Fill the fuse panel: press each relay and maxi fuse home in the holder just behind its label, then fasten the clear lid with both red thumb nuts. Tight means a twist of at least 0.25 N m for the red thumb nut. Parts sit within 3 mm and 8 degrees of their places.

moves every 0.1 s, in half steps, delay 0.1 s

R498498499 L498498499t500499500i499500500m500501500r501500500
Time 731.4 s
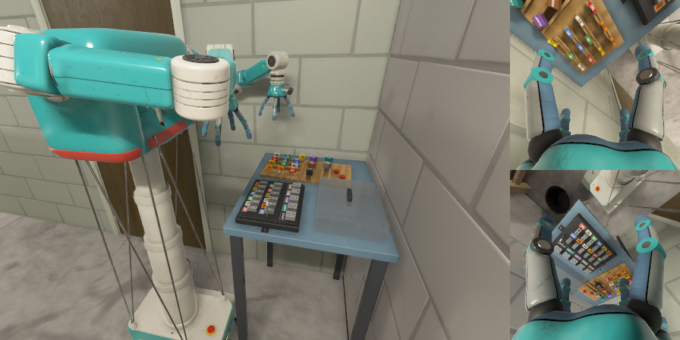C526 R477559430500600500521500598126t500427623i572500623m500572623r428500623e477514358 L522564518500600500479500402126t500573623i573500623m500427623r427500623e471536563

R497498490 L505504504500502500500t500491500i491500500m500509500r509500500e501494503
R494498475 L514514507500508500500t500488500i488500500m500512500r512500500e502482507
R491500452 L524524511500512500500t500489500i489500500m500511500r511500500e504476508
R490500433 L531530513500514500500t500491500i489500500m500511500r511500500e507478505
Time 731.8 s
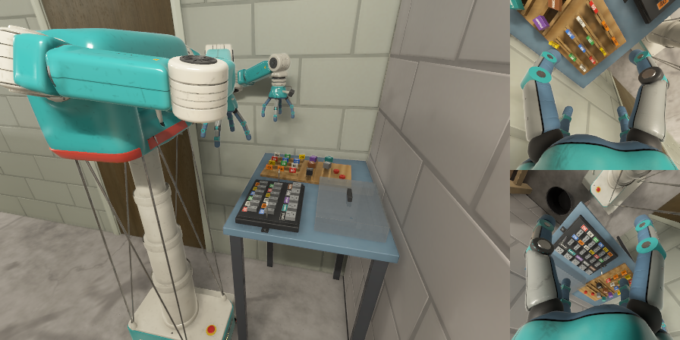C526 R476559426500600500521500598126t500427623i572500623m500572623r428500623e477514356 L524567519499600500476500403113t500563623i563500624m500437624r437500624e471534563

R489502422 L535534515500516500500t500494500i489500500m500511500r511500500e508482501
R488502419 L537534515501516498500t500495500i489500500m500511500r511500500e511484498
R488502419 L536534517501516498500t500495500i489500500m500511500r511500500e513490494
R488502419 L535536516498516499500t500494500i489500500m500511500r511500500
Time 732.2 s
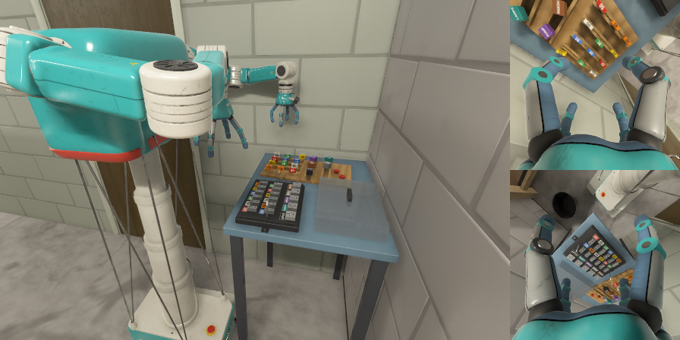C526 R474560409500600500521500598126t500427623i572500623m500572623r428500623e472515340 L532574523500600501465500406093t500555624i551500623m500449623r449500623e473530564

R488500419 L535536515498518499500t500493500i489500500m500511500r511500500
R488502419 L537536515501518498500t500492500i488500500m500512500r512500500
R488502419 L537534515501516498500t500491500i488500500m500512500r512500500
R487500421 L535534515500516500500t500491500i488500500m500512500r512500500
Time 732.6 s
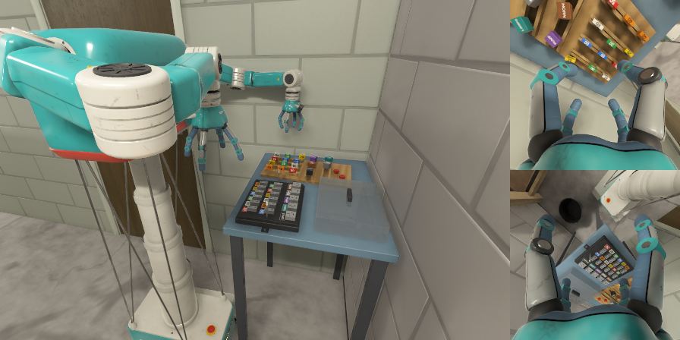C526 R471561390500600500521500598126t500427623i572500623m500572623r428500623e460515319 L541584526500600500452500412069t500546624i537500624m500463624r463500624e477532559

R487500421 L533536516500516500500t500489500i488500500m500512500r512500500
R488502419 L533538514501516498500t500488500i494500500m500506500r506500500
R488502419 L531540513501516498500t500487500i495500500m500505500r505500500
R487502421 L530540513500516500500t500497499i496500499m500504499r504500499
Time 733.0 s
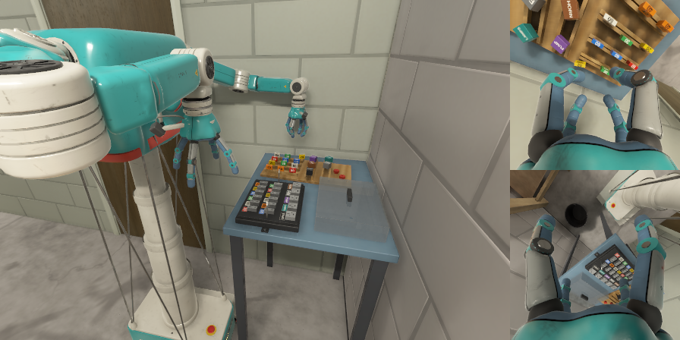C526 R469562373500600500521500598126t500427623i572500623m500572623r428500623e446513305 L549592530500600500442500418046t500532624i527500624m500473624r473500624e481534554

R489500430 L528542512500516500500t500489496i482500493m500518493r518500493
R491500446 L526544511501516498500t500495500i499500500m500501500r501500500
R495500466 L522548510501516498500t500490497i489500495m500511495r511500495
R496498486 L516550508500516500500t500484493i482500490m500518490r518500490
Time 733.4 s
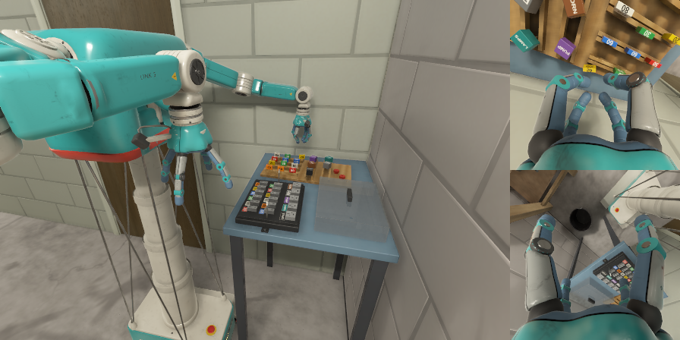C526 R467562361500600500521500598126t500427623i572500623m500572623r428500623e434509297 L554602532500600500433500426029t500524622i519500621m500481621r481500621e485537548

L511550506500514500500t500501501i506500502m500494502r494500502
L504550501
L500542500t500510505
L498530499
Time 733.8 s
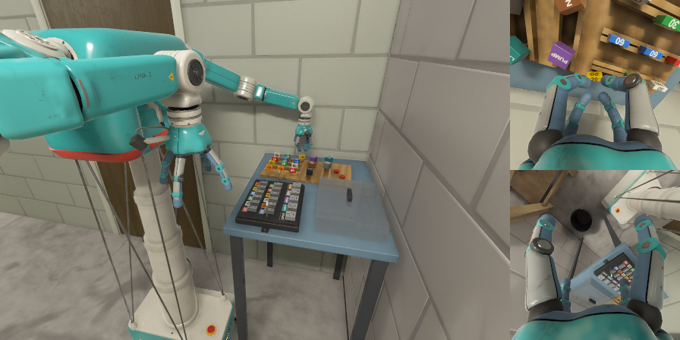C526 R467562360499600500521500598126t500427623i572500623m500572623r428500623e433509297 L556613533500600500428500430032t500523623i522500622m500478622r478500622e487541542

L497516501
hold
hold
hold
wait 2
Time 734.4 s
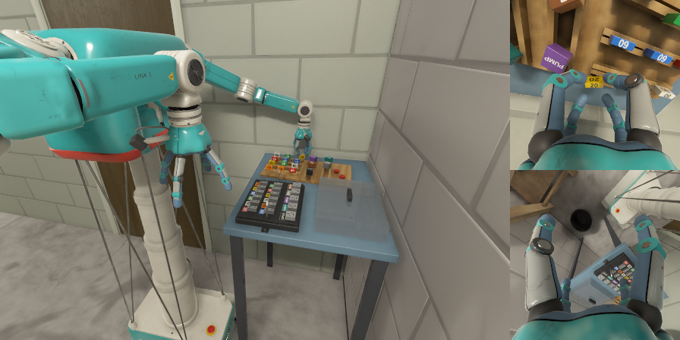C526 R467562360499600500521500598126t500427623i572500623m500572623r428500623e433509297 L556616533500600500428500430036t500525623i525500623m500475623r475500623e487542541

hold
L498496499
R497496501 L498494499
hold
L497496501
R498496499
Lt500499500i499500500m500501500r501500500
L500504500t500495500i495500500m500505500r505500500
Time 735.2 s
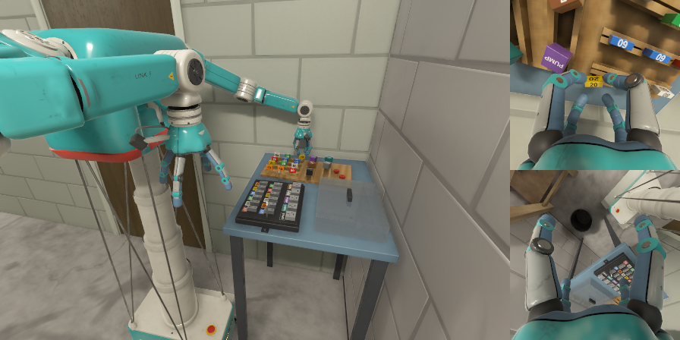C526 R467562360499600500521500598126t500427623i572500623m500572623r428500623e433509297 L556615533500600500429500430036t500525623i525500623m500475623r475500623e487542541

L502514501
L500518500t500495500i495500500m500505500r505500500
L500514500t500495500i495500500m500505500r505500500
L500508500t500495500i495500500m500505500r505500500
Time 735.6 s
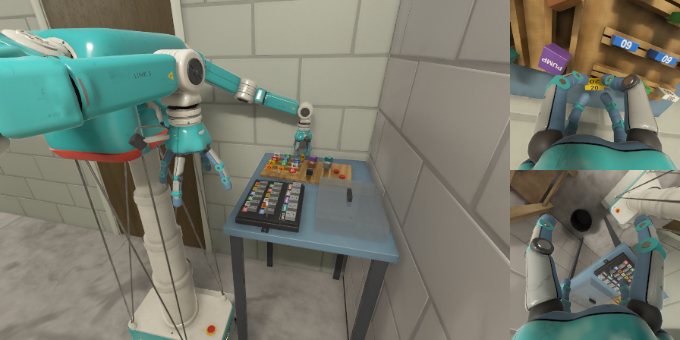C526 R467562360499600500521500598126t500427623i572500623m500572623r428500623e433509297 L556618533500600500429500430027t500520623i521500623m500479623r480500623e487543539

Lt500495500i495500500m500505500r505500500
L497498501t500495500i495500500m500505500r505500500
Lt500495500i494500500m500506500r506500500
Li494500500m500506500r506500500
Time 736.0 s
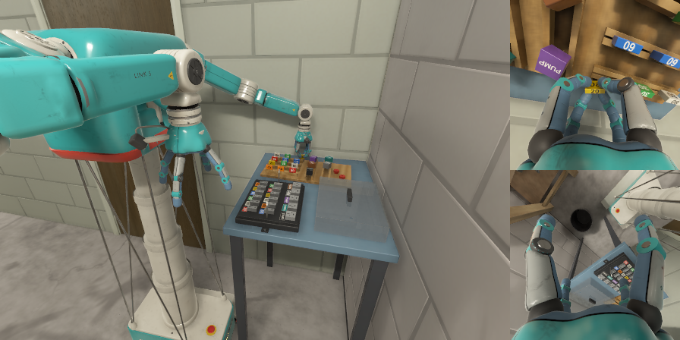C526 R467562360499600500521500598126t500427623i572500623m500572623r428500623e433509297 L556619533500600500428500430016t500514623i515500624m500485624r485500624e488543538

Lt500498499i497500499m500503499r503500499
L498488499t500488493i483500489m500517489r518500489
L498474499t500479486i471500478m500529478r530500478
R497498501 L498448499501502498500t500475481i466500471m500534471r535500470
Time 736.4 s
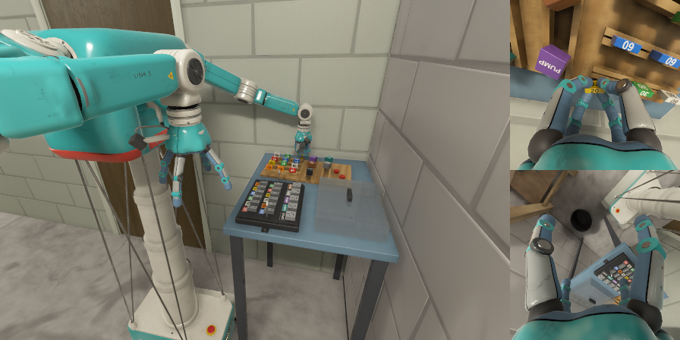C526 R467562360499600500521500598126t500427623i572500623m500572623r428500623e433509297 L556619533500600500428500430012t500513623i513500624m500487624r487500624e488543539

L498424499501504498500t500476482i468500473m500532473r533500472e490480535
L490412481500504500500t500477483
L477416456500506500500
L466440429502506501500t500478484
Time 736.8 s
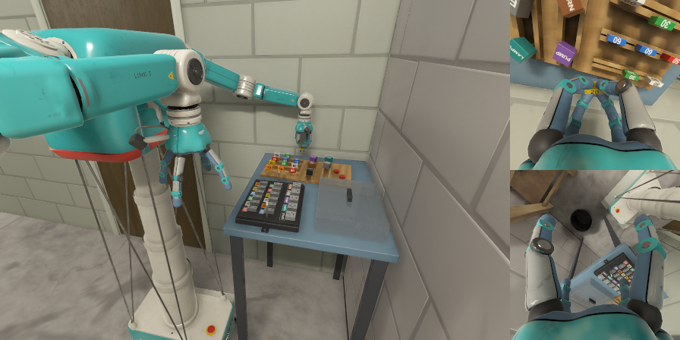C526 R467562360499600500521500598126t500427623i572500623m500572623r428500623e433509297 L555605531501600500427501432009t500511622i512500622m500488622r488500623e486539546

L456470408502506501500
L452490396500506500500
L451498393500506500500
L452498396500506500500e503526473
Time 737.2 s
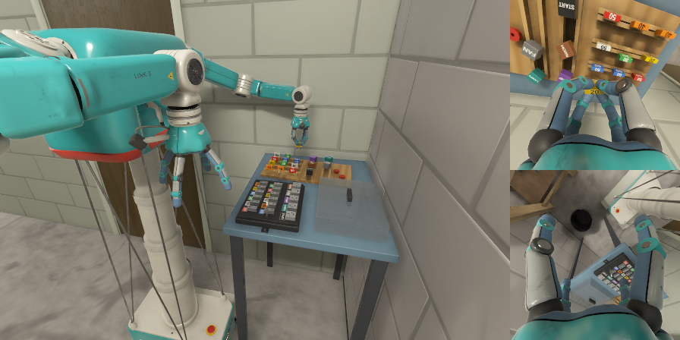C526 R467562360499600500521500598126t500427623i572500623m500572623r428500623e433509297 L547597513501600502424502435009t500511622i512500622m500488622r488500623e484538548

L452496396501506498500e508528467
L451498398500506500500e510526461
L452498396500508500500e514522454
L452498396500508500500e515522446
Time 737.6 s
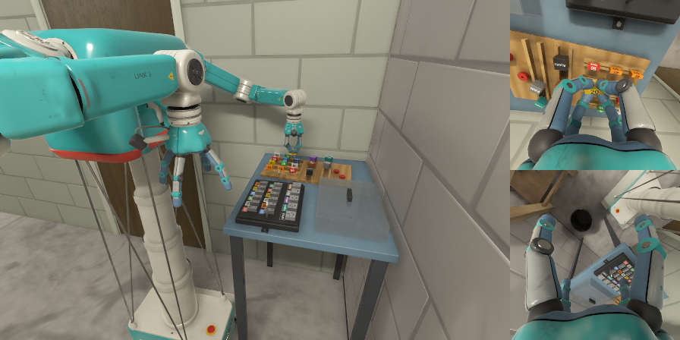C526 R467562360499600500521500598126t500427623i572500623m500572623r428500623e433509297 L536597488501600502421502439009t500511622i512500622m500488622r488500622e487545538

L450500395500506500500e514524441
L452498396500506500500e514522435
L452496396500506500500e514518431
L451504398500506500500e510518425
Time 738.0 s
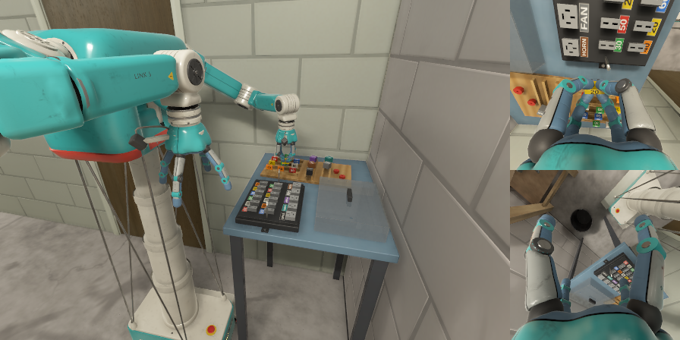C526 R467562360499600500521500598126t500427623i572500623m500572623r428500623e433509297 L527598468502600502418503443009t500511622i512500622m500488622r488500622e489548528

L454514401501506498500e504520423
L462534421500506500500
L476552449500506500500
L487554476
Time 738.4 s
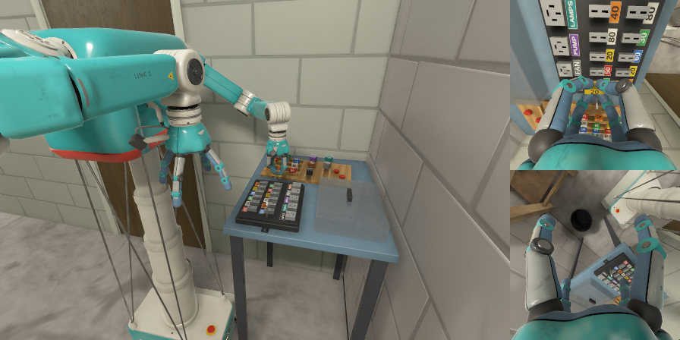C526 R467562360499600500521500598126t500427623i572500623m500572623r428500623e433509297 L517603447502600503415503447009t500511622i512500622m500488622r488500622e490553511

L494538494
L498518499
L498506499
hold
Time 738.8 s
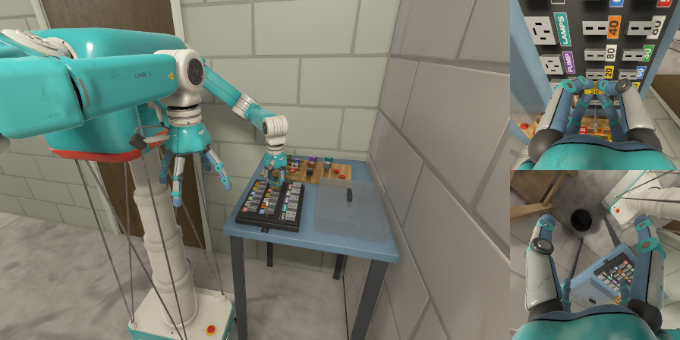C526 R467562360499600500521500598126t500427623i572500623m500572623r428500623e433509297 L516611445502600503415503448009t500511622i512500622m500488622r488500622e489555510

hold
hold
L497502501496502499500
L496506501495502496500
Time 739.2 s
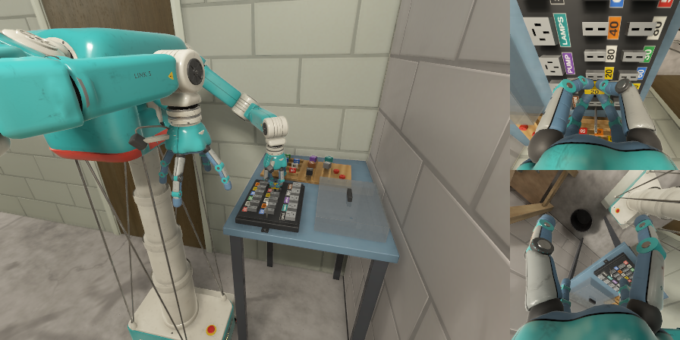C526 R467562360499600500521500598126t500427623i572500623m500572623r428500623e433509297 L516611445502600502414503448009t500511622i512500622m500488622r488500622e488555510

L496508501
L497510501498500499500
L500512500
L500512500
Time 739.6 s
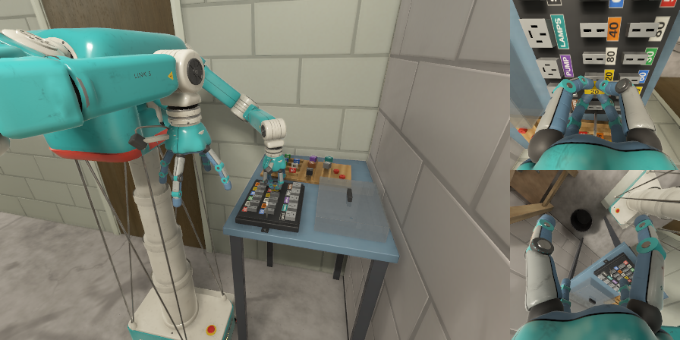C526 R467562360499600500521500598126t500427623i572500623m500572623r428500623e433509297 L516614445503600500414503449009t500511622i512500622m500488622r488500622e487556511

hold
hold
hold
L497510501
L497516501
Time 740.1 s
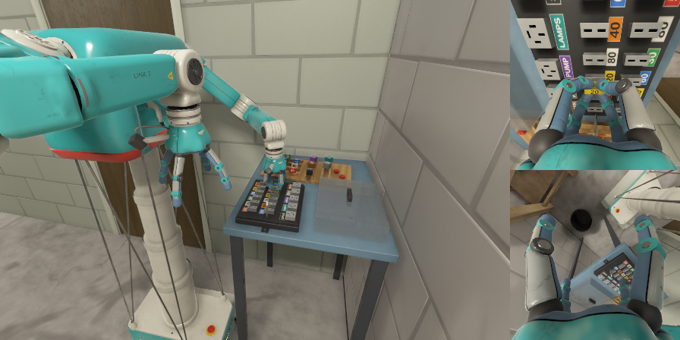C526 R467562360500600500521500598126t500427623i572500623m500572623r428500623e433509297 L516615445503600500414503449009t500511622i512500622m500488622r488500622e487557511

L497520501
L497518501
L496518501
hold
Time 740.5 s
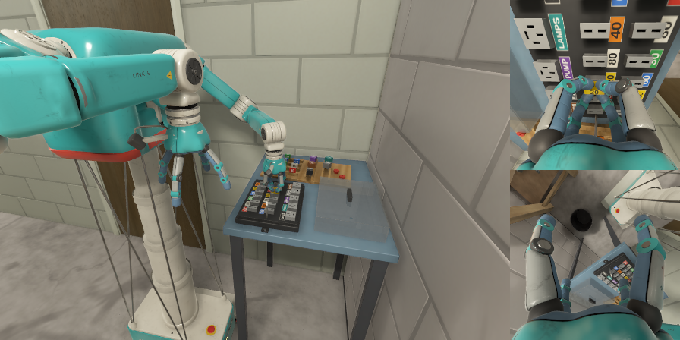C526 R467562360500600500521500598126t500427623i572500623m500572623r428500623e433509297 L516616445504600500414503449009t500511622i512500622m500488622r488500622e487557510

L496506501
L496496501e496506501
L496494501
hold
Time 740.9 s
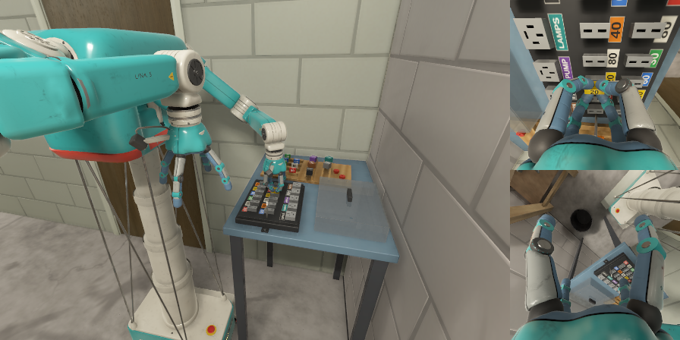C526 R467562360499600500521500598126t500427623i572500623m500572623r428500623e433509297 L516616445503600500414503449009t500511622i512500622m500488622r488500622e487557510

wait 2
Lt500482488i474500481m500526481r526500481
L497496501t500494497i490500495m500510495r510500495
Lt500501500i501500500m500499500r499500500
Lt500502500i502500500m500498500r498500500
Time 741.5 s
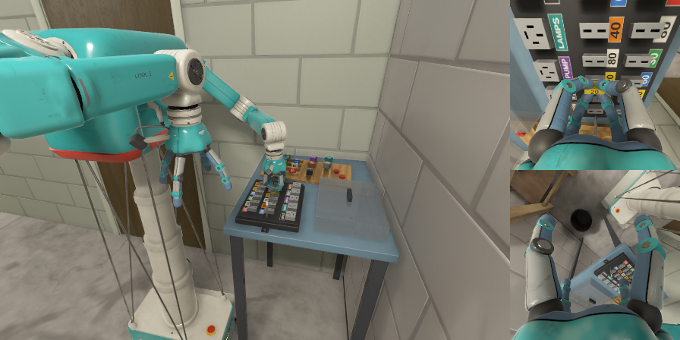C526 R467562360499600500521500598126t500427623i572500623m500572623r428500623e433509297 L516615445503600500414503449010t500512622i512500623m500488623r488500623e486557511

Lt500503500i503500500m500497500r497500500
Lt500504500i504500500m500496500r496500500
Lt500512500i512500500m500489500r489500500
Lt500513500i512500500m500488500r488500500
Lt500508500i508500500m500492500r492500500
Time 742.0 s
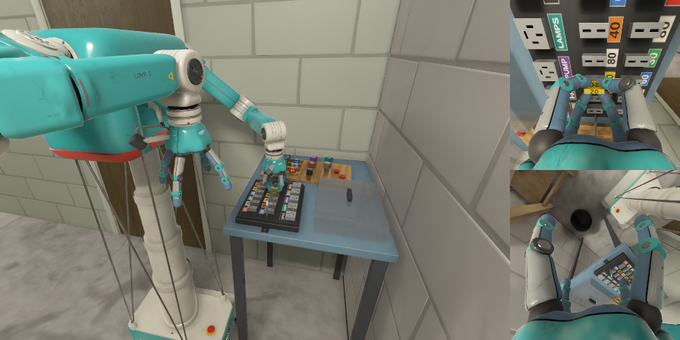C526 R467562360499600500521500598126t500427623i572500623m500572623r428500623e433509297 L516615445503600500414503449026t500520623i520500623m500481623r481500623e486557511

hold
hold
hold
L498494499
L497480501
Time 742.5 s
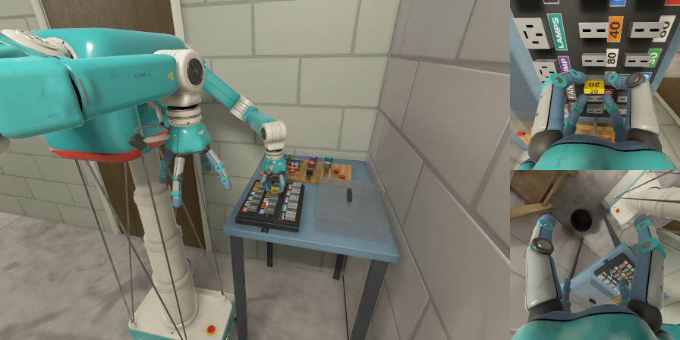C526 R467562360499600500521500598126t500427623i572500623m500572623r428500623e433509297 L516615445503600500414503449037t500526623i525500623m500475623r475500623e487557511

L500462506
L506446525500502500500
L512438551
L516454580500502500500
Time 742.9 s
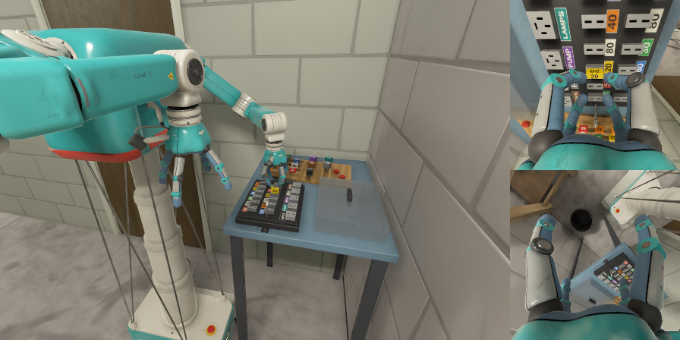C526 R467562360499600500521500598126t500427623i572500623m500572623r428500623e433509297 L517607448503600500414503449037t500526623i525500623m500475623r475500623e488555514

L522478601501502503500e488484583
L523494610501504503500e479486584
L525498610e477482583
L525498611499502502500e476478581
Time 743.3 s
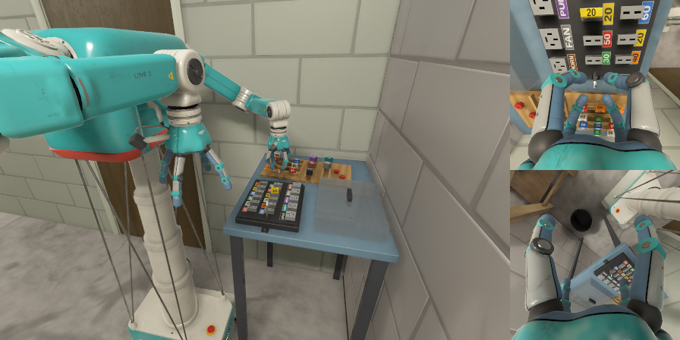C526 R467562360499600500521500598126t500427623i572500623m500572623r428500623e433509297 L522603470502600500413502451037t500526623i525500623m500475623r475500623e487551530

L523496610501502503500e474474574
L525496611e472472568
L525500611502502501500
L523506610500504500500
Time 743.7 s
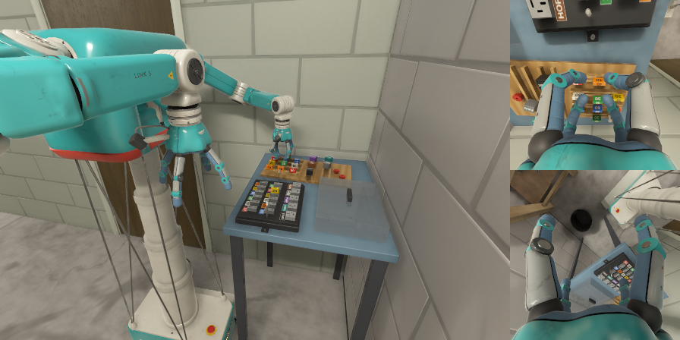C526 R467562360499600500521500598126t500427623i572500623m500572623r428500623e433509297 L527602493501600501412501452037t500526623i525500623m500475623r475500623e481545546

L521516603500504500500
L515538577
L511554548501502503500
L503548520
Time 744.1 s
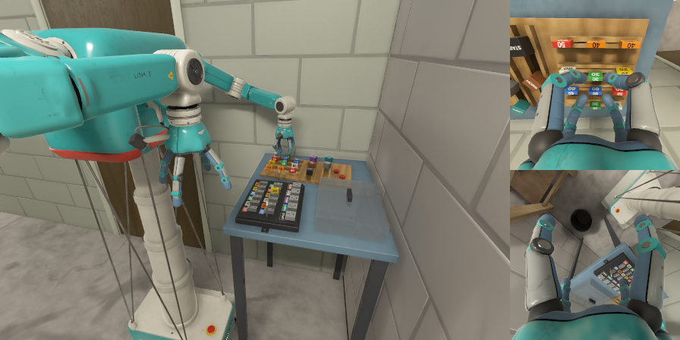C526 R467562360499600500521500598126t500427623i572500623m500572623r428500623e433509297 L531608512501600501411501454037t500526623i525500623m500475623r475500623e476541556

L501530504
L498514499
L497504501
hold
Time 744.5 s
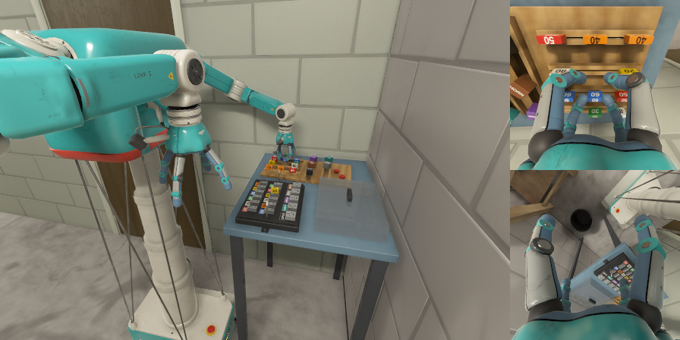C526 R467562360499600500521500598126t500427623i572500623m500572623r428500623e433509297 L531615514500600501411501455037t500526623i525500623m500475623r475500623e475544554

hold
hold
L504484501
L515472505
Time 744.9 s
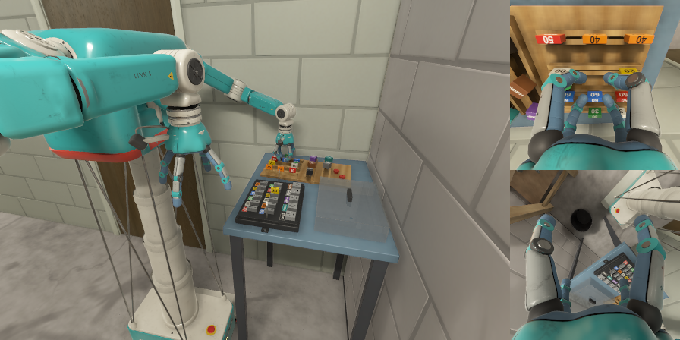C526 R467562360499600500521500598126t500427623i572500623m500572623r428500623e433509297 L532614514500600501411501455037t500526623i525500623m500475623r475500623e475543555

L540472512
L564482518
L568498518
L555512513
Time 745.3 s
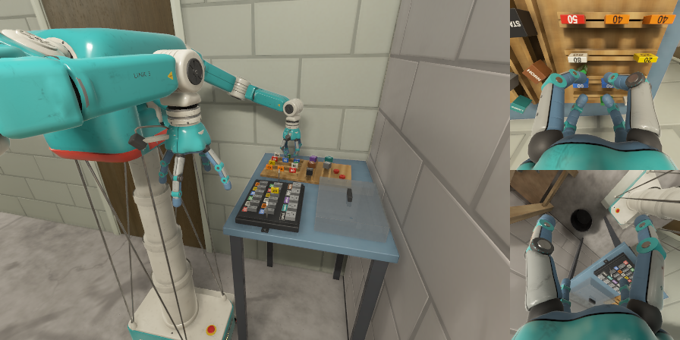C526 R467562360500600500521500598126t500427623i572500623m500572623r428500623e433509297 L542610517500600501411500455037t500526623i525500623m500475623r475500623e479541552

L529518508
L509516505
L499510502
hold
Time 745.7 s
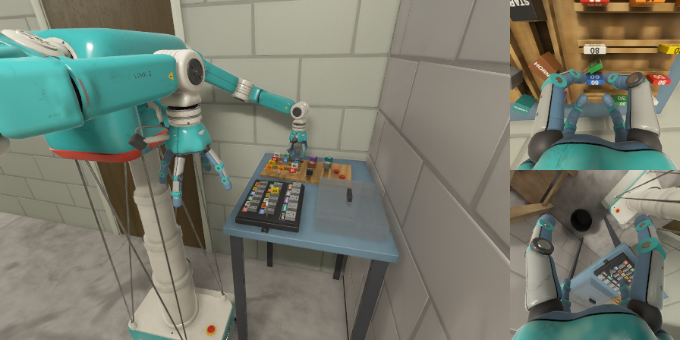C526 R467562360499600500521500598126t500427623i572500623m500572623r428500623e433509297 L547614518500600501411500455037t500526623i525500623m500475623r475500623e483542546

hold
hold
L497484497
L495474490e496498505
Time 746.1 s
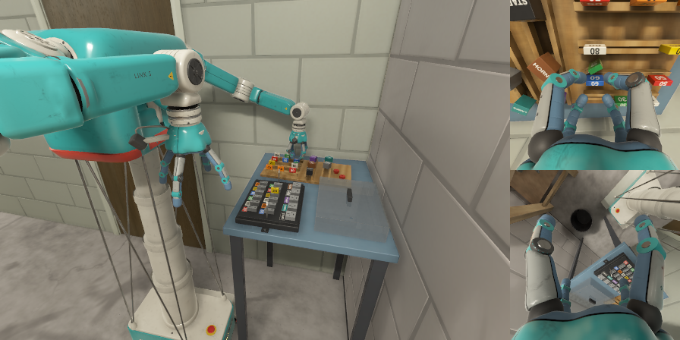C526 R467562360499600500521500598126t500427623i572500623m500572623r428500623e433509297 L547614518500600501411501455037t500526623i525500623m500475623r475500623e483542546

L490470469e497502501
L480480448
L481498447
L485514459
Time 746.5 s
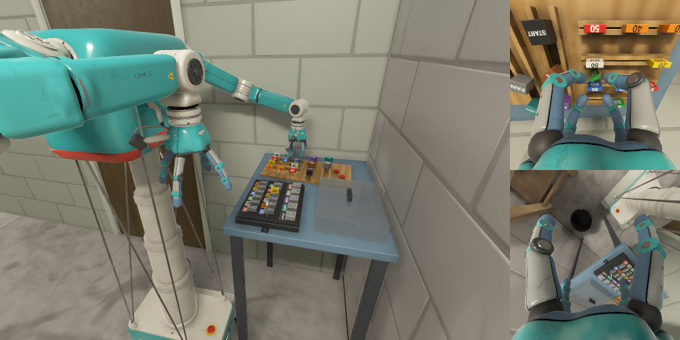C526 R467562360499600500521500598126t500427623i572500623m500572623r428500623e433509297 L545610511500600501411501455037t500526623i525500623m500475623r475500623e483542546

L491520478498500499500
L496516494
L497508501
L500502500
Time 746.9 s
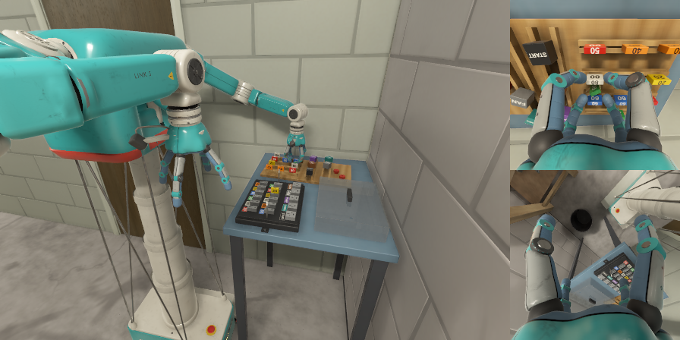C526 R467562360499600500521500598126t500427623i572500623m500572623r428500623e433509297 L543614507500600500411501455037t500526623i525500623m500475623r475500623e483545544

hold
hold
hold
L497510501t500496500i496500500m500504500r504500500
L497520501500498500500
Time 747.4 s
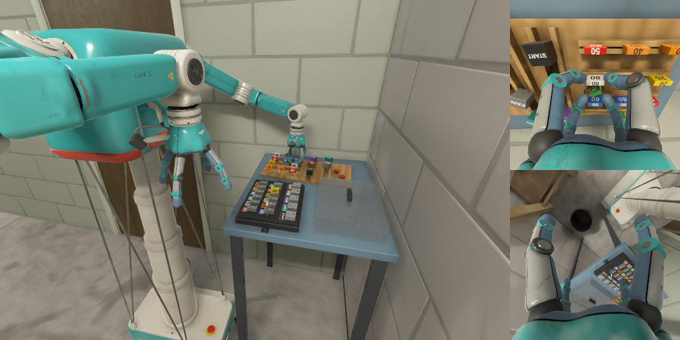C526 R467562360499600500521500598126t500427623i572500623m500572623r428500623e433509297 L544614507500600500411501455037t500526623i525500623m500475623r475500623e483545543

L497524501i496500500m500504500r504500500
L499518502t500496500i496500500m500505500r504500500
L498510499i496500500r504500500
Lt500496500i496500500m500505500r504500500
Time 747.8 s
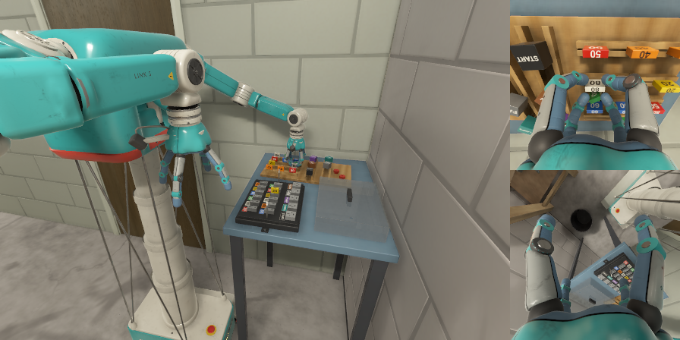C526 R467562360499600500521500598126t500427623i572500623m500572623r428500623e433509297 L544619507500600500411501454027t500521623i521500623m500480623r479500623e483547541

Lt500496500i496500500m500505500r504500500
Li496500500m500505500r504500500
Lt500496500i495500500m500505500r505500500
L499494502t500496501i495500500m500505500r505500500
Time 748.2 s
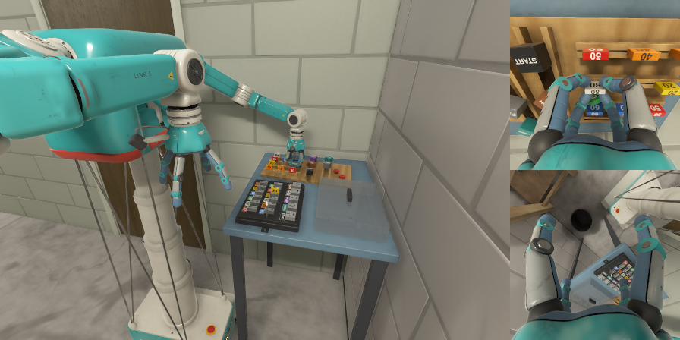C526 R467562360499600500521500598126t500427623i572500623m500572623r428500623e433509297 L543620507500600500411501454019t500517623i517500623m500484623r483500623e483547541

L499484502i495500500m500505500r505500500
L500468500t500500499i498500499m500502499r501500499
L498444499t500491494i485500491m500516491r515500491
L497424497500498500500t500481487i472500480m500528479r527500480
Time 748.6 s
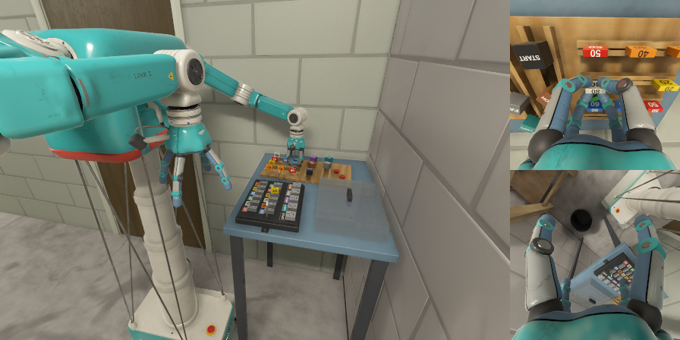C526 R467562360499600500521500598126t500427623i572500623m500572623r428500623e433509297 L544615507500600500411500454015t500515623i514500624m500487624r486500623e484544544

L490414480t500476483i466500472m500534471r533500473
L480418455501498498500t500478485m500532473r531500476e509482503
L470444430503498499500e510500484
L461474412m500532473
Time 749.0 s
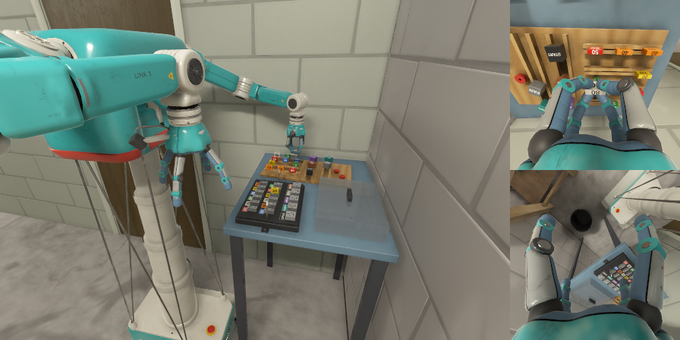C526 R467562360499600500521500598126t500427623i572500623m500572623r428500623e433509297 L541599500501600501412502453009t500512621i512500622m500489622r489500621e485541545

L458490402500498500500
L458496402500496500500
L458498402
L457498400500498500500
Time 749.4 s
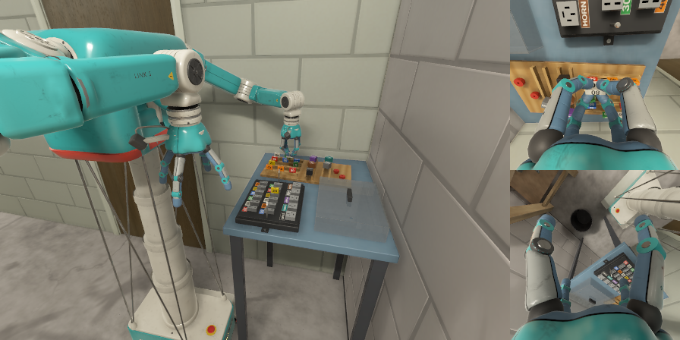C526 R467562360499600500521500598126t500427623i572500623m500572623r428500623e433509297 L532597479501600502413502451009t500512621i512500622m500489622r489500622e489544534

L456498402e513524434
L456498402500498500500e510524429
L456498402501498498500e509520427
L458500402501498498500e506516422
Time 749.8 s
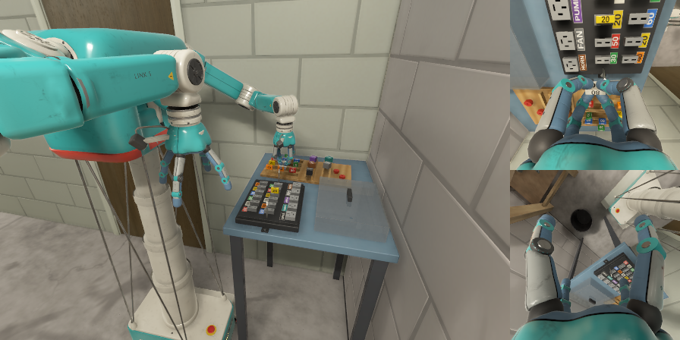C526 R467562360499600500521500598126t500427623i572500623m500572623r428500623e433509297 L524598461501600502413502450009t500512621i512500622m500489622r489500622e491548524

L459510405e500516422
L463524413500498500500e494518426
L471542437
L483554464
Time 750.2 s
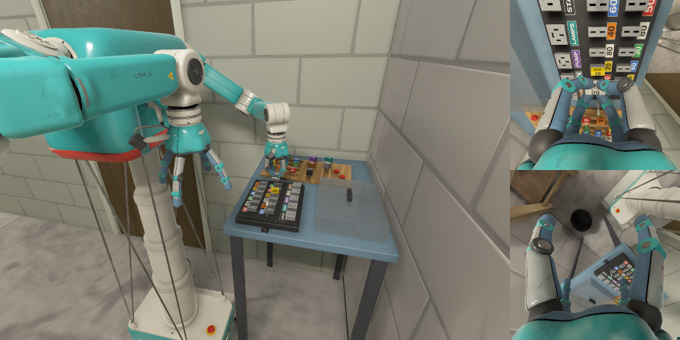C526 R467562360499600500521500598126t500427623i572500623m500572623r428500623e433509297 L516601441502600503414503449009t500512621i512500622m500489622r489500622e492551507

L492546487
L497530497499498497500
L497512501
L497502501500500500500
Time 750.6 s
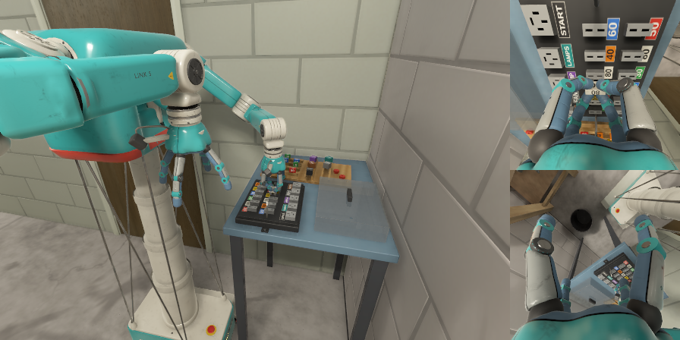C526 R467562360499600500521500598126t500427623i572500623m500572623r428500623e433509297 L514611436502600503415503448009t500512621i512500622m500489622r489500622e489555502

hold
hold
hold
L500504500498500499500m501533472
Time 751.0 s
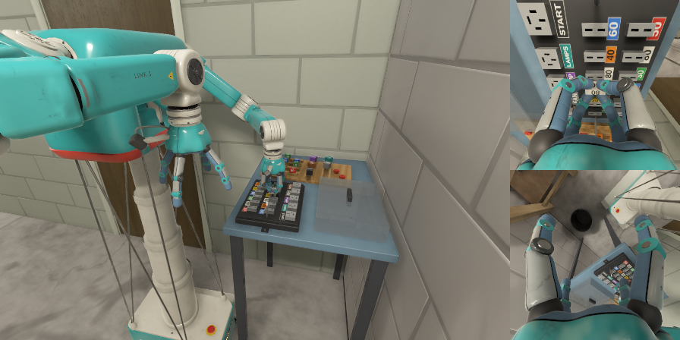C526 R467562360499600500521500598126t500427623i572500623m500572623r428500623e433509297 L514611436502600503415503448009t500512621i512500622m500489622r489500622e489555502

L501510503496498499500
L501514503
L499514502
L498518499
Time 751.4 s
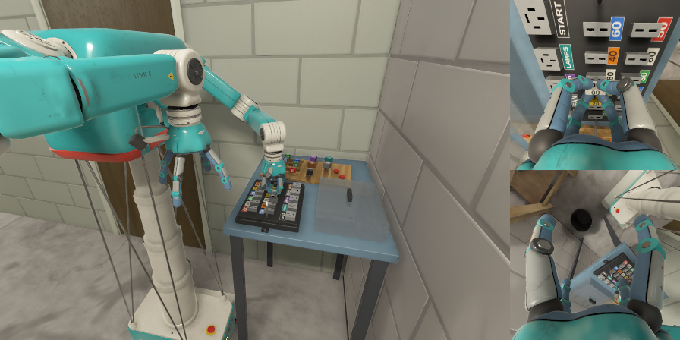C526 R467562360499600500521500598126t500427623i572500623m500572623r428500623e433509297 L515614436502600501415503447009t500512621i512500622m500489622r489500622e488556503

L497522501
L496524501
L496524501
L497520501m500532473r531500475
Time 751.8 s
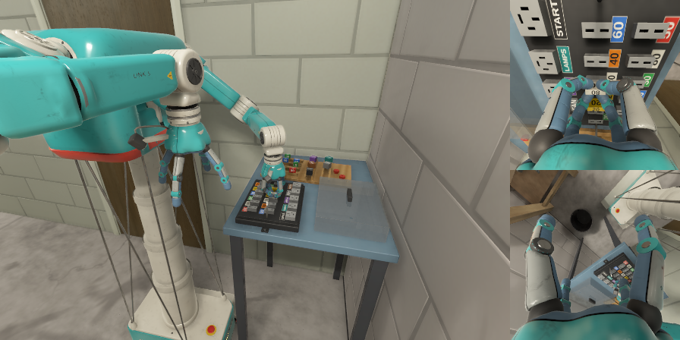C526 R467562360500600500521500598126t500427623i572500623m500572623r428500623e433509297 L515616436503600501415503448009t500512621i512500622m500489622r489500622e488556502

hold
L497508501
L497498501
L497496501
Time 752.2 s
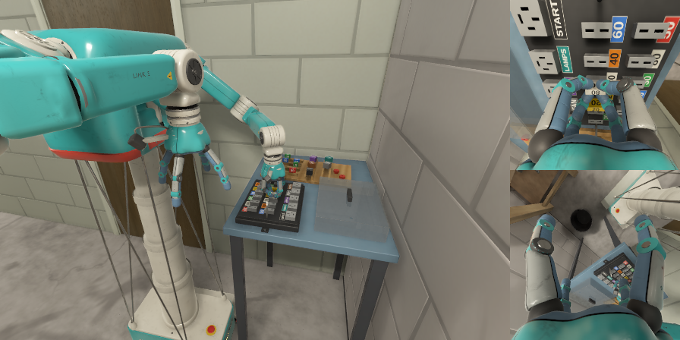C526 R467562360499600500521500598126t500427623i572500623m500572623r428500623e433509297 L515616436503600501415503448009t500512621i512500622m500489622r489500622e488556502

hold
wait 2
L497494501
hold
hold
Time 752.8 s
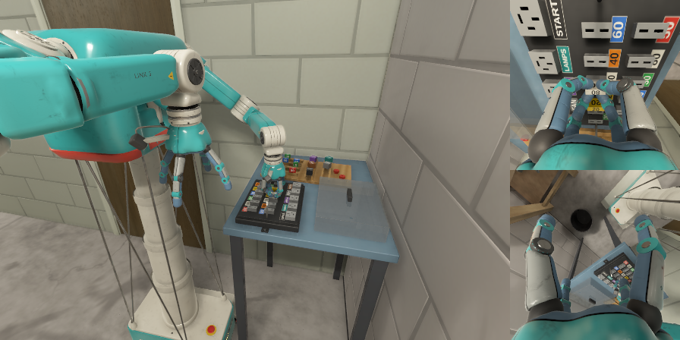C526 R467562360499600500521500598126t500427623i572500623m500572623r428500623e433509297 L515616436503600501415503448009t500512621i512500622m500489622r489500622e488556502

L497496501t500483490i474500482m500526481r525500482
Lt500494497i490500495m500510495r509500495
Lt500501500i501500500m500499500r499500500
L498494499t500502500i502500500m500498500r498500500
L498482499t500503500i503500500m500497500r497500500e498502499
L499464504t500504500i504500500m500496500r496500500
L502444518500502500500t500510500i510500500m500488500r489500500
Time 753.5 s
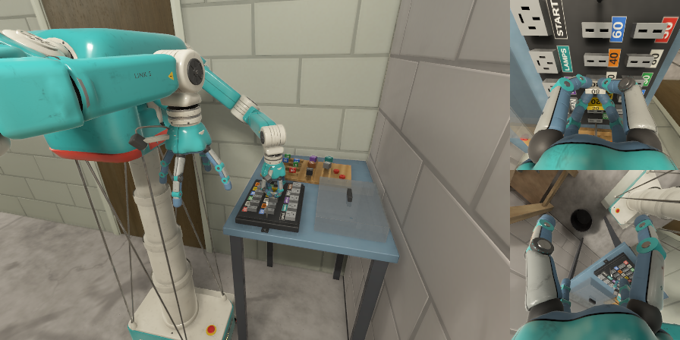C526 R467562360499600500521500598126t500427623i572500623m500572623r428500623e433509297 L515615436502600501415503447015t500515622i515500623m500486623r486500622e488556502

L508434539t500509501m500489500
L514452569499502502500t500506501m500492500r492500501
L522478593499502502500t500502501
L524496606e488494587
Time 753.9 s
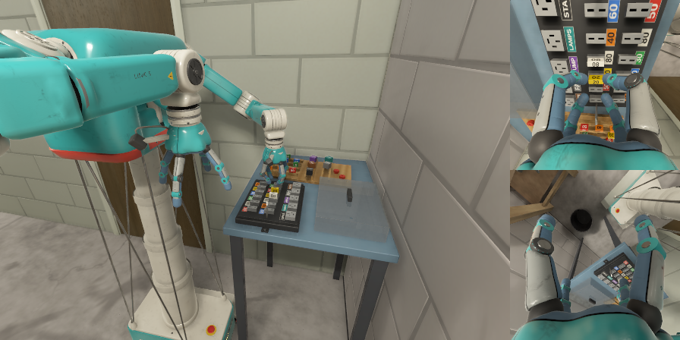C526 R467562360499600500521500598126t500427623i572500623m500572623r428500623e433509297 L517603446502600501414502449035t500524623i524500623m500476623r476500623e490552516

L524498606500504500500e483492585
L522498605e481486583
L522496605502502501500e480480580
L524498606502502501500e478478575
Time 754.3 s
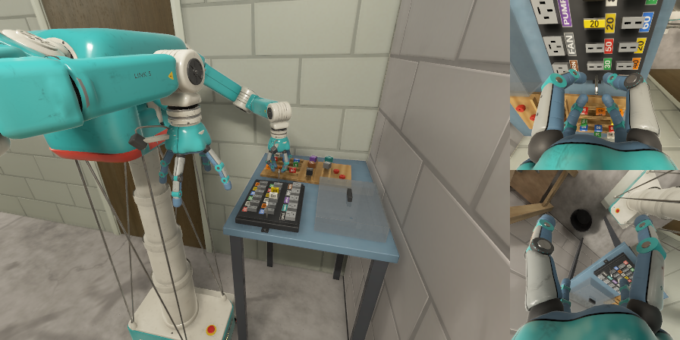C526 R467562360499600500521500598126t500427623i572500623m500572623r428500623e433509297 L522603466502600500413502450036t500524623i525500623m500475623r475500623e487550530

L524498606499502502500e475476572
L524496606499502502500e472474567
L524498606500504500500e472474560
L524498606
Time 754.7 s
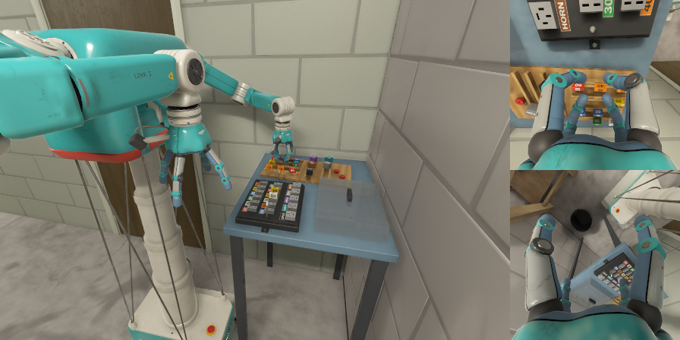C526 R467562360499600500521500598126t500427623i572500623m500572623r428500623e433509297 L527603492501600501412501452036t500524623i525500623m500475623r475500623e481543548

L522500605500502500500
L523506604500502500500
L521516597499502502500
L515534571
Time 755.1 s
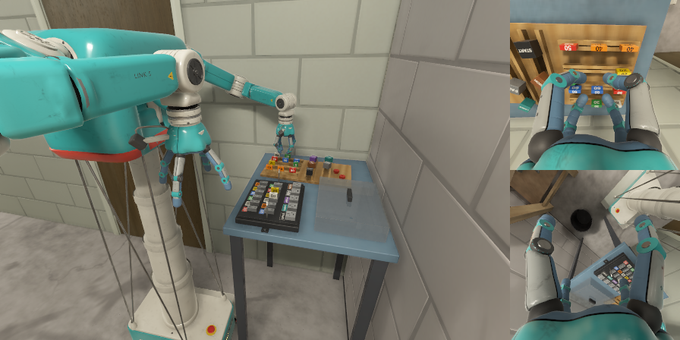C526 R467562360499600500521500598126t500427623i572500623m500572623r428500623e433509297 L532604512501600500411501454036t500524623i525500623m500475623r475500623e476539556

L509552546502502501500
L504546518
L501528504
L498512499
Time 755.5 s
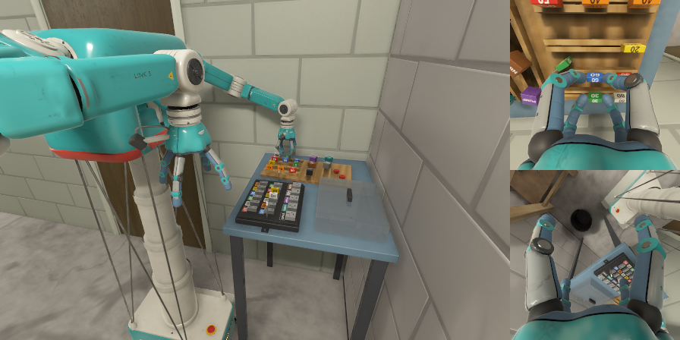C526 R467562360499600500521500598126t500427623i572500623m500572623r428500623e433509297 L535613523500600501411500455036t500524623i525500623m500475623r475500623e475541557

L498504499
hold
hold
hold
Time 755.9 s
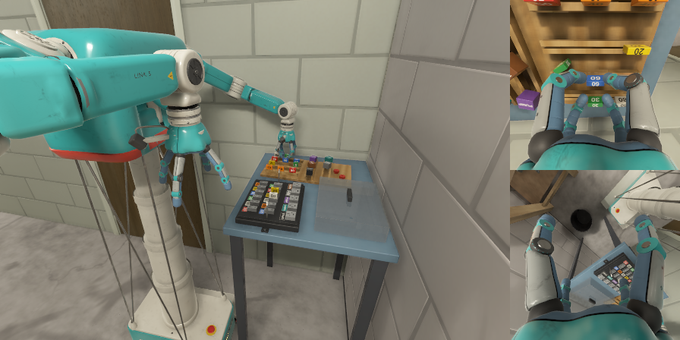C526 R467562360499600500521500598126t500427623i572500623m500572623r428500623e433509297 L535615522500600501411501455036t500524623i525500623m500475623r475500623e475541557

L497508501t500495500i496500500m500504500r505500500
L497520501
L497524501t500495500i496500500m500504500r505500500
L498518499t500495500i496500500m500504500r505500500
L498510499t500495500i496500500m500504500r505500500
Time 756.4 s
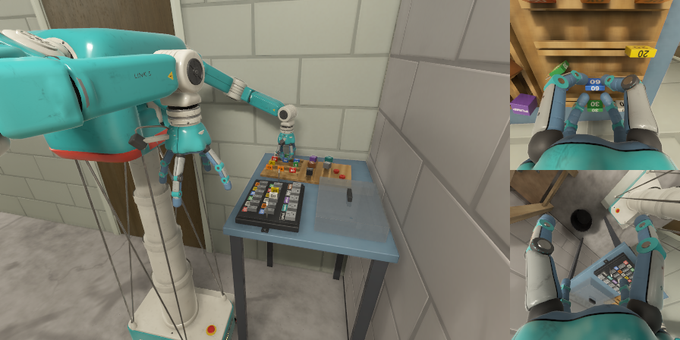C526 R467562360499600500521500598126t500427623i572500623m500572623r428500623e433509297 L535619523500600501411501455027t500519623i522500623m500479623r480500623e474543555

Lt500495500i496500500m500504500r505500500
Lt500495500i496500500m500504500r505500500
Lt500495500i496500500m500505500r505500500
Lt500498500i496500500r506500500
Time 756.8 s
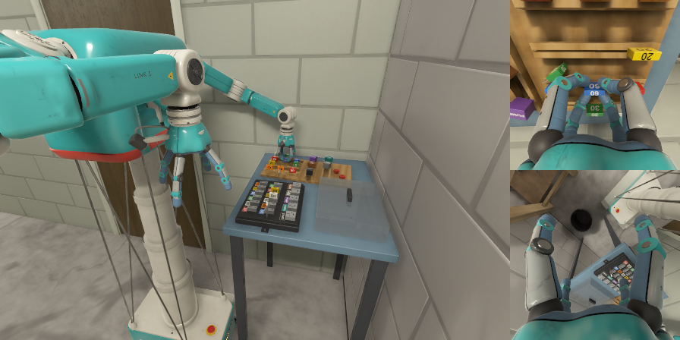C526 R467562360499600500521500598126t500427623i572500623m500572623r428500623e433509297 L534620523500600501411501455018t500514623i518500623m500483623r484500623e474544555

L500494500t500501499i495500500m500505500r500500499
L500482500t500501499i495500500m500505500
L498464499t500498499i499500500m500502500r502500499
L498438499t500488494i487500492m500514492r518500491e496478518
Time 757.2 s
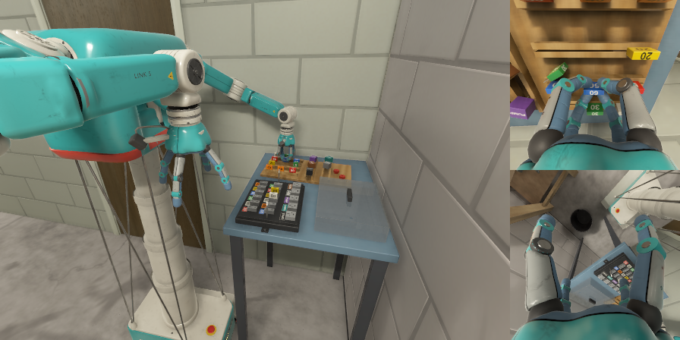C526 R467562360499600500521500598126t500427623i572500623m500572623r428500623e433509297 L535619523500600501411501455015t500514623i514500624m500486624r485500624e475543555

L496418492t500479488i474500482m500526481r531500481
L492414469t500474482i467500472m500534471r537500471
L485422442500498500500i468500474m500532473r535500472
L477450414t500476483
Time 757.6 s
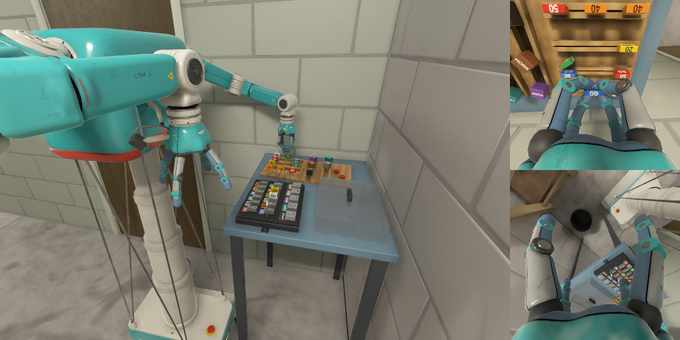C526 R467562360499600500521500598126t500427623i572500623m500572623r428500623e433509297 L533602518501600501411501455009t500511622i512500622m500488622r489500623e476536558

L475478398500498500500r534500472
L473494389500498500500
L472498388501498498500e529536442
L471498390501498498500
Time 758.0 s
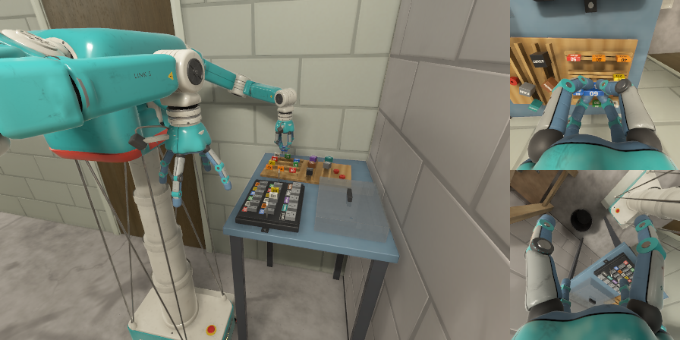C526 R467562360499600500521500598126t500427623i572500623m500572623r428500623e433509297 L529598499501600501412501453009t500511622i512500622m500488622r489500623e481539552

L471498390500498500500
L473496391500498500500
L473498391500498500500
L471498390500498500500e522524414
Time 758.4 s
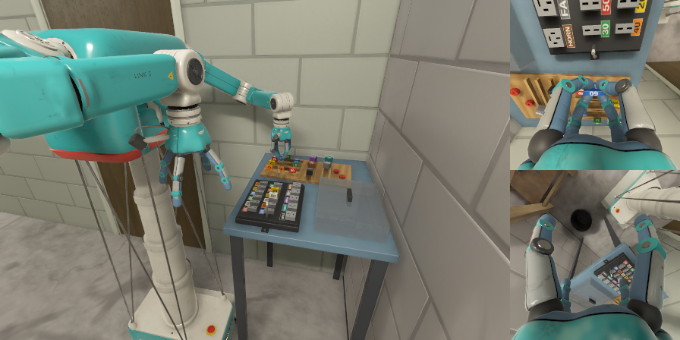C526 R467562360499600500521500598126t500427623i572500623m500572623r428500623e433509297 L523598473501600502412502452009t500511622i512500622m500488622r489500623e489546533

L471498390e517524410
L471498390498498499500
L472498393
L473498391501498498500
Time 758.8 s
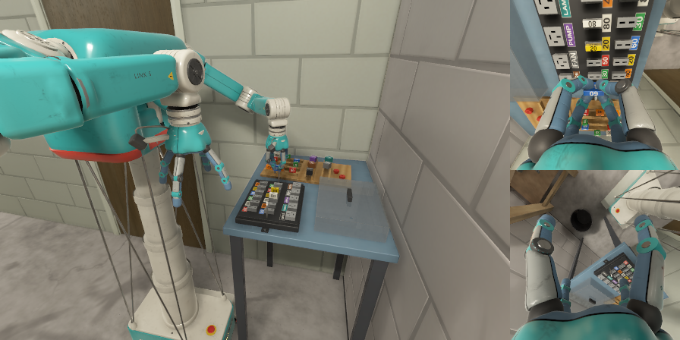C526 R467562360499600500521500598126t500427623i572500623m500572623r428500623e433509297 L518598452501600502413502451009t500511622i512500622m500488622r489500623e492550518

L473498391501498498500e500504398
L470504392
L473514401500498500500
L482538432
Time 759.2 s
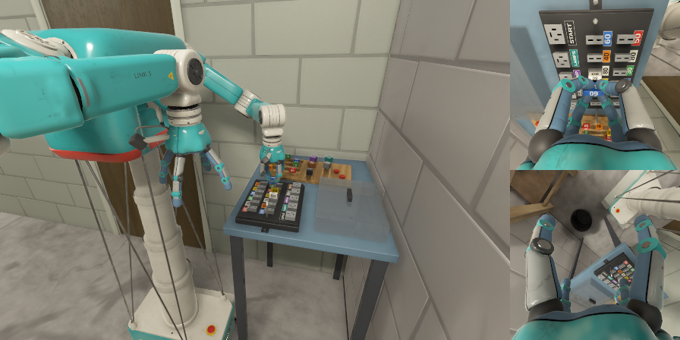C526 R467562360500600500521500598126t500427623i572500623m500572623r428500623e433509297 L512599428502600502414502450009t500511622i512500622m500488622r489500623e492550496

L491558465499498497500
L496554488
L496532499
L497514501
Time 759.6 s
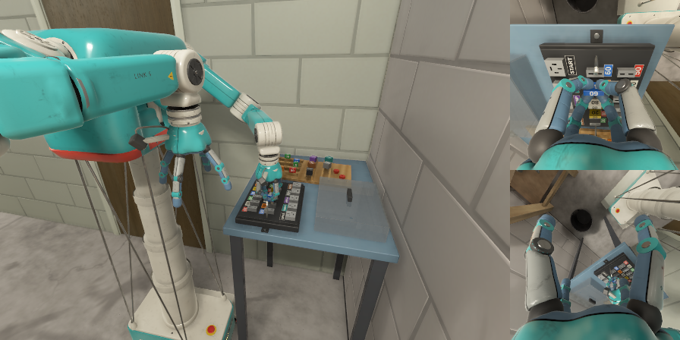C526 R467562360499600500521500598126t500427623i572500623m500572623r428500623e433509297 L510609419502600502415503448009t500511622i512500622m500488622r489500623e489552486

hold
L500498500
hold
hold
hold
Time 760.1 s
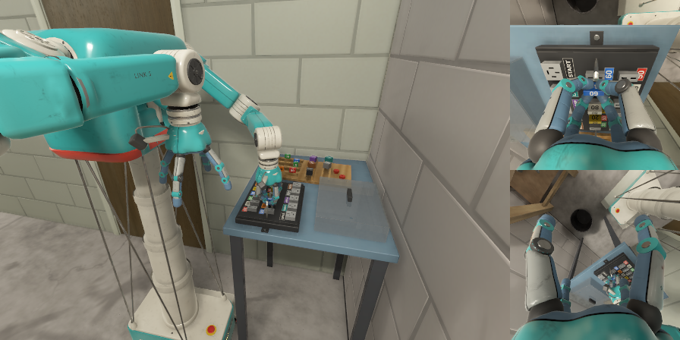C526 R467562360499600500521500598126t500427623i572500623m500572623r428500623e433509297 L510611419502600502414503448009t500511622i512500622m500488622r489500623e488552486

L497504501502500501500
L496510501504498499500
L496514501
L497514501
L497518501e491510495
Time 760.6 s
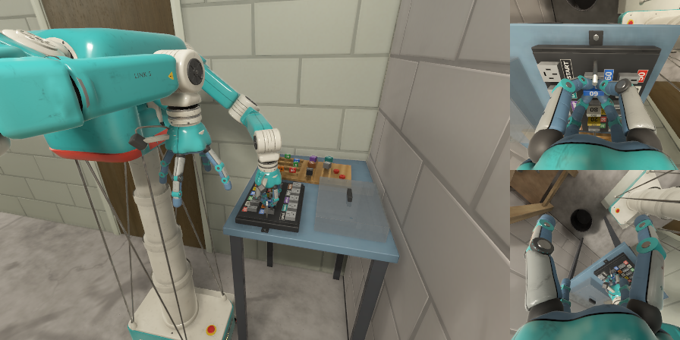C526 R467562360499600500521500598126t500427623i572500623m500572623r428500623e433509297 L510614419502600504415504448009t500511622i512500622m500488622r489500623e488553485

L497520501e489512494
L497522501e491510495
L497526501e491510495
hold
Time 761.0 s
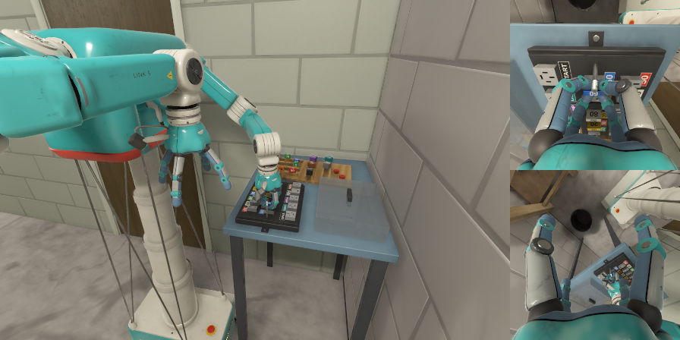C526 R467562360500600500521500598126t500427623i572500623m500572623r428500623e433509297 L510617419503600504415505448009t500511622i512500622m500488622r489500623e486554484

hold
L497508501501500503500
L497498501
L497496501
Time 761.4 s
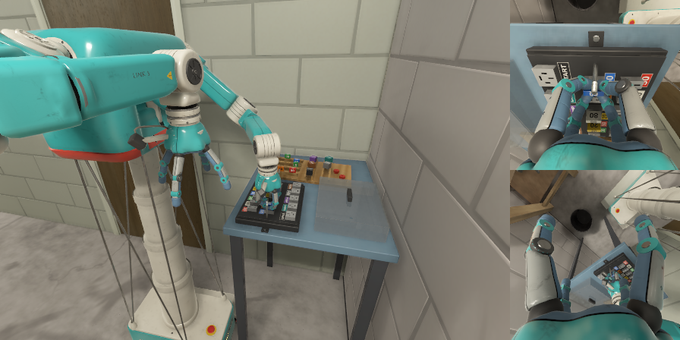C526 R467562360499600500521500598126t500427623i572500623m500572623r428500623e433509297 L510617419502600504415504448009t500511622i512500622m500488622r489500623e486554484

hold
L497496501
hold
Lt500482488i475500482m500526482r528500480
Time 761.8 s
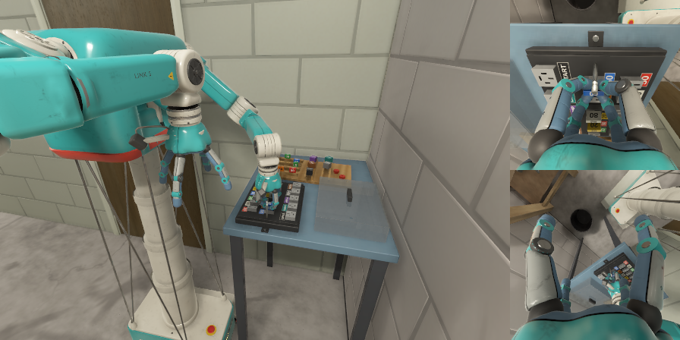C526 R467562360499600500521500598126t500427623i572500623m500572623r428500623e433509297 L510617419502600504415504448009t500511622i512500622m500488622r489500623e486554484

Lt500493497i490500495m500510495r511500495
Lt500501500i501500500m500499500r499500500
Lt500502500i502500500m500498500r498500500
Lt500503500i503500500m500497500r497500500
Lt500504499i504500499m500496499r496500499
Lt500509500i510500500m500491500r490500499
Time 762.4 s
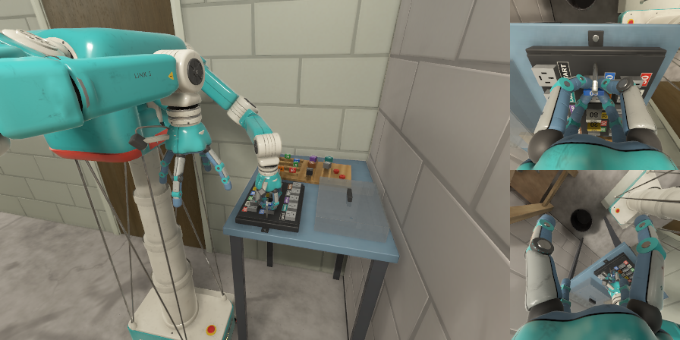C526 R467562360499600500521500598126t500427623i572500623m500572623r428500623e433509297 L510616419502600504415504448016t500515623i515500622m500485623r485500623e486554484

Lt500510500i511500501m500491500r489500499
Lt500507501i506500502m500494501r493500501
Lt500502501i502500501r498500501
Li499500500
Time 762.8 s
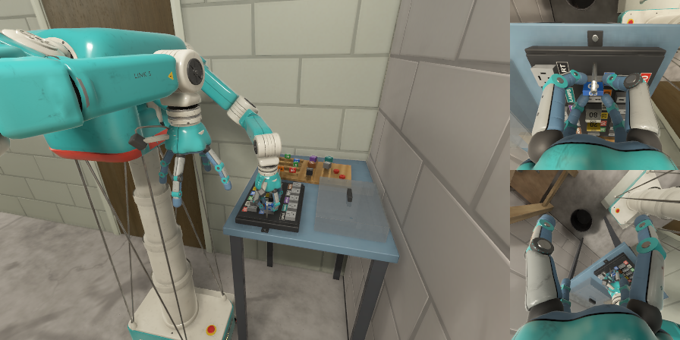C526 R467562360499600500521500598126t500427623i572500623m500572623r428500623e433509297 L509616419502600504415504448032t500523623i523500623m500477623r477500623e486554484

Lt500499500
L500496500i499500500
L500482500
L499462502501496498500
L502438511501484492500
L507426528502474488500
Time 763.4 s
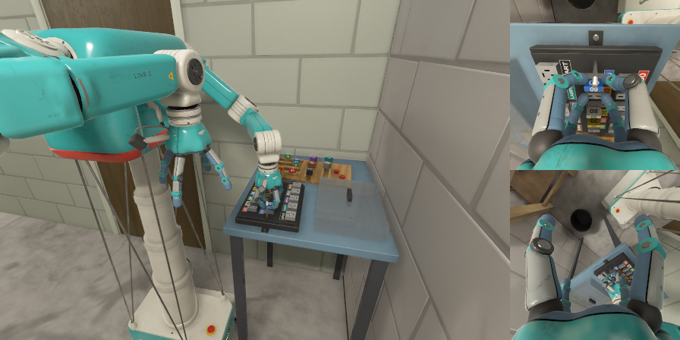C526 R467562360499600500521500598126t500427623i572500623m500572623r428500623e433509297 L510611419503600505416505446032t500523623i523500623m500477623r477500623e488552486

L519444560503466486500
L530472589501464485500e520494581
L534492603499464485500
L535496606499464485500
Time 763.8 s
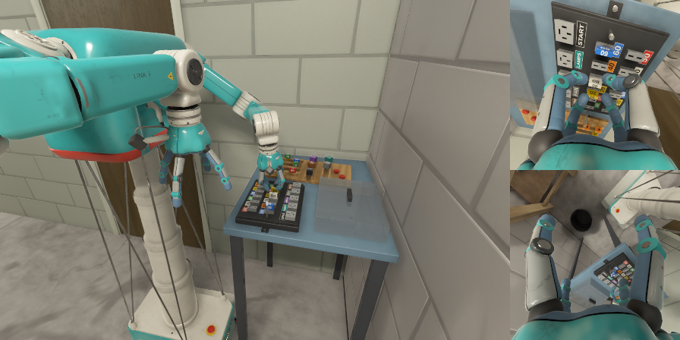C526 R467562360499600500521500598126t500427623i572500623m500572623r428500623e433509297 L515602433512599507433514427032t500523623i523500623m500477623r477500623e492551502

L535498604499462485500e503486592
L535498604497462484500e499482593
L536498602495464483500
L535498604495466483500
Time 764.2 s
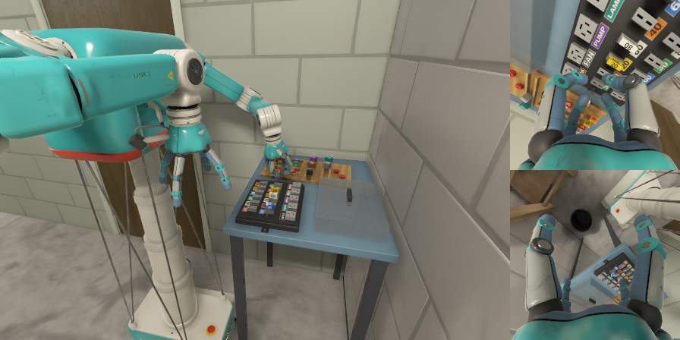C526 R467562360500600500521500598126t500427623i572500623m500572623r428500623e433509297 L522602453520597510454519413032t500523623i523500623m500477623r477500623e492549517

L535498604495466483500
L535498604493464483500
L535498604491464482500
L535498606491466482500e459494573
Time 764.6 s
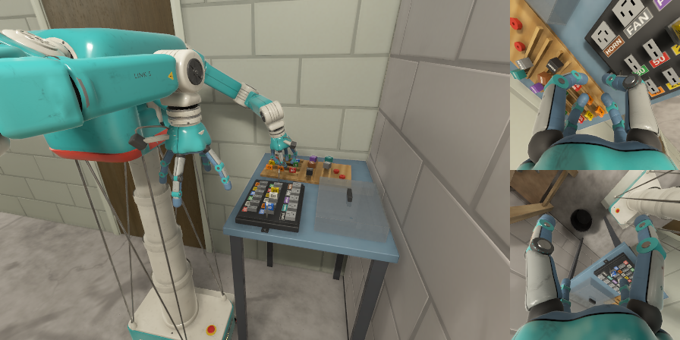C526 R467562360499600500521500598126t500427623i572500623m500572623r428500623e433509297 L531602478531594513484518403032t500523623i523500623m500477623r477500623e485546539

L535498604491466482500
L535500604490466481500
L534510601488468481500
L531524594488468481500
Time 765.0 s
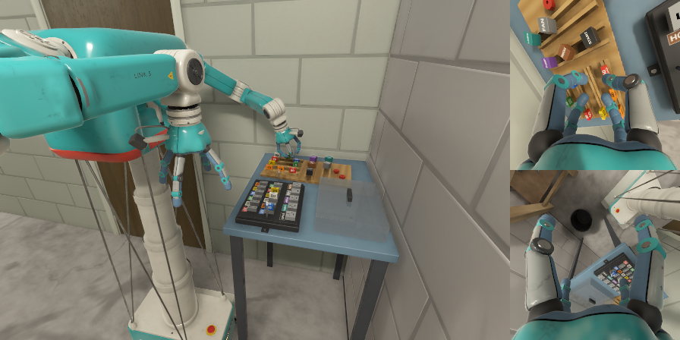C526 R467562360499600500521500598126t500427623i572500623m500572623r428500623e433509297 L538602498538591515508512401032t500523623i523500623m500477623r477500623e479545550

L521542567489472483500
L510554537490478486500
L504546514494488492500
L499528502
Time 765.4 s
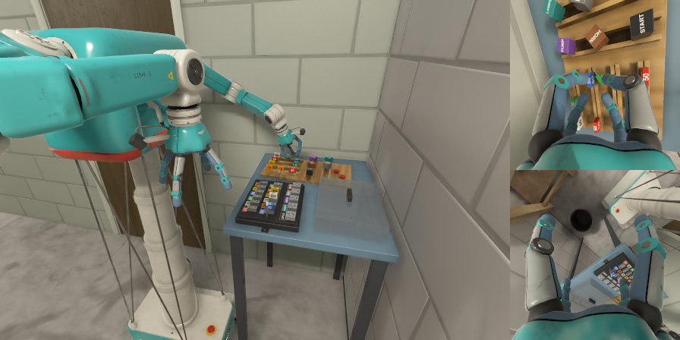C526 R467562360499600500521500598126t500427623i572500623m500572623r428500623e433509297 L543612513547587516530501405032t500523623i523500623m500477623r477500623e470548555

L498512499501498498500
L497506501
L498500499500500500500
hold
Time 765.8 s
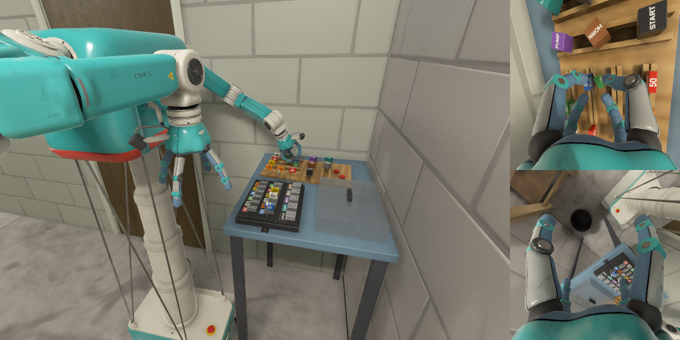C526 R467562360499600500521500598126t500427623i572500623m500572623r428500623e433509297 L543615513548586517531501405032t500523623i523500623m500477623r477500623e470550554

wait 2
Lt500501500i493500501r491500500
Li486500494
Li486500494
Li486500493
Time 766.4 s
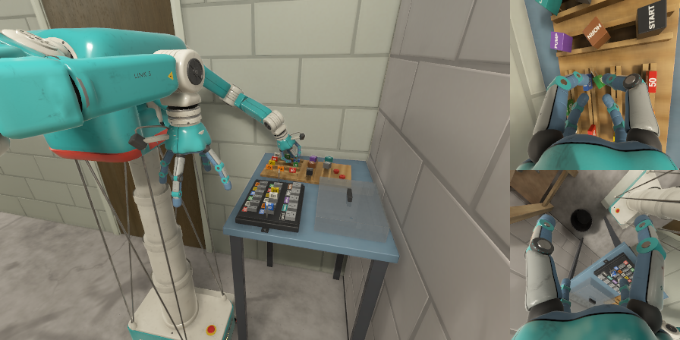C526 R467562360499600500521500598126t500427623i572500623m500572623r428500623e433509297 L543614513547587516531501405033t500523623i515500622m500477623r471500623e470550554

Li487500492
Li488500492
Li488500491
Li489500490
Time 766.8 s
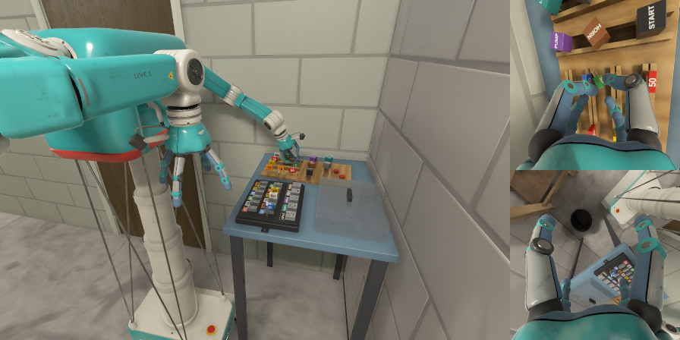C526 R467562360499600500521500598126t500427623i572500623m500572623r428500623e433509297 L543614513547587516531501405033t500524623i502500614m500477623r469500623e470549554

Li490500490
Li490500489
Li491500489
Li492500489
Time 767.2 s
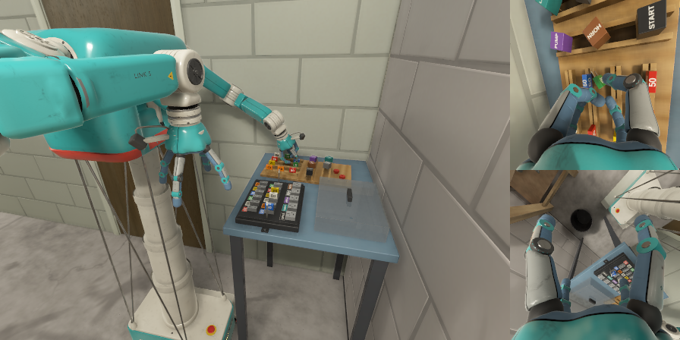C526 R467562360499600500521500598126t500427623i572500623m500572623r428500623e433509297 L543614513547587516531501405033t500523623i488500601m500477623r468500623e470549554

Lt500495500i495500491m500505500r508500500
Li497500492r506500501
Li499500494m500504500r514500495
Li499500495r514500495
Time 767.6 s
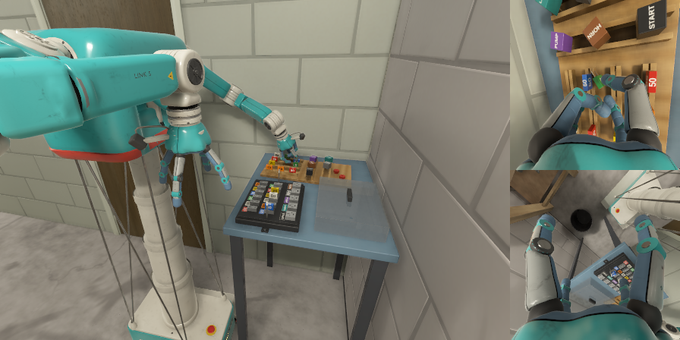C526 R467562360499600500521500598126t500427623i572500623m500572623r428500623e433509297 L543614513547587516531501405025t500519623i482500590m500480623r473500624e470549554

Li500500495r514500494
Li500500495r513500493
Li500500495r513500493
Li501500495r512500492
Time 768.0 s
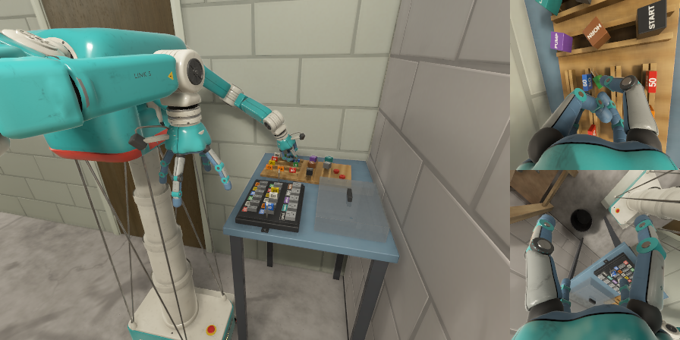C526 R467562360499600500521500598126t500427623i572500623m500572623r428500623e433509297 L543614513547587516531501405024t500519623i482500584m500481623r490500616e470549554

Li501500495r512500491
Lr511500492
Lr509500493
Lr509500494
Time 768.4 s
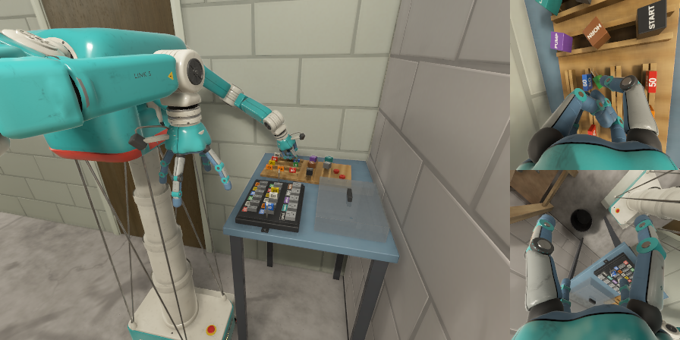C526 R467562360499600500521500598126t500427623i572500623m500572623r428500623e433509297 L543614513547587516531501405023t500518623i483500579m500481623r503500607e470549554

Lr508500493
Lr508500494
L496506501500498500500r505500495
L494514500500496500500
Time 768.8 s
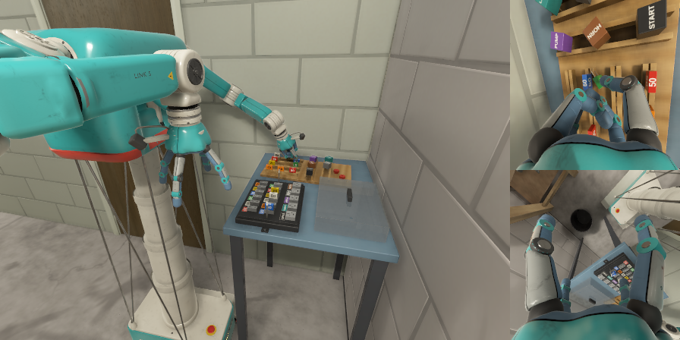C526 R467562360499600500521500598126t500427623i572500623m500572623r428500623e433509297 L543615513547587516531501405023t500518623i483500578m500481623r510500602e470550554

L492522497500494500500
L494522498500494500500
L500520500500494500500
L508514503t500499499
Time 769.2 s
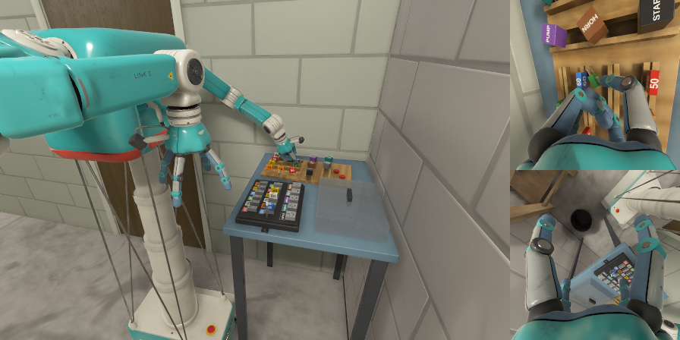C526 R467562360499600500521500598126t500427623i572500623m500572623r428500623e433509297 L542619513547587518535501406024t500518623i483500578m500481623r511500601e469552553

L508506503498498499500t500498499
L503500499498498499500
L498498499
hold
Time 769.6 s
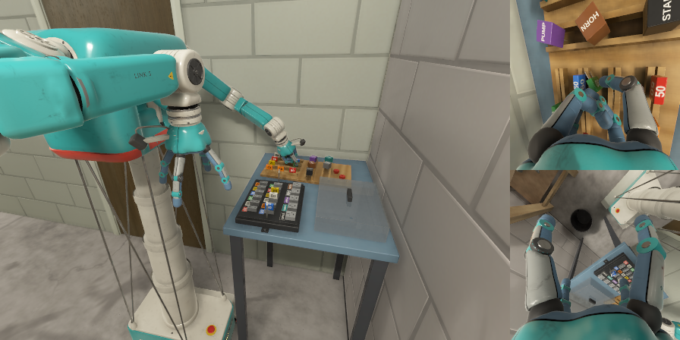C526 R467562360499600500521500598126t500427623i572500623m500572623r428500623e433509297 L543621513546587519537500407022t500517622i483500578m500481623r511500601e470553551

hold
L502498501500504500500
L504498501500508500500
hold
L499496502500504500500
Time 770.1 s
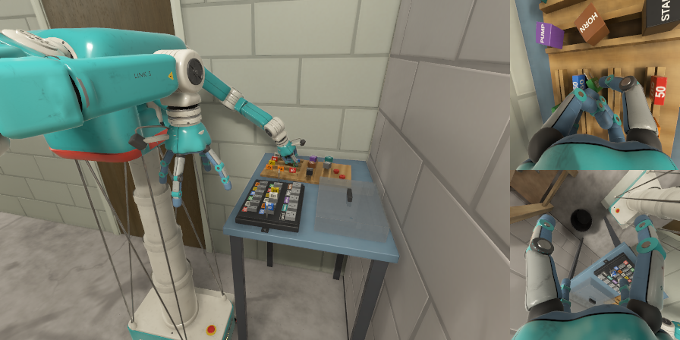C526 R467562360499600500521500598126t500427623i572500623m500572623r428500623e433509297 L544621513547587517534500406022t500517622i483500578m500482623r511500601e470553551

hold
hold
L498498499t500492500m500507501
hold
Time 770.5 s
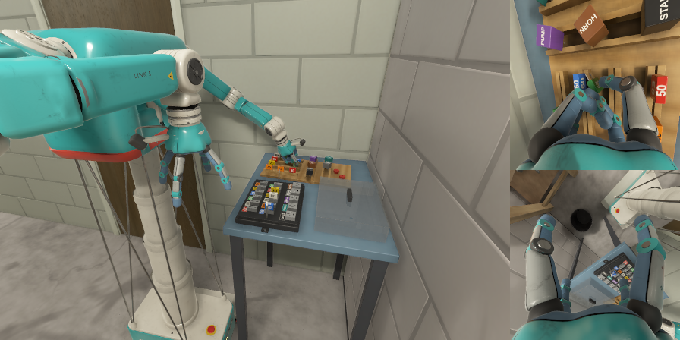C526 R467562360499600500521500598126t500427623i572500623m500572623r428500623e433509297 L544621513547587516533500406021t500516622i483500578m500482623r511500601e470553552

Lm500507500
Lm500510497
Lm500509497
Lt500497498m500511496
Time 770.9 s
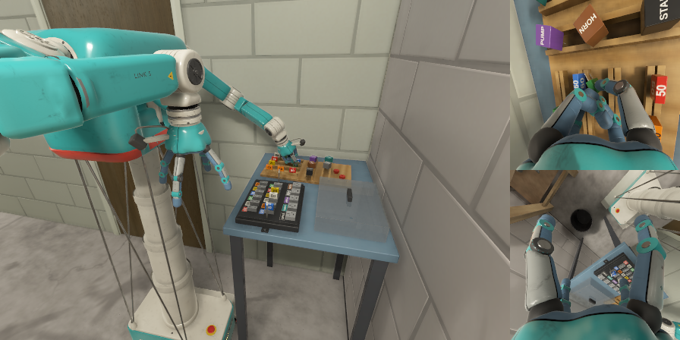C526 R467562360499600500521500598126t500427623i572500623m500572623r428500623e433509297 L544621513547587517533500406007t500509623i483500578m500489624r511500601e470553552

Lt500495496m500511496
Lm500512494
Lt500494495m500514492
Lt500494496m500514492
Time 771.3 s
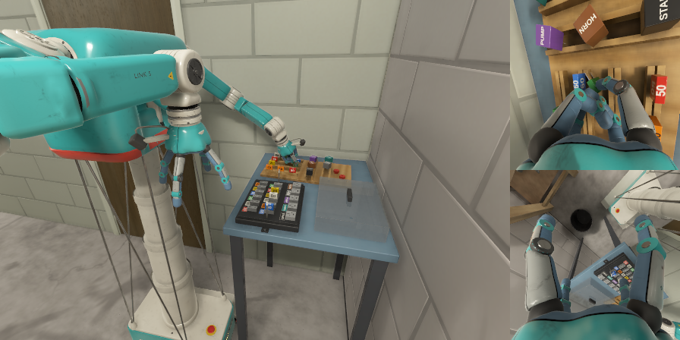C526 R467562360499600500521500598126t500427623i572500623m500572623r428500623e433509297 L544621513547587517533500406004t500511622i483500578m500493623r511500601e470553552

Lm500514492
hold
hold
L498494499
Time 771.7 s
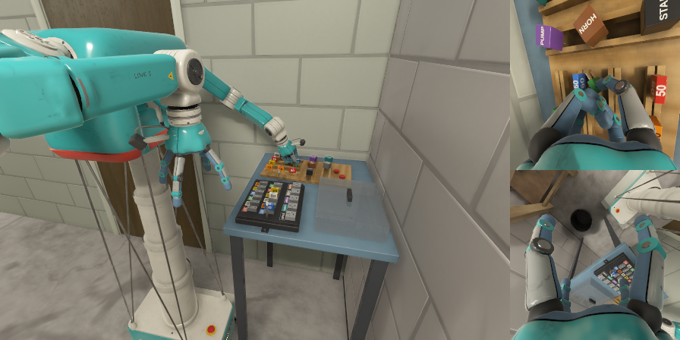C526 R467562360499600500521500598126t500427623i572500623m500572623r428500623e433509297 L544621513547587517533500406004t500511622i483500578m500494623r511500601e470553552

L498488499
L498482499
L498476499
L494472498
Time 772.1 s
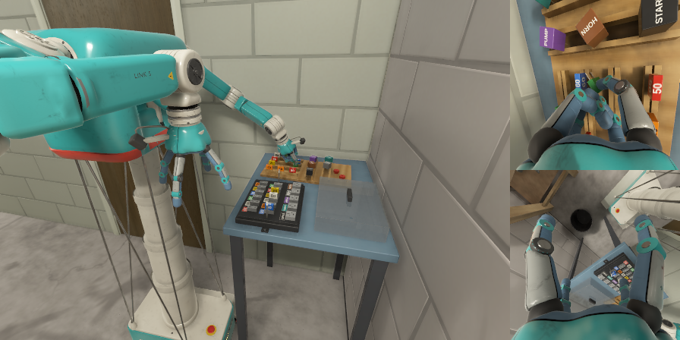C526 R467562360499600500521500598126t500427623i572500623m500572623r428500623e433509297 L544618513547587517533500406004t500512622i483500578m500494623r511500601e470551553

L491470495500498500500
L490474492496494499500
L490476492491488497500
L487480493483478494500
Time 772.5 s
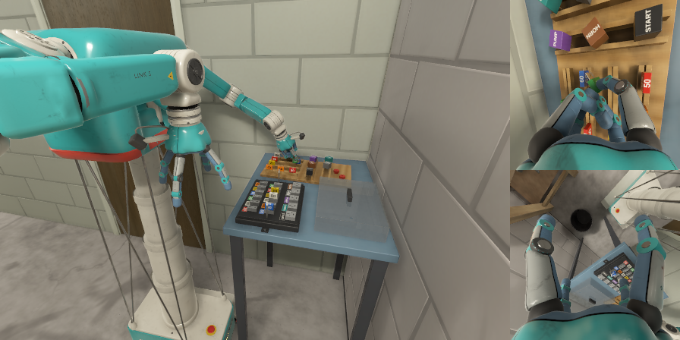C526 R467562360499600500521500598126t500427623i572500623m500572623r428500623e433509297 L542614511547587516536498407004t500512622i483500578m500494623r511500601e470550554

L487484493475468491500
L488492492465458490500
L488496492457450489500
L489498494451442489500
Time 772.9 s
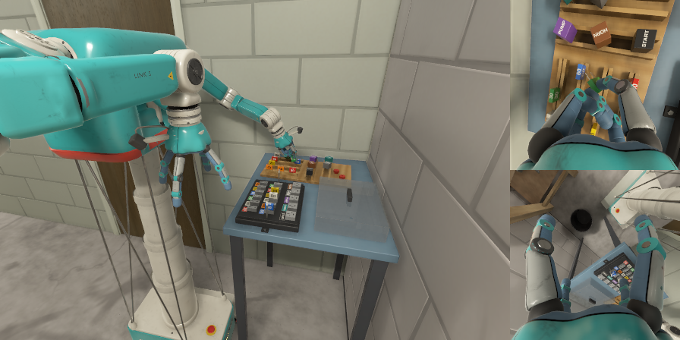C526 R467562360499600500521500598126t500427623i572500623m500572623r428500623e433509297 L540611509549586509561473426004t500512622i483500578m500494623r511500601e463555555

L491498495446436490500e451546489
L493498495441432492500
L494498498439430493500
L497498501436428496500
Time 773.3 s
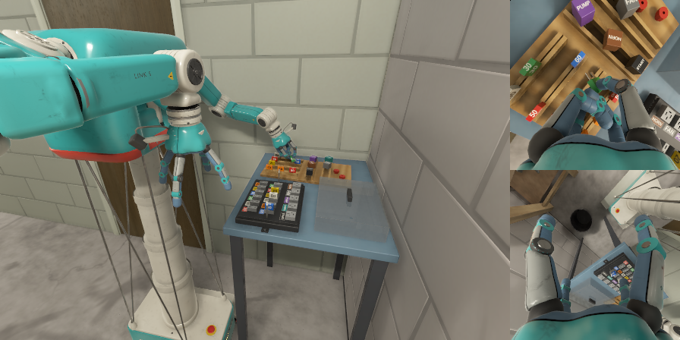C526 R467562360499600500521500598126t500427623i572500623m500572623r428500623e433509297 L539611508553585500582449472004t500512622i483500578m500494623r511500601e455562553

L497498501434426500500
L497500501434428502500
L497502501433430504500
L499502504436434507500
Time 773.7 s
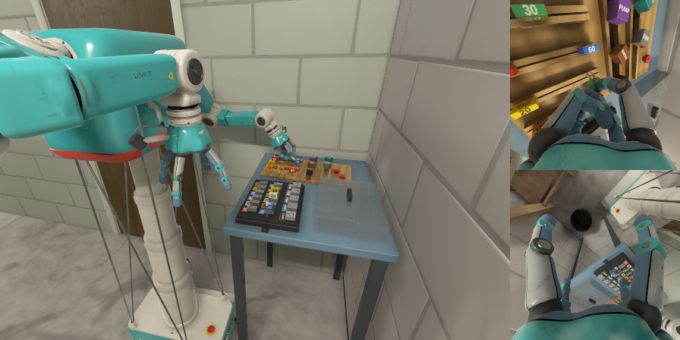C526 R467562360499600500521500598126t500427623i572500623m500572623r428500623e433509297 L538612508556582488578453541004t500512622i483500578m500494623r511500601e445571547

L499504502439438510500
L500504500445444510500
L498506499450452510500
L497504501456460510500
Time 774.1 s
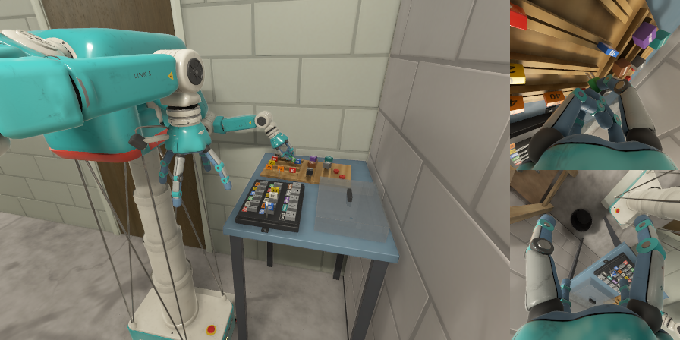C526 R467562360499600500521500598126t500427623i572500623m500572623r428500623e433509297 L538613508558578478551486585004t500512622i483500578m500495622r511500601e438578537

L497504501464468511500
L500502500476478507500
L500500500486486504500
L498498499493492502500
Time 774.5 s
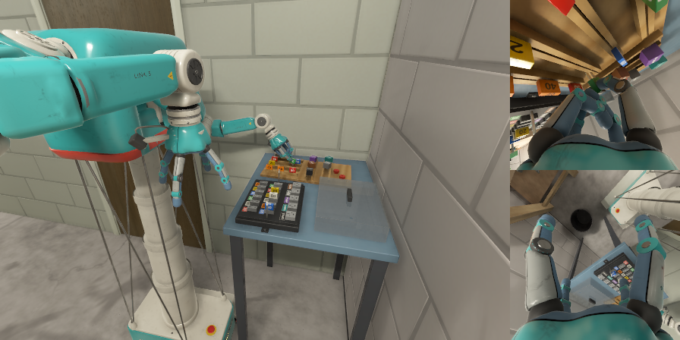C526 R467562360499600500521500598126t500427623i572500623m500572623r428500623e433509297 L538614508559576472531511594004t500512622i483500578m500495622r511500601e435582530

hold
L499498502500500500500
hold
hold
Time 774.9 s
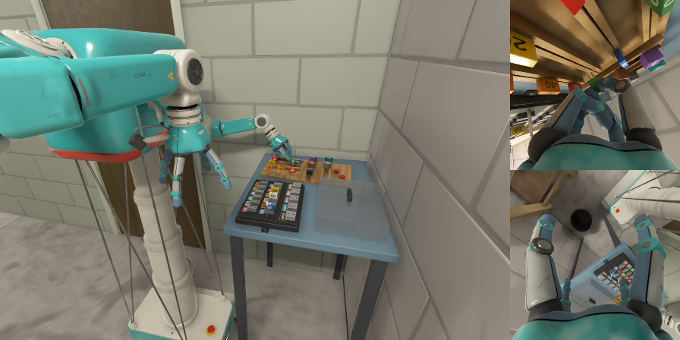C526 R467562360499600500521500598126t500427623i572500623m500572623r428500623e433509297 L538614508559576472530512595004t500512622i483500578m500495622r511500601e435582530

hold
L499500496508498496500
L499504491513498494500
L499506491510498497500
L499506497
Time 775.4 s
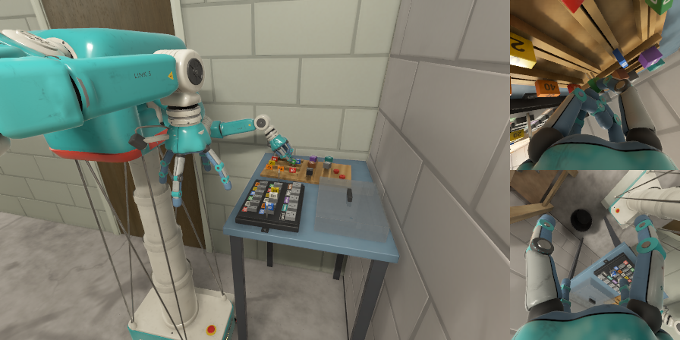C526 R467562360499600500521500598126t500427623i572500623m500572623r428500623e433509297 L538615507561576476529507595004t500512622i483500578m500495622r511500601e435582528

L500506500
L498506499
L498502499
hold
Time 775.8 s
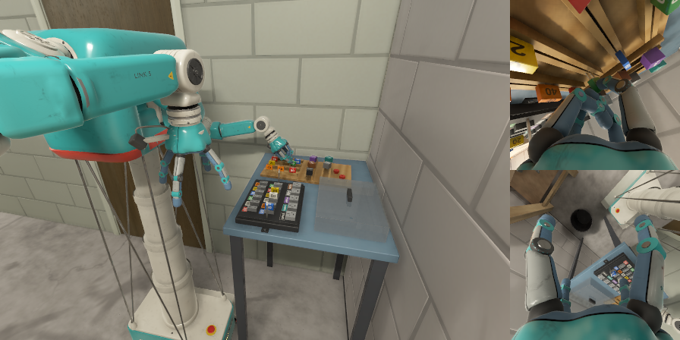C526 R467562360499600500521500598126t500427623i572500623m500572623r428500623e433509297 L539617507561576478529505596004t500512622i483500578m500495622r511500601e434583527

hold
L499502502
L499506502
L500508500
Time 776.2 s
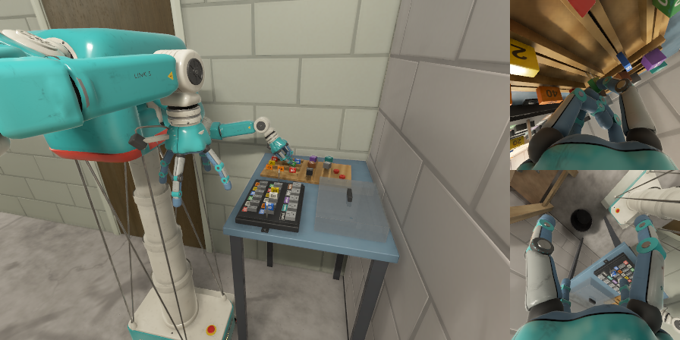C526 R467562360499600500521500598126t500427623i572500623m500572623r428500623e433509297 L539618507561576478528505596004t500512622i483500578m500495622r511500601e434583527

L498506499
L496504501
L495504502
L495504502
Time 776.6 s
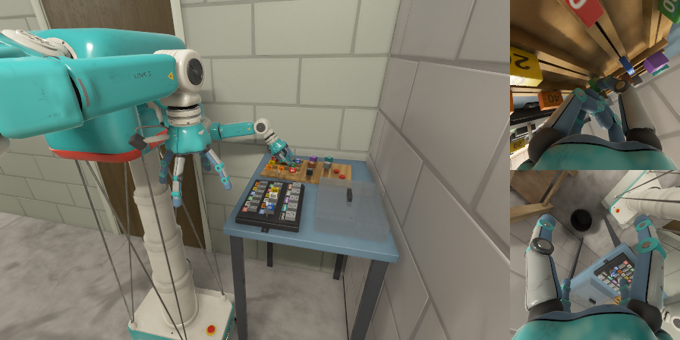C526 R467562360499600500521500598126t500427623i572500623m500572623r428500623e433509297 L538619507561576478529505596004t500512622i483500578m500495622r511500601e434583527

L496504501
L496502501
hold
hold
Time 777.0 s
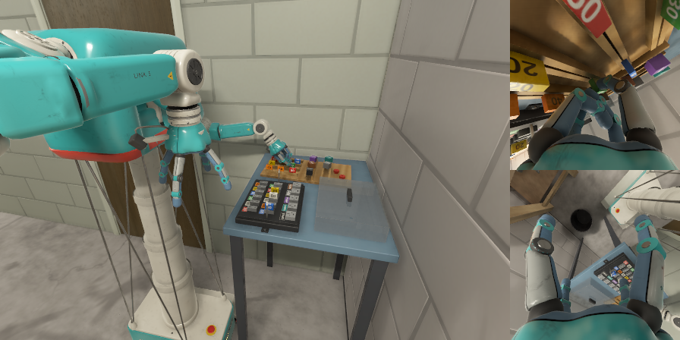C526 R467562360499600500521500598126t500427623i572500623m500572623r428500623e433509297 L537620507561576478529505596004t500512622i483500578m500495622r511500601e433583527

L500498500
hold
hold
Lt500509499m500493501
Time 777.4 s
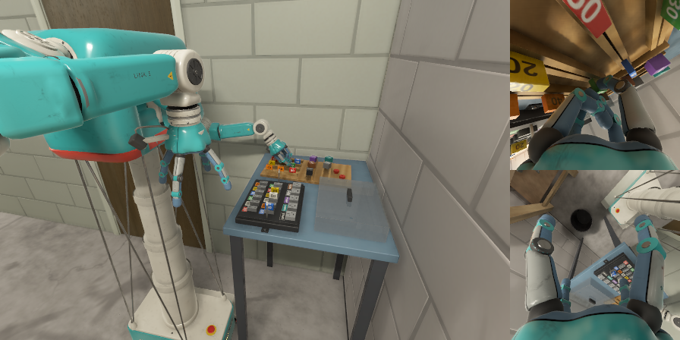C526 R467562360499600500521500598126t500427623i572500623m500572623r428500623e433509297 L538620507561576478528505596004t500512622i483500578m500495622r511500601e433583527

Lt500511501m500493500
Lt500511501
Lt500511500m500493500
Lt500503499m500493500
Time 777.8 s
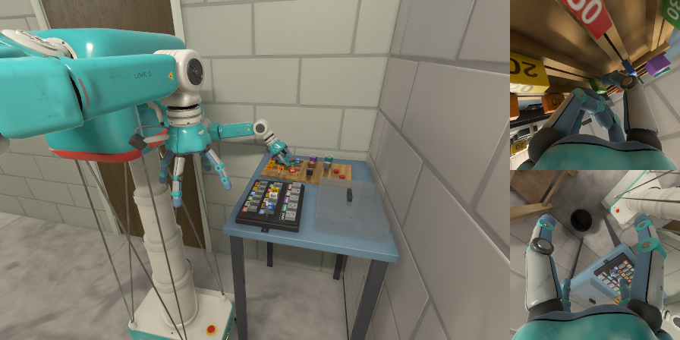C526 R467562360499600500521500598126t500427623i572500623m500572623r428500623e433509297 L538620507561576478528505596020t500523623i483500578m500489622r511500601e433583527

Lt500498498m500493500
Lt500493497m500491501
Lt500493497m500492501
Lt500495497
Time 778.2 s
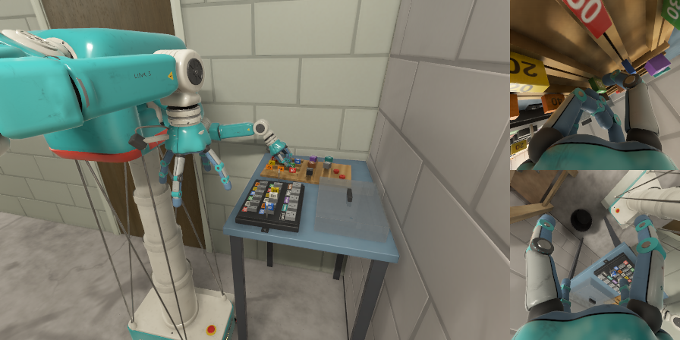C526 R467562360499600500521500598126t500427623i572500623m500572623r428500623e433509297 L538620507561576478528505596027t500520620i483500578m500480623r511500601e433583527

Lt500496497
hold
hold
L498490499
L498484499
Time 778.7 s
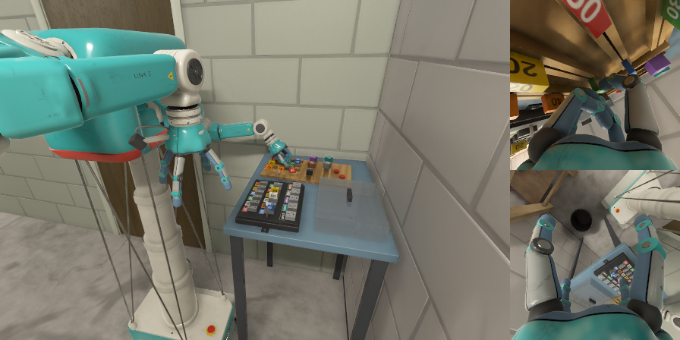C526 R467562360499600500521500598126t500427623i572500623m500572623r428500623e433509297 L538620507561576478528505596026t500516617i483500578m500477623r511500601e433583527

L499476502t500500501
L499470502t500501501
L500472500t500501501
L500478500t500501501
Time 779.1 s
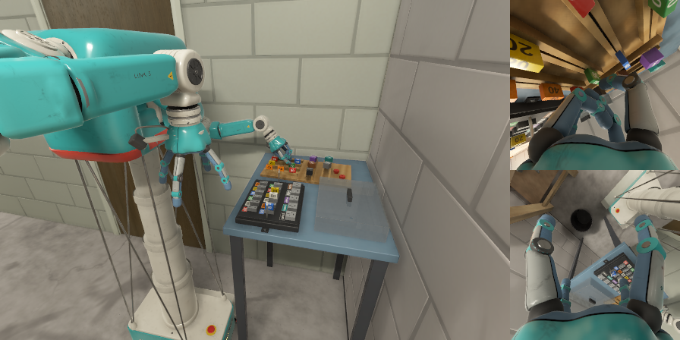C526 R467562360499600500521500598126t500427623i572500623m500572623r428500623e433509297 L538615507561576478529505596027t500517618i483500578m500477623r511500601e433583528

L499486502t500501501
Lt500501502
Lt500502502
L498498499t500502502
Lt500502502
Lt500502502
L498498499505506498500t500505502i528500539m500499500r468500521
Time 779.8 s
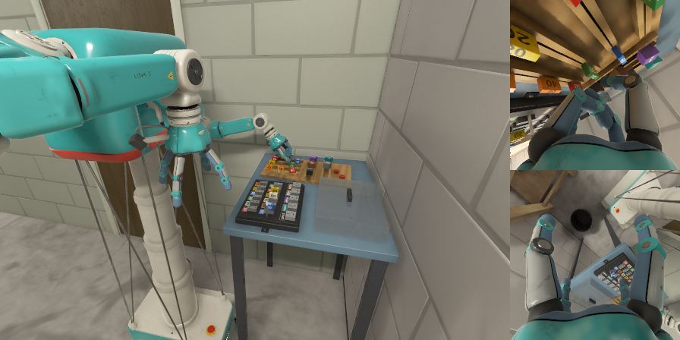C526 R467562360499600500521500598126t500427623i572500623m500572623r428500623e433509297 L538613507561576478529505596030t500520621i483500578m500477623r511500601e434582528

L500496500511514498500i537500543r465500521
L499494502522524497500i538500540r468500518
L502494501530536498500i529500518m500499500
L502494501539548499500i515500506
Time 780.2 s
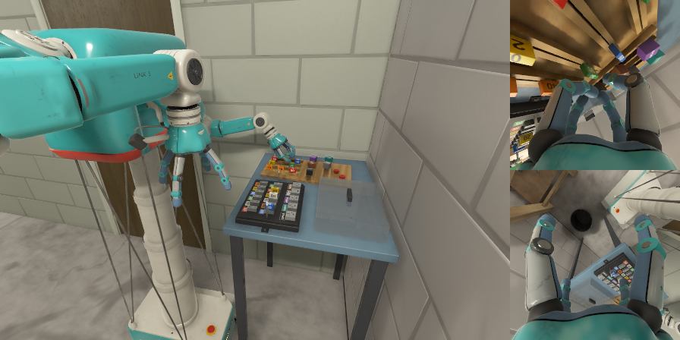C526 R467562360499600500521500598126t500427623i572500623m500572623r428500623e433509297 L538613507560577478538497593035t500524623i510500617m500476623r482500621e435581531

L503494499547560500500
L503494499551570499500
L503494499551574501500
L503494499549574505500
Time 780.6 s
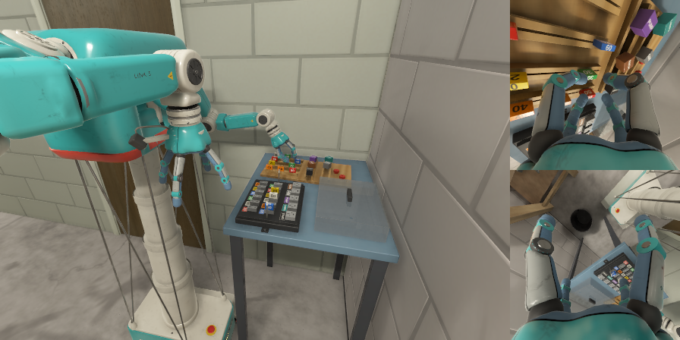C526 R467562360500600500521500598126t500427623i572500623m500572623r428500623e433509297 L538612507552583481572470563036t500525623i524500623m500475623r476500623e443575542

L503496499546576508500
L504496499543578511500
L504496501540580512500
L503496499538580513500
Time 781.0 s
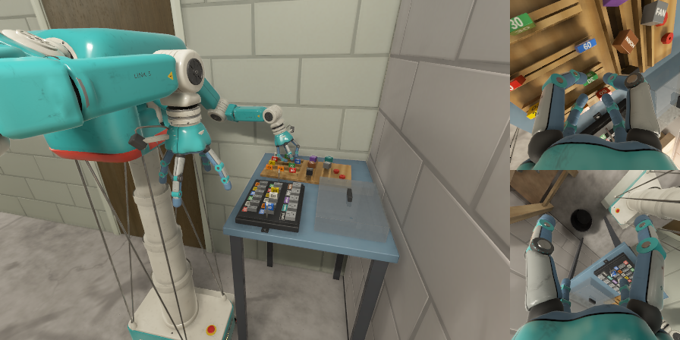C526 R467562360500600500521500598126t500427623i572500623m500572623r428500623e433509297 L539612507538592486593462503036t500525623i524500623m500475623r476500623e456564550

L503498499533582514500
L503498499529584514500
L503498499526586516500e546468489
L503498499523586514500
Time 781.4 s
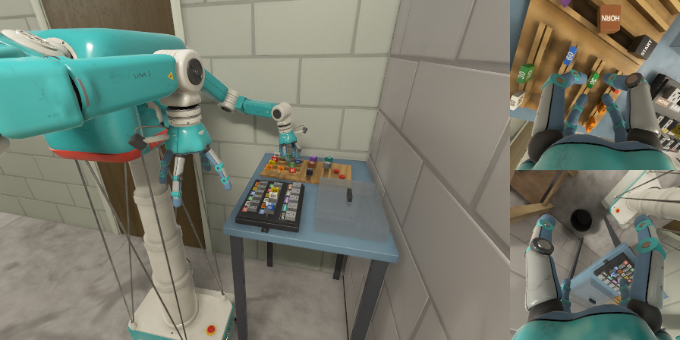C526 R467562360500600500521500598126t500427623i572500623m500572623r428500623e433509297 L539612507519598493574481435036t500525623i524500623m500475623r476500623e471553550

L503498499518586515500
L502498501514586514500
L503500499511588512500
L501500498509586510500
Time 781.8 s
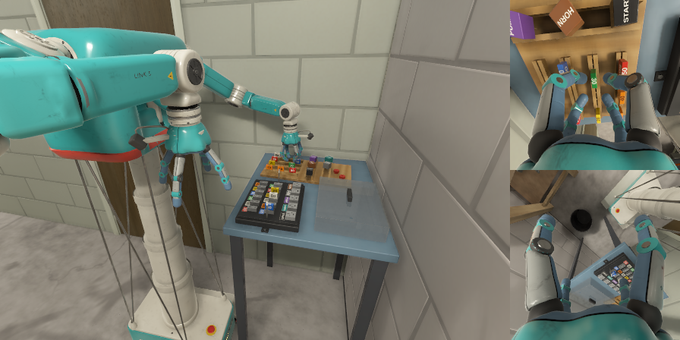C526 R467562360499600500521500598126t500427623i572500623m500572623r428500623e433509297 L540613507507600498529496404036t500525623i524500623m500475623r476500623e477548548

L500500500506586508500e519488490
L500500500502588505500
L498500499501588503500
L497500501500584500500
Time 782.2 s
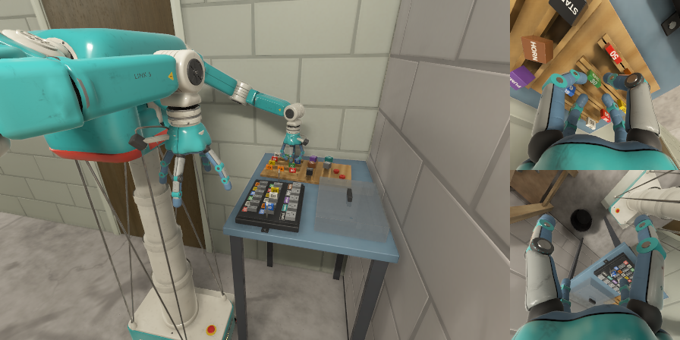C526 R467562360499600500521500598126t500427623i572500623m500572623r428500623e433509297 L540613507500600500458500409036t500525623i524500623m500475623r476500623e482544547

L500500500500576500500
L500500500500564500500
L498502499500552500500
L498502499500538500500
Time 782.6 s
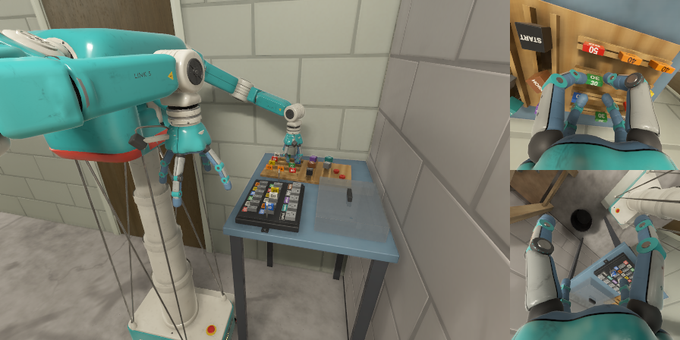C526 R467562360499600500521500598126t500427623i572500623m500572623r428500623e433509297 L540614507500600501421501438036t500525623i524500623m500475623r476500623e483542547

L498500499500524500500
L499498502500512500500
hold
hold
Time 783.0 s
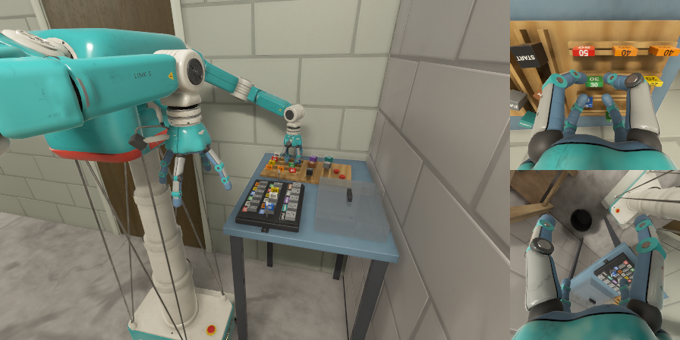C526 R467562360499600500521500598126t500427623i572500623m500572623r428500623e433509297 L540615507500600501410500455036t500525623i524500623m500475623r476500623e483541547

L498498499
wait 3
L500510500t500496500i496500500m500505500r505500500
L502522501
L501526503t500496500m500505500r505500500
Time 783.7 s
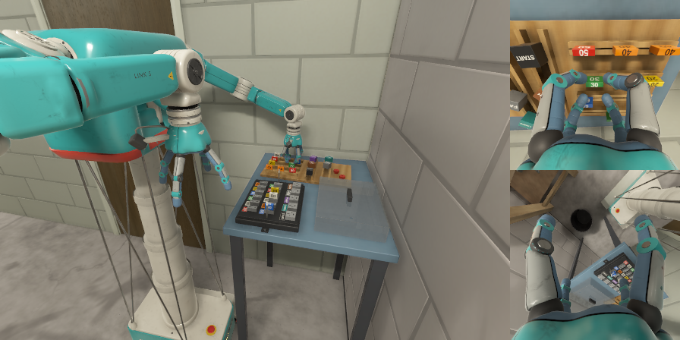C526 R467562360499600500521500598126t500427623i572500623m500572623r428500623e433509297 L540616507500600501411500455033t500523623i523500623m500477623r477500623e483543546

L499518502t500496500i496500500m500505500r505500500
L498508499t500496500i496500500m500505500r505500500
Lt500496500i496500500m500505500r505500500
Lt500496500i496500500m500505500r506500500
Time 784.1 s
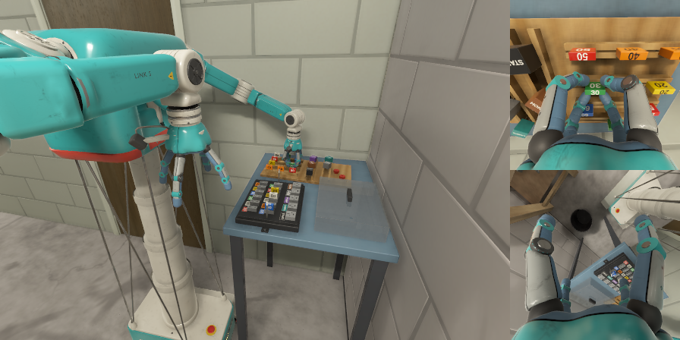C526 R467562360499600500521500598126t500427623i572500623m500572623r428500623e433509297 L540620507500600501410500455023t500519623i519500623m500482623r482500623e483544545

Lt500496501i496500501m500506500r506500500
Lt500496501i496500501m500506500r506500500
Lt500501500i495500500m500506499r501500499
L500486500t500498499i498500499m500503499r503500499
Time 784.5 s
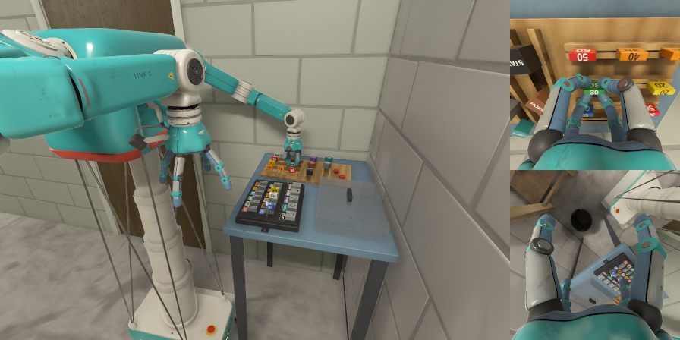C526 R467562360499600500521500598126t500427623i572500623m500572623r428500623e433509297 L540620507500600501411500455015t500515624i516500624m500486624r487500624e483544545

L499470502t500488493i484500491m500516490r517500490e497494509
L499446502t500478487i472500481m500528480r530500480
L496428501500498500500t500473481i465500471m500535470r536500469
L499410497t500475483i467500473m500533472r534500471
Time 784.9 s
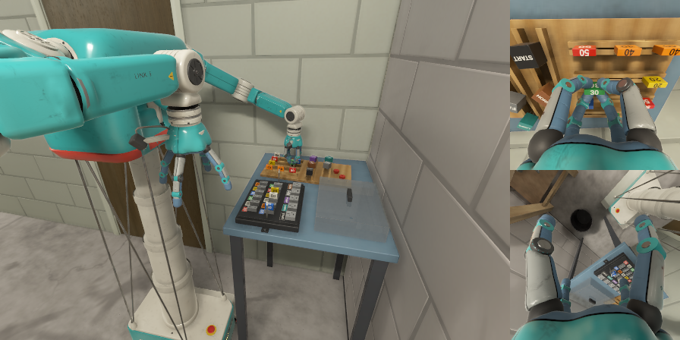C526 R467562360499600500521500598126t500427623i572500623m500572623r428500623e433509297 L540612508500600500411500455010t500512622i513500623m500489623r490500623e483540548

L494406492500496500500m500533472
L483422464500496500500
L468450434500496500500
L461476412
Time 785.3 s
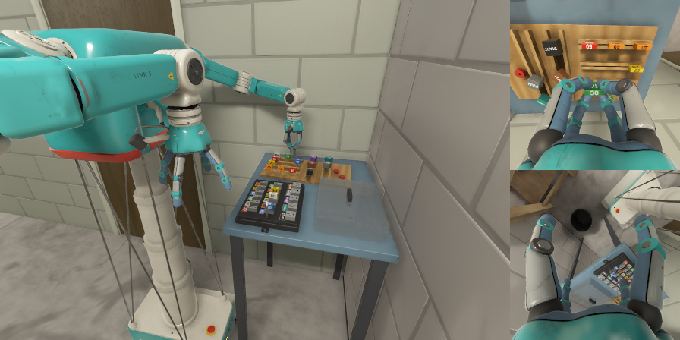C526 R467562360499600500521500598126t500427623i572500623m500572623r428500623e433509297 L539597504501600500412501453009t500512622i513500623m500489623r490500623e484534550

L459492407503498499500
L457498404501496498500e517530451
L457498404500496500500
L455498406
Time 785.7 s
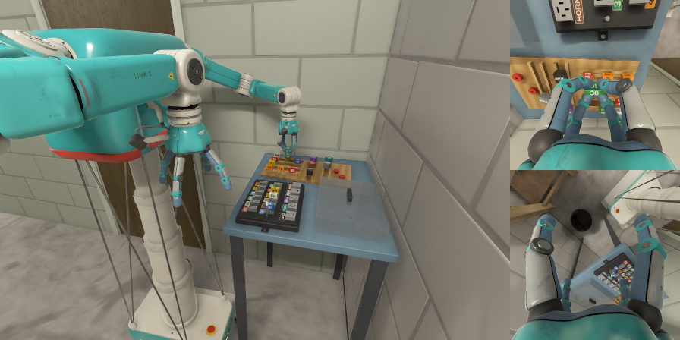C526 R467562360499600500521500598126t500427623i572500623m500572623r428500623e433509297 L531594485501600501413502451009t500512622i513500623m500489623r490500623e488538543

L458502409500498500500
L464526422501496498500
L473552439
L484564467500498500500
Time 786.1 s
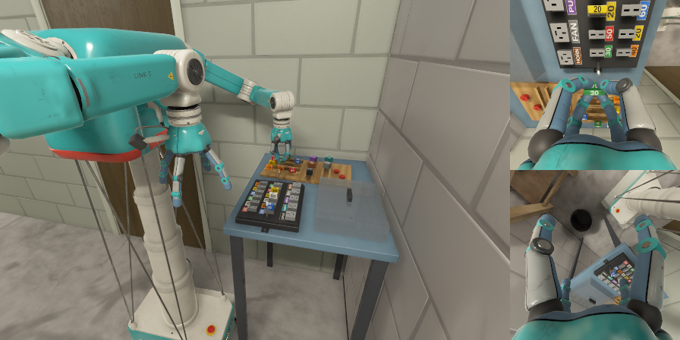C526 R467562360499600500521500598126t500427623i572500623m500572623r428500623e433509297 L523596466501600502414502449009t500512622i513500623m500489623r490500623e492543530

L495562490
L497546501
L499526502
L497512501
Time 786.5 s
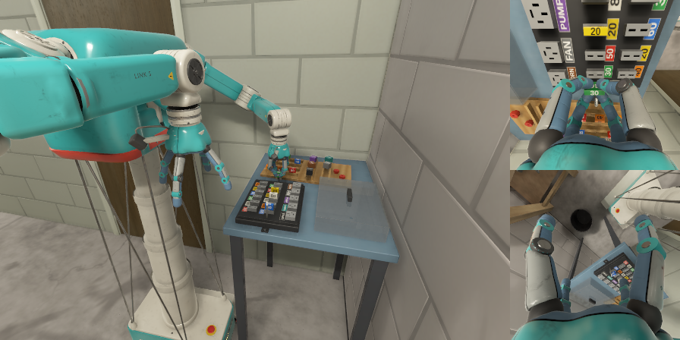C526 R467562360499600500521500598126t500427623i572500623m500572623r428500623e433509297 L521609462501600502414502448009t500512622i513500623m500489623r490500623e490549525

hold
hold
L500496500
hold
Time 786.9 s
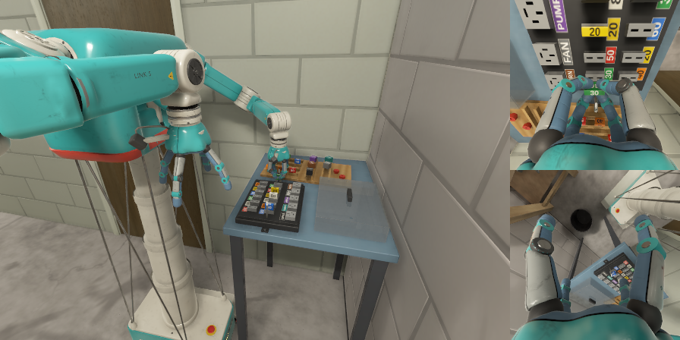C526 R467562360499600500521500598126t500427623i572500623m500572623r428500623e433509297 L521611462501600502414502448009t500512622i513500623m500489623r490500623e490549525

hold
L497504501503500499500e495508496
L497510503505500498500
L497514501
L500514500
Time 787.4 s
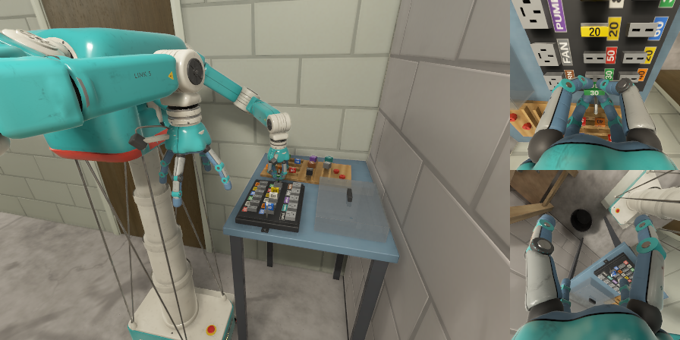C526 R467562360499600500521500598126t500427623i572500623m500572623r428500623e433509297 L521613462502600504414504449009t500512622i513500623m500489623r490500623e489550524

L499516502
L497520501
L497522501
L497522501
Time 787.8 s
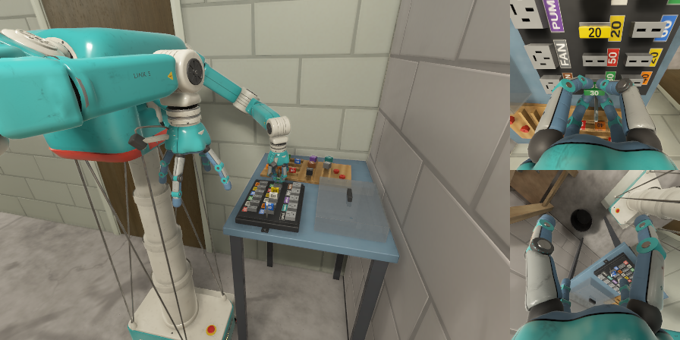C526 R467562360500600500521500598126t500427623i572500623m500572623r428500623e433509297 L521616462503600504414504449009t500512622i513500622m500489623r490500623e488552523

L497518501
hold
L497506501
L497496501
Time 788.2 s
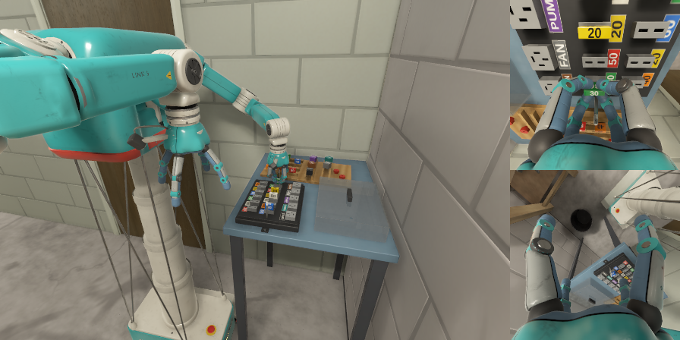C526 R466562360500600500521500598126t500427623i572500623m500572623r428500623e433509297 L521616462503600504414505449009t500512622i513500622m500489623r490500623e488552523

L497494501
hold
hold
L497496501t500487493i481500489m500519488r520500488
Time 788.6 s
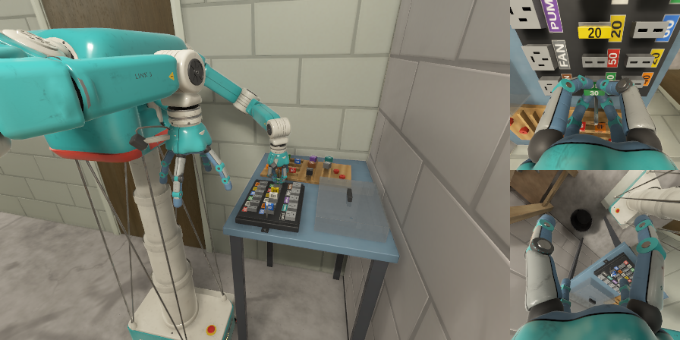C526 R467562360499600500521500598126t500427623i572500623m500572623r428500623e433509297 L521616462502600504414504449009t500512622i513500622m500489623r490500623e488551524

L498498499t500499500i499500500m500501500r501500500
Lt500501500i501500500m500499500r499500500
L498496499t500503500i503500500m500497500r497500500
L497486501t500503499i503500499m500497499r497500499
L497468501t500508499i508500499m500491499r490500499
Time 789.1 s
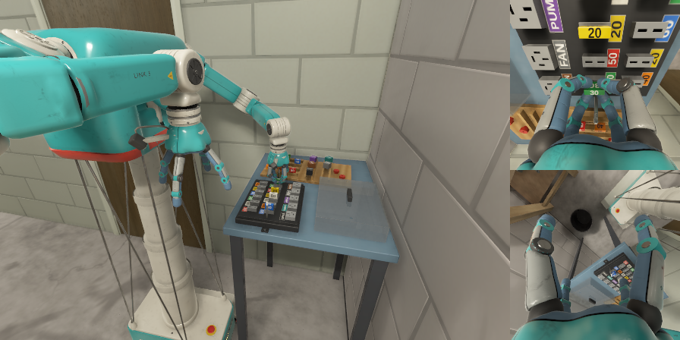C526 R467562360499600500521500598126t500427623i572500623m500572623r428500623e433509297 L521616462502600504414504449015t500515623i515500623m500486623r487500624e489551524

L500440500500502500500t500512500i512500500m500487499r486500499
L500422506499504502500t500509500i509500500m500490500r489500500e514474515
L505426534t500504501i505500501r494500501e506472538
L510442563497502501500m500498501e494470559
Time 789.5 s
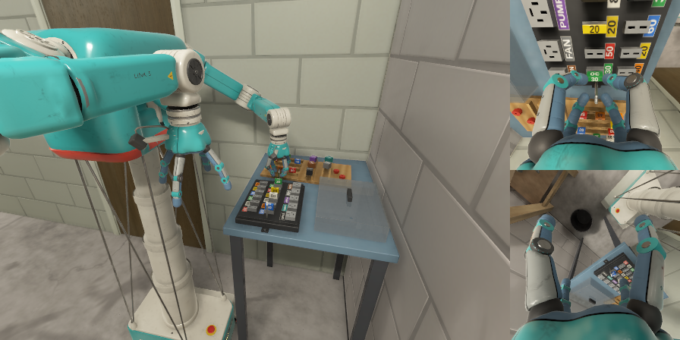C526 R467562360499600500521500598126t500427623i572500623m500572623r428500623e433509297 L521603463502600504413503450036t500525623i525500623m500476622r475500623e491546528

L512466585497502501500e483472572
L513488596497504501500r501500500e473478575
L515500601
L516506599497504501500
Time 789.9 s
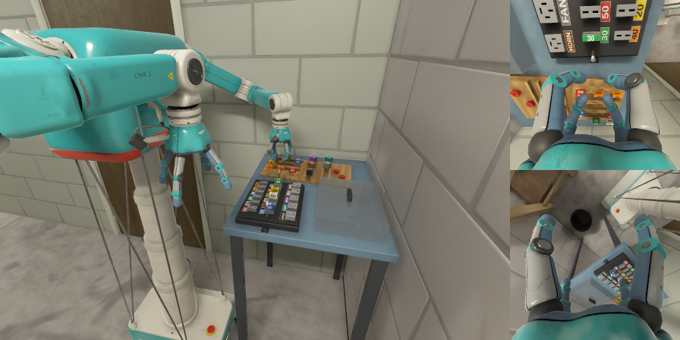C526 R467562360499600500521500598126t500427623i572500623m500572623r428500623e433509297 L524598481501600502412502452037t500525623i525500623m500475623r475500623e486540544

L514530588
L510556569499502502500
L505566540499502502500
L502560513500502500500
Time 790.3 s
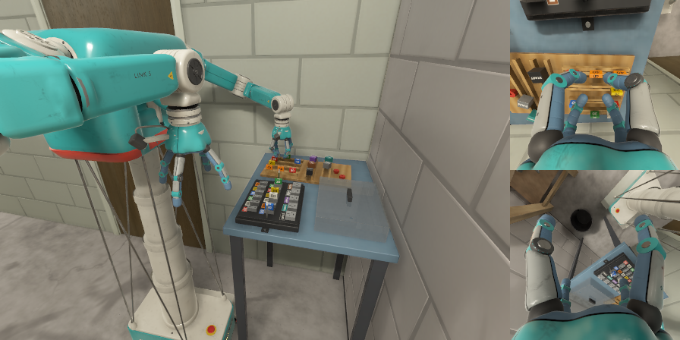C526 R467562360499600500521500598126t500427623i572500623m500572623r428500623e433509297 L526606498500600501412500453037t500525623i525500623m500475623r475500623e480540551

L500542500
L498526499
L497510501
hold
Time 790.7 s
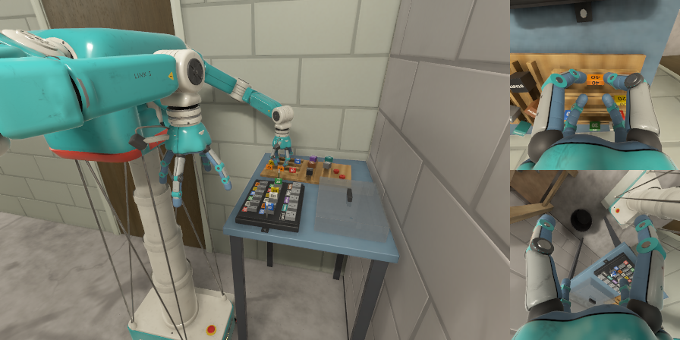C526 R467562360499600500521500598126t500427623i572500623m500572623r428500623e433509297 L527614499500600501411500454037t500525623i525500623m500475623r475500623e480543550

hold
hold
L500510500498502499500t500495500i495500500m500505500r506500500
L500522500
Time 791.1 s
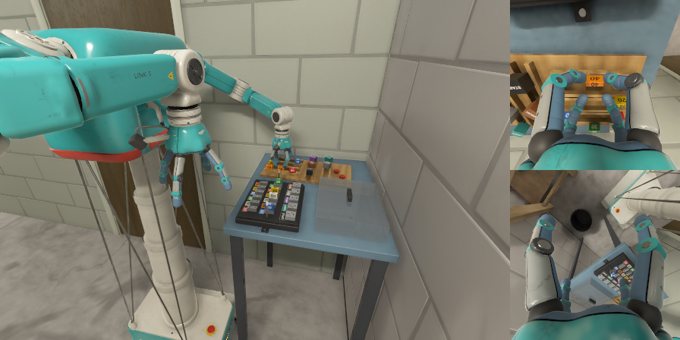C526 R467562360499600500521500598126t500427623i572500623m500572623r428500623e433509297 L527616499500600500411500455035t500524623i525500623m500475623r476500623e479544550

L497524501t500495500i495500500m500505500
L497516501t500495500i495500500m500506500r506500500
L498508499t500495500i495500500m500505500r506500500
L498502499t500495500i495500500m500506500r506500500
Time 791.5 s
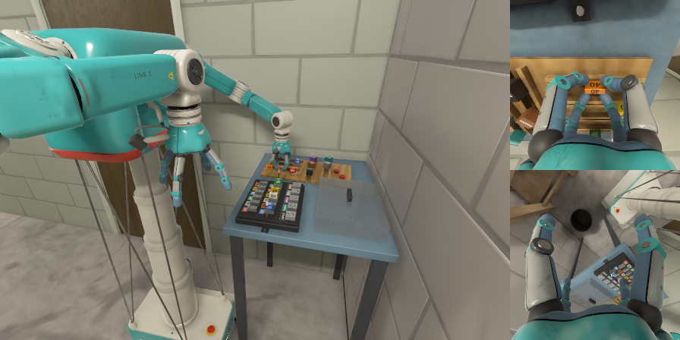C526 R467562360499600500521500598126t500427623i572500623m500572623r428500623e433509297 L527620499500600500411500455024t500518623i520500623m500481623r482500624e479545549

Lt500495500i494500500m500506500r506500500
Lt500495500i494500500m500506500r506500500
Lt500499500i494500500m500506500r501500500
L500496500t500498499i497500499m500503499r504500498
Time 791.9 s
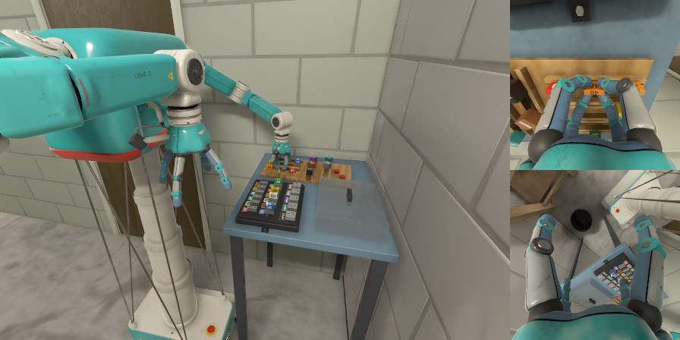C526 R467562360499600500521500598126t500427623i572500623m500572623r428500623e433509297 L527620499500600500411500455014t500514624i515500624m500486624r486500625e479546549

L500484500t500488493i484500490m500516490r518500489
L497468501t500479486i472500479m500528479r530500478
L497446501500498500500t500474481i466500471m500534470r536500470
L497430497t500476483i467500473m500533473r534500472
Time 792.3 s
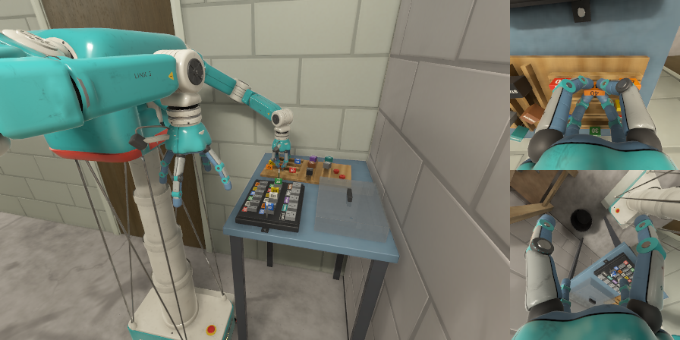C526 R467562360499600500521500598126t500427623i572500623m500572623r428500623e433509297 L526616499500600500411500455010t500512622i512500622m500489623r489500623e479544550

L497418480500498500500e511476504
L491418459
L485442429501498498500
L479470408
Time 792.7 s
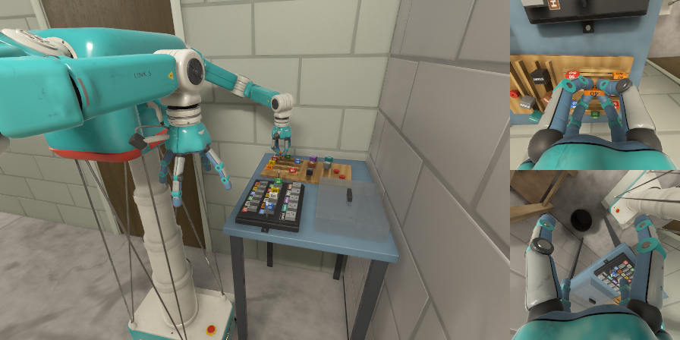C526 R467562360499600500521500598126t500427623i572500623m500572623r428500623e433509297 L525600493501600500411501453009t500511622i512500622m500489623r489500623e482539551

L476488398502496501500
L477494396
L477498396500498500500
L478498399501498498500e522526419
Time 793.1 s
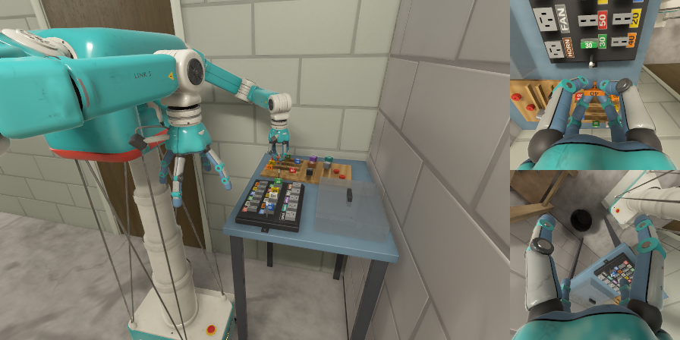C526 R467562360499600500521500598126t500427623i572500623m500572623r428500623e433509297 L521598471501600501412501452009t500511622i512500622m500489623r489500623e489542537

L476498398
L477498396500498500500
L479496397498496499500
L478500399
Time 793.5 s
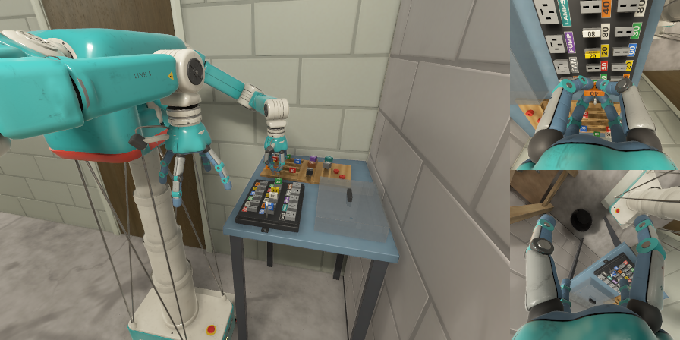C526 R467562360499600500521500598126t500427623i572500623m500572623r428500623e433509297 L516598446501600501414501450009t500511622i512500622m500489623r489500623e494547514

L477514403501498498500
L480528412501498498500e488516413
L485544440
L492552469
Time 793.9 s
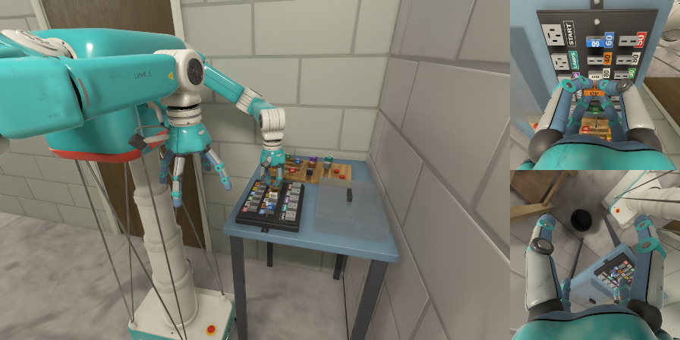C526 R467562360500600500521500598126t500427623i572500623m500572623r428500623e433509297 L512604428501600502414502449009t500511622i512500622m500489623r489500623e493549496

L496542492
L498524499
L498510499
L498502499500498500500
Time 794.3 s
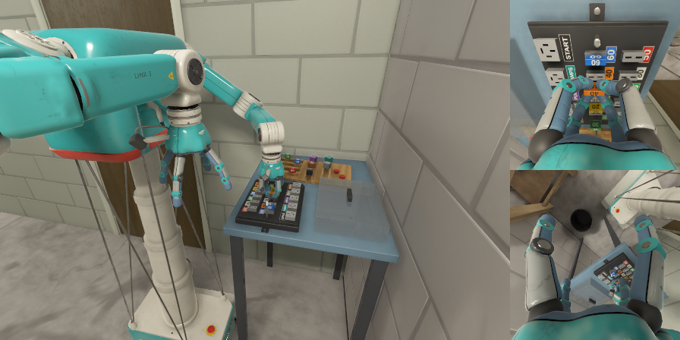C526 R467562360499600500521500598126t500427623i572500623m500572623r428500623e433509297 L512611427502600502414502449009t500511622i512500622m500489623r489500623e491551495

hold
hold
L497504503501502498500
L497510503499502496500m499533472
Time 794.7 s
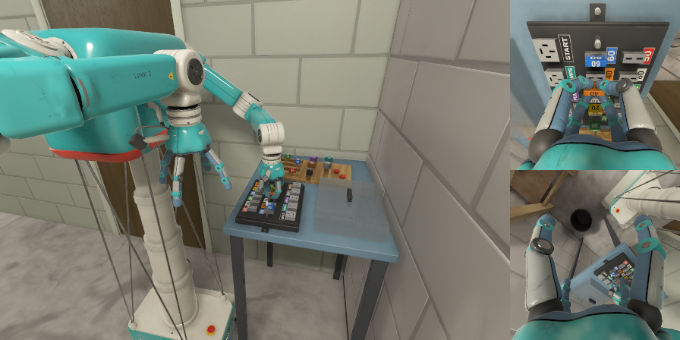C526 R467562360499600500521500598126t500427623i572500623m500572623r428500623e433509297 L512612427502600502414503448009t500511622i512500622m500489623r489500623e491551495

L497514503
L497516501
L498518499
L498520499
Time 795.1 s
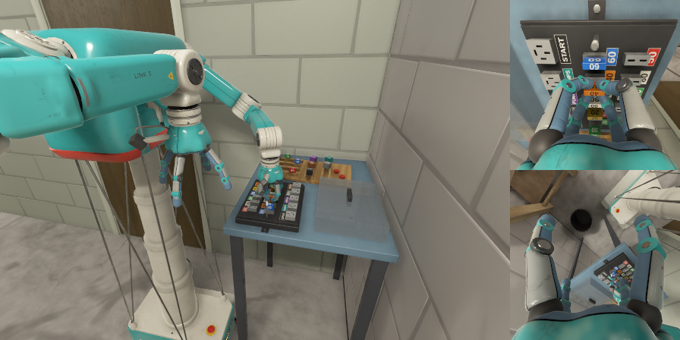C526 R467562360499600500521500598126t500427623i572500623m500572623r428500623e433509297 L512615427503600501414504449009t500511622i512500622m500489623r489500623e490552495

L498520499
L498520499
L498518499
hold
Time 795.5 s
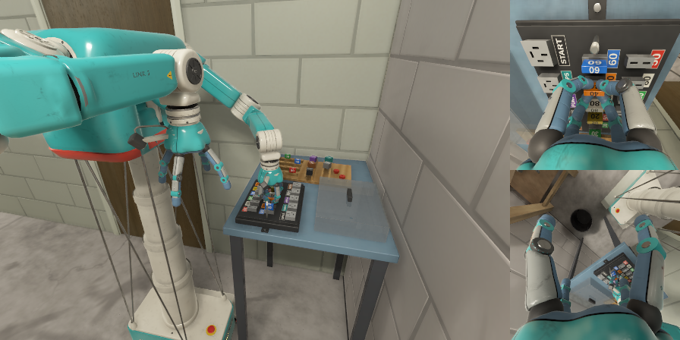C526 R466562361500600500521500598126t500427623i572500623m500572623r428500623e433509297 L512617427504600501414504449009t500511622i512500622m500489622r489500622e490553494

L498506499
L498496499
L498494499
hold
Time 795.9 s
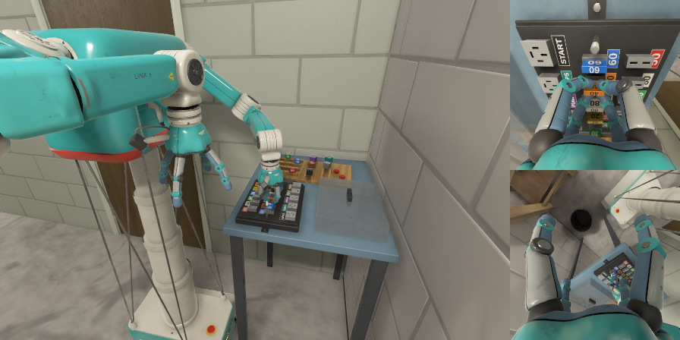C526 R467562360499600500521500598126t500427623i572500623m500572623r428500623e433509297 L512617427503600502414504449009t500511622i512500622m500489622r489500623e490553495

hold
L498496499t500487493i481500489m500519488r520500488
Lt500499500i499500500m500501500r501500500
Lt500502500i501500500m500499500r499500500
L497496501t500502500i503500500m500497500r497500500
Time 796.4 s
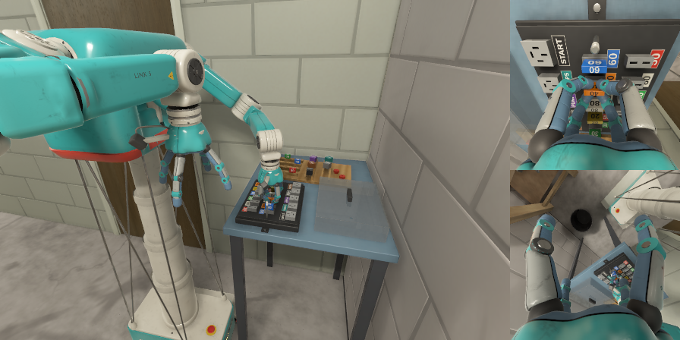C526 R467562360499600500521500598126t500427623i572500623m500572623r428500623e433509297 L512616427503600502414504449010t500512622i512500623m500488623r488500623e490553495

L497484501t500503499i503500499m500497499r497500499
L499466502t500508500i508500500m500491500r491500500
L505442515500502500500t500512500i512500500m500488500r487500500e513486517
L511430534t500509500i509500500m500491500r490500500
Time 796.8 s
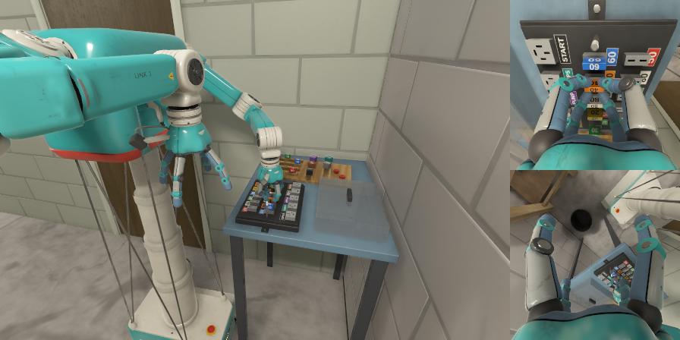C526 R467562360499600500521500598126t500427623i572500623m500572623r428500623e433509297 L512612427503600501414504449023t500518622i518500623m500482623r482500623e491551497

L523444561499502502500t500504500i505500500r495500500
L534468584499502502500
L540486597
L539494599499502502500e495492581
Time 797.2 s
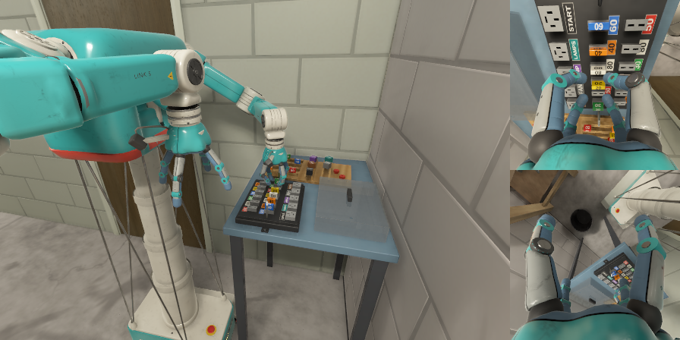C526 R467562360499600500521500598126t500427623i572500623m500572623r428500623e433509297 L518602442503600501413503450036t500525623i525500623m500475623r475500623e494547512

L537496598501504503500e490492575
L539498599
L540498597500502500500
L540498597
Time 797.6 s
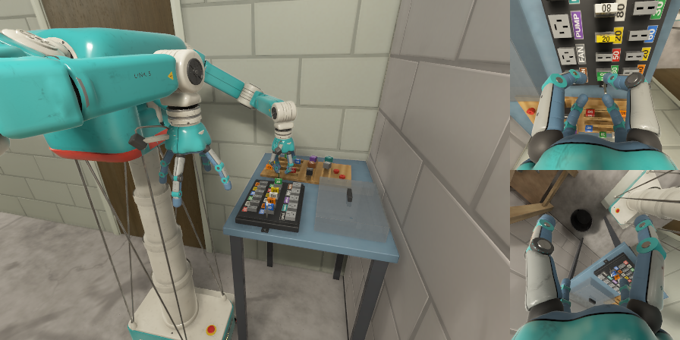C526 R467562360499600500521500598126t500427623i572500623m500572623r428500623e433509297 L527602463502600501412502452036t500525623i525500623m500475623r475500623e492544528

L539496599499502502500
L539500599499504502500
L539512594
L534528584500502500500
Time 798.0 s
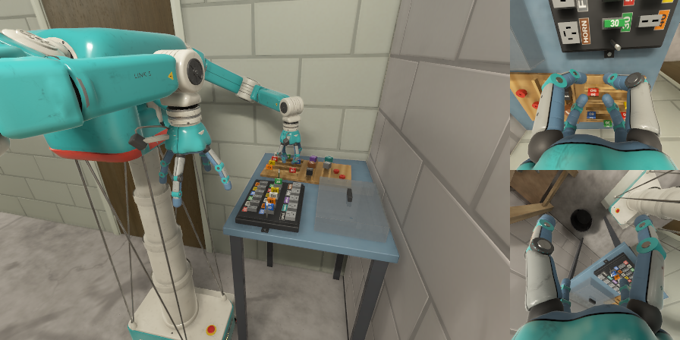C526 R467562360499600500521500598126t500427623i572500623m500572623r428500623e433509297 L535602484501600500411501454036t500525623i525500623m500475623r475500623e489539540

L522544559e485514514
L510554531500502500500e489526496
L502544511
L499528502
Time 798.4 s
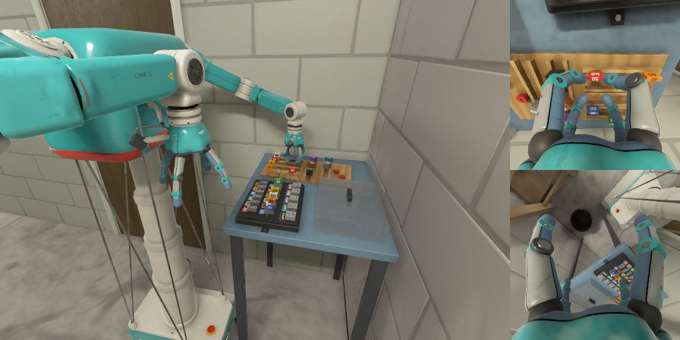C526 R467562360499600500521500598126t500427623i572500623m500572623r428500623e433509297 L539611494500600500411500454036t500525623i525500623m500475623r475500623e487542541

L500512500
hold
hold
hold
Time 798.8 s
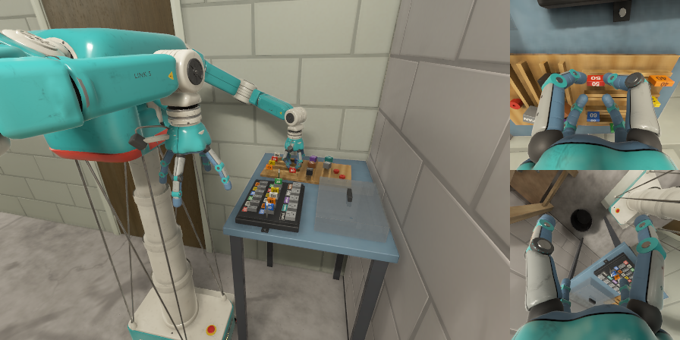C526 R467562360499600500521500598126t500427623i572500623m500572623r428500623e433509297 L540615495501600500411501455036t500525623i525500623m500475623r475500623e486544540

L498508499499502502500t500496500i496500500m500504500r505500500
L498520499
L497524501i496500500m500504500
L497518501t500496500i496500500m500504500r505500500
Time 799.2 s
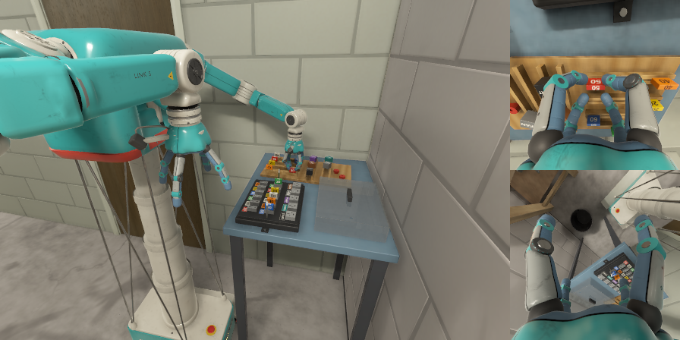C526 R467562360499600500521500598126t500427623i572500623m500572623r428500623e433509297 L540619495500600500410500456029t500521623i521500623m500478623r479500623e486545539

L497508501i496500500m500504500r505500500
L498502499t500496500i496500500m500504500r505500500
Lt500496501i496500500m500505500r505500500
Li496500500m500505500r505500500
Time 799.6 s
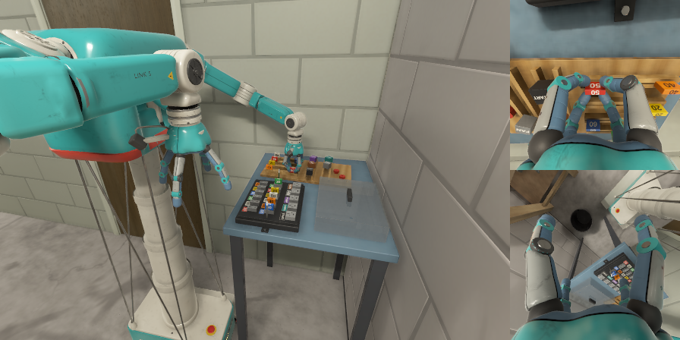C526 R467562360499600500521500598126t500427623i572500623m500572623r428500623e433509297 L540620495500600500410500455022t500517623i518500623m500482623r484500623e486546538

Lt500496500i496500500m500505500r505500500
L498494499t500495500i495500500m500505500r505500500
L497482501t500499500i495500500m500505500r500500499
L498464499t500495498i493500497m500507497r508500496
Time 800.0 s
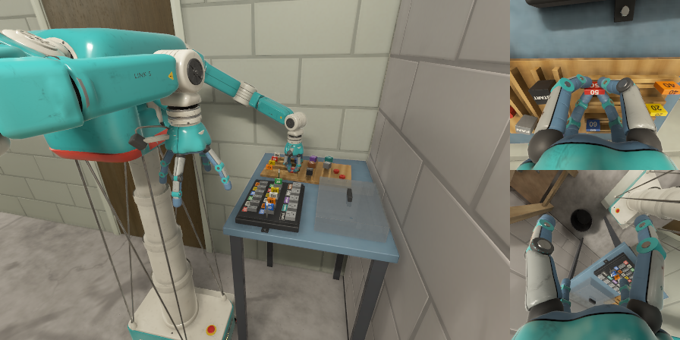C526 R467562360499600500521500598126t500427623i572500623m500572623r428500623e433509297 L539619495500600500410500456015t500514624i514500624m500486624r486500624e486545539

L498440499t500485491i480500487m500521487r522500486
L497420497503498499500t500477484i469500476m500531475r533500475
L486414474503496499500t500475482i468500473m500533472r534500472
L472422448500496500500t500477483m500532473
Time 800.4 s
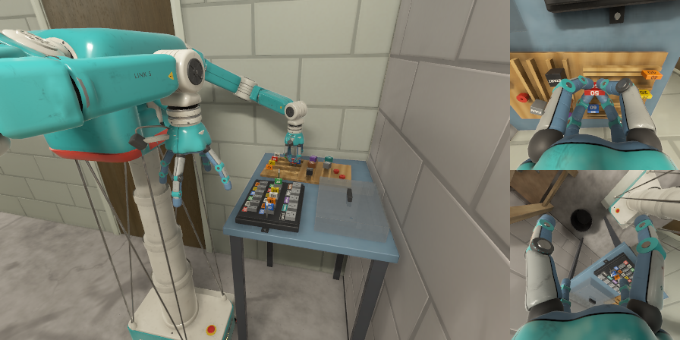C526 R467562360499600500521500598126t500427623i572500623m500572623r428500623e433509297 L539606494501600501411501455010t500512622i512500622m500488622r489500622e487541542

L460448422500496500500
L452476409501496498500t500478484e515518459
L448492401501496498500e513528445
L448498401500496500500
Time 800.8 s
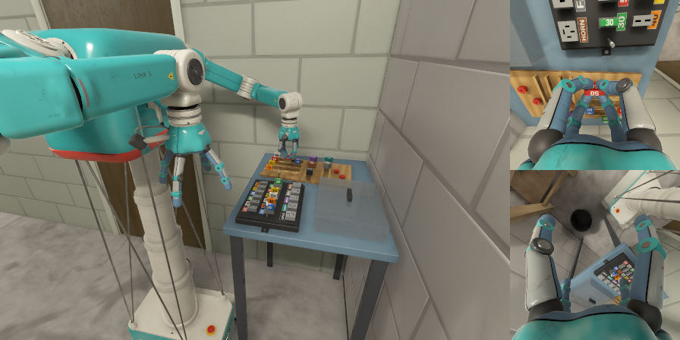C526 R467562360499600500521500598126t500427623i572500623m500572623r428500623e433509297 L530598477501600501412502452009t500511622i512500622m500489622r489500622e490539538

L448508401500496500500
L450520406500496500500
L463540432501496498500
L478556460501496498500
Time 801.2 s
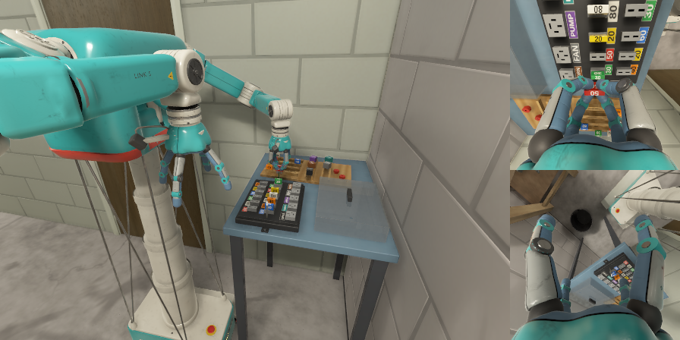C526 R467562360499600500521500598126t500427623i572500623m500572623r428500623e433509297 L520603455502600502414502449009t500511622i512500622m500489622r489500622e493546521

L488550485
L495530496
L500512500
L500504500500500500500
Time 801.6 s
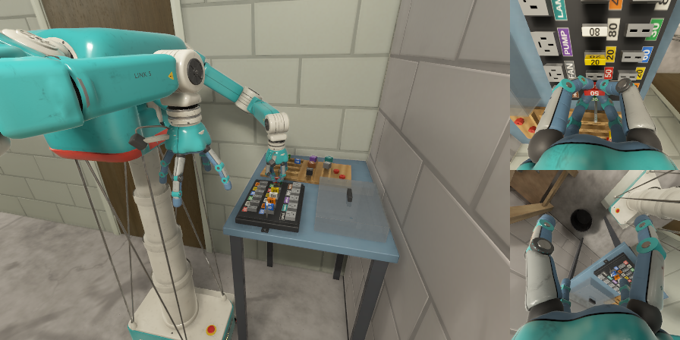C526 R467562360499600500521500598126t500427623i572500623m500572623r428500623e433509297 L518610453502600502415503448009t500511622i512500622m500489622r489500622e491550518

hold
hold
hold
L497504501498502499500
L497510503499504497500
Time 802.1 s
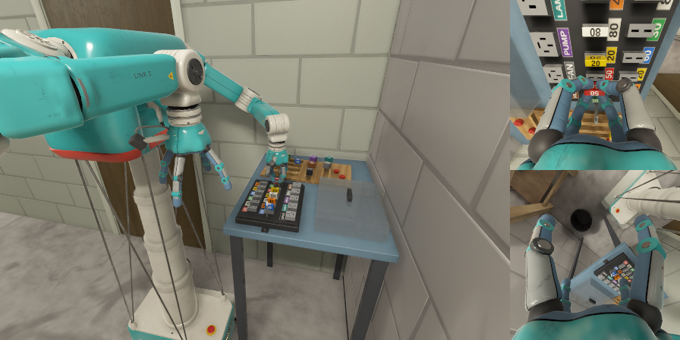C526 R467562360499600500521500598126t500427623i572500623m500572623r428500623e433509297 L519611453502600501414502449009t500511622i512500622m500489622r489500622e491550518

L497514503
L497514501
L500518500e491514497
L500520500
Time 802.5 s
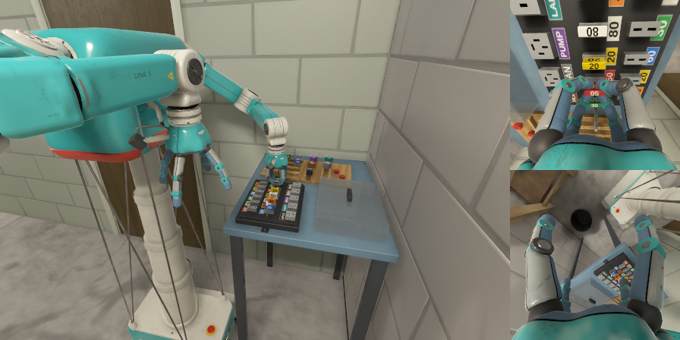C526 R467562360499600500521500598126t500427623i572500623m500572623r428500623e433509297 L518615453503600501414503450009t500511622i512500622m500489622r489500622e490552518

L498522499
L497524501
L497518501
L497516501
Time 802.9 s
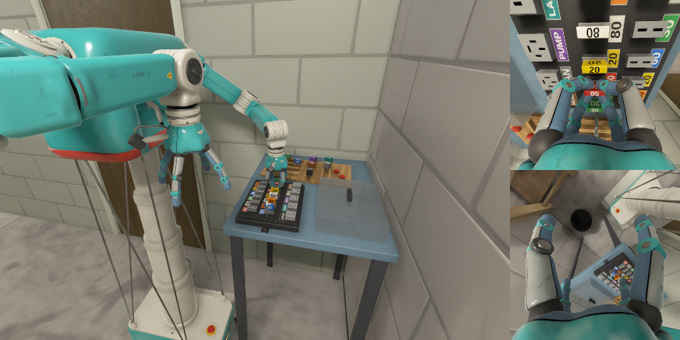C526 R467562360500600500521500598126t500427623i572500623m500572623r428500623e433509297 L519616453504600501414504450009t500511622i512500622m500488622r489500622e489552518

L497506501499500502500
L497496501
L497494501
hold
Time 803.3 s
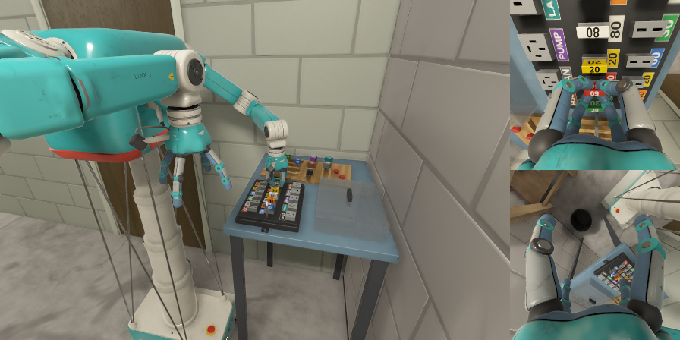C526 R467562360499600500521500598126t500427623i572500623m500572623r428500623e433509297 L519616453503600501414503450009t500511622i512500622m500488622r489500622e489552518

hold
Lt500488493i482500489m500518489r519500488
L498496499t500501500i499500500m500501500r501500500
Lt500501500i501500500m500499500r499500500
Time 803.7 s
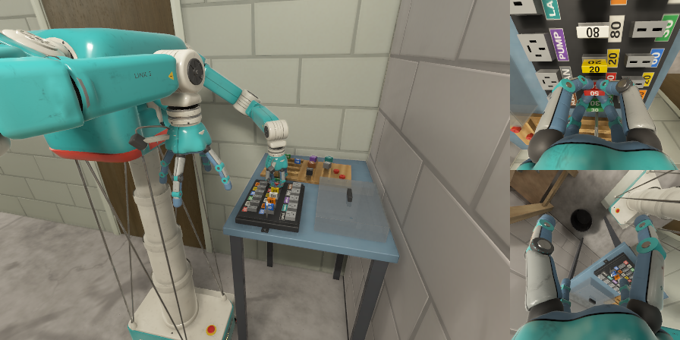C526 R467562360499600500521500598126t500427623i572500623m500572623r428500623e433509297 L519616453503600501414503450011t500512622i512500622m500488622r489500623e489552518

L497494501t500502500i503500500m500497500r497500500
L497482501t500503499i503500499m500497499r497500499
L497466503t500508500i508500500m500491500r490500500
L498442516t500511500i511500500m500488500r487500500
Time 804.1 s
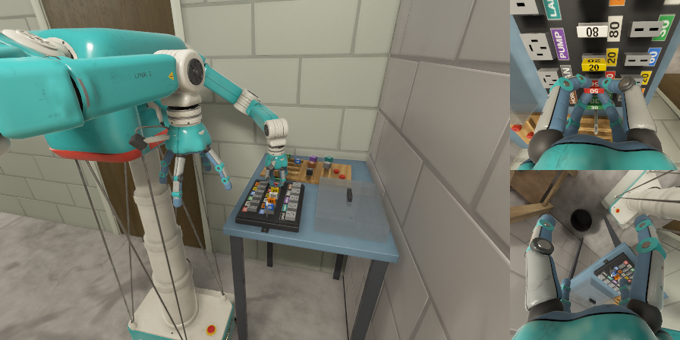C526 R467562360499600500521500598126t500427623i572500623m500572623r428500623e433509297 L518613453503600501414503450019t500517622i516500622m500484622r484500622e490551519

L496430535500502500500t500509501i509500501m500490501r490500501
L494444566499502502500t500504501i505500501m500495501r495500501
L491468590499502502500m500499500r499500500e479482584
L489486604499502502500e467484592
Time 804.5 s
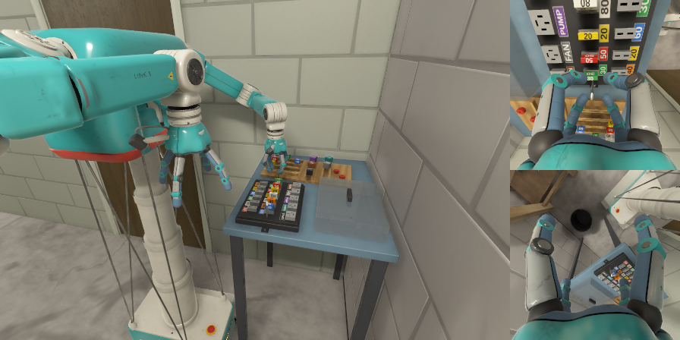C526 R467562360499600500521500598126t500427623i572500623m500572623r428500623e433509297 L518603463502600501413502451037t500525623i525500623m500475623r475500623e491546527

L487494608501504503500e462480590
L489498609501504503500
L491500605
L489514602499502502500
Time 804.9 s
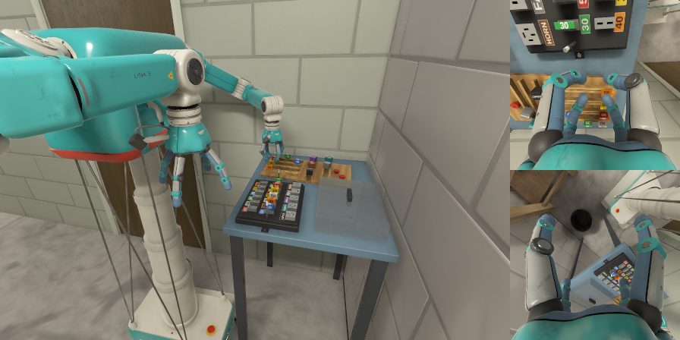C526 R467562360499600500521500598126t500427623i572500623m500572623r428500623e433509297 L515601486501600501412501453036t500525623i525500623m500476623r475500623e483542547

L489530592499502502500
L493546563499502502500
L497554533500502500500
L498544512502502501500
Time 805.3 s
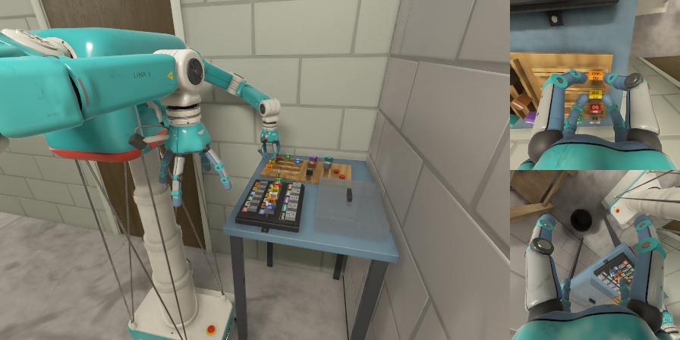C526 R467562360499600500521500598126t500427623i572500623m500572623r428500623e433509297 L514611503500600500411500454036t500525623i525500623m500476623r475500623e473539559

L499526502
L498512499
hold
hold
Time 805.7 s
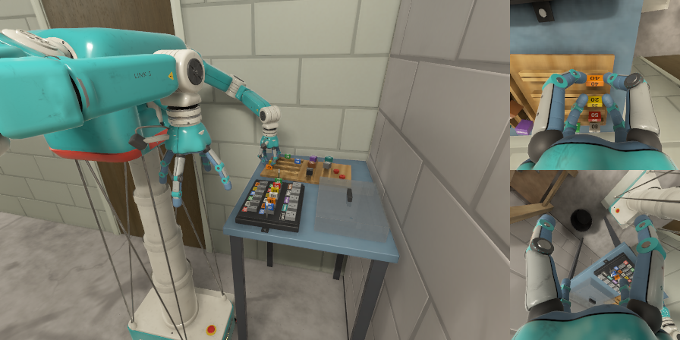C526 R467562360499600500521500598126t500427623i572500623m500572623r428500623e433509297 L513615503500600501411500455036t500525623i525500623m500476623r475500623e473541558

hold
Le490516499
Le479536495
L498498499e469548491
Le469552487
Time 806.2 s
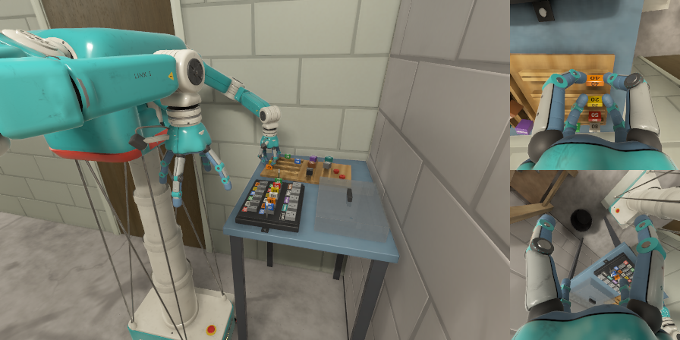C526 R467562360499600500521500598126t500427623i572500623m500572623r428500623e433509297 L514615503500600501411500455036t500525623i525500623m500476623r475500623e471544558

Le466552484
Le465554479
Le466552475
L497498501e472542477
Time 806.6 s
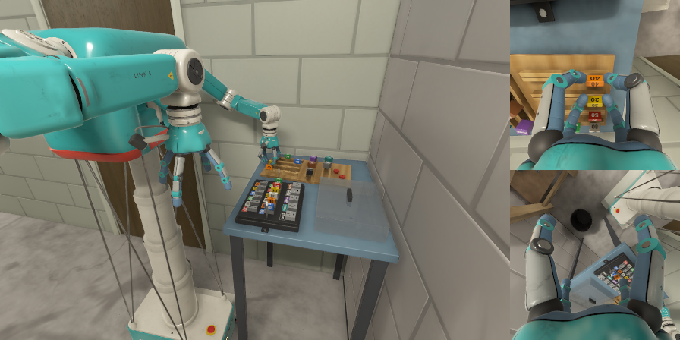C526 R467562360499600500521500598126t500427623i572500623m500572623r428500623e433509297 L514615503500600501411500455036t500525623i525500623m500476623r475500623e462558553

Le486522486
hold
hold
hold
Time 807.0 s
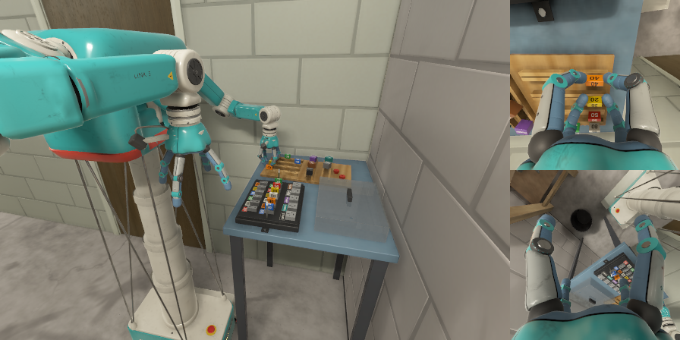C526 R467562360499600500521500598126t500427623i572500623m500572623r428500623e433509297 L513615503500600501411500455036t500525623i525500623m500476623r475500623e460561551

L500510500t500495500i495500500m500504500r504500500
L500522500498498499500
L500524500t500495500i495500500m500504500r504500500
L500518500t500495500i494500500m500505500r505500500
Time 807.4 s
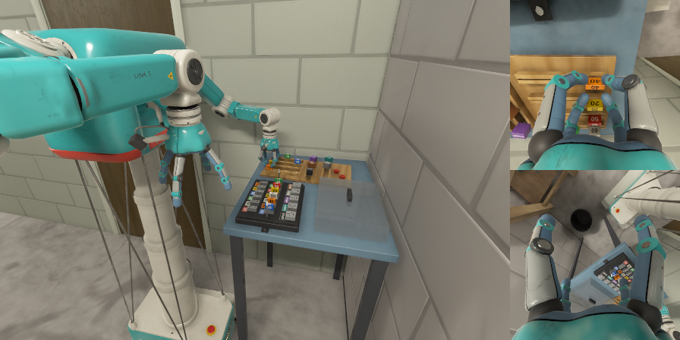C526 R467562360499600500521500598126t500427623i572500623m500572623r428500623e433509297 L514619503500600500411500454028t500520623i521500623m500479623r479500623e460562551

L498510499t500495500i494500500r505500500
Lt500495500i494500500m500505500
Lt500495500i494500500m500505500r505500500
Lt500495500i494500500m500505500r505500500
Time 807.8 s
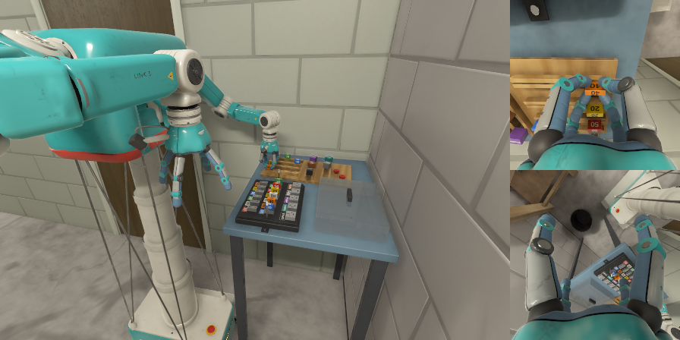C526 R467562360499600500521500598126t500427623i572500623m500572623r428500623e433509297 L514620503500600500411500454017t500514623i515500624m500483623r483500623e459562550

Lt500495500i494500500m500505500r505500500
L500496500t500498499i497500498m500502499r502500499
L500486500t500490493i484500490m500516491r515500491
L500470500t500481486i472500478m500528480r528500480
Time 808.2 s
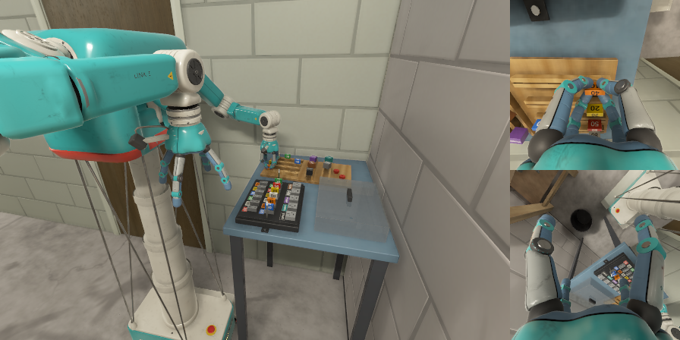C526 R467562360499600500521500598126t500427623i572500623m500572623r428500623e433509297 L514619503500600500411500454013t500512623i512500623m500486623r485500623e460562550

L498450495501500498500t500475482i466500471m500534472r534500472
L493438483501498498500t500477484i467500473m500533474r532500475e511492500
L489444454501496498500t500478484e522502480
L484458424r532500475e539498467
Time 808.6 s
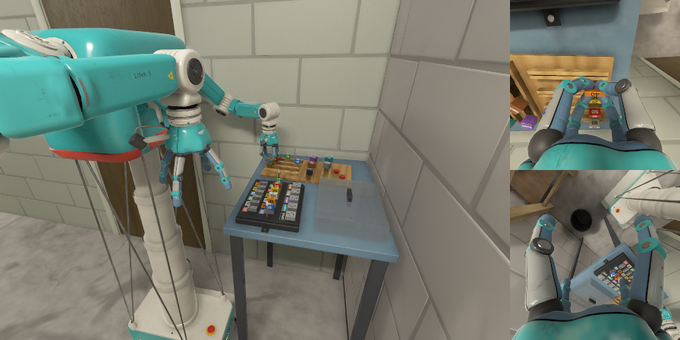C526 R467562360500600500521500598126t500427623i572500623m500572623r428500623e433509297 L513608498501600500412501453009t500510621i510500622m500487622r487500622e462560550

L482476407502496501500e551494459
L481490402503494499500e553496451
L480500402e551496446
L478502405500496500500e542502441
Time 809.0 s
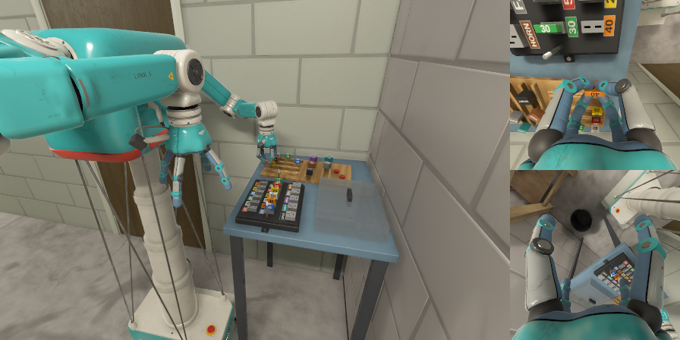C526 R467562360499600500521500598126t500427623i572500623m500572623r428500623e433509297 L509606478502600502413502450009t500510621i510500622m500487622r487500622e473559540

L482508419498496499500e536498447
L486516442e525500460
L494518470501498498500
L497518490
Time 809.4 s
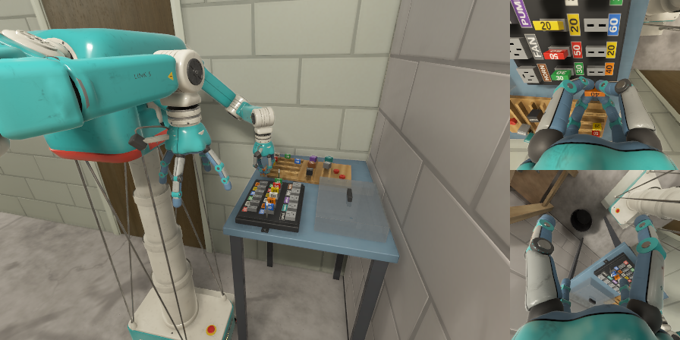C526 R467562360499600500521500598126t500427623i572500623m500572623r428500623e433509297 L507609466502600502414503448009t500510621i510500622m500487622r487500622e479559532

L498510499
hold
hold
L497504501498502499500
L497512501499502497500
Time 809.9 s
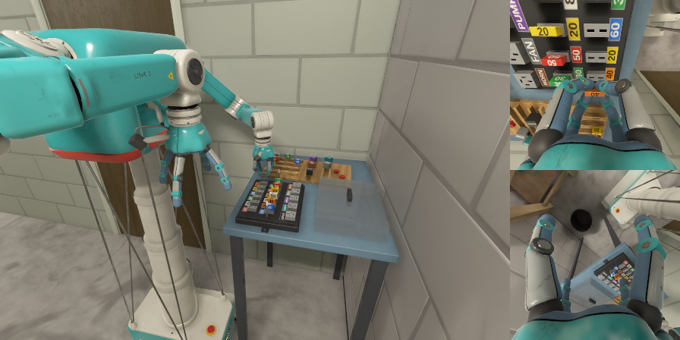C526 R467562360500600500521500598126t500427623i572500623m500572623r428500623e433509297 L507611465502600502415503448009t500510621i510500622m500487622r487500622e478560530

L497516501499502497500t500479485i468499473m500533473r532499475
L498516499
L500518500
L500520500
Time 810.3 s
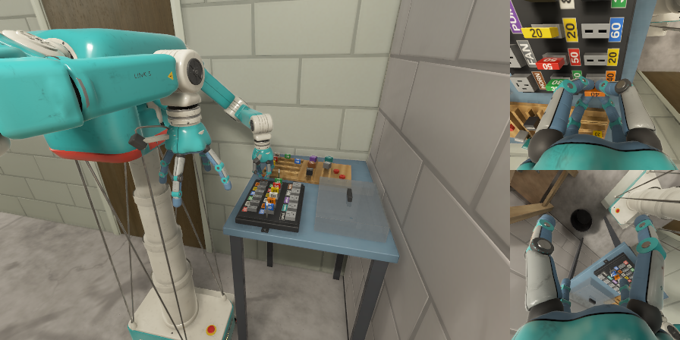C526 R467562360499600500521500598126t500427623i572500623m500572623r428500623e433509297 L506614465504600501414504449009t500510621i511500622m500487622r487500622e477561531

L498522499
L498524499
Lt500478484m500532474
hold
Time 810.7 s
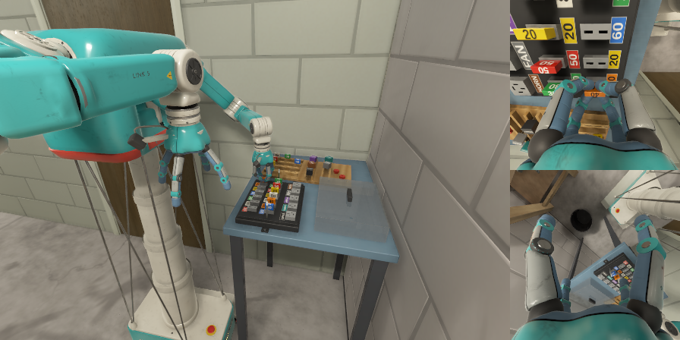C526 R466562360500600500521500598126t500427623i572500623m500572623r428500623e433509297 L506617465505600501414504449009t500510621i511500622m500487622r487500622e477561531

L500508500
L500498500
L500496500
hold
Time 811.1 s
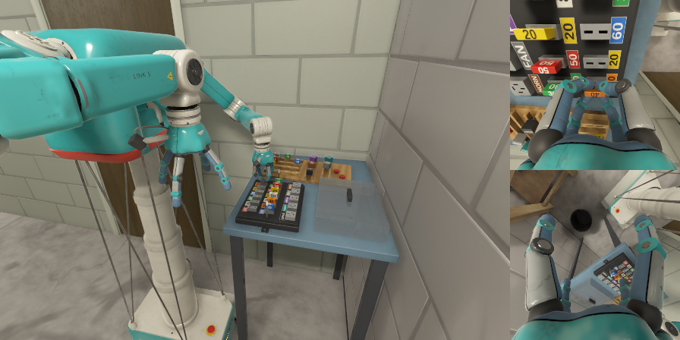C526 R467562360499600500521500598126t500427623i572500623m500572623r428500623e433509297 L506617465504600501414504449009t500510621i510500622m500487622r487500622e477561531

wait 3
L500494500
hold
hold
Lt500488493i481500488m500518489r518500489
L501496498t500501500i499500500m500501500r501500500
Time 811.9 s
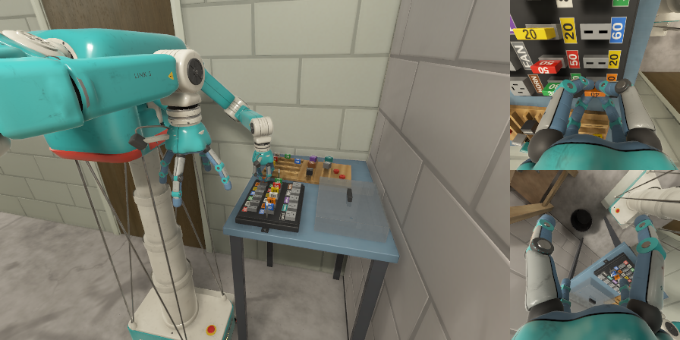C526 R467562360499600500521500598126t500427623i572500623m500572623r428500623e433509297 L506617465503600501414504449009t500510621i510500622m500487622r487500622e477561531

Lt500502500i501500500m500499500r499500500
Lt500502500i503500500m500497500r497500500
Lt500503499i504500499m500497499r497500499
L500498500t500508500i510500500m500492500r492500500
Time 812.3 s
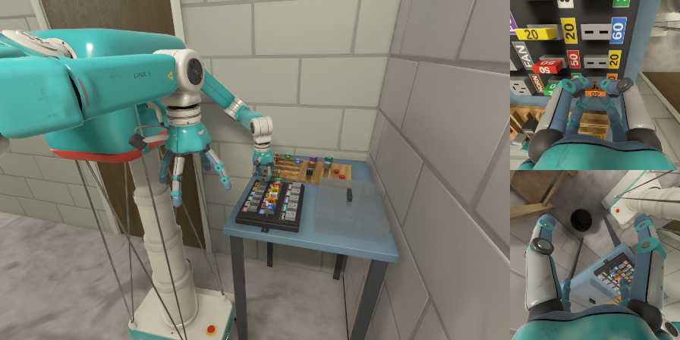C526 R467562360500600500521500598126t500427623i572500623m500572623r428500623e433509297 L507616465504600501414504449015t500513622i513500623m500485623r484500622e477561531

Lt500512500i514500500m500489500r489500500
Lt500510501i510500501m500490501r491500501
Lm500495501r496500501
Lm500499501
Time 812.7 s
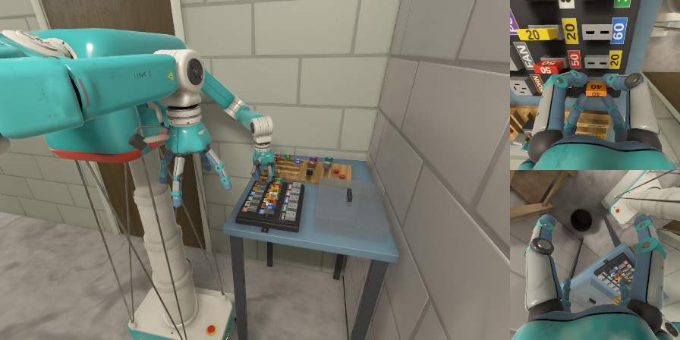C526 R467562360499600500521500598126t500427623i572500623m500572623r428500623e433509297 L507616465504600501414504449036t500524622i524500623m500475623r475500623e477561531

Lm500501500
hold
L497490501
L497474501
L503452510e507488509
L512432526e510476520
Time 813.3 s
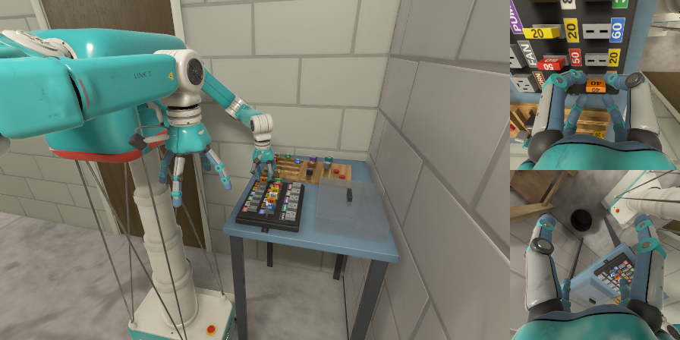C526 R467562360499600500521500598126t500427623i572500623m500572623r428500623e433509297 L507613465504600501414504449036t500525623i525500623m500475623r475500623e478560531

L524438551499502502500e507468541
L538466579499504502500e498464559
L544490596501504503500e487466566
L547498601e482466562
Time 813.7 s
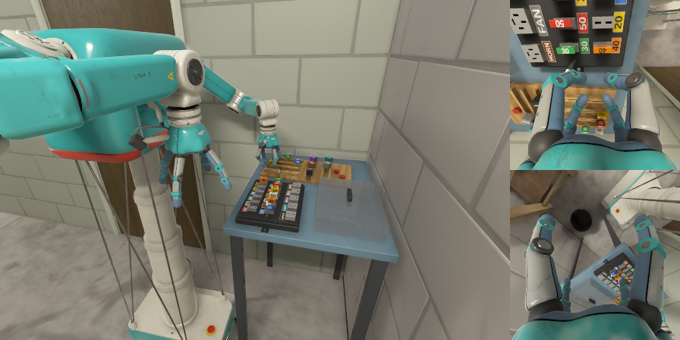C526 R467562360499600500521500598126t500427623i572500623m500572623r428500623e433509297 L514603481503600501413503451036t500525623i525500623m500475623r475500623e478553543

L549498602499502502500e482464557
L549498602499504502500e484466552
L549498602e485468543
L549498602499502502500e487468536
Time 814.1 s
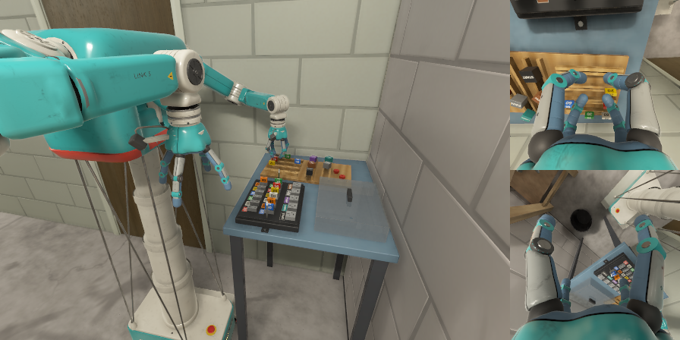C526 R467562360499600500521500598126t500427623i572500623m500572623r428500623e433509297 L525603502501600501412502453036t500525623i525500623m500475623r475500623e474545554

L548502600499502502500e490472528
L544512592500504500500e493484519
L532524571
L519532543500502500500
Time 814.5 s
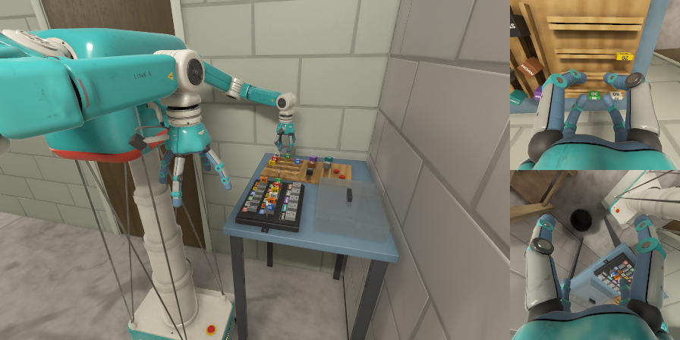C526 R467562360499600500521500598126t500427623i572500623m500572623r428500623e433509297 L534606521501600500411501454036t500525623i525500623m500475623r475500623e473541558

L507526517
L501512504
hold
hold
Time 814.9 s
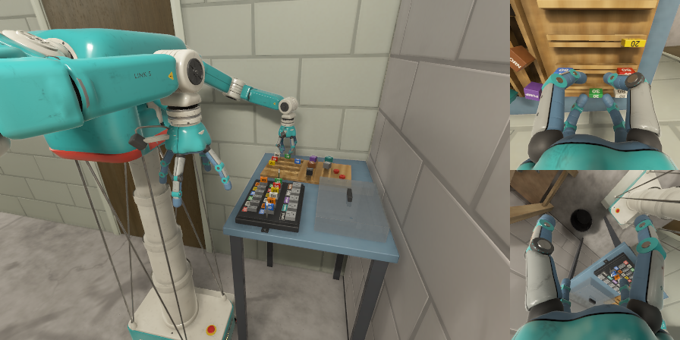C526 R467562360499600500521500598126t500427623i572500623m500572623r428500623e433509297 L535610524501600500411500455036t500525623i525500623m500475623r475500623e473542557

L498498499
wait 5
L497498501
hold
hold
hold
B496500500
B484500500
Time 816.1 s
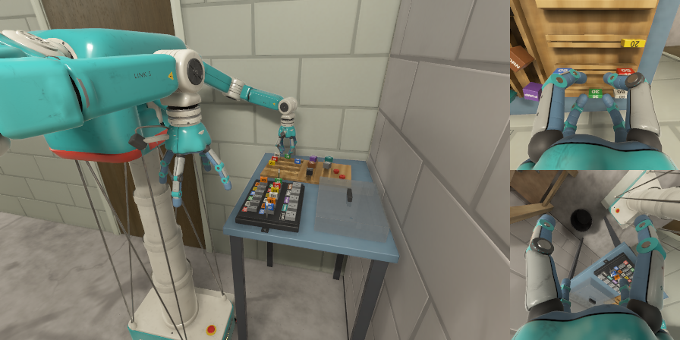C526 R467562360499600500521500598126t500427623i572500623m500572623r428500623e433509297 L535610524501600500411500455036t500525623i525500623m500475623r475500623e473543557

L496496501500500500500 B471500500
B466500500
B472500500
B486500500
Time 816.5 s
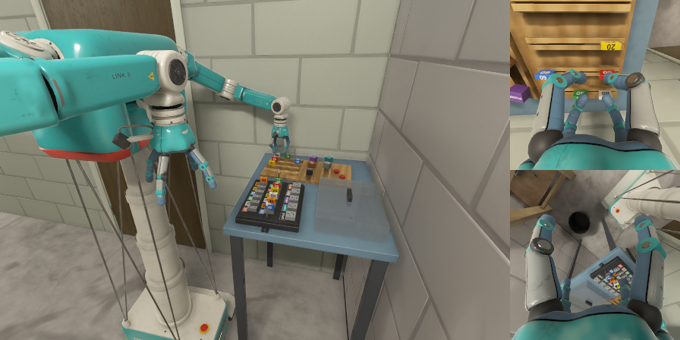C526 R454561363500600500521500598126t500427623i572500623m500572623r428500623e421509299 L522610526501600500411501455036t500525623i525500623m500475623r475500623e460542560

hold
hold
hold
hold
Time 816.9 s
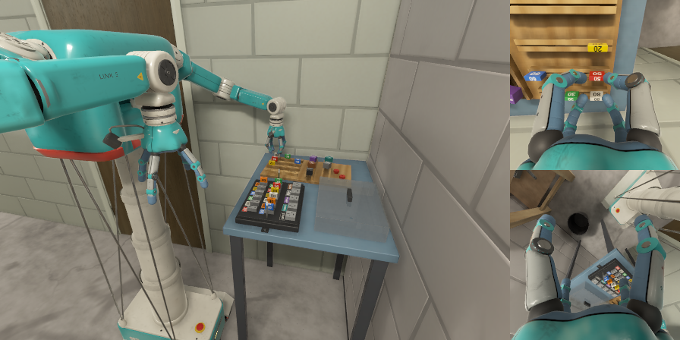C526 R455562363499600500521500598126t500427623i572500623m500572623r428500623e420509300 L523611526500600500411500455036t500525623i525500623m500475623r475500623e459543560

hold
hold
hold
hold
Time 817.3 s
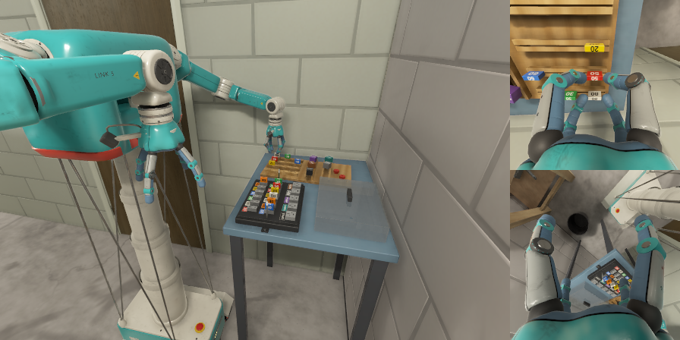C526 R454562363499600500521500598126t500427623i572500623m500572623r428500623e420509300 L522610527500600500411500455036t500525623i525500623m500475623r475500623e459543560

hold
L497506501
L500516500
L498520499
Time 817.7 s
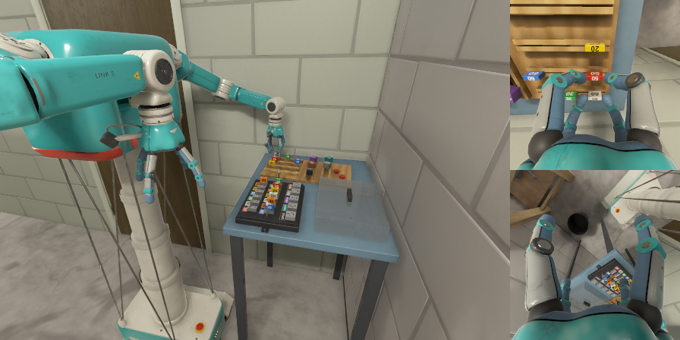C526 R453562363500600500521500598126t500427623i572500623m500572623r428500623e420509300 L521611527500600500411500455036t500525623i525500623m500475623r475500623e459543560

L496516501
L496508501
hold
L500498500
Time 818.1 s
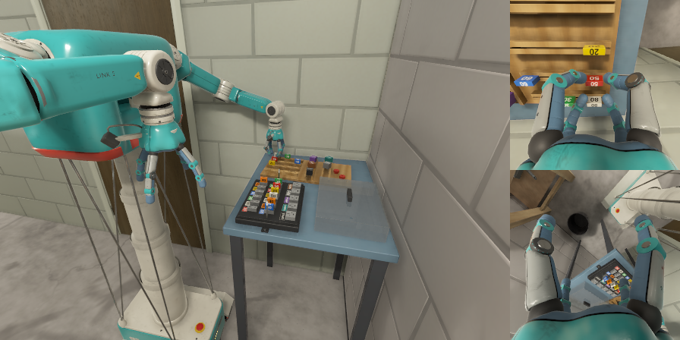C526 R453562363500600500521500598126t500427623i572500623m500572623r428500623e420509300 L521614527500600500411500455036t500525623i525500623m500475623r475500623e459544559

hold
hold
hold
L500508500500502500500t500496500i495500500m500505500r505500500
L500520500
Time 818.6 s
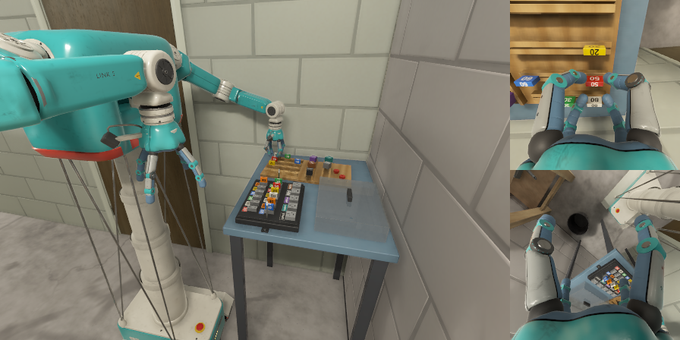C526 R453562363499600500521500598126t500427623i572500623m500572623r428500623e420509300 L521615527500600500411500455036t500525623i525500623m500475623r475500623e459544559

L500524500i495500500r505500500
L499520502t500496501i495500500m500505500r505500500
L497510501t500496501i495500500m500505500r505500500
Lt500496500i495500500m500505500r505500500
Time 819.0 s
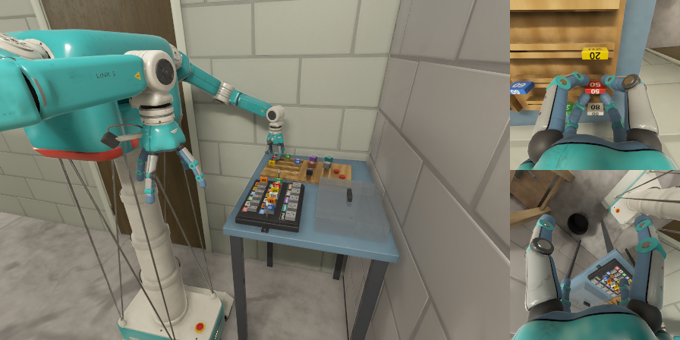C526 R454562363499600500521500598126t500427623i572500623m500572623r428500623e420509300 L521620527500600500410500455024t500519623i518500623m500481623r481500623e459546557

Lt500494500i495500500m500505500r506500500
Lt500494500i495500500m500505500r506500500
Lt500495500i495500500m500505500r506500500
L500494500t500499500r501500500
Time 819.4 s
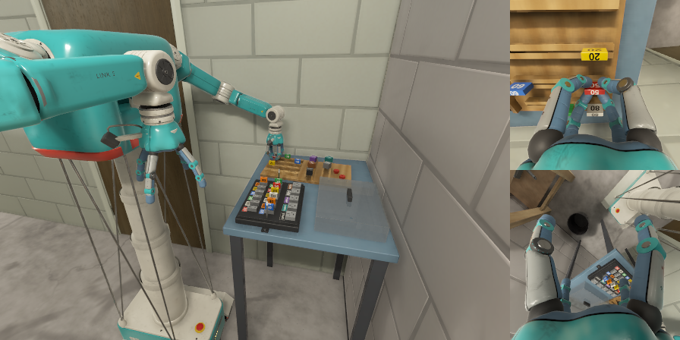C526 R453562363499600500521500598126t500427623i572500623m500572623r428500623e420509300 L521620527500600500410500455015t500514624i514500624m500486624r486500624e459546557

L500484500t500490494i485500492m500514492r515500491
L498468499t500481488i473500481m500527481r528500480
L498446495t500474481i466500470m500534471r535500470
L493430483t500476483i467500472m500532473r533500472
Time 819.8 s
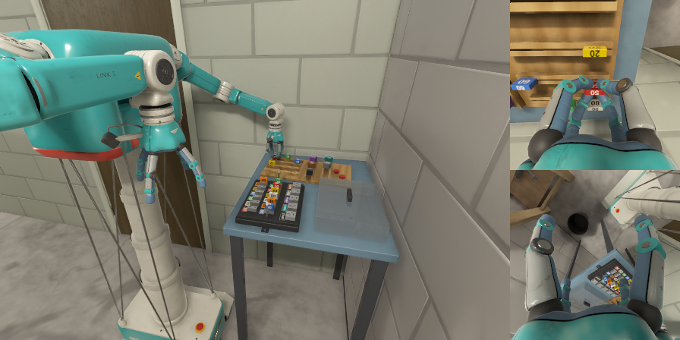C526 R454562363499600500521500598126t500427623i572500623m500572623r428500623e420509300 L521614526500600500410500455010t500512622i512500623m500488622r489500622e459544559

L486436455502498501500r533500473
L480452425t500478484m500532473e514504484
L476472405500498500500
L475488398501498498500
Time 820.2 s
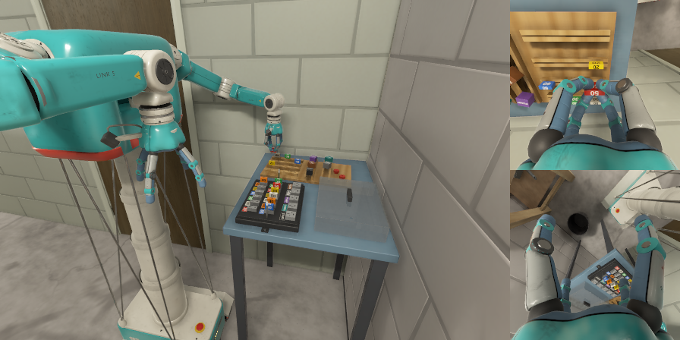C526 R454562363499600500521500598126t500427623i572500623m500572623r428500623e420509300 L518603512500600501411501454009t500511622i511500622m500488622r489500622e462543557

L473498397501498498500
L473498397500498500500
L473498397500496500500
L473498397e521530435
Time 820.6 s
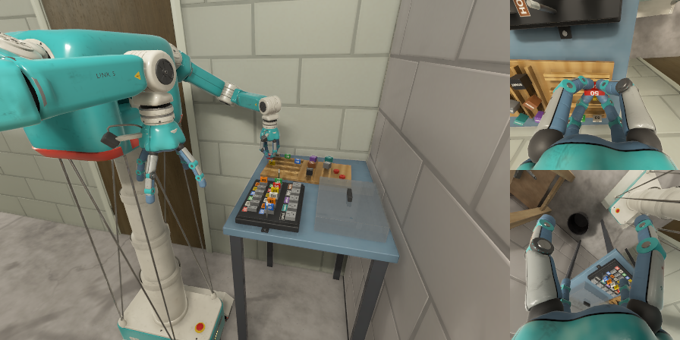C526 R453562363499600500521500598126t500427623i572500623m500572623r428500623e420509300 L513604493501600501412501453009t500511622i511500622m500488622r489500622e466547549

L473498397500498500500e521530429
L472498399500498500500e520526426
L473498397
L473498397500498500500
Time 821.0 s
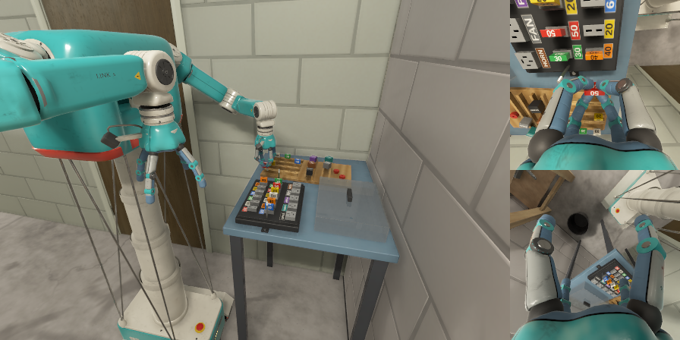C526 R453562363499600500521500598126t500427623i572500623m500572623r428500623e420509300 L507604468501600502413502451009t500511622i511500622m500488622r489500622e472554530

L473498397
L472498399501498498500e509512414
L472498399499498497500e504512410
L472498399498496499500e500506409
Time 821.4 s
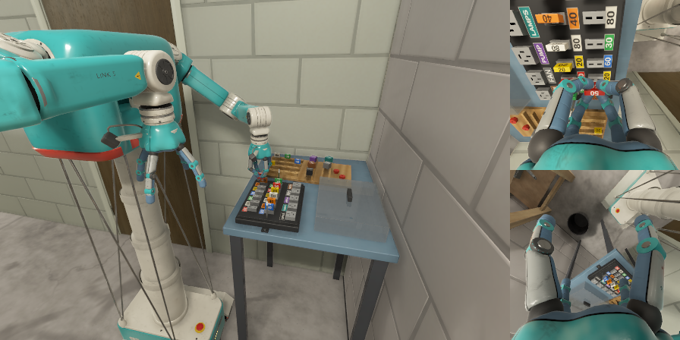C526 R454562363499600500521500598126t500427623i572500623m500572623r428500623e420509300 L502604449501600502413502450009t500511622i511500622m500488622r489500622e475555516

L472498399e498498408
L473504401501498498500e494494409
L477518422e490498426
L485526446e486502449
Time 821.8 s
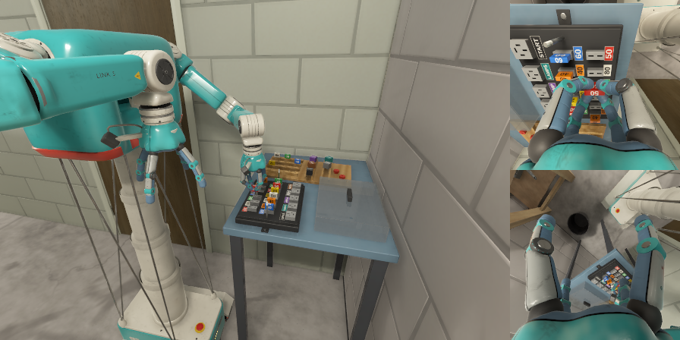C526 R454562363499600500521500598126t500427623i572500623m500572623r428500623e420509300 L497606427502600502414503449009t500511622i511500622m500488622r489500622e474555496

L492526474
L496520492
L497510501
L499502502
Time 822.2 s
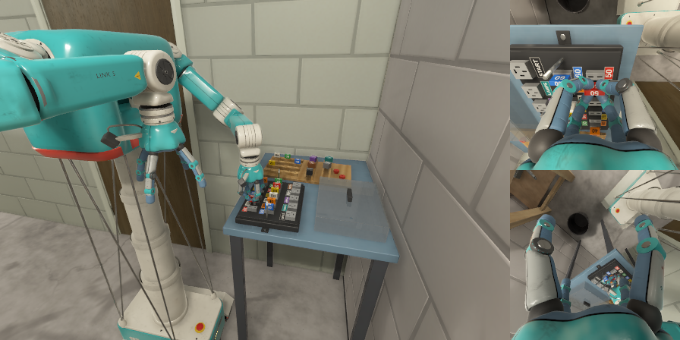C526 R454562363499600500521500598126t500427623i572500623m500572623r428500623e420509300 L496611422502600502414503448009t500511622i511500622m500488622r489500622e472556489

hold
Lt500479485
L498498499
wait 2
L497502501503500499500
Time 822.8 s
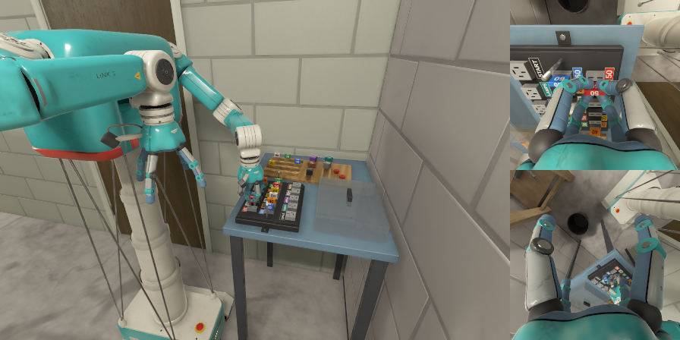C526 R454562363499600500521500598126t500427623i572500623m500572623r428500623e420509300 L496612422502600502414503448009t500511622i511500622m500488622r489500622e472556489

L497508501505502498500
L497512501
L498514499
L498518499
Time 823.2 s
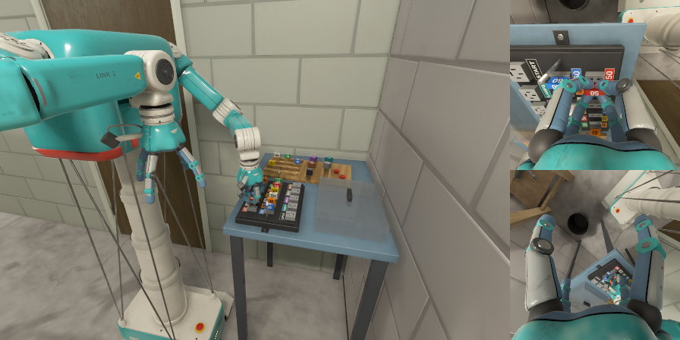C526 R454562363499600500521500598126t500427623i572500623m500572623r428500623e420509300 L496613422503600504414505449009t500511622i511500622m500488622r489500622e472556488

L497522501
L497522501
L497526501
Lt500478484
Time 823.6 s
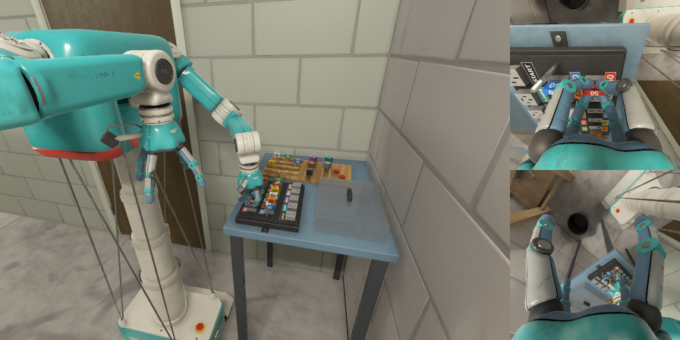C526 R453562363500600500521500598126t500427623i572500623m500572623r428500623e420509300 L496616422503600504414505449009t500511622i511500622m500488622r489500622e471557488

hold
L497508501
L497496501
L497494501
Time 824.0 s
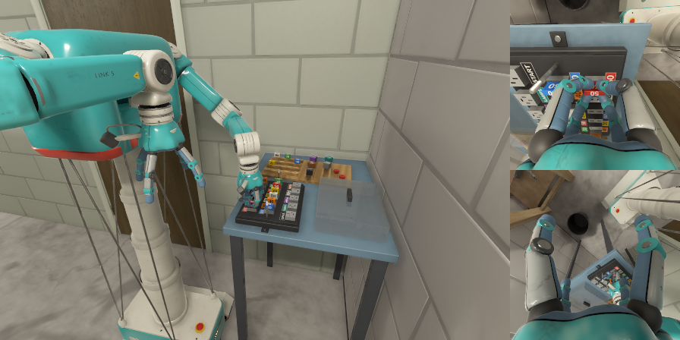C526 R453562363500600500521500598126t500427623i572500623m500572623r428500623e420509300 L496616422504600504414505449009t500511622i511500622m500488622r489500622e471557488

hold
hold
hold
L497496501t500483489i474500481m500526481r526500481
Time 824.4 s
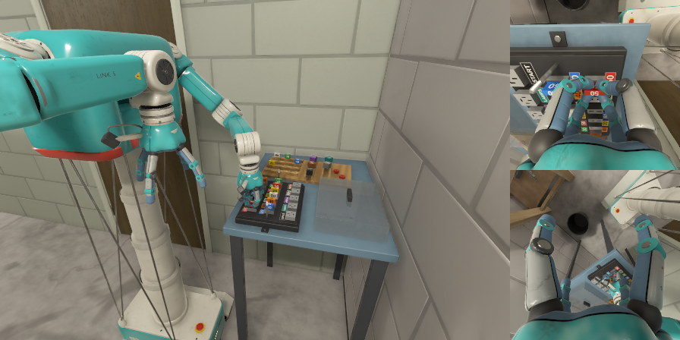C526 R454562363499600500521500598126t500427623i572500623m500572623r428500623e420509300 L496616422503600504414505449009t500511622i512500622m500488622r489500622e471557488

Lt500494497i490500495m500510495r510500495
Lt500501500i501500500m500499500r499500500
L498494499t500502500i502500500m500498500r498500500
L498482499t500503500i503500500m500497500r497500500
L499466502t500503500i504500500m500496500r496500500
L503444516t500511500i511500500m500489500r489500500e512494521
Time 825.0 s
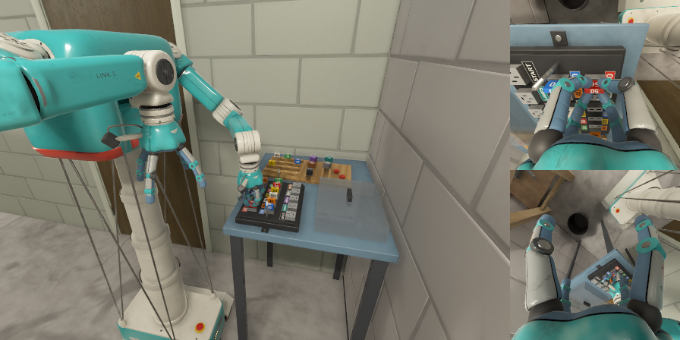C526 R454562363499600500521500598126t500427623i572500623m500572623r428500623e420509300 L496613422503600504414505449017t500515622i515500623m500484623r485500623e472556488

L508434537r489500500e524484540
L515454567499500502500t500507500i508500500m500493500r492500500e530480570
L523478591499502502500e522488588
L525494602t500500501
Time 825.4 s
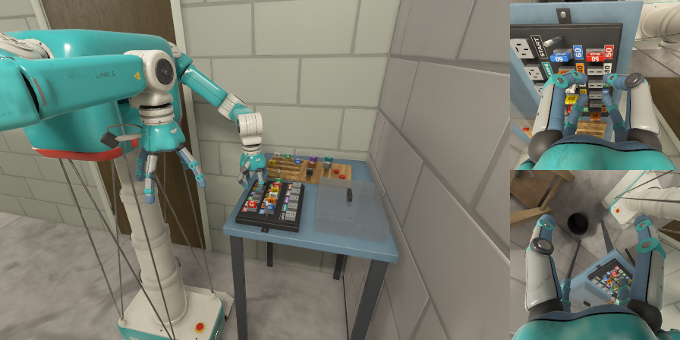C526 R454562363499600500521500598126t500427623i572500623m500572623r428500623e420509300 L499604435503600504414504450035t500524622i524500623m500476623r475500623e477553502

L525498604
L525498602499502502500
L525498602e490494590
L527498605e484492588
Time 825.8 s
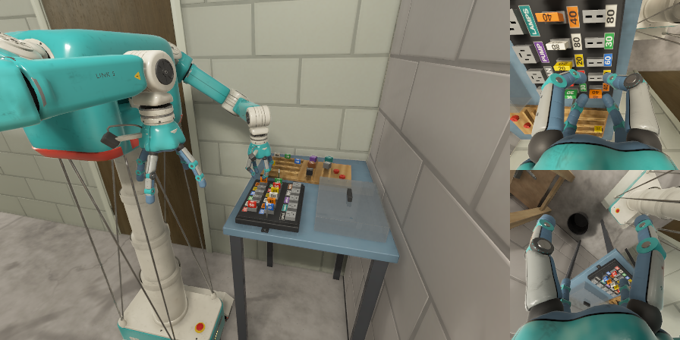C526 R454562363499600500521500598126t500427623i572500623m500572623r428500623e420509300 L504604457502600503413503451035t500524623i525500623m500476623r475500623e476552522

L527496605500502500500t500501500e481488584
L527496603
L525498602
L525498602497500501500
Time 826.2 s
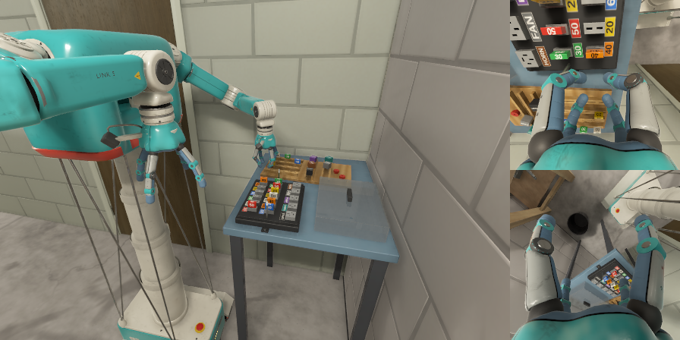C526 R453562363499600500521500598126t500427623i572500623m500572623r428500623e420509300 L509603477502600503413503452036t500525623i525500623m500476623r475500623e473549535

L525498604497502501500
L525498604
L525496604e472476554
L527496605500502500500e472478549
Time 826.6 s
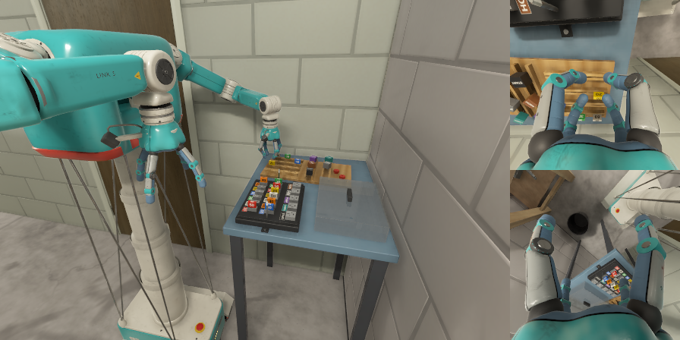C526 R453562363499600500521500598126t500427623i572500623m500572623r428500623e420509300 L515603499501600502412502452036t500525623i525500623m500476623r475500623e468543550

L525498602499502502500
L525498604
L525498602
L525504602500502500500
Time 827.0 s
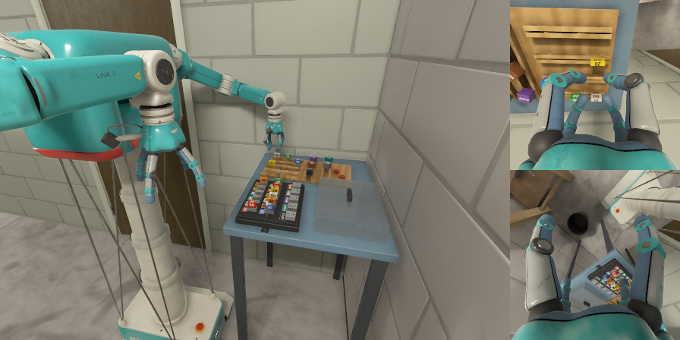C526 R454562363499600500521500598126t500427623i572500623m500572623r428500623e420509300 L521603521500600501412501453036t500525623i525500623m500476623r475500623e463538560

L522514595
L515536565500502500500
L508552532
L500546511
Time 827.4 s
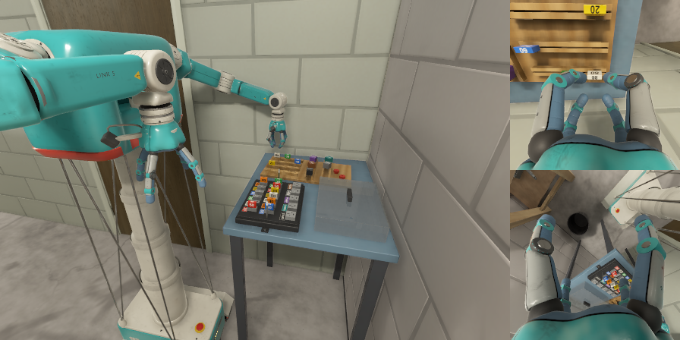C526 R453562363500600500521500598126t500427623i572500623m500572623r428500623e420509300 L525610538500600501411500454036t500525623i525500623m500476623r475500623e460537563

L499528502500500500500
L498512499
hold
hold
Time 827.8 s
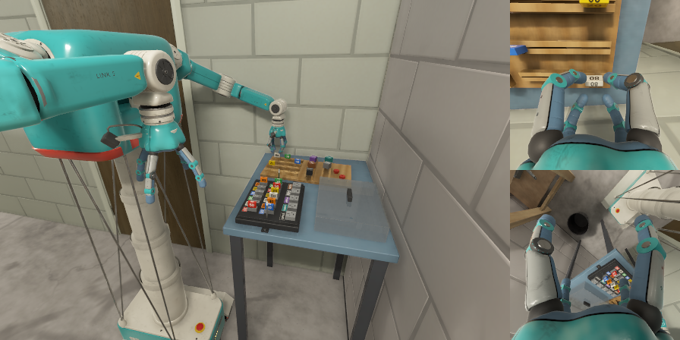C526 R453562363499600500521500598126t500427623i572500623m500572623r428500623e420509300 L525614538500600501411500454036t500525623i525500623m500476623r475500623e461539561

L500510500t500495500i497500500m500504500r504500500
L499522502t500494500i496500500r505500500
L499524502i496500500m500504500
L500518500t500494500i496500500m500505500r505500500
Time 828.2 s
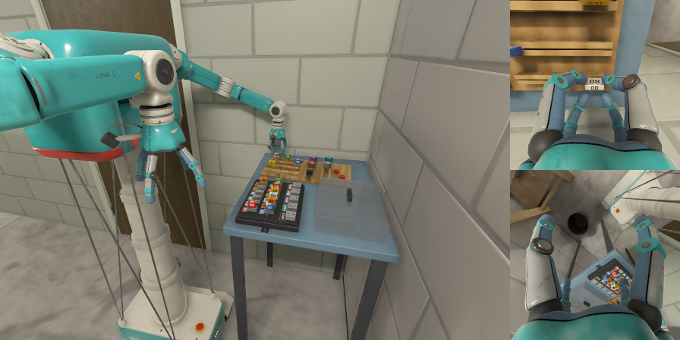C526 R454562363499600500521500598126t500427623i572500623m500572623r428500623e420509300 L525618539500600501411500454028t500520623i522500623m500479623r479500623e461541560

L498510499t500494500i496500500m500505500r505500500
Lt500494500i496500500m500505500r505500500
Lt500494500i495500500m500505500r505500500
Lt500494500i495500500m500505500r505500500
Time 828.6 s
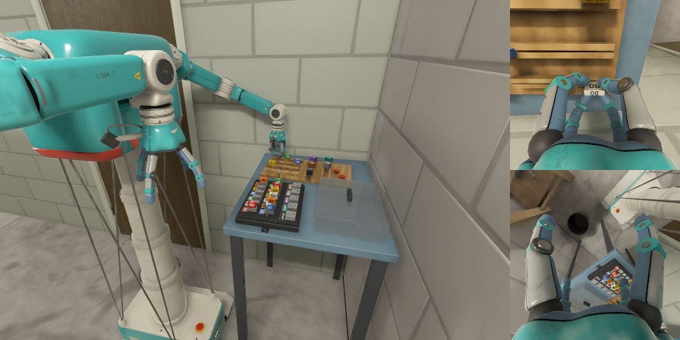C526 R454562363499600500521500598126t500427623i572500623m500572623r428500623e420509300 L525620539500600501411500454017t500514624i518500623m500483623r483500623e461542559

Lt500498500i495500500m500505500r505500500
L500494500t500500499i495500500m500503500r500500499
L500484500i495500500m500500499r500500499
L498468499t500491496i493500496m500509495r510500495
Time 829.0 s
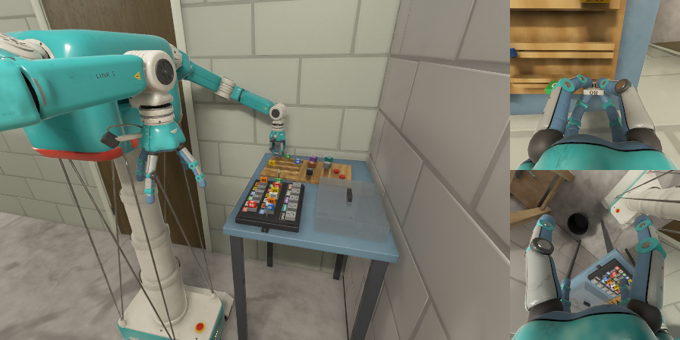C526 R454562363499600500521500598126t500427623i572500623m500572623r428500623e420509300 L525619539500600501411500454014t500513624i514500624m500486624r484500623e461541560

L496444494t500481490i480500487m500523486r524500486e494482517
L494430481500498500500t500474483i470500476m500533475r535500475
L487436453t500474481i468500474m500535472r535500472
L480452423500498500500i469500475m500534473
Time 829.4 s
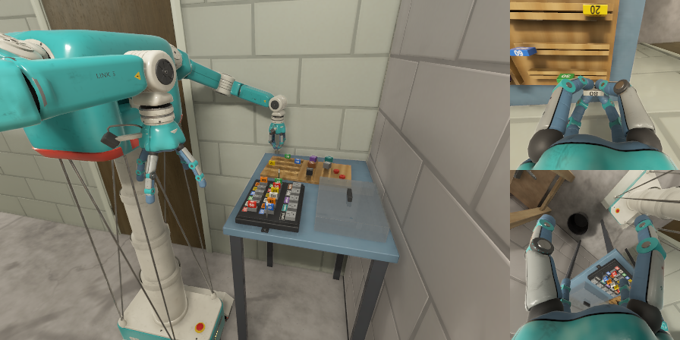C526 R453562363499600500521500598126t500427623i572500623m500572623r428500623e420509300 L524608536500600501411501454008t500510623i511500622m500488622r487500623e460538563

L474474404500498500500
L473488397t500475482r534500473
L471496396501498498500
L471498394
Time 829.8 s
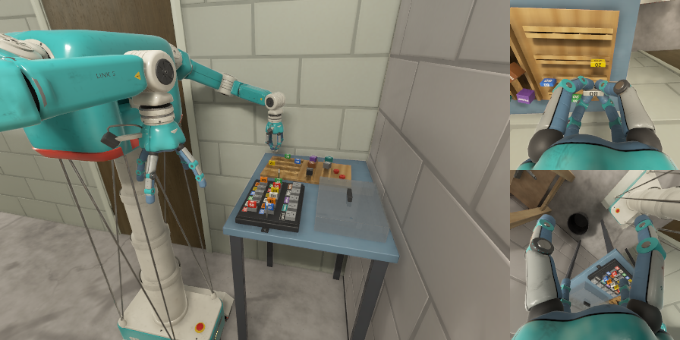C526 R454562363499600500521500598126t500427623i572500623m500572623r428500623e420509300 L519603512501600501412501452008t500510623i511500622m500488623r488500623e464539558

L471498394498498499500e522534450
L473498395
L471498396500498500500
L471498396
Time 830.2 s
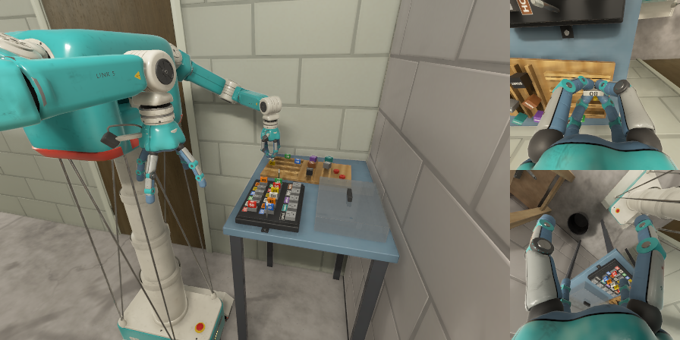C526 R454562363499600500521500598126t500427623i572500623m500572623r428500623e420509300 L513604490501600501413501451008t500510623i511500622m500488623r488500623e469545547

L471496396500498500500
L471498396
L471498396501498498500e518526419
L473498397501498498500
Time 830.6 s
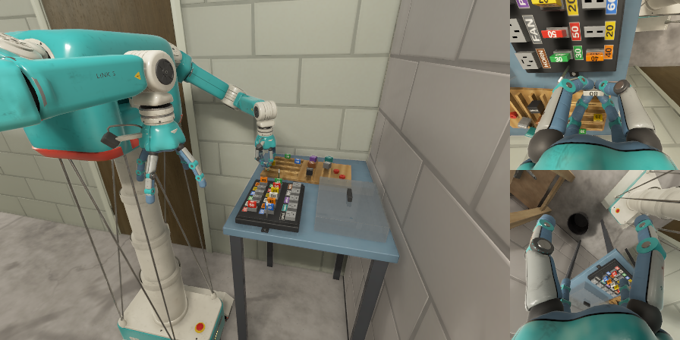C526 R454562363499600500521500598126t500427623i572500623m500572623r428500623e420509300 L507604468501600502413502450008t500510623i511500622m500488623r488500623e474550531

L471498396
L471498396500498500500
L471498396
L472502399499498497500e500510409
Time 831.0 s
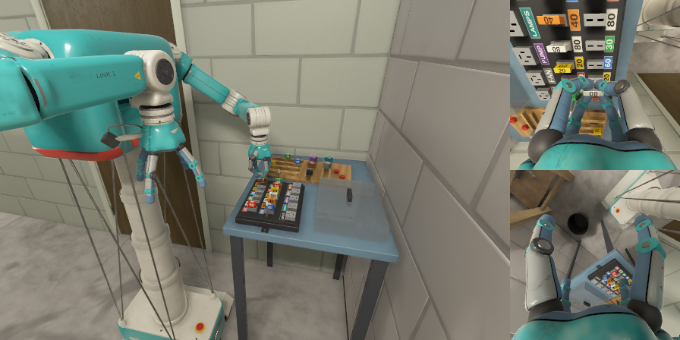C526 R454562363499600500521500598126t500427623i572500623m500572623r428500623e420509300 L502604445501600502414502449008t500510623i511500622m500488623r488500623e477552512

L476514413e493512419
L480526436500498500500e488510437
L489526466e489508464
L496522488m499534472
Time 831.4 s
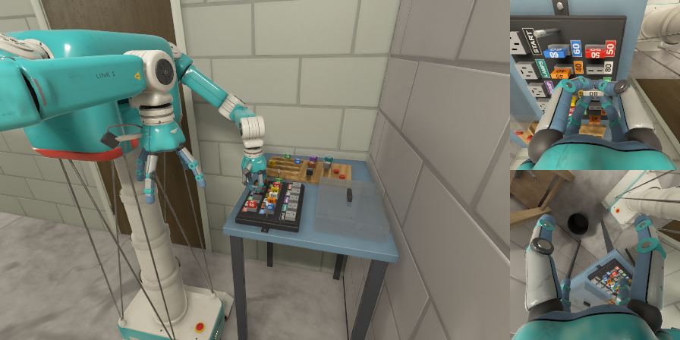C526 R454562363500600500521500598126t500427623i572500623m500572623r428500623e420509300 L498608431501600502415502448008t500510623i511500622m500488623r488500623e476554500

L498514499
L499504502
hold
hold
L497504501
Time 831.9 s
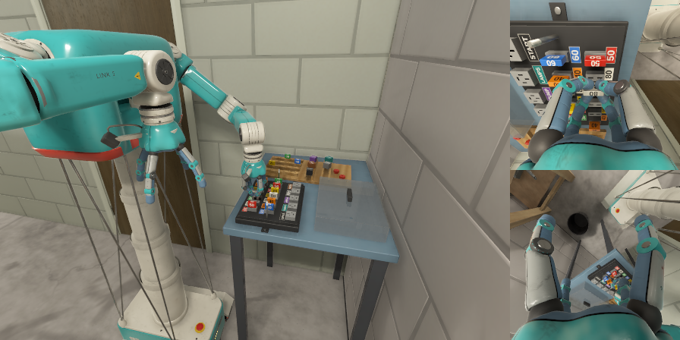C526 R454562363499600500521500598126t500427623i572500623m500572623r428500623e420509300 L498611431502600502415502448008t500510623i511500622m500488623r488500623e475555498

L495510502497498501500i469500474m499534472
L495514502m499534472
L497514501m499534472
L498518499m499534472
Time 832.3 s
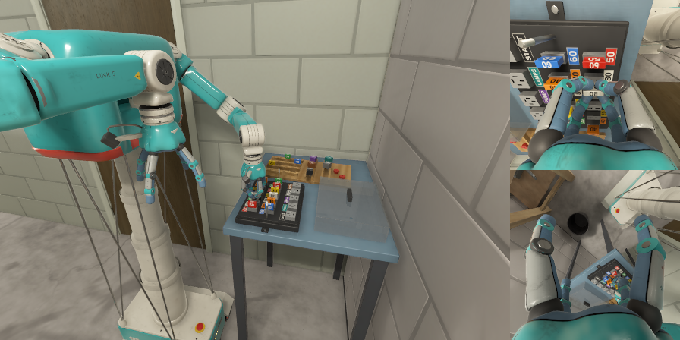C526 R453562363499600500521500598126t500427623i572500623m500572623r428500623e420509300 L497614431501600501415501447008t500510623i511500622m500488623r488500623e474556498

L498520499m499534472
L498520499m499534472
L498520499m498534472
L497520501m498534472
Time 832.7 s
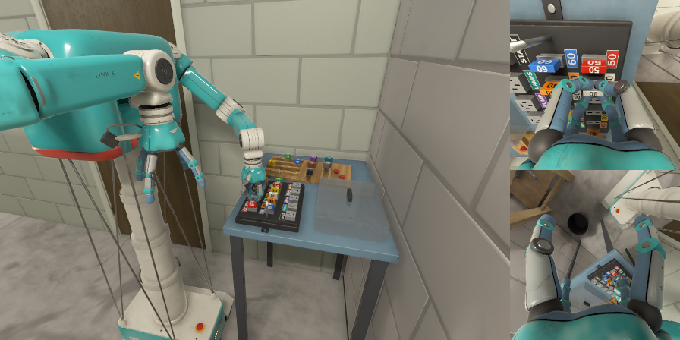C526 R453562363500600500521500598126t500427623i572500623m500572623r428500623e420509300 L497617431502600501415502447008t500510623i511500622m500488622r488500622e474556498

L497518501
L497508501
L497498501
L497496501
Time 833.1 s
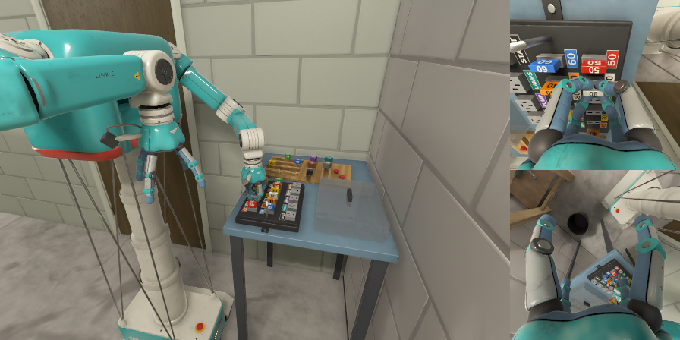C526 R454562363499600500521500598126t500427623i572500623m500572623r428500623e420509300 L497616431501600501415502447008t500510623i511500622m500488623r488500623e474556498

hold
hold
Lt500486492i482500489m500519488r520500488
Lt500501500i499500500m500501500r501500500
Lt500502500i501500500m500499500r499500500
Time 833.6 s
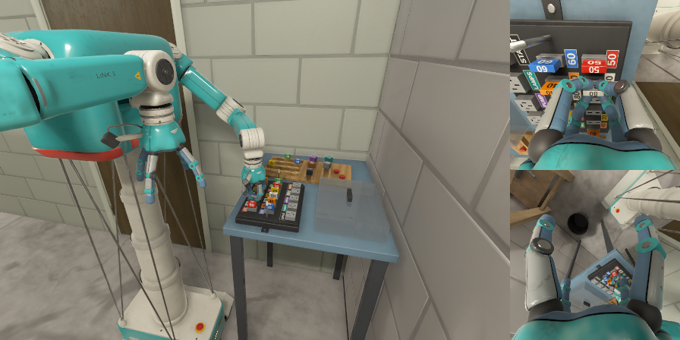C526 R454562363499600500521500598126t500427623i572500623m500572623r428500623e420509300 L497616431501600501415501447009t500510623i511500622m500488623r487500623e474556498

L497496501t500502500i503500500m500497500r497500500
L497484501t500503499i503500499m500497499r497500499
L499466504t500509500i508500500m500492500r492500500
L507442515t500514499i513500500m500488499r488500499e513488517
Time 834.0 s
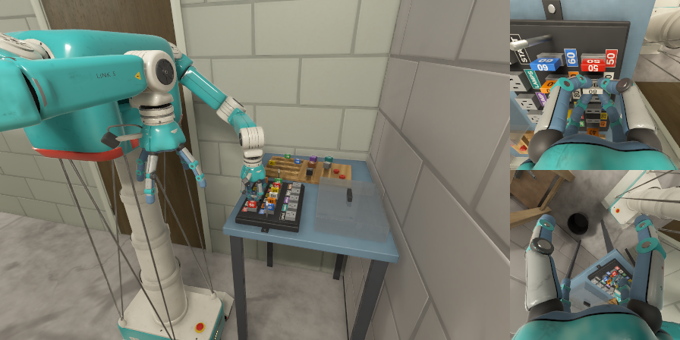C526 R454562363499600500521500598126t500427623i572500623m500572623r428500623e420509300 L497614431501600501415501447017t500514623i515500622m500484623r484500623e474556498

L513434534500502500500t500511500i510500501m500491500r491500500e516484533
L524452564t500505500i505500501r495500500e514486558
L533478586500502500500m500499501e508490575
L537494598e500492583
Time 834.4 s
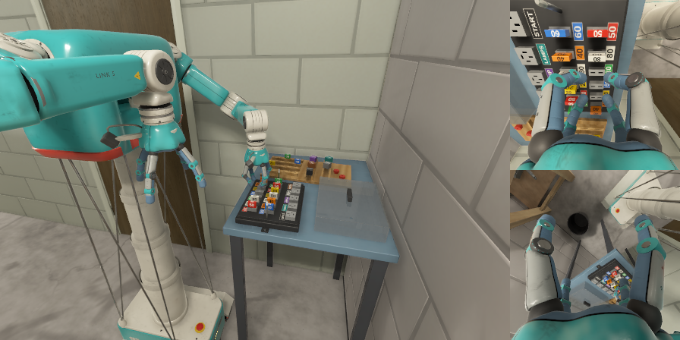C526 R454562363499600500521500598126t500427623i572500623m500572623r428500623e420509300 L501604441501600501415501448037t500526623i525500623m500475622r475500623e477553506

L539498601500502500500e497490582
L539498601e494486578
L539498601500502500500e490484575
L537498598e490482571
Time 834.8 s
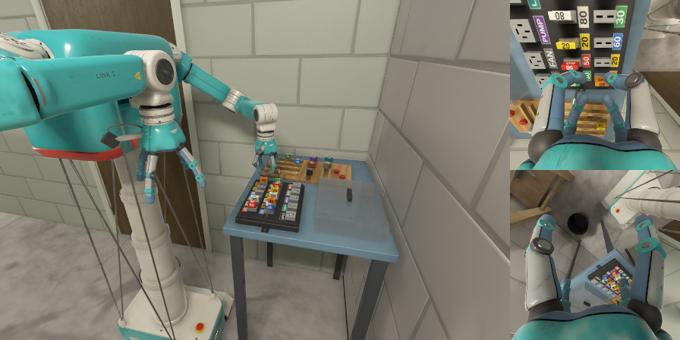C526 R454562363499600500521500598126t500427623i572500623m500572623r428500623e420509300 L510604462501600501414501449036t500525623i525500623m500475623r475500623e476551524

L537498598500502500500e487482566
L539496599500504500500e487478561
L539498601e484478556
L539498601500502500500e485480550
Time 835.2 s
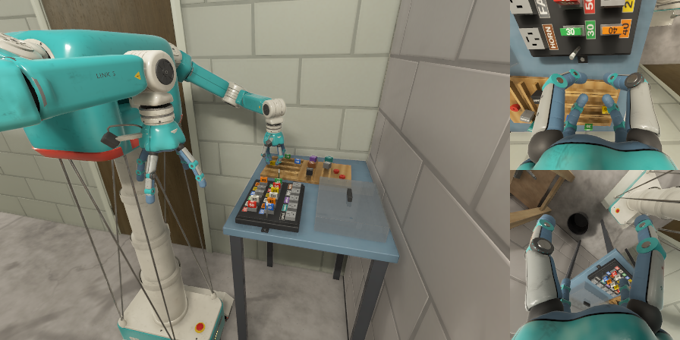C526 R454562363499600500521500598126t500427623i572500623m500572623r428500623e420509300 L518603483501600500413501451036t500525623i525500623m500475623r475500623e474547538

L537498600
L539496601500502500500
L539496599
L537498598500502500500
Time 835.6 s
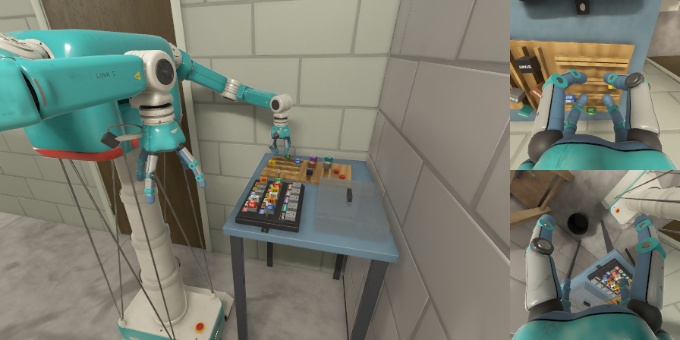C526 R453562363499600500521500598126t500427623i572500623m500572623r428500623e420509300 L528603508501600500412501452036t500525623i525500623m500475623r475500623e470540550

L537500598
L537504598500502500500
L537512594500504500500
L526534571
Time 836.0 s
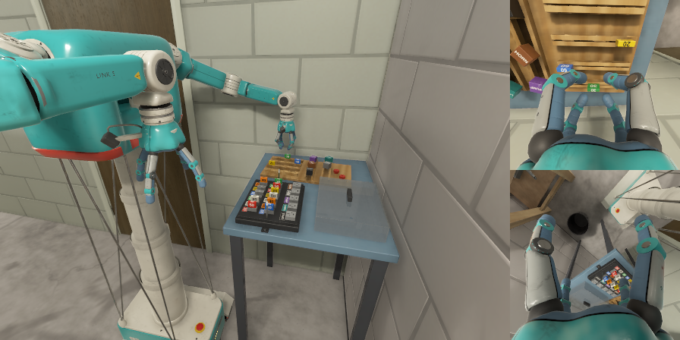C526 R453562363500600500521500598126t500427623i572500623m500572623r428500623e420509300 L536605528500600500411500454036t500525623i525500623m500475623r475500623e470537553

L514550543
L506544519
L502526505
L498512499
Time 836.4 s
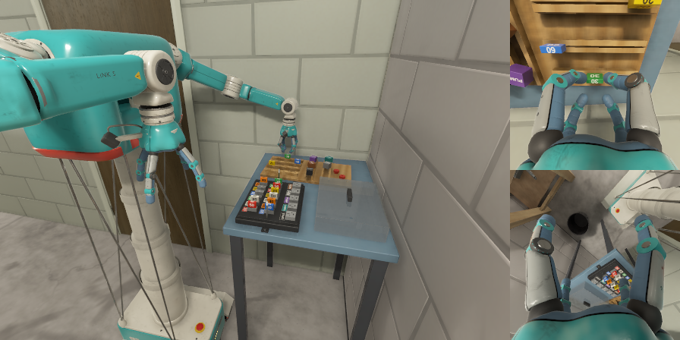C526 R454562363499600500521500598126t500427623i572500623m500572623r428500623e420509300 L538614534501600500411500454036t500525623i525500623m500475623r475500623e471540550

hold
hold
L500498500
hold
hold
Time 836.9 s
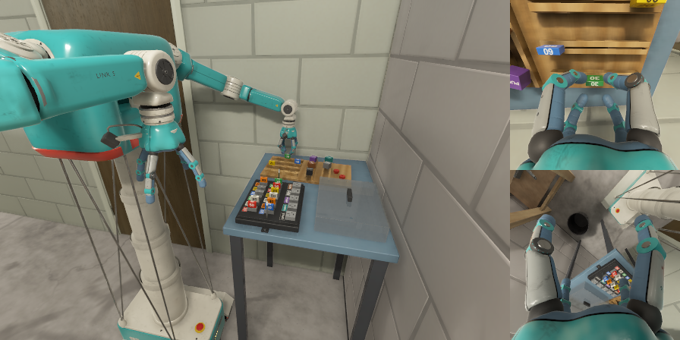C526 R454562363499600500521500598126t500427623i572500623m500572623r428500623e420509300 L538615534501600500411501454036t500525623i525500623m500475623r475500623e471540550

L498510499500504500500t500496500i496500500m500504500r503500500
L498520499502506501500t500495500i495500500m500505500r504500500
L498522499t500495500i495500500m500505500
L500516500t500495500i495500500m500505500r504500500
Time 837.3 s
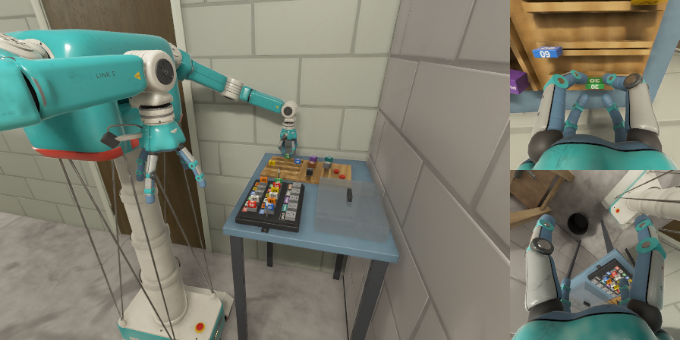C526 R453562363499600500521500598126t500427623i572500623m500572623r428500623e420509300 L538618534500600501410501456029t500522623i521500623m500479623r477500623e471542548

L498510499t500495500i495500500m500505500r504500500
Lt500495500i495500500m500506500r504500500
Lt500495500i495500500m500506500r504500500
Lt500495500i494500500m500506500r504500500
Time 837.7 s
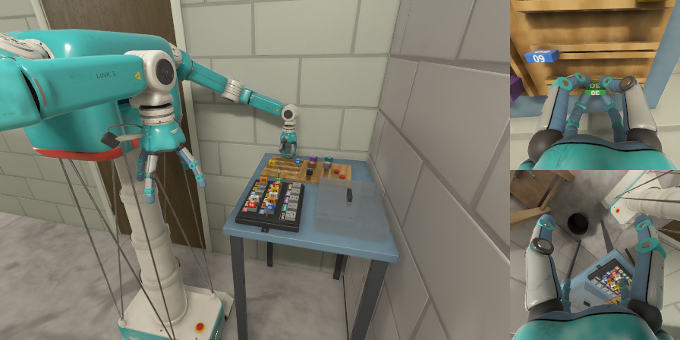C526 R454562363499600500521500598126t500427623i572500623m500572623r428500623e420509300 L538620534500600501410501456018t500516623i516500623m500484624r481500623e471542547

Lt500495500i494500500m500506500r504500500
L499494502t500497500i499500499m500501499r504500500
L499482502t500501500i500500499r505500500
L498466499t500494497i490500495m500511495r507500497
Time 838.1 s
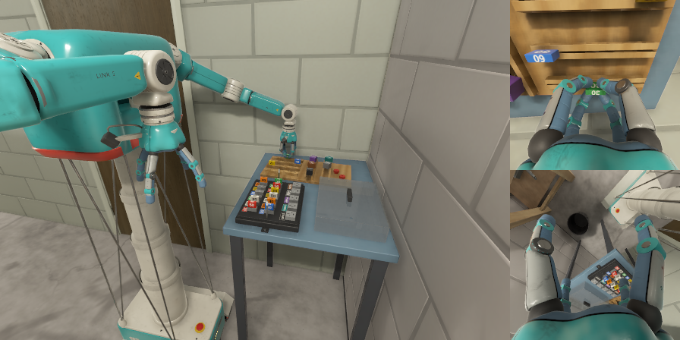C526 R454562363499600500521500598126t500427623i572500623m500572623r428500623e420509300 L538620534500600501410501456013t500513624i514500624m500486625r484500623e471542547

L496444492t500484490i476500486m500525485r520500488e492486523
L490428481500498500500t500475483i465500474m500535474r530500476
L479436452t500475481i464500471m500536470r532500473
L468454423500498500500t500476482r531500475
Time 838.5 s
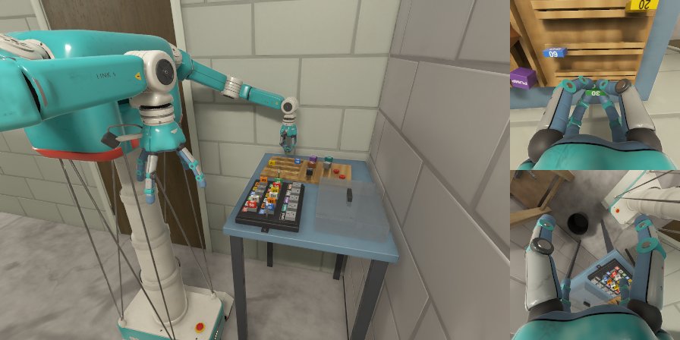C526 R454562363499600500521500598126t500427623i572500623m500572623r428500623e420509300 L538609532500600501410501456009t500511622i512500623m500488623r487500622e470539552

L459476405500496500500t500476483m500535471
L457490400
L456498397500498500500t500477483
L456498397500498500500
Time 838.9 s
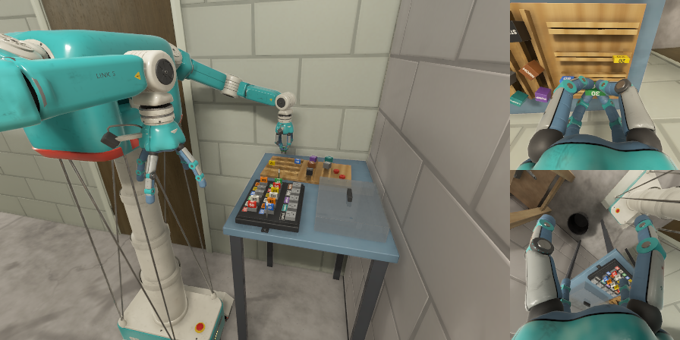C526 R454562363499600500521500598126t500427623i572500623m500572623r428500623e420509300 L530604514501600501411501454008t500510622i511500623m500489623r487500622e470539552

L456498397500496500500e510528461
L458498398e510530455
L458498398498498499500e514528450
L458496398500498500500e515524446
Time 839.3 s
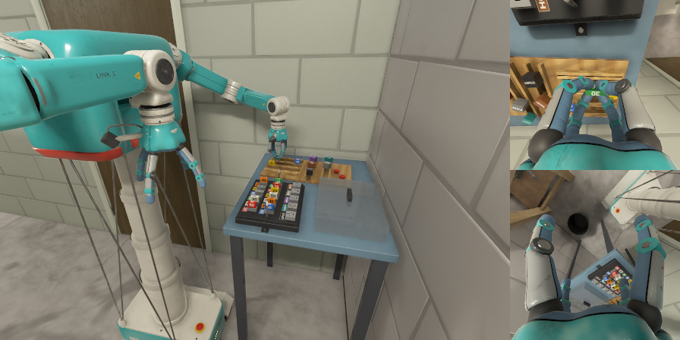C526 R454562363499600500521500598126t500427623i572500623m500572623r428500623e420509300 L521604492501600501412501452008t500510622i511500623m500489623r487500622e472544544

L456496397500496500500
L456498397
L456498397501498498500
L458498398501498498500
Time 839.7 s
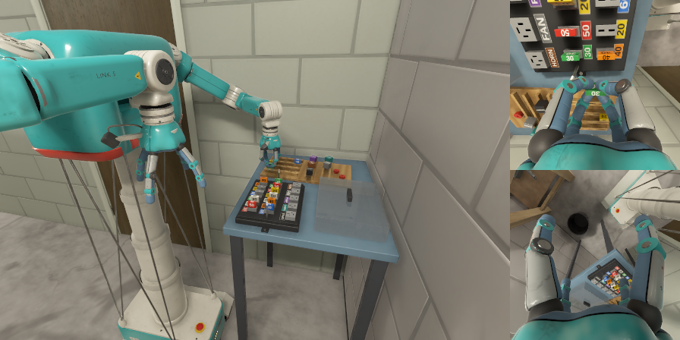C526 R454562363499600500521500598126t500427623i572500623m500572623r428500623e420509300 L512604469501600501413501451008t500510622i511500623m500489623r487500622e475549531

L457500400e503520418
L458504402500496500500e498520416
L464514417e496518428
L473526439e491516446
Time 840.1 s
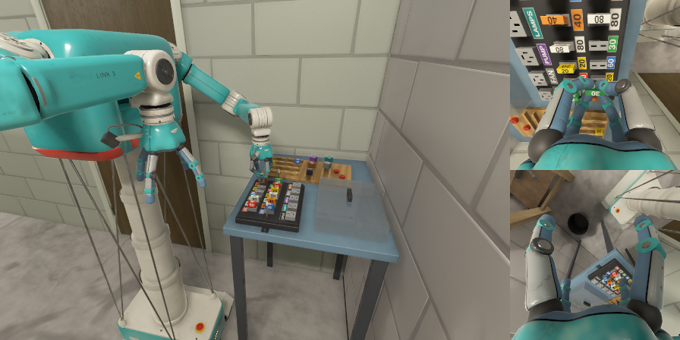C526 R454562363499600500521500598126t500427623i572500623m500572623r428500623e420509300 L503605448501600502414502449008t500510622i511500623m500489623r487500622e477553514

L483528469
L495522490
L498512499
L499504502
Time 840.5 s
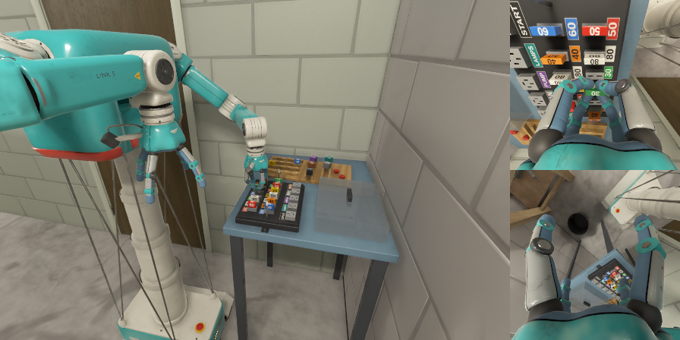C526 R454562363500600500521500598126t500427623i572500623m500572623r428500623e420509300 L500611439501600502414502448008t500510622i511500623m500489623r487500622e475555506

Lm501535471
Lm501535471
Lm501535471
Lm501535471
L498498499501498498500m501535471
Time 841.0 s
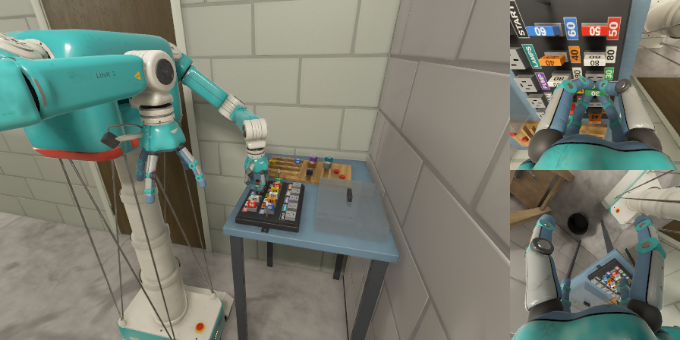C526 R454562363499600500521500598126t500427623i572500623m500572623r428500623e420509300 L500611440501600502414502448008t500510622i511500623m500489623r487500622e475556506

L498502499t501477484m501535471
L498508499503498497500m502535471
L500512500503498497500m502535471
L500514500m502535471
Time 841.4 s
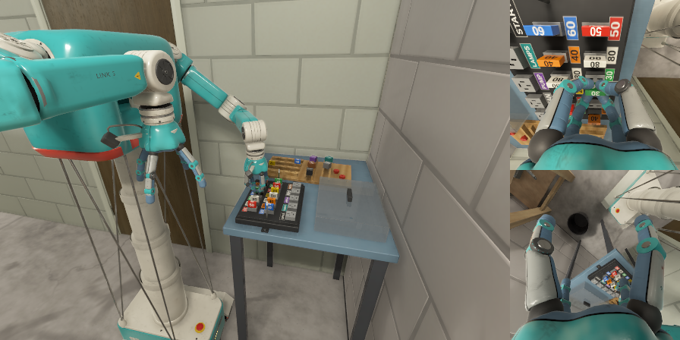C526 R454562363499600500521500598126t500427623i572500623m500572623r428500623e420509300 L500613439503600504415504447008t500510622i511500623m500489623r487500622e475556505

L498518499t501477484m502535471
L497520501t501477484m502536471r531499475
L497520501t501477484m502536471r531499475
L497522501t501477484m502536471r531499475
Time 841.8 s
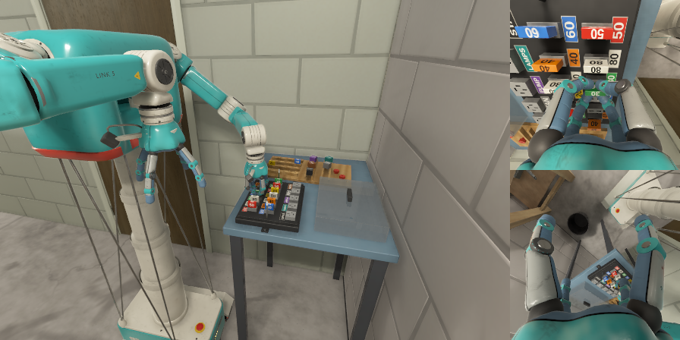C526 R453562363500600500521500598126t500427623i572500623m500572623r428500623e420509300 L500616439504600504415505447008t500510622i511500623m500488623r488500622e474557505

L497518501
hold
L497506501
L497496501
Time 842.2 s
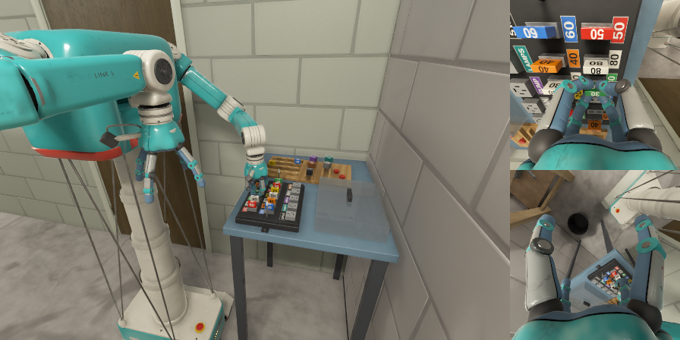C526 R453562363500600500521500598126t500427623i572500623m500572623r428500623e420509300 L500616439504600504415505447008t500510622i511500623m500488623r488500622e474557505

L497494501
hold
hold
L497496501t500487493i480500488m500521488r518500490
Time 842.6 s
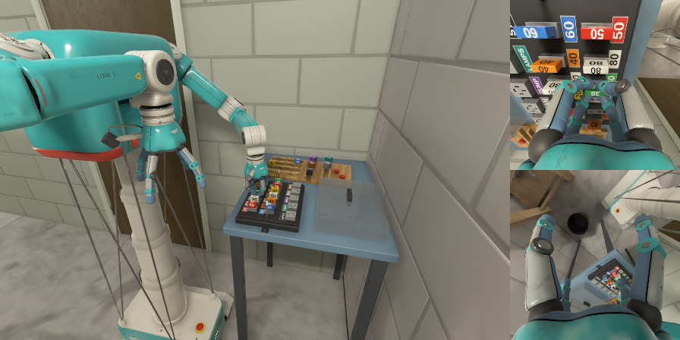C526 R454562363499600500521500598126t500427623i572500623m500572623r428500623e420509300 L500616439503600504415505447008t500510622i511500623m500488623r488500622e474557505

Lt500499500i499500500m500501500r501500500
L497498501t500501500i501500500m500499500r499500500
L497496501t500502500i503500500m500498500r497500500
L497482501t500503499i503500499m500497499r497500499
L499462504t500508500i509500500m500491499r492500500
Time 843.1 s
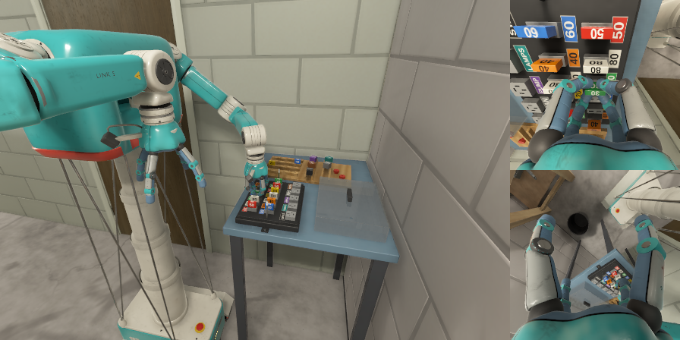C526 R454562363499600500521500598126t500427623i572500623m500572623r428500623e420509300 L500616439503600504415505447014t500513623i514500624m500486624r485500623e475556505

L506436513t500513499i513500499m500487498r487500500e514484515
L517424529t500511500i510500500m500490499r490500501e517478529
L535444557499502502500t500506500i506500500m500495500r496500501e516476550
L551474584499504502500t500501501e508478567
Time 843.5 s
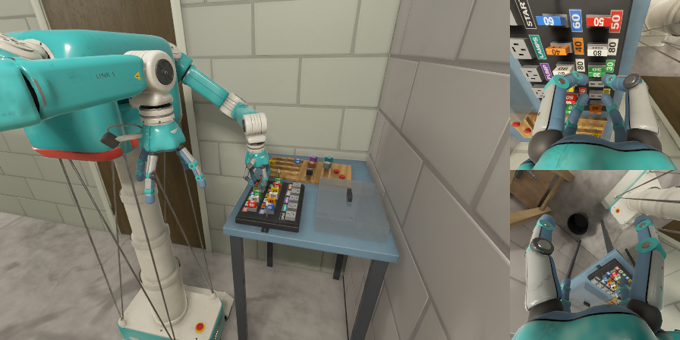C526 R453562363499600500521500598126t500427623i572500623m500572623r428500623e420509300 L502605442503600504415505447034t500524622i524500623m500476623r475500622e477553508

L559492597499504502500i500500501e501482575
L560496600i499500500e499482570
L559498597499502502500i499500500
L559498597
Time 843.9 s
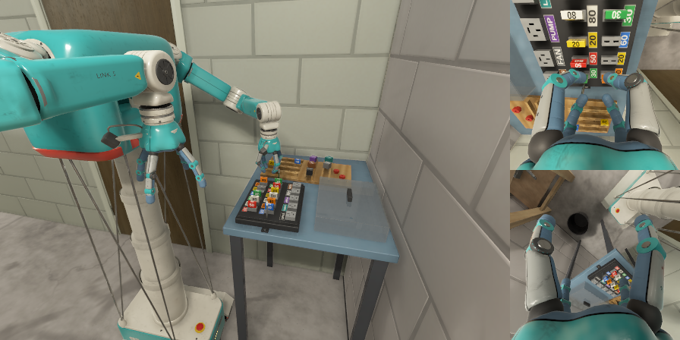C526 R453562363499600500521500598126t500427623i572500623m500572623r428500623e420509300 L515602464502600503414503449037t500525623i525500624m500475623r475500623e478548526

L559498597498502499500
L559498597498504499500
L559496597
L559496597499502502500e497482527
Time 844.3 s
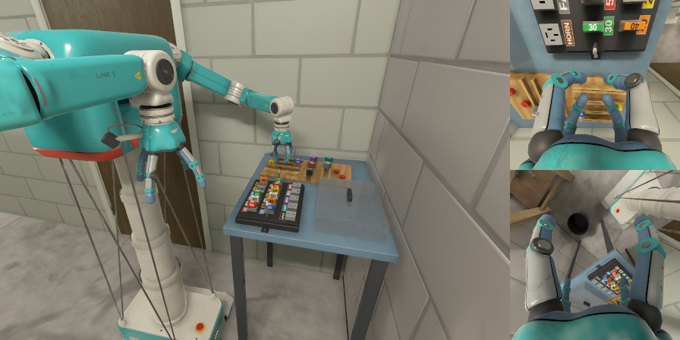C526 R454562363499600500521500598126t500427623i572500623m500572623r428500623e420509300 L528602485502600501413502451036t500525623i525500623m500475623r475500623e477542537

L559496597499502502500e500484519
L557500597500504500500
L558506595500504500500
L553518589
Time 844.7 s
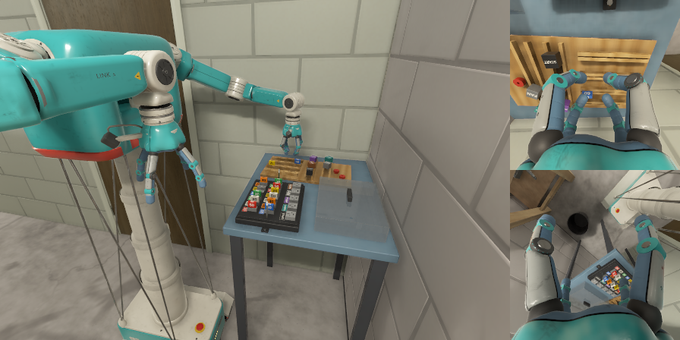C526 R454562363499600500521500598126t500427623i572500623m500572623r428500623e420509300 L539601503501600501412501452036t500525623i525500623m500475623r475500623e477539539

L539542565500502500500
L523558538500504500500
L507552515
L501532504
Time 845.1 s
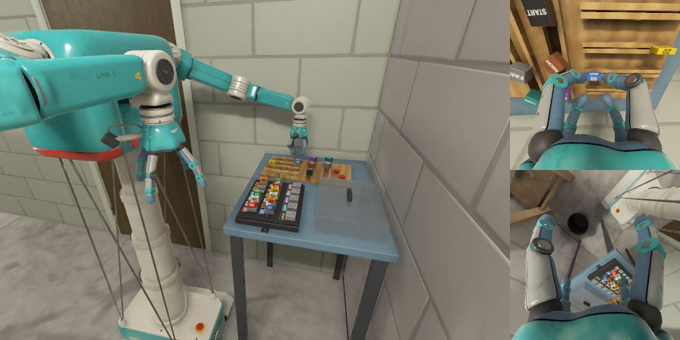C526 R454562363499600500521500598126t500427623i572500623m500572623r428500623e420509300 L548611518500600500411500454036t500525623i525500623m500475623r475500623e480540533

L497514501
hold
hold
hold
L500510500t500495500i494500500m500505500r505500500
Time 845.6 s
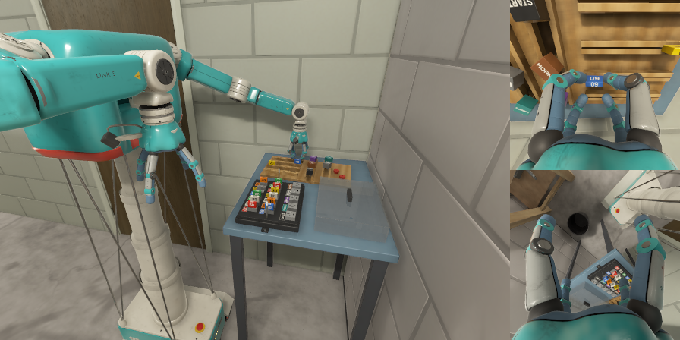C526 R454562363499600500521500598126t500427623i572500623m500572623r428500623e420509300 L548615518500600500411501455036t500525623i525500623m500475623r475500623e480540532

L500522500
L498524499t500494500m500505500r505500500
L498518499t500494500i494500500m500505500r505500500
Lt500495500i494500500m500505500r505500500
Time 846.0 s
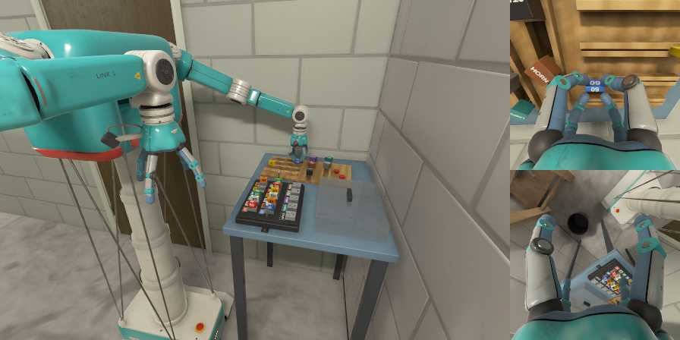C526 R454562363499600500521500598126t500427623i572500623m500572623r428500623e420509300 L549619518500600500411501454028t500520623i520500623m500479623r479500623e481541529

Lt500494500i494500500m500505500r505500500
Lt500494500i494500500m500505500r506500500
Lt500495500i494500500m500505500r506500500
L497498501t500499500i494500500m500505500r501500500
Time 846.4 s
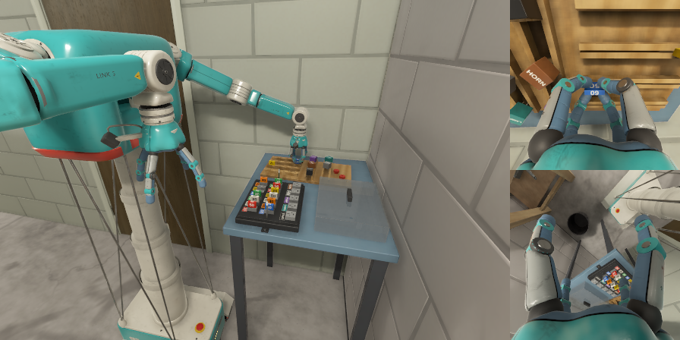C526 R454562363499600500521500598126t500427623i572500623m500572623r428500623e420509300 L549620518500600500411501454015t500513624i514500624m500484624r485500624e481542528

L497496501t500494497i491500495m500508496r509500495
L497484501t500484490i478500485m500522486r523500485
L499466502t500476483i468500473m500532475r534500474
L500438500t500475481i466500470m500533472r534500472
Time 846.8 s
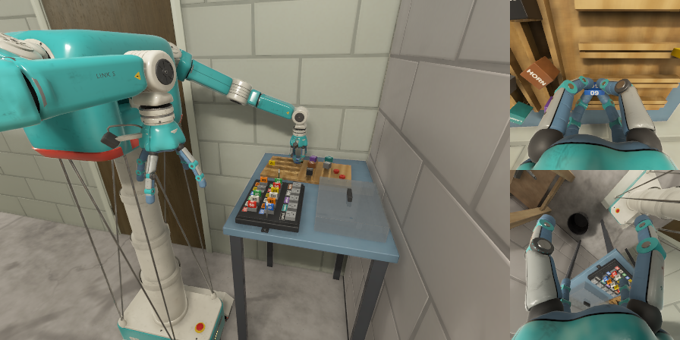C526 R454562363499600500521500598126t500427623i572500623m500572623r428500623e420509300 L548619518500600500411501454011t500511623i511500623m500487623r487500623e481542529

L496418494500498500500t500476483i467500472m500532474r533500473
L480412474t500477483m500532473e490480547
L463422449500498500500e486490540
L449450427500498500500e485502524
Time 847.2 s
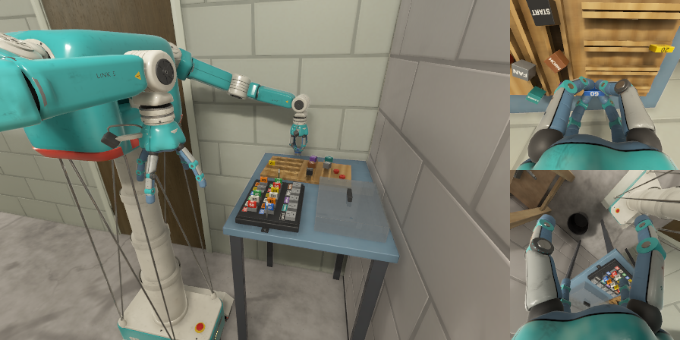C526 R454562363499600500521500598126t500427623i572500623m500572623r428500623e420509300 L547604516501600501411501454009t500510622i510500623m500487622r487500622e479537538

L441478414500496500500
L435494407
L434496405500498500500
L436498405500498500500
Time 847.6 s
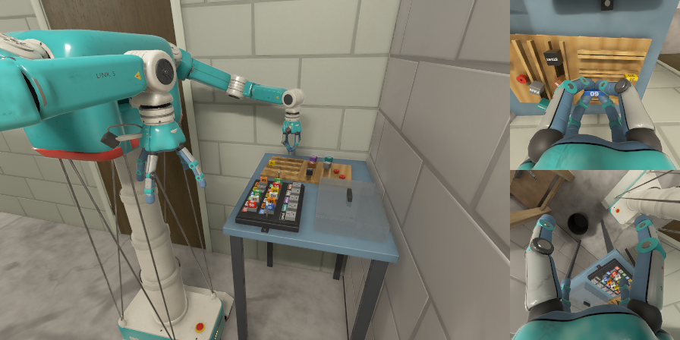C526 R454562363499600500521500598126t500427623i572500623m500572623r428500623e420509300 L534598496501600501412501452009t500510622i510500623m500487622r488500622e477540540

L436498405500498500500
L436498405500498500500e501528462
L435498407501496498500e501530456
L435498407e503526450
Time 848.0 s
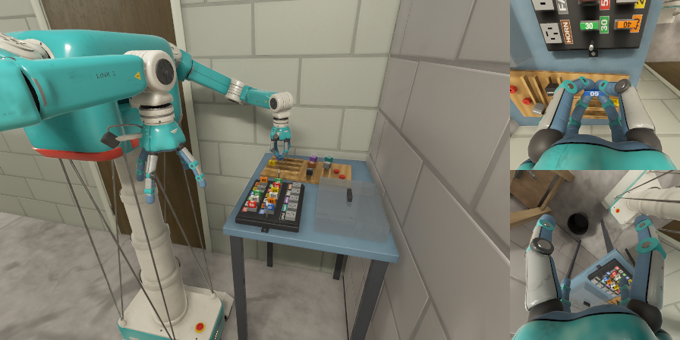C526 R454562363499600500521500598126t500427623i572500623m500572623r428500623e420509300 L522598478501600502413502451009t500510622i510500623m500487622r488500622e478543534

L436498405e504524442
L437506408500498500500
L441518414
L455540435500498500500
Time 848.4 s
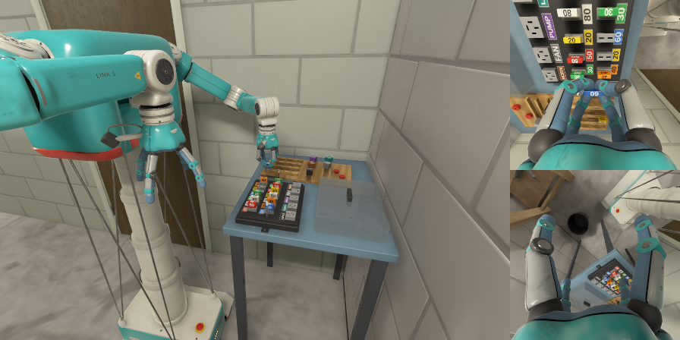C526 R454562363499600500521500598126t500427623i572500623m500572623r428500623e420509300 L507599455502600502414502449009t500510622i510500623m500487622r488500622e478550519

L473556463
L486550485498498499500
L495532496
L498514499
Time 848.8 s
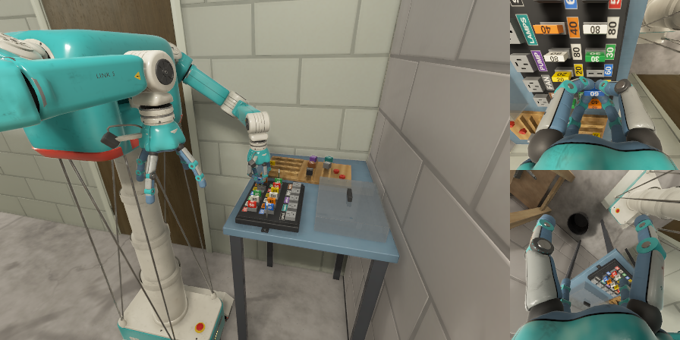C526 R454562363499600500521500598126t500427623i572500623m500572623r428500623e420509300 L502610448502600502415503448009t500510622i510500623m500487622r488500622e476554514

hold
L500498500
hold
Lt500478484i467500471
hold
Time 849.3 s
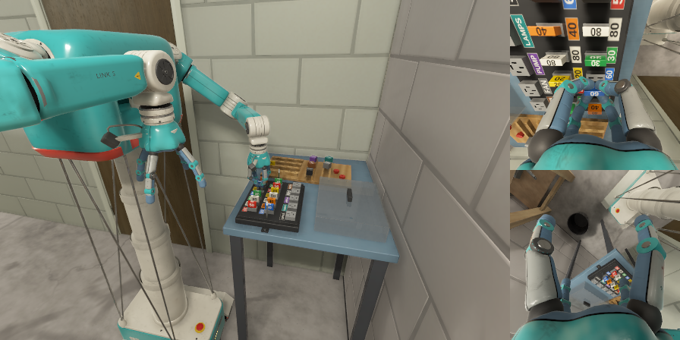C526 R454562363499600500521500598126t500427623i572500623m500572623r428500623e420509300 L502611448502600502415502448009t500510622i510500623m500487622r488500622e476554514

hold
L497502501501502498500
L497510501
L497514501
L497514501e490512499
L497518501
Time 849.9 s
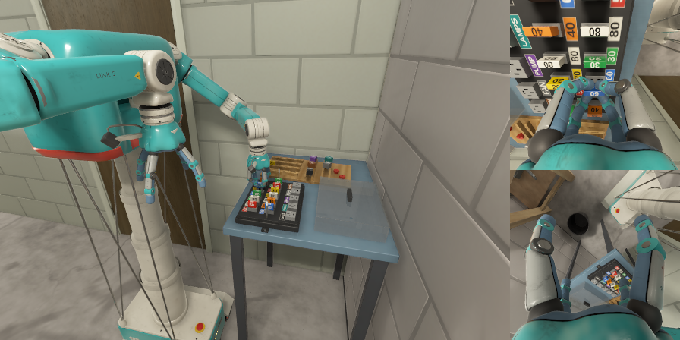C526 R454562363499600500521500598126t500427623i572500623m500572623r428500623e420509300 L502614448503600502414503449009t500510622i510500623m500487622r488500622e475556514

L497520501
L499522502
L497524501
L497518501500500500500t500477483i467500472
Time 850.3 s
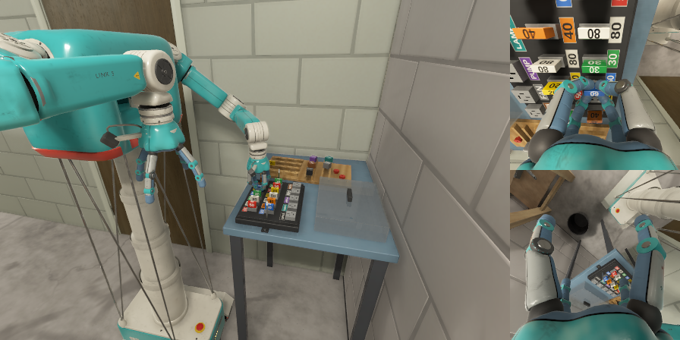C526 R453562363500600500521500598126t500427623i572500623m500572623r428500623e420509300 L502616448503600502414503449009t500510622i510500623m500487622r488500622e474557513

hold
L499506502
L499496502
L499494502
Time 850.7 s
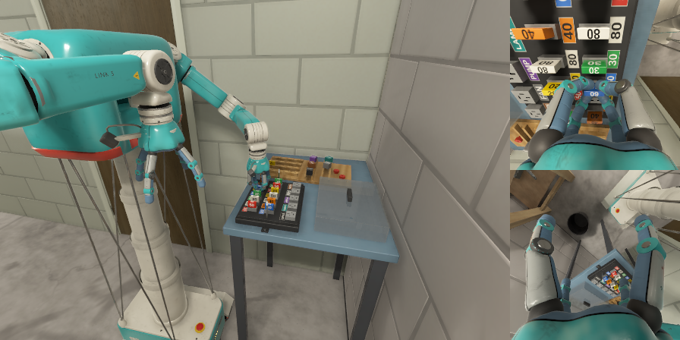C526 R453562363499600500521500598126t500427623i572500623m500572623r428500623e420509300 L502616448503600502414503449009t500510622i510500623m500487622r488500622e474557514

hold
hold
L497496501t500488493i481500488m500519489r519500489
Lt500501500i499500500m500501500r501500500
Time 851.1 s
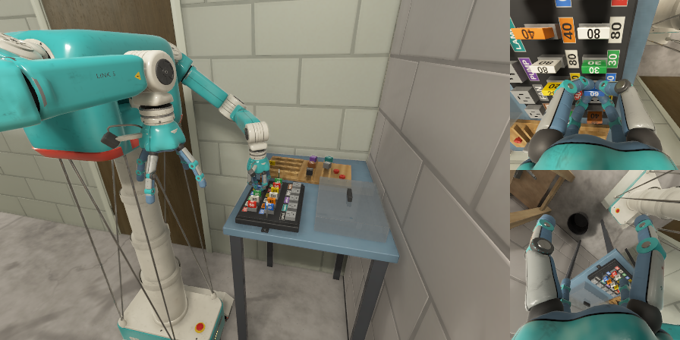C526 R454562363499600500521500598126t500427623i572500623m500572623r428500623e420509300 L502616448503600502414503449009t500510622i511500623m500487622r488500622e474557514

Lt500502500i501500500m500499500r499500500
L498496499t500502500i503500500m500497500r497500500
L498484499t500503499i503500499m500497499r497500499
L499466504t500508500i509500500m500492500r492500500
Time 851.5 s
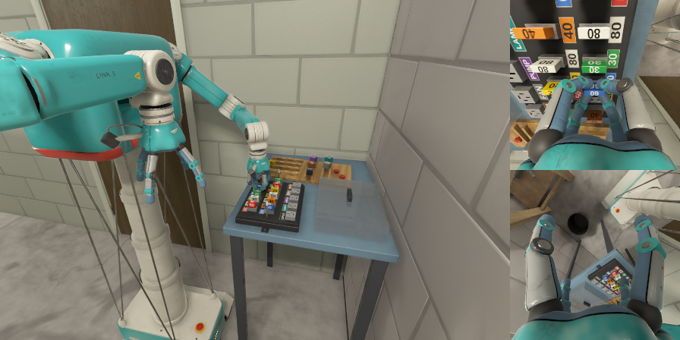C526 R454562363499600500521500598126t500427623i572500623m500572623r428500623e420509300 L502615448503600502414503449016t500514623i514500623m500484623r484500623e474556514

L503442516t500513500i513500500m500488500r488500500
L506432532499502502500t500510501i510500500m500491500r491500500
L514444558m500496500r495500500e504482554
L519464583499502502500t500501500i502500500r499500500
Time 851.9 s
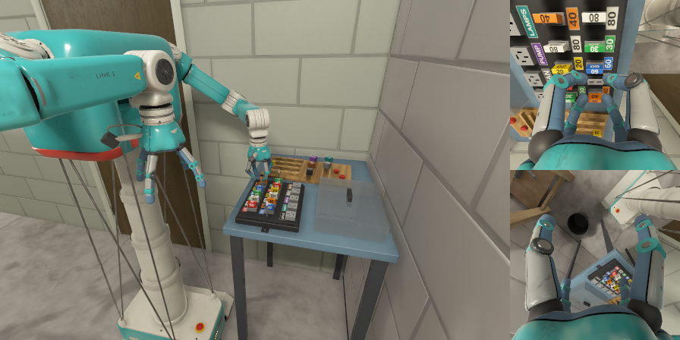C526 R453562363499600500521500598126t500427623i572500623m500572623r428500623e420509300 L503604453502600501414503449036t500525623i524500623m500475623r475500623e476553518

L520484598
L523494604500502500500
L524498602500504500500
L522498601e475480572
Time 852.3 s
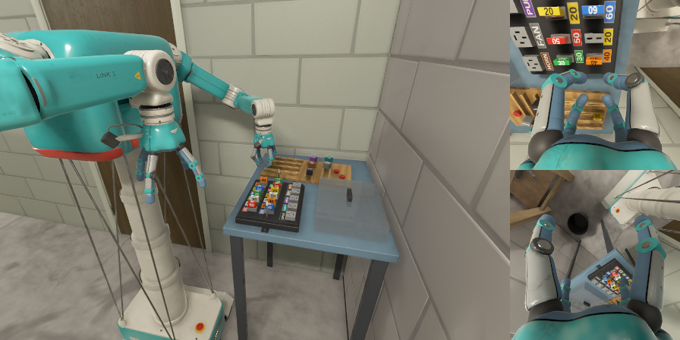C526 R454562363499600500521500598126t500427623i572500623m500572623r428500623e420509300 L508602473502600501413502451036t500525623i525500623m500475623r475500623e474549534

L522498601499502502500e473480565
L524498602e472478562
L524498602499502502500e473474558
L522500601e473474552
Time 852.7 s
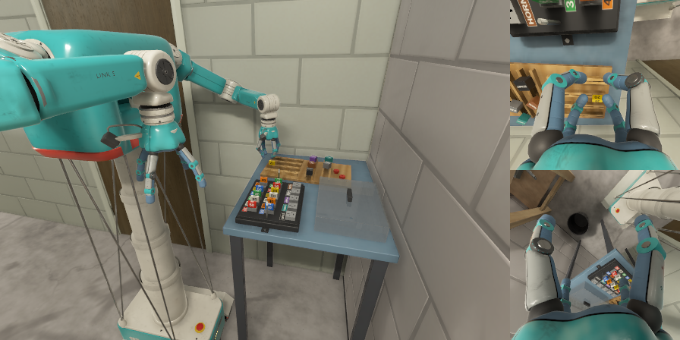C526 R453562363499600500521500598126t500427623i572500623m500572623r428500623e420509300 L513601498501600500412501452036t500525623i525500623m500475623r475500623e467542553

L522512595500502500500e475480542
L519528583500504500500e477490530
L511546553e484508509
L503554520e492522493
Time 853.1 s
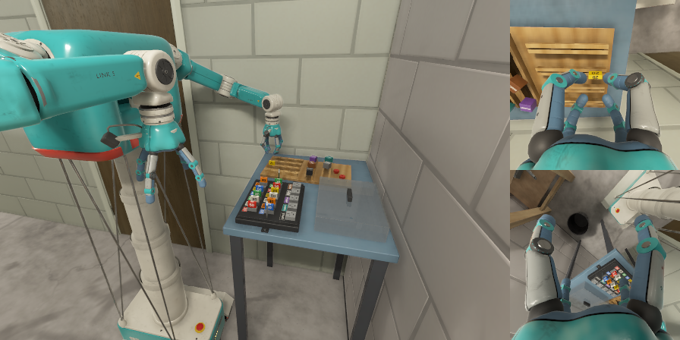C526 R453562363500600500521500598126t500427623i572500623m500572623r428500623e420509300 L518607515500600500411500454036t500525623i525500623m500475623r475500623e462540559

L499546504
L498526499
L498510499
hold
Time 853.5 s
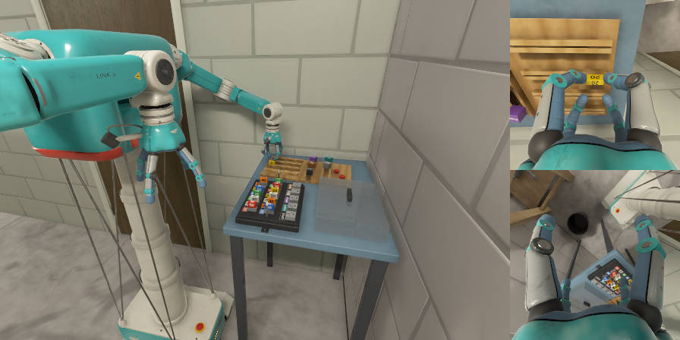C526 R454562363499600500521500598126t500427623i572500623m500572623r428500623e420509300 L518614515500600500411500454036t500525623i525500623m500475623r475500623e462543557

hold
hold
L500510500t500496500i495500500m500504500r504500500
L500522500
L498524499
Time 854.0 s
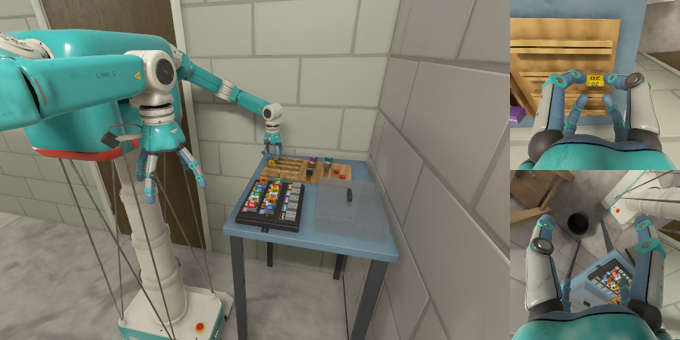C526 R453562363499600500521500598126t500427623i572500623m500572623r428500623e420509300 L518615515500600500411501454035t500524623i524500623m500476623r475500623e462544557

L497518501t500496500i495500500m500504500r504500500
L497510501t500496500i495500500m500504500r504500500
Li495500500m500504500r504500500
Lt500496500i495500500m500504500r504500500
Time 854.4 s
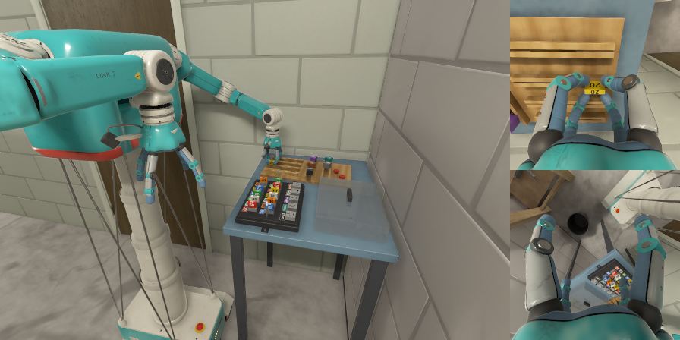C526 R453562363499600500521500598126t500427623i572500623m500572623r428500623e420509300 L518620515500600500411501454024t500518623i518500623m500481623r481500623e462546556

Lt500496500i495500500m500504500r504500500
Li495500500m500504500r504500500
L500494500t500496500i495500500m500504500r504500500
L500484500t500496500i499500499m500500501r505500500
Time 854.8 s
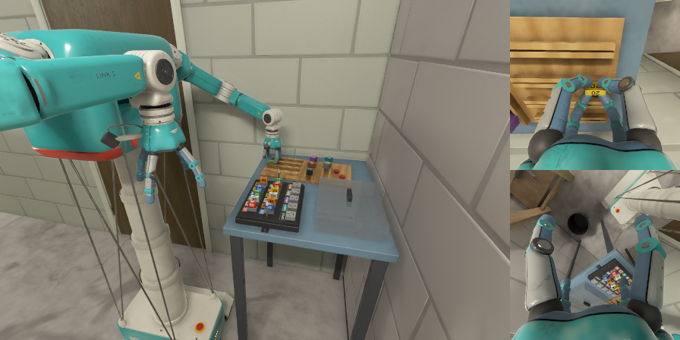C526 R454562363499600500521500598126t500427623i572500623m500572623r428500623e420509300 L518620515500600500411501454016t500514623i513500624m500485623r484500623e462546556

L498468499t500498500i500500499m500499500r500500499
L497448497t500492495i484500491m500515492r514500492
L496434486t500483489i471500481m500529481r526500482
L490436456500498500500t500477483i465500471m500535471r534500473
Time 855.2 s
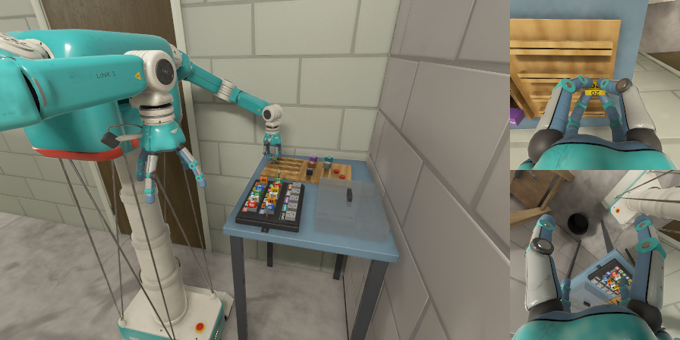C526 R454562363499600500521500598126t500427623i572500623m500572623r428500623e420509300 L517612514501600500411501454012t500512622i511500622m500486623r486500622e462542558

L483448428502496501500i467500473m500533473r532500475
L477470409
L477486403501498498500t500480485e524528449
L474496400501496498500m500533473
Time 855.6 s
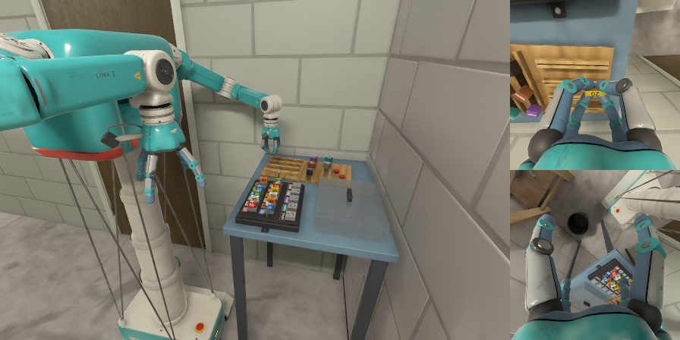C526 R453562363499600500521500598126t500427623i572500623m500572623r428500623e420509300 L515604501500600501412501453010t500510621i510500622m500487622r487500622e466542554

L474498400
L475498398500498500500
L476498400500496500500
L475500402501496498500
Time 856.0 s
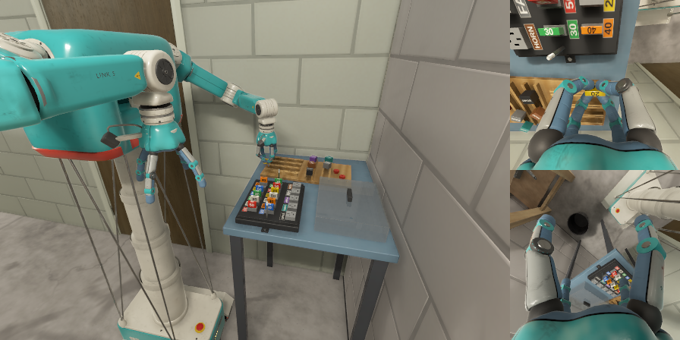C526 R454562363499600500521500598126t500427623i572500623m500572623r428500623e420509300 L509604477501600502413502450010t500510621i510500622m500487622r487500622e473549536

L476504405e515524422
L479518422500498500500
L485528446500498500500
L492528474
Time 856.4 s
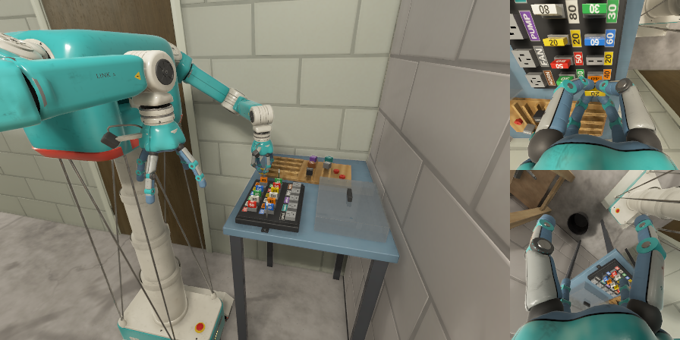C526 R453562363499600500521500598126t500427623i572500623m500572623r428500623e420509300 L505607459501600502414502449010t500510621i510500622m500487622r488500622e475553522

L496520492
L498510499
hold
L499498502
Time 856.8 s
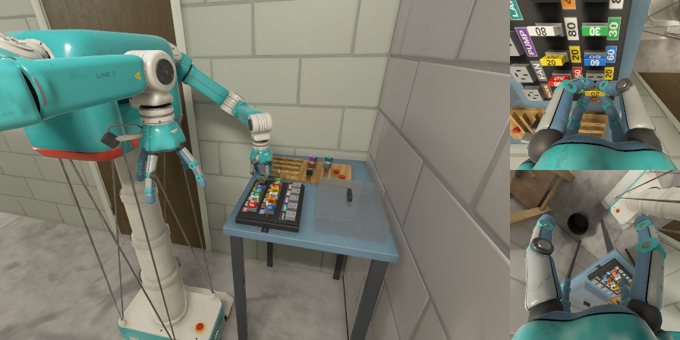C526 R454562363499600500521500598126t500427623i572500623m500572623r428500623e420509300 L504611457502600502414503448010t500510621i510500622m500487622r488500622e475554521

L499498502
hold
Lt500480486i467499473m500534472r532499475
Li467499473r532499475
L498504499499500497500i467499473r532499475
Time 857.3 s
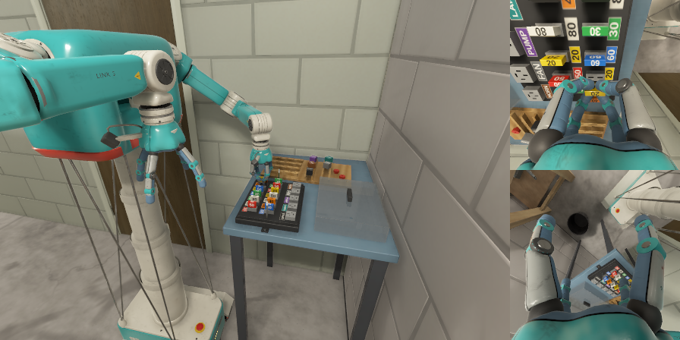C526 R454562363499600500521500598126t500427623i572500623m500572623r428500623e420509300 L504611457502600502414503448010t500510621i510500622m500487622r488500622e475554521

L498510499499502496500i467499473r532499475
L497514501i467498473r532498475
L498514499i467498473r532498475
L498518499i467498473r532498475
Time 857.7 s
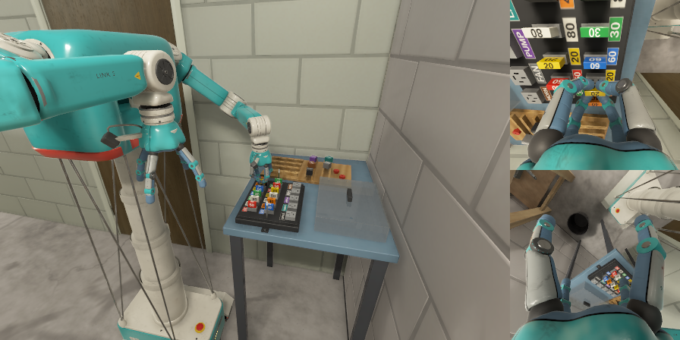C526 R453562363499600500521500598126t500427623i572500623m500572623r428500623e420509300 L504614457504600502414504449009t500510621i510500622m500487622r488500622e474555521

L497520501i467498473r531498475
L497522501t500481486i467498473r531498475
L497524501i467498473r531498475
L497518501t500480485i467500472m500533474r532500475
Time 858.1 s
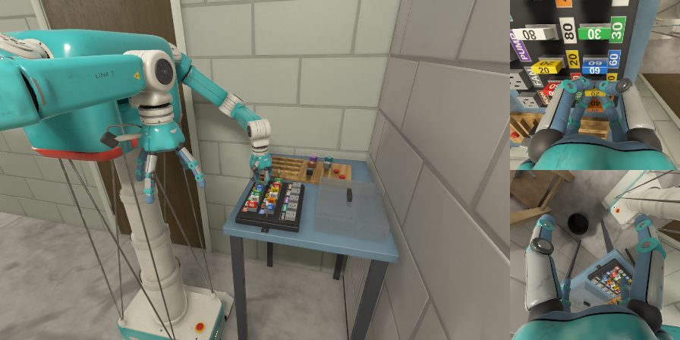C526 R453562363500600500521500598126t500427623i572500623m500572623r428500623e420509300 L504616457504600502414505449009t500510621i510500622m500487622r487500622e473556521

hold
L497506501
L497496501
L497494501
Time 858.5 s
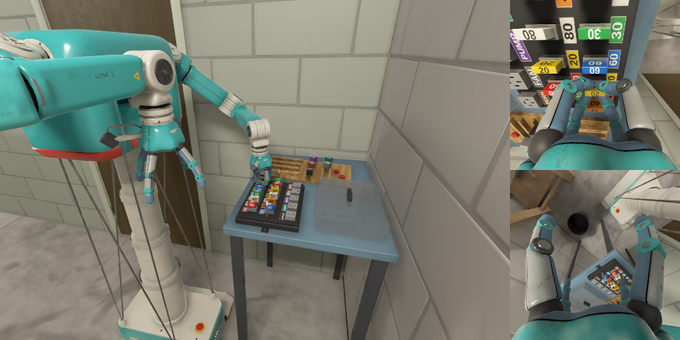C526 R454562363499600500521500598126t500427623i572500623m500572623r428500623e420509300 L504616457504600502414504449009t500510621i510500622m500487622r488500622e473556521

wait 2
L497496501t500489493i481500488m500519489r518500489
Lt500501500i499500500m500501500r501500500
L497498501t500501500i501500500m500499500r499500500
L498496499t500502500i503500500m500497500r497500500
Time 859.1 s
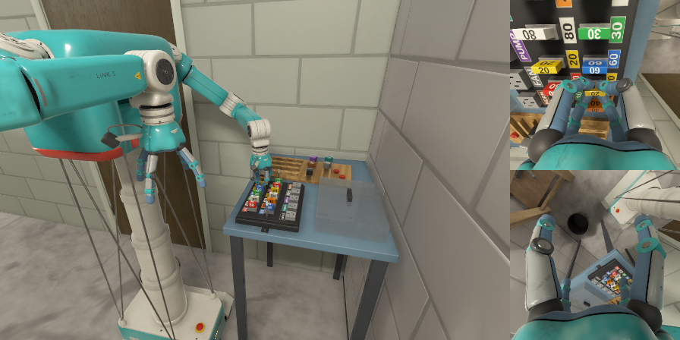C526 R454562363499600500521500598126t500427623i572500623m500572623r428500623e420509300 L504616457504600502414504449012t500512621i511500623m500486623r487500622e474556521

L498484499t500503499i503500499m500497499r497500499e498502499
L497468501t500509500i511500500m500492500r492500500
L499442502t500518501i519500500m500484500r483500500
L502420505t500515502i516500501m500486501r486500501
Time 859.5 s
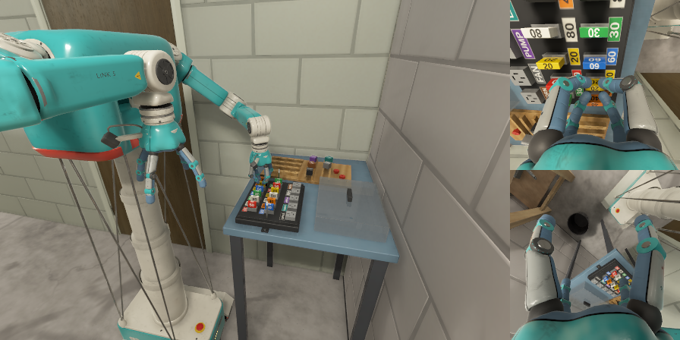C526 R454562363499600500521500598126t500427623i572500623m500572623r428500623e420509300 L504610457503600502414504449029t500521622i520500623m500479623r479500622e474554522

L507414524499500502500i510500501m500491501r491500501
L511422546m500497500
L517446572e496476558
L522472588499500502500
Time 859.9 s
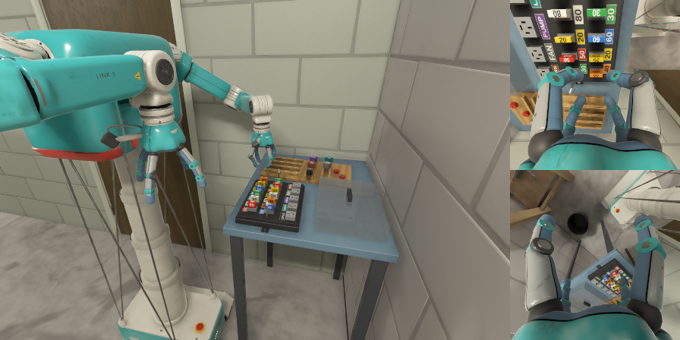C526 R454562363499600500521500598126t500427623i572500623m500572623r428500623e420509300 L506595463503600501414503449047t500530623i530500623m500470623r470500623e477548527

L525490598
L526496600499500502500
L526498600
L527498599e472480562
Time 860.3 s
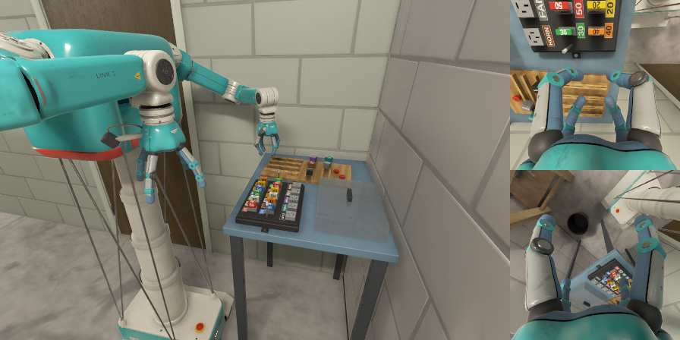C526 R454562363499600500521500598126t500427623i572500623m500572623r428500623e420509300 L512593484502600501414502449047t500530623i530500623m500470623r470500623e473544542

L527498599499500502500e470482555
L525498598
L524500593
L521504584
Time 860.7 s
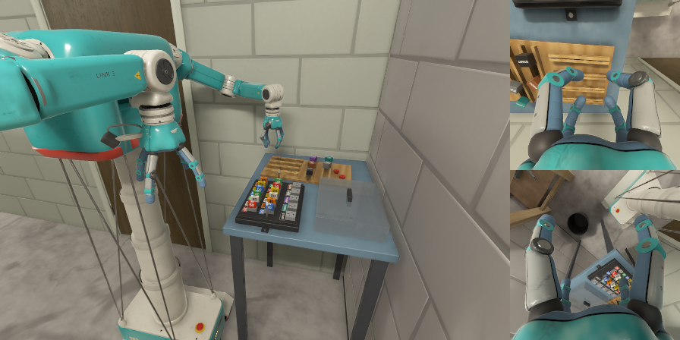C526 R454562363499600500521500598126t500427623i572500623m500572623r428500623e420509300 L518593507501600500414501449047t500530623i530500623m500470623r470500623e466537557

L515510560
L508514537500500500500
L502510518
hold
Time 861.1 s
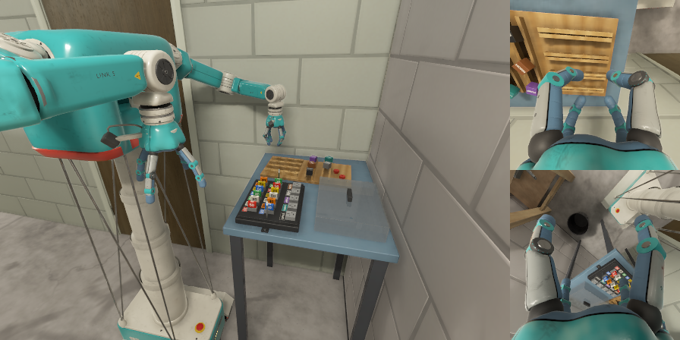C526 R453562363499600500521500598126t500427623i572500623m500572623r428500623e420509300 L520596517500600500414500449047t500530623i530500623m500470623r470500623e464536560

hold
hold
B500500497
B502500487
B505500472
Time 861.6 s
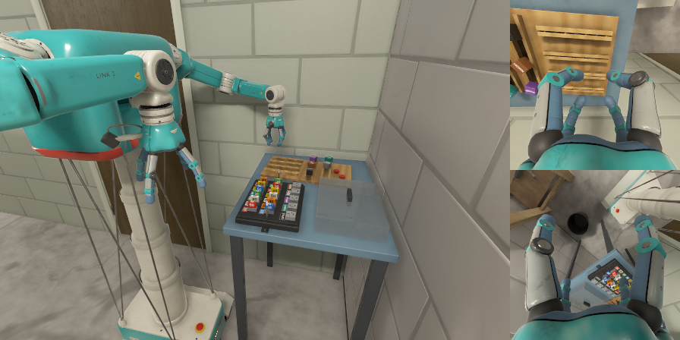C526 R453562363499600500521500598126t500427623i572500623m500572623r428500623e419509299 L521596516500600500414501450047t500530623i530500623m500470623r470500623e465536560

L501498496 B507499458
R499498497 B509498446
B510497437
B512495432
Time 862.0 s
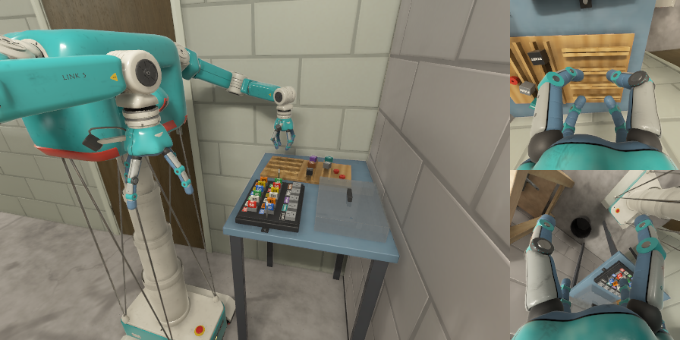C526 R447562357500600500532500595126t500427623i572500623m500572623r428500623e407509297 L531596502501600500409501459047t500530623i530500623m500470623r470500623e479536551

L500498498 B513493432
B513491435
R500500498 B512489441
B512487446
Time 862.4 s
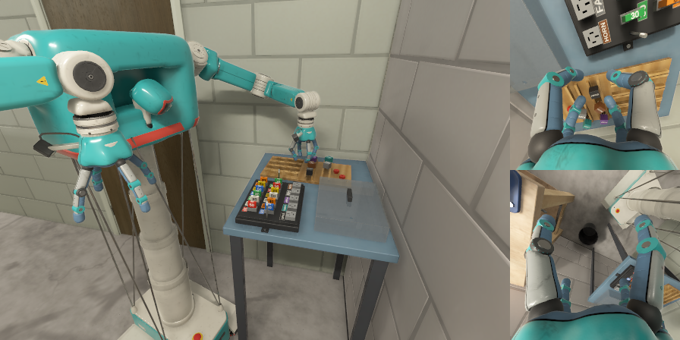C526 R431562345499600500555500584126t500427623i572500623m500572623r428500623e374509299 L549596464500600500401500484047t500530623i530500623m500470623r470500623e515536522

B511485454
L500498502 B510483467
B508482476
B506480486
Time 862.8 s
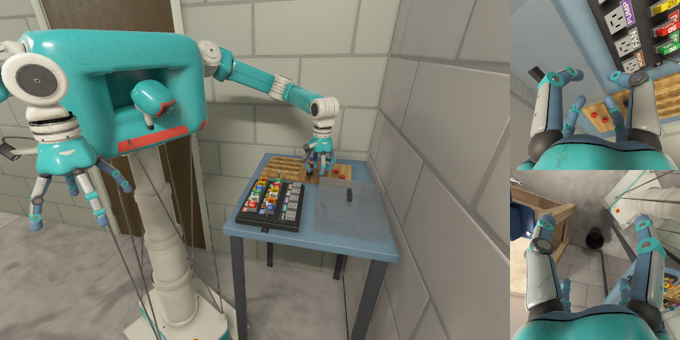C526 R420562341500600500567500574126t500427623i572500623m500572623r428500623e359509303 L555596440501600500400501499047t500530623i530500623m500470623r470500623e528536506

R500496502
L497496505
L496496503
hold
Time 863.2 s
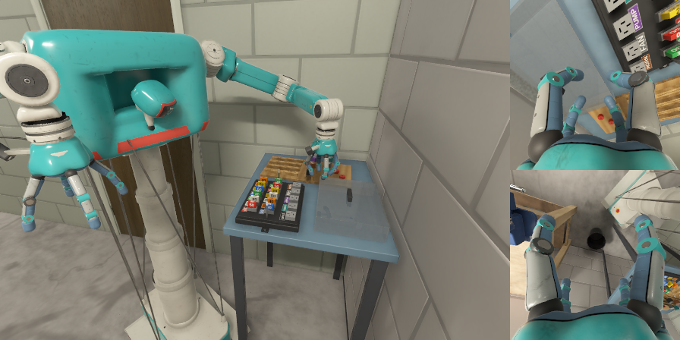C526 R420562340500600500568500574126t500427623i572500623m500572623r428500623e359509303 L556596439501600500400501500047t500530623i530500623m500470623r470500623e529536505

hold
hold
hold
B500500500 E504500
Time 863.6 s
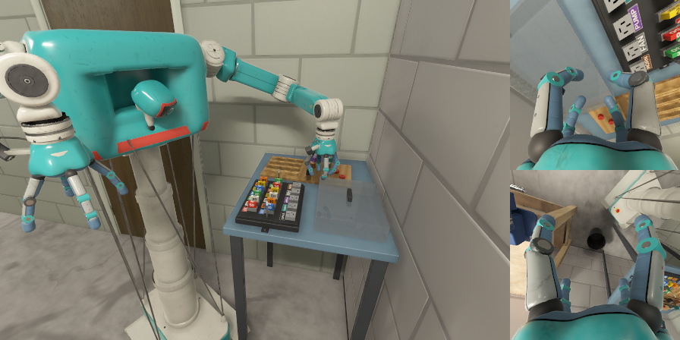C526 R420562340499600500568500574126t500427623i572500623m500572623r428500623e359509303 L556596439501600500400501500047t500530623i530500623m500470623r470500623e529536505

E524498
E554496
E583494
E596493
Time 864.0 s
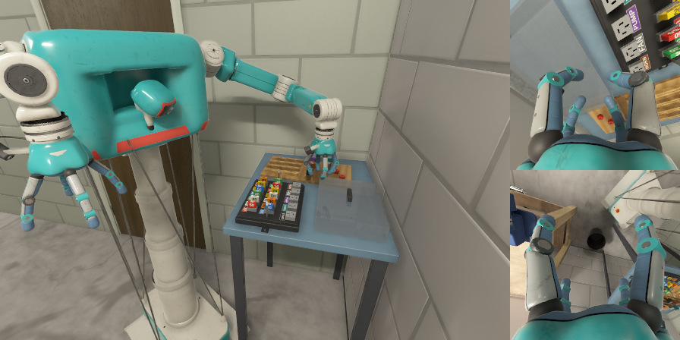C526 R420562341500600500568500574126t500427623i572500623m500572623r428500623e359509303 L555596439501600500400501500047t500530623i530500623m500470623r470500623e528536506

L500498502 E587494
E559496
hold
hold
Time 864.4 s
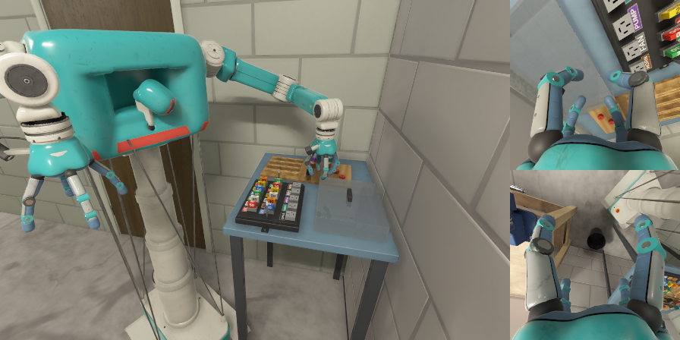C526 R420562340499600500568500574126t500427623i572500623m500572623r428500623e359509303 L556596439501600500400501500047t500530623i530500623m500470623r470500623e529536506

R500498500
hold
hold
hold
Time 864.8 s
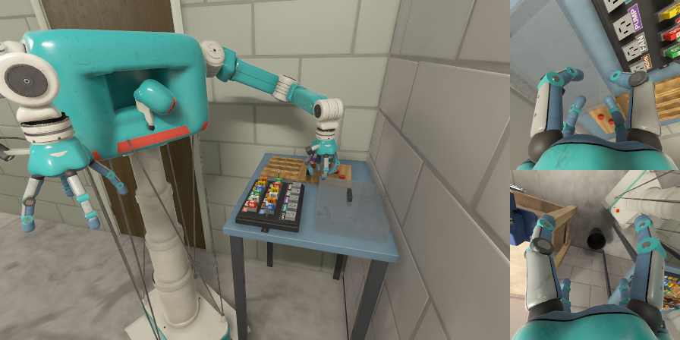C526 R420562340499600500568500574126t500427623i572500623m500572623r428500623e359509303 L556596439501600500400501500047t500530623i530500623m500470623r470500623e529536505

L501500517500498500500i499500500
L503502537500496500500t500499500m500501500r501500500
L506506563500494500500
L507510584500492500500
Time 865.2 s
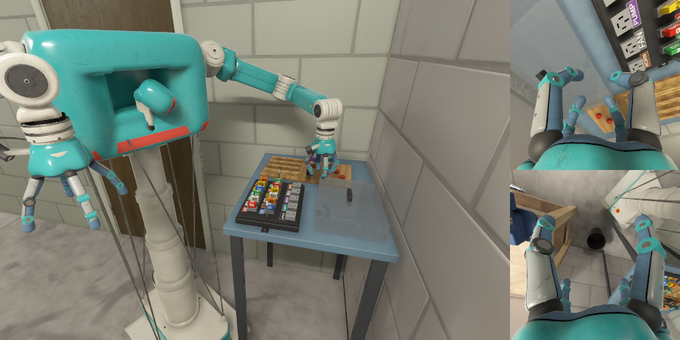C526 R421562340499600500568500574126t500427623i572500623m500572623r428500623e359509303 L556597442501600500400501498047t500530623i530500623m500470623r470500623e528535509

L509512597500490500500
L512512604500488500500
L513512607500490500500
L512514609500490500500
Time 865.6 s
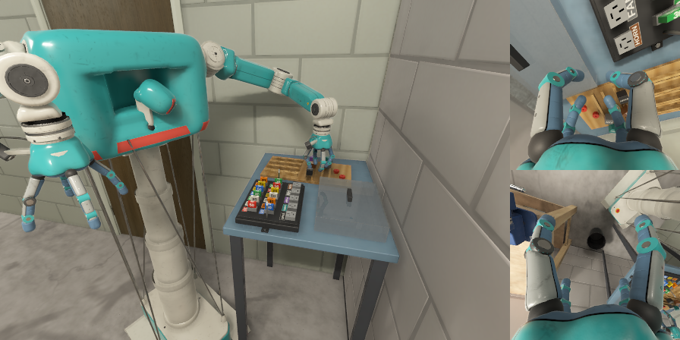C526 R420562340499600500568500574126t500427623i572500623m500572623r428500623e359509303 L558600462501600500400501491045t500530623i529500623m500471623r471500623e523530523

L512514609500488500500
L510514608500488500500
L510516608500488500500
L509522605500490500500
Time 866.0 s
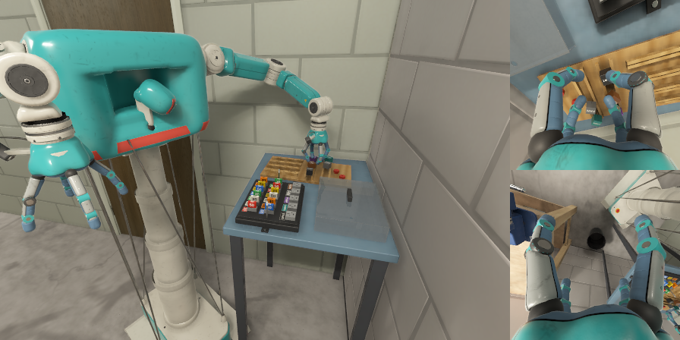C526 R420562340499600500568500574126t500427623i572500623m500572623r428500623e359509303 L561603488501600500402501482045t500529623i529500623m500471623r471500623e516520538

L510528589500492500500
L508532569500492500500
L505528539
L500522513
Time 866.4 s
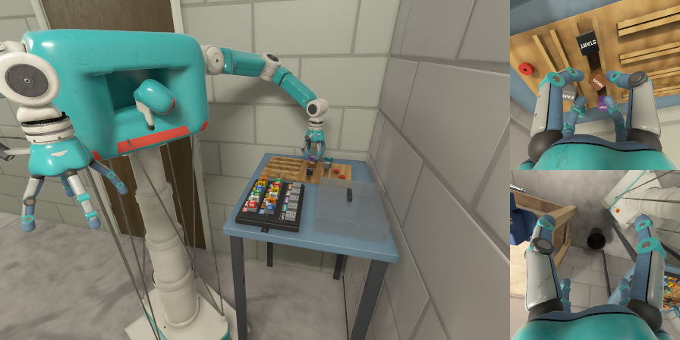C526 R420562340499600500568500574126t500427623i572500623m500572623r428500623e359509303 L563610505501600500403501476045t500529623i529500623m500471623r471500623e513519541

L497512501
L498504499
hold
hold
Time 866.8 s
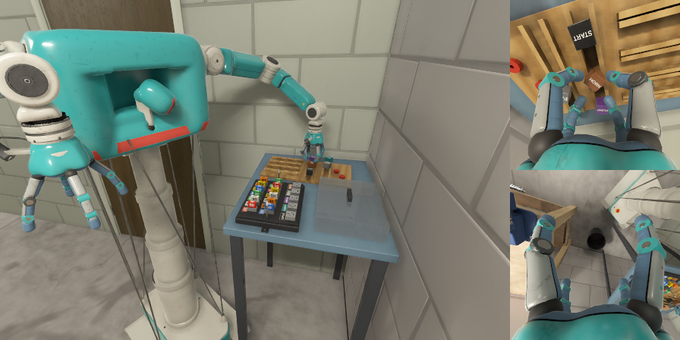C526 R420562340499600500568500574126t500427623i572500623m500572623r428500623e359509303 L563612506501600500403501476045t500529623i529500623m500471623r471500623e513521541

hold
L499510502500498500500t500495500i494500500m500505500r505500500
L499522502
L499526502500498500500t500495500r505500500
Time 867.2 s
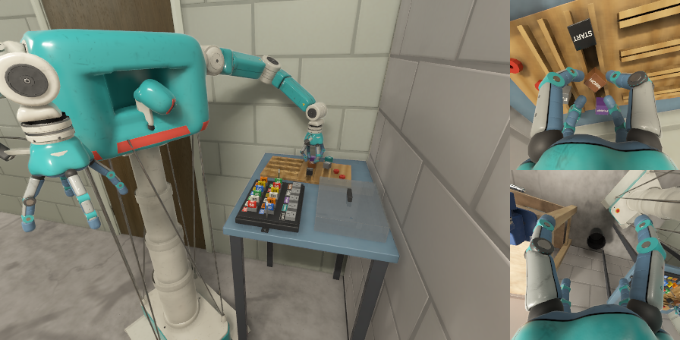C526 R420562340499600500568500574126t500427623i572500623m500572623r428500623e359509303 L563613506501600500403501475044t500529623i529500623m500472623r471500623e513521541

L500520500t500495500i494500500m500505500r505500500
L498510499t500495500i494500500m500505500r505500500
Lt500495500i494500500r505500500
Lt500495500i494500500m500505500r505500500
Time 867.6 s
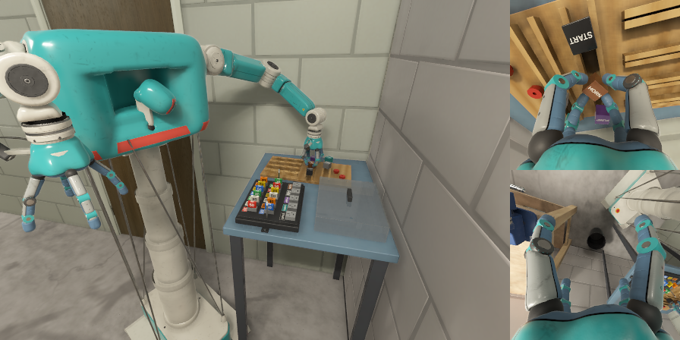C526 R420562340499600500568500574126t500427623i572500623m500572623r428500623e359509303 L563618506501600500403501475031t500522623i522500624m500477623r477500623e513525540

Lt500495500i494500500m500505500r505500500
Lt500495500i499500499m500503500r501500500
L499496502t500490495i484500492m500515493r515500493
L499484502t500481488i470500480m500529482r529500481
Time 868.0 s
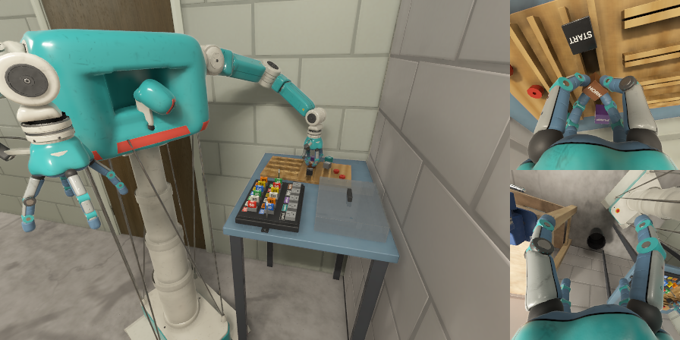C526 R420562340499600500568500574126t500427623i572500623m500572623r428500623e359509303 L563618506501600500403501475024t500518624i518500624m500480624r480500624e513525540

L500468500500496500500t500474481i462500469m500538470r538500470e498484508
L499456497500480500500i463500470
L495452494500458500500m500536472r536500472
L491452482500440500500i464500471
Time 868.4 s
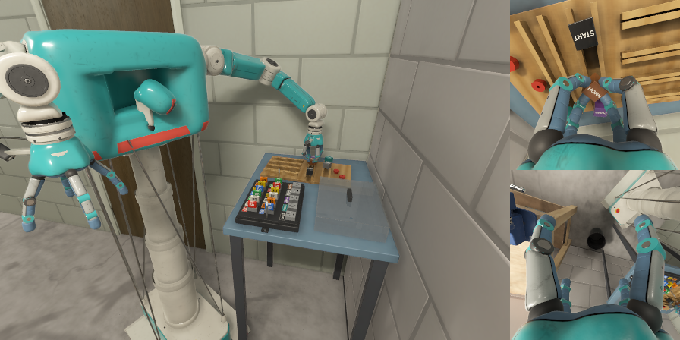C526 R420562340499600500568500574126t500427623i572500623m500572623r428500623e359509303 L563611505501600500406501465021t500516622i516500623m500482623r482500622e512520542

L482458469500430500500
L478470457500426500500
L476482450500424500500
L474492448500424500500
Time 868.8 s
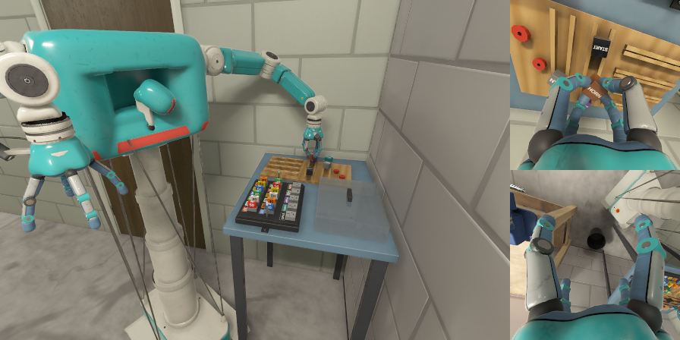C526 R420562340499600500568500574126t500427623i572500623m500572623r428500623e359509303 L560604500501600501430501428021t500516622i516500623m500482623r482500622e513516542

L472496449500424500500
L472498449500422500500
L472498449500422500500
L472498447498424499500
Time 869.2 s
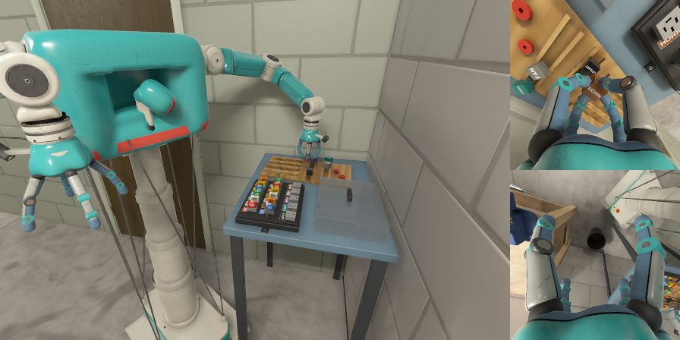C526 R420562340499600500568500574126t500427623i572500623m500572623r428500623e359509303 L554604489500600501479501402021t500516622i516500623m500482623r482500622e514520540

L472498447498424499500
L474496448500424500500
L474496450500424500500
L472498447500422500500
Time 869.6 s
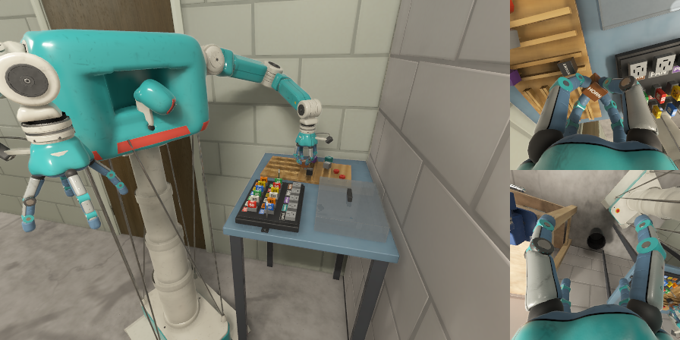C526 R420562340499600500568500574126t500427623i572500623m500572623r428500623e359509303 L548604476500600501541501409021t500516622i516500623m500482623r482500622e516528535

L472498449500422500500e500550475
L472500449500424500500
L473504452500426500500
L478508457500434500500
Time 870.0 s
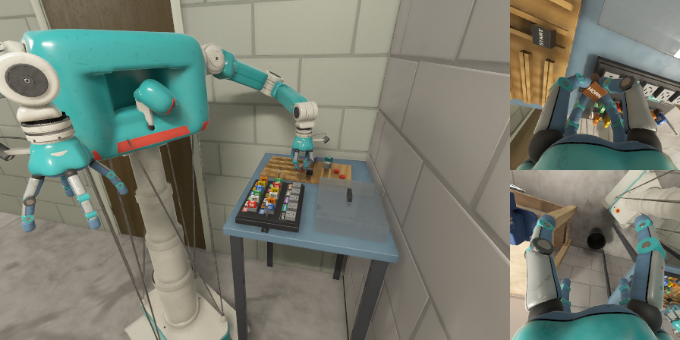C526 R420562340499600500568500574126t500427623i572500623m500572623r428500623e359509303 L542604465500600501583501445021t500516622i516500623m500482623r482500622e516539529

L483512467499446497500
L489518482501466498500
L493518496500484500500
L497510501
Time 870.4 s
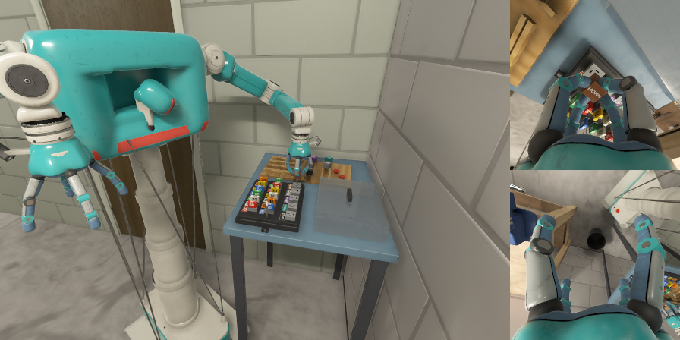C526 R420562340499600500568500574126t500427623i572500623m500572623r428500623e359509303 L539607459501600501597500474021t500516622i516500623m500482623r482500622e515544526

L499502502
Li464499472m500536471r536499473
L500498500
hold
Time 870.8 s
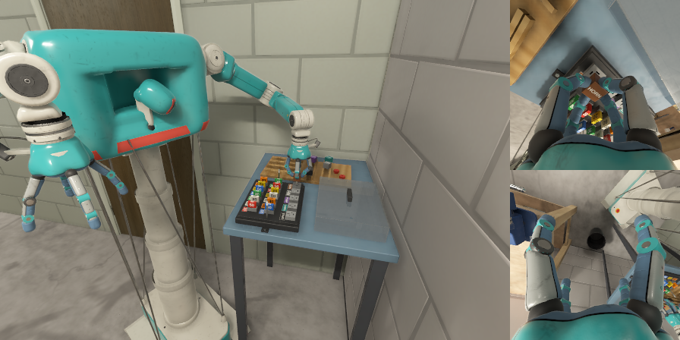C526 R420562340499600500568500574126t500427623i572500623m500572623r428500623e359509303 L539609459500600501597500476021t500516622i516500623m500482623r482500622e514545526

hold
hold
L501504503499498502500
L503510503
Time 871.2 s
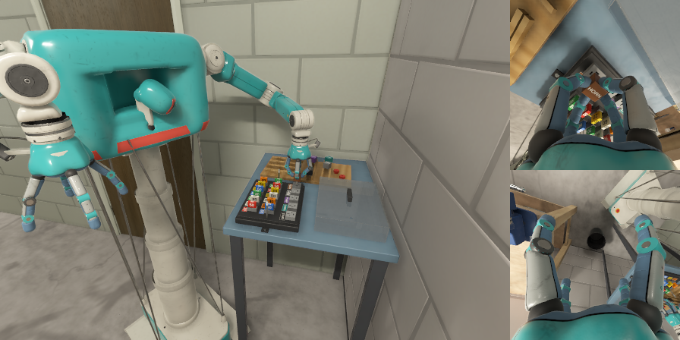C526 R420562340499600500568500574126t500427623i572500623m500572623r428500623e359509303 L539609459500600501597500476021t500516622i516500623m500482622r482500622e514545526

L501514503501498503500
L499514502
L500516500
L498520499
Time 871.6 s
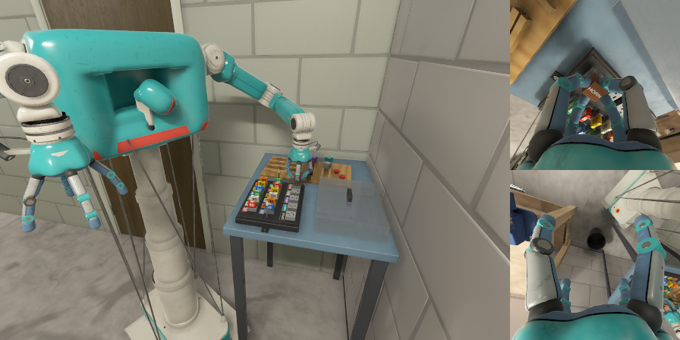C526 R420562340499600500568500574126t500427623i572500623m500572623r428500623e359509303 L540612459499600501597502477021t500516622i516500623m500482622r482500622e514546525

L500526500i464499472r536499473
L499530502i464499472m500536472r536499473
L499528502m500535474
L500520500
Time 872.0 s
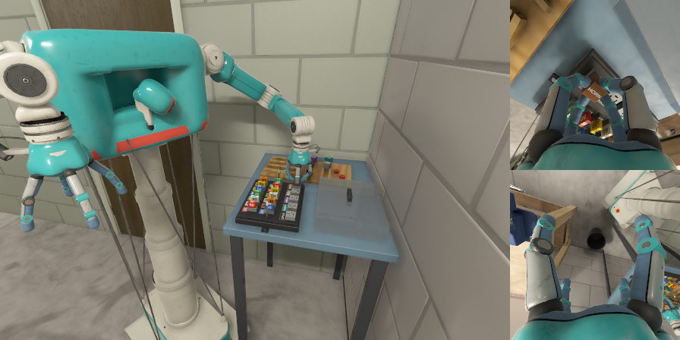C526 R420562340500600500568500574126t500427623i572500623m500572623r428500623e359509303 L540614459499600501597501477021t500516622i516500622m500482622r482500622e514548524

L500508500499500502500
L500494500
L500494500
L500494500
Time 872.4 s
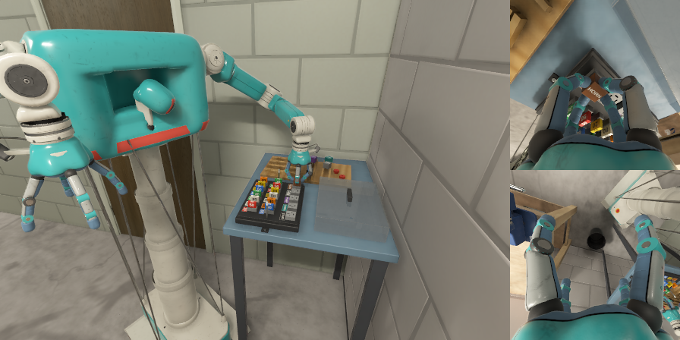C526 R421562340499600500568500574126t500427623i572500623m500572623r428500623e359509303 L540614460498600501597502477021t500516622i516500622m500482622r482500622e514547525

hold
hold
L500496500t500481488i471500480m500529481r529500481
Lt500493497i489500495m500511495r511500495
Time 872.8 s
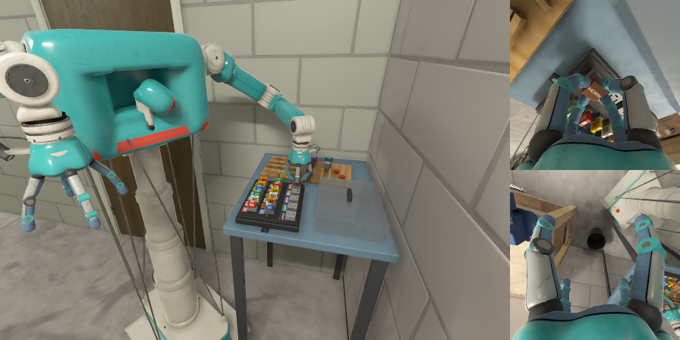C526 R421562340499600500568500574126t500427623i572500623m500572623r428500623e359509303 L540614460498600501597502477021t500516622i516500622m500482622r482500622e514547525

Lt500501500i501500500m500499500r499500500
L500494500t500502500i502500500m500498500r498500500
L500482500t500503500i503500500m500497500r497500500
L501466504500502500500t500504500i503500500m500497500r497500500
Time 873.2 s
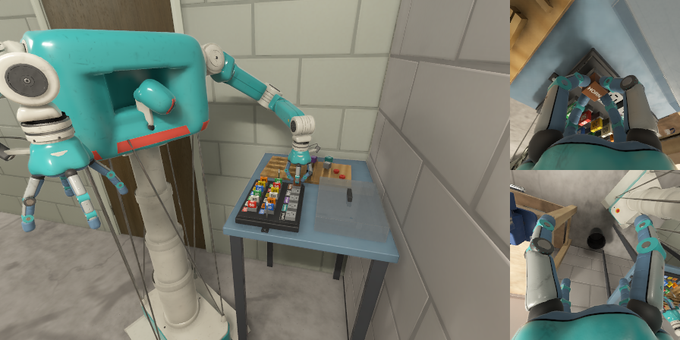C526 R420562340500600500568500574126t500427623i572500623m500572623r428500623e359509303 L540614459498600501597502477025t500518622i519500623m500479623r480500623e514547525

L511452526500506500500t500509500i510500500m500491500r492500500
L521450553500510500500m500493500
L532464577500514500500t500507501
L540484592500516500500
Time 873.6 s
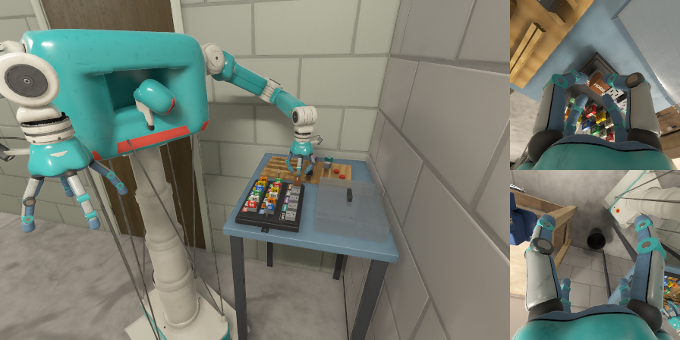C526 R420562340499600500568500574126t500427623i572500623m500572623r428500623e359509303 L543604467499600501596501472041t500527622i527500623m500472623r473500623e514537533

L544494600500514500500
L546498600499514497500
L544498600499516497500e478462537
L544498600500516500500
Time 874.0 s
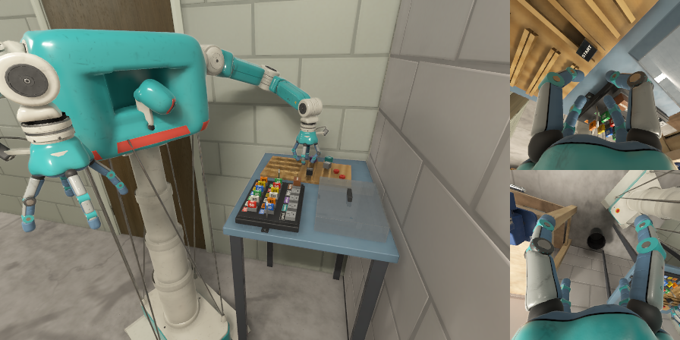C526 R420562340499600500568500574126t500427623i572500623m500572623r428500623e359509303 L553603487500600500592500461044t500529623i529500623m500471623r471500623e510526542

L544498600500516500500
L545498598501516498500
L543502597501514498500
L542510593501514498500
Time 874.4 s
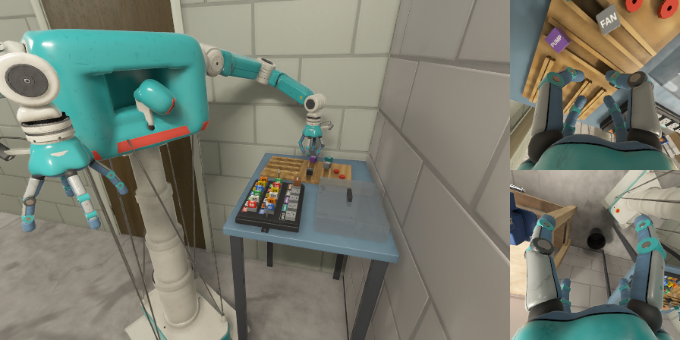C526 R420562340499600500568500574126t500427623i572500623m500572623r428500623e359509303 L562603508500600500587500451045t500529623i529500623m500471623r471500623e507521546

L532526573500514500500
L519540548500512500500
L508536521
L503524505503502499500
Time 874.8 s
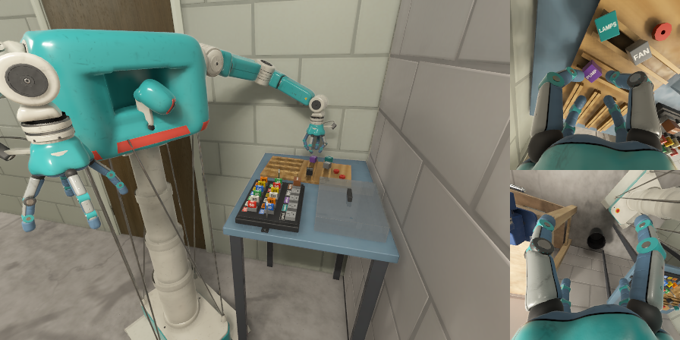C526 R420562340500600500568500574126t500427623i572500623m500572623r428500623e359509303 L568608521500600500583500444045t500529623i529500623m500471623r471500623e507525545

L500512500
hold
hold
hold
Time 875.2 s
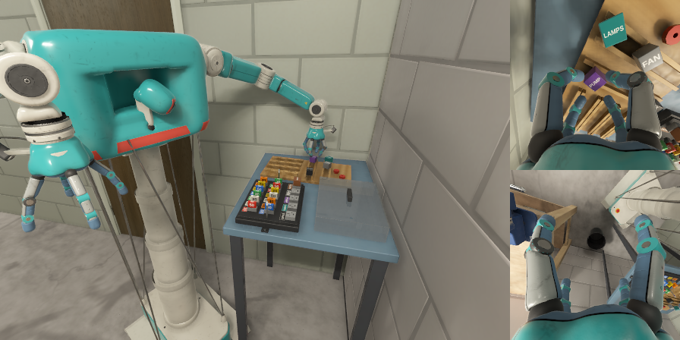C526 R420562340499600500568500574126t500427623i572500623m500572623r428500623e359509303 L569612522501600501582500443045t500529623i529500623m500471623r471500623e507527544

L500510500500504500500t500495500i495500500m500504500r504500500
L499522502500506500500
L497526501t500495500i495500500
L498520499t500495500i495500500m500504500r504500500
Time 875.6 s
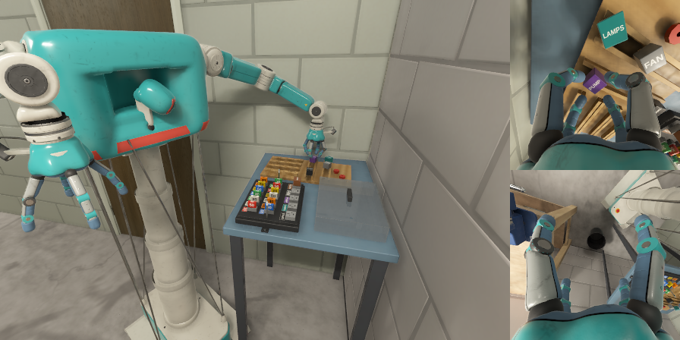C526 R420562340499600500568500574126t500427623i572500623m500572623r428500623e359509303 L569615522500600501581500441038t500525623i526500623m500474623r474500623e507530543

Lt500495500i495500500m500504500r504500500
L500500500t500495500i495500500m500504500r504500500
Lt500495500i495500500m500504500r504500500
Lt500495500i495500500m500504500r504500500
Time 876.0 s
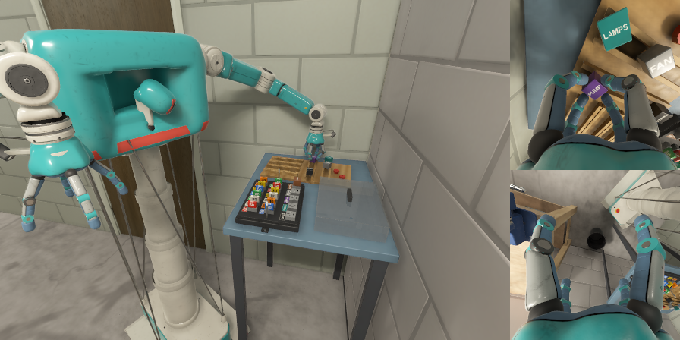C526 R420562340499600500568500574126t500427623i572500623m500572623r428500623e359509303 L569617522501600501581500441028t500519623i521500623m500478623r478500623e507531542

Lt500495500i495500500m500504500r504500500
L498496499t500500499i500500499m500499500r504500500
L499484502t500494497i491500496m500507497r507500497
L500466500498502499500t500483491i476500487m500523488r522500488
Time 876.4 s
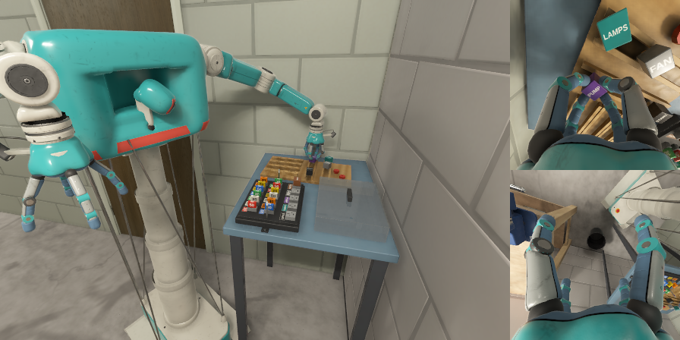C526 R420562340499600500568500574126t500427623i572500623m500572623r428500623e359509303 L569617522501600501581500441026t500518624i519500624m500478623r481500623e507531543

L496440492498510499500t500475484i465500476m500534477r532500477
L489426480500522500500t500480488i471500482m500528483r527500483
L478434449500530500500e501458511
L465456418500534500500r526500484
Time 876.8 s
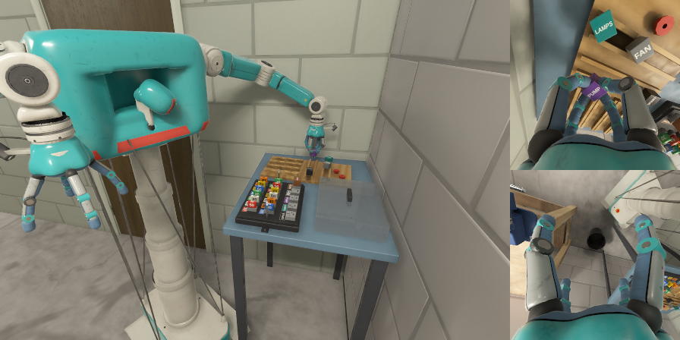C526 R420562340499600500568500574126t500427623i572500623m500572623r428500623e359509303 L568605519501600500574499433021t500515623i517500623m500481622r482500622e507521546

L460478401500538500500
L459492397500538500500
L457498395500538500500
L456498394500538500500
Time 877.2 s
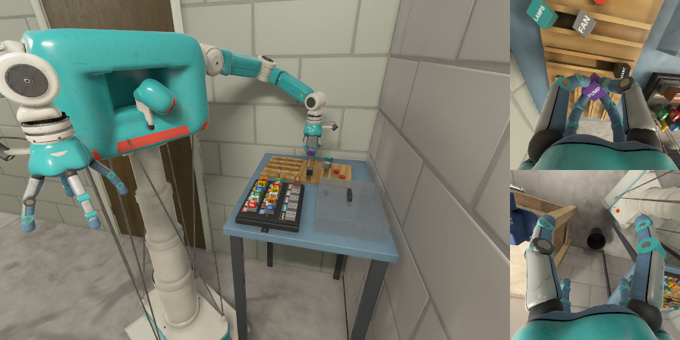C526 R420562340499600500568500574126t500427623i572500623m500572623r428500623e359509303 L559601498501600500553500415021t500515623i517500623m500481622r482500622e510522543

L456498394499536502500
L457498396499536502500
L457498396498538499500
L457498396498538499500
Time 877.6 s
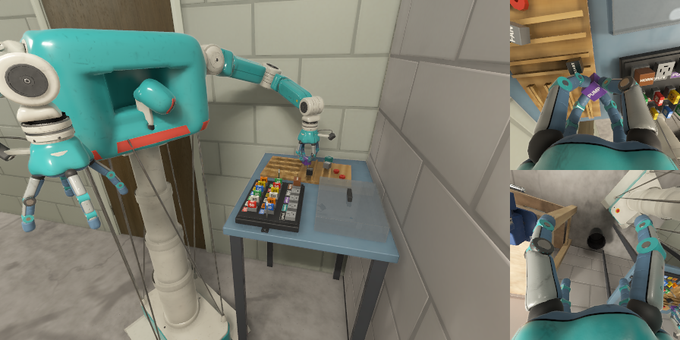C526 R420562340499600500568500574126t500427623i572500623m500572623r428500623e359509303 L550602475500600501528500404021t500515623i517500623m500481622r482500622e515530534

L457496396500536500500
L457496395500536500500
L457498396500538500500e522550421
L456502398500538500500
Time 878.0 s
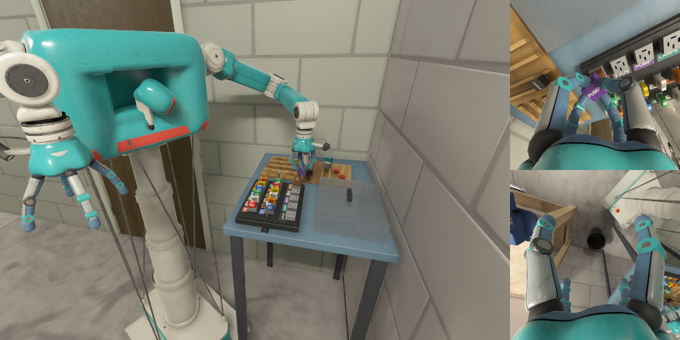C526 R420562340499600500568500574126t500427623i572500623m500572623r428500623e359509303 L542602456501600500504500400021t500515623i517500623m500481622r482500622e520538523

L462514413500534500500
L470524434500526500500
L482528463499516502500
L493524489497508501500
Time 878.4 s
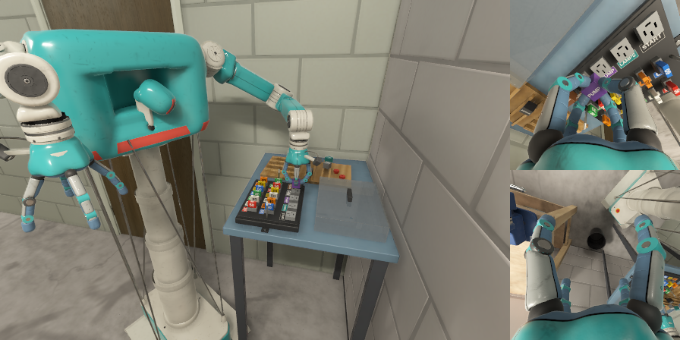C526 R420562340499600500568500574126t500427623i572500623m500572623r428500623e359509303 L534605437501600501480501402021t500515623i517500623m500481622r482500622e523546508

L499514502498502499500
hold
L500498500
hold
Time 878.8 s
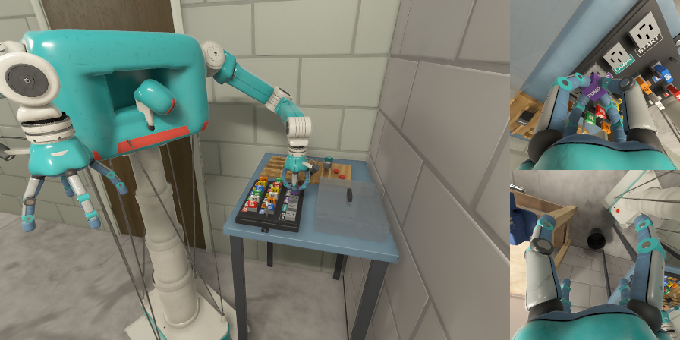C526 R420562340499600500568500574126t500427623i572500623m500572623r428500623e359509303 L533609435500600500476500403021t500515623i517500623m500481622r482500622e522548506

hold
hold
L498502499501502498500
L497510497
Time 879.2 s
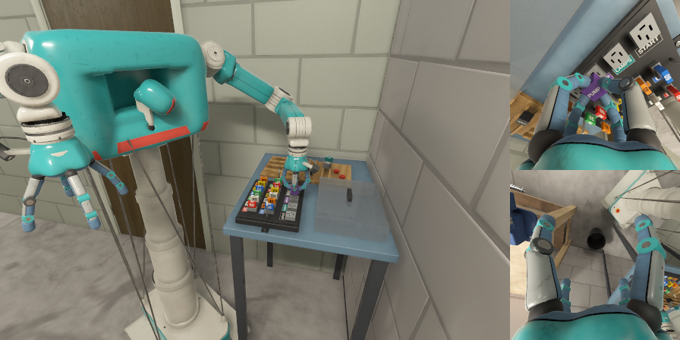C526 R420562340499600500568500574126t500427623i572500623m500572623r428500623e359509303 L533609435500600500476500403021t500515623i517500623m500481622r482500622e522548506

L497514497501502498500
L498514499
L499516502
L499522504t500480488i471500481m501529482r528500482
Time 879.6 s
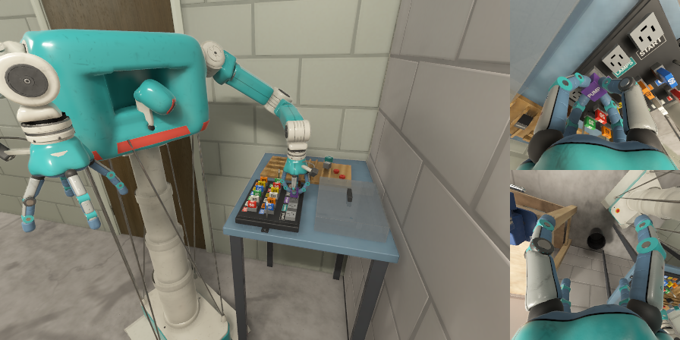C526 R420562340499600500568500574126t500427623i572500623m500572623r428500623e359509303 L533612435501600500475501403021t500515623i517500623m500481622r482500622e522549505

L499526502t500477486i468500477m501532479r531500479
L497530501t500475483i465500473m501535475r533500475
L499528502t500473481i463500471m500536474r534500474
L499520502i464500472
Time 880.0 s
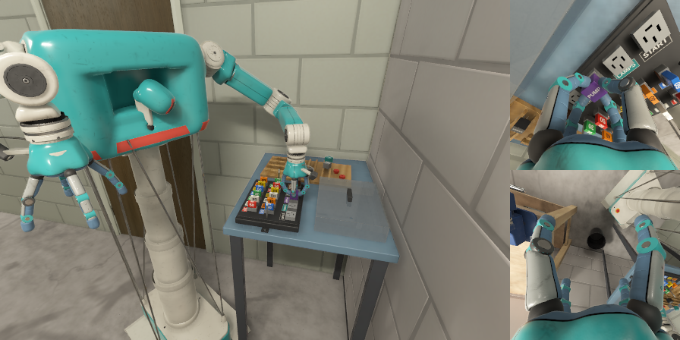C526 R420562340500600500568500574126t500427623i572500623m500572623r428500623e359509303 L533614435502600500475501403021t500515622i517500622m500481622r482500622e521550505

L499506502t500474482
L499494502
L500494500
L500494500
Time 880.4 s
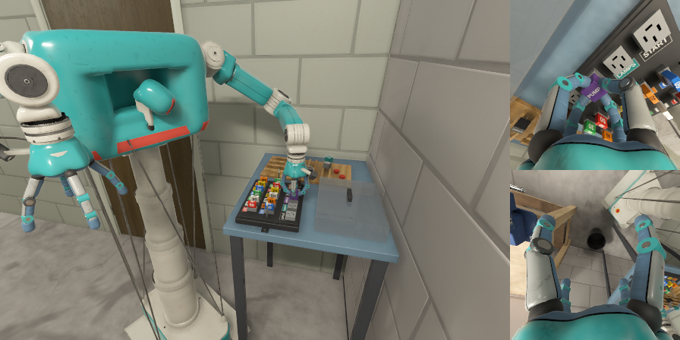C526 R421562340499600500568500574126t500427623i572500623m500572623r428500623e359509303 L533614435501600500475501403021t500515622i517500622m500481622r483500621e521550505

hold
hold
Lt500479487i471500480m500529482r528500482
L500496500t500493496i489500495m500511495r511500495
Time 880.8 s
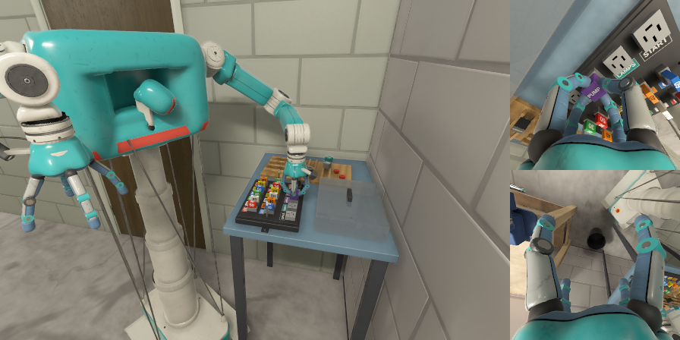C526 R420562340499600500568500574126t500427623i572500623m500572623r428500623e359509303 L533614435501600500475501403021t500515622i517500622m500481622r483500622e521550505

Lt500501500i501500500m500499500r499500500
L498494499t500502500i502500500m500498500r498500500
L500482500t500503500i503500500m500497500r498500500
L502468507t500504500i503500500m500497500r497500500
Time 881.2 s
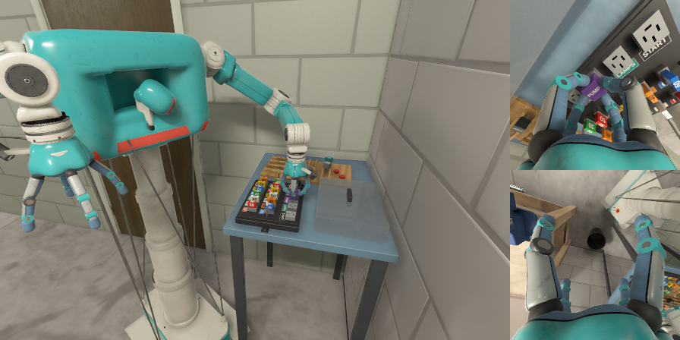C526 R421562340499600500568500574126t500427623i572500623m500572623r428500623e359509303 L533613435501600500475501403027t500518623i520500623m500478623r480500622e522550505

L511460531t500511500i509500500m500491500r490500500
L523460560m500493500r491500500
L535474584i507500500m500496500r494500500e493460569
L542490595e486462573
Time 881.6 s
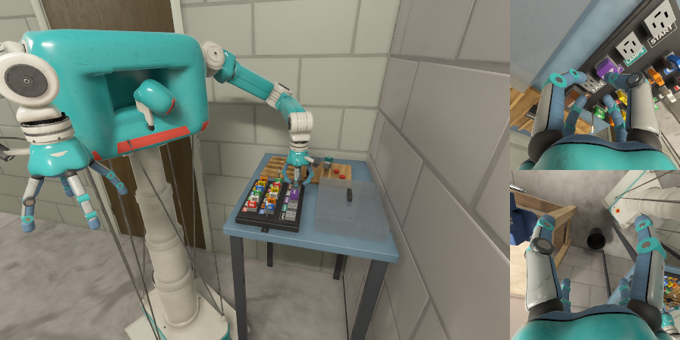C526 R420562340499600500568500574126t500427623i572500623m500572623r428500623e359509303 L537606443502600500475501403043t500527623i527500623m500471623r472500622e523544511

L542496599
L544498600r499500500
L542498599501500503500
L542498599
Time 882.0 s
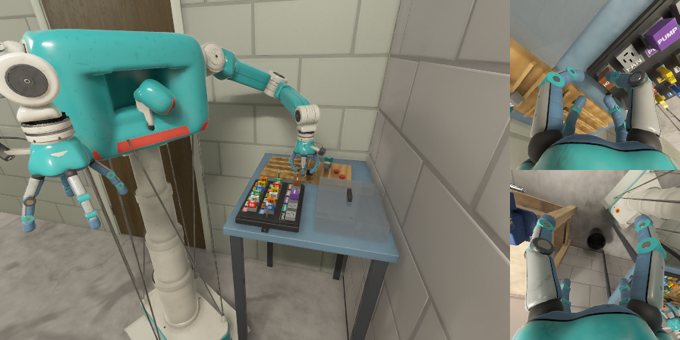C526 R420562340499600500568500574126t500427623i572500623m500572623r428500623e359509303 L546605464501600500475501403044t500529623i529500623m500471623r471500622e519535527

L545500598m500499500r500500501
L542504595
L532518579
L523528555
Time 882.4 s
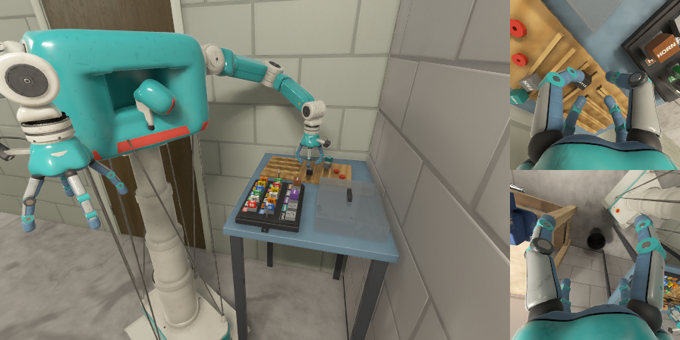C526 R420562340499600500568500574126t500427623i572500623m500572623r428500623e359509303 L555606484501600501475501403045t500529623i529500623m500471623r471500623e516525536

L512530529
L503522509
L500512500
hold
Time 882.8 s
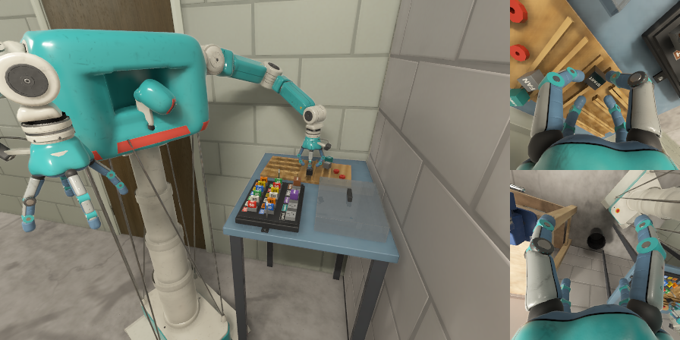C526 R420562340499600500568500574126t500427623i572500623m500572623r428500623e359509303 L558612490500600501475501403045t500529623i529500623m500470623r471500623e514527537

hold
hold
L498510499t500496500i495500500m500504500r506500499
L499522502500502500500r506500499
L499526502r505500500
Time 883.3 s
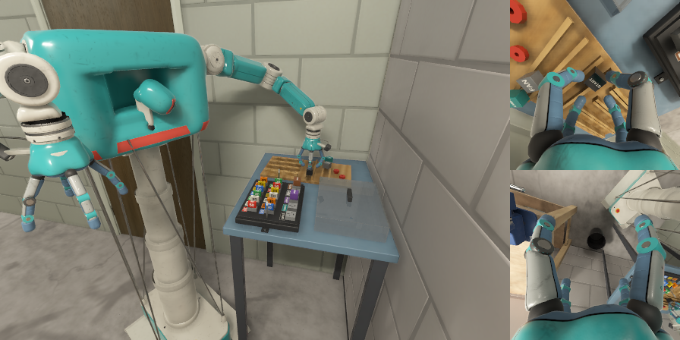C526 R420562340499600500568500574126t500427623i572500623m500572623r428500623e359509303 L558614490501600501475501403042t500527623i527500623m500472623r473500623e514529537

L499520502t500496500i495500500m500504500r504500500
L498510499t500496500i495500500m500504500r504500500
Li495500500r505500500
Lt500496500i495500500m500504500r505500500
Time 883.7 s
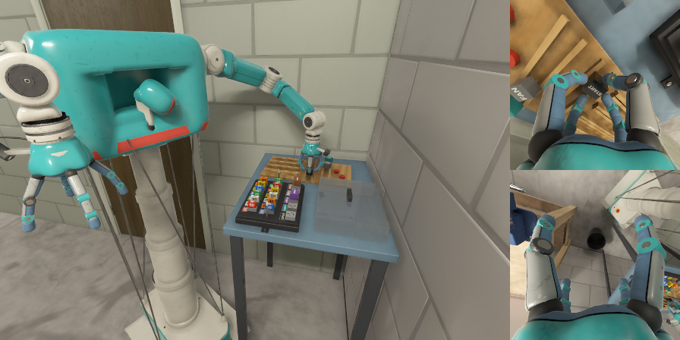C526 R420562340499600500568500574126t500427623i572500623m500572623r428500623e359509303 L558618490500600501474501403034t500523623i523500623m500475623r477500623e514531536

Lt500496500i495500500m500504500r504500500
Lt500496500i495500500m500504500r505500500
L499496502t500496501i500500499m500504501r500500499
L499482502t500501500i500500499m500504500r500500499
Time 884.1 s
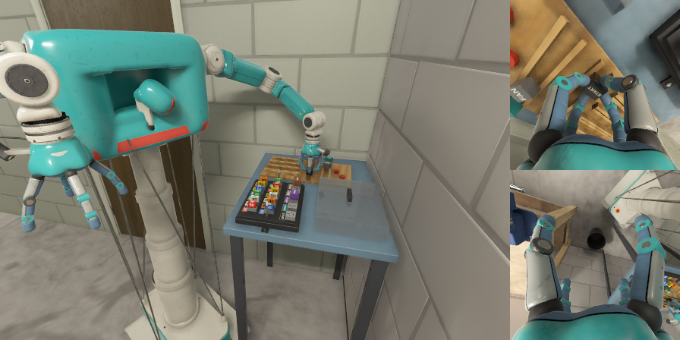C526 R420562340499600500568500574126t500427623i572500623m500572623r428500623e359509303 L558618490501600501474501403026t500519623i519500624m500480623r481500624e514531536

L498464499500502500500t500495498i489500496m500508497r510500496
L497440491498516499500t500484491i474500486m500522487r525500487
L491424476500532500500t500474483i463500474m500533475r536500475
L477436445500546500500t500473481i462500470m500535472r538500471
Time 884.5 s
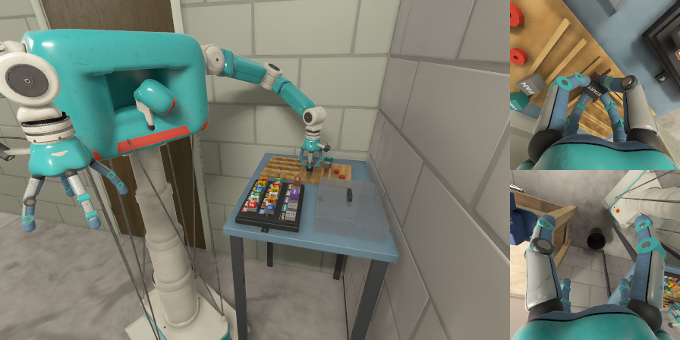C526 R420562340499600500568500574126t500427623i572500623m500572623r428500623e359509303 L557609488501600500466500406022t500518623i517500623m500482623r482500623e515523538

L466458414500552500500t500474482m500534474
L460480400500554500500
L459492395500554500500
L458496393499554502500m500534474
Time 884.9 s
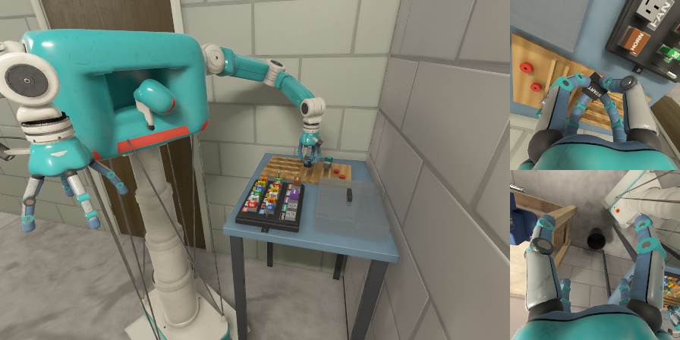C526 R420562340499600500568500574126t500427623i572500623m500572623r428500623e359509303 L550602470501600500434501425021t500517622i517500623m500482622r483500622e520527530

L458496393499554502500
L457498395500554500500e522550423
L457498395500556500500
L456498394500556500500
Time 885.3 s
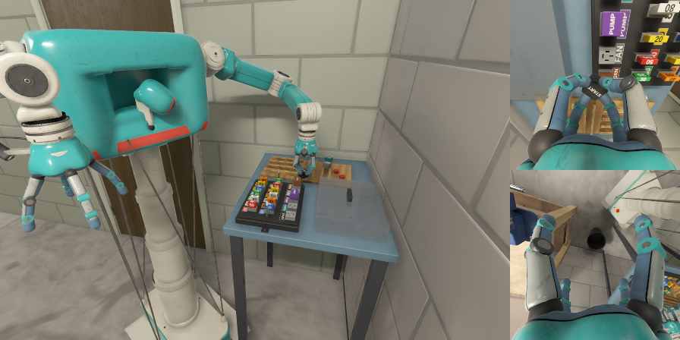C526 R420562340499600500568500574126t500427623i572500623m500572623r428500623e359509303 L543602450500600500412500453021t500517622i517500623m500482622r483500622e524535518

L457498395500554500500
L457498395498554499500
L457500396498554499500
L462512408500550500500
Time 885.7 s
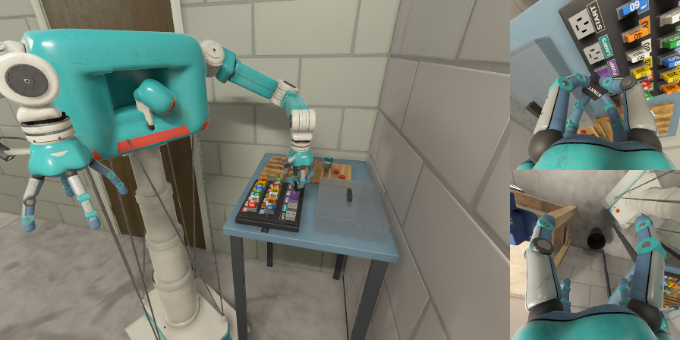C526 R420562340499600500568500574126t500427623i572500623m500572623r428500623e359509303 L533602424500600500400500497021t500517622i517500623m500482622r483500622e528542493

L470524428500542500500
L483528461500526500500
L493524487498512499500
L498514499
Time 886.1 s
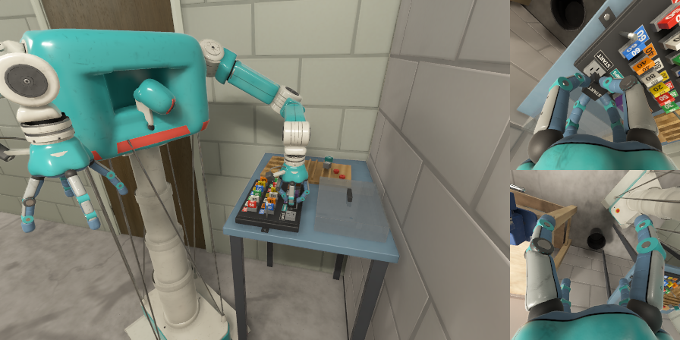C526 R421562340499600500568500574126t500427623i572500623m500572623r428500623e359509303 L528608411500600501403500523021t500517622i517500623m500482622r483500622e527545483

hold
hold
Li463501471r536501472
hold
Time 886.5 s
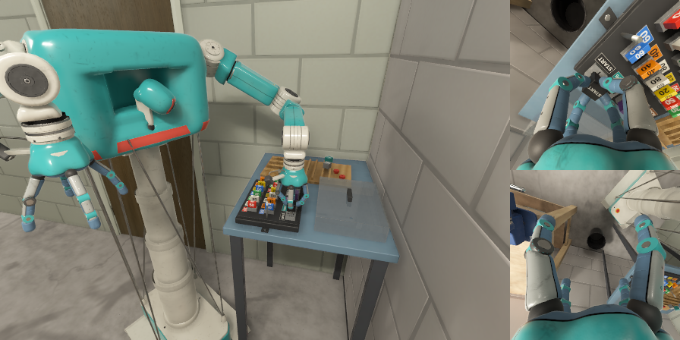C526 R421562340499600500568500574126t500427623i572500623m500572623r428500623e359509303 L528609411500600500403500523021t500517622i517500623m500482622r483500622e527546483

L499498502
hold
L499502502500502500500
L497508501
L497512501e494514500
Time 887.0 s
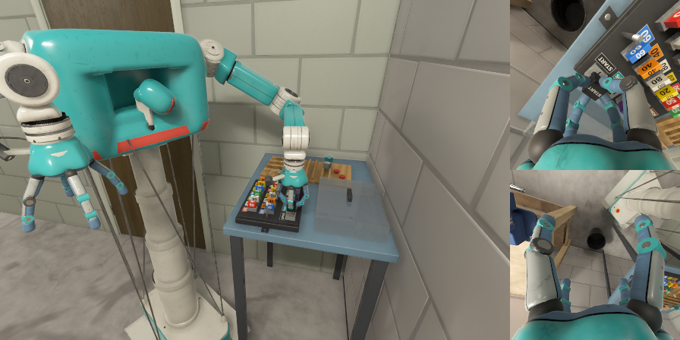C526 R420562340499600500568500574126t500427623i572500623m500572623r428500623e359509303 L528610411500600500403500524021t500517622i517500623m500482622r483500622e527546483

L499514502
L499518502
L499520502
L499528502i463501471m500534473r536501473
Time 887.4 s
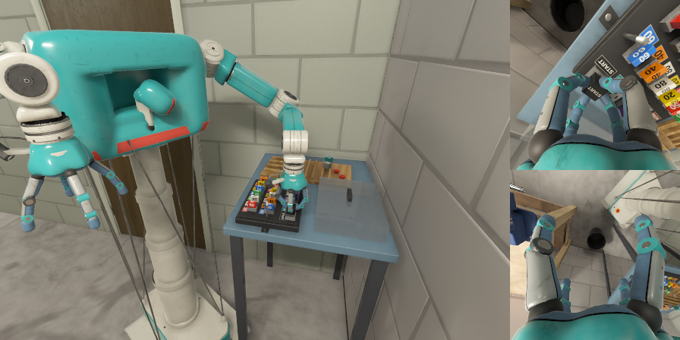C526 R420562340500600500568500574126t500427623i572500623m500572623r428500623e359509303 L527613411500600500403500524021t500517622i517500623m500482622r483500622e526548482

L499530502
L499528502
L499518502
L499506502
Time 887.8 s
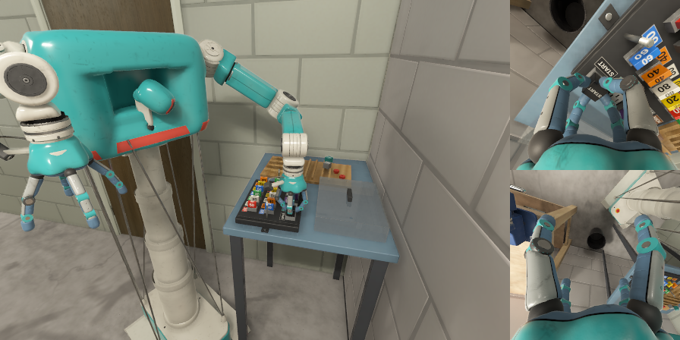C526 R420562341500600500568500574126t500427623i572500623m500572623r428500623e359509303 L527614411500600499403501524021t500517622i517500622m500483622r483500622e525549482

L500494500501500503500
L500492500
Li463500471m500534474r537500472
hold
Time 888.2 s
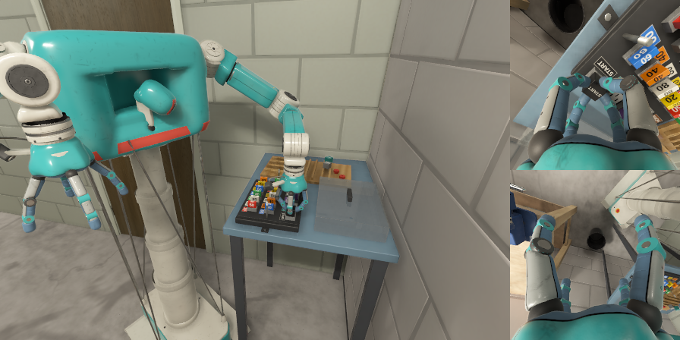C526 R421562340499600500568500574126t500427623i572500623m500572623r428500623e359509303 L527614412499600500403499524021t500517622i517500623m500483622r483500622e525548482

hold
L500496500t500480488i470500480m500527482r530500481
Lt500493497i488500495m500510495r511500495
Lt500501500i501500500m500499500r499500500
L500494500t500502500i502500500m500498500r498500500
L499482502t500503500i503500500m500497500r498500500
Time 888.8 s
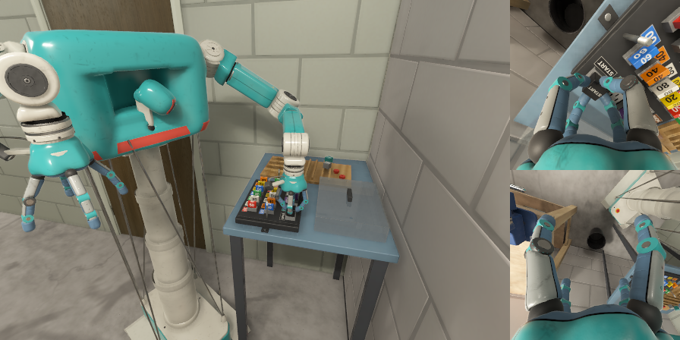C526 R420562340500600500568500574126t500427623i572500623m500572623r428500623e359509303 L527614411499600500403499524023t500518623i518500623m500481622r481500623e525548482

L502468507500498500500t500503500i503500500m500497500r497500500
L516458530500488500500t500509500i510500500m500492501r491500500
L530460558500478500500i509500500m500492501
L542474580500474500500
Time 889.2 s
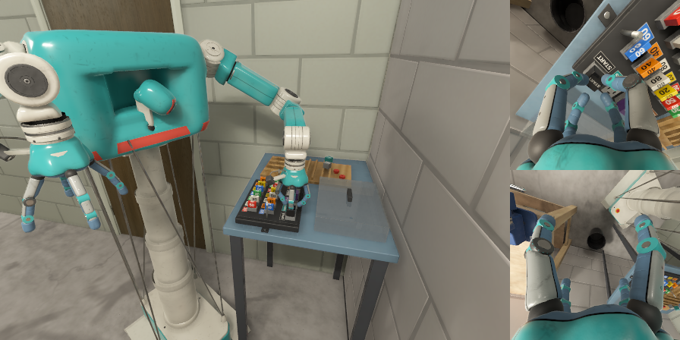C526 R420562340499600500568500574126t500427623i572500623m500572623r428500623e359509303 L529609414500600500402500521032t500523623i522500623m500478622r478500623e527546485

L551488591500472500500e499480584
L554496594500470500500m500498500
L552498594500470500500
L554498596500470500500
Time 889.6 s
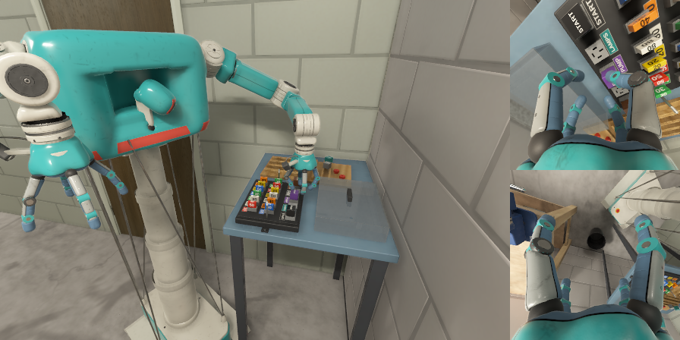C526 R420562340499600500568500574126t500427623i572500623m500572623r428500623e359509303 L539605432500600500400500500044t500529623i529500623m500471623r471500623e528541502

L554498596502470501500
L554498596502470501500
L552496594500472500500
L554496594500472500500
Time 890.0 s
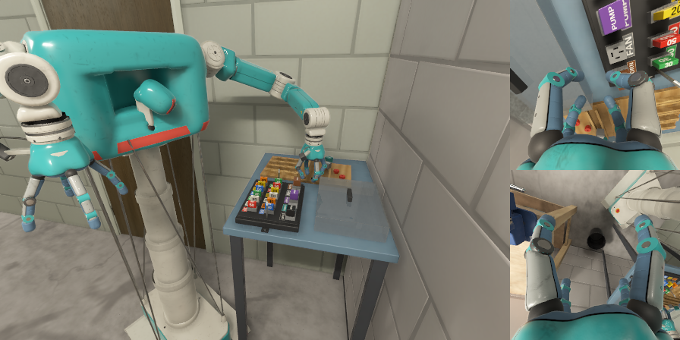C526 R420562340499600500568500574126t500427623i572500623m500572623r428500623e359509303 L551605452500600500402500478045t500529623i529500623m500471623r471500623e525534517

L554498594501470498500
L552498594501470498500
L552498594500470500500
L552498596500472500500
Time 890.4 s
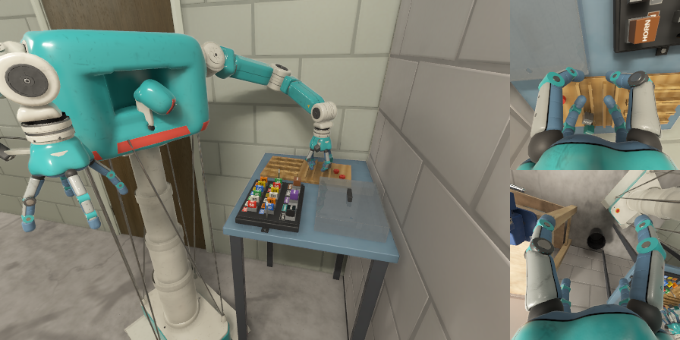C526 R420562340499600500568500574126t500427623i572500623m500572623r428500623e359509303 L563605472500600500410500457045t500529623i529500623m500471623r471500623e522527527

L554498596500472500500
L552500594500470500500
L551504591500470500500
L541514576503476499500
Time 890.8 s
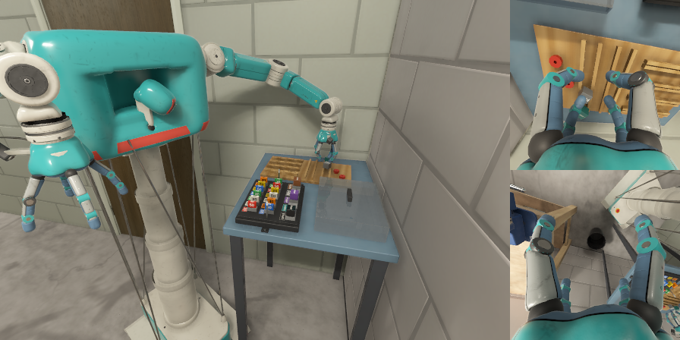C526 R420562340499600500568500574126t500427623i572500623m500572623r428500623e359509303 L574605493500600500421500439045t500529623i529500623m500471623r471500623e520523531

L529528555503480499500
L516530530500488500500
L505522510
L500510500
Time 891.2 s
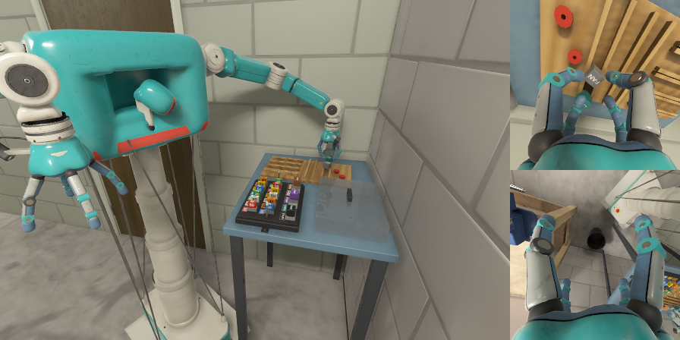C526 R421562340499600500568500574126t500427623i572500623m500572623r428500623e359509303 L581610505500600500431500428045t500529623i529500623m500471623r471500623e520527530

L498502499
hold
hold
hold
L499510502500498500500t500496501i495500500m500505500r505500500
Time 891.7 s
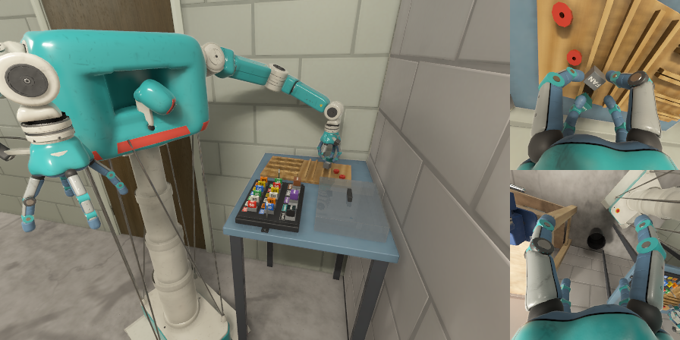C526 R420562340499600500568500574126t500427623i572500623m500572623r428500623e359509303 L581611505500600500431500428045t500529623i529500623m500471623r471500623e520528530

L499522502
L500526500t500496500i495500500m500505500r505500500
L500520500t500494500i495500500m500505500r505500500
L500510500t500494500i495500500m500505500r505500500
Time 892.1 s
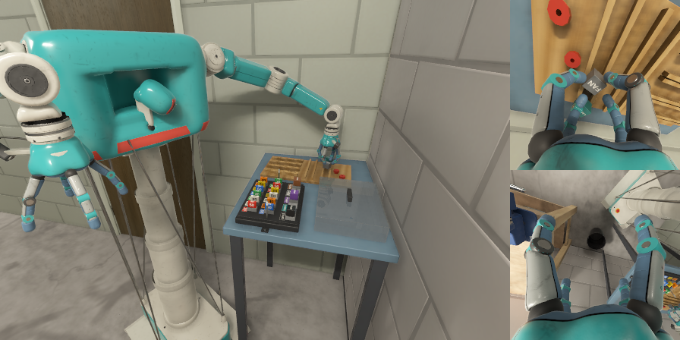C526 R420562340499600500568500574126t500427623i572500623m500572623r428500623e359509303 L581615505500600500432500427037t500526623i525500623m500475623r475500623e520531528

Li495500500m500505500r505500500
Lt500495500i494500500m500505500r505500500
L497498501t500494500i494500500m500505500r505500500
Lt500496500i494500500m500505500r505500500
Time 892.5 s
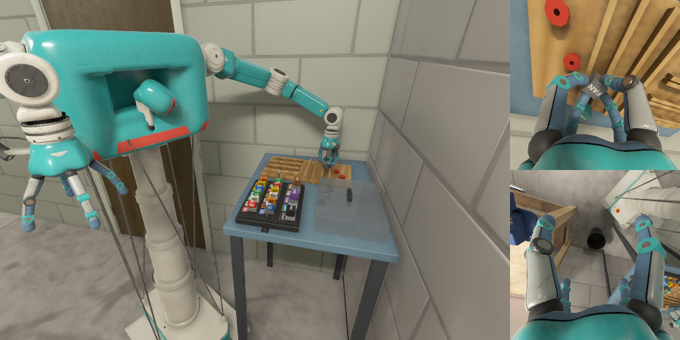C526 R420562340499600500568500574126t500427623i572500623m500572623r428500623e359509303 L581617505500600500431500427026t500520624i520500623m500480623r480500623e520532527

L499496502t500494497i491500496m500510496r509500496
L499484502t500483490i476500485m500525485r524500486
L499468502t500474482i465500472m500536472r535500473e496486511
L497444497500510500500t500473481i463500470m500537470r537500471e493470521
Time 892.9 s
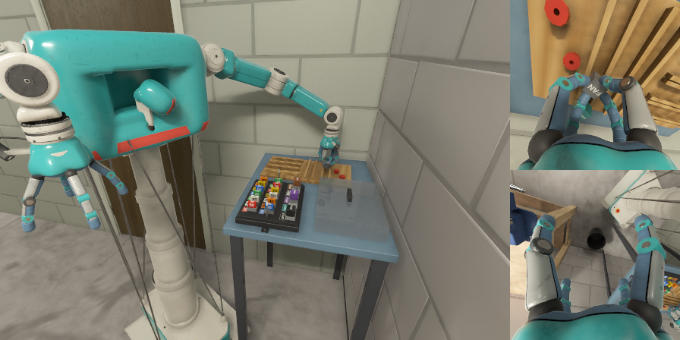C526 R421562340499600500568500574126t500427623i572500623m500572623r428500623e359509303 L581615505500600500432500427022t500517623i517500623m500482623r482500623e520530529

L491426489500522500500i464500471m500536471r536500471
L472426468500530500500r536500472
L455440444500534500500
L442466425500538500500
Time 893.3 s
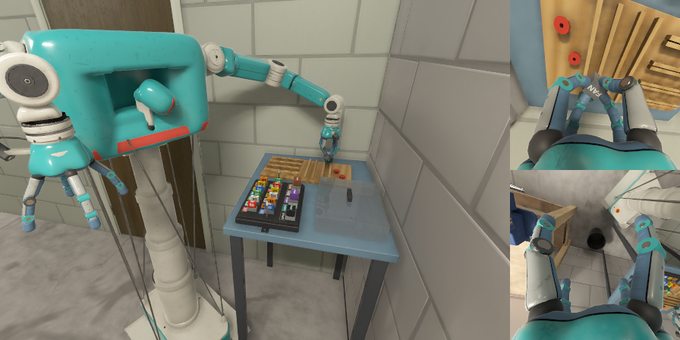C526 R420562340499600500568500574126t500427623i572500623m500572623r428500623e359509303 L579603502501600500422501437021t500516623i517500623m500482623r483500623e519522533

L436486417500540500500
L432496416500538500500
L434498417500538500500
L434498415499538502500
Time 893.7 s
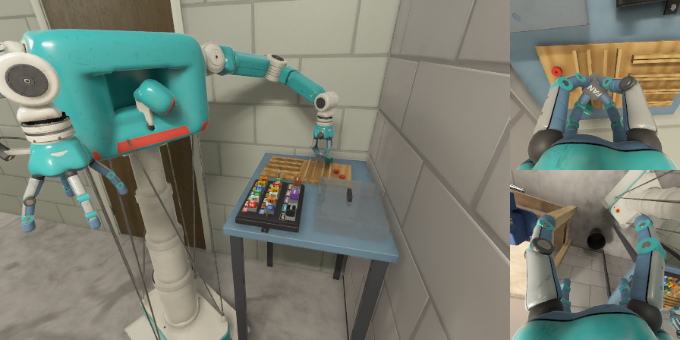C526 R420562340499600500568500574126t500427623i572500623m500572623r428500623e359509303 L565599485501600501408501462021t500516623i517500623m500482623r483500623e519519534

L433498414499538502500
L433498414499538502500
L434498417500538500500
L434502417500538500500
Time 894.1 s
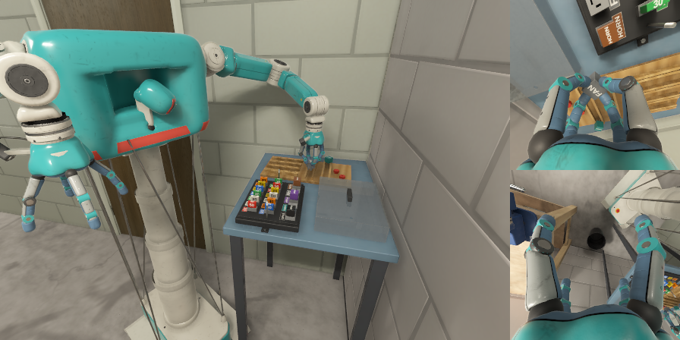C526 R420562340499600500568500574126t500427623i572500623m500572623r428500623e359509303 L550599464500600501400500493021t500516623i517500623m500482623r483500623e523526526

L435508419500538500500
L449524436499534502500
L465538458499526502500
L483536480498516499500
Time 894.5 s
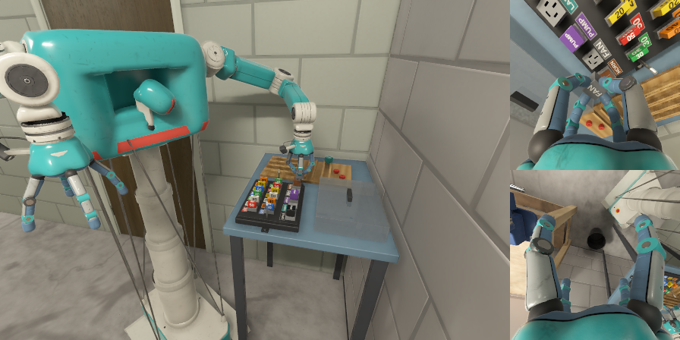C526 R420562340499600500568500574126t500427623i572500623m500572623r428500623e359509303 L538603449500600501402500519021t500516623i517500623m500482623r483500623e525535517

L494524494
L497512501
hold
hold
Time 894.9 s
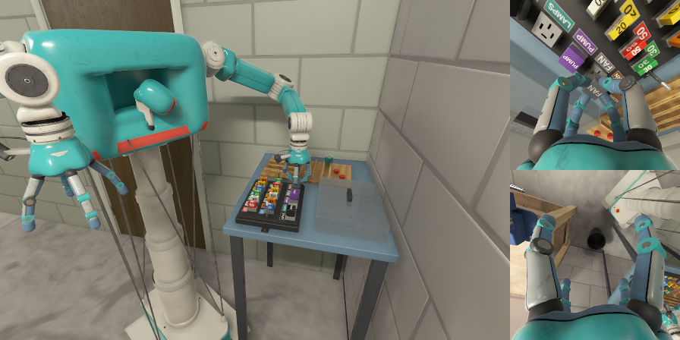C526 R420562340499600500568500574126t500427623i572500623m500572623r428500623e359509303 L536608447500600500403500524021t500516623i517500623m500482623r483500623e525537516

hold
L499504502502500501500
L499510502
L497512501
L497514501
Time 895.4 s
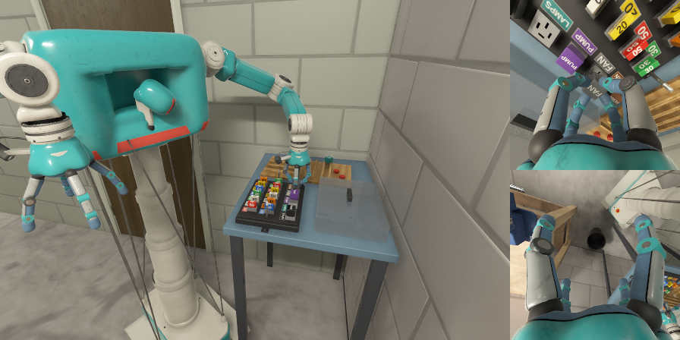C526 R420562340499600500568500574126t500427623i572500623m500572623r428500623e359509303 L537610447500600501403500524021t500516623i517500623m500482623r483500623e524538515

L497518501
L497522501
L499528502
L499532502
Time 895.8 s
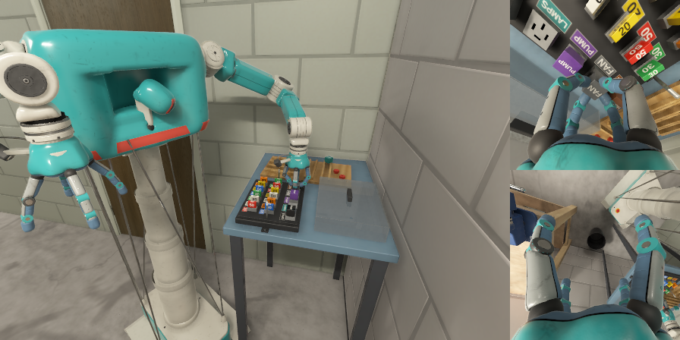C526 R420562340500600500568500574126t500427623i572500623m500572623r428500623e359509303 L536612447500600501403500524021t500516622i517500622m500482622r483500622e524539515

L499530504
L499520502
L499508502
L501496503e497504501
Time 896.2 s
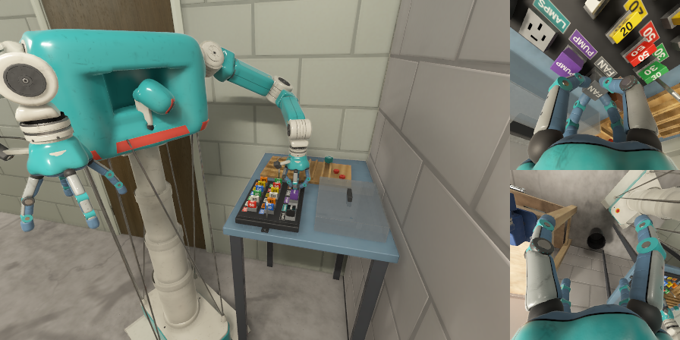C526 R420562340500600500568500574126t500427623i572500623m500572623r428500623e359509303 L536614447501600501403500524021t500517622i517500622m500483622r483500622e524540515

L502494501
hold
hold
hold
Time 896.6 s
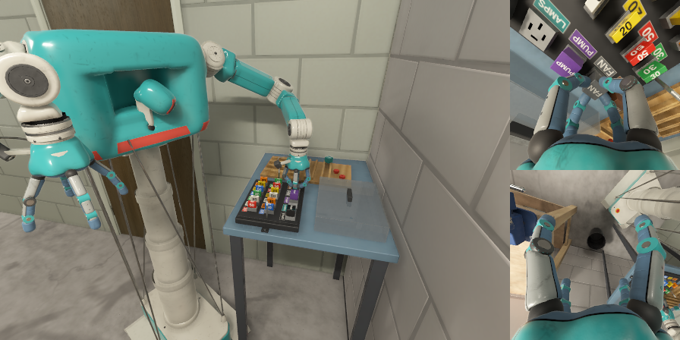C526 R420562340499600500568500574126t500427623i572500623m500572623r428500623e359509303 L536614447500600501403500524021t500517622i517500622m500483622r483500622e523540515

L500496500t500480488i471500481m500529481r529500481
L499498502t500493496i489500495m500511495r511500495
Lt500501500i501500500m500499500r499500500
L500496500t500502500i502500500m500498500r498500500
L499482502502498501500t500503500i503500500m500497500r497500500
L501464503500496500500t500503500i503500500m500497500r497500500
L507438511500490500500t500509500i510500500m500492500r492500500
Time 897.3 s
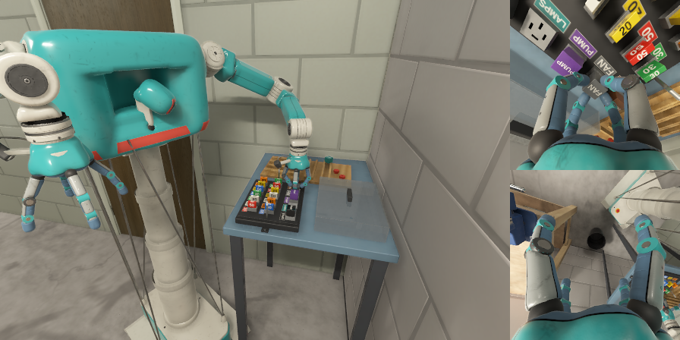C526 R421562340499600500568500574126t500427623i572500623m500572623r428500623e359509303 L536612448500600501403500523027t500520623i520500623m500480623r480500623e524540515

L515424526500482500500i509500500m500492500r492500500
L536444553500478500500i507500500
L553474579500476500500
L561492592500474500500
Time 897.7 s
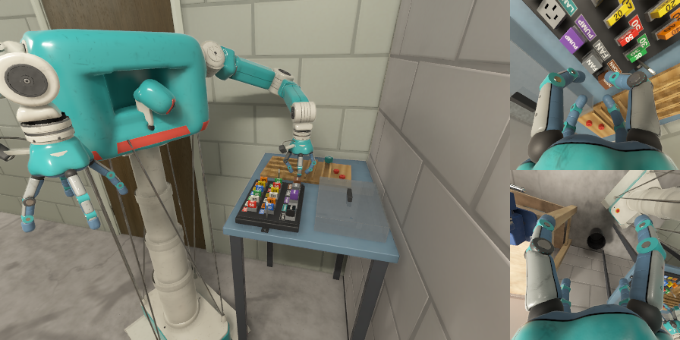C526 R420562340499600500568500574126t500427623i572500623m500572623r428500623e359509303 L540600453500600501401500512042t500528623i528500623m500473623r473500623e525530521

L563496593500474500500
L564498591500476500500
L562498591500476500500
L561498592501476498500
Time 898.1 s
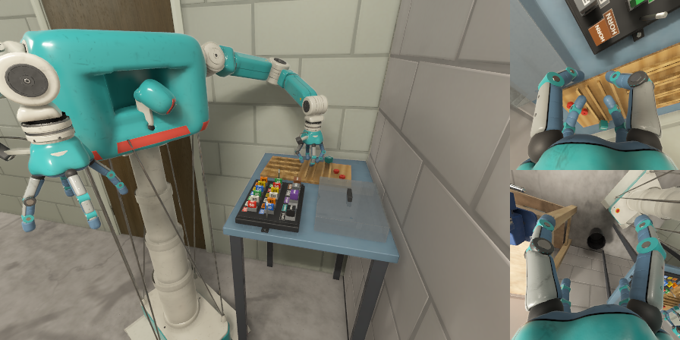C526 R420562340499600500568500574126t500427623i572500623m500572623r428500623e359509303 L555599475500600501400500491044t500529623i529500623m500471623r471500623e520519533

L563498595501476498500
L563496593500474500500
L561496592500474500500
L562498591500476500500
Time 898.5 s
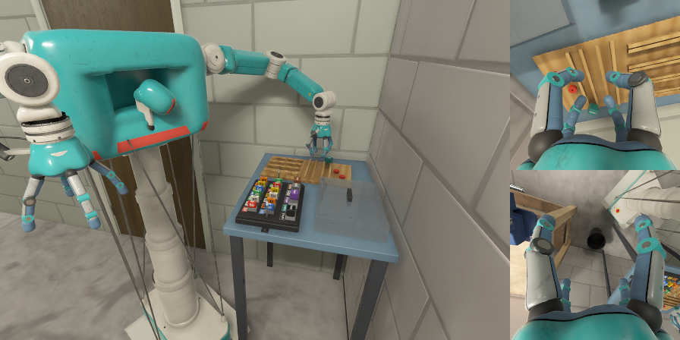C526 R420562340500600500568500574126t500427623i572500623m500572623r428500623e359509303 L569598494500600501404500473044t500529623i529500623m500471623r471500623e518515536

L562500591500476500500
L561510588501476498500
L558522583501476498500
L541542563500478500500
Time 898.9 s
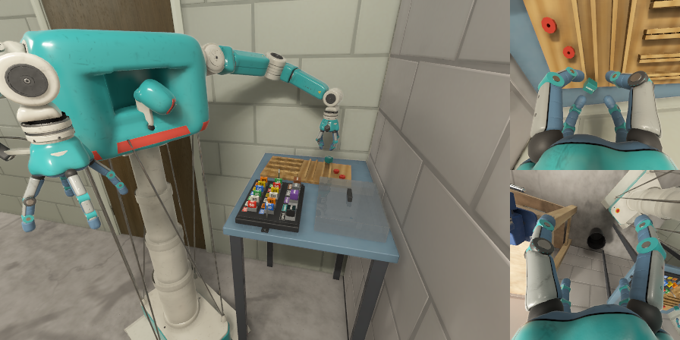C526 R420562340500600500568500574126t500427623i572500623m500572623r428500623e359509303 L582600513500600500410501456044t500529623i529500623m500471623r471500623e519520533

L522556536500482500500
L508548515503490499500
L503530505503496499500
L499514502501498498500
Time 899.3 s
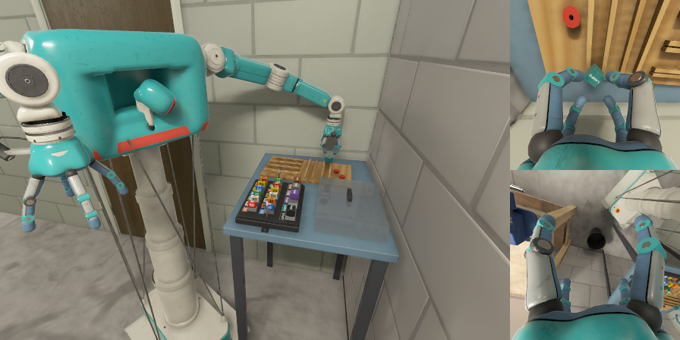C526 R421562340499600500568500574126t500427623i572500623m500572623r428500623e359509303 L587609520500600500415500447044t500529623i529500623m500471623r471500623e521528529

hold
hold
hold
L499510502t500496500i495500500m500504500r504500500
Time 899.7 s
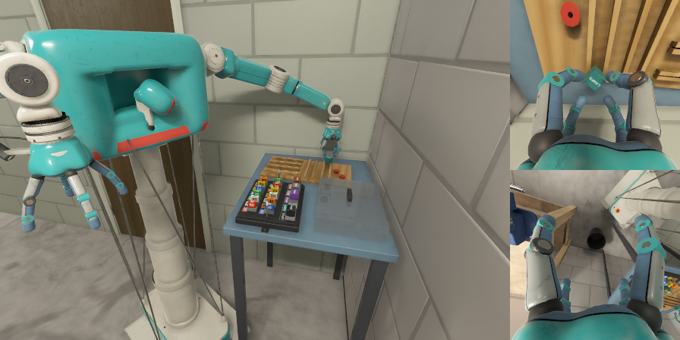C526 R420562340499600500568500574126t500427623i572500623m500572623r428500623e359509303 L587611520501600500416501446044t500529623i529500623m500471623r471500623e521529528

L499522502500498500500
L500526500
L500520500t500496500i495500500m500504500r504500500
L498510499i495500500m500504500r504500500
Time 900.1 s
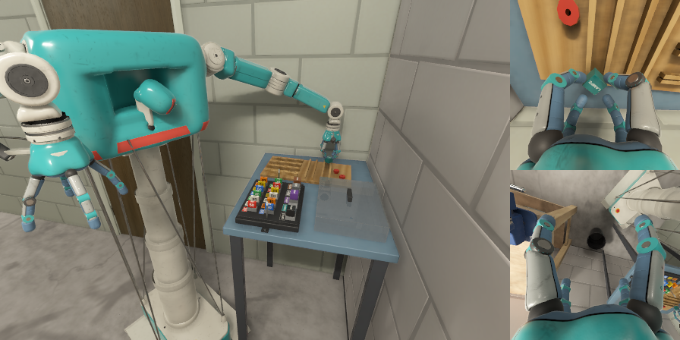C526 R420562340499600500568500574126t500427623i572500623m500572623r428500623e359509303 L587615521501600500416501445037t500525623i525500623m500474623r474500623e521532526

Lt500497500
Lt500497500i495500500m500504500r504500500
Lt500497500i495500500m500504500r504500500
Lt500496500i495500500m500504500r504500500
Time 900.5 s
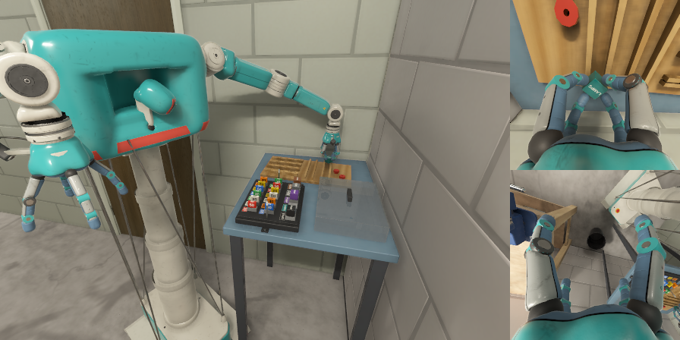C526 R420562340499600500568500574126t500427623i572500623m500572623r428500623e359509303 L587617520501600500416501445030t500522623i520500623m500478623r478500623e521533525

L500496500i497500500m500504500r504500500
L499484502t500501500i500500499m500502500r499500500
L497466501500502500500t500491496i484500492m500514493r515500493
L497442497500506500500t500481489i470500480m500528482r529500482
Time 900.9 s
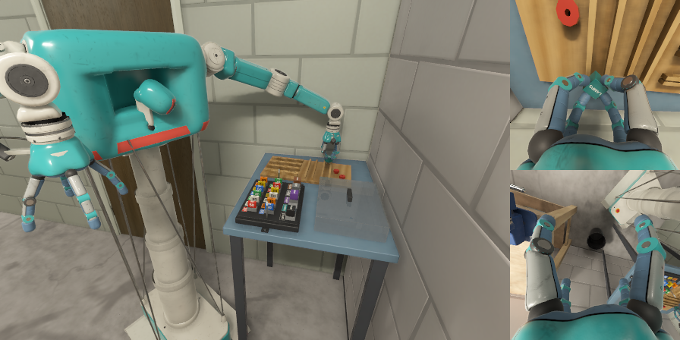C526 R421562340499600500568500574126t500427623i572500623m500572623r428500623e359509303 L587615521501600501416501445026t500520623i519500623m500481623r479500623e521532525

L492424487500510500500t500473482i463500470m500536472r537500471
L478426462500516500500t500475483i464500471r536500472
L460442435499520502500i464500472m500534474e489454530
L448466417499520502500t500476484r535500473
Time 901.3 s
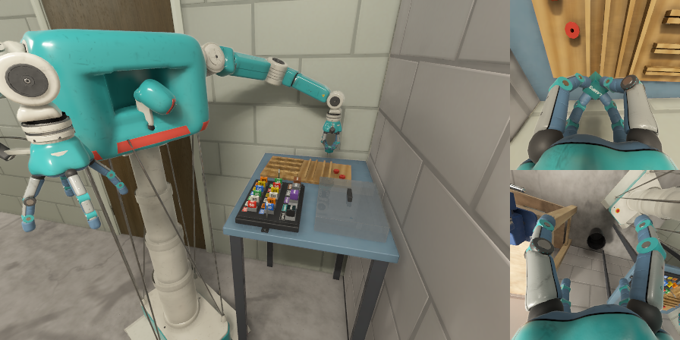C526 R420562340499600500568500574126t500427623i572500623m500572623r428500623e359509303 L584601515501600501411501454021t500517622i516500622m500483622r482500622e520522532

L445486407498520499500
L444498403498522499500
L444500405500522500500
L442498404500520500500
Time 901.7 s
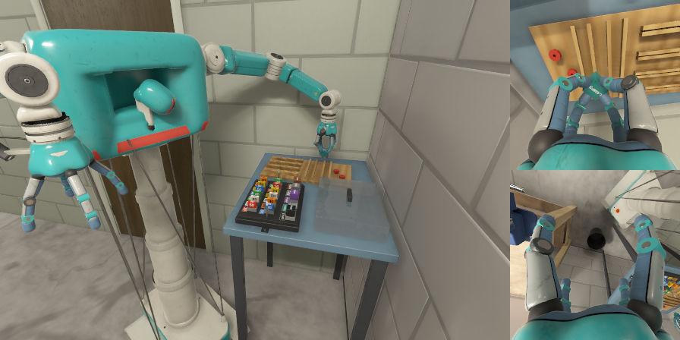C526 R420562340499600500568500574126t500427623i572500623m500572623r428500623e359509303 L572599495501600501405501468021t500517621i516500622m500483622r482500622e519517535

L442498402499520502500
L444498403499522502500
L444498405498522499500
L444496405498520499500
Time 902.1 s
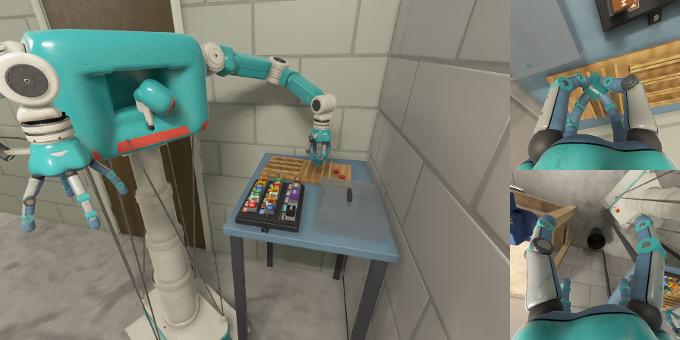C526 R421562340499600500568500574126t500427623i572500623m500572623r428500623e359509303 L559599472501600501401501485021t500517621i516500622m500483622r482500622e522522529

L442496404499520502500
L444498405499522502500
L444498405500522500500
L442498404500520500500
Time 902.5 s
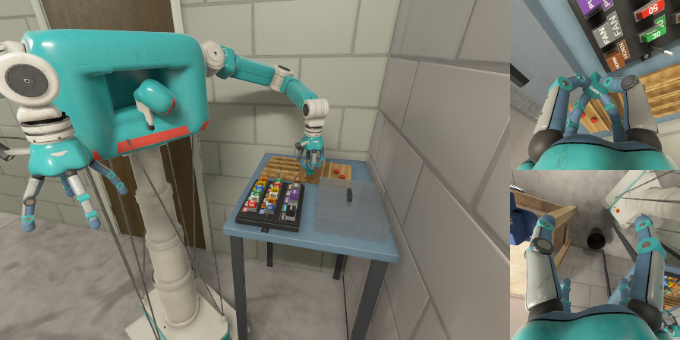C526 R421562340499600500568500574126t500427623i572500623m500572623r428500623e359509303 L547599451500600500400500501021t500517621i516500622m500483622r482500622e526530518

L442498404500520500500
L443500407500520500500
L444504409500520500500e504544420
L454522425500518500500
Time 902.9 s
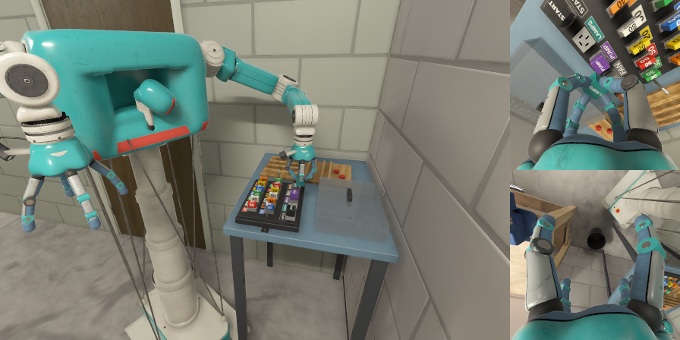C526 R420562340499600500568500574126t500427623i572500623m500572623r428500623e359509303 L536600433500600501401500514021t500517621i516500622m500483622r482500622e528536506

L467538446500516500500
L483536474498510499500
L494526494
L497514501500502500500
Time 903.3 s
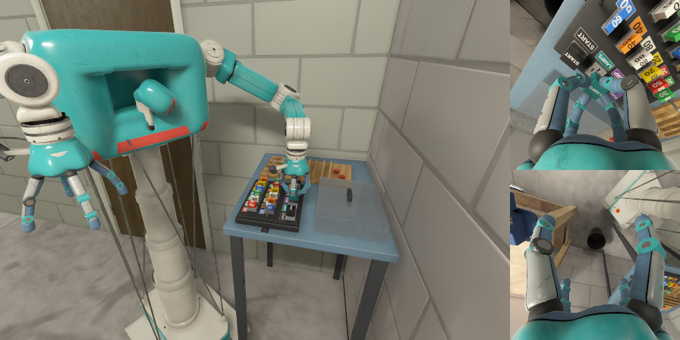C526 R421562340499600500568500574126t500427623i572500623m500572623r428500623e359509303 L531608423500600500403500523021t500517621i516500622m500483622r482500622e527545494

L499504502
hold
Li465500473
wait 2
L498504499500498500500
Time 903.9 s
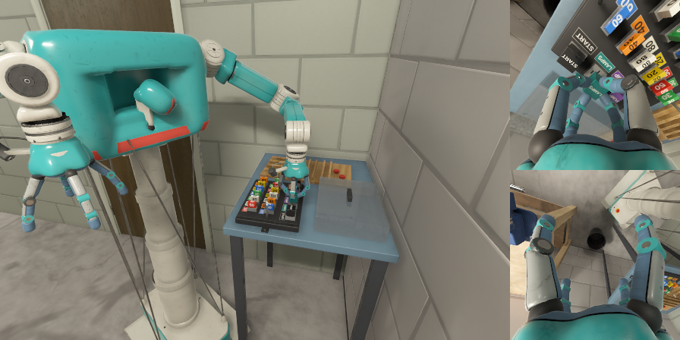C526 R420562340499600500568500574126t500427623i572500623m500572623r428500623e359509303 L531609424500600501403500524021t500517621i516500622m500483622r482500622e527545494

L498510499
L498514499500498500500
L497514501
L497516501
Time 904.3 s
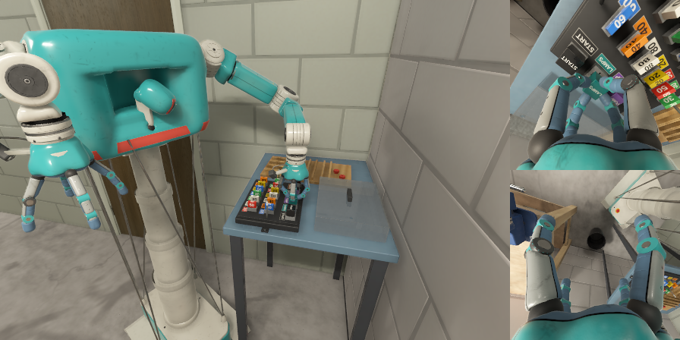C526 R421562340499600500568500574126t500427623i572500623m500572623r428500623e359509303 L531611423500600501403500522021t500517621i516500622m500483622r482500622e526546494

L499522502
L499528502
L499532504
L499530504
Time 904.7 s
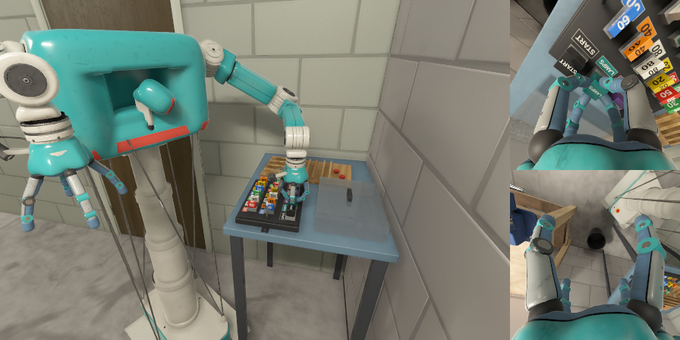C526 R420562340500600500568500574126t500427623i572500623m500572623r428500623e359509303 L530613423500600500403500522021t500517621i516500622m500483622r482500621e526547493

L499520502
L499508502
L499496502
L499494502
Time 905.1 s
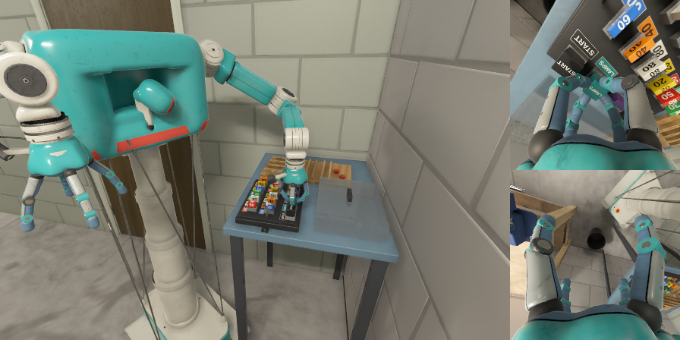C526 R420562340500600500568500574126t500427623i572500623m500572623r428500623e359509303 L530614423500600500403500522021t500517621i516500622m500483621r482500621e526547493

hold
hold
Li464500472r535500475
Lt500481489i471500480m500527482r528500482
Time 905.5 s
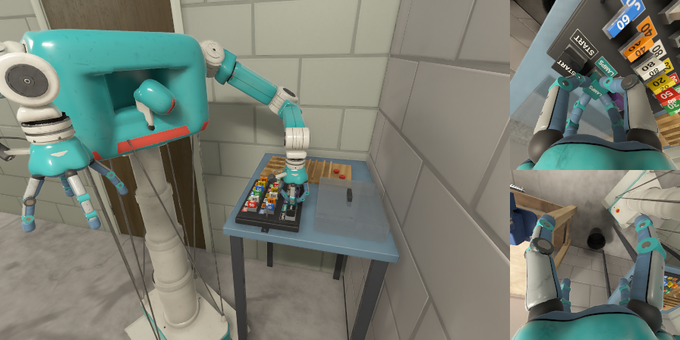C526 R421562340499600500568500574126t500427623i572500623m500572623r428500623e359509303 L530614423500600501403500522022t500518621i517500622m500483622r482500622e526547493

L499496502t500493497i489500495m500510495r511500495
L499498502t500501500i501500500m500499500r499500500
Lt500502500i502500500m500498500r498500500
L499496502t500503500i503500500m500497500r497500500
L499484502502498501500t500504500i503500500m500497500r497500500
L502470501500494500500t500506500i508500500m500494500r495500500
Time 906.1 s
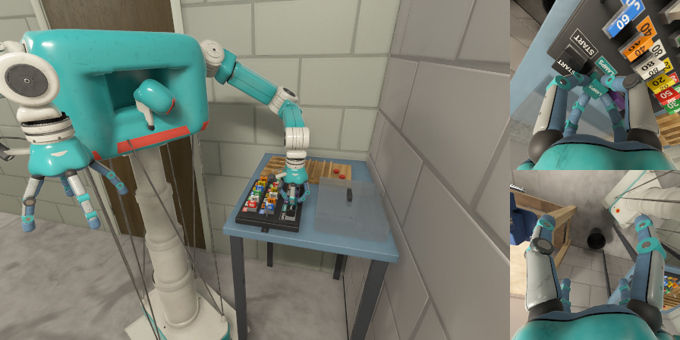C526 R421562340499600500568500574126t500427623i572500623m500572623r428500623e359509303 L530613424500600501402500522028t500521622i520500623m500480622r478500622e526546493

L506458500500472500500t500504501m500494501r495500501
L514454502500450500500t500503501
L530458503500436500500
L546468506500430500500e499500502
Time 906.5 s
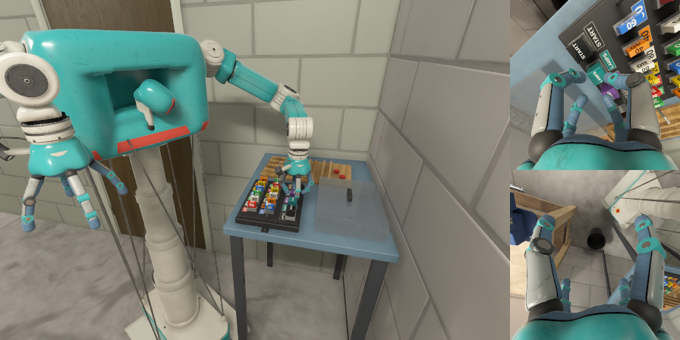C526 R420562340499600500568500574126t500427623i572500623m500572623r428500623e359509303 L534604424500600501400500490038t500526623i527500623m500474623r474500623e527544494

L556480507500426500500t500501500
L558492508500426500500
L558496508500428500500m500499500r499500500
L556496507501428498500
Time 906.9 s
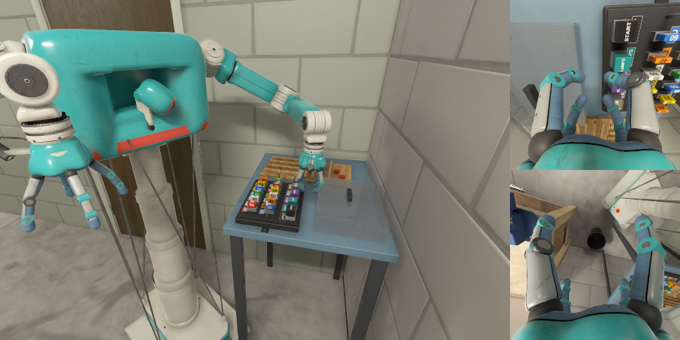C526 R420562340499600500568500574126t500427623i572500623m500572623r428500623e359509303 L547602425499600501420500440040t500527623i527500623m500474623r474500623e527544494

L558498508501428498500
L558498508501428498500
L559498506499428497500
L558498508498428499500e498506479
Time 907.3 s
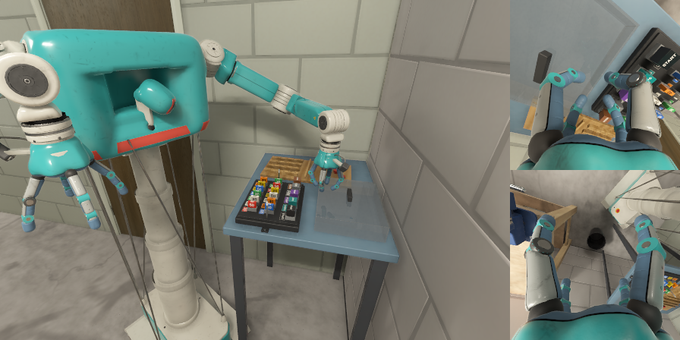C526 R420562340499600500568500574126t500427623i572500623m500572623r428500623e359509303 L558602426499600501456501410040t500527623i527500623m500473623r473500623e527544491

L558498508500428500500
L556498507501428498500
L557498505501428498500
L556502507501430498500
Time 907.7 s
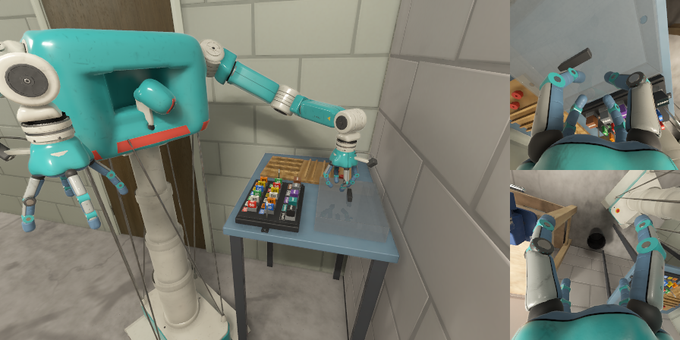C526 R421562340499600500568500574126t500427623i572500623m500572623r428500623e359509303 L570602428499600500508500400040t500527623i527500623m500473623r473500623e528544486

L546508506499440497500
L532514506499452497500
L516516503500472500500
L506514502500488500500
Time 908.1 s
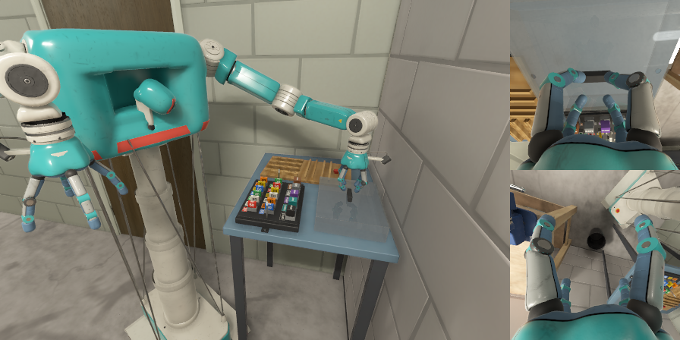C526 R421562340499600500568500574126t500427623i572500623m500572623r428500623e359509303 L579605429500600500548500412040t500527623i527500623m500473623r473500623e528543480

L500508500
L497504501
hold
hold
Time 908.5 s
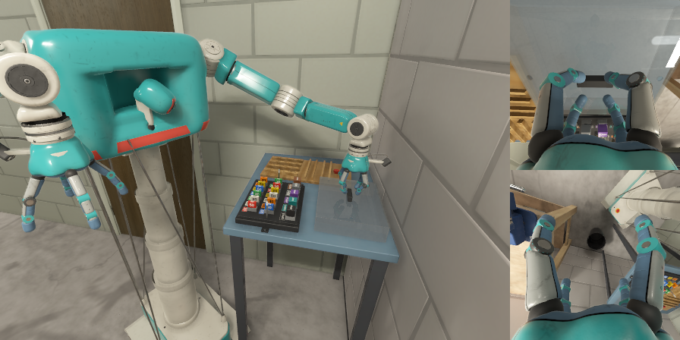C526 R421562340499600500568500574126t500427623i572500623m500572623r428500623e359509303 L580607429500600500550500413040t500527623i527500623m500473623r473500623e528543478

hold
L499510502t500496500i496500500m500504500r505500500
L499522502501502498500
L497524501m500504500
L497518501t500496500i496500500m500504500r505500500
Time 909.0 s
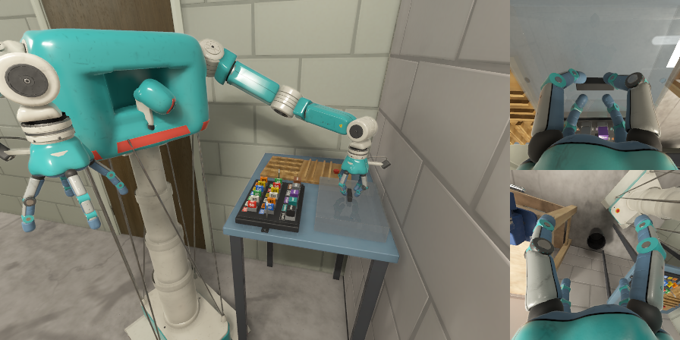C526 R421562340499600500568500574126t500427623i572500623m500572623r428500623e359509303 L580610429500600500549500413034t500524623i524500623m500476623r476500623e527544477

Lt500496500i496500500m500504500r505500500
Lt500496500m500504500r505500500
Lt500496500i496500500m500505500r505500500
L499498502t500496500i496500500m500505500r505500500
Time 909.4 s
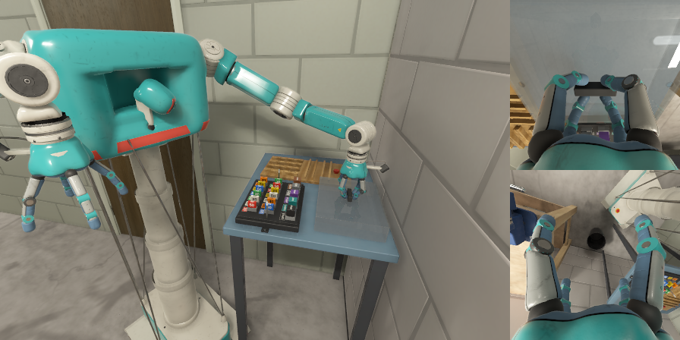C526 R421562340499600500568500574126t500427623i572500623m500572623r428500623e359509303 L580612429501600500549500413026t500519623i521500623m500480623r481500623e527545476

Lt500496500i496500500m500505500r505500500
Lt500501500i496500500m500503500r500500499
Lt500499499i499500499m500502499r503500498
L499496502t500486493i481500490m500520489r521500488
L499484502t500473483i466500474m500535473r537500472
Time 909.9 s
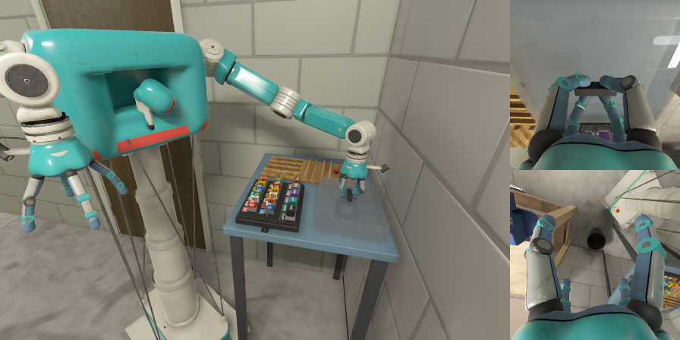C526 R421562340499600500568500574126t500427623i572500623m500572623r428500623e359509303 L580612429501600500549500413020t500517623i517500622m500484623r484500623e527545477

L500466500t500468475i459500461m500541460r543500459
L500438500i460500462m500540461r541500460
L498416499e512482521
L493400502500498500500t500471477
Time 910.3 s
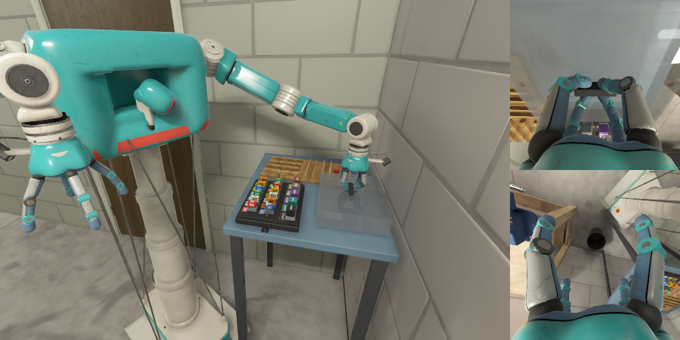C526 R421562340499600500568500574126t500427623i572500623m500572623r428500623e359509303 L580604429501600500549500413016t500514621i516500622m500485622r485500622e528543479

L484396503
L460408508
L429434513
L406464519500498500500
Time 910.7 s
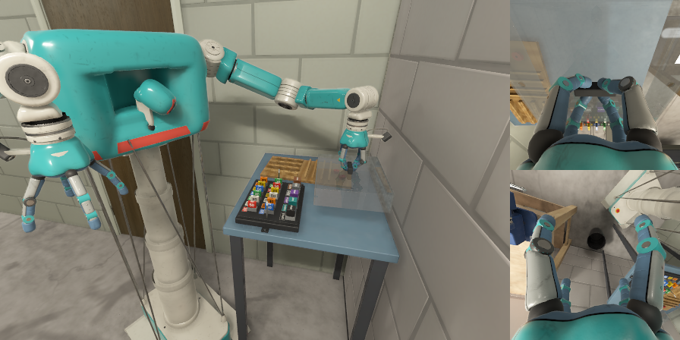C526 R421562340499600500568500574126t500427623i572500623m500572623r428500623e359509303 L574585430501600501550500413016t500514621i516500622m500485622r485500622e531538486

L395484520e490506566
L391496520e492494565
L391498520e491494556
L392498519e491492548
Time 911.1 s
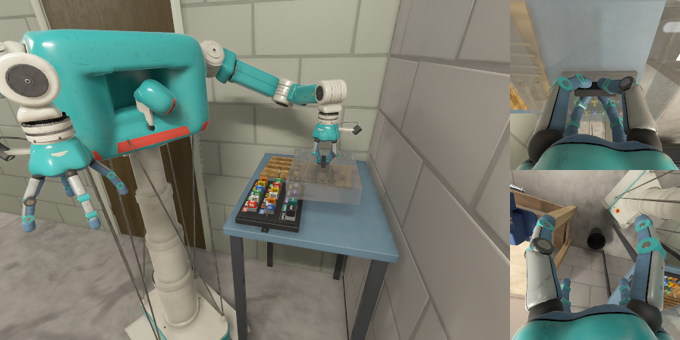C526 R421562340499600500568500574126t500427623i572500623m500572623r428500623e359509303 L549582434501600501550500414016t500514621i516500622m500485622r485500622e528539502

L392498519499498502500e494490540
L392500519e490500531
L393504519e487514523
L405524516
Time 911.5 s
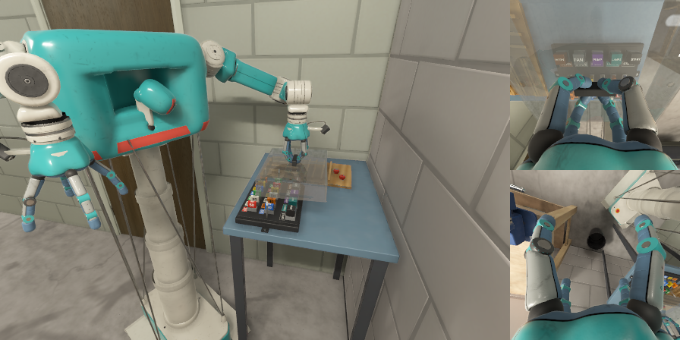C526 R421562340499600500568500574126t500427623i572500623m500572623r428500623e359509303 L527583438501600501551500414016t500514621i516500622m500485622r485500622e526539509

L421550513
L450564507
L478566504499498502500
L495550503
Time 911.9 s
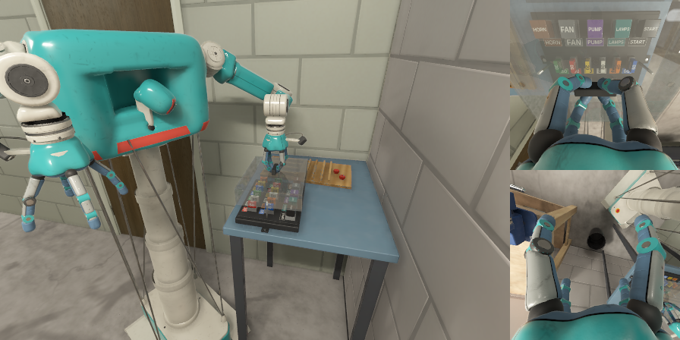C526 R420562340499600500568500574126t500427623i572500623m500572623r428500623e359509303 L515594440501600501551500414016t500514621i516500622m500485622r485500622e522545511

L497528501500500500500
L498510499
hold
L499496502
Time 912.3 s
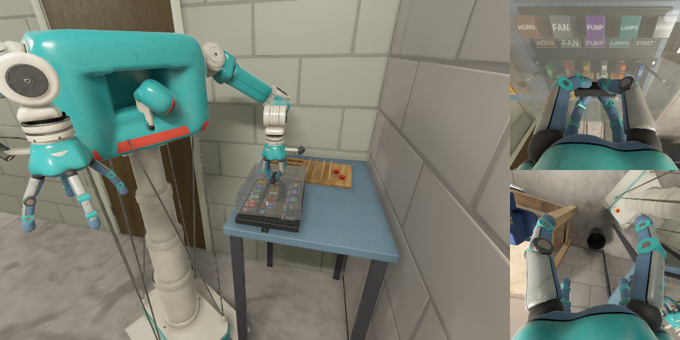C526 R420562340499600500568500574126t500427623i572500623m500572623r428500623e359509303 L515601440500600501552501414016t500514621i516500622m500485622r485500622e520549511

Lt500472478m500540460r541500461
hold
hold
L497500501501500503500
L497504501503502505500
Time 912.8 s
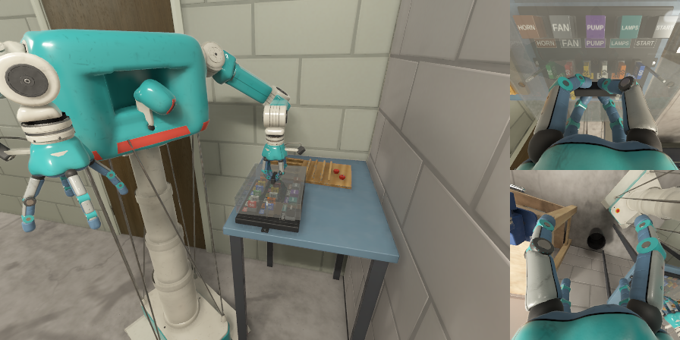C526 R420562340499600500568500574126t500427623i572500623m500572623r428500623e359509303 L515601440500600501552501414016t500514621i516500622m500485622r485500622e520548511

L497508501503502505500
L500506500
L499506502
L499508502
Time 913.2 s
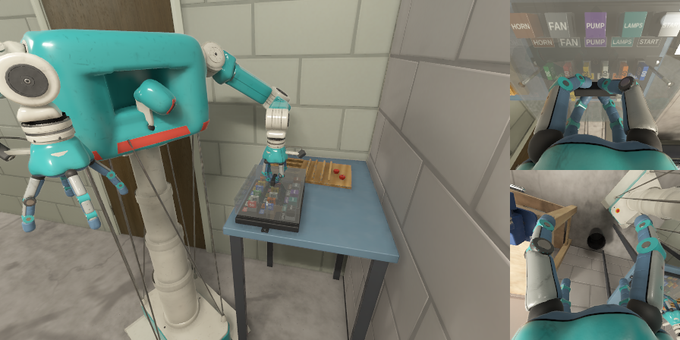C526 R421562340499600500568500574126t500427623i572500623m500572623r428500623e359509303 L515603440497600502551503414016t500514621i516500622m500485622r485500622e520549511

L497510501
L498510499
L498510499
L499510502
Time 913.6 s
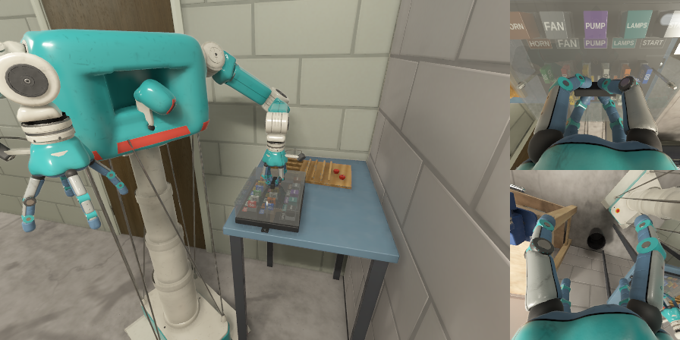C526 R421562340499600500568500574126t500427623i572500623m500572623r428500623e359509303 L515607440497600502551504414016t500514621i516500622m500485622r485500622e519551511

L499504502
hold
hold
Lt500477485i467500473m500534472r534500474
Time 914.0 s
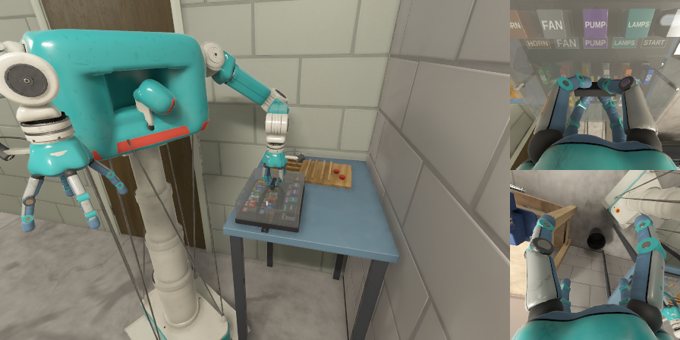C526 R420562340500600500568500574126t500427623i572500623m500572623r428500623e359509303 L515607440497600502551503414016t500514621i516500622m500485622r486500622e519551511

L499498502t500492496i487500493m500514493r513500493
Lt500501500i501500500m500499500r499500500
L499494504t500502500i502500500m500498500r498500500
L499482502t500503500i503500500m500497500r497500500
L503464503500496500500t500503500i504500500m500496500r497500500
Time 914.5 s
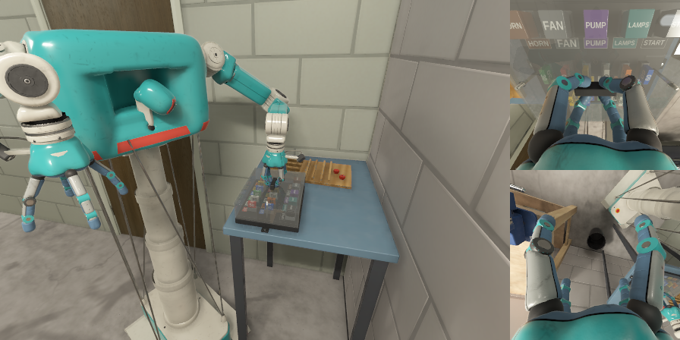C526 R420562340499600500568500574126t500427623i572500623m500572623r428500623e359509303 L515607441497600503551504414021t500517622i518500622m500483623r483500623e519550511

L520444510500484500500t500511500i511500500m500489500r489500500
L540436525501470498500i510500501m500489500r488500500
L565454539501462498500t500507501i507500501m500492500r491500500
L583478549502460501500r496500500
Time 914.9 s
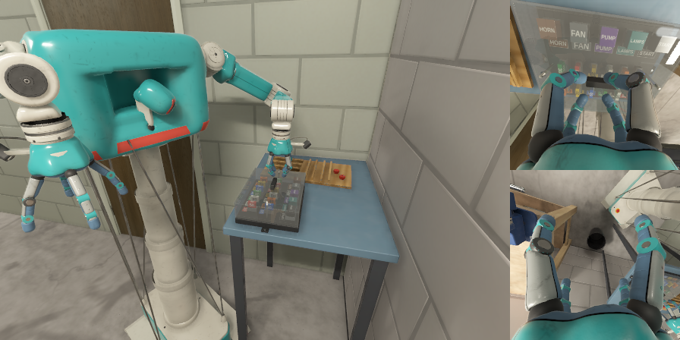C526 R420562340499600500568500574126t500427623i572500623m500572623r428500623e359509303 L521596444498600502563503423040t500527622i527500623m500474623r473500623e521545514

L594492554502458501500i501500500
L596496555501458498500
L597498553501458498500
L594498554501460498500t500501500
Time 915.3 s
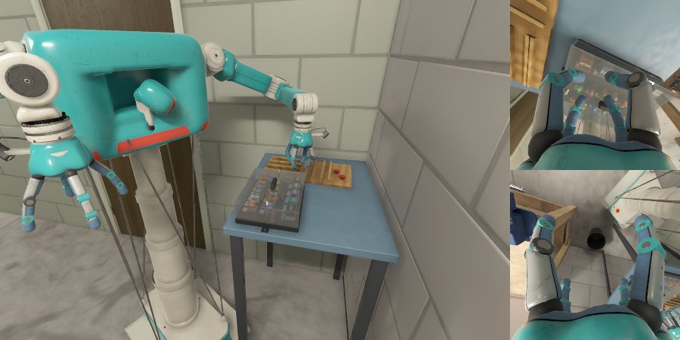C526 R420562340500600500568500574126t500427623i572500623m500572623r428500623e359509303 L544594456497600502586503449043t500528623i528500623m500472623r471500623e521537523

L596498555501460498500
L596498555501460498500e501494503
L595498553501458498500
L593498552501458498500
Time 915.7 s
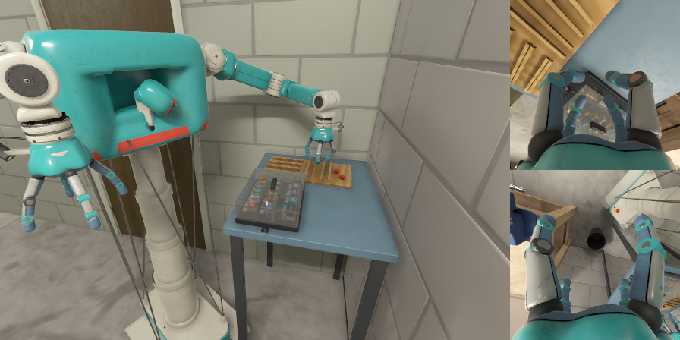C526 R420562340499600500568500574126t500427623i572500623m500572623r428500623e359509303 L562594467497600501596503473044t500529623i528500623m500472623r471500623e521535524

L593496552499460497500
L595498553501460498500
L593506552501460496500
L584522547501460496500
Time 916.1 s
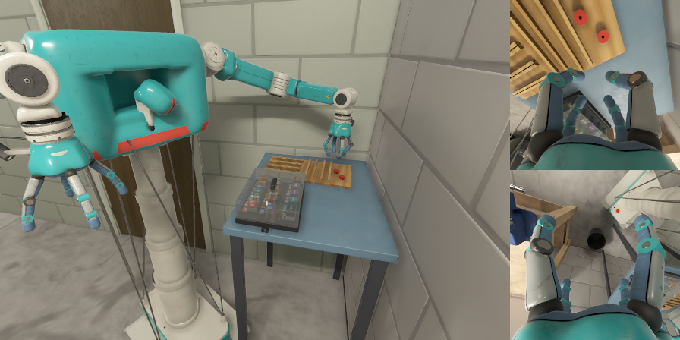C526 R420562340500600500568500574126t500427623i572500623m500572623r428500623e359509303 L582594478498600500600502504044t500529623i528500623m500472623r471500623e524534520

L555556532501458496500
L524584516501460498500
L505590506501464498500
L499574502501472496500
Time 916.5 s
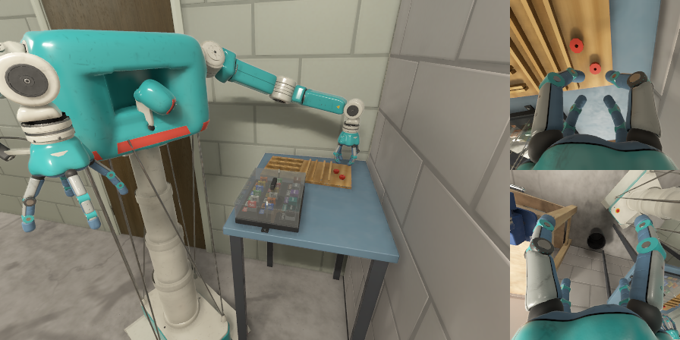C526 R421562340500600500568500574126t500427623i572500623m500572623r428500623e359509303 L592608483499600500594501533044t500529623i528500623m500472623r471500623e527538510

L498550499501482498500
L498528499
L500512500
L499504502
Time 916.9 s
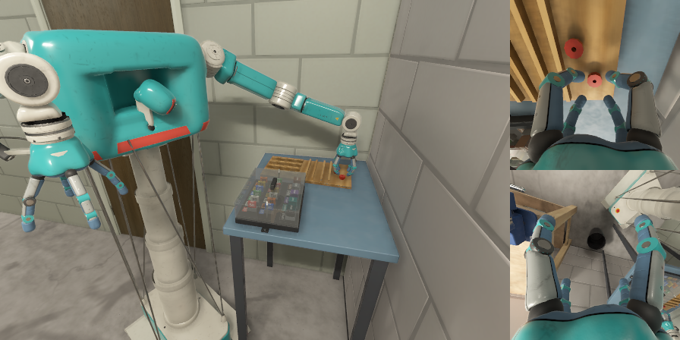C526 R420562340499600500568500574126t500427623i572500623m500572623r428500623e359509303 L592618483500600500590500543044t500529623i528500623m500472623r471500623e526543503

hold
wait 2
L497508501t500495500i496500500m500504500r504500500
L497520501
L497524501t500495500i496500500m500504500r505500500
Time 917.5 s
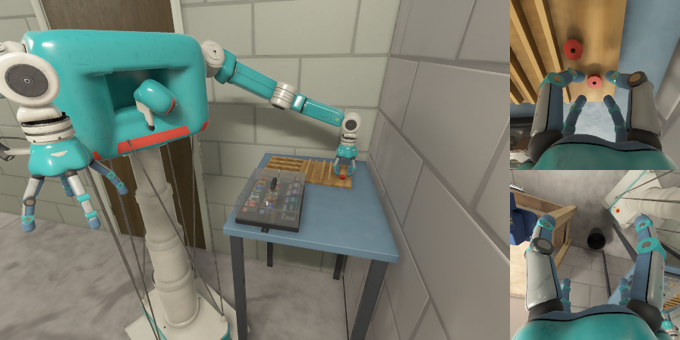C526 R420562340499600500568500574126t500427623i572500623m500572623r428500623e359509303 L592619484500600500590500543043t500528623i528500623m500472623r472500623e526543503

L500520500t500495500i495500500m500505500r505500500
L500510500t500495500r505500500
Lt500495500i495500500m500505500r505500500
Lt500495500i495500500m500505500r505500500
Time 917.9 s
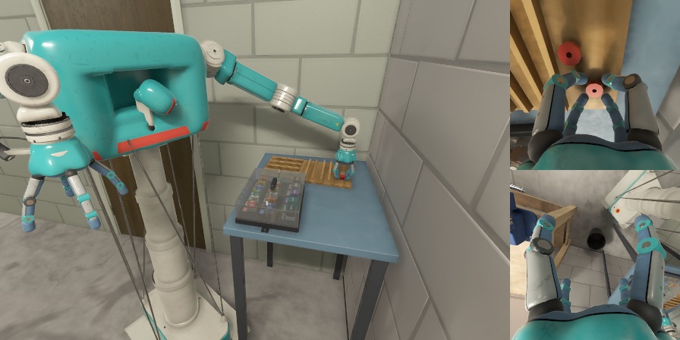C526 R421562340499600500568500574126t500427623i572500623m500572623r428500623e359509303 L593624483500600500590500543029t500521623i522500623m500478623r478500623e526545499

Lt500495500i495500500m500505500r505500500
Lt500495500i495500500m500505500r505500500
L499496502t500498500i497500500m500501500r505500500
L499484502t500492496i489500495m500512495r511500495
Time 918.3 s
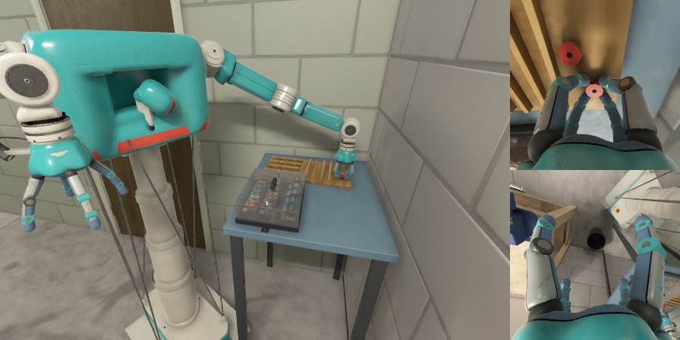C526 R420562340499600500568500574126t500427623i572500623m500572623r428500623e359509303 L592623483500600500590500543022t500517624i518500623m500481624r482500623e526545499

L499466502499498497500t500484490i477500486m500523486r522500486
L499440502499488497500t500478485i469500478m500532478r530500478
L496418501500478500500t500480487r529500480e498478547
L484402497499470502500i471500480r528500481e493474555
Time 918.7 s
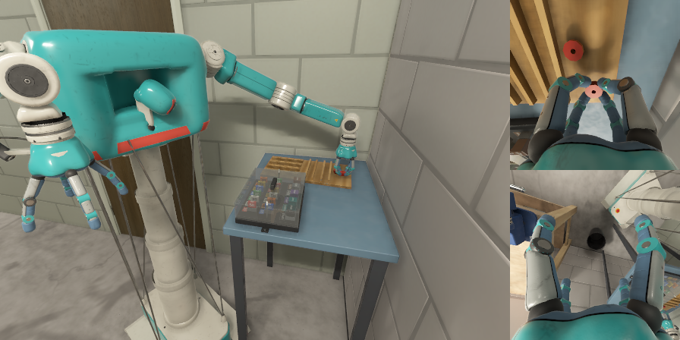C526 R421562340499600500568500574126t500427623i572500623m500572623r428500623e359509303 L593617484501600500589499546018t500514622i516500622m500482623r484500622e526542505

L466404496500466500500t500482489i472500481m500530479
L437428489500464500500
L407460482499462502500
L391484479497462501500
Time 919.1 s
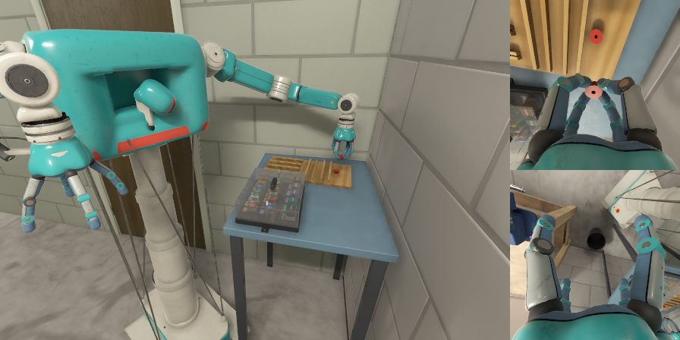C526 R421562340499600500568500574126t500427623i572500623m500572623r428500623e359509303 L585599482501600501575499566018t500513622i516500622m500482623r485500622e523537519

L388494478498462499500
L388498476500464500500
L391498474499462502500e461518536
L389498474499462502500
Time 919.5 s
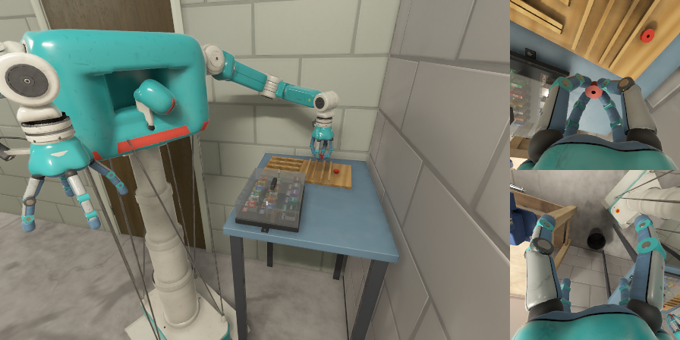C526 R420562340499600500568500574126t500427623i572500623m500572623r428500623e359509303 L562597477502600501555499584018t500513622i516500622m500482623r485500622e514538532

L388498476499462502500i472499481m500531479r527499481
L390498476497462501500i472499481r527499481
L392500477497464501500i472498481r527498481
L406508479500468500500i472498481r527498481
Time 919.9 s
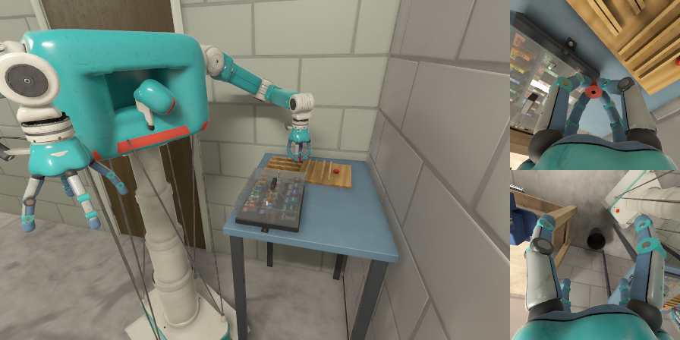C526 R420562340499600500568500574126t500427623i572500623m500572623r428500623e359509303 L535597471501600500527500596018t500513622i516500622m500482623r485500622e505544538

L426516483500474500500i472498481r527498481
L457520491499484502500i472498481r527498481
L482520497499492502500i472498481r527498481
L498512499i472498481r527498482
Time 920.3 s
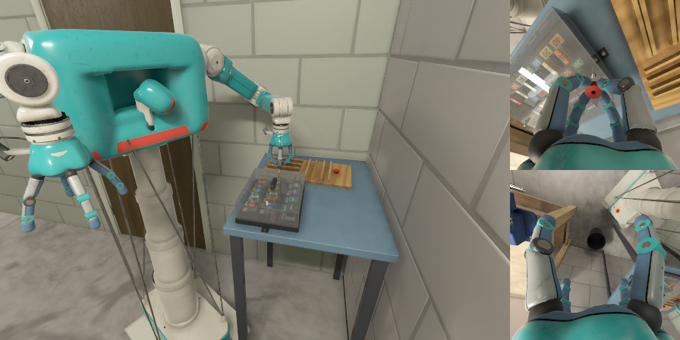C526 R420562340499600500568500574126t500427623i572500623m500572623r428500623e359509303 L522601468501600500511500599018t500513622i516500622m500482623r485500622e501549537

L500504500i472498481r527498481
Lt500483489i472498481r527498481
Li472497481r527497481
Li472497481m501531478r527497481
Li472497481r527497481
Li472497481m501531478r527497481
L501502504i472497481m501531478r527497482
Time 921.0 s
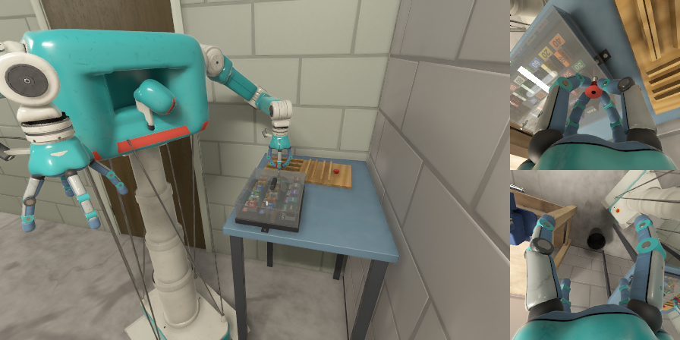C526 R420562340499600500568500574126t500427623i572500623m500572623r428500623e359509303 L522603468500600500510500599018t500513622i516500622m500482623r485500622e501550537

L500506506i472497481m501531478r527497482
L501506504t500483490i472497481m501531478r527497482
L499506502i472497481m501531478r527497482
L500508500i472497481m501531478r527497482
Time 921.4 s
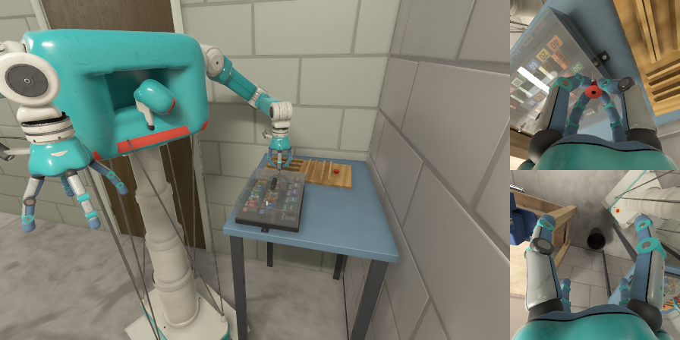C526 R420562340499600500568500574126t500427623i572500623m500572623r428500623e359509303 L522604469500600500510500599018t500513622i516500622m500482623r485500622e500550537

L500510500i472497481m501531478r527497482
L500510500i472497481m501531478r527496482
L500508500i472496481m501531478r527496482
L500504500i472496481m501531478r527496482
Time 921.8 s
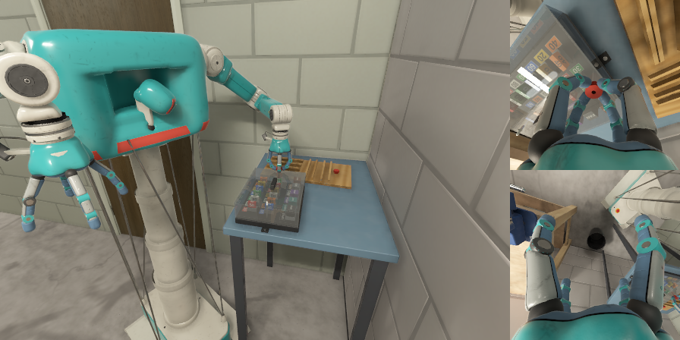C526 R420562340500600500568500574126t500427623i572500623m500572623r428500623e359509303 L522606469500600500510500599018t500514622i516500622m500482622r485500622e500551537

Li472496481r527496482
Li472496481r527496482
Li472496481r527496482
L500504500502502501500t500479487i467497476m501536472r531497477
L501502498502516501500t500473479i461497464m501542459r538497465
L499500497500534500500t500472479i460497463m501542458r539497464
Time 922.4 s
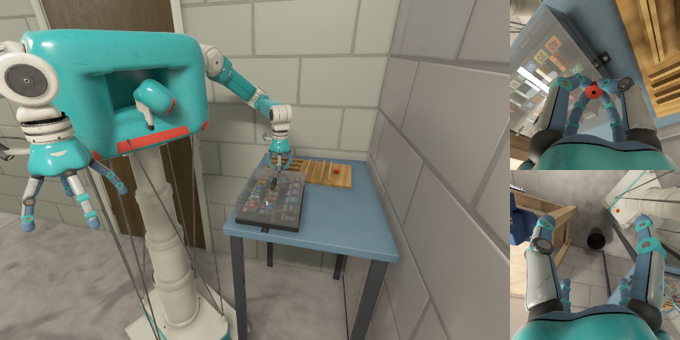C526 R420562340500600500568500574126t500427623i572500623m500572623r428500623e359509303 L522606469500600501512499599018t500514622i516500622m500482622r485500622e500551537

L499498496500566500500t500472478i460497462r539497463
L499498496500594500500i460497463m501542460r539497464
L499498496500608500500i460497463m501542460r539497464
L497498497500610500500t500473479i460497463r539497464
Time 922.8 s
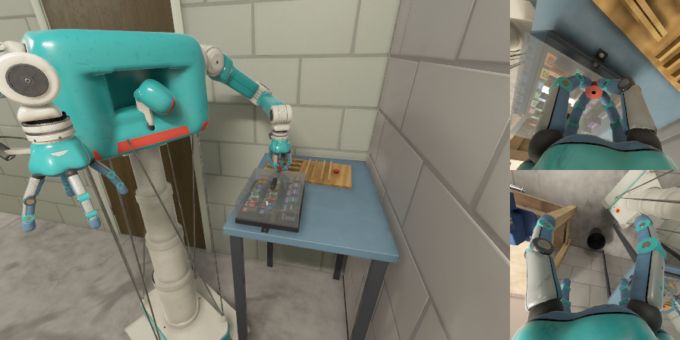C526 R420562340499600500568500574126t500427623i572500623m500572623r428500623e359509303 L522606469500600501553499585017t500513622i516500622m500483622r485500622e504546537

L497498497500610500500i460497462r539497463
L497498497499610502500i460497462m501542459r539497463
L496498499499612502500i460497462m501542459r539497463
L496498499500612500500i460497463r539497464
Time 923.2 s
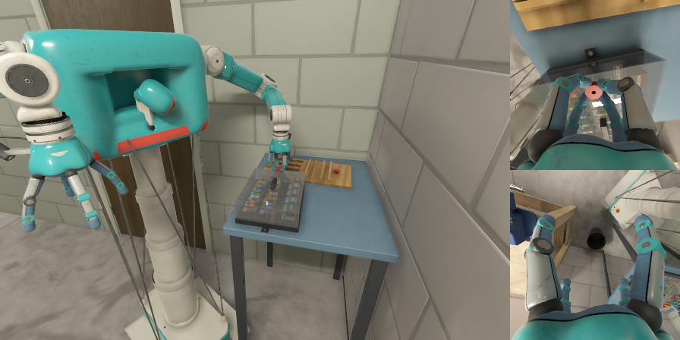C526 R421562340499600500568500574126t500427623i572500623m500572623r428500623e359509303 L523606468500600501598499522017t500513622i516500622m500482622r485500622e510538537

L496498501500610500500i460497463r539497464
L496498501500610500500i460497463r539497464
L496498501500610500500i460497462m501542459r539497463
L495498503500610500500t500473480i460497463m501542459r539497464
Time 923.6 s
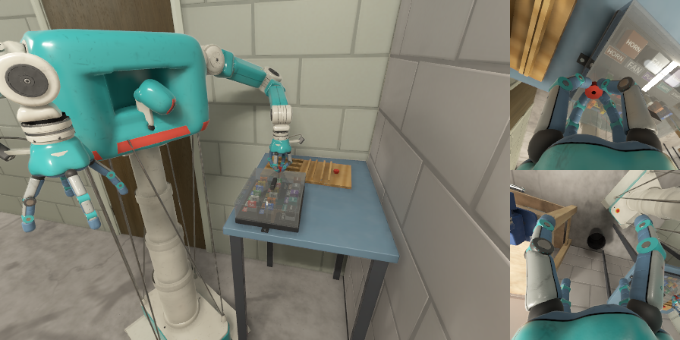C526 R421562340499600500568500574126t500427623i572500623m500572623r428500623e359509303 L522606468500600500583500444017t500513622i516500622m500482622r485500622e514531536

L497498503500610500500i460497463m501542459r539497464
L497498503502610501500i460497463m501542459r539497464
L499498504503610499500i460497463m501542459r539497464
L499498504500610500500i460497463m501542459r539497464
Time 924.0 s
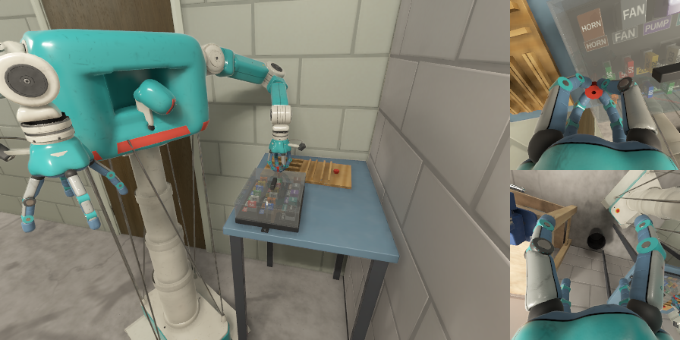C526 R420562340499600500568500574126t500427623i572500623m500572623r428500623e359509303 L522606468500600501517501402017t500513622i516500622m500482622r485500622e517526534

L501498504500610500500i460497463m501542459r539497464
L501498503500610500500i460497463m501542459r539497464
L501498503500608500500i460497463m501542459r539497464
L501498503500610500500i460497463m501542459r539497464
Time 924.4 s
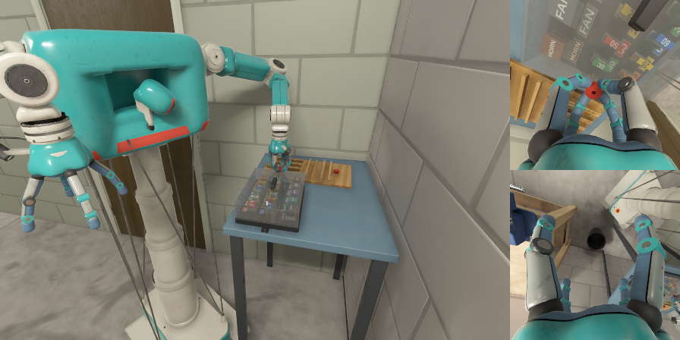C526 R420562340500600500568500574126t500427623i572500623m500572623r428500623e359509303 L522606468500600501433501426017t500513622i516500622m500482622r485500622e520522533

L504498501500610500500i460497463m501542459r539497464
L504498501500608500500i460497463m501542459r539497464
L504498501501608498500i460497463m501542459r539496464
L504498499501610498500i460497463m501542459r539496464
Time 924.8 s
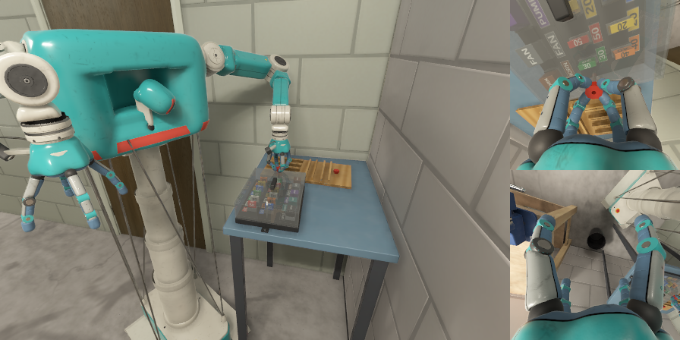C526 R420562340500600500568500574126t500427623i572500623m500572623r428500623e359509303 L521606468500600501400500496017t500513622i516500622m500482622r485500622e521519531

L504498499500610500500t500474481i460497463m501542459r539496464
L503498497500610500500i460496463m501542459r539496464
L503498497500610500500i460496463m501542459r539496464
L503498497500602500500i460496463r539496464
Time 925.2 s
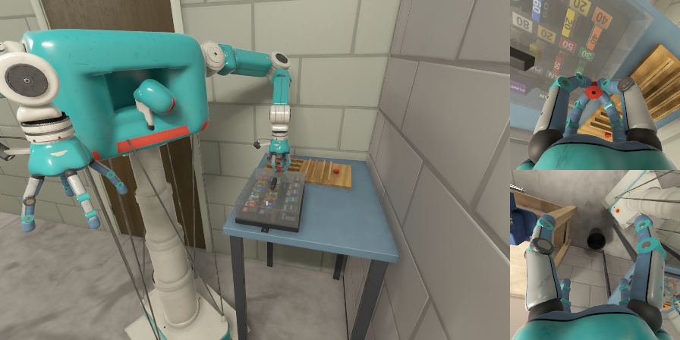C526 R420562340500600500568500574126t500427623i572500623m500572623r428500623e359509303 L522606469500600501428500569017t500513622i515500622m500483622r485500622e522517530

L502498494500564500500i460496463r539496464
L502498494500524500500i460496463r539496464
Li460496463r539496464
L502498494498500499500i460496463r539496464
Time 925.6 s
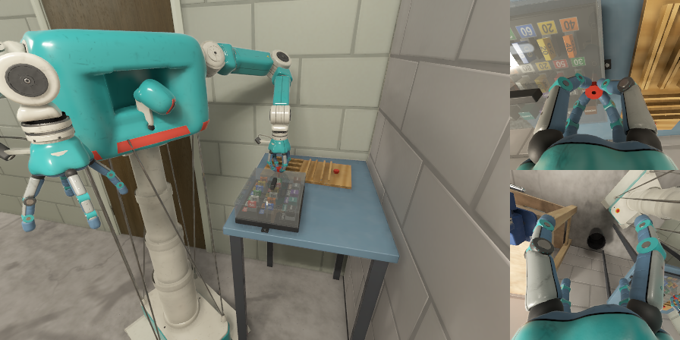C526 R420562340500600500568500574126t500427623i572500623m500572623r428500623e359509303 L522606469500600501459499591017t500513622i516500622m500483622r485500622e523516530

Li460496463r539496464
Li460496463r539496464
L502498494500502500500i460496463r539496464
L501498496500516500500i460496462m501542458r539496463
L501498496498530499500i460496462m501542458r539496463
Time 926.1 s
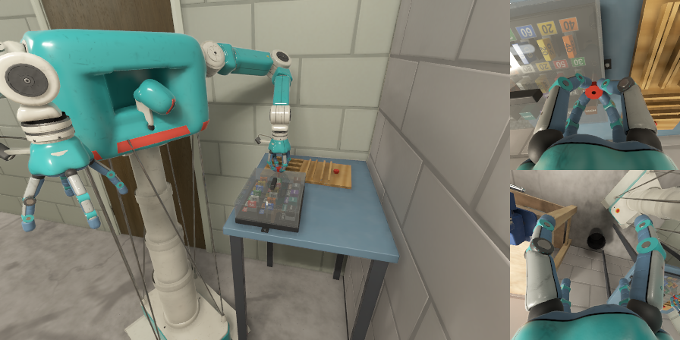C526 R420562340500600500568500574126t500427623i572500623m500572623r428500623e359509303 L522606469500600501462499592017t500513622i516500622m500483622r485500622e523516530

L501498496498544499500i460496462m501542458r539496463
L501498496500548500500i460496462m501542458r539496463
L501498496500532500500i460496462m501542458r539496463
L499498496500512500500i460496462m501542458r539496464
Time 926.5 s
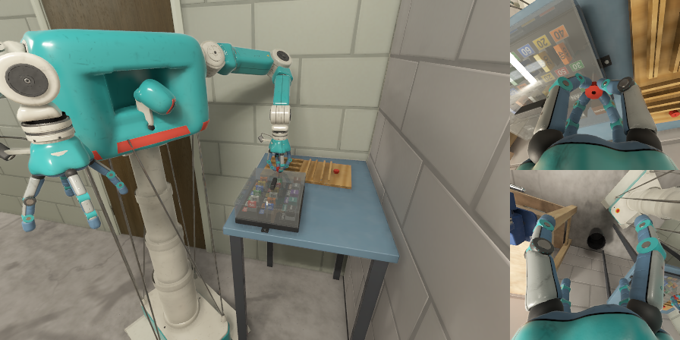C526 R420562340500600500568500574126t500427623i572500623m500572623r428500623e359509303 L522606469500600501488499599017t500513622i516500622m500483622r485500622e523515529

Li460496462m501542458r539496464
Li460496463m501542458r539496464
Lt500480487i466496474m501536471r533496475
L499498496498496499500t500493497i487498494m500515493r513498494
L499496496498492499500t500501500i501500500m500500501r499500500
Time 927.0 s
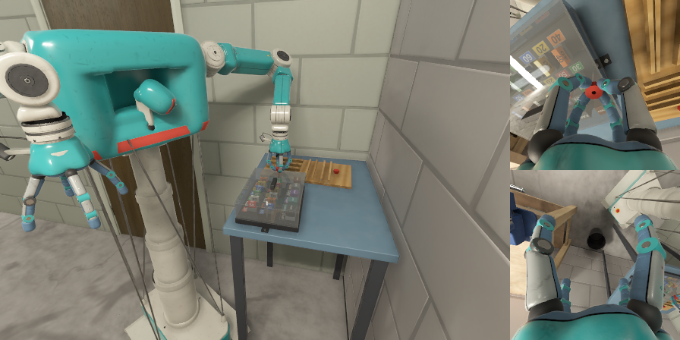C526 R420562340499600500568500574126t500427623i572500623m500572623r428500623e359509303 L522606469500600501494499600018t500514622i516500622m500482622r485500622e523515529

L499496496500488500500t500502500i502500500m500498500r498500500
L499498496500480500500t500502499i502500499m500497499r498500499
L501498496500448500500t500503499i503500499m500496499r497500499
L501498498498414499500t500507500i506500500m500494500r494500500
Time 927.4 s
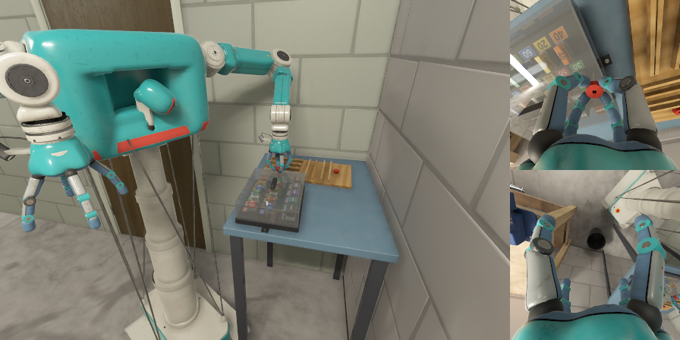C526 R420562340499600500568500574126t500427623i572500623m500572623r428500623e359509303 L522606468500600501481499598024t500517622i519500622m500480622r481500622e523515529

L498498499498398499500t500508500i506500501m500496501
L498496499500394500500t500506501i504500501r496500501
L500498500500394500500t500502501
L499498502500394500500
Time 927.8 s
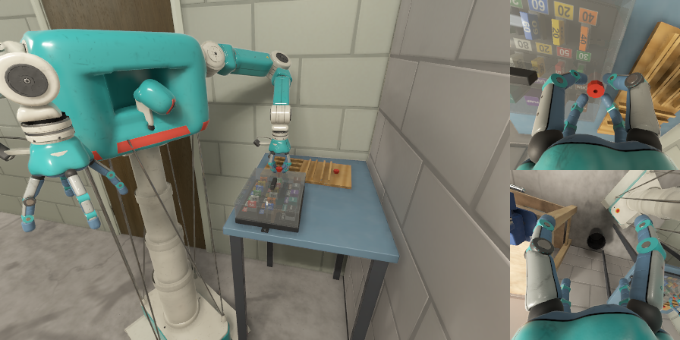C526 R420562340499600500568500574126t500427623i572500623m500572623r428500623e359509303 L522606468500600501426500567036t500525622i524500623m500476623r477500622e522517530

L499498502500394500500
L499498502500394500500e497506503
L499498502498394499500
L500496500498394499500
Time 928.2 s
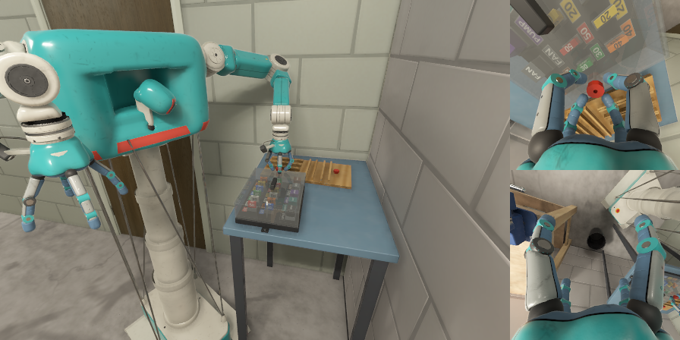C526 R420562340499600500568500574126t500427623i572500623m500572623r428500623e359509303 L522606468500600501400500496036t500525623i524500623m500476623r476500623e521519531

L498498499500394500500
L497498501500394500500
L499498502500394500500
L500498500500394500500
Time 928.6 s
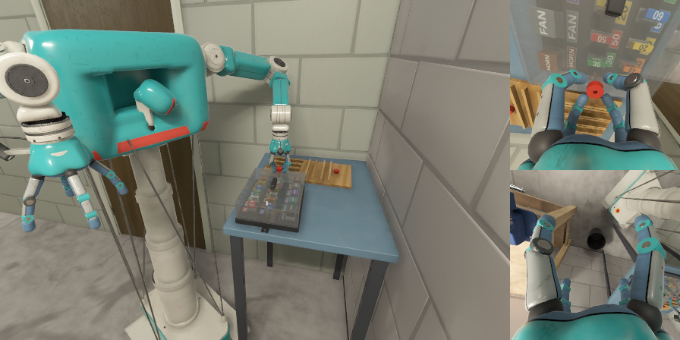C526 R420562340499600500568500574126t500427623i572500623m500572623r428500623e359509303 L522606468500600501439500420036t500525623i524500623m500476623r476500623e519522533

L500498500500394500500
L497498501501394498500
L499498502501396498500
L499498502500396500500
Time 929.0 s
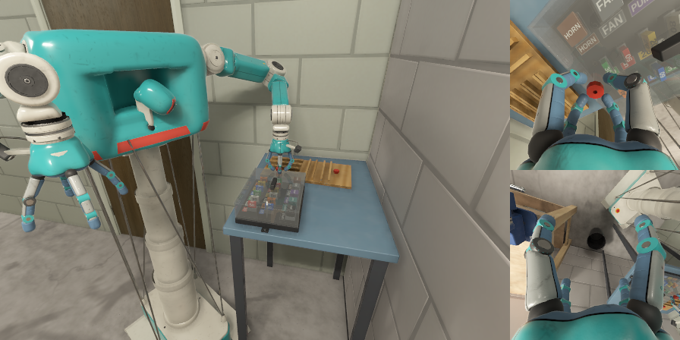C526 R420562340499600500568500574126t500427623i572500623m500572623r428500623e359509303 L522606468500600501513501401036t500525623i524500623m500476623r476500623e517527535

L500498500498394499500
L500496500498394499500
L498496499500394500500
L497498501500394500500e488520505
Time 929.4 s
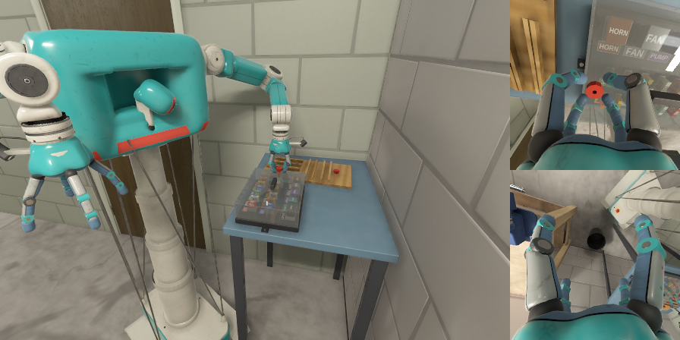C526 R420562340499600500568500574126t500427623i572500623m500572623r428500623e359509303 L522606468500600500572500430036t500525623i524500623m500476623r476500623e514530536

L499500502500394500500
L500498500500394500500
L499498502500394500500
L499498502500394500500
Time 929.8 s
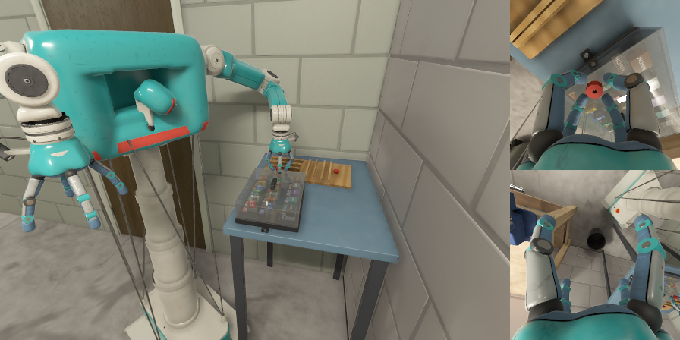C526 R420562340499600500568500574126t500427623i572500623m500572623r428500623e359509303 L522606468500600501600500501036t500525623i524500623m500476623r476500623e511535537

L499498502500394500500
L500498500500394500500
L500498500501396498500
L498498499500402500500
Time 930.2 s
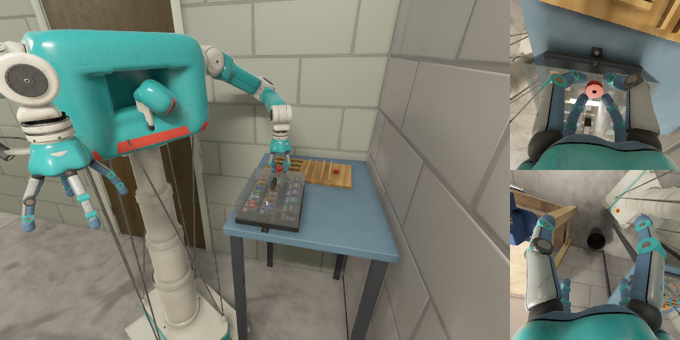C526 R420562340499600500568500574126t500427623i572500623m500572623r428500623e359509303 L522606468500600501563500578036t500525623i524500623m500476623r476500623e505545538

L498496499500438500500
L499498502500476500500
hold
hold
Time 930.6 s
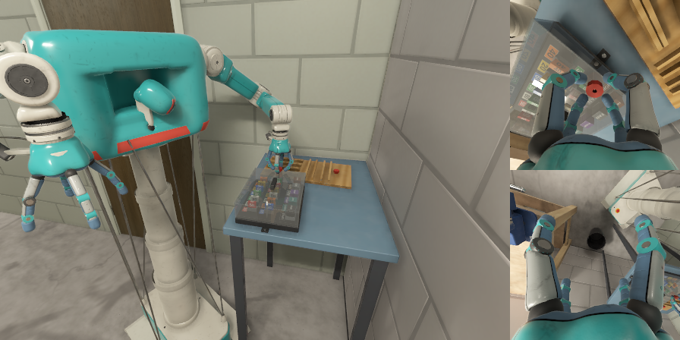C526 R420562340499600500568500574126t500427623i572500623m500572623r428500623e359509303 L522606468500600501530499595036t500525623i524500623m500476623r476500623e502548537

L498498499500504500500t500495500i497500501m500504501r503500501
L498498499500508500500i496500501r504500501
L500498500500512500500t500495500m500505500r504500500
L500498500500516500500t500495500i494500500m500506500r506500500
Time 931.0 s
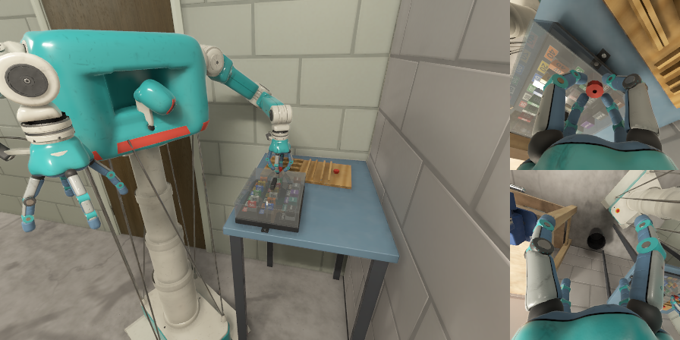C526 R420562340499600500568500574126t500427623i572500623m500572623r428500623e359509303 L522606468500600501532499595030t500521623i523500623m500477624r477500623e503548537

L499498502500536500500t500495500i494500500m500506500r506500500
L499498502500560500500t500495500i494500500m500506500
L499498502500584500500t500500499i499500499m500502499r506500499
L500498500500600500500t500492496i488500494m500513494r512500494
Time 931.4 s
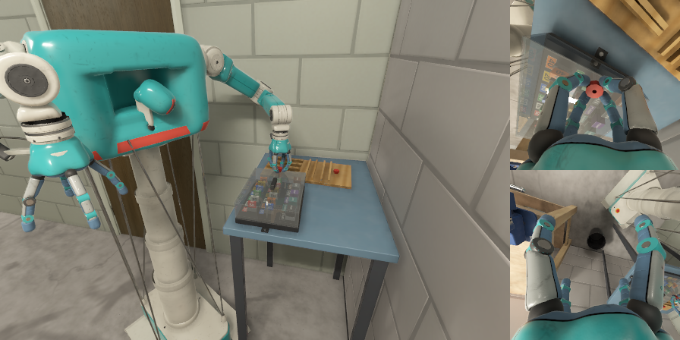C526 R420562340500600500568500574126t500427623i572500623m500572623r428500623e359509303 L522606468500600501562499578021t500517624i519500624m500482625r482500624e506543538

L500498500500608500500t500479487i470500480m500530479r529500480
L499498502500610500500t500469477i458500463m500542462r540500463
L499496502500610500500t500474481i462500470m500538469r536500470
L499496502500610500500t500475483i464500473m500536472r534500473
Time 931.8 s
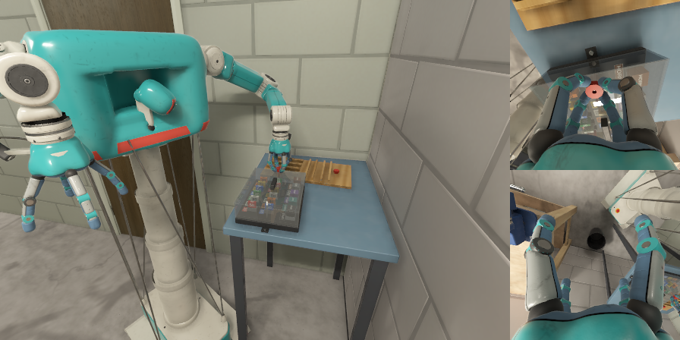C526 R420562340499600500568500574126t500427623i572500623m500572623r428500623e359509303 L522607468500600501599500511018t500515622i516500623m500484623r485500623e511535537

L499496502500612500500t500473480i462500468m500539467r537500468
L499496502501612498500t500470477i459500463m500541462r540500463
L499496502501610498500t500469475i458500460m500542459r541500460
L499494502500610500500
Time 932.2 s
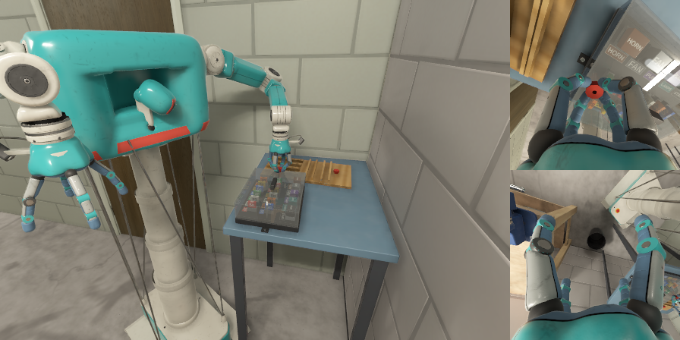C526 R420562340499600500568500574126t500427623i572500623m500572623r428500623e359509303 L522607468500600501582500443018t500515622i516500623m500484623r485500622e514531536

L499494502500610500500
L500496500500610500500
L500494500500612500500
L500494500500612500500
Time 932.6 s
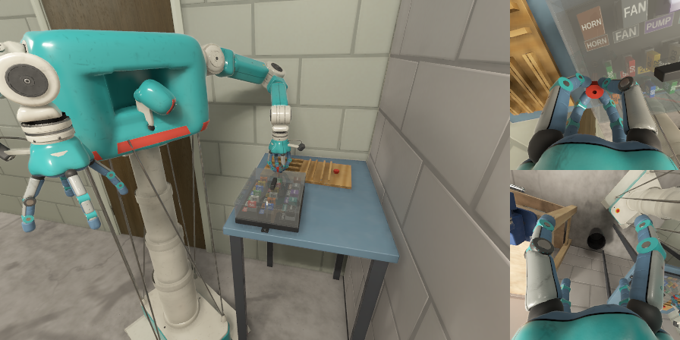C526 R420562340499600500568500574126t500427623i572500623m500572623r428500623e359509303 L522607468500600501516501401017t500515622i516500623m500484623r485500622e517526534

L500494500500610500500
L500494500500610500500
L500494500500610500500
L500494500500612500500
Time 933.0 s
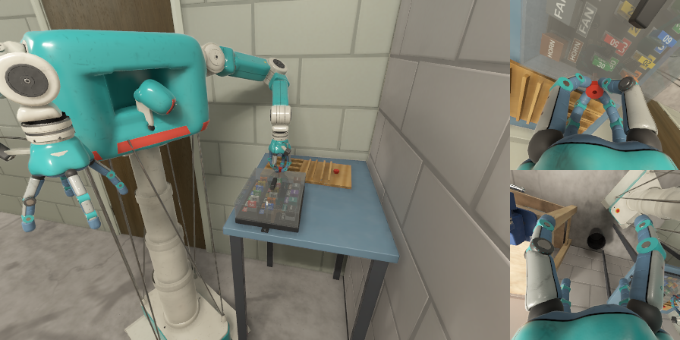C526 R420562340499600500568500574126t500427623i572500623m500572623r428500623e359509303 L522607468500600501432501427017t500515622i516500623m500484623r485500622e520522533

L500494500500612500500
L500494500500612500500
L501494498500610500500
L501494498500610500500
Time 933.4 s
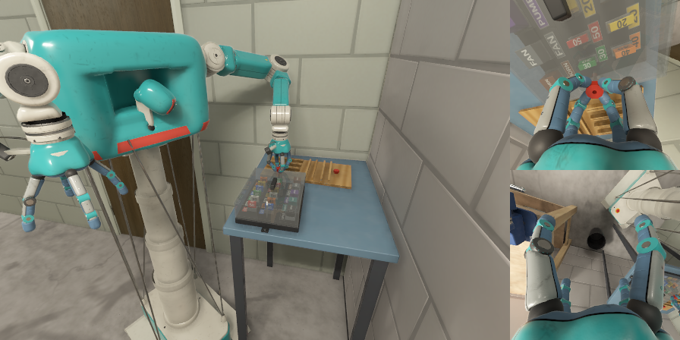C526 R420562340499600500568500574126t500427623i572500623m500572623r428500623e359509303 L522607468500600501400500500017t500515622i516500623m500484623r485500622e521519531

L501494498500610500500
L501494498500610500500
L501494498500612500500
L501494498500604500500
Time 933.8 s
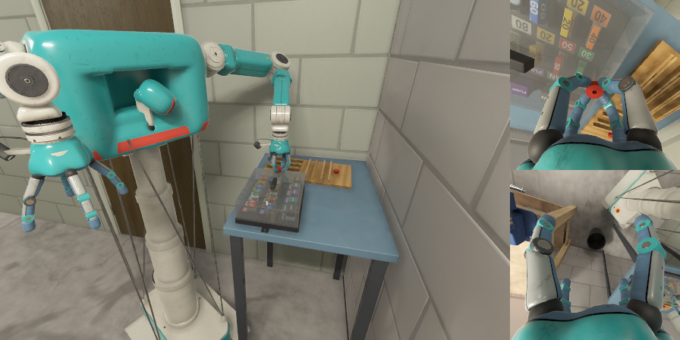C526 R420562340499600500568500574126t500427623i572500623m500572623r428500623e359509303 L522607468500600501431500572017t500515622i516500623m500484623r485500622e522517530

L501494498500566500500
hold
L499494497500504500500
hold
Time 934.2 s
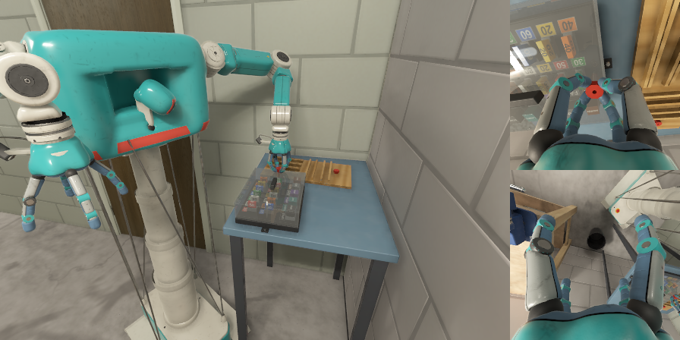C526 R420562340499600500568500574126t500427623i572500623m500572623r428500623e359509303 L522607468500600501464499593017t500515622i516500623m500484623r485500622e523516529

Lt500475483i465500473m500536472r534500473
L499494497500496500500t500491495i486500493m500514493r514500493
L499494497500492500500t500501500i501500500m500499500r499500500
L498496499498488499500t500502500i502500500m500498500r498500500
L498496499498480499500t500502500i503500500m500497500r497500500
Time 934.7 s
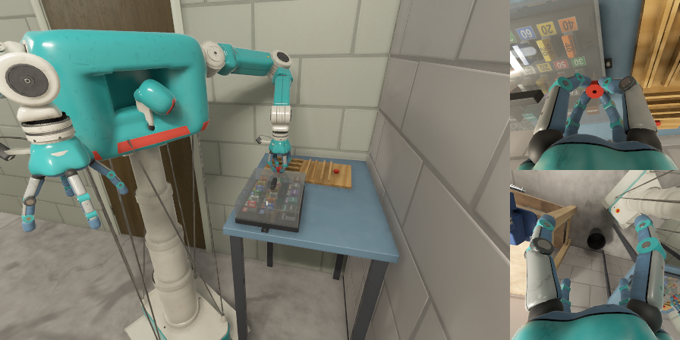C526 R420562340499600500568500574126t500427623i572500623m500572623r428500623e359509303 L522607468500600501461499592021t500517623i518500623m500483623r483500623e523516530

L498496499500448500500t500503499i503500499m500496499r497500499
L498498499500414500500t500506500i506500500m500494500r494500500
L497500501500396500500t500506500i505500500
L499498502500394500500t500504500
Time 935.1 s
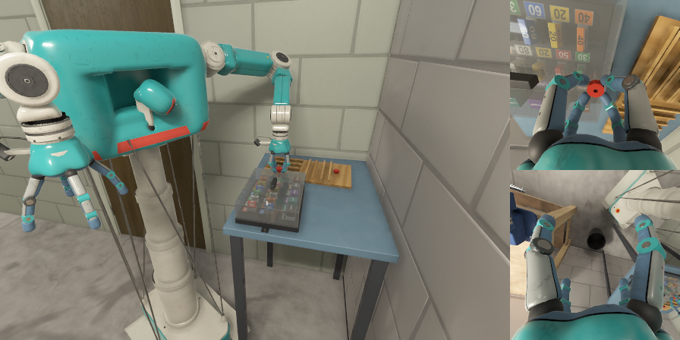C526 R420562340499600500568500574126t500427623i572500623m500572623r428500623e359509303 L522606468500600500425500566031t500522623i522500623m500478623r479500623e522518531

L499498502500392500500t500501500e497506503
L499498502500392500500
L499498502500392500500
L497498501500392500500
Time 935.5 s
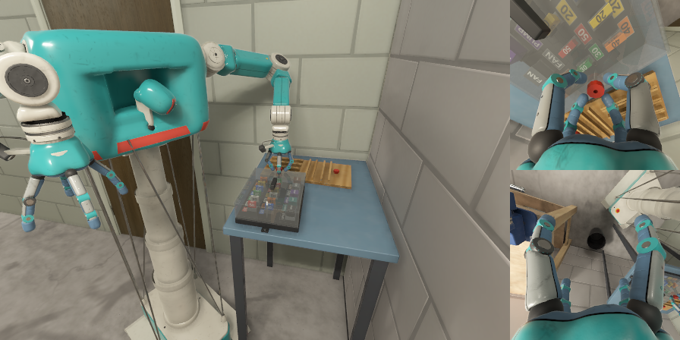C526 R420562340499600500568500574126t500427623i572500623m500572623r428500623e359509303 L522606468500600501400500503035t500525623i525500623m500476623r476500623e521519531

L497498501500392500500
L499498502498392499500
L499498502498392499500
L500498500500394500500
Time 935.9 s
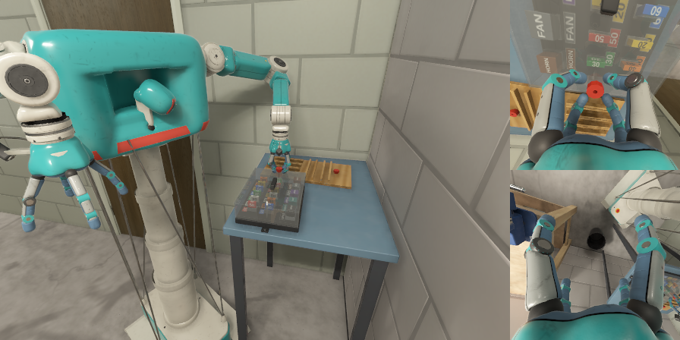C526 R420562340499600500568500574126t500427623i572500623m500572623r428500623e359509303 L522607468500600500435500424035t500524623i525500623m500476623r476500623e519522533

L500496500500392500500
L500496500500392500500
L497498501500392500500
L497498501501392498500
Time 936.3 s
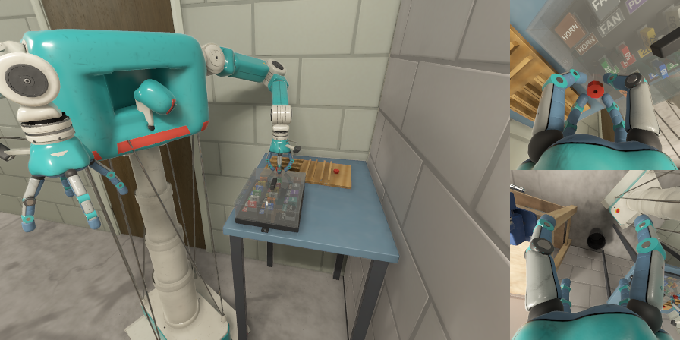C526 R420562340499600500568500574126t500427623i572500623m500572623r428500623e359509303 L522606468500600500509500400035t500524623i525500623m500476623r476500623e517526535

L500498500501394498500
L500498500500392500500e491518503
L499498502498392499500
L499498502500392500500
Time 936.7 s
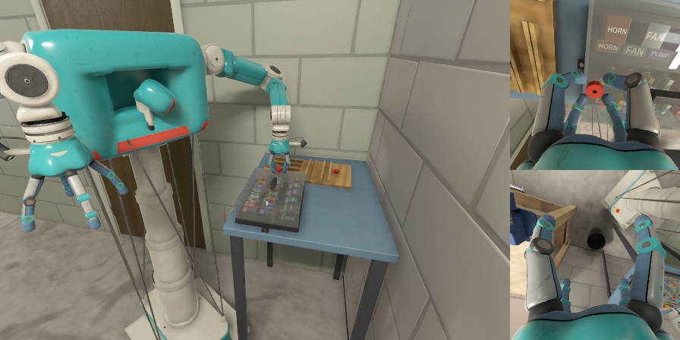C526 R420562340499600500568500574126t500427623i572500623m500572623r428500623e359509303 L522607468500600501570500429035t500524623i525500623m500476623r476500623e515530535

L497498501500392500500
L498498499500392500500
L500498500500394500500
L500498500500394500500
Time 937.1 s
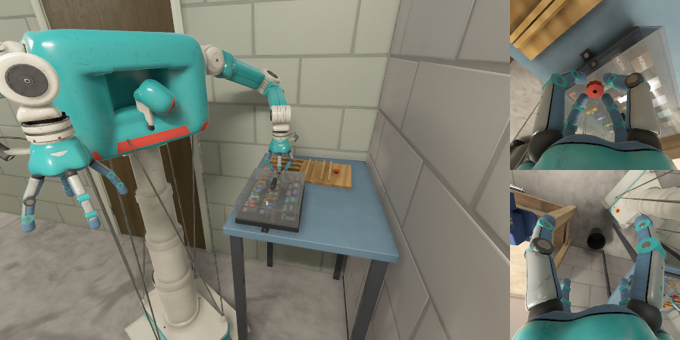C526 R420562340499600500568500574126t500427623i572500623m500572623r428500623e359509303 L522607468500600501600500509035t500524623i525500623m500476623r476500623e510537537

L499498502500392500500
L499498502501392498500
L499498502501392498500
L498498499498400499500
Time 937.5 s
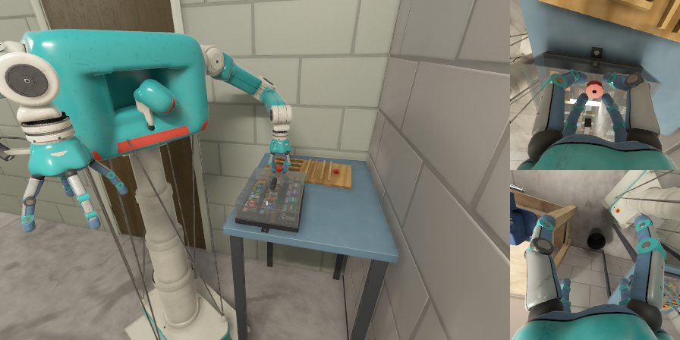C526 R420562340499600500568500574126t500427623i572500623m500572623r428500623e359509303 L522607468500600501571499571035t500524623i525500623m500476623r476500623e506543537

L500496500498436499500
Le498502499
L500498500
hold
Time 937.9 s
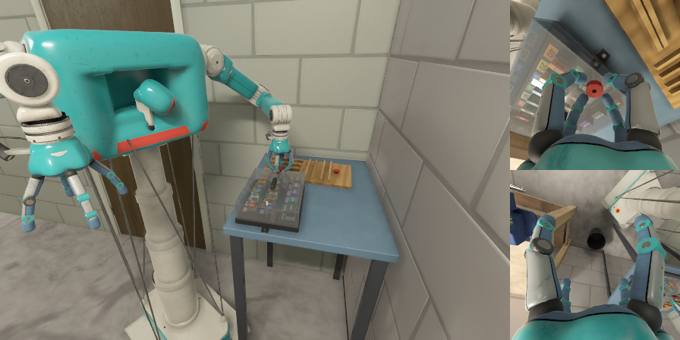C526 R420562340499600500568500574126t500427623i572500623m500572623r428500623e359509303 L522606468501600500530499595035t500524623i525500623m500476623r476500623e503547537

hold
hold
L499498502500504500500t500496500i495500500m500505500r505500500
L500498500500506500500
L500498500500510500500t500496500i495500500m500505500r505500500
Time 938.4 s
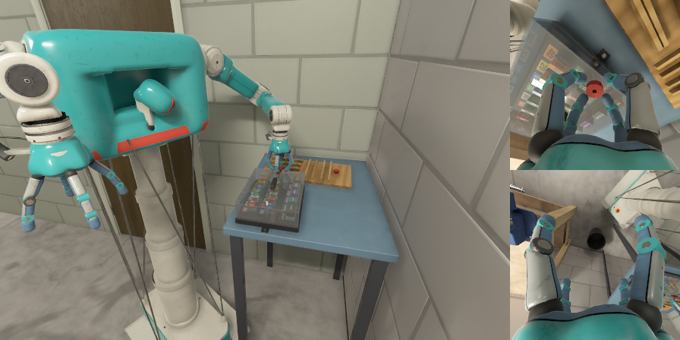C526 R420562340499600500568500574126t500427623i572500623m500572623r428500623e359509303 L522607468501600500532499595032t500523623i523500623m500477623r477500623e503547537

L499498502500516500500t500496500i495500500m500505500r505500500
L497498501502536501500t500496500i495500500m500505500r505500500
L498498499502558501500t500496501i495500500m500505500r505500500
L500498500500584500500t500496501i499500500m500500499r501500500
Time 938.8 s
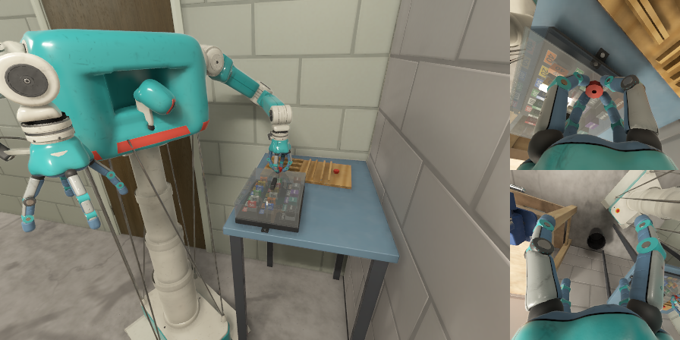C526 R420562340499600500568500574126t500427623i572500623m500572623r428500623e359509303 L522607468501600501545499590024t500518623i519500624m500481624r482500624e504546537

L499498502500600500500t500497498i494500497m500506497r506500497
L499498502500608500500t500492495i485500493m500514493r514500493
L498498499500612500500t500488492i478500488m500523488r521500488
L499498502500610500500i480500489m500521489r520500489
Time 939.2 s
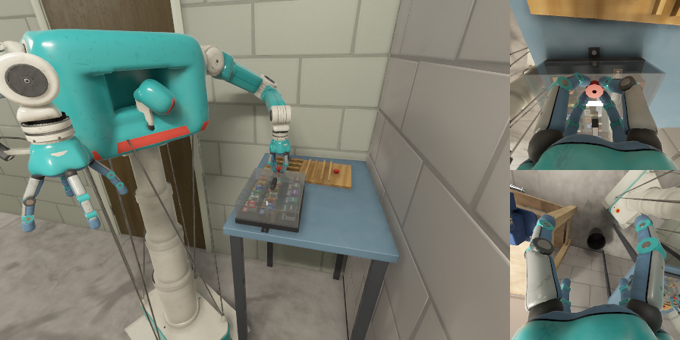C526 R420562340499600500568500574126t500427623i572500623m500572623r428500623e359509303 L522607468500600501595499531020t500516622i517500623m500483623r484500623e510537537

L499496502500610500500t500491496i484500492m500517492r516500492
L499496502500612500500t500491495i483500491m500517491r517500491
L499496502502612501500t500489495i481500490m500519490r519500490
L500496500502610501500t500487493i479500488m500521488r521500488
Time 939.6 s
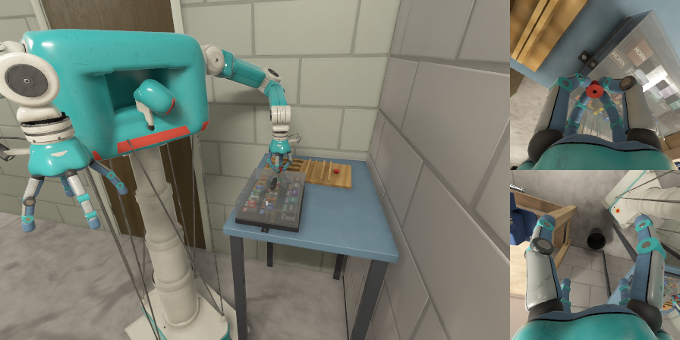C526 R420562340499600500568500574126t500427623i572500623m500572623r428500623e359509303 L522607468500600500592500462020t500516622i517500623m500483623r484500623e513532536

L500496500500610500500
L499496502500612500500
L500496500500612500500
L500496500500610500500
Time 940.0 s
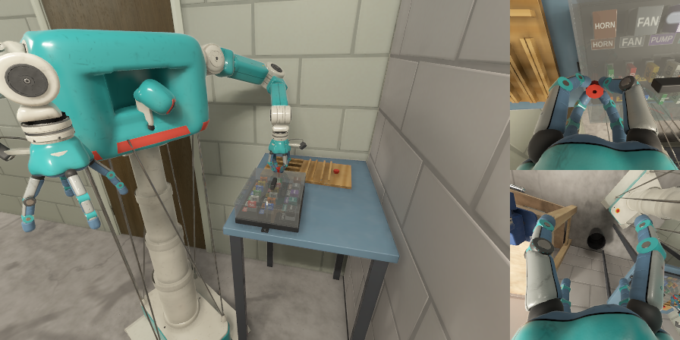C526 R420562340499600500568500574126t500427623i572500623m500572623r428500623e359509303 L522607468500600501526501403019t500516622i517500623m500484623r484500623e517526534

L500496500500610500500
L500496500500610500500
L500496500500612500500
L500496500500612500500
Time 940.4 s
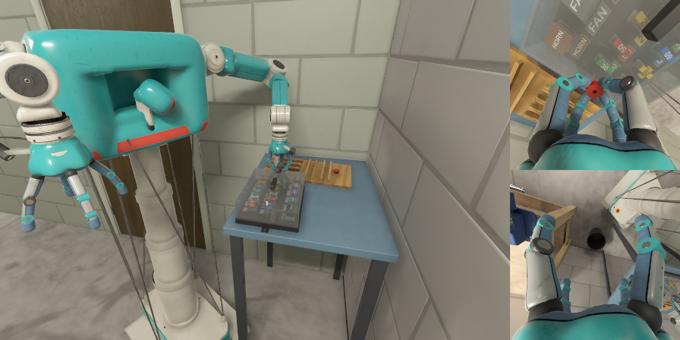C526 R420562340499600500568500574126t500427623i572500623m500572623r428500623e359509303 L522607468500600501448501415019t500516622i517500623m500483623r484500623e519522533

L500496500500610500500
L500496500500610500500
L500496500500612500500
L501496498500610500500
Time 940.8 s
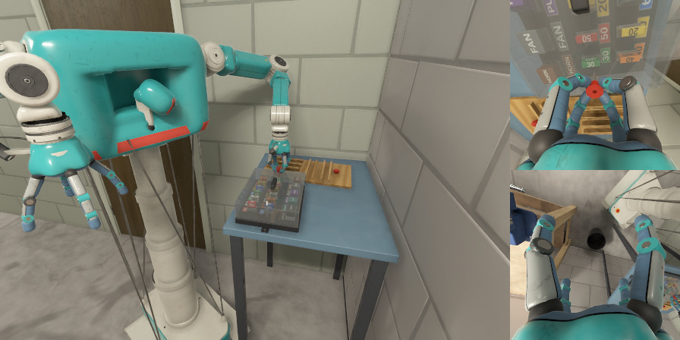C526 R420562340499600500568500574126t500427623i572500623m500572623r428500623e359509303 L522607468501600501402501479019t500516622i517500623m500483623r484500623e521519531

L501496498500610500500
L501496498500612500500
L501496498500612500500
L501496498502612501500
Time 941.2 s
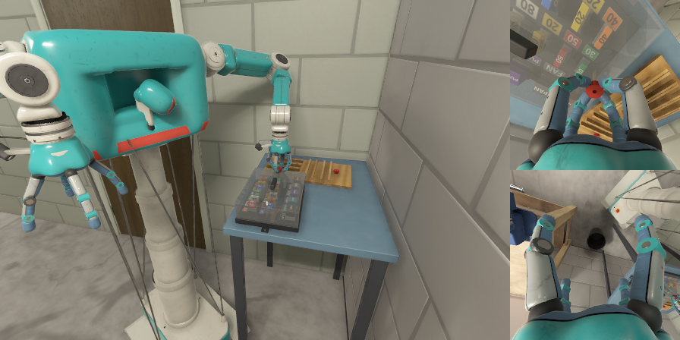C526 R420562340499600500568500574126t500427623i572500623m500572623r428500623e359509303 L522607468501600501418500557019t500516622i517500623m500484623r484500623e522517530

L500496500500604500500
L498496499500564500500
L498496499500524500500
hold
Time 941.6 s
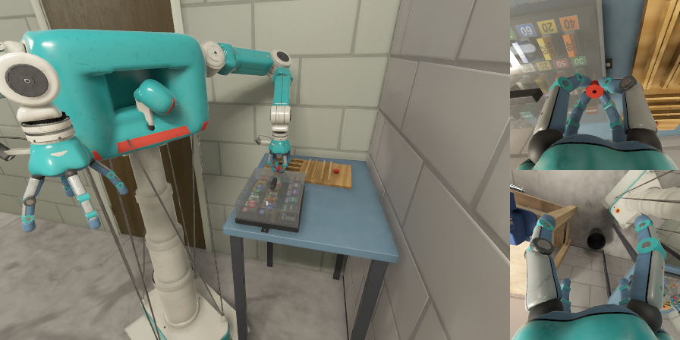C526 R420562340499600500568500574126t500427623i572500623m500572623r428500623e359509303 L522607468501600501463500593019t500516622i517500623m500484623r484500623e523516529

hold
L498496499500516500500t500485491i476500485m500524485r524500485
L498498499500532500500t500481488i471500481m500529481r529500480
L498498499500540500500i471500480m500530480r530500479
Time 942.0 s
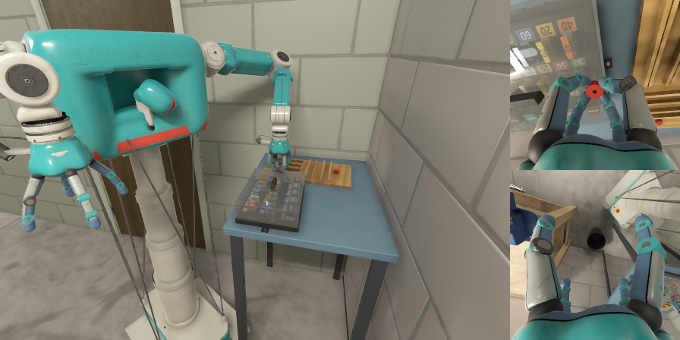C526 R420562340499600500568500574126t500427623i572500623m500572623r428500623e359509303 L522607468500600501468500595019t500516622i517500623m500484623r484500623e523516529

L498496499500540500500t500481488
L498496499500526500500i471500480
L498496499500510500500
hold
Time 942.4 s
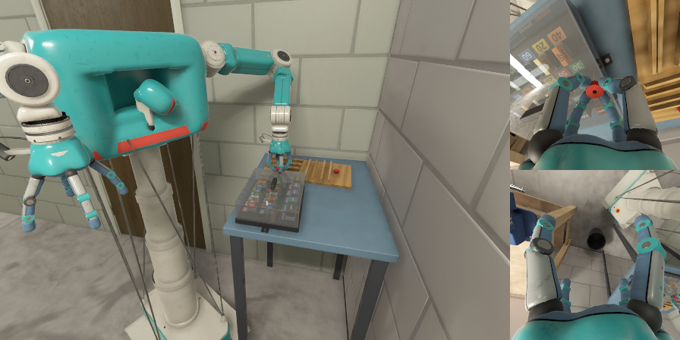C526 R421562340499600500568500574126t500427623i572500623m500572623r428500623e359509303 L522607468500600501493499600018t500516622i516500623m500484623r484500623e523515529

hold
L498496499500496500500t500490495i484500492m500516492r517500492
L498496499500494500500t500501500i499500500m500501500r501500500
L498496499500490500500t500501500i501500500m500499500r499500500
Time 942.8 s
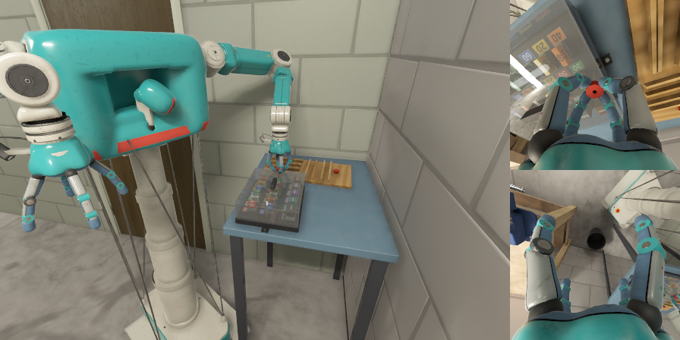C526 R421562340499600500568500574126t500427623i572500623m500572623r428500623e359509303 L522607468500600501492499600019t500516622i517500623m500484623r484500623e523515529

L500496500500480500500t500502500i502500500m500497500r498500500
L500498500500448500500t500503499i503500499m500497499r497500499
L500498500500416500500t500505500i505500500m500494500r494500500
L497498501500398500500t500506500i506500499r493500499
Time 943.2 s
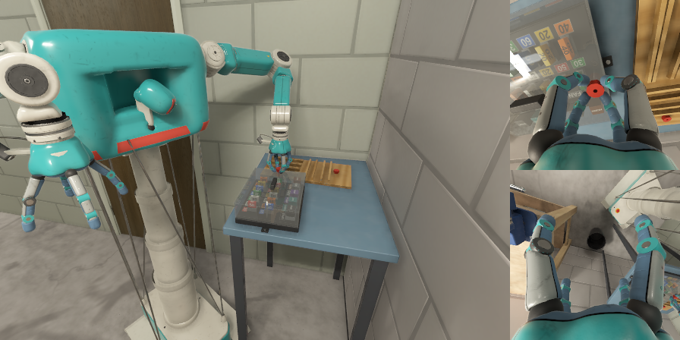C526 R420562340499600500568500574126t500427623i572500623m500572623r428500623e359509303 L522607468500600501457500590027t500521622i520500623m500480623r480500623e523516529

L497498501500394500500t500504501i504500500r495500500
L499498502500394500500
L499498502500394500500m500499500
L499498502498394499500e494508505
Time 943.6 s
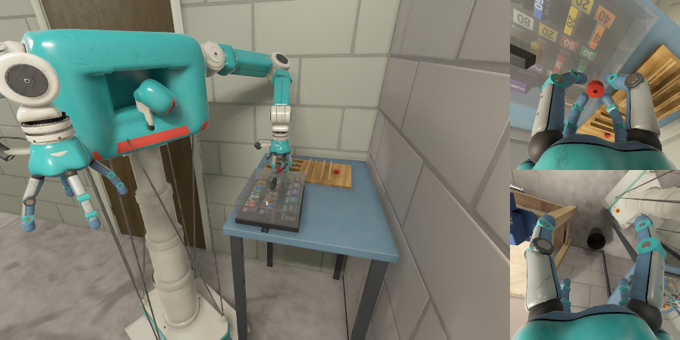C526 R420562340499600500568500574126t500427623i572500623m500572623r428500623e359509303 L522607468500600501410500543035t500525623i524500623m500476623r476500623e522518530

L499498502498396499500
L500496500500394500500
L498496499500394500500
L499498502500396500500
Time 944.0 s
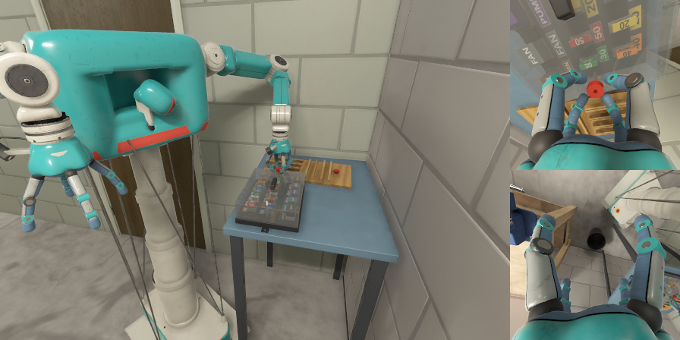C526 R420562340499600500568500574126t500427623i572500623m500572623r428500623e359509303 L522607468500600501409500459035t500525623i524500623m500476623r475500623e520521532

L499498502500394500500
L499498502500394500500
L498498499501394498500
L498498499501394498500e494512505
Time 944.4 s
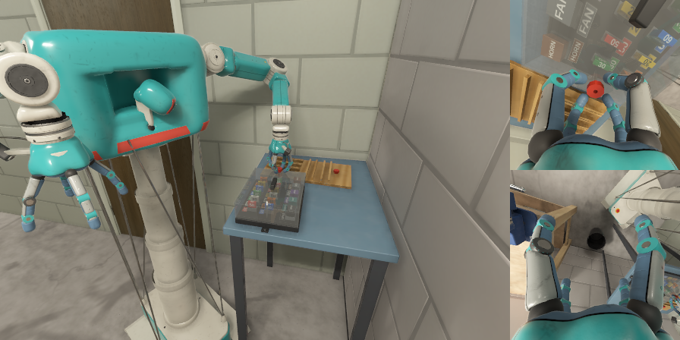C526 R420562340499600500568500574126t500427623i572500623m500572623r428500623e359509303 L522607468500600501455501411035t500525623i524500623m500476623r475500623e519523533

L500498500498394499500
L499498502498394499500
L499498502500394500500
L500496500500396500500
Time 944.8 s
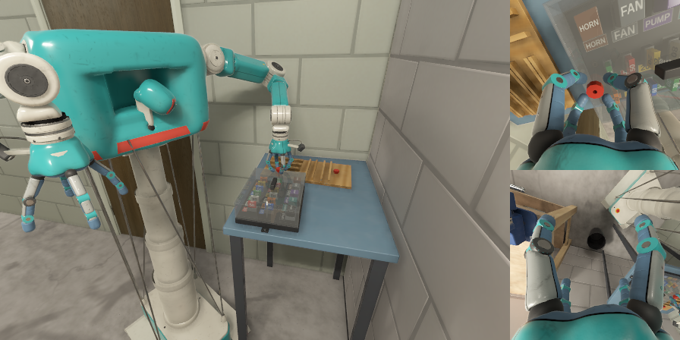C526 R420562340499600500568500574126t500427623i572500623m500572623r428500623e359509303 L522607468500600501531500405035t500525623i524500623m500476623r475500623e517526534

L500498500500394500500
L499498502500394500500
L497498501500394500500
L497498501500394500500
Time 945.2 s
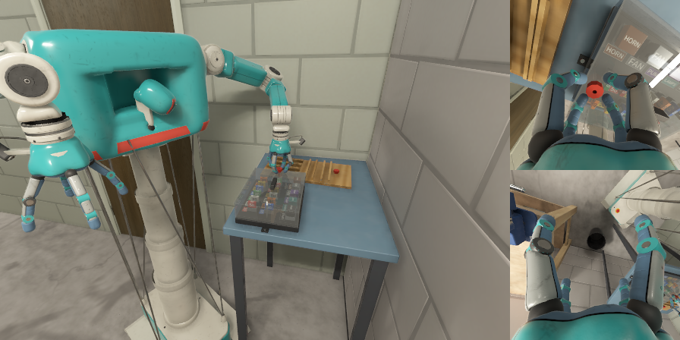C526 R420562340499600500568500574126t500427623i572500623m500572623r428500623e359509303 L522607468500600501593500462035t500525623i524500623m500476623r475500623e513532536

L500498500501394498500
L500498500501396498500
L500498500500394500500
L499498502498394499500
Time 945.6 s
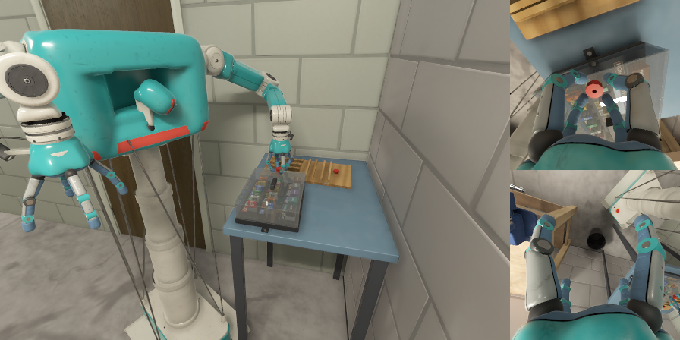C526 R420562340499600500568500574126t500427623i572500623m500572623r428500623e359509303 L522607468500600501596499529035t500525623i524500623m500476623r475500623e510537537

L499498502498396499500e479530502
L497498501500394500500
L500498500500400500500
L500498500500438500500
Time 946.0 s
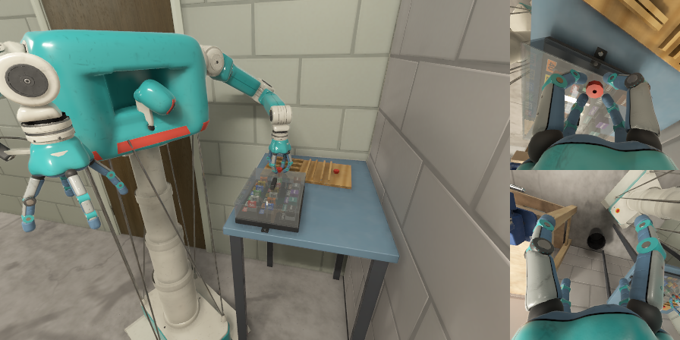C526 R420562340499600500568500574126t500427623i572500623m500572623r428500623e359509303 L522607468500600501548499588035t500525623i524500623m500476623r475500623e505544538

L499498502500478500500
hold
L500498500500500500500
Lt500496500i497500500m500505500r504500500
L498498499500504500500t500495500i496500500
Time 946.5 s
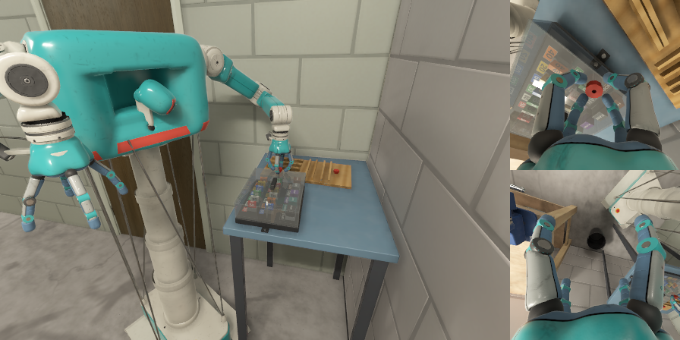C526 R420562340499600500568500574126t500427623i572500623m500572623r428500623e359509303 L522607468500600500531499595035t500525623i524500623m500476623r476500623e503547537

L497498501500508500500m500505500r505500500
L499498502500510500500t500495500i496500500m500506500r505500500
L499498502500516500500t500495500i496500500m500505500r505500500
L500498500500536500500i496500500m500506499r505500500
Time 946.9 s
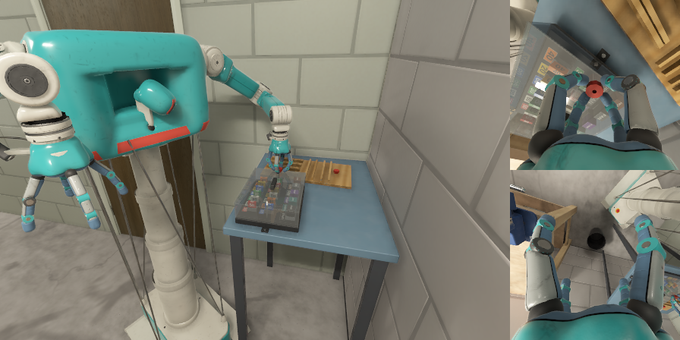C526 R420562340499600500568500574126t500427623i572500623m500572623r428500623e359509303 L522607468500600501537499593024t500519623i520500623m500481624r481500623e504546537

L498498499500558500500t500495500i496500500m500500499r505500500
L500498500500574500500t500496498i494500497m500509496r506500497
L500498500500586500500t500487493i482500491m500520489r518500490
L497498501500590500500t500480487i472500482m500531480r528500481
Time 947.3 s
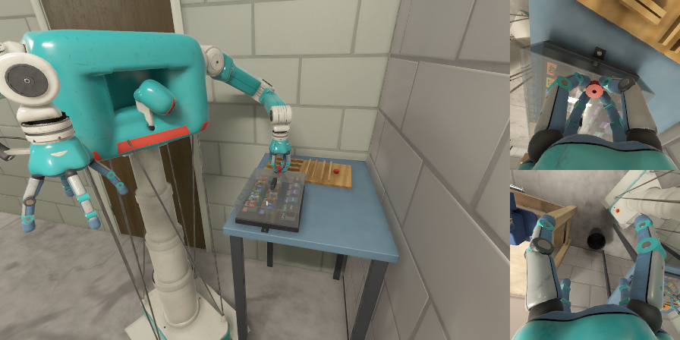C526 R420562340499600500568500574126t500427623i572500623m500572623r428500623e359509303 L522607468500600501568499573021t500517624i519500623m500482624r483500624e507542537

L497498501500590500500t500479486i471500480m500532478r529500479
L497496501500590500500t500480487i472500481r529500480
L499496502500592500500m500531479
L499496502500592500500
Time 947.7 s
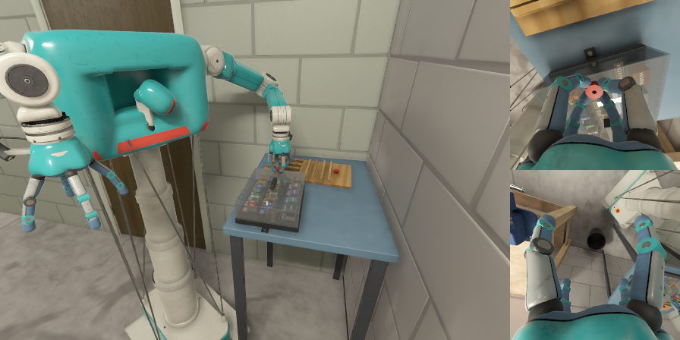C526 R421562340499600500568500574126t500427623i572500623m500572623r428500623e359509303 L522607468500600501599500516018t500515622i517500622m500484623r484500622e511536537

L499496502500592500500
L499496502501590498500
L499496502501584498500
L499496502500554500500
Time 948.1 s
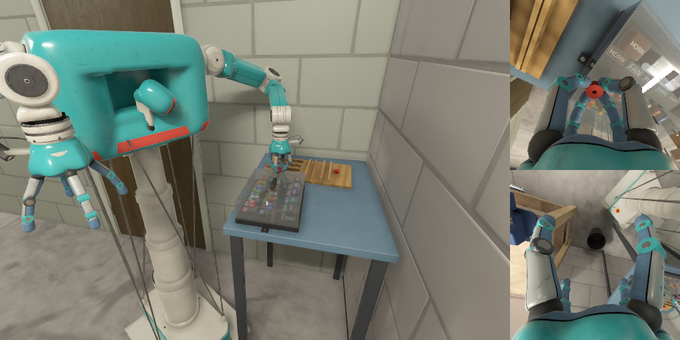C526 R420562340499600500568500574126t500427623i572500623m500572623r428500623e359509303 L522607468500600500587500451018t500515622i516500622m500484623r484500622e514531536

L499496502500522500500
hold
hold
L499496502500516500500
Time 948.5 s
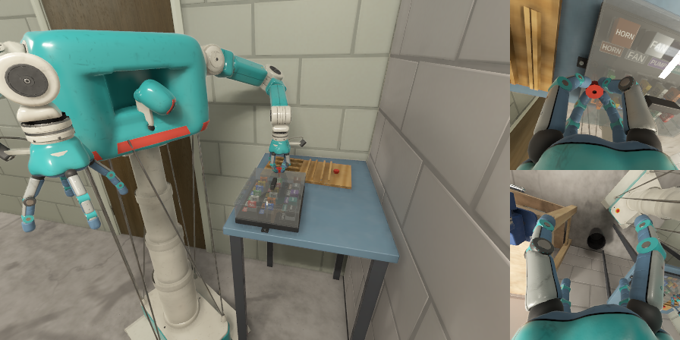C526 R420562340499600500568500574126t500427623i572500623m500572623r428500623e359509303 L522607468500600500573500432018t500515622i516500622m500484623r484500622e515530536

L499496502500534500500
L499496502500558500500
L499496502500580500500
L499496502500590500500
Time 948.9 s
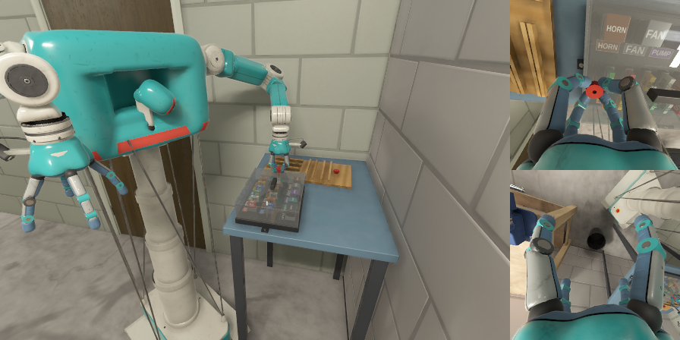C526 R420562340499600500568500574126t500427623i572500623m500572623r428500623e359509303 L522607468500600501555500417018t500515622i516500622m500484623r484500622e516528535

L501496503500592500500
L501496503501592498500
L502496501501592498500
L502496501500592500500
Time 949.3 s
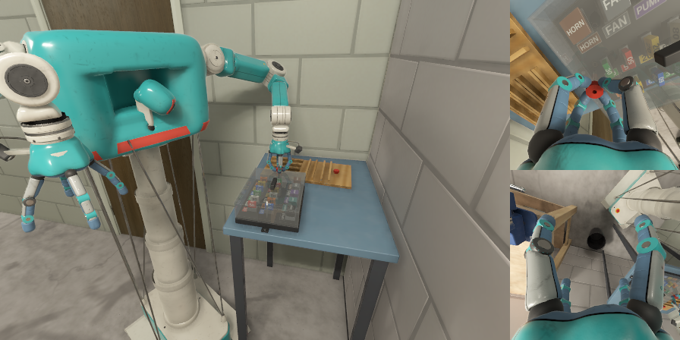C526 R420562340499600500568500574126t500427623i572500623m500572623r428500623e359509303 L522607468500600501493501400018t500516622i516500622m500484623r484500622e518525534

L502496501500592500500
L502496501500594500500
L502496501500588500500
L503496499498558499500t500479487m500530480r525500483
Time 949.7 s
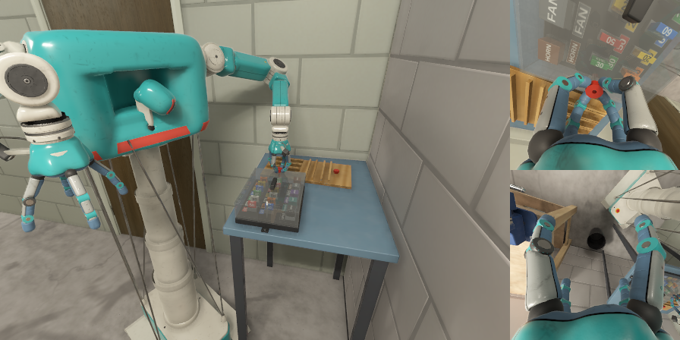C526 R420562340500600500568500574126t500427623i572500623m500572623r428500623e359509303 L522607469500600501434501425018t500516622i518500622m500484623r486500622e519522533

hold
hold
hold
L501496496500520500500t500471478i461500467m500538467r534500471
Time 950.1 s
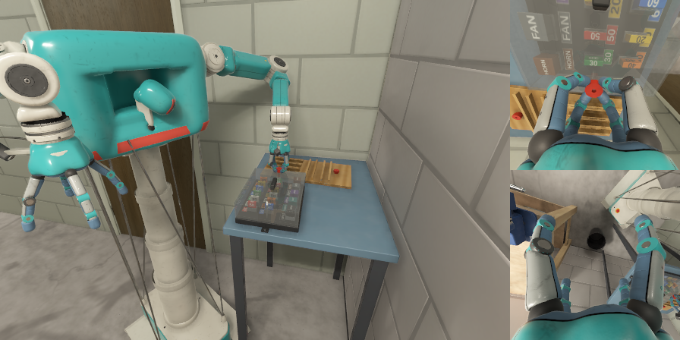C526 R420562340500600500568500574126t500427623i572500623m500572623r428500623e359509303 L522607469500600501418501443018t500516623i518500622m500485623r487500622e520521532

L502496494500536500500t500469475i459500462m501541462r536500466
L502496494498552499500t500469474i458500461m501541461
L502496494498562499500m501541461r536500466
L502496494498566499500t500469475i458500462m501541461r536500467
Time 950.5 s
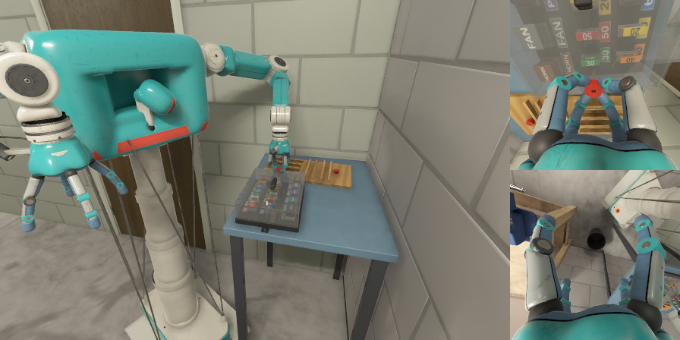C526 R420562340500600500568500574126t500427623i572500623m500572623r428500623e359509303 L522607469500600501406500466017t500515622i518500622m500485622r487500621e520520532

L502494494500564500500m501541461
L500494494500544500500
L499496496m501541461r537500465
Lm501541461
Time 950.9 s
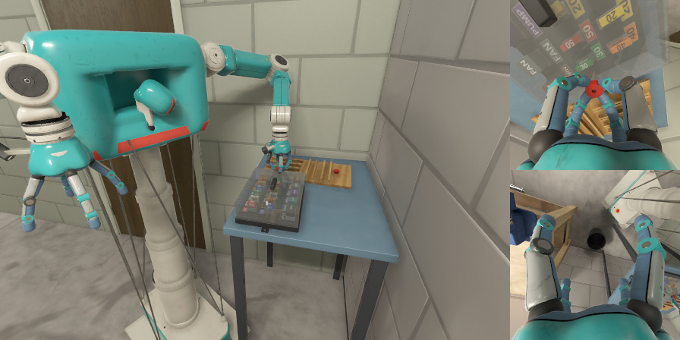C526 R420562340499600500568500574126t500427623i572500623m500572623r428500623e359509303 L522607469500600501400500497017t500516622i518500622m500485622r486500622e521519531

Lm501540462
Lt500475483i466500474m501533474r531500476
Lt500490496i486500494m501513494r513500494
Lt500501500i501500500m500499500r500500501
Lt500501500i502500500m500498500r499500500
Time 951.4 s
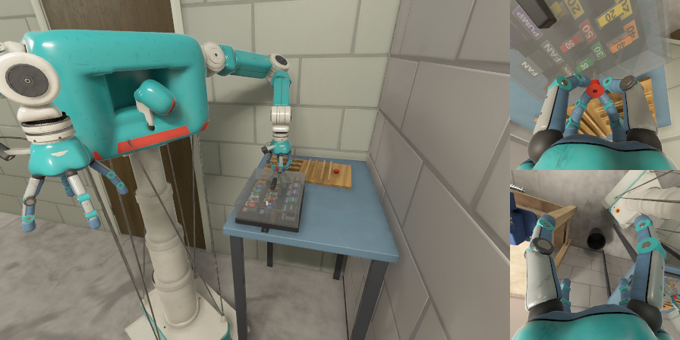C526 R420562340499600500568500574126t500427623i572500623m500572623r428500623e359509303 L522607469500600501400500499020t500518623i518500622m500485623r484500623e521519531

Lt500502499i504500500m500497500r498500499
Lt500503500i504500500m500496500r498500499
Lt500513500i513500500m500485499r486500499
Lt500519500i519500500m500477499r476500499
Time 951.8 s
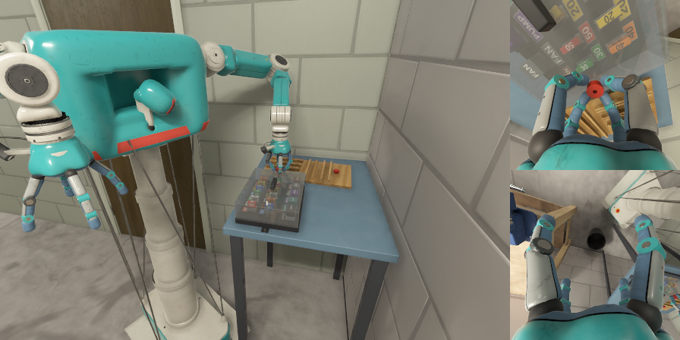C526 R420562340499600500568500574126t500427623i572500623m500572623r428500623e359509303 L522607468500600501400500500030t500523623i523500622m500479623r479500623e521519531

Lt500516500i516500501m500481500r479500500
Lr488500500
hold
Li502500500m500499500r500500501
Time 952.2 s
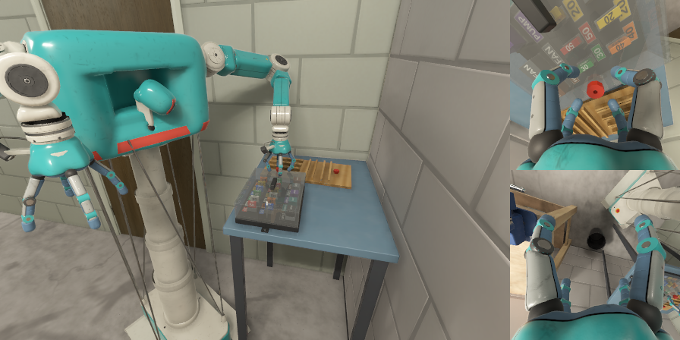C526 R420562340499600500568500574126t500427623i572500623m500572623r428500623e359509303 L522607468500600501400500501064t500538623i538500623m500461623r461500622e521519531

Lt500501500
hold
L499494502
L499482502
L503470503500494500500
L522468509500472500500
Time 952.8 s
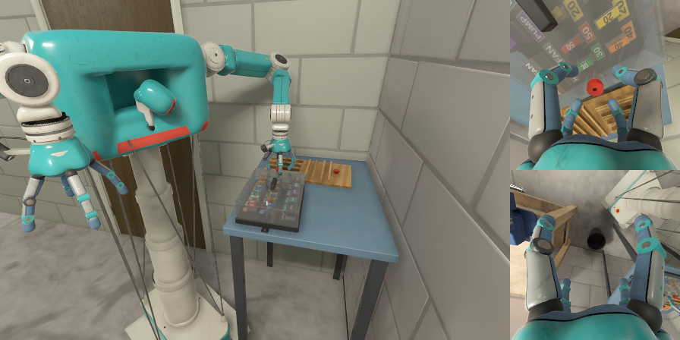C526 R420562340499600500568500574126t500427623i572500623m500572623r428500623e359509303 L522605468500600501400500500065t500539623i539500623m500461623r461500623e521518531

L542474519500450500500
L559482527500436500500
L566492531500430500500
L570496530500428500500
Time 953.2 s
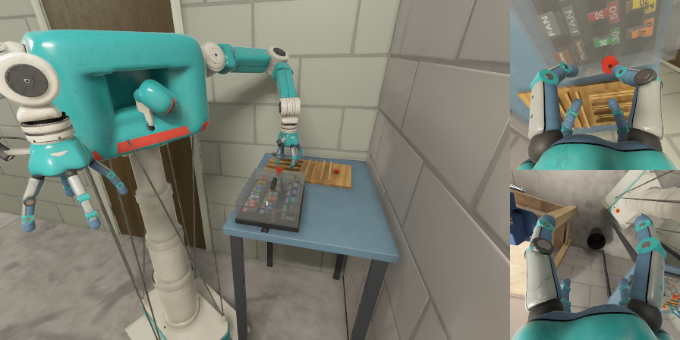C526 R420562340499600500568500574126t500427623i572500623m500572623r428500623e359509303 L534600473500600501410500457065t500539623i539500623m500461623r461500623e520511534

L570496532500428500500
L568496530501430498500
L570498532501428498500e504498495
L570498530500428500500e503496497
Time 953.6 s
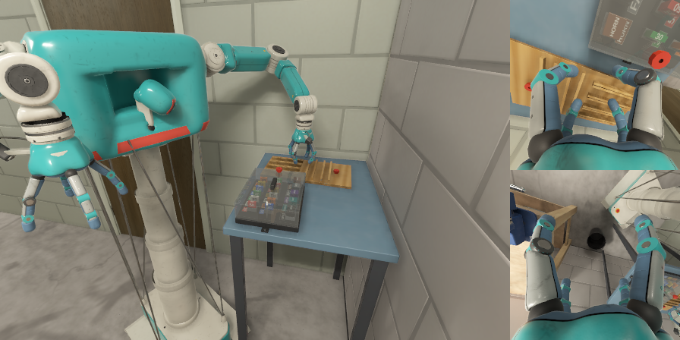C526 R420562340500600500568500574126t500427623i572500623m500572623r428500623e359509303 L549600480500600501445501417065t500539623i539500623m500461623r461500623e520510534

L570498530500430500500
L568498530501430498500
L568498530501428498500
L568496532501428498500
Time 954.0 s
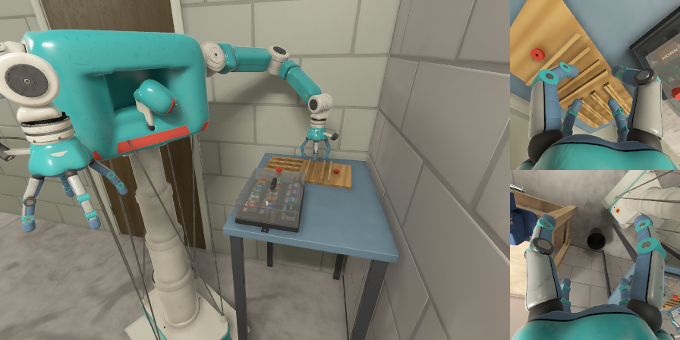C526 R420562340499600500568500574126t500427623i572500623m500572623r428500623e359509303 L564600486500600501495501400065t500539623i539500623m500461623r461500623e521512532

L568498532500428500500
L570498530500428500500
L568500530501430498500
L566510529501430498500
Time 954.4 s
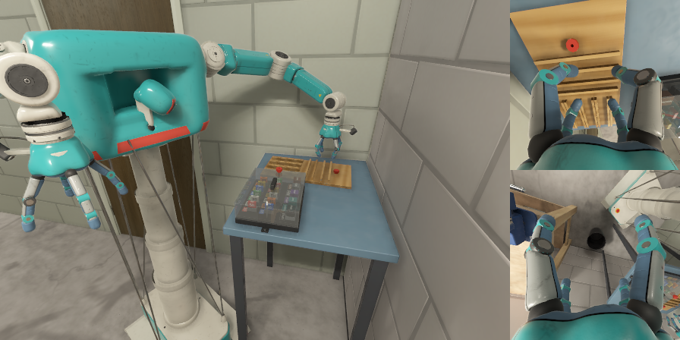C526 R420562340500600500568500574126t500427623i572500623m500572623r428500623e359509303 L579600493500600500547501412065t500539623i539500623m500461623r461500623e524517528

L561524527501428498500
L544544520501428498500
L529558513501430498500
L514556509501440498500
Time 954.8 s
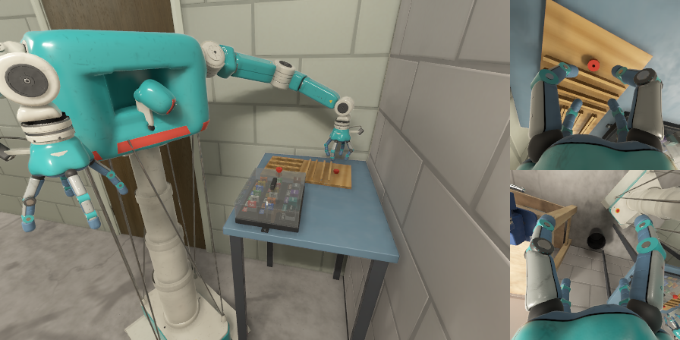C526 R421562340500600500568500574126t500427623i572500623m500572623r428500623e359509303 L589609497500600500585500448065t500539623i539500623m500461623r461500623e527527519

L505548504501452498500
L500534500501472498500
L498522499
L499510502500498500500
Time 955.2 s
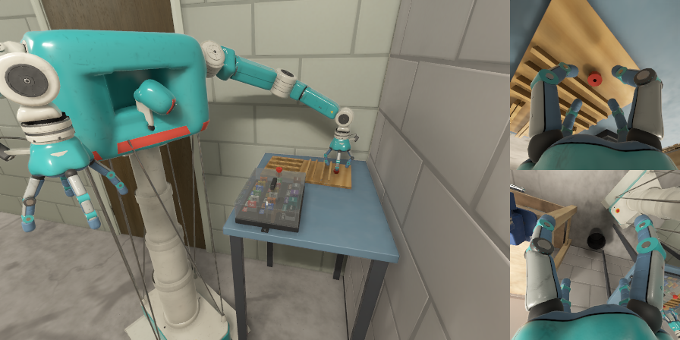C526 R420562340499600500568500574126t500427623i572500623m500572623r428500623e359509303 L590617497501600500595500469065t500539623i539500623m500461623r461500623e527533514

hold
hold
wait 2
L499510502
L497520501
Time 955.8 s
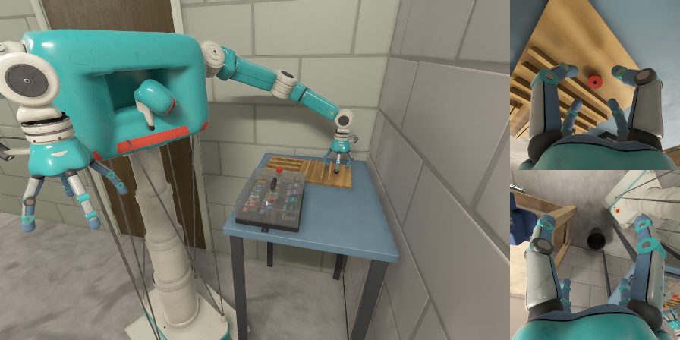C526 R420562340499600500568500574126t500427623i572500623m500572623r428500623e359509303 L590618497500600500595500469065t500539623i539500623m500461623r461500623e527533514

L498524499
L499520502
hold
L498502499
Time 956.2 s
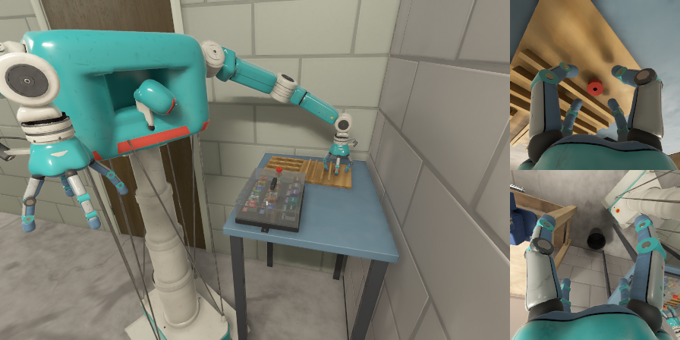C526 R421562340499600500568500574126t500427623i572500623m500572623r428500623e359509303 L590623498500600500595500469065t500539623i539500623m500461623r461500623e527537511

hold
hold
Li491500500r509500500
L499496502i495500502r505500502
Li495500502r505500502
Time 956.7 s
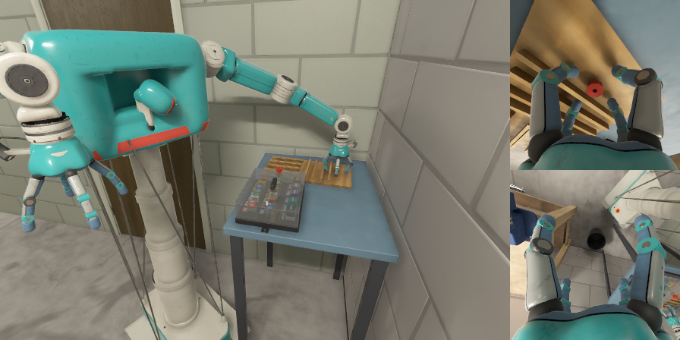C526 R420562340499600500568500574126t500427623i572500623m500572623r428500623e359509303 L590623498500600500595500469065t500539623i535500624m500461623r465500624e527537510

Li495500501r505500501
Li494500501r506500501
Li493500500r507500500
Li493500500r507500500
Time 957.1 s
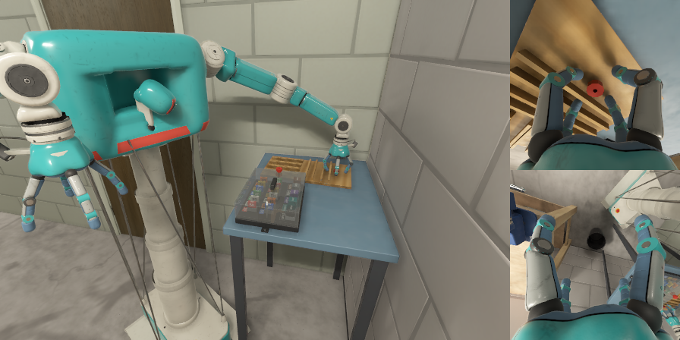C526 R420562340499600500568500574126t500427623i572500623m500572623r428500623e359509303 L590623498500600500595500469065t500539623i531500625m500461623r470500625e527537510

Li492500499r508500499
Li492500499r508500499
Li492500499r508500499
Li492500499r508500499
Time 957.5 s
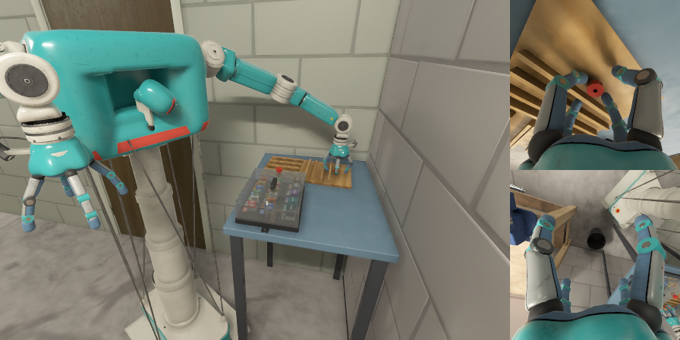C526 R420562340499600500568500574126t500427623i572500623m500572623r428500623e359509303 L590623498500600500595500469065t500539623i522500625m500461623r478500625e527537510

Li492500498r508500498
Li494500499
Li491500498r509500497
Lr510500497
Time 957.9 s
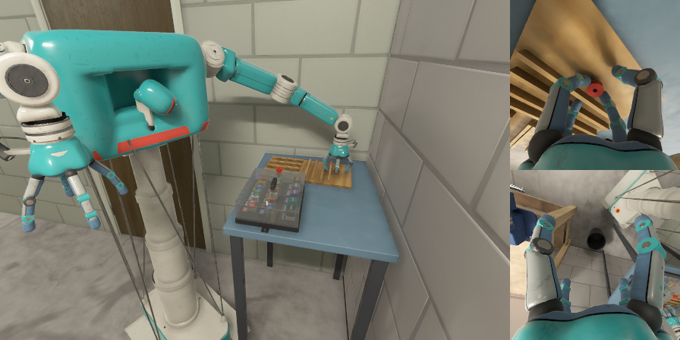C526 R420562340499600500568500574126t500427623i572500623m500572623r428500623e359509303 L590623498500600500595500469065t500539623i517500625m500461623r483500624e527537510

Li490500497
Li488500495r511500496
Lr512500494
hold
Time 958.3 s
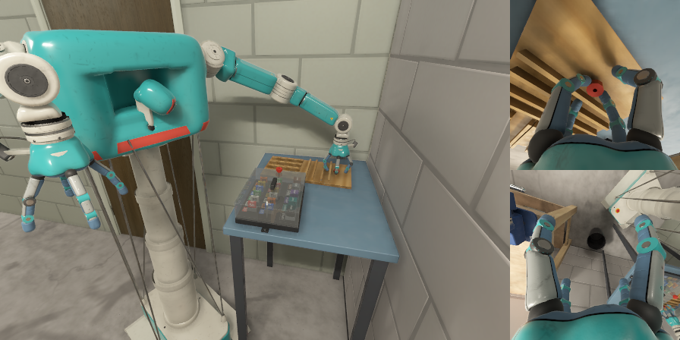C526 R420562340499600500568500574126t500427623i572500623m500572623r428500623e359509303 L590623498500600500595500469065t500539623i517500625m500461623r483500625e527537510

hold
hold
hold
L500484500t500495500i495500498m500505500r503500499
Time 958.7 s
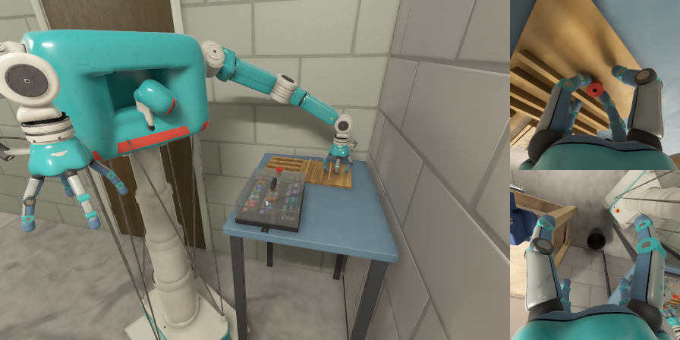C526 R420562340499600500568500574126t500427623i572500623m500572623r428500623e359509303 L590623498500600500595500469065t500539623i517500625m500461623r483500624e527537510

L500466500500498500500
L499440502501492498500
L496420501500484500500t500496500m500505500
L490404493498476499500t500496500m500505500
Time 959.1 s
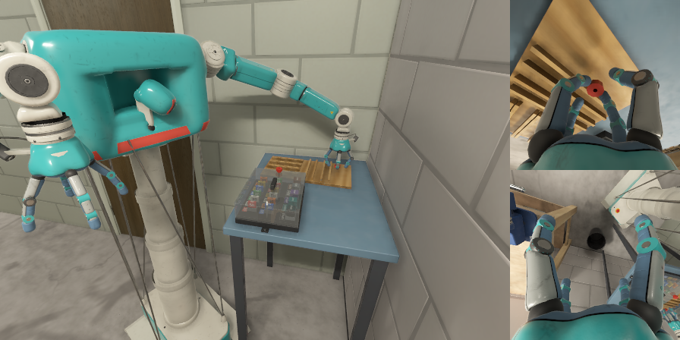C526 R421562340499600500568500574126t500427623i572500623m500572623r428500623e359509303 L590615498501600501596499473056t500535623i517500625m500465623r482500625e527532515

L477402478498470499500t500496500
L455426455500468500500t500496500m500505500
L435458434500468500500t500496500m500504500
L425484424499470502500t500496500m500504500
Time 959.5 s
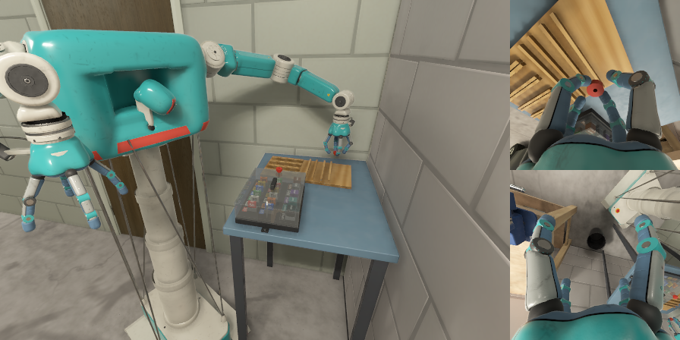C526 R420562340499600500568500574126t500427623i572500623m500572623r428500623e359509303 L583598490501600501600499494046t500530623i517500625m500470623r482500625e526519524

L422494421499470502500t500496500m500504500
L421498419500468500500t500496500m500504500
L421498419498468499500t500496500m500504500
L421498419497468501500t500496500m500504500
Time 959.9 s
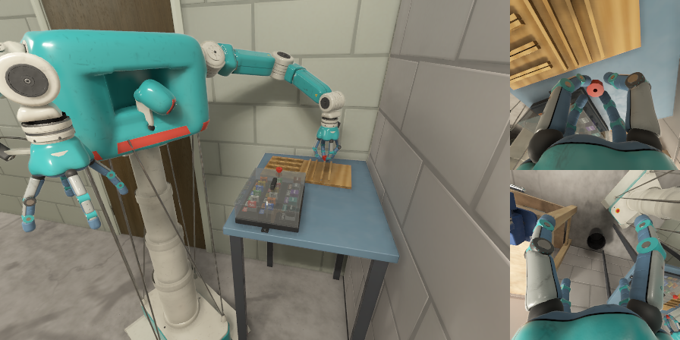C526 R420562340499600500568500574126t500427623i572500623m500572623r428500623e359509303 L565597471501600501598499519036t500524623i517500625m500475623r482500625e525516525

L423498419499468502500t500496500m500504500
L423498419500468500500t500496500m500504500
L422498421500468500500t500496500m500505500
L422498421500468500500t500496500m500505500
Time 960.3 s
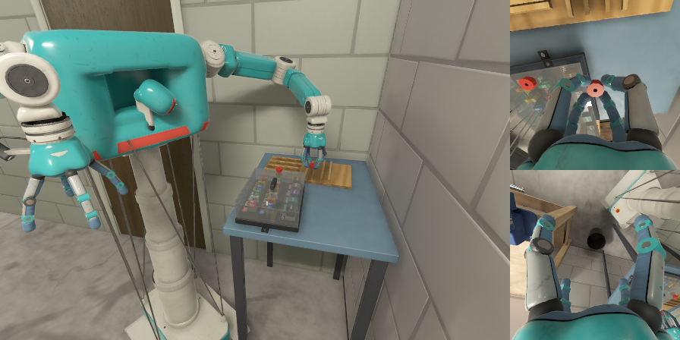C526 R421562340499600500568500574126t500427623i572500623m500572623r428500623e359509303 L550597456501600501592499539028t500520623i517500625m500479623r482500625e527520521

L422498421500470500500t500496500m500505500
L423498419498470499500m500505500
L422498421497468501500t500496498i489500495m500506497r511500495
L422498421499468502500t500488493i477500487m500518490r523500487
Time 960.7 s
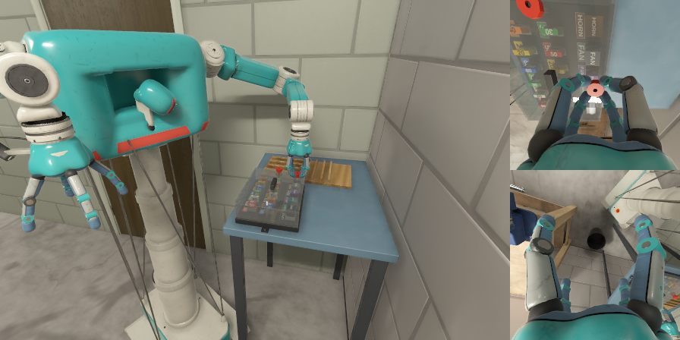C526 R420562340499600500568500574126t500427623i572500623m500572623r428500623e359509303 L532597437501600500580499561022t500518623i517500625m500483624r482500625e530532507

L422498421500468500500t500480488i467500477m500527481r533500478
L421498419500468500500t500479487i465500474m500529480r535500475
L423500424500470500500i466500475r534500476
L433508433500474500500m500528482
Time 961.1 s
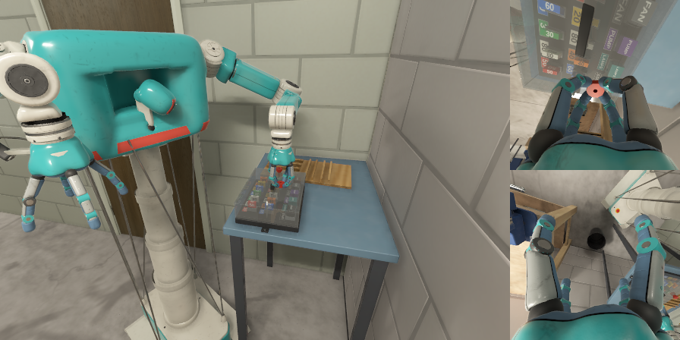C526 R420562340499600500568500574126t500427623i572500623m500572623r428500623e359509303 L515598420500600501564499577019t500516622i515500624m500484622r484500624e529543490

L446514445498478499500i466500476e484530438
L467518471498486499500
L488518490500494500500
L497514501
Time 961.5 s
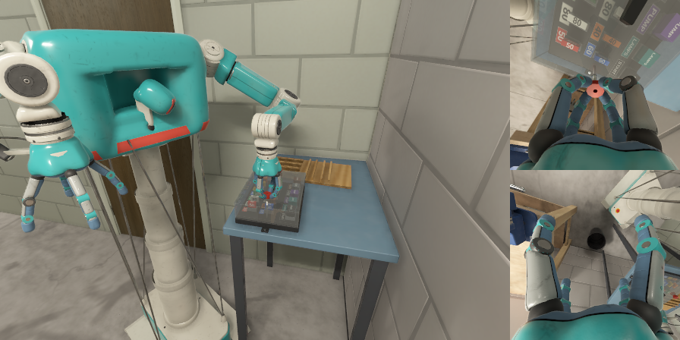C526 R420562340499600500568500574126t500427623i572500623m500572623r428500623e359509303 L508602412501600501555499584019t500516622i515500624m500484622r484500624e526547481

hold
hold
hold
L500500500
L500504500497500501500
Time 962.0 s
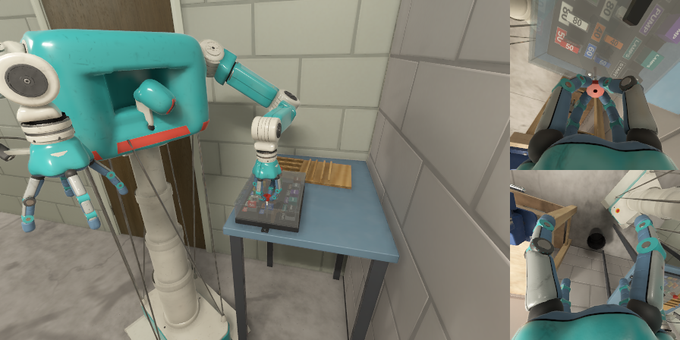C526 R420562340499600500568500574126t500427623i572500623m500572623r428500623e359509303 L508603412501600501555499584019t500516622i515500624m500484622r484500624e526548481

L499508502
L499508502
L499508502
L499508502
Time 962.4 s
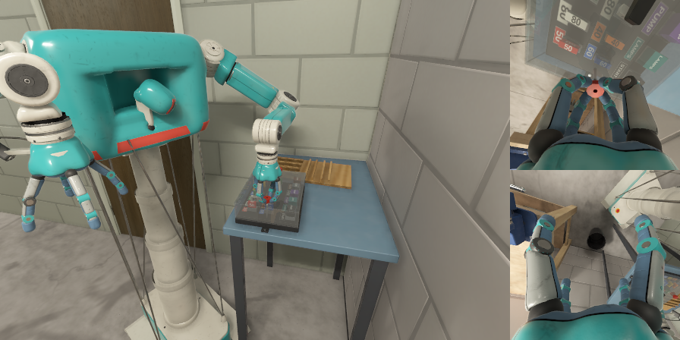C526 R420562340499600500568500574126t500427623i572500623m500572623r428500623e359509303 L508605412500600500555500584019t500516622i515500624m500484622r484500624e525549482

L499508502
L498508499
hold
L499506502
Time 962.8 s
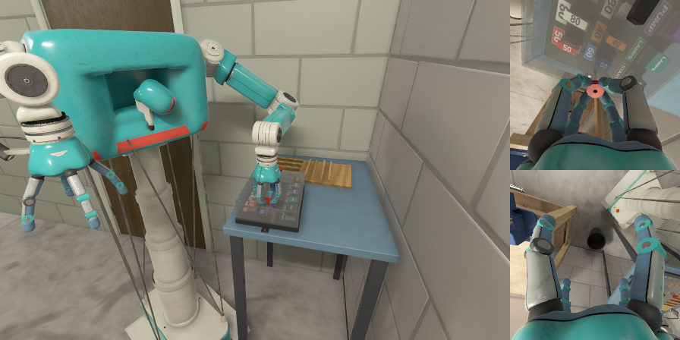C526 R420562340500600500568500574126t500427623i572500623m500572623r428500623e359509303 L508606412500600500555500584018t500516622i515500624m500484622r484500624e525549482

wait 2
L499502502502514501500t500477485i462500470m500532476r538500471
L500500500502536501500t500471478i456500457m500539465r544500458
L500500500500568500500t500470477i455500455m500540463r545500456
L499500502500594500500
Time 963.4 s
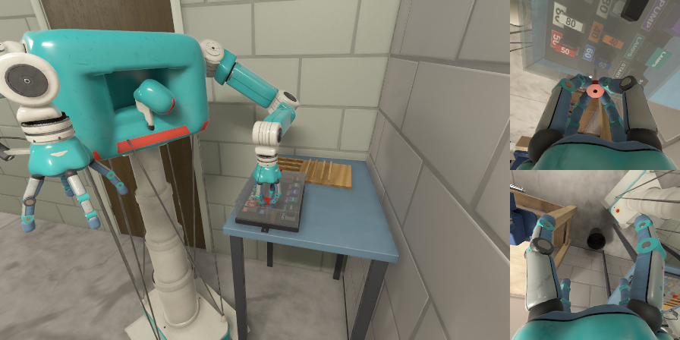C526 R420562340499600500568500574126t500427623i572500623m500572623r428500623e359509303 L508606412500600500569500572018t500516622i515500624m500484622r484500624e526547481

L499500502500608500500
L500500500500612500500
L499500502501612498500
L499500502501612498500
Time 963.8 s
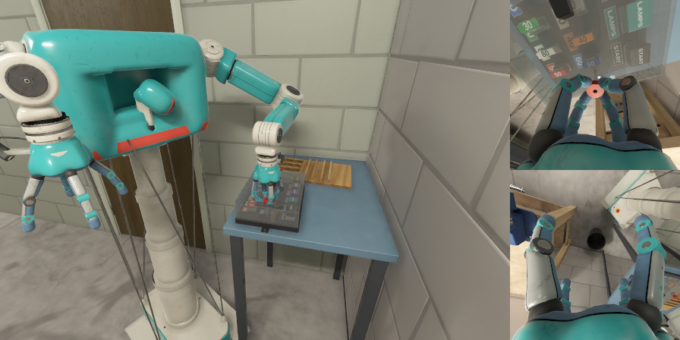C526 R420562340499600500568500574126t500427623i572500623m500572623r428500623e359509303 L508606412500600500600500503018t500516622i515500624m500484622r484500624e529541479

L499500502500612500500
L499500502500612500500
L499500502500612500500
L497500501500612500500e510468487
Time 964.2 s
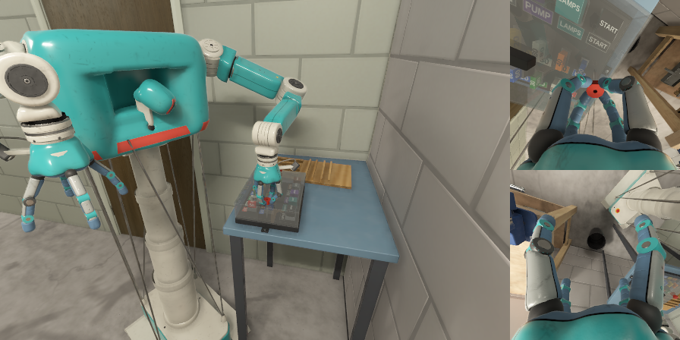C526 R420562340499600500568500574126t500427623i572500623m500572623r428500623e359509303 L508606412500600500571500429018t500516622i515500624m500484622r484500624e532535477

L499500502500610500500
L499500502500610500500
L499500502500612500500
L499500502500612500500
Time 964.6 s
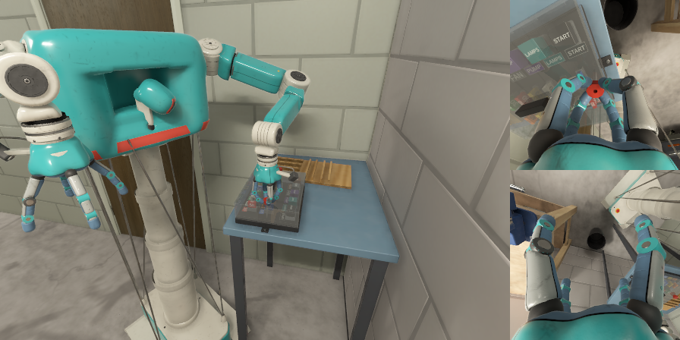C526 R420562340499600500568500574126t500427623i572500623m500572623r428500623e359509303 L508606412500600500497500400018t500516622i515500624m500484622r484500624e534529475

L499500502502612501500
L499500504503612499500
L499500504500612500500
L499500504500610500500
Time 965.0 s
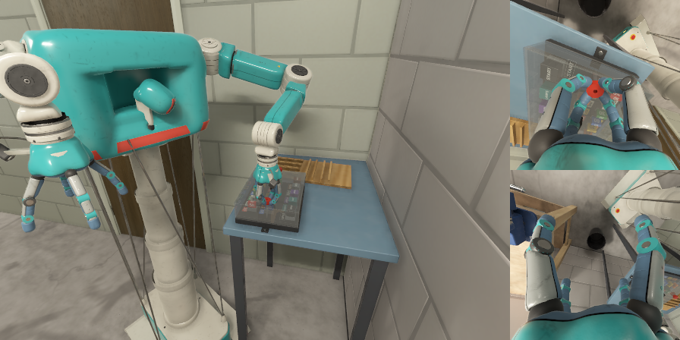C526 R420562340499600500568500574126t500427623i572500623m500572623r428500623e359509303 L508606412500600500425500434018t500516622i515500624m500484622r484500624e534524472

L499500504500610500500
L499500504502612501500
L499500504502612501500
L499500504500610500500
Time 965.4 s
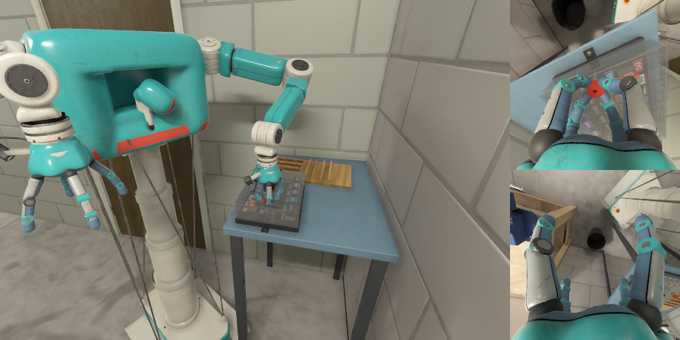C526 R420562340499600500568500574126t500427623i572500623m500572623r428500623e359509303 L508606412500600500400500509018t500516622i515500624m500484622r484500624e535520470

L501500504500610500500e501476484
L501500504501612498500
L501500504503612499500
L501500504502612501500
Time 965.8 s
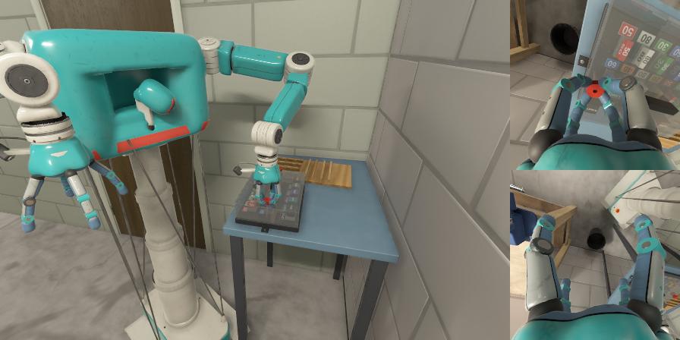C526 R420562340499600500568500574126t500427623i572500623m500572623r428500623e359509303 L508606412500600500430500572018t500516622i515500624m500484622r484500624e535516467

L501500504502612501500
L501500504501604498500
L501500504501564498500
L501500503500524500500
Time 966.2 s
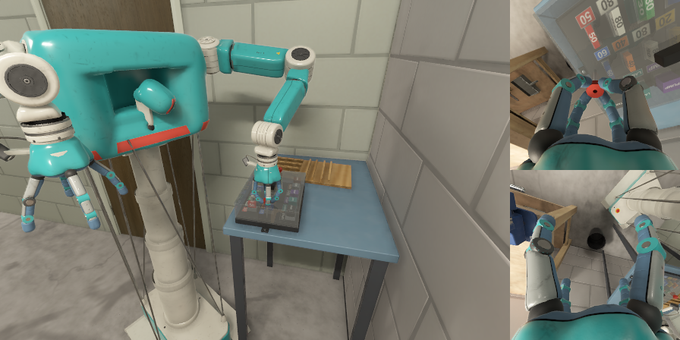C526 R420562340500600500568500574126t500427623i572500623m500572623r428500623e359509303 L508606412500600500509500600018t500516622i515500624m500484622r484500624e535512465

hold
hold
L501500503501496498500t500477485i462500469m500533475r538500470
L499500502501492498500t500491496i484500493m500513494r515500493
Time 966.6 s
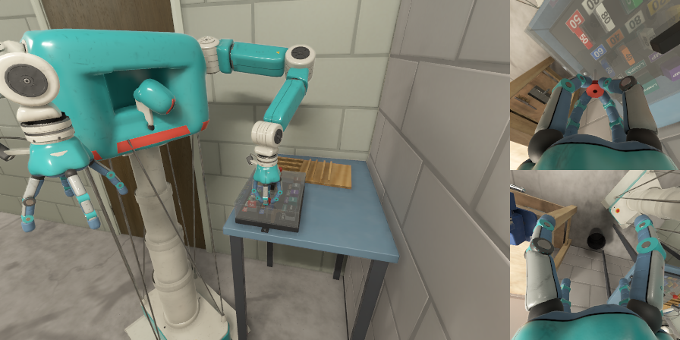C526 R420562340500600500568500574126t500427623i572500623m500572623r428500623e359509303 L508606412500600500513500599018t500516622i515500624m500484622r484500624e535512464

L499500502500488500500t500501500i501500500m500499500r499500500
L501500503500480500500t500502500i502500500m500498500r498500500
L499502502500446500500t500503500i503500500m500497500r498500500
L499502502500412500500t500504499i503500499m500497499r497500499
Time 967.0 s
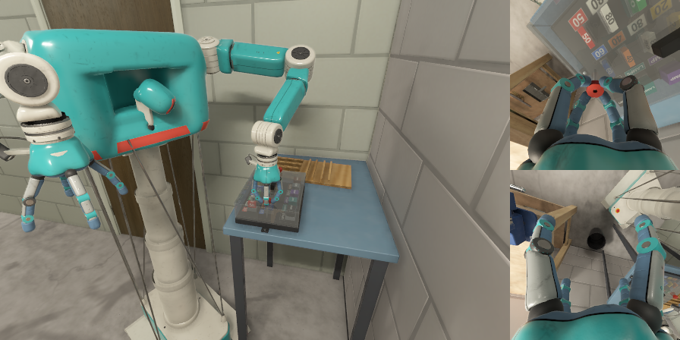C526 R420562340499600500568500574126t500427623i572500623m500572623r428500623e359509303 L508606412500600500501500600023t500518622i518500624m500482623r482500624e535513465

L499500502500394500500t500507500i509500499m500494500r492500499
L500496500500390500500t500505501i507500499m500494501r493500499e500516508
L500496500500392500500i505500499m500496501r495500499
L498496499500392500500r499500500
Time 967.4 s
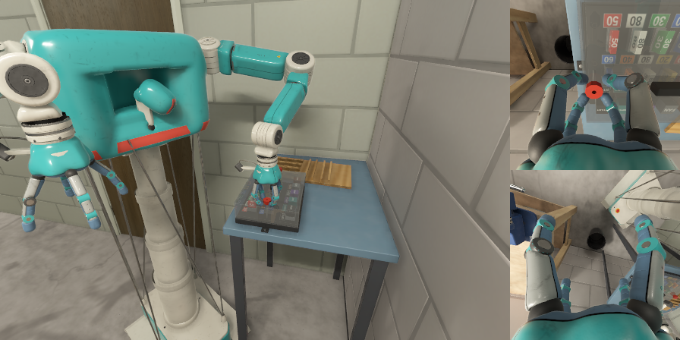C526 R421562340499600500568500574126t500427623i572500623m500572623r428500623e359509303 L508607412500600500431500573035t500524622i524500623m500476623r476500623e535517467

L497498501498392499500
L499498502498392499500
L499498502500392500500
L498496499500392500500e498516508
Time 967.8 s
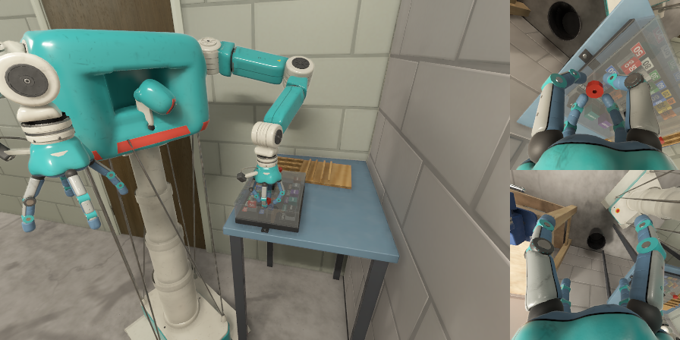C526 R421562340499600500568500574126t500427623i572500623m500572623r428500623e359509303 L508607412500600500400500503035t500525623i525500623m500476623r475500623e535522471

L498498499500392500500
L498498499498392499500
L499498502500390500500
L499496502500392500500
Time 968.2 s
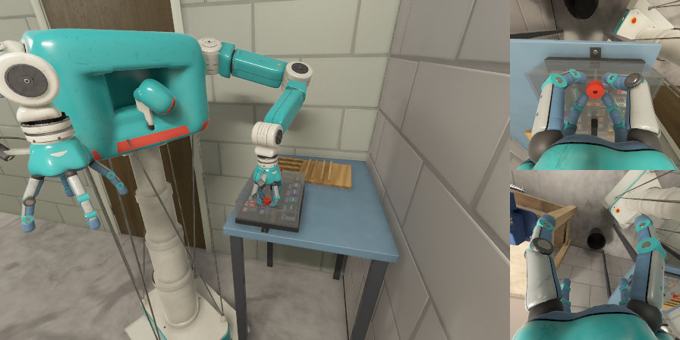C526 R420562340499600500568500574126t500427623i572500623m500572623r428500623e359509303 L508607412500600500422500438035t500525623i525500623m500476623r475500623e534525472

L499498502500392500500
L497498501498392499500
L498496499498392499500e495520509
L498496499500392500500
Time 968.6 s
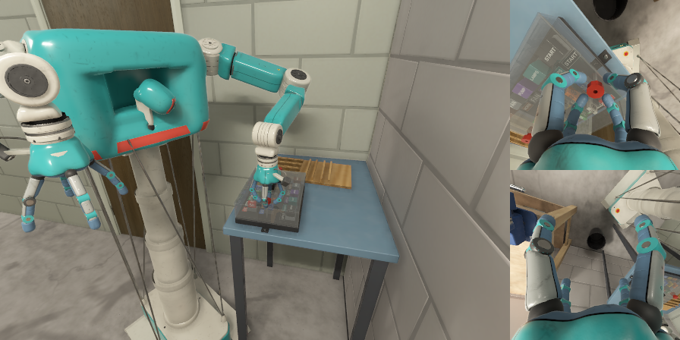C526 R420562340499600500568500574126t500427623i572500623m500572623r428500623e359509303 L508607412500600500500500400035t500525623i525500623m500476623r475500623e533531475

L497498501500392500500
L499498502500392500500
L499498502500392500500
L500498500500392500500
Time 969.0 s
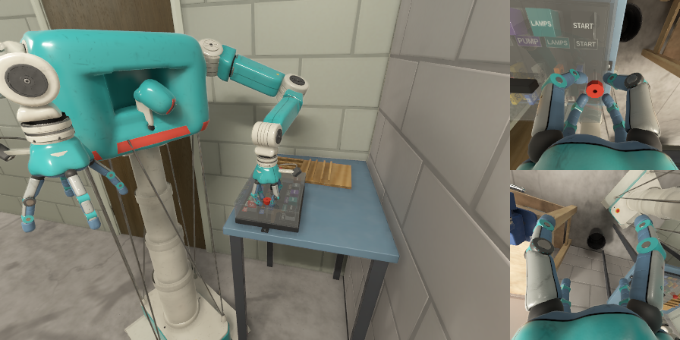C526 R420562340499600500568500574126t500427623i572500623m500572623r428500623e359509303 L508607412500600500564500423035t500525623i525500623m500476623r475500623e532535477

L498498499500392500500e491522508
L498498499500392500500
L497496501500392500500
L499498502500392500500
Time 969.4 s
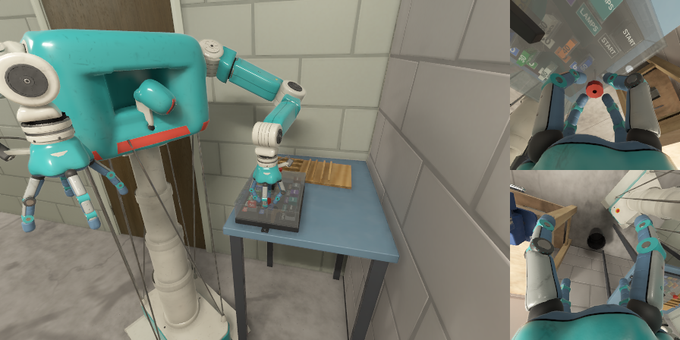C526 R420562340499600500568500574126t500427623i572500623m500572623r428500623e359509303 L508607412500600500600500491035t500525623i525500623m500476623r475500623e530540479

L499498502500392500500
L497498501500398500500
L498496499500436500500
L498496499500476500500
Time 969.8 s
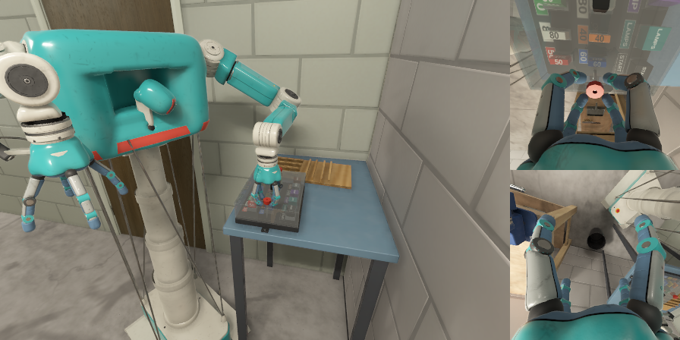C526 R420562340499600500568500574126t500427623i572500623m500572623r428500623e359509303 L508607412500600500577500564035t500525623i525500623m500476623r475500623e526547481

hold
L499498502
Lt500496500i496500500m500504500r504500500
L499498502500504500500t500495500r505500500
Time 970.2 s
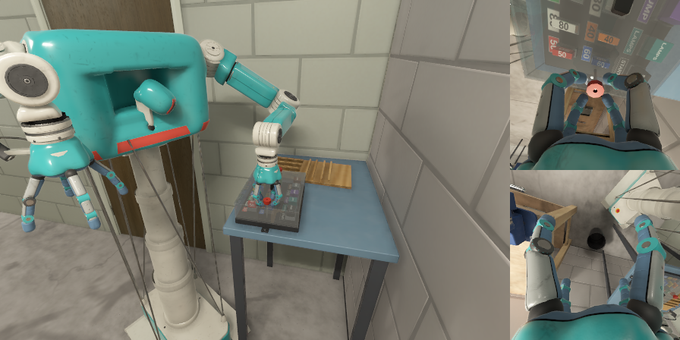C526 R420562340499600500568500574126t500427623i572500623m500572623r428500623e359509303 L508607412500600501570500572035t500525623i525500623m500476623r475500623e525548481

L500500500500508500500i496500500m500505500r505500500
L500498500500510500500t500495500i496500500m500505500r505500500
L497498501498516499500t500495500i496500500m500505500r505500500
L497498501498536499500i496500500m500505500r505500500
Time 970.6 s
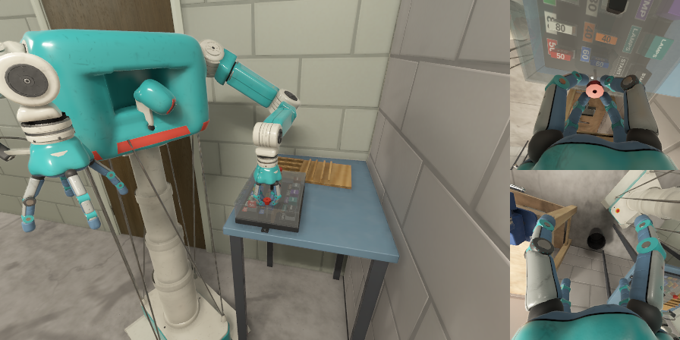C526 R421562340499600500568500574126t500427623i572500623m500572623r428500623e359509303 L508607412500600500575500566023t500518623i520500623m500482623r481500623e526547481

L497498501500558500500t500501500i495500500m500505500r503500500
L498498499500584500500t500501500i498500500m500500499r500500499
L498498499501602498500t500486493i482500491m500519490r520500489
L499498502501610498500t500473483i467500476m500533475r535500474e518464489
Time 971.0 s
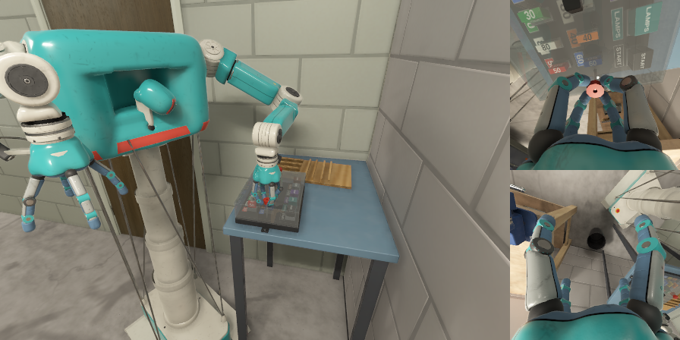C526 R420562340499600500568500574126t500427623i572500623m500572623r428500623e359509303 L508607412500600500599500514021t500518623i518500623m500484623r483500623e528543480

L499496502500610500500t500473483i467500475
L499496502500612500500m500532476
L499496502500612500500t500475484i468500477r532500476
L499496502500612500500
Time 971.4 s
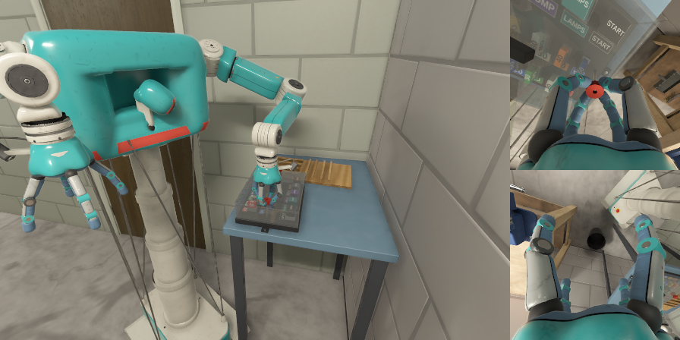C526 R421562340499600500568500574126t500427623i572500623m500572623r428500623e359509303 L508607412500600500584500446018t500516623i516500622m500485622r485500622e531538478

L500496500500612500500
L500496500501612498500
L500496500501612498500
L500496500500612500500t500473481i465500472m500535472r536500472
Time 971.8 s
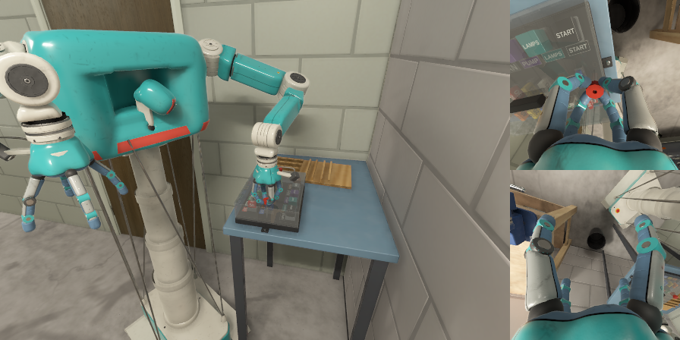C526 R420562340499600500568500574126t500427623i572500623m500572623r428500623e359509303 L508607412500600500508500400018t500516623i516500622m500485622r485500622e533531475

L500496500500612500500
L500496500500612500500t500470477i462500467m500538466r538500466
L500496500500612500500t500468474i460500462m500541461r541500461
L500496500500612500500e505472485
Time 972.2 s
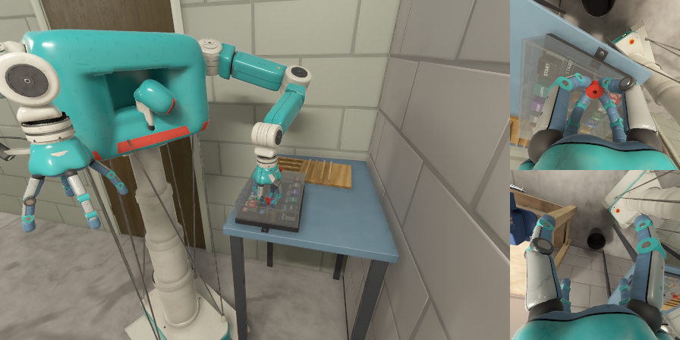C526 R420562340499600500568500574126t500427623i572500623m500572623r428500623e359509303 L508607412500600500433500426018t500516622i516500622m500485622r485500622e534526473

L500494500500612500500t500468475
L500494500500612500500r541501462
L498494499500612500500
L498494499500612500500
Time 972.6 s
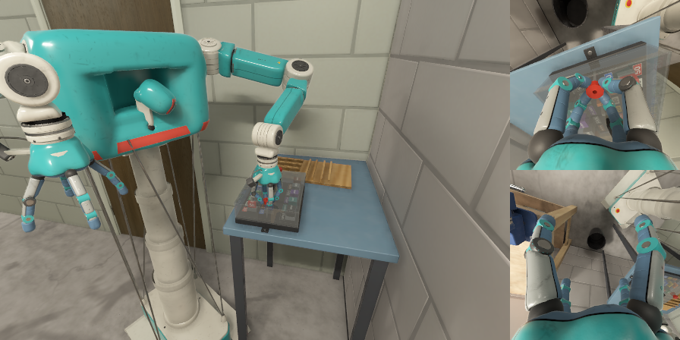C526 R421562340499600500568500574126t500427623i572500623m500572623r428500623e359509303 L508607412500600500401500489017t500516622i516500622m500485622r485500622e535522470

L497494501500612500500
L497494501500612500500
L497494501500612500500
L497494501500612500500
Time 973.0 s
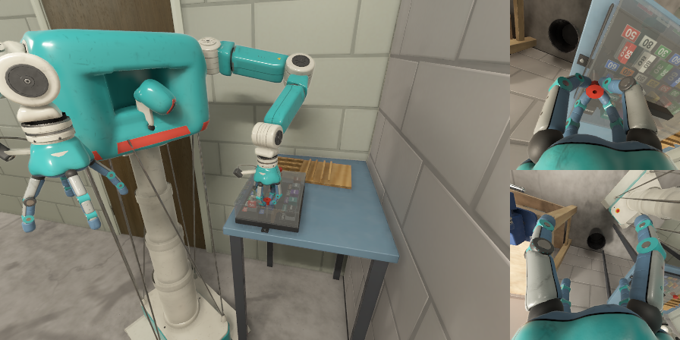C526 R421562340499600500568500574126t500427623i572500623m500572623r428500623e359509303 L508607412500600500431500573017t500516622i516500622m500485622r485500622e535517467

L497494501500612500500e500472481
L497494501500612500500
L497494501500604500500
L497494501500566500500
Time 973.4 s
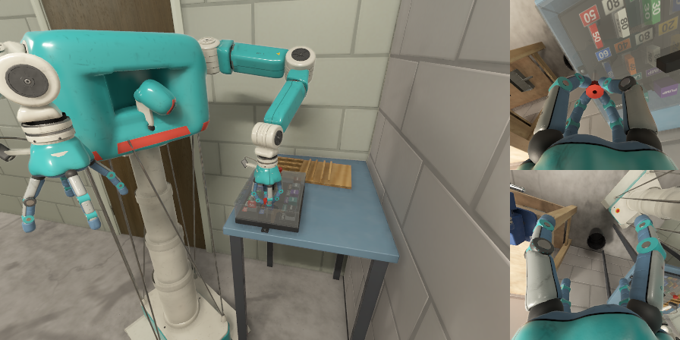C526 R421562340499600500568500574126t500427623i572500623m500572623r428500623e359509303 L508607412500600500495500600017t500516622i516500622m500485622r485500622e535513465

hold
L499494504500504500500
hold
hold
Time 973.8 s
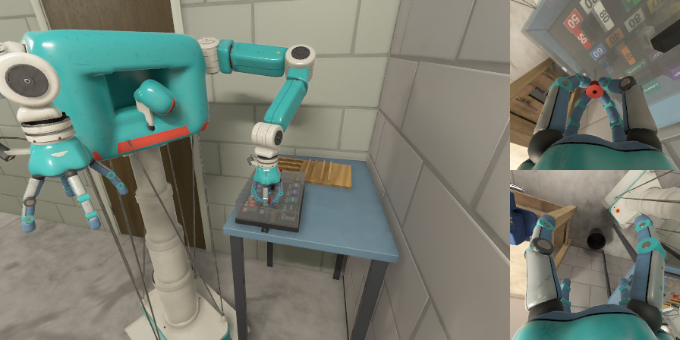C526 R421562340499600500568500574126t500427623i572500623m500572623r428500623e359509303 L508607412500600500515500599017t500516622i516500622m500485622r485500622e535512464

L497494501500496500500t500475483i466501474m500534474r534501474
L497496501500492500500t500491495i486500493m500514493r513500493
L499496504500490500500t500501500i501500500m500499500r499500500
L499496504500480500500t500502500i502500500m500498500r498500500
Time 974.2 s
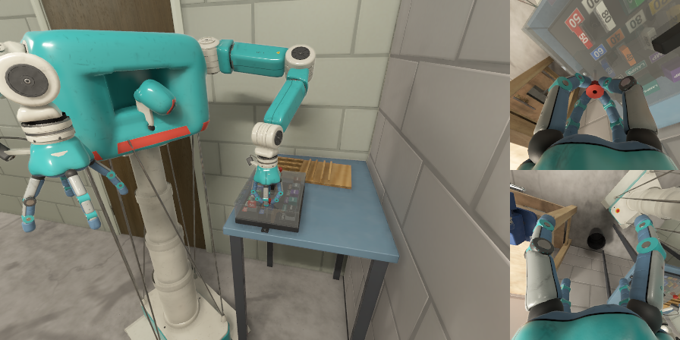C526 R421562340499600500568500574126t500427623i572500623m500572623r428500623e359509303 L508607412500600500511500599020t500517623i517500623m500484623r484500623e535512464

L499496502500448500500t500503500i503500500m500497500r498500500
L497496501500412500500t500503500i503500500m500497500r497500500
L499498502500396500500t500506500i506500500m500494500r493500500
L499498502500392500500t500504500i504500500
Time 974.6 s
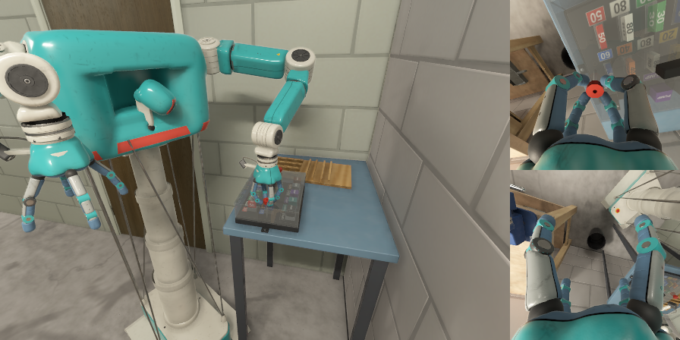C526 R420562340499600500568500574126t500427623i572500623m500572623r428500623e359509303 L508607412500600500458500591028t500521623i521500623m500480623r480500623e535515466

L499498502500392500500t500503500r496500500
L497498501500392500500r498500500
L497498501500392500500
L500496500501392498500e499516510
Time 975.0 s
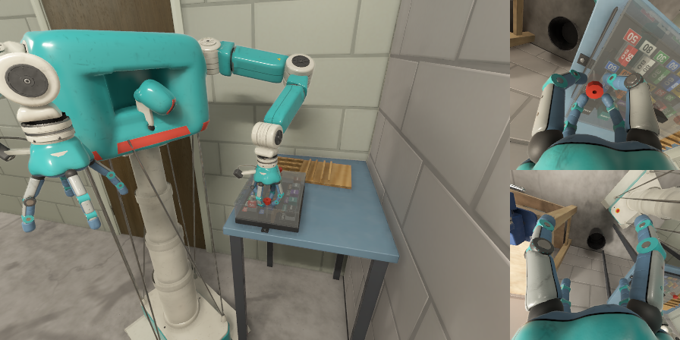C526 R421562340499600500568500574126t500427623i572500623m500572623r428500623e359509303 L508607412499600501409499542034t500524623i524500623m500476623r476500623e535518468

L500496500498390499500
L497498501498390499500
L499498502500392500500
L499498502500392500500e498516508
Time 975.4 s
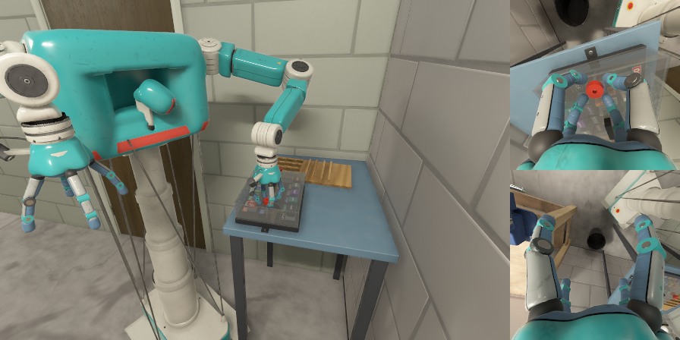C526 R420562340499600500568500574126t500427623i572500623m500572623r428500623e359509303 L508607412500600500406500465035t500524623i524500623m500476623r475500623e535523471

L497498501500392500500
L498496499500390500500
L498498499500392500500
L499498502498392499500
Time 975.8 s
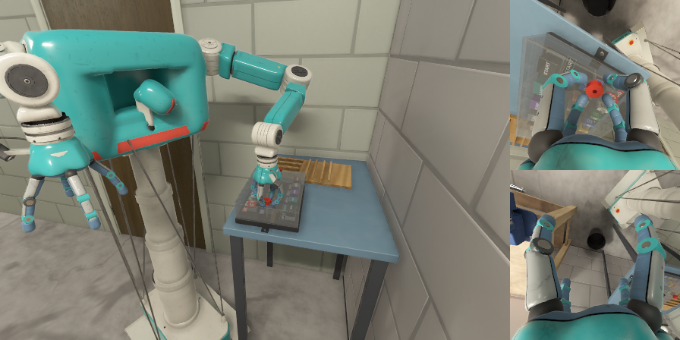C526 R420562340499600500568500574126t500427623i572500623m500572623r428500623e359509303 L508607412500600501460500408035t500524623i524500623m500476623r475500623e534527473

L499498502498392499500
L499496502500392500500
L498498499500390500500
L498498499500390500500
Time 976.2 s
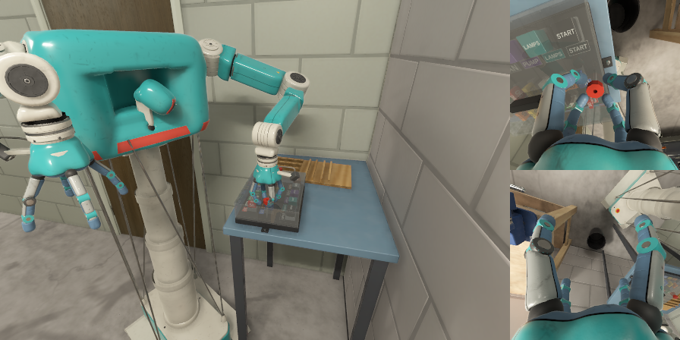C526 R420562340499600500568500574126t500427623i572500623m500572623r428500623e359509303 L508607412500600500546500411035t500524623i524500623m500476623r475500623e532534476

L497498501500392500500e492520506
L499496502500392500500
L500496500500392500500
L497498501500392500500
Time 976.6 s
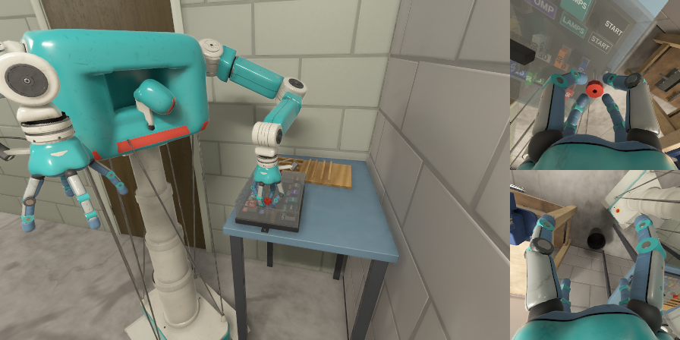C526 R420562340499600500568500574126t500427623i572500623m500572623r428500623e359509303 L508607412500600500596500471035t500524623i524500623m500476623r475500623e530539478

L497498501500392500500
L497498501500392500500
L500498500500392500500
L500498500500398500500
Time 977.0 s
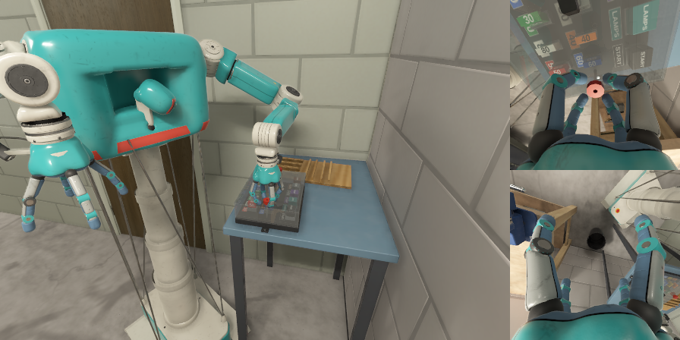C526 R420562340499600500568500574126t500427623i572500623m500572623r428500623e359509303 L508607412500600500592500539035t500524623i524500623m500476623r475500623e528544480

L500498500500434500500
hold
hold
hold
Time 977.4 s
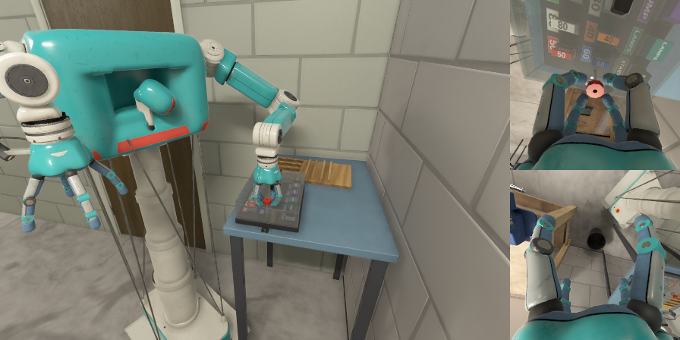C526 R420562340499600500568500574126t500427623i572500623m500572623r428500623e359509303 L508607412500600500570500571035t500524623i524500623m500476623r475500623e525548481

L499498502500504500500t500496500i496500500m500504500r505500500
L499498502500508500500
L497498501500510500500t500496500m500504500
L497498501500516500500t500496500i496500500m500505500r505500500
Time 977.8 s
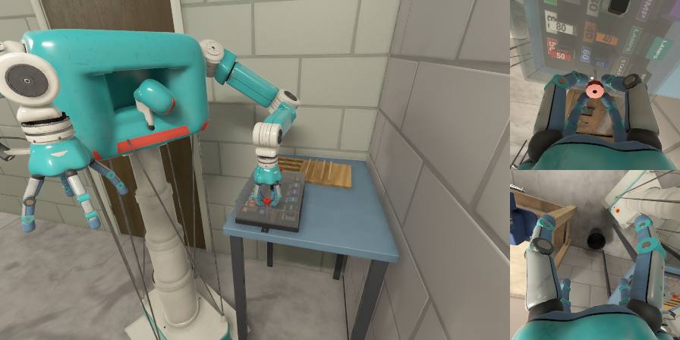C526 R420562340499600500568500574126t500427623i572500623m500572623r428500623e359509303 L508607412500600501573500568028t500520623i521500623m500479623r479500623e526548481

L499498502500536500500t500496500i496500500r505500500e509484497
L500496500498558499500t500496500i496500500m500505500r505500500
L498496499498584499500t500501500i496500500m500502500r503500500
L497498501501602498500t500496498i494500497m500507497r507500497
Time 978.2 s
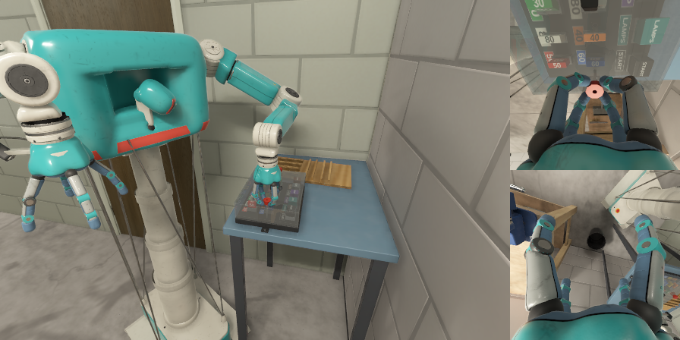C526 R421562340499600500568500574126t500427623i572500623m500572623r428500623e359509303 L508607412500600500591500542023t500518623i519500623m500482624r482500624e527545480

L497498501501610498500t500487493i482500490m500518490r519500489
L499498502500610500500t500480488i472500481m500528481r529500480
L499496502500612500500t500479488i471500480m500529480r530500479
L499496502500612500500
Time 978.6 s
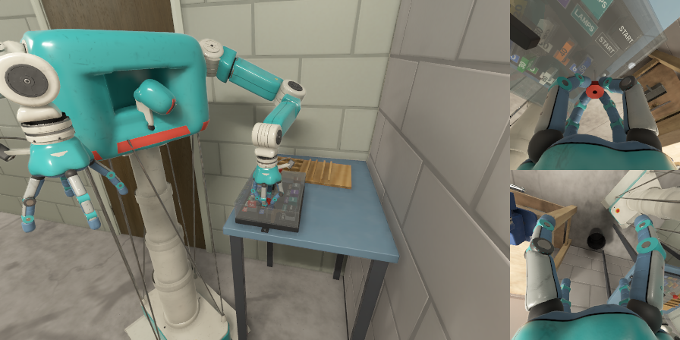C526 R421562340499600500568500574126t500427623i572500623m500572623r428500623e359509303 L508607412500600500593500464019t500516622i516500622m500484622r484500622e530539479

L500496500500610500500i472500481m500528481
L499494502500610500500
L499494502501612498500
L499496502501612498500
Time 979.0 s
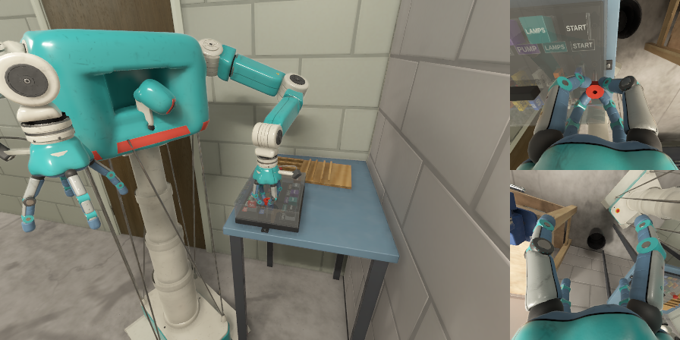C526 R421562340499600500568500574126t500427623i572500623m500572623r428500623e359509303 L508607412500600500538500407018t500516622i516500622m500484622r484500622e532534476

L499496502500612500500e509468484
L499496502500612500500
L500494500500612500500
L500494500500612500500
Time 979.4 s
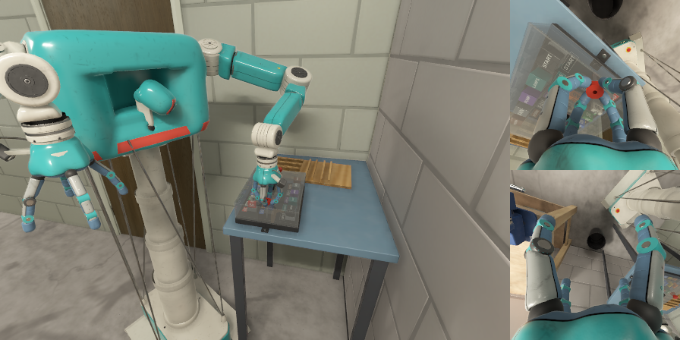C526 R421562340499600500568500574126t500427623i572500623m500572623r428500623e359509303 L508607412500600500448500414018t500516622i516500622m500484622r484500622e534526473

L499496502501610498500
L499496502501610498500
L500494500500612500500
L500494500500612500500
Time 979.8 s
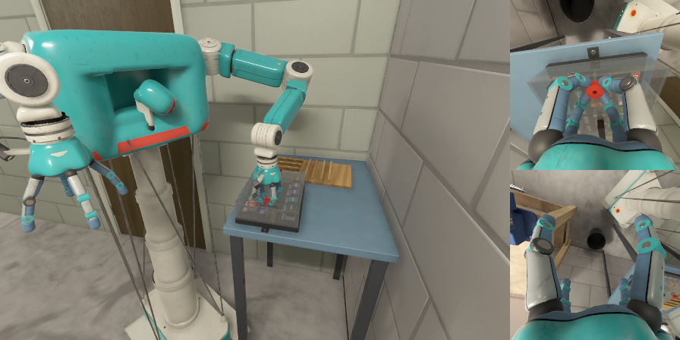C526 R420562340499600500568500574126t500427623i572500623m500572623r428500623e359509303 L508607412500600500405500469018t500516622i516500622m500484622r484500622e535523471

L499496502500612500500
L497496501500612500500
L497494501500612500500
L499494502501612498500
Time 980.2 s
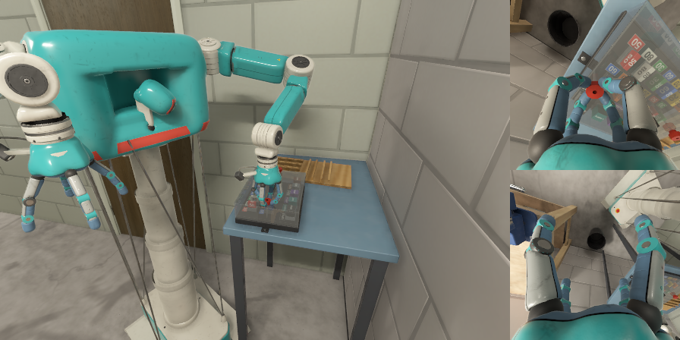C526 R421562340499600500568500574126t500427623i572500623m500572623r428500623e359509303 L508607412500600500418500557018t500516622i516500622m500484622r484500622e535518468

L499496502501612498500
L499494502500612500500e499474483
L499494502502610501500
L499496502502604501500
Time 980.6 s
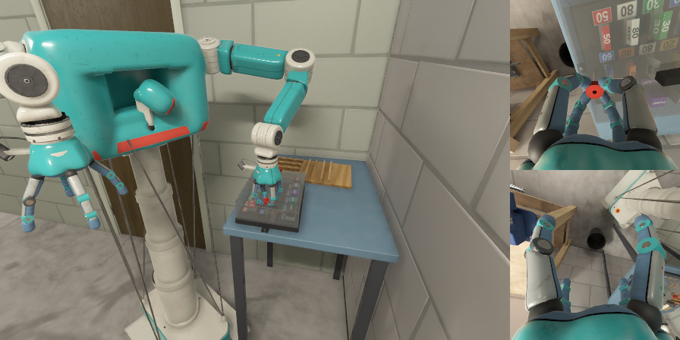C526 R421562340499600500568500574126t500427623i572500623m500572623r428500623e359509303 L508607412500600500485500599018t500516622i516500622m500484622r484500622e535513465

L499494502500566500500
L499494502500526500500
hold
hold
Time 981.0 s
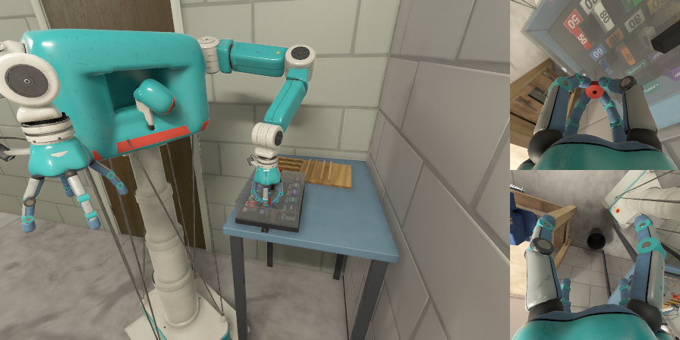C526 R421562340499600500568500574126t500427623i572500623m500572623r428500623e359509303 L508607412500600501515499599018t500516622i516500622m500484622r484500622e535512464

L499496502498496499500t500485491i478499487m500522487r523499486
L499496502498492499500t500495498i492500497m500508497r508500497
L499494502500488500500t500501500i501500500m500499500r499500500
L497496501500480500500t500502500i502500500m500498500r498500500
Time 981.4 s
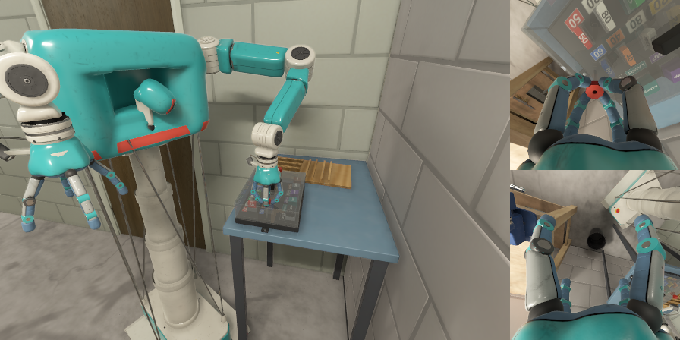C526 R420562340499600500568500574126t500427623i572500623m500572623r428500623e359509303 L508607412500600500512500599020t500517622i517500623m500483623r484500623e535512464

L497498501500448500500t500503499i503500499m500497499r497500499
L497496501500414500500t500504499i503500499m500497499r496500499
L499498502500396500500t500505500i505500500m500495500r494500500
L499498502500392500500i504500501
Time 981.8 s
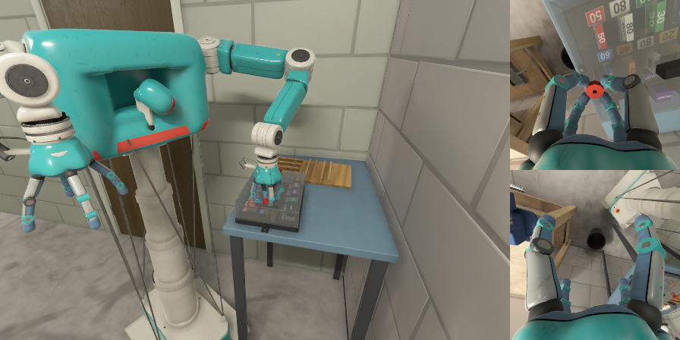C526 R421562340499600500568500574126t500427623i572500623m500572623r428500623e359509303 L508607412500600500466500594027t500521622i520500622m500480622r480500622e535514465

L499498502500392500500t500503501i503500501
L497496501498392499500i502500501m500498501e500514508
L497498501498390499500
L498498499500390500500
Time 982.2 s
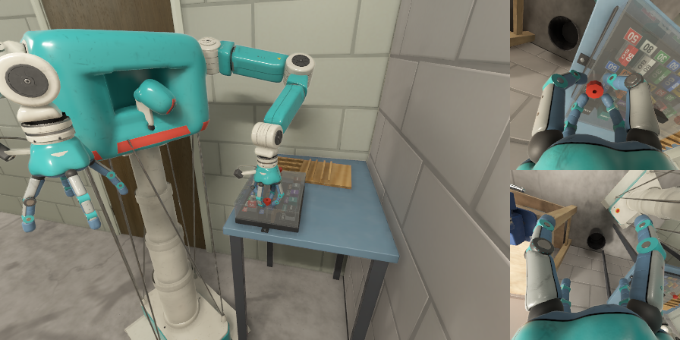C526 R421562340499600500568500574126t500427623i572500623m500572623r428500623e359509303 L508607412500600500409500542034t500524623i524500623m500476623r476500623e535518468

L499498502500392500500
L499496502500392500500
L499496502500392500500
L500498500500392500500
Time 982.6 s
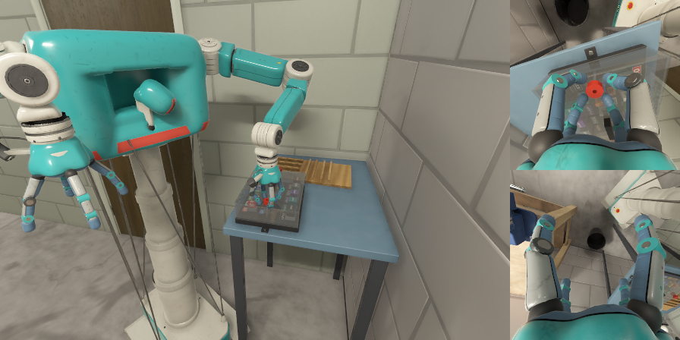C526 R421562340499600500568500574126t500427623i572500623m500572623r428500623e359509303 L508607412500600501411500455035t500524623i524500623m500476623r476500623e535523471

L498498499498392499500
L497498501498390499500e496518507
L497498501500392500500
L500498500500392500500
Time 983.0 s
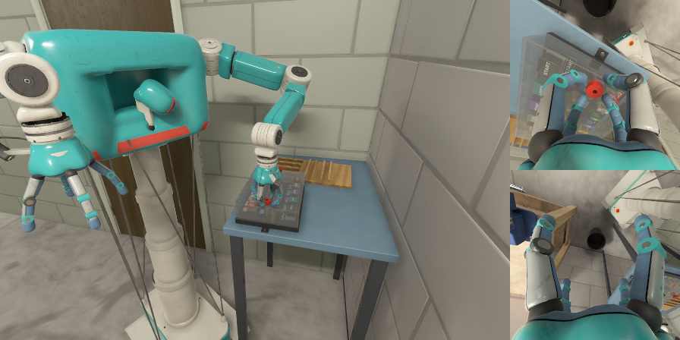C526 R420562340499600500568500574126t500427623i572500623m500572623r428500623e359509303 L508607412500600500470500405035t500524623i524500623m500476623r476500623e534528473

L498498499500392500500
L497496501500390500500
L499496502500390500500
L499498502500392500500
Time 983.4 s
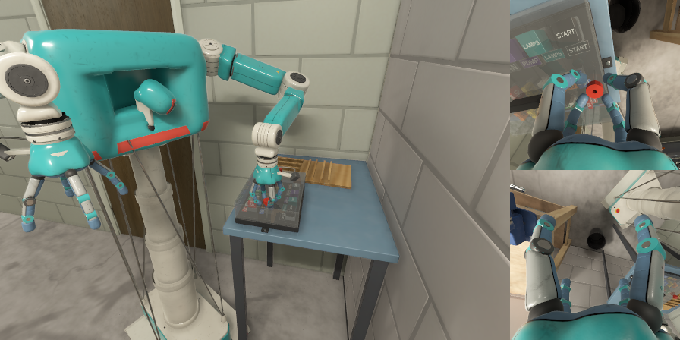C526 R420562340499600500568500574126t500427623i572500623m500572623r428500623e359509303 L508607412500600500547501412035t500524623i524500623m500476623r476500623e532533476

L497498501500392500500
L498498499500392500500
L498498499498392499500e491522508
L500498500500390500500
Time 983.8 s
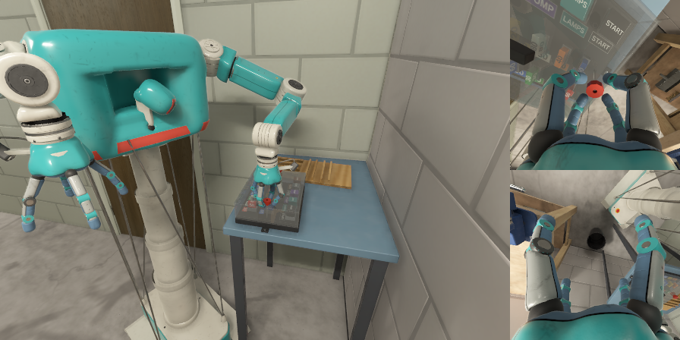C526 R420562340499600500568500574126t500427623i572500623m500572623r428500623e359509303 L508607412499600500593501463035t500524623i524500623m500476623r476500623e531538478

L499496502500392500500
L497496501500392500500
L497498501500392500500
L499498502500398500500
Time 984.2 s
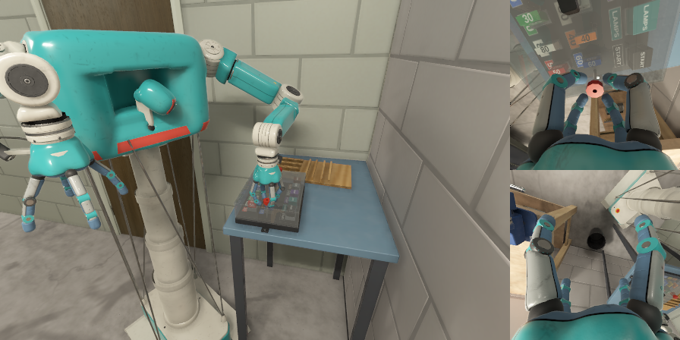C526 R421562340499600500568500574126t500427623i572500623m500572623r428500623e359509303 L508607412500600500592500540035t500524623i524500623m500476623r476500623e528543480

L499498502500436500500
L498498499500476500500
hold
hold
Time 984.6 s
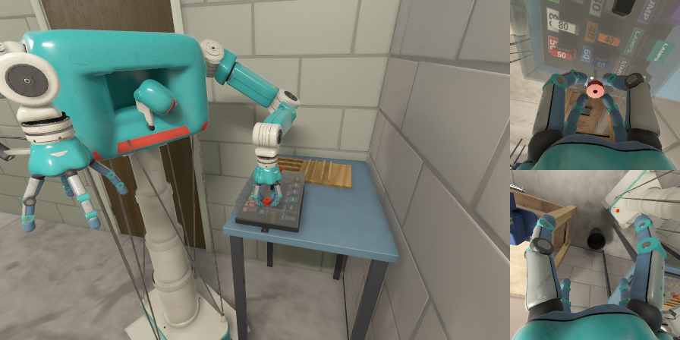C526 R420562340499600500568500574126t500427623i572500623m500572623r428500623e359509303 L508607412500600500569500572035t500524623i524500623m500476623r476500623e526548481

L499498502500504500500t500497500i496500500m500504500r503500500
L499498502500508500500t500496500i495500500m500505500r504500500
L499498502500510500500i495500500m500505500r504500500
L499498502500516500500t500496500i495500500m500506500r504500500
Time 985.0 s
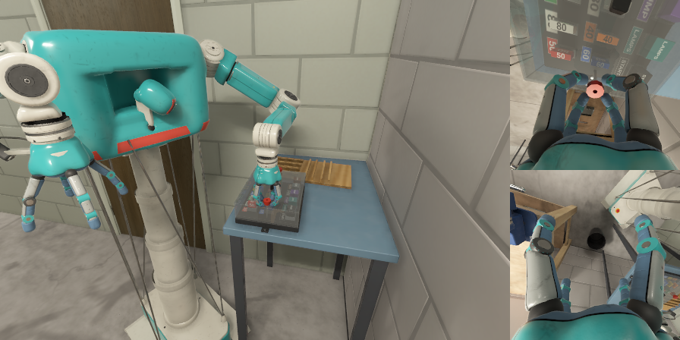C526 R420562340499600500568500574126t500427623i572500623m500572623r428500623e359509303 L508607412500600500572500569029t500521623i521500623m500479623r478500623e526548481

L497498501500536500500t500496500i495500500m500506500r504500500
L498496499500558500500t500496500i495500500m500506500r504500500
L500496500500582500500t500498500i499500499m500501499r505500500
L500498500500598500500t500499500i497500499m500503499r501500500
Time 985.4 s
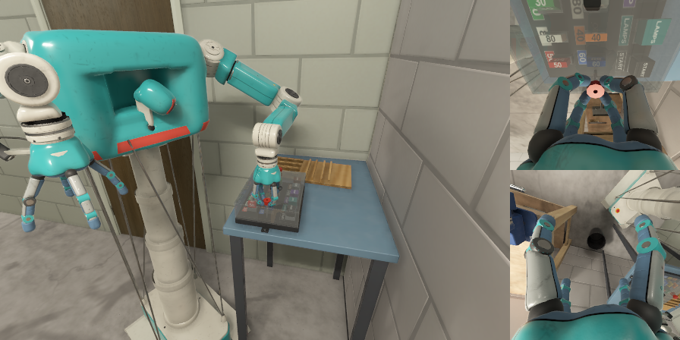C526 R420562340499600500568500574126t500427623i572500623m500572623r428500623e359509303 L508607412500600501590500543022t500519623i518500624m500483624r482500623e527546480

L499498502500606500500t500491496i485500493m500515493r512500494e516466490
L499498502500608500500t500485492i476500487m500524487r521500488
L500498500498608499500t500484491i476500486m500524485r522500487
L500496500498608499500m500523486r521500488
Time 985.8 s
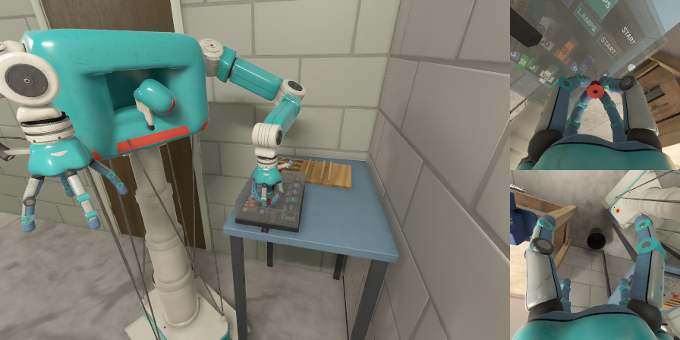C526 R420562340499600500568500574126t500427623i572500623m500572623r428500623e359509303 L508607412500600501595501467019t500517623i516500623m500484623r484500623e530539478

L500496500500608500500i476500486m500525485r522500487
L500496500501608498500t500482490i473500483m500527482r525500484
L498496499500608500500t500486492i478500487m500523486r520500488
L498496499500608500500t500484491i475500485m500526484r523500486
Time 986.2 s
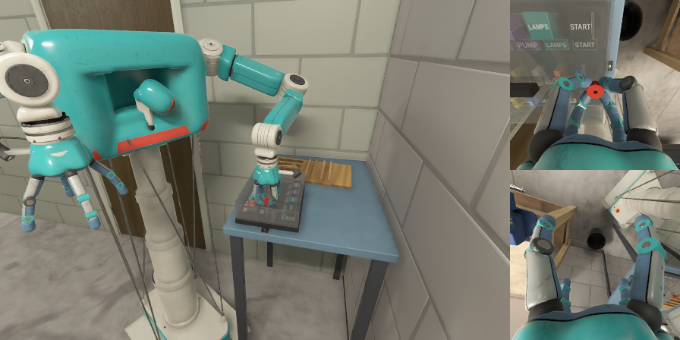C526 R420562340499600500568500574126t500427623i572500623m500572623r428500623e359509303 L508607412500600501534501406019t500517622i516500623m500484623r484500622e532532476

L498496499500608500500i476500486m500525485r522500487
L498496499500608500500t500486492i478500487m500523486r520500488
L498496499500606500500t500485492i476500486m500525485r522500487e507472485
L498496499500608500500t500483490i474500483m500527482r524500485
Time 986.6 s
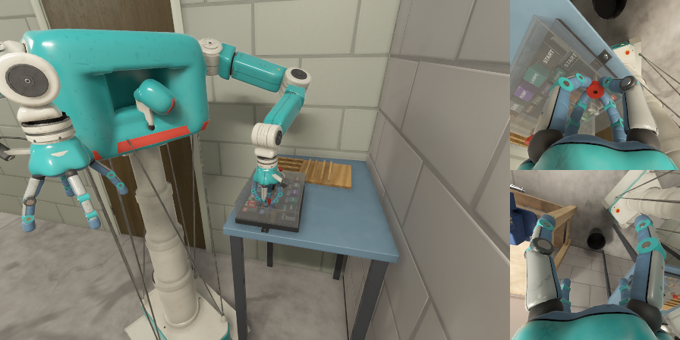C526 R421562340499600500568500574126t500427623i572500623m500572623r428500623e359509303 L508607412500600501458501409019t500517622i516500623m500484623r484500622e534527473

L498496499500608500500t500481488i471500480m500530479r527500482
L497496501500608500500t500480488i470500479m500531478r528500481
L497496501500608500500
L497496501500608500500t500482490i473500483m500528482r525500484
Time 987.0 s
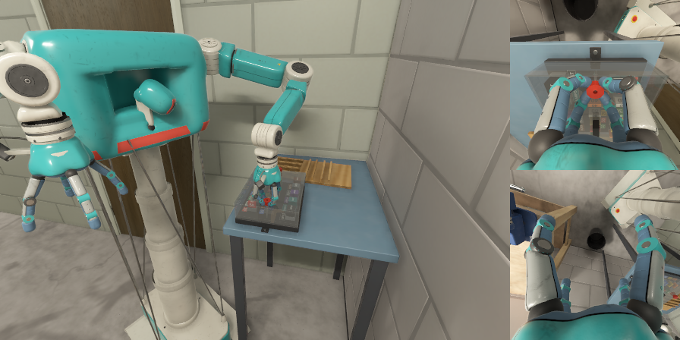C526 R421562340499600500568500574126t500427623i572500623m500572623r428500623e359509303 L508607412500600500409500457018t500516622i516500623m500484623r484500622e535524471

L497496501502608501500t500481489i472500481m500530480r527500482
L497496501502602501500t500480488i470500480m500531478r528500481
L497496501500566500500
Li471500480
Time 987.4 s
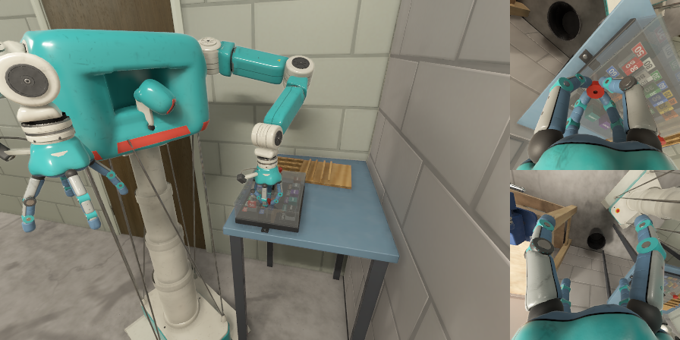C526 R421562340499600500568500574126t500427623i572500623m500572623r428500623e359509303 L508607411500600500405500531019t500517622i515500622m500484623r483500622e535519468

L499496504500506500500
hold
hold
L499496504500516500500
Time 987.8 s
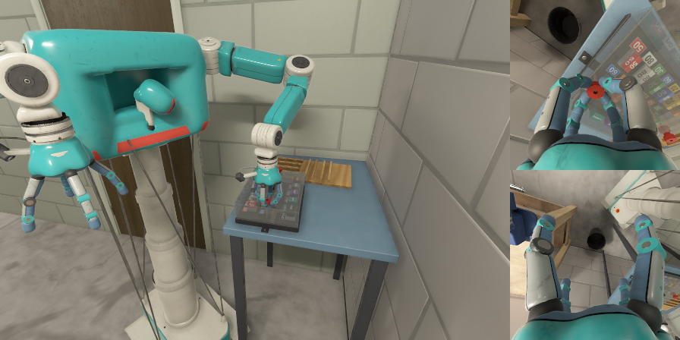C526 R421562340499600500568500574126t500427623i572500623m500572623r428500623e359509303 L508607411500600500406500533019t500517622i515500622m500484623r483500622e535519468

L499496504500536500500
L499496504500564500500
L499498504500586500500
L499498504503596499500
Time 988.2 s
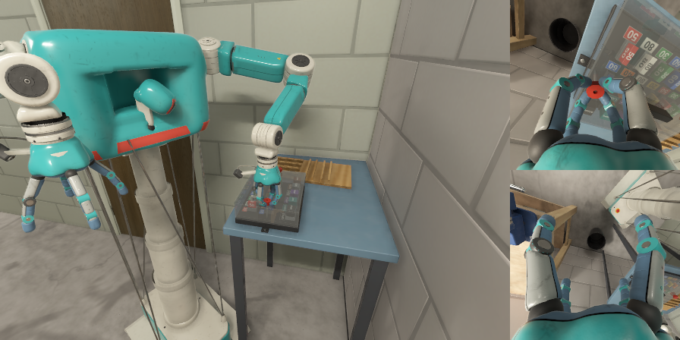C526 R421562340499600500568500574126t500427623i572500623m500572623r428500623e359509303 L508607412500600500421500561018t500517622i515500623m500485623r484500622e535518468

L499496504503600499500
L499496504500600500500e499476483
L498498508502594501500t500478487i472500481m500527481
L500498508500562500500
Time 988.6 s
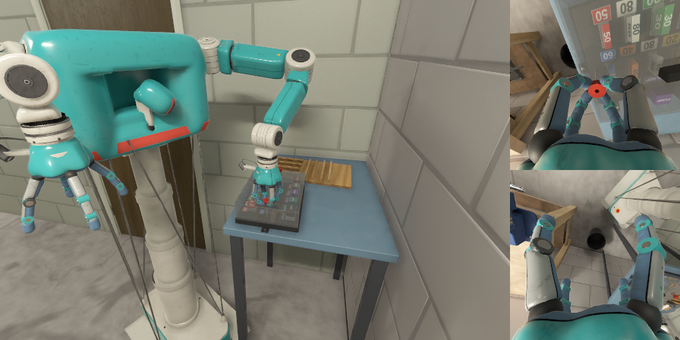C526 R421562340499600500568500574126t500427623i572500623m500572623r428500623e359509303 L508607411500600500478500598018t500519623i515500623m500487622r484500622e535514465

L502498507500526500500
Li475500483m500529480r531500480
hold
L505498504501506498500t500476484i470500478m500534474r536500473
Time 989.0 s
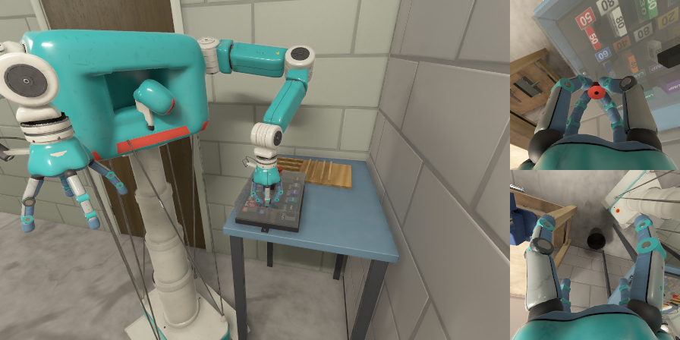C526 R420562340500600500568500574126t500427623i572500623m500572623r428500623e359509303 L507607411499600500496500600018t500516622i513500622m500485623r482500623e535512464

L505498504501518498500t500470477i463500467m500540462r542500461
L505498504501536498500t500469476i462500465m499541460r543500459
L505496504500558500500m499541460
L503496503500572500500m499542460
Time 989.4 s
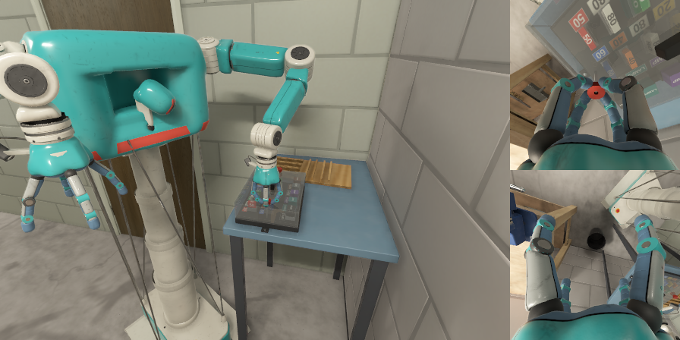C526 R420562340500600500568500574126t500427623i572500623m500572623r428500623e359509303 L507607412500600500512500599017t500516622i514500622m500485623r482500622e535512463

L503498503501552498500i461500464m499542460r542500461
L503496503501524498500m499541460
Lt500468475m499539462
L505498506
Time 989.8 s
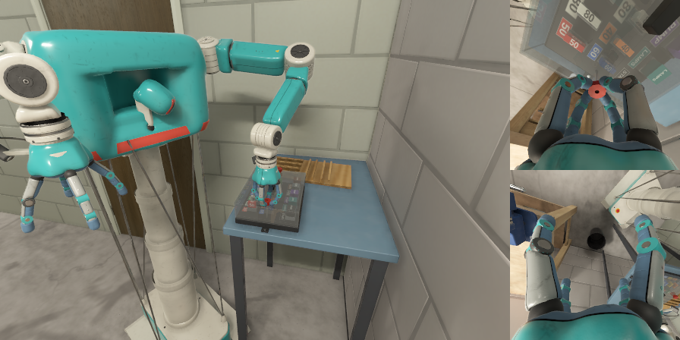C526 R420562340499600500568500574126t500427623i572500623m500572623r428500623e359509303 L507607411499600500539500592017t500518622i514500622m500487622r483500622e535511462

Lt500474483i468500475m499533474r535500473
Lt500490495i487500493m499513493r514500493
L505496506t500501500i501500500m500499500r499500500
Lt500502500i502500500m500498500r498500500
Lt500503500i502500500m500497500r497500500
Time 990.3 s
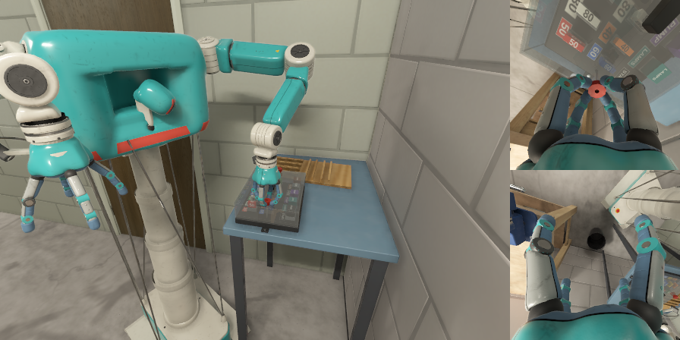C526 R420562340499600500568500574126t500427623i572500623m500572623r428500623e359509303 L508607411500600500540500592022t500520623i517500623m500484623r481500623e535510462

Lt500504500i502500500m500497500r496500500
Lt500512500i514500499m500485499r488500500
Lt500519500i526500498m500473498r480500500
Lt500517500i525500499m500474499r481500500
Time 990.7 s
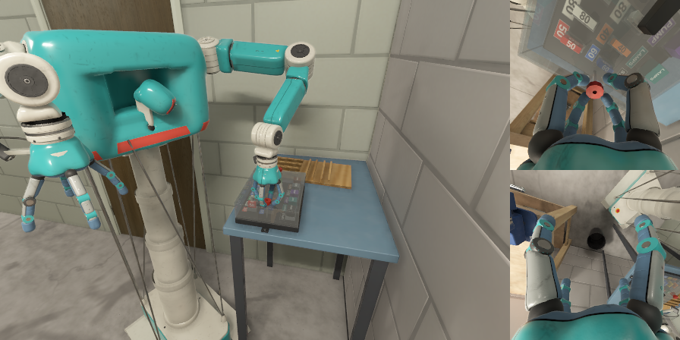C526 R420562340499600500568500574126t500427623i572500623m500572623r428500623e359509303 L508607412500600500541500591037t500527623i523500623m500477623r475500623e535510462

Li515500500m500485500
Li505500501
Lm500500501
hold
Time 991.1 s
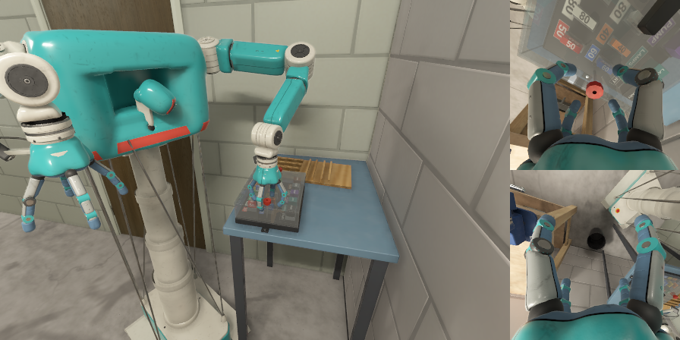C526 R420562340499600500568500574126t500427623i572500623m500572623r428500623e359509303 L508607412500600500541500591070t500541623i542500623m500458623r459500623e535510462

hold
L498496499
L500484500
L499468502500498500500
L499456502500488500500
L499448504500478500500
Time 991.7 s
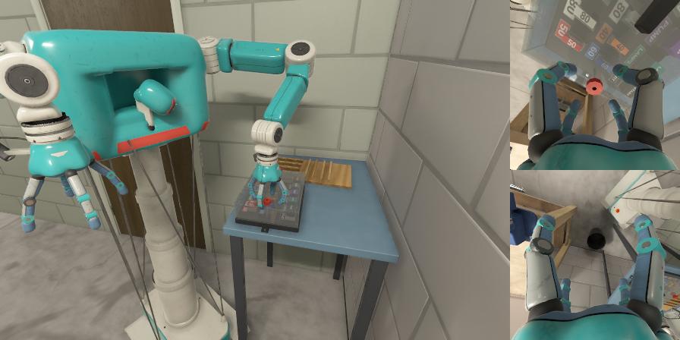C526 R421562340499600500568500574126t500427623i572500623m500572623r428500623e359509303 L508604412500600500540500592070t500541623i542500623m500458623r459500623e535508463

L500440506500470500500
L502438513500466500500
L504438520500464500500
L504442526500466500500
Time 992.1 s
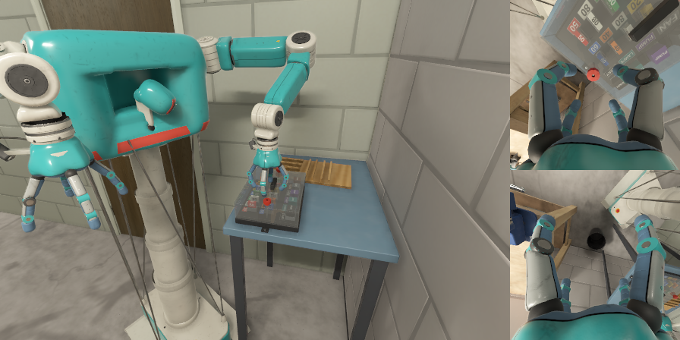C526 R420562340499600500568500574126t500427623i572500623m500572623r428500623e359509303 L508593413500600500521500598070t500541623i542500623m500458623r459500623e536501467

L504450526500470500500
L506458527500472500500
L504470520500480500500
L502480513500488500500
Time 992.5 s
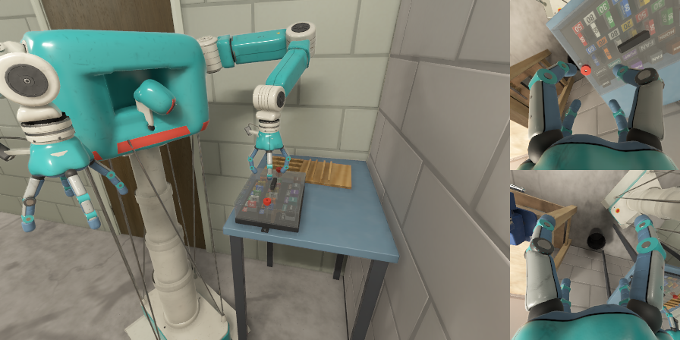C526 R420562340499600500568500574126t500427623i572500623m500572623r428500623e359509303 L510582418500600500498500600070t500541623i542500623m500458623r458500623e537494475

L500490506
hold
L499498502
hold
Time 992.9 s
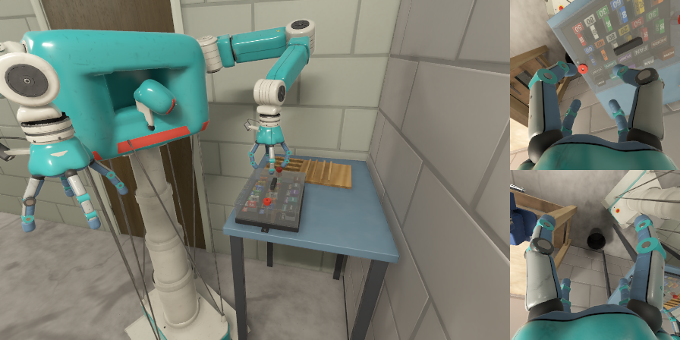C526 R420562340499600500568500574126t500427623i572500623m500572623r428500623e359509303 L510580420500600500492500600070t500541623i542500623m500458623r458500623e537493478

hold
hold
hold
hold
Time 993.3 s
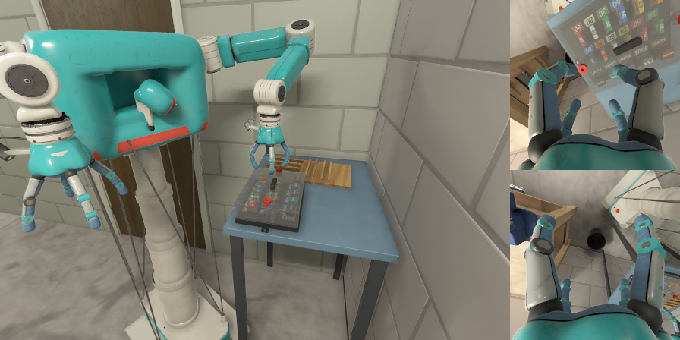C526 R420562340499600500568500574126t500427623i572500623m500572623r428500623e359509303 L510580420500600500492500600070t500541623i542500623m500458623r458500623e537493478

hold
hold
hold
hold
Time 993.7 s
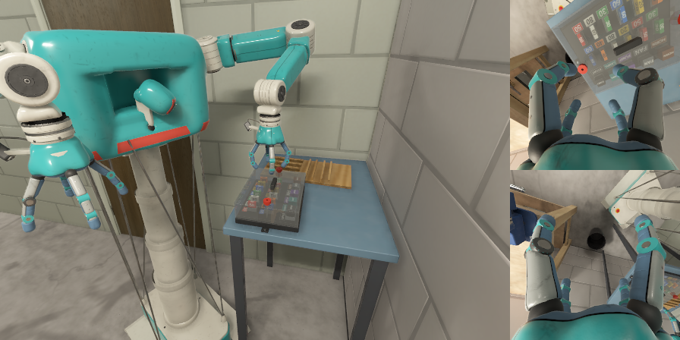C526 R420562340499600500568500574126t500427623i572500623m500572623r428500623e359509303 L510580420500600500492500600070t500541623i542500623m500458623r458500623e537493478

done
